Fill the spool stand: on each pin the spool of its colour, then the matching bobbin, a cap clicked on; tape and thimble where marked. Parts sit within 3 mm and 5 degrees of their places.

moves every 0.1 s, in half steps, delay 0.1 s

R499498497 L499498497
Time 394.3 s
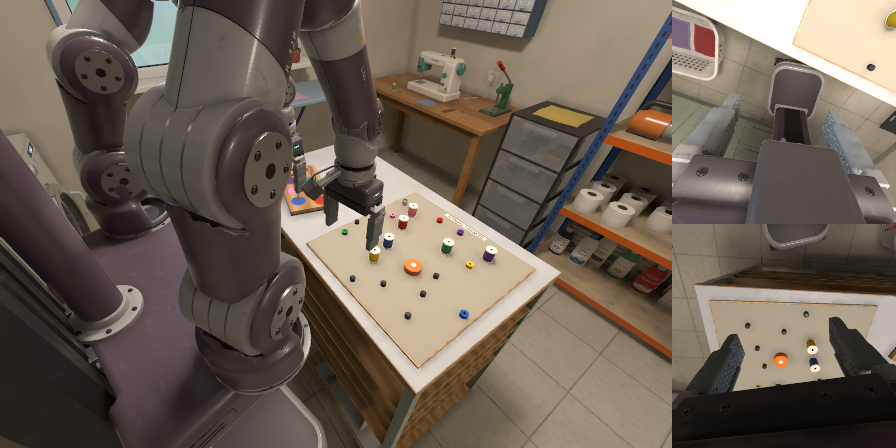C542 R511608359500600500426500567094e489497318 L471614414500600500574500433094e437504384

B500500502
B501501509
B503502518
B504504527
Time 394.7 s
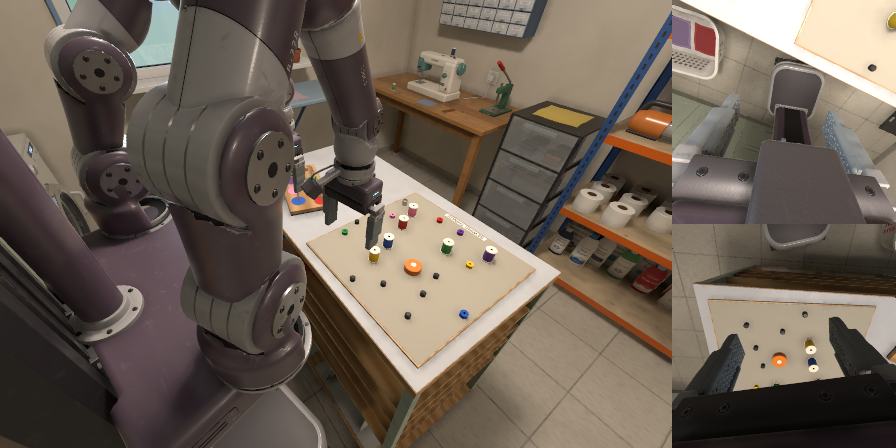C542 R511608360500600500425500566094e489497318 L470614414500600500575500434094e436504384

B505505535
B506506543
B507507551
B508508558
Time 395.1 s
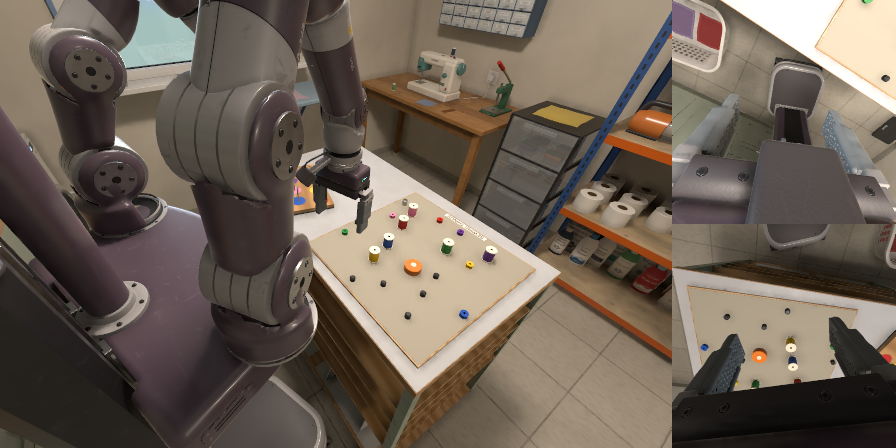C542 R505608372500600500418500557094e489497327 L459614421500600500582500442094e430504387

B509509564
B509509569
B510510574
B511511579
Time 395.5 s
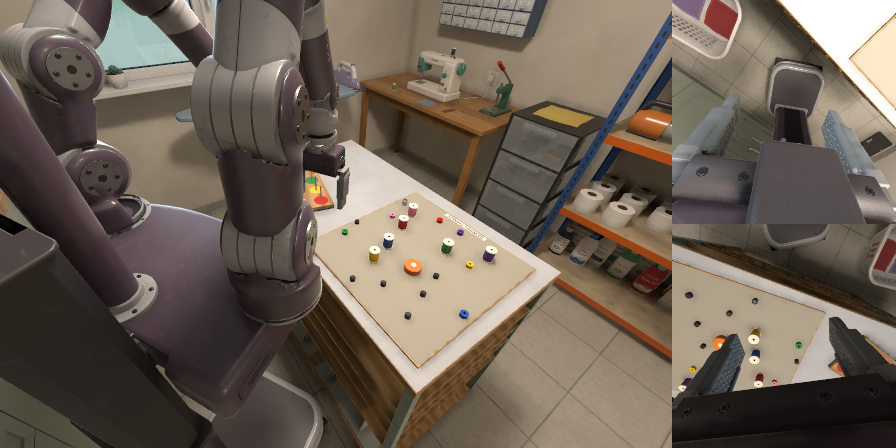C542 R493608390500600500408500540094e486497342 L438614430500600500591500459094e416504390

B511512582
B511512583
B511512584
B511511584
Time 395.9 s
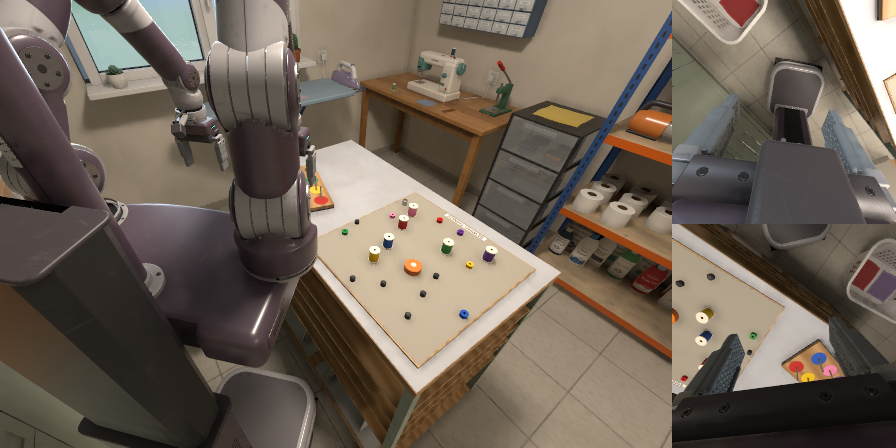C542 R473608409500600500401500517094e478497360 L410614434500600500598500483094e399504391

B511511583
B511511581
B511511579
B510510575
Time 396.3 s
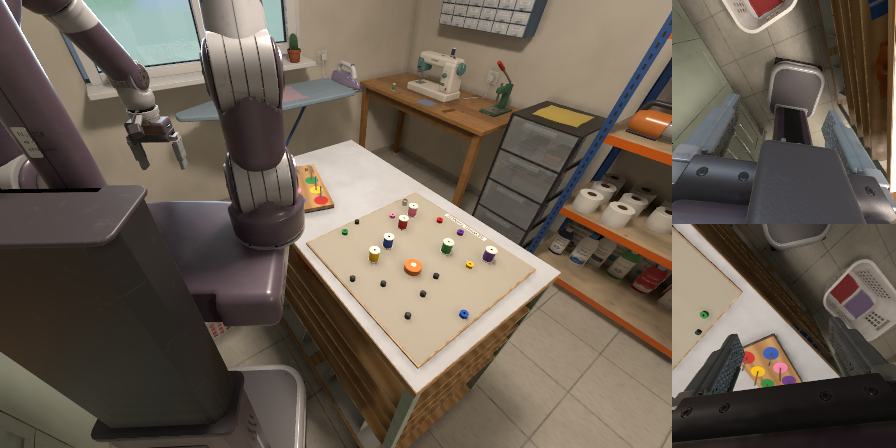C542 R449608423500600500400500492094e465497377 L382614432500600500600500507094e381503387

B509510570
B509509564
B508508557
B507507551
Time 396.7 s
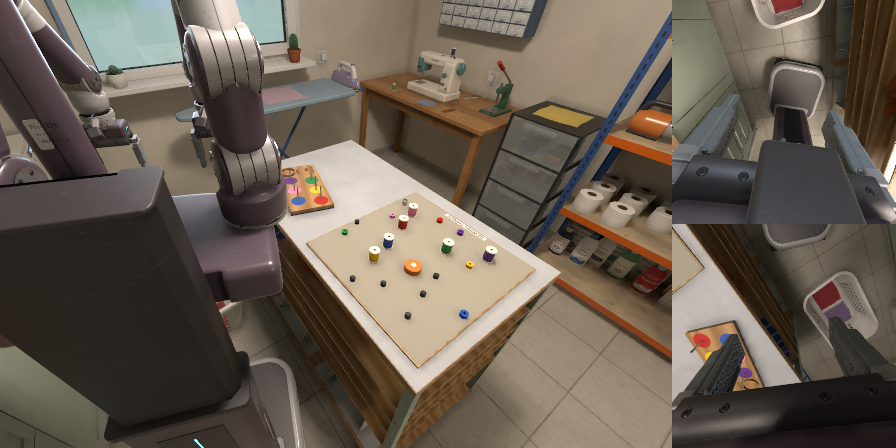C542 R427608429500600500404500473094e452497388 L359614424500600500596500527094e367503380

B506506543
B505504535
B503503526
B502502518
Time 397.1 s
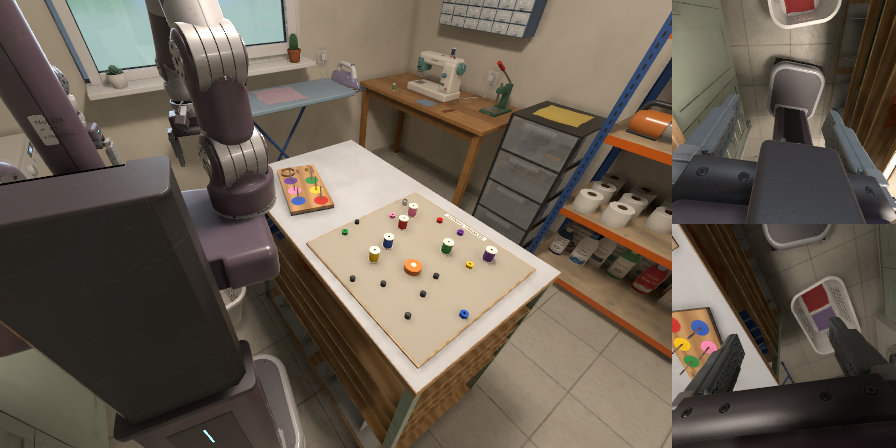C542 R413608431500600500408500461094e442497393 L347614418500600500592500538094e360503375

B501501509
B502495502
B504484499
B506474500
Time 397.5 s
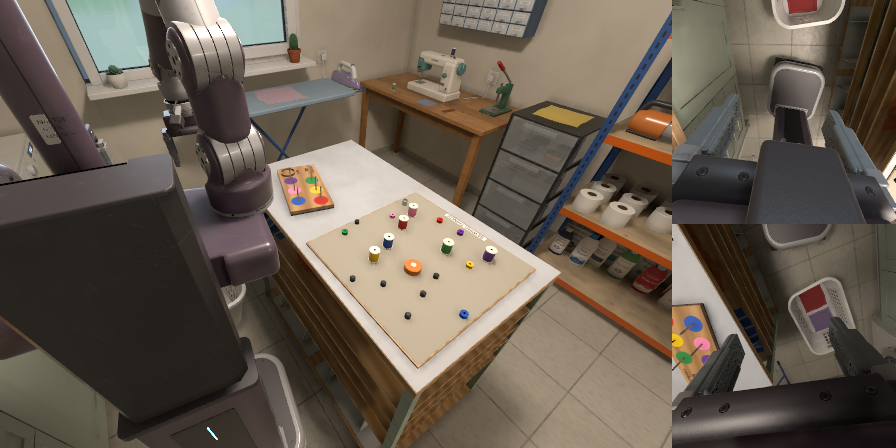C542 R411607431500600501409501459094e440497395 L345614417500600500591500540094e358503374

B505474500
B503485500
hold
L486500487
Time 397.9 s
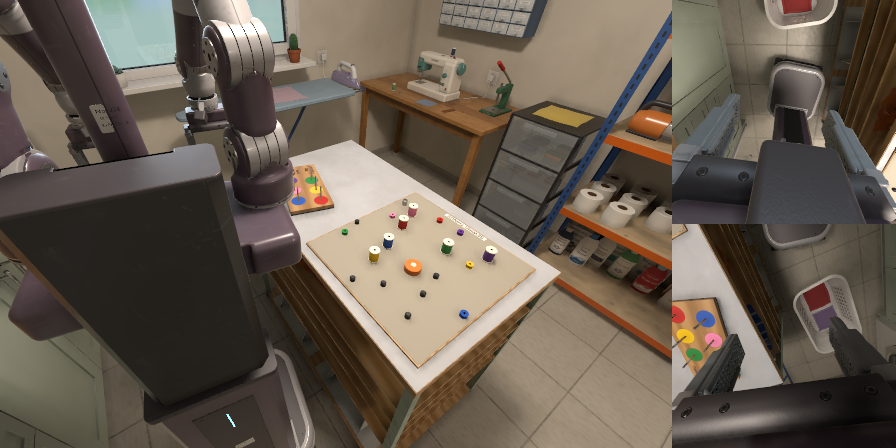C542 R421608439499600500409499459094e448497400 L355614424499600499591501540094e366504379

hold
hold
hold
hold
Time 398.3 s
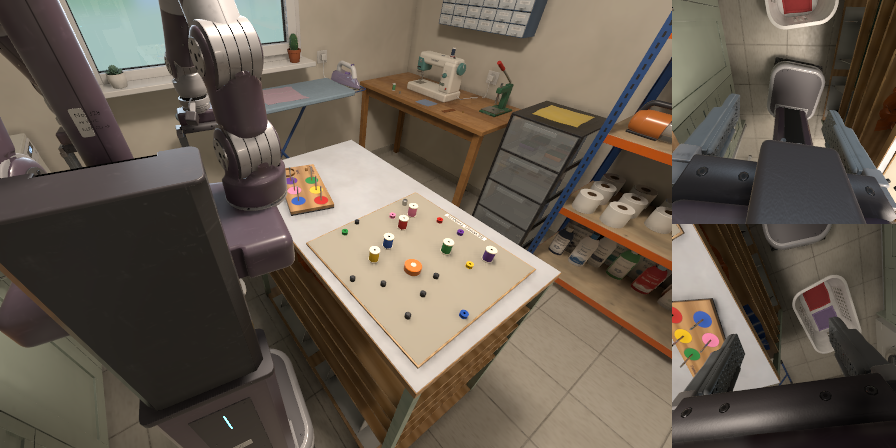C542 R418607436500600501409501459094e448497400 L352614422500600500591500540094e366504379

hold
hold
hold
R515500501
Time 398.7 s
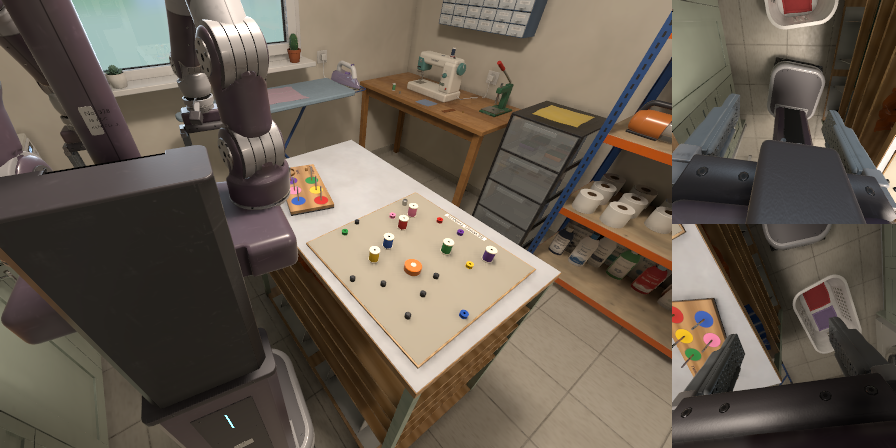C542 R419608437500600500409500459094e448497400 L353614422500600500591500540094e366504379

R535504510498498499500
R561510519498496499500
R584514525496494499500
R600516529497492497500
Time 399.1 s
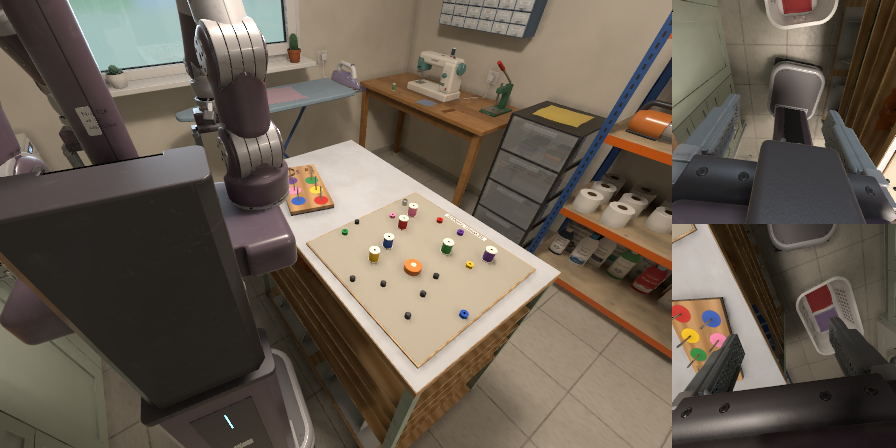C542 R428609440500600499410500457094e450498402 L352614422500600500591500540094e366504379

R606516531497490497500
R608516531495490496500
R610516530496490494500
R612518526496488494500
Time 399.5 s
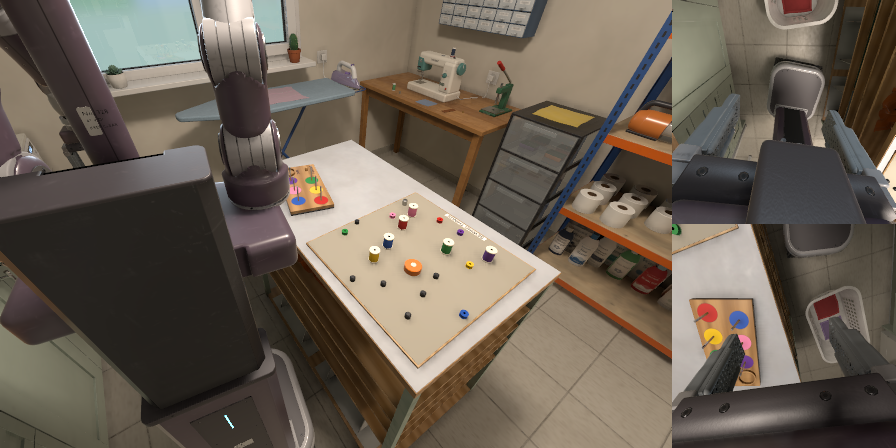C542 R450613447501600495413498451094e456499408 L353614422500600500591500540094e366504379

R612518518496486494500
R613518510496486492500
R616518502494486492500
R615516492494486492500
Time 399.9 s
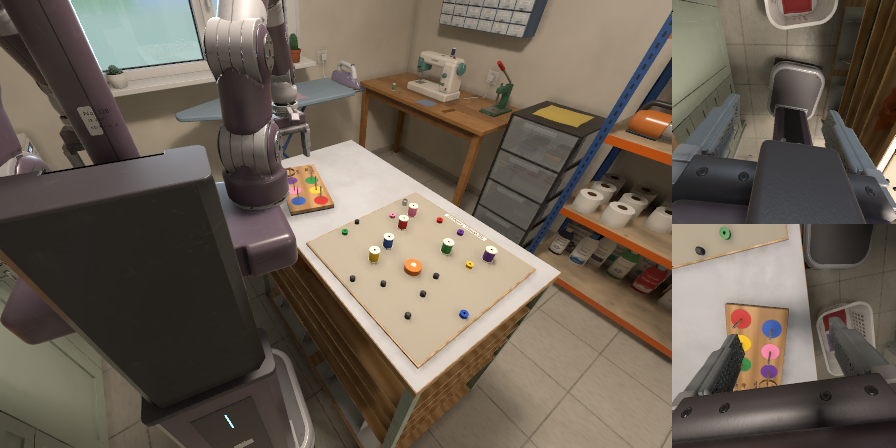C542 R474617451504600491418499443094e465502415 L353614422500600500591500540094e366504379

R616518483494486492500
R613518474494486492500
R611518467493484489500
R610518458493484489500
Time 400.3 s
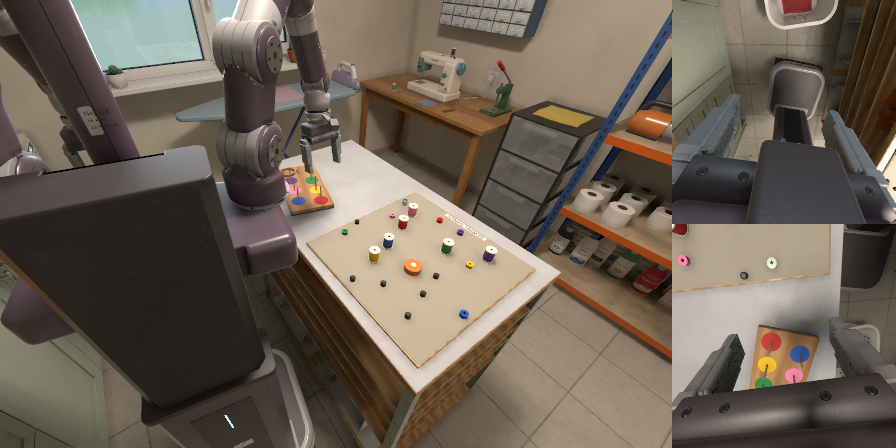C542 R498622447509599488424499435094e476505418 L353614422500600500591500540094e366504379

R609518453493484491500
R608516453494484492500
R606516452495484490500
R608516453493484489500
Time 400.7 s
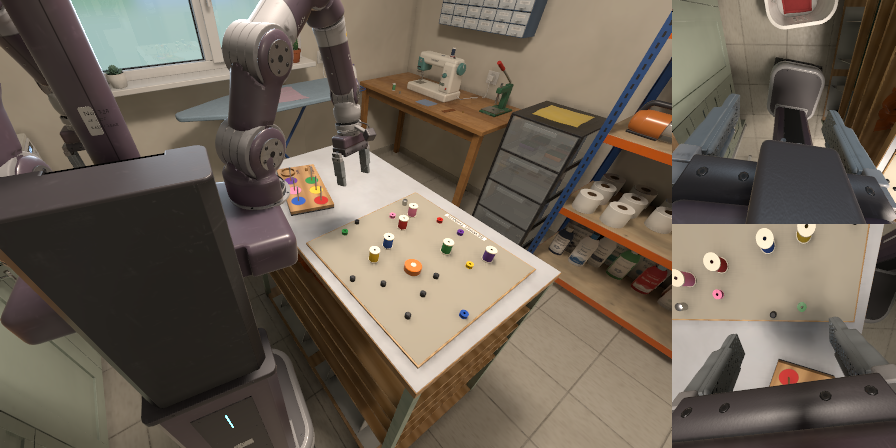C542 R520626438515598485432499426094e488509418 L353614422500600500591500540094e366504379

R606516452493484489500
R608516453493484489500
R608516453493484489500
R607516455495484490500
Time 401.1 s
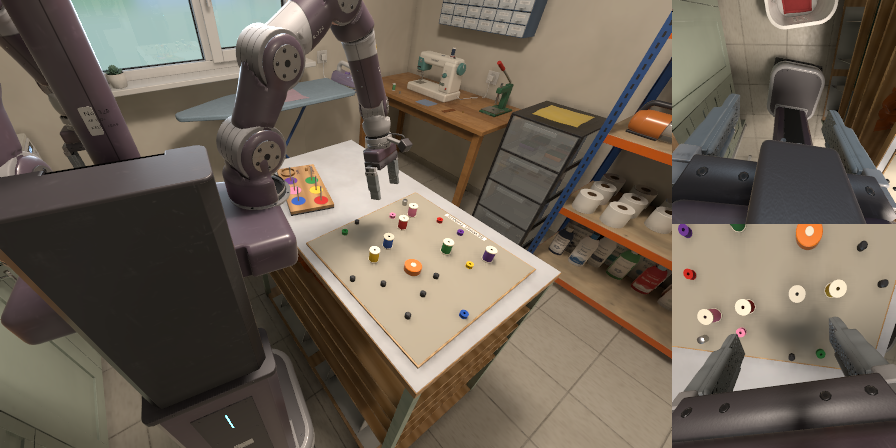C542 R543630428523596483441499419094e500514415 L353614422500600500591500540094e366504379

R607516455495484490500
R607514455495486490500
R607514455495486490500
R607516455497486490500
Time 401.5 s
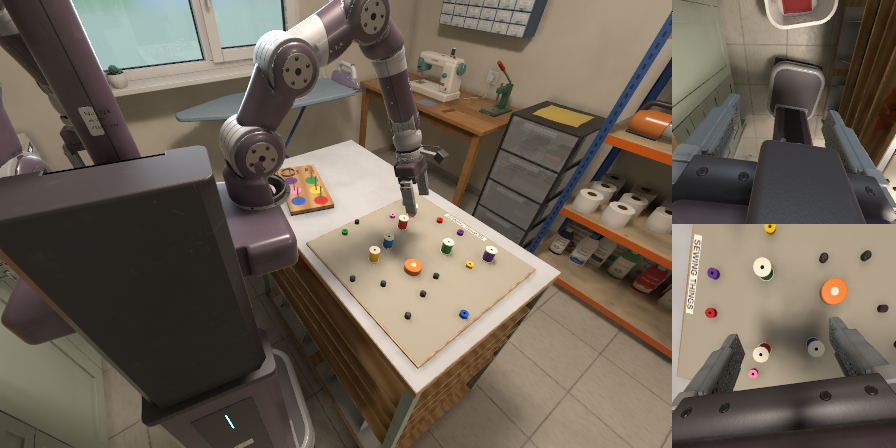C542 R565634419530594482450499413094e513521411 L353614422500600500591500540094e366504379

R607516455497488490500
R607514455497488490500
R607514455497488490500
R607516455496488492500
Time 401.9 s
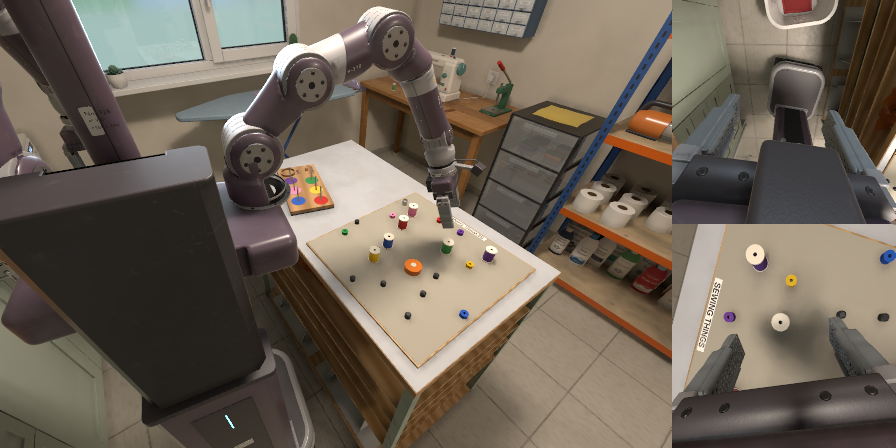C542 R588639409536592483458500409094e524530405 L353614422500600500591500540094e366504379

R602516457498490493500
R589516463498492493500
R577516468498494493500
R564518474500494494500
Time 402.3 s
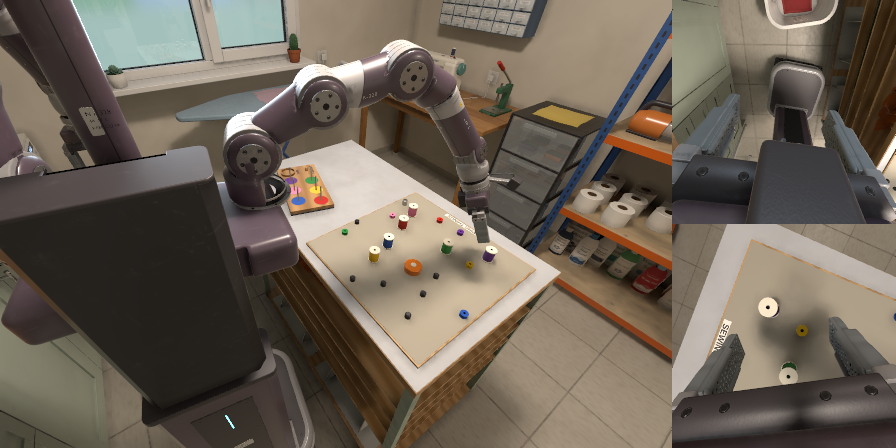C542 R608643401540590484464499407094e534541399 L353614422500600500591500540094e366504379

R557520477499496496477
R542522483
R527524490501498498500
R512514496
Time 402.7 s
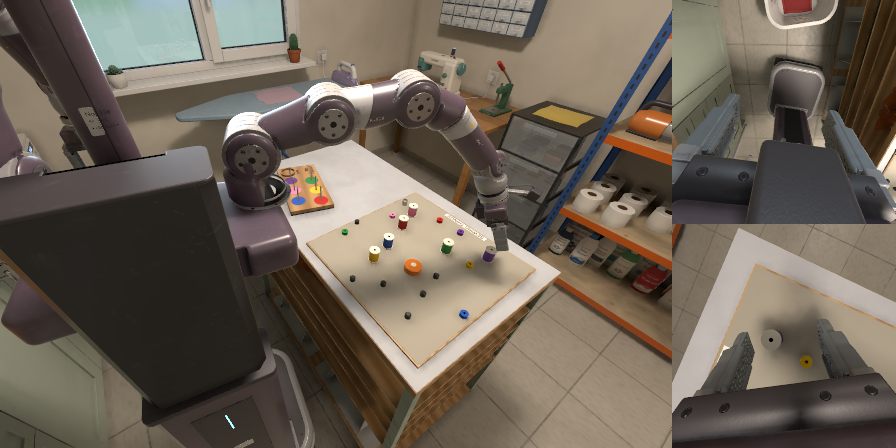C542 R618648396542590484466499406071e539553396 L353614422500600500591500540094e366504379

R503504499
hold
hold
hold
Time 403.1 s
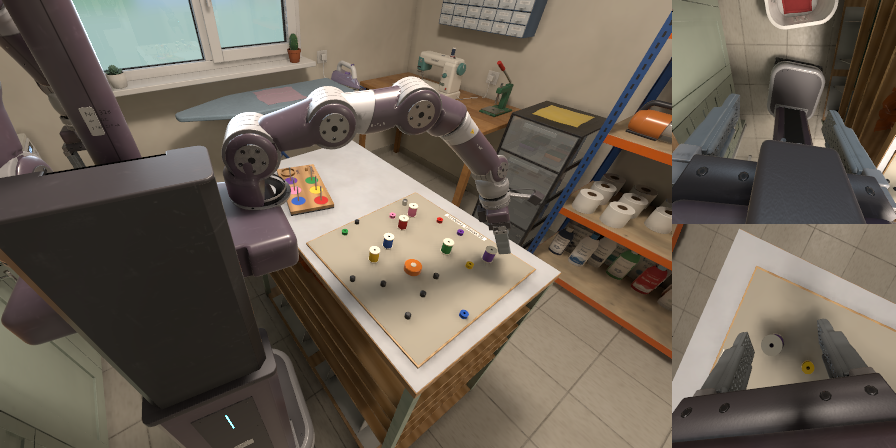C542 R619649396542589485467500406071e540556395 L353614422500600500591500540094e366504379

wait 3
R496496499
hold
R496496499
hold
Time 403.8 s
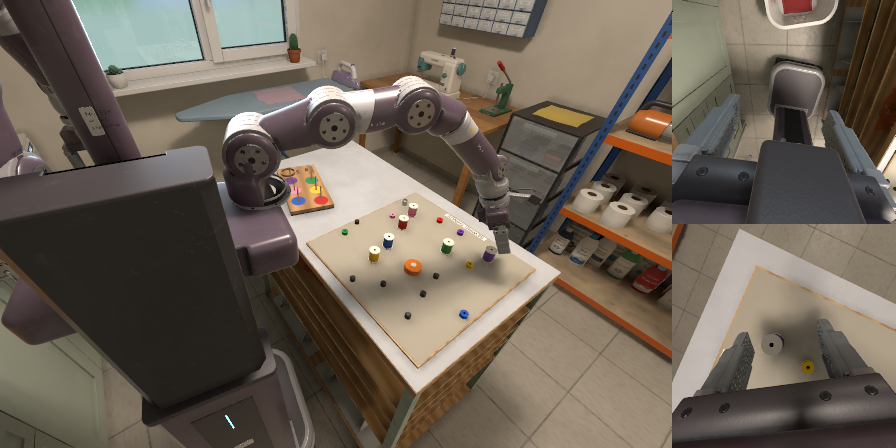C542 R619649396542589485467500406071e540556395 L353614422500600500591500540094e366504379

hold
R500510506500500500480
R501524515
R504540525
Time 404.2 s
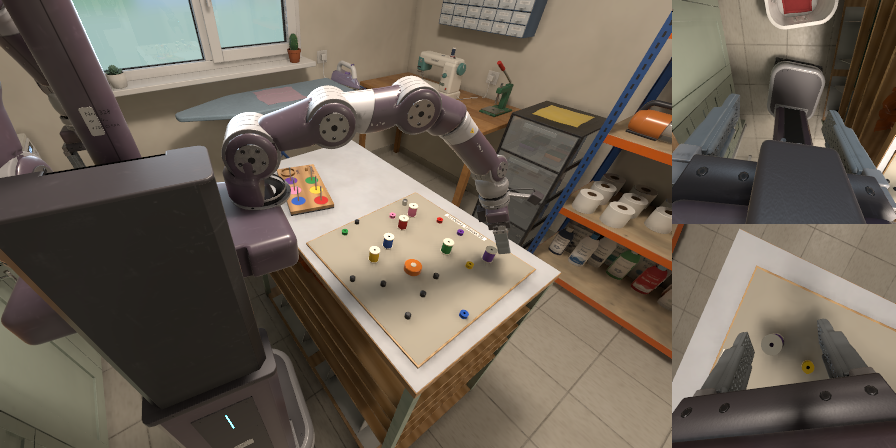C542 R619650397542589485467500406070e540556395 L353614422500600500591500540094e366504379

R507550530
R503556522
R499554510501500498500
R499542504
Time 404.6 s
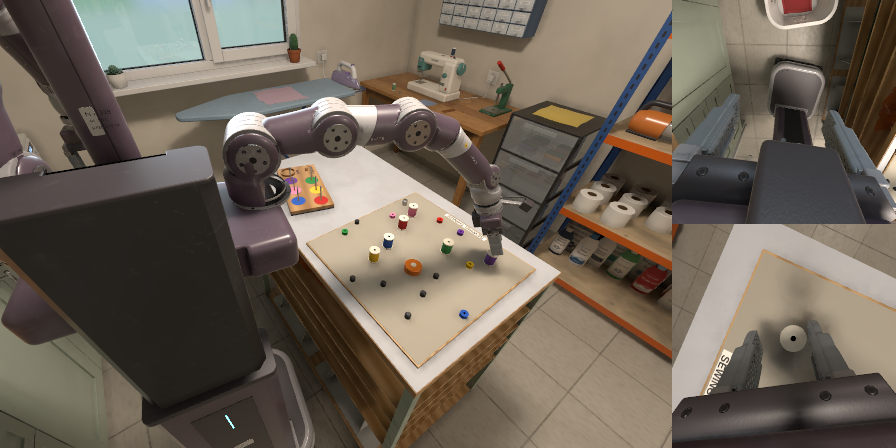C542 R620661402542590485467499406051e541568398 L353614422500600500591500540094e366504379

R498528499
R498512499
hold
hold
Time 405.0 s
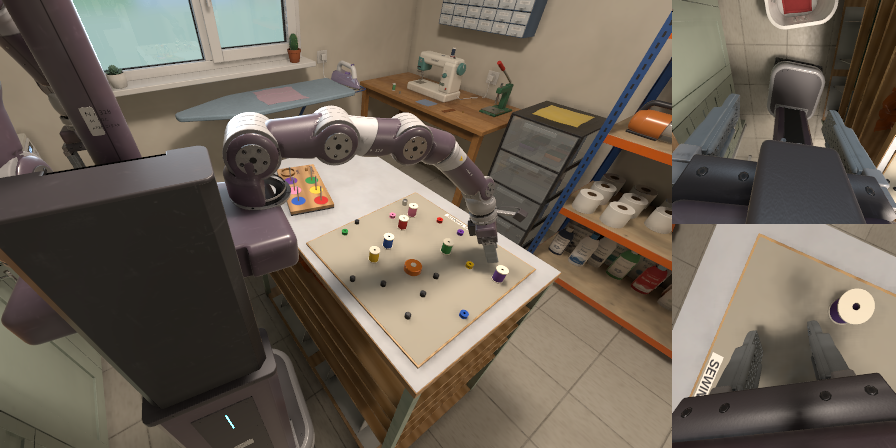C542 R620668402542589485467500406051e541575399 L353614422500600500591500540094e366504379

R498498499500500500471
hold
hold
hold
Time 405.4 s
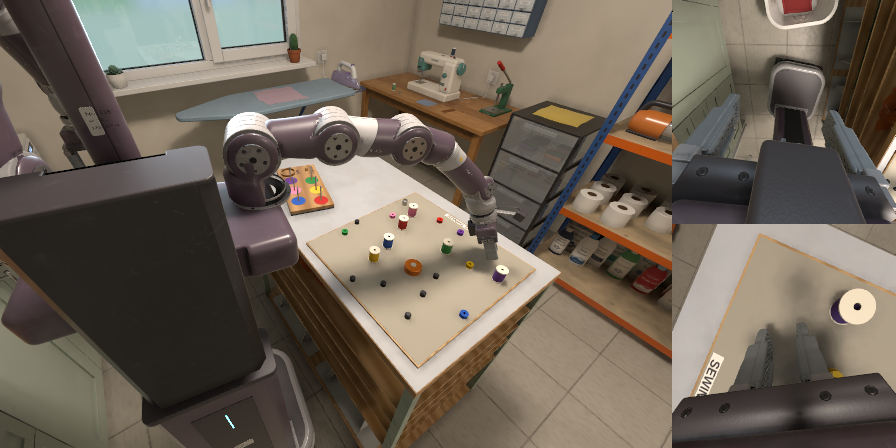C542 R621668402542589485467500406022e541575399 L353614422500600500591500540094e366504379

hold
hold
R497482497500502500529
R498466489
R497452467500506500500
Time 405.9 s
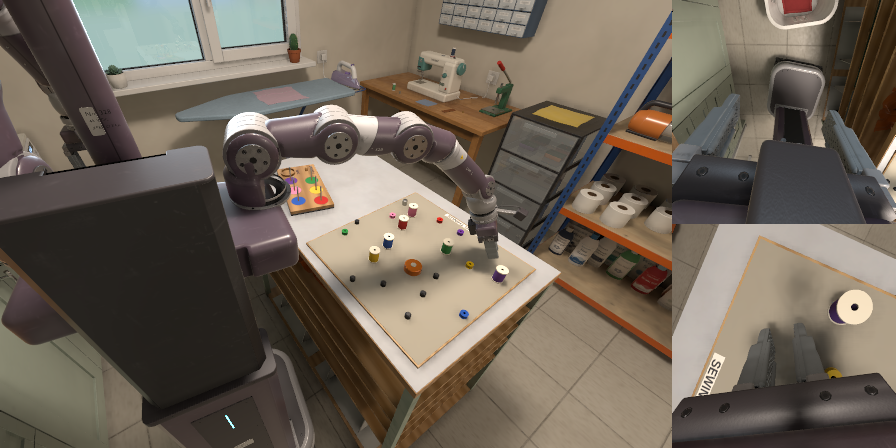C542 R621665402542589485466500406039e541574399 L353614422500600500591500540094e366504379

R495448441500508500500
R495456424500510500500
R496474420500510500500
R497496442
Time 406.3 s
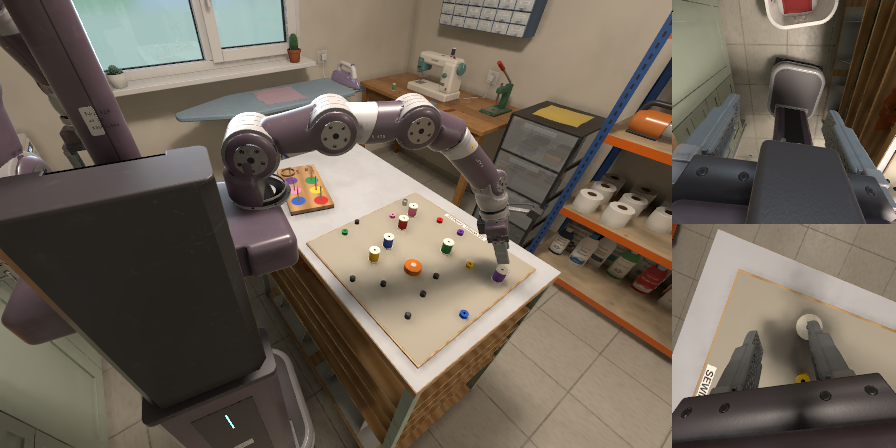C542 R620657389542589483461500408051e541563393 L353614422500600500591500540094e366504379

R499512468
R498512487
hold
hold
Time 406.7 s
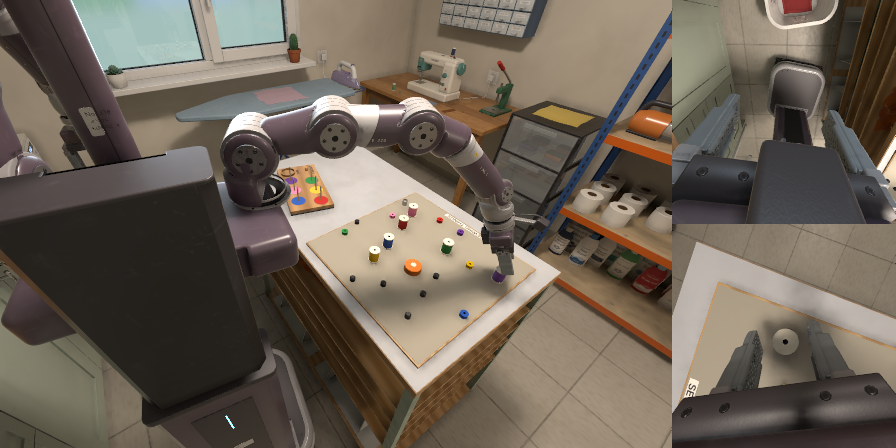C542 R620658383541589482459500409051e541563389 L353614422500600500591500540094e366504379

hold
R498508499
R497520501
R499532502
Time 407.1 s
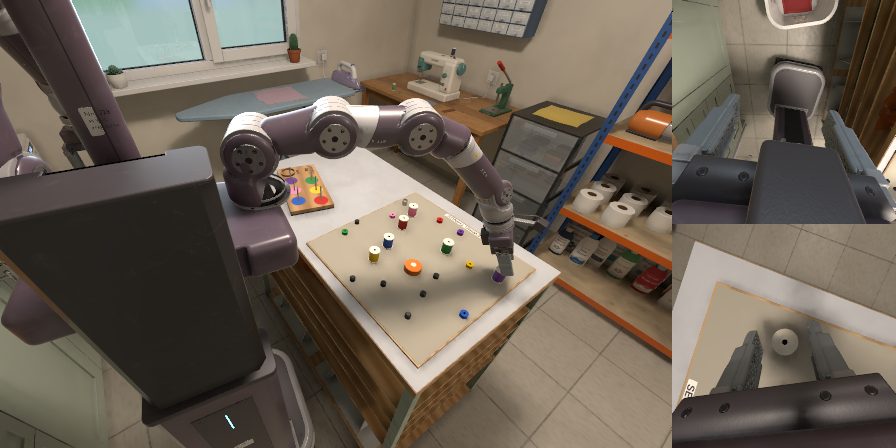C542 R620660383541589482459500409051e542564389 L353614422500600500591500540094e366504379

R499536502
R498530499
R498518499
R498508499
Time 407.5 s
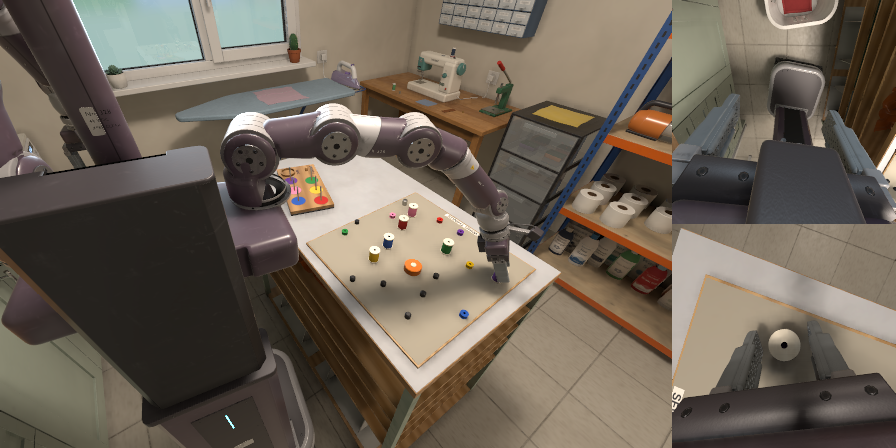C542 R620667383541589482459500409051e542571389 L353614422500600500591500540094e366504379

hold
hold
R498498499500500500471
hold
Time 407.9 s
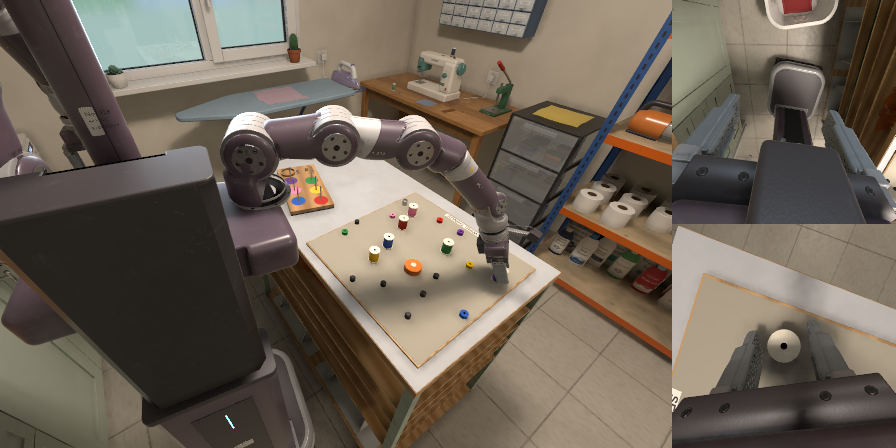C542 R620668383541589482459500409051e542572389 L353614422500600500591500540094e366504379

hold
hold
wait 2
R496480499
R493462502
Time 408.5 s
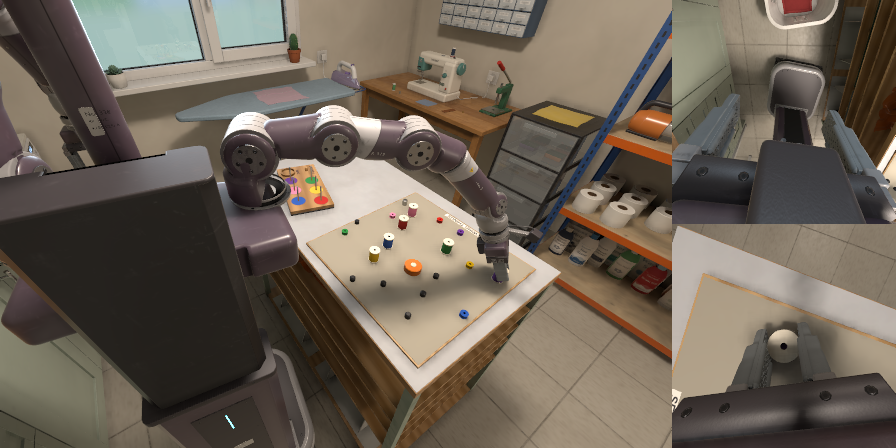C542 R620668383541589482459500409031e542572389 L353614422500600500591500540094e366504379

R475444517500498500500
R455438533500494500500
R433448553500490500500
R416466564499488502500
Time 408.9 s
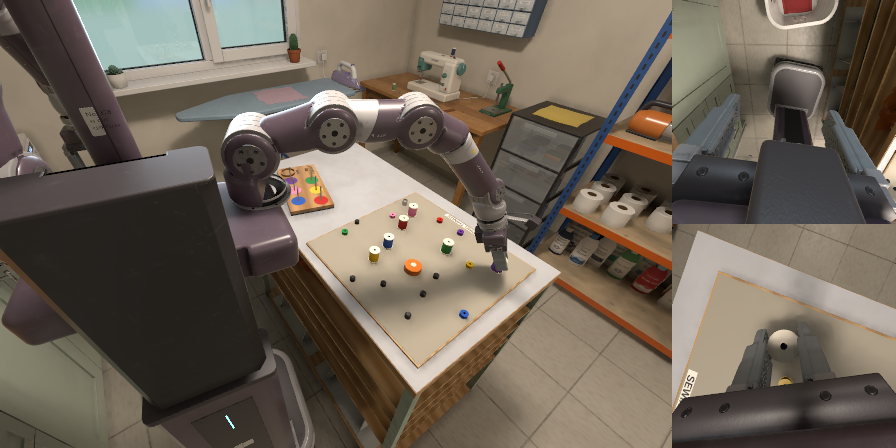C542 R616658387542589483461500408031e540559391 L353614422500600500591500540094e366504379

R409480572497486501500
R406486575500484500500
R406490575500482500500
R405490573500482500500
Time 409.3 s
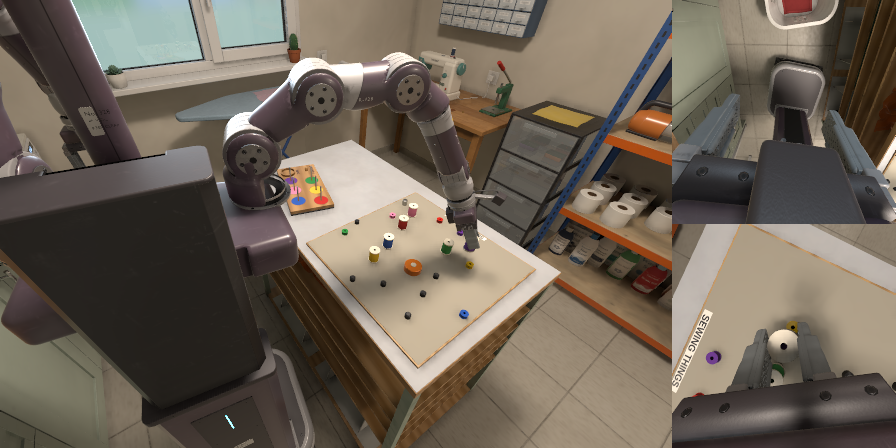C542 R598652401544589487471500404031e532545399 L353614422500600500591500540094e366504379

R407490573501480503500
R406490575501480503500
R406492575502480501500
R406492575500478500500
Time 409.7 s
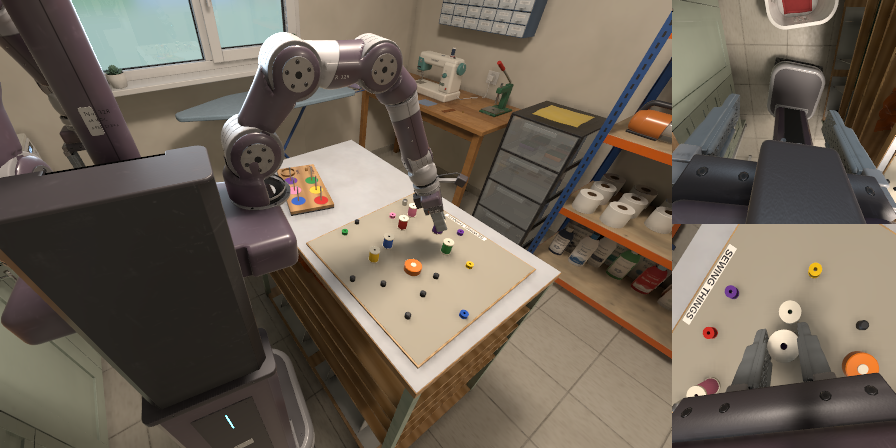C542 R579650417545589493485500401031e518539406 L353614422500600500591500540094e366504379

R406490575499476502500
R407490573501476503500
R406490575502476501500
R406490575502476501500
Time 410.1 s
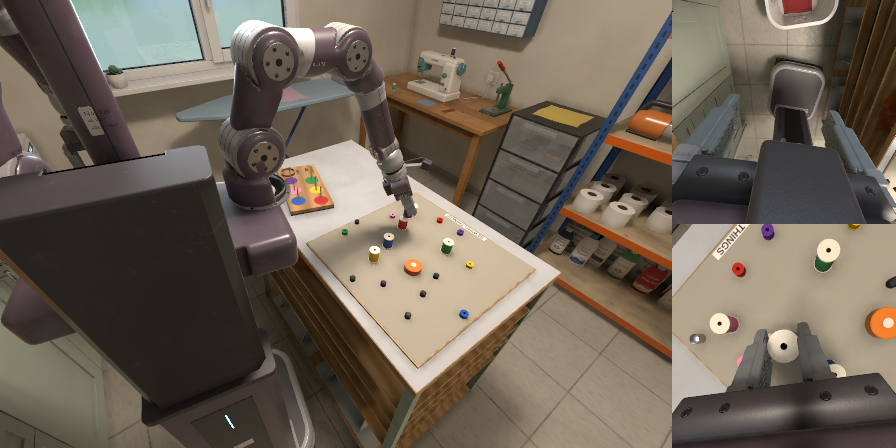C542 R559648433546589500501500400031e505536412 L353614422500600500591500540094e366504379

R406490575499476502500
R406490575501476503500
R406490575502476501500
R406490575502476501500
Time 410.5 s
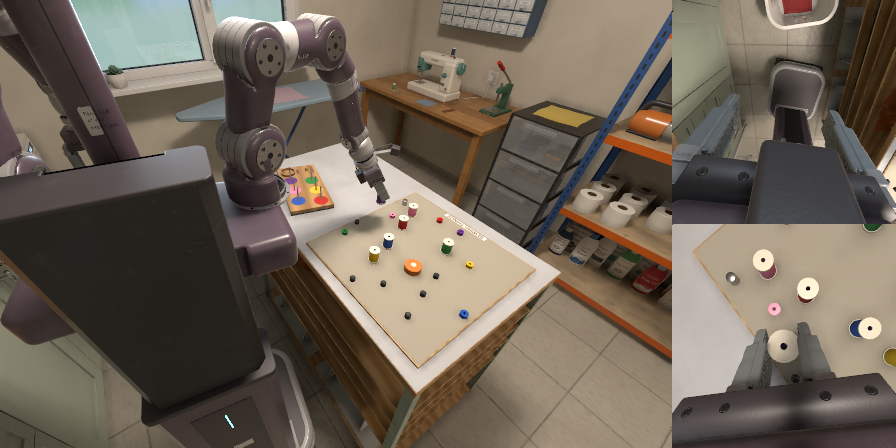C542 R540646449545589508518500402031e493533418 L353614422500600500591500540094e366504379

R406490575499476502500
R406490575499476502500
R404490575501478503500
R404488575502478501500
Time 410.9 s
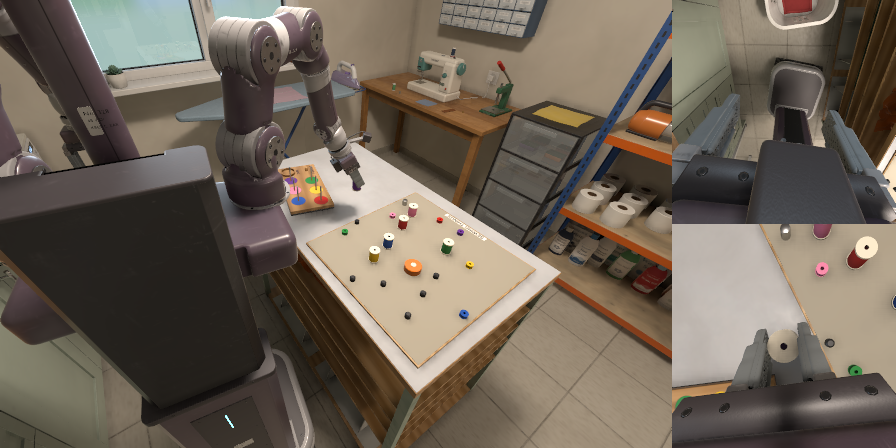C542 R520645465543589515534499406031e482531426 L353614422500600500591500540094e366504379

R404488575502478501500
R407488573501480503500
R405488573501480503500
R405490573499480502500
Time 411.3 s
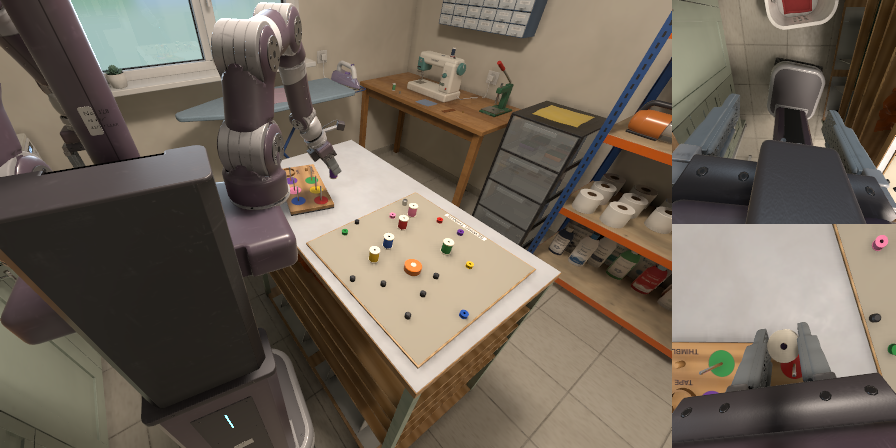C542 R501642480540589521548500412031e471531433 L353614422500600500591500540094e366504379

R405490573500482500500
R407490571502484501500
R416490564501488503500
R428492555501490503500
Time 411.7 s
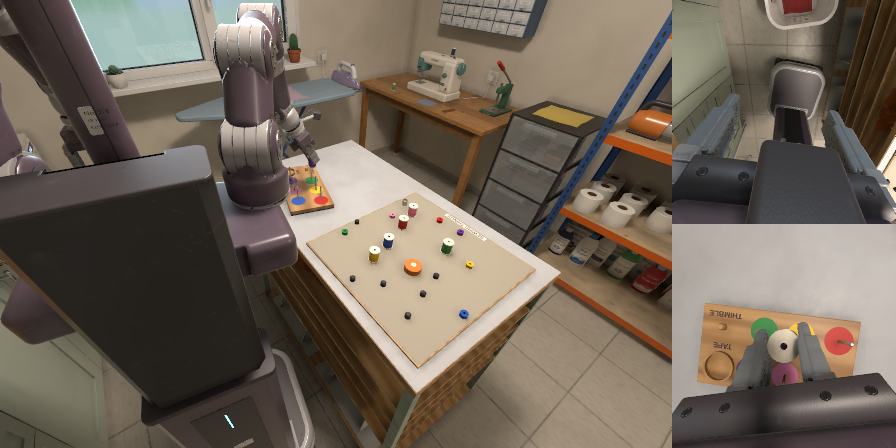C542 R481641496537589526559499419031e461532440 L353614423500600500591500540094e366503379

R437498546502490501500
R446502540502492501500
R457508532
R469512521499498502500
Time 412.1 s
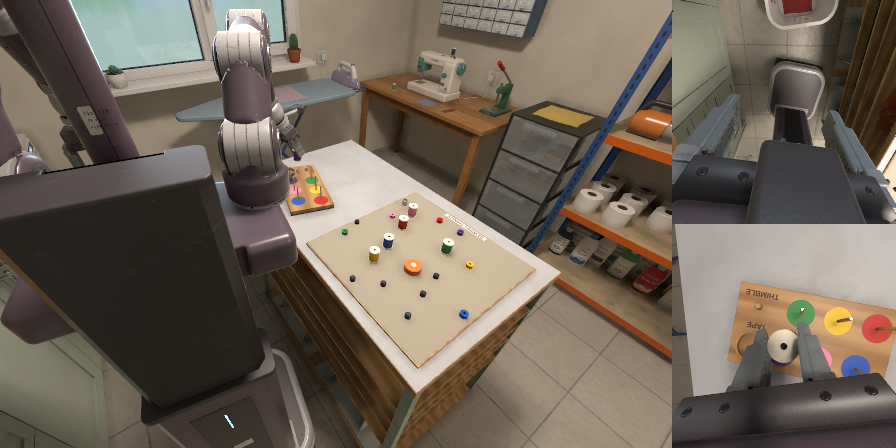C542 R468640506535589529564500423031e454535445 L353614422500600500591500540094e366503379

R484508509
R495502502
hold
hold
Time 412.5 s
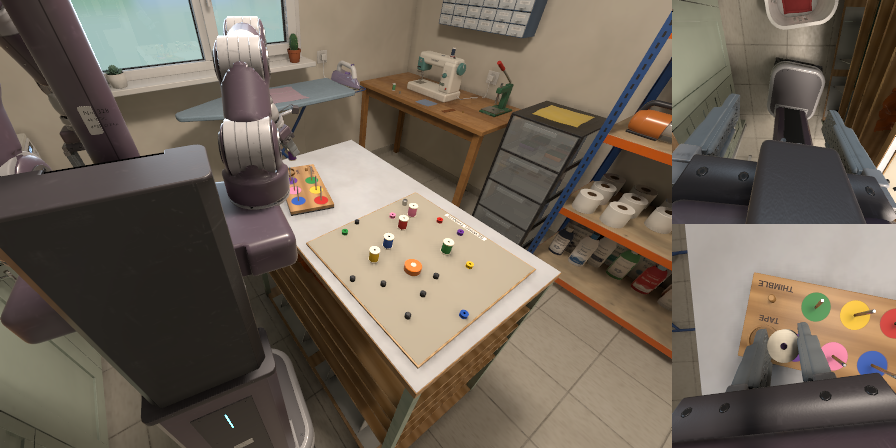C542 R464643510534589529564500423031e451538447 L353614423500600500591500540094e366503379

hold
hold
R501498496
hold
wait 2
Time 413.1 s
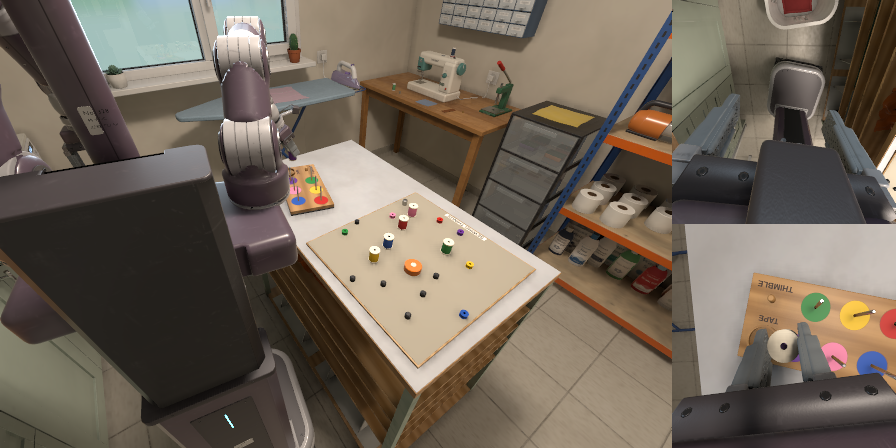C542 R464643510534589529564500423031e452538447 L353614422500600500591500540094e366503379

R496498488
R490500480
R487506476
R486514478
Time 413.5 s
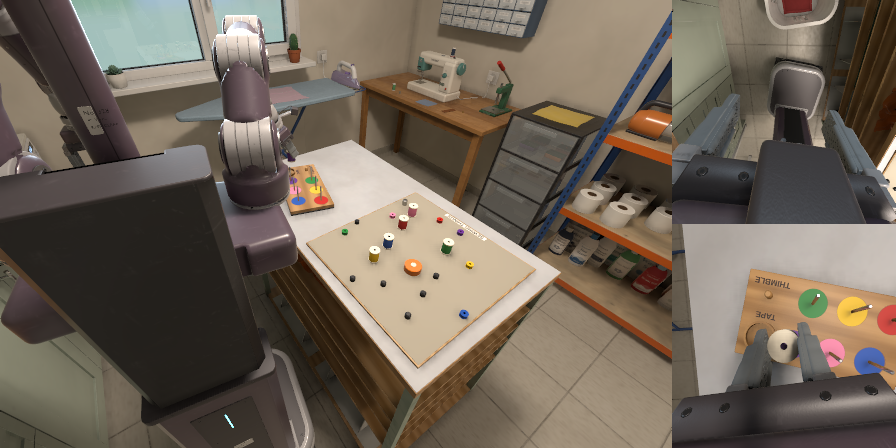C542 R463643507534589529564500423031e451537446 L353614422500600499591500540094e366503379

R491520484
R496520492
R499512497
hold
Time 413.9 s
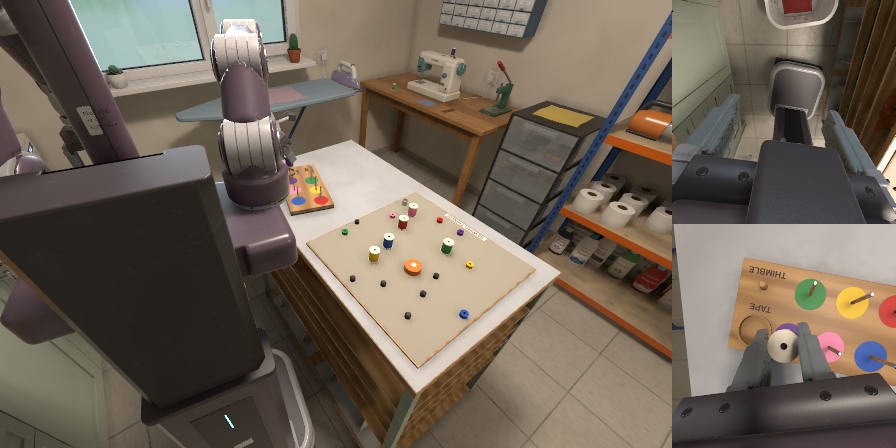C542 R461647505534589529564500423031e450539446 L353614422500600500591500540094e366503379

hold
hold
R501502498
R498506499
R498508499
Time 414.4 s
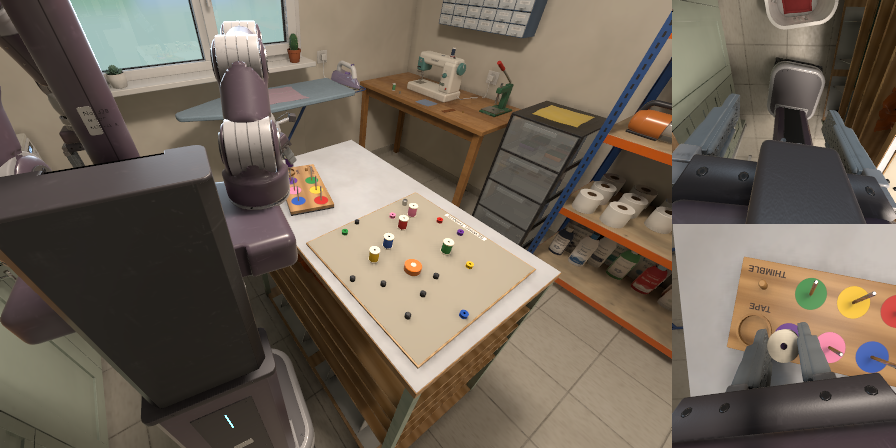C542 R461648505534589529564500423031e450540446 L353614422500600500591500540094e366503379

R499508497
hold
hold
R501498498
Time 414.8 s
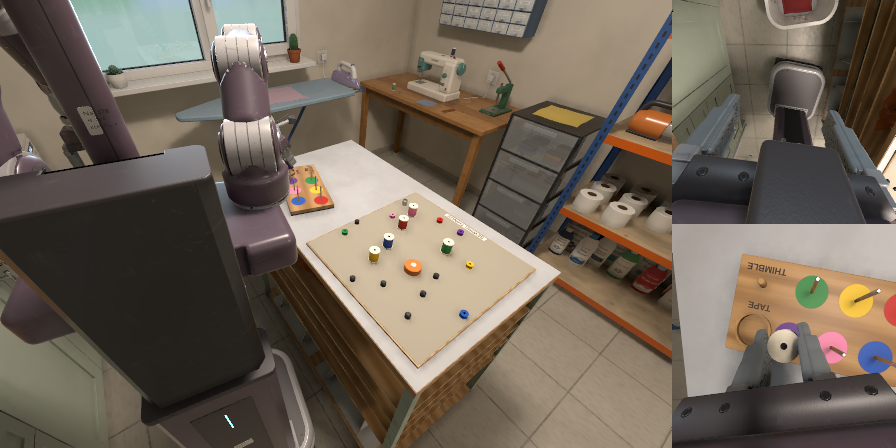C542 R461650505534589529564500423031e449542447 L353614422500600500591500540094e366503379

hold
R501500498
R501514498
R501532498
R500550500503500499500
R501558498
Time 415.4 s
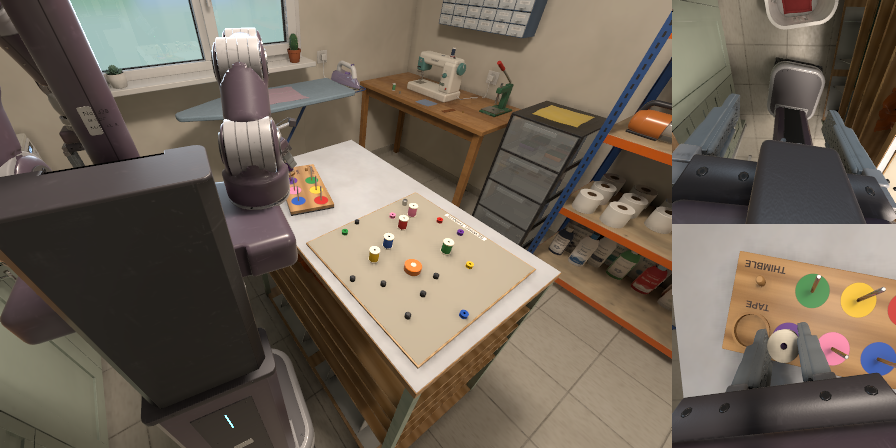C542 R461653505534589529564500423031e449545448 L353614422500600500591500540094e366503379

R499548497
R499530497500498500511
R499512497
R501502498
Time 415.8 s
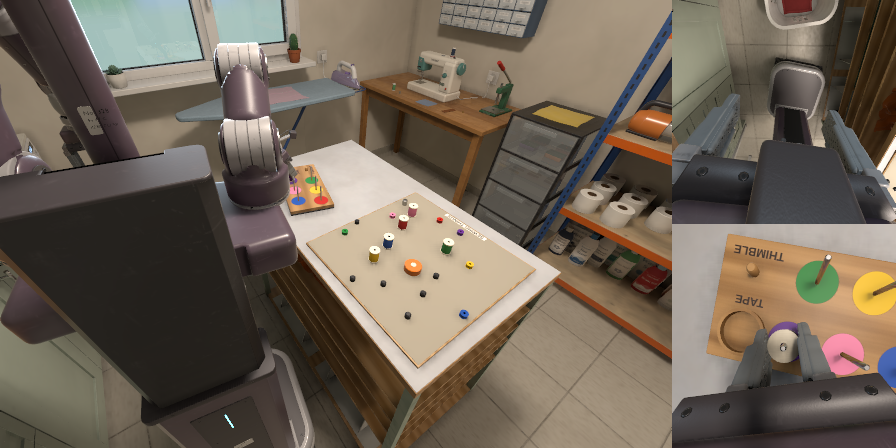C542 R461663505535589529564500424039e448553450 L353614422500600500591500540094e366503379

hold
hold
hold
R501482498
R501464498
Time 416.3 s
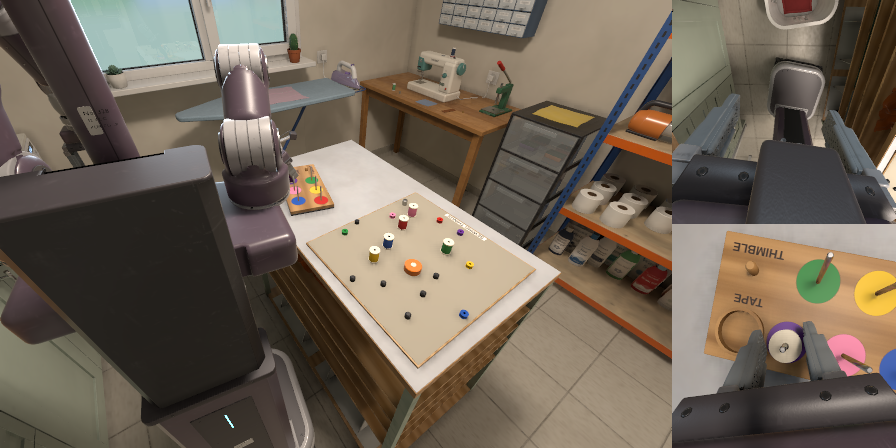C542 R461664505535589529565500424042e448554450 L353614422500600500591500540094e366503379

R502436494500502500500
R511422487500504500509
R540432470500508500500
R571456449500514500500
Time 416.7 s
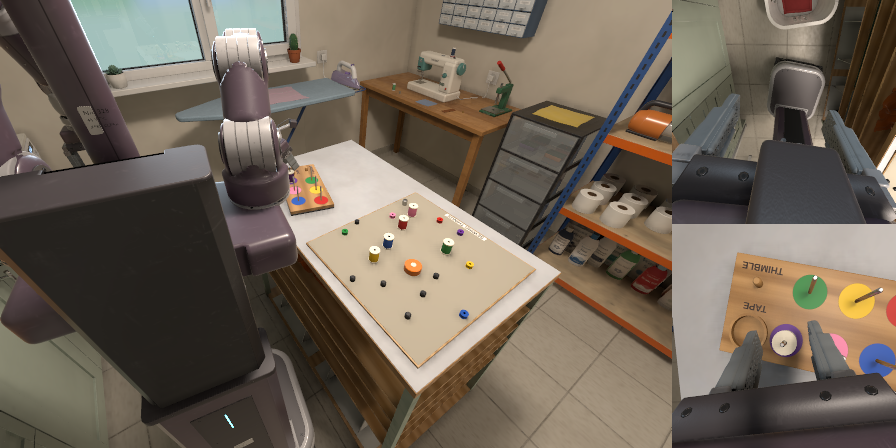C542 R463651504535589529563500423051e449544447 L353614422500600499591500540094e366503379

R588480435500518500500
R594494431500520500500
R597502430498522499500
R594502431498522499500
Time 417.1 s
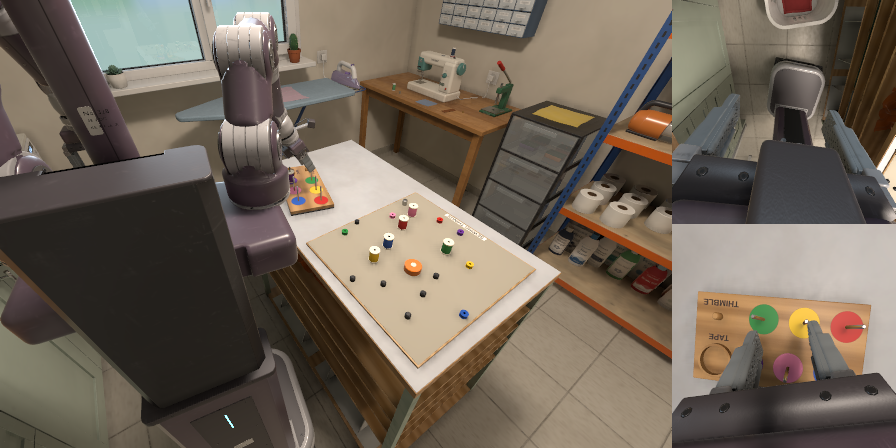C542 R481647491538589525553501415051e459536441 L353614422500600499591500540094e366503379

R595504429501524498500
R593504429501526498500
R593504429499528497500
R593502429499530497500
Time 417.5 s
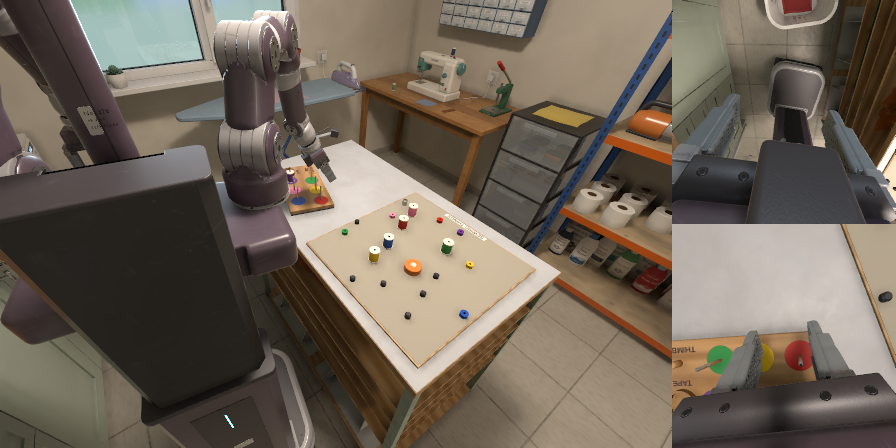C542 R501648476541589517538501407051e470534435 L353614422500600500591500540094e366504379

R595502429500530500500
R593504429500530500500
R593504429499530497500
R593502429499530497500
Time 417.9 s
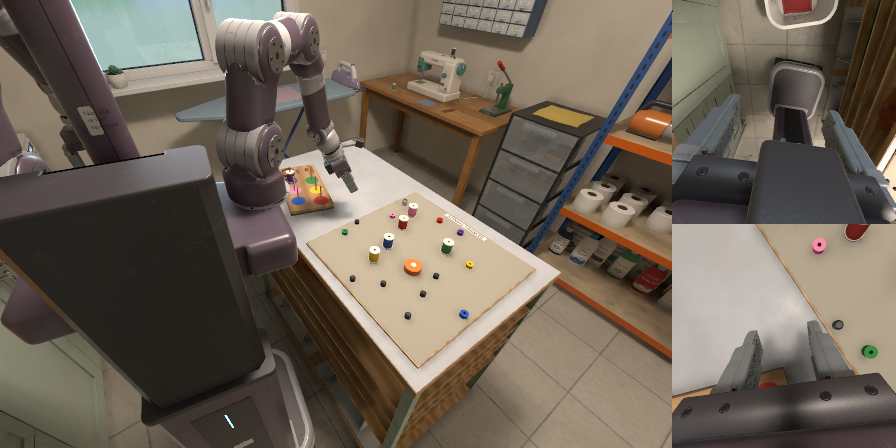C542 R520649462544590508517500401051e481534430 L353614422500600500591500540094e366504379

R593502429499530497500
R591502428501530498500
R591502428501530498500
R591502428498530499500
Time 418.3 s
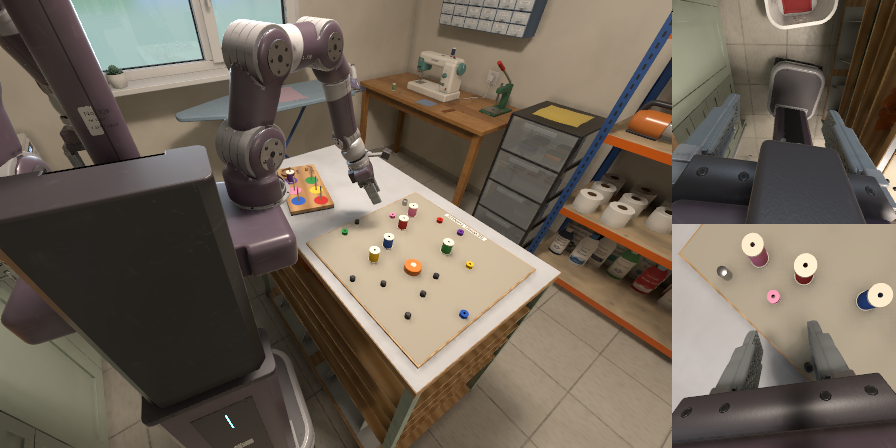C542 R539650448545589499496501400051e493536425 L353614423500600500591500540094e366504379

R591504428498528499500
R590504430501526498500
R590502430501526498500
R590500430498526499500
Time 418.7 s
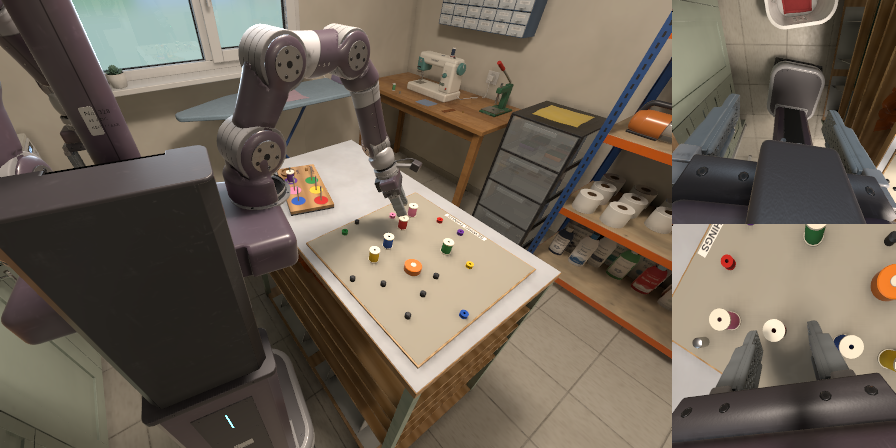C542 R559652434543589490476500403051e506538419 L353614422500600500591500540094e366504379

R590502430498522499500
R587504433501520498500
R575504442501516498500
R564504450499514497500
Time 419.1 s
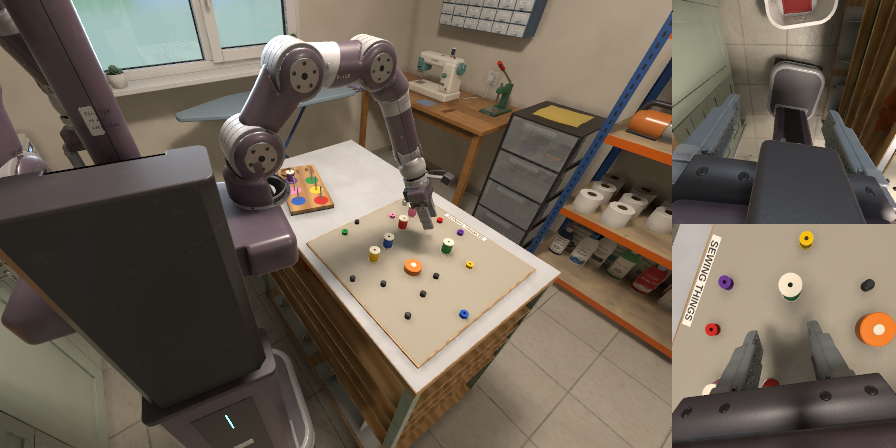C542 R577653420541590483461500408051e519541413 L353614422500600500591500540094e366504379

R555510458498510499500
R549514464500508500500
R535520472
R524520481
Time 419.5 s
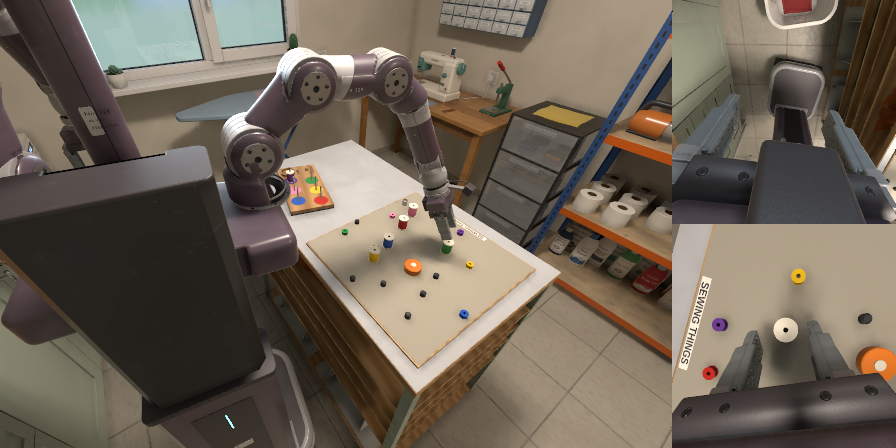C542 R589656411540590480455500411051e527546408 L353614422500600500591500540094e366504379

R512512491
hold
hold
R499498497
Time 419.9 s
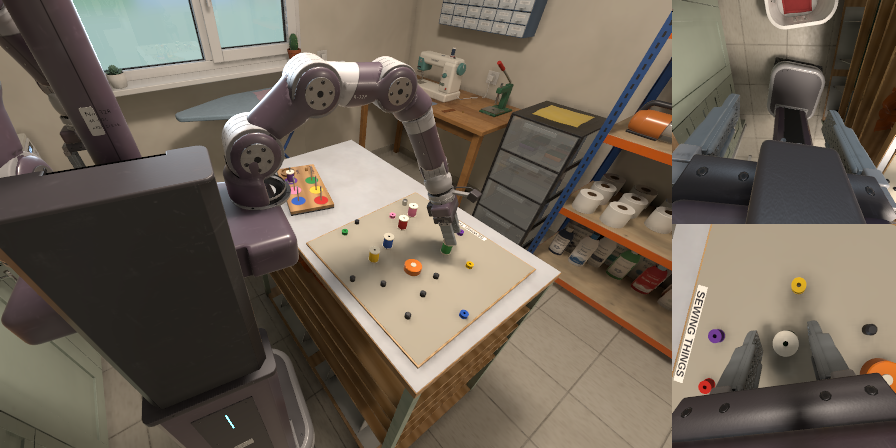C542 R591658410540589480455500411051e529550407 L353614422500600500591500540094e366504379

R499500497
R498510499
R497520501
R497530501
R497536501
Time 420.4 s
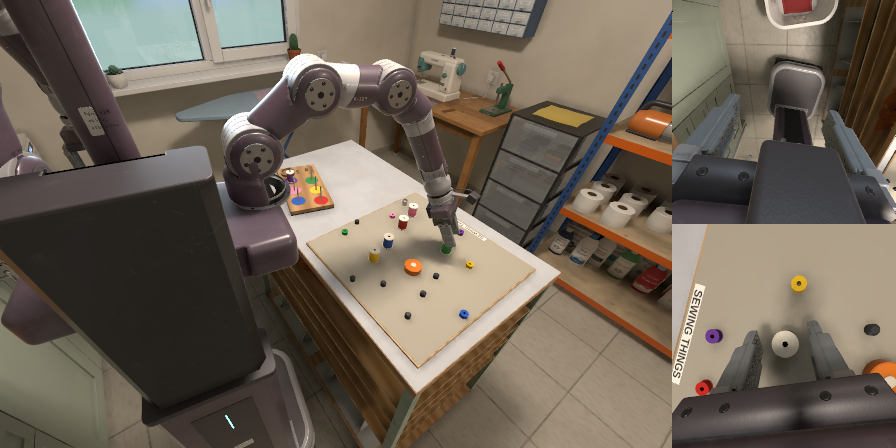C542 R591661410540589480455500411051e529552407 L353614422500600500591500540094e366504379

R498532499
R498520499501500498500
R496508499
hold
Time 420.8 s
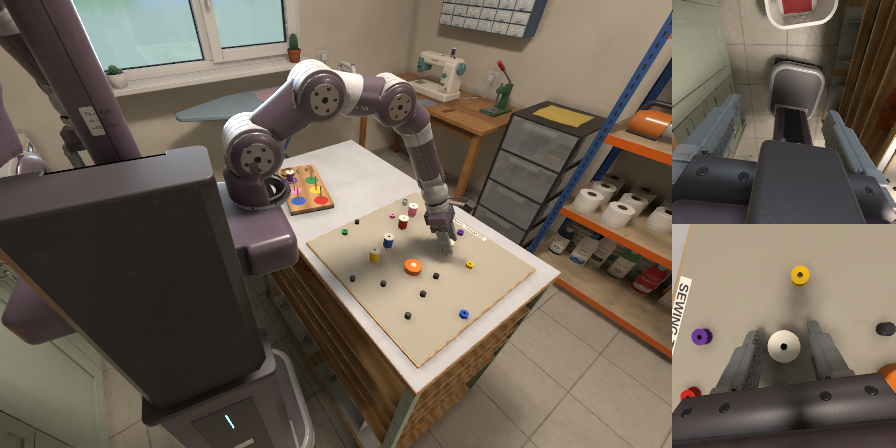C542 R591667410540589479455500411051e530558408 L353614422500600500591500540094e366504379

R498498499
R498498499500500500471
hold
R499498497
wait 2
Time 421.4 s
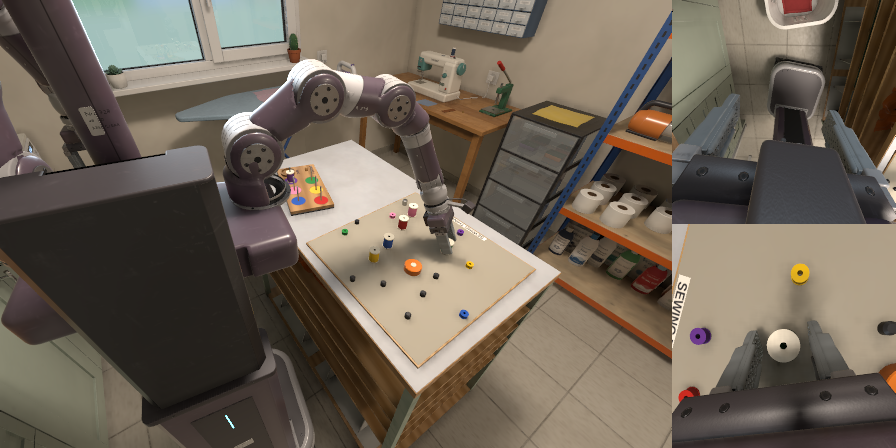C542 R590668410540589480455500411051e530558408 L353614422500600500591500540094e366504379

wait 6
R498498499
hold
hold
R498482499
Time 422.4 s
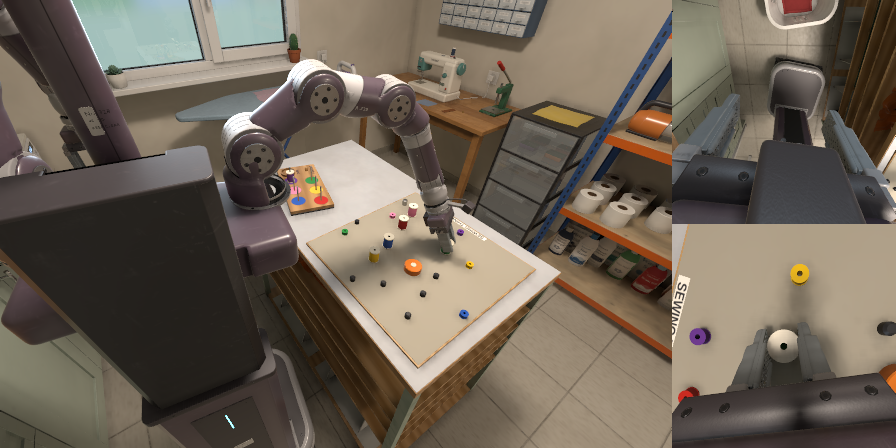C542 R590668410540589480455500411031e530558408 L353614422500600500591500540094e366504379

R495464502
R480446514500496500500
R460440530500492500500
R438448550500488500500
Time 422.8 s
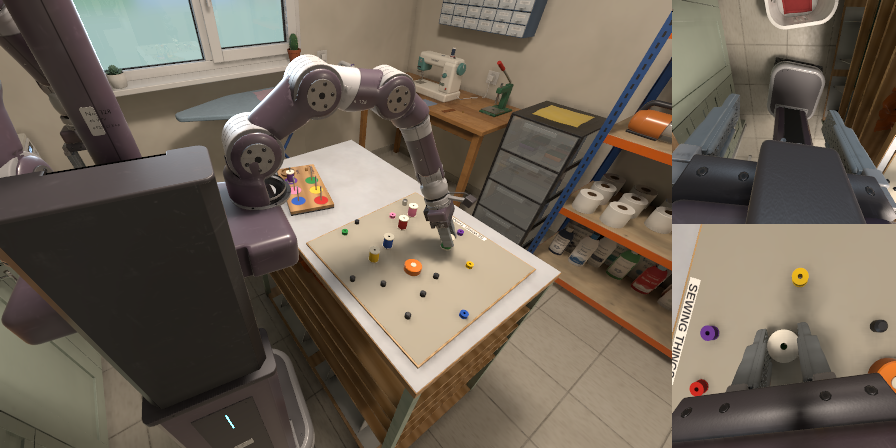C542 R589661412541589480456500410031e528552408 L353614422500600500591500540094e366504379

R423464564500484500500
R415478572499480502500
R414486576499478502500
R415490574499476502500
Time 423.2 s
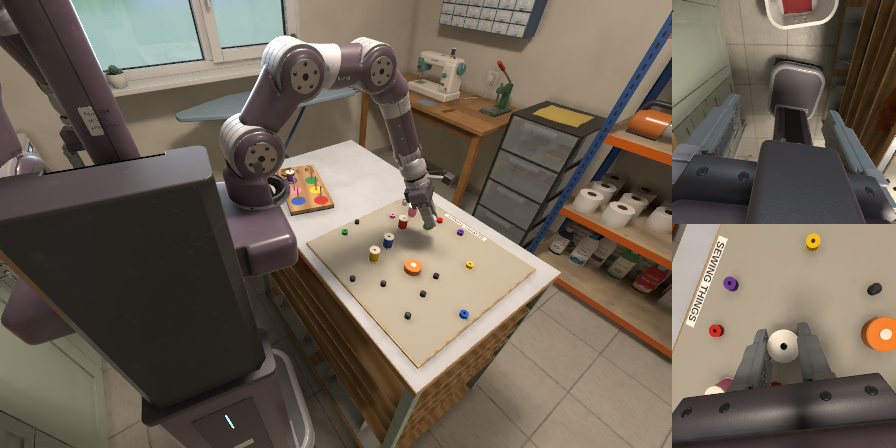C542 R575653424543589485466500406031e518542414 L353614422500600500591500540094e366504379

R412490575500474500500
R412490575502474501500
R412490575501474503500
R412490575501472503500
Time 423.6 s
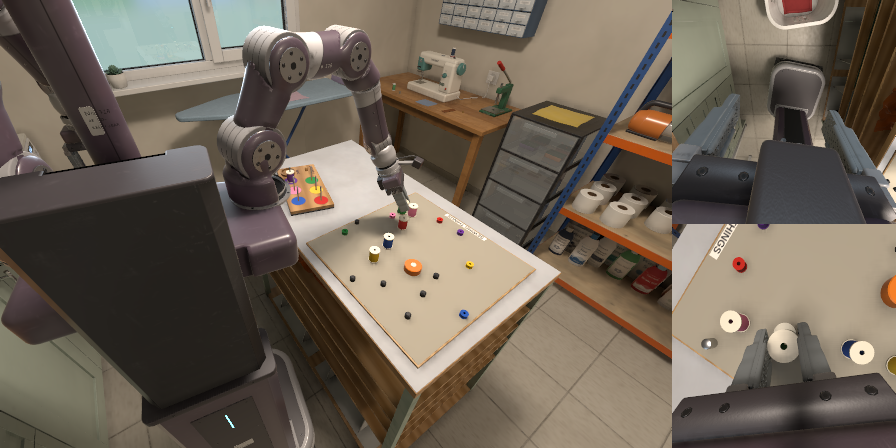C542 R557651440545589492483500401031e505538422 L353614422500600500591500540094e366504379

R412490575500470500500
R412490575500470500500
R412488575501470503500
R412488575501472503500
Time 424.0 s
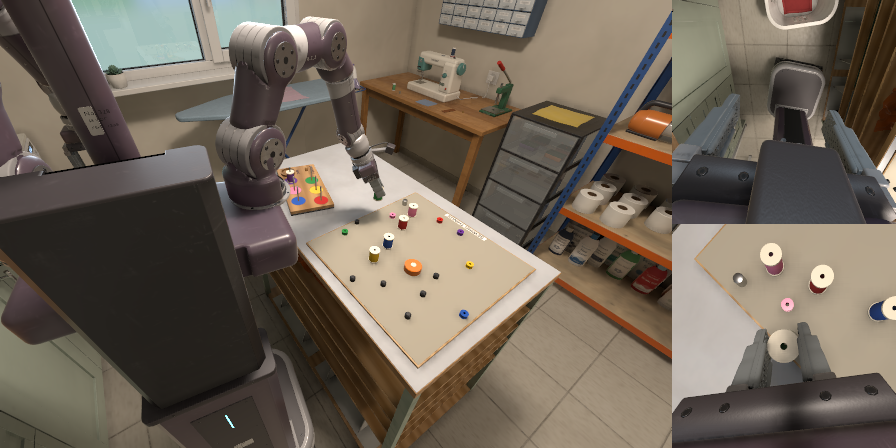C542 R539649456546589501504499400031e494536428 L353614422500600499591500540094e366504379

R412488575502472501500
R412490575500472500500
R410488575499472502500
R411488573501474503500
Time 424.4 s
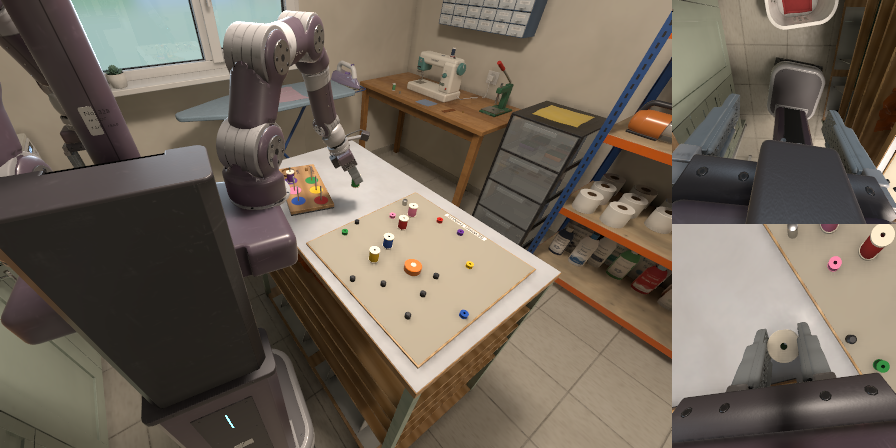C542 R521647473545589511524500403031e482534435 L353614422500600500591500540094e366504379

R411488573501474503500
R410488575502476501500
R413490573500478500500
R420492565499482502500
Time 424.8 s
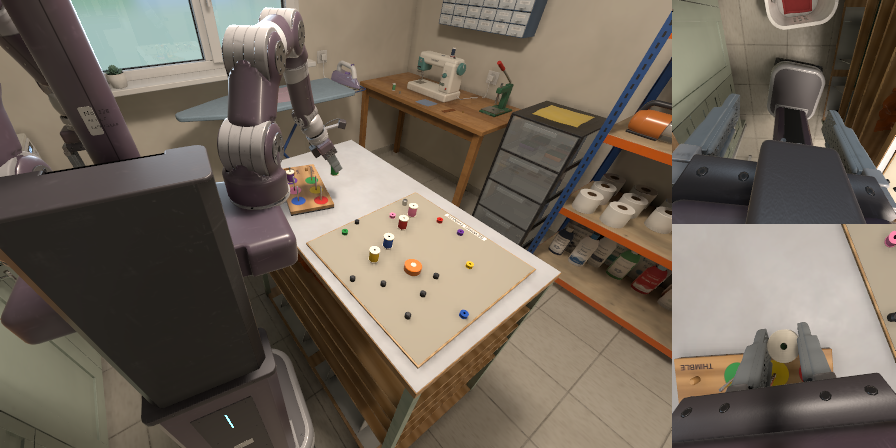C542 R502644488542589519541500409031e472534441 L353614422500600500591500540094e366503379

R429494558501484503500
R440496549502488501500
R449500542502492501500
R462508531502494501500
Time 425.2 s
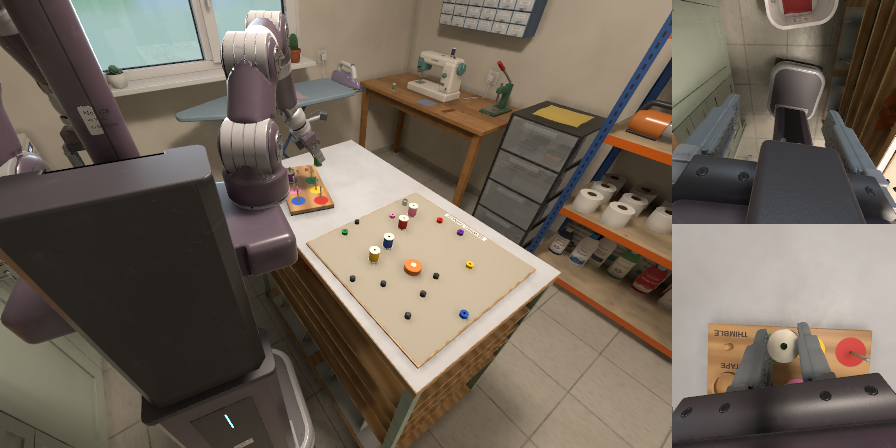C542 R487644501539589523551500414031e464536446 L353614423500600500591500540094e366503379

R474512521
R486510510
hold
R499498497
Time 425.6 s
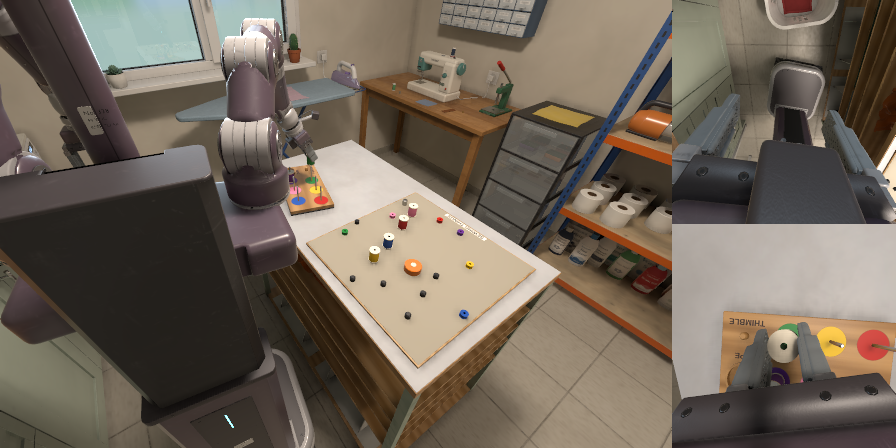C542 R481646507539589524553500415031e460539449 L353614422500600500591500540094e366503379

hold
hold
hold
R499504496
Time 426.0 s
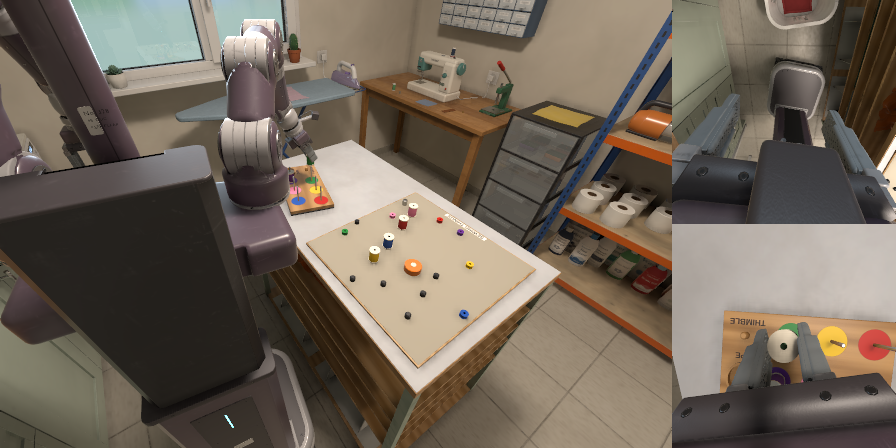C542 R481646507538589524553500415031e460539449 L353614422500600500591500540094e366503379

R503508492
R502506494
hold
hold
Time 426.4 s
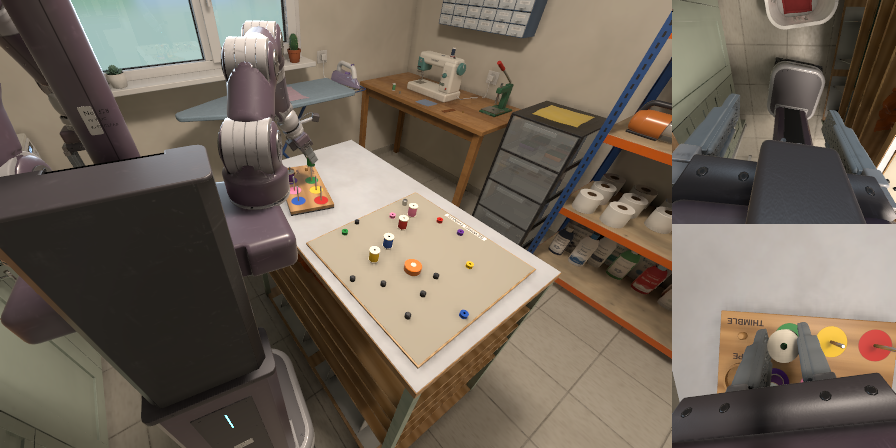C542 R482647506538589524553500415031e461540449 L353614422500600500591500540094e366503379

hold
hold
hold
R501498496
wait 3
R499500497
R499506497
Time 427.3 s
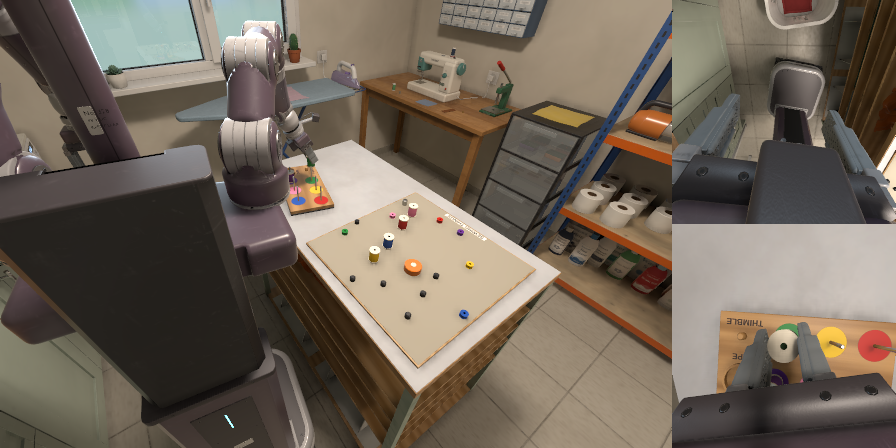C542 R482647506538589524553500415031e461540449 L353614422500600500591500540094e366503379

R499508497
R499508497
R499504497
hold
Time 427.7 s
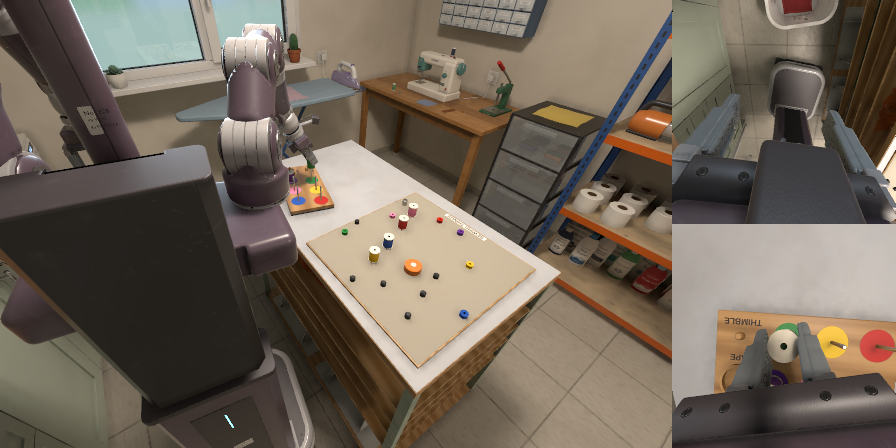C542 R482650506538589524553500415031e461542449 L353614422500600500591500540094e366503379

hold
R499514497
R501532498
R501550498
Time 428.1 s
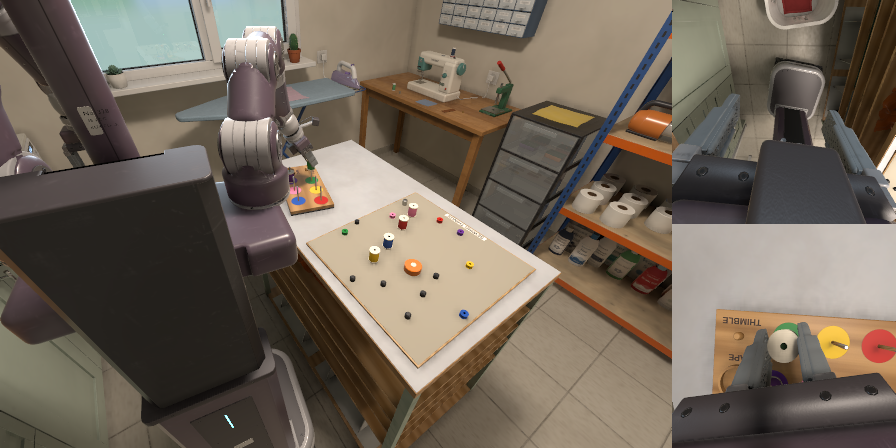C542 R482652506538589524553500415031e461543450 L353614422500600500591500540094e366503379

R499558497
R499550497
R499530497500500500511
R499512497
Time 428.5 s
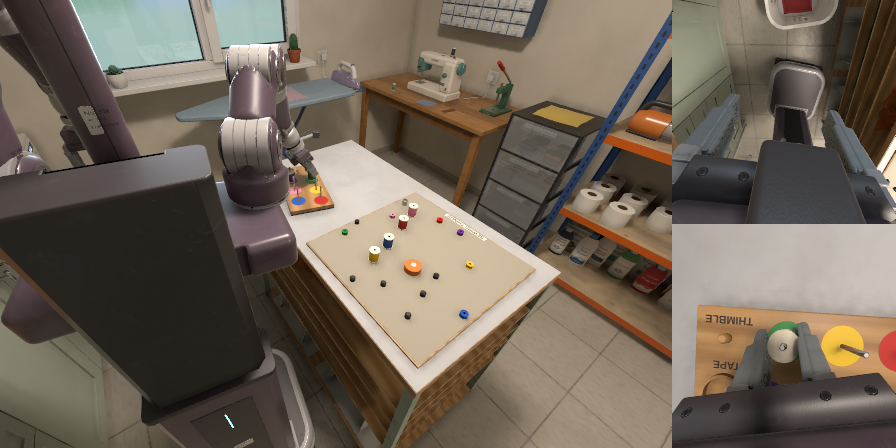C542 R482663506538589524553500415033e460552452 L353614423500600500591500540094e366503379

hold
hold
R501496498
hold
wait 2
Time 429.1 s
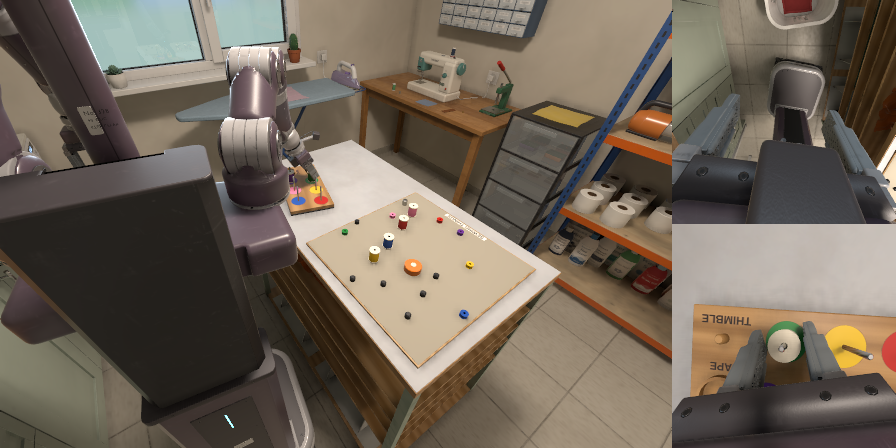C542 R482664506538589524553500415042e460554453 L353614422500600500591500540094e366503379

R499482497
R499462496
R504436495
R514420490500502500509
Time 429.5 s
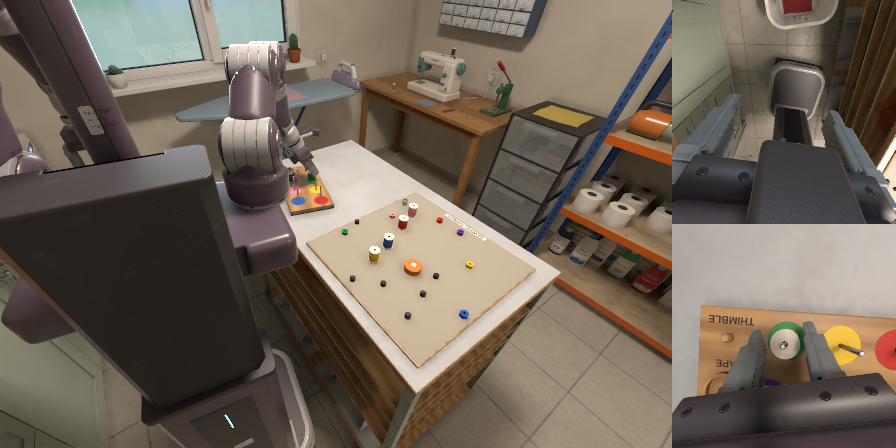C542 R482659506538589524553500415042e460551452 L353614423500600499591500540094e366503379

R546434472500508500500
R580462454500514500500
R598486443500518500500
R603496441500520500500
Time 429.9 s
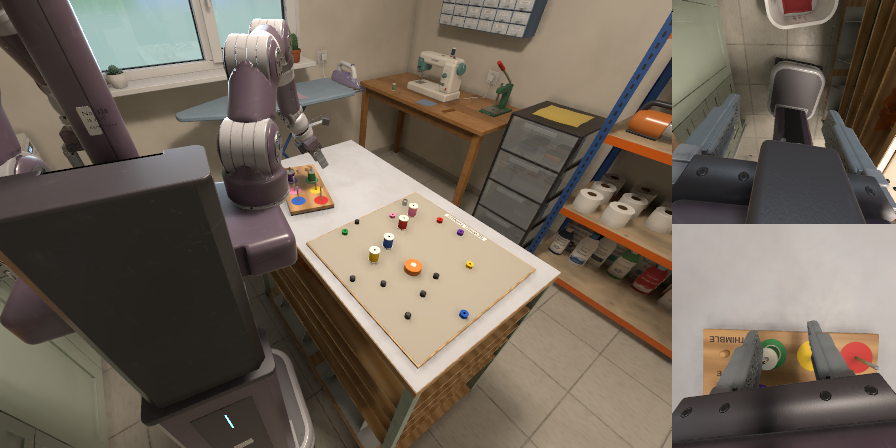C542 R493648500540589522547501412051e466539447 L353614422500600499591500540094e366503379

R603504441500522500500
R601506440498524499500
R600506439499526497500
R600506439501526498500
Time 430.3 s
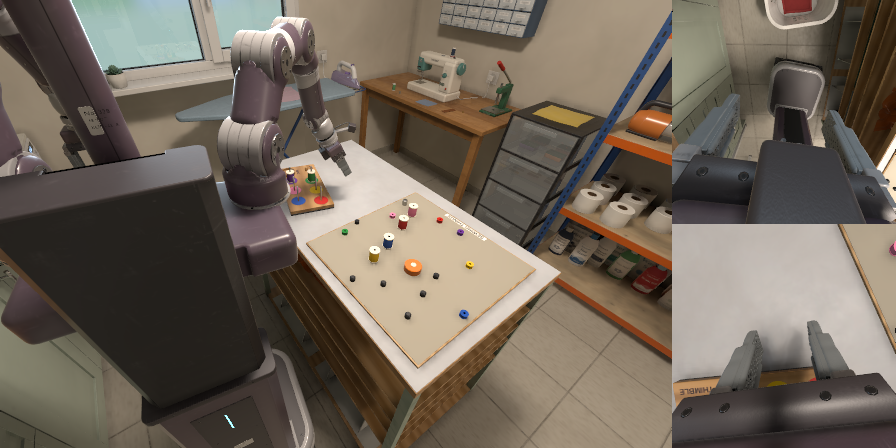C542 R515649488542589515533500405051e479538443 L353614422500600500591500540094e366504379

R601506440501526498500
R601506440498526499500
R601504440498526499500
R599504441501526498500
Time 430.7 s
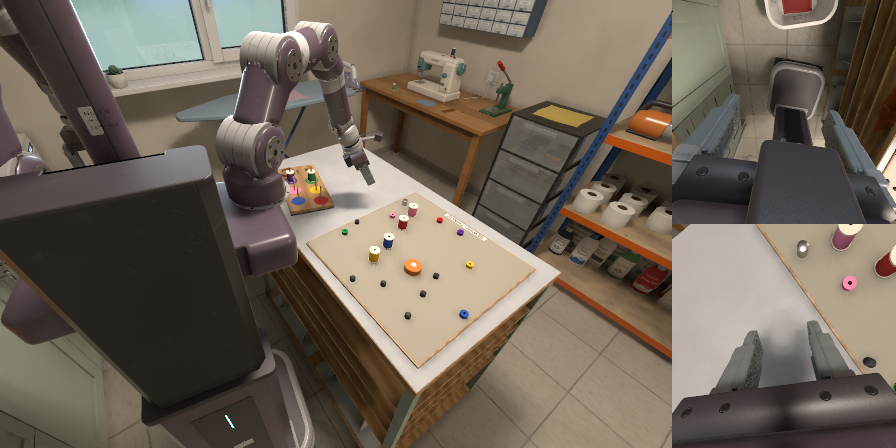C542 R536650475544590506514500401051e491539439 L353614422500600500591500540094e366504379

R599506441501524498500
R599506441501522498500
R589506446500520500500
R578508453498516499500
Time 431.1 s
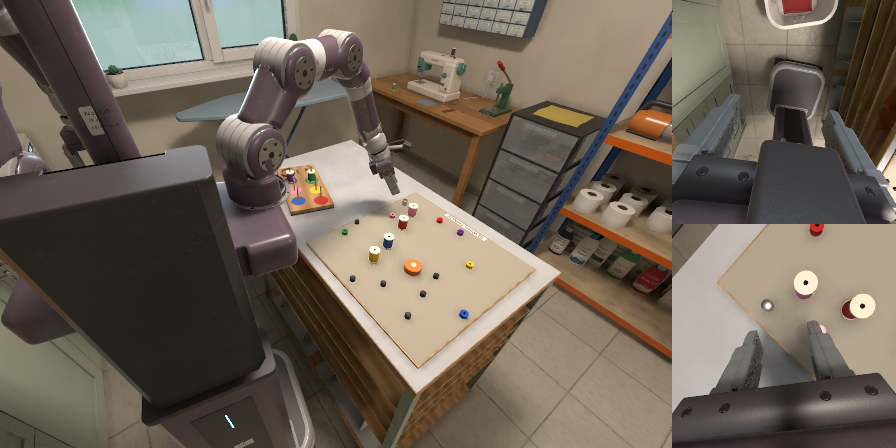C542 R557652464545589499498501400051e504542434 L353614422500600500591500540094e366504379

R566512462499510497500
R555516469501508498500
R540518478
R525522483
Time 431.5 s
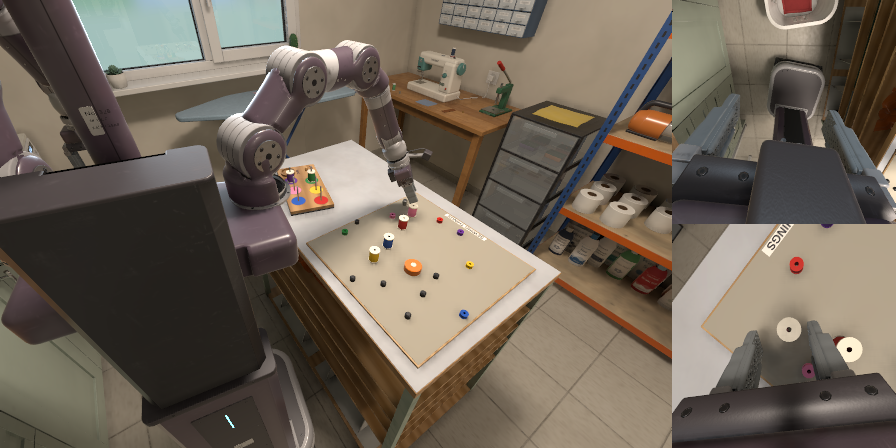C542 R571656456544589495490500401051e513547430 L353614422500600500591500540094e366504379

R512512491
R504504495
hold
hold
R498508499
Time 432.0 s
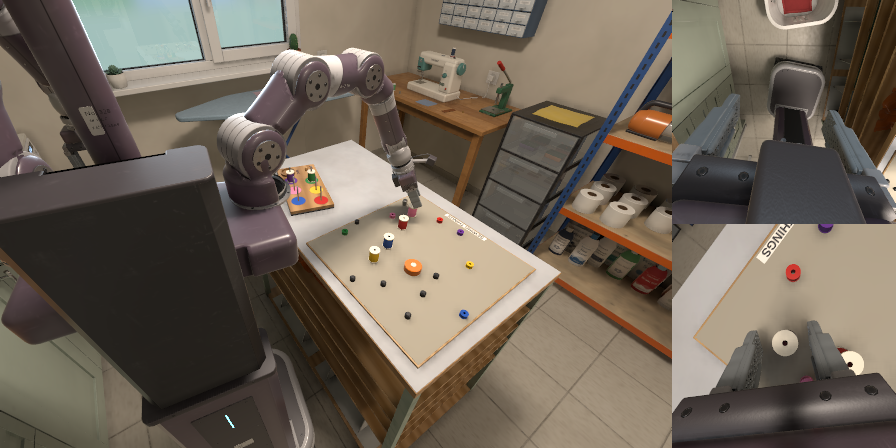C542 R573658455545589495490500401051e516550430 L353614422500600500591500540094e366504379

R498520499
R498532499
R498536499
R498530499
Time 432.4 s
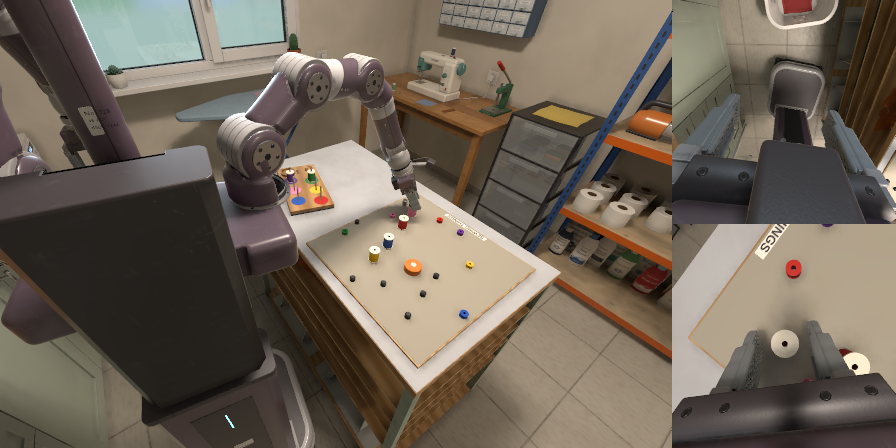C542 R573662455545589495490500401051e516554430 L353614422500600500591500540094e366504379

R498520499
R497510497
R499500497
hold
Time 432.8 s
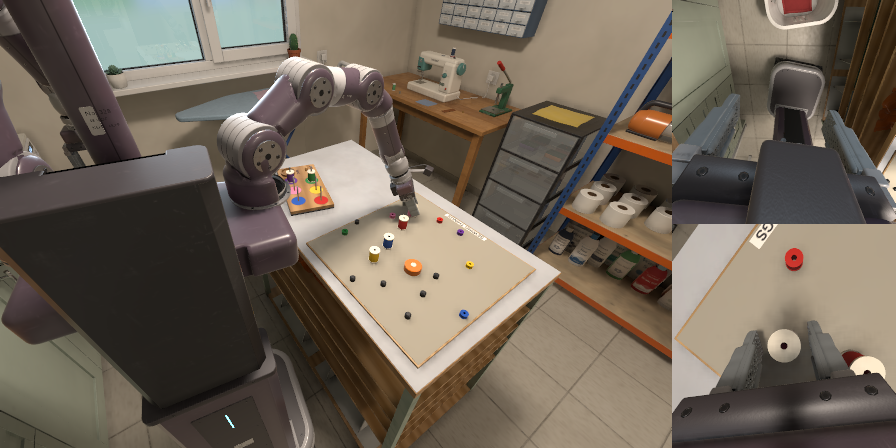C542 R573668455545589495490500401051e517559431 L353614422500600500591500540094e366504379

R499496497500500500471
R499498497
hold
hold
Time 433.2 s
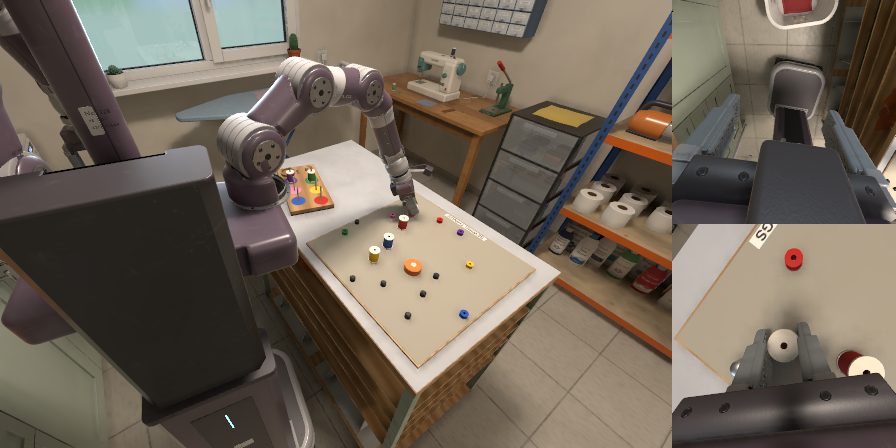C542 R573668455545589495490500401031e517559431 L353614422500600500591500540094e366504379

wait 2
R499482497
R496464499
R475446504500498500500
R449438512500494500500
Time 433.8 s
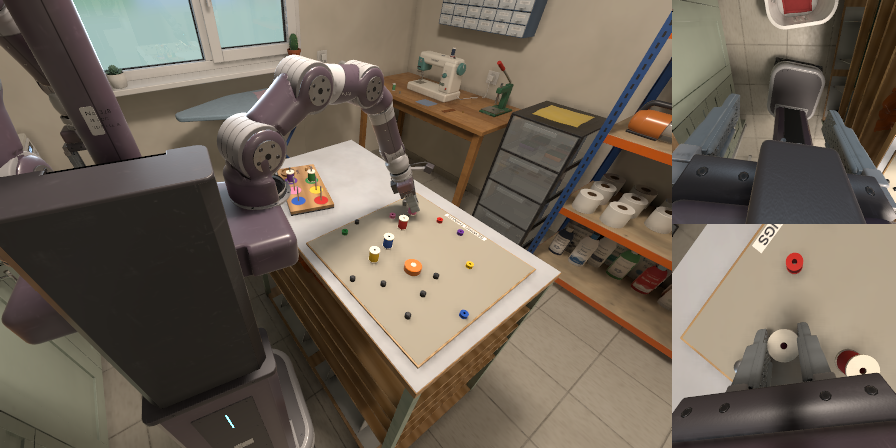C542 R573664456545589496490500401031e516555431 L353614423500600499591500540094e366504379

R423444522500488500500
R402460527500486500500
R392476530500484500500
R389484531499482502500
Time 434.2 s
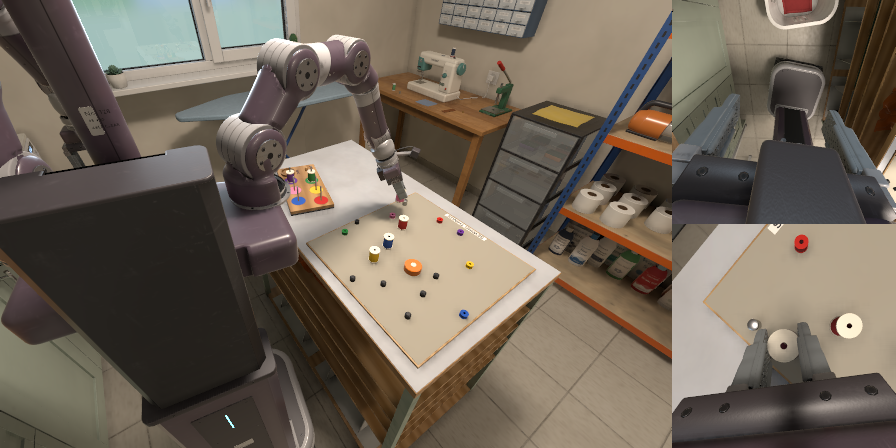C542 R558653460546589499497501400031e506543432 L353614422500600499591500540094e366504379

R389486531499480502500
R389486531499478502500
R387486533500478500500
R385486532500478500500
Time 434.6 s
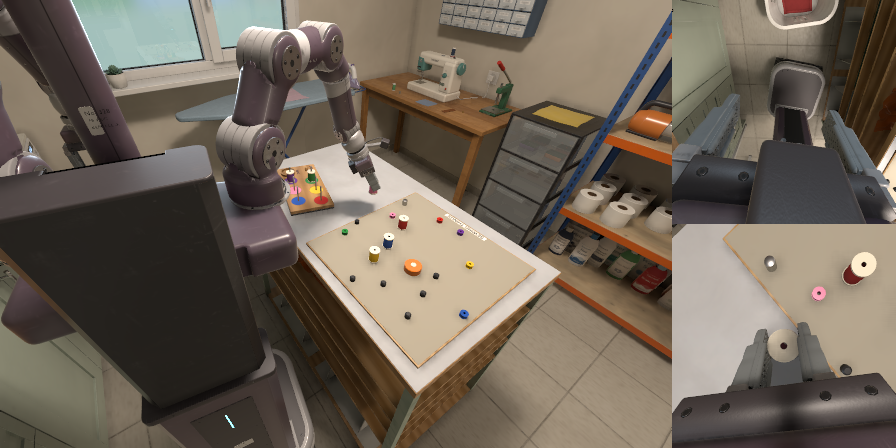C542 R535650467545589505511500401031e492538434 L353614423500600499591500540094e366504379

R388486531499478502500
R387486533499478502500
R387486533501478503500
R387484533501478503500
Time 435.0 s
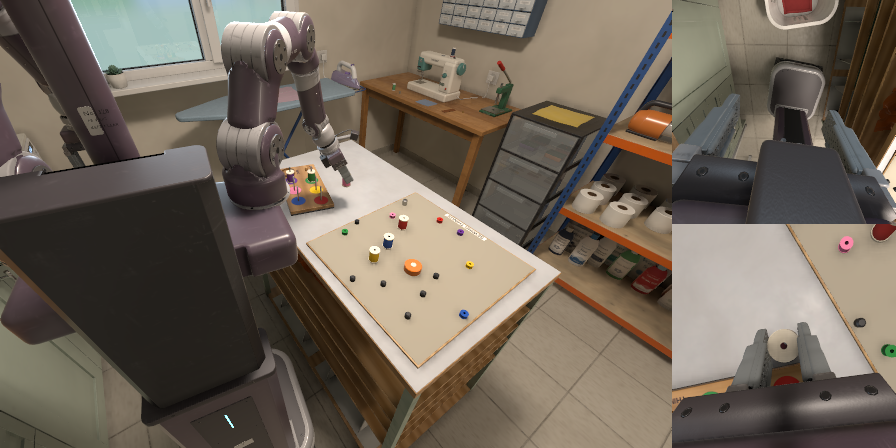C542 R512648474544589512527499404031e477534436 L353614423500600499591500540094e366504379

R388486531499480502500
R389486531499482502500
R395488529499484502500
R407490525499486502500
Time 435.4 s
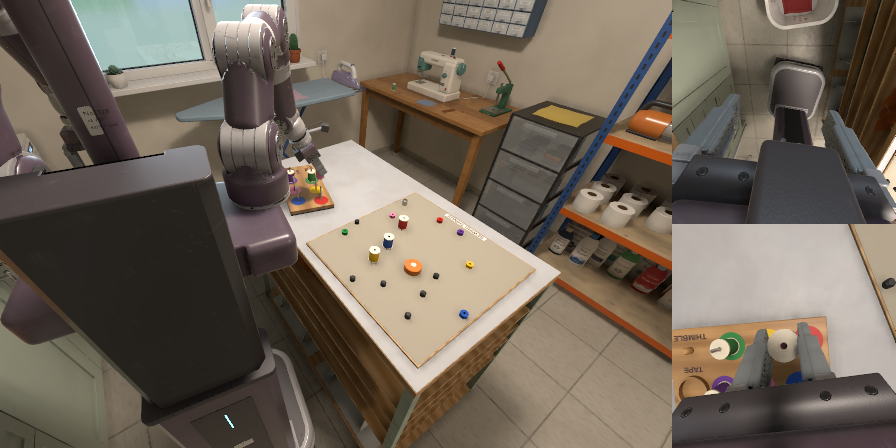C542 R488645481542589518540500408031e463532437 L353614422500600500591500540094e366504379

R421496521502490501500
R432500519502492501500
R449508512
R465512509
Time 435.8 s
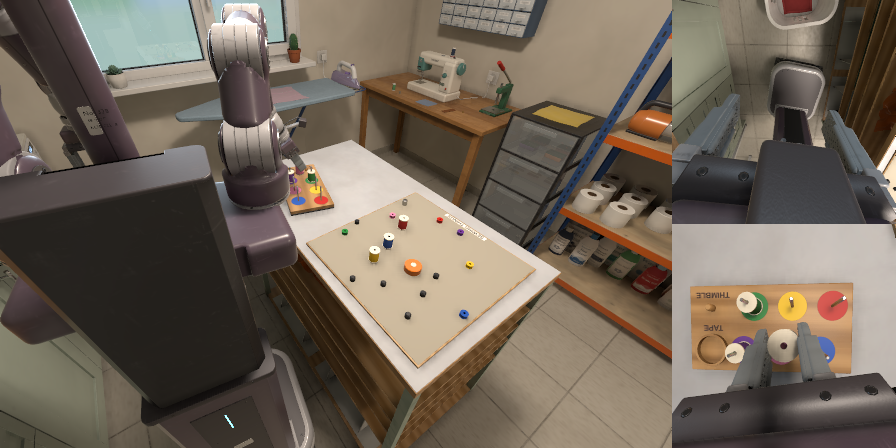C542 R471644486541589522547500412031e453532439 L353614422500600500591500540094e366503379

R482508504
R494502500
hold
hold
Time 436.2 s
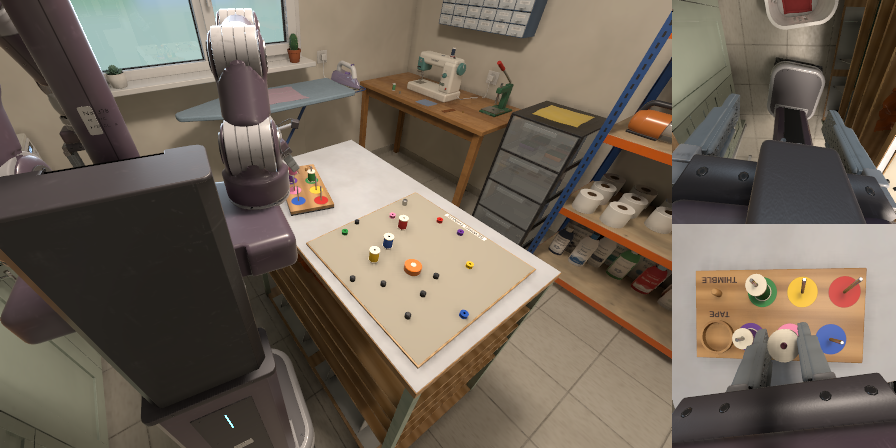C542 R466646488540589522548500412031e450534440 L353614422500600500591500540094e366503379

R501504498
R499510497
R499508497
hold
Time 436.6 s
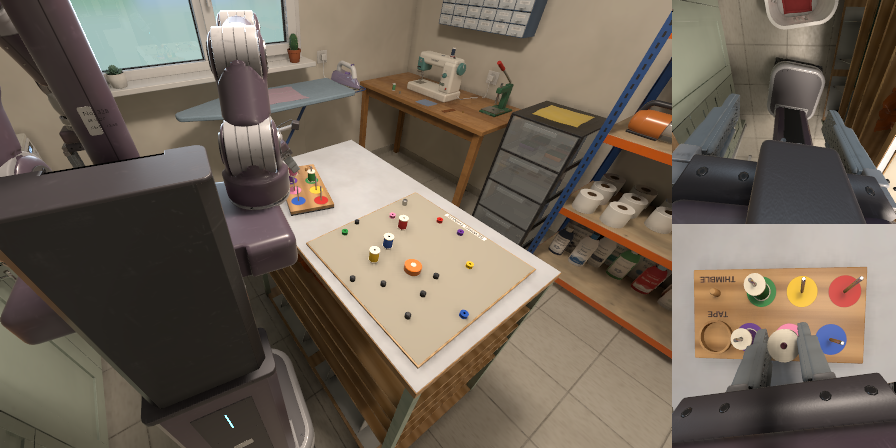C542 R466647488540589522548500412031e450535440 L353614422500600500591500540094e366503379

hold
hold
R501502496
R501506498
R501508498
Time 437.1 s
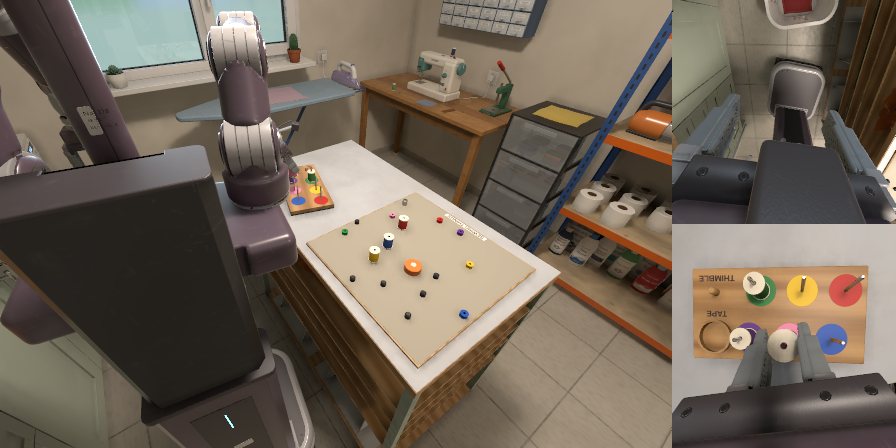C542 R466648488540589522548500412031e450535440 L353614422500600500591500540094e366503379

R501508498
hold
hold
hold
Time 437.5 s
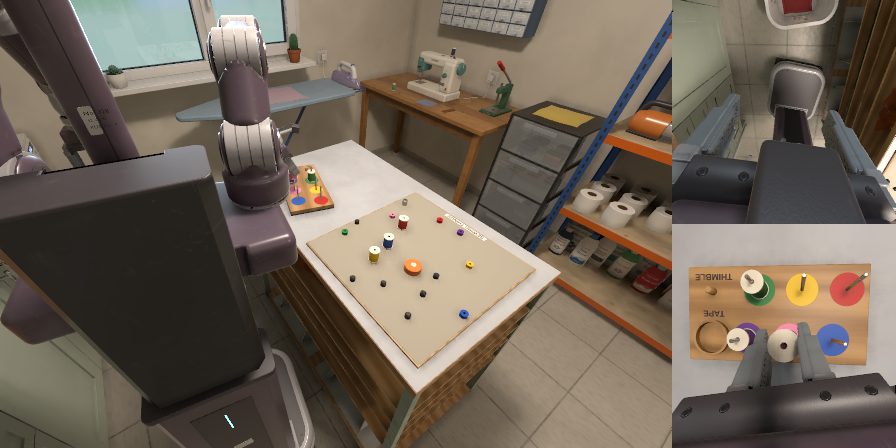C542 R466650488540589522548500412031e450537441 L353614422500600500591500540094e366503379

R499516497
R501534498
R500550500
R500558500
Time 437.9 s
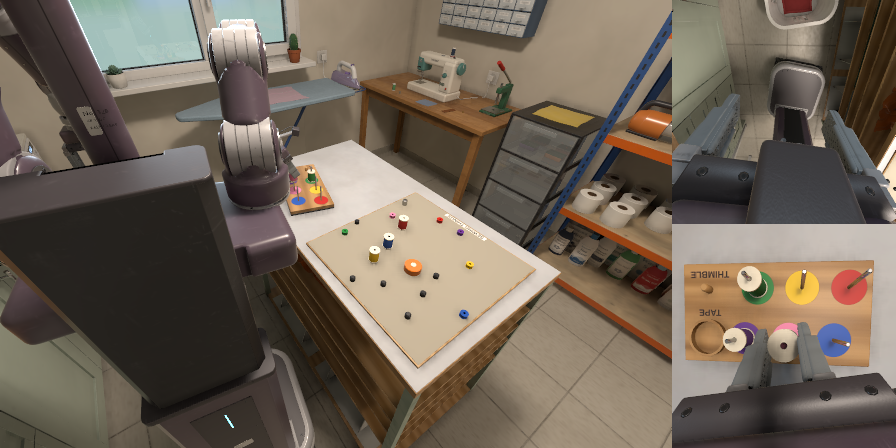C542 R466653488540589522548500412031e450540442 L353614422500600500591500540094e366503379

R501548498
R501530498500498500511
R499512497
hold
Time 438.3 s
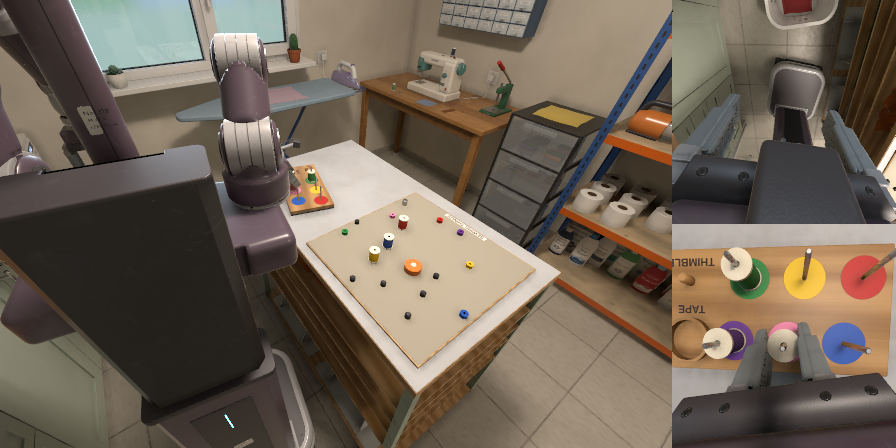C542 R466663488540589522548500412041e449549445 L353614422500600500591500540094e366503379

R501498498502500501500
hold
hold
hold
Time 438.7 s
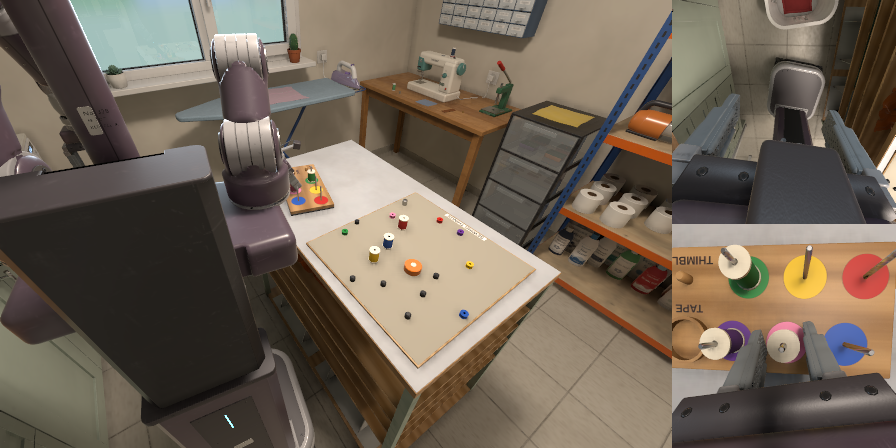C542 R467664488540589522548500412042e449549445 L353614422500600500591500540094e366503379

R499482497
R499462497
R502436494500502500500
R512422485500506500509
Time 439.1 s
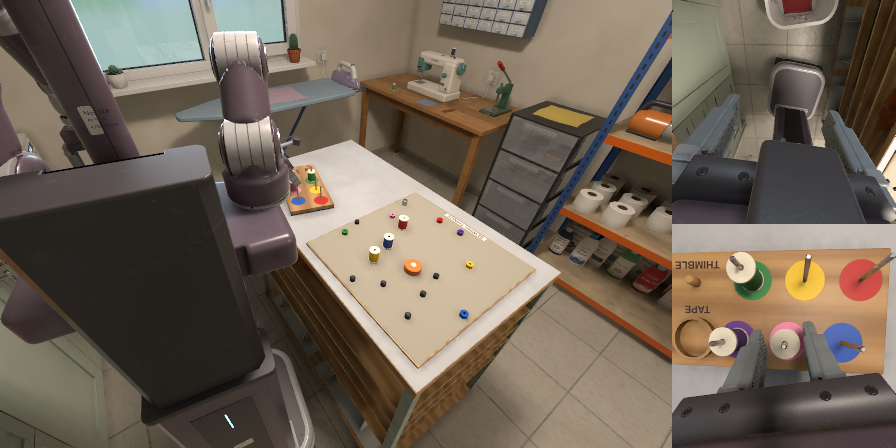C542 R466659488540589522548500412042e450546444 L353614423500600499591500540094e366503379

R539434461500516500500
R565460434498526499500
R577484419498534499500
R579496420500538500500
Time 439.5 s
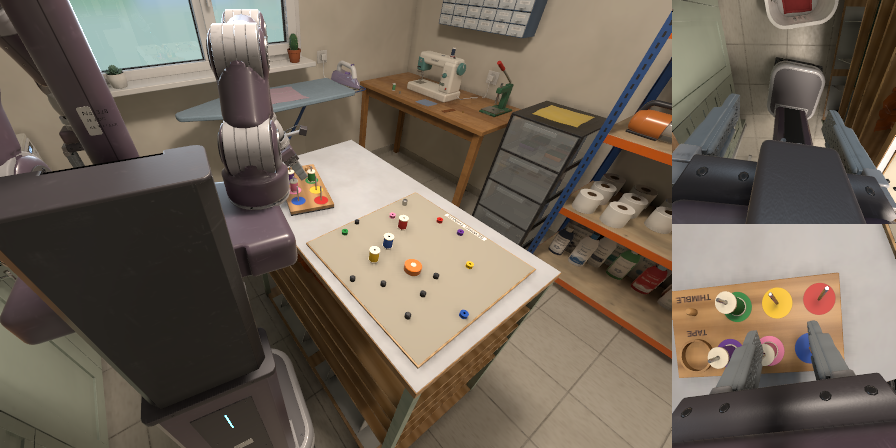C542 R476647478542589517536500407051e454534438 L353614422500600499591500540094e366503379

R573504424500538500500
R569506424498538499500
R566504428498538499500
R562504433501540498500
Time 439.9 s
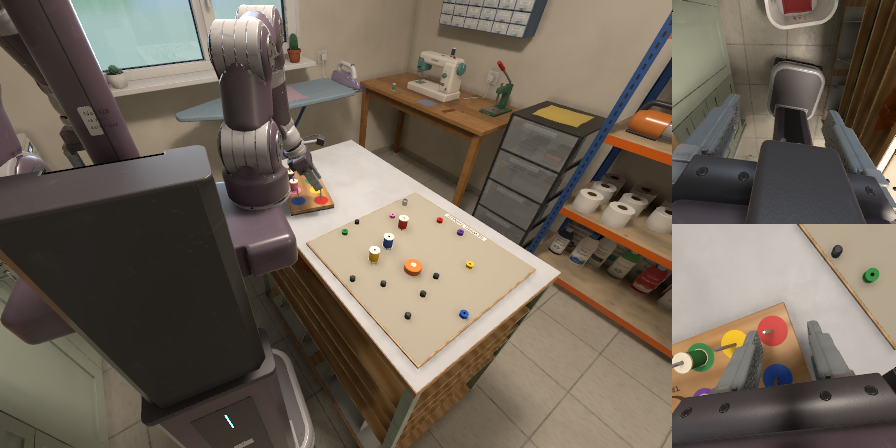C542 R491648463544589505510500400051e463532434 L353614422500600499591500540094e366504379

R559504434501540498500
R557504433498538499500
R557504435498538499500
R557504435501538498500
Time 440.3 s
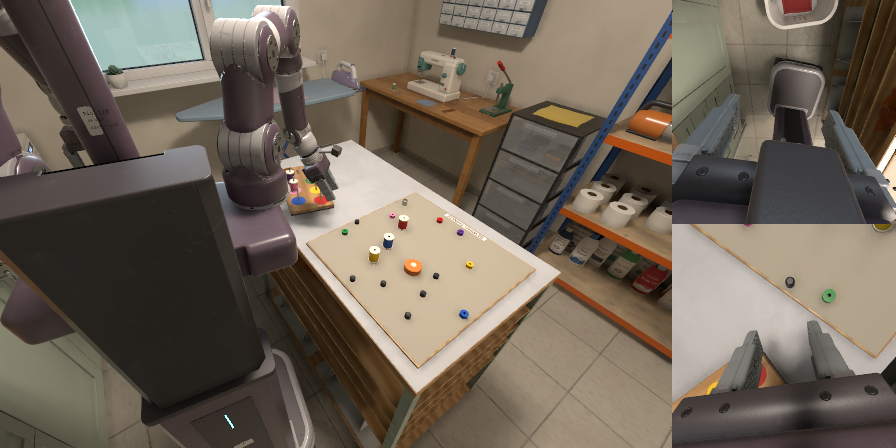C542 R503649449544589492482500402051e472532431 L353614422500600500591500540094e366504379

R555504434501538498500
R553504432498538499500
R552504429498538499500
R551504427500538500500
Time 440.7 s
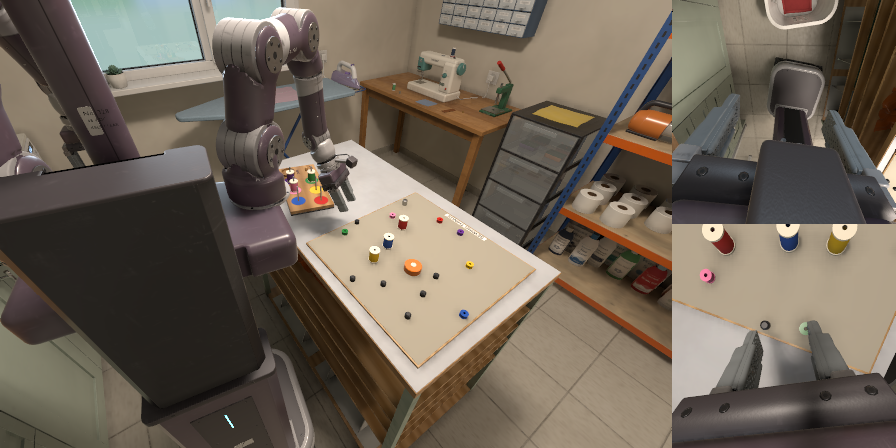C542 R515651436540589480455500410051e481532428 L353614422500600500591500540094e366504379

R551502420501538498500
R551504414499538497500e548508460 Le499500502
R547504406498538499500
R543506401500536500500
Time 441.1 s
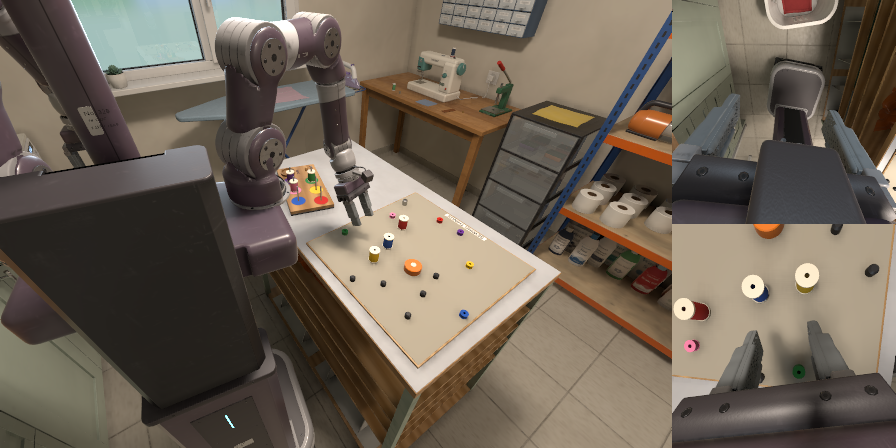C542 R526652419533589470433500426051e492533422 L353614422500600499591500540094e366503379

R535510411501528498500
R526516424499520497500
R517522451499512497500
R510526472498506499500
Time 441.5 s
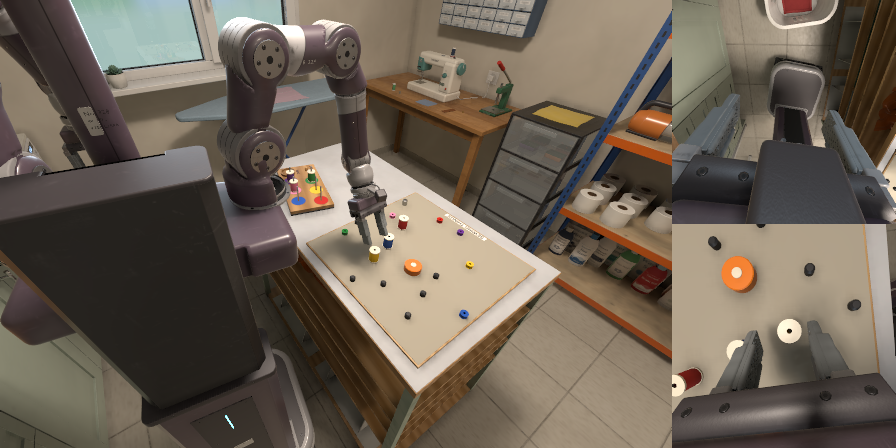C542 R533655402527589464420500440051e501536412 L353614422500600500591500540094e366503379

R504516489
hold
R499498497
hold
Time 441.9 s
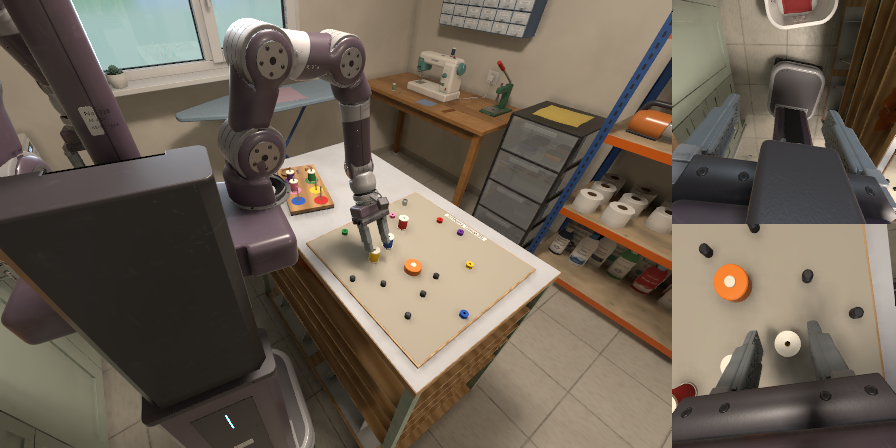C542 R534658400526589463419499441051e503539411 L353614422500600500591500540094e366503379

R499500497
R498508499
R496520499
R496532501
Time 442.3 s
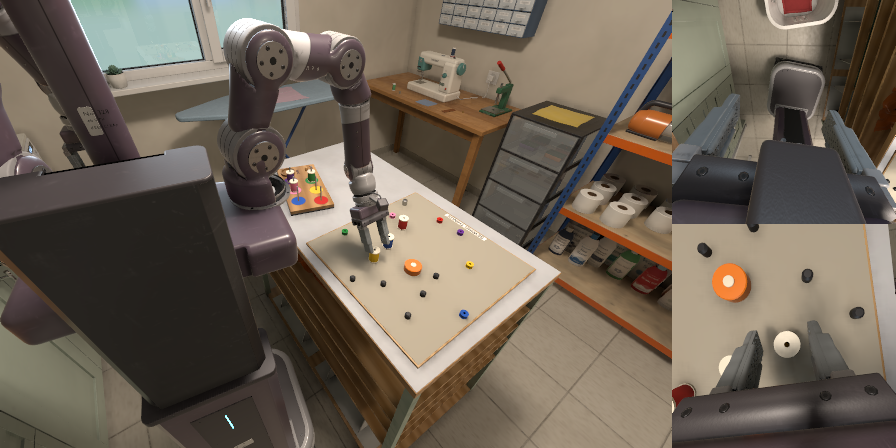C542 R534660400526589463419500441051e503540411 L353614422500600500591500540094e366503379

R496536501
R498530499
R498520499
R498508499
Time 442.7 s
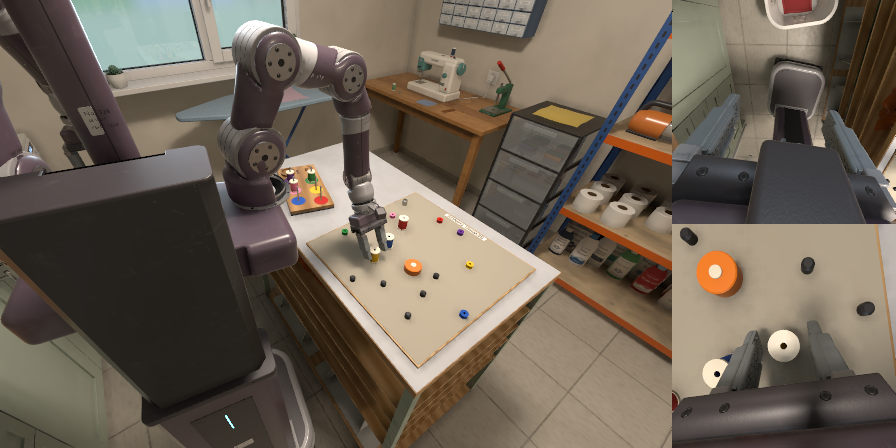C542 R533667400526589463419499441051e505547412 L353614422500600500591500540094e366503379

R499502497
hold
R499498497501500498471
hold
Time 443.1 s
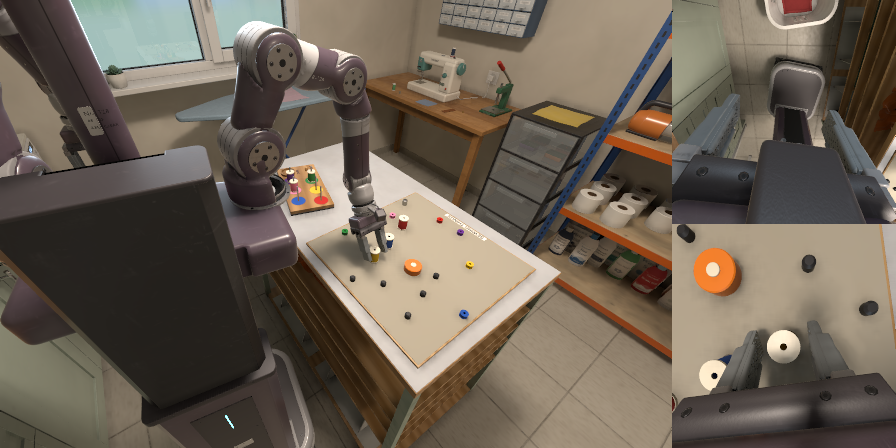C542 R533667400526589463419500441051e505548412 L353614422500600500591500540094e366503379

R498498499
hold
hold
hold
R499482497
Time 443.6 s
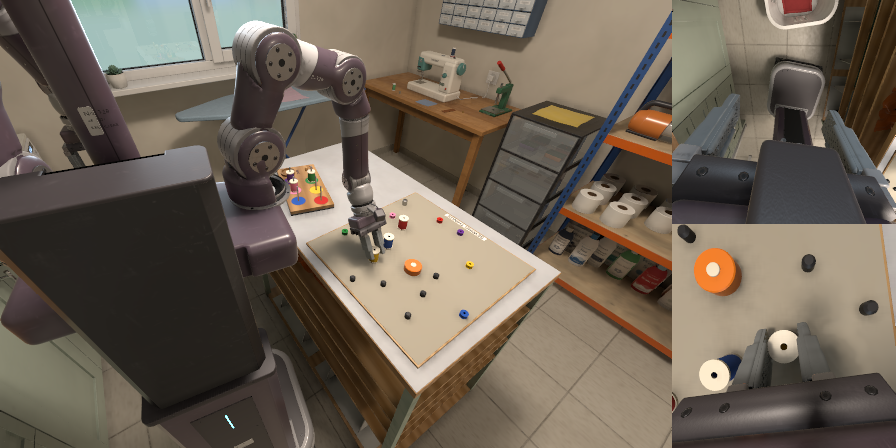C542 R533667400527589463419500441030e504548412 L353614422500600500591500540094e366503379

R497464501
R486444521500492500500
R473436546499482502500
R460446571499472502500
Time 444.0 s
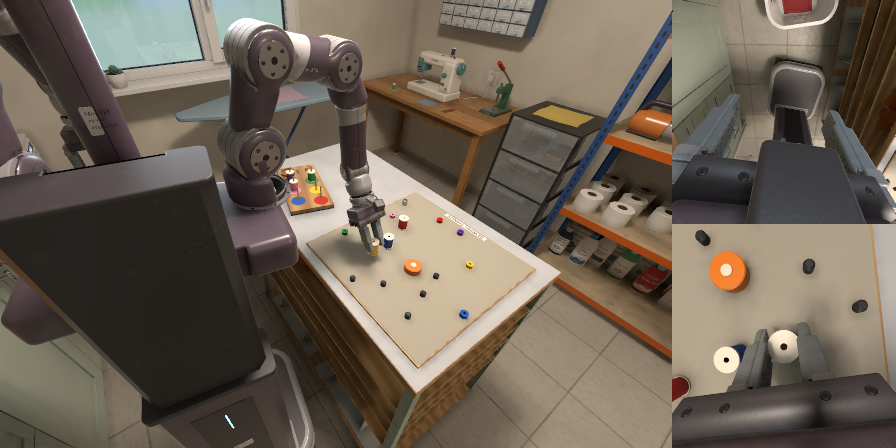C542 R531659404529589465422501438030e502542412 L353614422500600500591500540094e366503379

R453464587499466502500
R453476594500462500500
R453482592502462501500
R455486586501462503500
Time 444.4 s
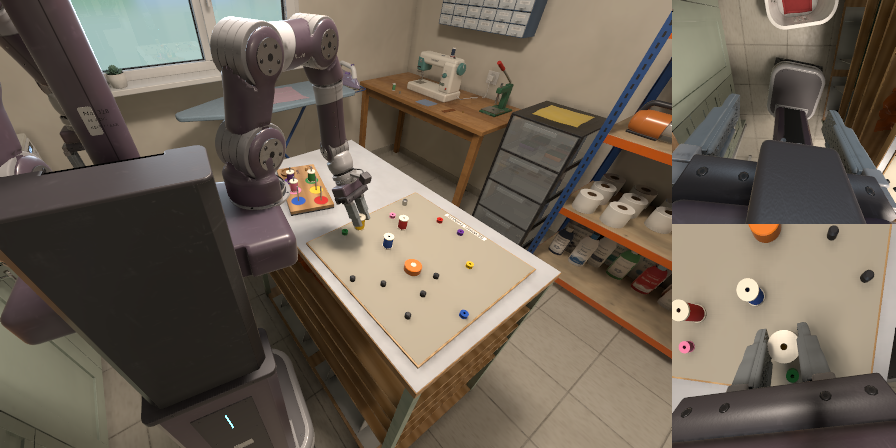C542 R522652422537589472440500420030e491534420 L353614422500600500591500540094e366503379

R456488582501460503500
R460490579501460503500
R460488579502460501500
R458488578500460500500
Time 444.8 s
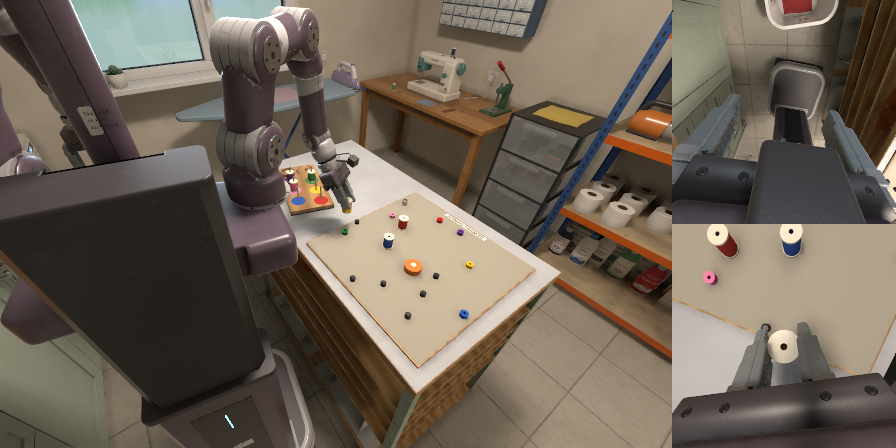C542 R514649439542589484464500407030e481532427 L353614422500600500591500540094e366503379

R458488578500460500500
R459488581502462501500
R457488580501462503500
R453486585501460503500
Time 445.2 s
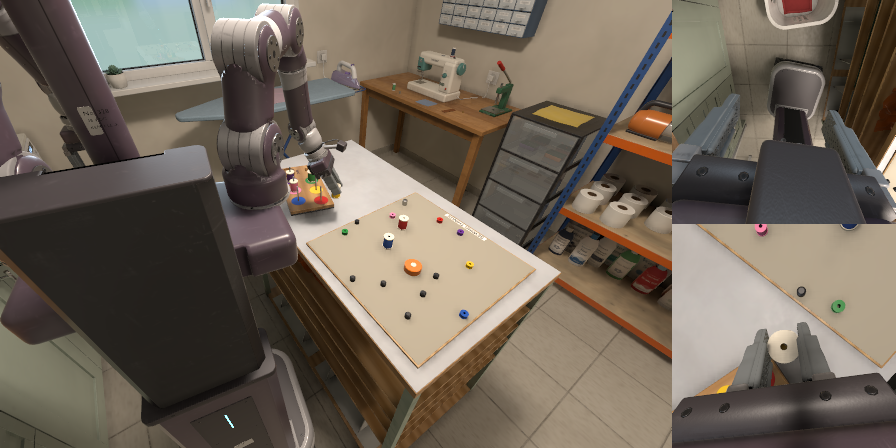C542 R505647456546589496492500400030e473531431 L353614422500600500591500540094e366503379

R452486589500460500500
R452486589500464500500
R453488587502468501500
R457492574502476501500
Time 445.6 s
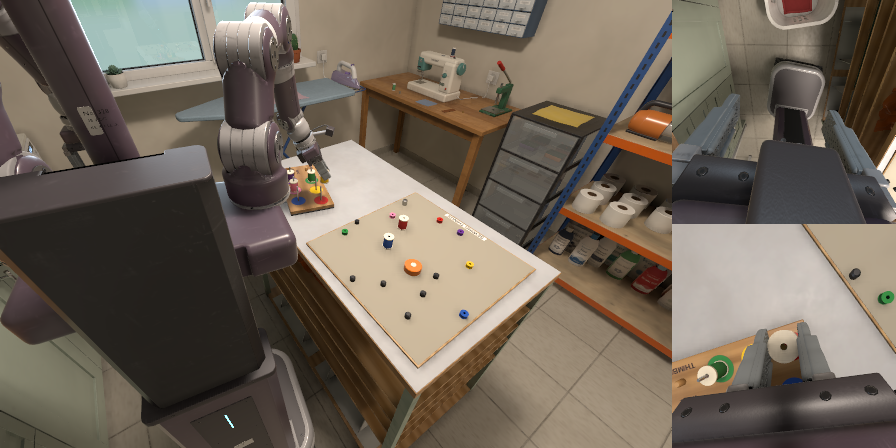C542 R495644475545589508519499402030e467531437 L353614423500600500591500540094e366503379

R464498561502482501500
R473506546501488503500
R481512529
R491508514500498500500
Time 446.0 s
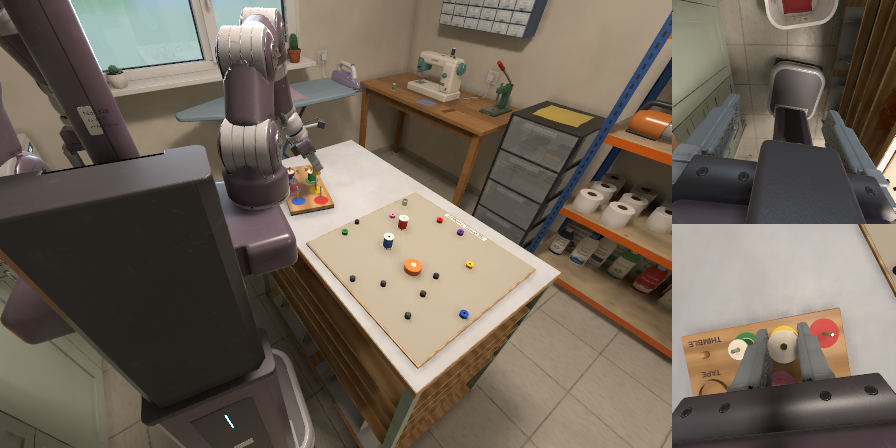C542 R488645488543589514530500405030e463534442 L353614422500600500591500540094e366503379

R496502505
hold
hold
R501504496
R501510496
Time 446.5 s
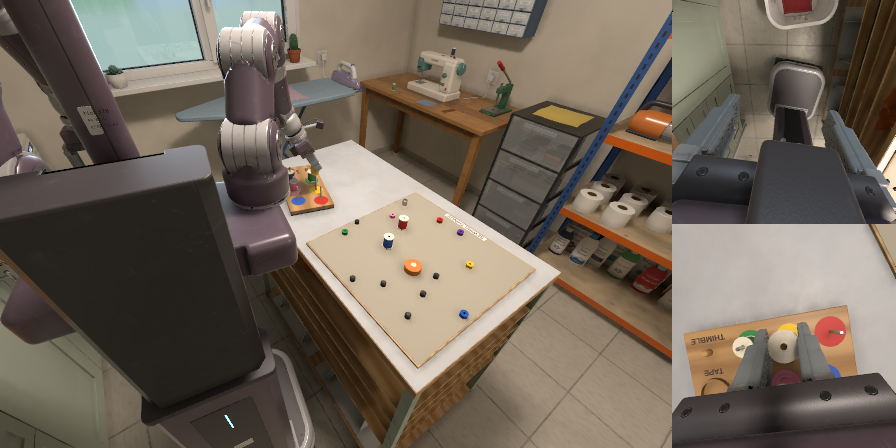C542 R487646489543589514531500405030e462535443 L353614422500600500591500540094e366503379

hold
R499500497
hold
hold
R499502497
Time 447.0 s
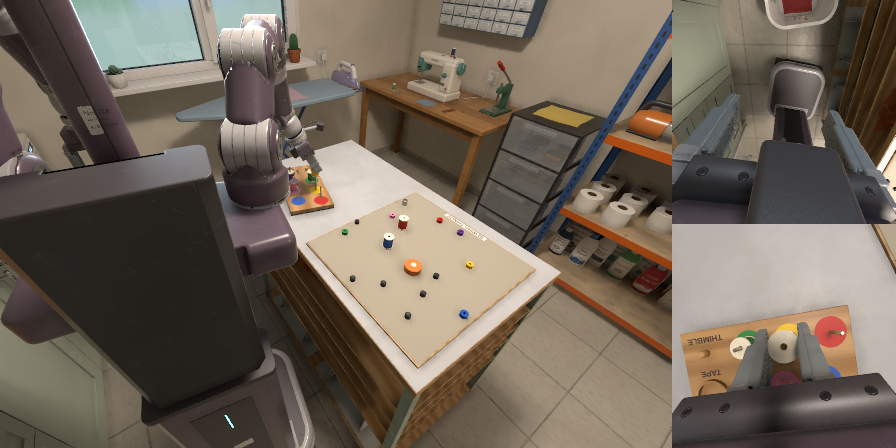C542 R487648489543589514531500405030e462537444 L353614422500600500591500540094e366503379

R499506497
R499508497
R501508498
hold
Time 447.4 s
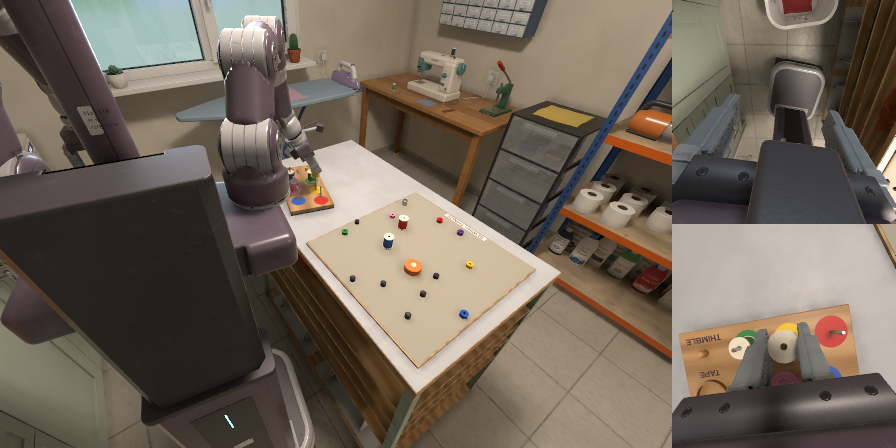C542 R487649489543589514531500405030e462538444 L353614422500600500591500540094e366503379

hold
R499498497
hold
R499500497
R499514497
R499532497
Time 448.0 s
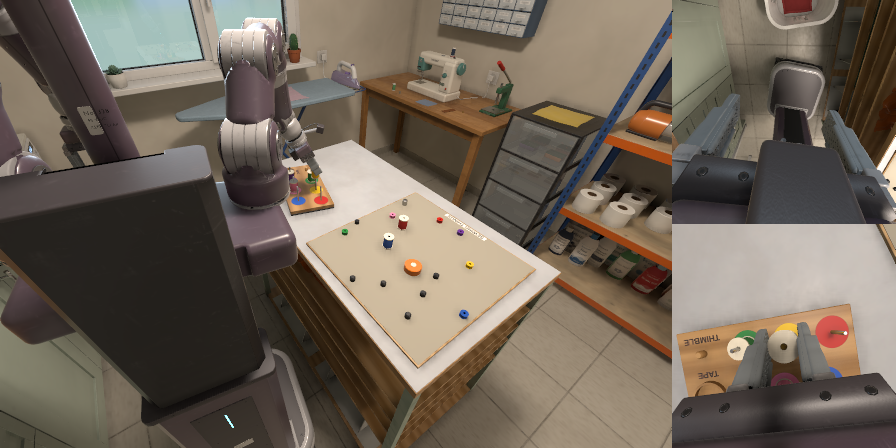C542 R487650489543589514531500405030e462538444 L353614422500600500591500540094e366503379

R500550500
R500558500502500501500
R499548497
R499530497502498501512
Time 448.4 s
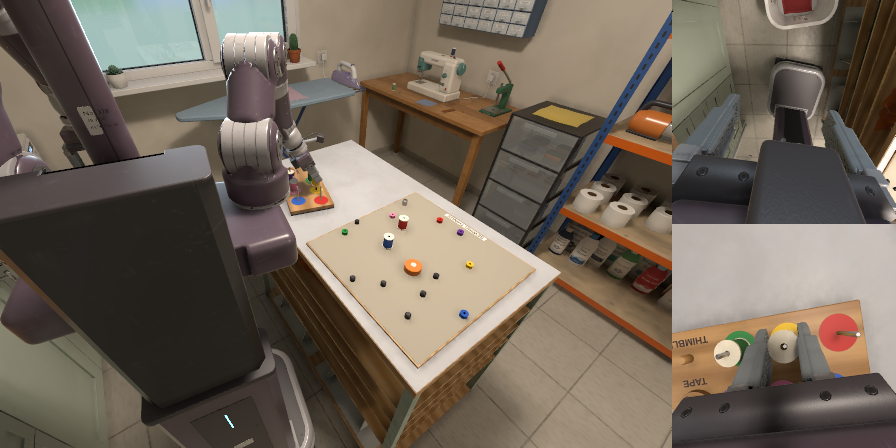C542 R487660489543589513531499405030e462547447 L353614422500600500591500540094e366503379

R499514497
R499502497500500500500
hold
hold
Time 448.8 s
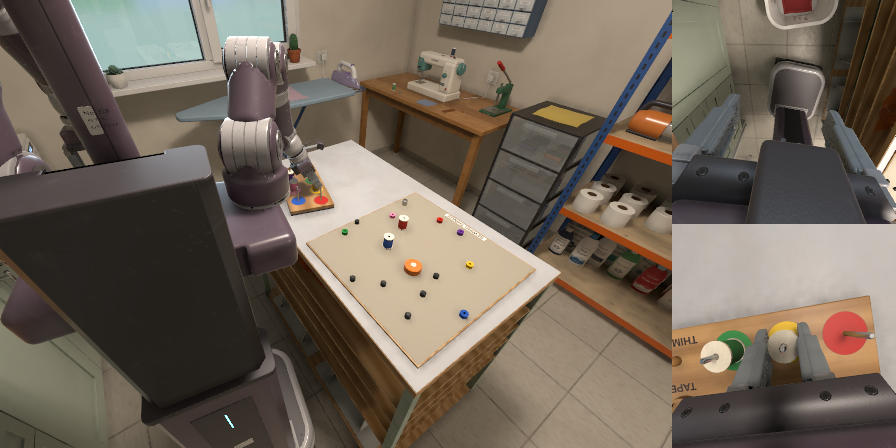C542 R487664489543589514531500405030e462550448 L353614422500600500591500540094e366503379

R501498498
hold
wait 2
R499480497
R499460496
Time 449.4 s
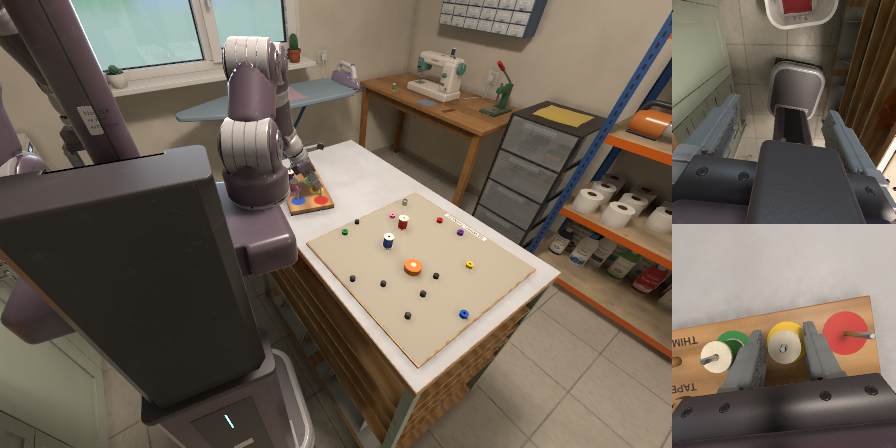C542 R487664489543589514531500405042e462550448 L353614422500600500591500540094e366503379

R503434492500502500500
R513420481500506500509
R538434452500514500500
R561464422500524500500
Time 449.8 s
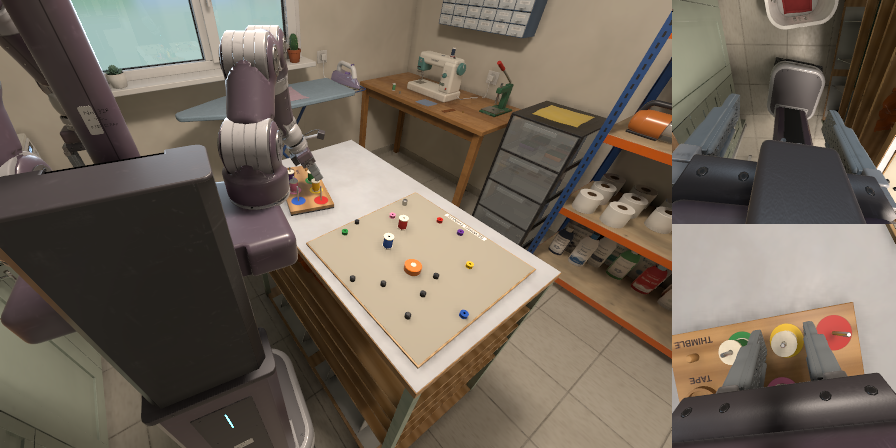C542 R488652488543589514530500405050e463540444 L353614422500600499591500540094e366503379

R575488407500532500500
R578500404498536499500
R576506404498538499500
R573506407499540497500
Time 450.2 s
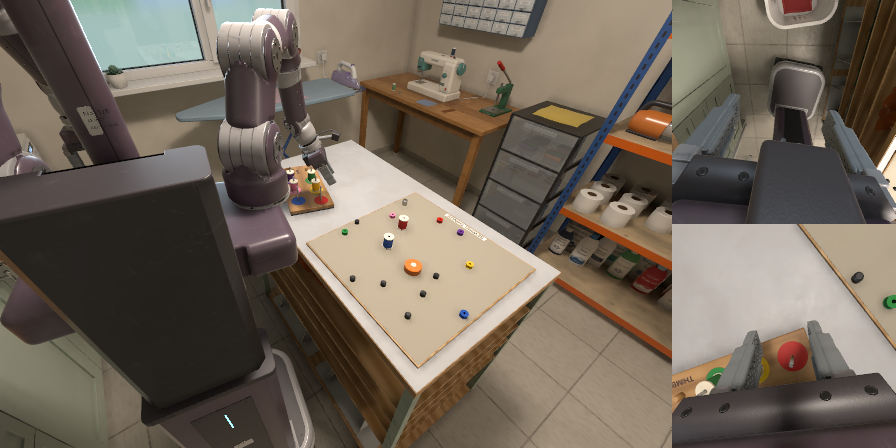C542 R502648470544589505510500400051e471534437 L353614422500600500591500540094e366503379

R570506408499540497500
R568506409500540500500
R568506409500540500500
R568506407499540497500
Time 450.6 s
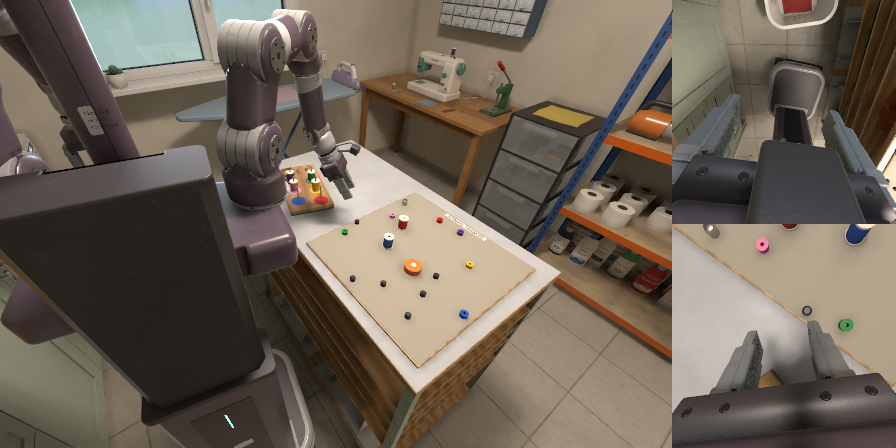C542 R517650452544590492481500402051e482533431 L353614422500600499591500540094e366503379

R571506406499540497500
R572508404498538499500
R568508409498534499500
R560510419499528497500
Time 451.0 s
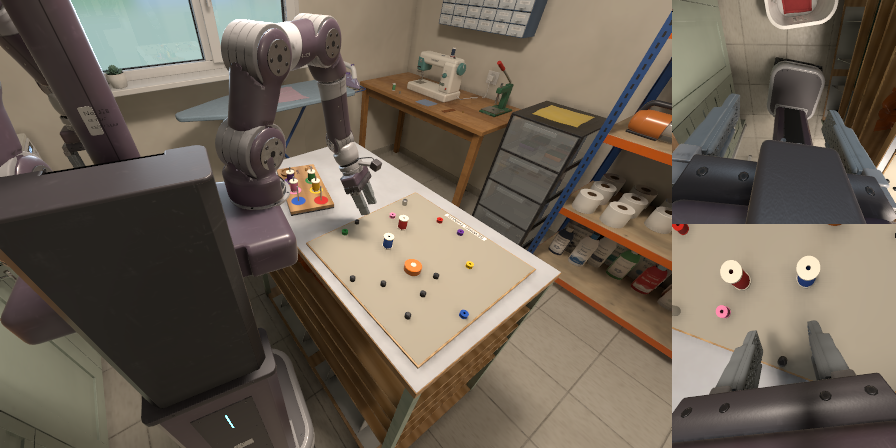C542 R532652433540590480455500411051e494535424 L353614422500600500591500540094e366503379

R552514431501520498500
R541516444501514498500
R529520459499508497500
R520522473498504499500
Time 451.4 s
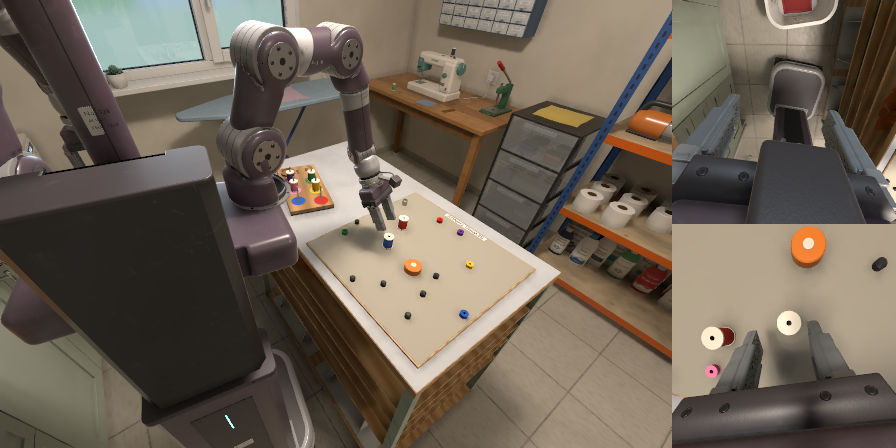C542 R543655419536590474441500419051e503538417 L353614422500600500591500540094e366503379

R509514486
R502504494
R499498497501500498500
hold
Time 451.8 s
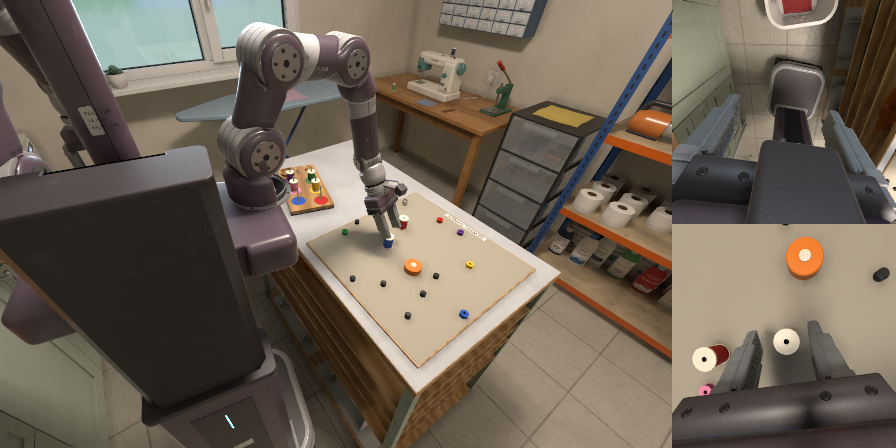C542 R546658415536589472440499420051e506541416 L353614422500600500591500540094e366503379

hold
R499510497
R501522498
R501532498
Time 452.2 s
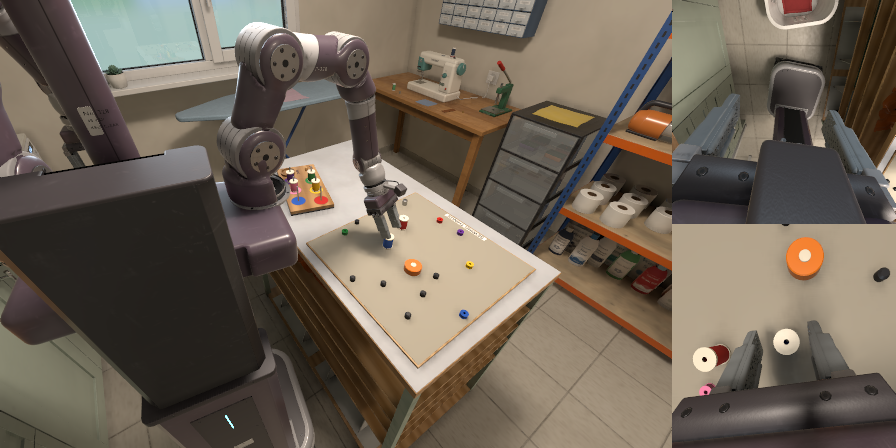C542 R546659415536589473440500420051e506542416 L353614422500600500591500540094e366503379

R500536500
R498530499
R497520497
R497508497
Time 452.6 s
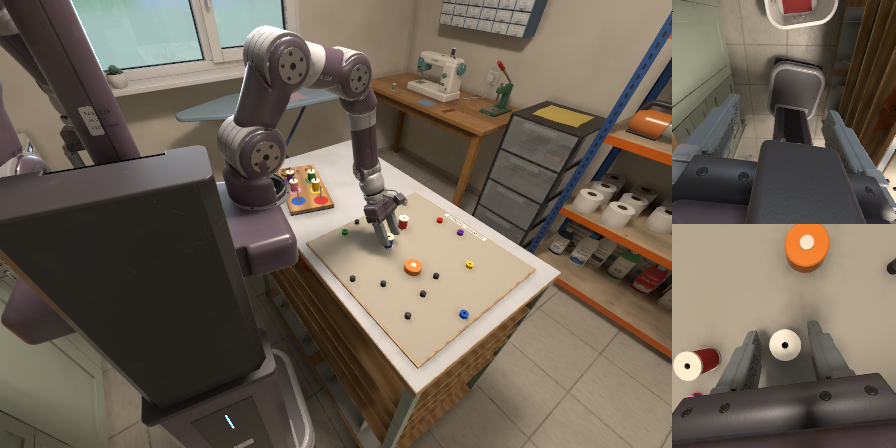C542 R546666415536589472440500420051e508548418 L353614422500600500591500540094e366503379

hold
hold
R501498498500500500471
hold
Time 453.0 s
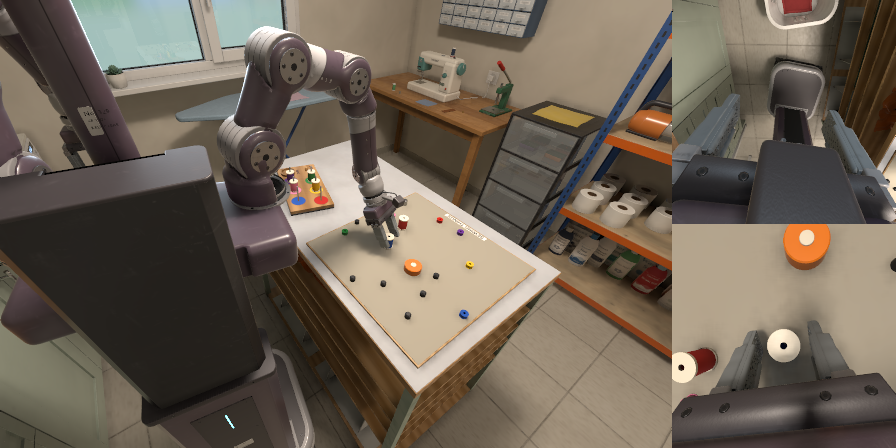C542 R546667415536589473440500420051e508549418 L353614422500600500591500540094e366503379

R498498499
hold
hold
R499498497
hold
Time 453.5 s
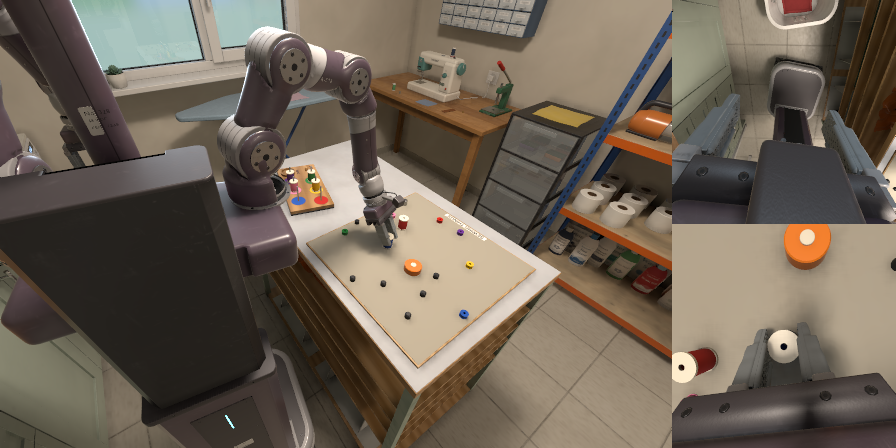C542 R546667415536589472440500420030e508549418 L353614422500600500591500540094e366503379

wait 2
R499484497
R496468501
R482448510500494500500
R465438522500488500500
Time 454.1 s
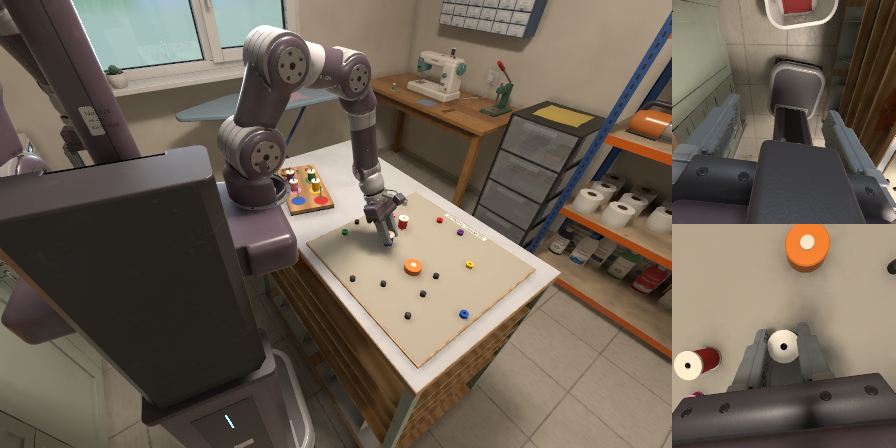C542 R546665416536589473440500420030e507547417 L353614422500600500591500540094e366503379

R444444540500482500500
R426460555500476500500
R414472563499470502500
R412480565499468502500
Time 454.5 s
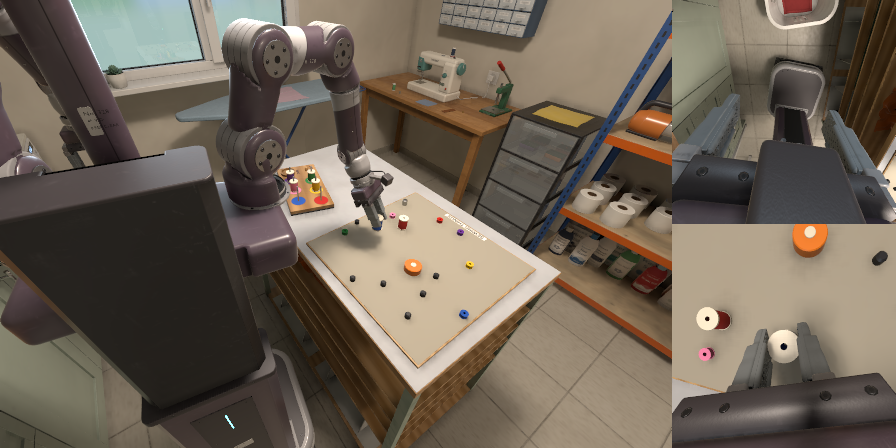C542 R535653424540589477451500413030e496536420 L353614422500600500591500540094e366503379

R412484565501466503500
R412486563501464503500
R412486563501462503500
R414484563500462500500
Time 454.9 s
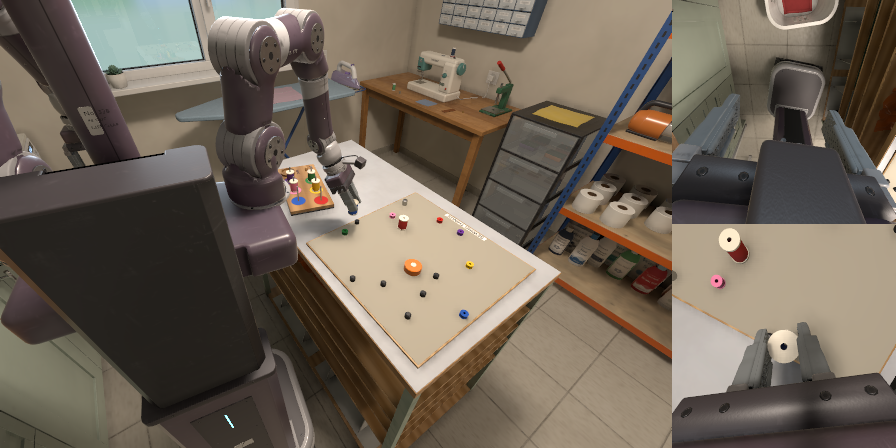C542 R517650437544589488473500404030e482532424 L353614422500600499591500540094e366503379

R412484565500464500500
R412486565501464503500
R410486564501464503500
R410484564499468502500
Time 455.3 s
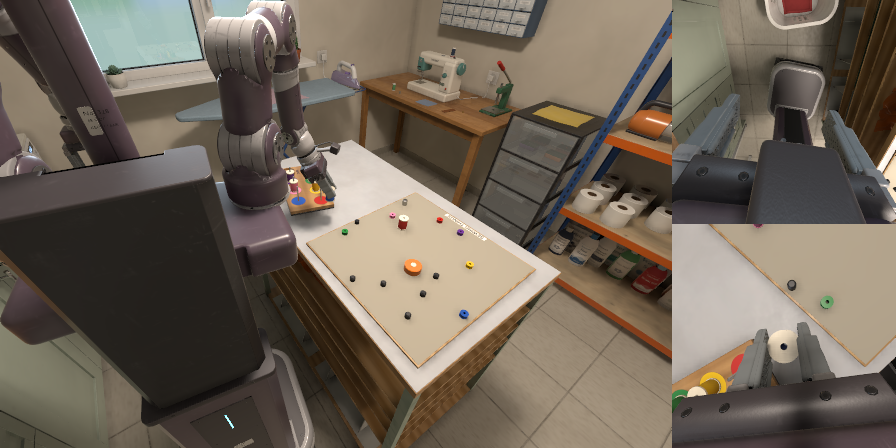C542 R499646451546589500500500400030e469529428 L353614422500600500591500540094e366503379

R416486560499472502500
R425490552501478503500
R436496543501482503500
R447500537499486502500
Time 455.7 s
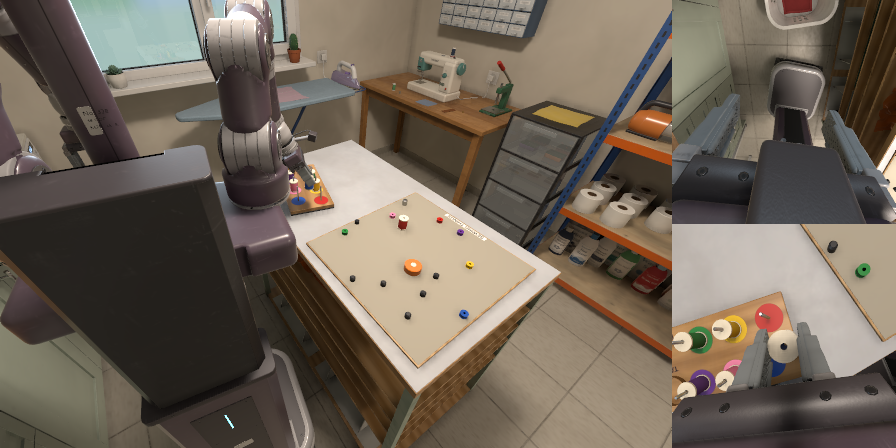C542 R481644464545589509520500402030e458528431 L353614423500600500591500540094e366503379

R460506529
R472512520502496501500
R486508510502498501500
R496502501
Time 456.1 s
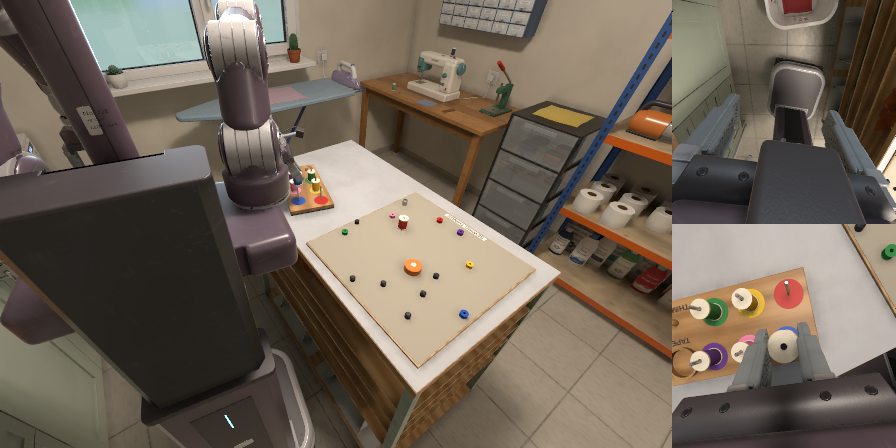C542 R473645470544589512526500403030e452530434 L353614422500600500591500540094e366503379

hold
hold
R501504498
R499510497
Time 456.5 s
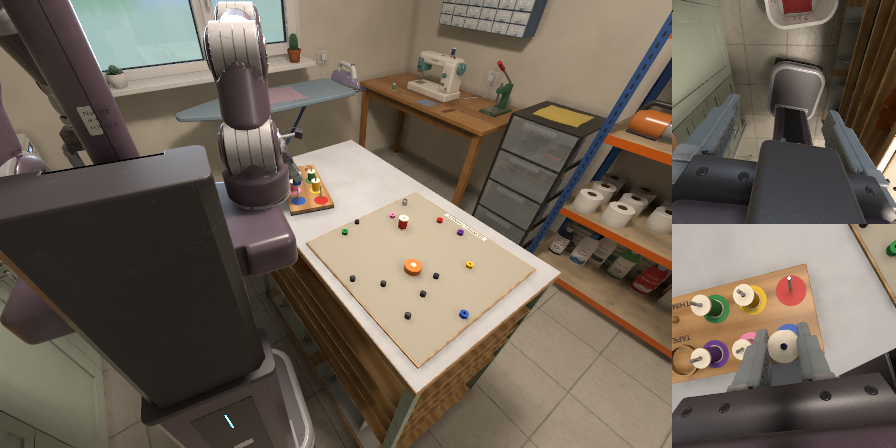C542 R472646471544589512527500404030e452531435 L353614422500600500591500540094e366503379

R499508497
hold
hold
R501502498
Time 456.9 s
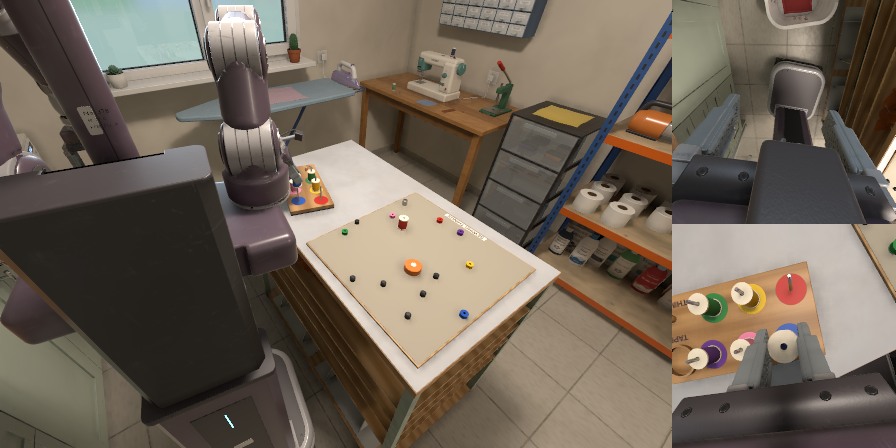C542 R472647471544589512527500404030e452532435 L353614422500600500591500540094e366503379

R503506499
R501510498
R500508500
R500504500
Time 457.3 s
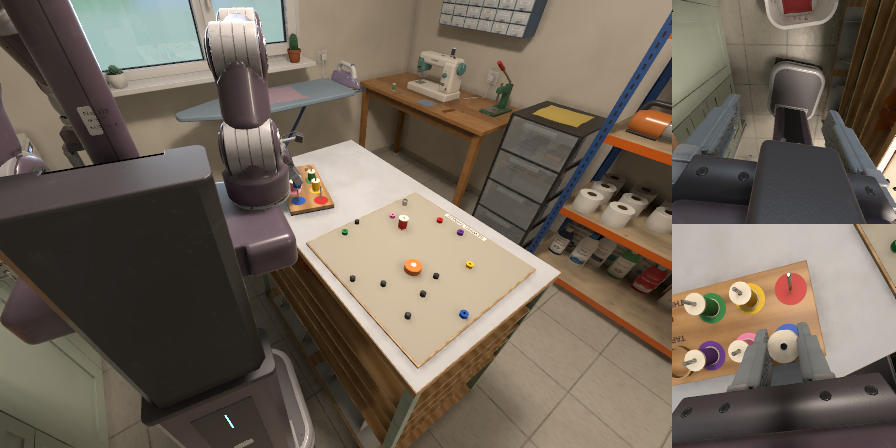C542 R472649471544589512526500404030e452533436 L353614422500600500591500540094e366503379

hold
hold
R501516498
R501534498
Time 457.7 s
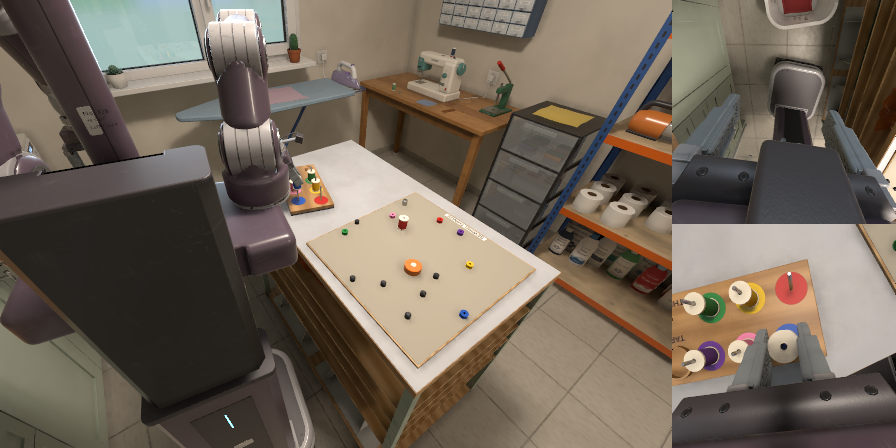C542 R472650471544589512526500404030e452534436 L353614422500600500591500540094e366503379

R501552498
R498558499
R500548500
R500530500502500501512
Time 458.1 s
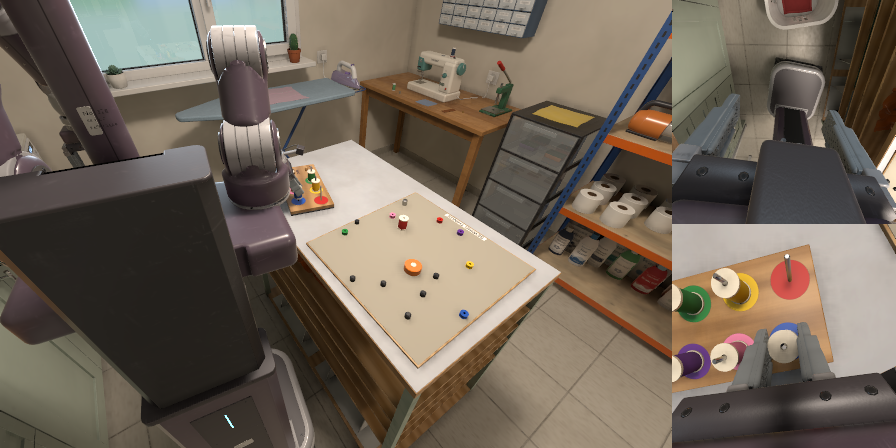C542 R472661471544589511526499404030e451543440 L353614422500600500591500540094e366503379

R500512500
hold
hold
R499498496
hold
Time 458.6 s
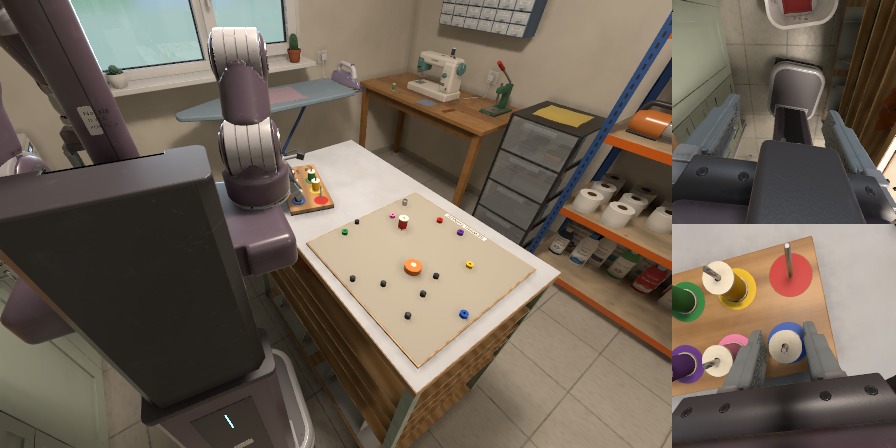C542 R472664471544589512526500403042e451547441 L353614422500600500591500540094e366503379

hold
hold
R501482498
R501462498
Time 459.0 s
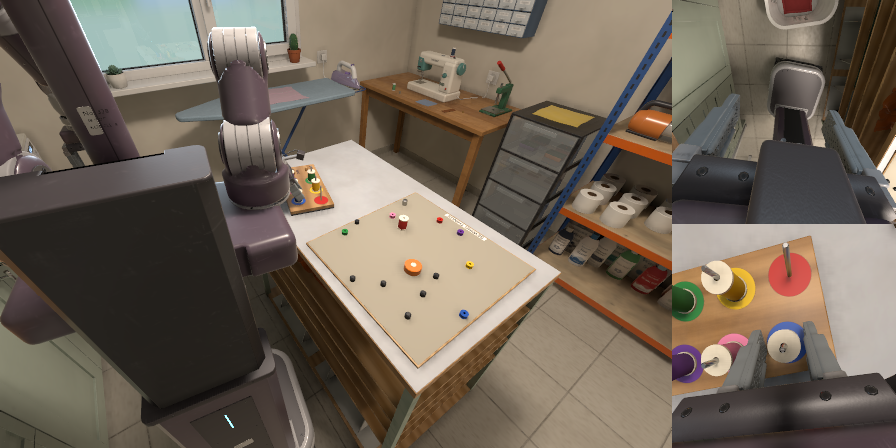C542 R472664471544589512526500404042e451547441 L353614422500600500591500540094e366503379

R506434496
R518418490500504500509
R555436477498510499500
R590464466498514499500
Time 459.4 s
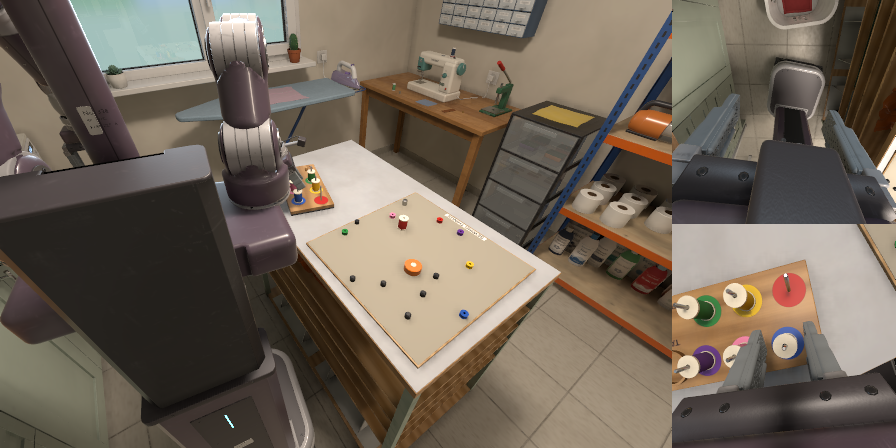C542 R475650470544589512525501403052e453536437 L353614422500600499591500540094e366503379

R609488460500518500500
R614500457500522500500
R613506455499526497500
R611506456499526497500
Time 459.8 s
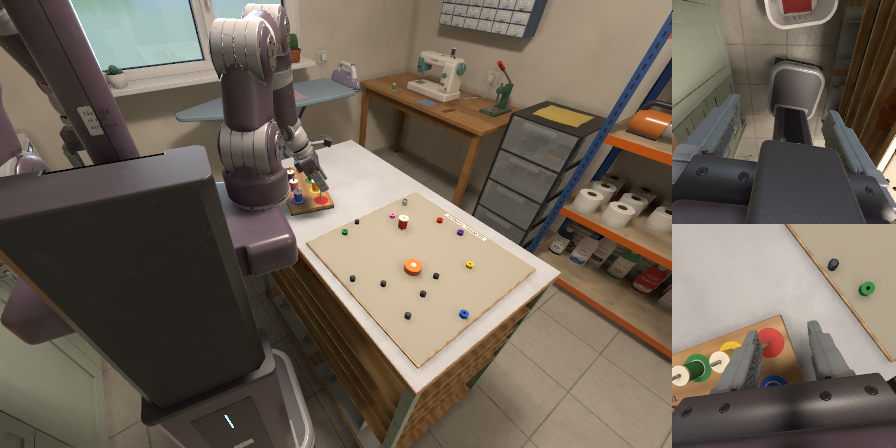C542 R497648462544590505511500401051e467531433 L353614422500600500591500540094e366503379

R611506456501526498500
R613506455501526498500
R611506454499528497500
R611506456499528497500
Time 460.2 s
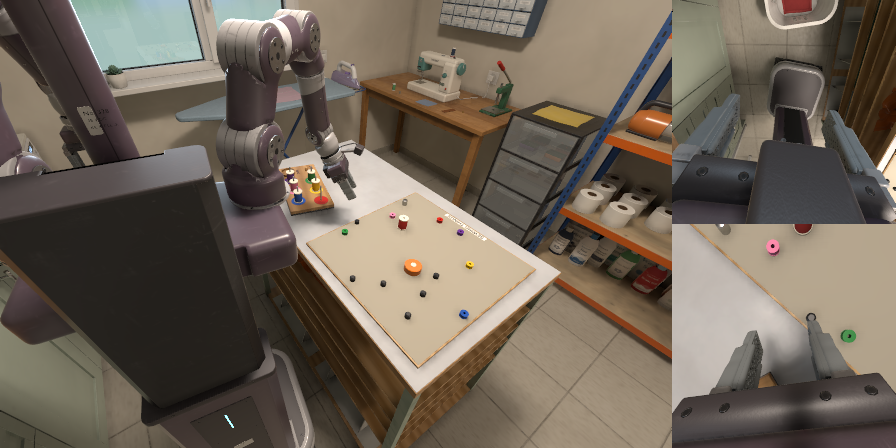C542 R520650453544590497492500400051e482533431 L353614422500600500591500540094e366503379

R611506456501524498500
R609506455501522498500
R601508459501520498500
R589510463499516497500
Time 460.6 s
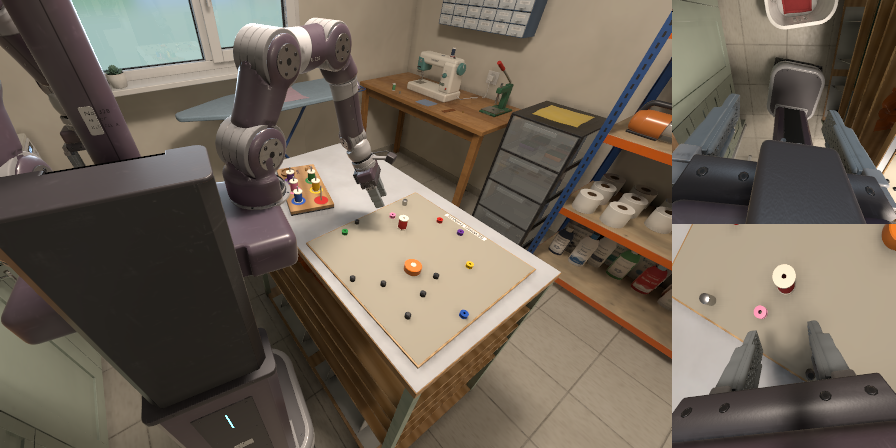C542 R544652445543590489475500403051e497536428 L353614422500600500591500540094e366503379

R574512469499512497500
R562514475501510498500
R545520482
R530522487
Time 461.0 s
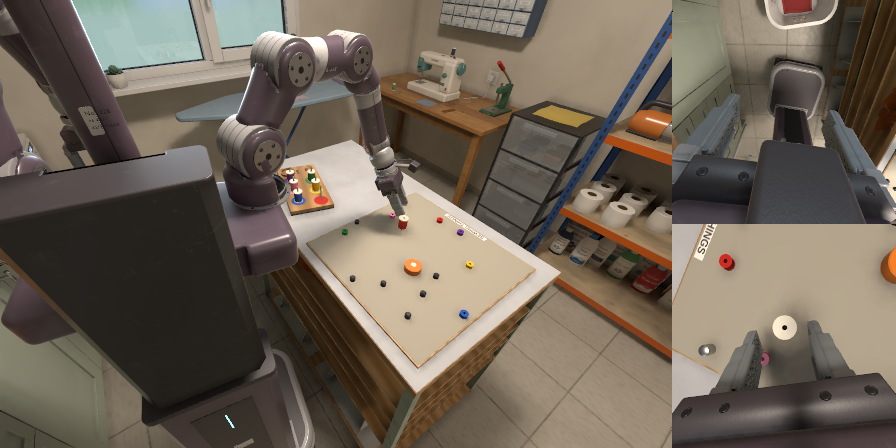C542 R559655439542589485467500406051e508541425 L353614422500600500591500540094e366503379

R515514493
hold
hold
hold
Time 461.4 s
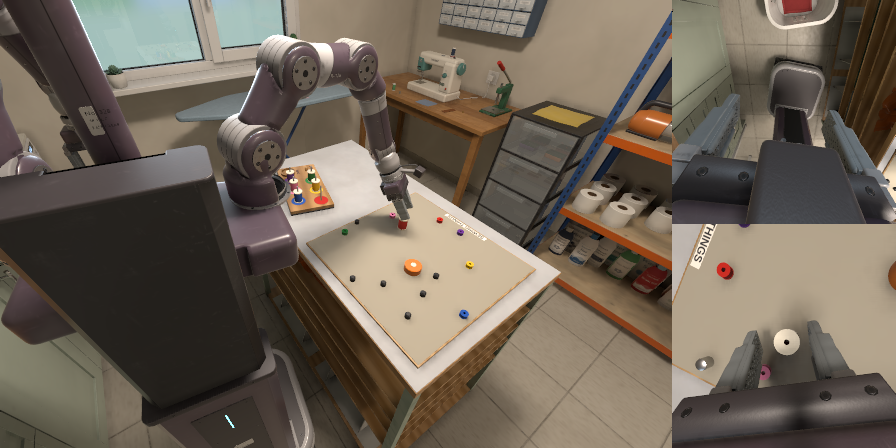C542 R561658438543589485467500406051e511545425 L353614422500600500591500540094e366503379

R499510497
R499522497
R499532497
R498536499
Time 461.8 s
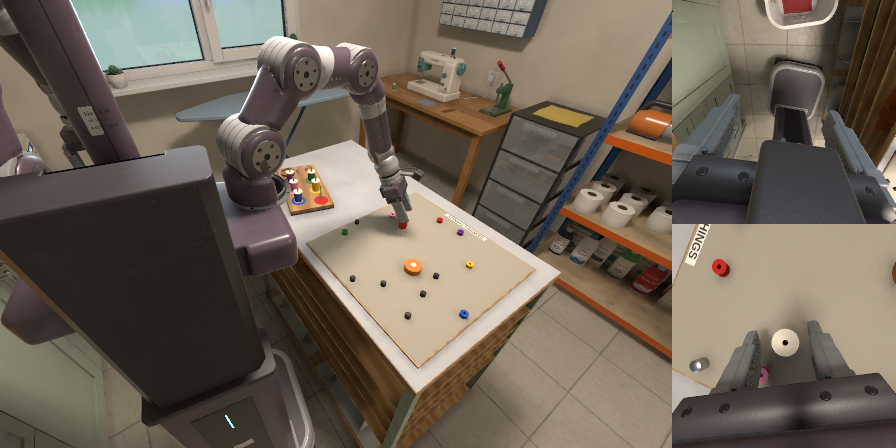C542 R561661438543589485467500406051e512547425 L353614422500600500591500540094e366503379

R498530499
R498520499500500500500
R499508497
hold
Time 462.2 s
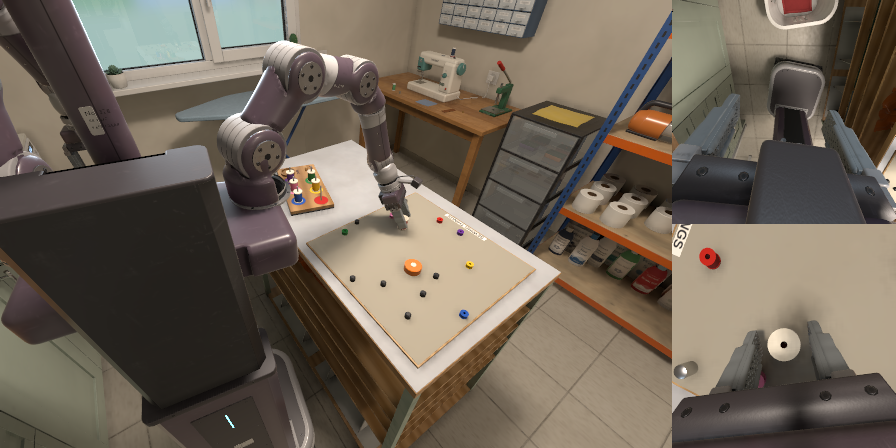C542 R561668438542589485467500406051e513553426 L353614422500600500591500540094e366503379

hold
R499498497500500500471
hold
hold
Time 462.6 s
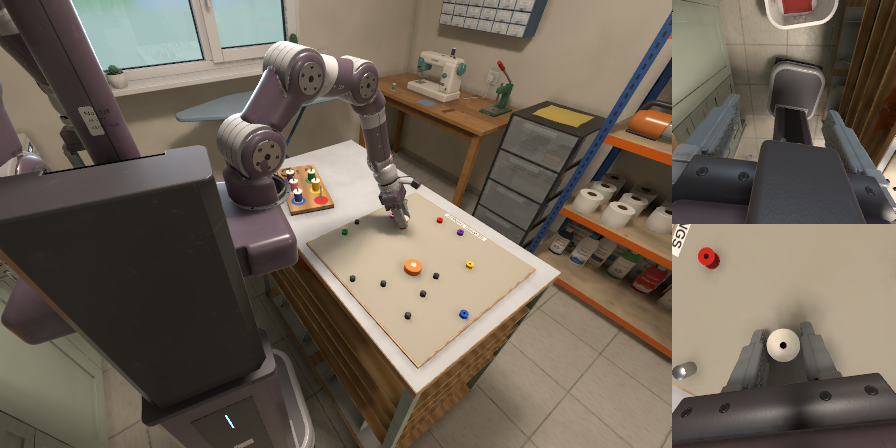C542 R561668438542589485467500406031e513553426 L353614422500600500591500540094e366503379

hold
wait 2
R498482499
R496462501
R476444509500496500500
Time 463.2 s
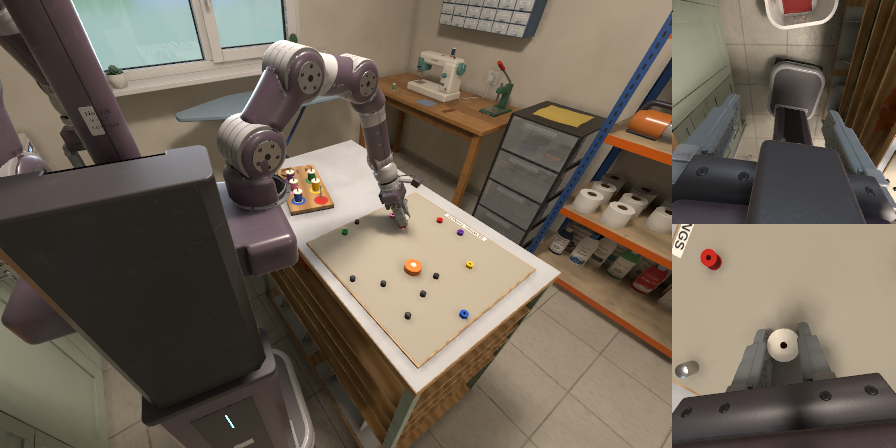C542 R561665438543589485467500406031e513552426 L353614422500600499591500540094e366503379

R451436519500492500500
R426442531500490500500
R407456542500486500500
R398470549499482502500
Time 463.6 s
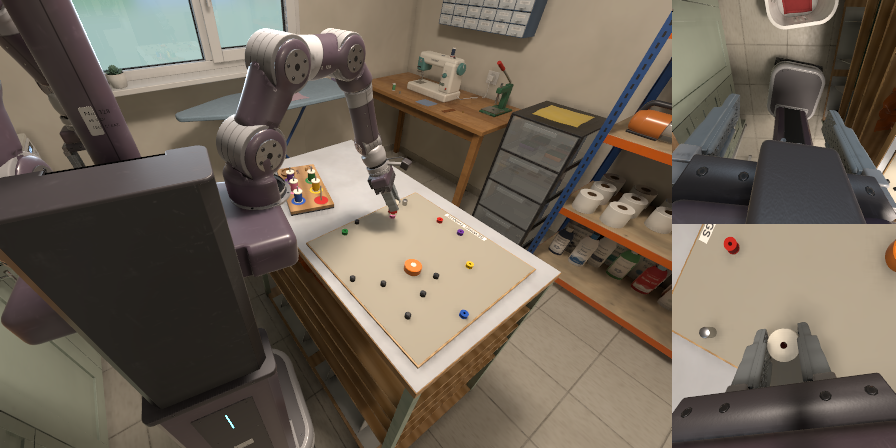C542 R550653444544589488473500404031e505541427 L353614422500600500591500540094e366503379

R396478550499480502500
R396480548499480502500
R394480548499480502500
R394480550501480503500
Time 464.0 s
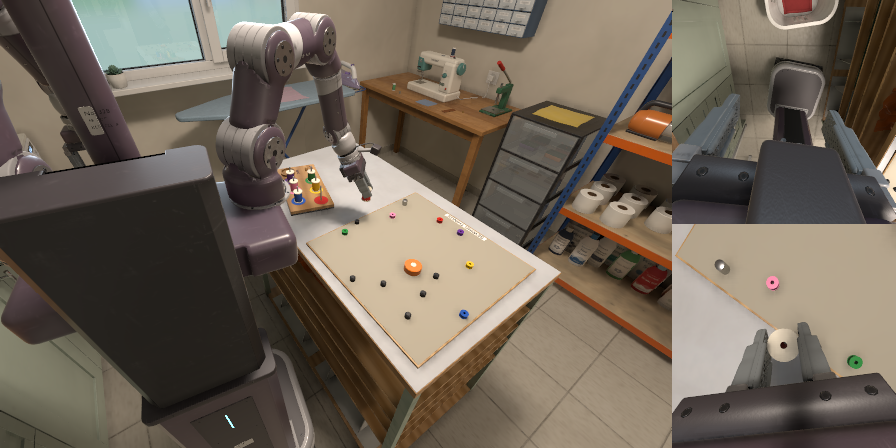C542 R528649455545589494487500401031e490534431 L353614423500600499591500540094e366503379

R394480550501482503500
R397482547500484500500
R403486542499484502500
R415492536501488503500
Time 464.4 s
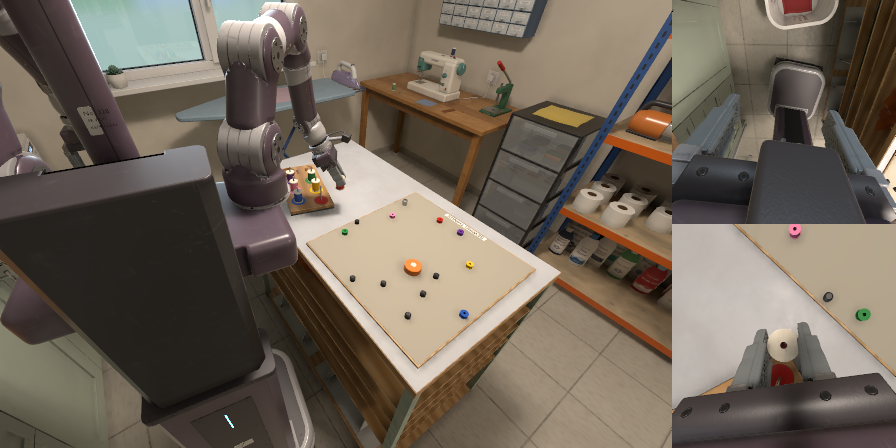C542 R507645465546589499499500400031e475531435 L353614422500600499591500540094e366503379

R433496529501492503500
R452504521
R466512513
R480508508500498500500
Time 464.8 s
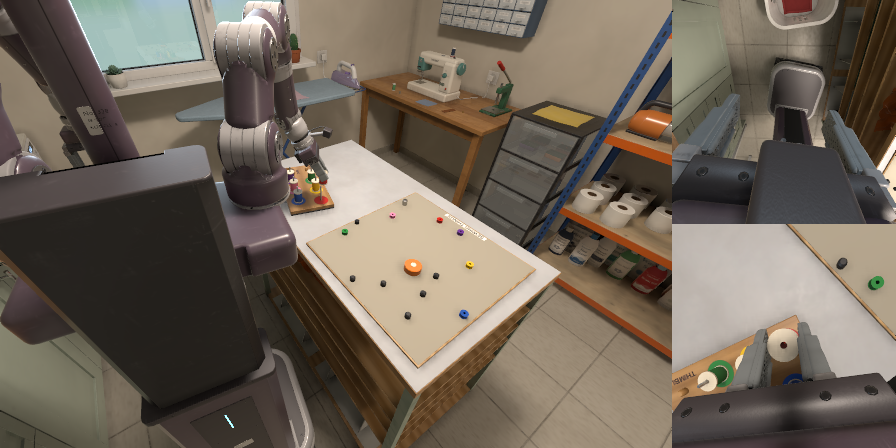C542 R494645471545589502504500400031e466531438 L353614422500600500591500540094e366503379

R493502502
hold
hold
R501504496
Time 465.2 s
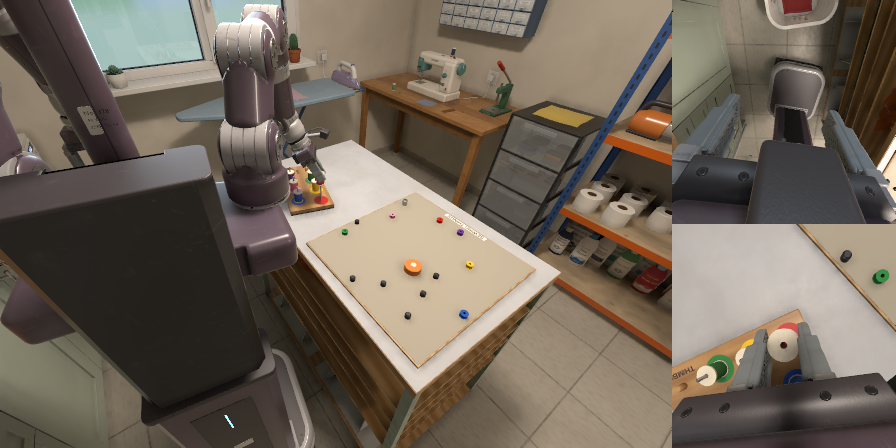C542 R492646472545589502505500400031e465532439 L353614422500600500591500540094e366503379

R501508496
R501506496
hold
R499498497
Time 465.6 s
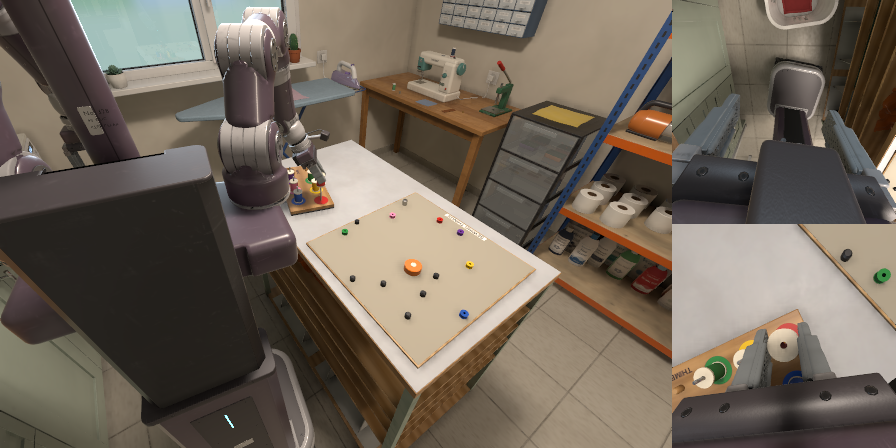C542 R492647472545589502505500400031e465533439 L353614423500600500591500540094e366503379

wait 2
R499502497
R498504499
R498508499
R501508498
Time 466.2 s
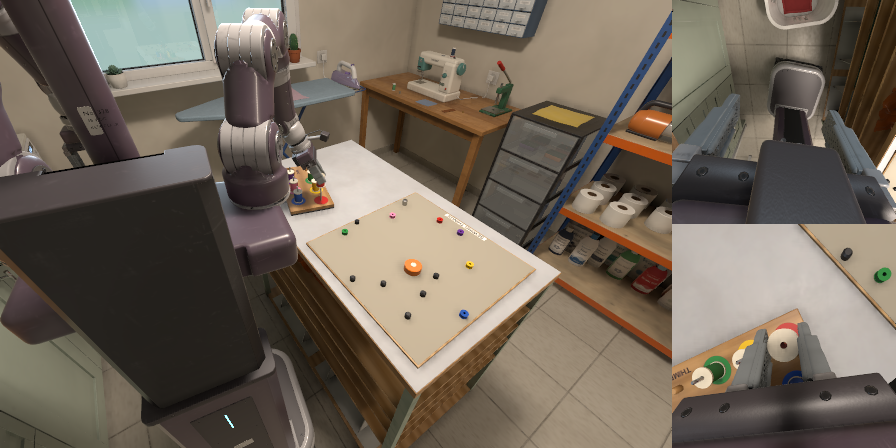C542 R492648472545589502505500400031e465534439 L353614422500600500591500540094e366503379

hold
R499500497
hold
hold
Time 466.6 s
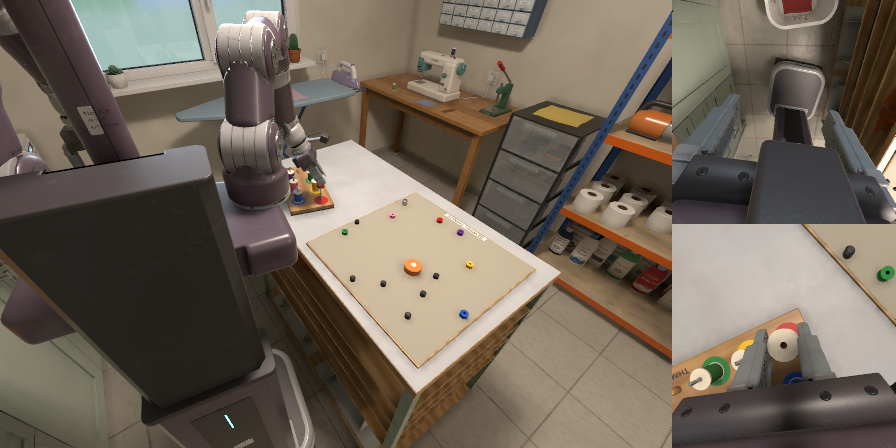C542 R492649472545589502505500400031e465535440 L353614422500600500591500540094e366503379

R501514498
R501534498
R500552500
R500558500
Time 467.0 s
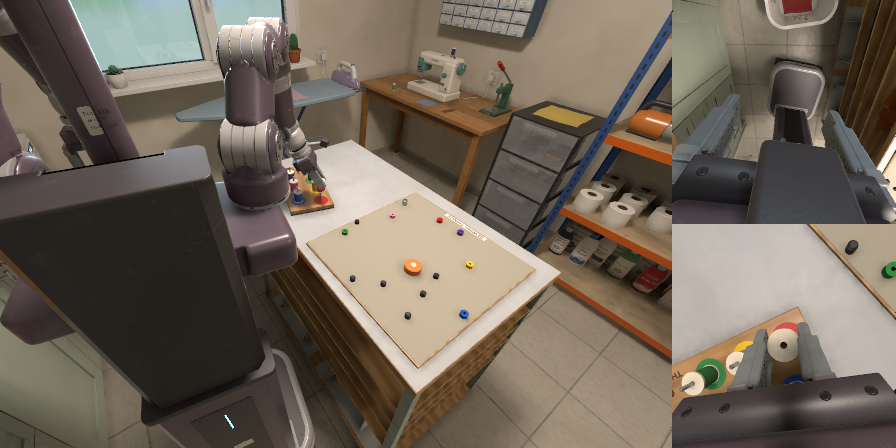C542 R492654472545589502505499400031e465538441 L353614422500600500591500540094e366503379

R499548497
R499528497502500501511
R499512497
hold
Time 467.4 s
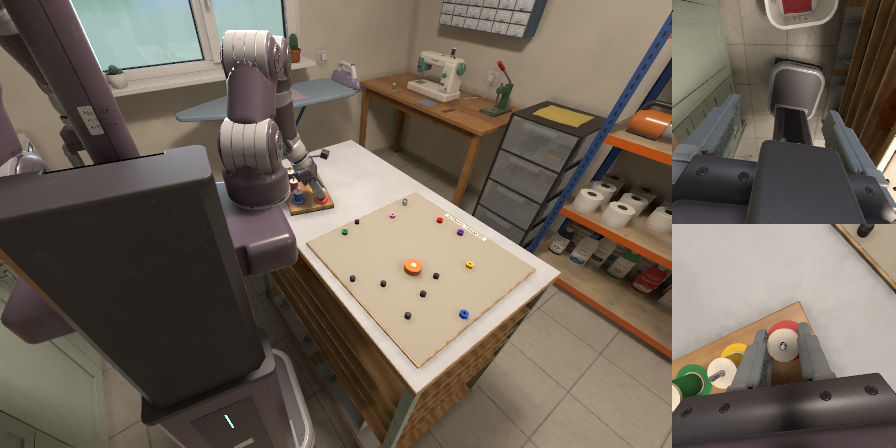C542 R492664472545589502505500400042e465547444 L353614422500600500591500540094e366503379

hold
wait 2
R501482498
R501464498
R501438496
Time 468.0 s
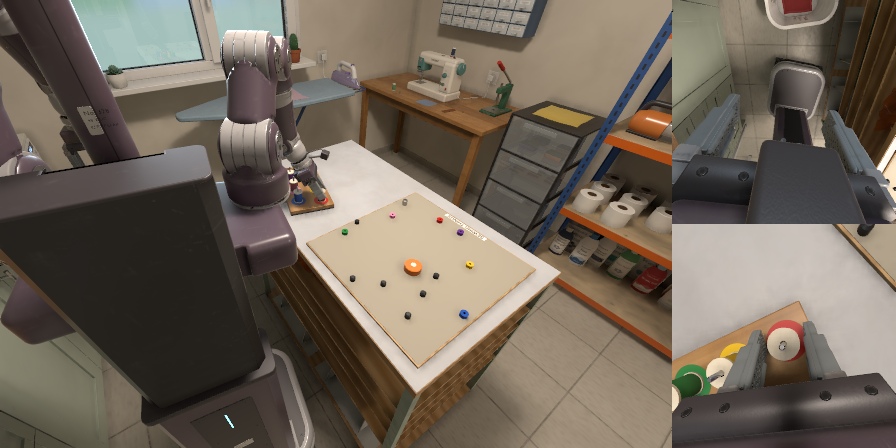C542 R492663472545589502505500400042e465546444 L353614423500600499591500540094e366503379

R512422491500500500496
R547436480500502500500
R583464468
R602488462498504499500
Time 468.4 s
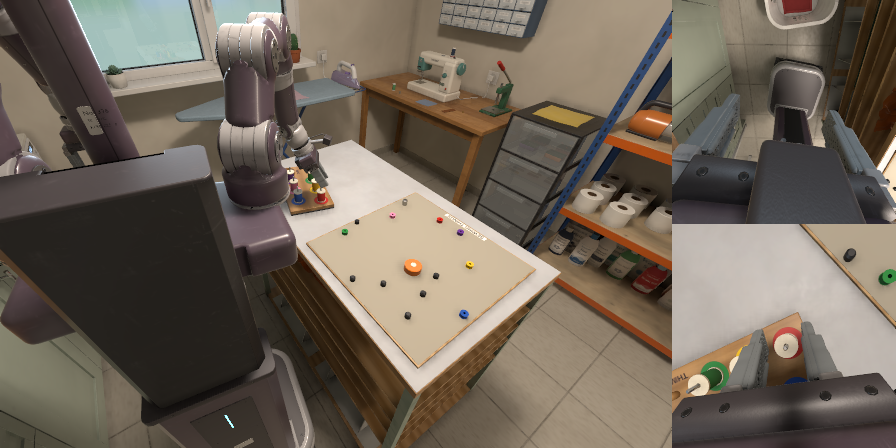C542 R496649470545589503505501400038e468535439 L353614422500600499591500540094e366503379

R607500461
R607506461501504498500
R605510460501504498500
R605510460499506497500
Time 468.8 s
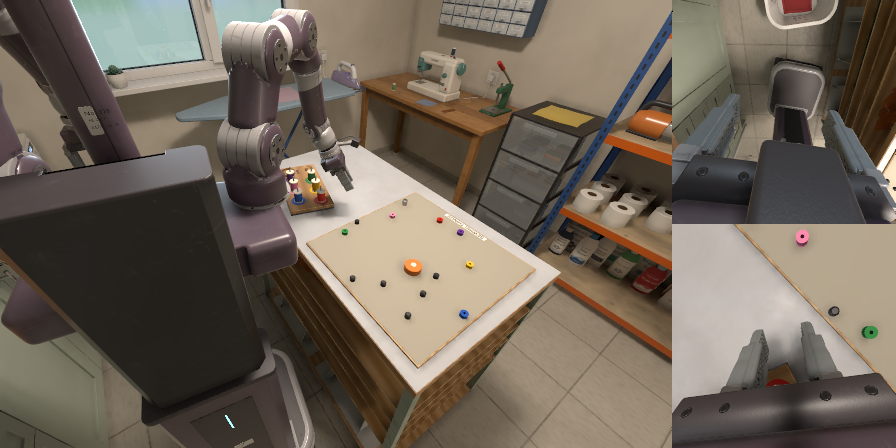C542 R518649463545590501502500400038e482534434 L353614422500600500591500540094e366503379

R605510460
R605510460501504498500
R605510460501506498500
R605508460501506498500
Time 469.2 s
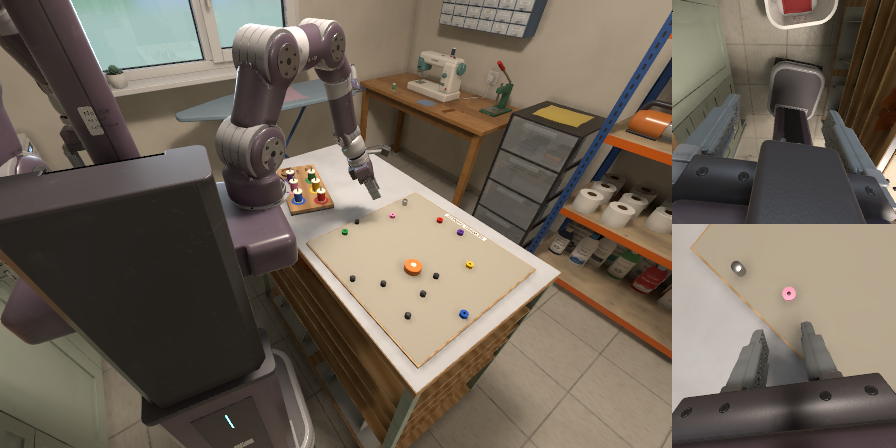C542 R540652455545589500499500400038e496537430 L353614423500600500591500540094e366503379

R605508460501504498500
R605510460501504498500
R605510460500506500500
R605510460500506500500
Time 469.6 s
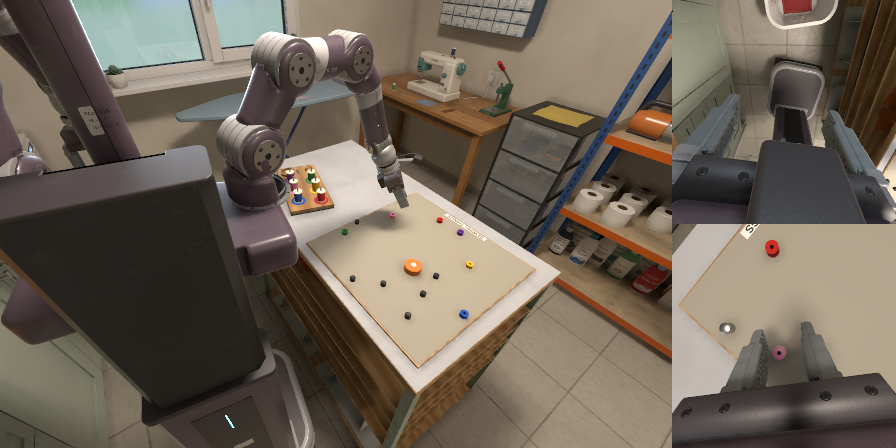C542 R563654447545589498496500400038e511542425 L353614422500600500591500540094e366503379

R604510462501504498500
R604510462499504497500
R602510463
R590512468500502500500
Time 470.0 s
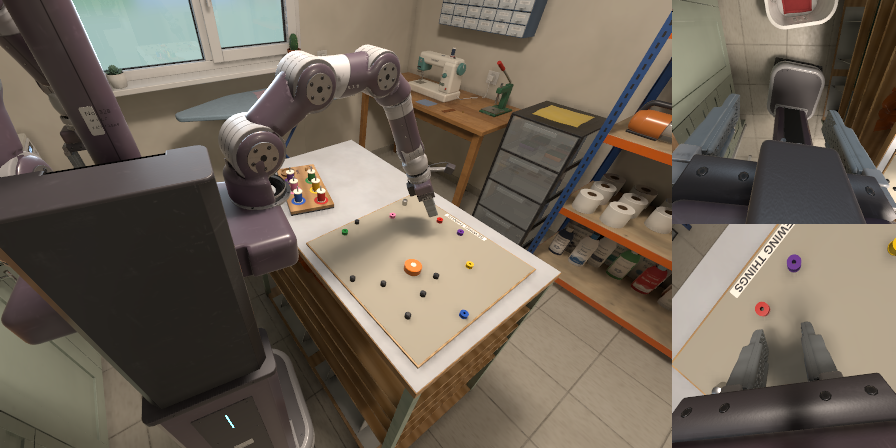C542 R585657439545589496492500400038e524548420 L353614422500600500591500540094e366503379

R576512471
R565514476501502498500
R555518481
R541522487
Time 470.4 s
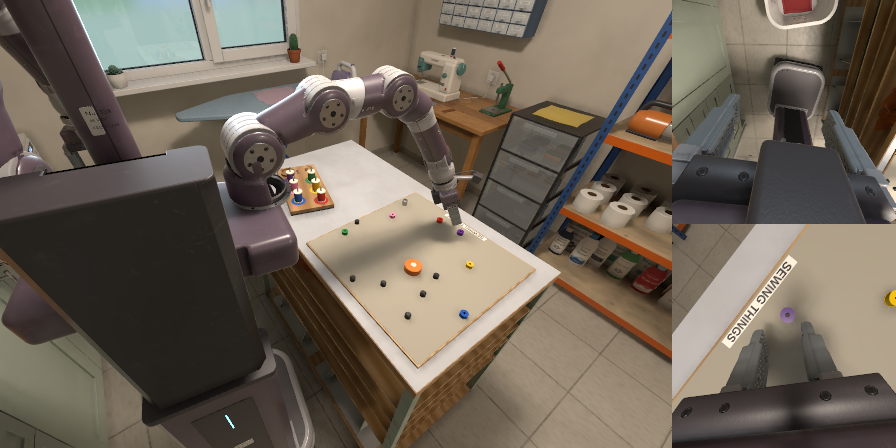C542 R602660433544590495490499400038e533557415 L353614422500600500591500540094e365503379

R527522490
R513514494
hold
hold
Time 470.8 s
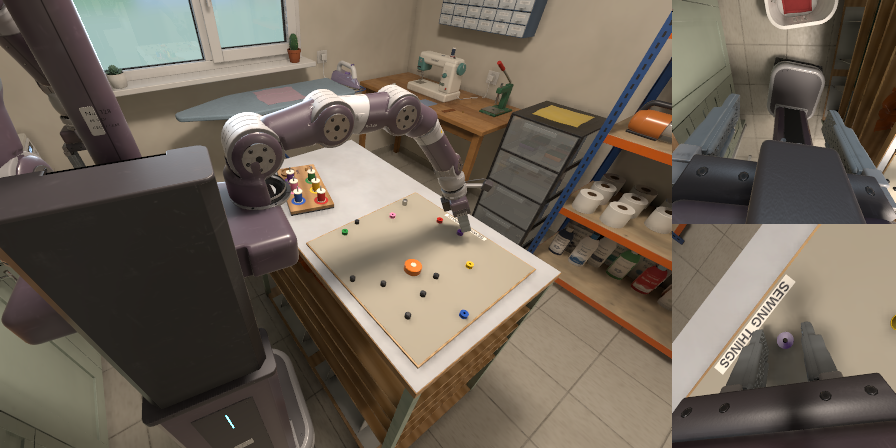C542 R608665431545589495490499401038e535565413 L353614422500600500591500540094e365503379

hold
hold
hold
R497498501
hold
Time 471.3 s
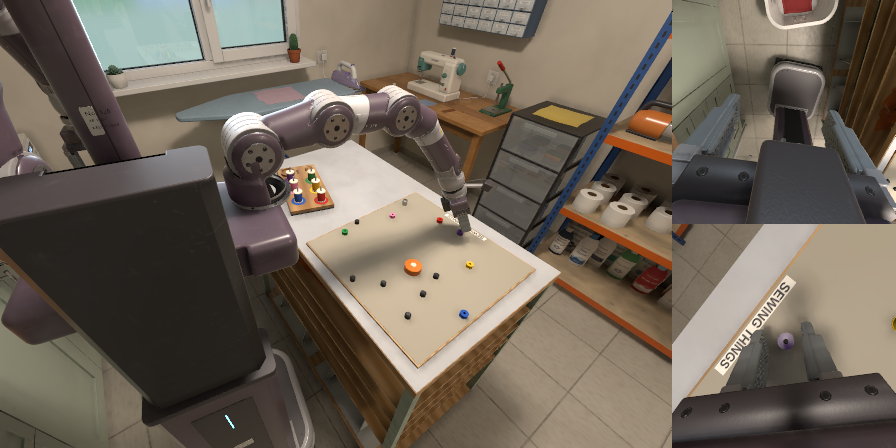C542 R608665431545589495490500400038e535565413 L353614422500600500591500540094e366503379

R498498499
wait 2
R499512497
R501526496
R501530496
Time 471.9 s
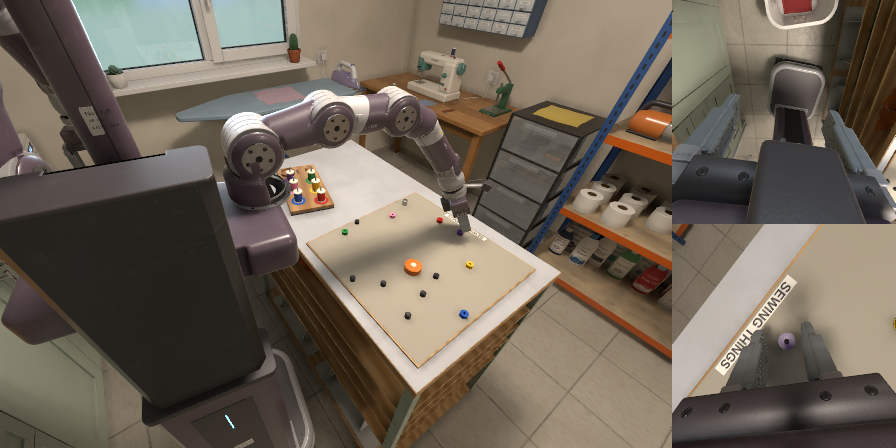C542 R608666431545589495490500400038e535566413 L353614422500600500591500540094e366503379

R501526498
hold
R498502499
hold
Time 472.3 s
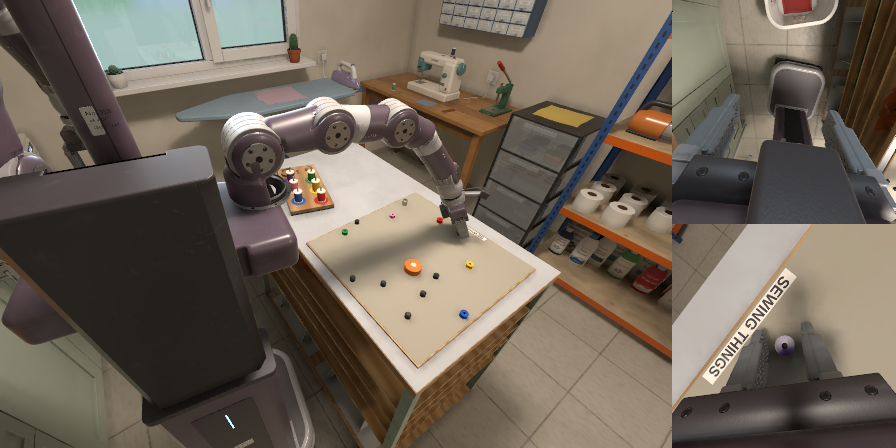C542 R609672431545589495490500401038e536572413 L353614422500600500591500540094e365503379

R497498497502500501473
hold
hold
R498498499
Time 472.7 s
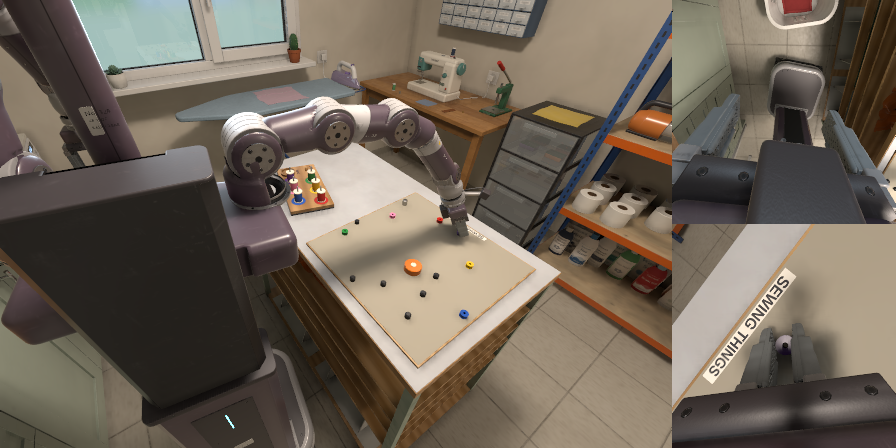C542 R609671431545589496490500400020e536572413 L353614422500600500591500540094e365503379

hold
hold
R496482499
R491464501
R468450514498496499500
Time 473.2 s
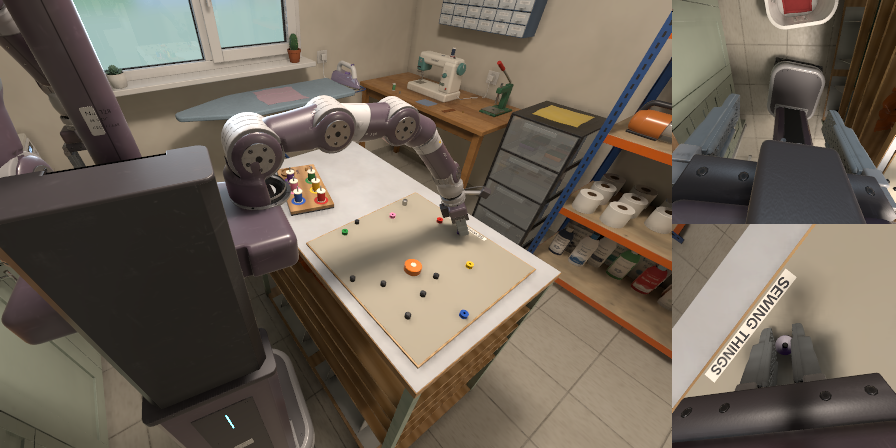C542 R609669431545589496490500401020e536571413 L353614422500600500591500540094e366503379

R439448529498492499500
R414456540500490500500
R399470547500488500500
R394482550500486500500
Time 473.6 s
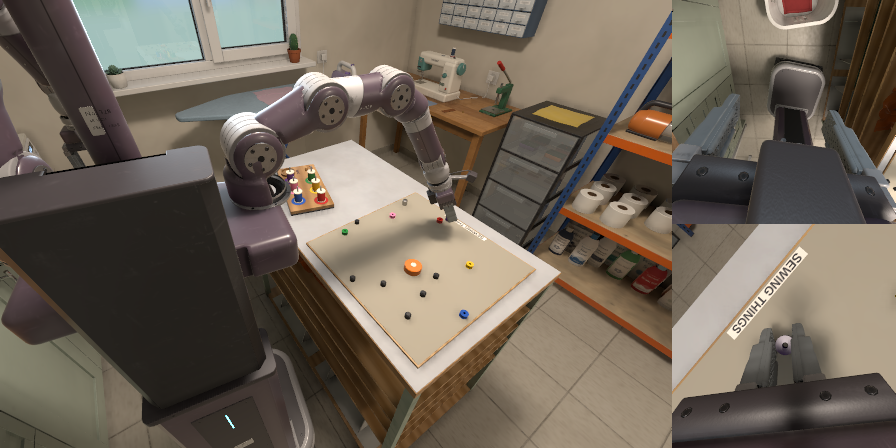C542 R595660438546589498496500400020e531556417 L353614422500600500591500540094e365503379

R393486552499484502500
R391488551499482502500
R391488551500482500500
R391488551502482501500
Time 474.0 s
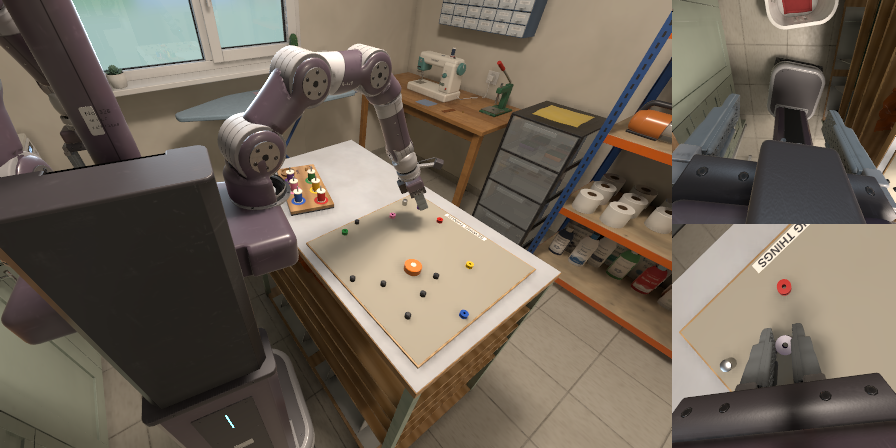C542 R573657449546589503508500400020e519547423 L353614422500600499591500540094e366503379

R391488551501480503500
R393490552499480502500
R393490552500480500500
R394488554502478501500e431488514 Le502500501
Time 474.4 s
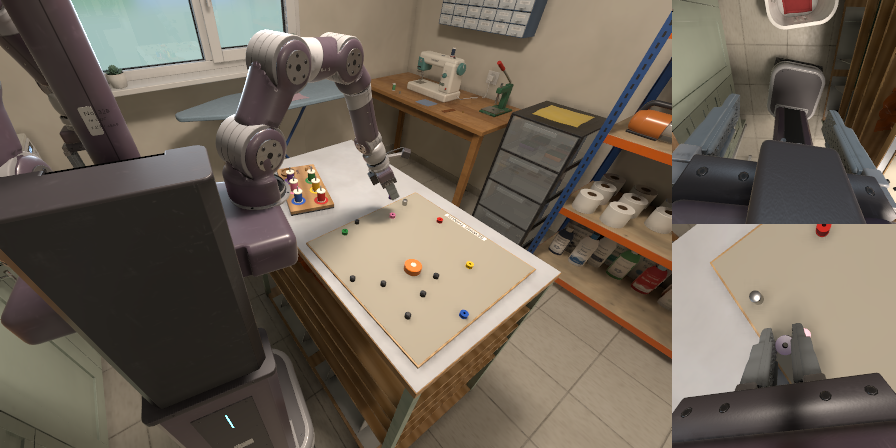C542 R551655460545589509521500402020e504543428 L353614422500600499591500540094e366503379

R392488554501478503500e433488515
R393488552499478502500
R393488552499478502500
R393488552501478503500
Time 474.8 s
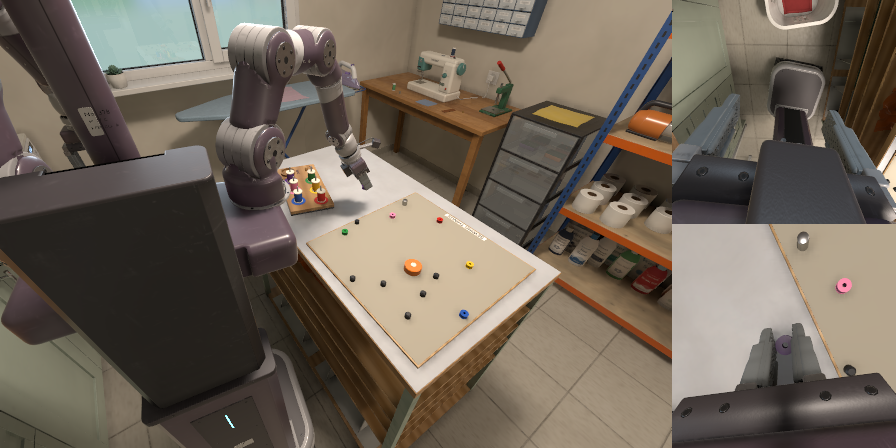C542 R528653472543589516537500407020e490540431 L353614422500600499591500540094e366503379

R391488551502480501500
R391486551500480500500
R391486551499480502500
R392488554501480503500
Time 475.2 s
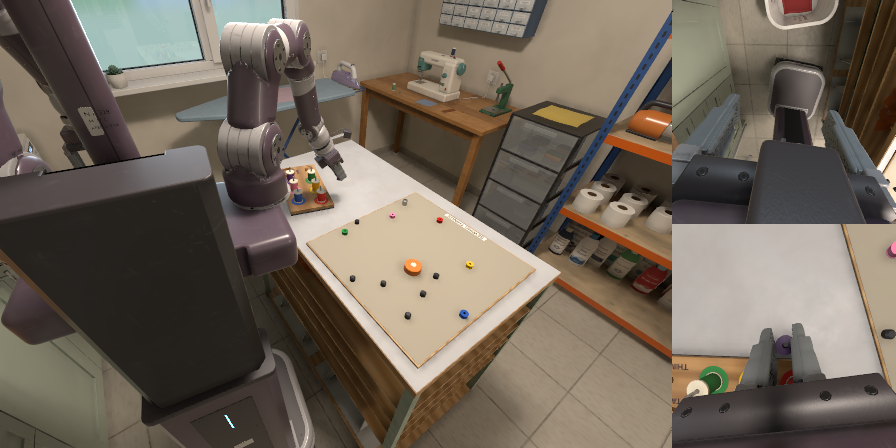C542 R506650483540589522550499413020e477538436 L353614423500600499591500540094e366503379

R393488552501482503500
R391488551500484500500
R394488550500484500500
R403490547499486502500
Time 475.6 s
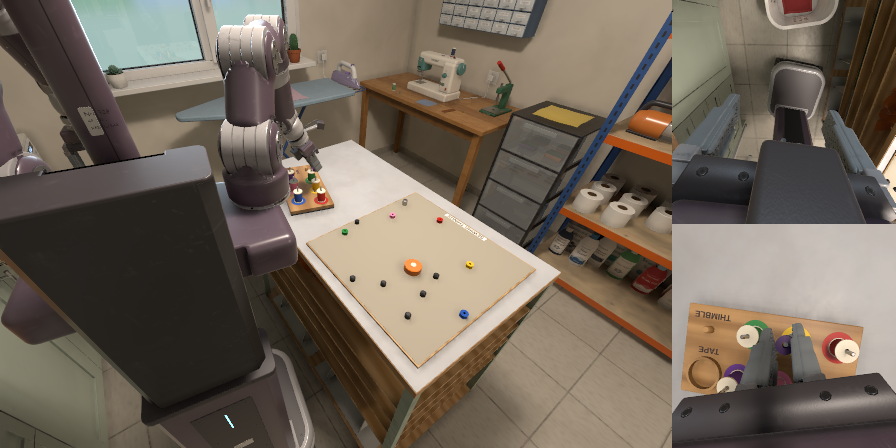C542 R483648494537589527560499420020e464537441 L353614422500600500591500540094e366503379

R415492538501490503500
R427496532501492503500
R438502527499494502500
R452508521500496500500
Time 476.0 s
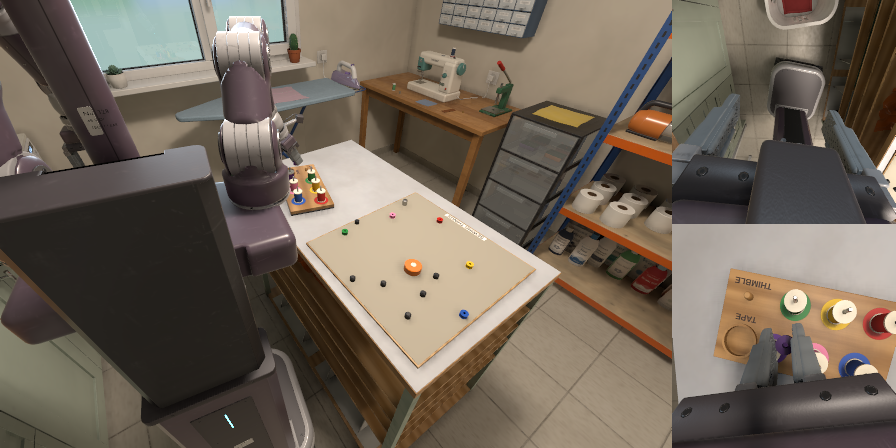C542 R466647502534589529566500424020e454538445 L353614422500600500591500540094e366503379

R468512514
R483508507502498501500
hold
R501498498
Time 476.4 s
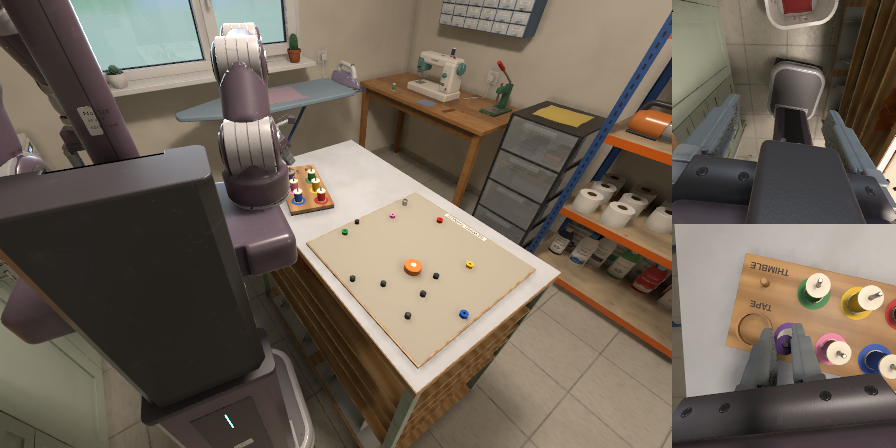C542 R460649505534589530567500426020e449541447 L353614423500600500591500540094e366503379

hold
hold
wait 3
R501498496
hold
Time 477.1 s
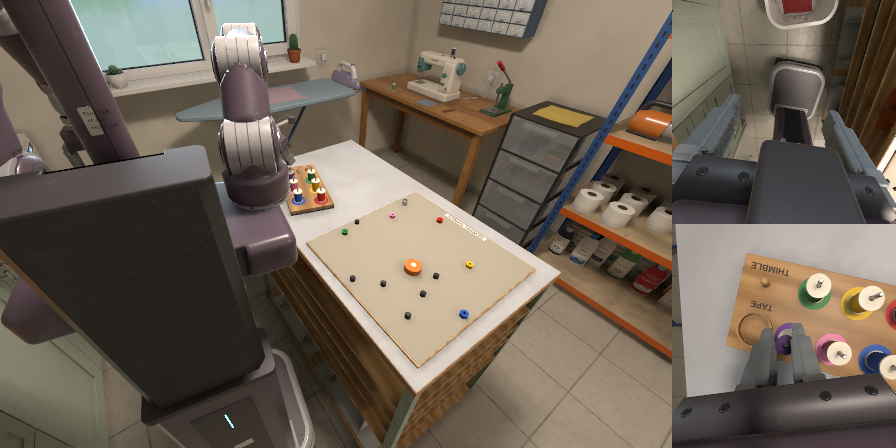C542 R461649505534589530567500426020e449541447 L353614422500600500591500540094e366503379

R501498498
hold
R501502498
R503508499
R503510497
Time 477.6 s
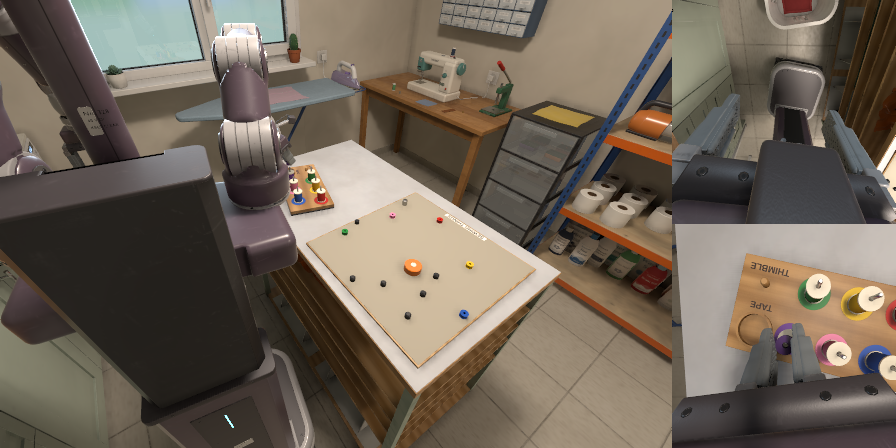C542 R461650505534589530567500426020e449541447 L353614422500600500591500540094e366503379

hold
hold
hold
hold
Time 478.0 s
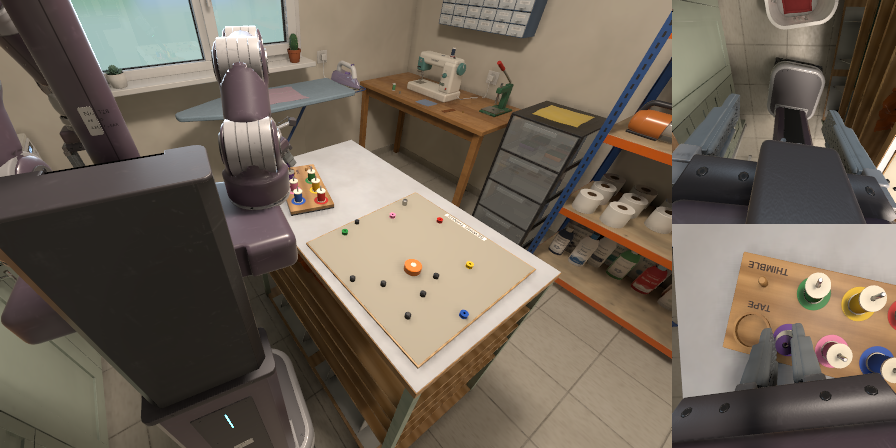C542 R461651505534589530567500426020e449543447 L353614422500600500591500540094e366503379

R498502499
R498506499
R499508497
R499508497
R501506498
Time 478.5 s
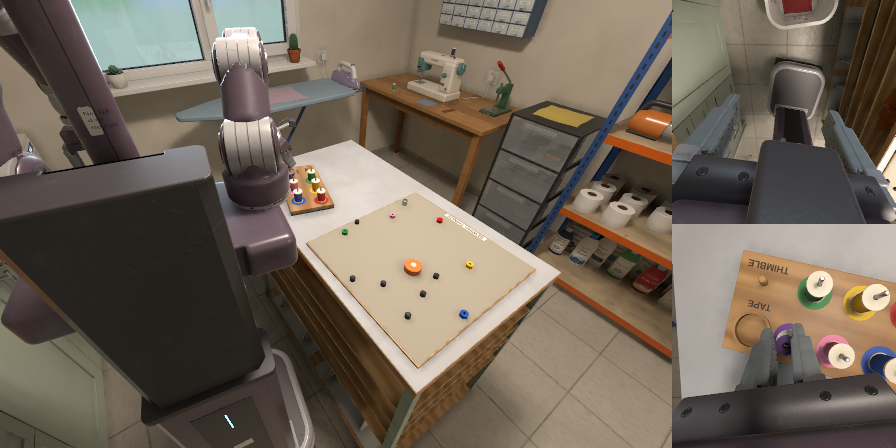C542 R461653505534589530567500426020e449544448 L353614422500600500591500540094e366503379

hold
hold
R499496497
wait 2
R501506498
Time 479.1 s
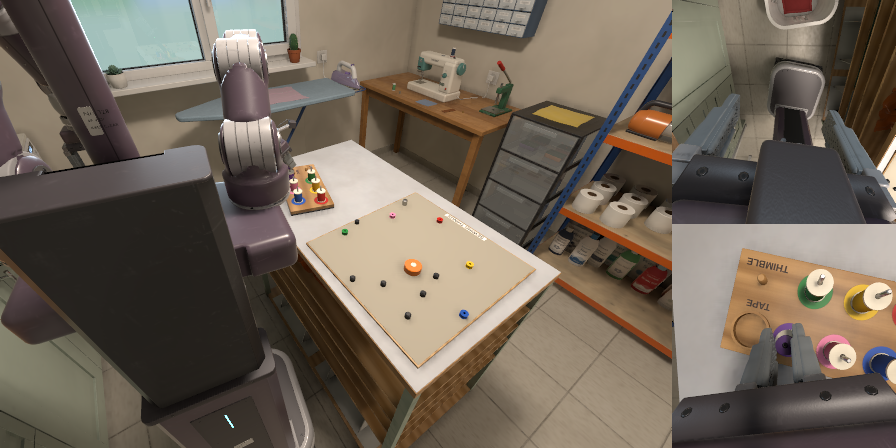C542 R461654505534589530567500426020e449545448 L353614422500600500591500540094e366503379

R501514498
R501516498
R499514497500500500511
R499508497
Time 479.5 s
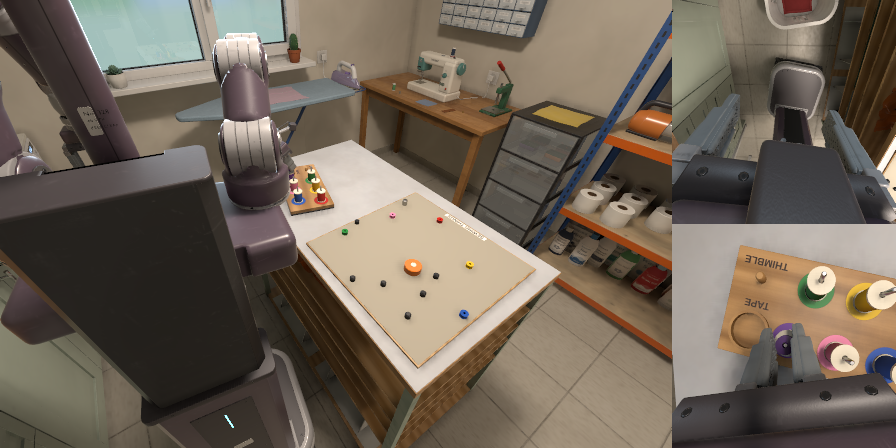C542 R461656505534589530567500426020e449547449 L353614422500600500591500540094e366503379

hold
hold
R501498498
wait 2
R501482498
R502464494500502500500
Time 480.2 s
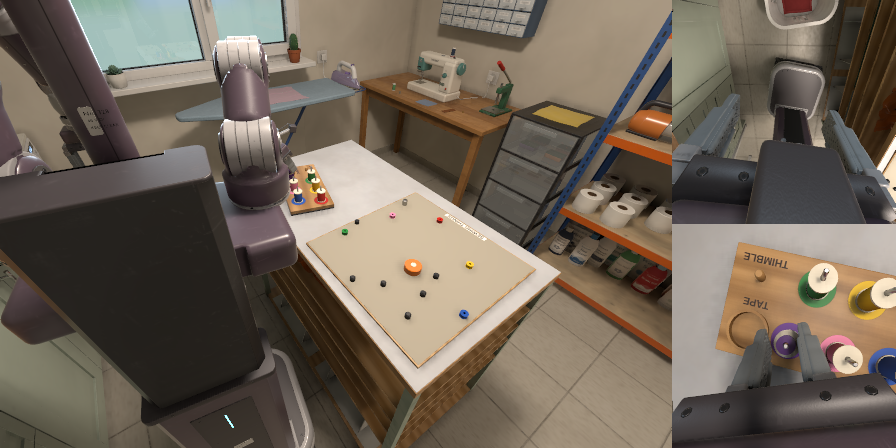C542 R461657505534589530567500426031e449548449 L353614422500600500591500540094e366503379

R514446477500508500500
R528440457500518500507
R546456434500526500500
R561482415500534500500
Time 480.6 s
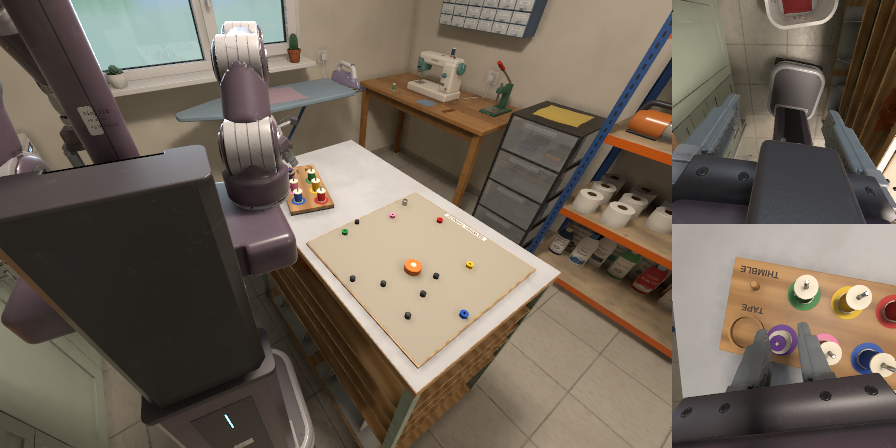C542 R464648501536589528562500422038e451539445 L353614422500600499591500540094e366503379

R565500410500538500500
R559508415498538499500
R556512420498538499500
R555514422498540499500
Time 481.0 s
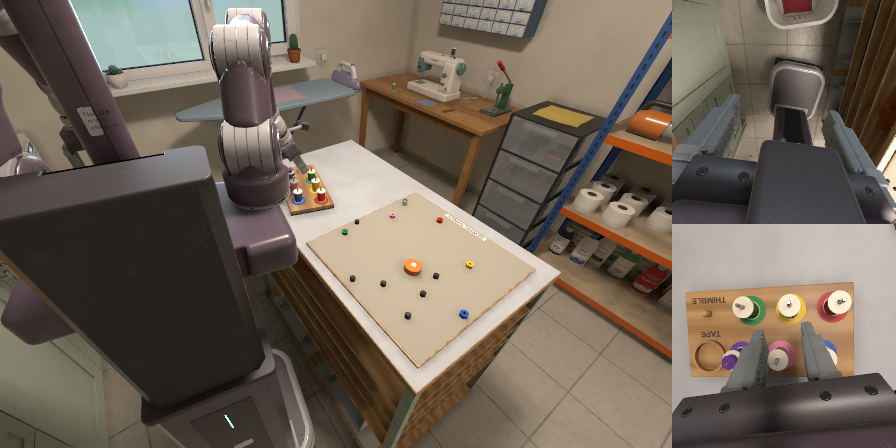C542 R476646484541589519541501409038e456533439 L353614422500600500591500540094e366503379

R552512423500540500500
R550512422501540498500
R550512424499538497500
R550512424498538499500
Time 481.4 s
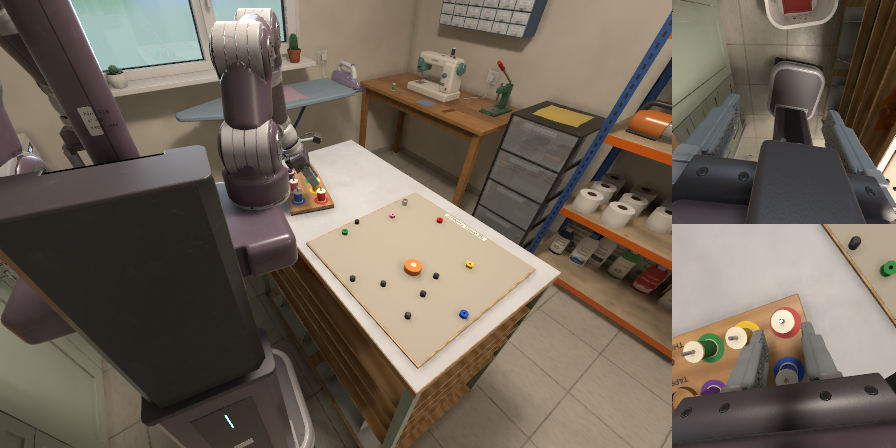C542 R487649468545589506513501401038e462533436 L353614422500600499591500540094e366503379

R552512423500538500500
R553512421500538500500
R554514417500538500500
R555516415498536499500
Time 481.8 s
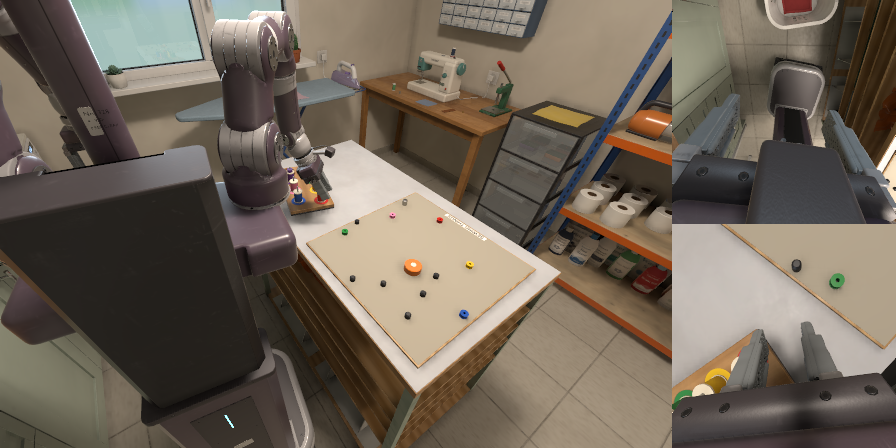C542 R498652452544589493485500401038e470534433 L353614422500600499591500540094e366503379

R550518424499530497500
R541522436501524498500
R535528449501516498500
R530532456500512500500
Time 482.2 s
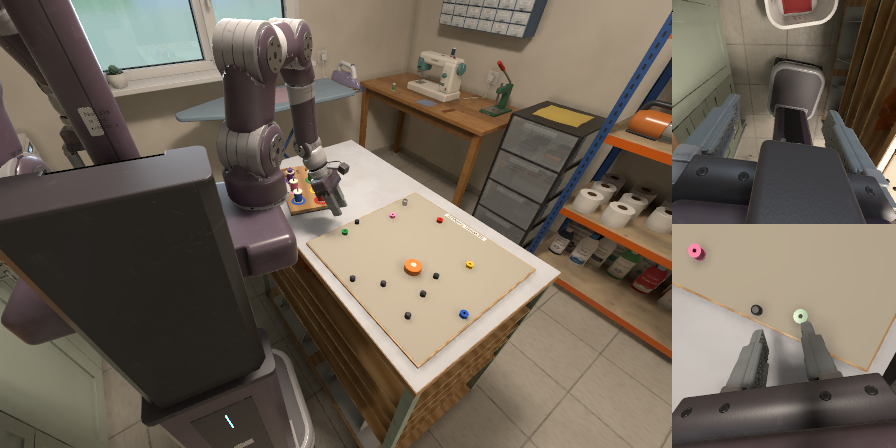C542 R509657437542589483463500407038e479537429 L353614422500600500591500540094e366503379

R521534469
R510530482501502498500
R503518492
hold
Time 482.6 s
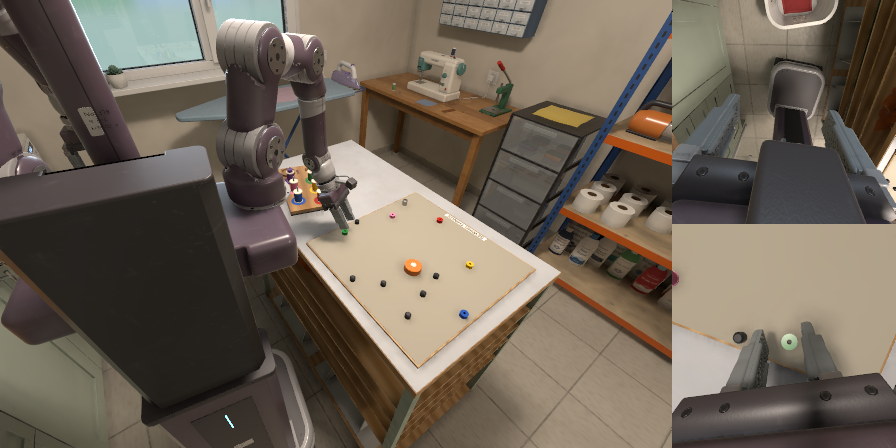C542 R514664430541589481458500409038e484544428 L353614422500600500591500540094e366503379

hold
R499498497500500500500
R499500497
R497514497
R495526496
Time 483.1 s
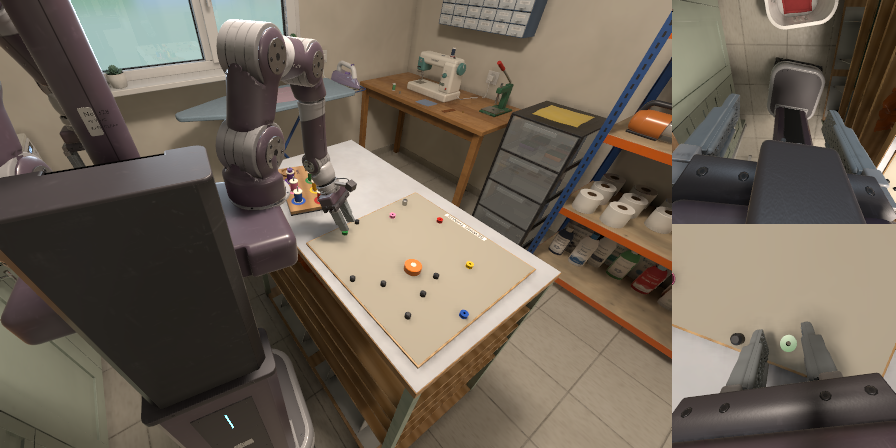C542 R513665430541589481457500410038e484545428 L353614422500600500591500540094e366503379

R497530497
R497526497
R498514499
hold
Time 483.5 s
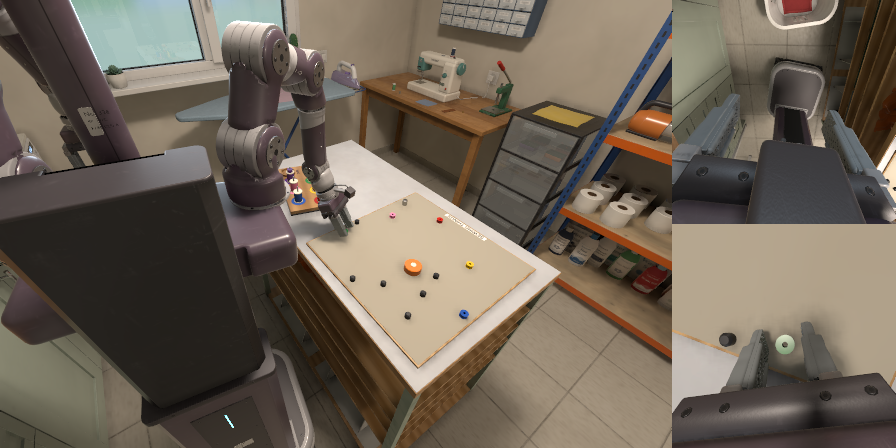C542 R513671429541589481457500410038e484551429 L353614422500600500591500540094e366503379

hold
R499498497500500500473
hold
hold
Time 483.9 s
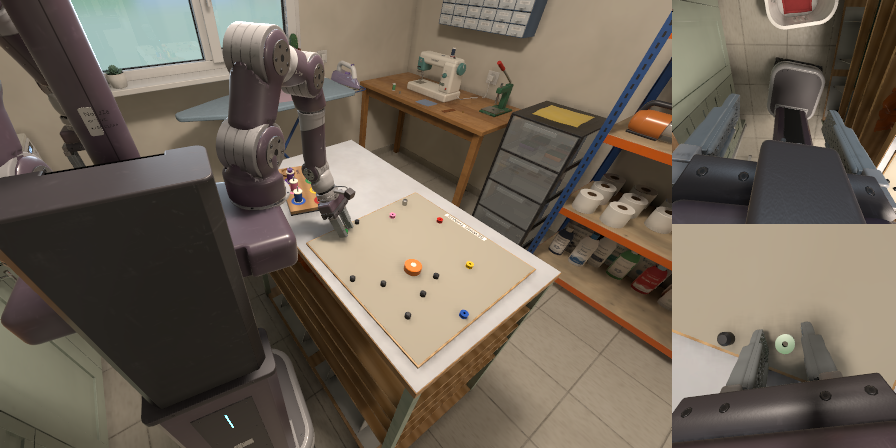C542 R513671430541589481457500410030e484551429 L353614422500600500591500540094e366503379

R501498498
hold
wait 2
R499484497
R497466501500498500500
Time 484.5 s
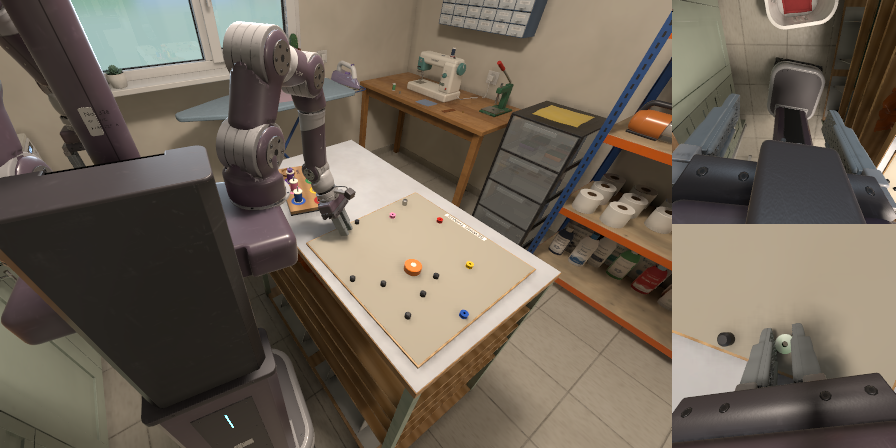C542 R513671430541589481457500410020e484551429 L353614422500600500591500540094e366503379

R492446516500490500500
R484434535500482500500
R473438560500474500500
R466450579500470500500
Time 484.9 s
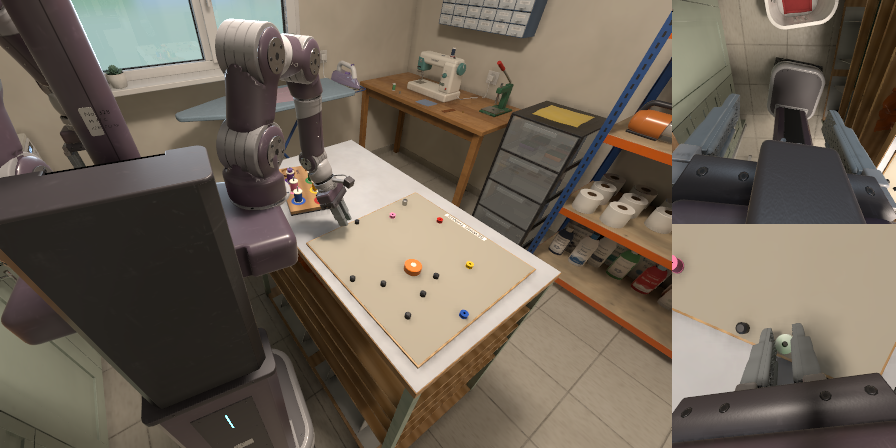C542 R511662434542589484464500407020e481542428 L353614422500600499591500540094e366503379

R465464589500466500500
R465474589499464502500
R464480585499464502500
R465482583500464500500
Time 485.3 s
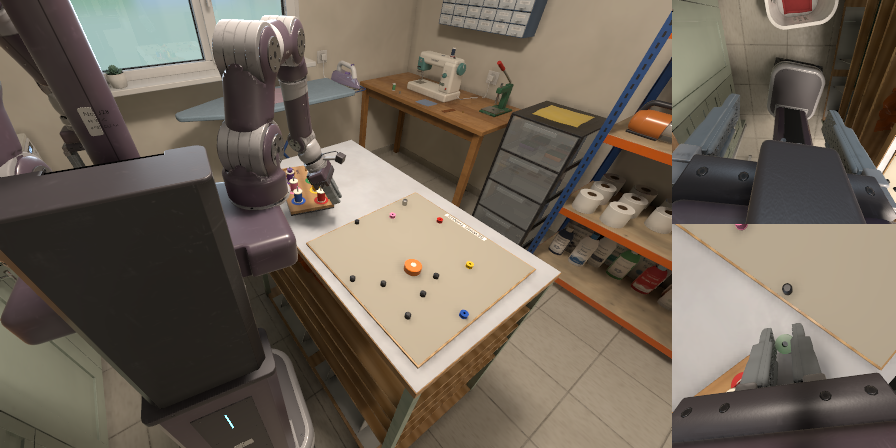C542 R504653452545589494487500401020e473536433 L353614423500600500591500540094e366503379

R465482581502464501500
R465482581502464501500
R465480583500462500500
R464480585500462500500
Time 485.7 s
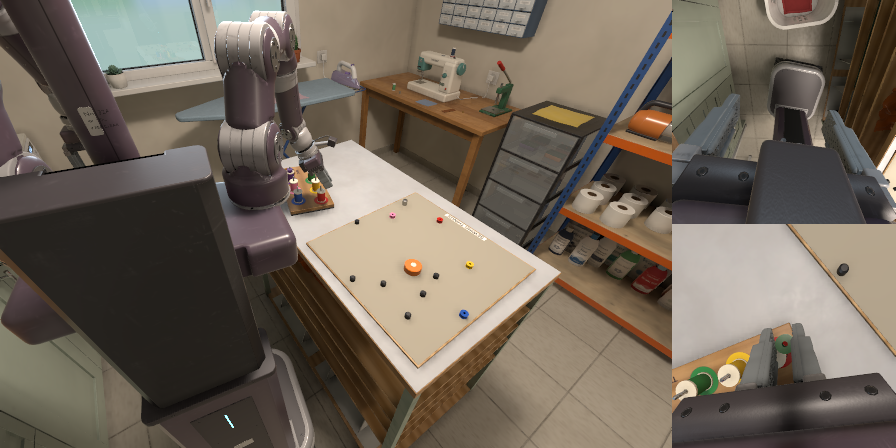C542 R497650469545589506514500401020e468534437 L353614422500600500591500540094e366503379

R463480589502464501500
R460482590502466501500
R462486584502470501500
R465490575502476501500
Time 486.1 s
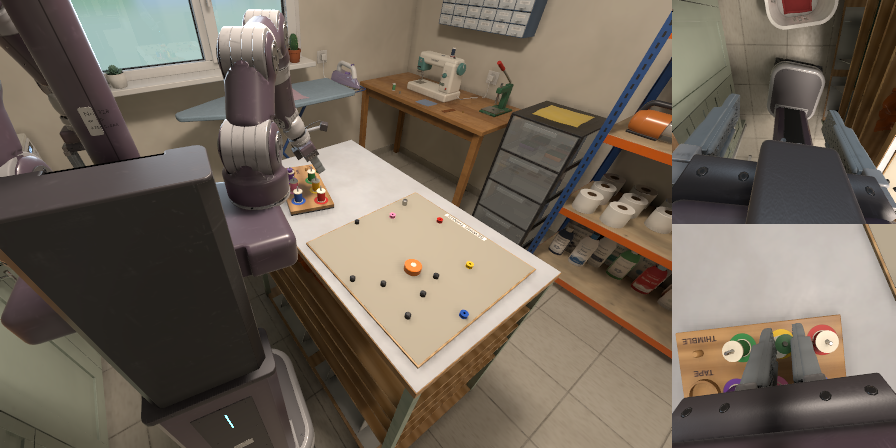C542 R489646489542589517539499408020e464535442 L353614422500600500591500540094e366503379

R471498564502482501500
R476508555500486500500
R485518537
R492522518502498501500
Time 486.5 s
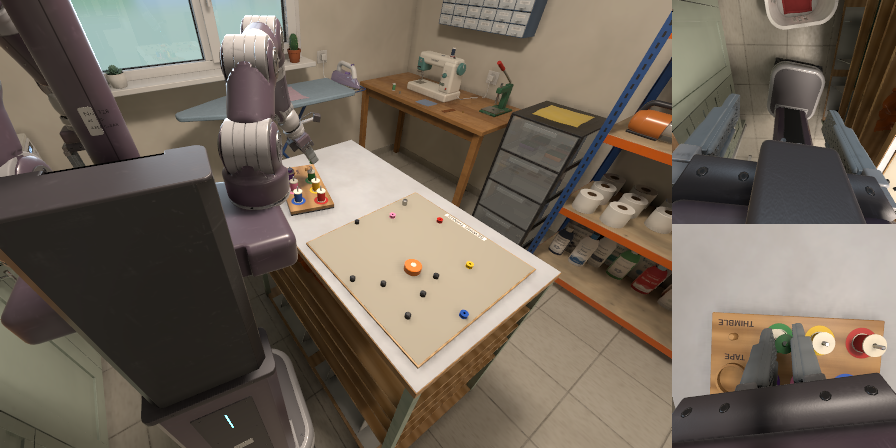C542 R483646503539589523552499415020e461539448 L353614422500600500591500540094e366503379

R496514505
hold
hold
hold
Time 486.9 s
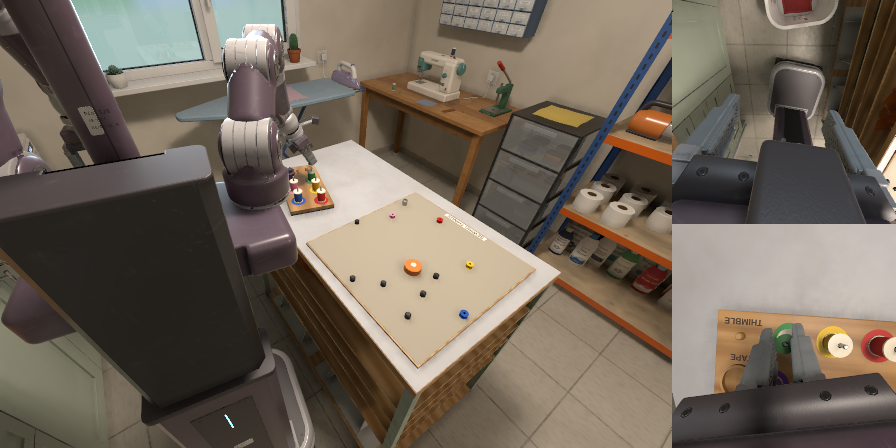C542 R481650506539589524553500415020e460542450 L353614422500600500591500540094e366503379

R499506497
R499510497
R501508498
hold
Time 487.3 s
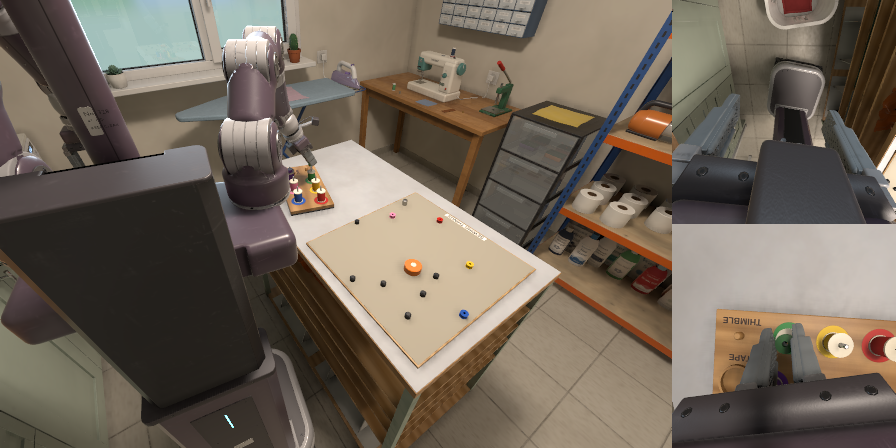C542 R481651506539589524553500415020e460543450 L353614422500600500591500540094e366503379

R499498496
hold
hold
R499502497
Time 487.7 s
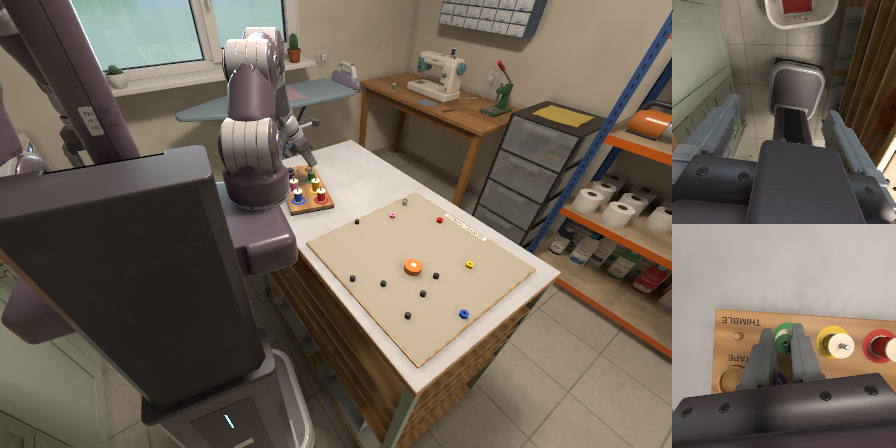C542 R481651506539589524553500415020e460543450 L353614422500600500591500540094e366503379

R499504496
R501508496
R501508498
hold
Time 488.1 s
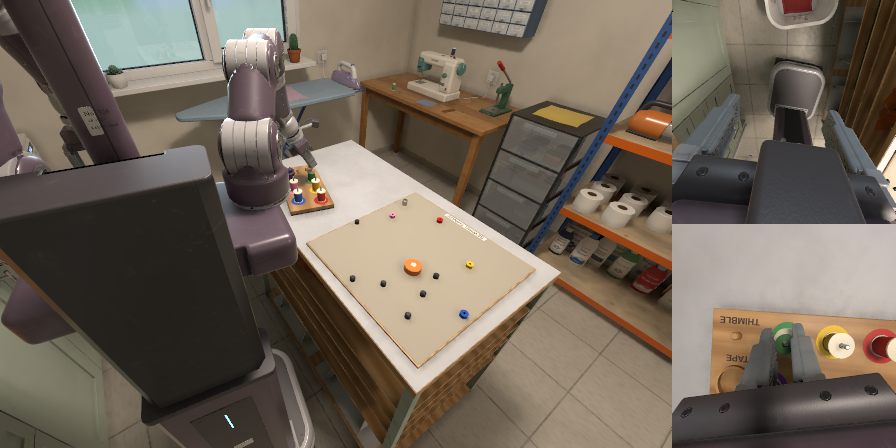C542 R482653506539589524553500415020e460544450 L353614422500600500591500540094e366503379

hold
hold
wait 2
R499506496
R499512496
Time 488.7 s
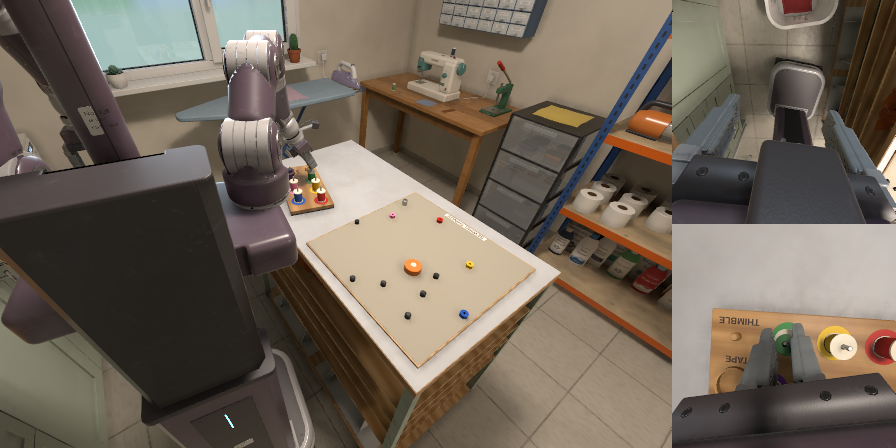C542 R482654506539589524553500415020e460545451 L353614422500600500591500540094e366503379

R499516497
R499516497500500500511
hold
hold
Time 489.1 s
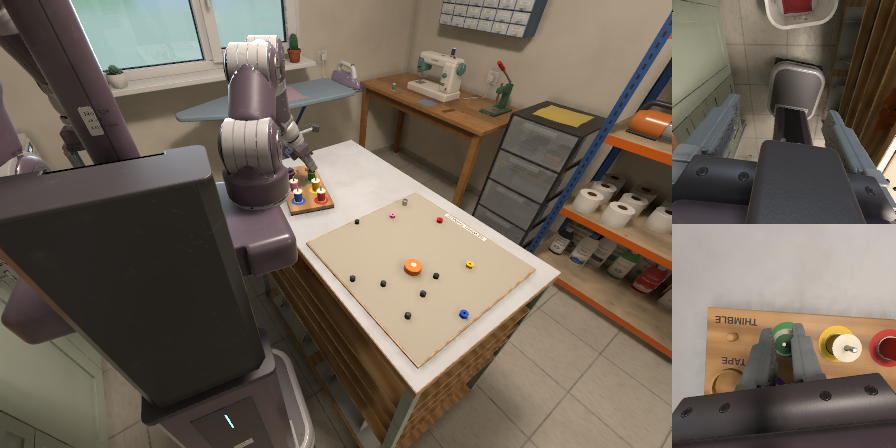C542 R481657506539589524553500415031e460548451 L353614422500600500591500540094e366503379

R499498496
hold
hold
hold
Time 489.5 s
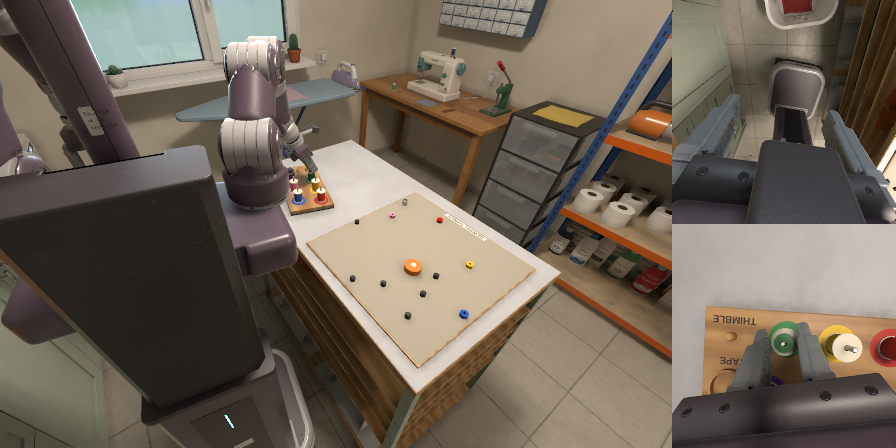C542 R481658505538589524553500415031e460548451 L353614422500600500591500540094e366503379

R501482498
R504466495
R520454479500504500500
R539454461500508500507
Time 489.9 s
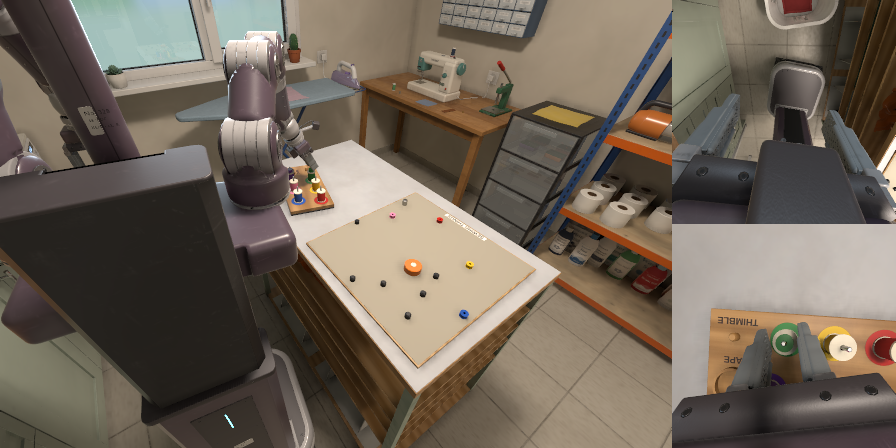C542 R482653505539589524553500415031e461545451 L353614423500600499591500540094e366503379

R563466441500512500500
R579484430500514500500
R586500424498516499500
R584506423498518499500
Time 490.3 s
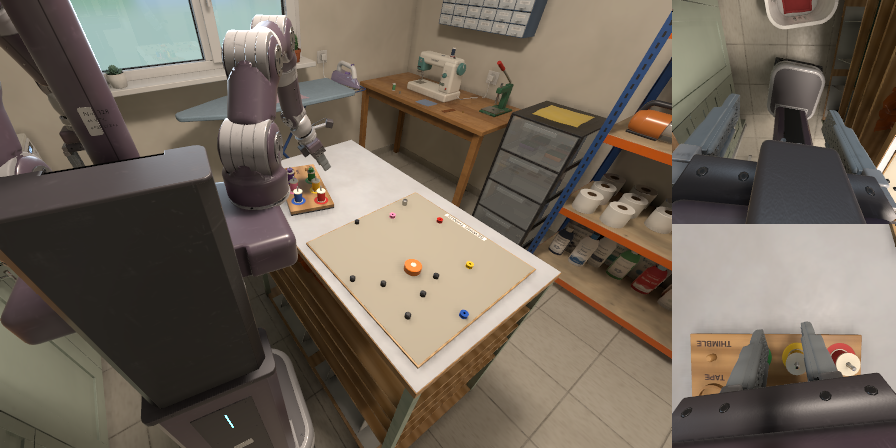C542 R496648493540589521545501411038e468537444 L353614422500600500591500540094e366503379

R585508422500520500500
R584508423501520498500
R585506422499522497500
R585506422498522499500
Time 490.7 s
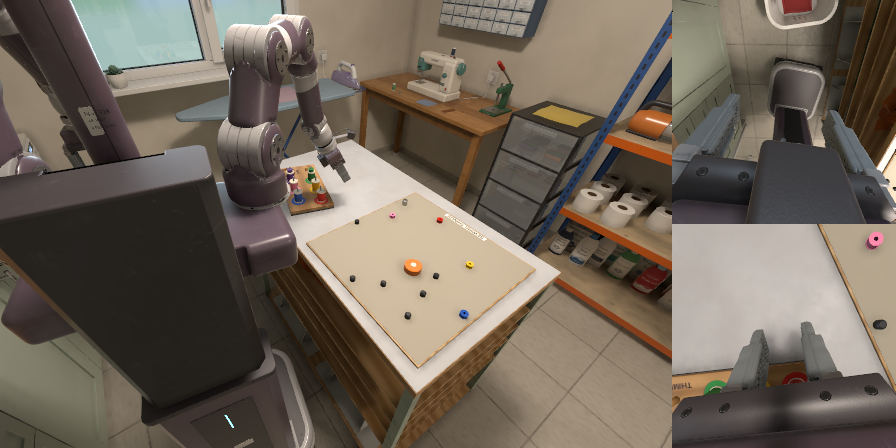C542 R514650477543589515533500405038e478536438 L353614422500600499591500540094e366503379

R583508421500524500500
R583508421501524498500
R585506422499524497500
R585506422499526497500
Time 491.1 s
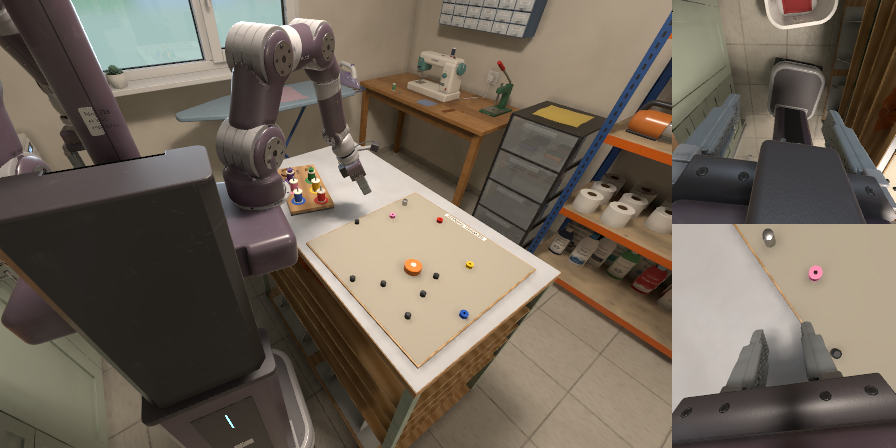C542 R532652461544589508516501401038e489537431 L353614422500600499591500540094e366503379

R585506422501526498500
R583506421500526500500
R583506421498524499500
R582506423499524497500
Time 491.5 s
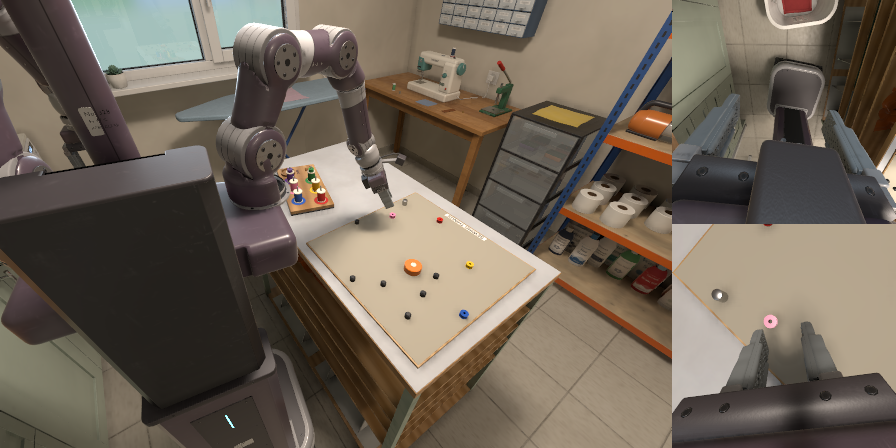C542 R549654445544590499498500400038e501539423 L353614422500600500591500540094e366503379

R582506423499524497500
R583506421501524498500
R583506421500524500500
R582506423498522499500
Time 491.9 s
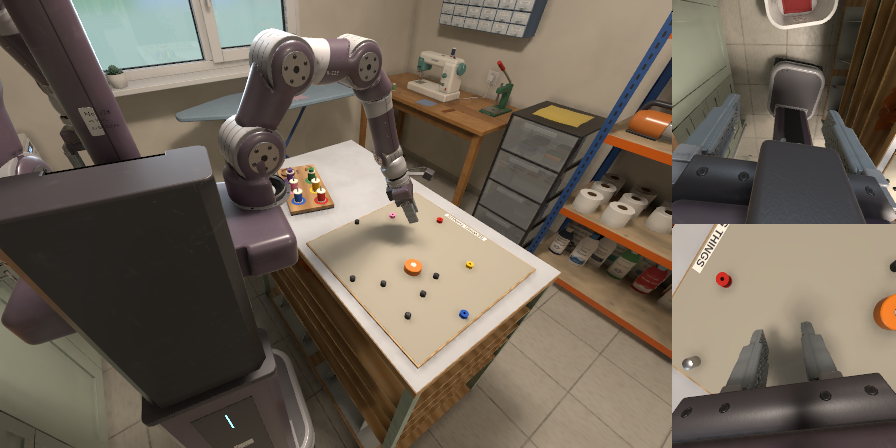C542 R567656429544589492481500402038e512542416 L353614422500600500591500540094e366503379

R582506423498520499500
R581506425501520498500
R581506425501518498500
R581508427499518497500
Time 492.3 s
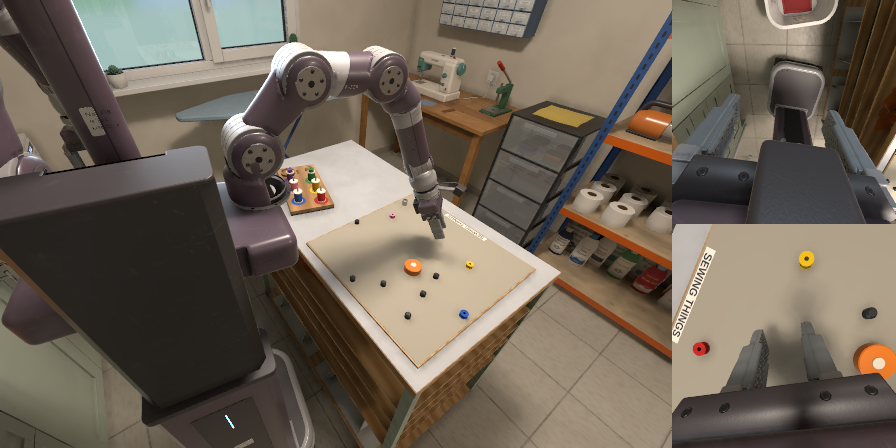C542 R584658413542590485466500406038e524546408 L353614422500600500591500540094e366503379

R569508437498514499500
R556510448500510500500
R549512456501508498500
R544516460501506498500
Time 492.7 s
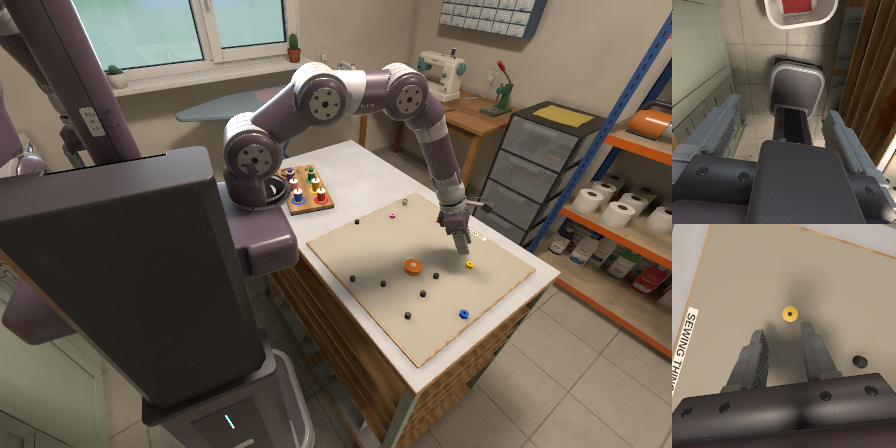C542 R598660400540590481457500410038e534551401 L353614422500600500591500540094e366503379

R533518471
R521520482
R509514493
hold
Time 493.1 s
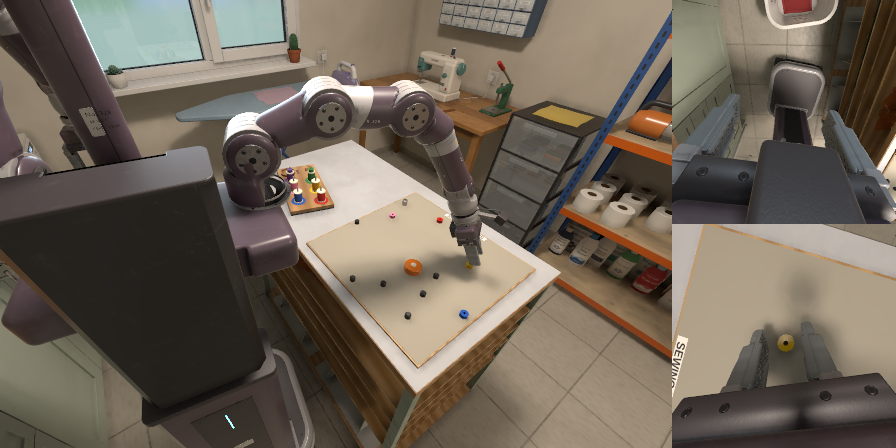C542 R605665394540589480456500410038e538558397 L353614422500600500591500540094e366503379

hold
hold
hold
hold
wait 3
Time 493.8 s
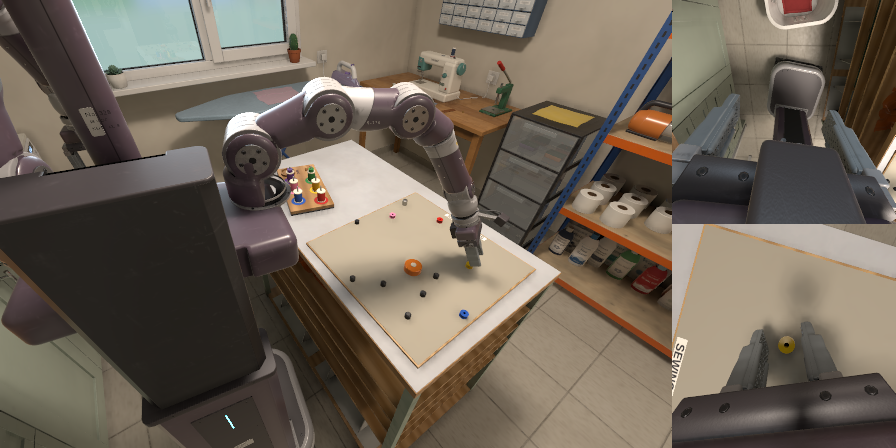C542 R605665395541589480456500410038e538559397 L353614422500600500591500540094e366503379

R495512502
R492526504
R495530502
R496524499
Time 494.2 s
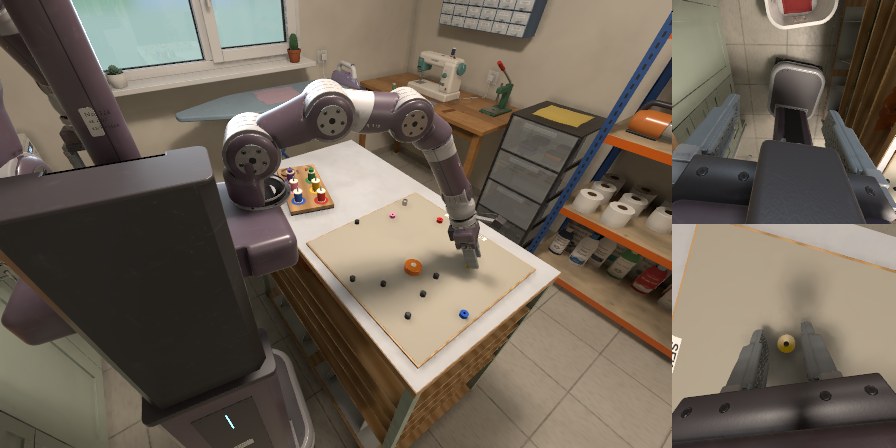C542 R604669395540589480456500410038e538561397 L353614422500600500591500540094e366503379

R498512499
hold
R498498499
R498498499500502500473
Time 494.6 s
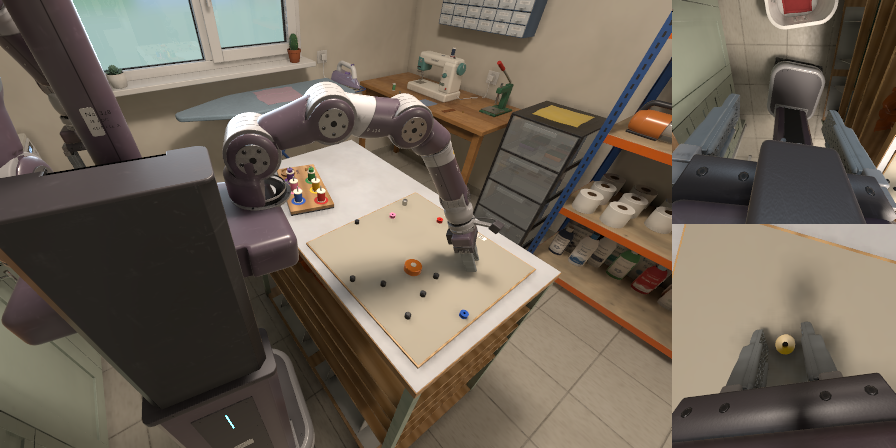C542 R604671395540589480456500410038e538565398 L353614422500600500591500540094e366503379

hold
hold
hold
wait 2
R498482499
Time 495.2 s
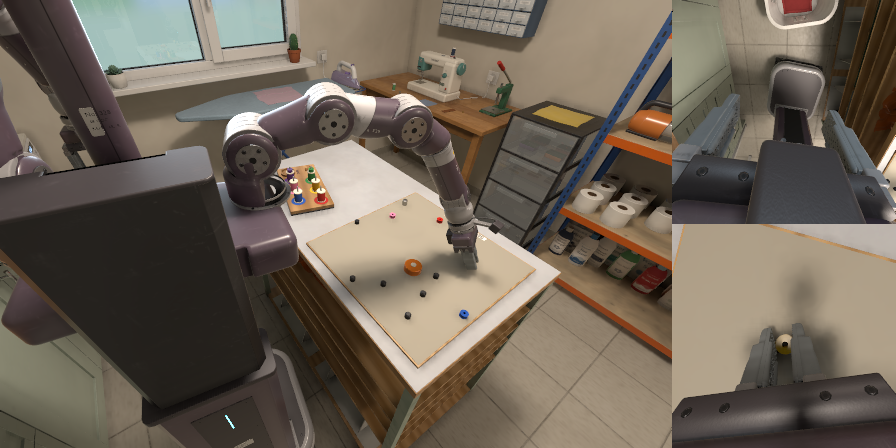C542 R604671395540589480455500411020e538565398 L353614422500600500591500540094e366503379

R493464502500498500500
R472452520500494500500
R448448539498492499500
R427456557498490499500
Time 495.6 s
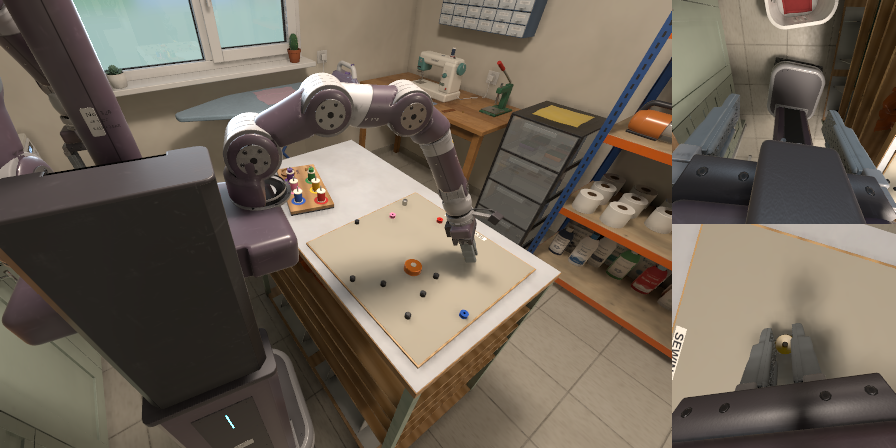C542 R601664398541589481458500409020e537558398 L353614422500600500591500540094e366503379

R413470567500488500500
R408482570500484500500
R407486571501484503500
R409488572501482503500
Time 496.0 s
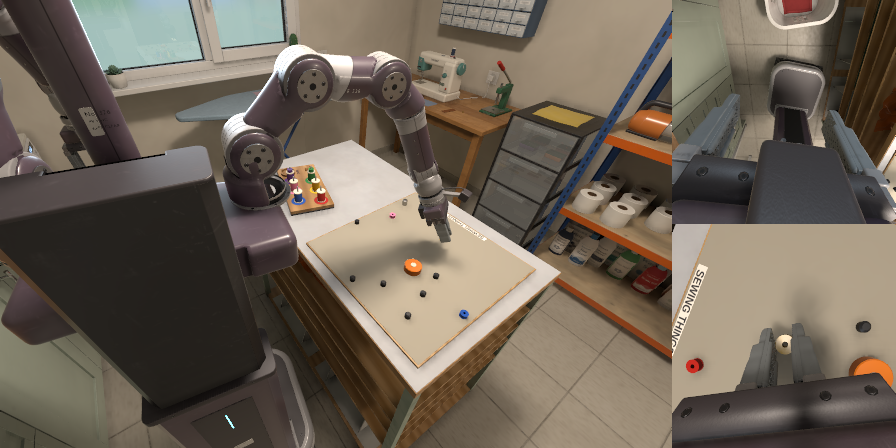C542 R583658412544589485467500406020e526548406 L353614422500600500591500540094e366503379

R409488572500480500500
R409488574500480500500
R407488573501480503500
R407488571501480503500
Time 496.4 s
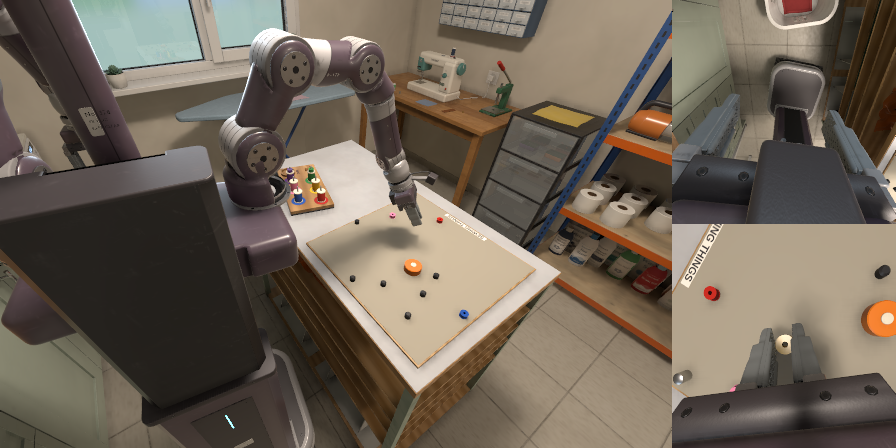C542 R564656428545589490480500402020e513543414 L353614422500600500591500540094e366503379

R409488572502478501500
R409490572502478501500
R407488573501478503500
R407488573499478502500
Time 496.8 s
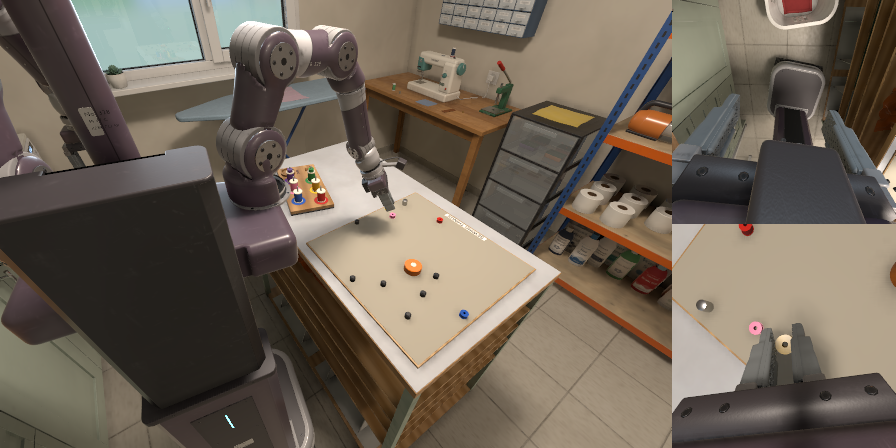C542 R545653443546589498495500400020e500539421 L353614422500600500591500540094e366503379

R409488572500480500500
R407488573502480501500
R407486571501480503500
R407486571501480503500
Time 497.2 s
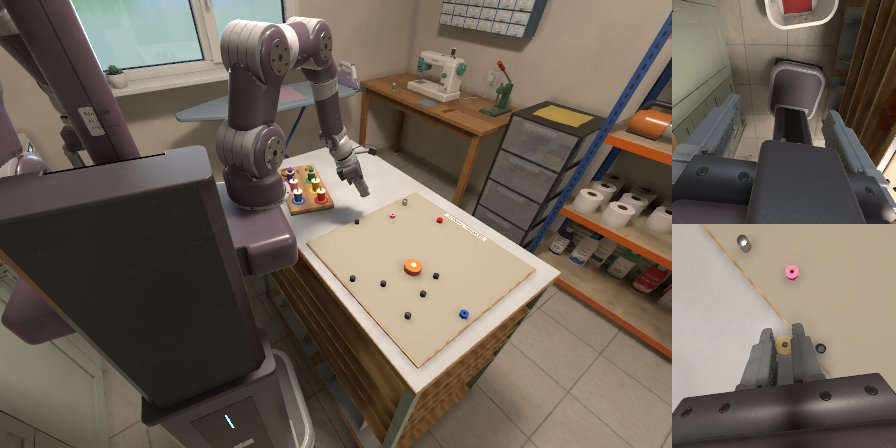C542 R526651458546589504510500400020e488536429 L353614423500600499591500540094e366503379

R407488571501480503500
R407488571499482502500
R408488570499484502500
R416490564502486501500
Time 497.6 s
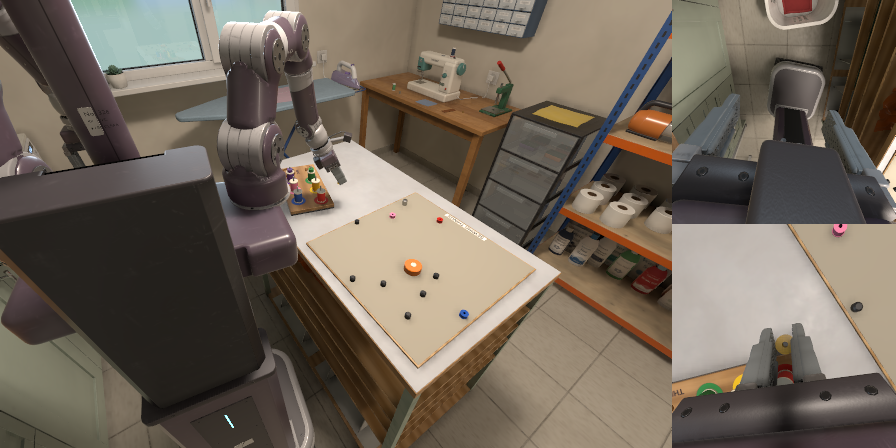C542 R507648473545589510523499403020e476534436 L353614422500600500591500540094e366503379

R426492555502490501500
R437496548501492503500
R446500540499494502500
R459506532500496500500
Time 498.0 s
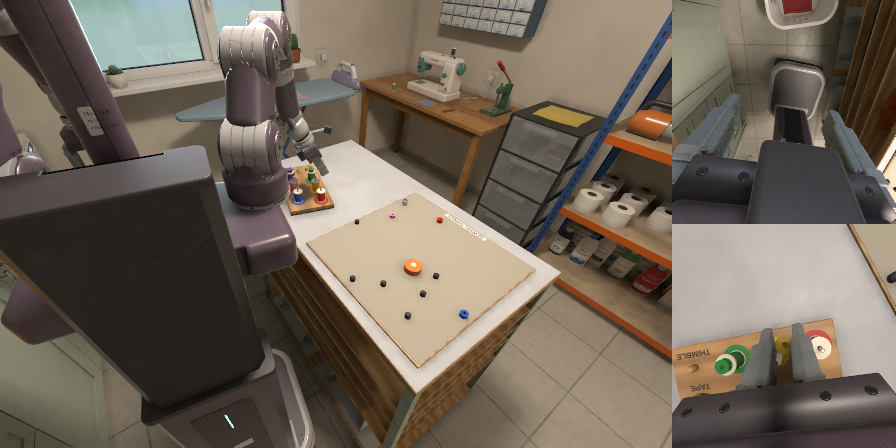C542 R492647485543589513530500404020e466535441 L353614422500600500591500540094e366503379

R471512522
R486510510502498501500
R494502500
hold
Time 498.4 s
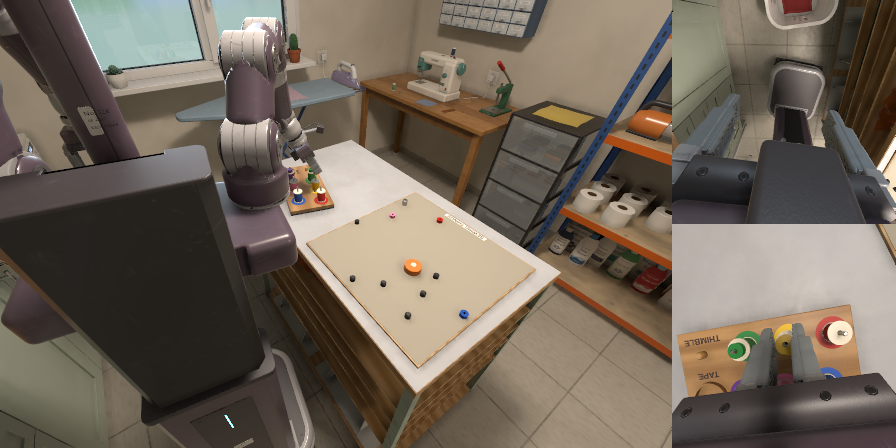C542 R487650489543589514531500405020e462538445 L353614423500600500591500540094e366503379

hold
hold
hold
R501498498
R501498496
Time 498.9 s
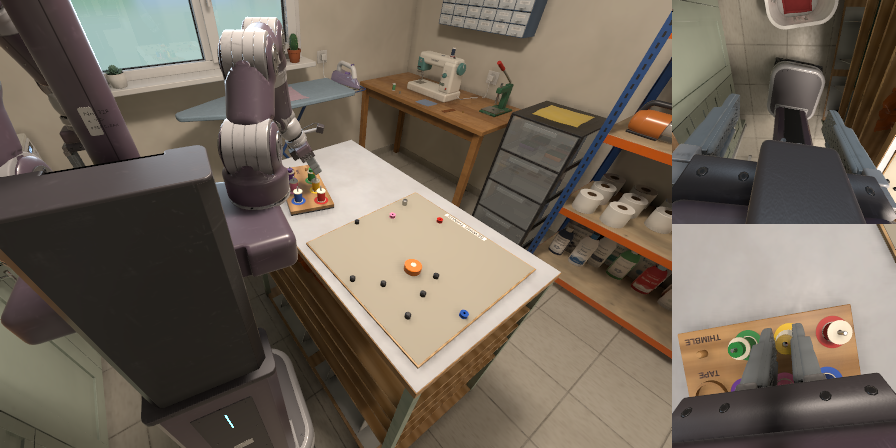C542 R487650489543589514531500405020e462538444 L353614422500600500591500540094e366503379

R501498496
hold
hold
R499504497
R499510497
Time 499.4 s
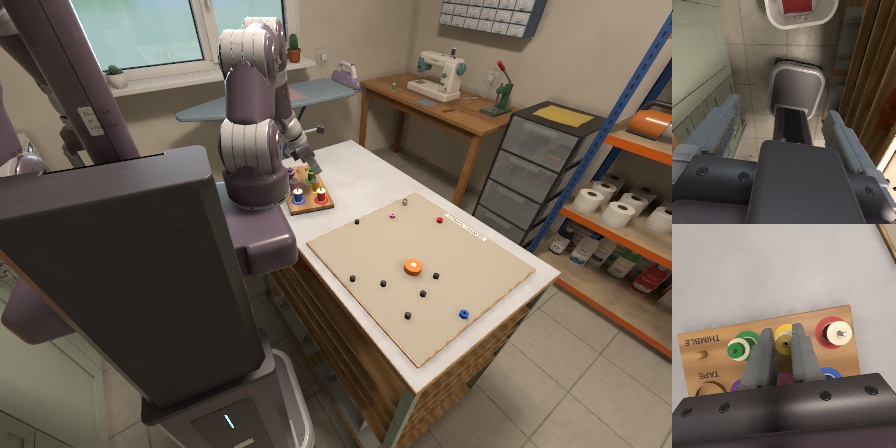C542 R487650489543589514531500405020e462538444 L353614422500600500591500540094e366503379

R499508497
hold
hold
R499498497
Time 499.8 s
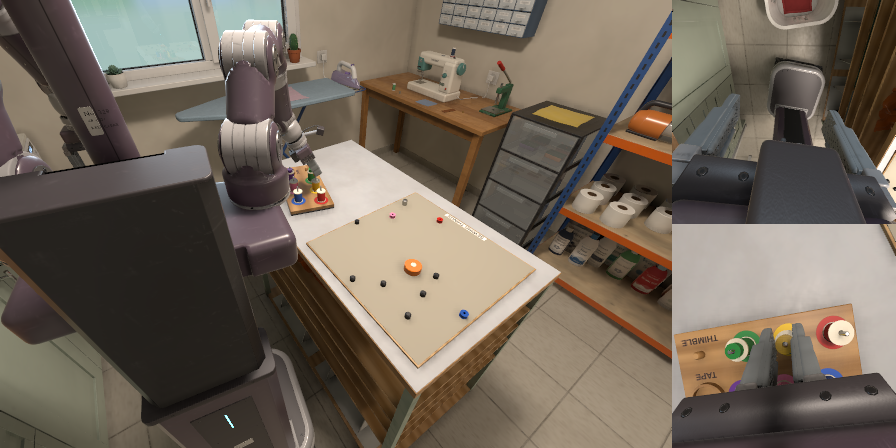C542 R487651489543589514531500405020e462539445 L353614422500600500591500540094e366503379

hold
R499502497
R499506497
R499508497
R499508497
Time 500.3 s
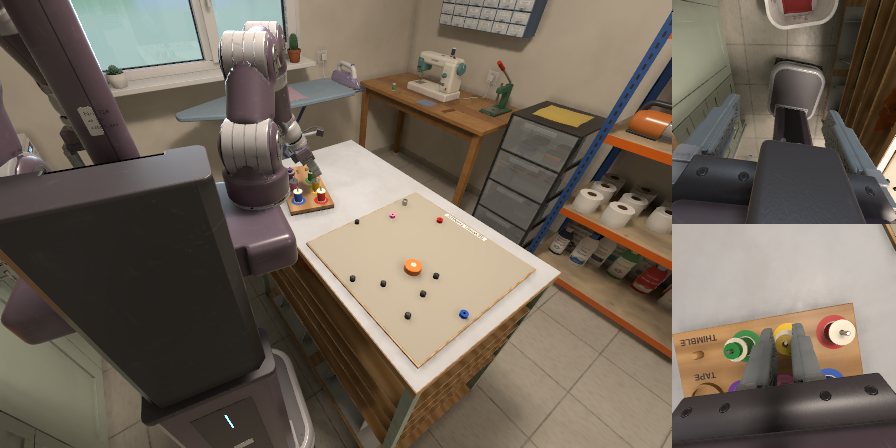C542 R487652489543589514531500405020e462540445 L353614422500600500591500540094e366503379

hold
hold
hold
R501506498
R501514498
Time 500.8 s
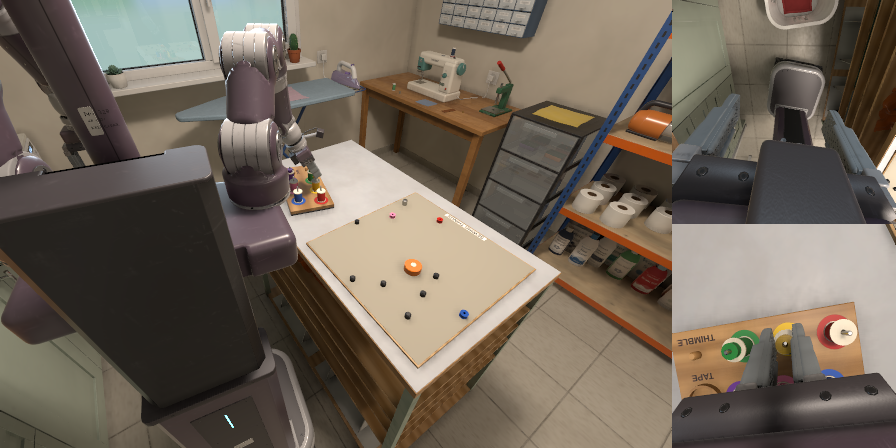C542 R487653489543589514531500405020e462541446 L353614422500600500591500540094e366503379

R501516498
R499514497500500500511
R498508499
hold
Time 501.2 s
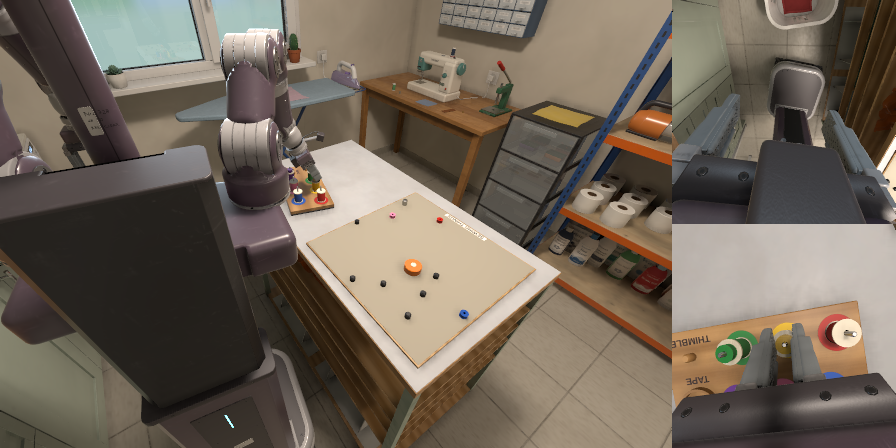C542 R487657489543589514531500405021e462544447 L353614422500600500591500540094e366503379

hold
hold
hold
R501484498
R504470495
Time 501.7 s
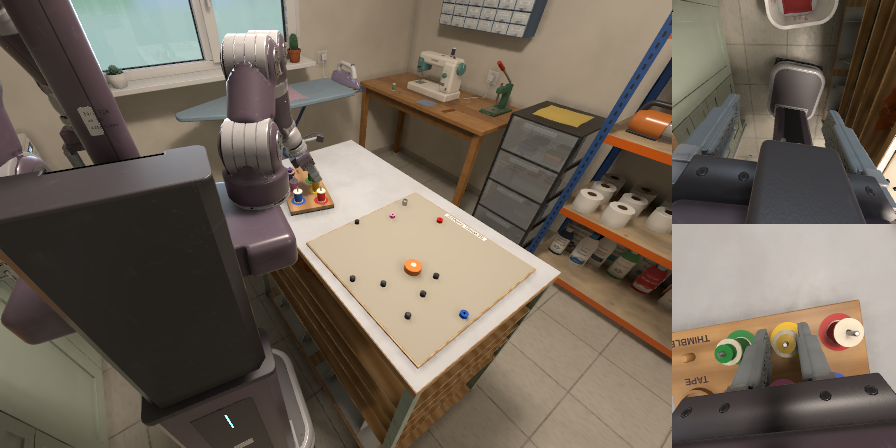C542 R487657489543589514531500405031e462545447 L353614422500600500591500540094e366503379

R520456486500504500500
R542456472500508500507
R567472460500514500500
R587494452500518500500
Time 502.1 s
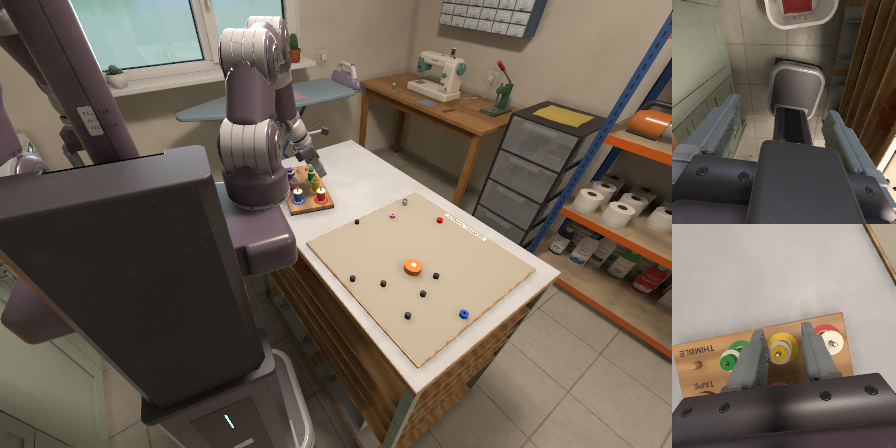C542 R493649486543589513528500404038e465538444 L353614422500600499591500540094e366503379

R594508450500520500500
R594514448500522500500
R593516446501524498500
R593518446499526497500
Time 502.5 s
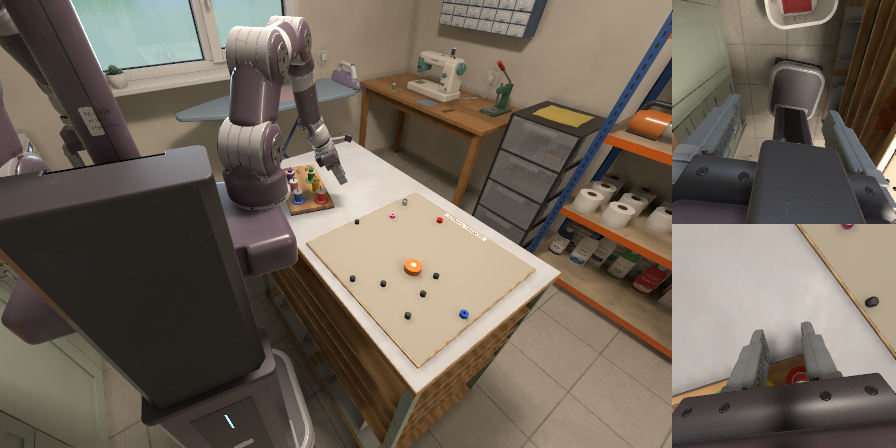C542 R513651475544590506513501401038e477537440 L353614422500600500591500540094e366503379

R592516448499526497500
R593516446501526498500
R593516446501524498500
R591516447500522500500
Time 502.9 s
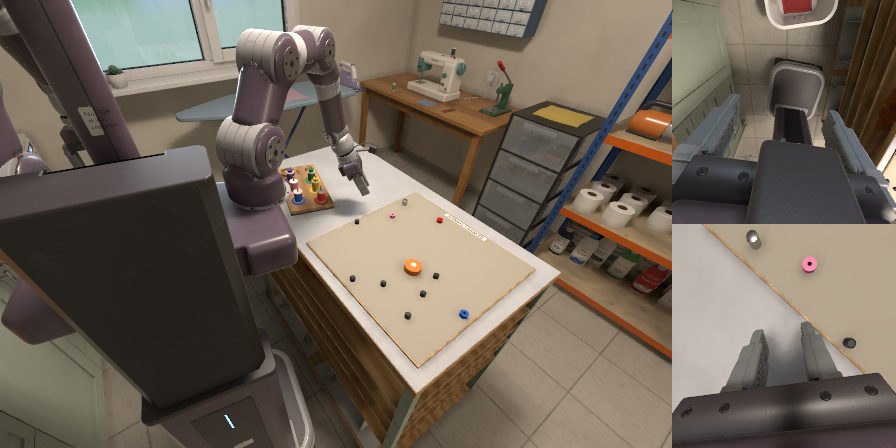C542 R532655464545589498494500400038e490541437 L353614422500600500591500540094e366503379

R580516454500518500500
R569518460499514497500
R557520469499510497500
R548522472501508498500
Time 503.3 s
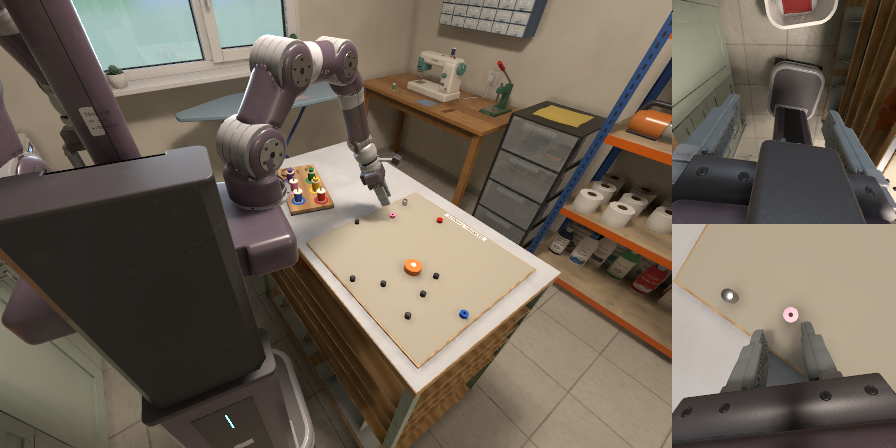C542 R549659456544589492482500402038e502546434 L353614422500600500591500540094e366503379

R534522480
R521522488501502498500
R509514493
hold
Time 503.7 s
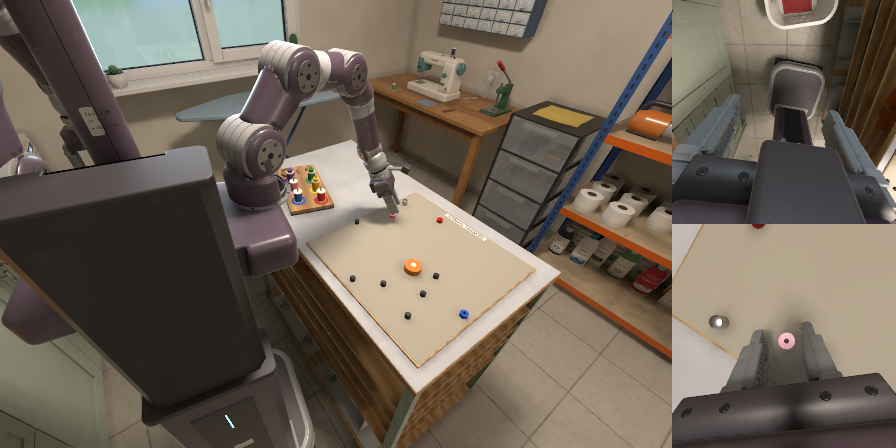C542 R555665452544589491479500402038e507551432 L353614422500600500591500540094e366503379

hold
hold
hold
R499512497
R499526497
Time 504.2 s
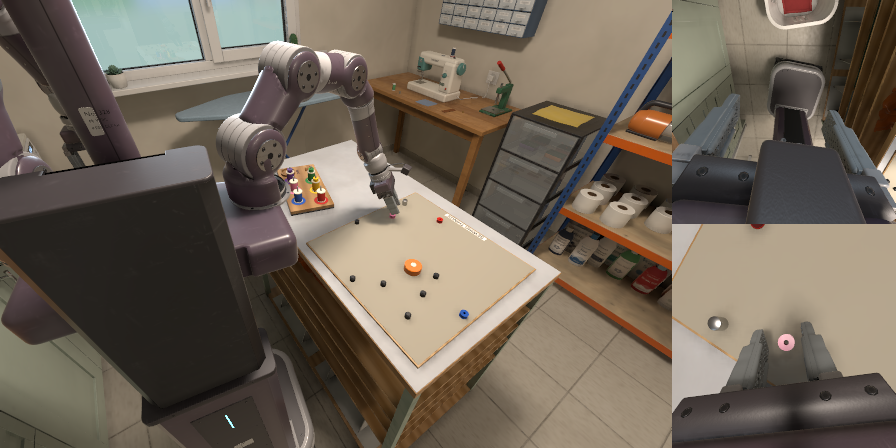C542 R555665452544589491479500402038e507552432 L353614422500600500591500540094e366503379

R500530500
R498526499
R499514497
hold
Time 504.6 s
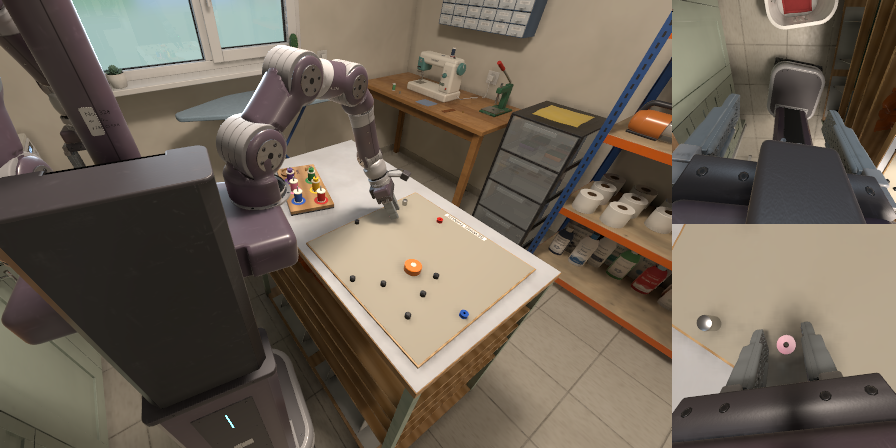C542 R555671452544589490479500402038e508557433 L353614423500600500591500540094e366503379

hold
R499496497500500500473
hold
hold
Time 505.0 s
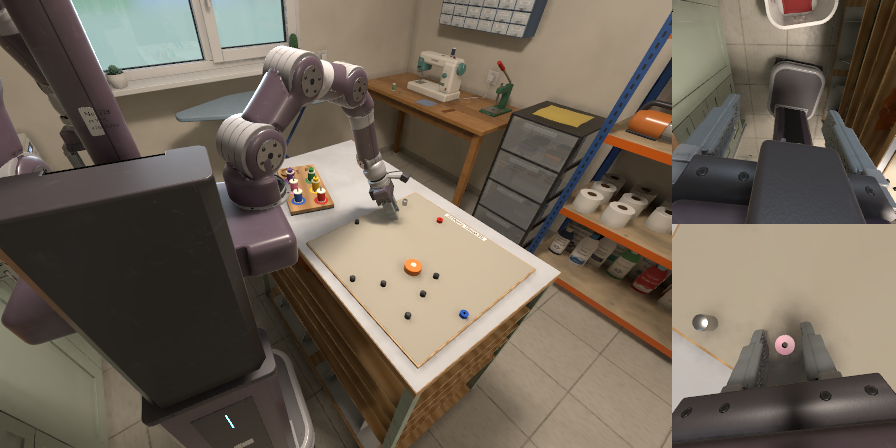C542 R555671452544589490479500402024e508558433 L353614422500600500591500540094e366503379

hold
hold
hold
R499484497
R494466500500498500500
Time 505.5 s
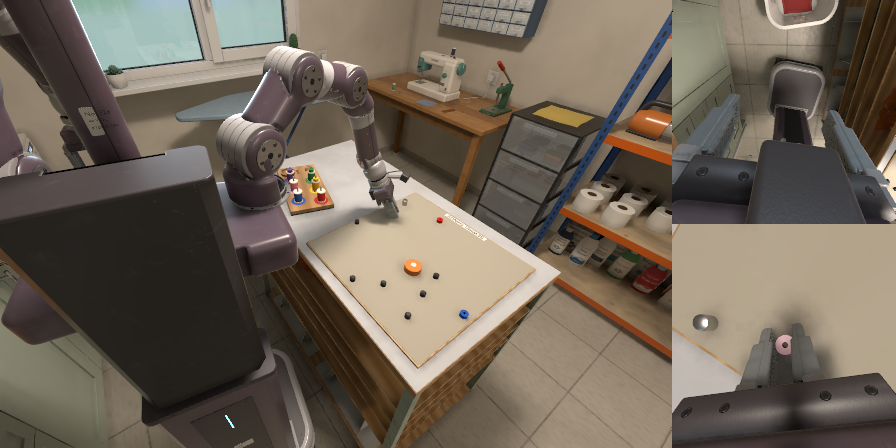C542 R555671452544589490479500402020e508558433 L353614422500600500591500540094e366503379

R471450509500494500500
R445446519500488500500
R422452528500484500500
R405462535499480502500
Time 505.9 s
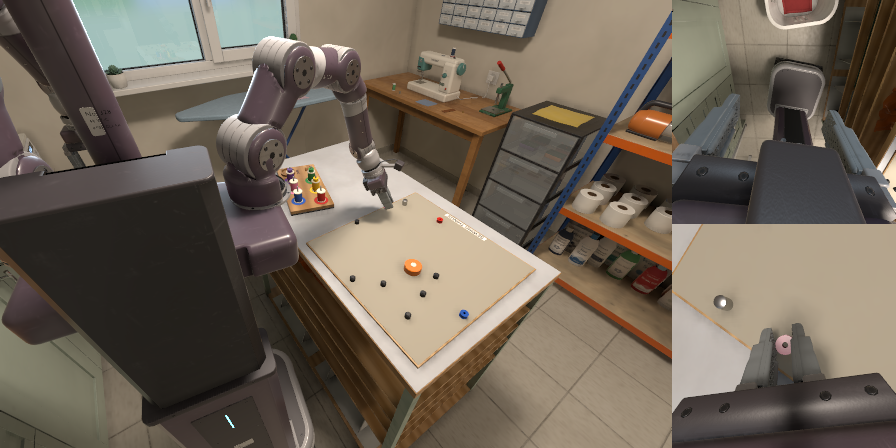C542 R548661455545589494485500401020e503549433 L353614422500600499591500540094e366503379

R398472538499478502500
R397476540499476502500
R397478540500472500500
R395480540502470501500
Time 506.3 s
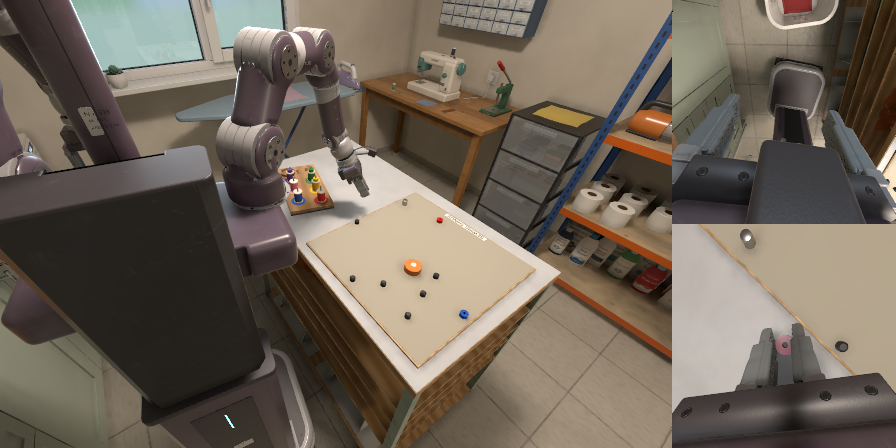C542 R527655464546589500502500400020e489542436 L353614423500600499591500540094e366503379

R395480540501472503500
R395478540499472502500
R395480540499472502500
R395480540501472503500
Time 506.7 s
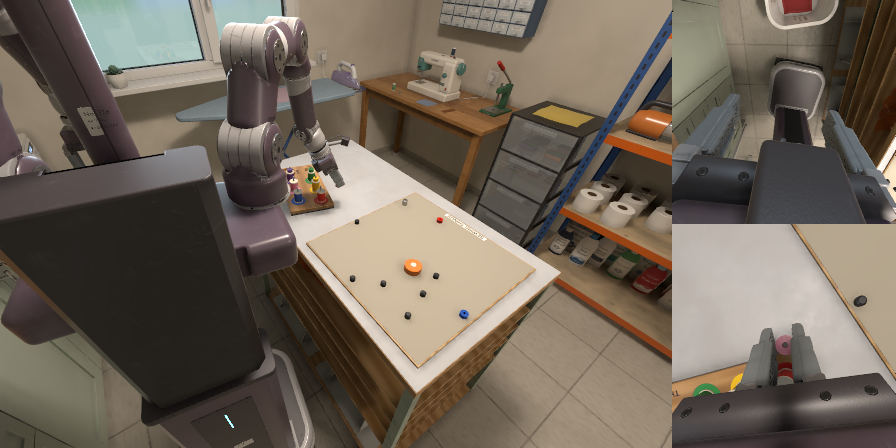C542 R505651473545589510523500403020e475537437 L353614422500600499591500540094e366503379

R394480542501472503500
R395480540499474502500
R403484536499480502500
R413488531499484502500
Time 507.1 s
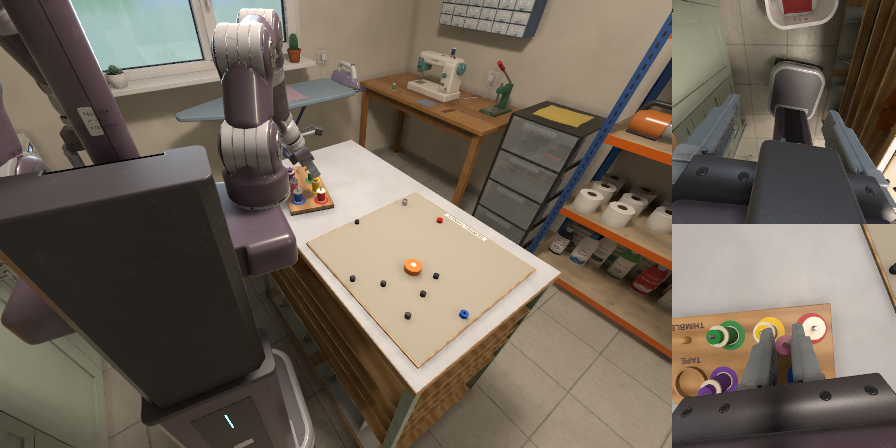C542 R484647481542589518540500409020e462534438 L353614422500600500591500540094e366503379

R425496527502486501500
R437502523502490501500
R456512516
R471516509499498502500
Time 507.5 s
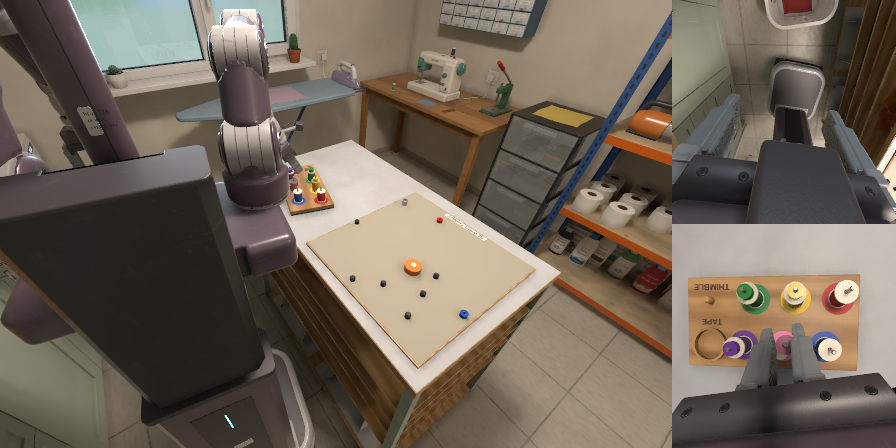C542 R469647487540589522548500412020e452534440 L353614422500600500591500540094e366503379

R486512504
hold
hold
hold
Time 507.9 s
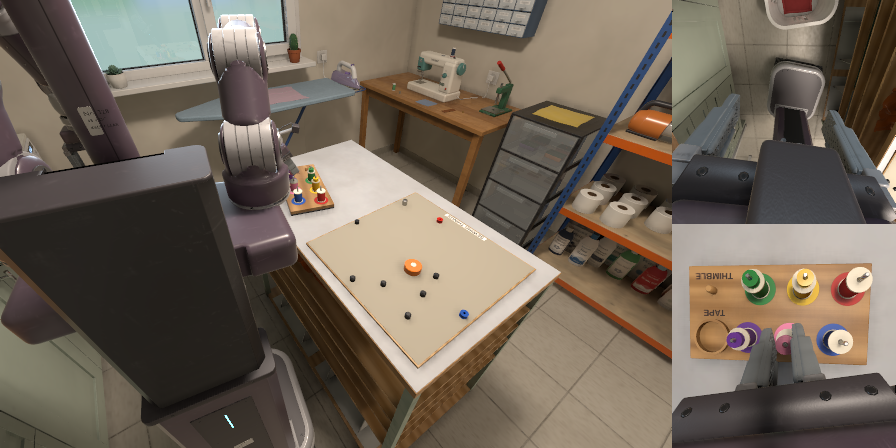C542 R466650488540589522548500412020e450537442 L353614422500600500591500540094e366503379

hold
R501506498
R501512498
hold
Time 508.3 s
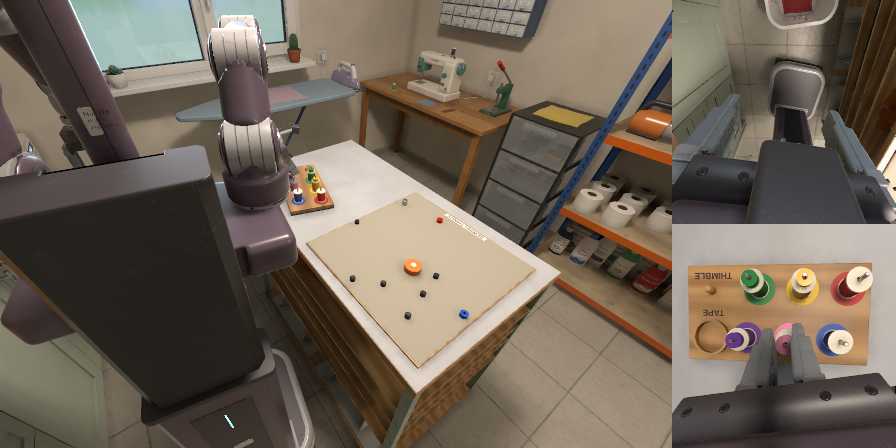C542 R466651488540589522548500412020e450537442 L353614422500600500591500540094e366503379

R501502498
hold
hold
R499500497
R501506498
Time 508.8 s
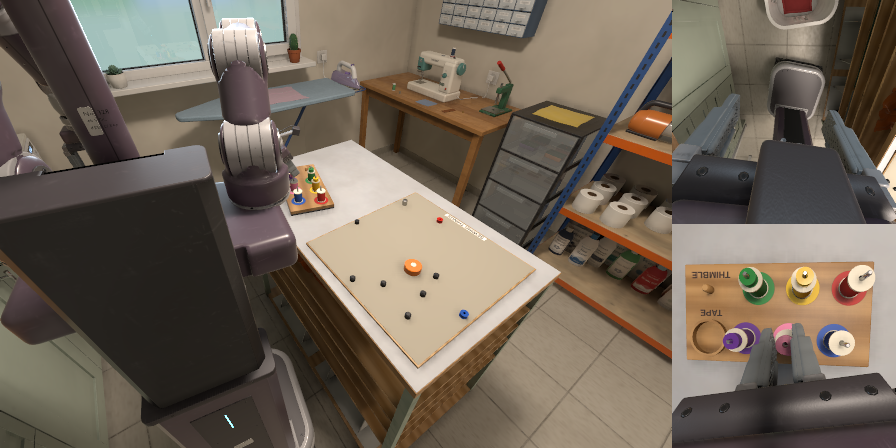C542 R467651488539589522548500412020e450538442 L353614422500600500591500540094e366503379

R501508498
R501508498
R499504497
hold
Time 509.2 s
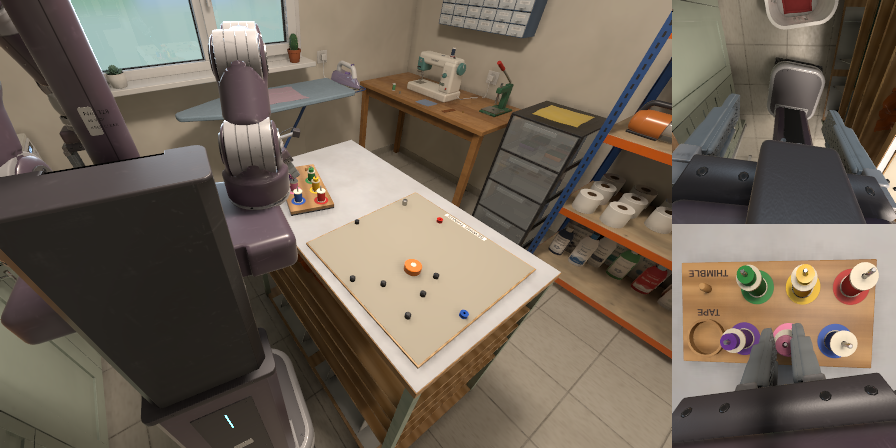C542 R467654488540589522548500412020e450540443 L353614422500600500591500540094e366503379

hold
R501506498
R501514498
R501516498
R501514498500500500511
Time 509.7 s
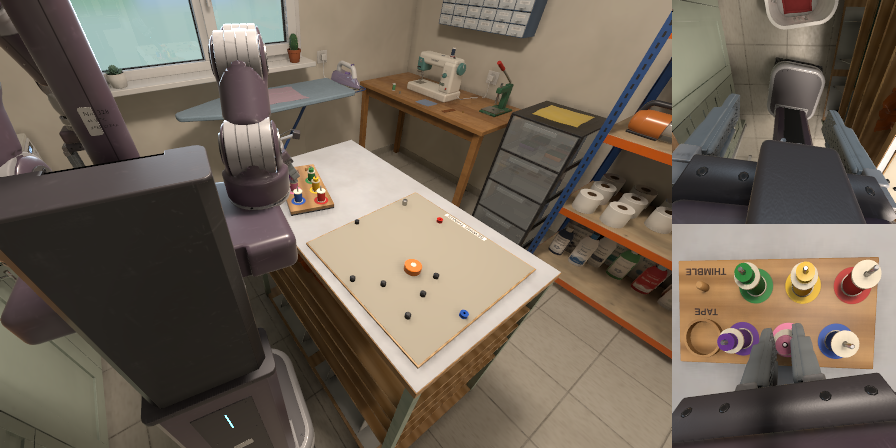C542 R467655488540589522548500412020e450542443 L353614422500600500591500540094e366503379

R501508498
R499502497
hold
hold
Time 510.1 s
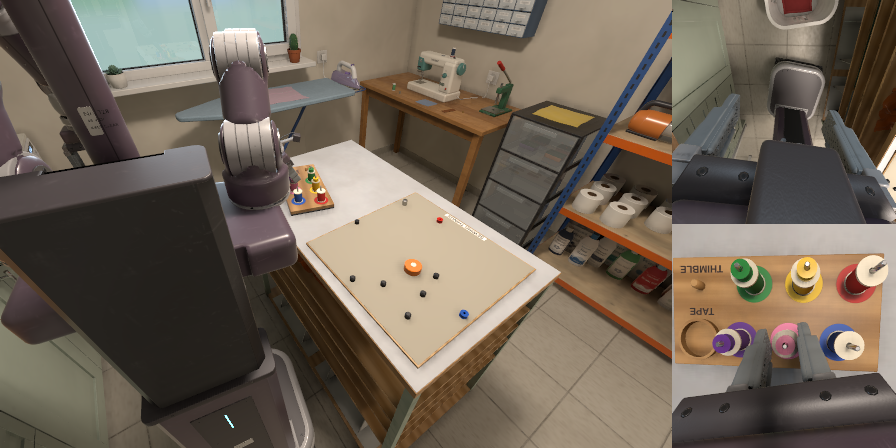C542 R467658488540589521548500412031e450543444 L353614422500600500591500540094e366503379

R501498498
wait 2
R501482498
R506466496
R530454487500502500500
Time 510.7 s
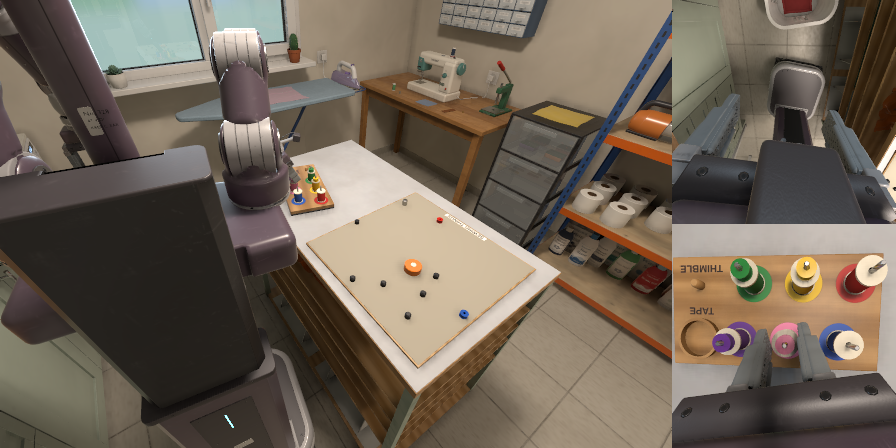C542 R467656488539589521548500412031e450542444 L353614422500600499591500540094e366503379

R558454480500506500507
R585470470500510500500
R603490466501512498500
R611504462501512498500
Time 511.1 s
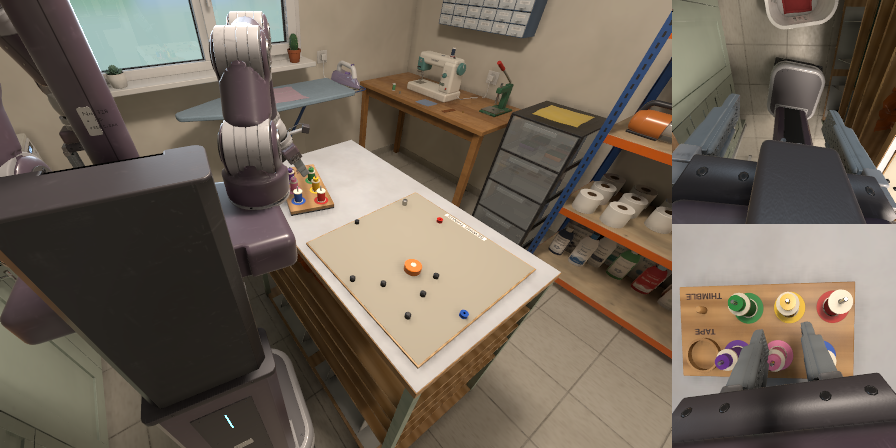C542 R477648484540589520545500411038e457535440 L353614422500600500591500540094e366503379

R611508462501514498500
R611510462500516500500
R610508464501516498500
R609508462501518498500
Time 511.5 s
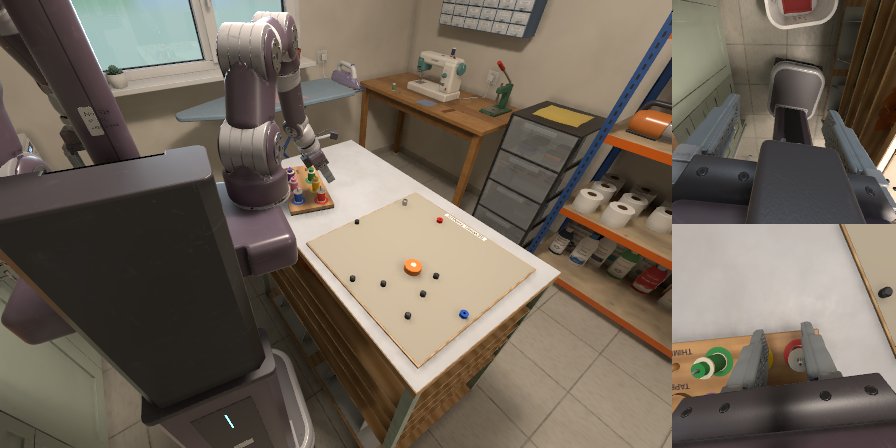C542 R501650477542589516536500407038e472535437 L353614422500600500591500540094e366503379

R609508462501518498500
R611510462501518498500
R611510462499518497500
R611508462499520497500
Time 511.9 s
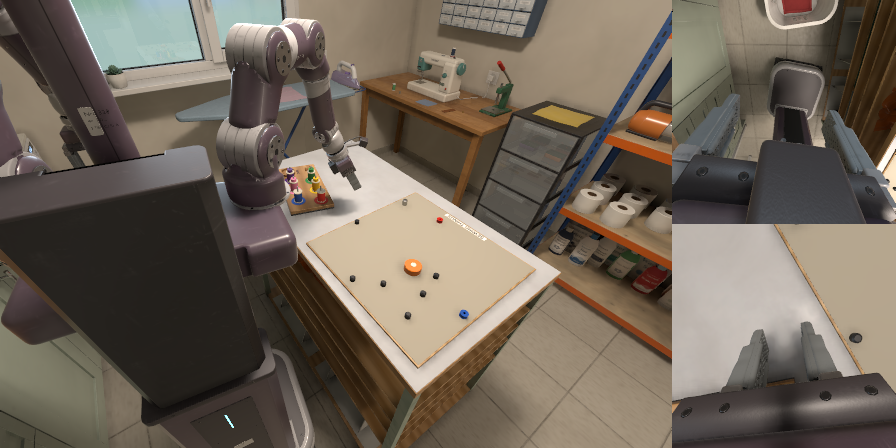C542 R524652469543589511524501403038e486538434 L353614422500600500591500540094e366503379

R609508462501520498500
R608508464501518498500
R609508462500518500500
R611508462500516500500
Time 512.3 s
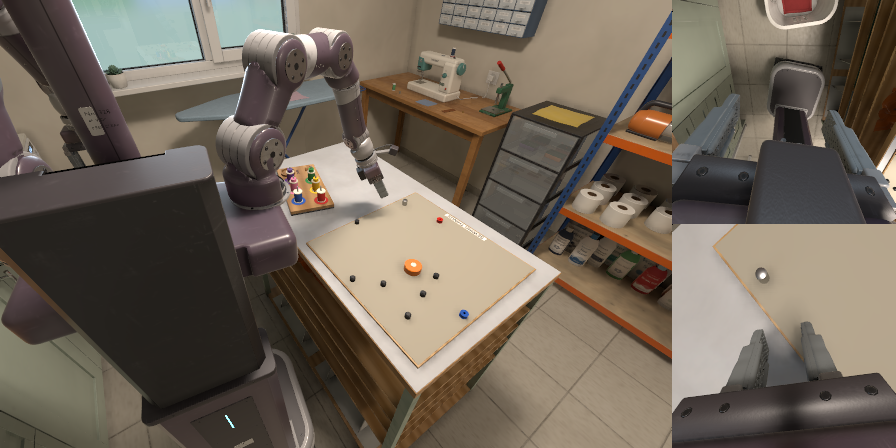C542 R547655462545589505510500401038e501542432 L353614423500600500591500540094e366503379

R609508462501516498500
R609508462501516498500
R605510465501514498500
R595510470501510498500
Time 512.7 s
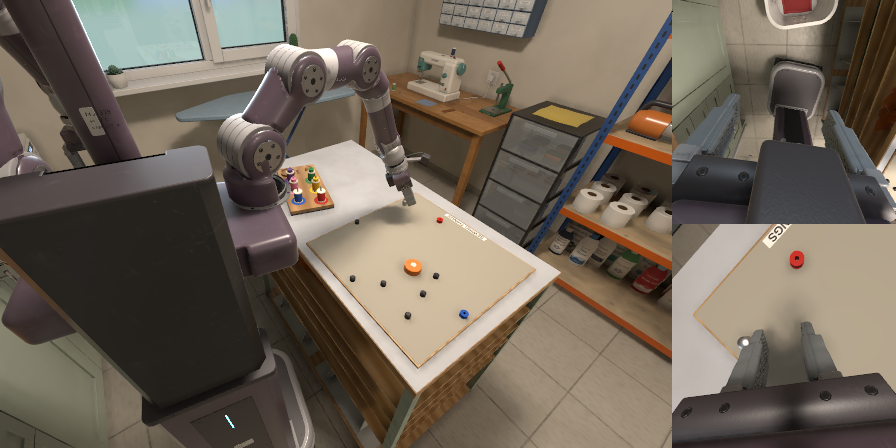C542 R570657454544590499498500400038e515547428 L353614422500600500591500540094e366503379

R581512473498508499500
R569514478500506500500
R557516482501506498500
R543520485
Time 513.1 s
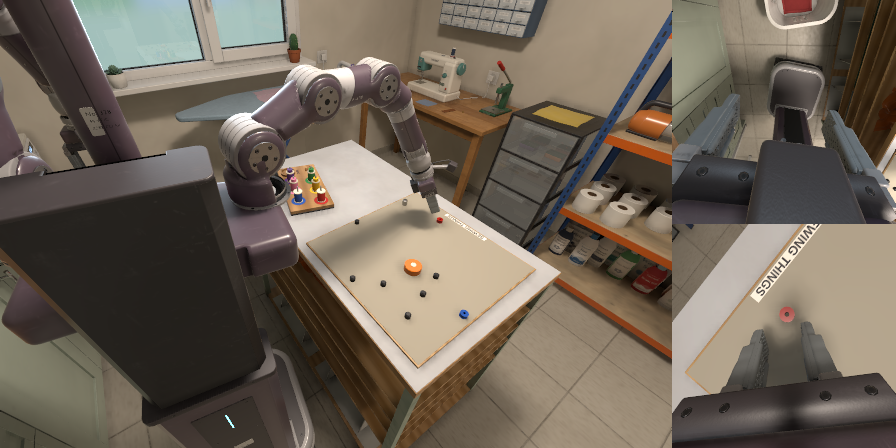C542 R589660448544590496492500400038e525555425 L353614422500600500591500540094e366503379

R529524491
R514516496
hold
hold
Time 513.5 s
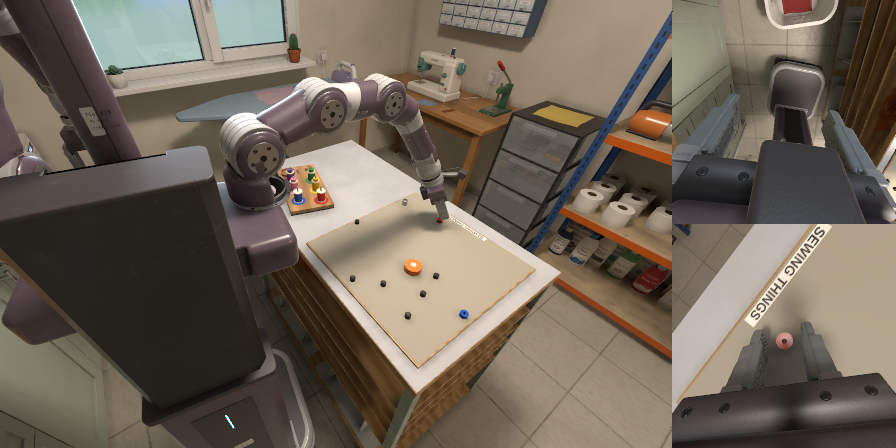C542 R595665446545589495490500400038e529562423 L353614422500600500591500540094e365503379

hold
hold
R500512500
R499526502
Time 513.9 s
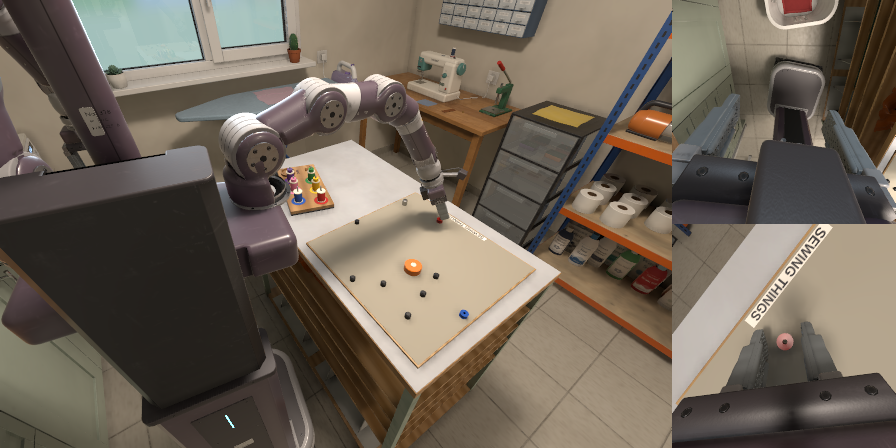C542 R595665446545589495490500400038e529562423 L353614422500600500591500540094e366503379

R499530502
R500526500
R499514497
hold
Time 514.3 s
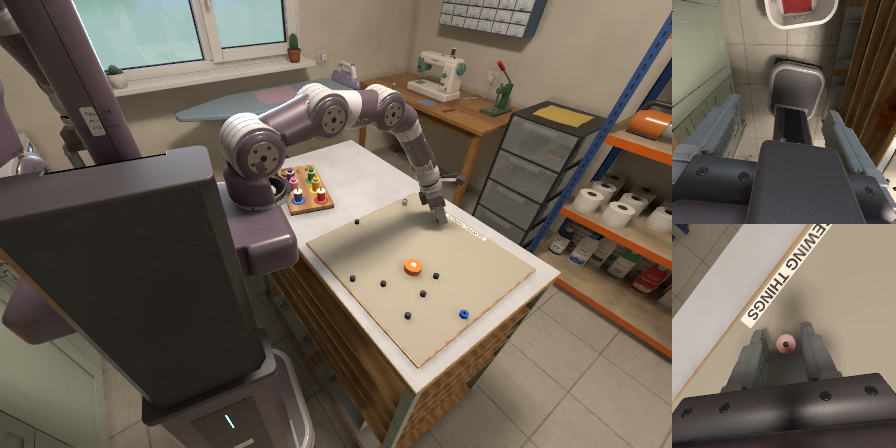C542 R596671447545589495490500400038e529568424 L353614422500600500591500540094e366503379

hold
R498498499500500500473
R498498499
hold
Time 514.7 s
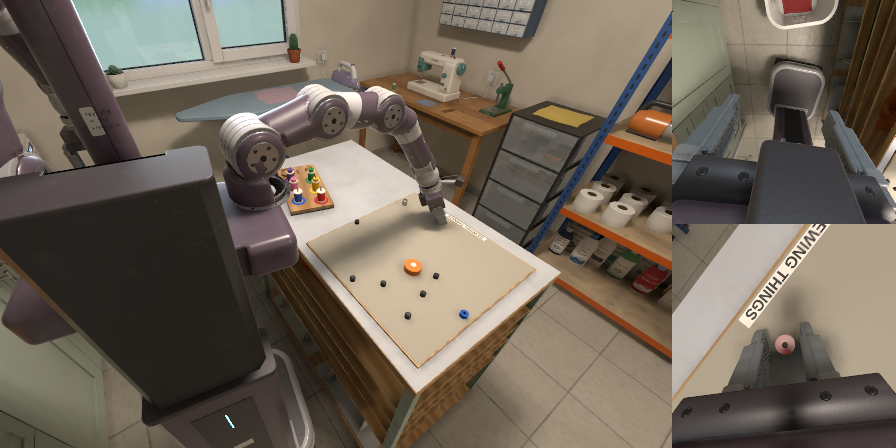C542 R596672447545589495490500400021e529569424 L353614422500600500591500540094e366503379

hold
hold
hold
R499484497
R494468498
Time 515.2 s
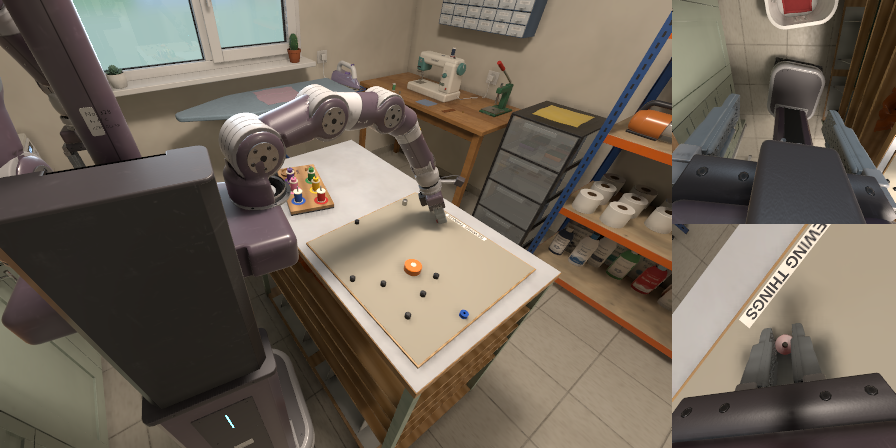C542 R596671447545589495490500400020e529569424 L353614422500600500591500540094e366503379

R471452505
R443446512500498500500
R418452516500496500500
R402464519
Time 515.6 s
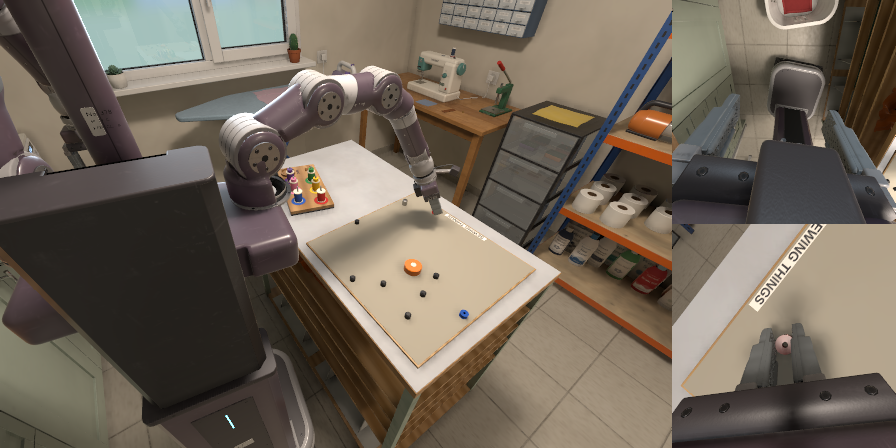C542 R588662449546589496491500400020e526558425 L353614422500600500591500540094e365503379

R395474523500496500500
R392480524
R392484524499496502500
R393484522499494502500
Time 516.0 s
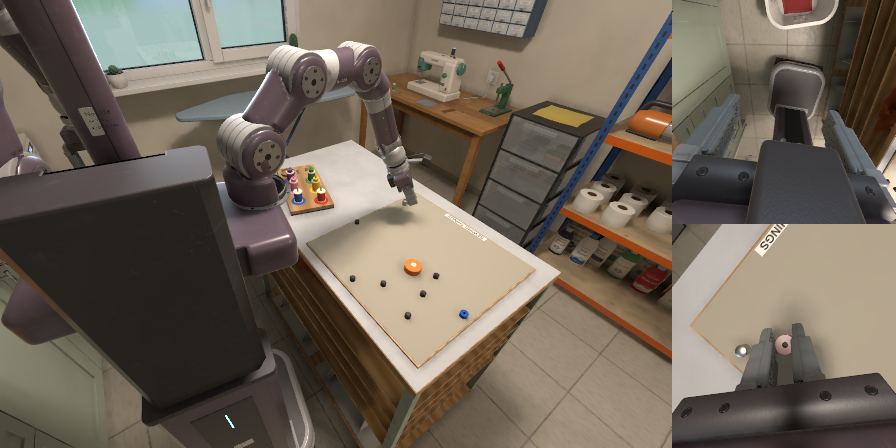C542 R566657454546589498494500400020e514547429 L353614422500600499591500540094e366503379

R393484522499494502500
R390484523499494502500
R390484523
R392484524500496500500
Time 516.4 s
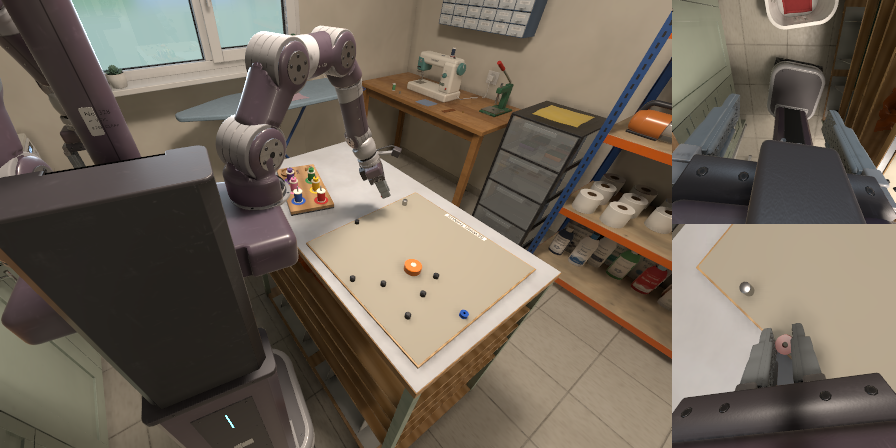C542 R544653459546589499498500400020e500541433 L353614422500600499591500540094e366503379

R392484524500494500500
R393484522499494502500
R393484522501496503500e432484508 Le500498500
R395484523501496503500
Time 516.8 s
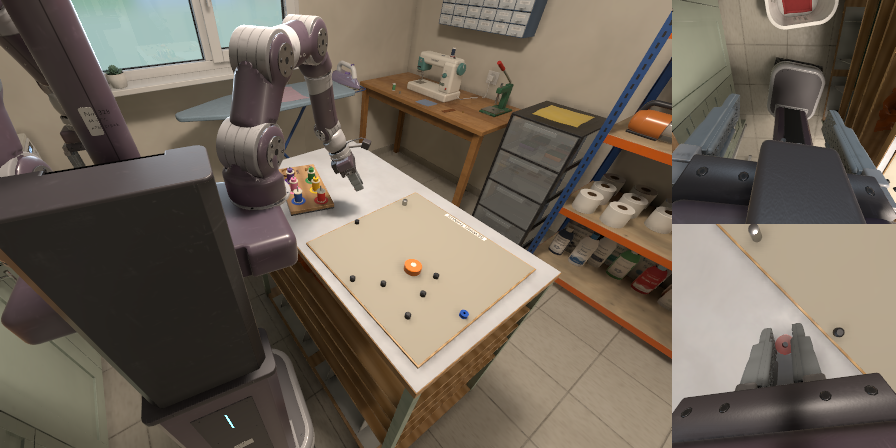C542 R521650465546589501502500400020e486536436 L353614423500600499591500540094e366503379

R402486521499496502500
R413490518
R427496515499498502500
R437500512
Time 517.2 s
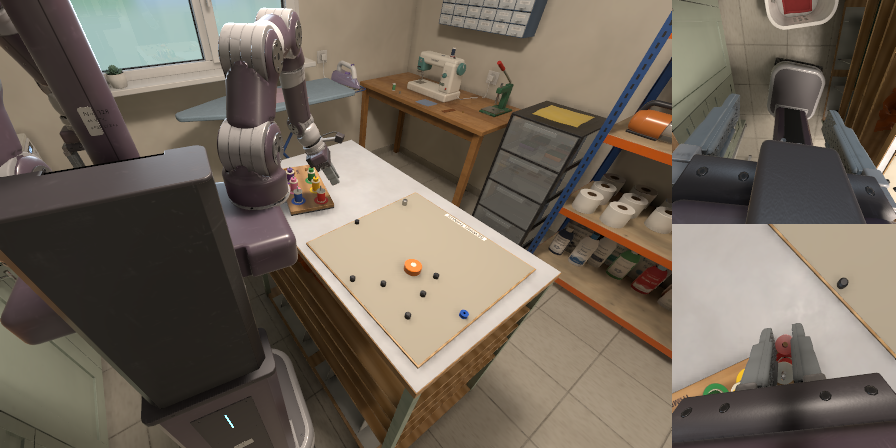C542 R502648469546589502504500400020e472533438 L353614422500600500591500540094e366503379

R452506509
R466512505
R482508502
R494502500
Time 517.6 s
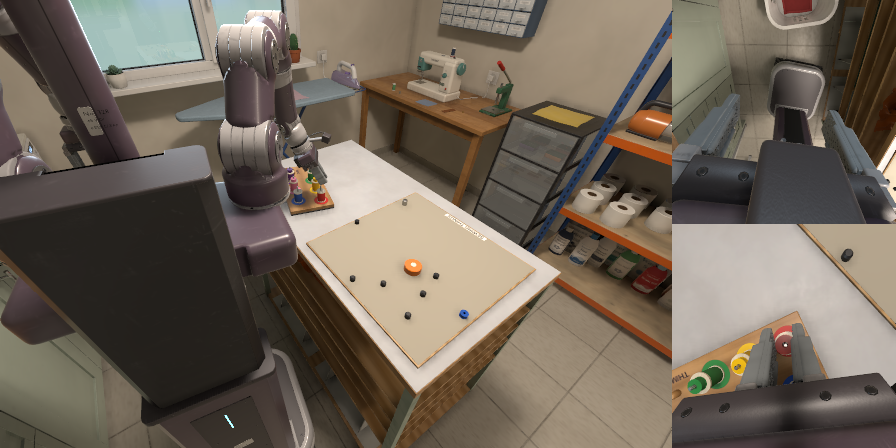C542 R493650471545589502505499400020e466535440 L353614422500600500591500540094e366503379

hold
hold
R501504498
R501510498
hold
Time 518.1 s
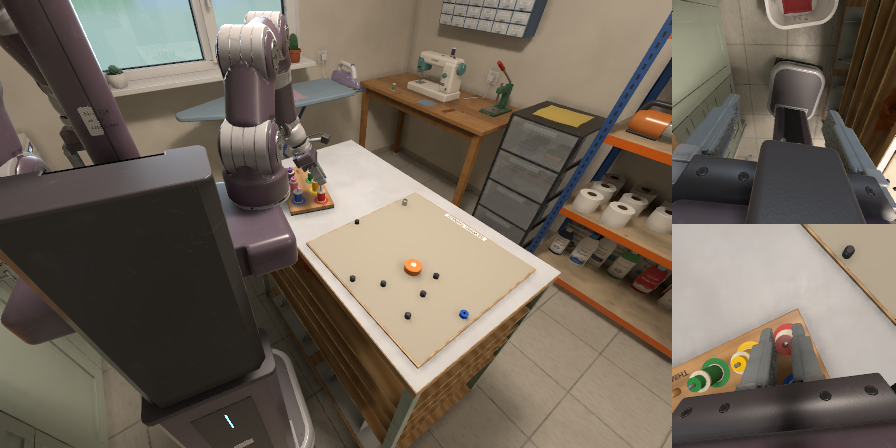C542 R493650472545589502504500400020e465535440 L353614422500600500591500540094e366503379

R499502497
hold
hold
R499502497
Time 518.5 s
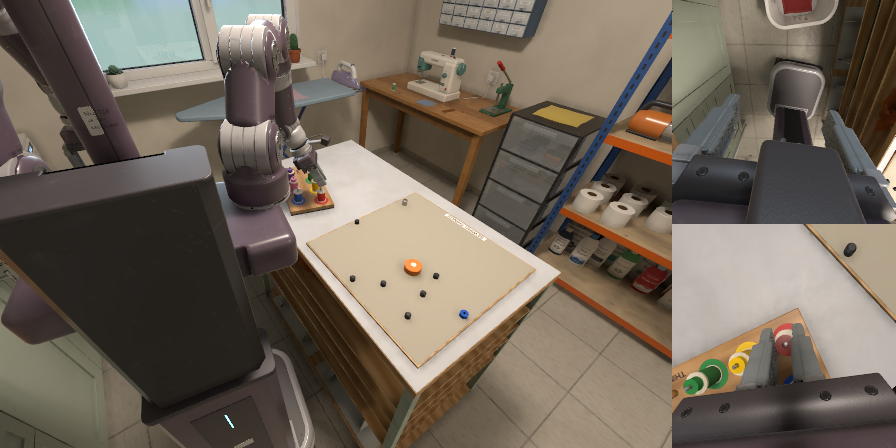C542 R493651472545589502504500400020e465536441 L353614422500600500591500540094e366503379

R499506497
R499508497
R498508499
hold
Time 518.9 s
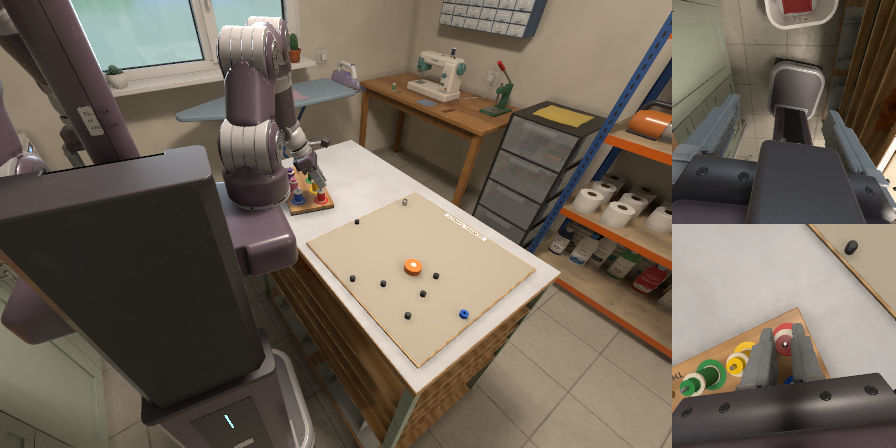C542 R493653472545589502505500400020e465538441 L353614422500600500591500540094e366503379

hold
hold
hold
R501506498
R501512498
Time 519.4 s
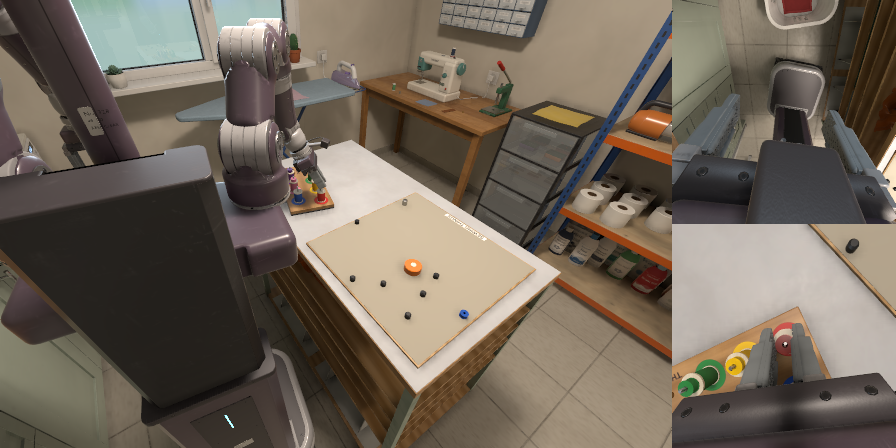C542 R492654472545589502505500400020e465538442 L353614422500600500591500540094e366503379

R501516498
R499514497503498499511
R499508497
R499502497500500500500
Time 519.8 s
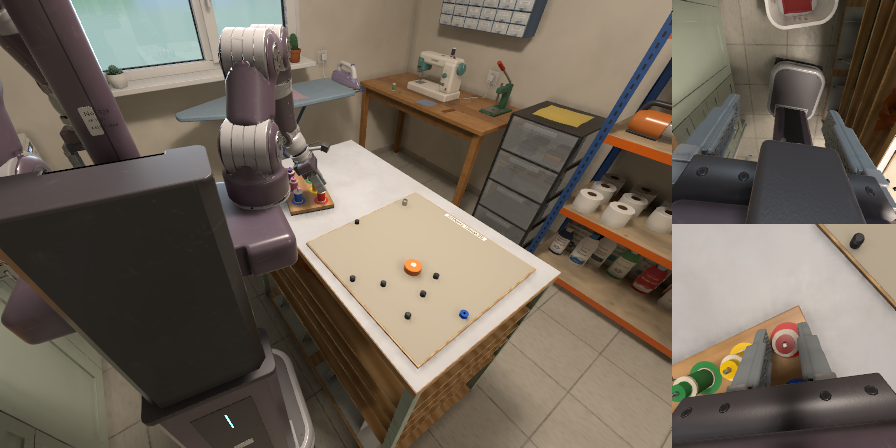C542 R492657471545589502505500400031e465541443 L353614423500600500591500540094e366503379

hold
hold
hold
R501482498
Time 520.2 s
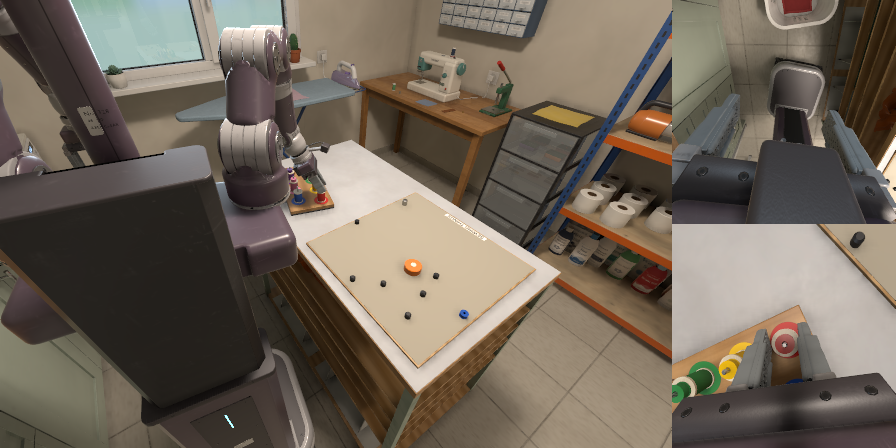C542 R492658472545589502505500400031e465542443 L353614422500600500591500540094e366503379

R503464492
R519452471500504500500
R540454446500510500507
R558470425500514500500
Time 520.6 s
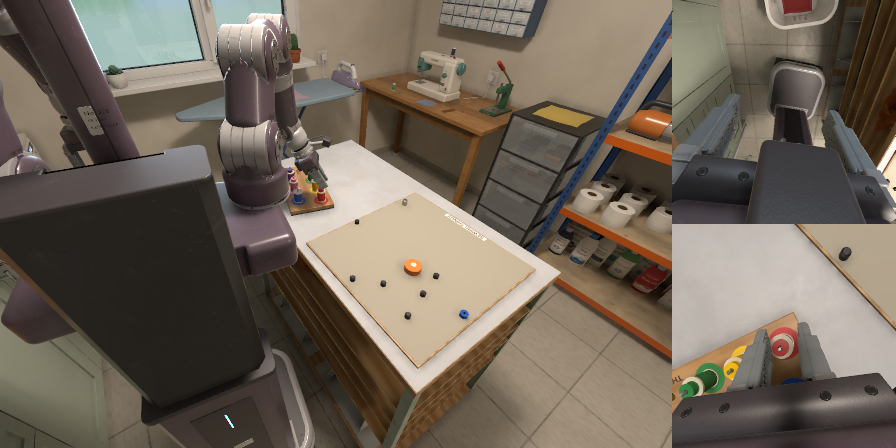C542 R495650468545589502503500400033e466536440 L353614423500600499591500540094e366503379

R571490411500516500500
R575504406500518500500
R573508405499520497500
R572508404499522497500
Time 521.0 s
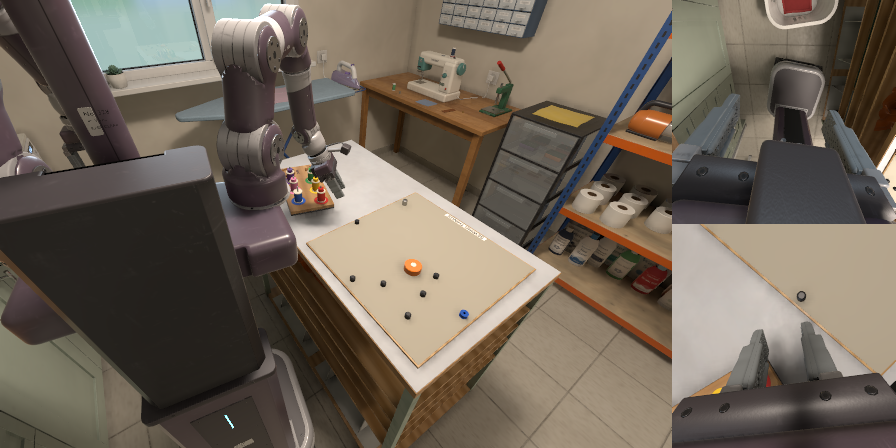C542 R510649450544590496491500400038e476531431 L353614422500600499591500540094e366503379

R572508402499524497500
R574508403498526499500
R574510403500526500500
R572510402501526498500
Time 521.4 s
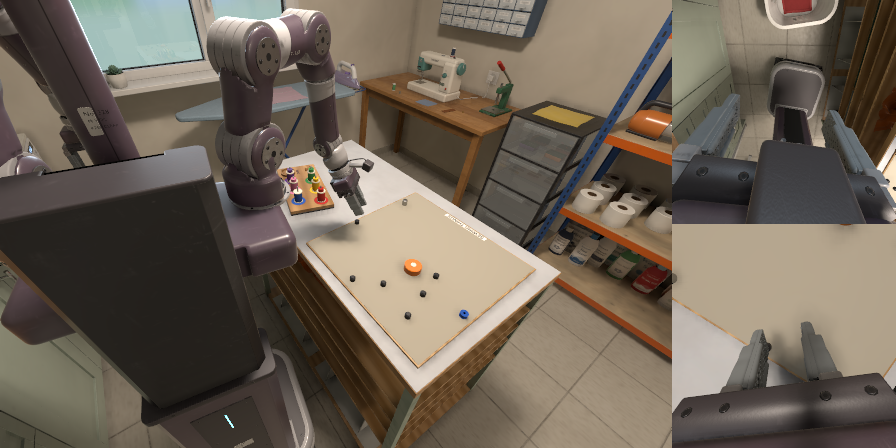C542 R525651431543590488474500403038e487532421 L353614422500600499591500540094e366503379

R572508402499528497500
R572506402499528497500
R572508404499526497500
R572510404498526499500
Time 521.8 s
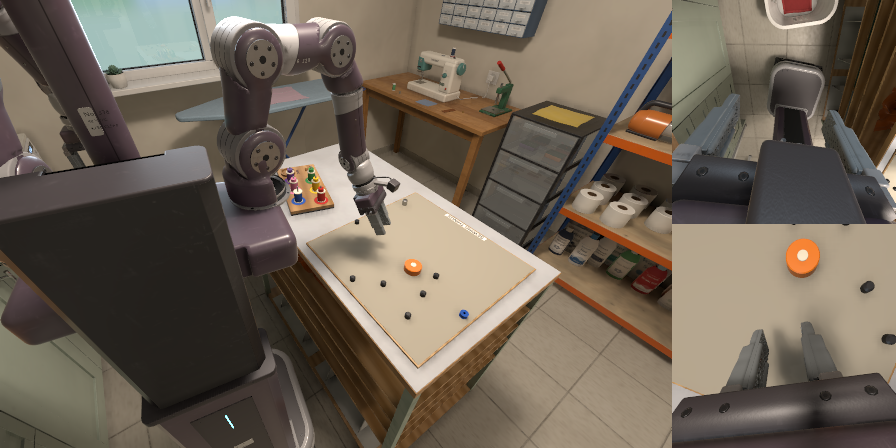C542 R541653410540590481456500410038e498534410 L353614422500600500591500540094e366503379

R572508404498528499500
R572508402499528497500
R572508402499526497500
R572508404498524499500
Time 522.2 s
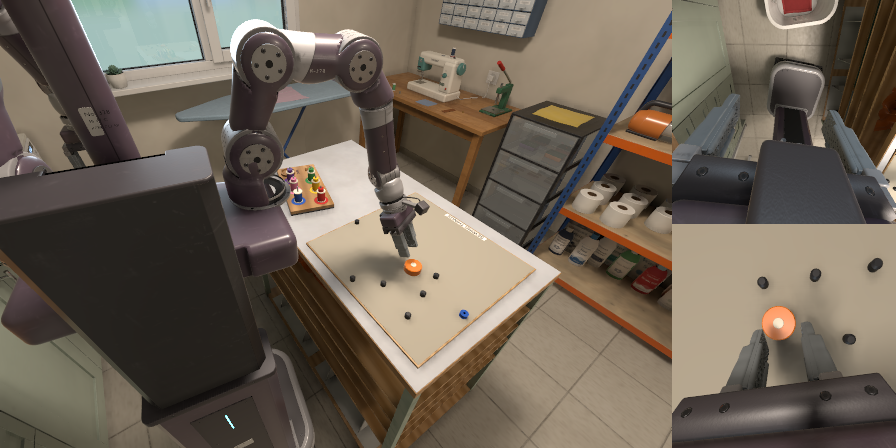C542 R556656391535590473439500421038e510538400 L353614422500600500591500540094e366503379

R571508406498522499500
R571508406498522499500
R568508407498520499500
R563510418499516497500
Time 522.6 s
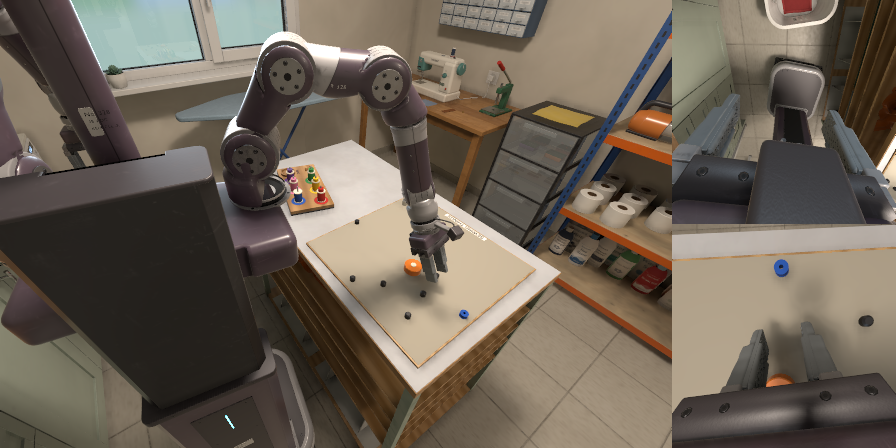C542 R571658371530590467427499431038e522542389 L353614422500600500591500540094e366503379

R554510430501512498500
R544512441500510500500
R539516450498508499500
R530522464
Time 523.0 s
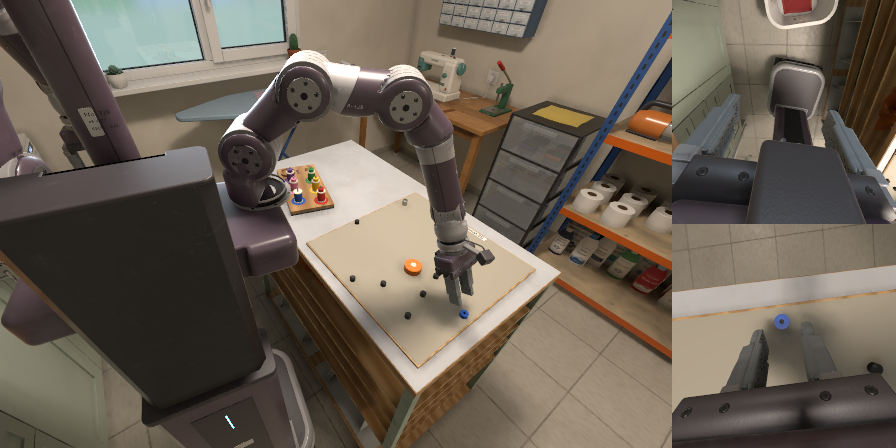C542 R582661357527590465421499438038e531547380 L353614422500600500591500540094e365503379

R521524476499502497500
R510516489
R501504496
hold
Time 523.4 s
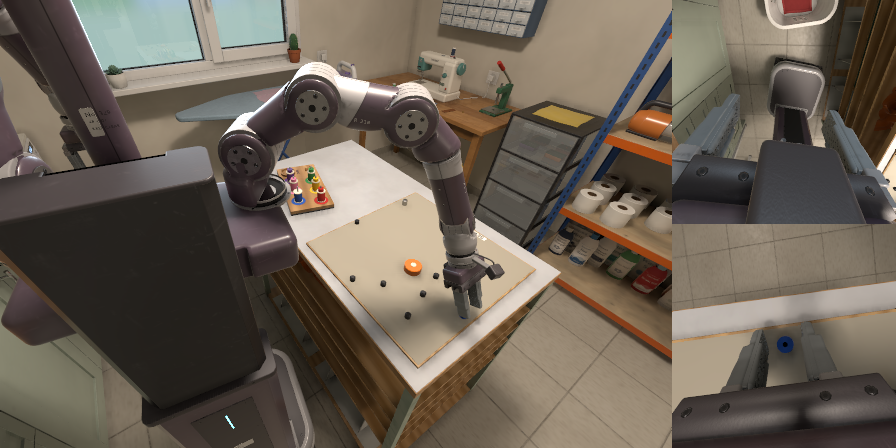C542 R586665353527589464420500439038e534553376 L353614422500600500591500540094e366503379

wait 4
R497498501
hold
hold
hold
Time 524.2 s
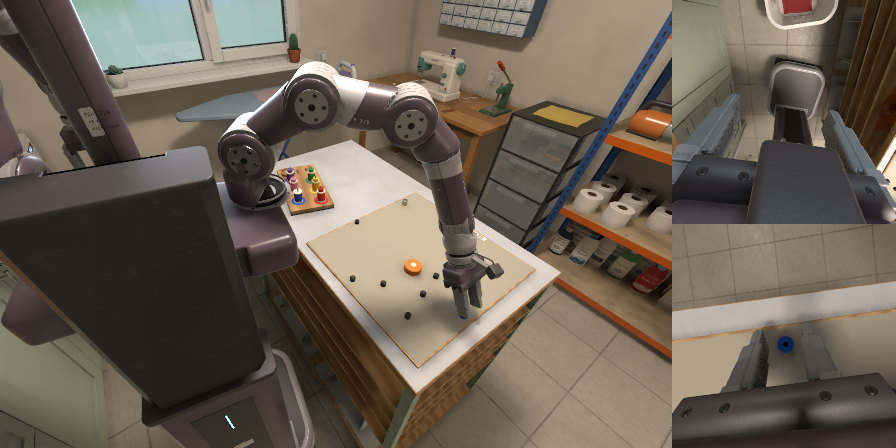C542 R586665353527589464420500439038e534553376 L353614422500600500591500540094e366503379

R497514501
R497528503
R499532504
R499524502
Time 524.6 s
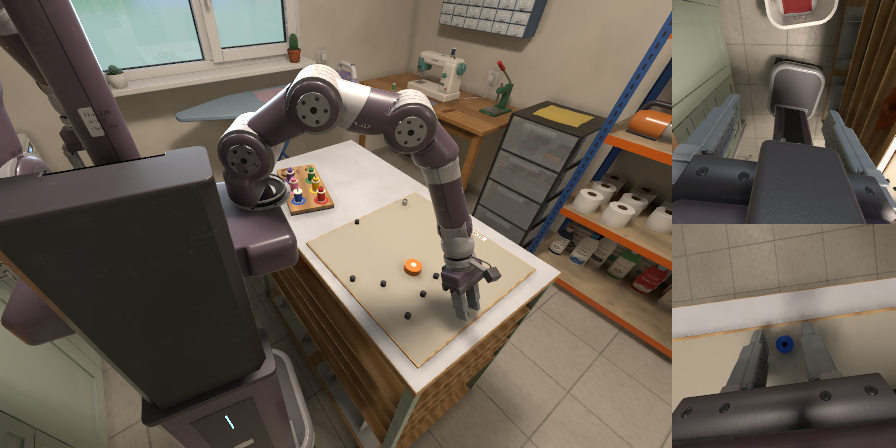C542 R586669353527589464420500439038e534556377 L353614422500600500591500540094e366503379

R498512499
hold
R498498499
R498498499500500500473
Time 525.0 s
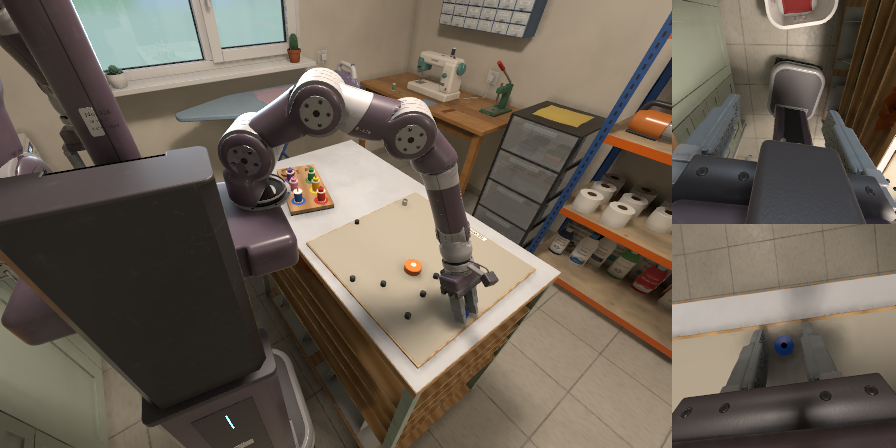C542 R586672353527589464420500439038e535560377 L353614422500600500591500540094e366503379

hold
hold
hold
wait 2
R497482501
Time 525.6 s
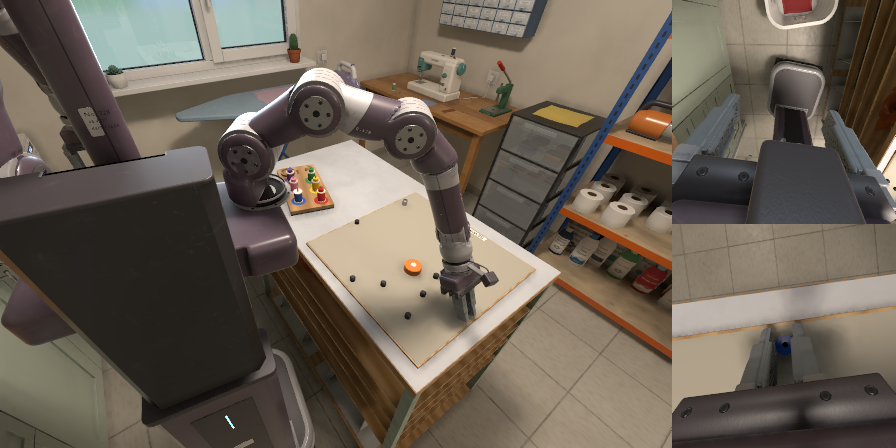C542 R586672353527589464420500439020e535560377 L353614422500600500591500540094e366503379

R494466506500498500500
R478452526500494500500
R458448549500490500500
R440458570500486500500
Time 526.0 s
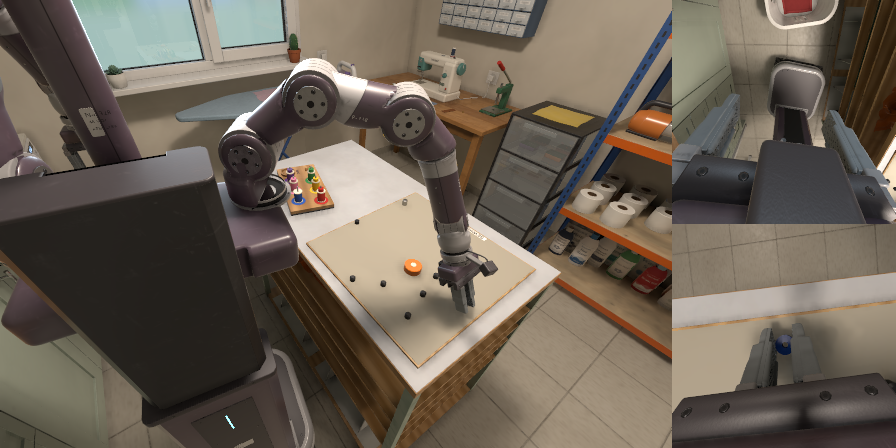C542 R583664357529589465422500437020e533554378 L353614422500600500591500540094e366503379

R431472584500482500500
R427482589500480500500
R426488591502478501500
R425490588501476503500
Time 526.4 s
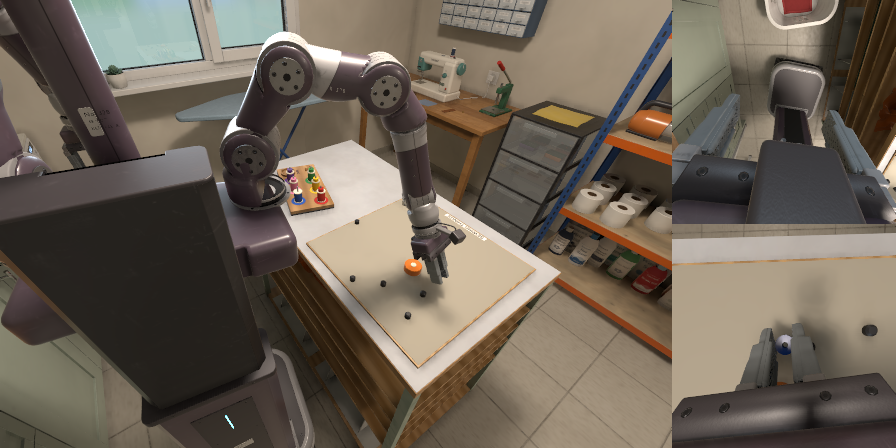C542 R569659374534589468431500427020e522544388 L353614422500600500591500540094e366503379

R427490589501474503500
R426490591502472501500
R423490592502472501500
R424490590502472501500
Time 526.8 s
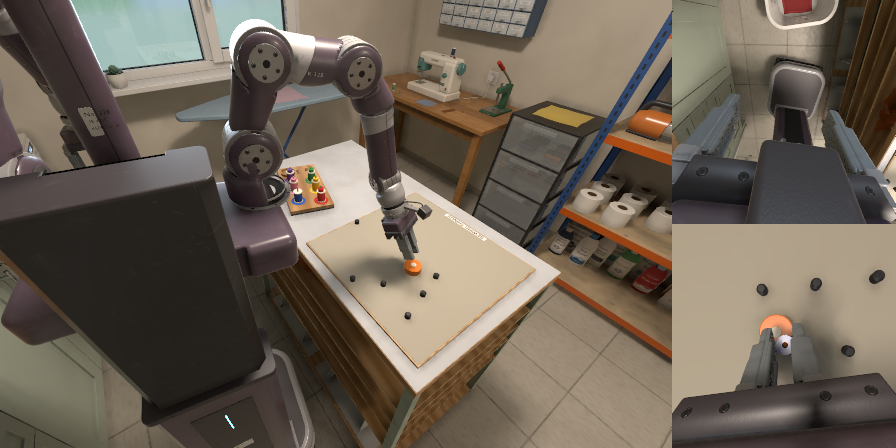C542 R554656393539589475446500416020e510540398 L353614422500600500591500540094e366503379

R426490591501472503500
R426490591501470503500
R424490590502470501500
R422490589502470501500
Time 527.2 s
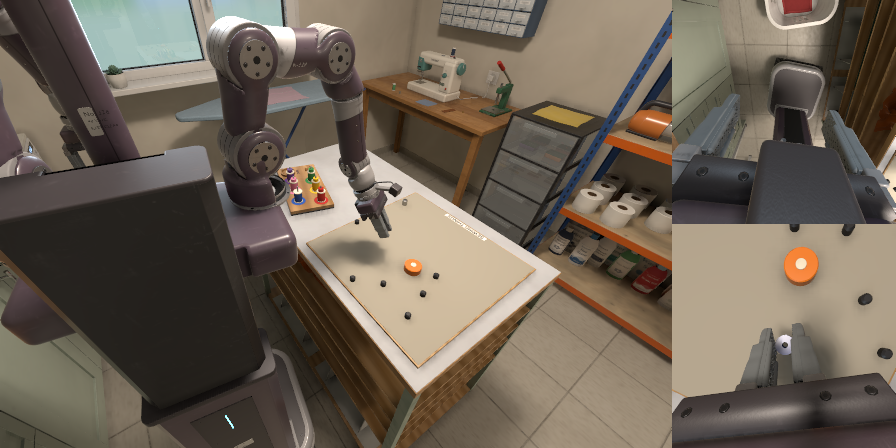C542 R538654412543589484465500406020e498536407 L353614422500600500591500540094e366503379

R420488589501470503500
R417488585501470503500
R416490583501470503500
R415490580501470503500
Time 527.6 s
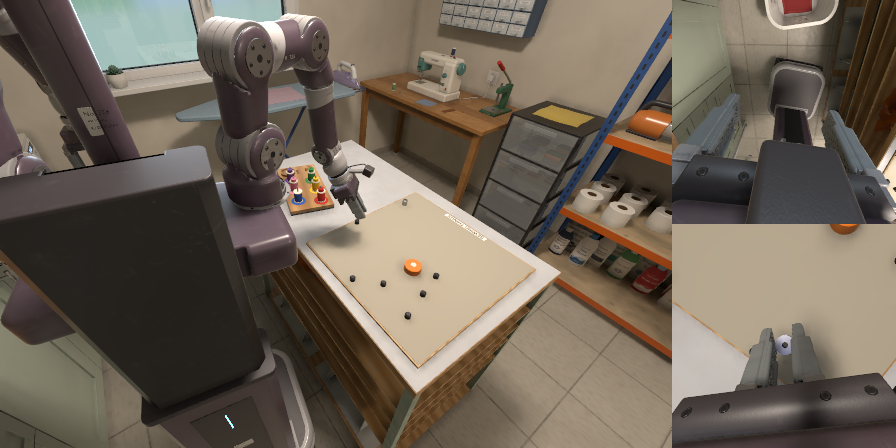C542 R521652430545589493486500401020e486534416 L353614422500600500591500540094e366503379

R414490578501472503500
R412488577501474503500
R409488574499474502500
R407488573500476500500
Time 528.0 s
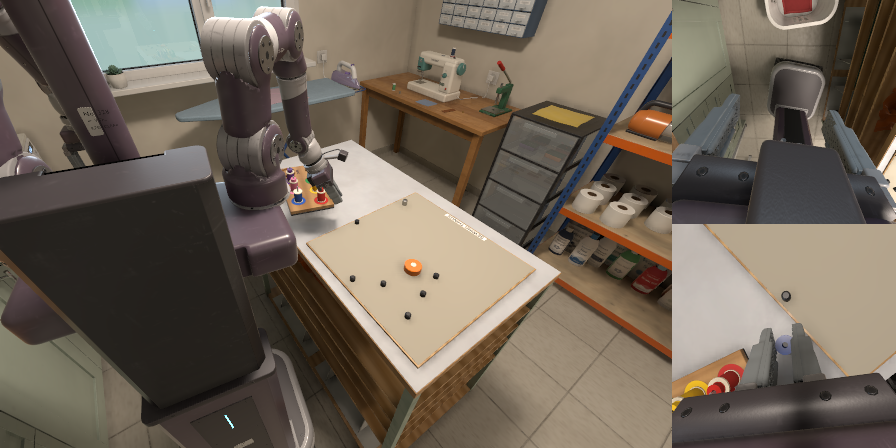C542 R504650447546589502505500400020e474532424 L353614422500600500591500540094e366503379

R405490571502478501500
R407490567501480503500
R413492561501482503500
R427498553499486502500
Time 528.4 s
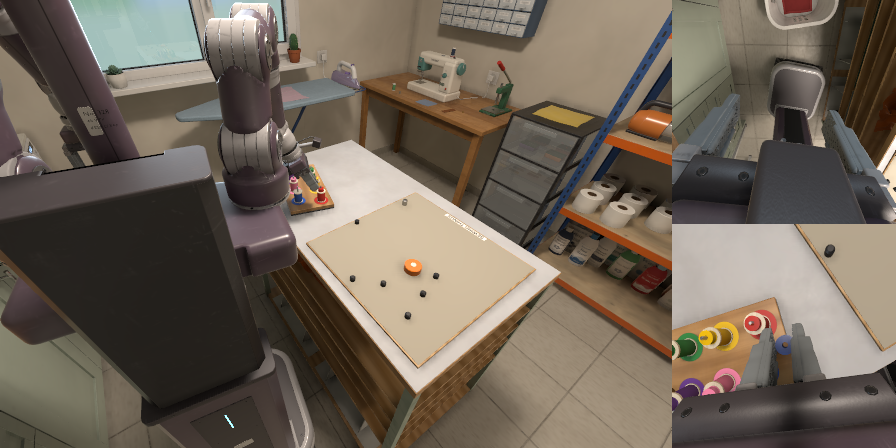C542 R484647462545589509521500402020e461531431 L353614422500600500591500540094e366503379

R441502543499490502500
R457508532
R469514521
R484510509
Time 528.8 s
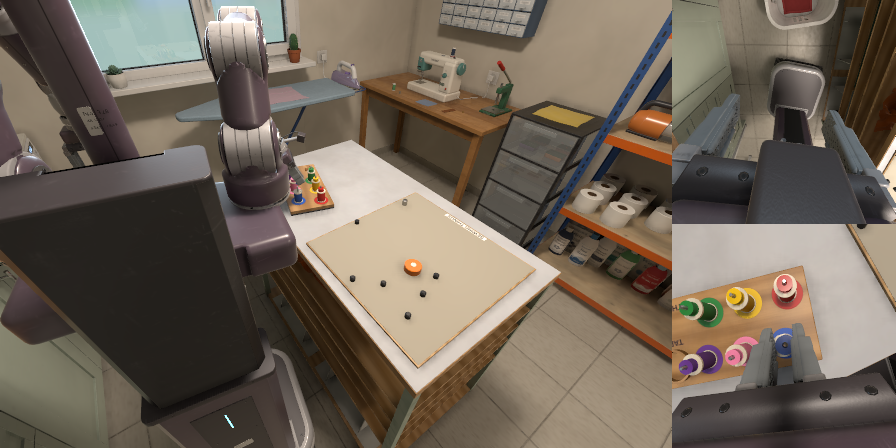C542 R473649470544589512526499404020e453533435 L353614422500600500591500540094e366503379

hold
hold
hold
hold
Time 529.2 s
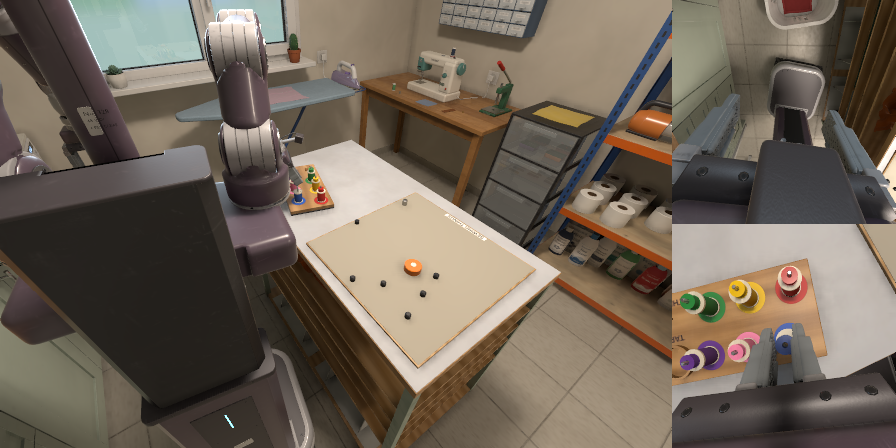C542 R472650471544589512526500404020e452534436 L353614422500600500591500540094e366503379

hold
hold
R501498496
hold
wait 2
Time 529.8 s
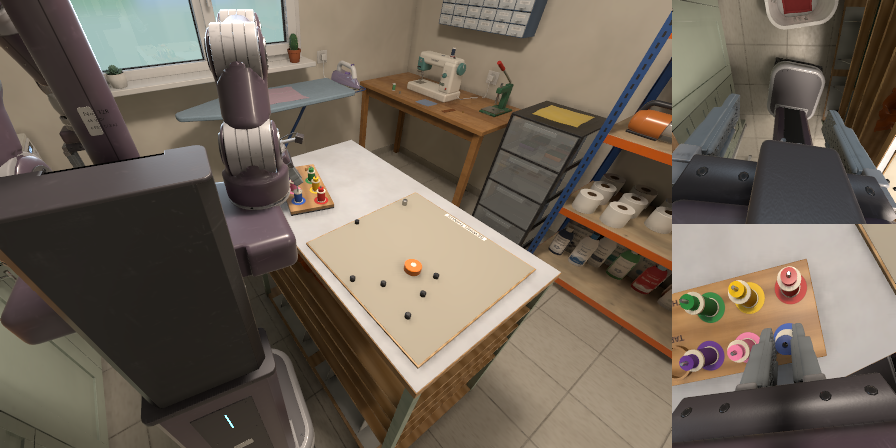C542 R472650471544589512526500404020e452534436 L353614422500600500591500540094e366503379

R501506498
R503512499
hold
hold
R499498497
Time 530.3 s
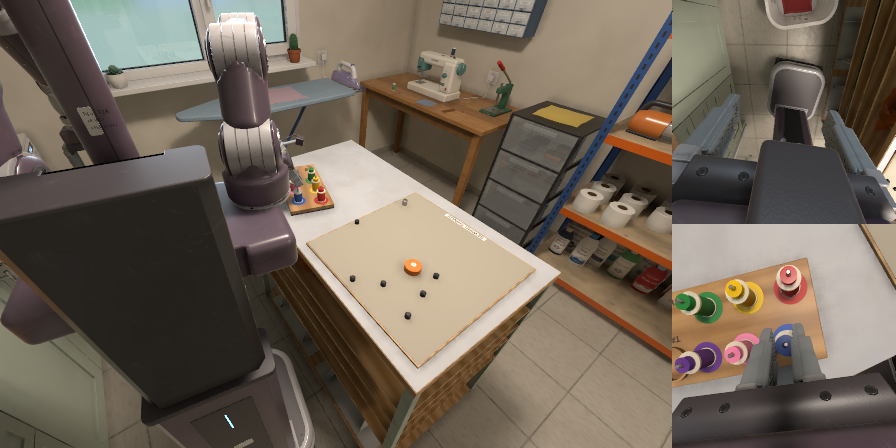C542 R472652471544589512526500404020e452535437 L353614422500600500591500540094e366503379

hold
hold
R499502497
R499506497
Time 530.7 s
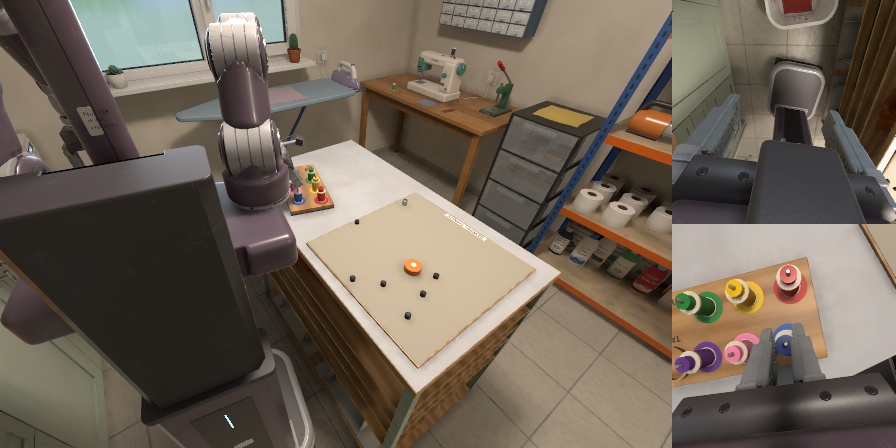C542 R472652471544589512526500404020e452536437 L353614422500600500591500540094e366503379

R499508497
R501508498
hold
hold
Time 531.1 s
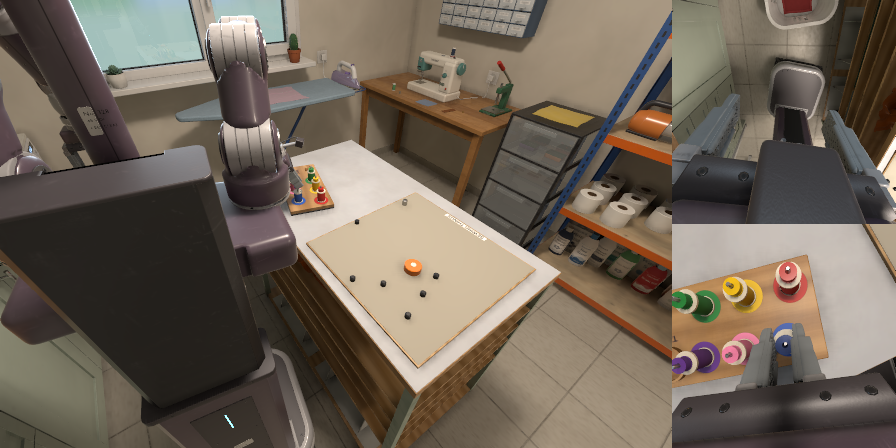C542 R472653471544589512526500404020e451537438 L353614422500600500591500540094e366503379

R499498497
hold
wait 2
R501506498
R501514498
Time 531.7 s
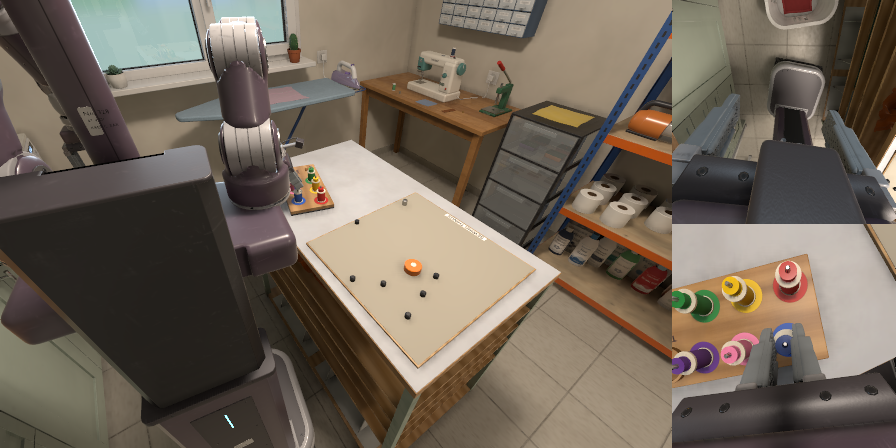C542 R472654471544589512526500404020e451537438 L353614422500600500591500540094e366503379

R501516498
R499514497502498501511
R499510497
hold
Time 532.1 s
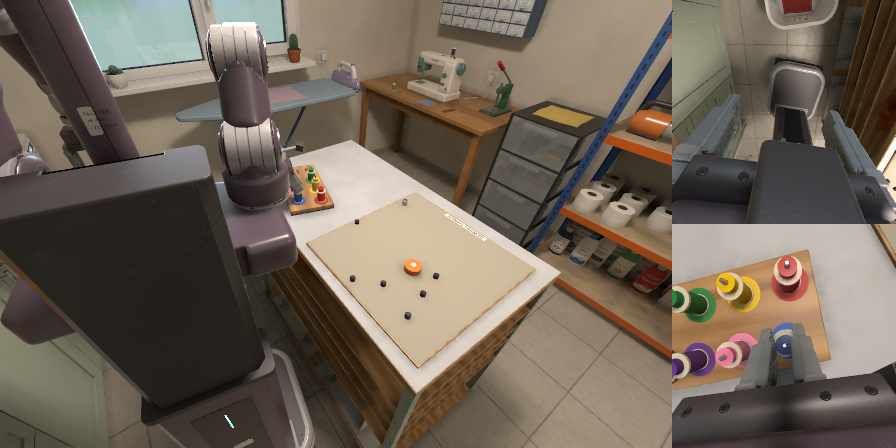C542 R472657470544589512527500404031e451540439 L353614422500600500591500540094e366503379

hold
hold
hold
R501482498
R504466495500502500500
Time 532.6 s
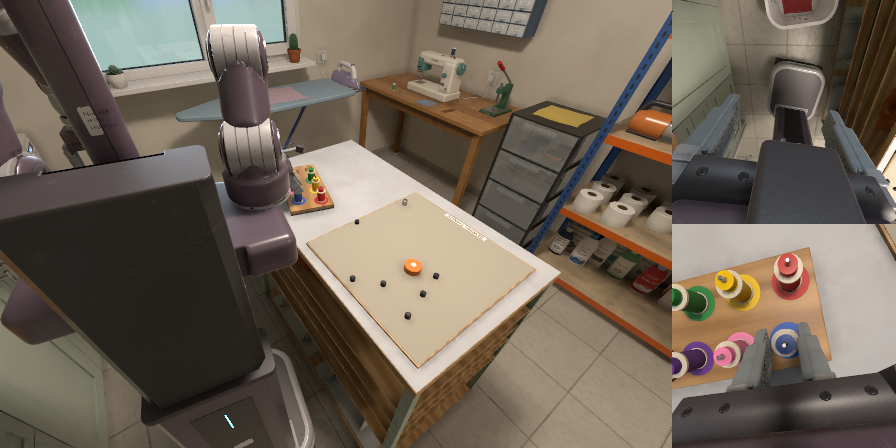C542 R472657470544589513527500404031e451541439 L353614422500600500591500540094e366503379

R522454478500508500500
R545454461500514500503
R567470443500520500500
R582488429498526499500
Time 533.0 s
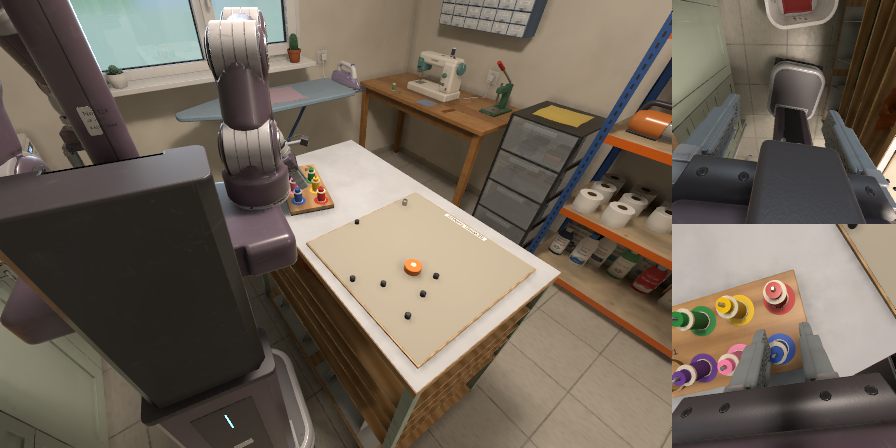C542 R478649465544589510520501402034e455533435 L353614422500600499591500540094e366503379

R588502423498532499500
R590506423501534498500
R588508425501536498500
R584508423499538497500
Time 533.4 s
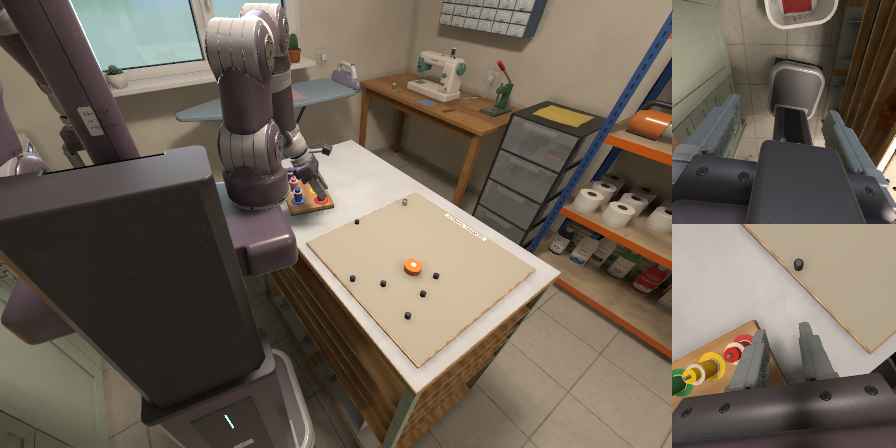C542 R497649450545589500498501400034e466531429 L353614422500600499591500540094e366503379

R580508424498538499500
R574506426498538499500
R569506424501540498500
R565508423501540498500
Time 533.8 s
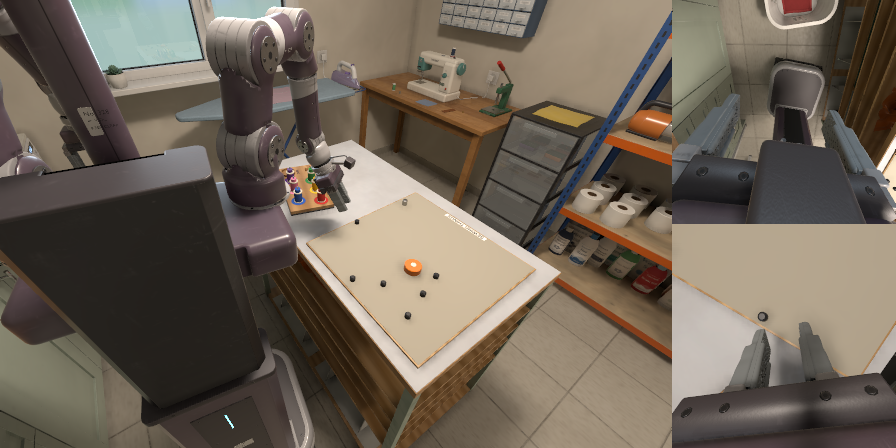C542 R513651435542590487471500404034e479532425 L353614422500600500591500540094e366503379

R559506421499538497500
R556506420499538497500
R550506418499538497500
R547508415498538499500
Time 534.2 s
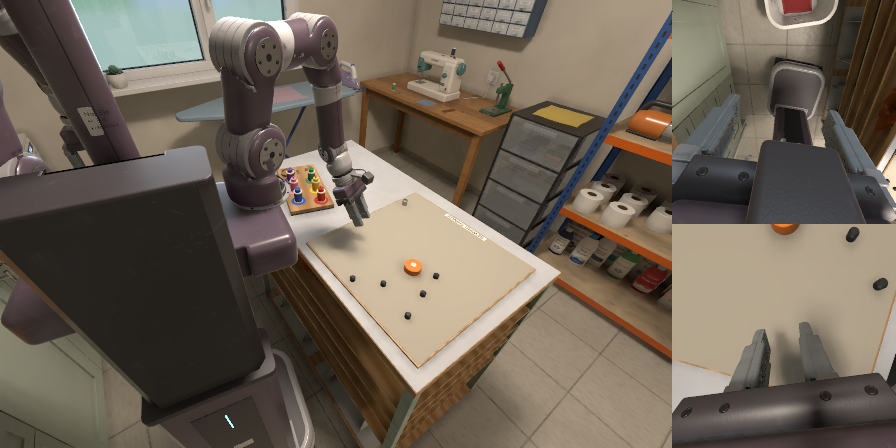C542 R525653419538589476445500416034e490534419 L353614422500600500591500540094e366503379

R542508411500538500500
R539506408501538498500
R536506404499538497500
R532506401498538499500
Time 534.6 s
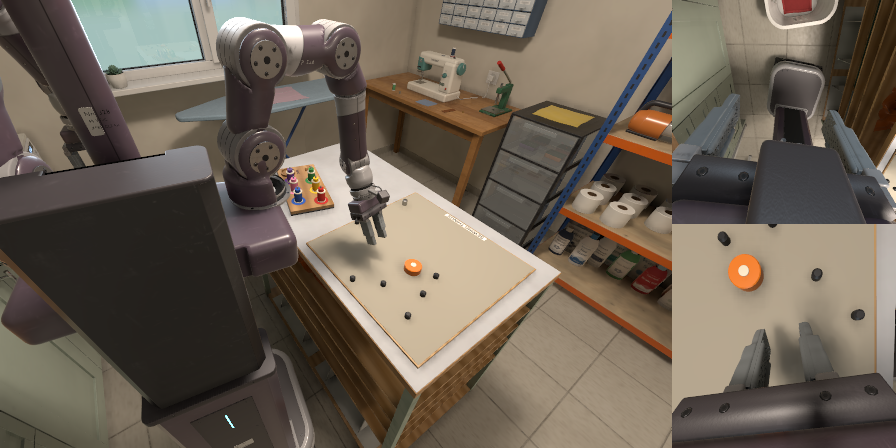C542 R534655401529590467425500434034e501535411 L353614422500600500591500540094e366503379

R532508397498538499500
R531508392498538499500
R530508390498536499500
R529508392499532497500
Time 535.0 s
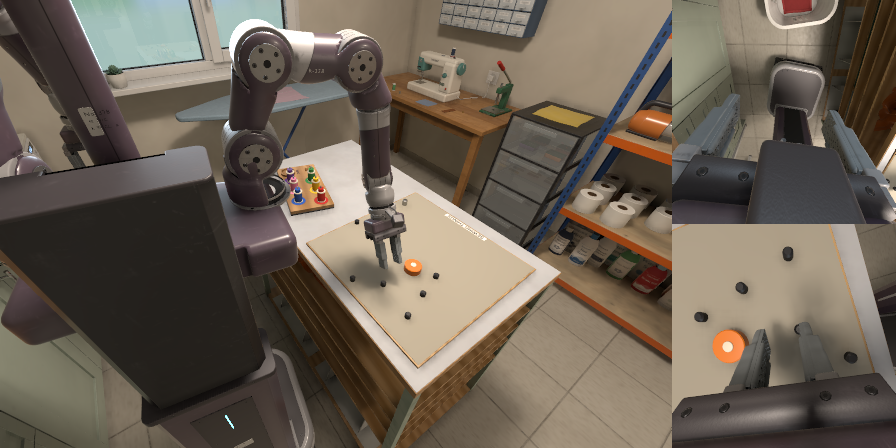C542 R541657379519589459410499457034e510538399 L353614422500600500591500540094e366503379

R529510400499528497500
R525512409498524499500
R522514425498518499500
R519516439498512499500
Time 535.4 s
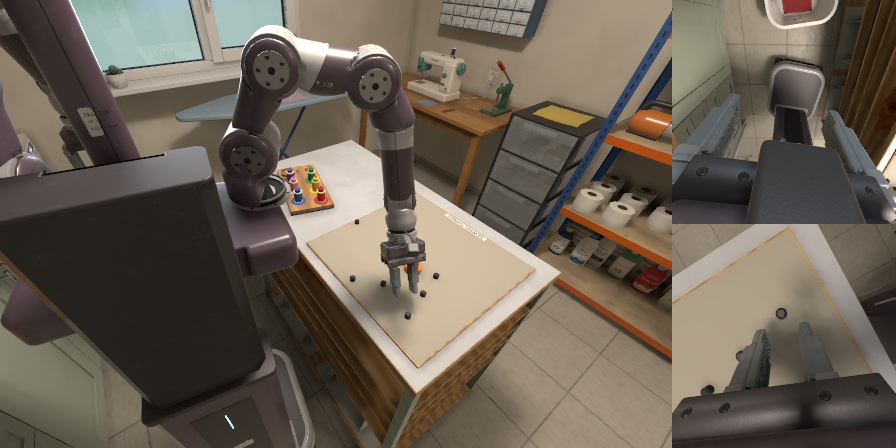C542 R547659359511589457403500475034e517541385 L353614422500600500591500540094e366503379

R513520456498508499500
R508522471
R505514487
R501504496
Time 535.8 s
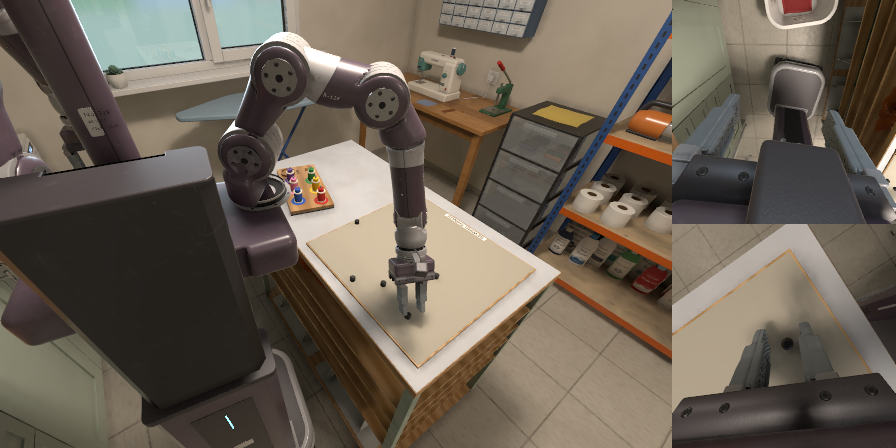C542 R550664351508589456402499480034e521546378 L353614422500600500591500540094e366503379

hold
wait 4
R496498501
hold
hold
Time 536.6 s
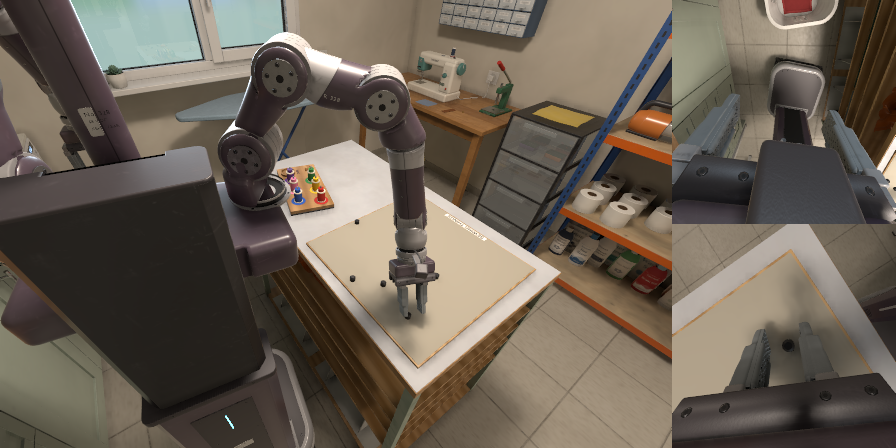C542 R550664351509589455402500480034e521547378 L353614422500600500591500540094e366503379

hold
R497514503
R496530505
R496534505
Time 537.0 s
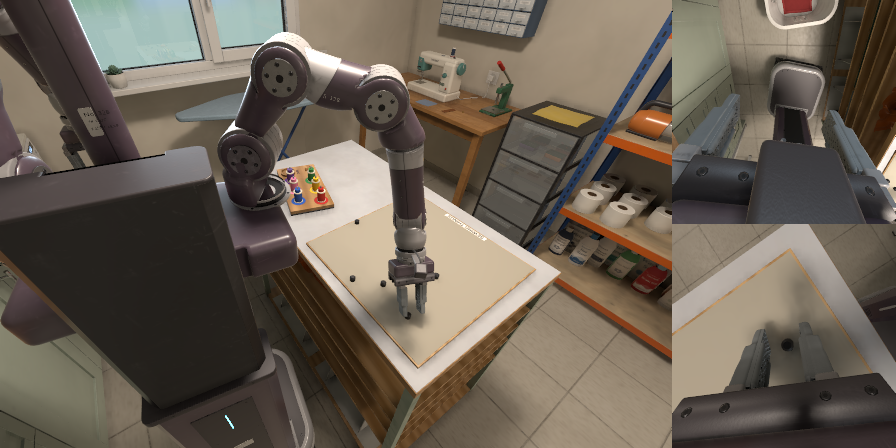C542 R549665351509589455402500480034e521548378 L353614422500600500591500540094e366503379

R497528501
R498514499
hold
R498498499
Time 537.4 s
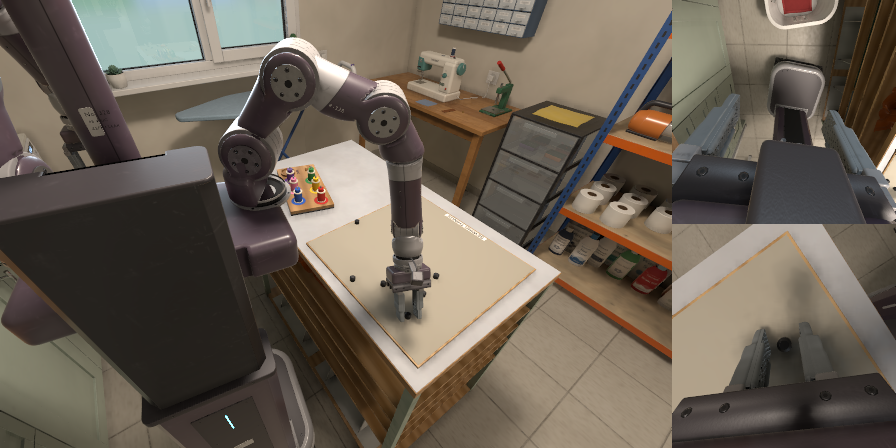C542 R549672352508589455402499480034e523553379 L353614422500600500591500540094e366503379

R498498499501500498466
R498498499
hold
hold
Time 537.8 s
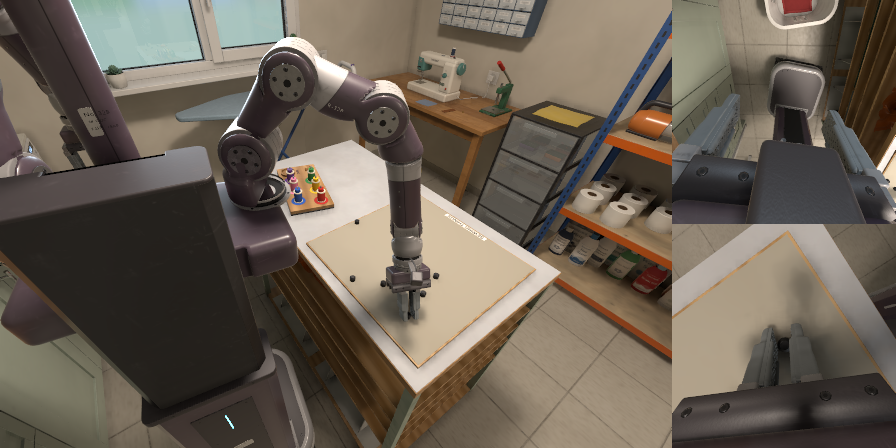C542 R549671352509589456402500480015e522553379 L353614422500600500591500540094e366503379

hold
hold
R497484501
R496466505500498500500
R490454528500490500500
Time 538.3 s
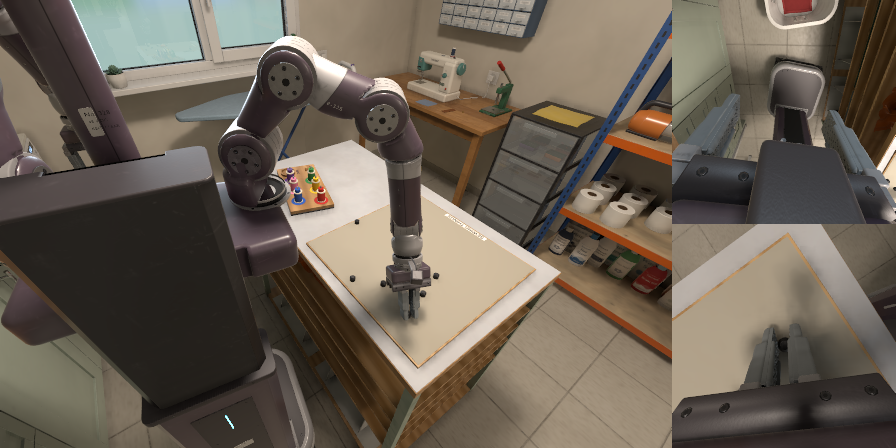C542 R549669352510589456402500480015e522552379 L353614422500600500591500540094e366503379

R482450557499484502500
R477458585499478502500
R473470601502474501500
R471482608502468501500
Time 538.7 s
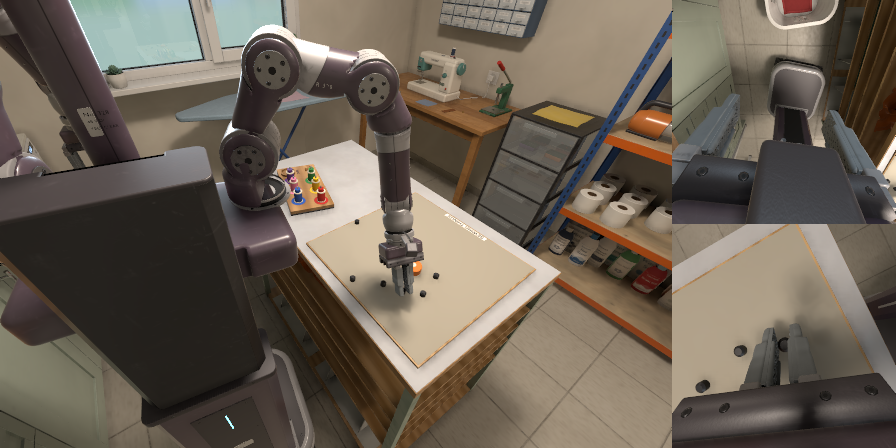C542 R546660366515589457406500467015e517543386 L353614422500600500591500540094e366503379

R471488608502466501500
R471490606502464501500
R469490606502464501500
R468492603502462501500
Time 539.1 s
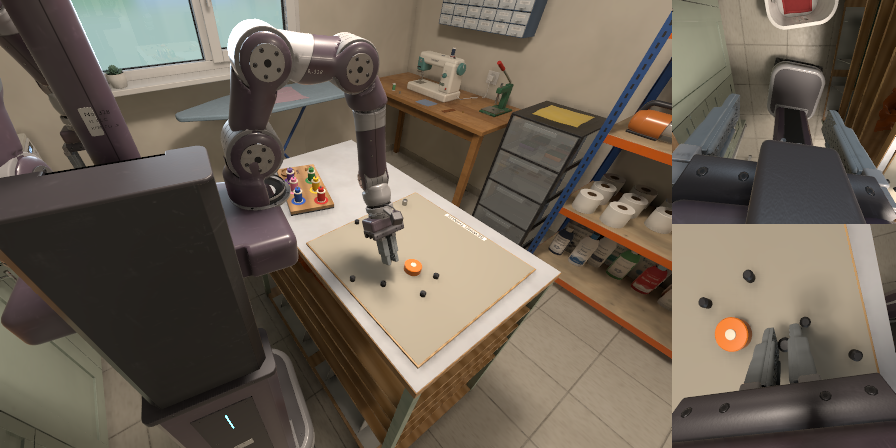C542 R540657388525589462417500445015e509539401 L353614422500600500591500540094e366503379

R468492599502462501500
R467490594501462503500
R466490592501462503500
R465490589502462501500
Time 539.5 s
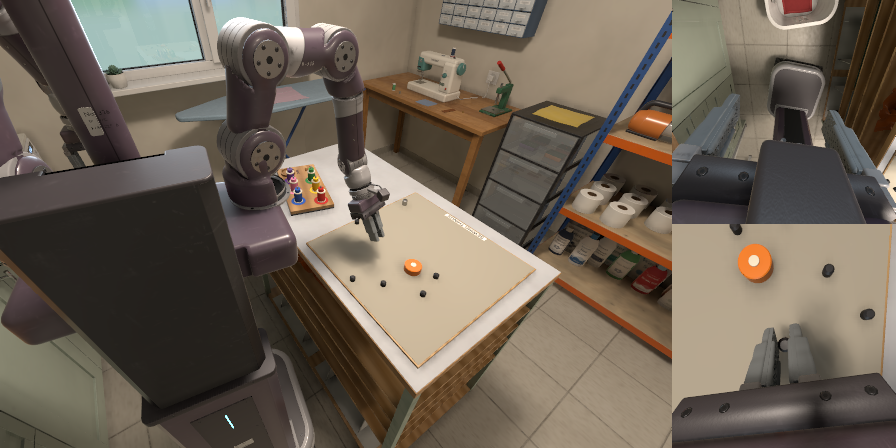C542 R533655409534589470435500424015e500537413 L353614422500600500591500540094e366503379

R463492587502462501500
R461492586502462501500
R460492585502462501500
R458490585502460501500
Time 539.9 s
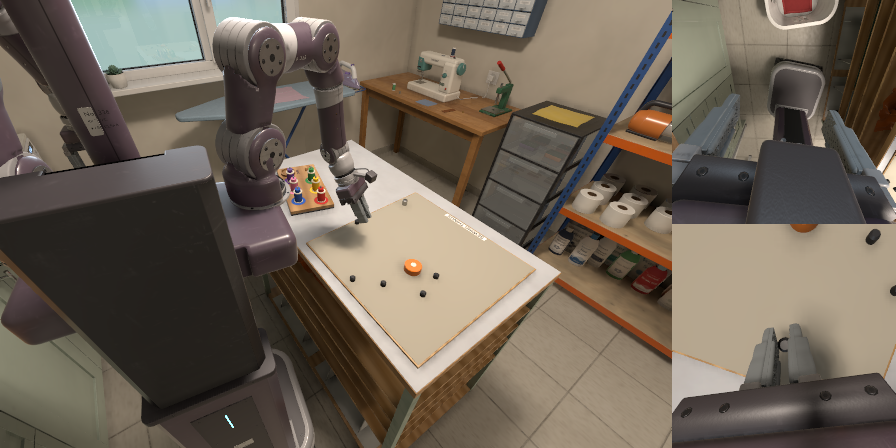C542 R525654427541589480457500410015e491536421 L353614422500600500591500540094e366503379

R456490584499462502500
R454490583499462502500
R453490585502462501500
R451490585502462501500
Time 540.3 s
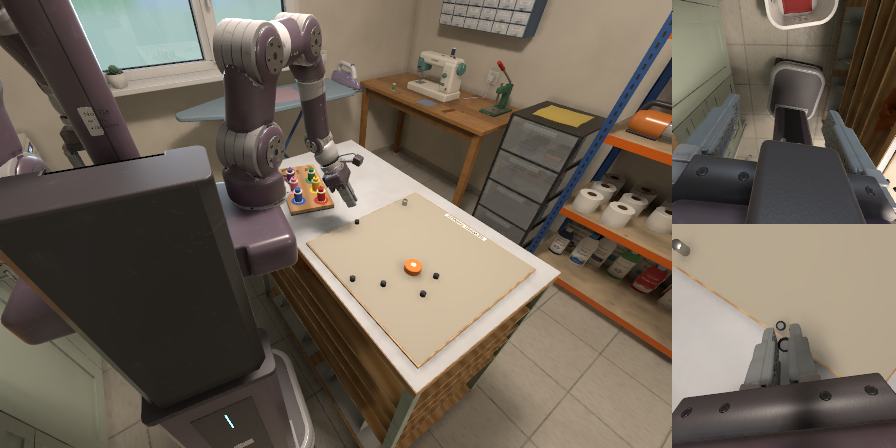C542 R516652445545589492484499401015e483534428 L353614422500600500591500540094e366503379

R450490588502460501500
R447490590501460503500
R447490592501462503500
R446488595500462500500
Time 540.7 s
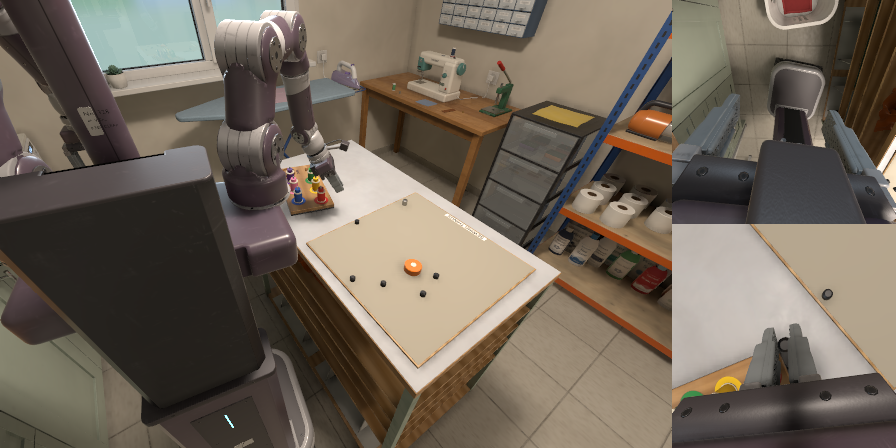C542 R506650463545589505511500401015e475534433 L353614422500600500591500540094e366503379

R442488598500462500500
R442488600502464501500
R442488598502468501500
R445490591502472501500
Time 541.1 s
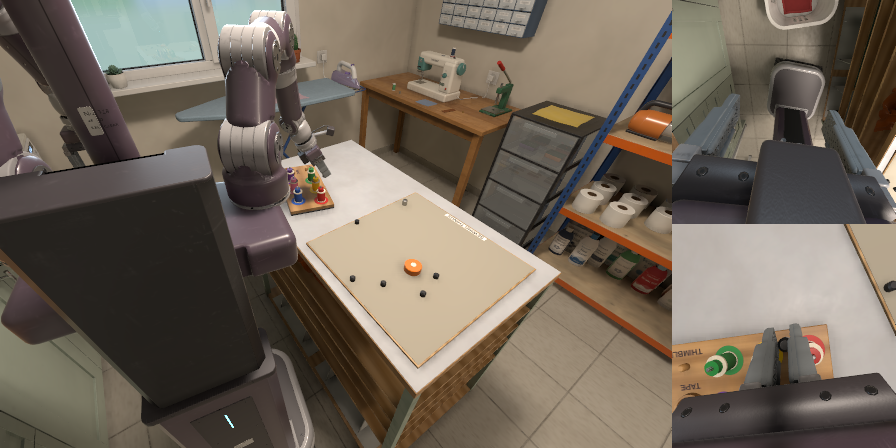C542 R494648484543589516537499407015e468535440 L353614423500600500591500540094e366503379

R451494580501476503500
R457496568501482503500
R465500558502486501500
R473508541500490500500
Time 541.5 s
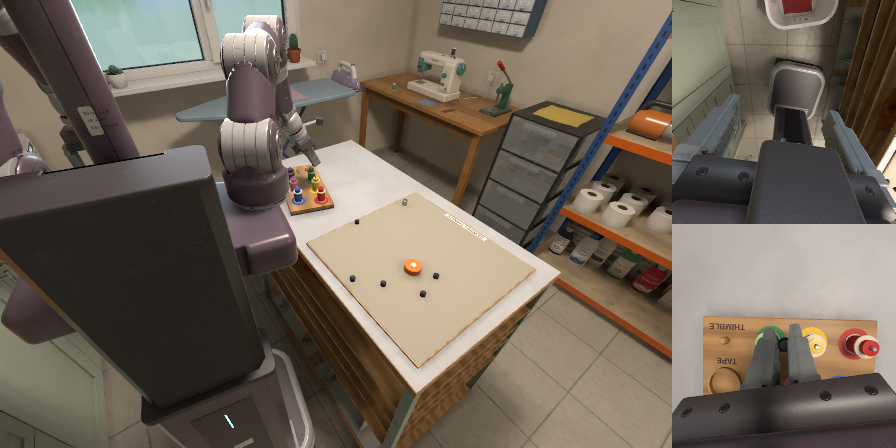C542 R484647500539589522550500414015e463537447 L353614422500600500591500540094e366503379

R481512529
R490508516502498501500
hold
hold
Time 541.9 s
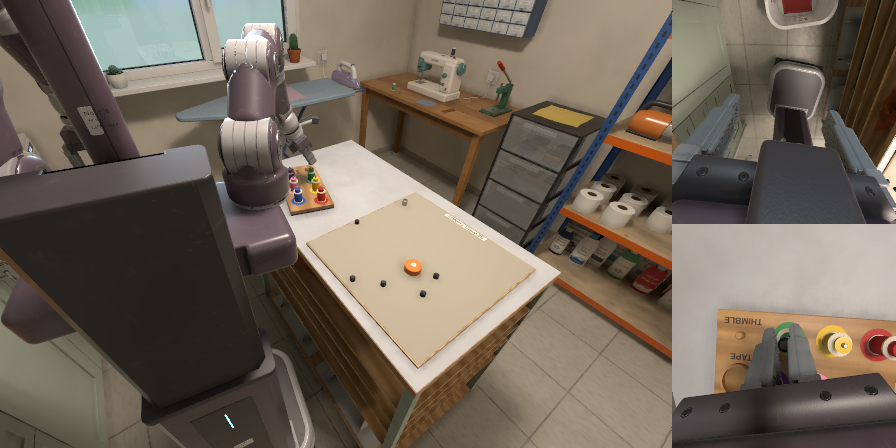C542 R481650506538589524553500415015e460542450 L353614423500600500591500540094e366503379

hold
hold
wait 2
R501498496
hold
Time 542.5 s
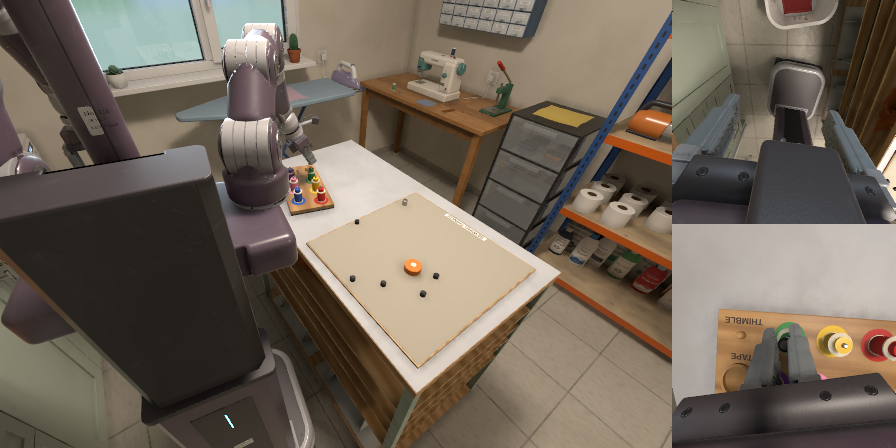C542 R481649506538589524553500415015e460542450 L353614423500600500591500540094e366503379

hold
hold
R501504498
R501510498
hold
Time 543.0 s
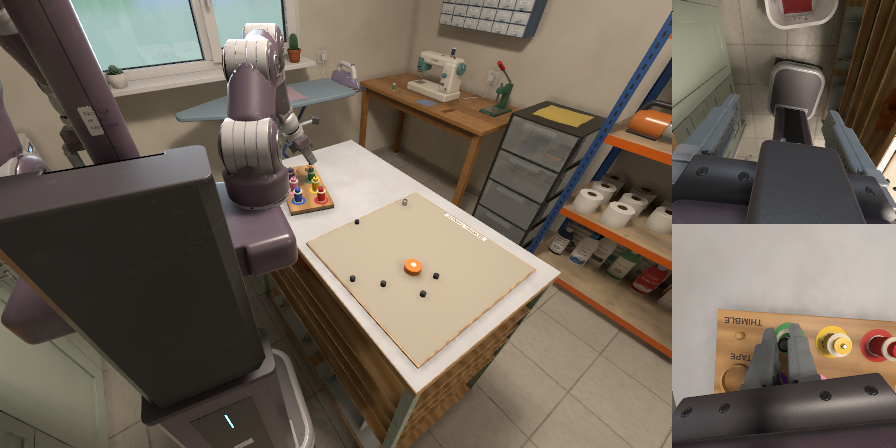C542 R482650506538589524553500415015e461542450 L353614422500600500591500540094e366503379

R501500498
hold
hold
R499502497
R499506497
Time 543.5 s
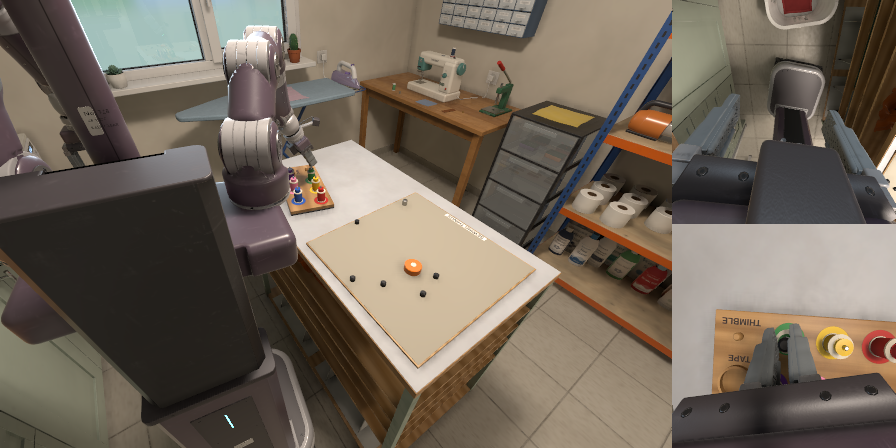C542 R482651506538589524553500415015e461543450 L353614422500600500591500540094e366503379

R501508498
R501508498
hold
R499500497
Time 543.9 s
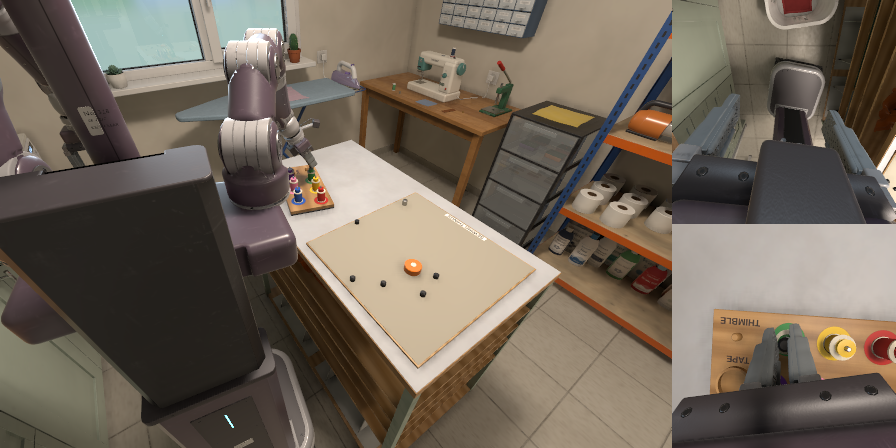C542 R482653506538589524553500415015e461544451 L353614422500600500591500540094e366503379

hold
hold
R501502498
R501508498
R499510497
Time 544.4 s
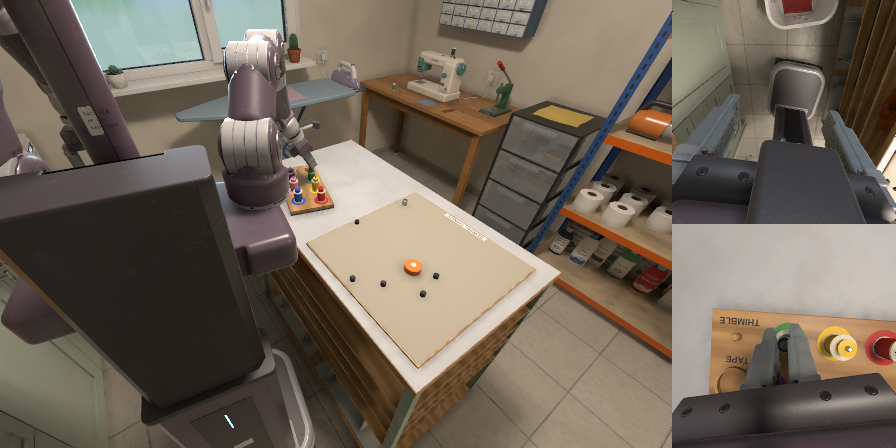C542 R482654506538589524553500415015e461545451 L353614422500600500591500540094e366503379

R499512497
R499516497
R499520497
R501520498
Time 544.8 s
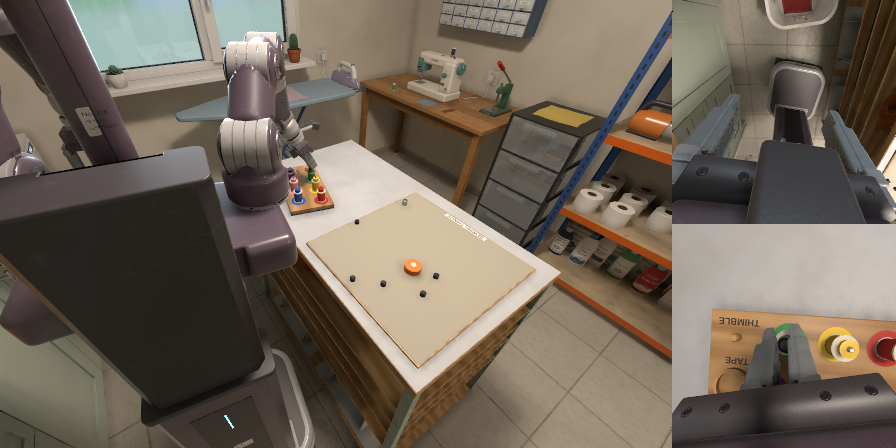C542 R482655506539589525553500415015e460546451 L353614422500600500591500540094e366503379

R501522498
hold
hold
R501508498
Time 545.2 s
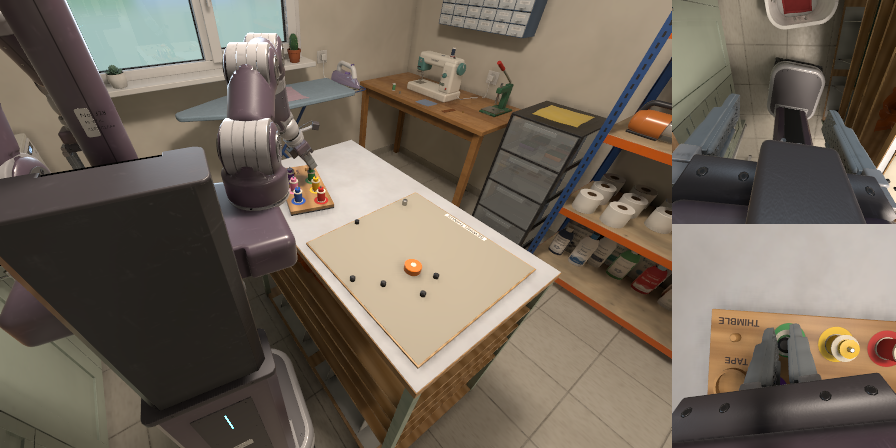C542 R482655506539589525553500415015e460547452 L352614422500600500591500540094e366503379

R501494496
R501492496
hold
hold
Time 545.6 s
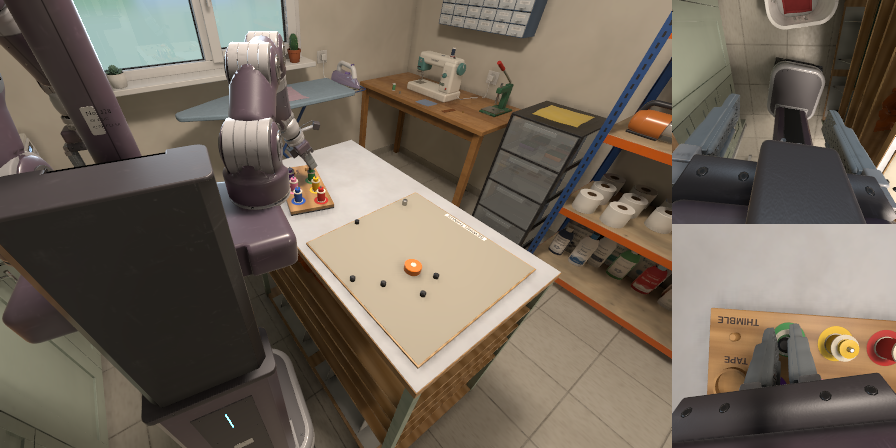C542 R482655506538589524553500415015e461545451 L353614423500600499591500540094e366503379

R499492497
R499492497501500498511
R499494497
R499496497
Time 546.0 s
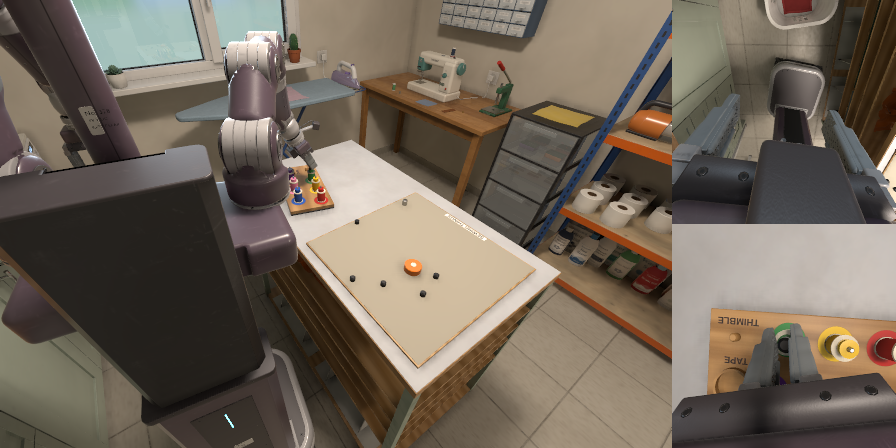C542 R482654506539589524553500415026e461546451 L353614423500600500591500540094e366503379

hold
hold
hold
hold
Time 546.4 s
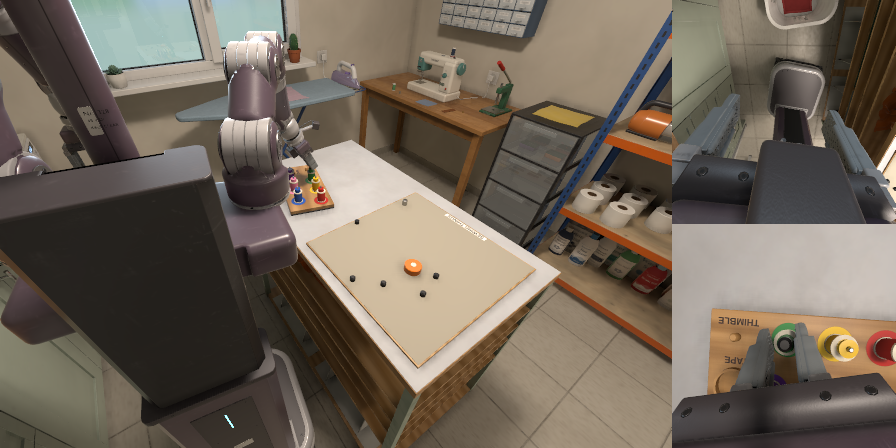C542 R482654506539589524553500415026e460546451 L353614422500600500591500540094e366503379

hold
hold
R501482496
R503468491500502500507
R521464465500512500500
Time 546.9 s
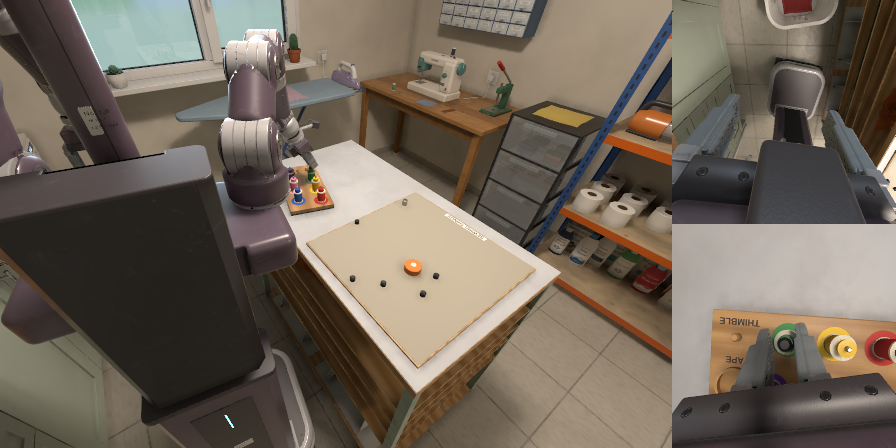C542 R482652506539589524553500415028e461545451 L353614423500600499591500540094e366503379

R541472436500522500500
R554488419500532500500
R558504414500536500500
R555512415500538500500
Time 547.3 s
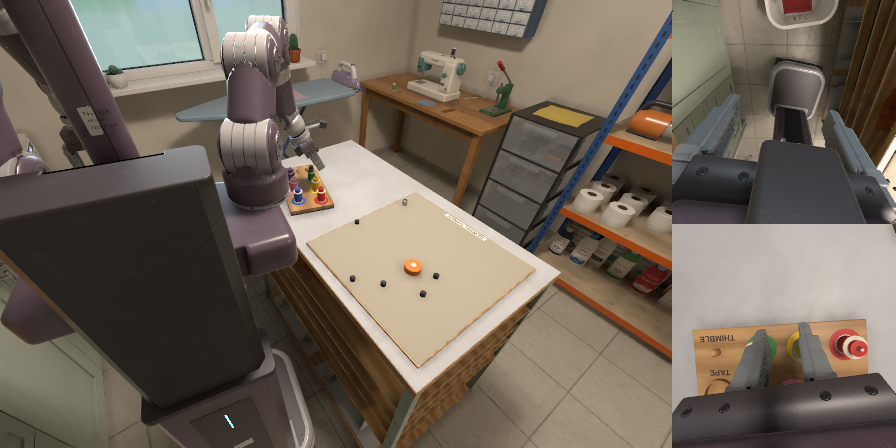C542 R490648493542589518538501407033e464538446 L353614422500600500591500540094e366503379

R551514420498540499500
R548514424498540499500
R547514425500538500500
R545514427500538500500
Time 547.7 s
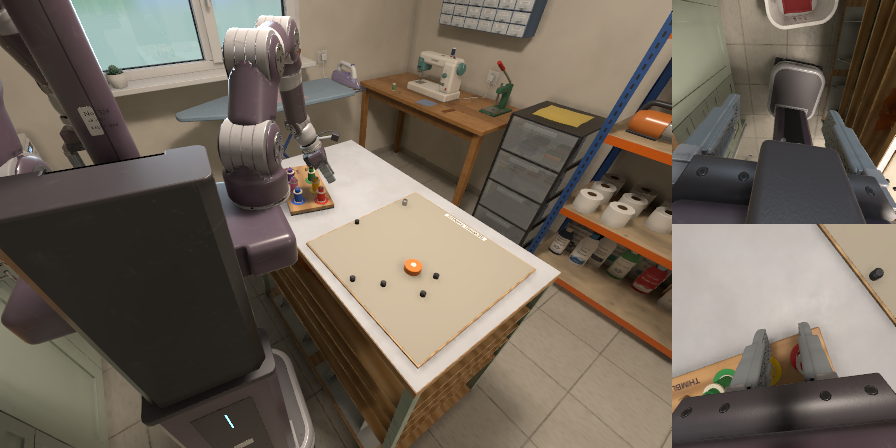C542 R501651477545589505510500401033e470537443 L353614423500600499591500540094e366503379

R545514425498538499500
R548516424498538499500
R549516422501538498500
R546518423501534498500
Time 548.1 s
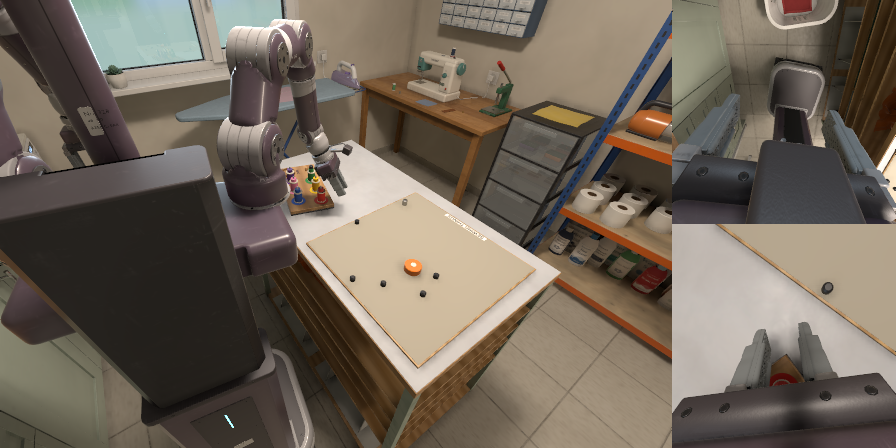C542 R511655461544589492482500402033e478539440 L353614422500600500591500540094e366503379

R545520427500530500500
R539522435500524500500
R534522444499518497500
R524524462499510497500
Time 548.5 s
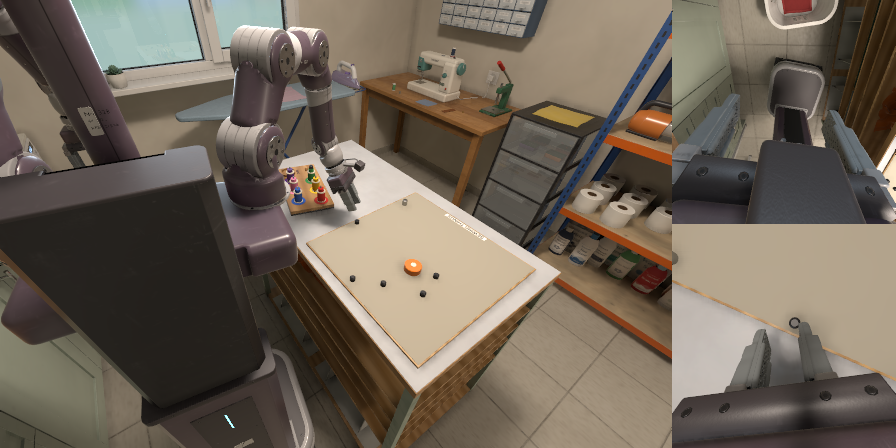C542 R521660447541589483462500407033e486542436 L353614422500600500591500540094e366503379

R513524475
R505514487
hold
R501498498
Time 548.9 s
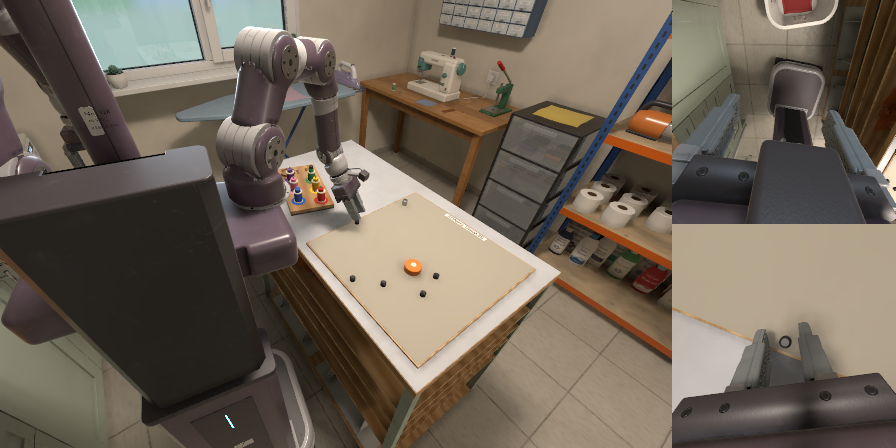C542 R523664442542589482460500408033e490546435 L353614423500600499591500540094e366503379

hold
R499500497
R499514497
R500528500
R502532501
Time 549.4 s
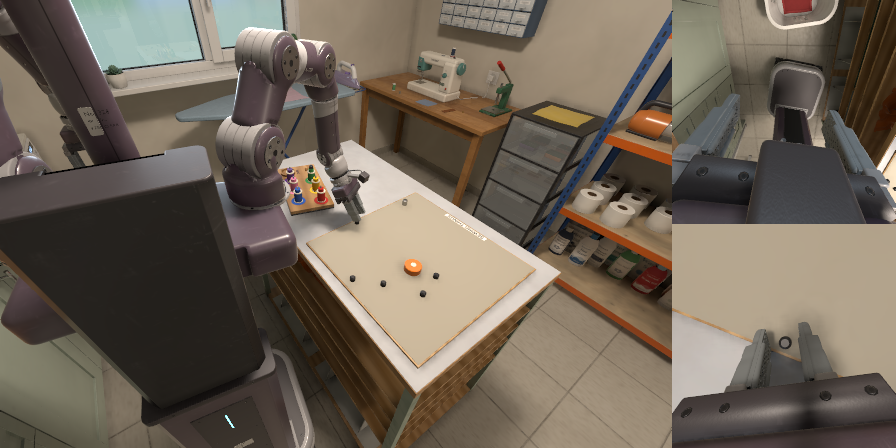C542 R523667442542589482460500408033e490547435 L353614422500600500591500540094e366503379

R501526498
R499514497
hold
hold
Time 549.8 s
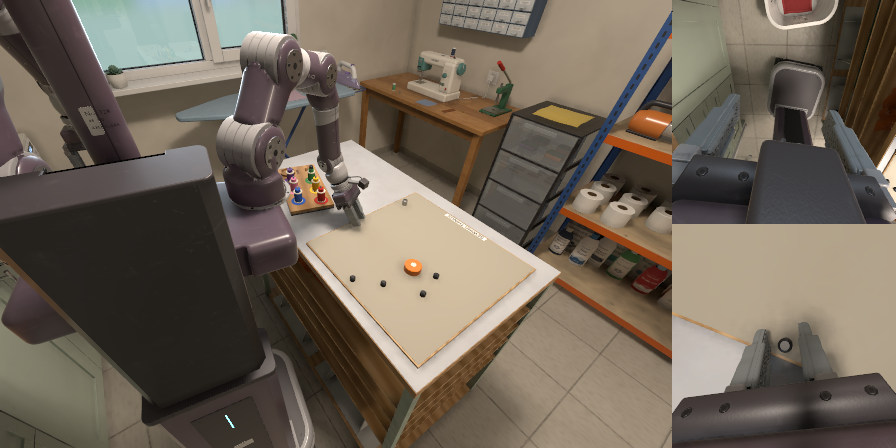C542 R524672443542589481460500408033e491553436 L353614423500600500591500540094e366503379

R499496497502500501467
hold
R499498497500500500500
hold
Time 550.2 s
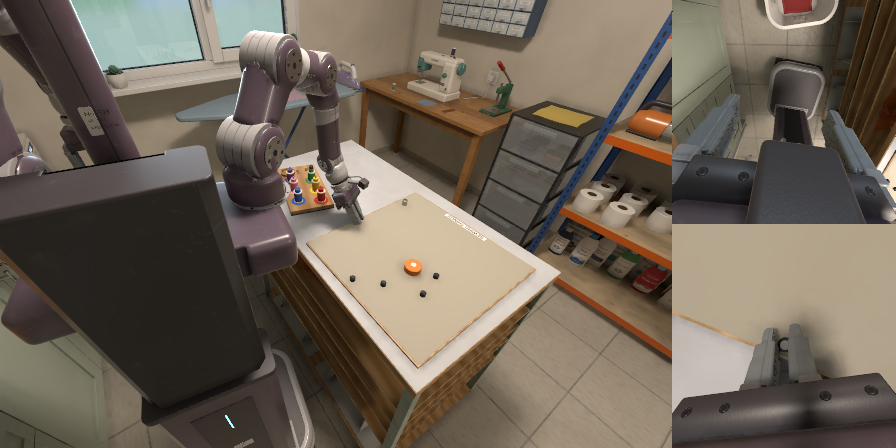C542 R524671443541589482460500408015e491552436 L353614422500600500591500540094e366503379

hold
hold
R501484498
R498466499500498500500
R488444509500490500500
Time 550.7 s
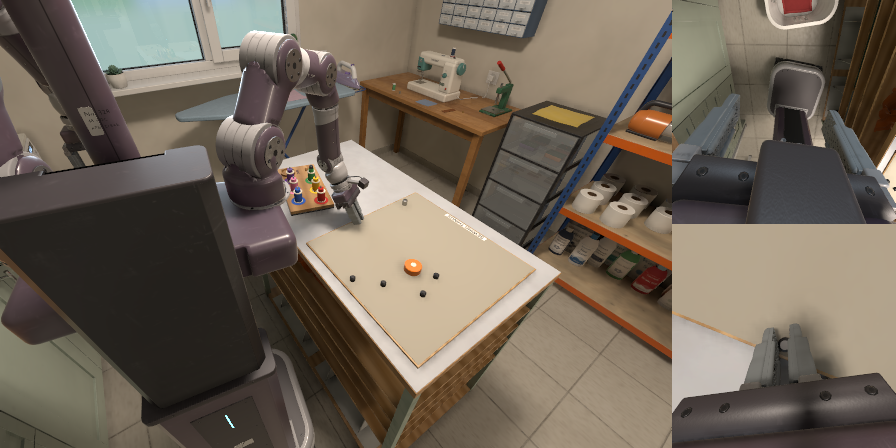C542 R524670443541589482460500408015e491552436 L353614423500600499591500540094e366503379

R473428522500482500500
R454430541500474500500
R440444557500468500500
R435460566500464500500
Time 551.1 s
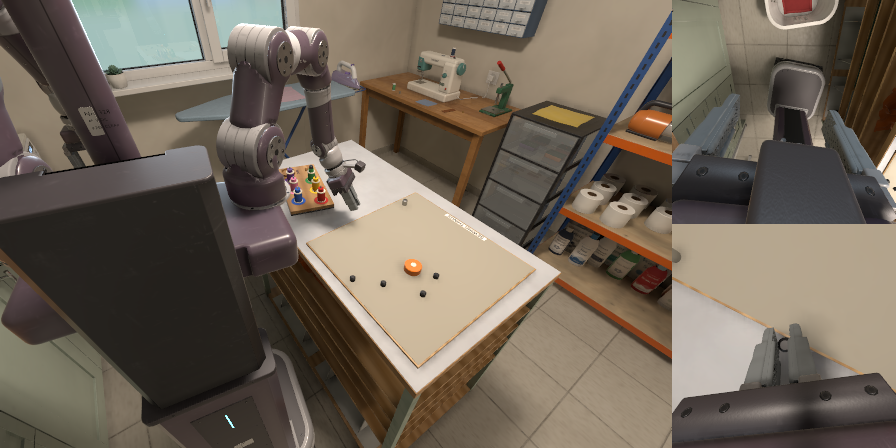C542 R519657448544589488472501404015e484540434 L353614422500600500591500540094e366503379

R435472566499464502500
R436480562499464502500
R436484562500464500500
R437484560500462500500
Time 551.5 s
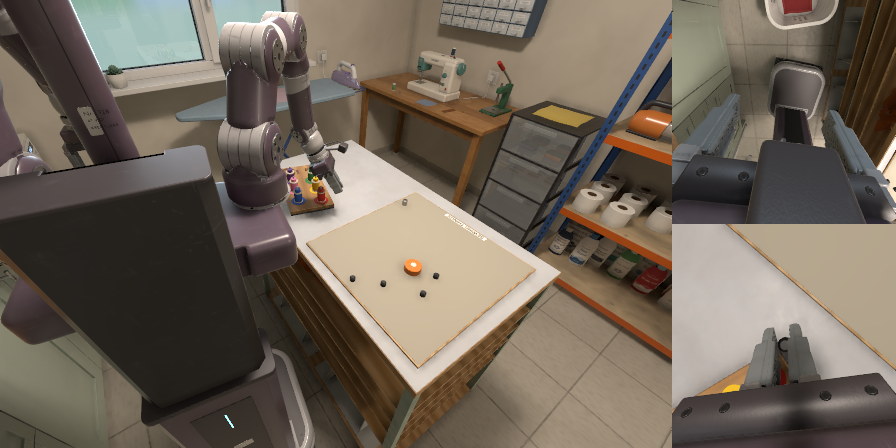C542 R505651462546589498497500400015e473534437 L353614423500600499591500540094e366503379

R437484559499462502500
R437484559501462503500
R438484561502464501500
R436482562502464501500
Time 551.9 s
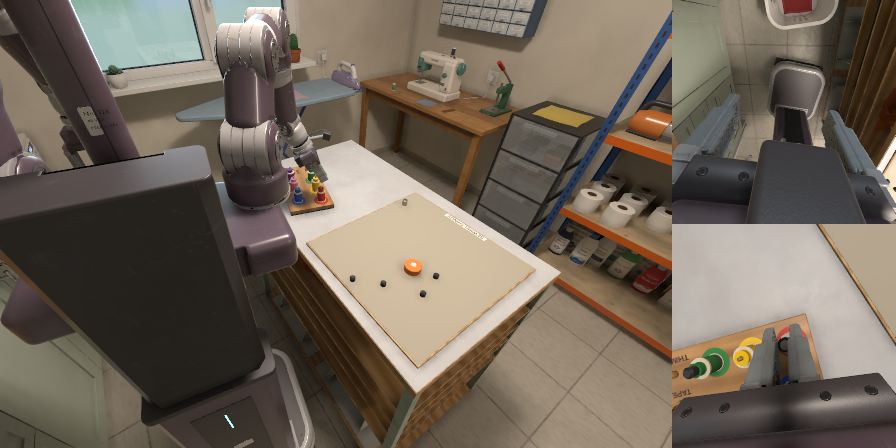C542 R492648475544589511524500403015e465533439 L353614422500600500591500540094e366503379

R433482564500464500500
R431482565499464502500
R428484568501464503500
R434490562502470501500
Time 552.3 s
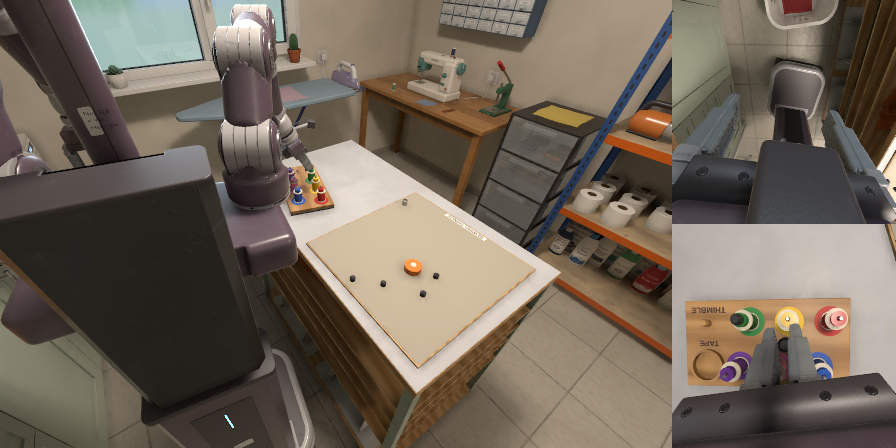C542 R478645489540589522549499413015e457532441 L353614422500600500591500540094e366503379

R441496554502478501500
R450506546502482501500
R459516539500486500500
R472524524
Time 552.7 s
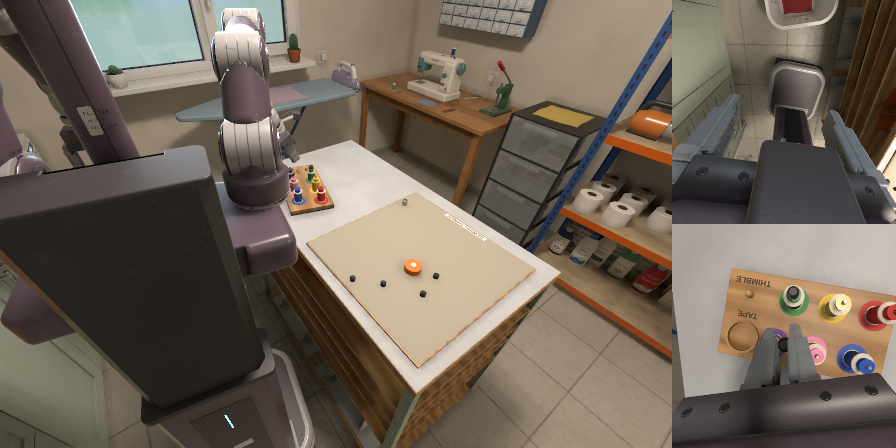C542 R465644501535589529564500423015e451535445 L353614422500600500591500540094e366503379

R485528512
R495518502
hold
hold
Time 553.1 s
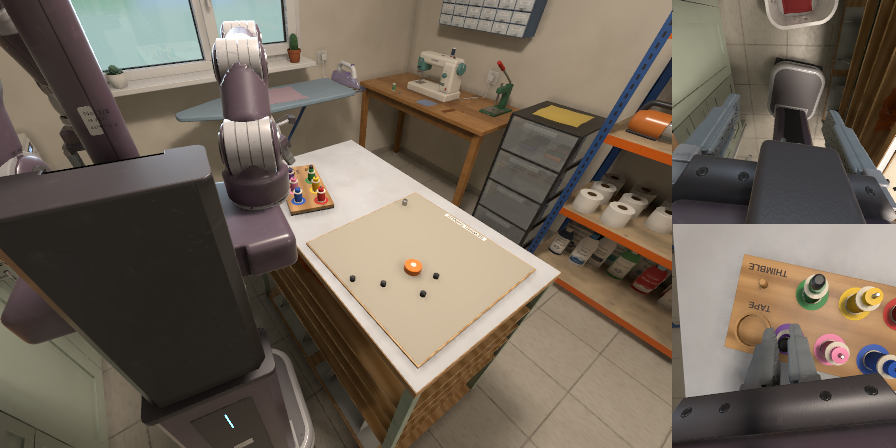C542 R461650505535589530566499425015e449541448 L353614423500600500591500540094e366503379

hold
hold
hold
R500504500
R500510500
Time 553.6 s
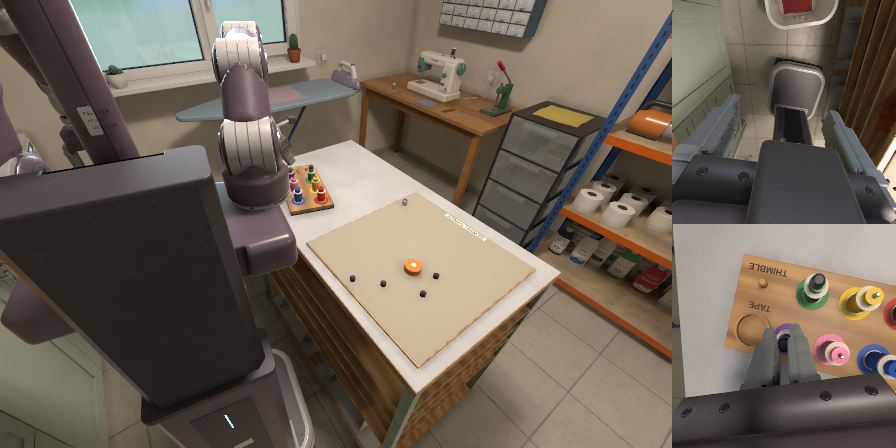C542 R461649505534589530566500425015e449540448 L353614422500600500591500540094e366503379

hold
R499502497
hold
hold
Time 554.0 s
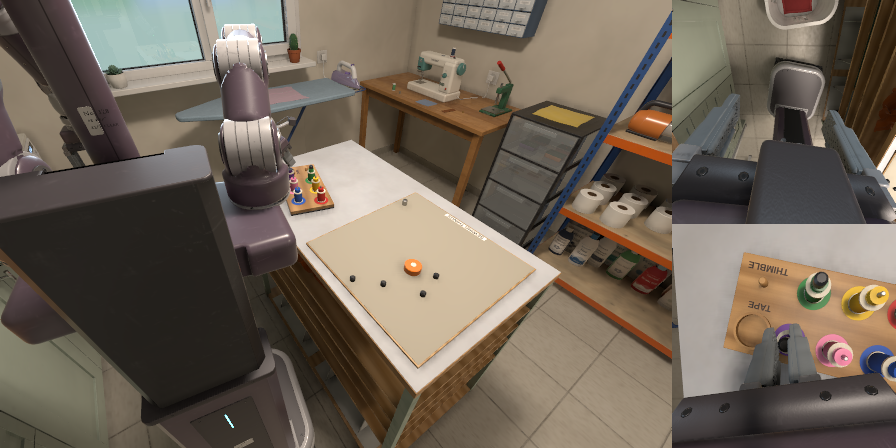C542 R461651505534589530566500425015e449542448 L353614422500600500591500540094e366503379

R499502496
R499506496
R499508497
R501508498
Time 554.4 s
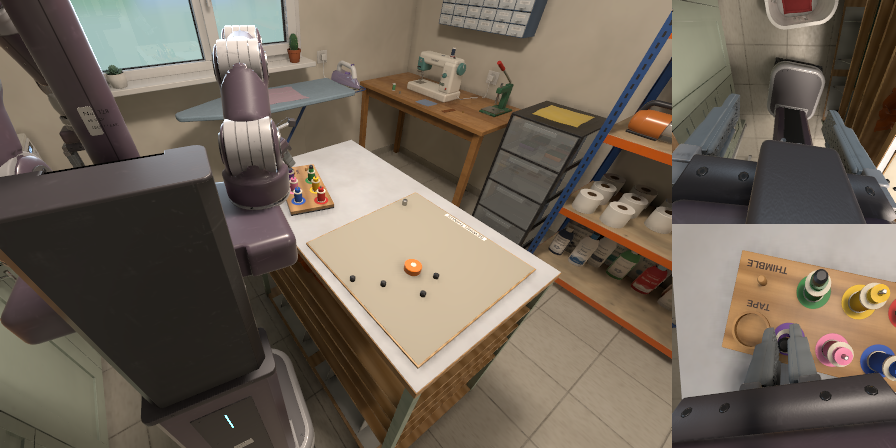C542 R461652505534589530566500425015e449543449 L353614422500600500591500540094e366503379

hold
hold
R499498497
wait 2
R499504497
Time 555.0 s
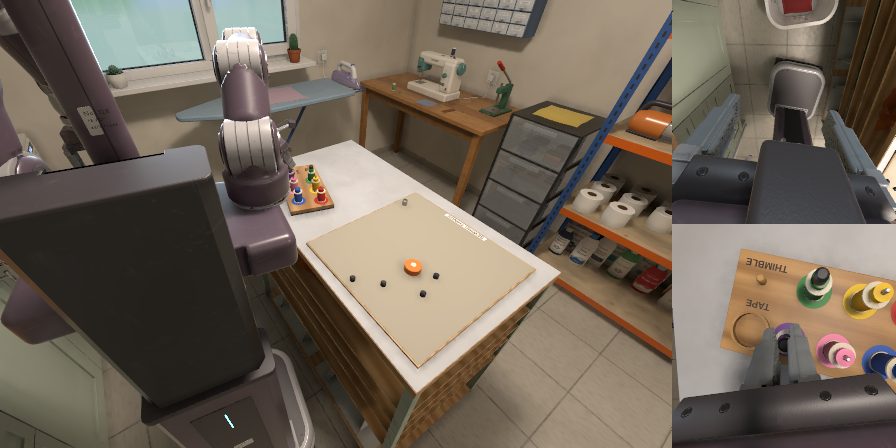C542 R461653505535589530566500425015e449544449 L353614422500600500591500540094e366503379

R499508497
R499510497
R499512497
R499518497
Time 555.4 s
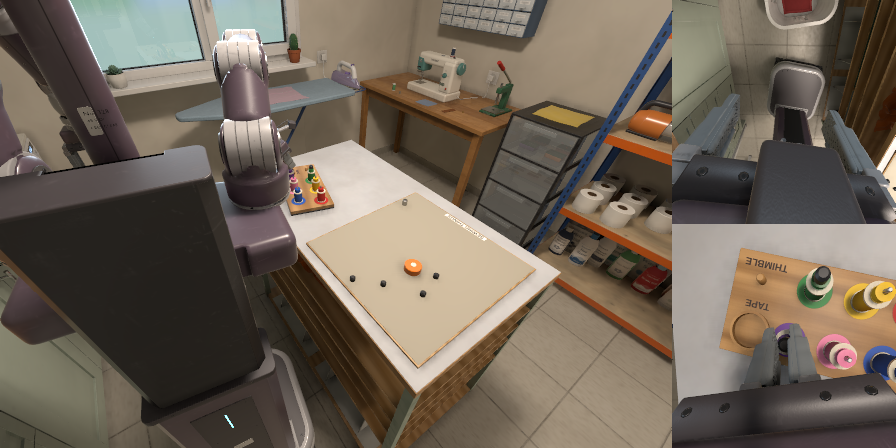C542 R461654505535589530566500425015e449545449 L353614422500600500591500540094e366503379

R501520498499500502500
R499522497
hold
R499522497
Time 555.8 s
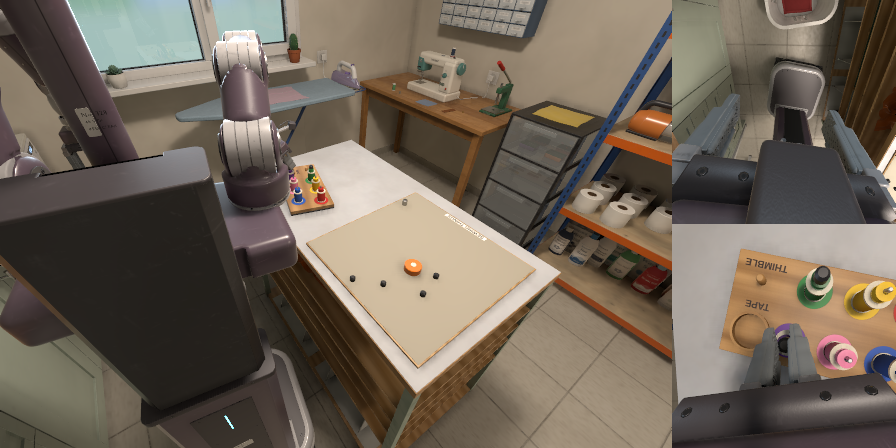C542 R461655505535588531566500425015e448546449 L353614422500600500591500540094e366503379

hold
hold
hold
R499506497
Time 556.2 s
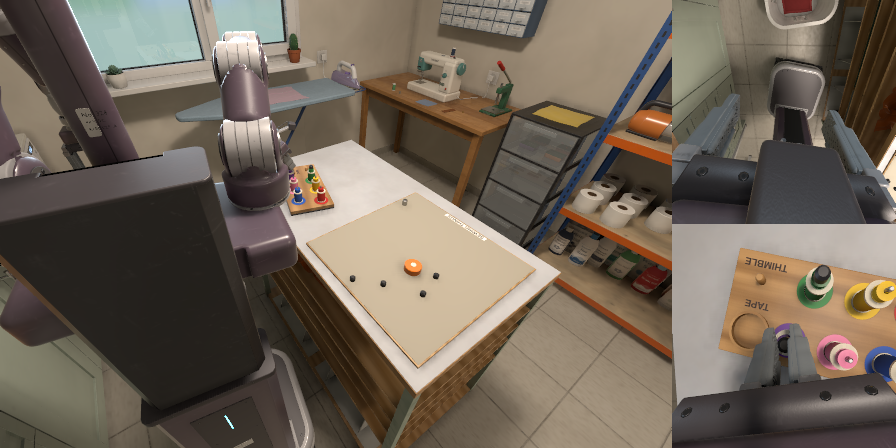C542 R461655505535588531566500425015e448546449 L353614422500600500591500540094e366503379

R499496497
R499492497
hold
hold
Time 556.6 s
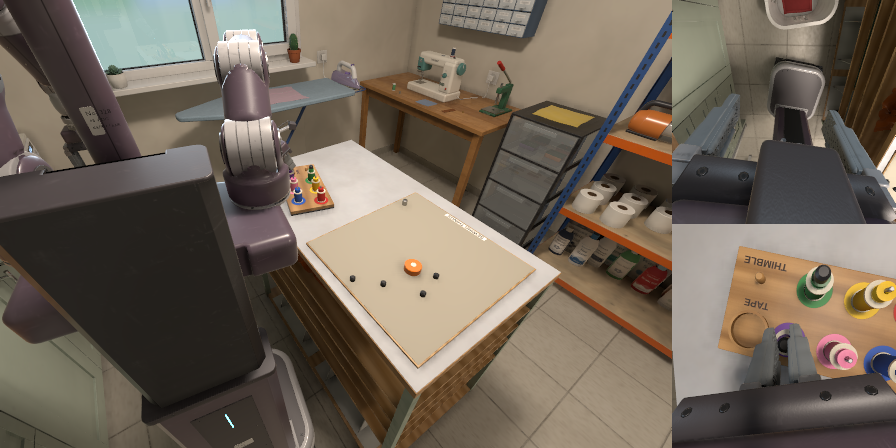C542 R461655505534589530566499425015e449545449 L353614423500600499591500540094e366503379

hold
R499494497500500500511
R499496497
R499500496
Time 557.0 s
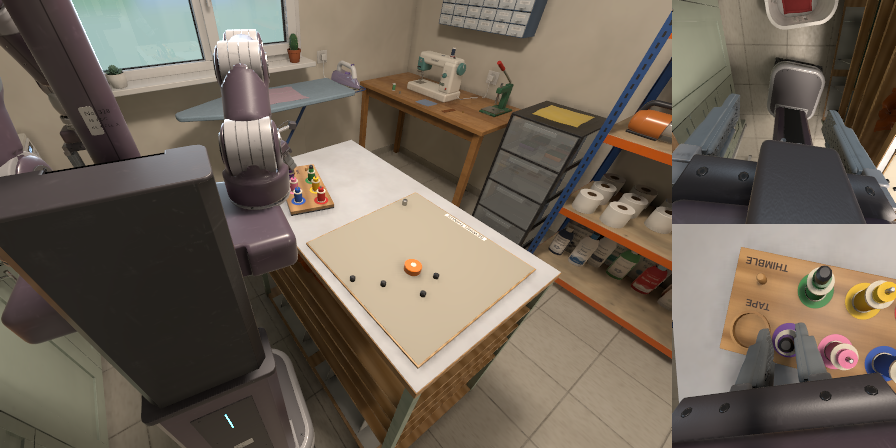C542 R461654505534589530566500425026e449545449 L353614423500600500591500540094e366503379

hold
hold
hold
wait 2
R499482496
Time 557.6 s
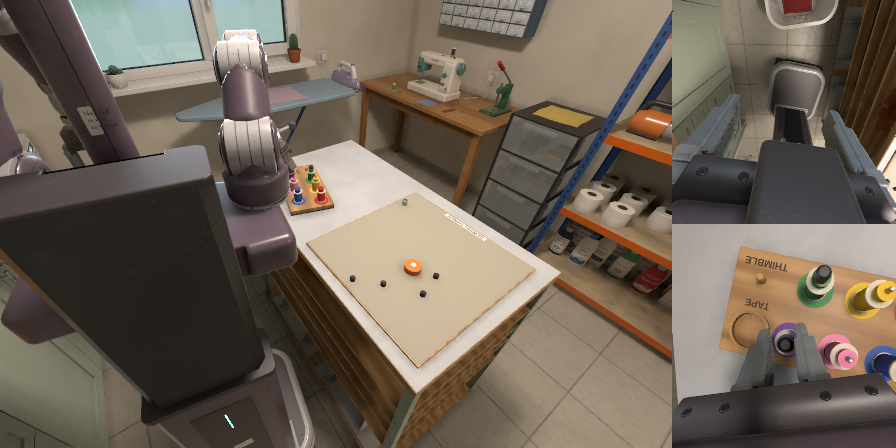C542 R461655505534589530566500425026e449545449 L353614422500600500591500540094e366503379

R503468491500502500507
R521462469500512500500
R542466441500522500500
R556478420500530500500
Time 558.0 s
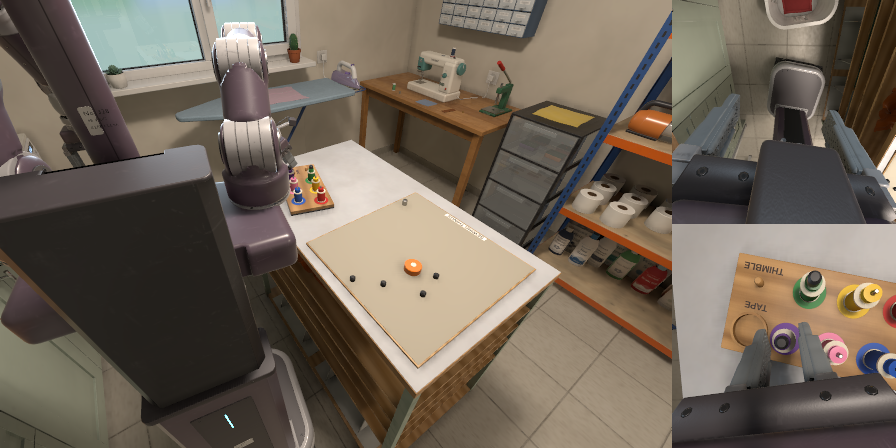C542 R463650502535589529563500423033e450540447 L353614423500600499591500540094e366503379

R563494412500534500500
R562504414500538500500
R558508419500538500500
R552508423498538499500
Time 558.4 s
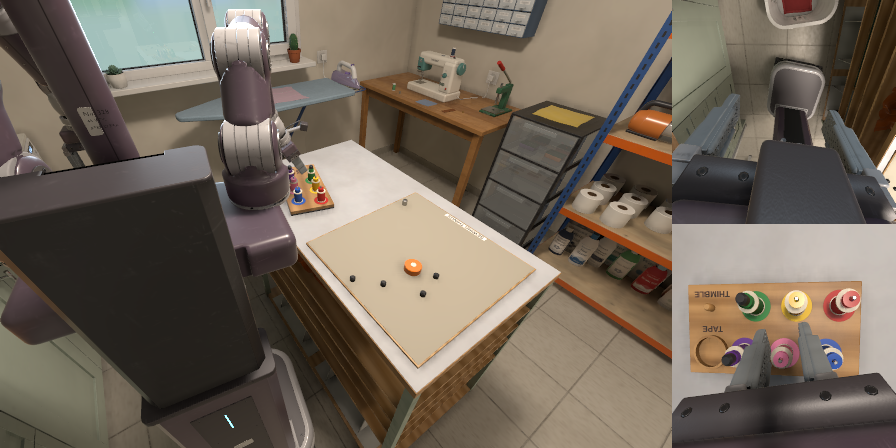C542 R475648485540589520544501410033e455534441 L353614422500600500591500540094e366503379

R550508424498540499500
R548508428501540498500
R545508431501538498500
R543506432500538500500
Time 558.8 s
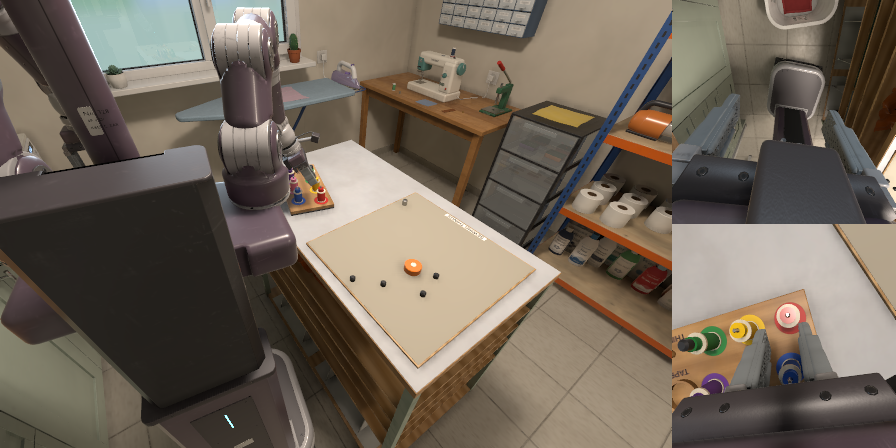C542 R485650470544589508517501401033e461533438 L353614422500600499591500540094e366503379

R542504434498538499500
R542506434498536499500
R541506436500536500500
R539506437500538500500
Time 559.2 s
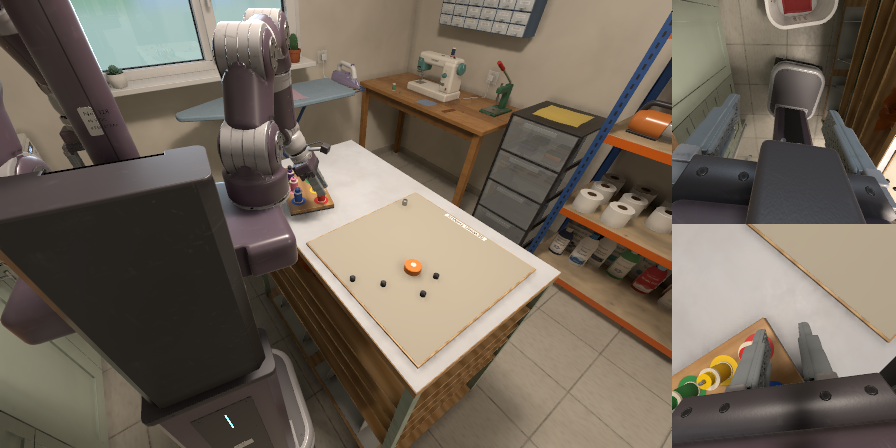C542 R495651457545589495489500401033e467533436 L353614422500600500591500540094e366503379

R539506437500538500500
R539506437498538499500
R537504437499538497500
R537504437501536498500
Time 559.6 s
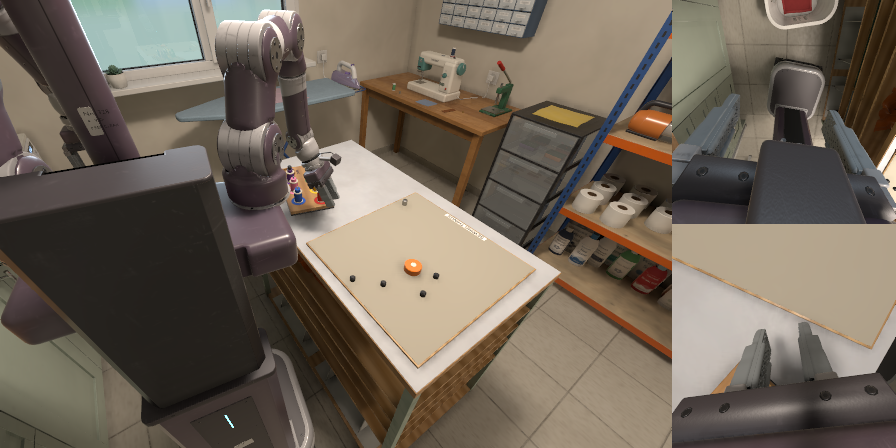C542 R503653444541589483462500407033e475534434 L353614422500600500591500540094e366503379

R537506437500536500500
R538506435500538500500
R536506434498538499500
R534506432498536499500
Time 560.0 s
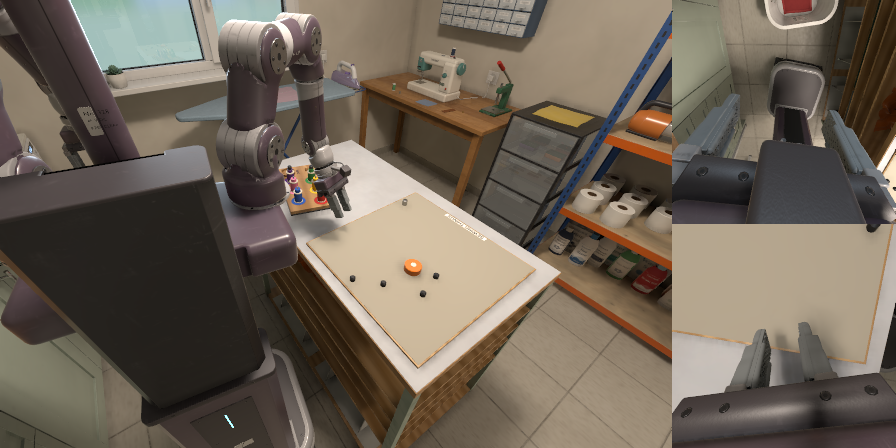C542 R511654431535589472438500421033e484535431 L353614422500600500591500540094e366503379

R533506429500536500500
R530506426501536498500
R526506420499538497500
R520506414498538499500
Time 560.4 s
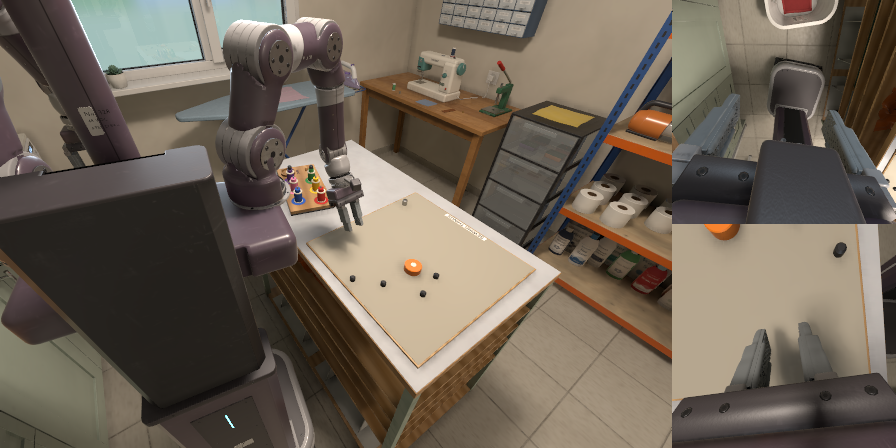C542 R518656416526589464419500441033e494536425 L353614422500600499591500540094e366503379

R511506408500536500500
R496506401500536500500
R483508397499534497500
R475512407499528497500
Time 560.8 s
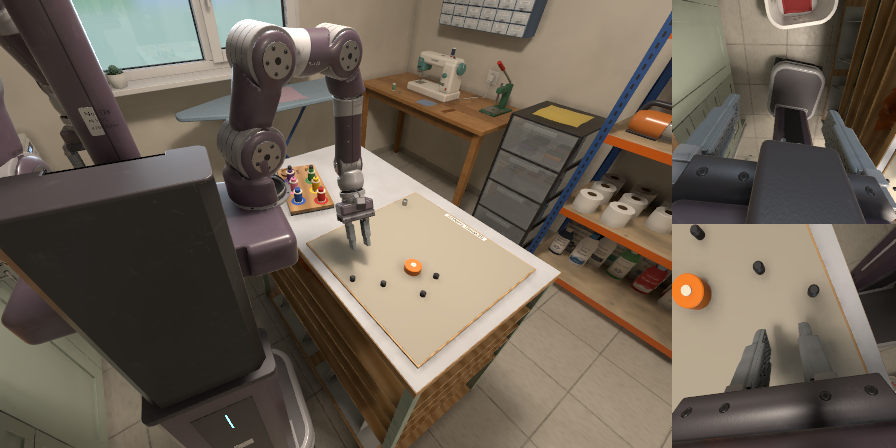C542 R521658397515590458406499465033e503537414 L353614422500600499591500540094e366503379

R474518428498522499500
R482524454498512499500
R490526473500504500500
R496516488500502500500
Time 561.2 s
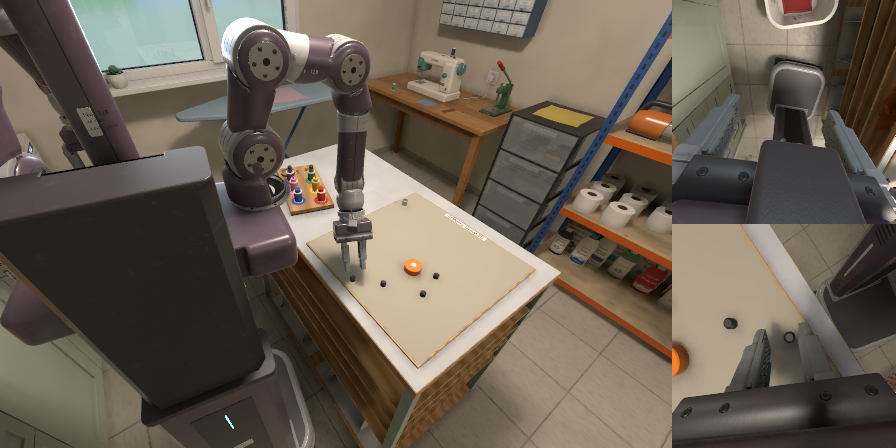C542 R516662381508589456402500481033e505541404 L353614422500600500591500540094e366503379

hold
hold
hold
R497514501
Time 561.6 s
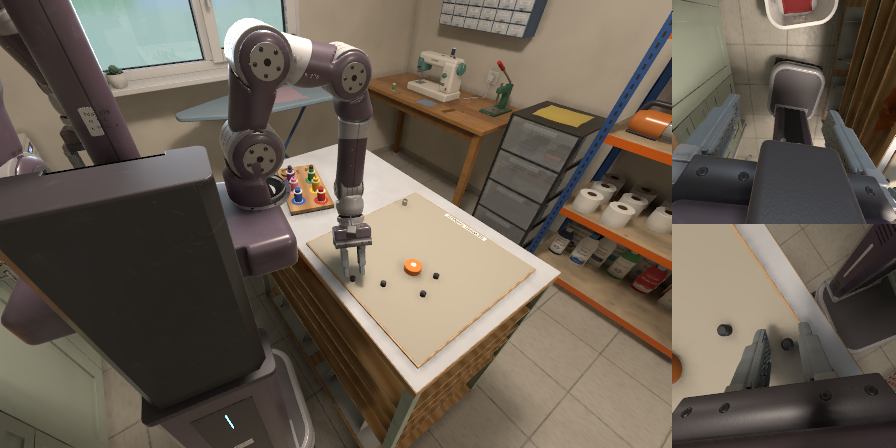C542 R516664380508589455402499482033e506543403 L353614422500600500591500540094e366503379

R499530504
R499532504
R497526501
R498514499
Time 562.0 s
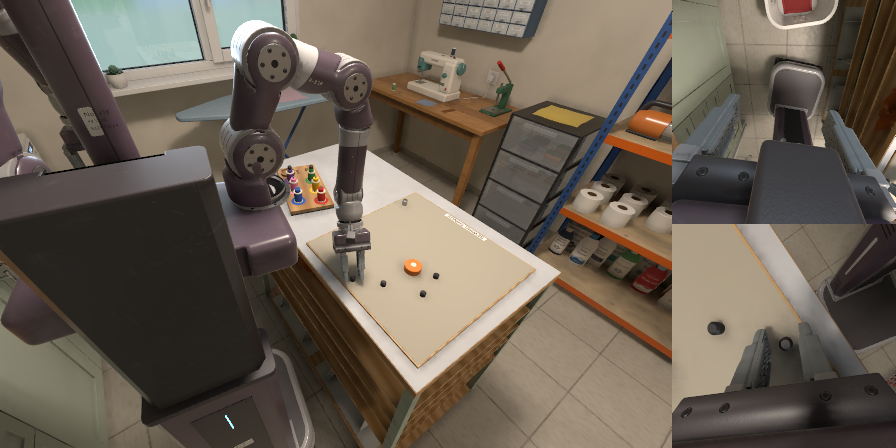C542 R516670381507589455402499482033e507548404 L353614422500600500591500540094e366503379

hold
hold
R499498497501500498467
hold
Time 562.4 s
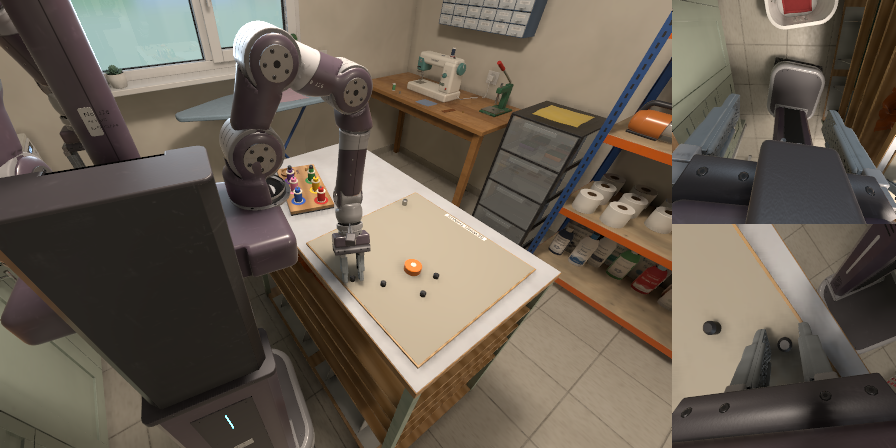C542 R515671381508589455402500482033e507550405 L353614422500600500591500540094e366503379

hold
hold
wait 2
R500484500500498500500
R503466503500496500500
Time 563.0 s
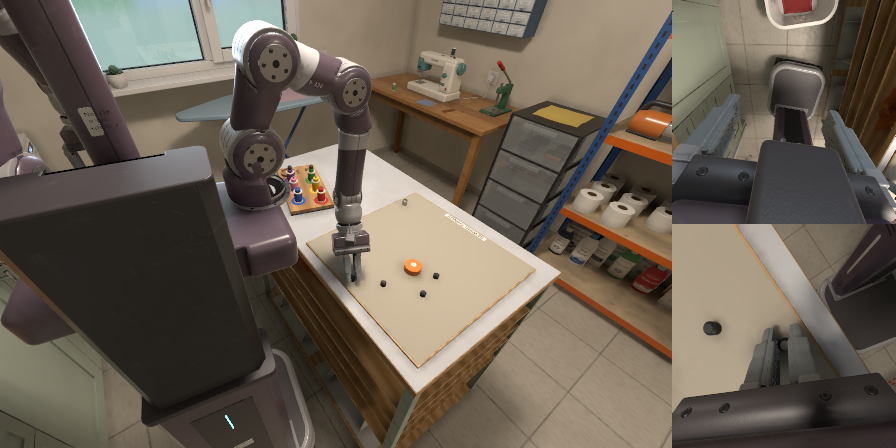C542 R516671381508589455402500482015e507550404 L353614422500600500591500540094e366503379

R516450520500488500500
R532444543499478502500
R540456569499470502500
R537476587499464502500
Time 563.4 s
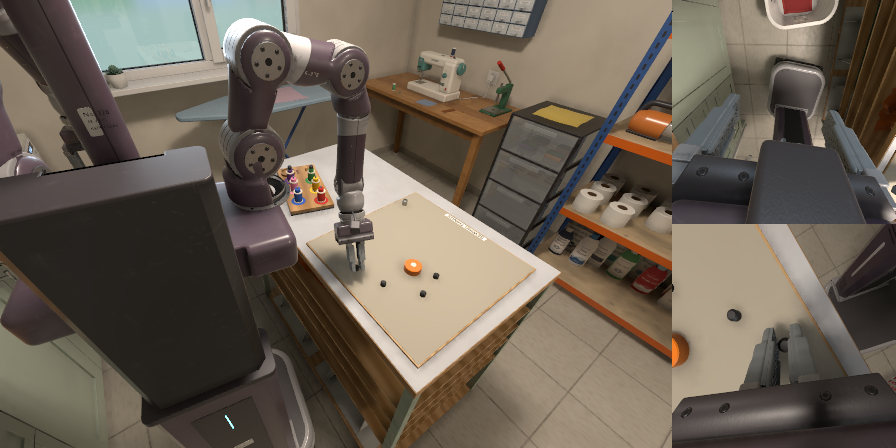C542 R519662385512589457404500473015e505541406 L353614422500600500591500540094e366503379

R520488594500462500500
R502488592500462500500
R485488586502462501500
R478488581502460501500
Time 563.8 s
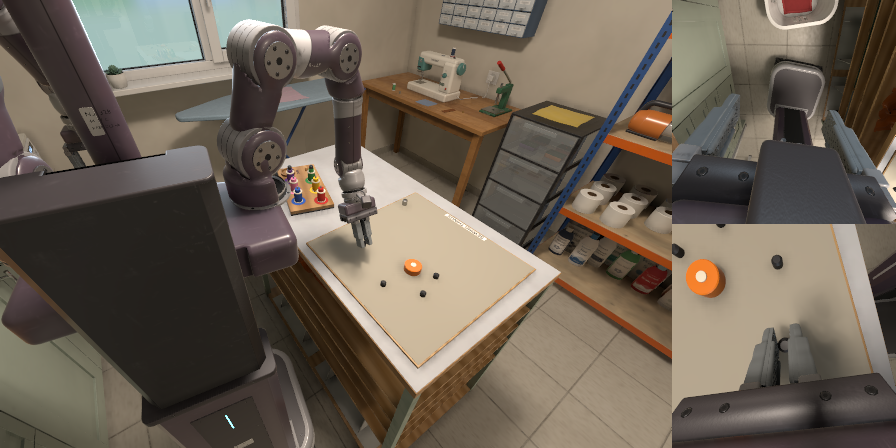C542 R524658404523589460414500449015e501538418 L353614422500600500591500540094e366503379

R474488576502460501500
R472488573502462501500
R471488572502462501500
R469490572500460500500
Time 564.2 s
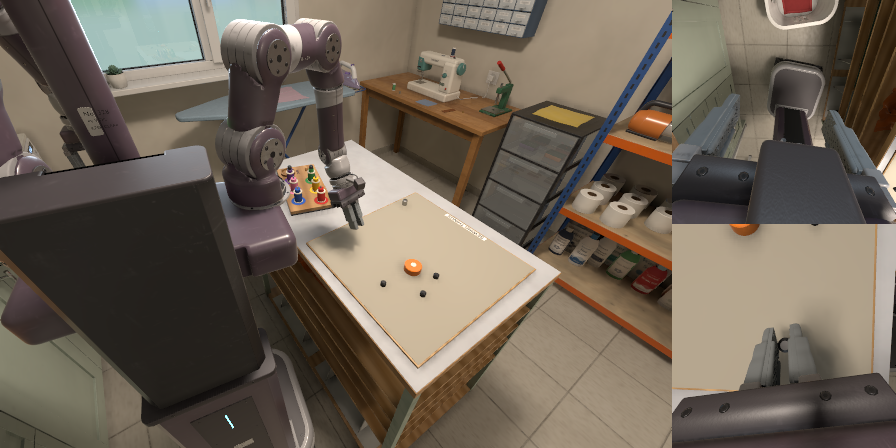C542 R519656421533589469432500427015e491536426 L353614422500600500591500540094e366503379

R467490569500460500500
R467490569501462503500
R467488569501462503500
R467488569502462501500
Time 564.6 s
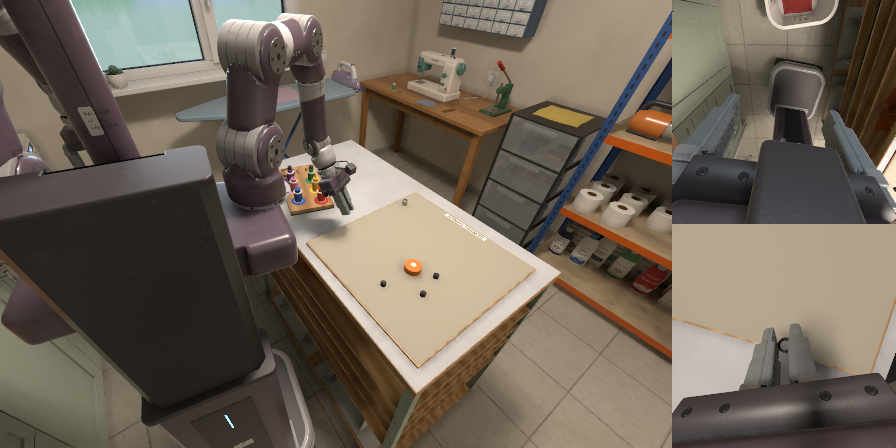C542 R513654436541589479455500411015e482535431 L353614422500600500591500540094e366503379

R465488570502462501500
R464488572500462500500
R464488574500462500500
R465486577502462501500
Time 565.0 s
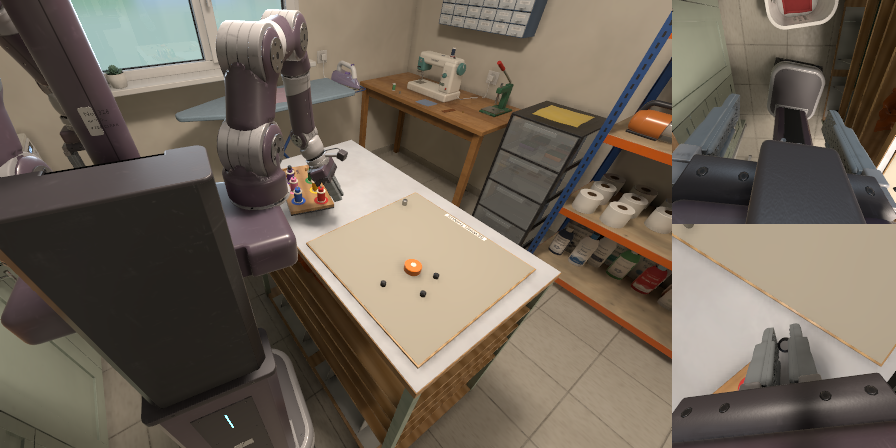C542 R506651451545589491482500402015e474534435 L353614422500600500591500540094e366503379

R461486582501462503500
R458486585501462503500
R458488585500464500500
R458488583500468500500
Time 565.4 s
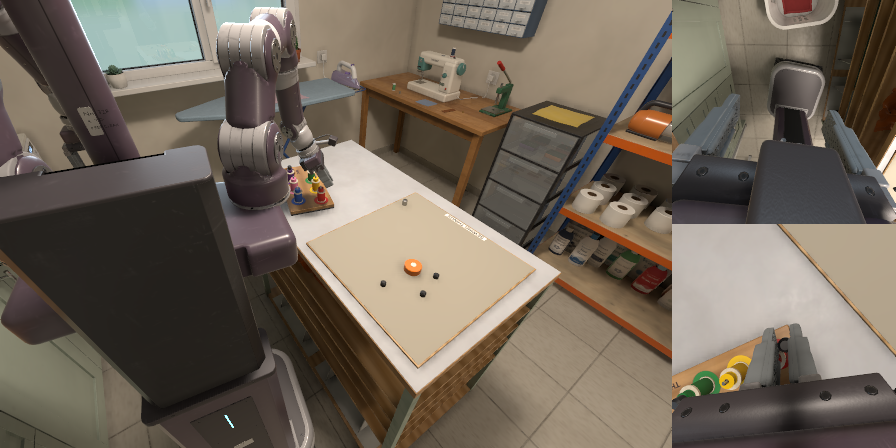C542 R497649469545589504510500400015e468533439 L353614422500600500591500540094e366503379

R462492572502476501500
R468498561502482501500
R476506545502488501500
R484510528
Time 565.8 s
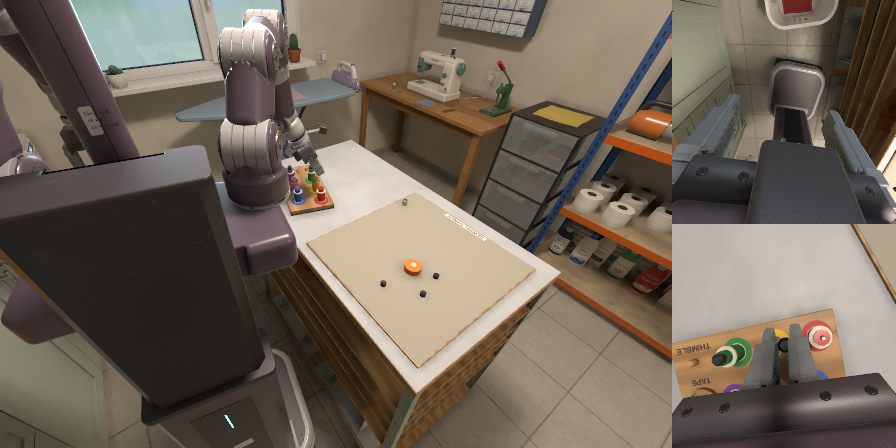C542 R489648485544589512528500404015e463535444 L353614423500600500591500540094e366503379

R493506514502498501500
hold
hold
R499498496
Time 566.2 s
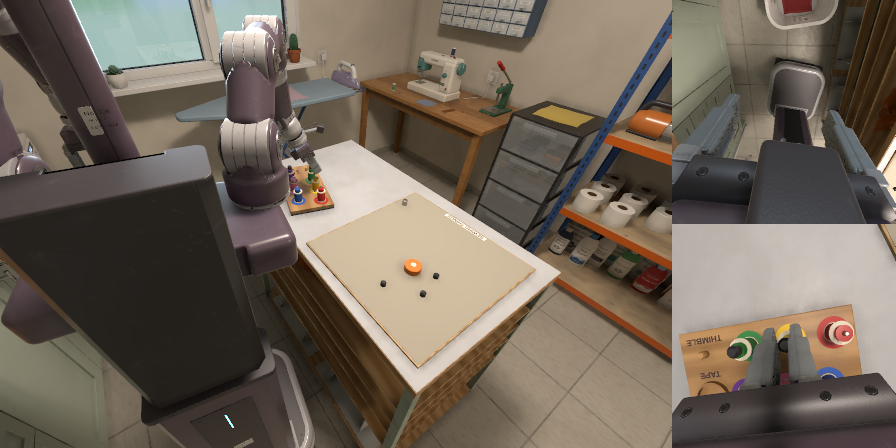C542 R487650489543589514531500405015e462537446 L353614423500600500591500540094e366503379

hold
R499504496
R500508494
R499506496
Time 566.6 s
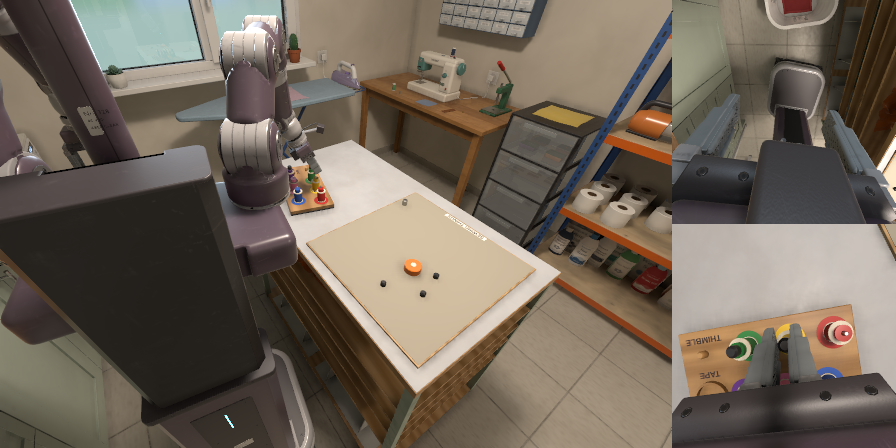C542 R487650489543589514531500405015e462538446 L353614422500600500591500540094e366503379

hold
hold
hold
R501502498
R501506498
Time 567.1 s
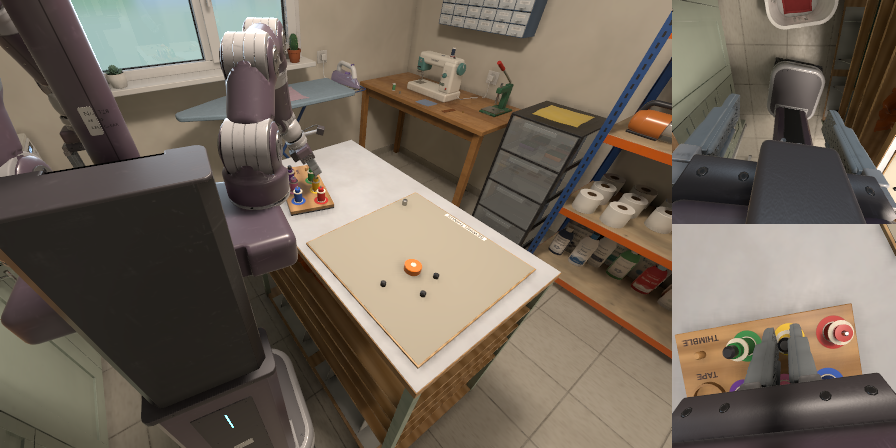C542 R487651489543589514531500405015e462538446 L353614422500600500591500540094e366503379

R501508498
R499508497
R499506497
hold
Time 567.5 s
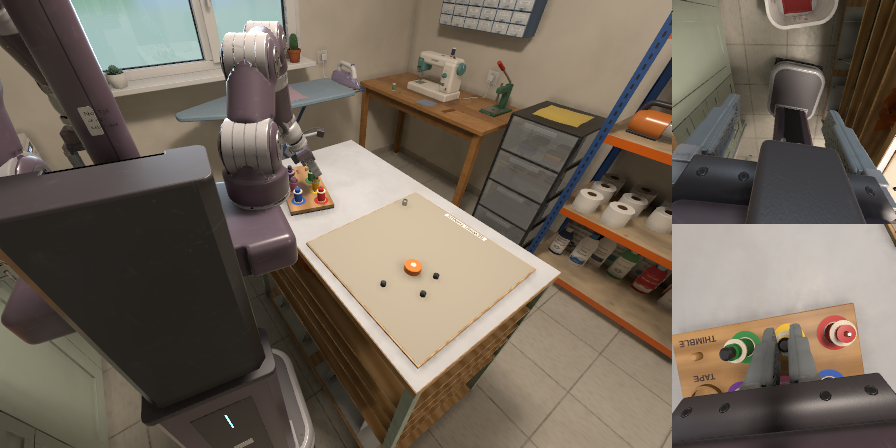C542 R487653489543589514531500405015e462540446 L353614422500600500591500540094e366503379

hold
hold
R499502496
R501508498
R501510498
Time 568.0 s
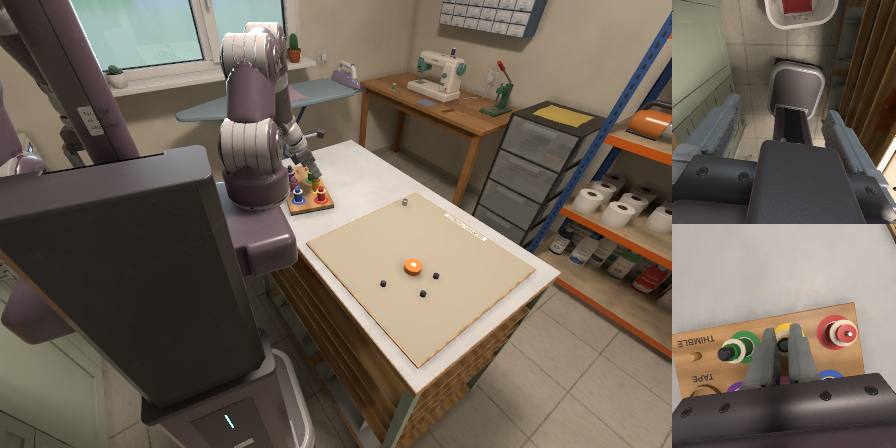C542 R487654489543589514531500405015e462541447 L353614422500600500591500540094e366503379

R499510497
R499516497
R499520497
R501520498
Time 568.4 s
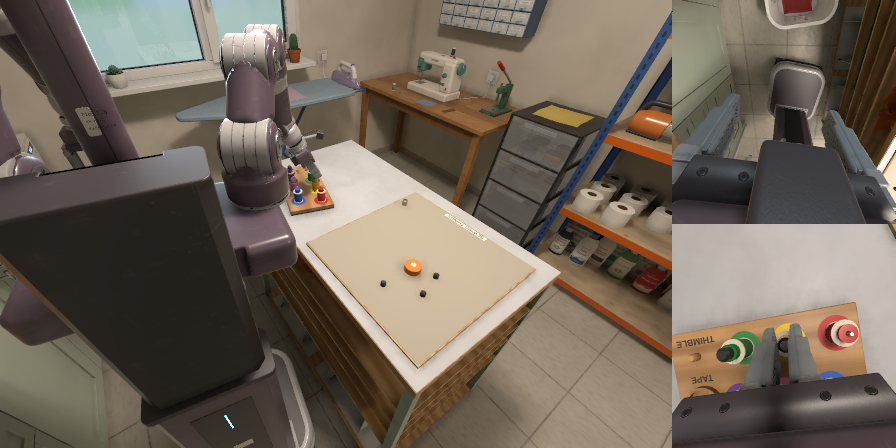C542 R487655489544589515531501405015e462542447 L353614422500600500591500540094e366503379

R501522498
hold
hold
hold
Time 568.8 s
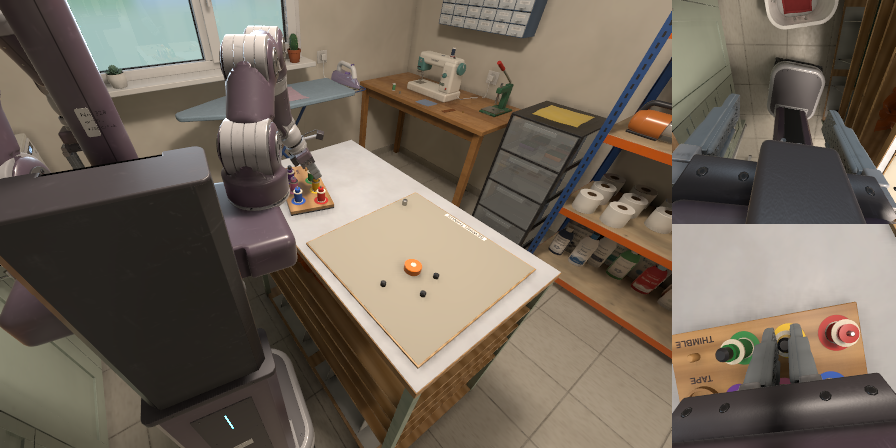C542 R487655489544589515531501405015e462543447 L352614422500600500591500540094e366503379

R501506498
R501496496
R501494496
hold
hold
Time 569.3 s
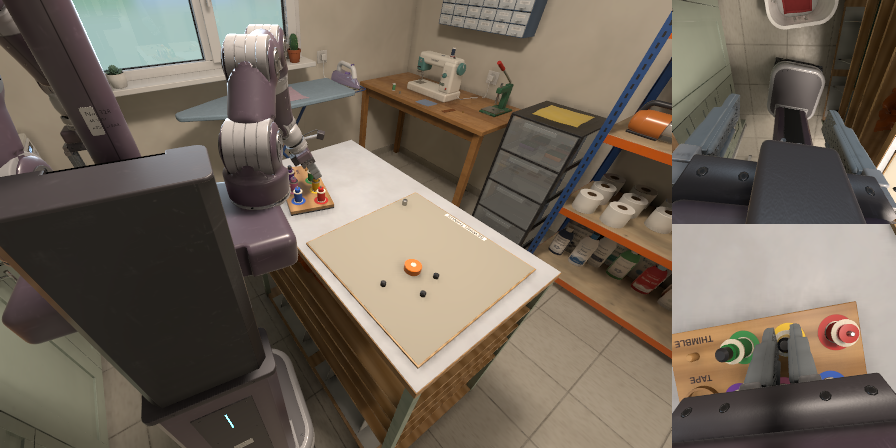C542 R487655489543589514531500405015e462542447 L353614423500600499591500540094e366503379

hold
R501496498498500499511
hold
R499498497
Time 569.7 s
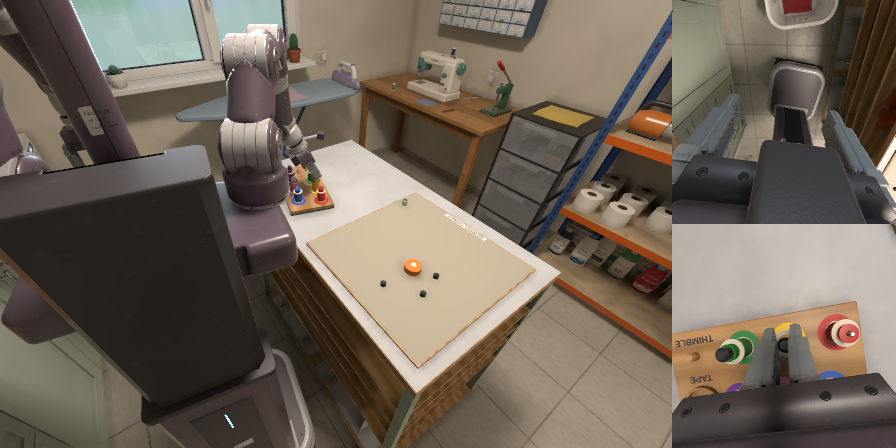C542 R487655489543589514531500405025e462542447 L353614423500600500591500540094e366503379

hold
R499500497
hold
hold
hold
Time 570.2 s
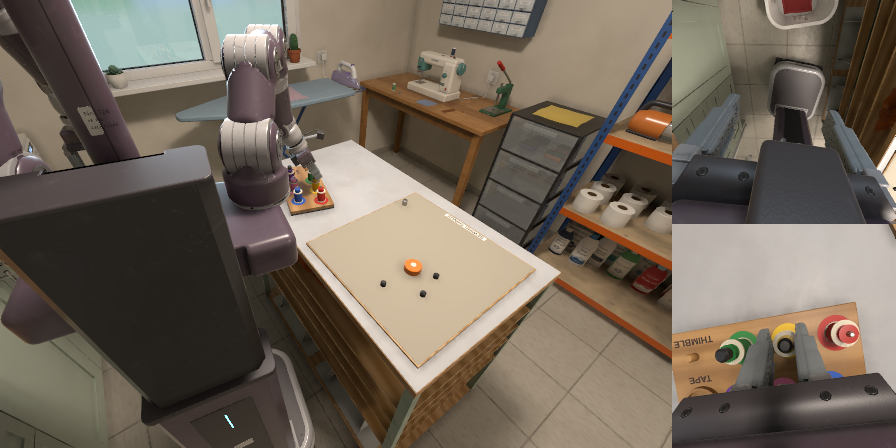C542 R487655489543589514531500405026e462542447 L353614422500600500591500540094e366503379

R499482496
R503466491502504501507
R521460463502512501500
R541468432500520500500
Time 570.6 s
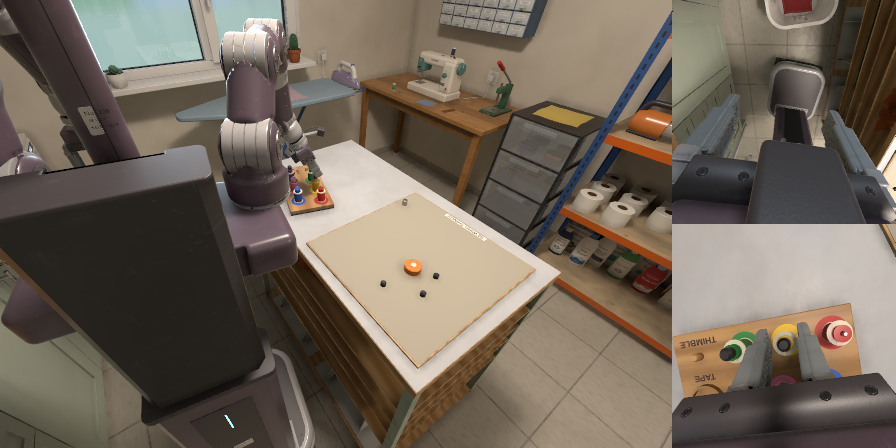C542 R488651488543589514529501404033e463539446 L353614423500600499591500540094e366503379

R555482409500528500500
R560498400498534499500
R560506400498538499500
R557510403499540497500
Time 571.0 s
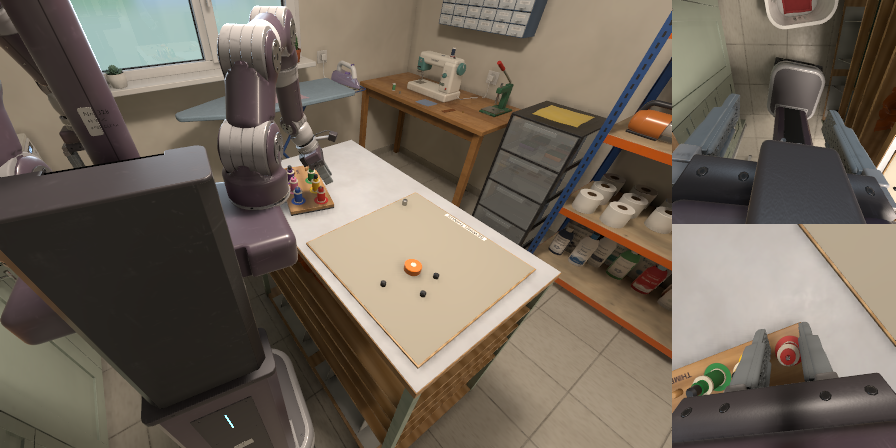C542 R499648469545589504508500400033e469533439 L353614422500600500591500540094e366503379

R553510410501540498500
R549510413500540500500
R549508415498540499500
R546508417498540499500
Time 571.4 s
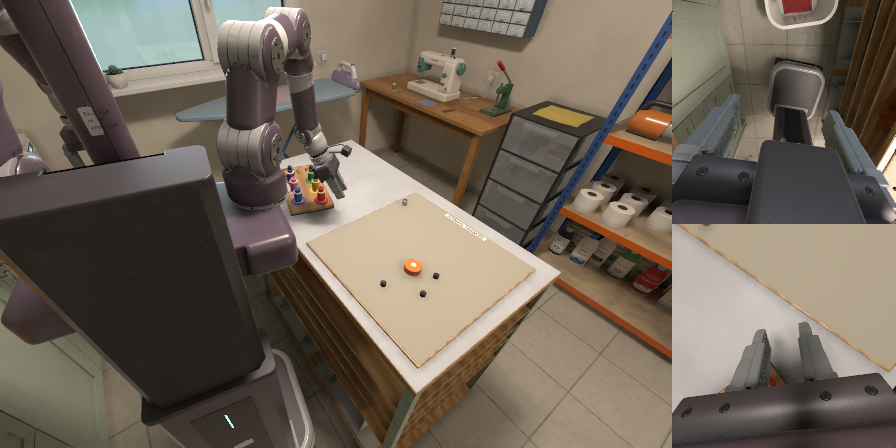C542 R510650451544590491480500402033e477533434 L353614422500600499591500540094e366503379

R545508420499540497500
R543508420499540497500
R543508420500540500500
R539508418500540500500
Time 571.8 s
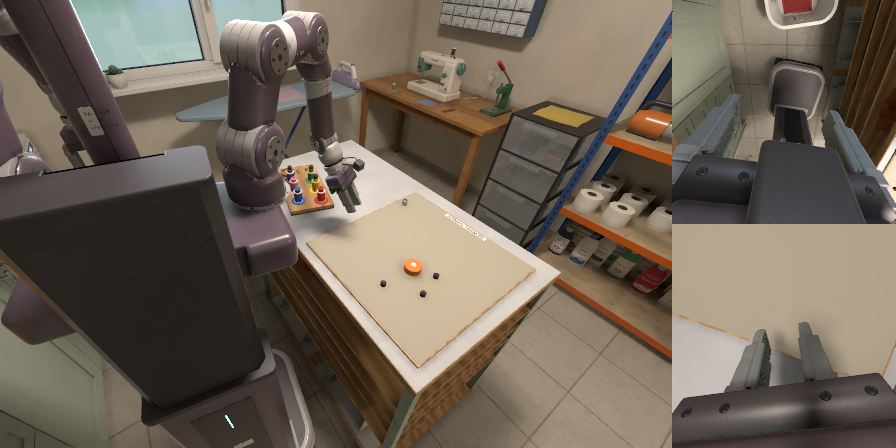C542 R520653435540589479453500412033e486534430 L353614422500600499591500540094e366503379

R537508418498540499500
R538508416498540499500
R535508413501540498500
R532510409501540498500
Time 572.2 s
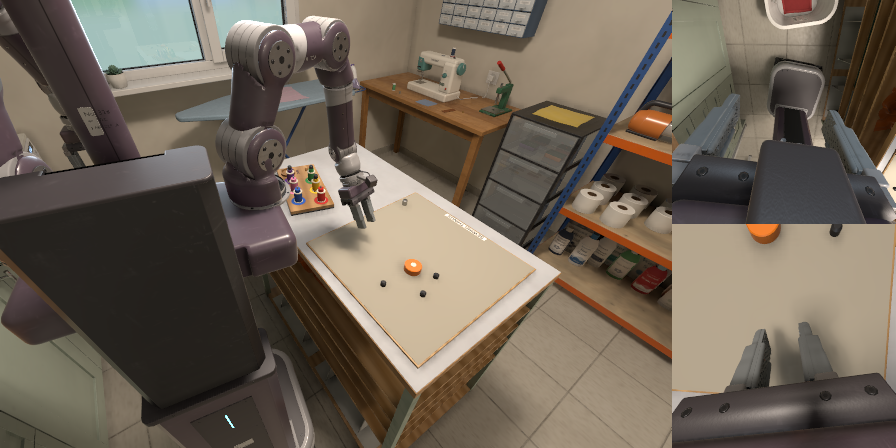C542 R528655418531589468429500430033e496535423 L353614422500600500591500540094e366503379

R530510402498538499500
R526510397498538499500
R521510391498538499500
R517510390499534497500
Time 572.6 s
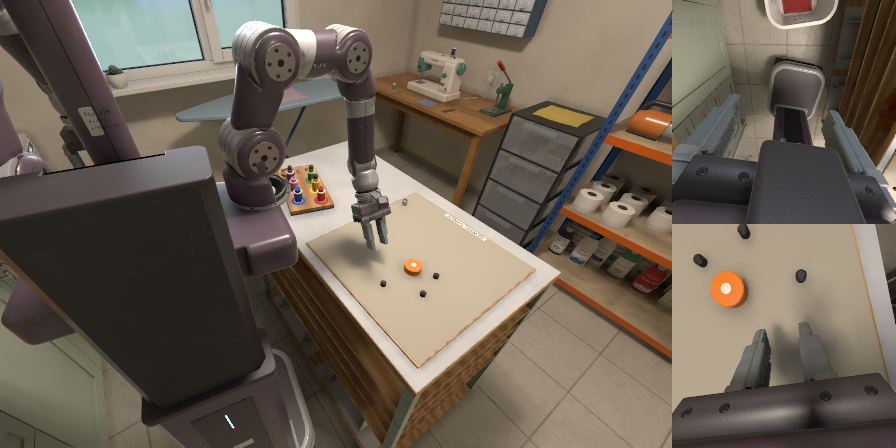C542 R534657397521589461412500452033e507537413 L353614422500600500591500540094e366503379

R513514401499528497500
R509520420498520499500
R504524446498512499500
R502526469
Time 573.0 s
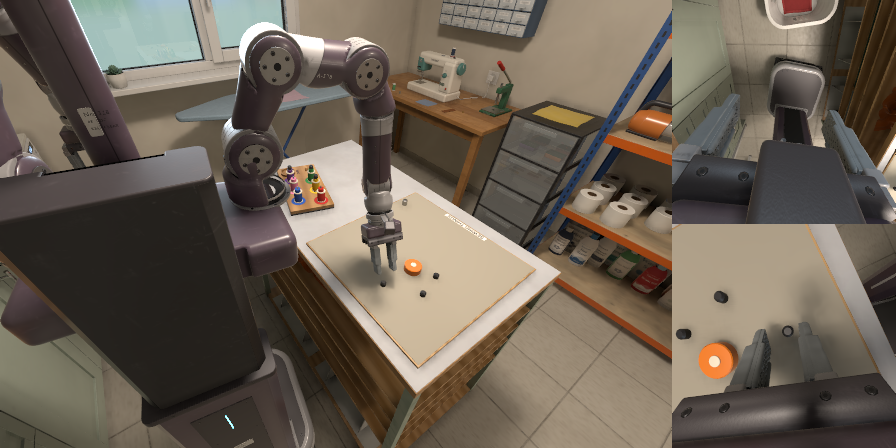C542 R537661379513589457405499469033e514541400 L353614422500600500591500540094e366503379

R502516488
R499506496
hold
hold
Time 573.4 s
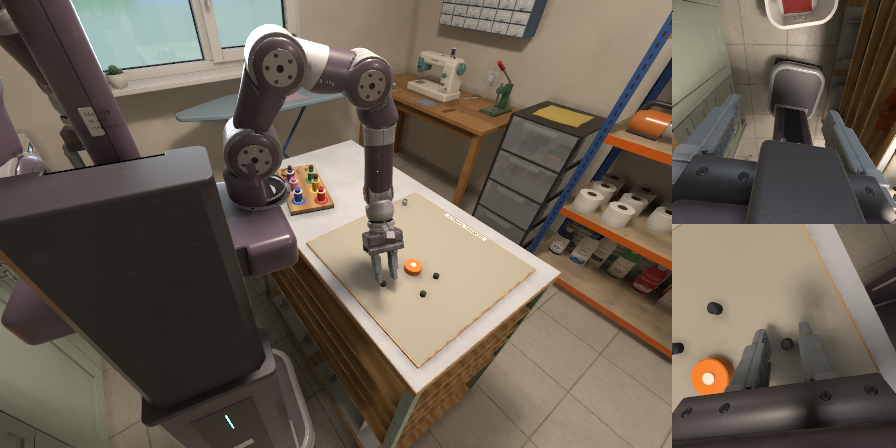C542 R537664376513589457405500470033e515545397 L353614422500600500591500540094e366503379

R497514501
R497528501
R497532501
R497526501
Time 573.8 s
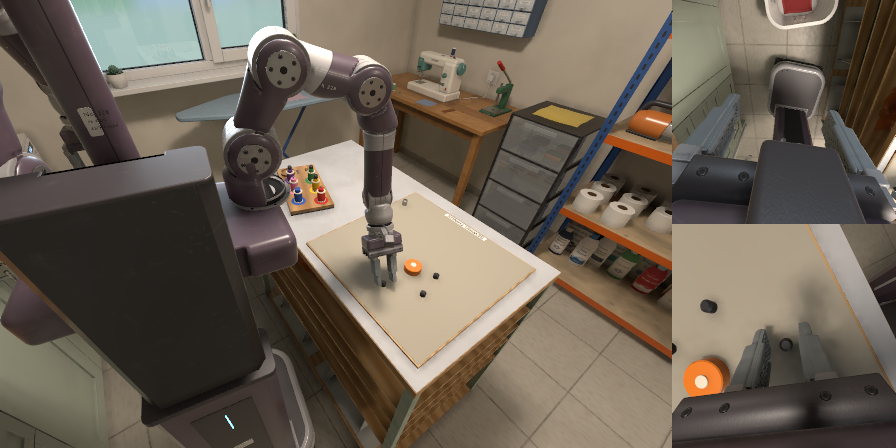C542 R537668376513589456405499470033e516548398 L353614422500600500591500540094e366503379

R497514501
R498504499
hold
R497498497500502500467
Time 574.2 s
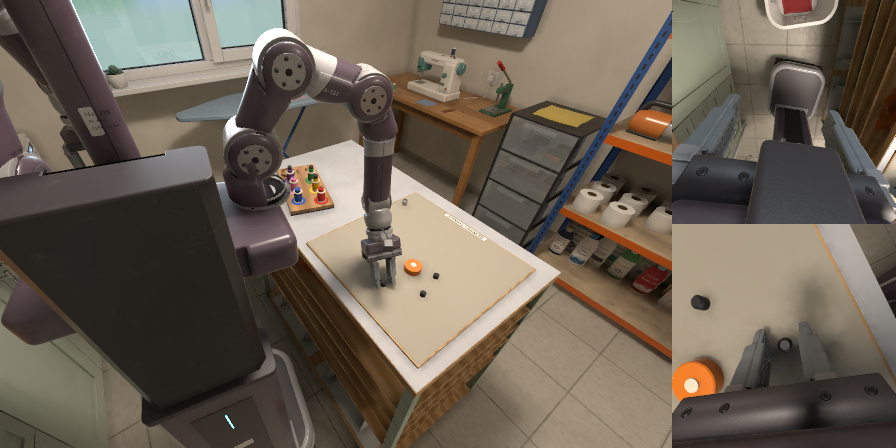C542 R537671377513589456405500470033e517551398 L353614422500600500591500540094e366503379

hold
R498498499
hold
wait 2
R498484499500498500500
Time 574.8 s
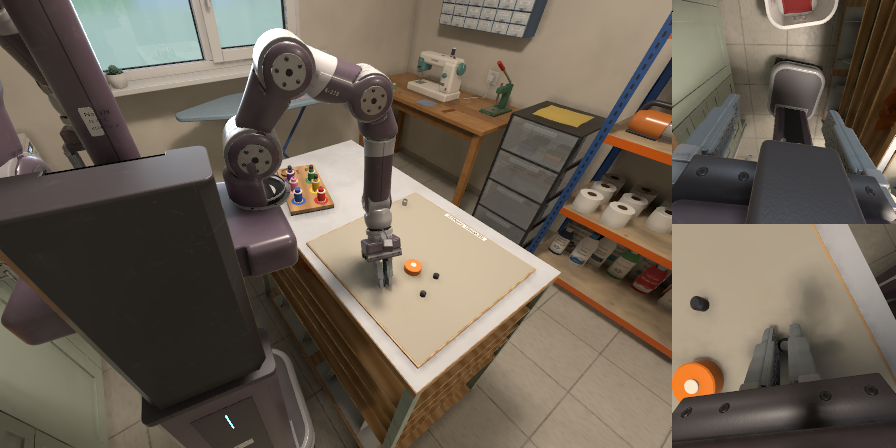C542 R537671377513589456404499471015e517551398 L353614422500600500591500540094e366503379

R499466504500496500500
R492452529500490500500
R487446557500480500500
R483456585500472500500
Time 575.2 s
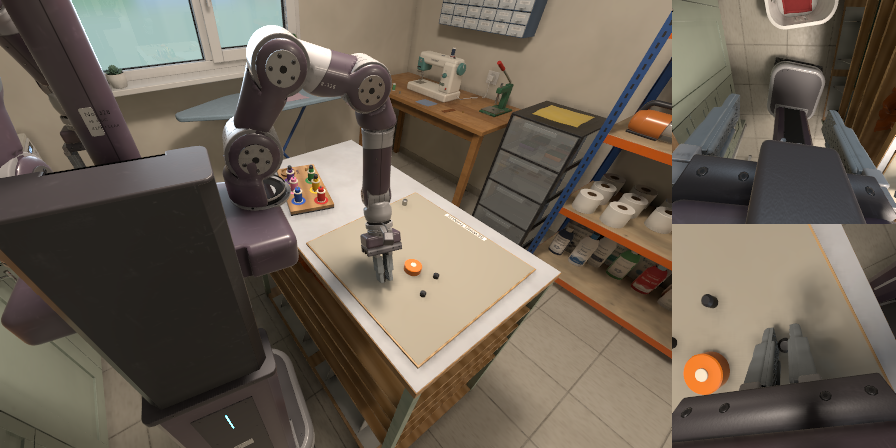C542 R536666379515589457406500467015e514546400 L353614422500600500591500540094e366503379

R478470600502468501500
R476482604502464501500
R474488599501462503500
R471488594502462501500
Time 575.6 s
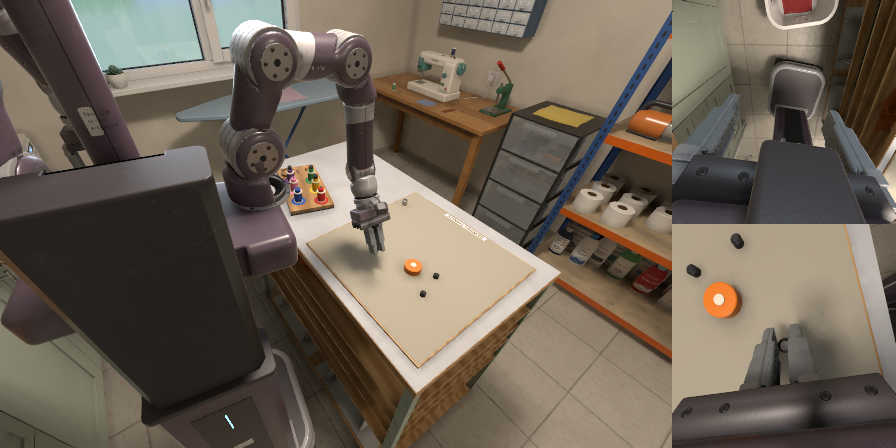C542 R532658398525589461415500447015e505539412 L353614422500600500591500540094e366503379

R468488586502462501500
R463490580502462501500
R462490578500462500500
R460490573500462500500
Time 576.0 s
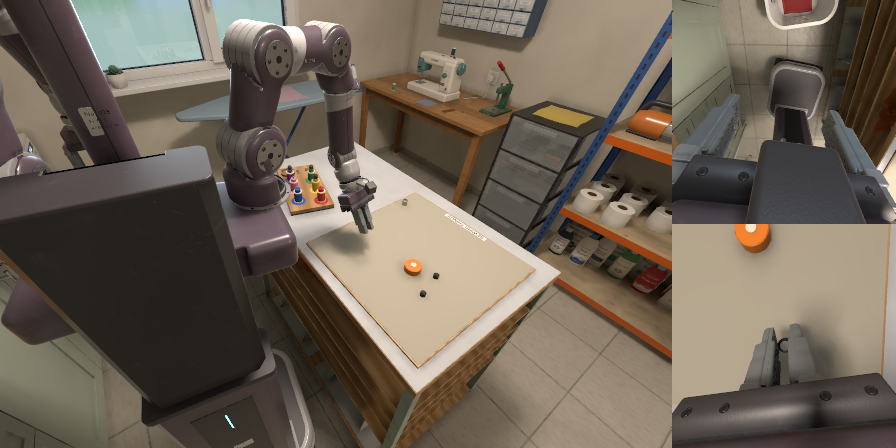C542 R526656417534589470433500426015e496537422 L353614422500600500591500540094e366503379

R456490571501462503500
R455490569501462503500
R454490566502462501500
R450490563502460501500
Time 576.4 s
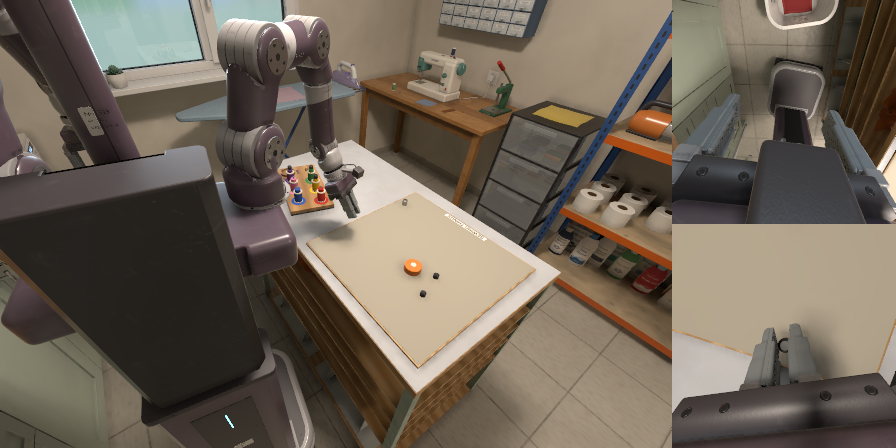C542 R517654432541589480456500410015e485535428 L353614422500600500591500540094e366503379

R447488562500462500500
R445488561500462500500
R442490562501462503500
R440490564501462503500
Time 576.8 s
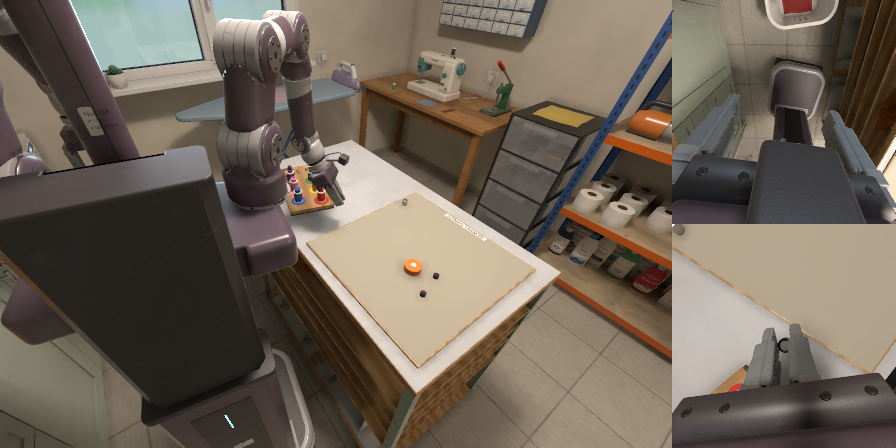C542 R506652446545589492482500402015e475534432 L353614422500600500591500540094e366503379

R440490564500462500500
R436488567500460500500
R434488568501460503500
R431486571501462503500
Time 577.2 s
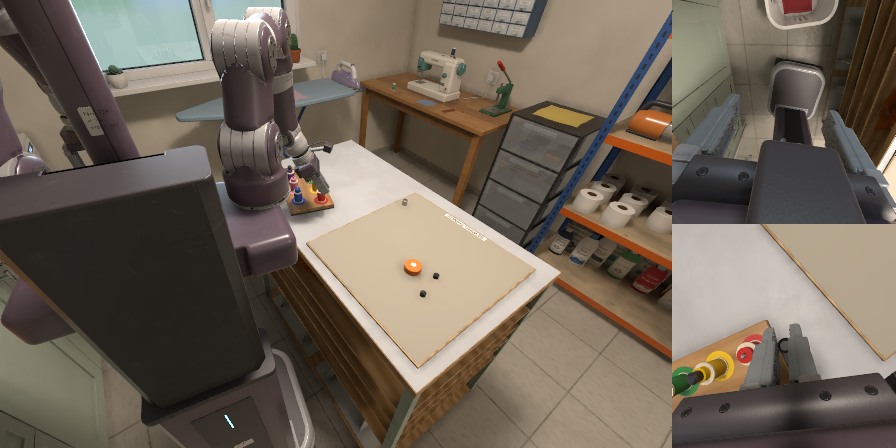C542 R494650460546589504510499401015e466533434 L353614422500600500591500540094e366503379

R427486574502464501500
R427488574500466500500
R431492569500470500500
R439496559501478503500
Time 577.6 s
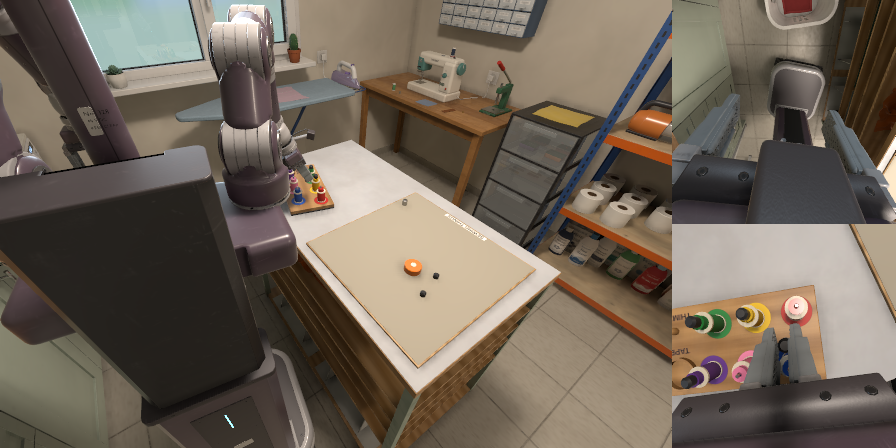C542 R479648475543589516536500407015e457532438 L353614422500600500591500540094e366503379

R451500549501484503500
R465506534502490501500
R475512523500494500500
R487508512
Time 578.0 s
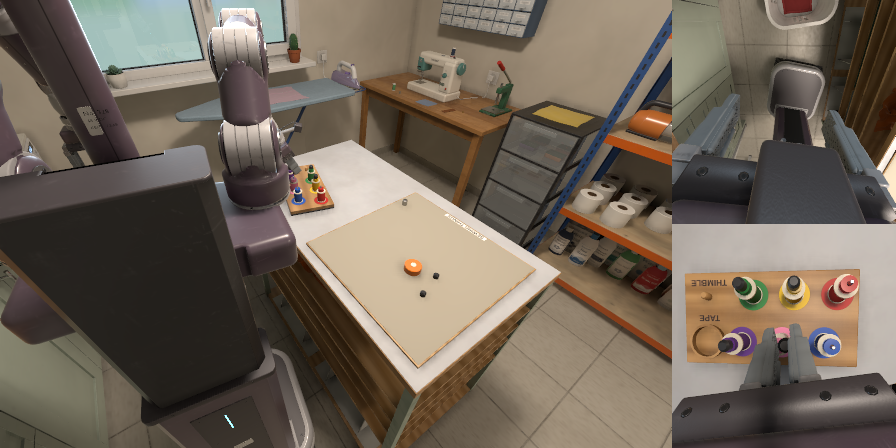C542 R468648486540589521547500412015e451535441 L353614422500600500591500540094e366503379

hold
R501498498502500501500
hold
hold
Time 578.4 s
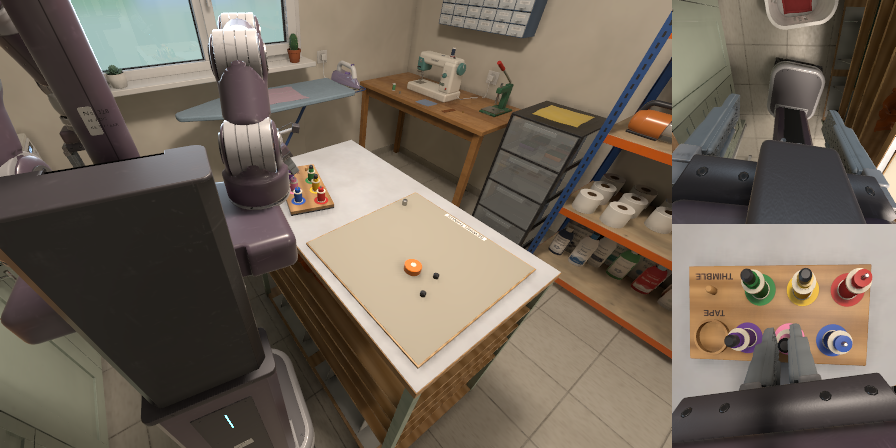C542 R466649488540589522548500412015e450536443 L353614422500600500591500540094e366503379

R501504498
R501510498
hold
hold
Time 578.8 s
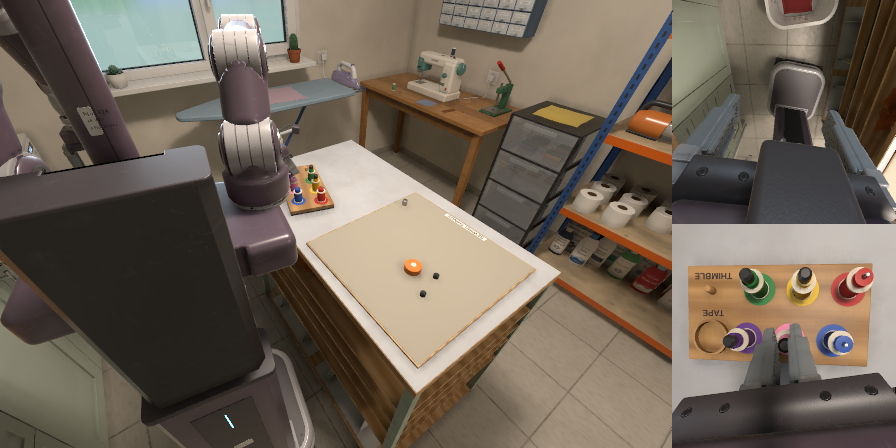C542 R467651488540589522548500413015e450537443 L353614422500600500591500540094e366503379

hold
hold
hold
R501504498
R501508498
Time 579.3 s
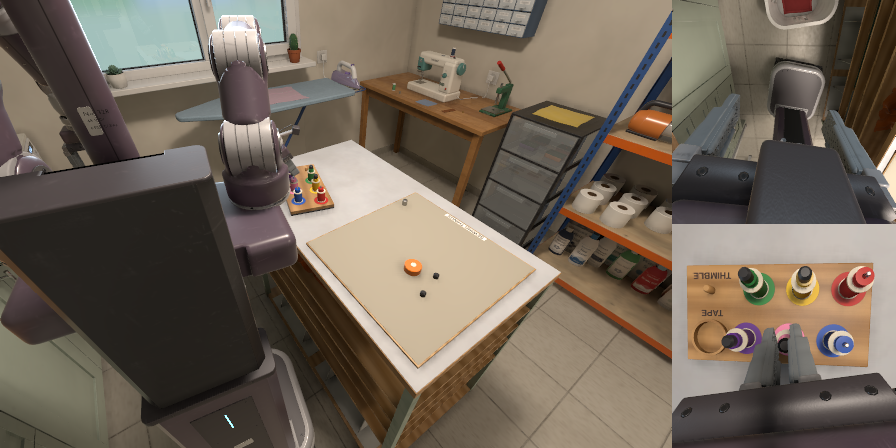C542 R467651488540589522548500412015e450537443 L353614422500600500591500540094e366503379

R501510498
R499508497
R499504497
hold
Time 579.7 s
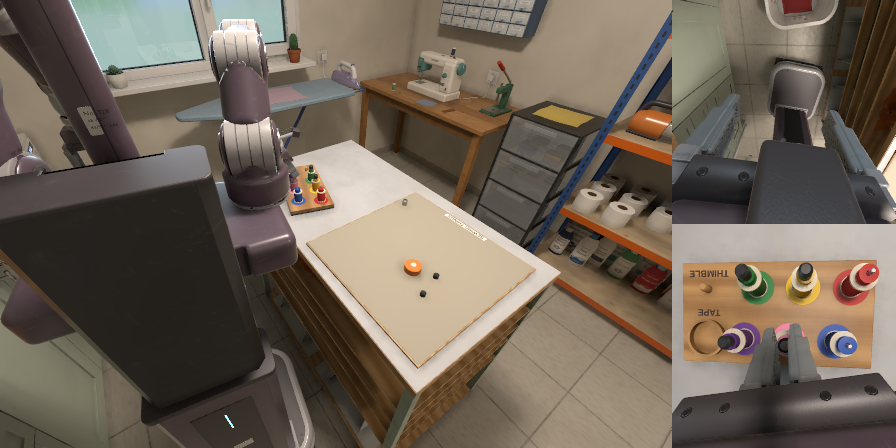C542 R467653488540589522548500412015e450539444 L353614422500600500591500540094e366503379

hold
R501504498
R501508498
R501510498
R499512497
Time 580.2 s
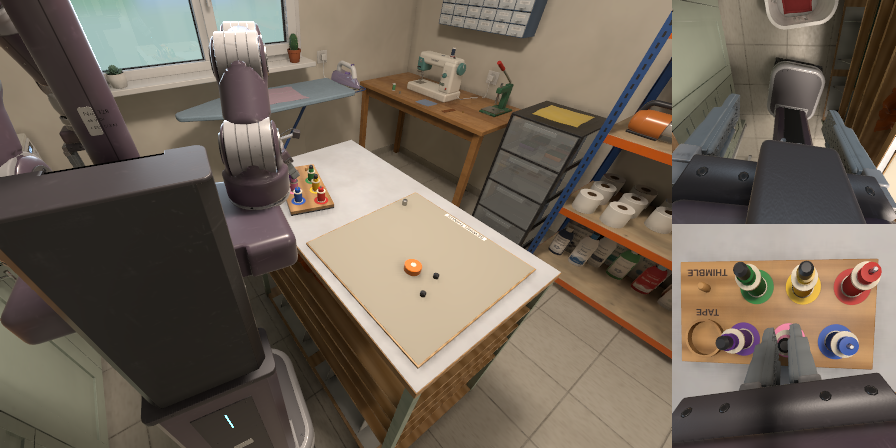C542 R467654488540589522548500412015e450540444 L353614422500600500591500540094e366503379

R499516497
R501520498
R501520498
R501522498
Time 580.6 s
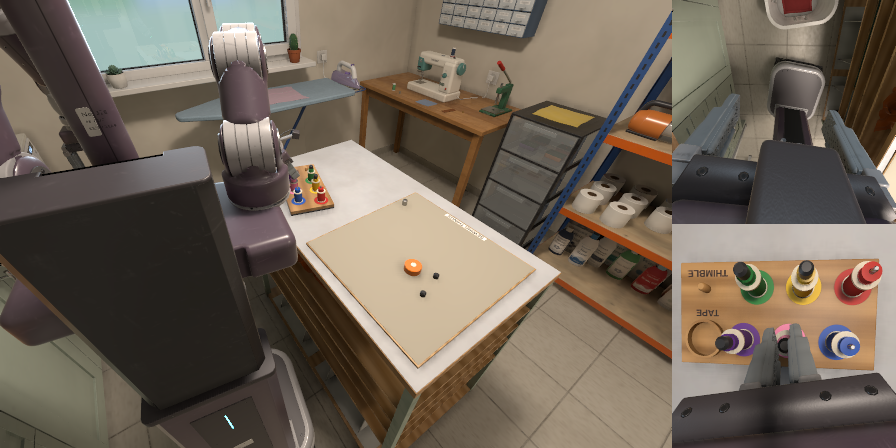C542 R467655488540589523548500412015e449541444 L353614422500600500591500540094e366503379

hold
hold
hold
R501506498
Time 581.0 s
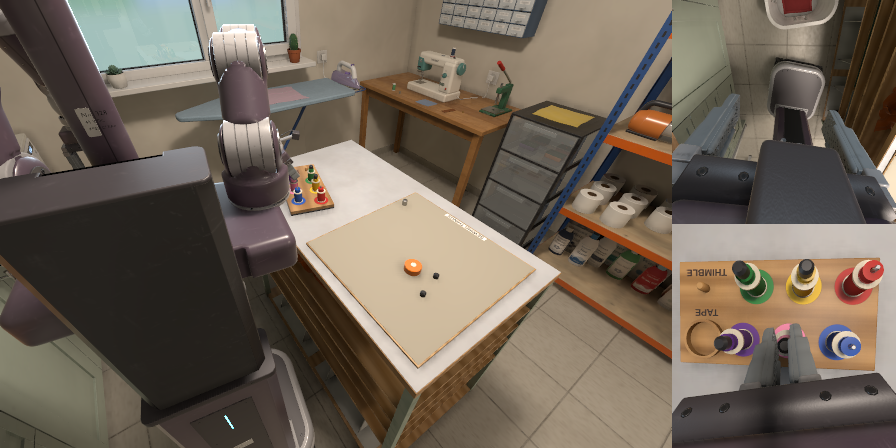C542 R467655488540589523548500412015e449542445 L353614422500600500591500540094e366503379

R501496496
R501494496
hold
hold
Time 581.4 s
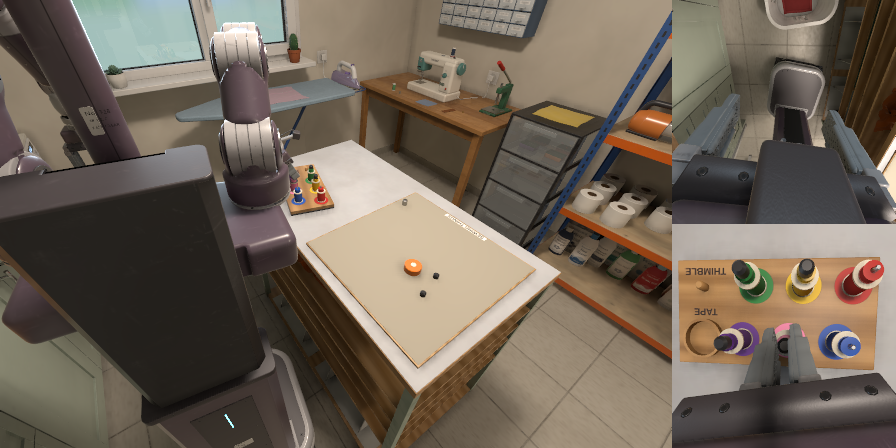C542 R467655488540589522548500412015e450541444 L353614423500600499591500540094e366503379

hold
R499496497500500500511
R499498497
hold
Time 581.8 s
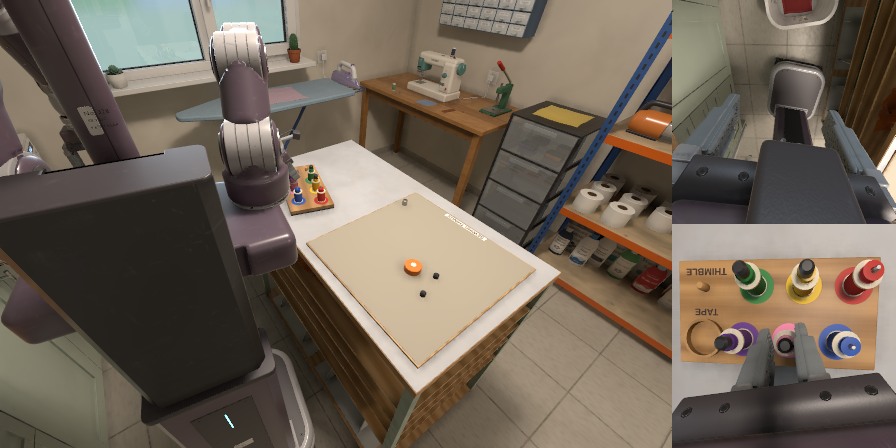C542 R467655488539589522548500412026e450541444 L353614422500600500591500540094e366503379

hold
hold
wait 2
R501482496
R507466492500502500507
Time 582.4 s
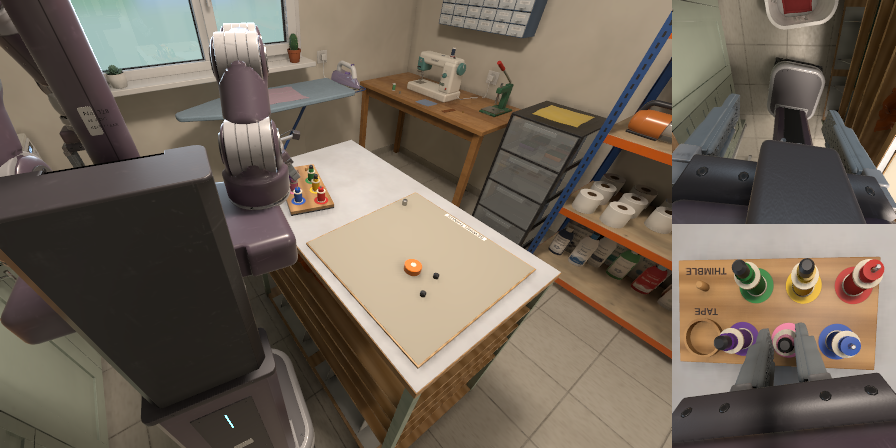C542 R466655488539589522548500412026e450541444 L353614422500600500591500540094e366503379

R530462470500508500500
R555466447500514500500
R573480430500518500500
R584496423500522500500
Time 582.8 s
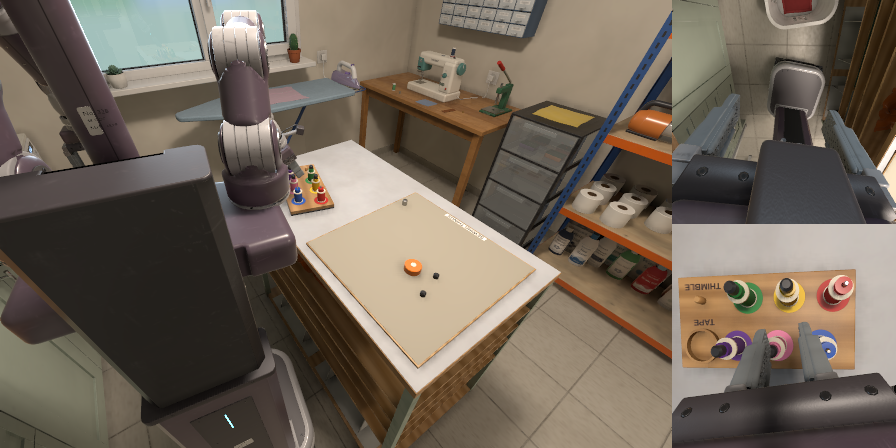C542 R472648482540589520544500410033e454534440 L353614422500600499591500540094e366503379

R588506418501526498500
R588508416499530497500
R587508416498532499500
R587510416500534500500
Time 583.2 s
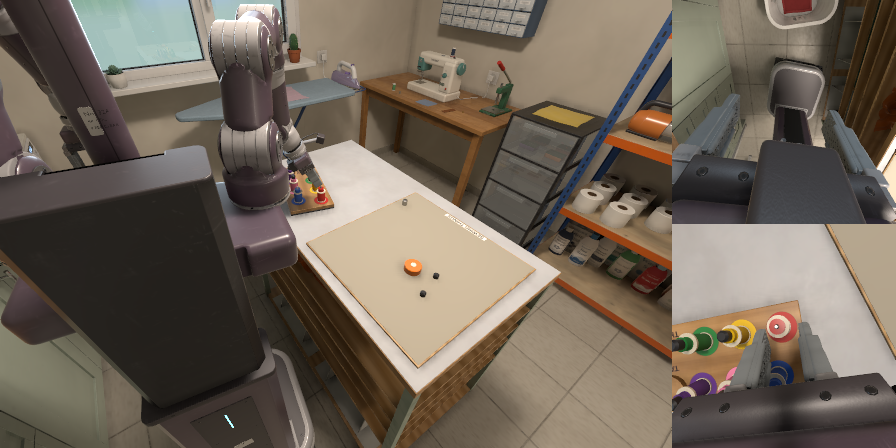C542 R490649466543589513527501404033e464532434 L353614422500600499591500540094e366503379

R587510416501534498500
R587510416499536497500
R585508413499536497500
R585508413498538499500
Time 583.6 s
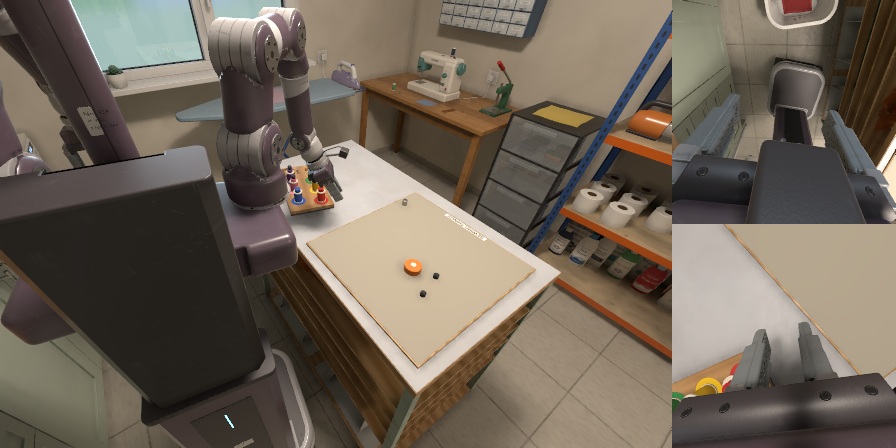C542 R509651449545589501502500400033e476532428 L353614422500600500591500540094e366503379

R585508415500538500500
R585510415501538498500
R585510415499538497500
R583508415499538497500
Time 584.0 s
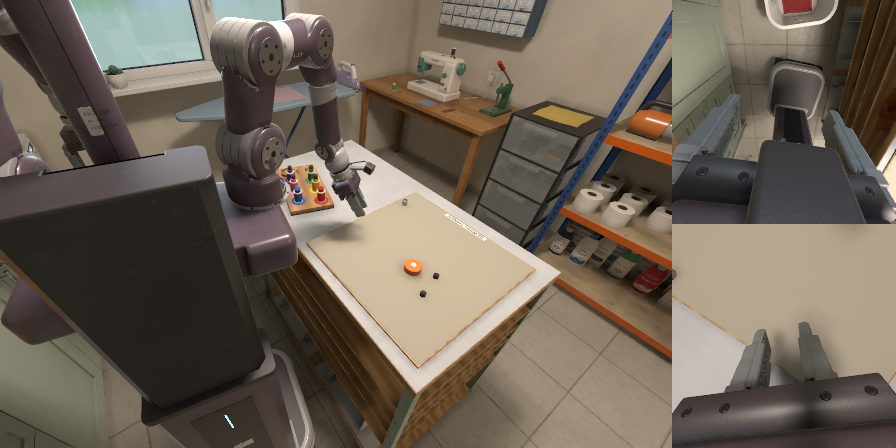C542 R527653431543590490475501403033e490534421 L353614422500600500591500540094e366503379

R583508415499536497500
R585508415498534499500
R585508415498534499500
R585508415499532497500
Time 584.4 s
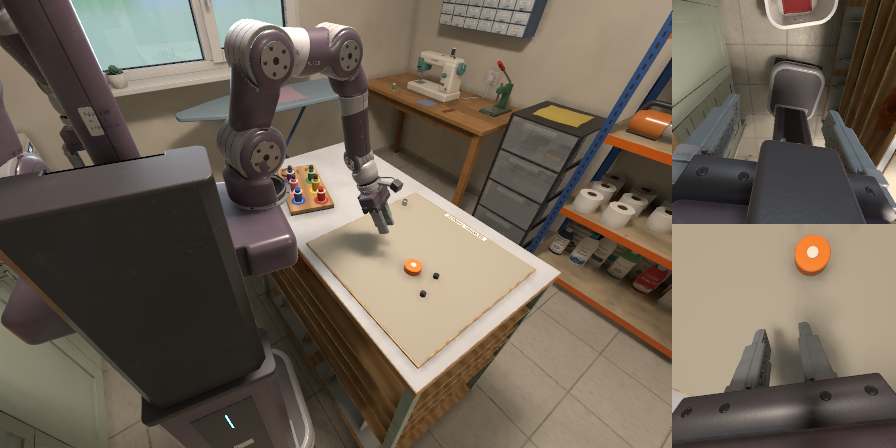C542 R544656414539590478451500413033e504537413 L353614422500600500591500540094e366503379

R582508416499530497500
R579508420499526497500
R571508430500522500500
R562510439500518500500
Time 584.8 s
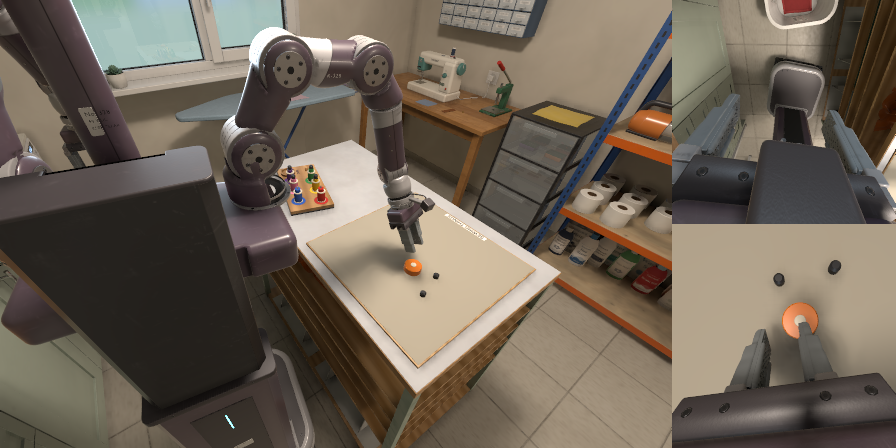C542 R562658397533589470434500425033e518541404 L353614422500600500591500540094e366503379

R552514448499514497500
R545518456499510497500
R533520467
R522522478
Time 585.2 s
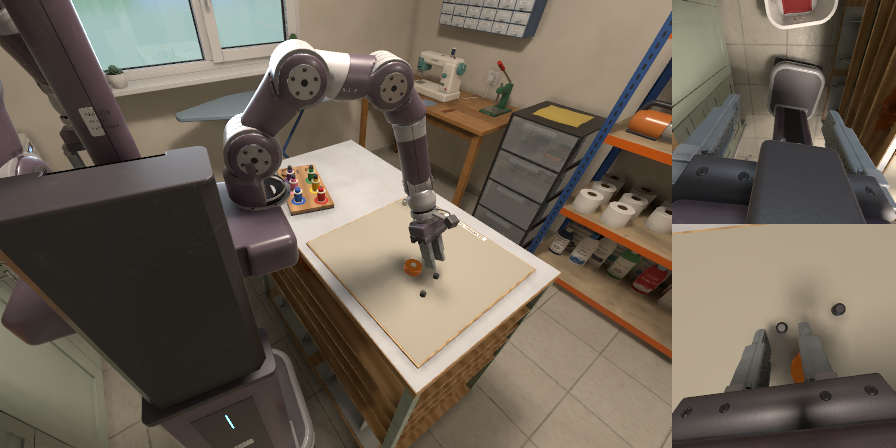C542 R573661386530589467426500433033e526546398 L353614422500600500591500540094e365503379

R512514489
hold
R498498499500502500500
hold
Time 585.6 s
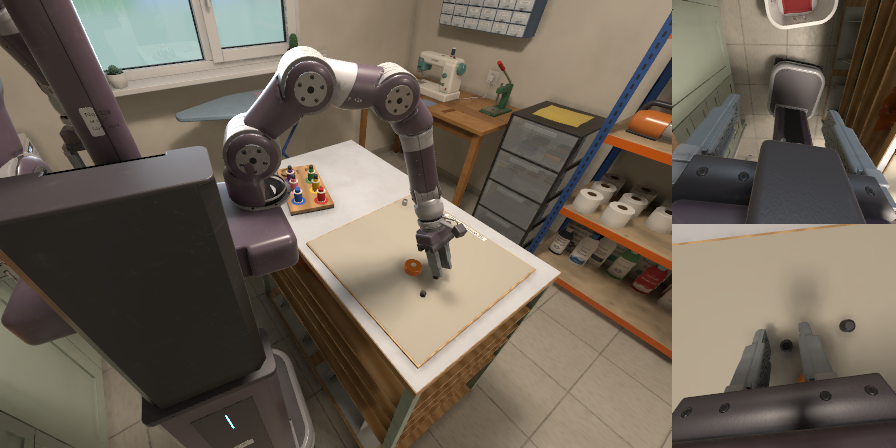C542 R577665383530589466426500433033e528550396 L353614422500600500591500540094e365503379

hold
hold
hold
R497498501
hold
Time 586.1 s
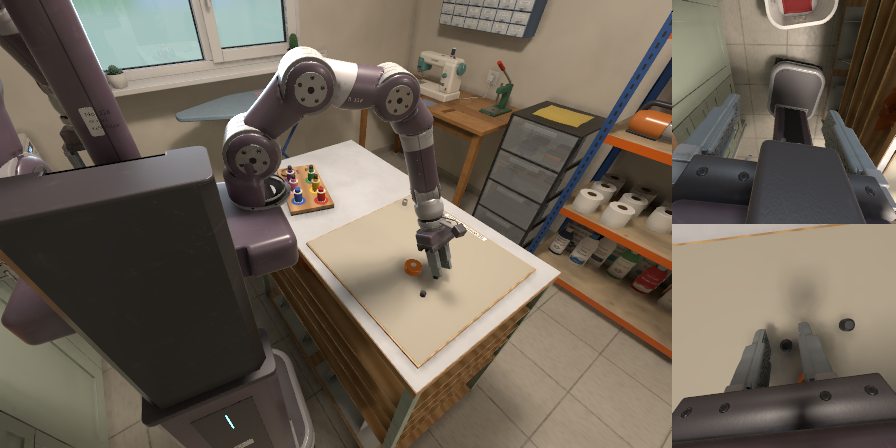C542 R577664383530589466425500434033e529550396 L353614422500600500591500540094e366503379

hold
hold
R497514501
R496530505
R497534503
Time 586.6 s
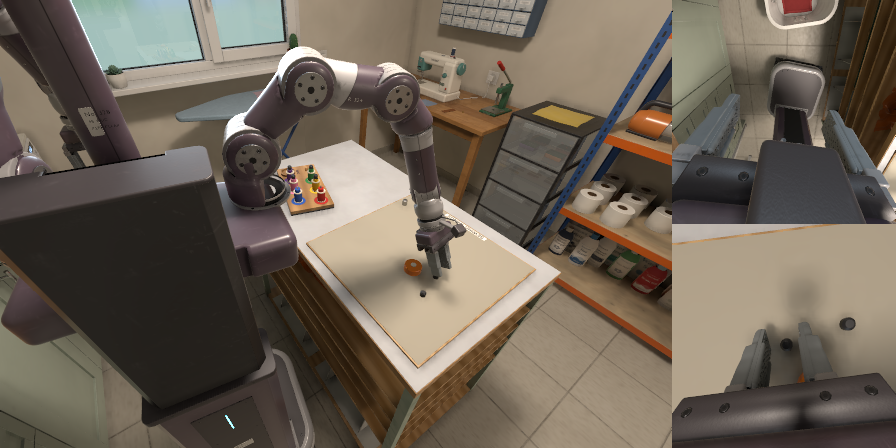C542 R576666384530589466425500434033e529551396 L353614422500600500591500540094e366503379

R497526501
R498514499
hold
hold
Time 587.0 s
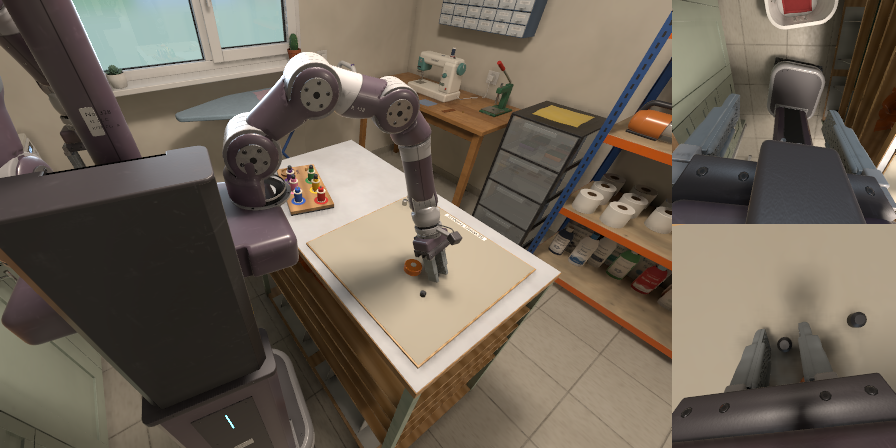C542 R576672384529589466425499434033e530557397 L353614422500600500591500540094e366503379

R498496499501500498467
hold
hold
hold
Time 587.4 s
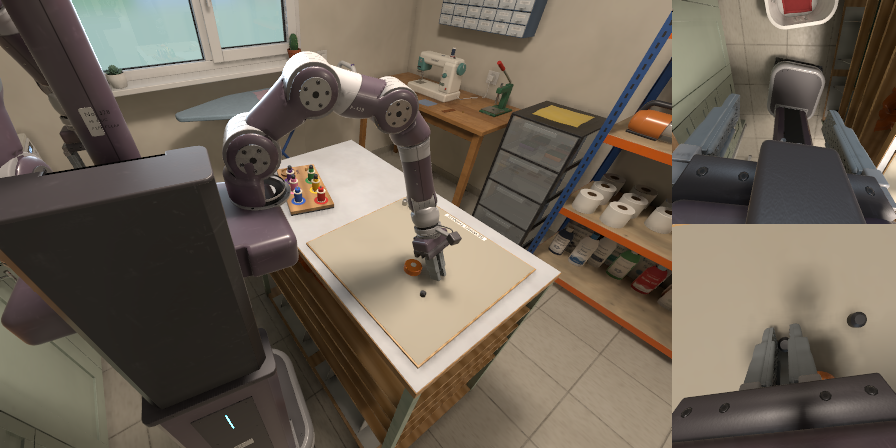C542 R576671384530589466425500434015e529557397 L353614422500600500591500540094e366503379

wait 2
R498482499500498500500
R495466502
R474454519500494500500
R451448538500488500500
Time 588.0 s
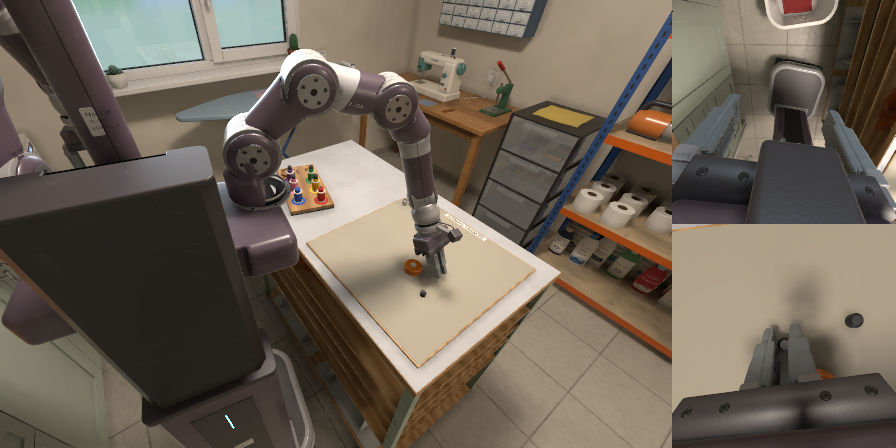C542 R576668384530589467426500433015e528553397 L353614422500600500591500540094e366503379

R430454554500482500500
R418468565499480502500
R414480572499476502500
R414486572499474502500
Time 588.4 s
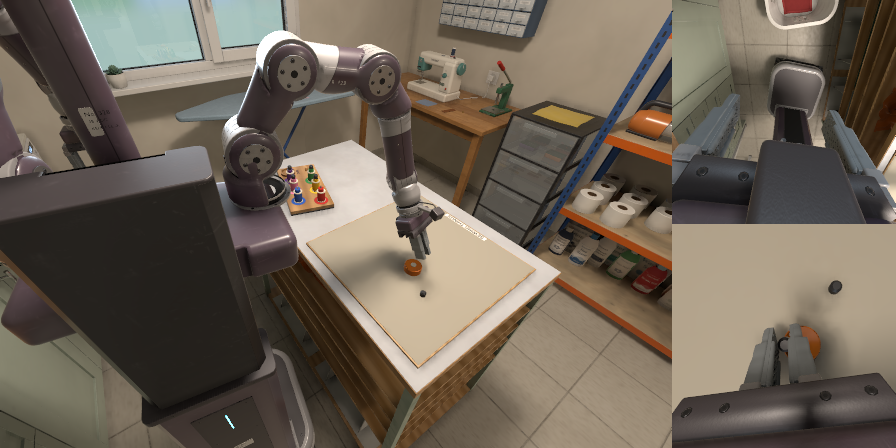C542 R563659395535589470434500425015e518543403 L353614422500600500591500540094e366503379

R412488571500472500500
R411488573502470501500
R411488573501468503500
R411488573501468503500
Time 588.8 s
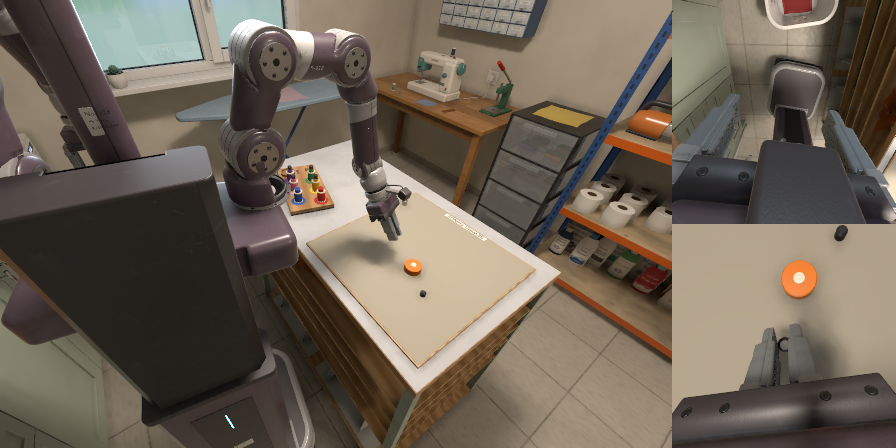C542 R545656410540589477450500413015e504538411 L353614422500600500591500540094e366503379

R411488573502468501500
R411486573502466501500
R411486573501466503500
R411488573501468503500
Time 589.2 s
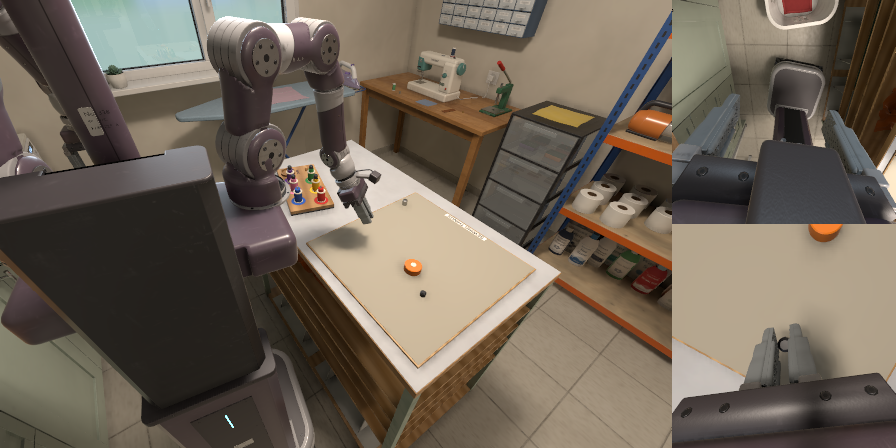C542 R526654426544589487472500404015e489535418 L353614422500600500591500540094e366503379

R410488575499468502500
R410486575499468502500
R411486573501468503500
R409488572501470503500
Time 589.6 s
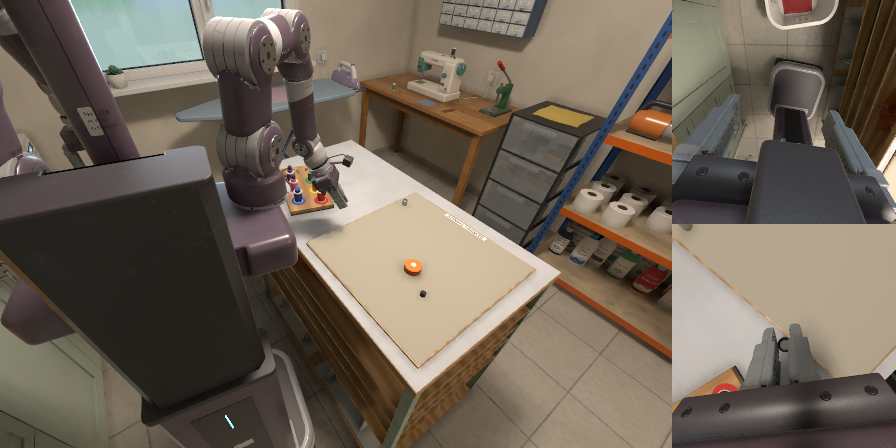C542 R508651442546589497495499400015e475532425 L353614422500600500591500540094e366503379

R409486572501472503500
R412488571501474503500
R418490565499478502500
R427492557499484502500
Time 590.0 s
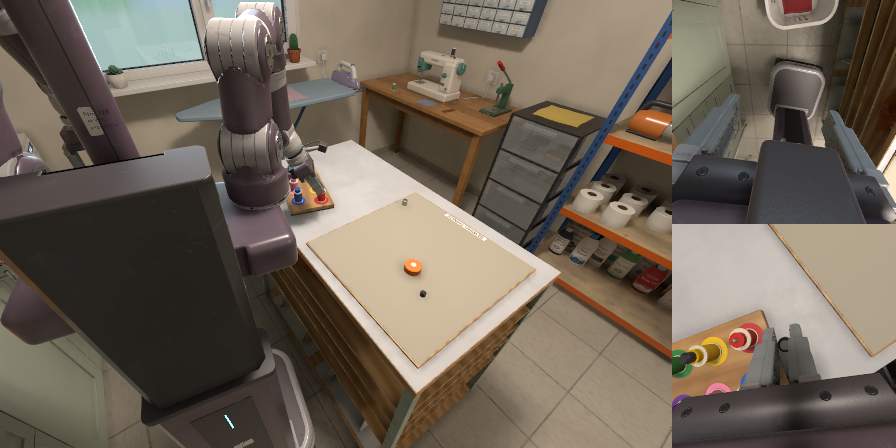C542 R489648457545589507515500401015e463530431 L353614422500600500591500540094e366503379

R436496550502488501500
R447500543502490501500
R460508530
R472512520499496502500
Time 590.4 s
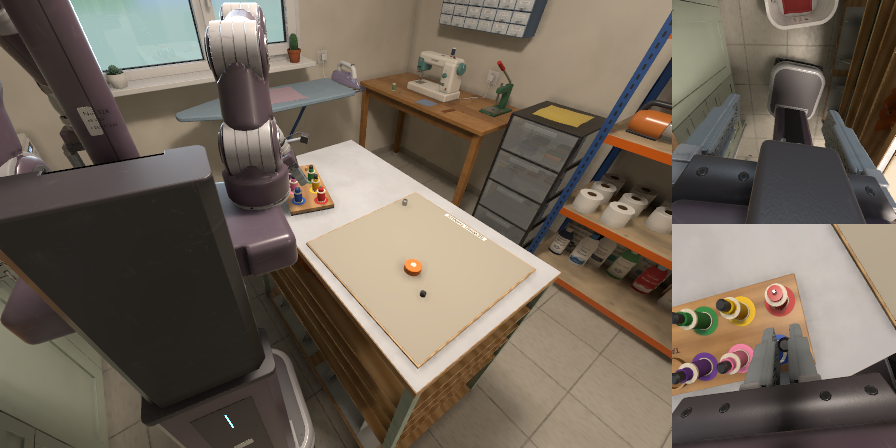C542 R476648468544589511525500403015e454531435 L353614422500600500591500540094e366503379

R486508510
R495502502
R500498500502500501500
R501498498
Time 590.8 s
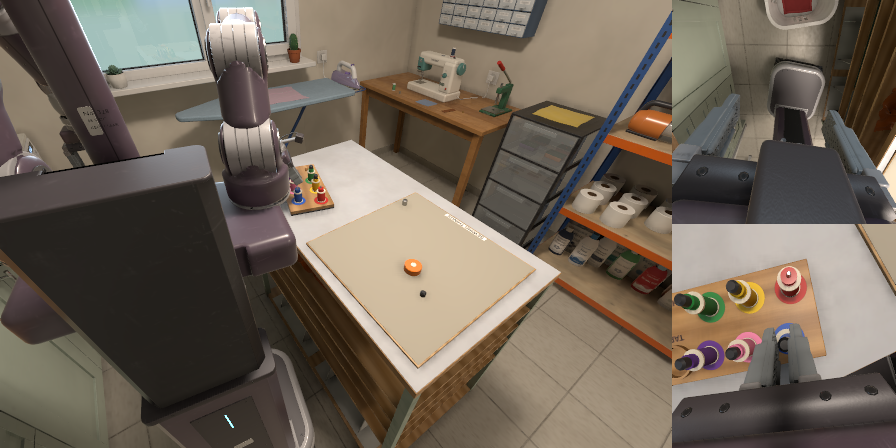C542 R472650471544589512527500404015e452533437 L353614422500600500591500540094e366503379

hold
hold
R501504498
R501510498
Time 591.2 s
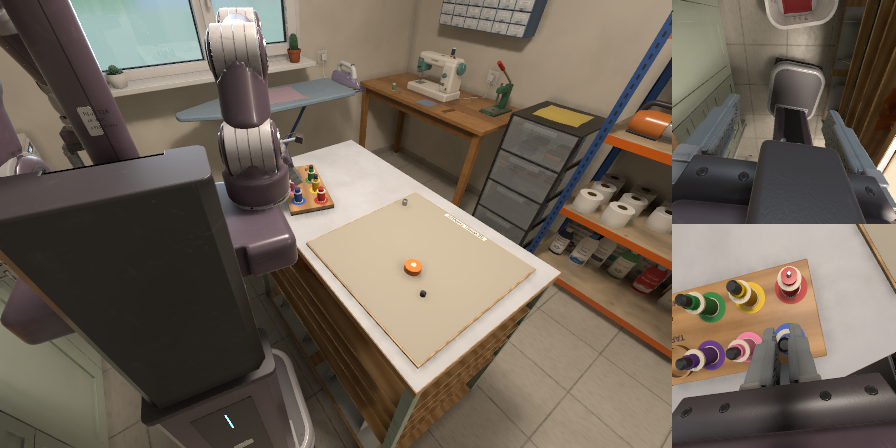C542 R472650471543589512526500404015e452533437 L353614422500600500591500540094e366503379

hold
hold
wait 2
R501500496
hold
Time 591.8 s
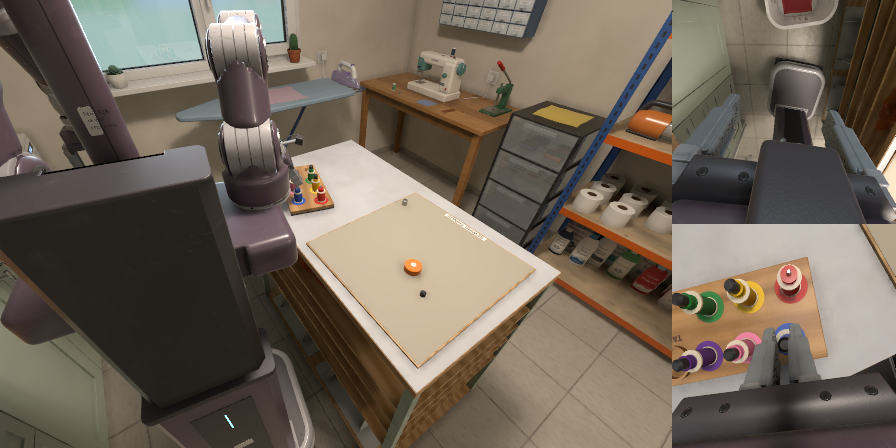C542 R472651471543589512526500404015e452535438 L353614422500600500591500540094e366503379

R501498496
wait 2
R501498498
hold
R500504500
R498508499
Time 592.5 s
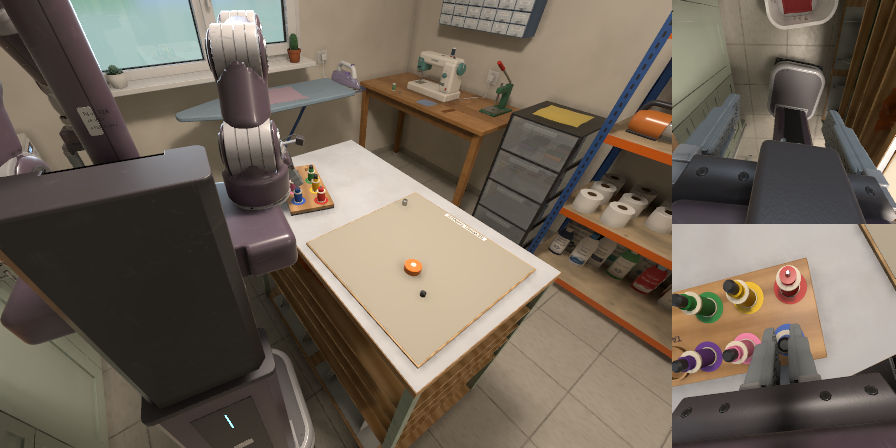C542 R472651470543589512526500404015e452535438 L353614422500600500591500540094e366503379

R499510497
R501508498
R501504498
hold
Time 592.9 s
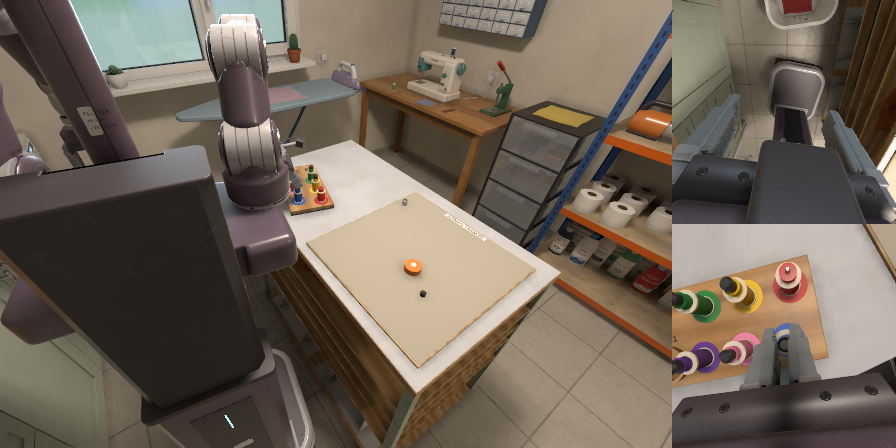C542 R472653471543589512526500404015e452536438 L353614422500600500591500540094e366503379

hold
R501504498
R501508498
R501510498
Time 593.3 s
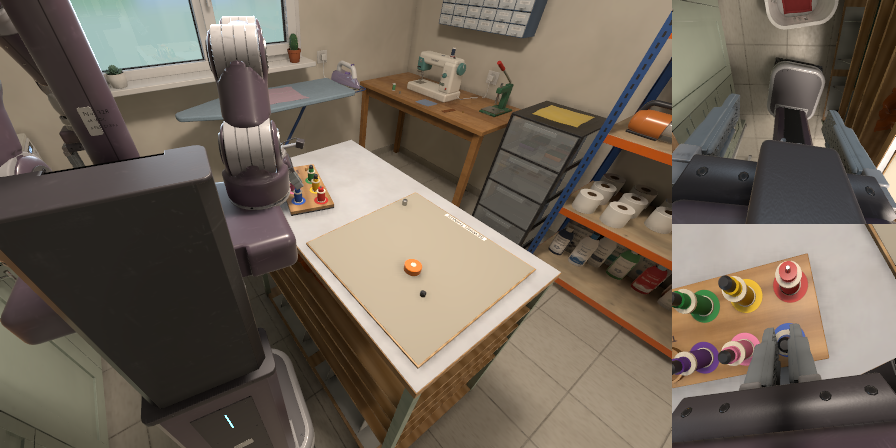C542 R472654471543589512526500404015e452537439 L353614422500600500591500540094e366503379

R501514498
R501518498
R501520498
R501522498
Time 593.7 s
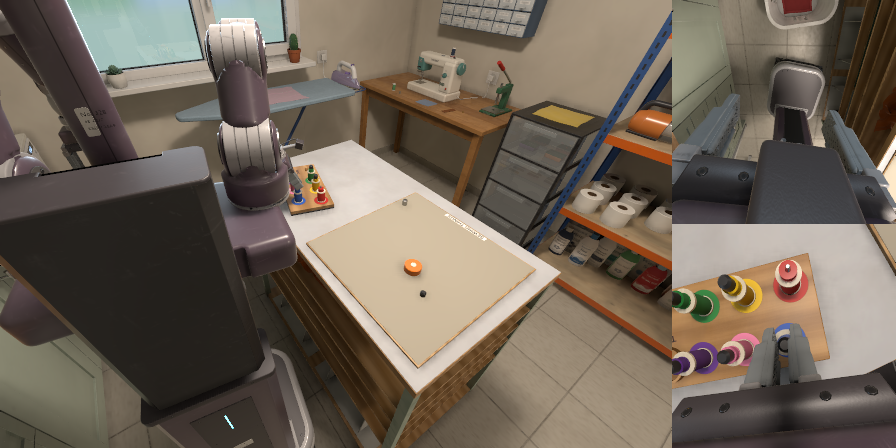C542 R472655471544589513526501404015e451538439 L352614422500600500591500540094e366503379

R503522499
hold
hold
hold
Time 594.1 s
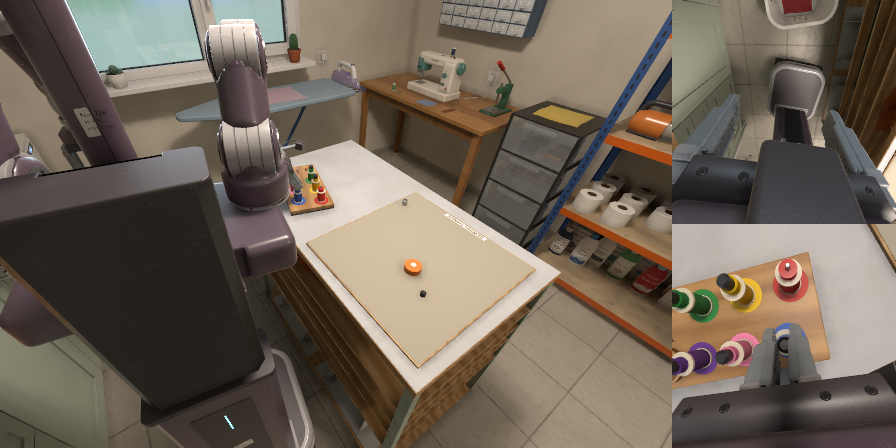C542 R472655471544589513526500404015e451539439 L352614422500600500591500540094e366503379

R503506499
R503496499
R503494499
hold
hold
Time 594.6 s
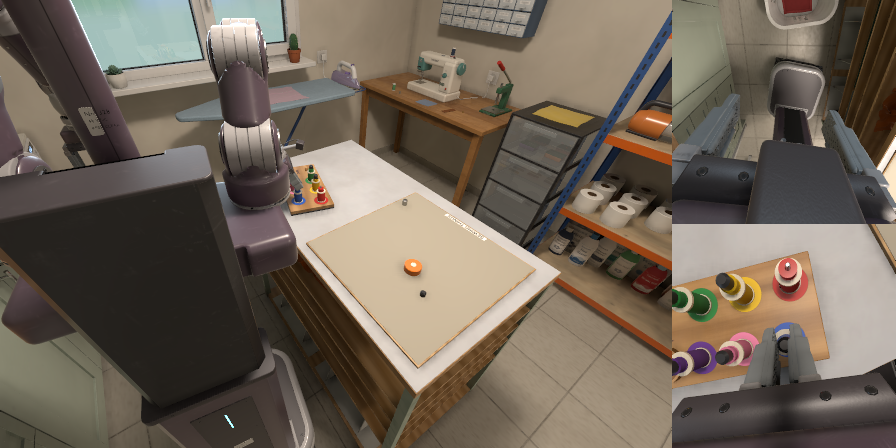C542 R472655471543589511526500404015e451538439 L353614423500600499591500540094e366503379

hold
R501496498500500500511
R501498498
hold
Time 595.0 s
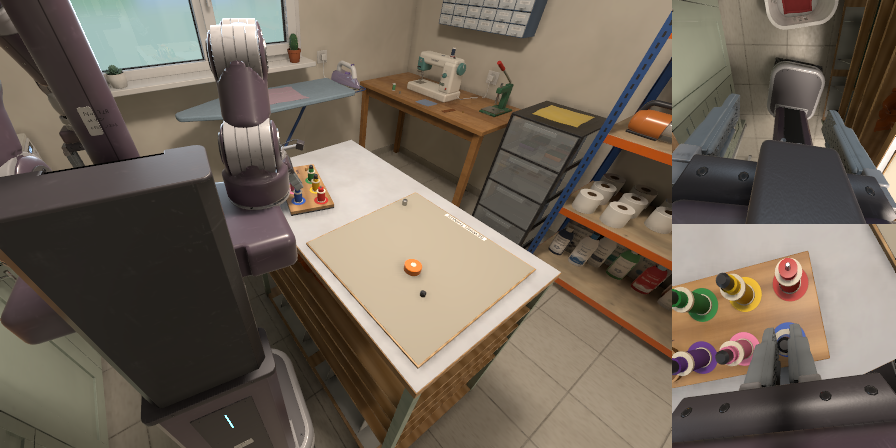C542 R472655471543589512527500404019e452538439 L353614422500600500591500540094e366503379

hold
hold
hold
hold
hold
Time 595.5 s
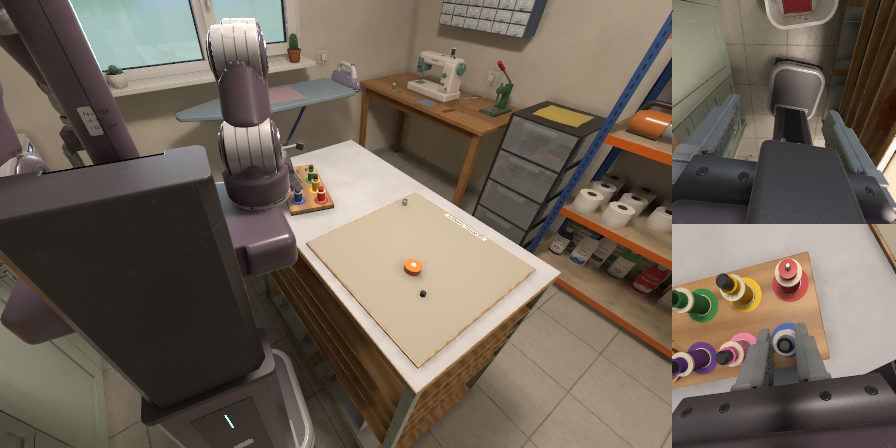C542 R472655471543589512527500404026e452538439 L353614422500600500591500540094e366503379

R501482496
R507466492500502500507
R533462473501510498500
R561468452501516498500
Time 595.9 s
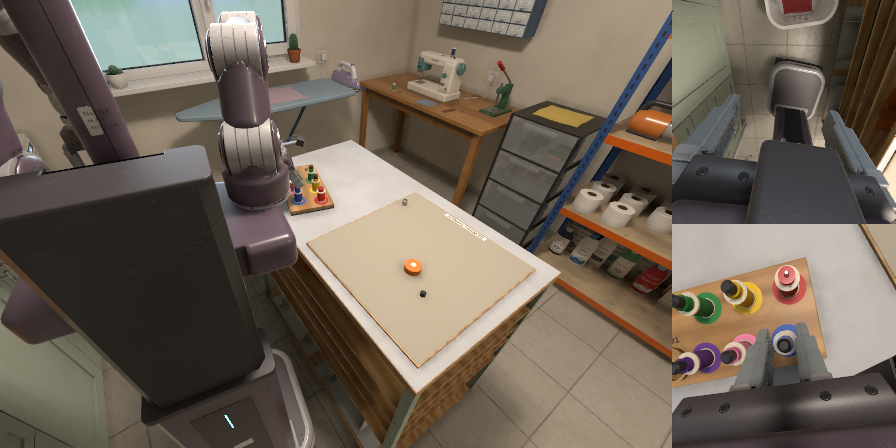C542 R473651470543589512525500403033e452535438 L353614422500600499591500540094e366503379

R582482435500522500500
R593496427500528500500
R597506424500534500500
R595510423499536497500
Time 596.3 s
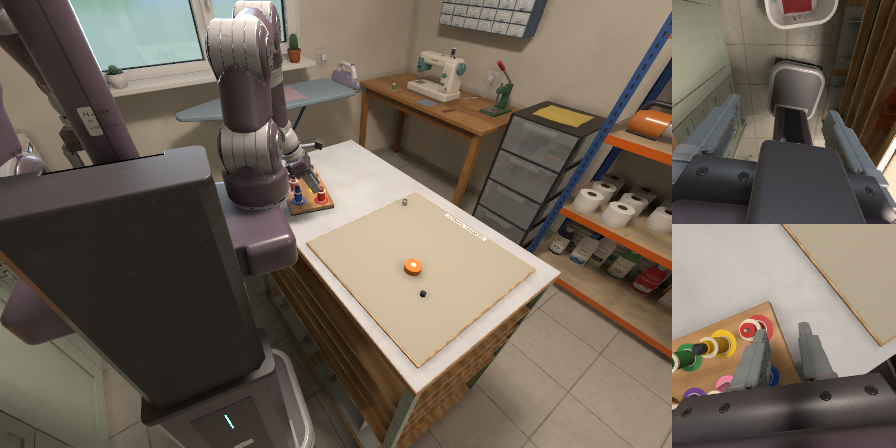C542 R491648456545589504508501400033e462530432 L353614422500600500591500540094e366503379

R591510422499538497500
R587510420499538497500
R584510417500540500500
R580508418500540500500
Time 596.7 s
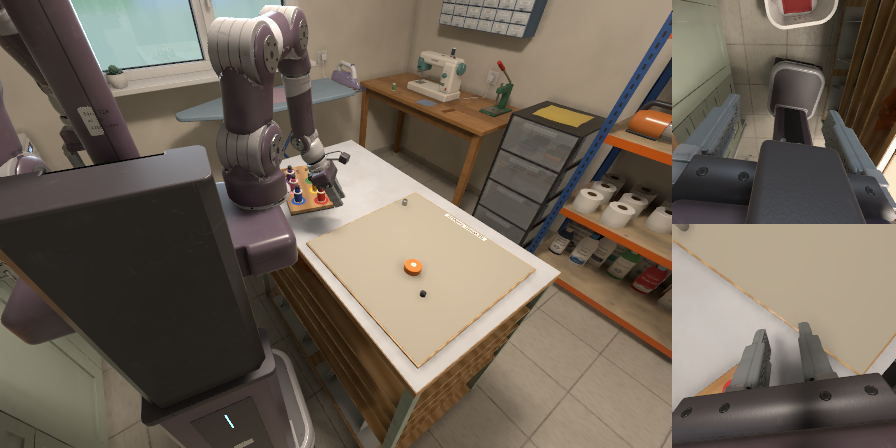C542 R510651440544589491481500402033e476531428 L353614423500600499591500540094e366503379

R575508418499540497500
R571508417499540497500
R568510414499540497500
R565510410499540497500
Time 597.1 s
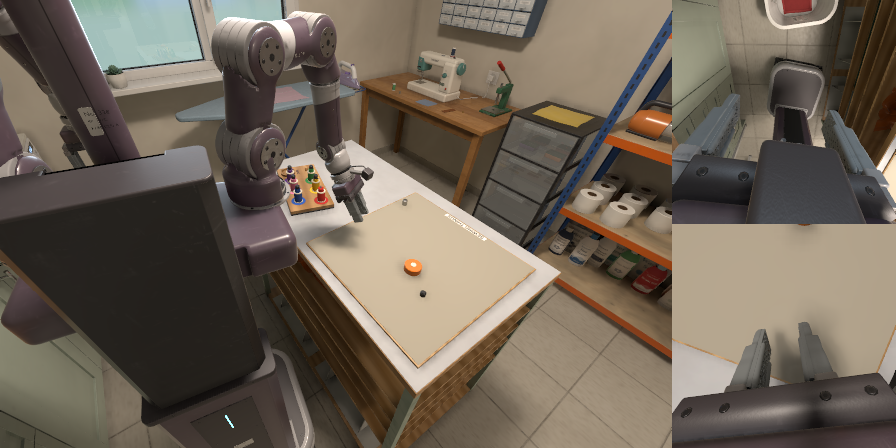C542 R525653424539590479453500412033e490533422 L353614422500600500591500540094e366503379

R564508408499540497500
R563508405499540497500
R561510403498538499500
R562510401500538500500
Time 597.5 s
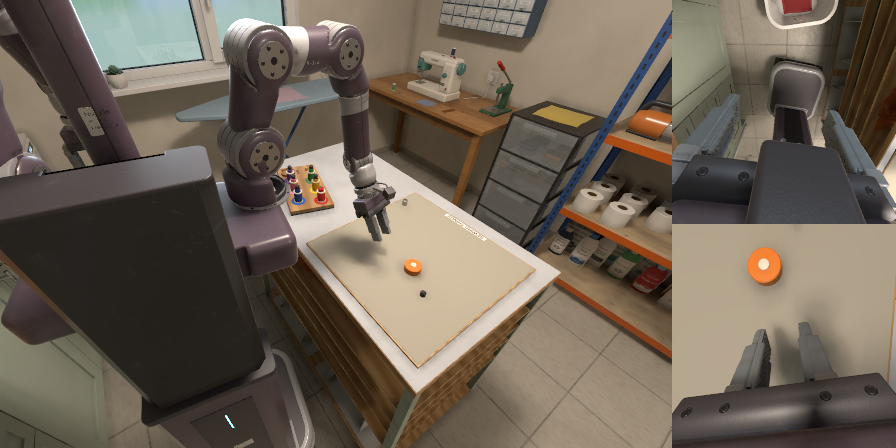C542 R539655405532589468430500429033e503536413 L353614422500600500591500540094e366503379

R563510399500536500500
R565508400499534497500
R558510406499530497500
R553512415498524499500
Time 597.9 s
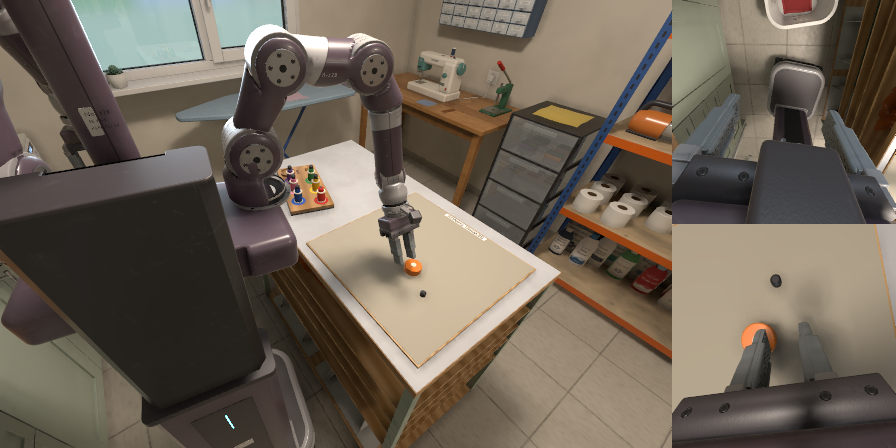C542 R552658384523590462414500449033e516539401 L353614422500600500591500540094e366503379

R544516429498518499500
R537518443498514499500
R526522461499508497500
R517524474
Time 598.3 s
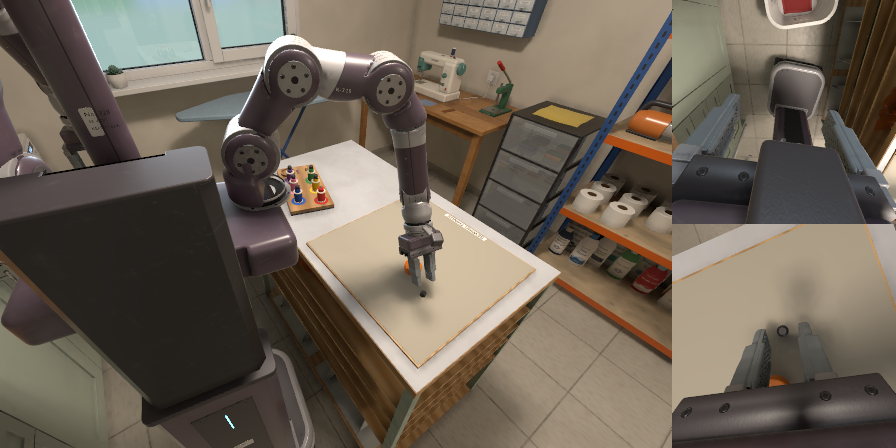C542 R561662370517589459408499460033e524544391 L353614422500600500591500540094e366503379

R507516487
R501504496
hold
hold
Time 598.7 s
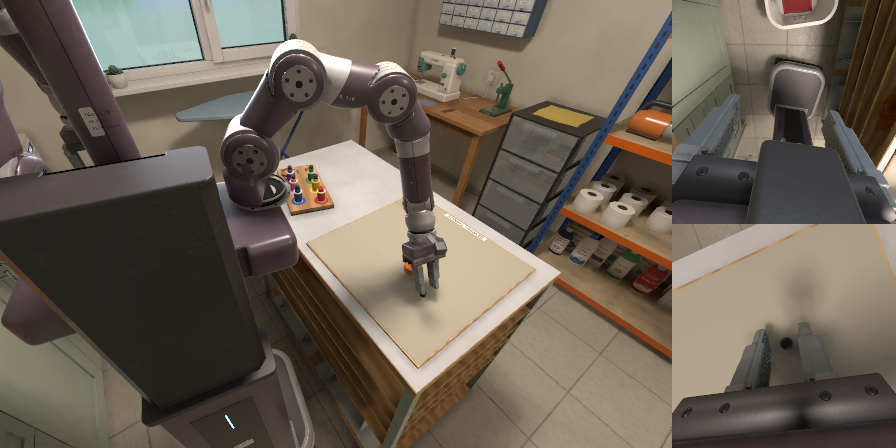C542 R563665368518589459408500460033e526548389 L353614422500600500591500540094e366503379

hold
hold
hold
R497498501
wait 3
R500514500
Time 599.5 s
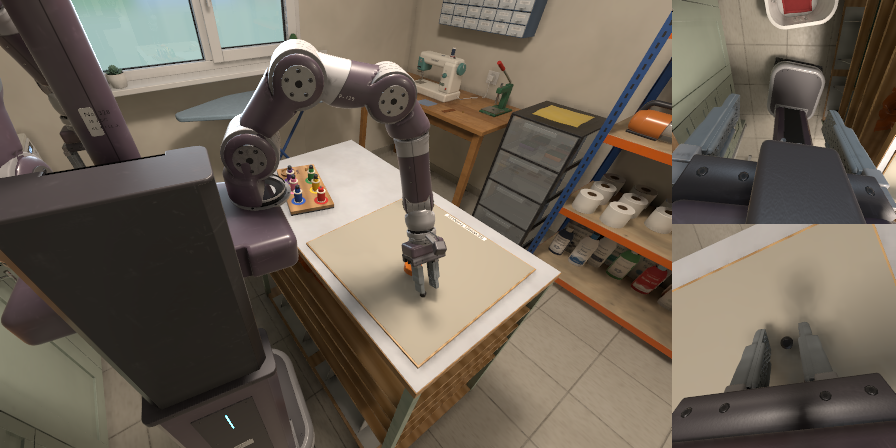C542 R563664368518589458408500460033e526548389 L353614422500600500591500540094e366503379

R500528500
R498532499
R498526499
R496514499
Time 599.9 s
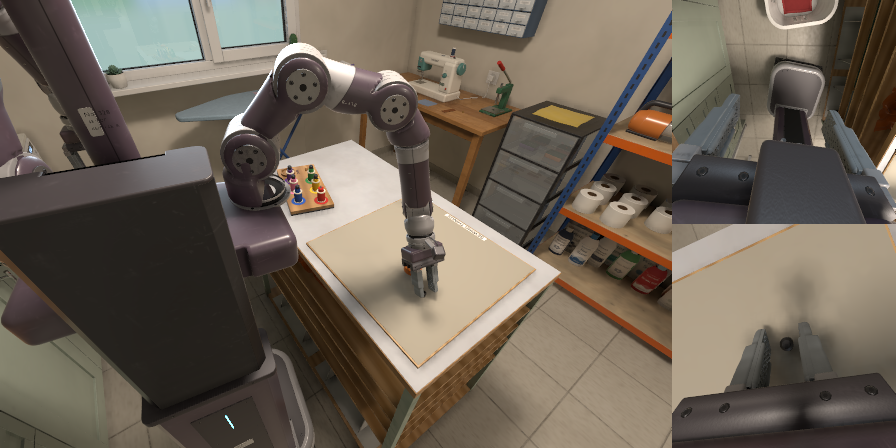C542 R563669368518589458408500460033e527553389 L353614422500600500591500540094e366503379

hold
R498498499
R500498500500500500467
hold
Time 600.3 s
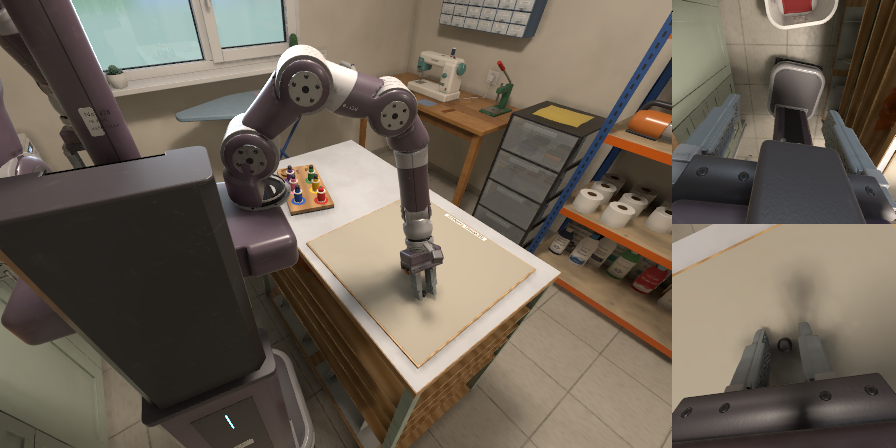C542 R563671368518589458408500460033e527555389 L353614422500600500591500540094e366503379

hold
hold
hold
hold
R498482499
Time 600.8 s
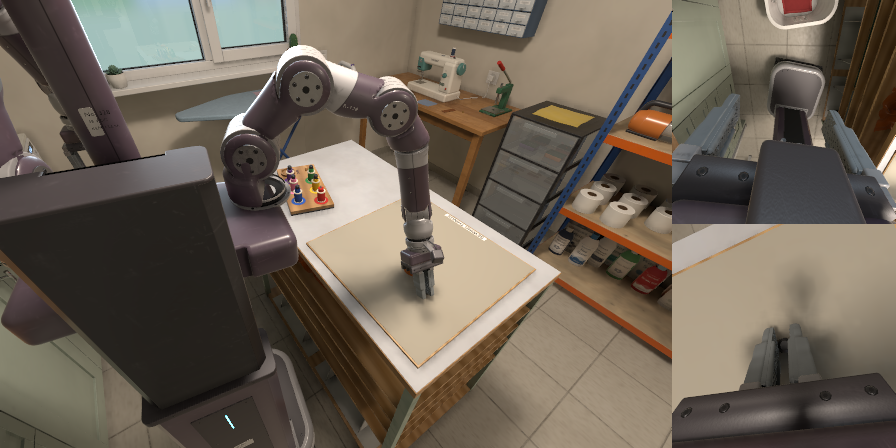C542 R563671368518589458408500460015e527555390 L353614422500600500591500540094e366503379

R494466504500498500500
R478452526500492500500
R461448550500486500500
R447454573500480500500
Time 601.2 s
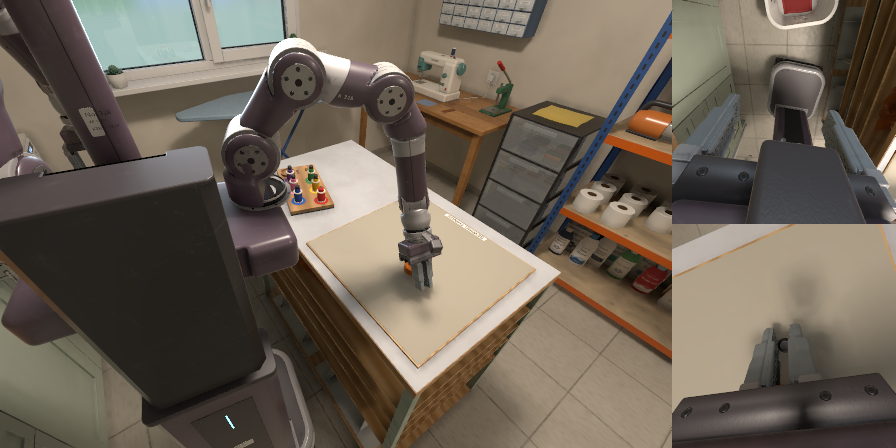C542 R561664372520589459410500456015e525549391 L353614422500600500591500540094e366503379

R440468587500474500500
R435478594499470502500
R435484594501468503500
R435486594502466501500
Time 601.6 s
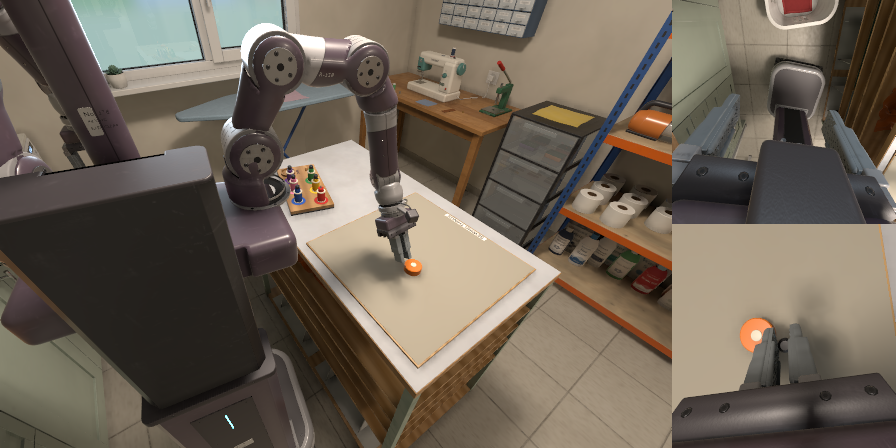C542 R548657391528589463420500440015e514540402 L353614422500600500591500540094e366503379

R433486595502464501500
R435486596502462501500
R435486594501460503500
R436488592501460503500
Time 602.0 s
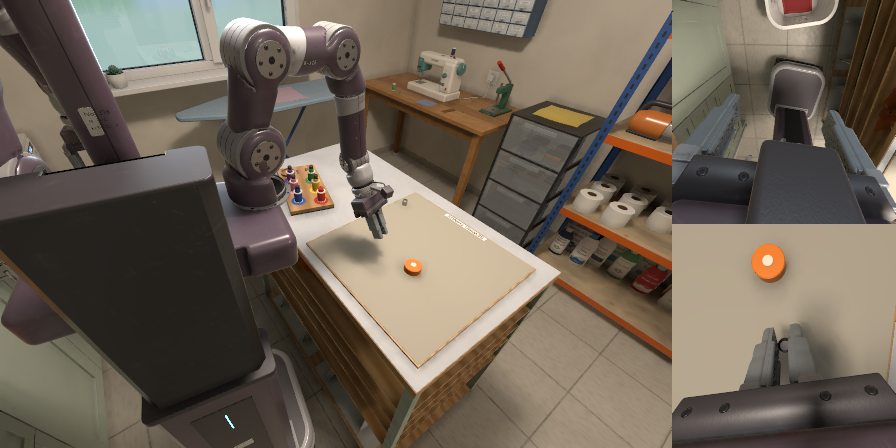C542 R535655410537589472439500421015e501536413 L353614422500600500591500540094e366503379

R435486594501462503500
R433486595501462503500
R435486596502462501500
R435486596502462501500
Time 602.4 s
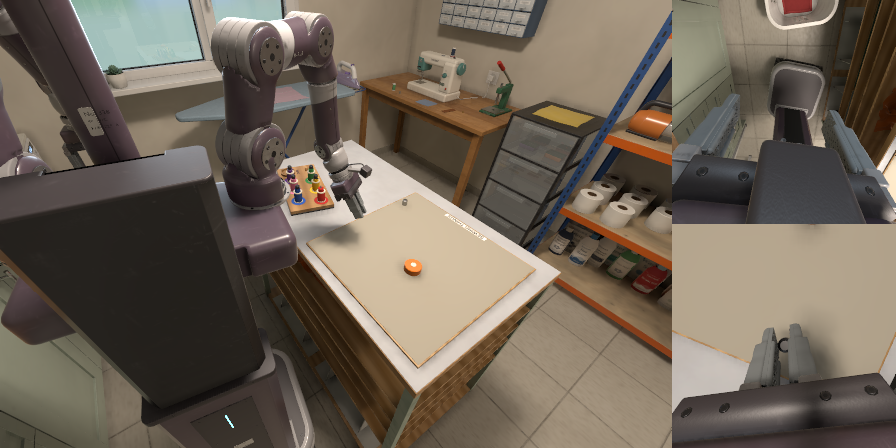C542 R521652430542589483463500407015e488533423 L353614422500600500591500540094e366503379

R433486595501464503500
R431486595501466503500
R433486595502468501500
R437488588500472500500
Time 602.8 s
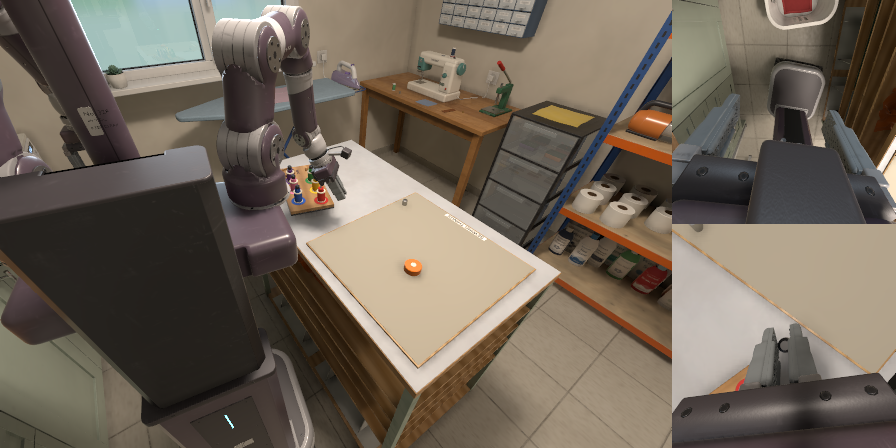C542 R507649451545589494488500401015e477532430 L353614422500600500591500540094e366503379

R444490576499478502500
R452494566501484503500
R459500556502488501500
R470508543502492501500
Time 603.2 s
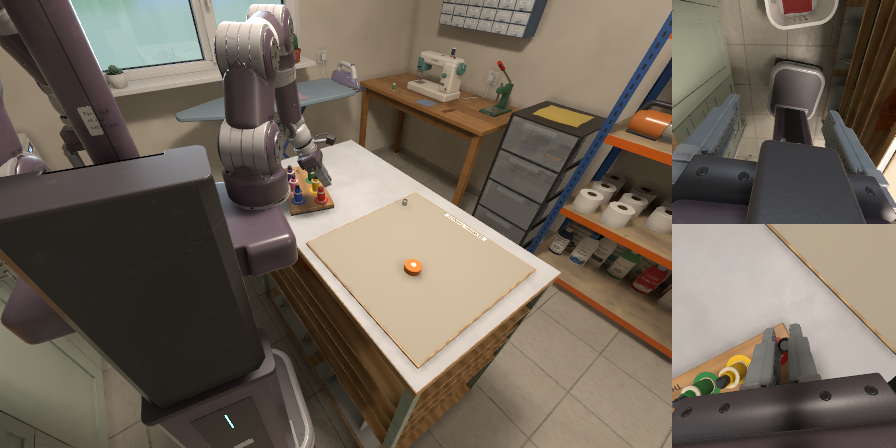C542 R496647466546589501502500400015e468532437 L353614423500600500591500540094e366503379

R479512529
R488508515
R495502502500498500500
R499498497
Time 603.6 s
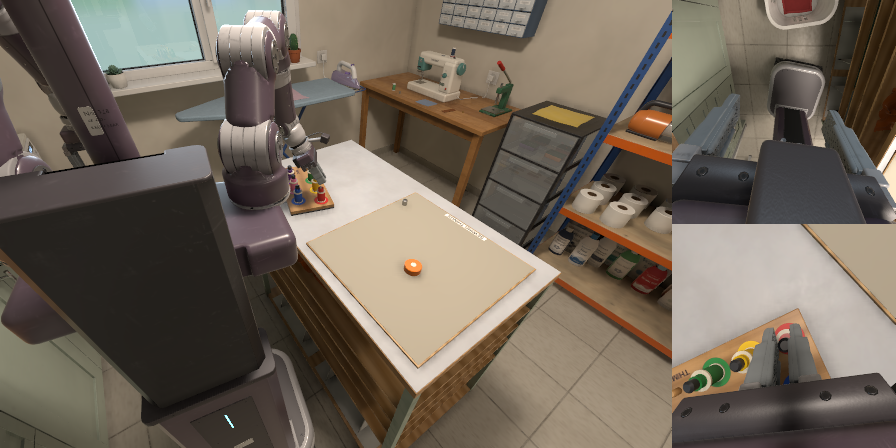C542 R492650472545589502505500400015e465535441 L353614423500600500591500540094e366503379

hold
hold
R501504496
R501508496
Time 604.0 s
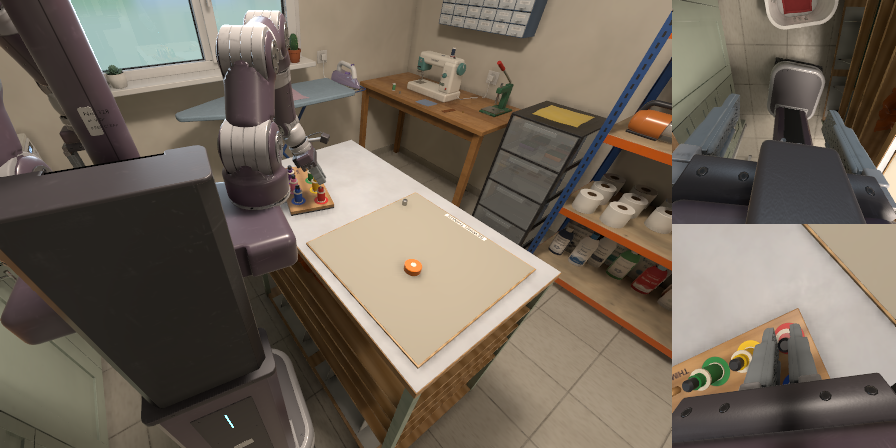C542 R492650472545589502505500400015e465535441 L353614422500600500591500540094e366503379

R501506496
hold
hold
hold
hold
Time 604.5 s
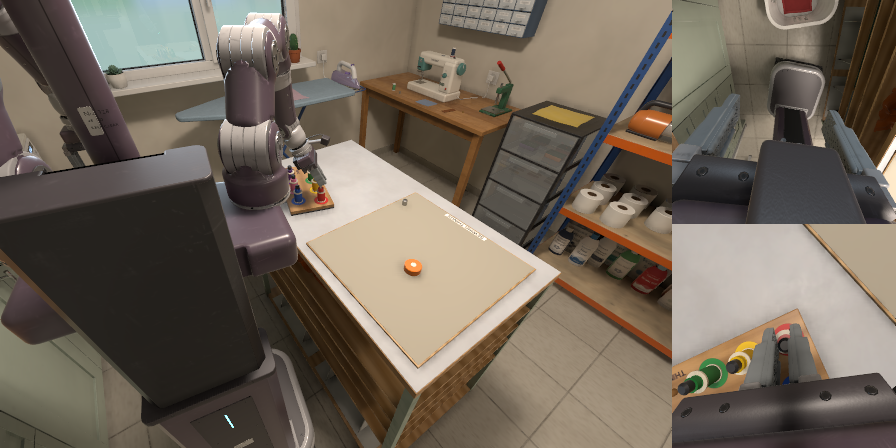C542 R493651471545589502505500400015e465536441 L353614422500600500591500540094e366503379

hold
R501498496
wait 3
R498500499
hold
R498502499
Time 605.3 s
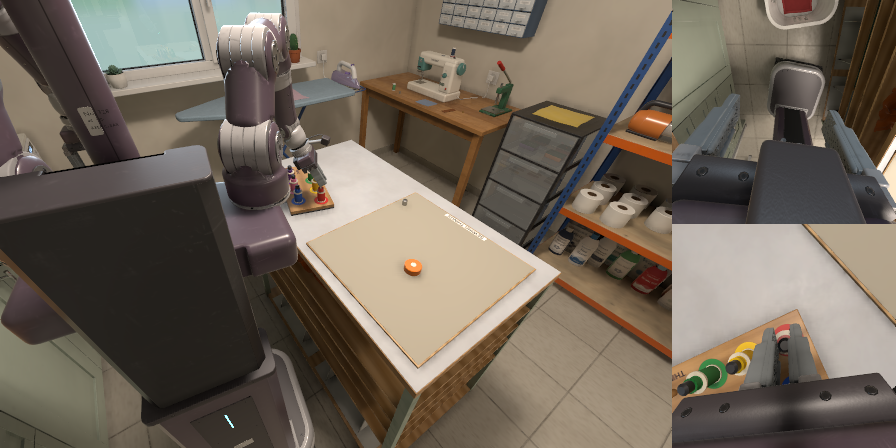C542 R493651471545589502505500400015e465536441 L353614422500600500591500540094e366503379

R500504500
R501506498
R499508497
hold
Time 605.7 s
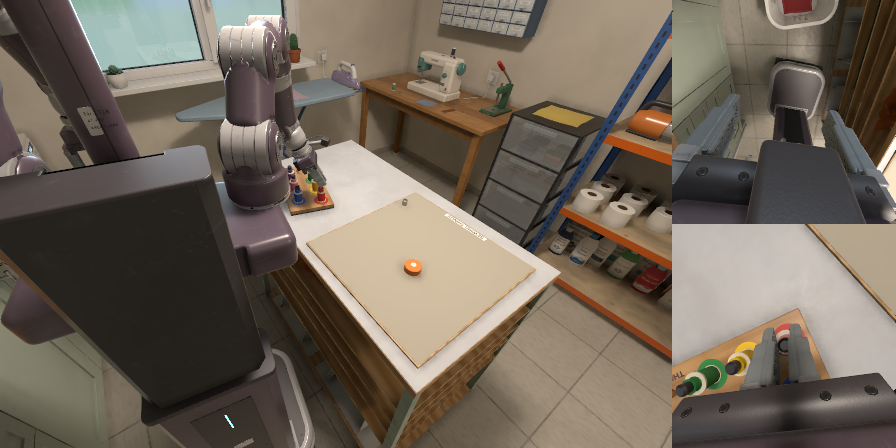C542 R493652472545589502505500400015e465537442 L353614422500600500591500540094e366503379

hold
hold
R501502498
R501508498
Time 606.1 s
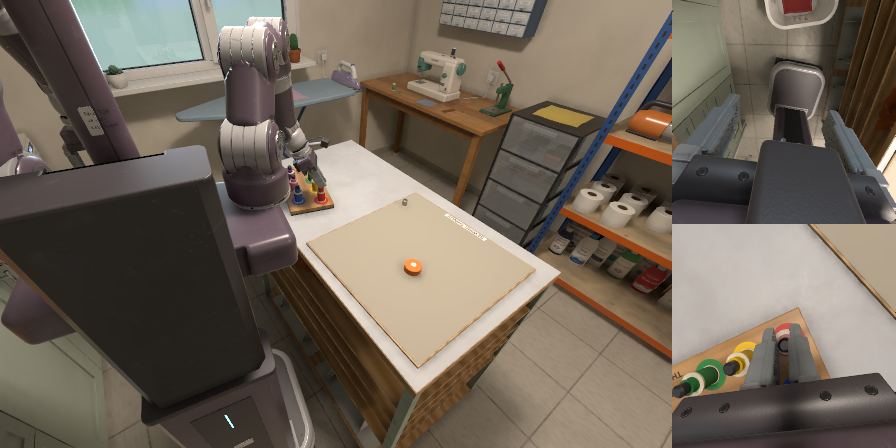C542 R493653472545589502505500400015e465538442 L353614422500600500591500540094e366503379

R501512498
R499512497
R499516497
R499520497
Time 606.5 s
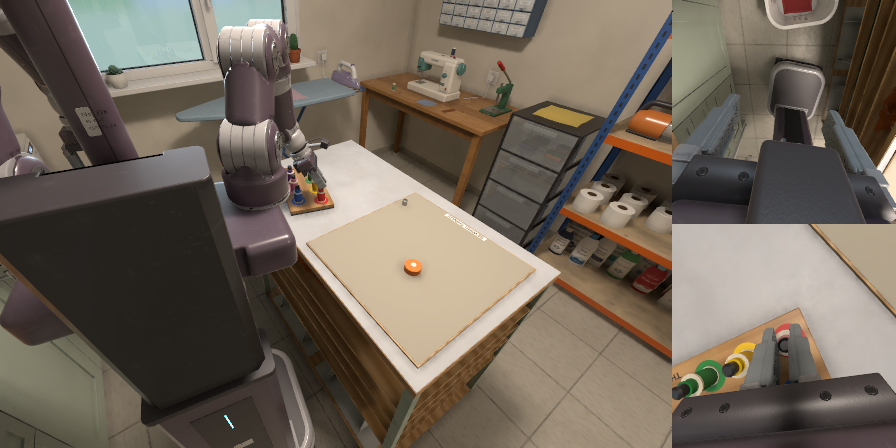C542 R493654472546589503505500400015e465539442 L353614422500600500591500540094e366503379

R501522498
R501522498
hold
hold
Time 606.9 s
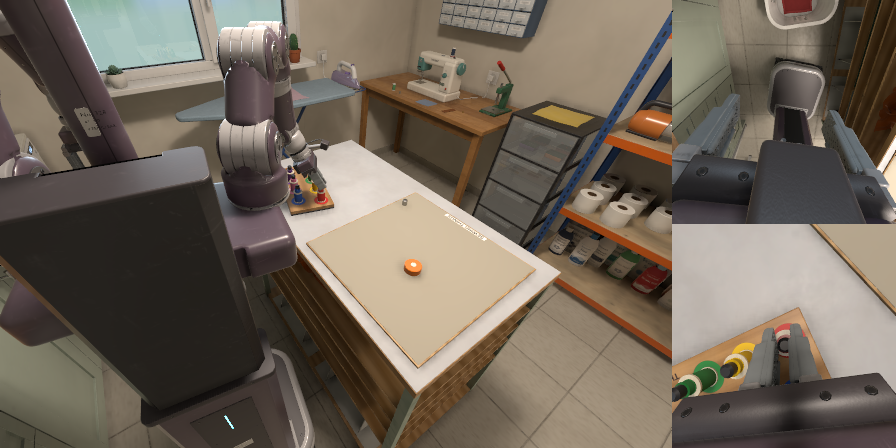C542 R493655472546589503505500400016e465540443 L352614422500600500591500540094e366503379

hold
R501506498
R499496496
R499492496
hold
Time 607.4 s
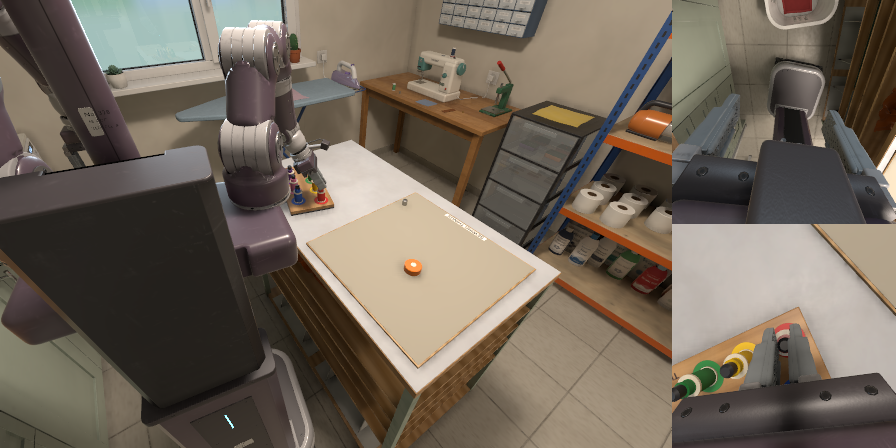C542 R493655472545589502505500400015e465539442 L353614423500600499591500540094e366503379

hold
hold
R499494497500500500511
R499496497
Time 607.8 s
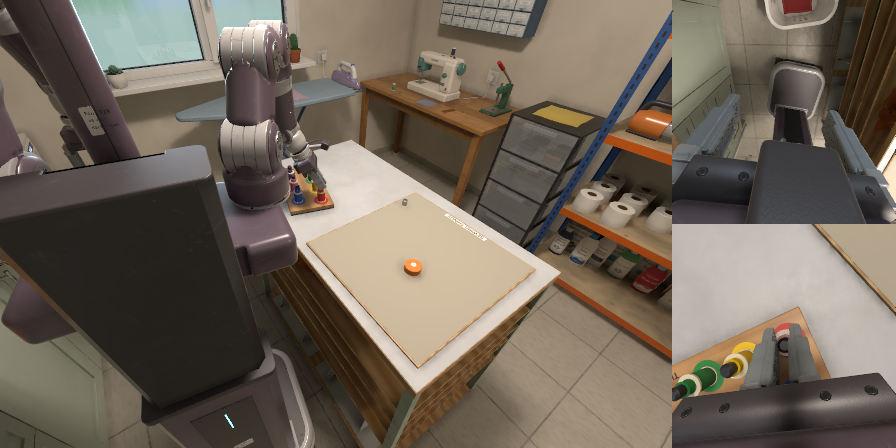C542 R493655472545589502505500400015e465539442 L353614423500600500591500540094e366503379

hold
hold
hold
R501500498
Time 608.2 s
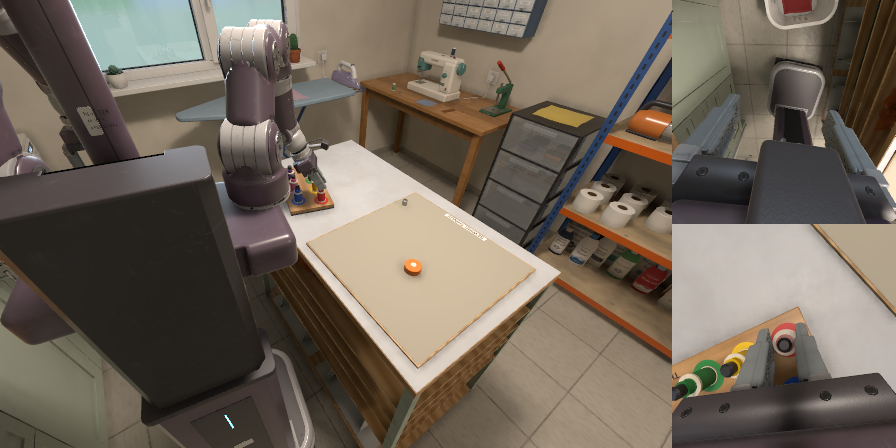C542 R493655472545589502505500400026e465539442 L353614422500600500591500540094e366503379

hold
hold
hold
R499484497
R503468492500502500540
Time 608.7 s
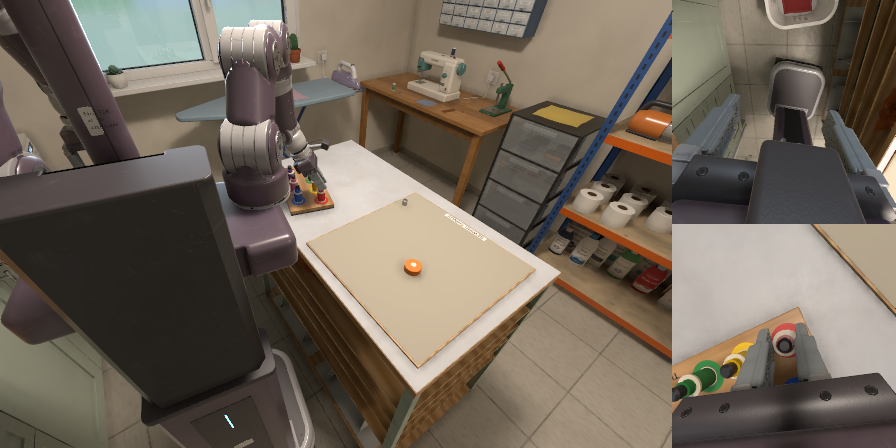C542 R493655471545589502505500400026e465539442 L353614422500600500591500540094e366503379

R521462471500508500540
R542466447500514500530
R559480429500520500500
R569494418500524500500
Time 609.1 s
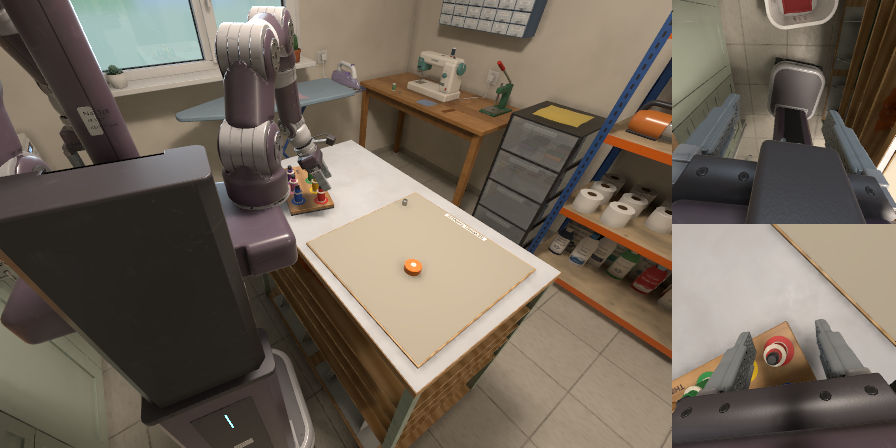C542 R499648465545589499498500400067e468533438 L353614422500600499591500540094e366503379

R573506413500528500500
R571510412499532497500
R569510412499534497500
R569510412499534497500
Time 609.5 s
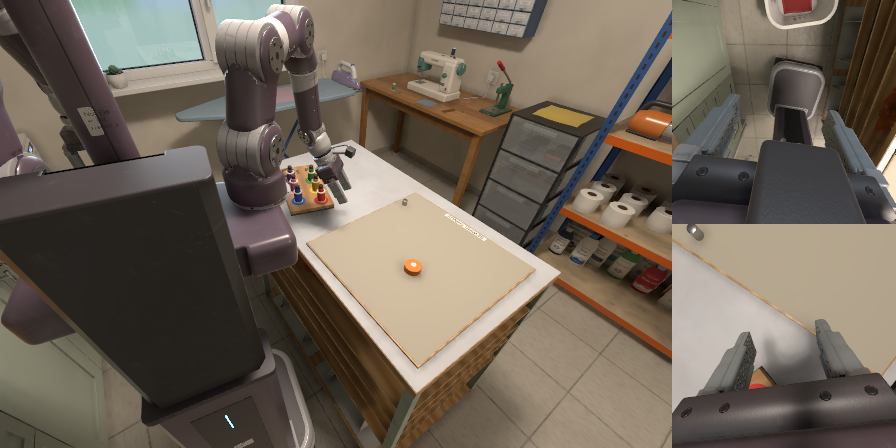C542 R514649447544589490477500403067e479531431 L353614422500600499591500540094e366503379

R571510411500536500500
R571510411500536500500
R569510412499538497500
R569510412499536497500
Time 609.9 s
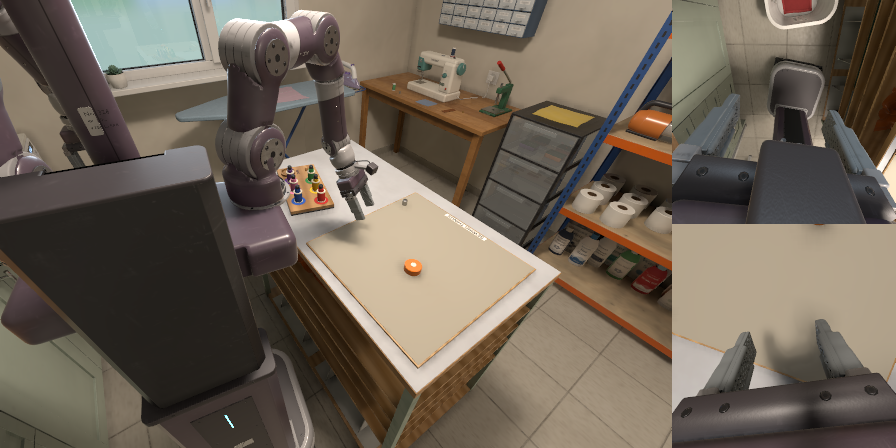C542 R529652429539590479453500412067e491533424 L353614422500600500591500540094e366503379

R569510412499536497500
R568510414498534499500
R568510414500532500500
R566510415501528498500
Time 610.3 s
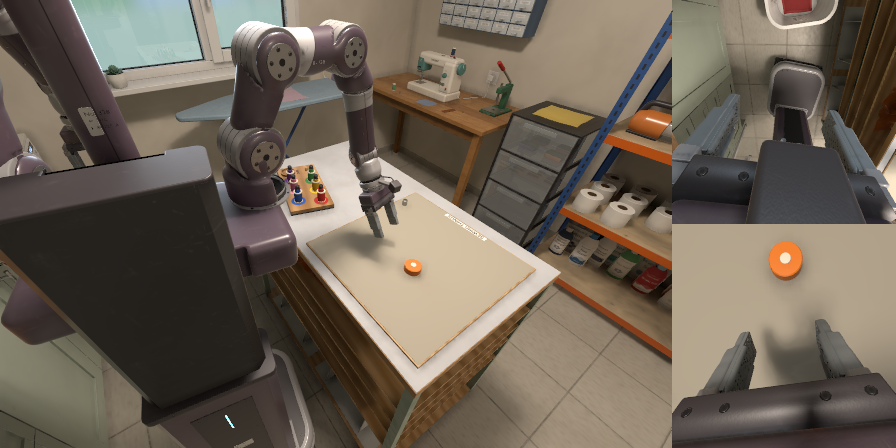C542 R543654411533589469432499426067e504536416 L353614422500600500591500540094e366503379

R560510426499524497500
R550512437498518499500
R542516447498514499500
R539518456499510497500
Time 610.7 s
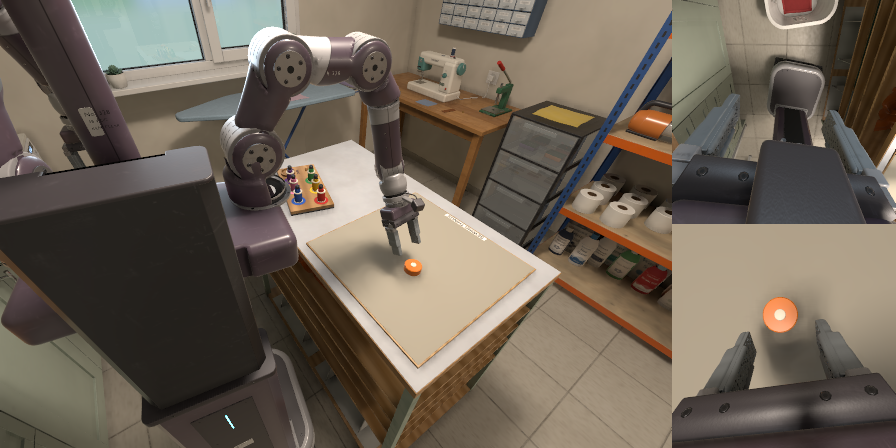C542 R555657396527589464421499438067e515540407 L353614422500600500591500540094e366503379

R528522468501506498500
R518522479
R508514490
hold
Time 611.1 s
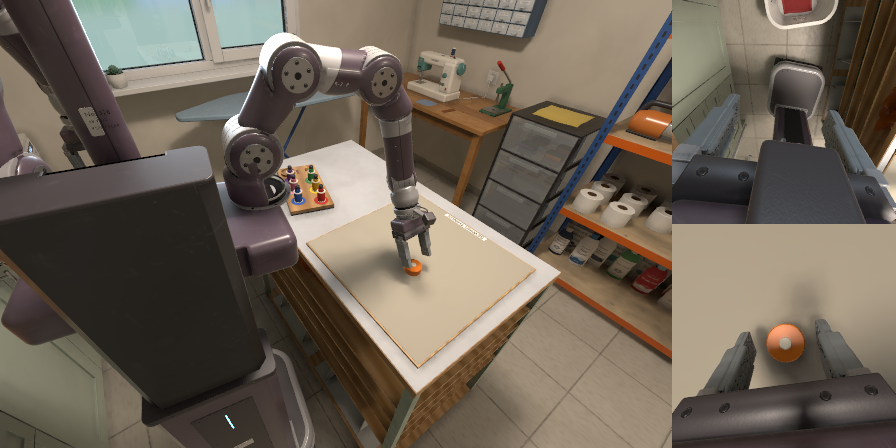C542 R561662390526589464419500441067e521545403 L353614422500600500591500540094e366503379

hold
hold
hold
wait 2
R498500499
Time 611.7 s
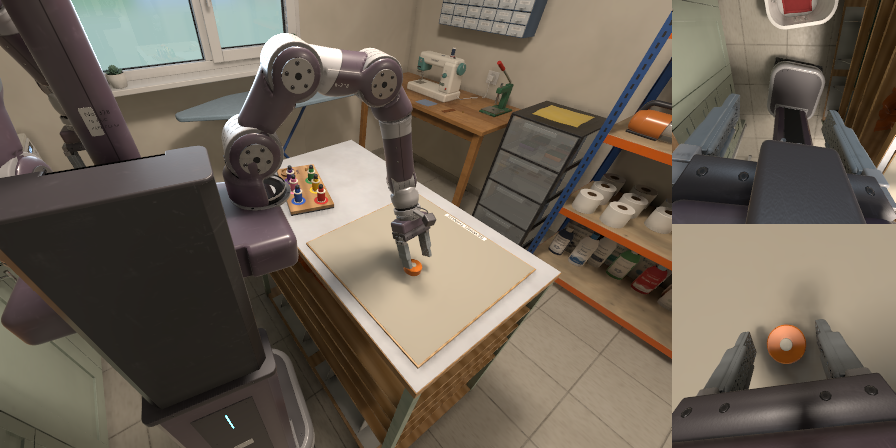C542 R561662390526589464419500441067e521545403 L353614422500600500591500540094e366503379

hold
hold
hold
R498514499
R497528501
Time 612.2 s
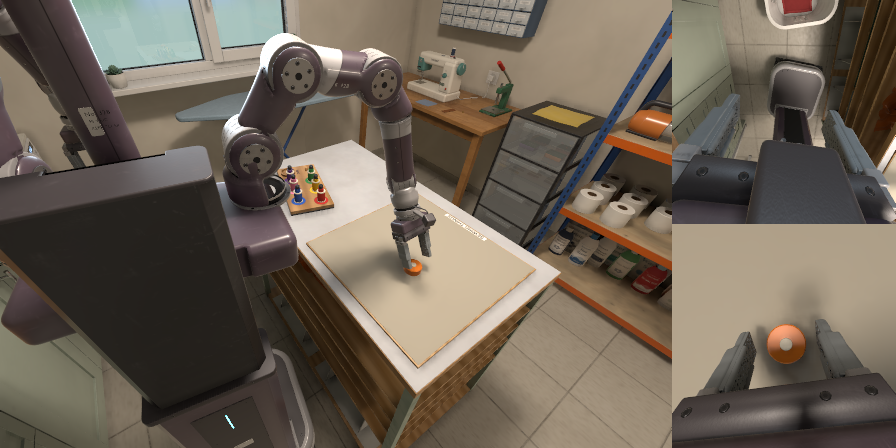C542 R561662390526589464419500441067e521546403 L353614422500600500591500540094e366503379

R499532502
R498528499
R496516499
hold
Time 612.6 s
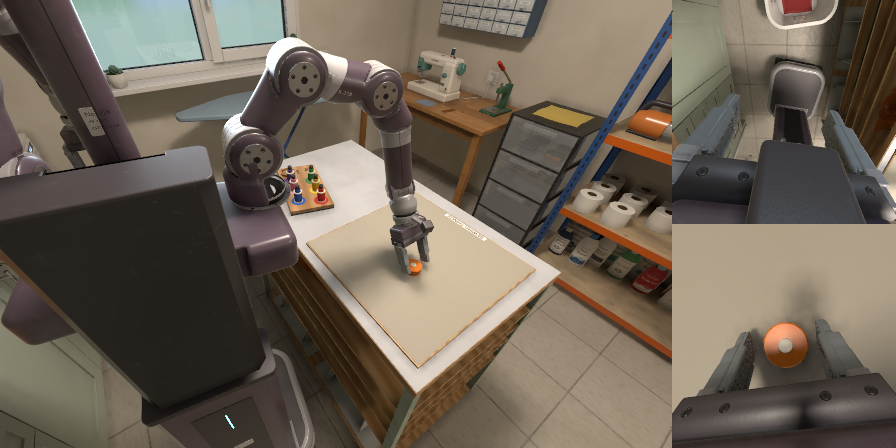C542 R560669390526589463419500441067e522552403 L353614422500600500591500540094e366503379

hold
R498498499500500500473
hold
hold
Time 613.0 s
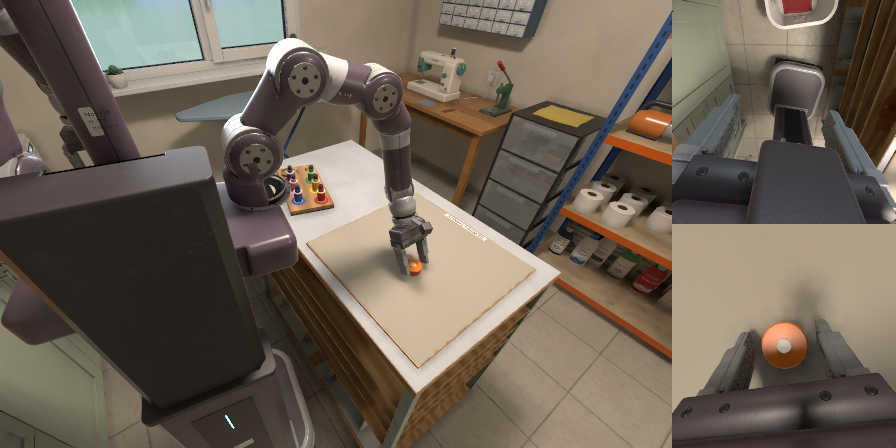C542 R560669391526589464419500441056e522552403 L353614422500600500591500540094e366503379

hold
hold
hold
R499482497500500500504
R498462499500498500500
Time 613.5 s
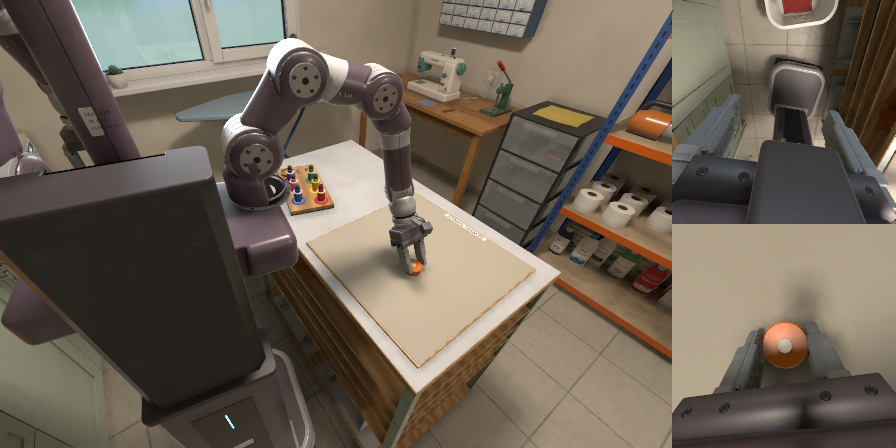C542 R560669391526589463419500441047e522552403 L353614422500600500591500540094e366503379

R492436510500490500500
R479420522500482500500
R461424544500474500500
R445438566500468500500
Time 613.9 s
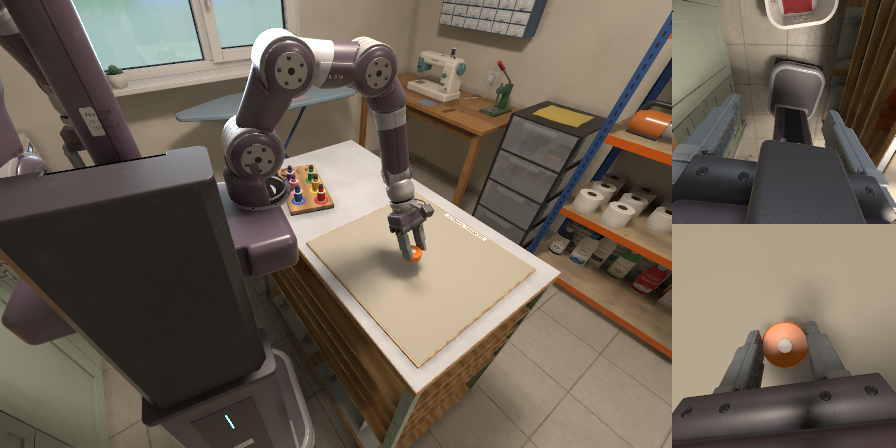C542 R558656394530589466425500434047e517541403 L353614422500600500591500540094e366503379

R436462579500466500500
R435480583499464502500
R437490582499462502500
R439494578500460500500
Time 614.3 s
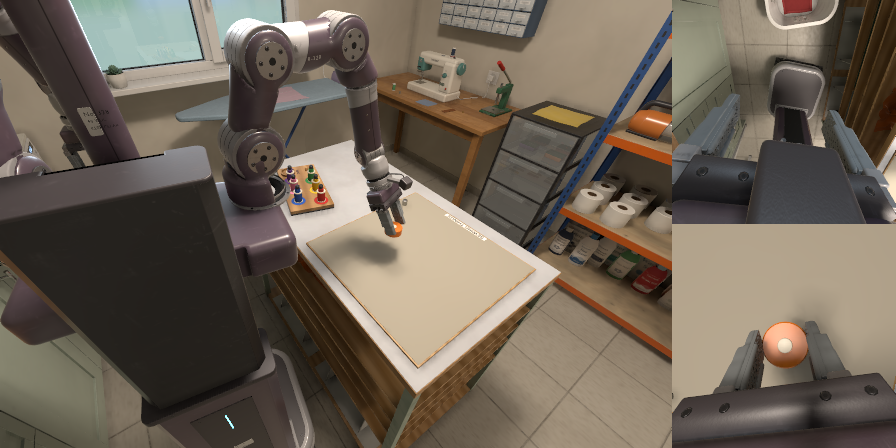C542 R545648411538589474444500417047e505532410 L353614422500600500591500540094e366503379

R440494574502462501500
R441494573501462503500
R441494571501460503500
R444496569502460501500
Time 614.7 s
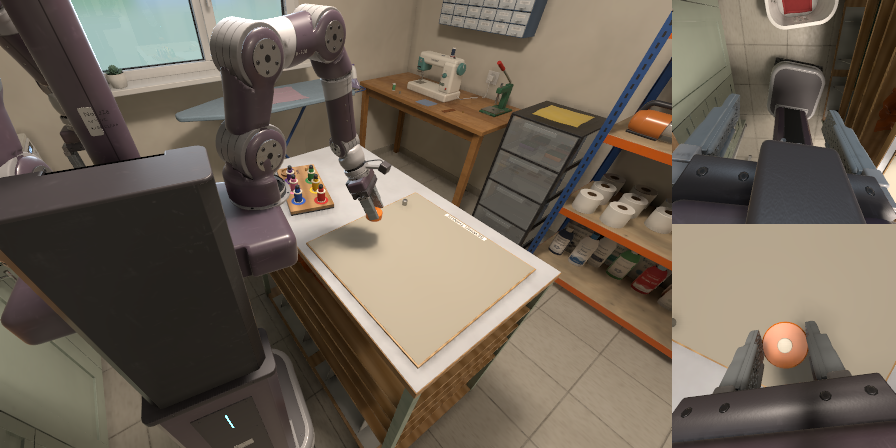C542 R533647427543589486470499405047e494530417 L353614422500600500591500540094e366503379

R445496568502462501500
R447496568502462501500
R445496566501462503500
R448496564499460502500
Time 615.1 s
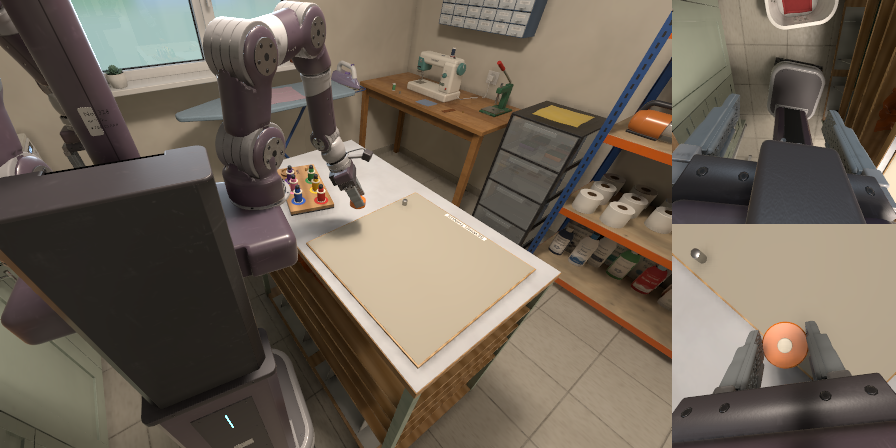C542 R521646441546589499497500400047e485529421 L353614422500600500591500540094e366503379

R448494564500460500500
R446494564502460501500
R445494566502460501500
R445494566502462501500
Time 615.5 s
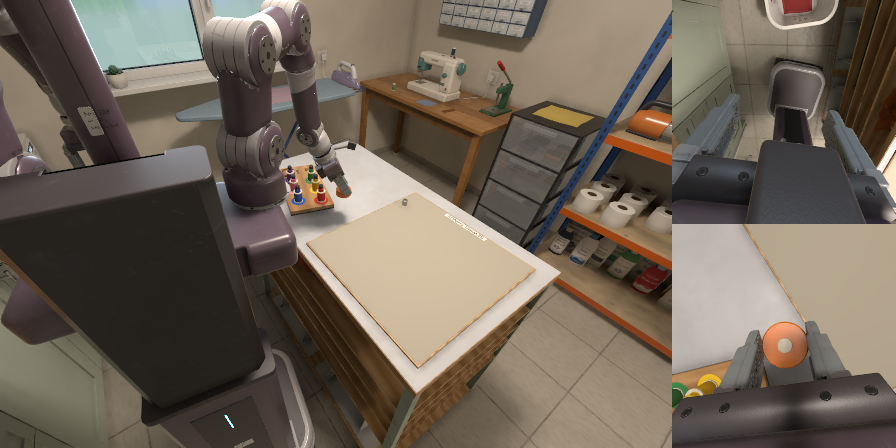C542 R510645455544589511526500403047e477529424 L353614422500600500591500540094e366503379

R445494566501462503500
R445494566499460502500
R443494565500460500500
R443494567502462501500
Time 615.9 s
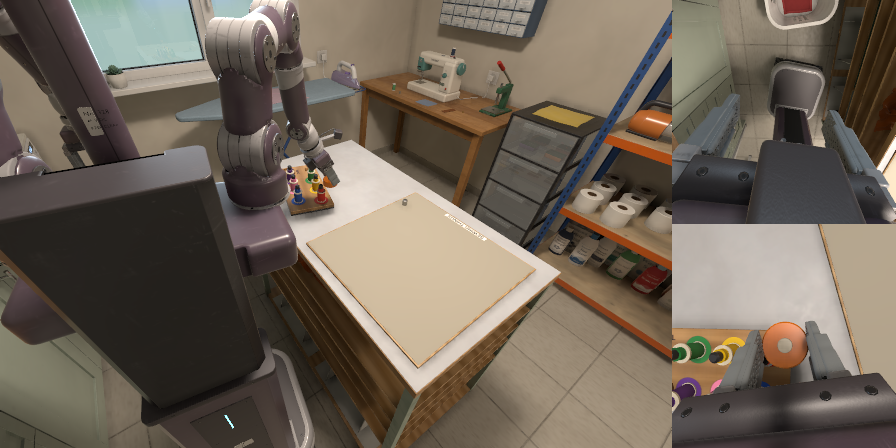C542 R499645468539589523551499414047e472529427 L353614422500600500591500540094e366503379

R440494568502462501500
R438494569502460501500
R436492573501460503500
R433492576499460502500
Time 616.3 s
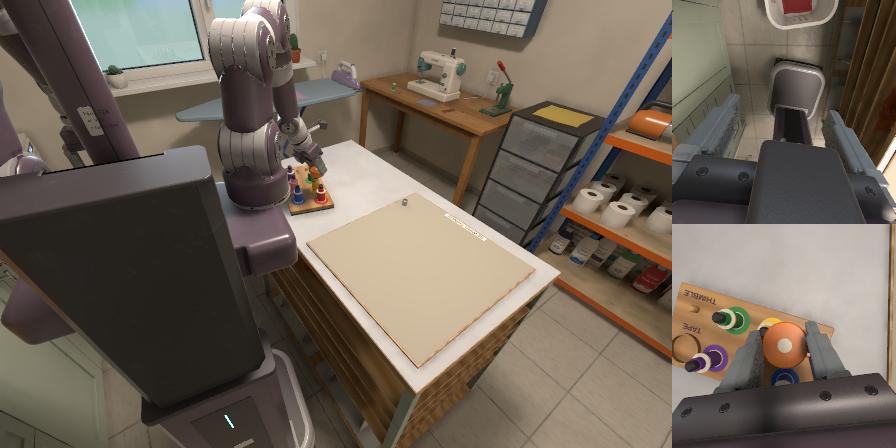C542 R487644483531589533573500432047e467530432 L353614422500600500591500540094e366503379

R427492582500462500500
R423494587502464501500
R424496586502464501500
R427500581502466501500
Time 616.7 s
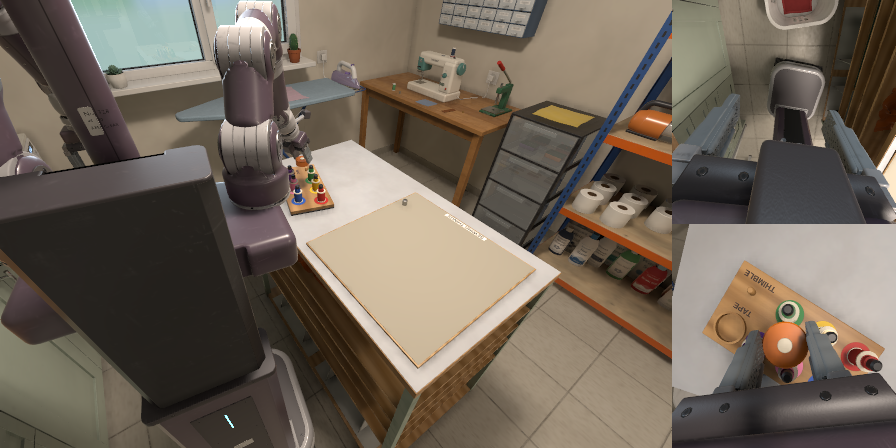C542 R472643501521589540588500453047e461531440 L353614423500600500591500540094e366503379

R438508567501472503500
R449518554501476503500
R459528545502478501500
R466538537500480500500
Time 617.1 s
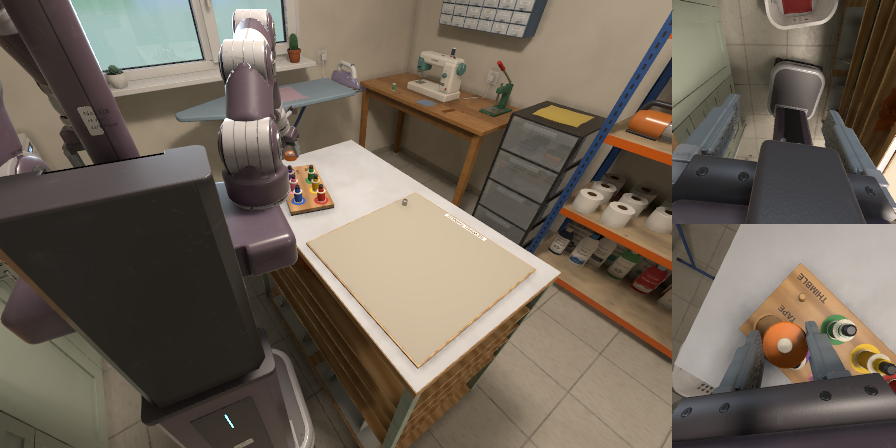C542 R460646514513589543596500472047e457535449 L353614422500600500591500540094e366503379

R474548527500486500500
R483554519502492501500
R490550511
R496540505
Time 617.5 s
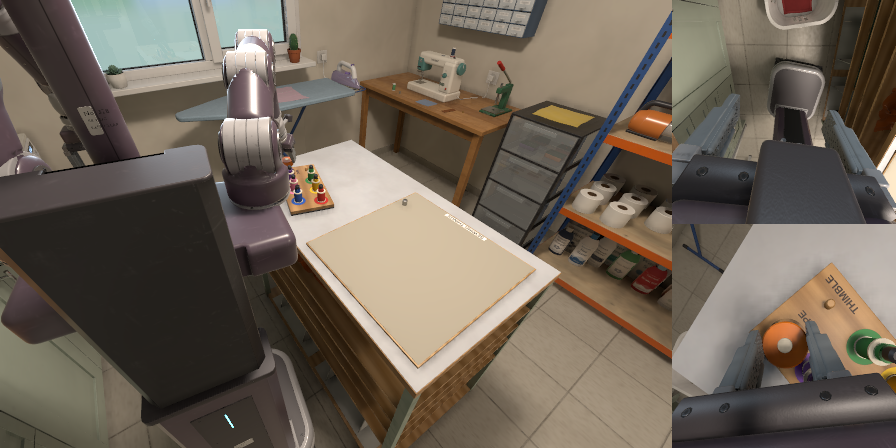C542 R455657519509589544598500480047e455545454 L353614423500600500591500540094e366503379

R498520499
hold
R499498497
hold
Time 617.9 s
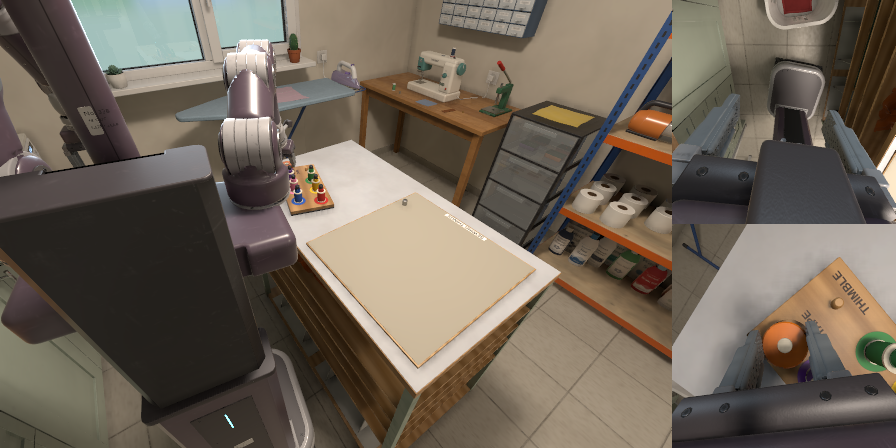C542 R455661520509589545598500480047e454551455 L353614422500600500591500540094e366503379

R501500496
R503506497
R504512495
R502510494
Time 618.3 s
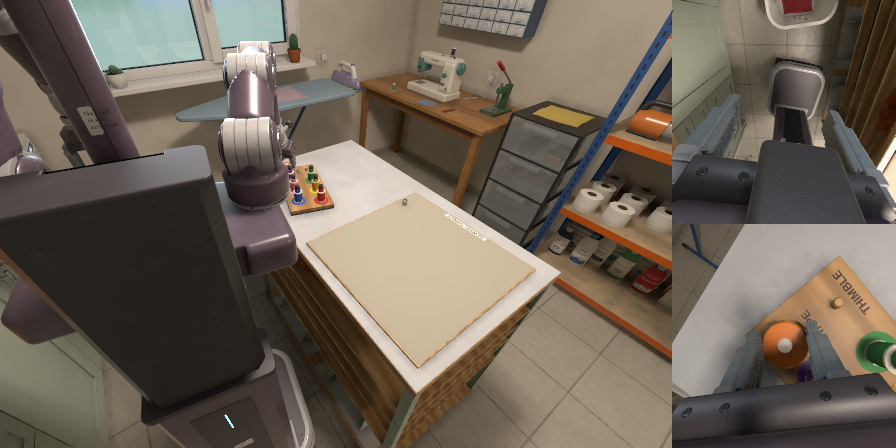C542 R455662520509589544598500480047e454551455 L353614422500600500591500540094e366503379

hold
hold
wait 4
R501498496
hold
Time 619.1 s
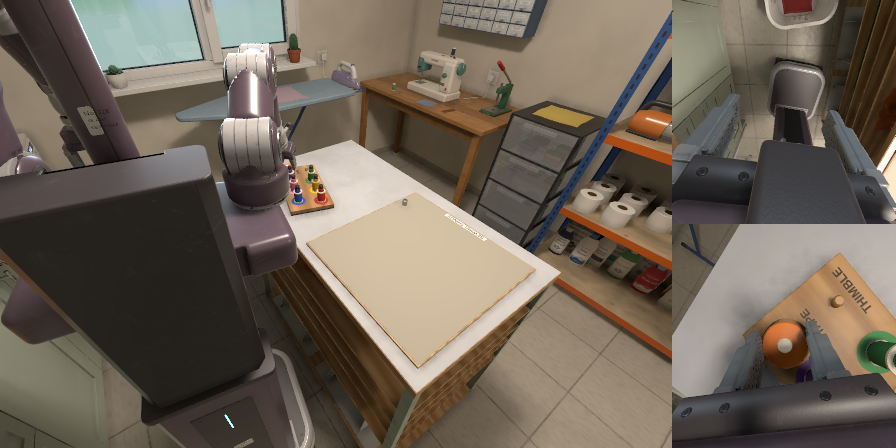C542 R455663519509589544598500480047e454553455 L353614422500600500591500540094e366503379

hold
hold
R499500497
R497504497
R499508497
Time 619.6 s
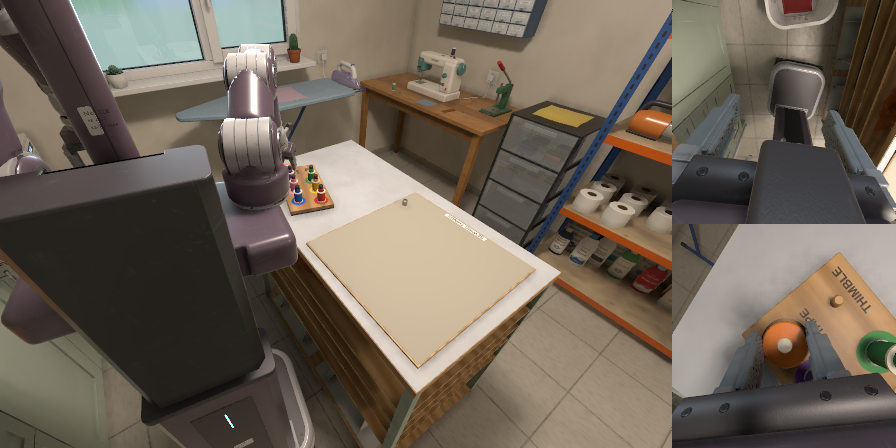C542 R455663519509589544598500480047e455553455 L353614422500600500591500540094e366503379

R499508497
R501504498
hold
hold
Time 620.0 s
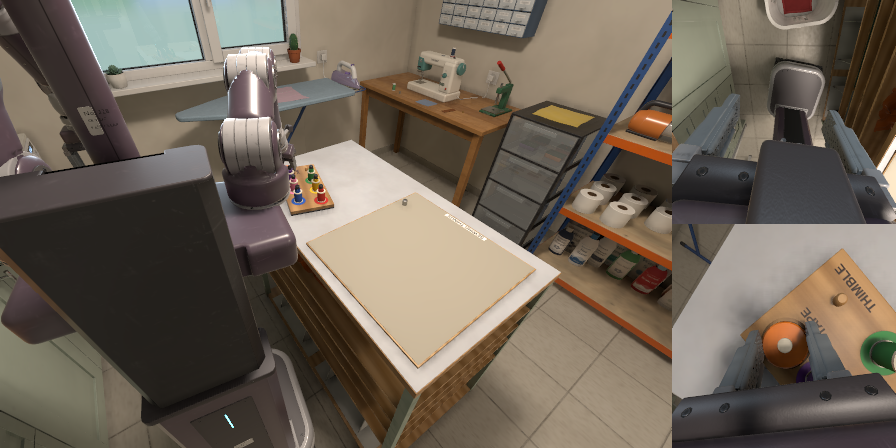C542 R455665519509589544598500480047e454555455 L353614422500600500591500540094e366503379

hold
R499502497
R499506497500500500513
hold
hold
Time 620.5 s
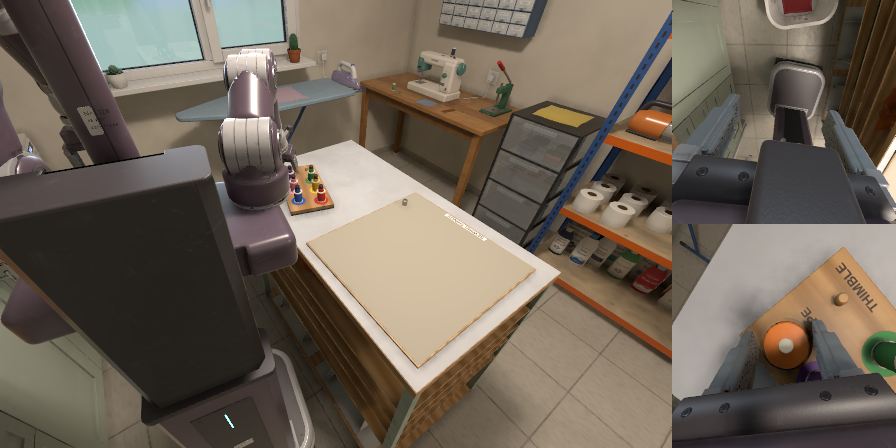C542 R455666519509589544598500480060e454556455 L353614422500600500591500540094e366503379

hold
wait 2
R499482496
R502464494500502500475
R513440492500512500500
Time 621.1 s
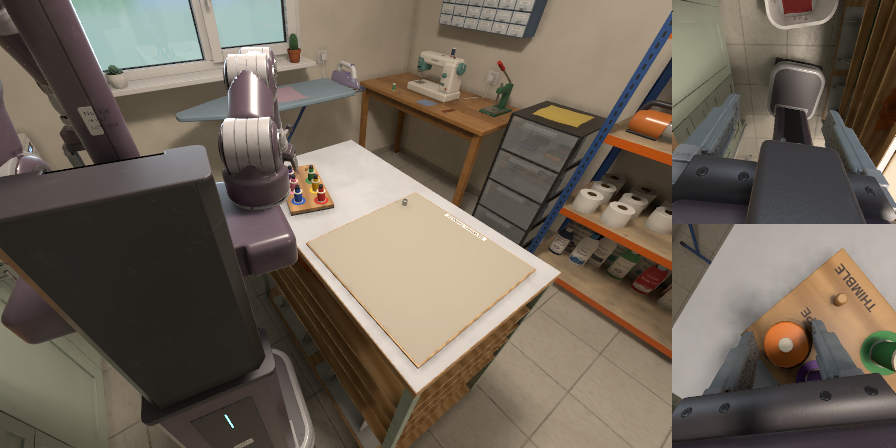C542 R455664519509589544598500480060e454555455 L353614423500600499591500540094e366503379

R529424485500524500500
R557430471500532500500
R584448459500534500500
R601472455500532500500
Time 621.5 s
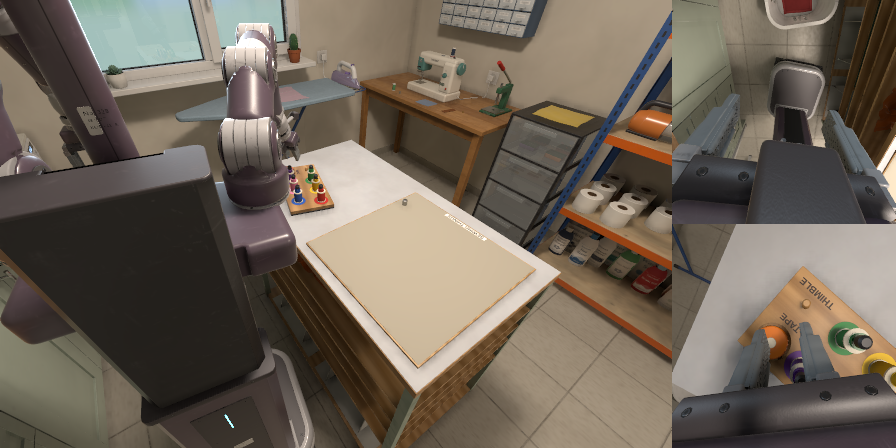C542 R464650516516589542593501463035e456542453 L353614422500600499591500540094e366503379

R606492452500530500500
R608506453498530499500
R608510453499532497500
R604510452501534498500
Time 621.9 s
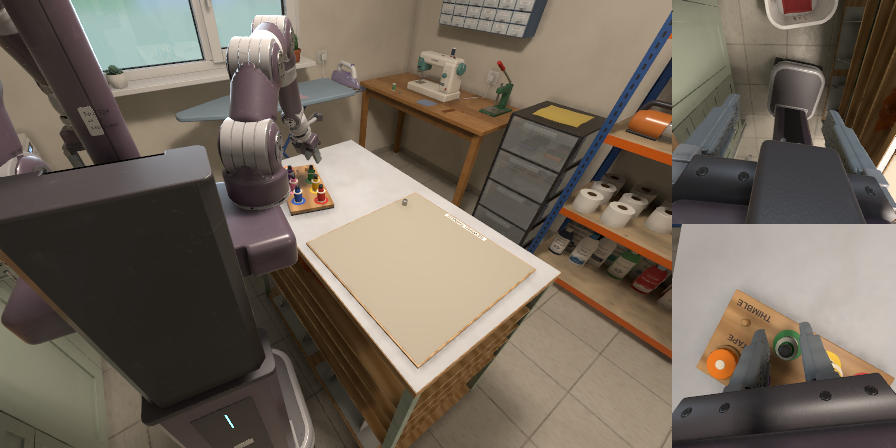C542 R486649507525589537583501444035e467538448 L353614422500600500591500540094e366503379

R601508453501536498500
R599508454500538500500
R596508455498538499500
R594508456498538499500
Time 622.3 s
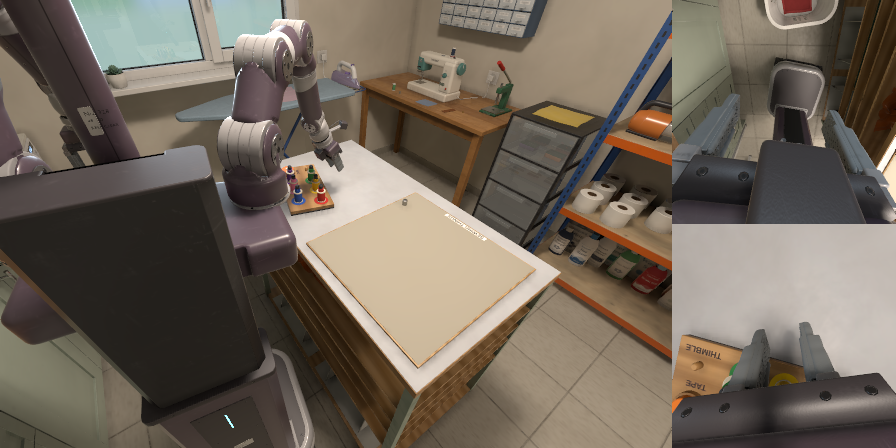C542 R507651498534589530565501424035e478539446 L353614422500600500591500540094e366503379

R592508454501538498500
R595506453501538498500
R595506453500538500500
R597508451500538500500
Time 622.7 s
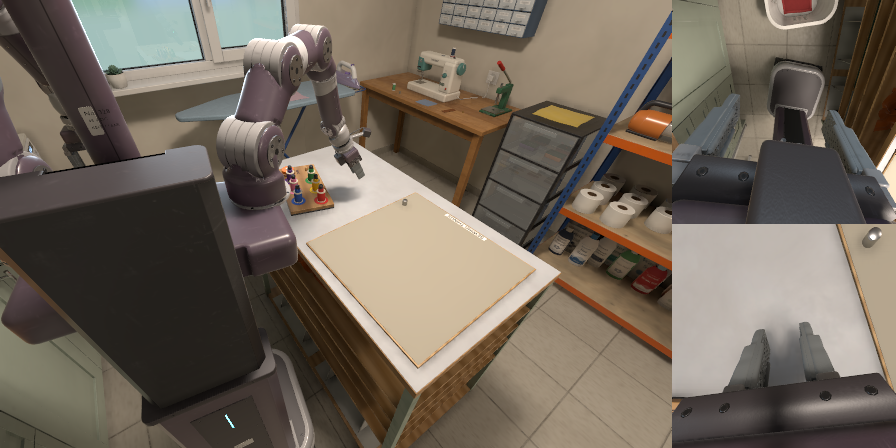C542 R527653489541589519542500409035e488541445 L353614422500600500591500540094e366503379

R599508452499536497500
R601508453499534497500
R599508454500532500500
R587508458500526500500
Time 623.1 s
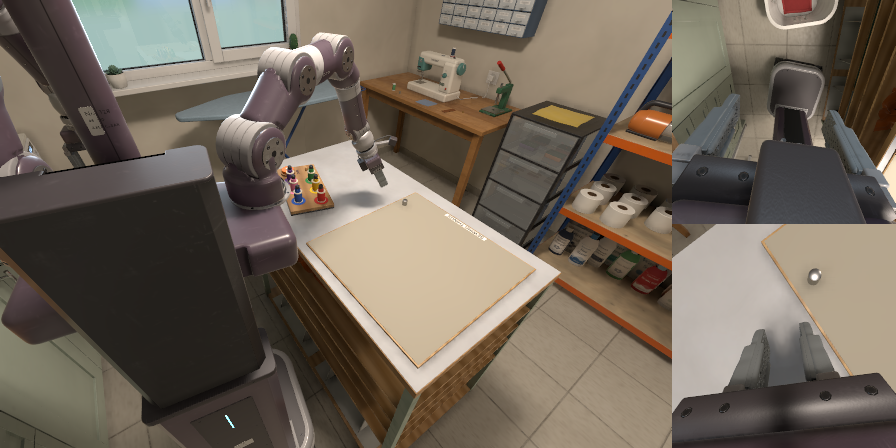C542 R549656479544589508517500401035e500545443 L353614423500600500591500540094e366503379

R575510462501520498500
R563512471501514498500
R553516474501512498500
R538520482
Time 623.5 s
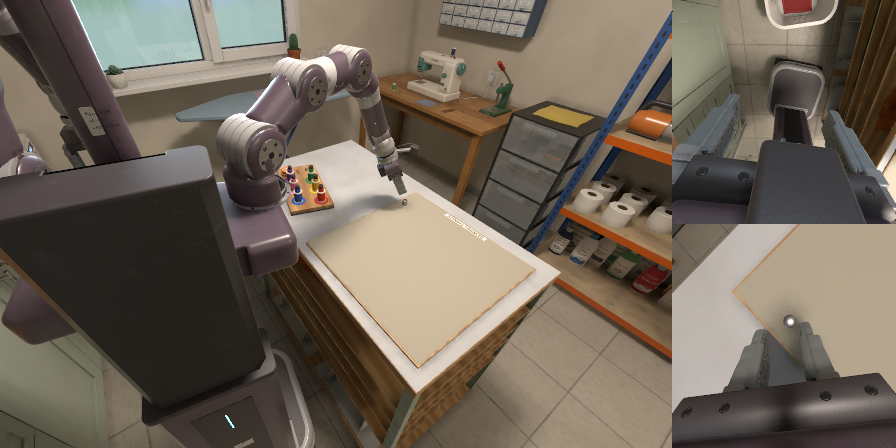C542 R564659472545589501503500400035e510550439 L353614422500600500591500540094e366503379

R525522488
R511514493500500500500
hold
hold
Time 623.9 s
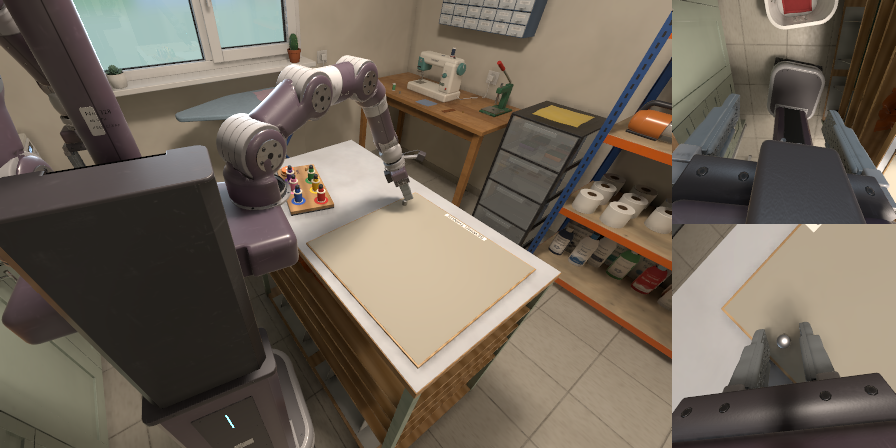C542 R569663470545589500501500400035e514556438 L353614423500600500591500540094e365503379

hold
hold
R501506503
R502516505
R501524503
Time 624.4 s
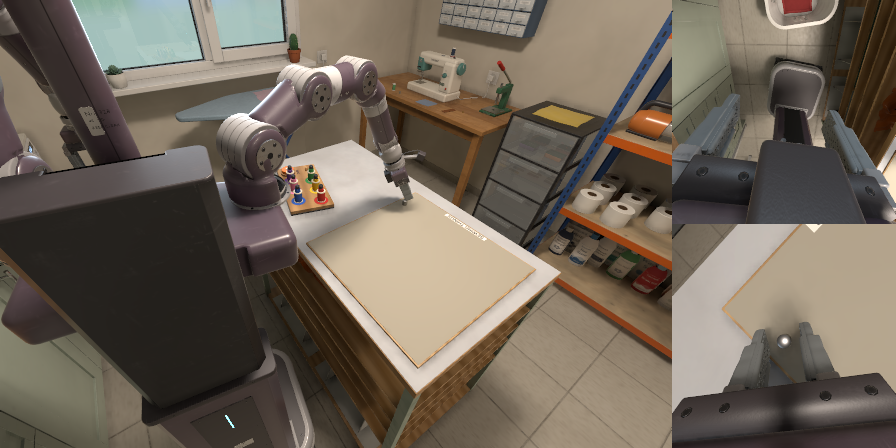C542 R569663471545589500501500400035e514556438 L353614422500600500591500540094e366503379

R500528500
R501524498
R501516498
R499508497
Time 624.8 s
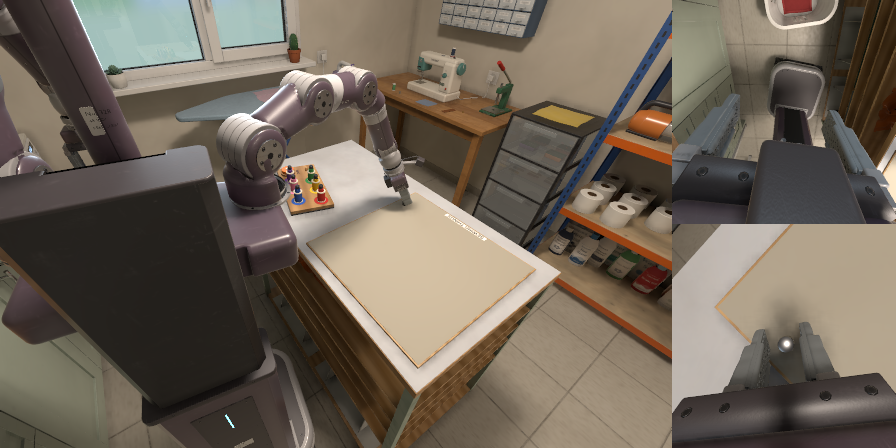C542 R570669471545589500501500400035e515562439 L353614423500600500591500540094e366503379

hold
hold
R499496497500500500474
hold
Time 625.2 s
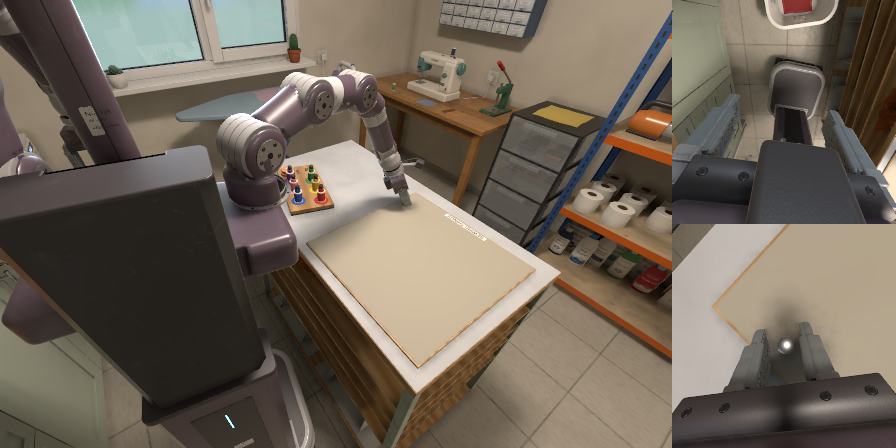C542 R570671471545589500501500400035e515563439 L353614422500600500591500540094e366503379

hold
hold
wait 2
R499484497
R494468500
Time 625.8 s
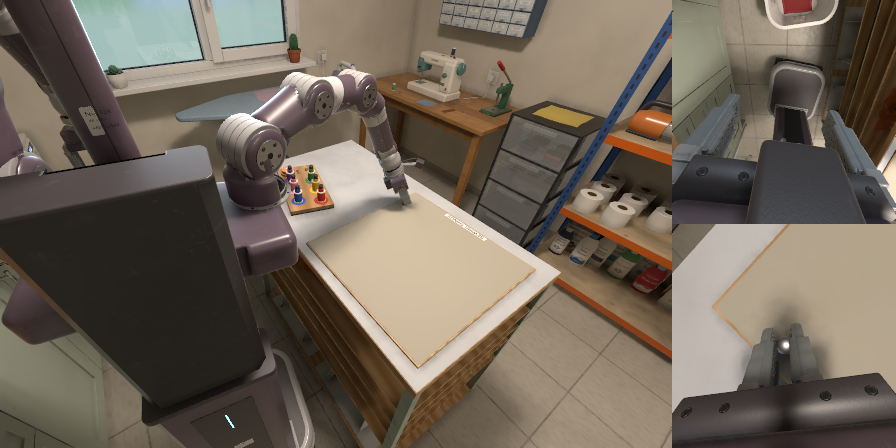C542 R570671471545589500501500400017e515563439 L353614422500600500591500540094e366503379

R473452512500496500500
R449448525500490500500
R425458538500484500500
R410476547500480500500
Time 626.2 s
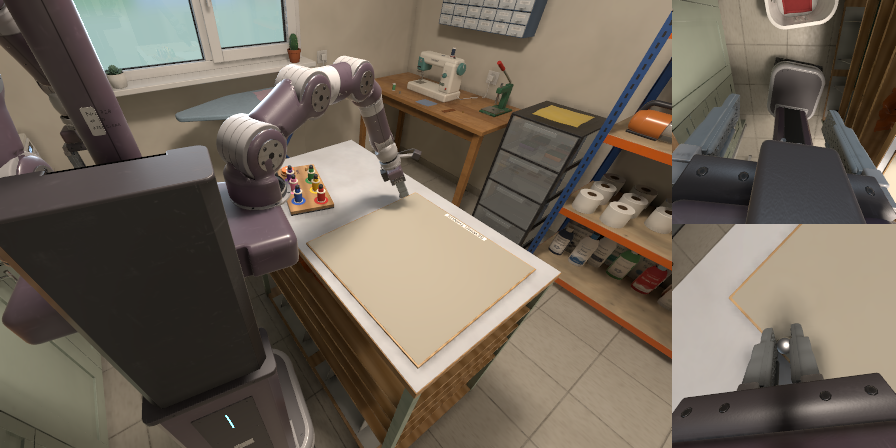C542 R565662474545589502504500400017e511555440 L353614422500600499591500540094e365503379

R403488553500478500500
R401494554500476500500
R401496554500474500500
R401496554499472502500
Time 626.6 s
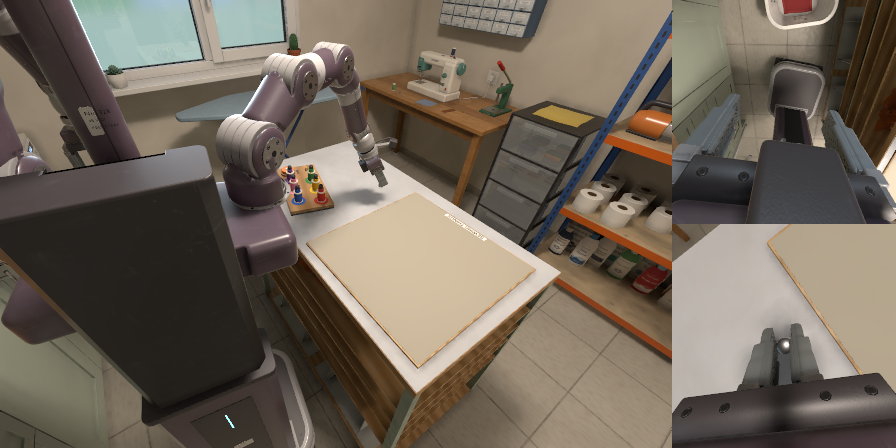C542 R545659485545589509520500402017e499550445 L353614423500600499591500540094e366503379

R401494552501472503500
R401494554502472501500
R401496554500472500500
R401496554499472502500
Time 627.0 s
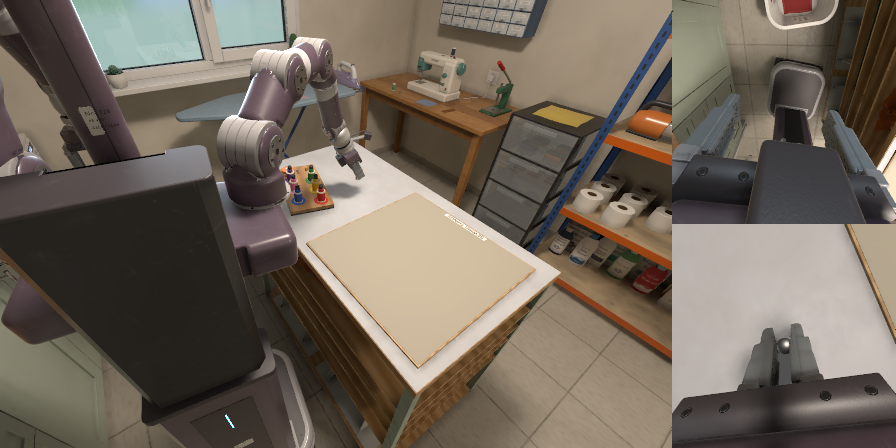C542 R524658497542589518539500408017e487548450 L353614422500600500591500540094e366503379

R401496554501470503500
R401494552502472501500
R401494552502474501500
R401494552500476500500
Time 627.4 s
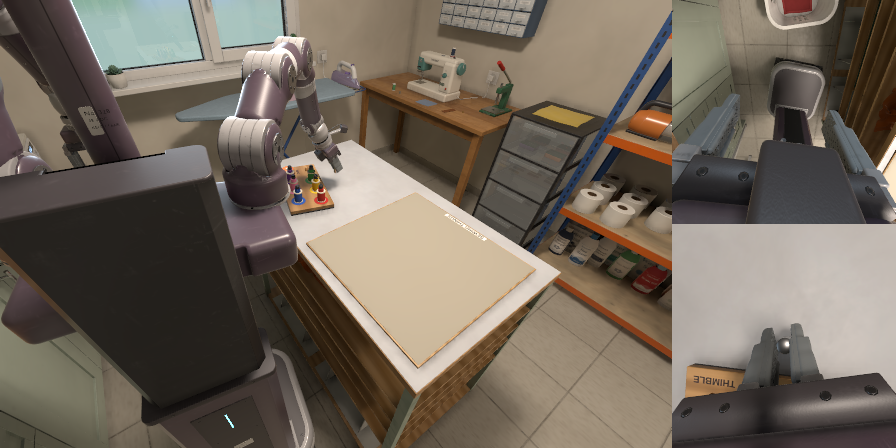C542 R503658509538589526557500418017e475549454 L353614423500600499591500540094e366503379

R410498545499480502500
R422500541501486503500
R435502535502488501500
R444506527500490500500
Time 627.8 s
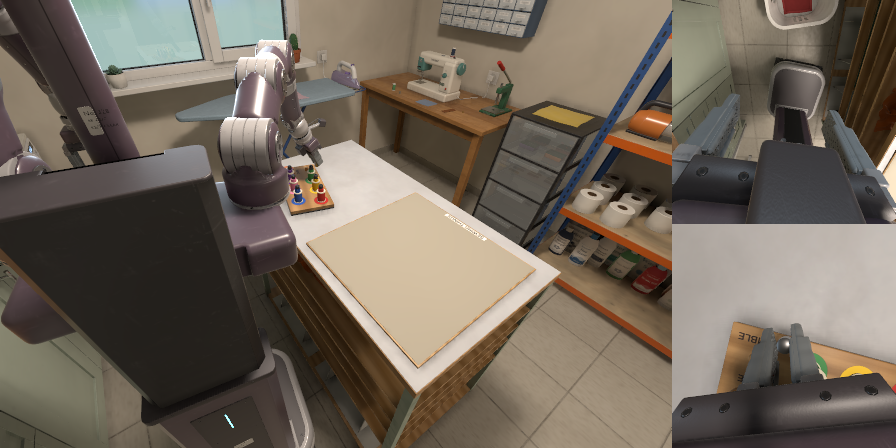C542 R485658519533589531568500427017e464552457 L353614423500600500591500540094e366503379

R457510519
R472514514
R485510505
hold
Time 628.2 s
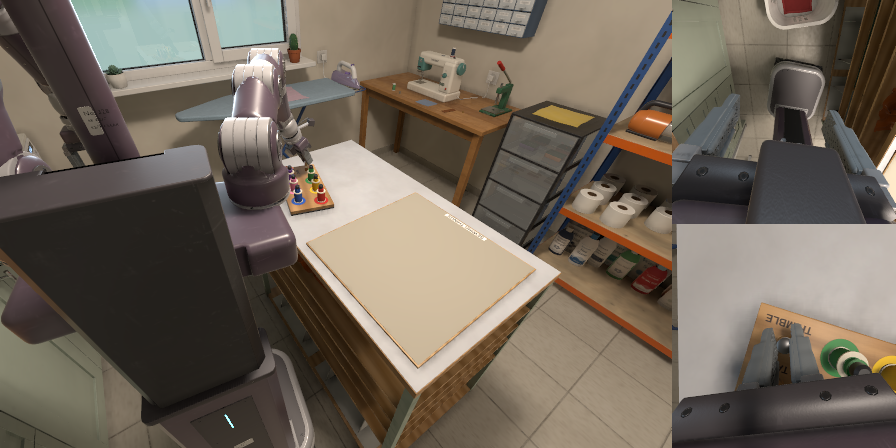C542 R475660525532589532571499430017e459556459 L353614422500600500591500540094e366503379

hold
hold
hold
R500502500
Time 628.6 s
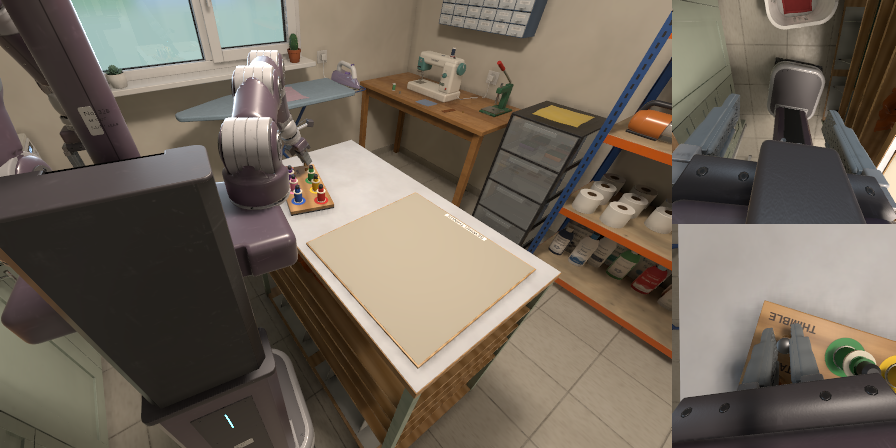C542 R475661525532589532571500430017e459557459 L353614422500600500591500540094e366503379

R501506503
R502504501
hold
hold
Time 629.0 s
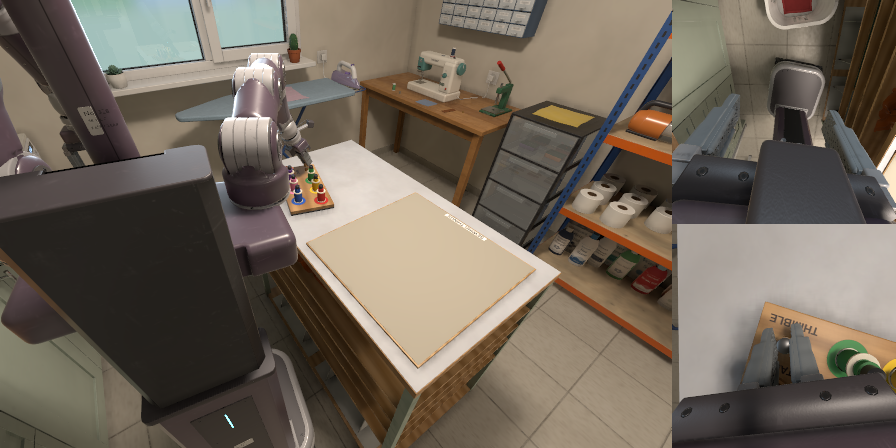C542 R475662526532589532571500430017e459559459 L353614423500600500591500540094e366503379

hold
R499504497
R499508497
R501510496
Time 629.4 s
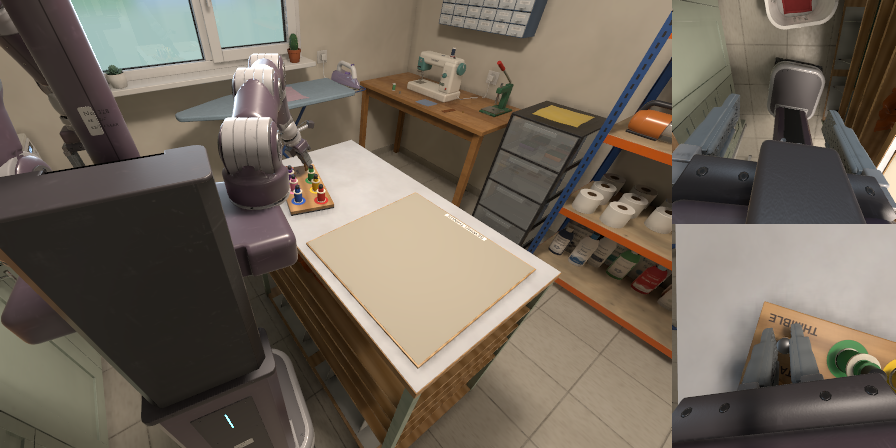C542 R475663525532589532571500430017e459559459 L353614422500600500591500540094e366503379

R501508498
hold
hold
hold
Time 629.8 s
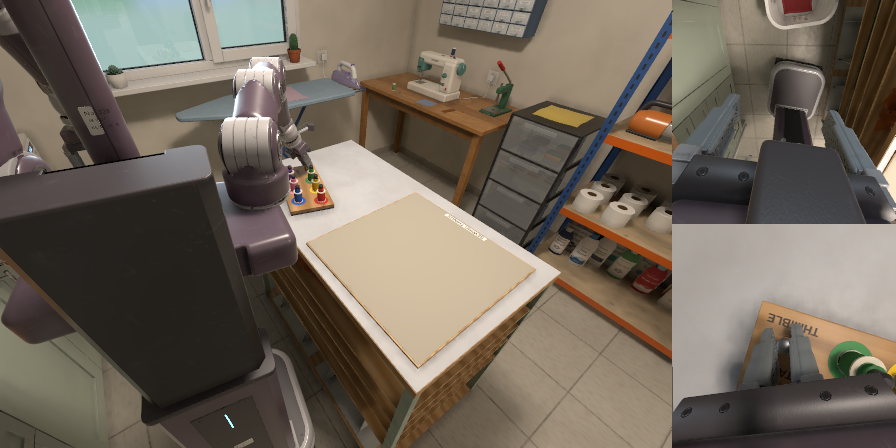C542 R475664525532589532571500430017e459561460 L353614422500600500591500540094e366503379

R499508496
R499516497500500500511
R499514497
hold
hold
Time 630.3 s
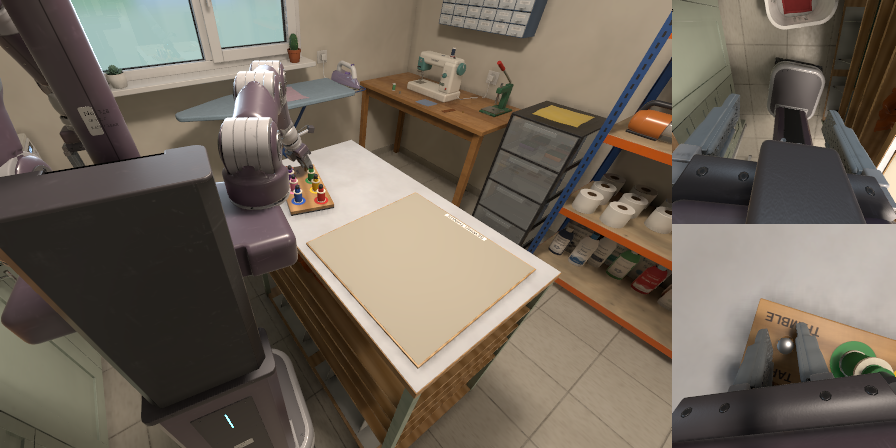C542 R475667525532589532571500430028e459563460 L353614422500600500591500540094e366503379

hold
hold
R501482498
R501464498
R499440497
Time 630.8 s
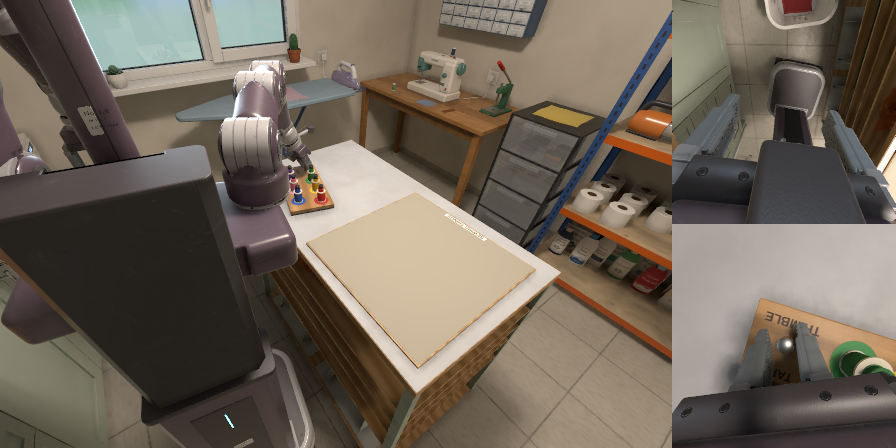C542 R475666525532589532571500430028e459562460 L353614422500600500591500540094e366503379

R498422493
R499410491
R500410483500500500500
R498424457
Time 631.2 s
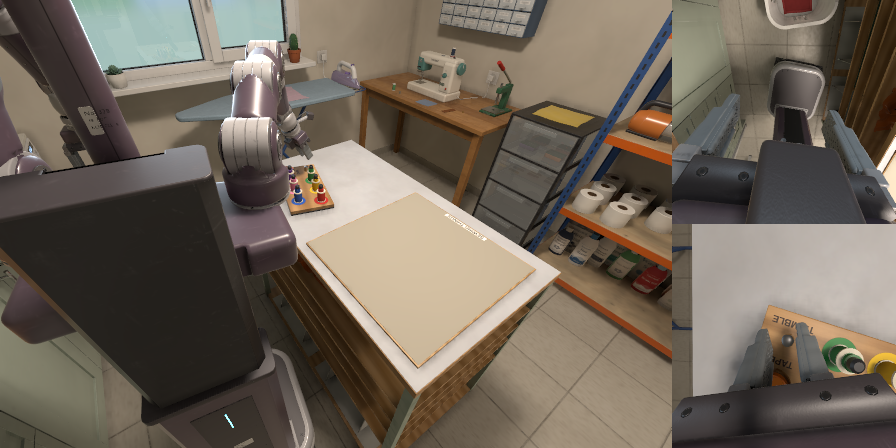C542 R475652525532589533572500430028e459549457 L353614422500600499591500540094e366503379

R495444428
R494464415
R494476415e495442466 Le499502502
R496484433
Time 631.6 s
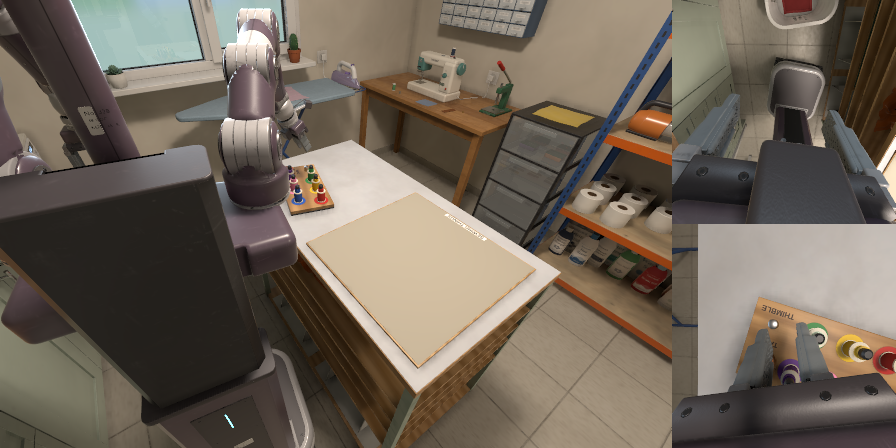C542 R474639513531589533572501430028e459533449 L353614422500600499591500540094e366503379

R497490454
R498496476
R500498489500500500500
hold
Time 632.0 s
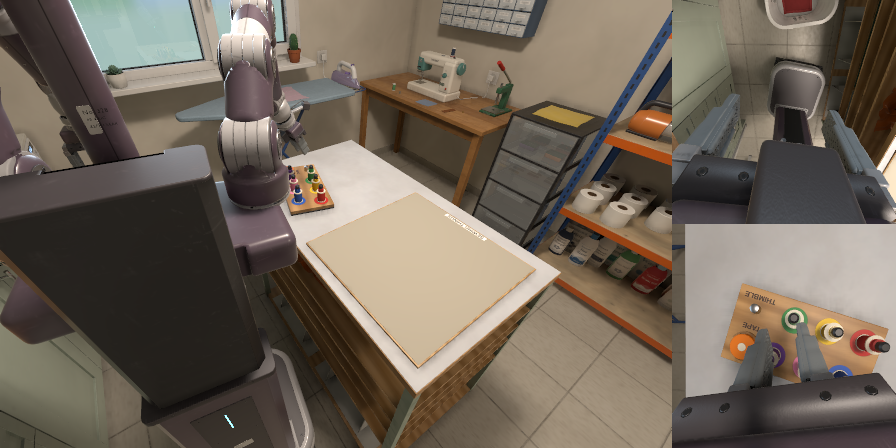C542 R473637503531589533572500430028e458527445 L353614422500600499591500540094e366503379

hold
hold
hold
hold
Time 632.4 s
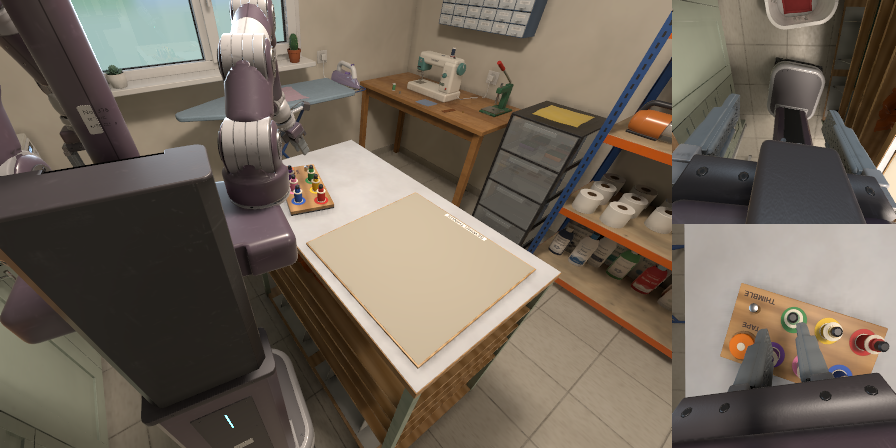C542 R473637503531589533572500430028e458527445 L353614422500600500591500540094e366503379

hold
hold
hold
hold
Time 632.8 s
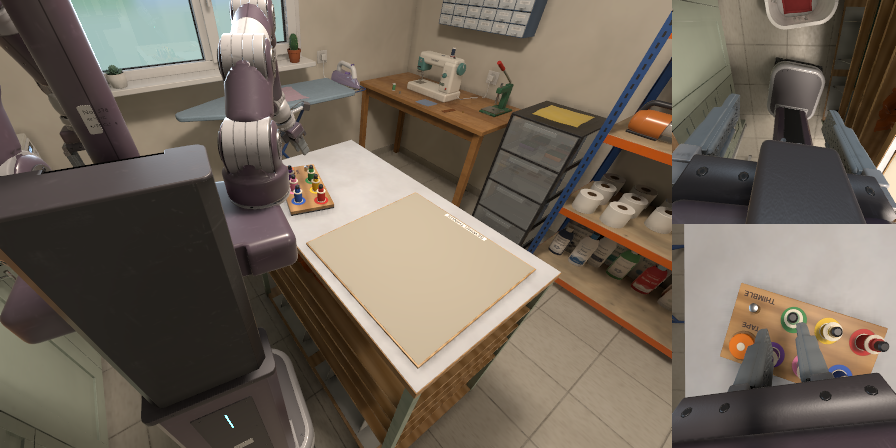C542 R473637503531589533572500430028e458527445 L353614422500600500591500540094e366503379

hold
hold
hold
hold
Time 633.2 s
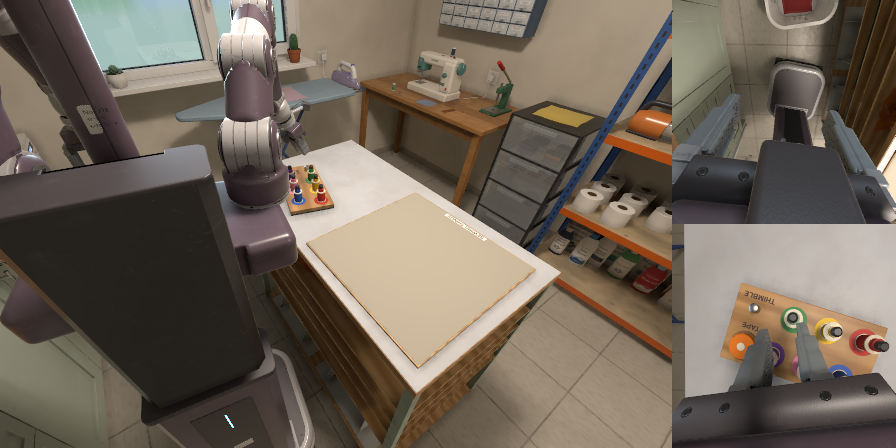C542 R473637503531589533572500430028e458527445 L353614422500600500591500540094e366503379

done
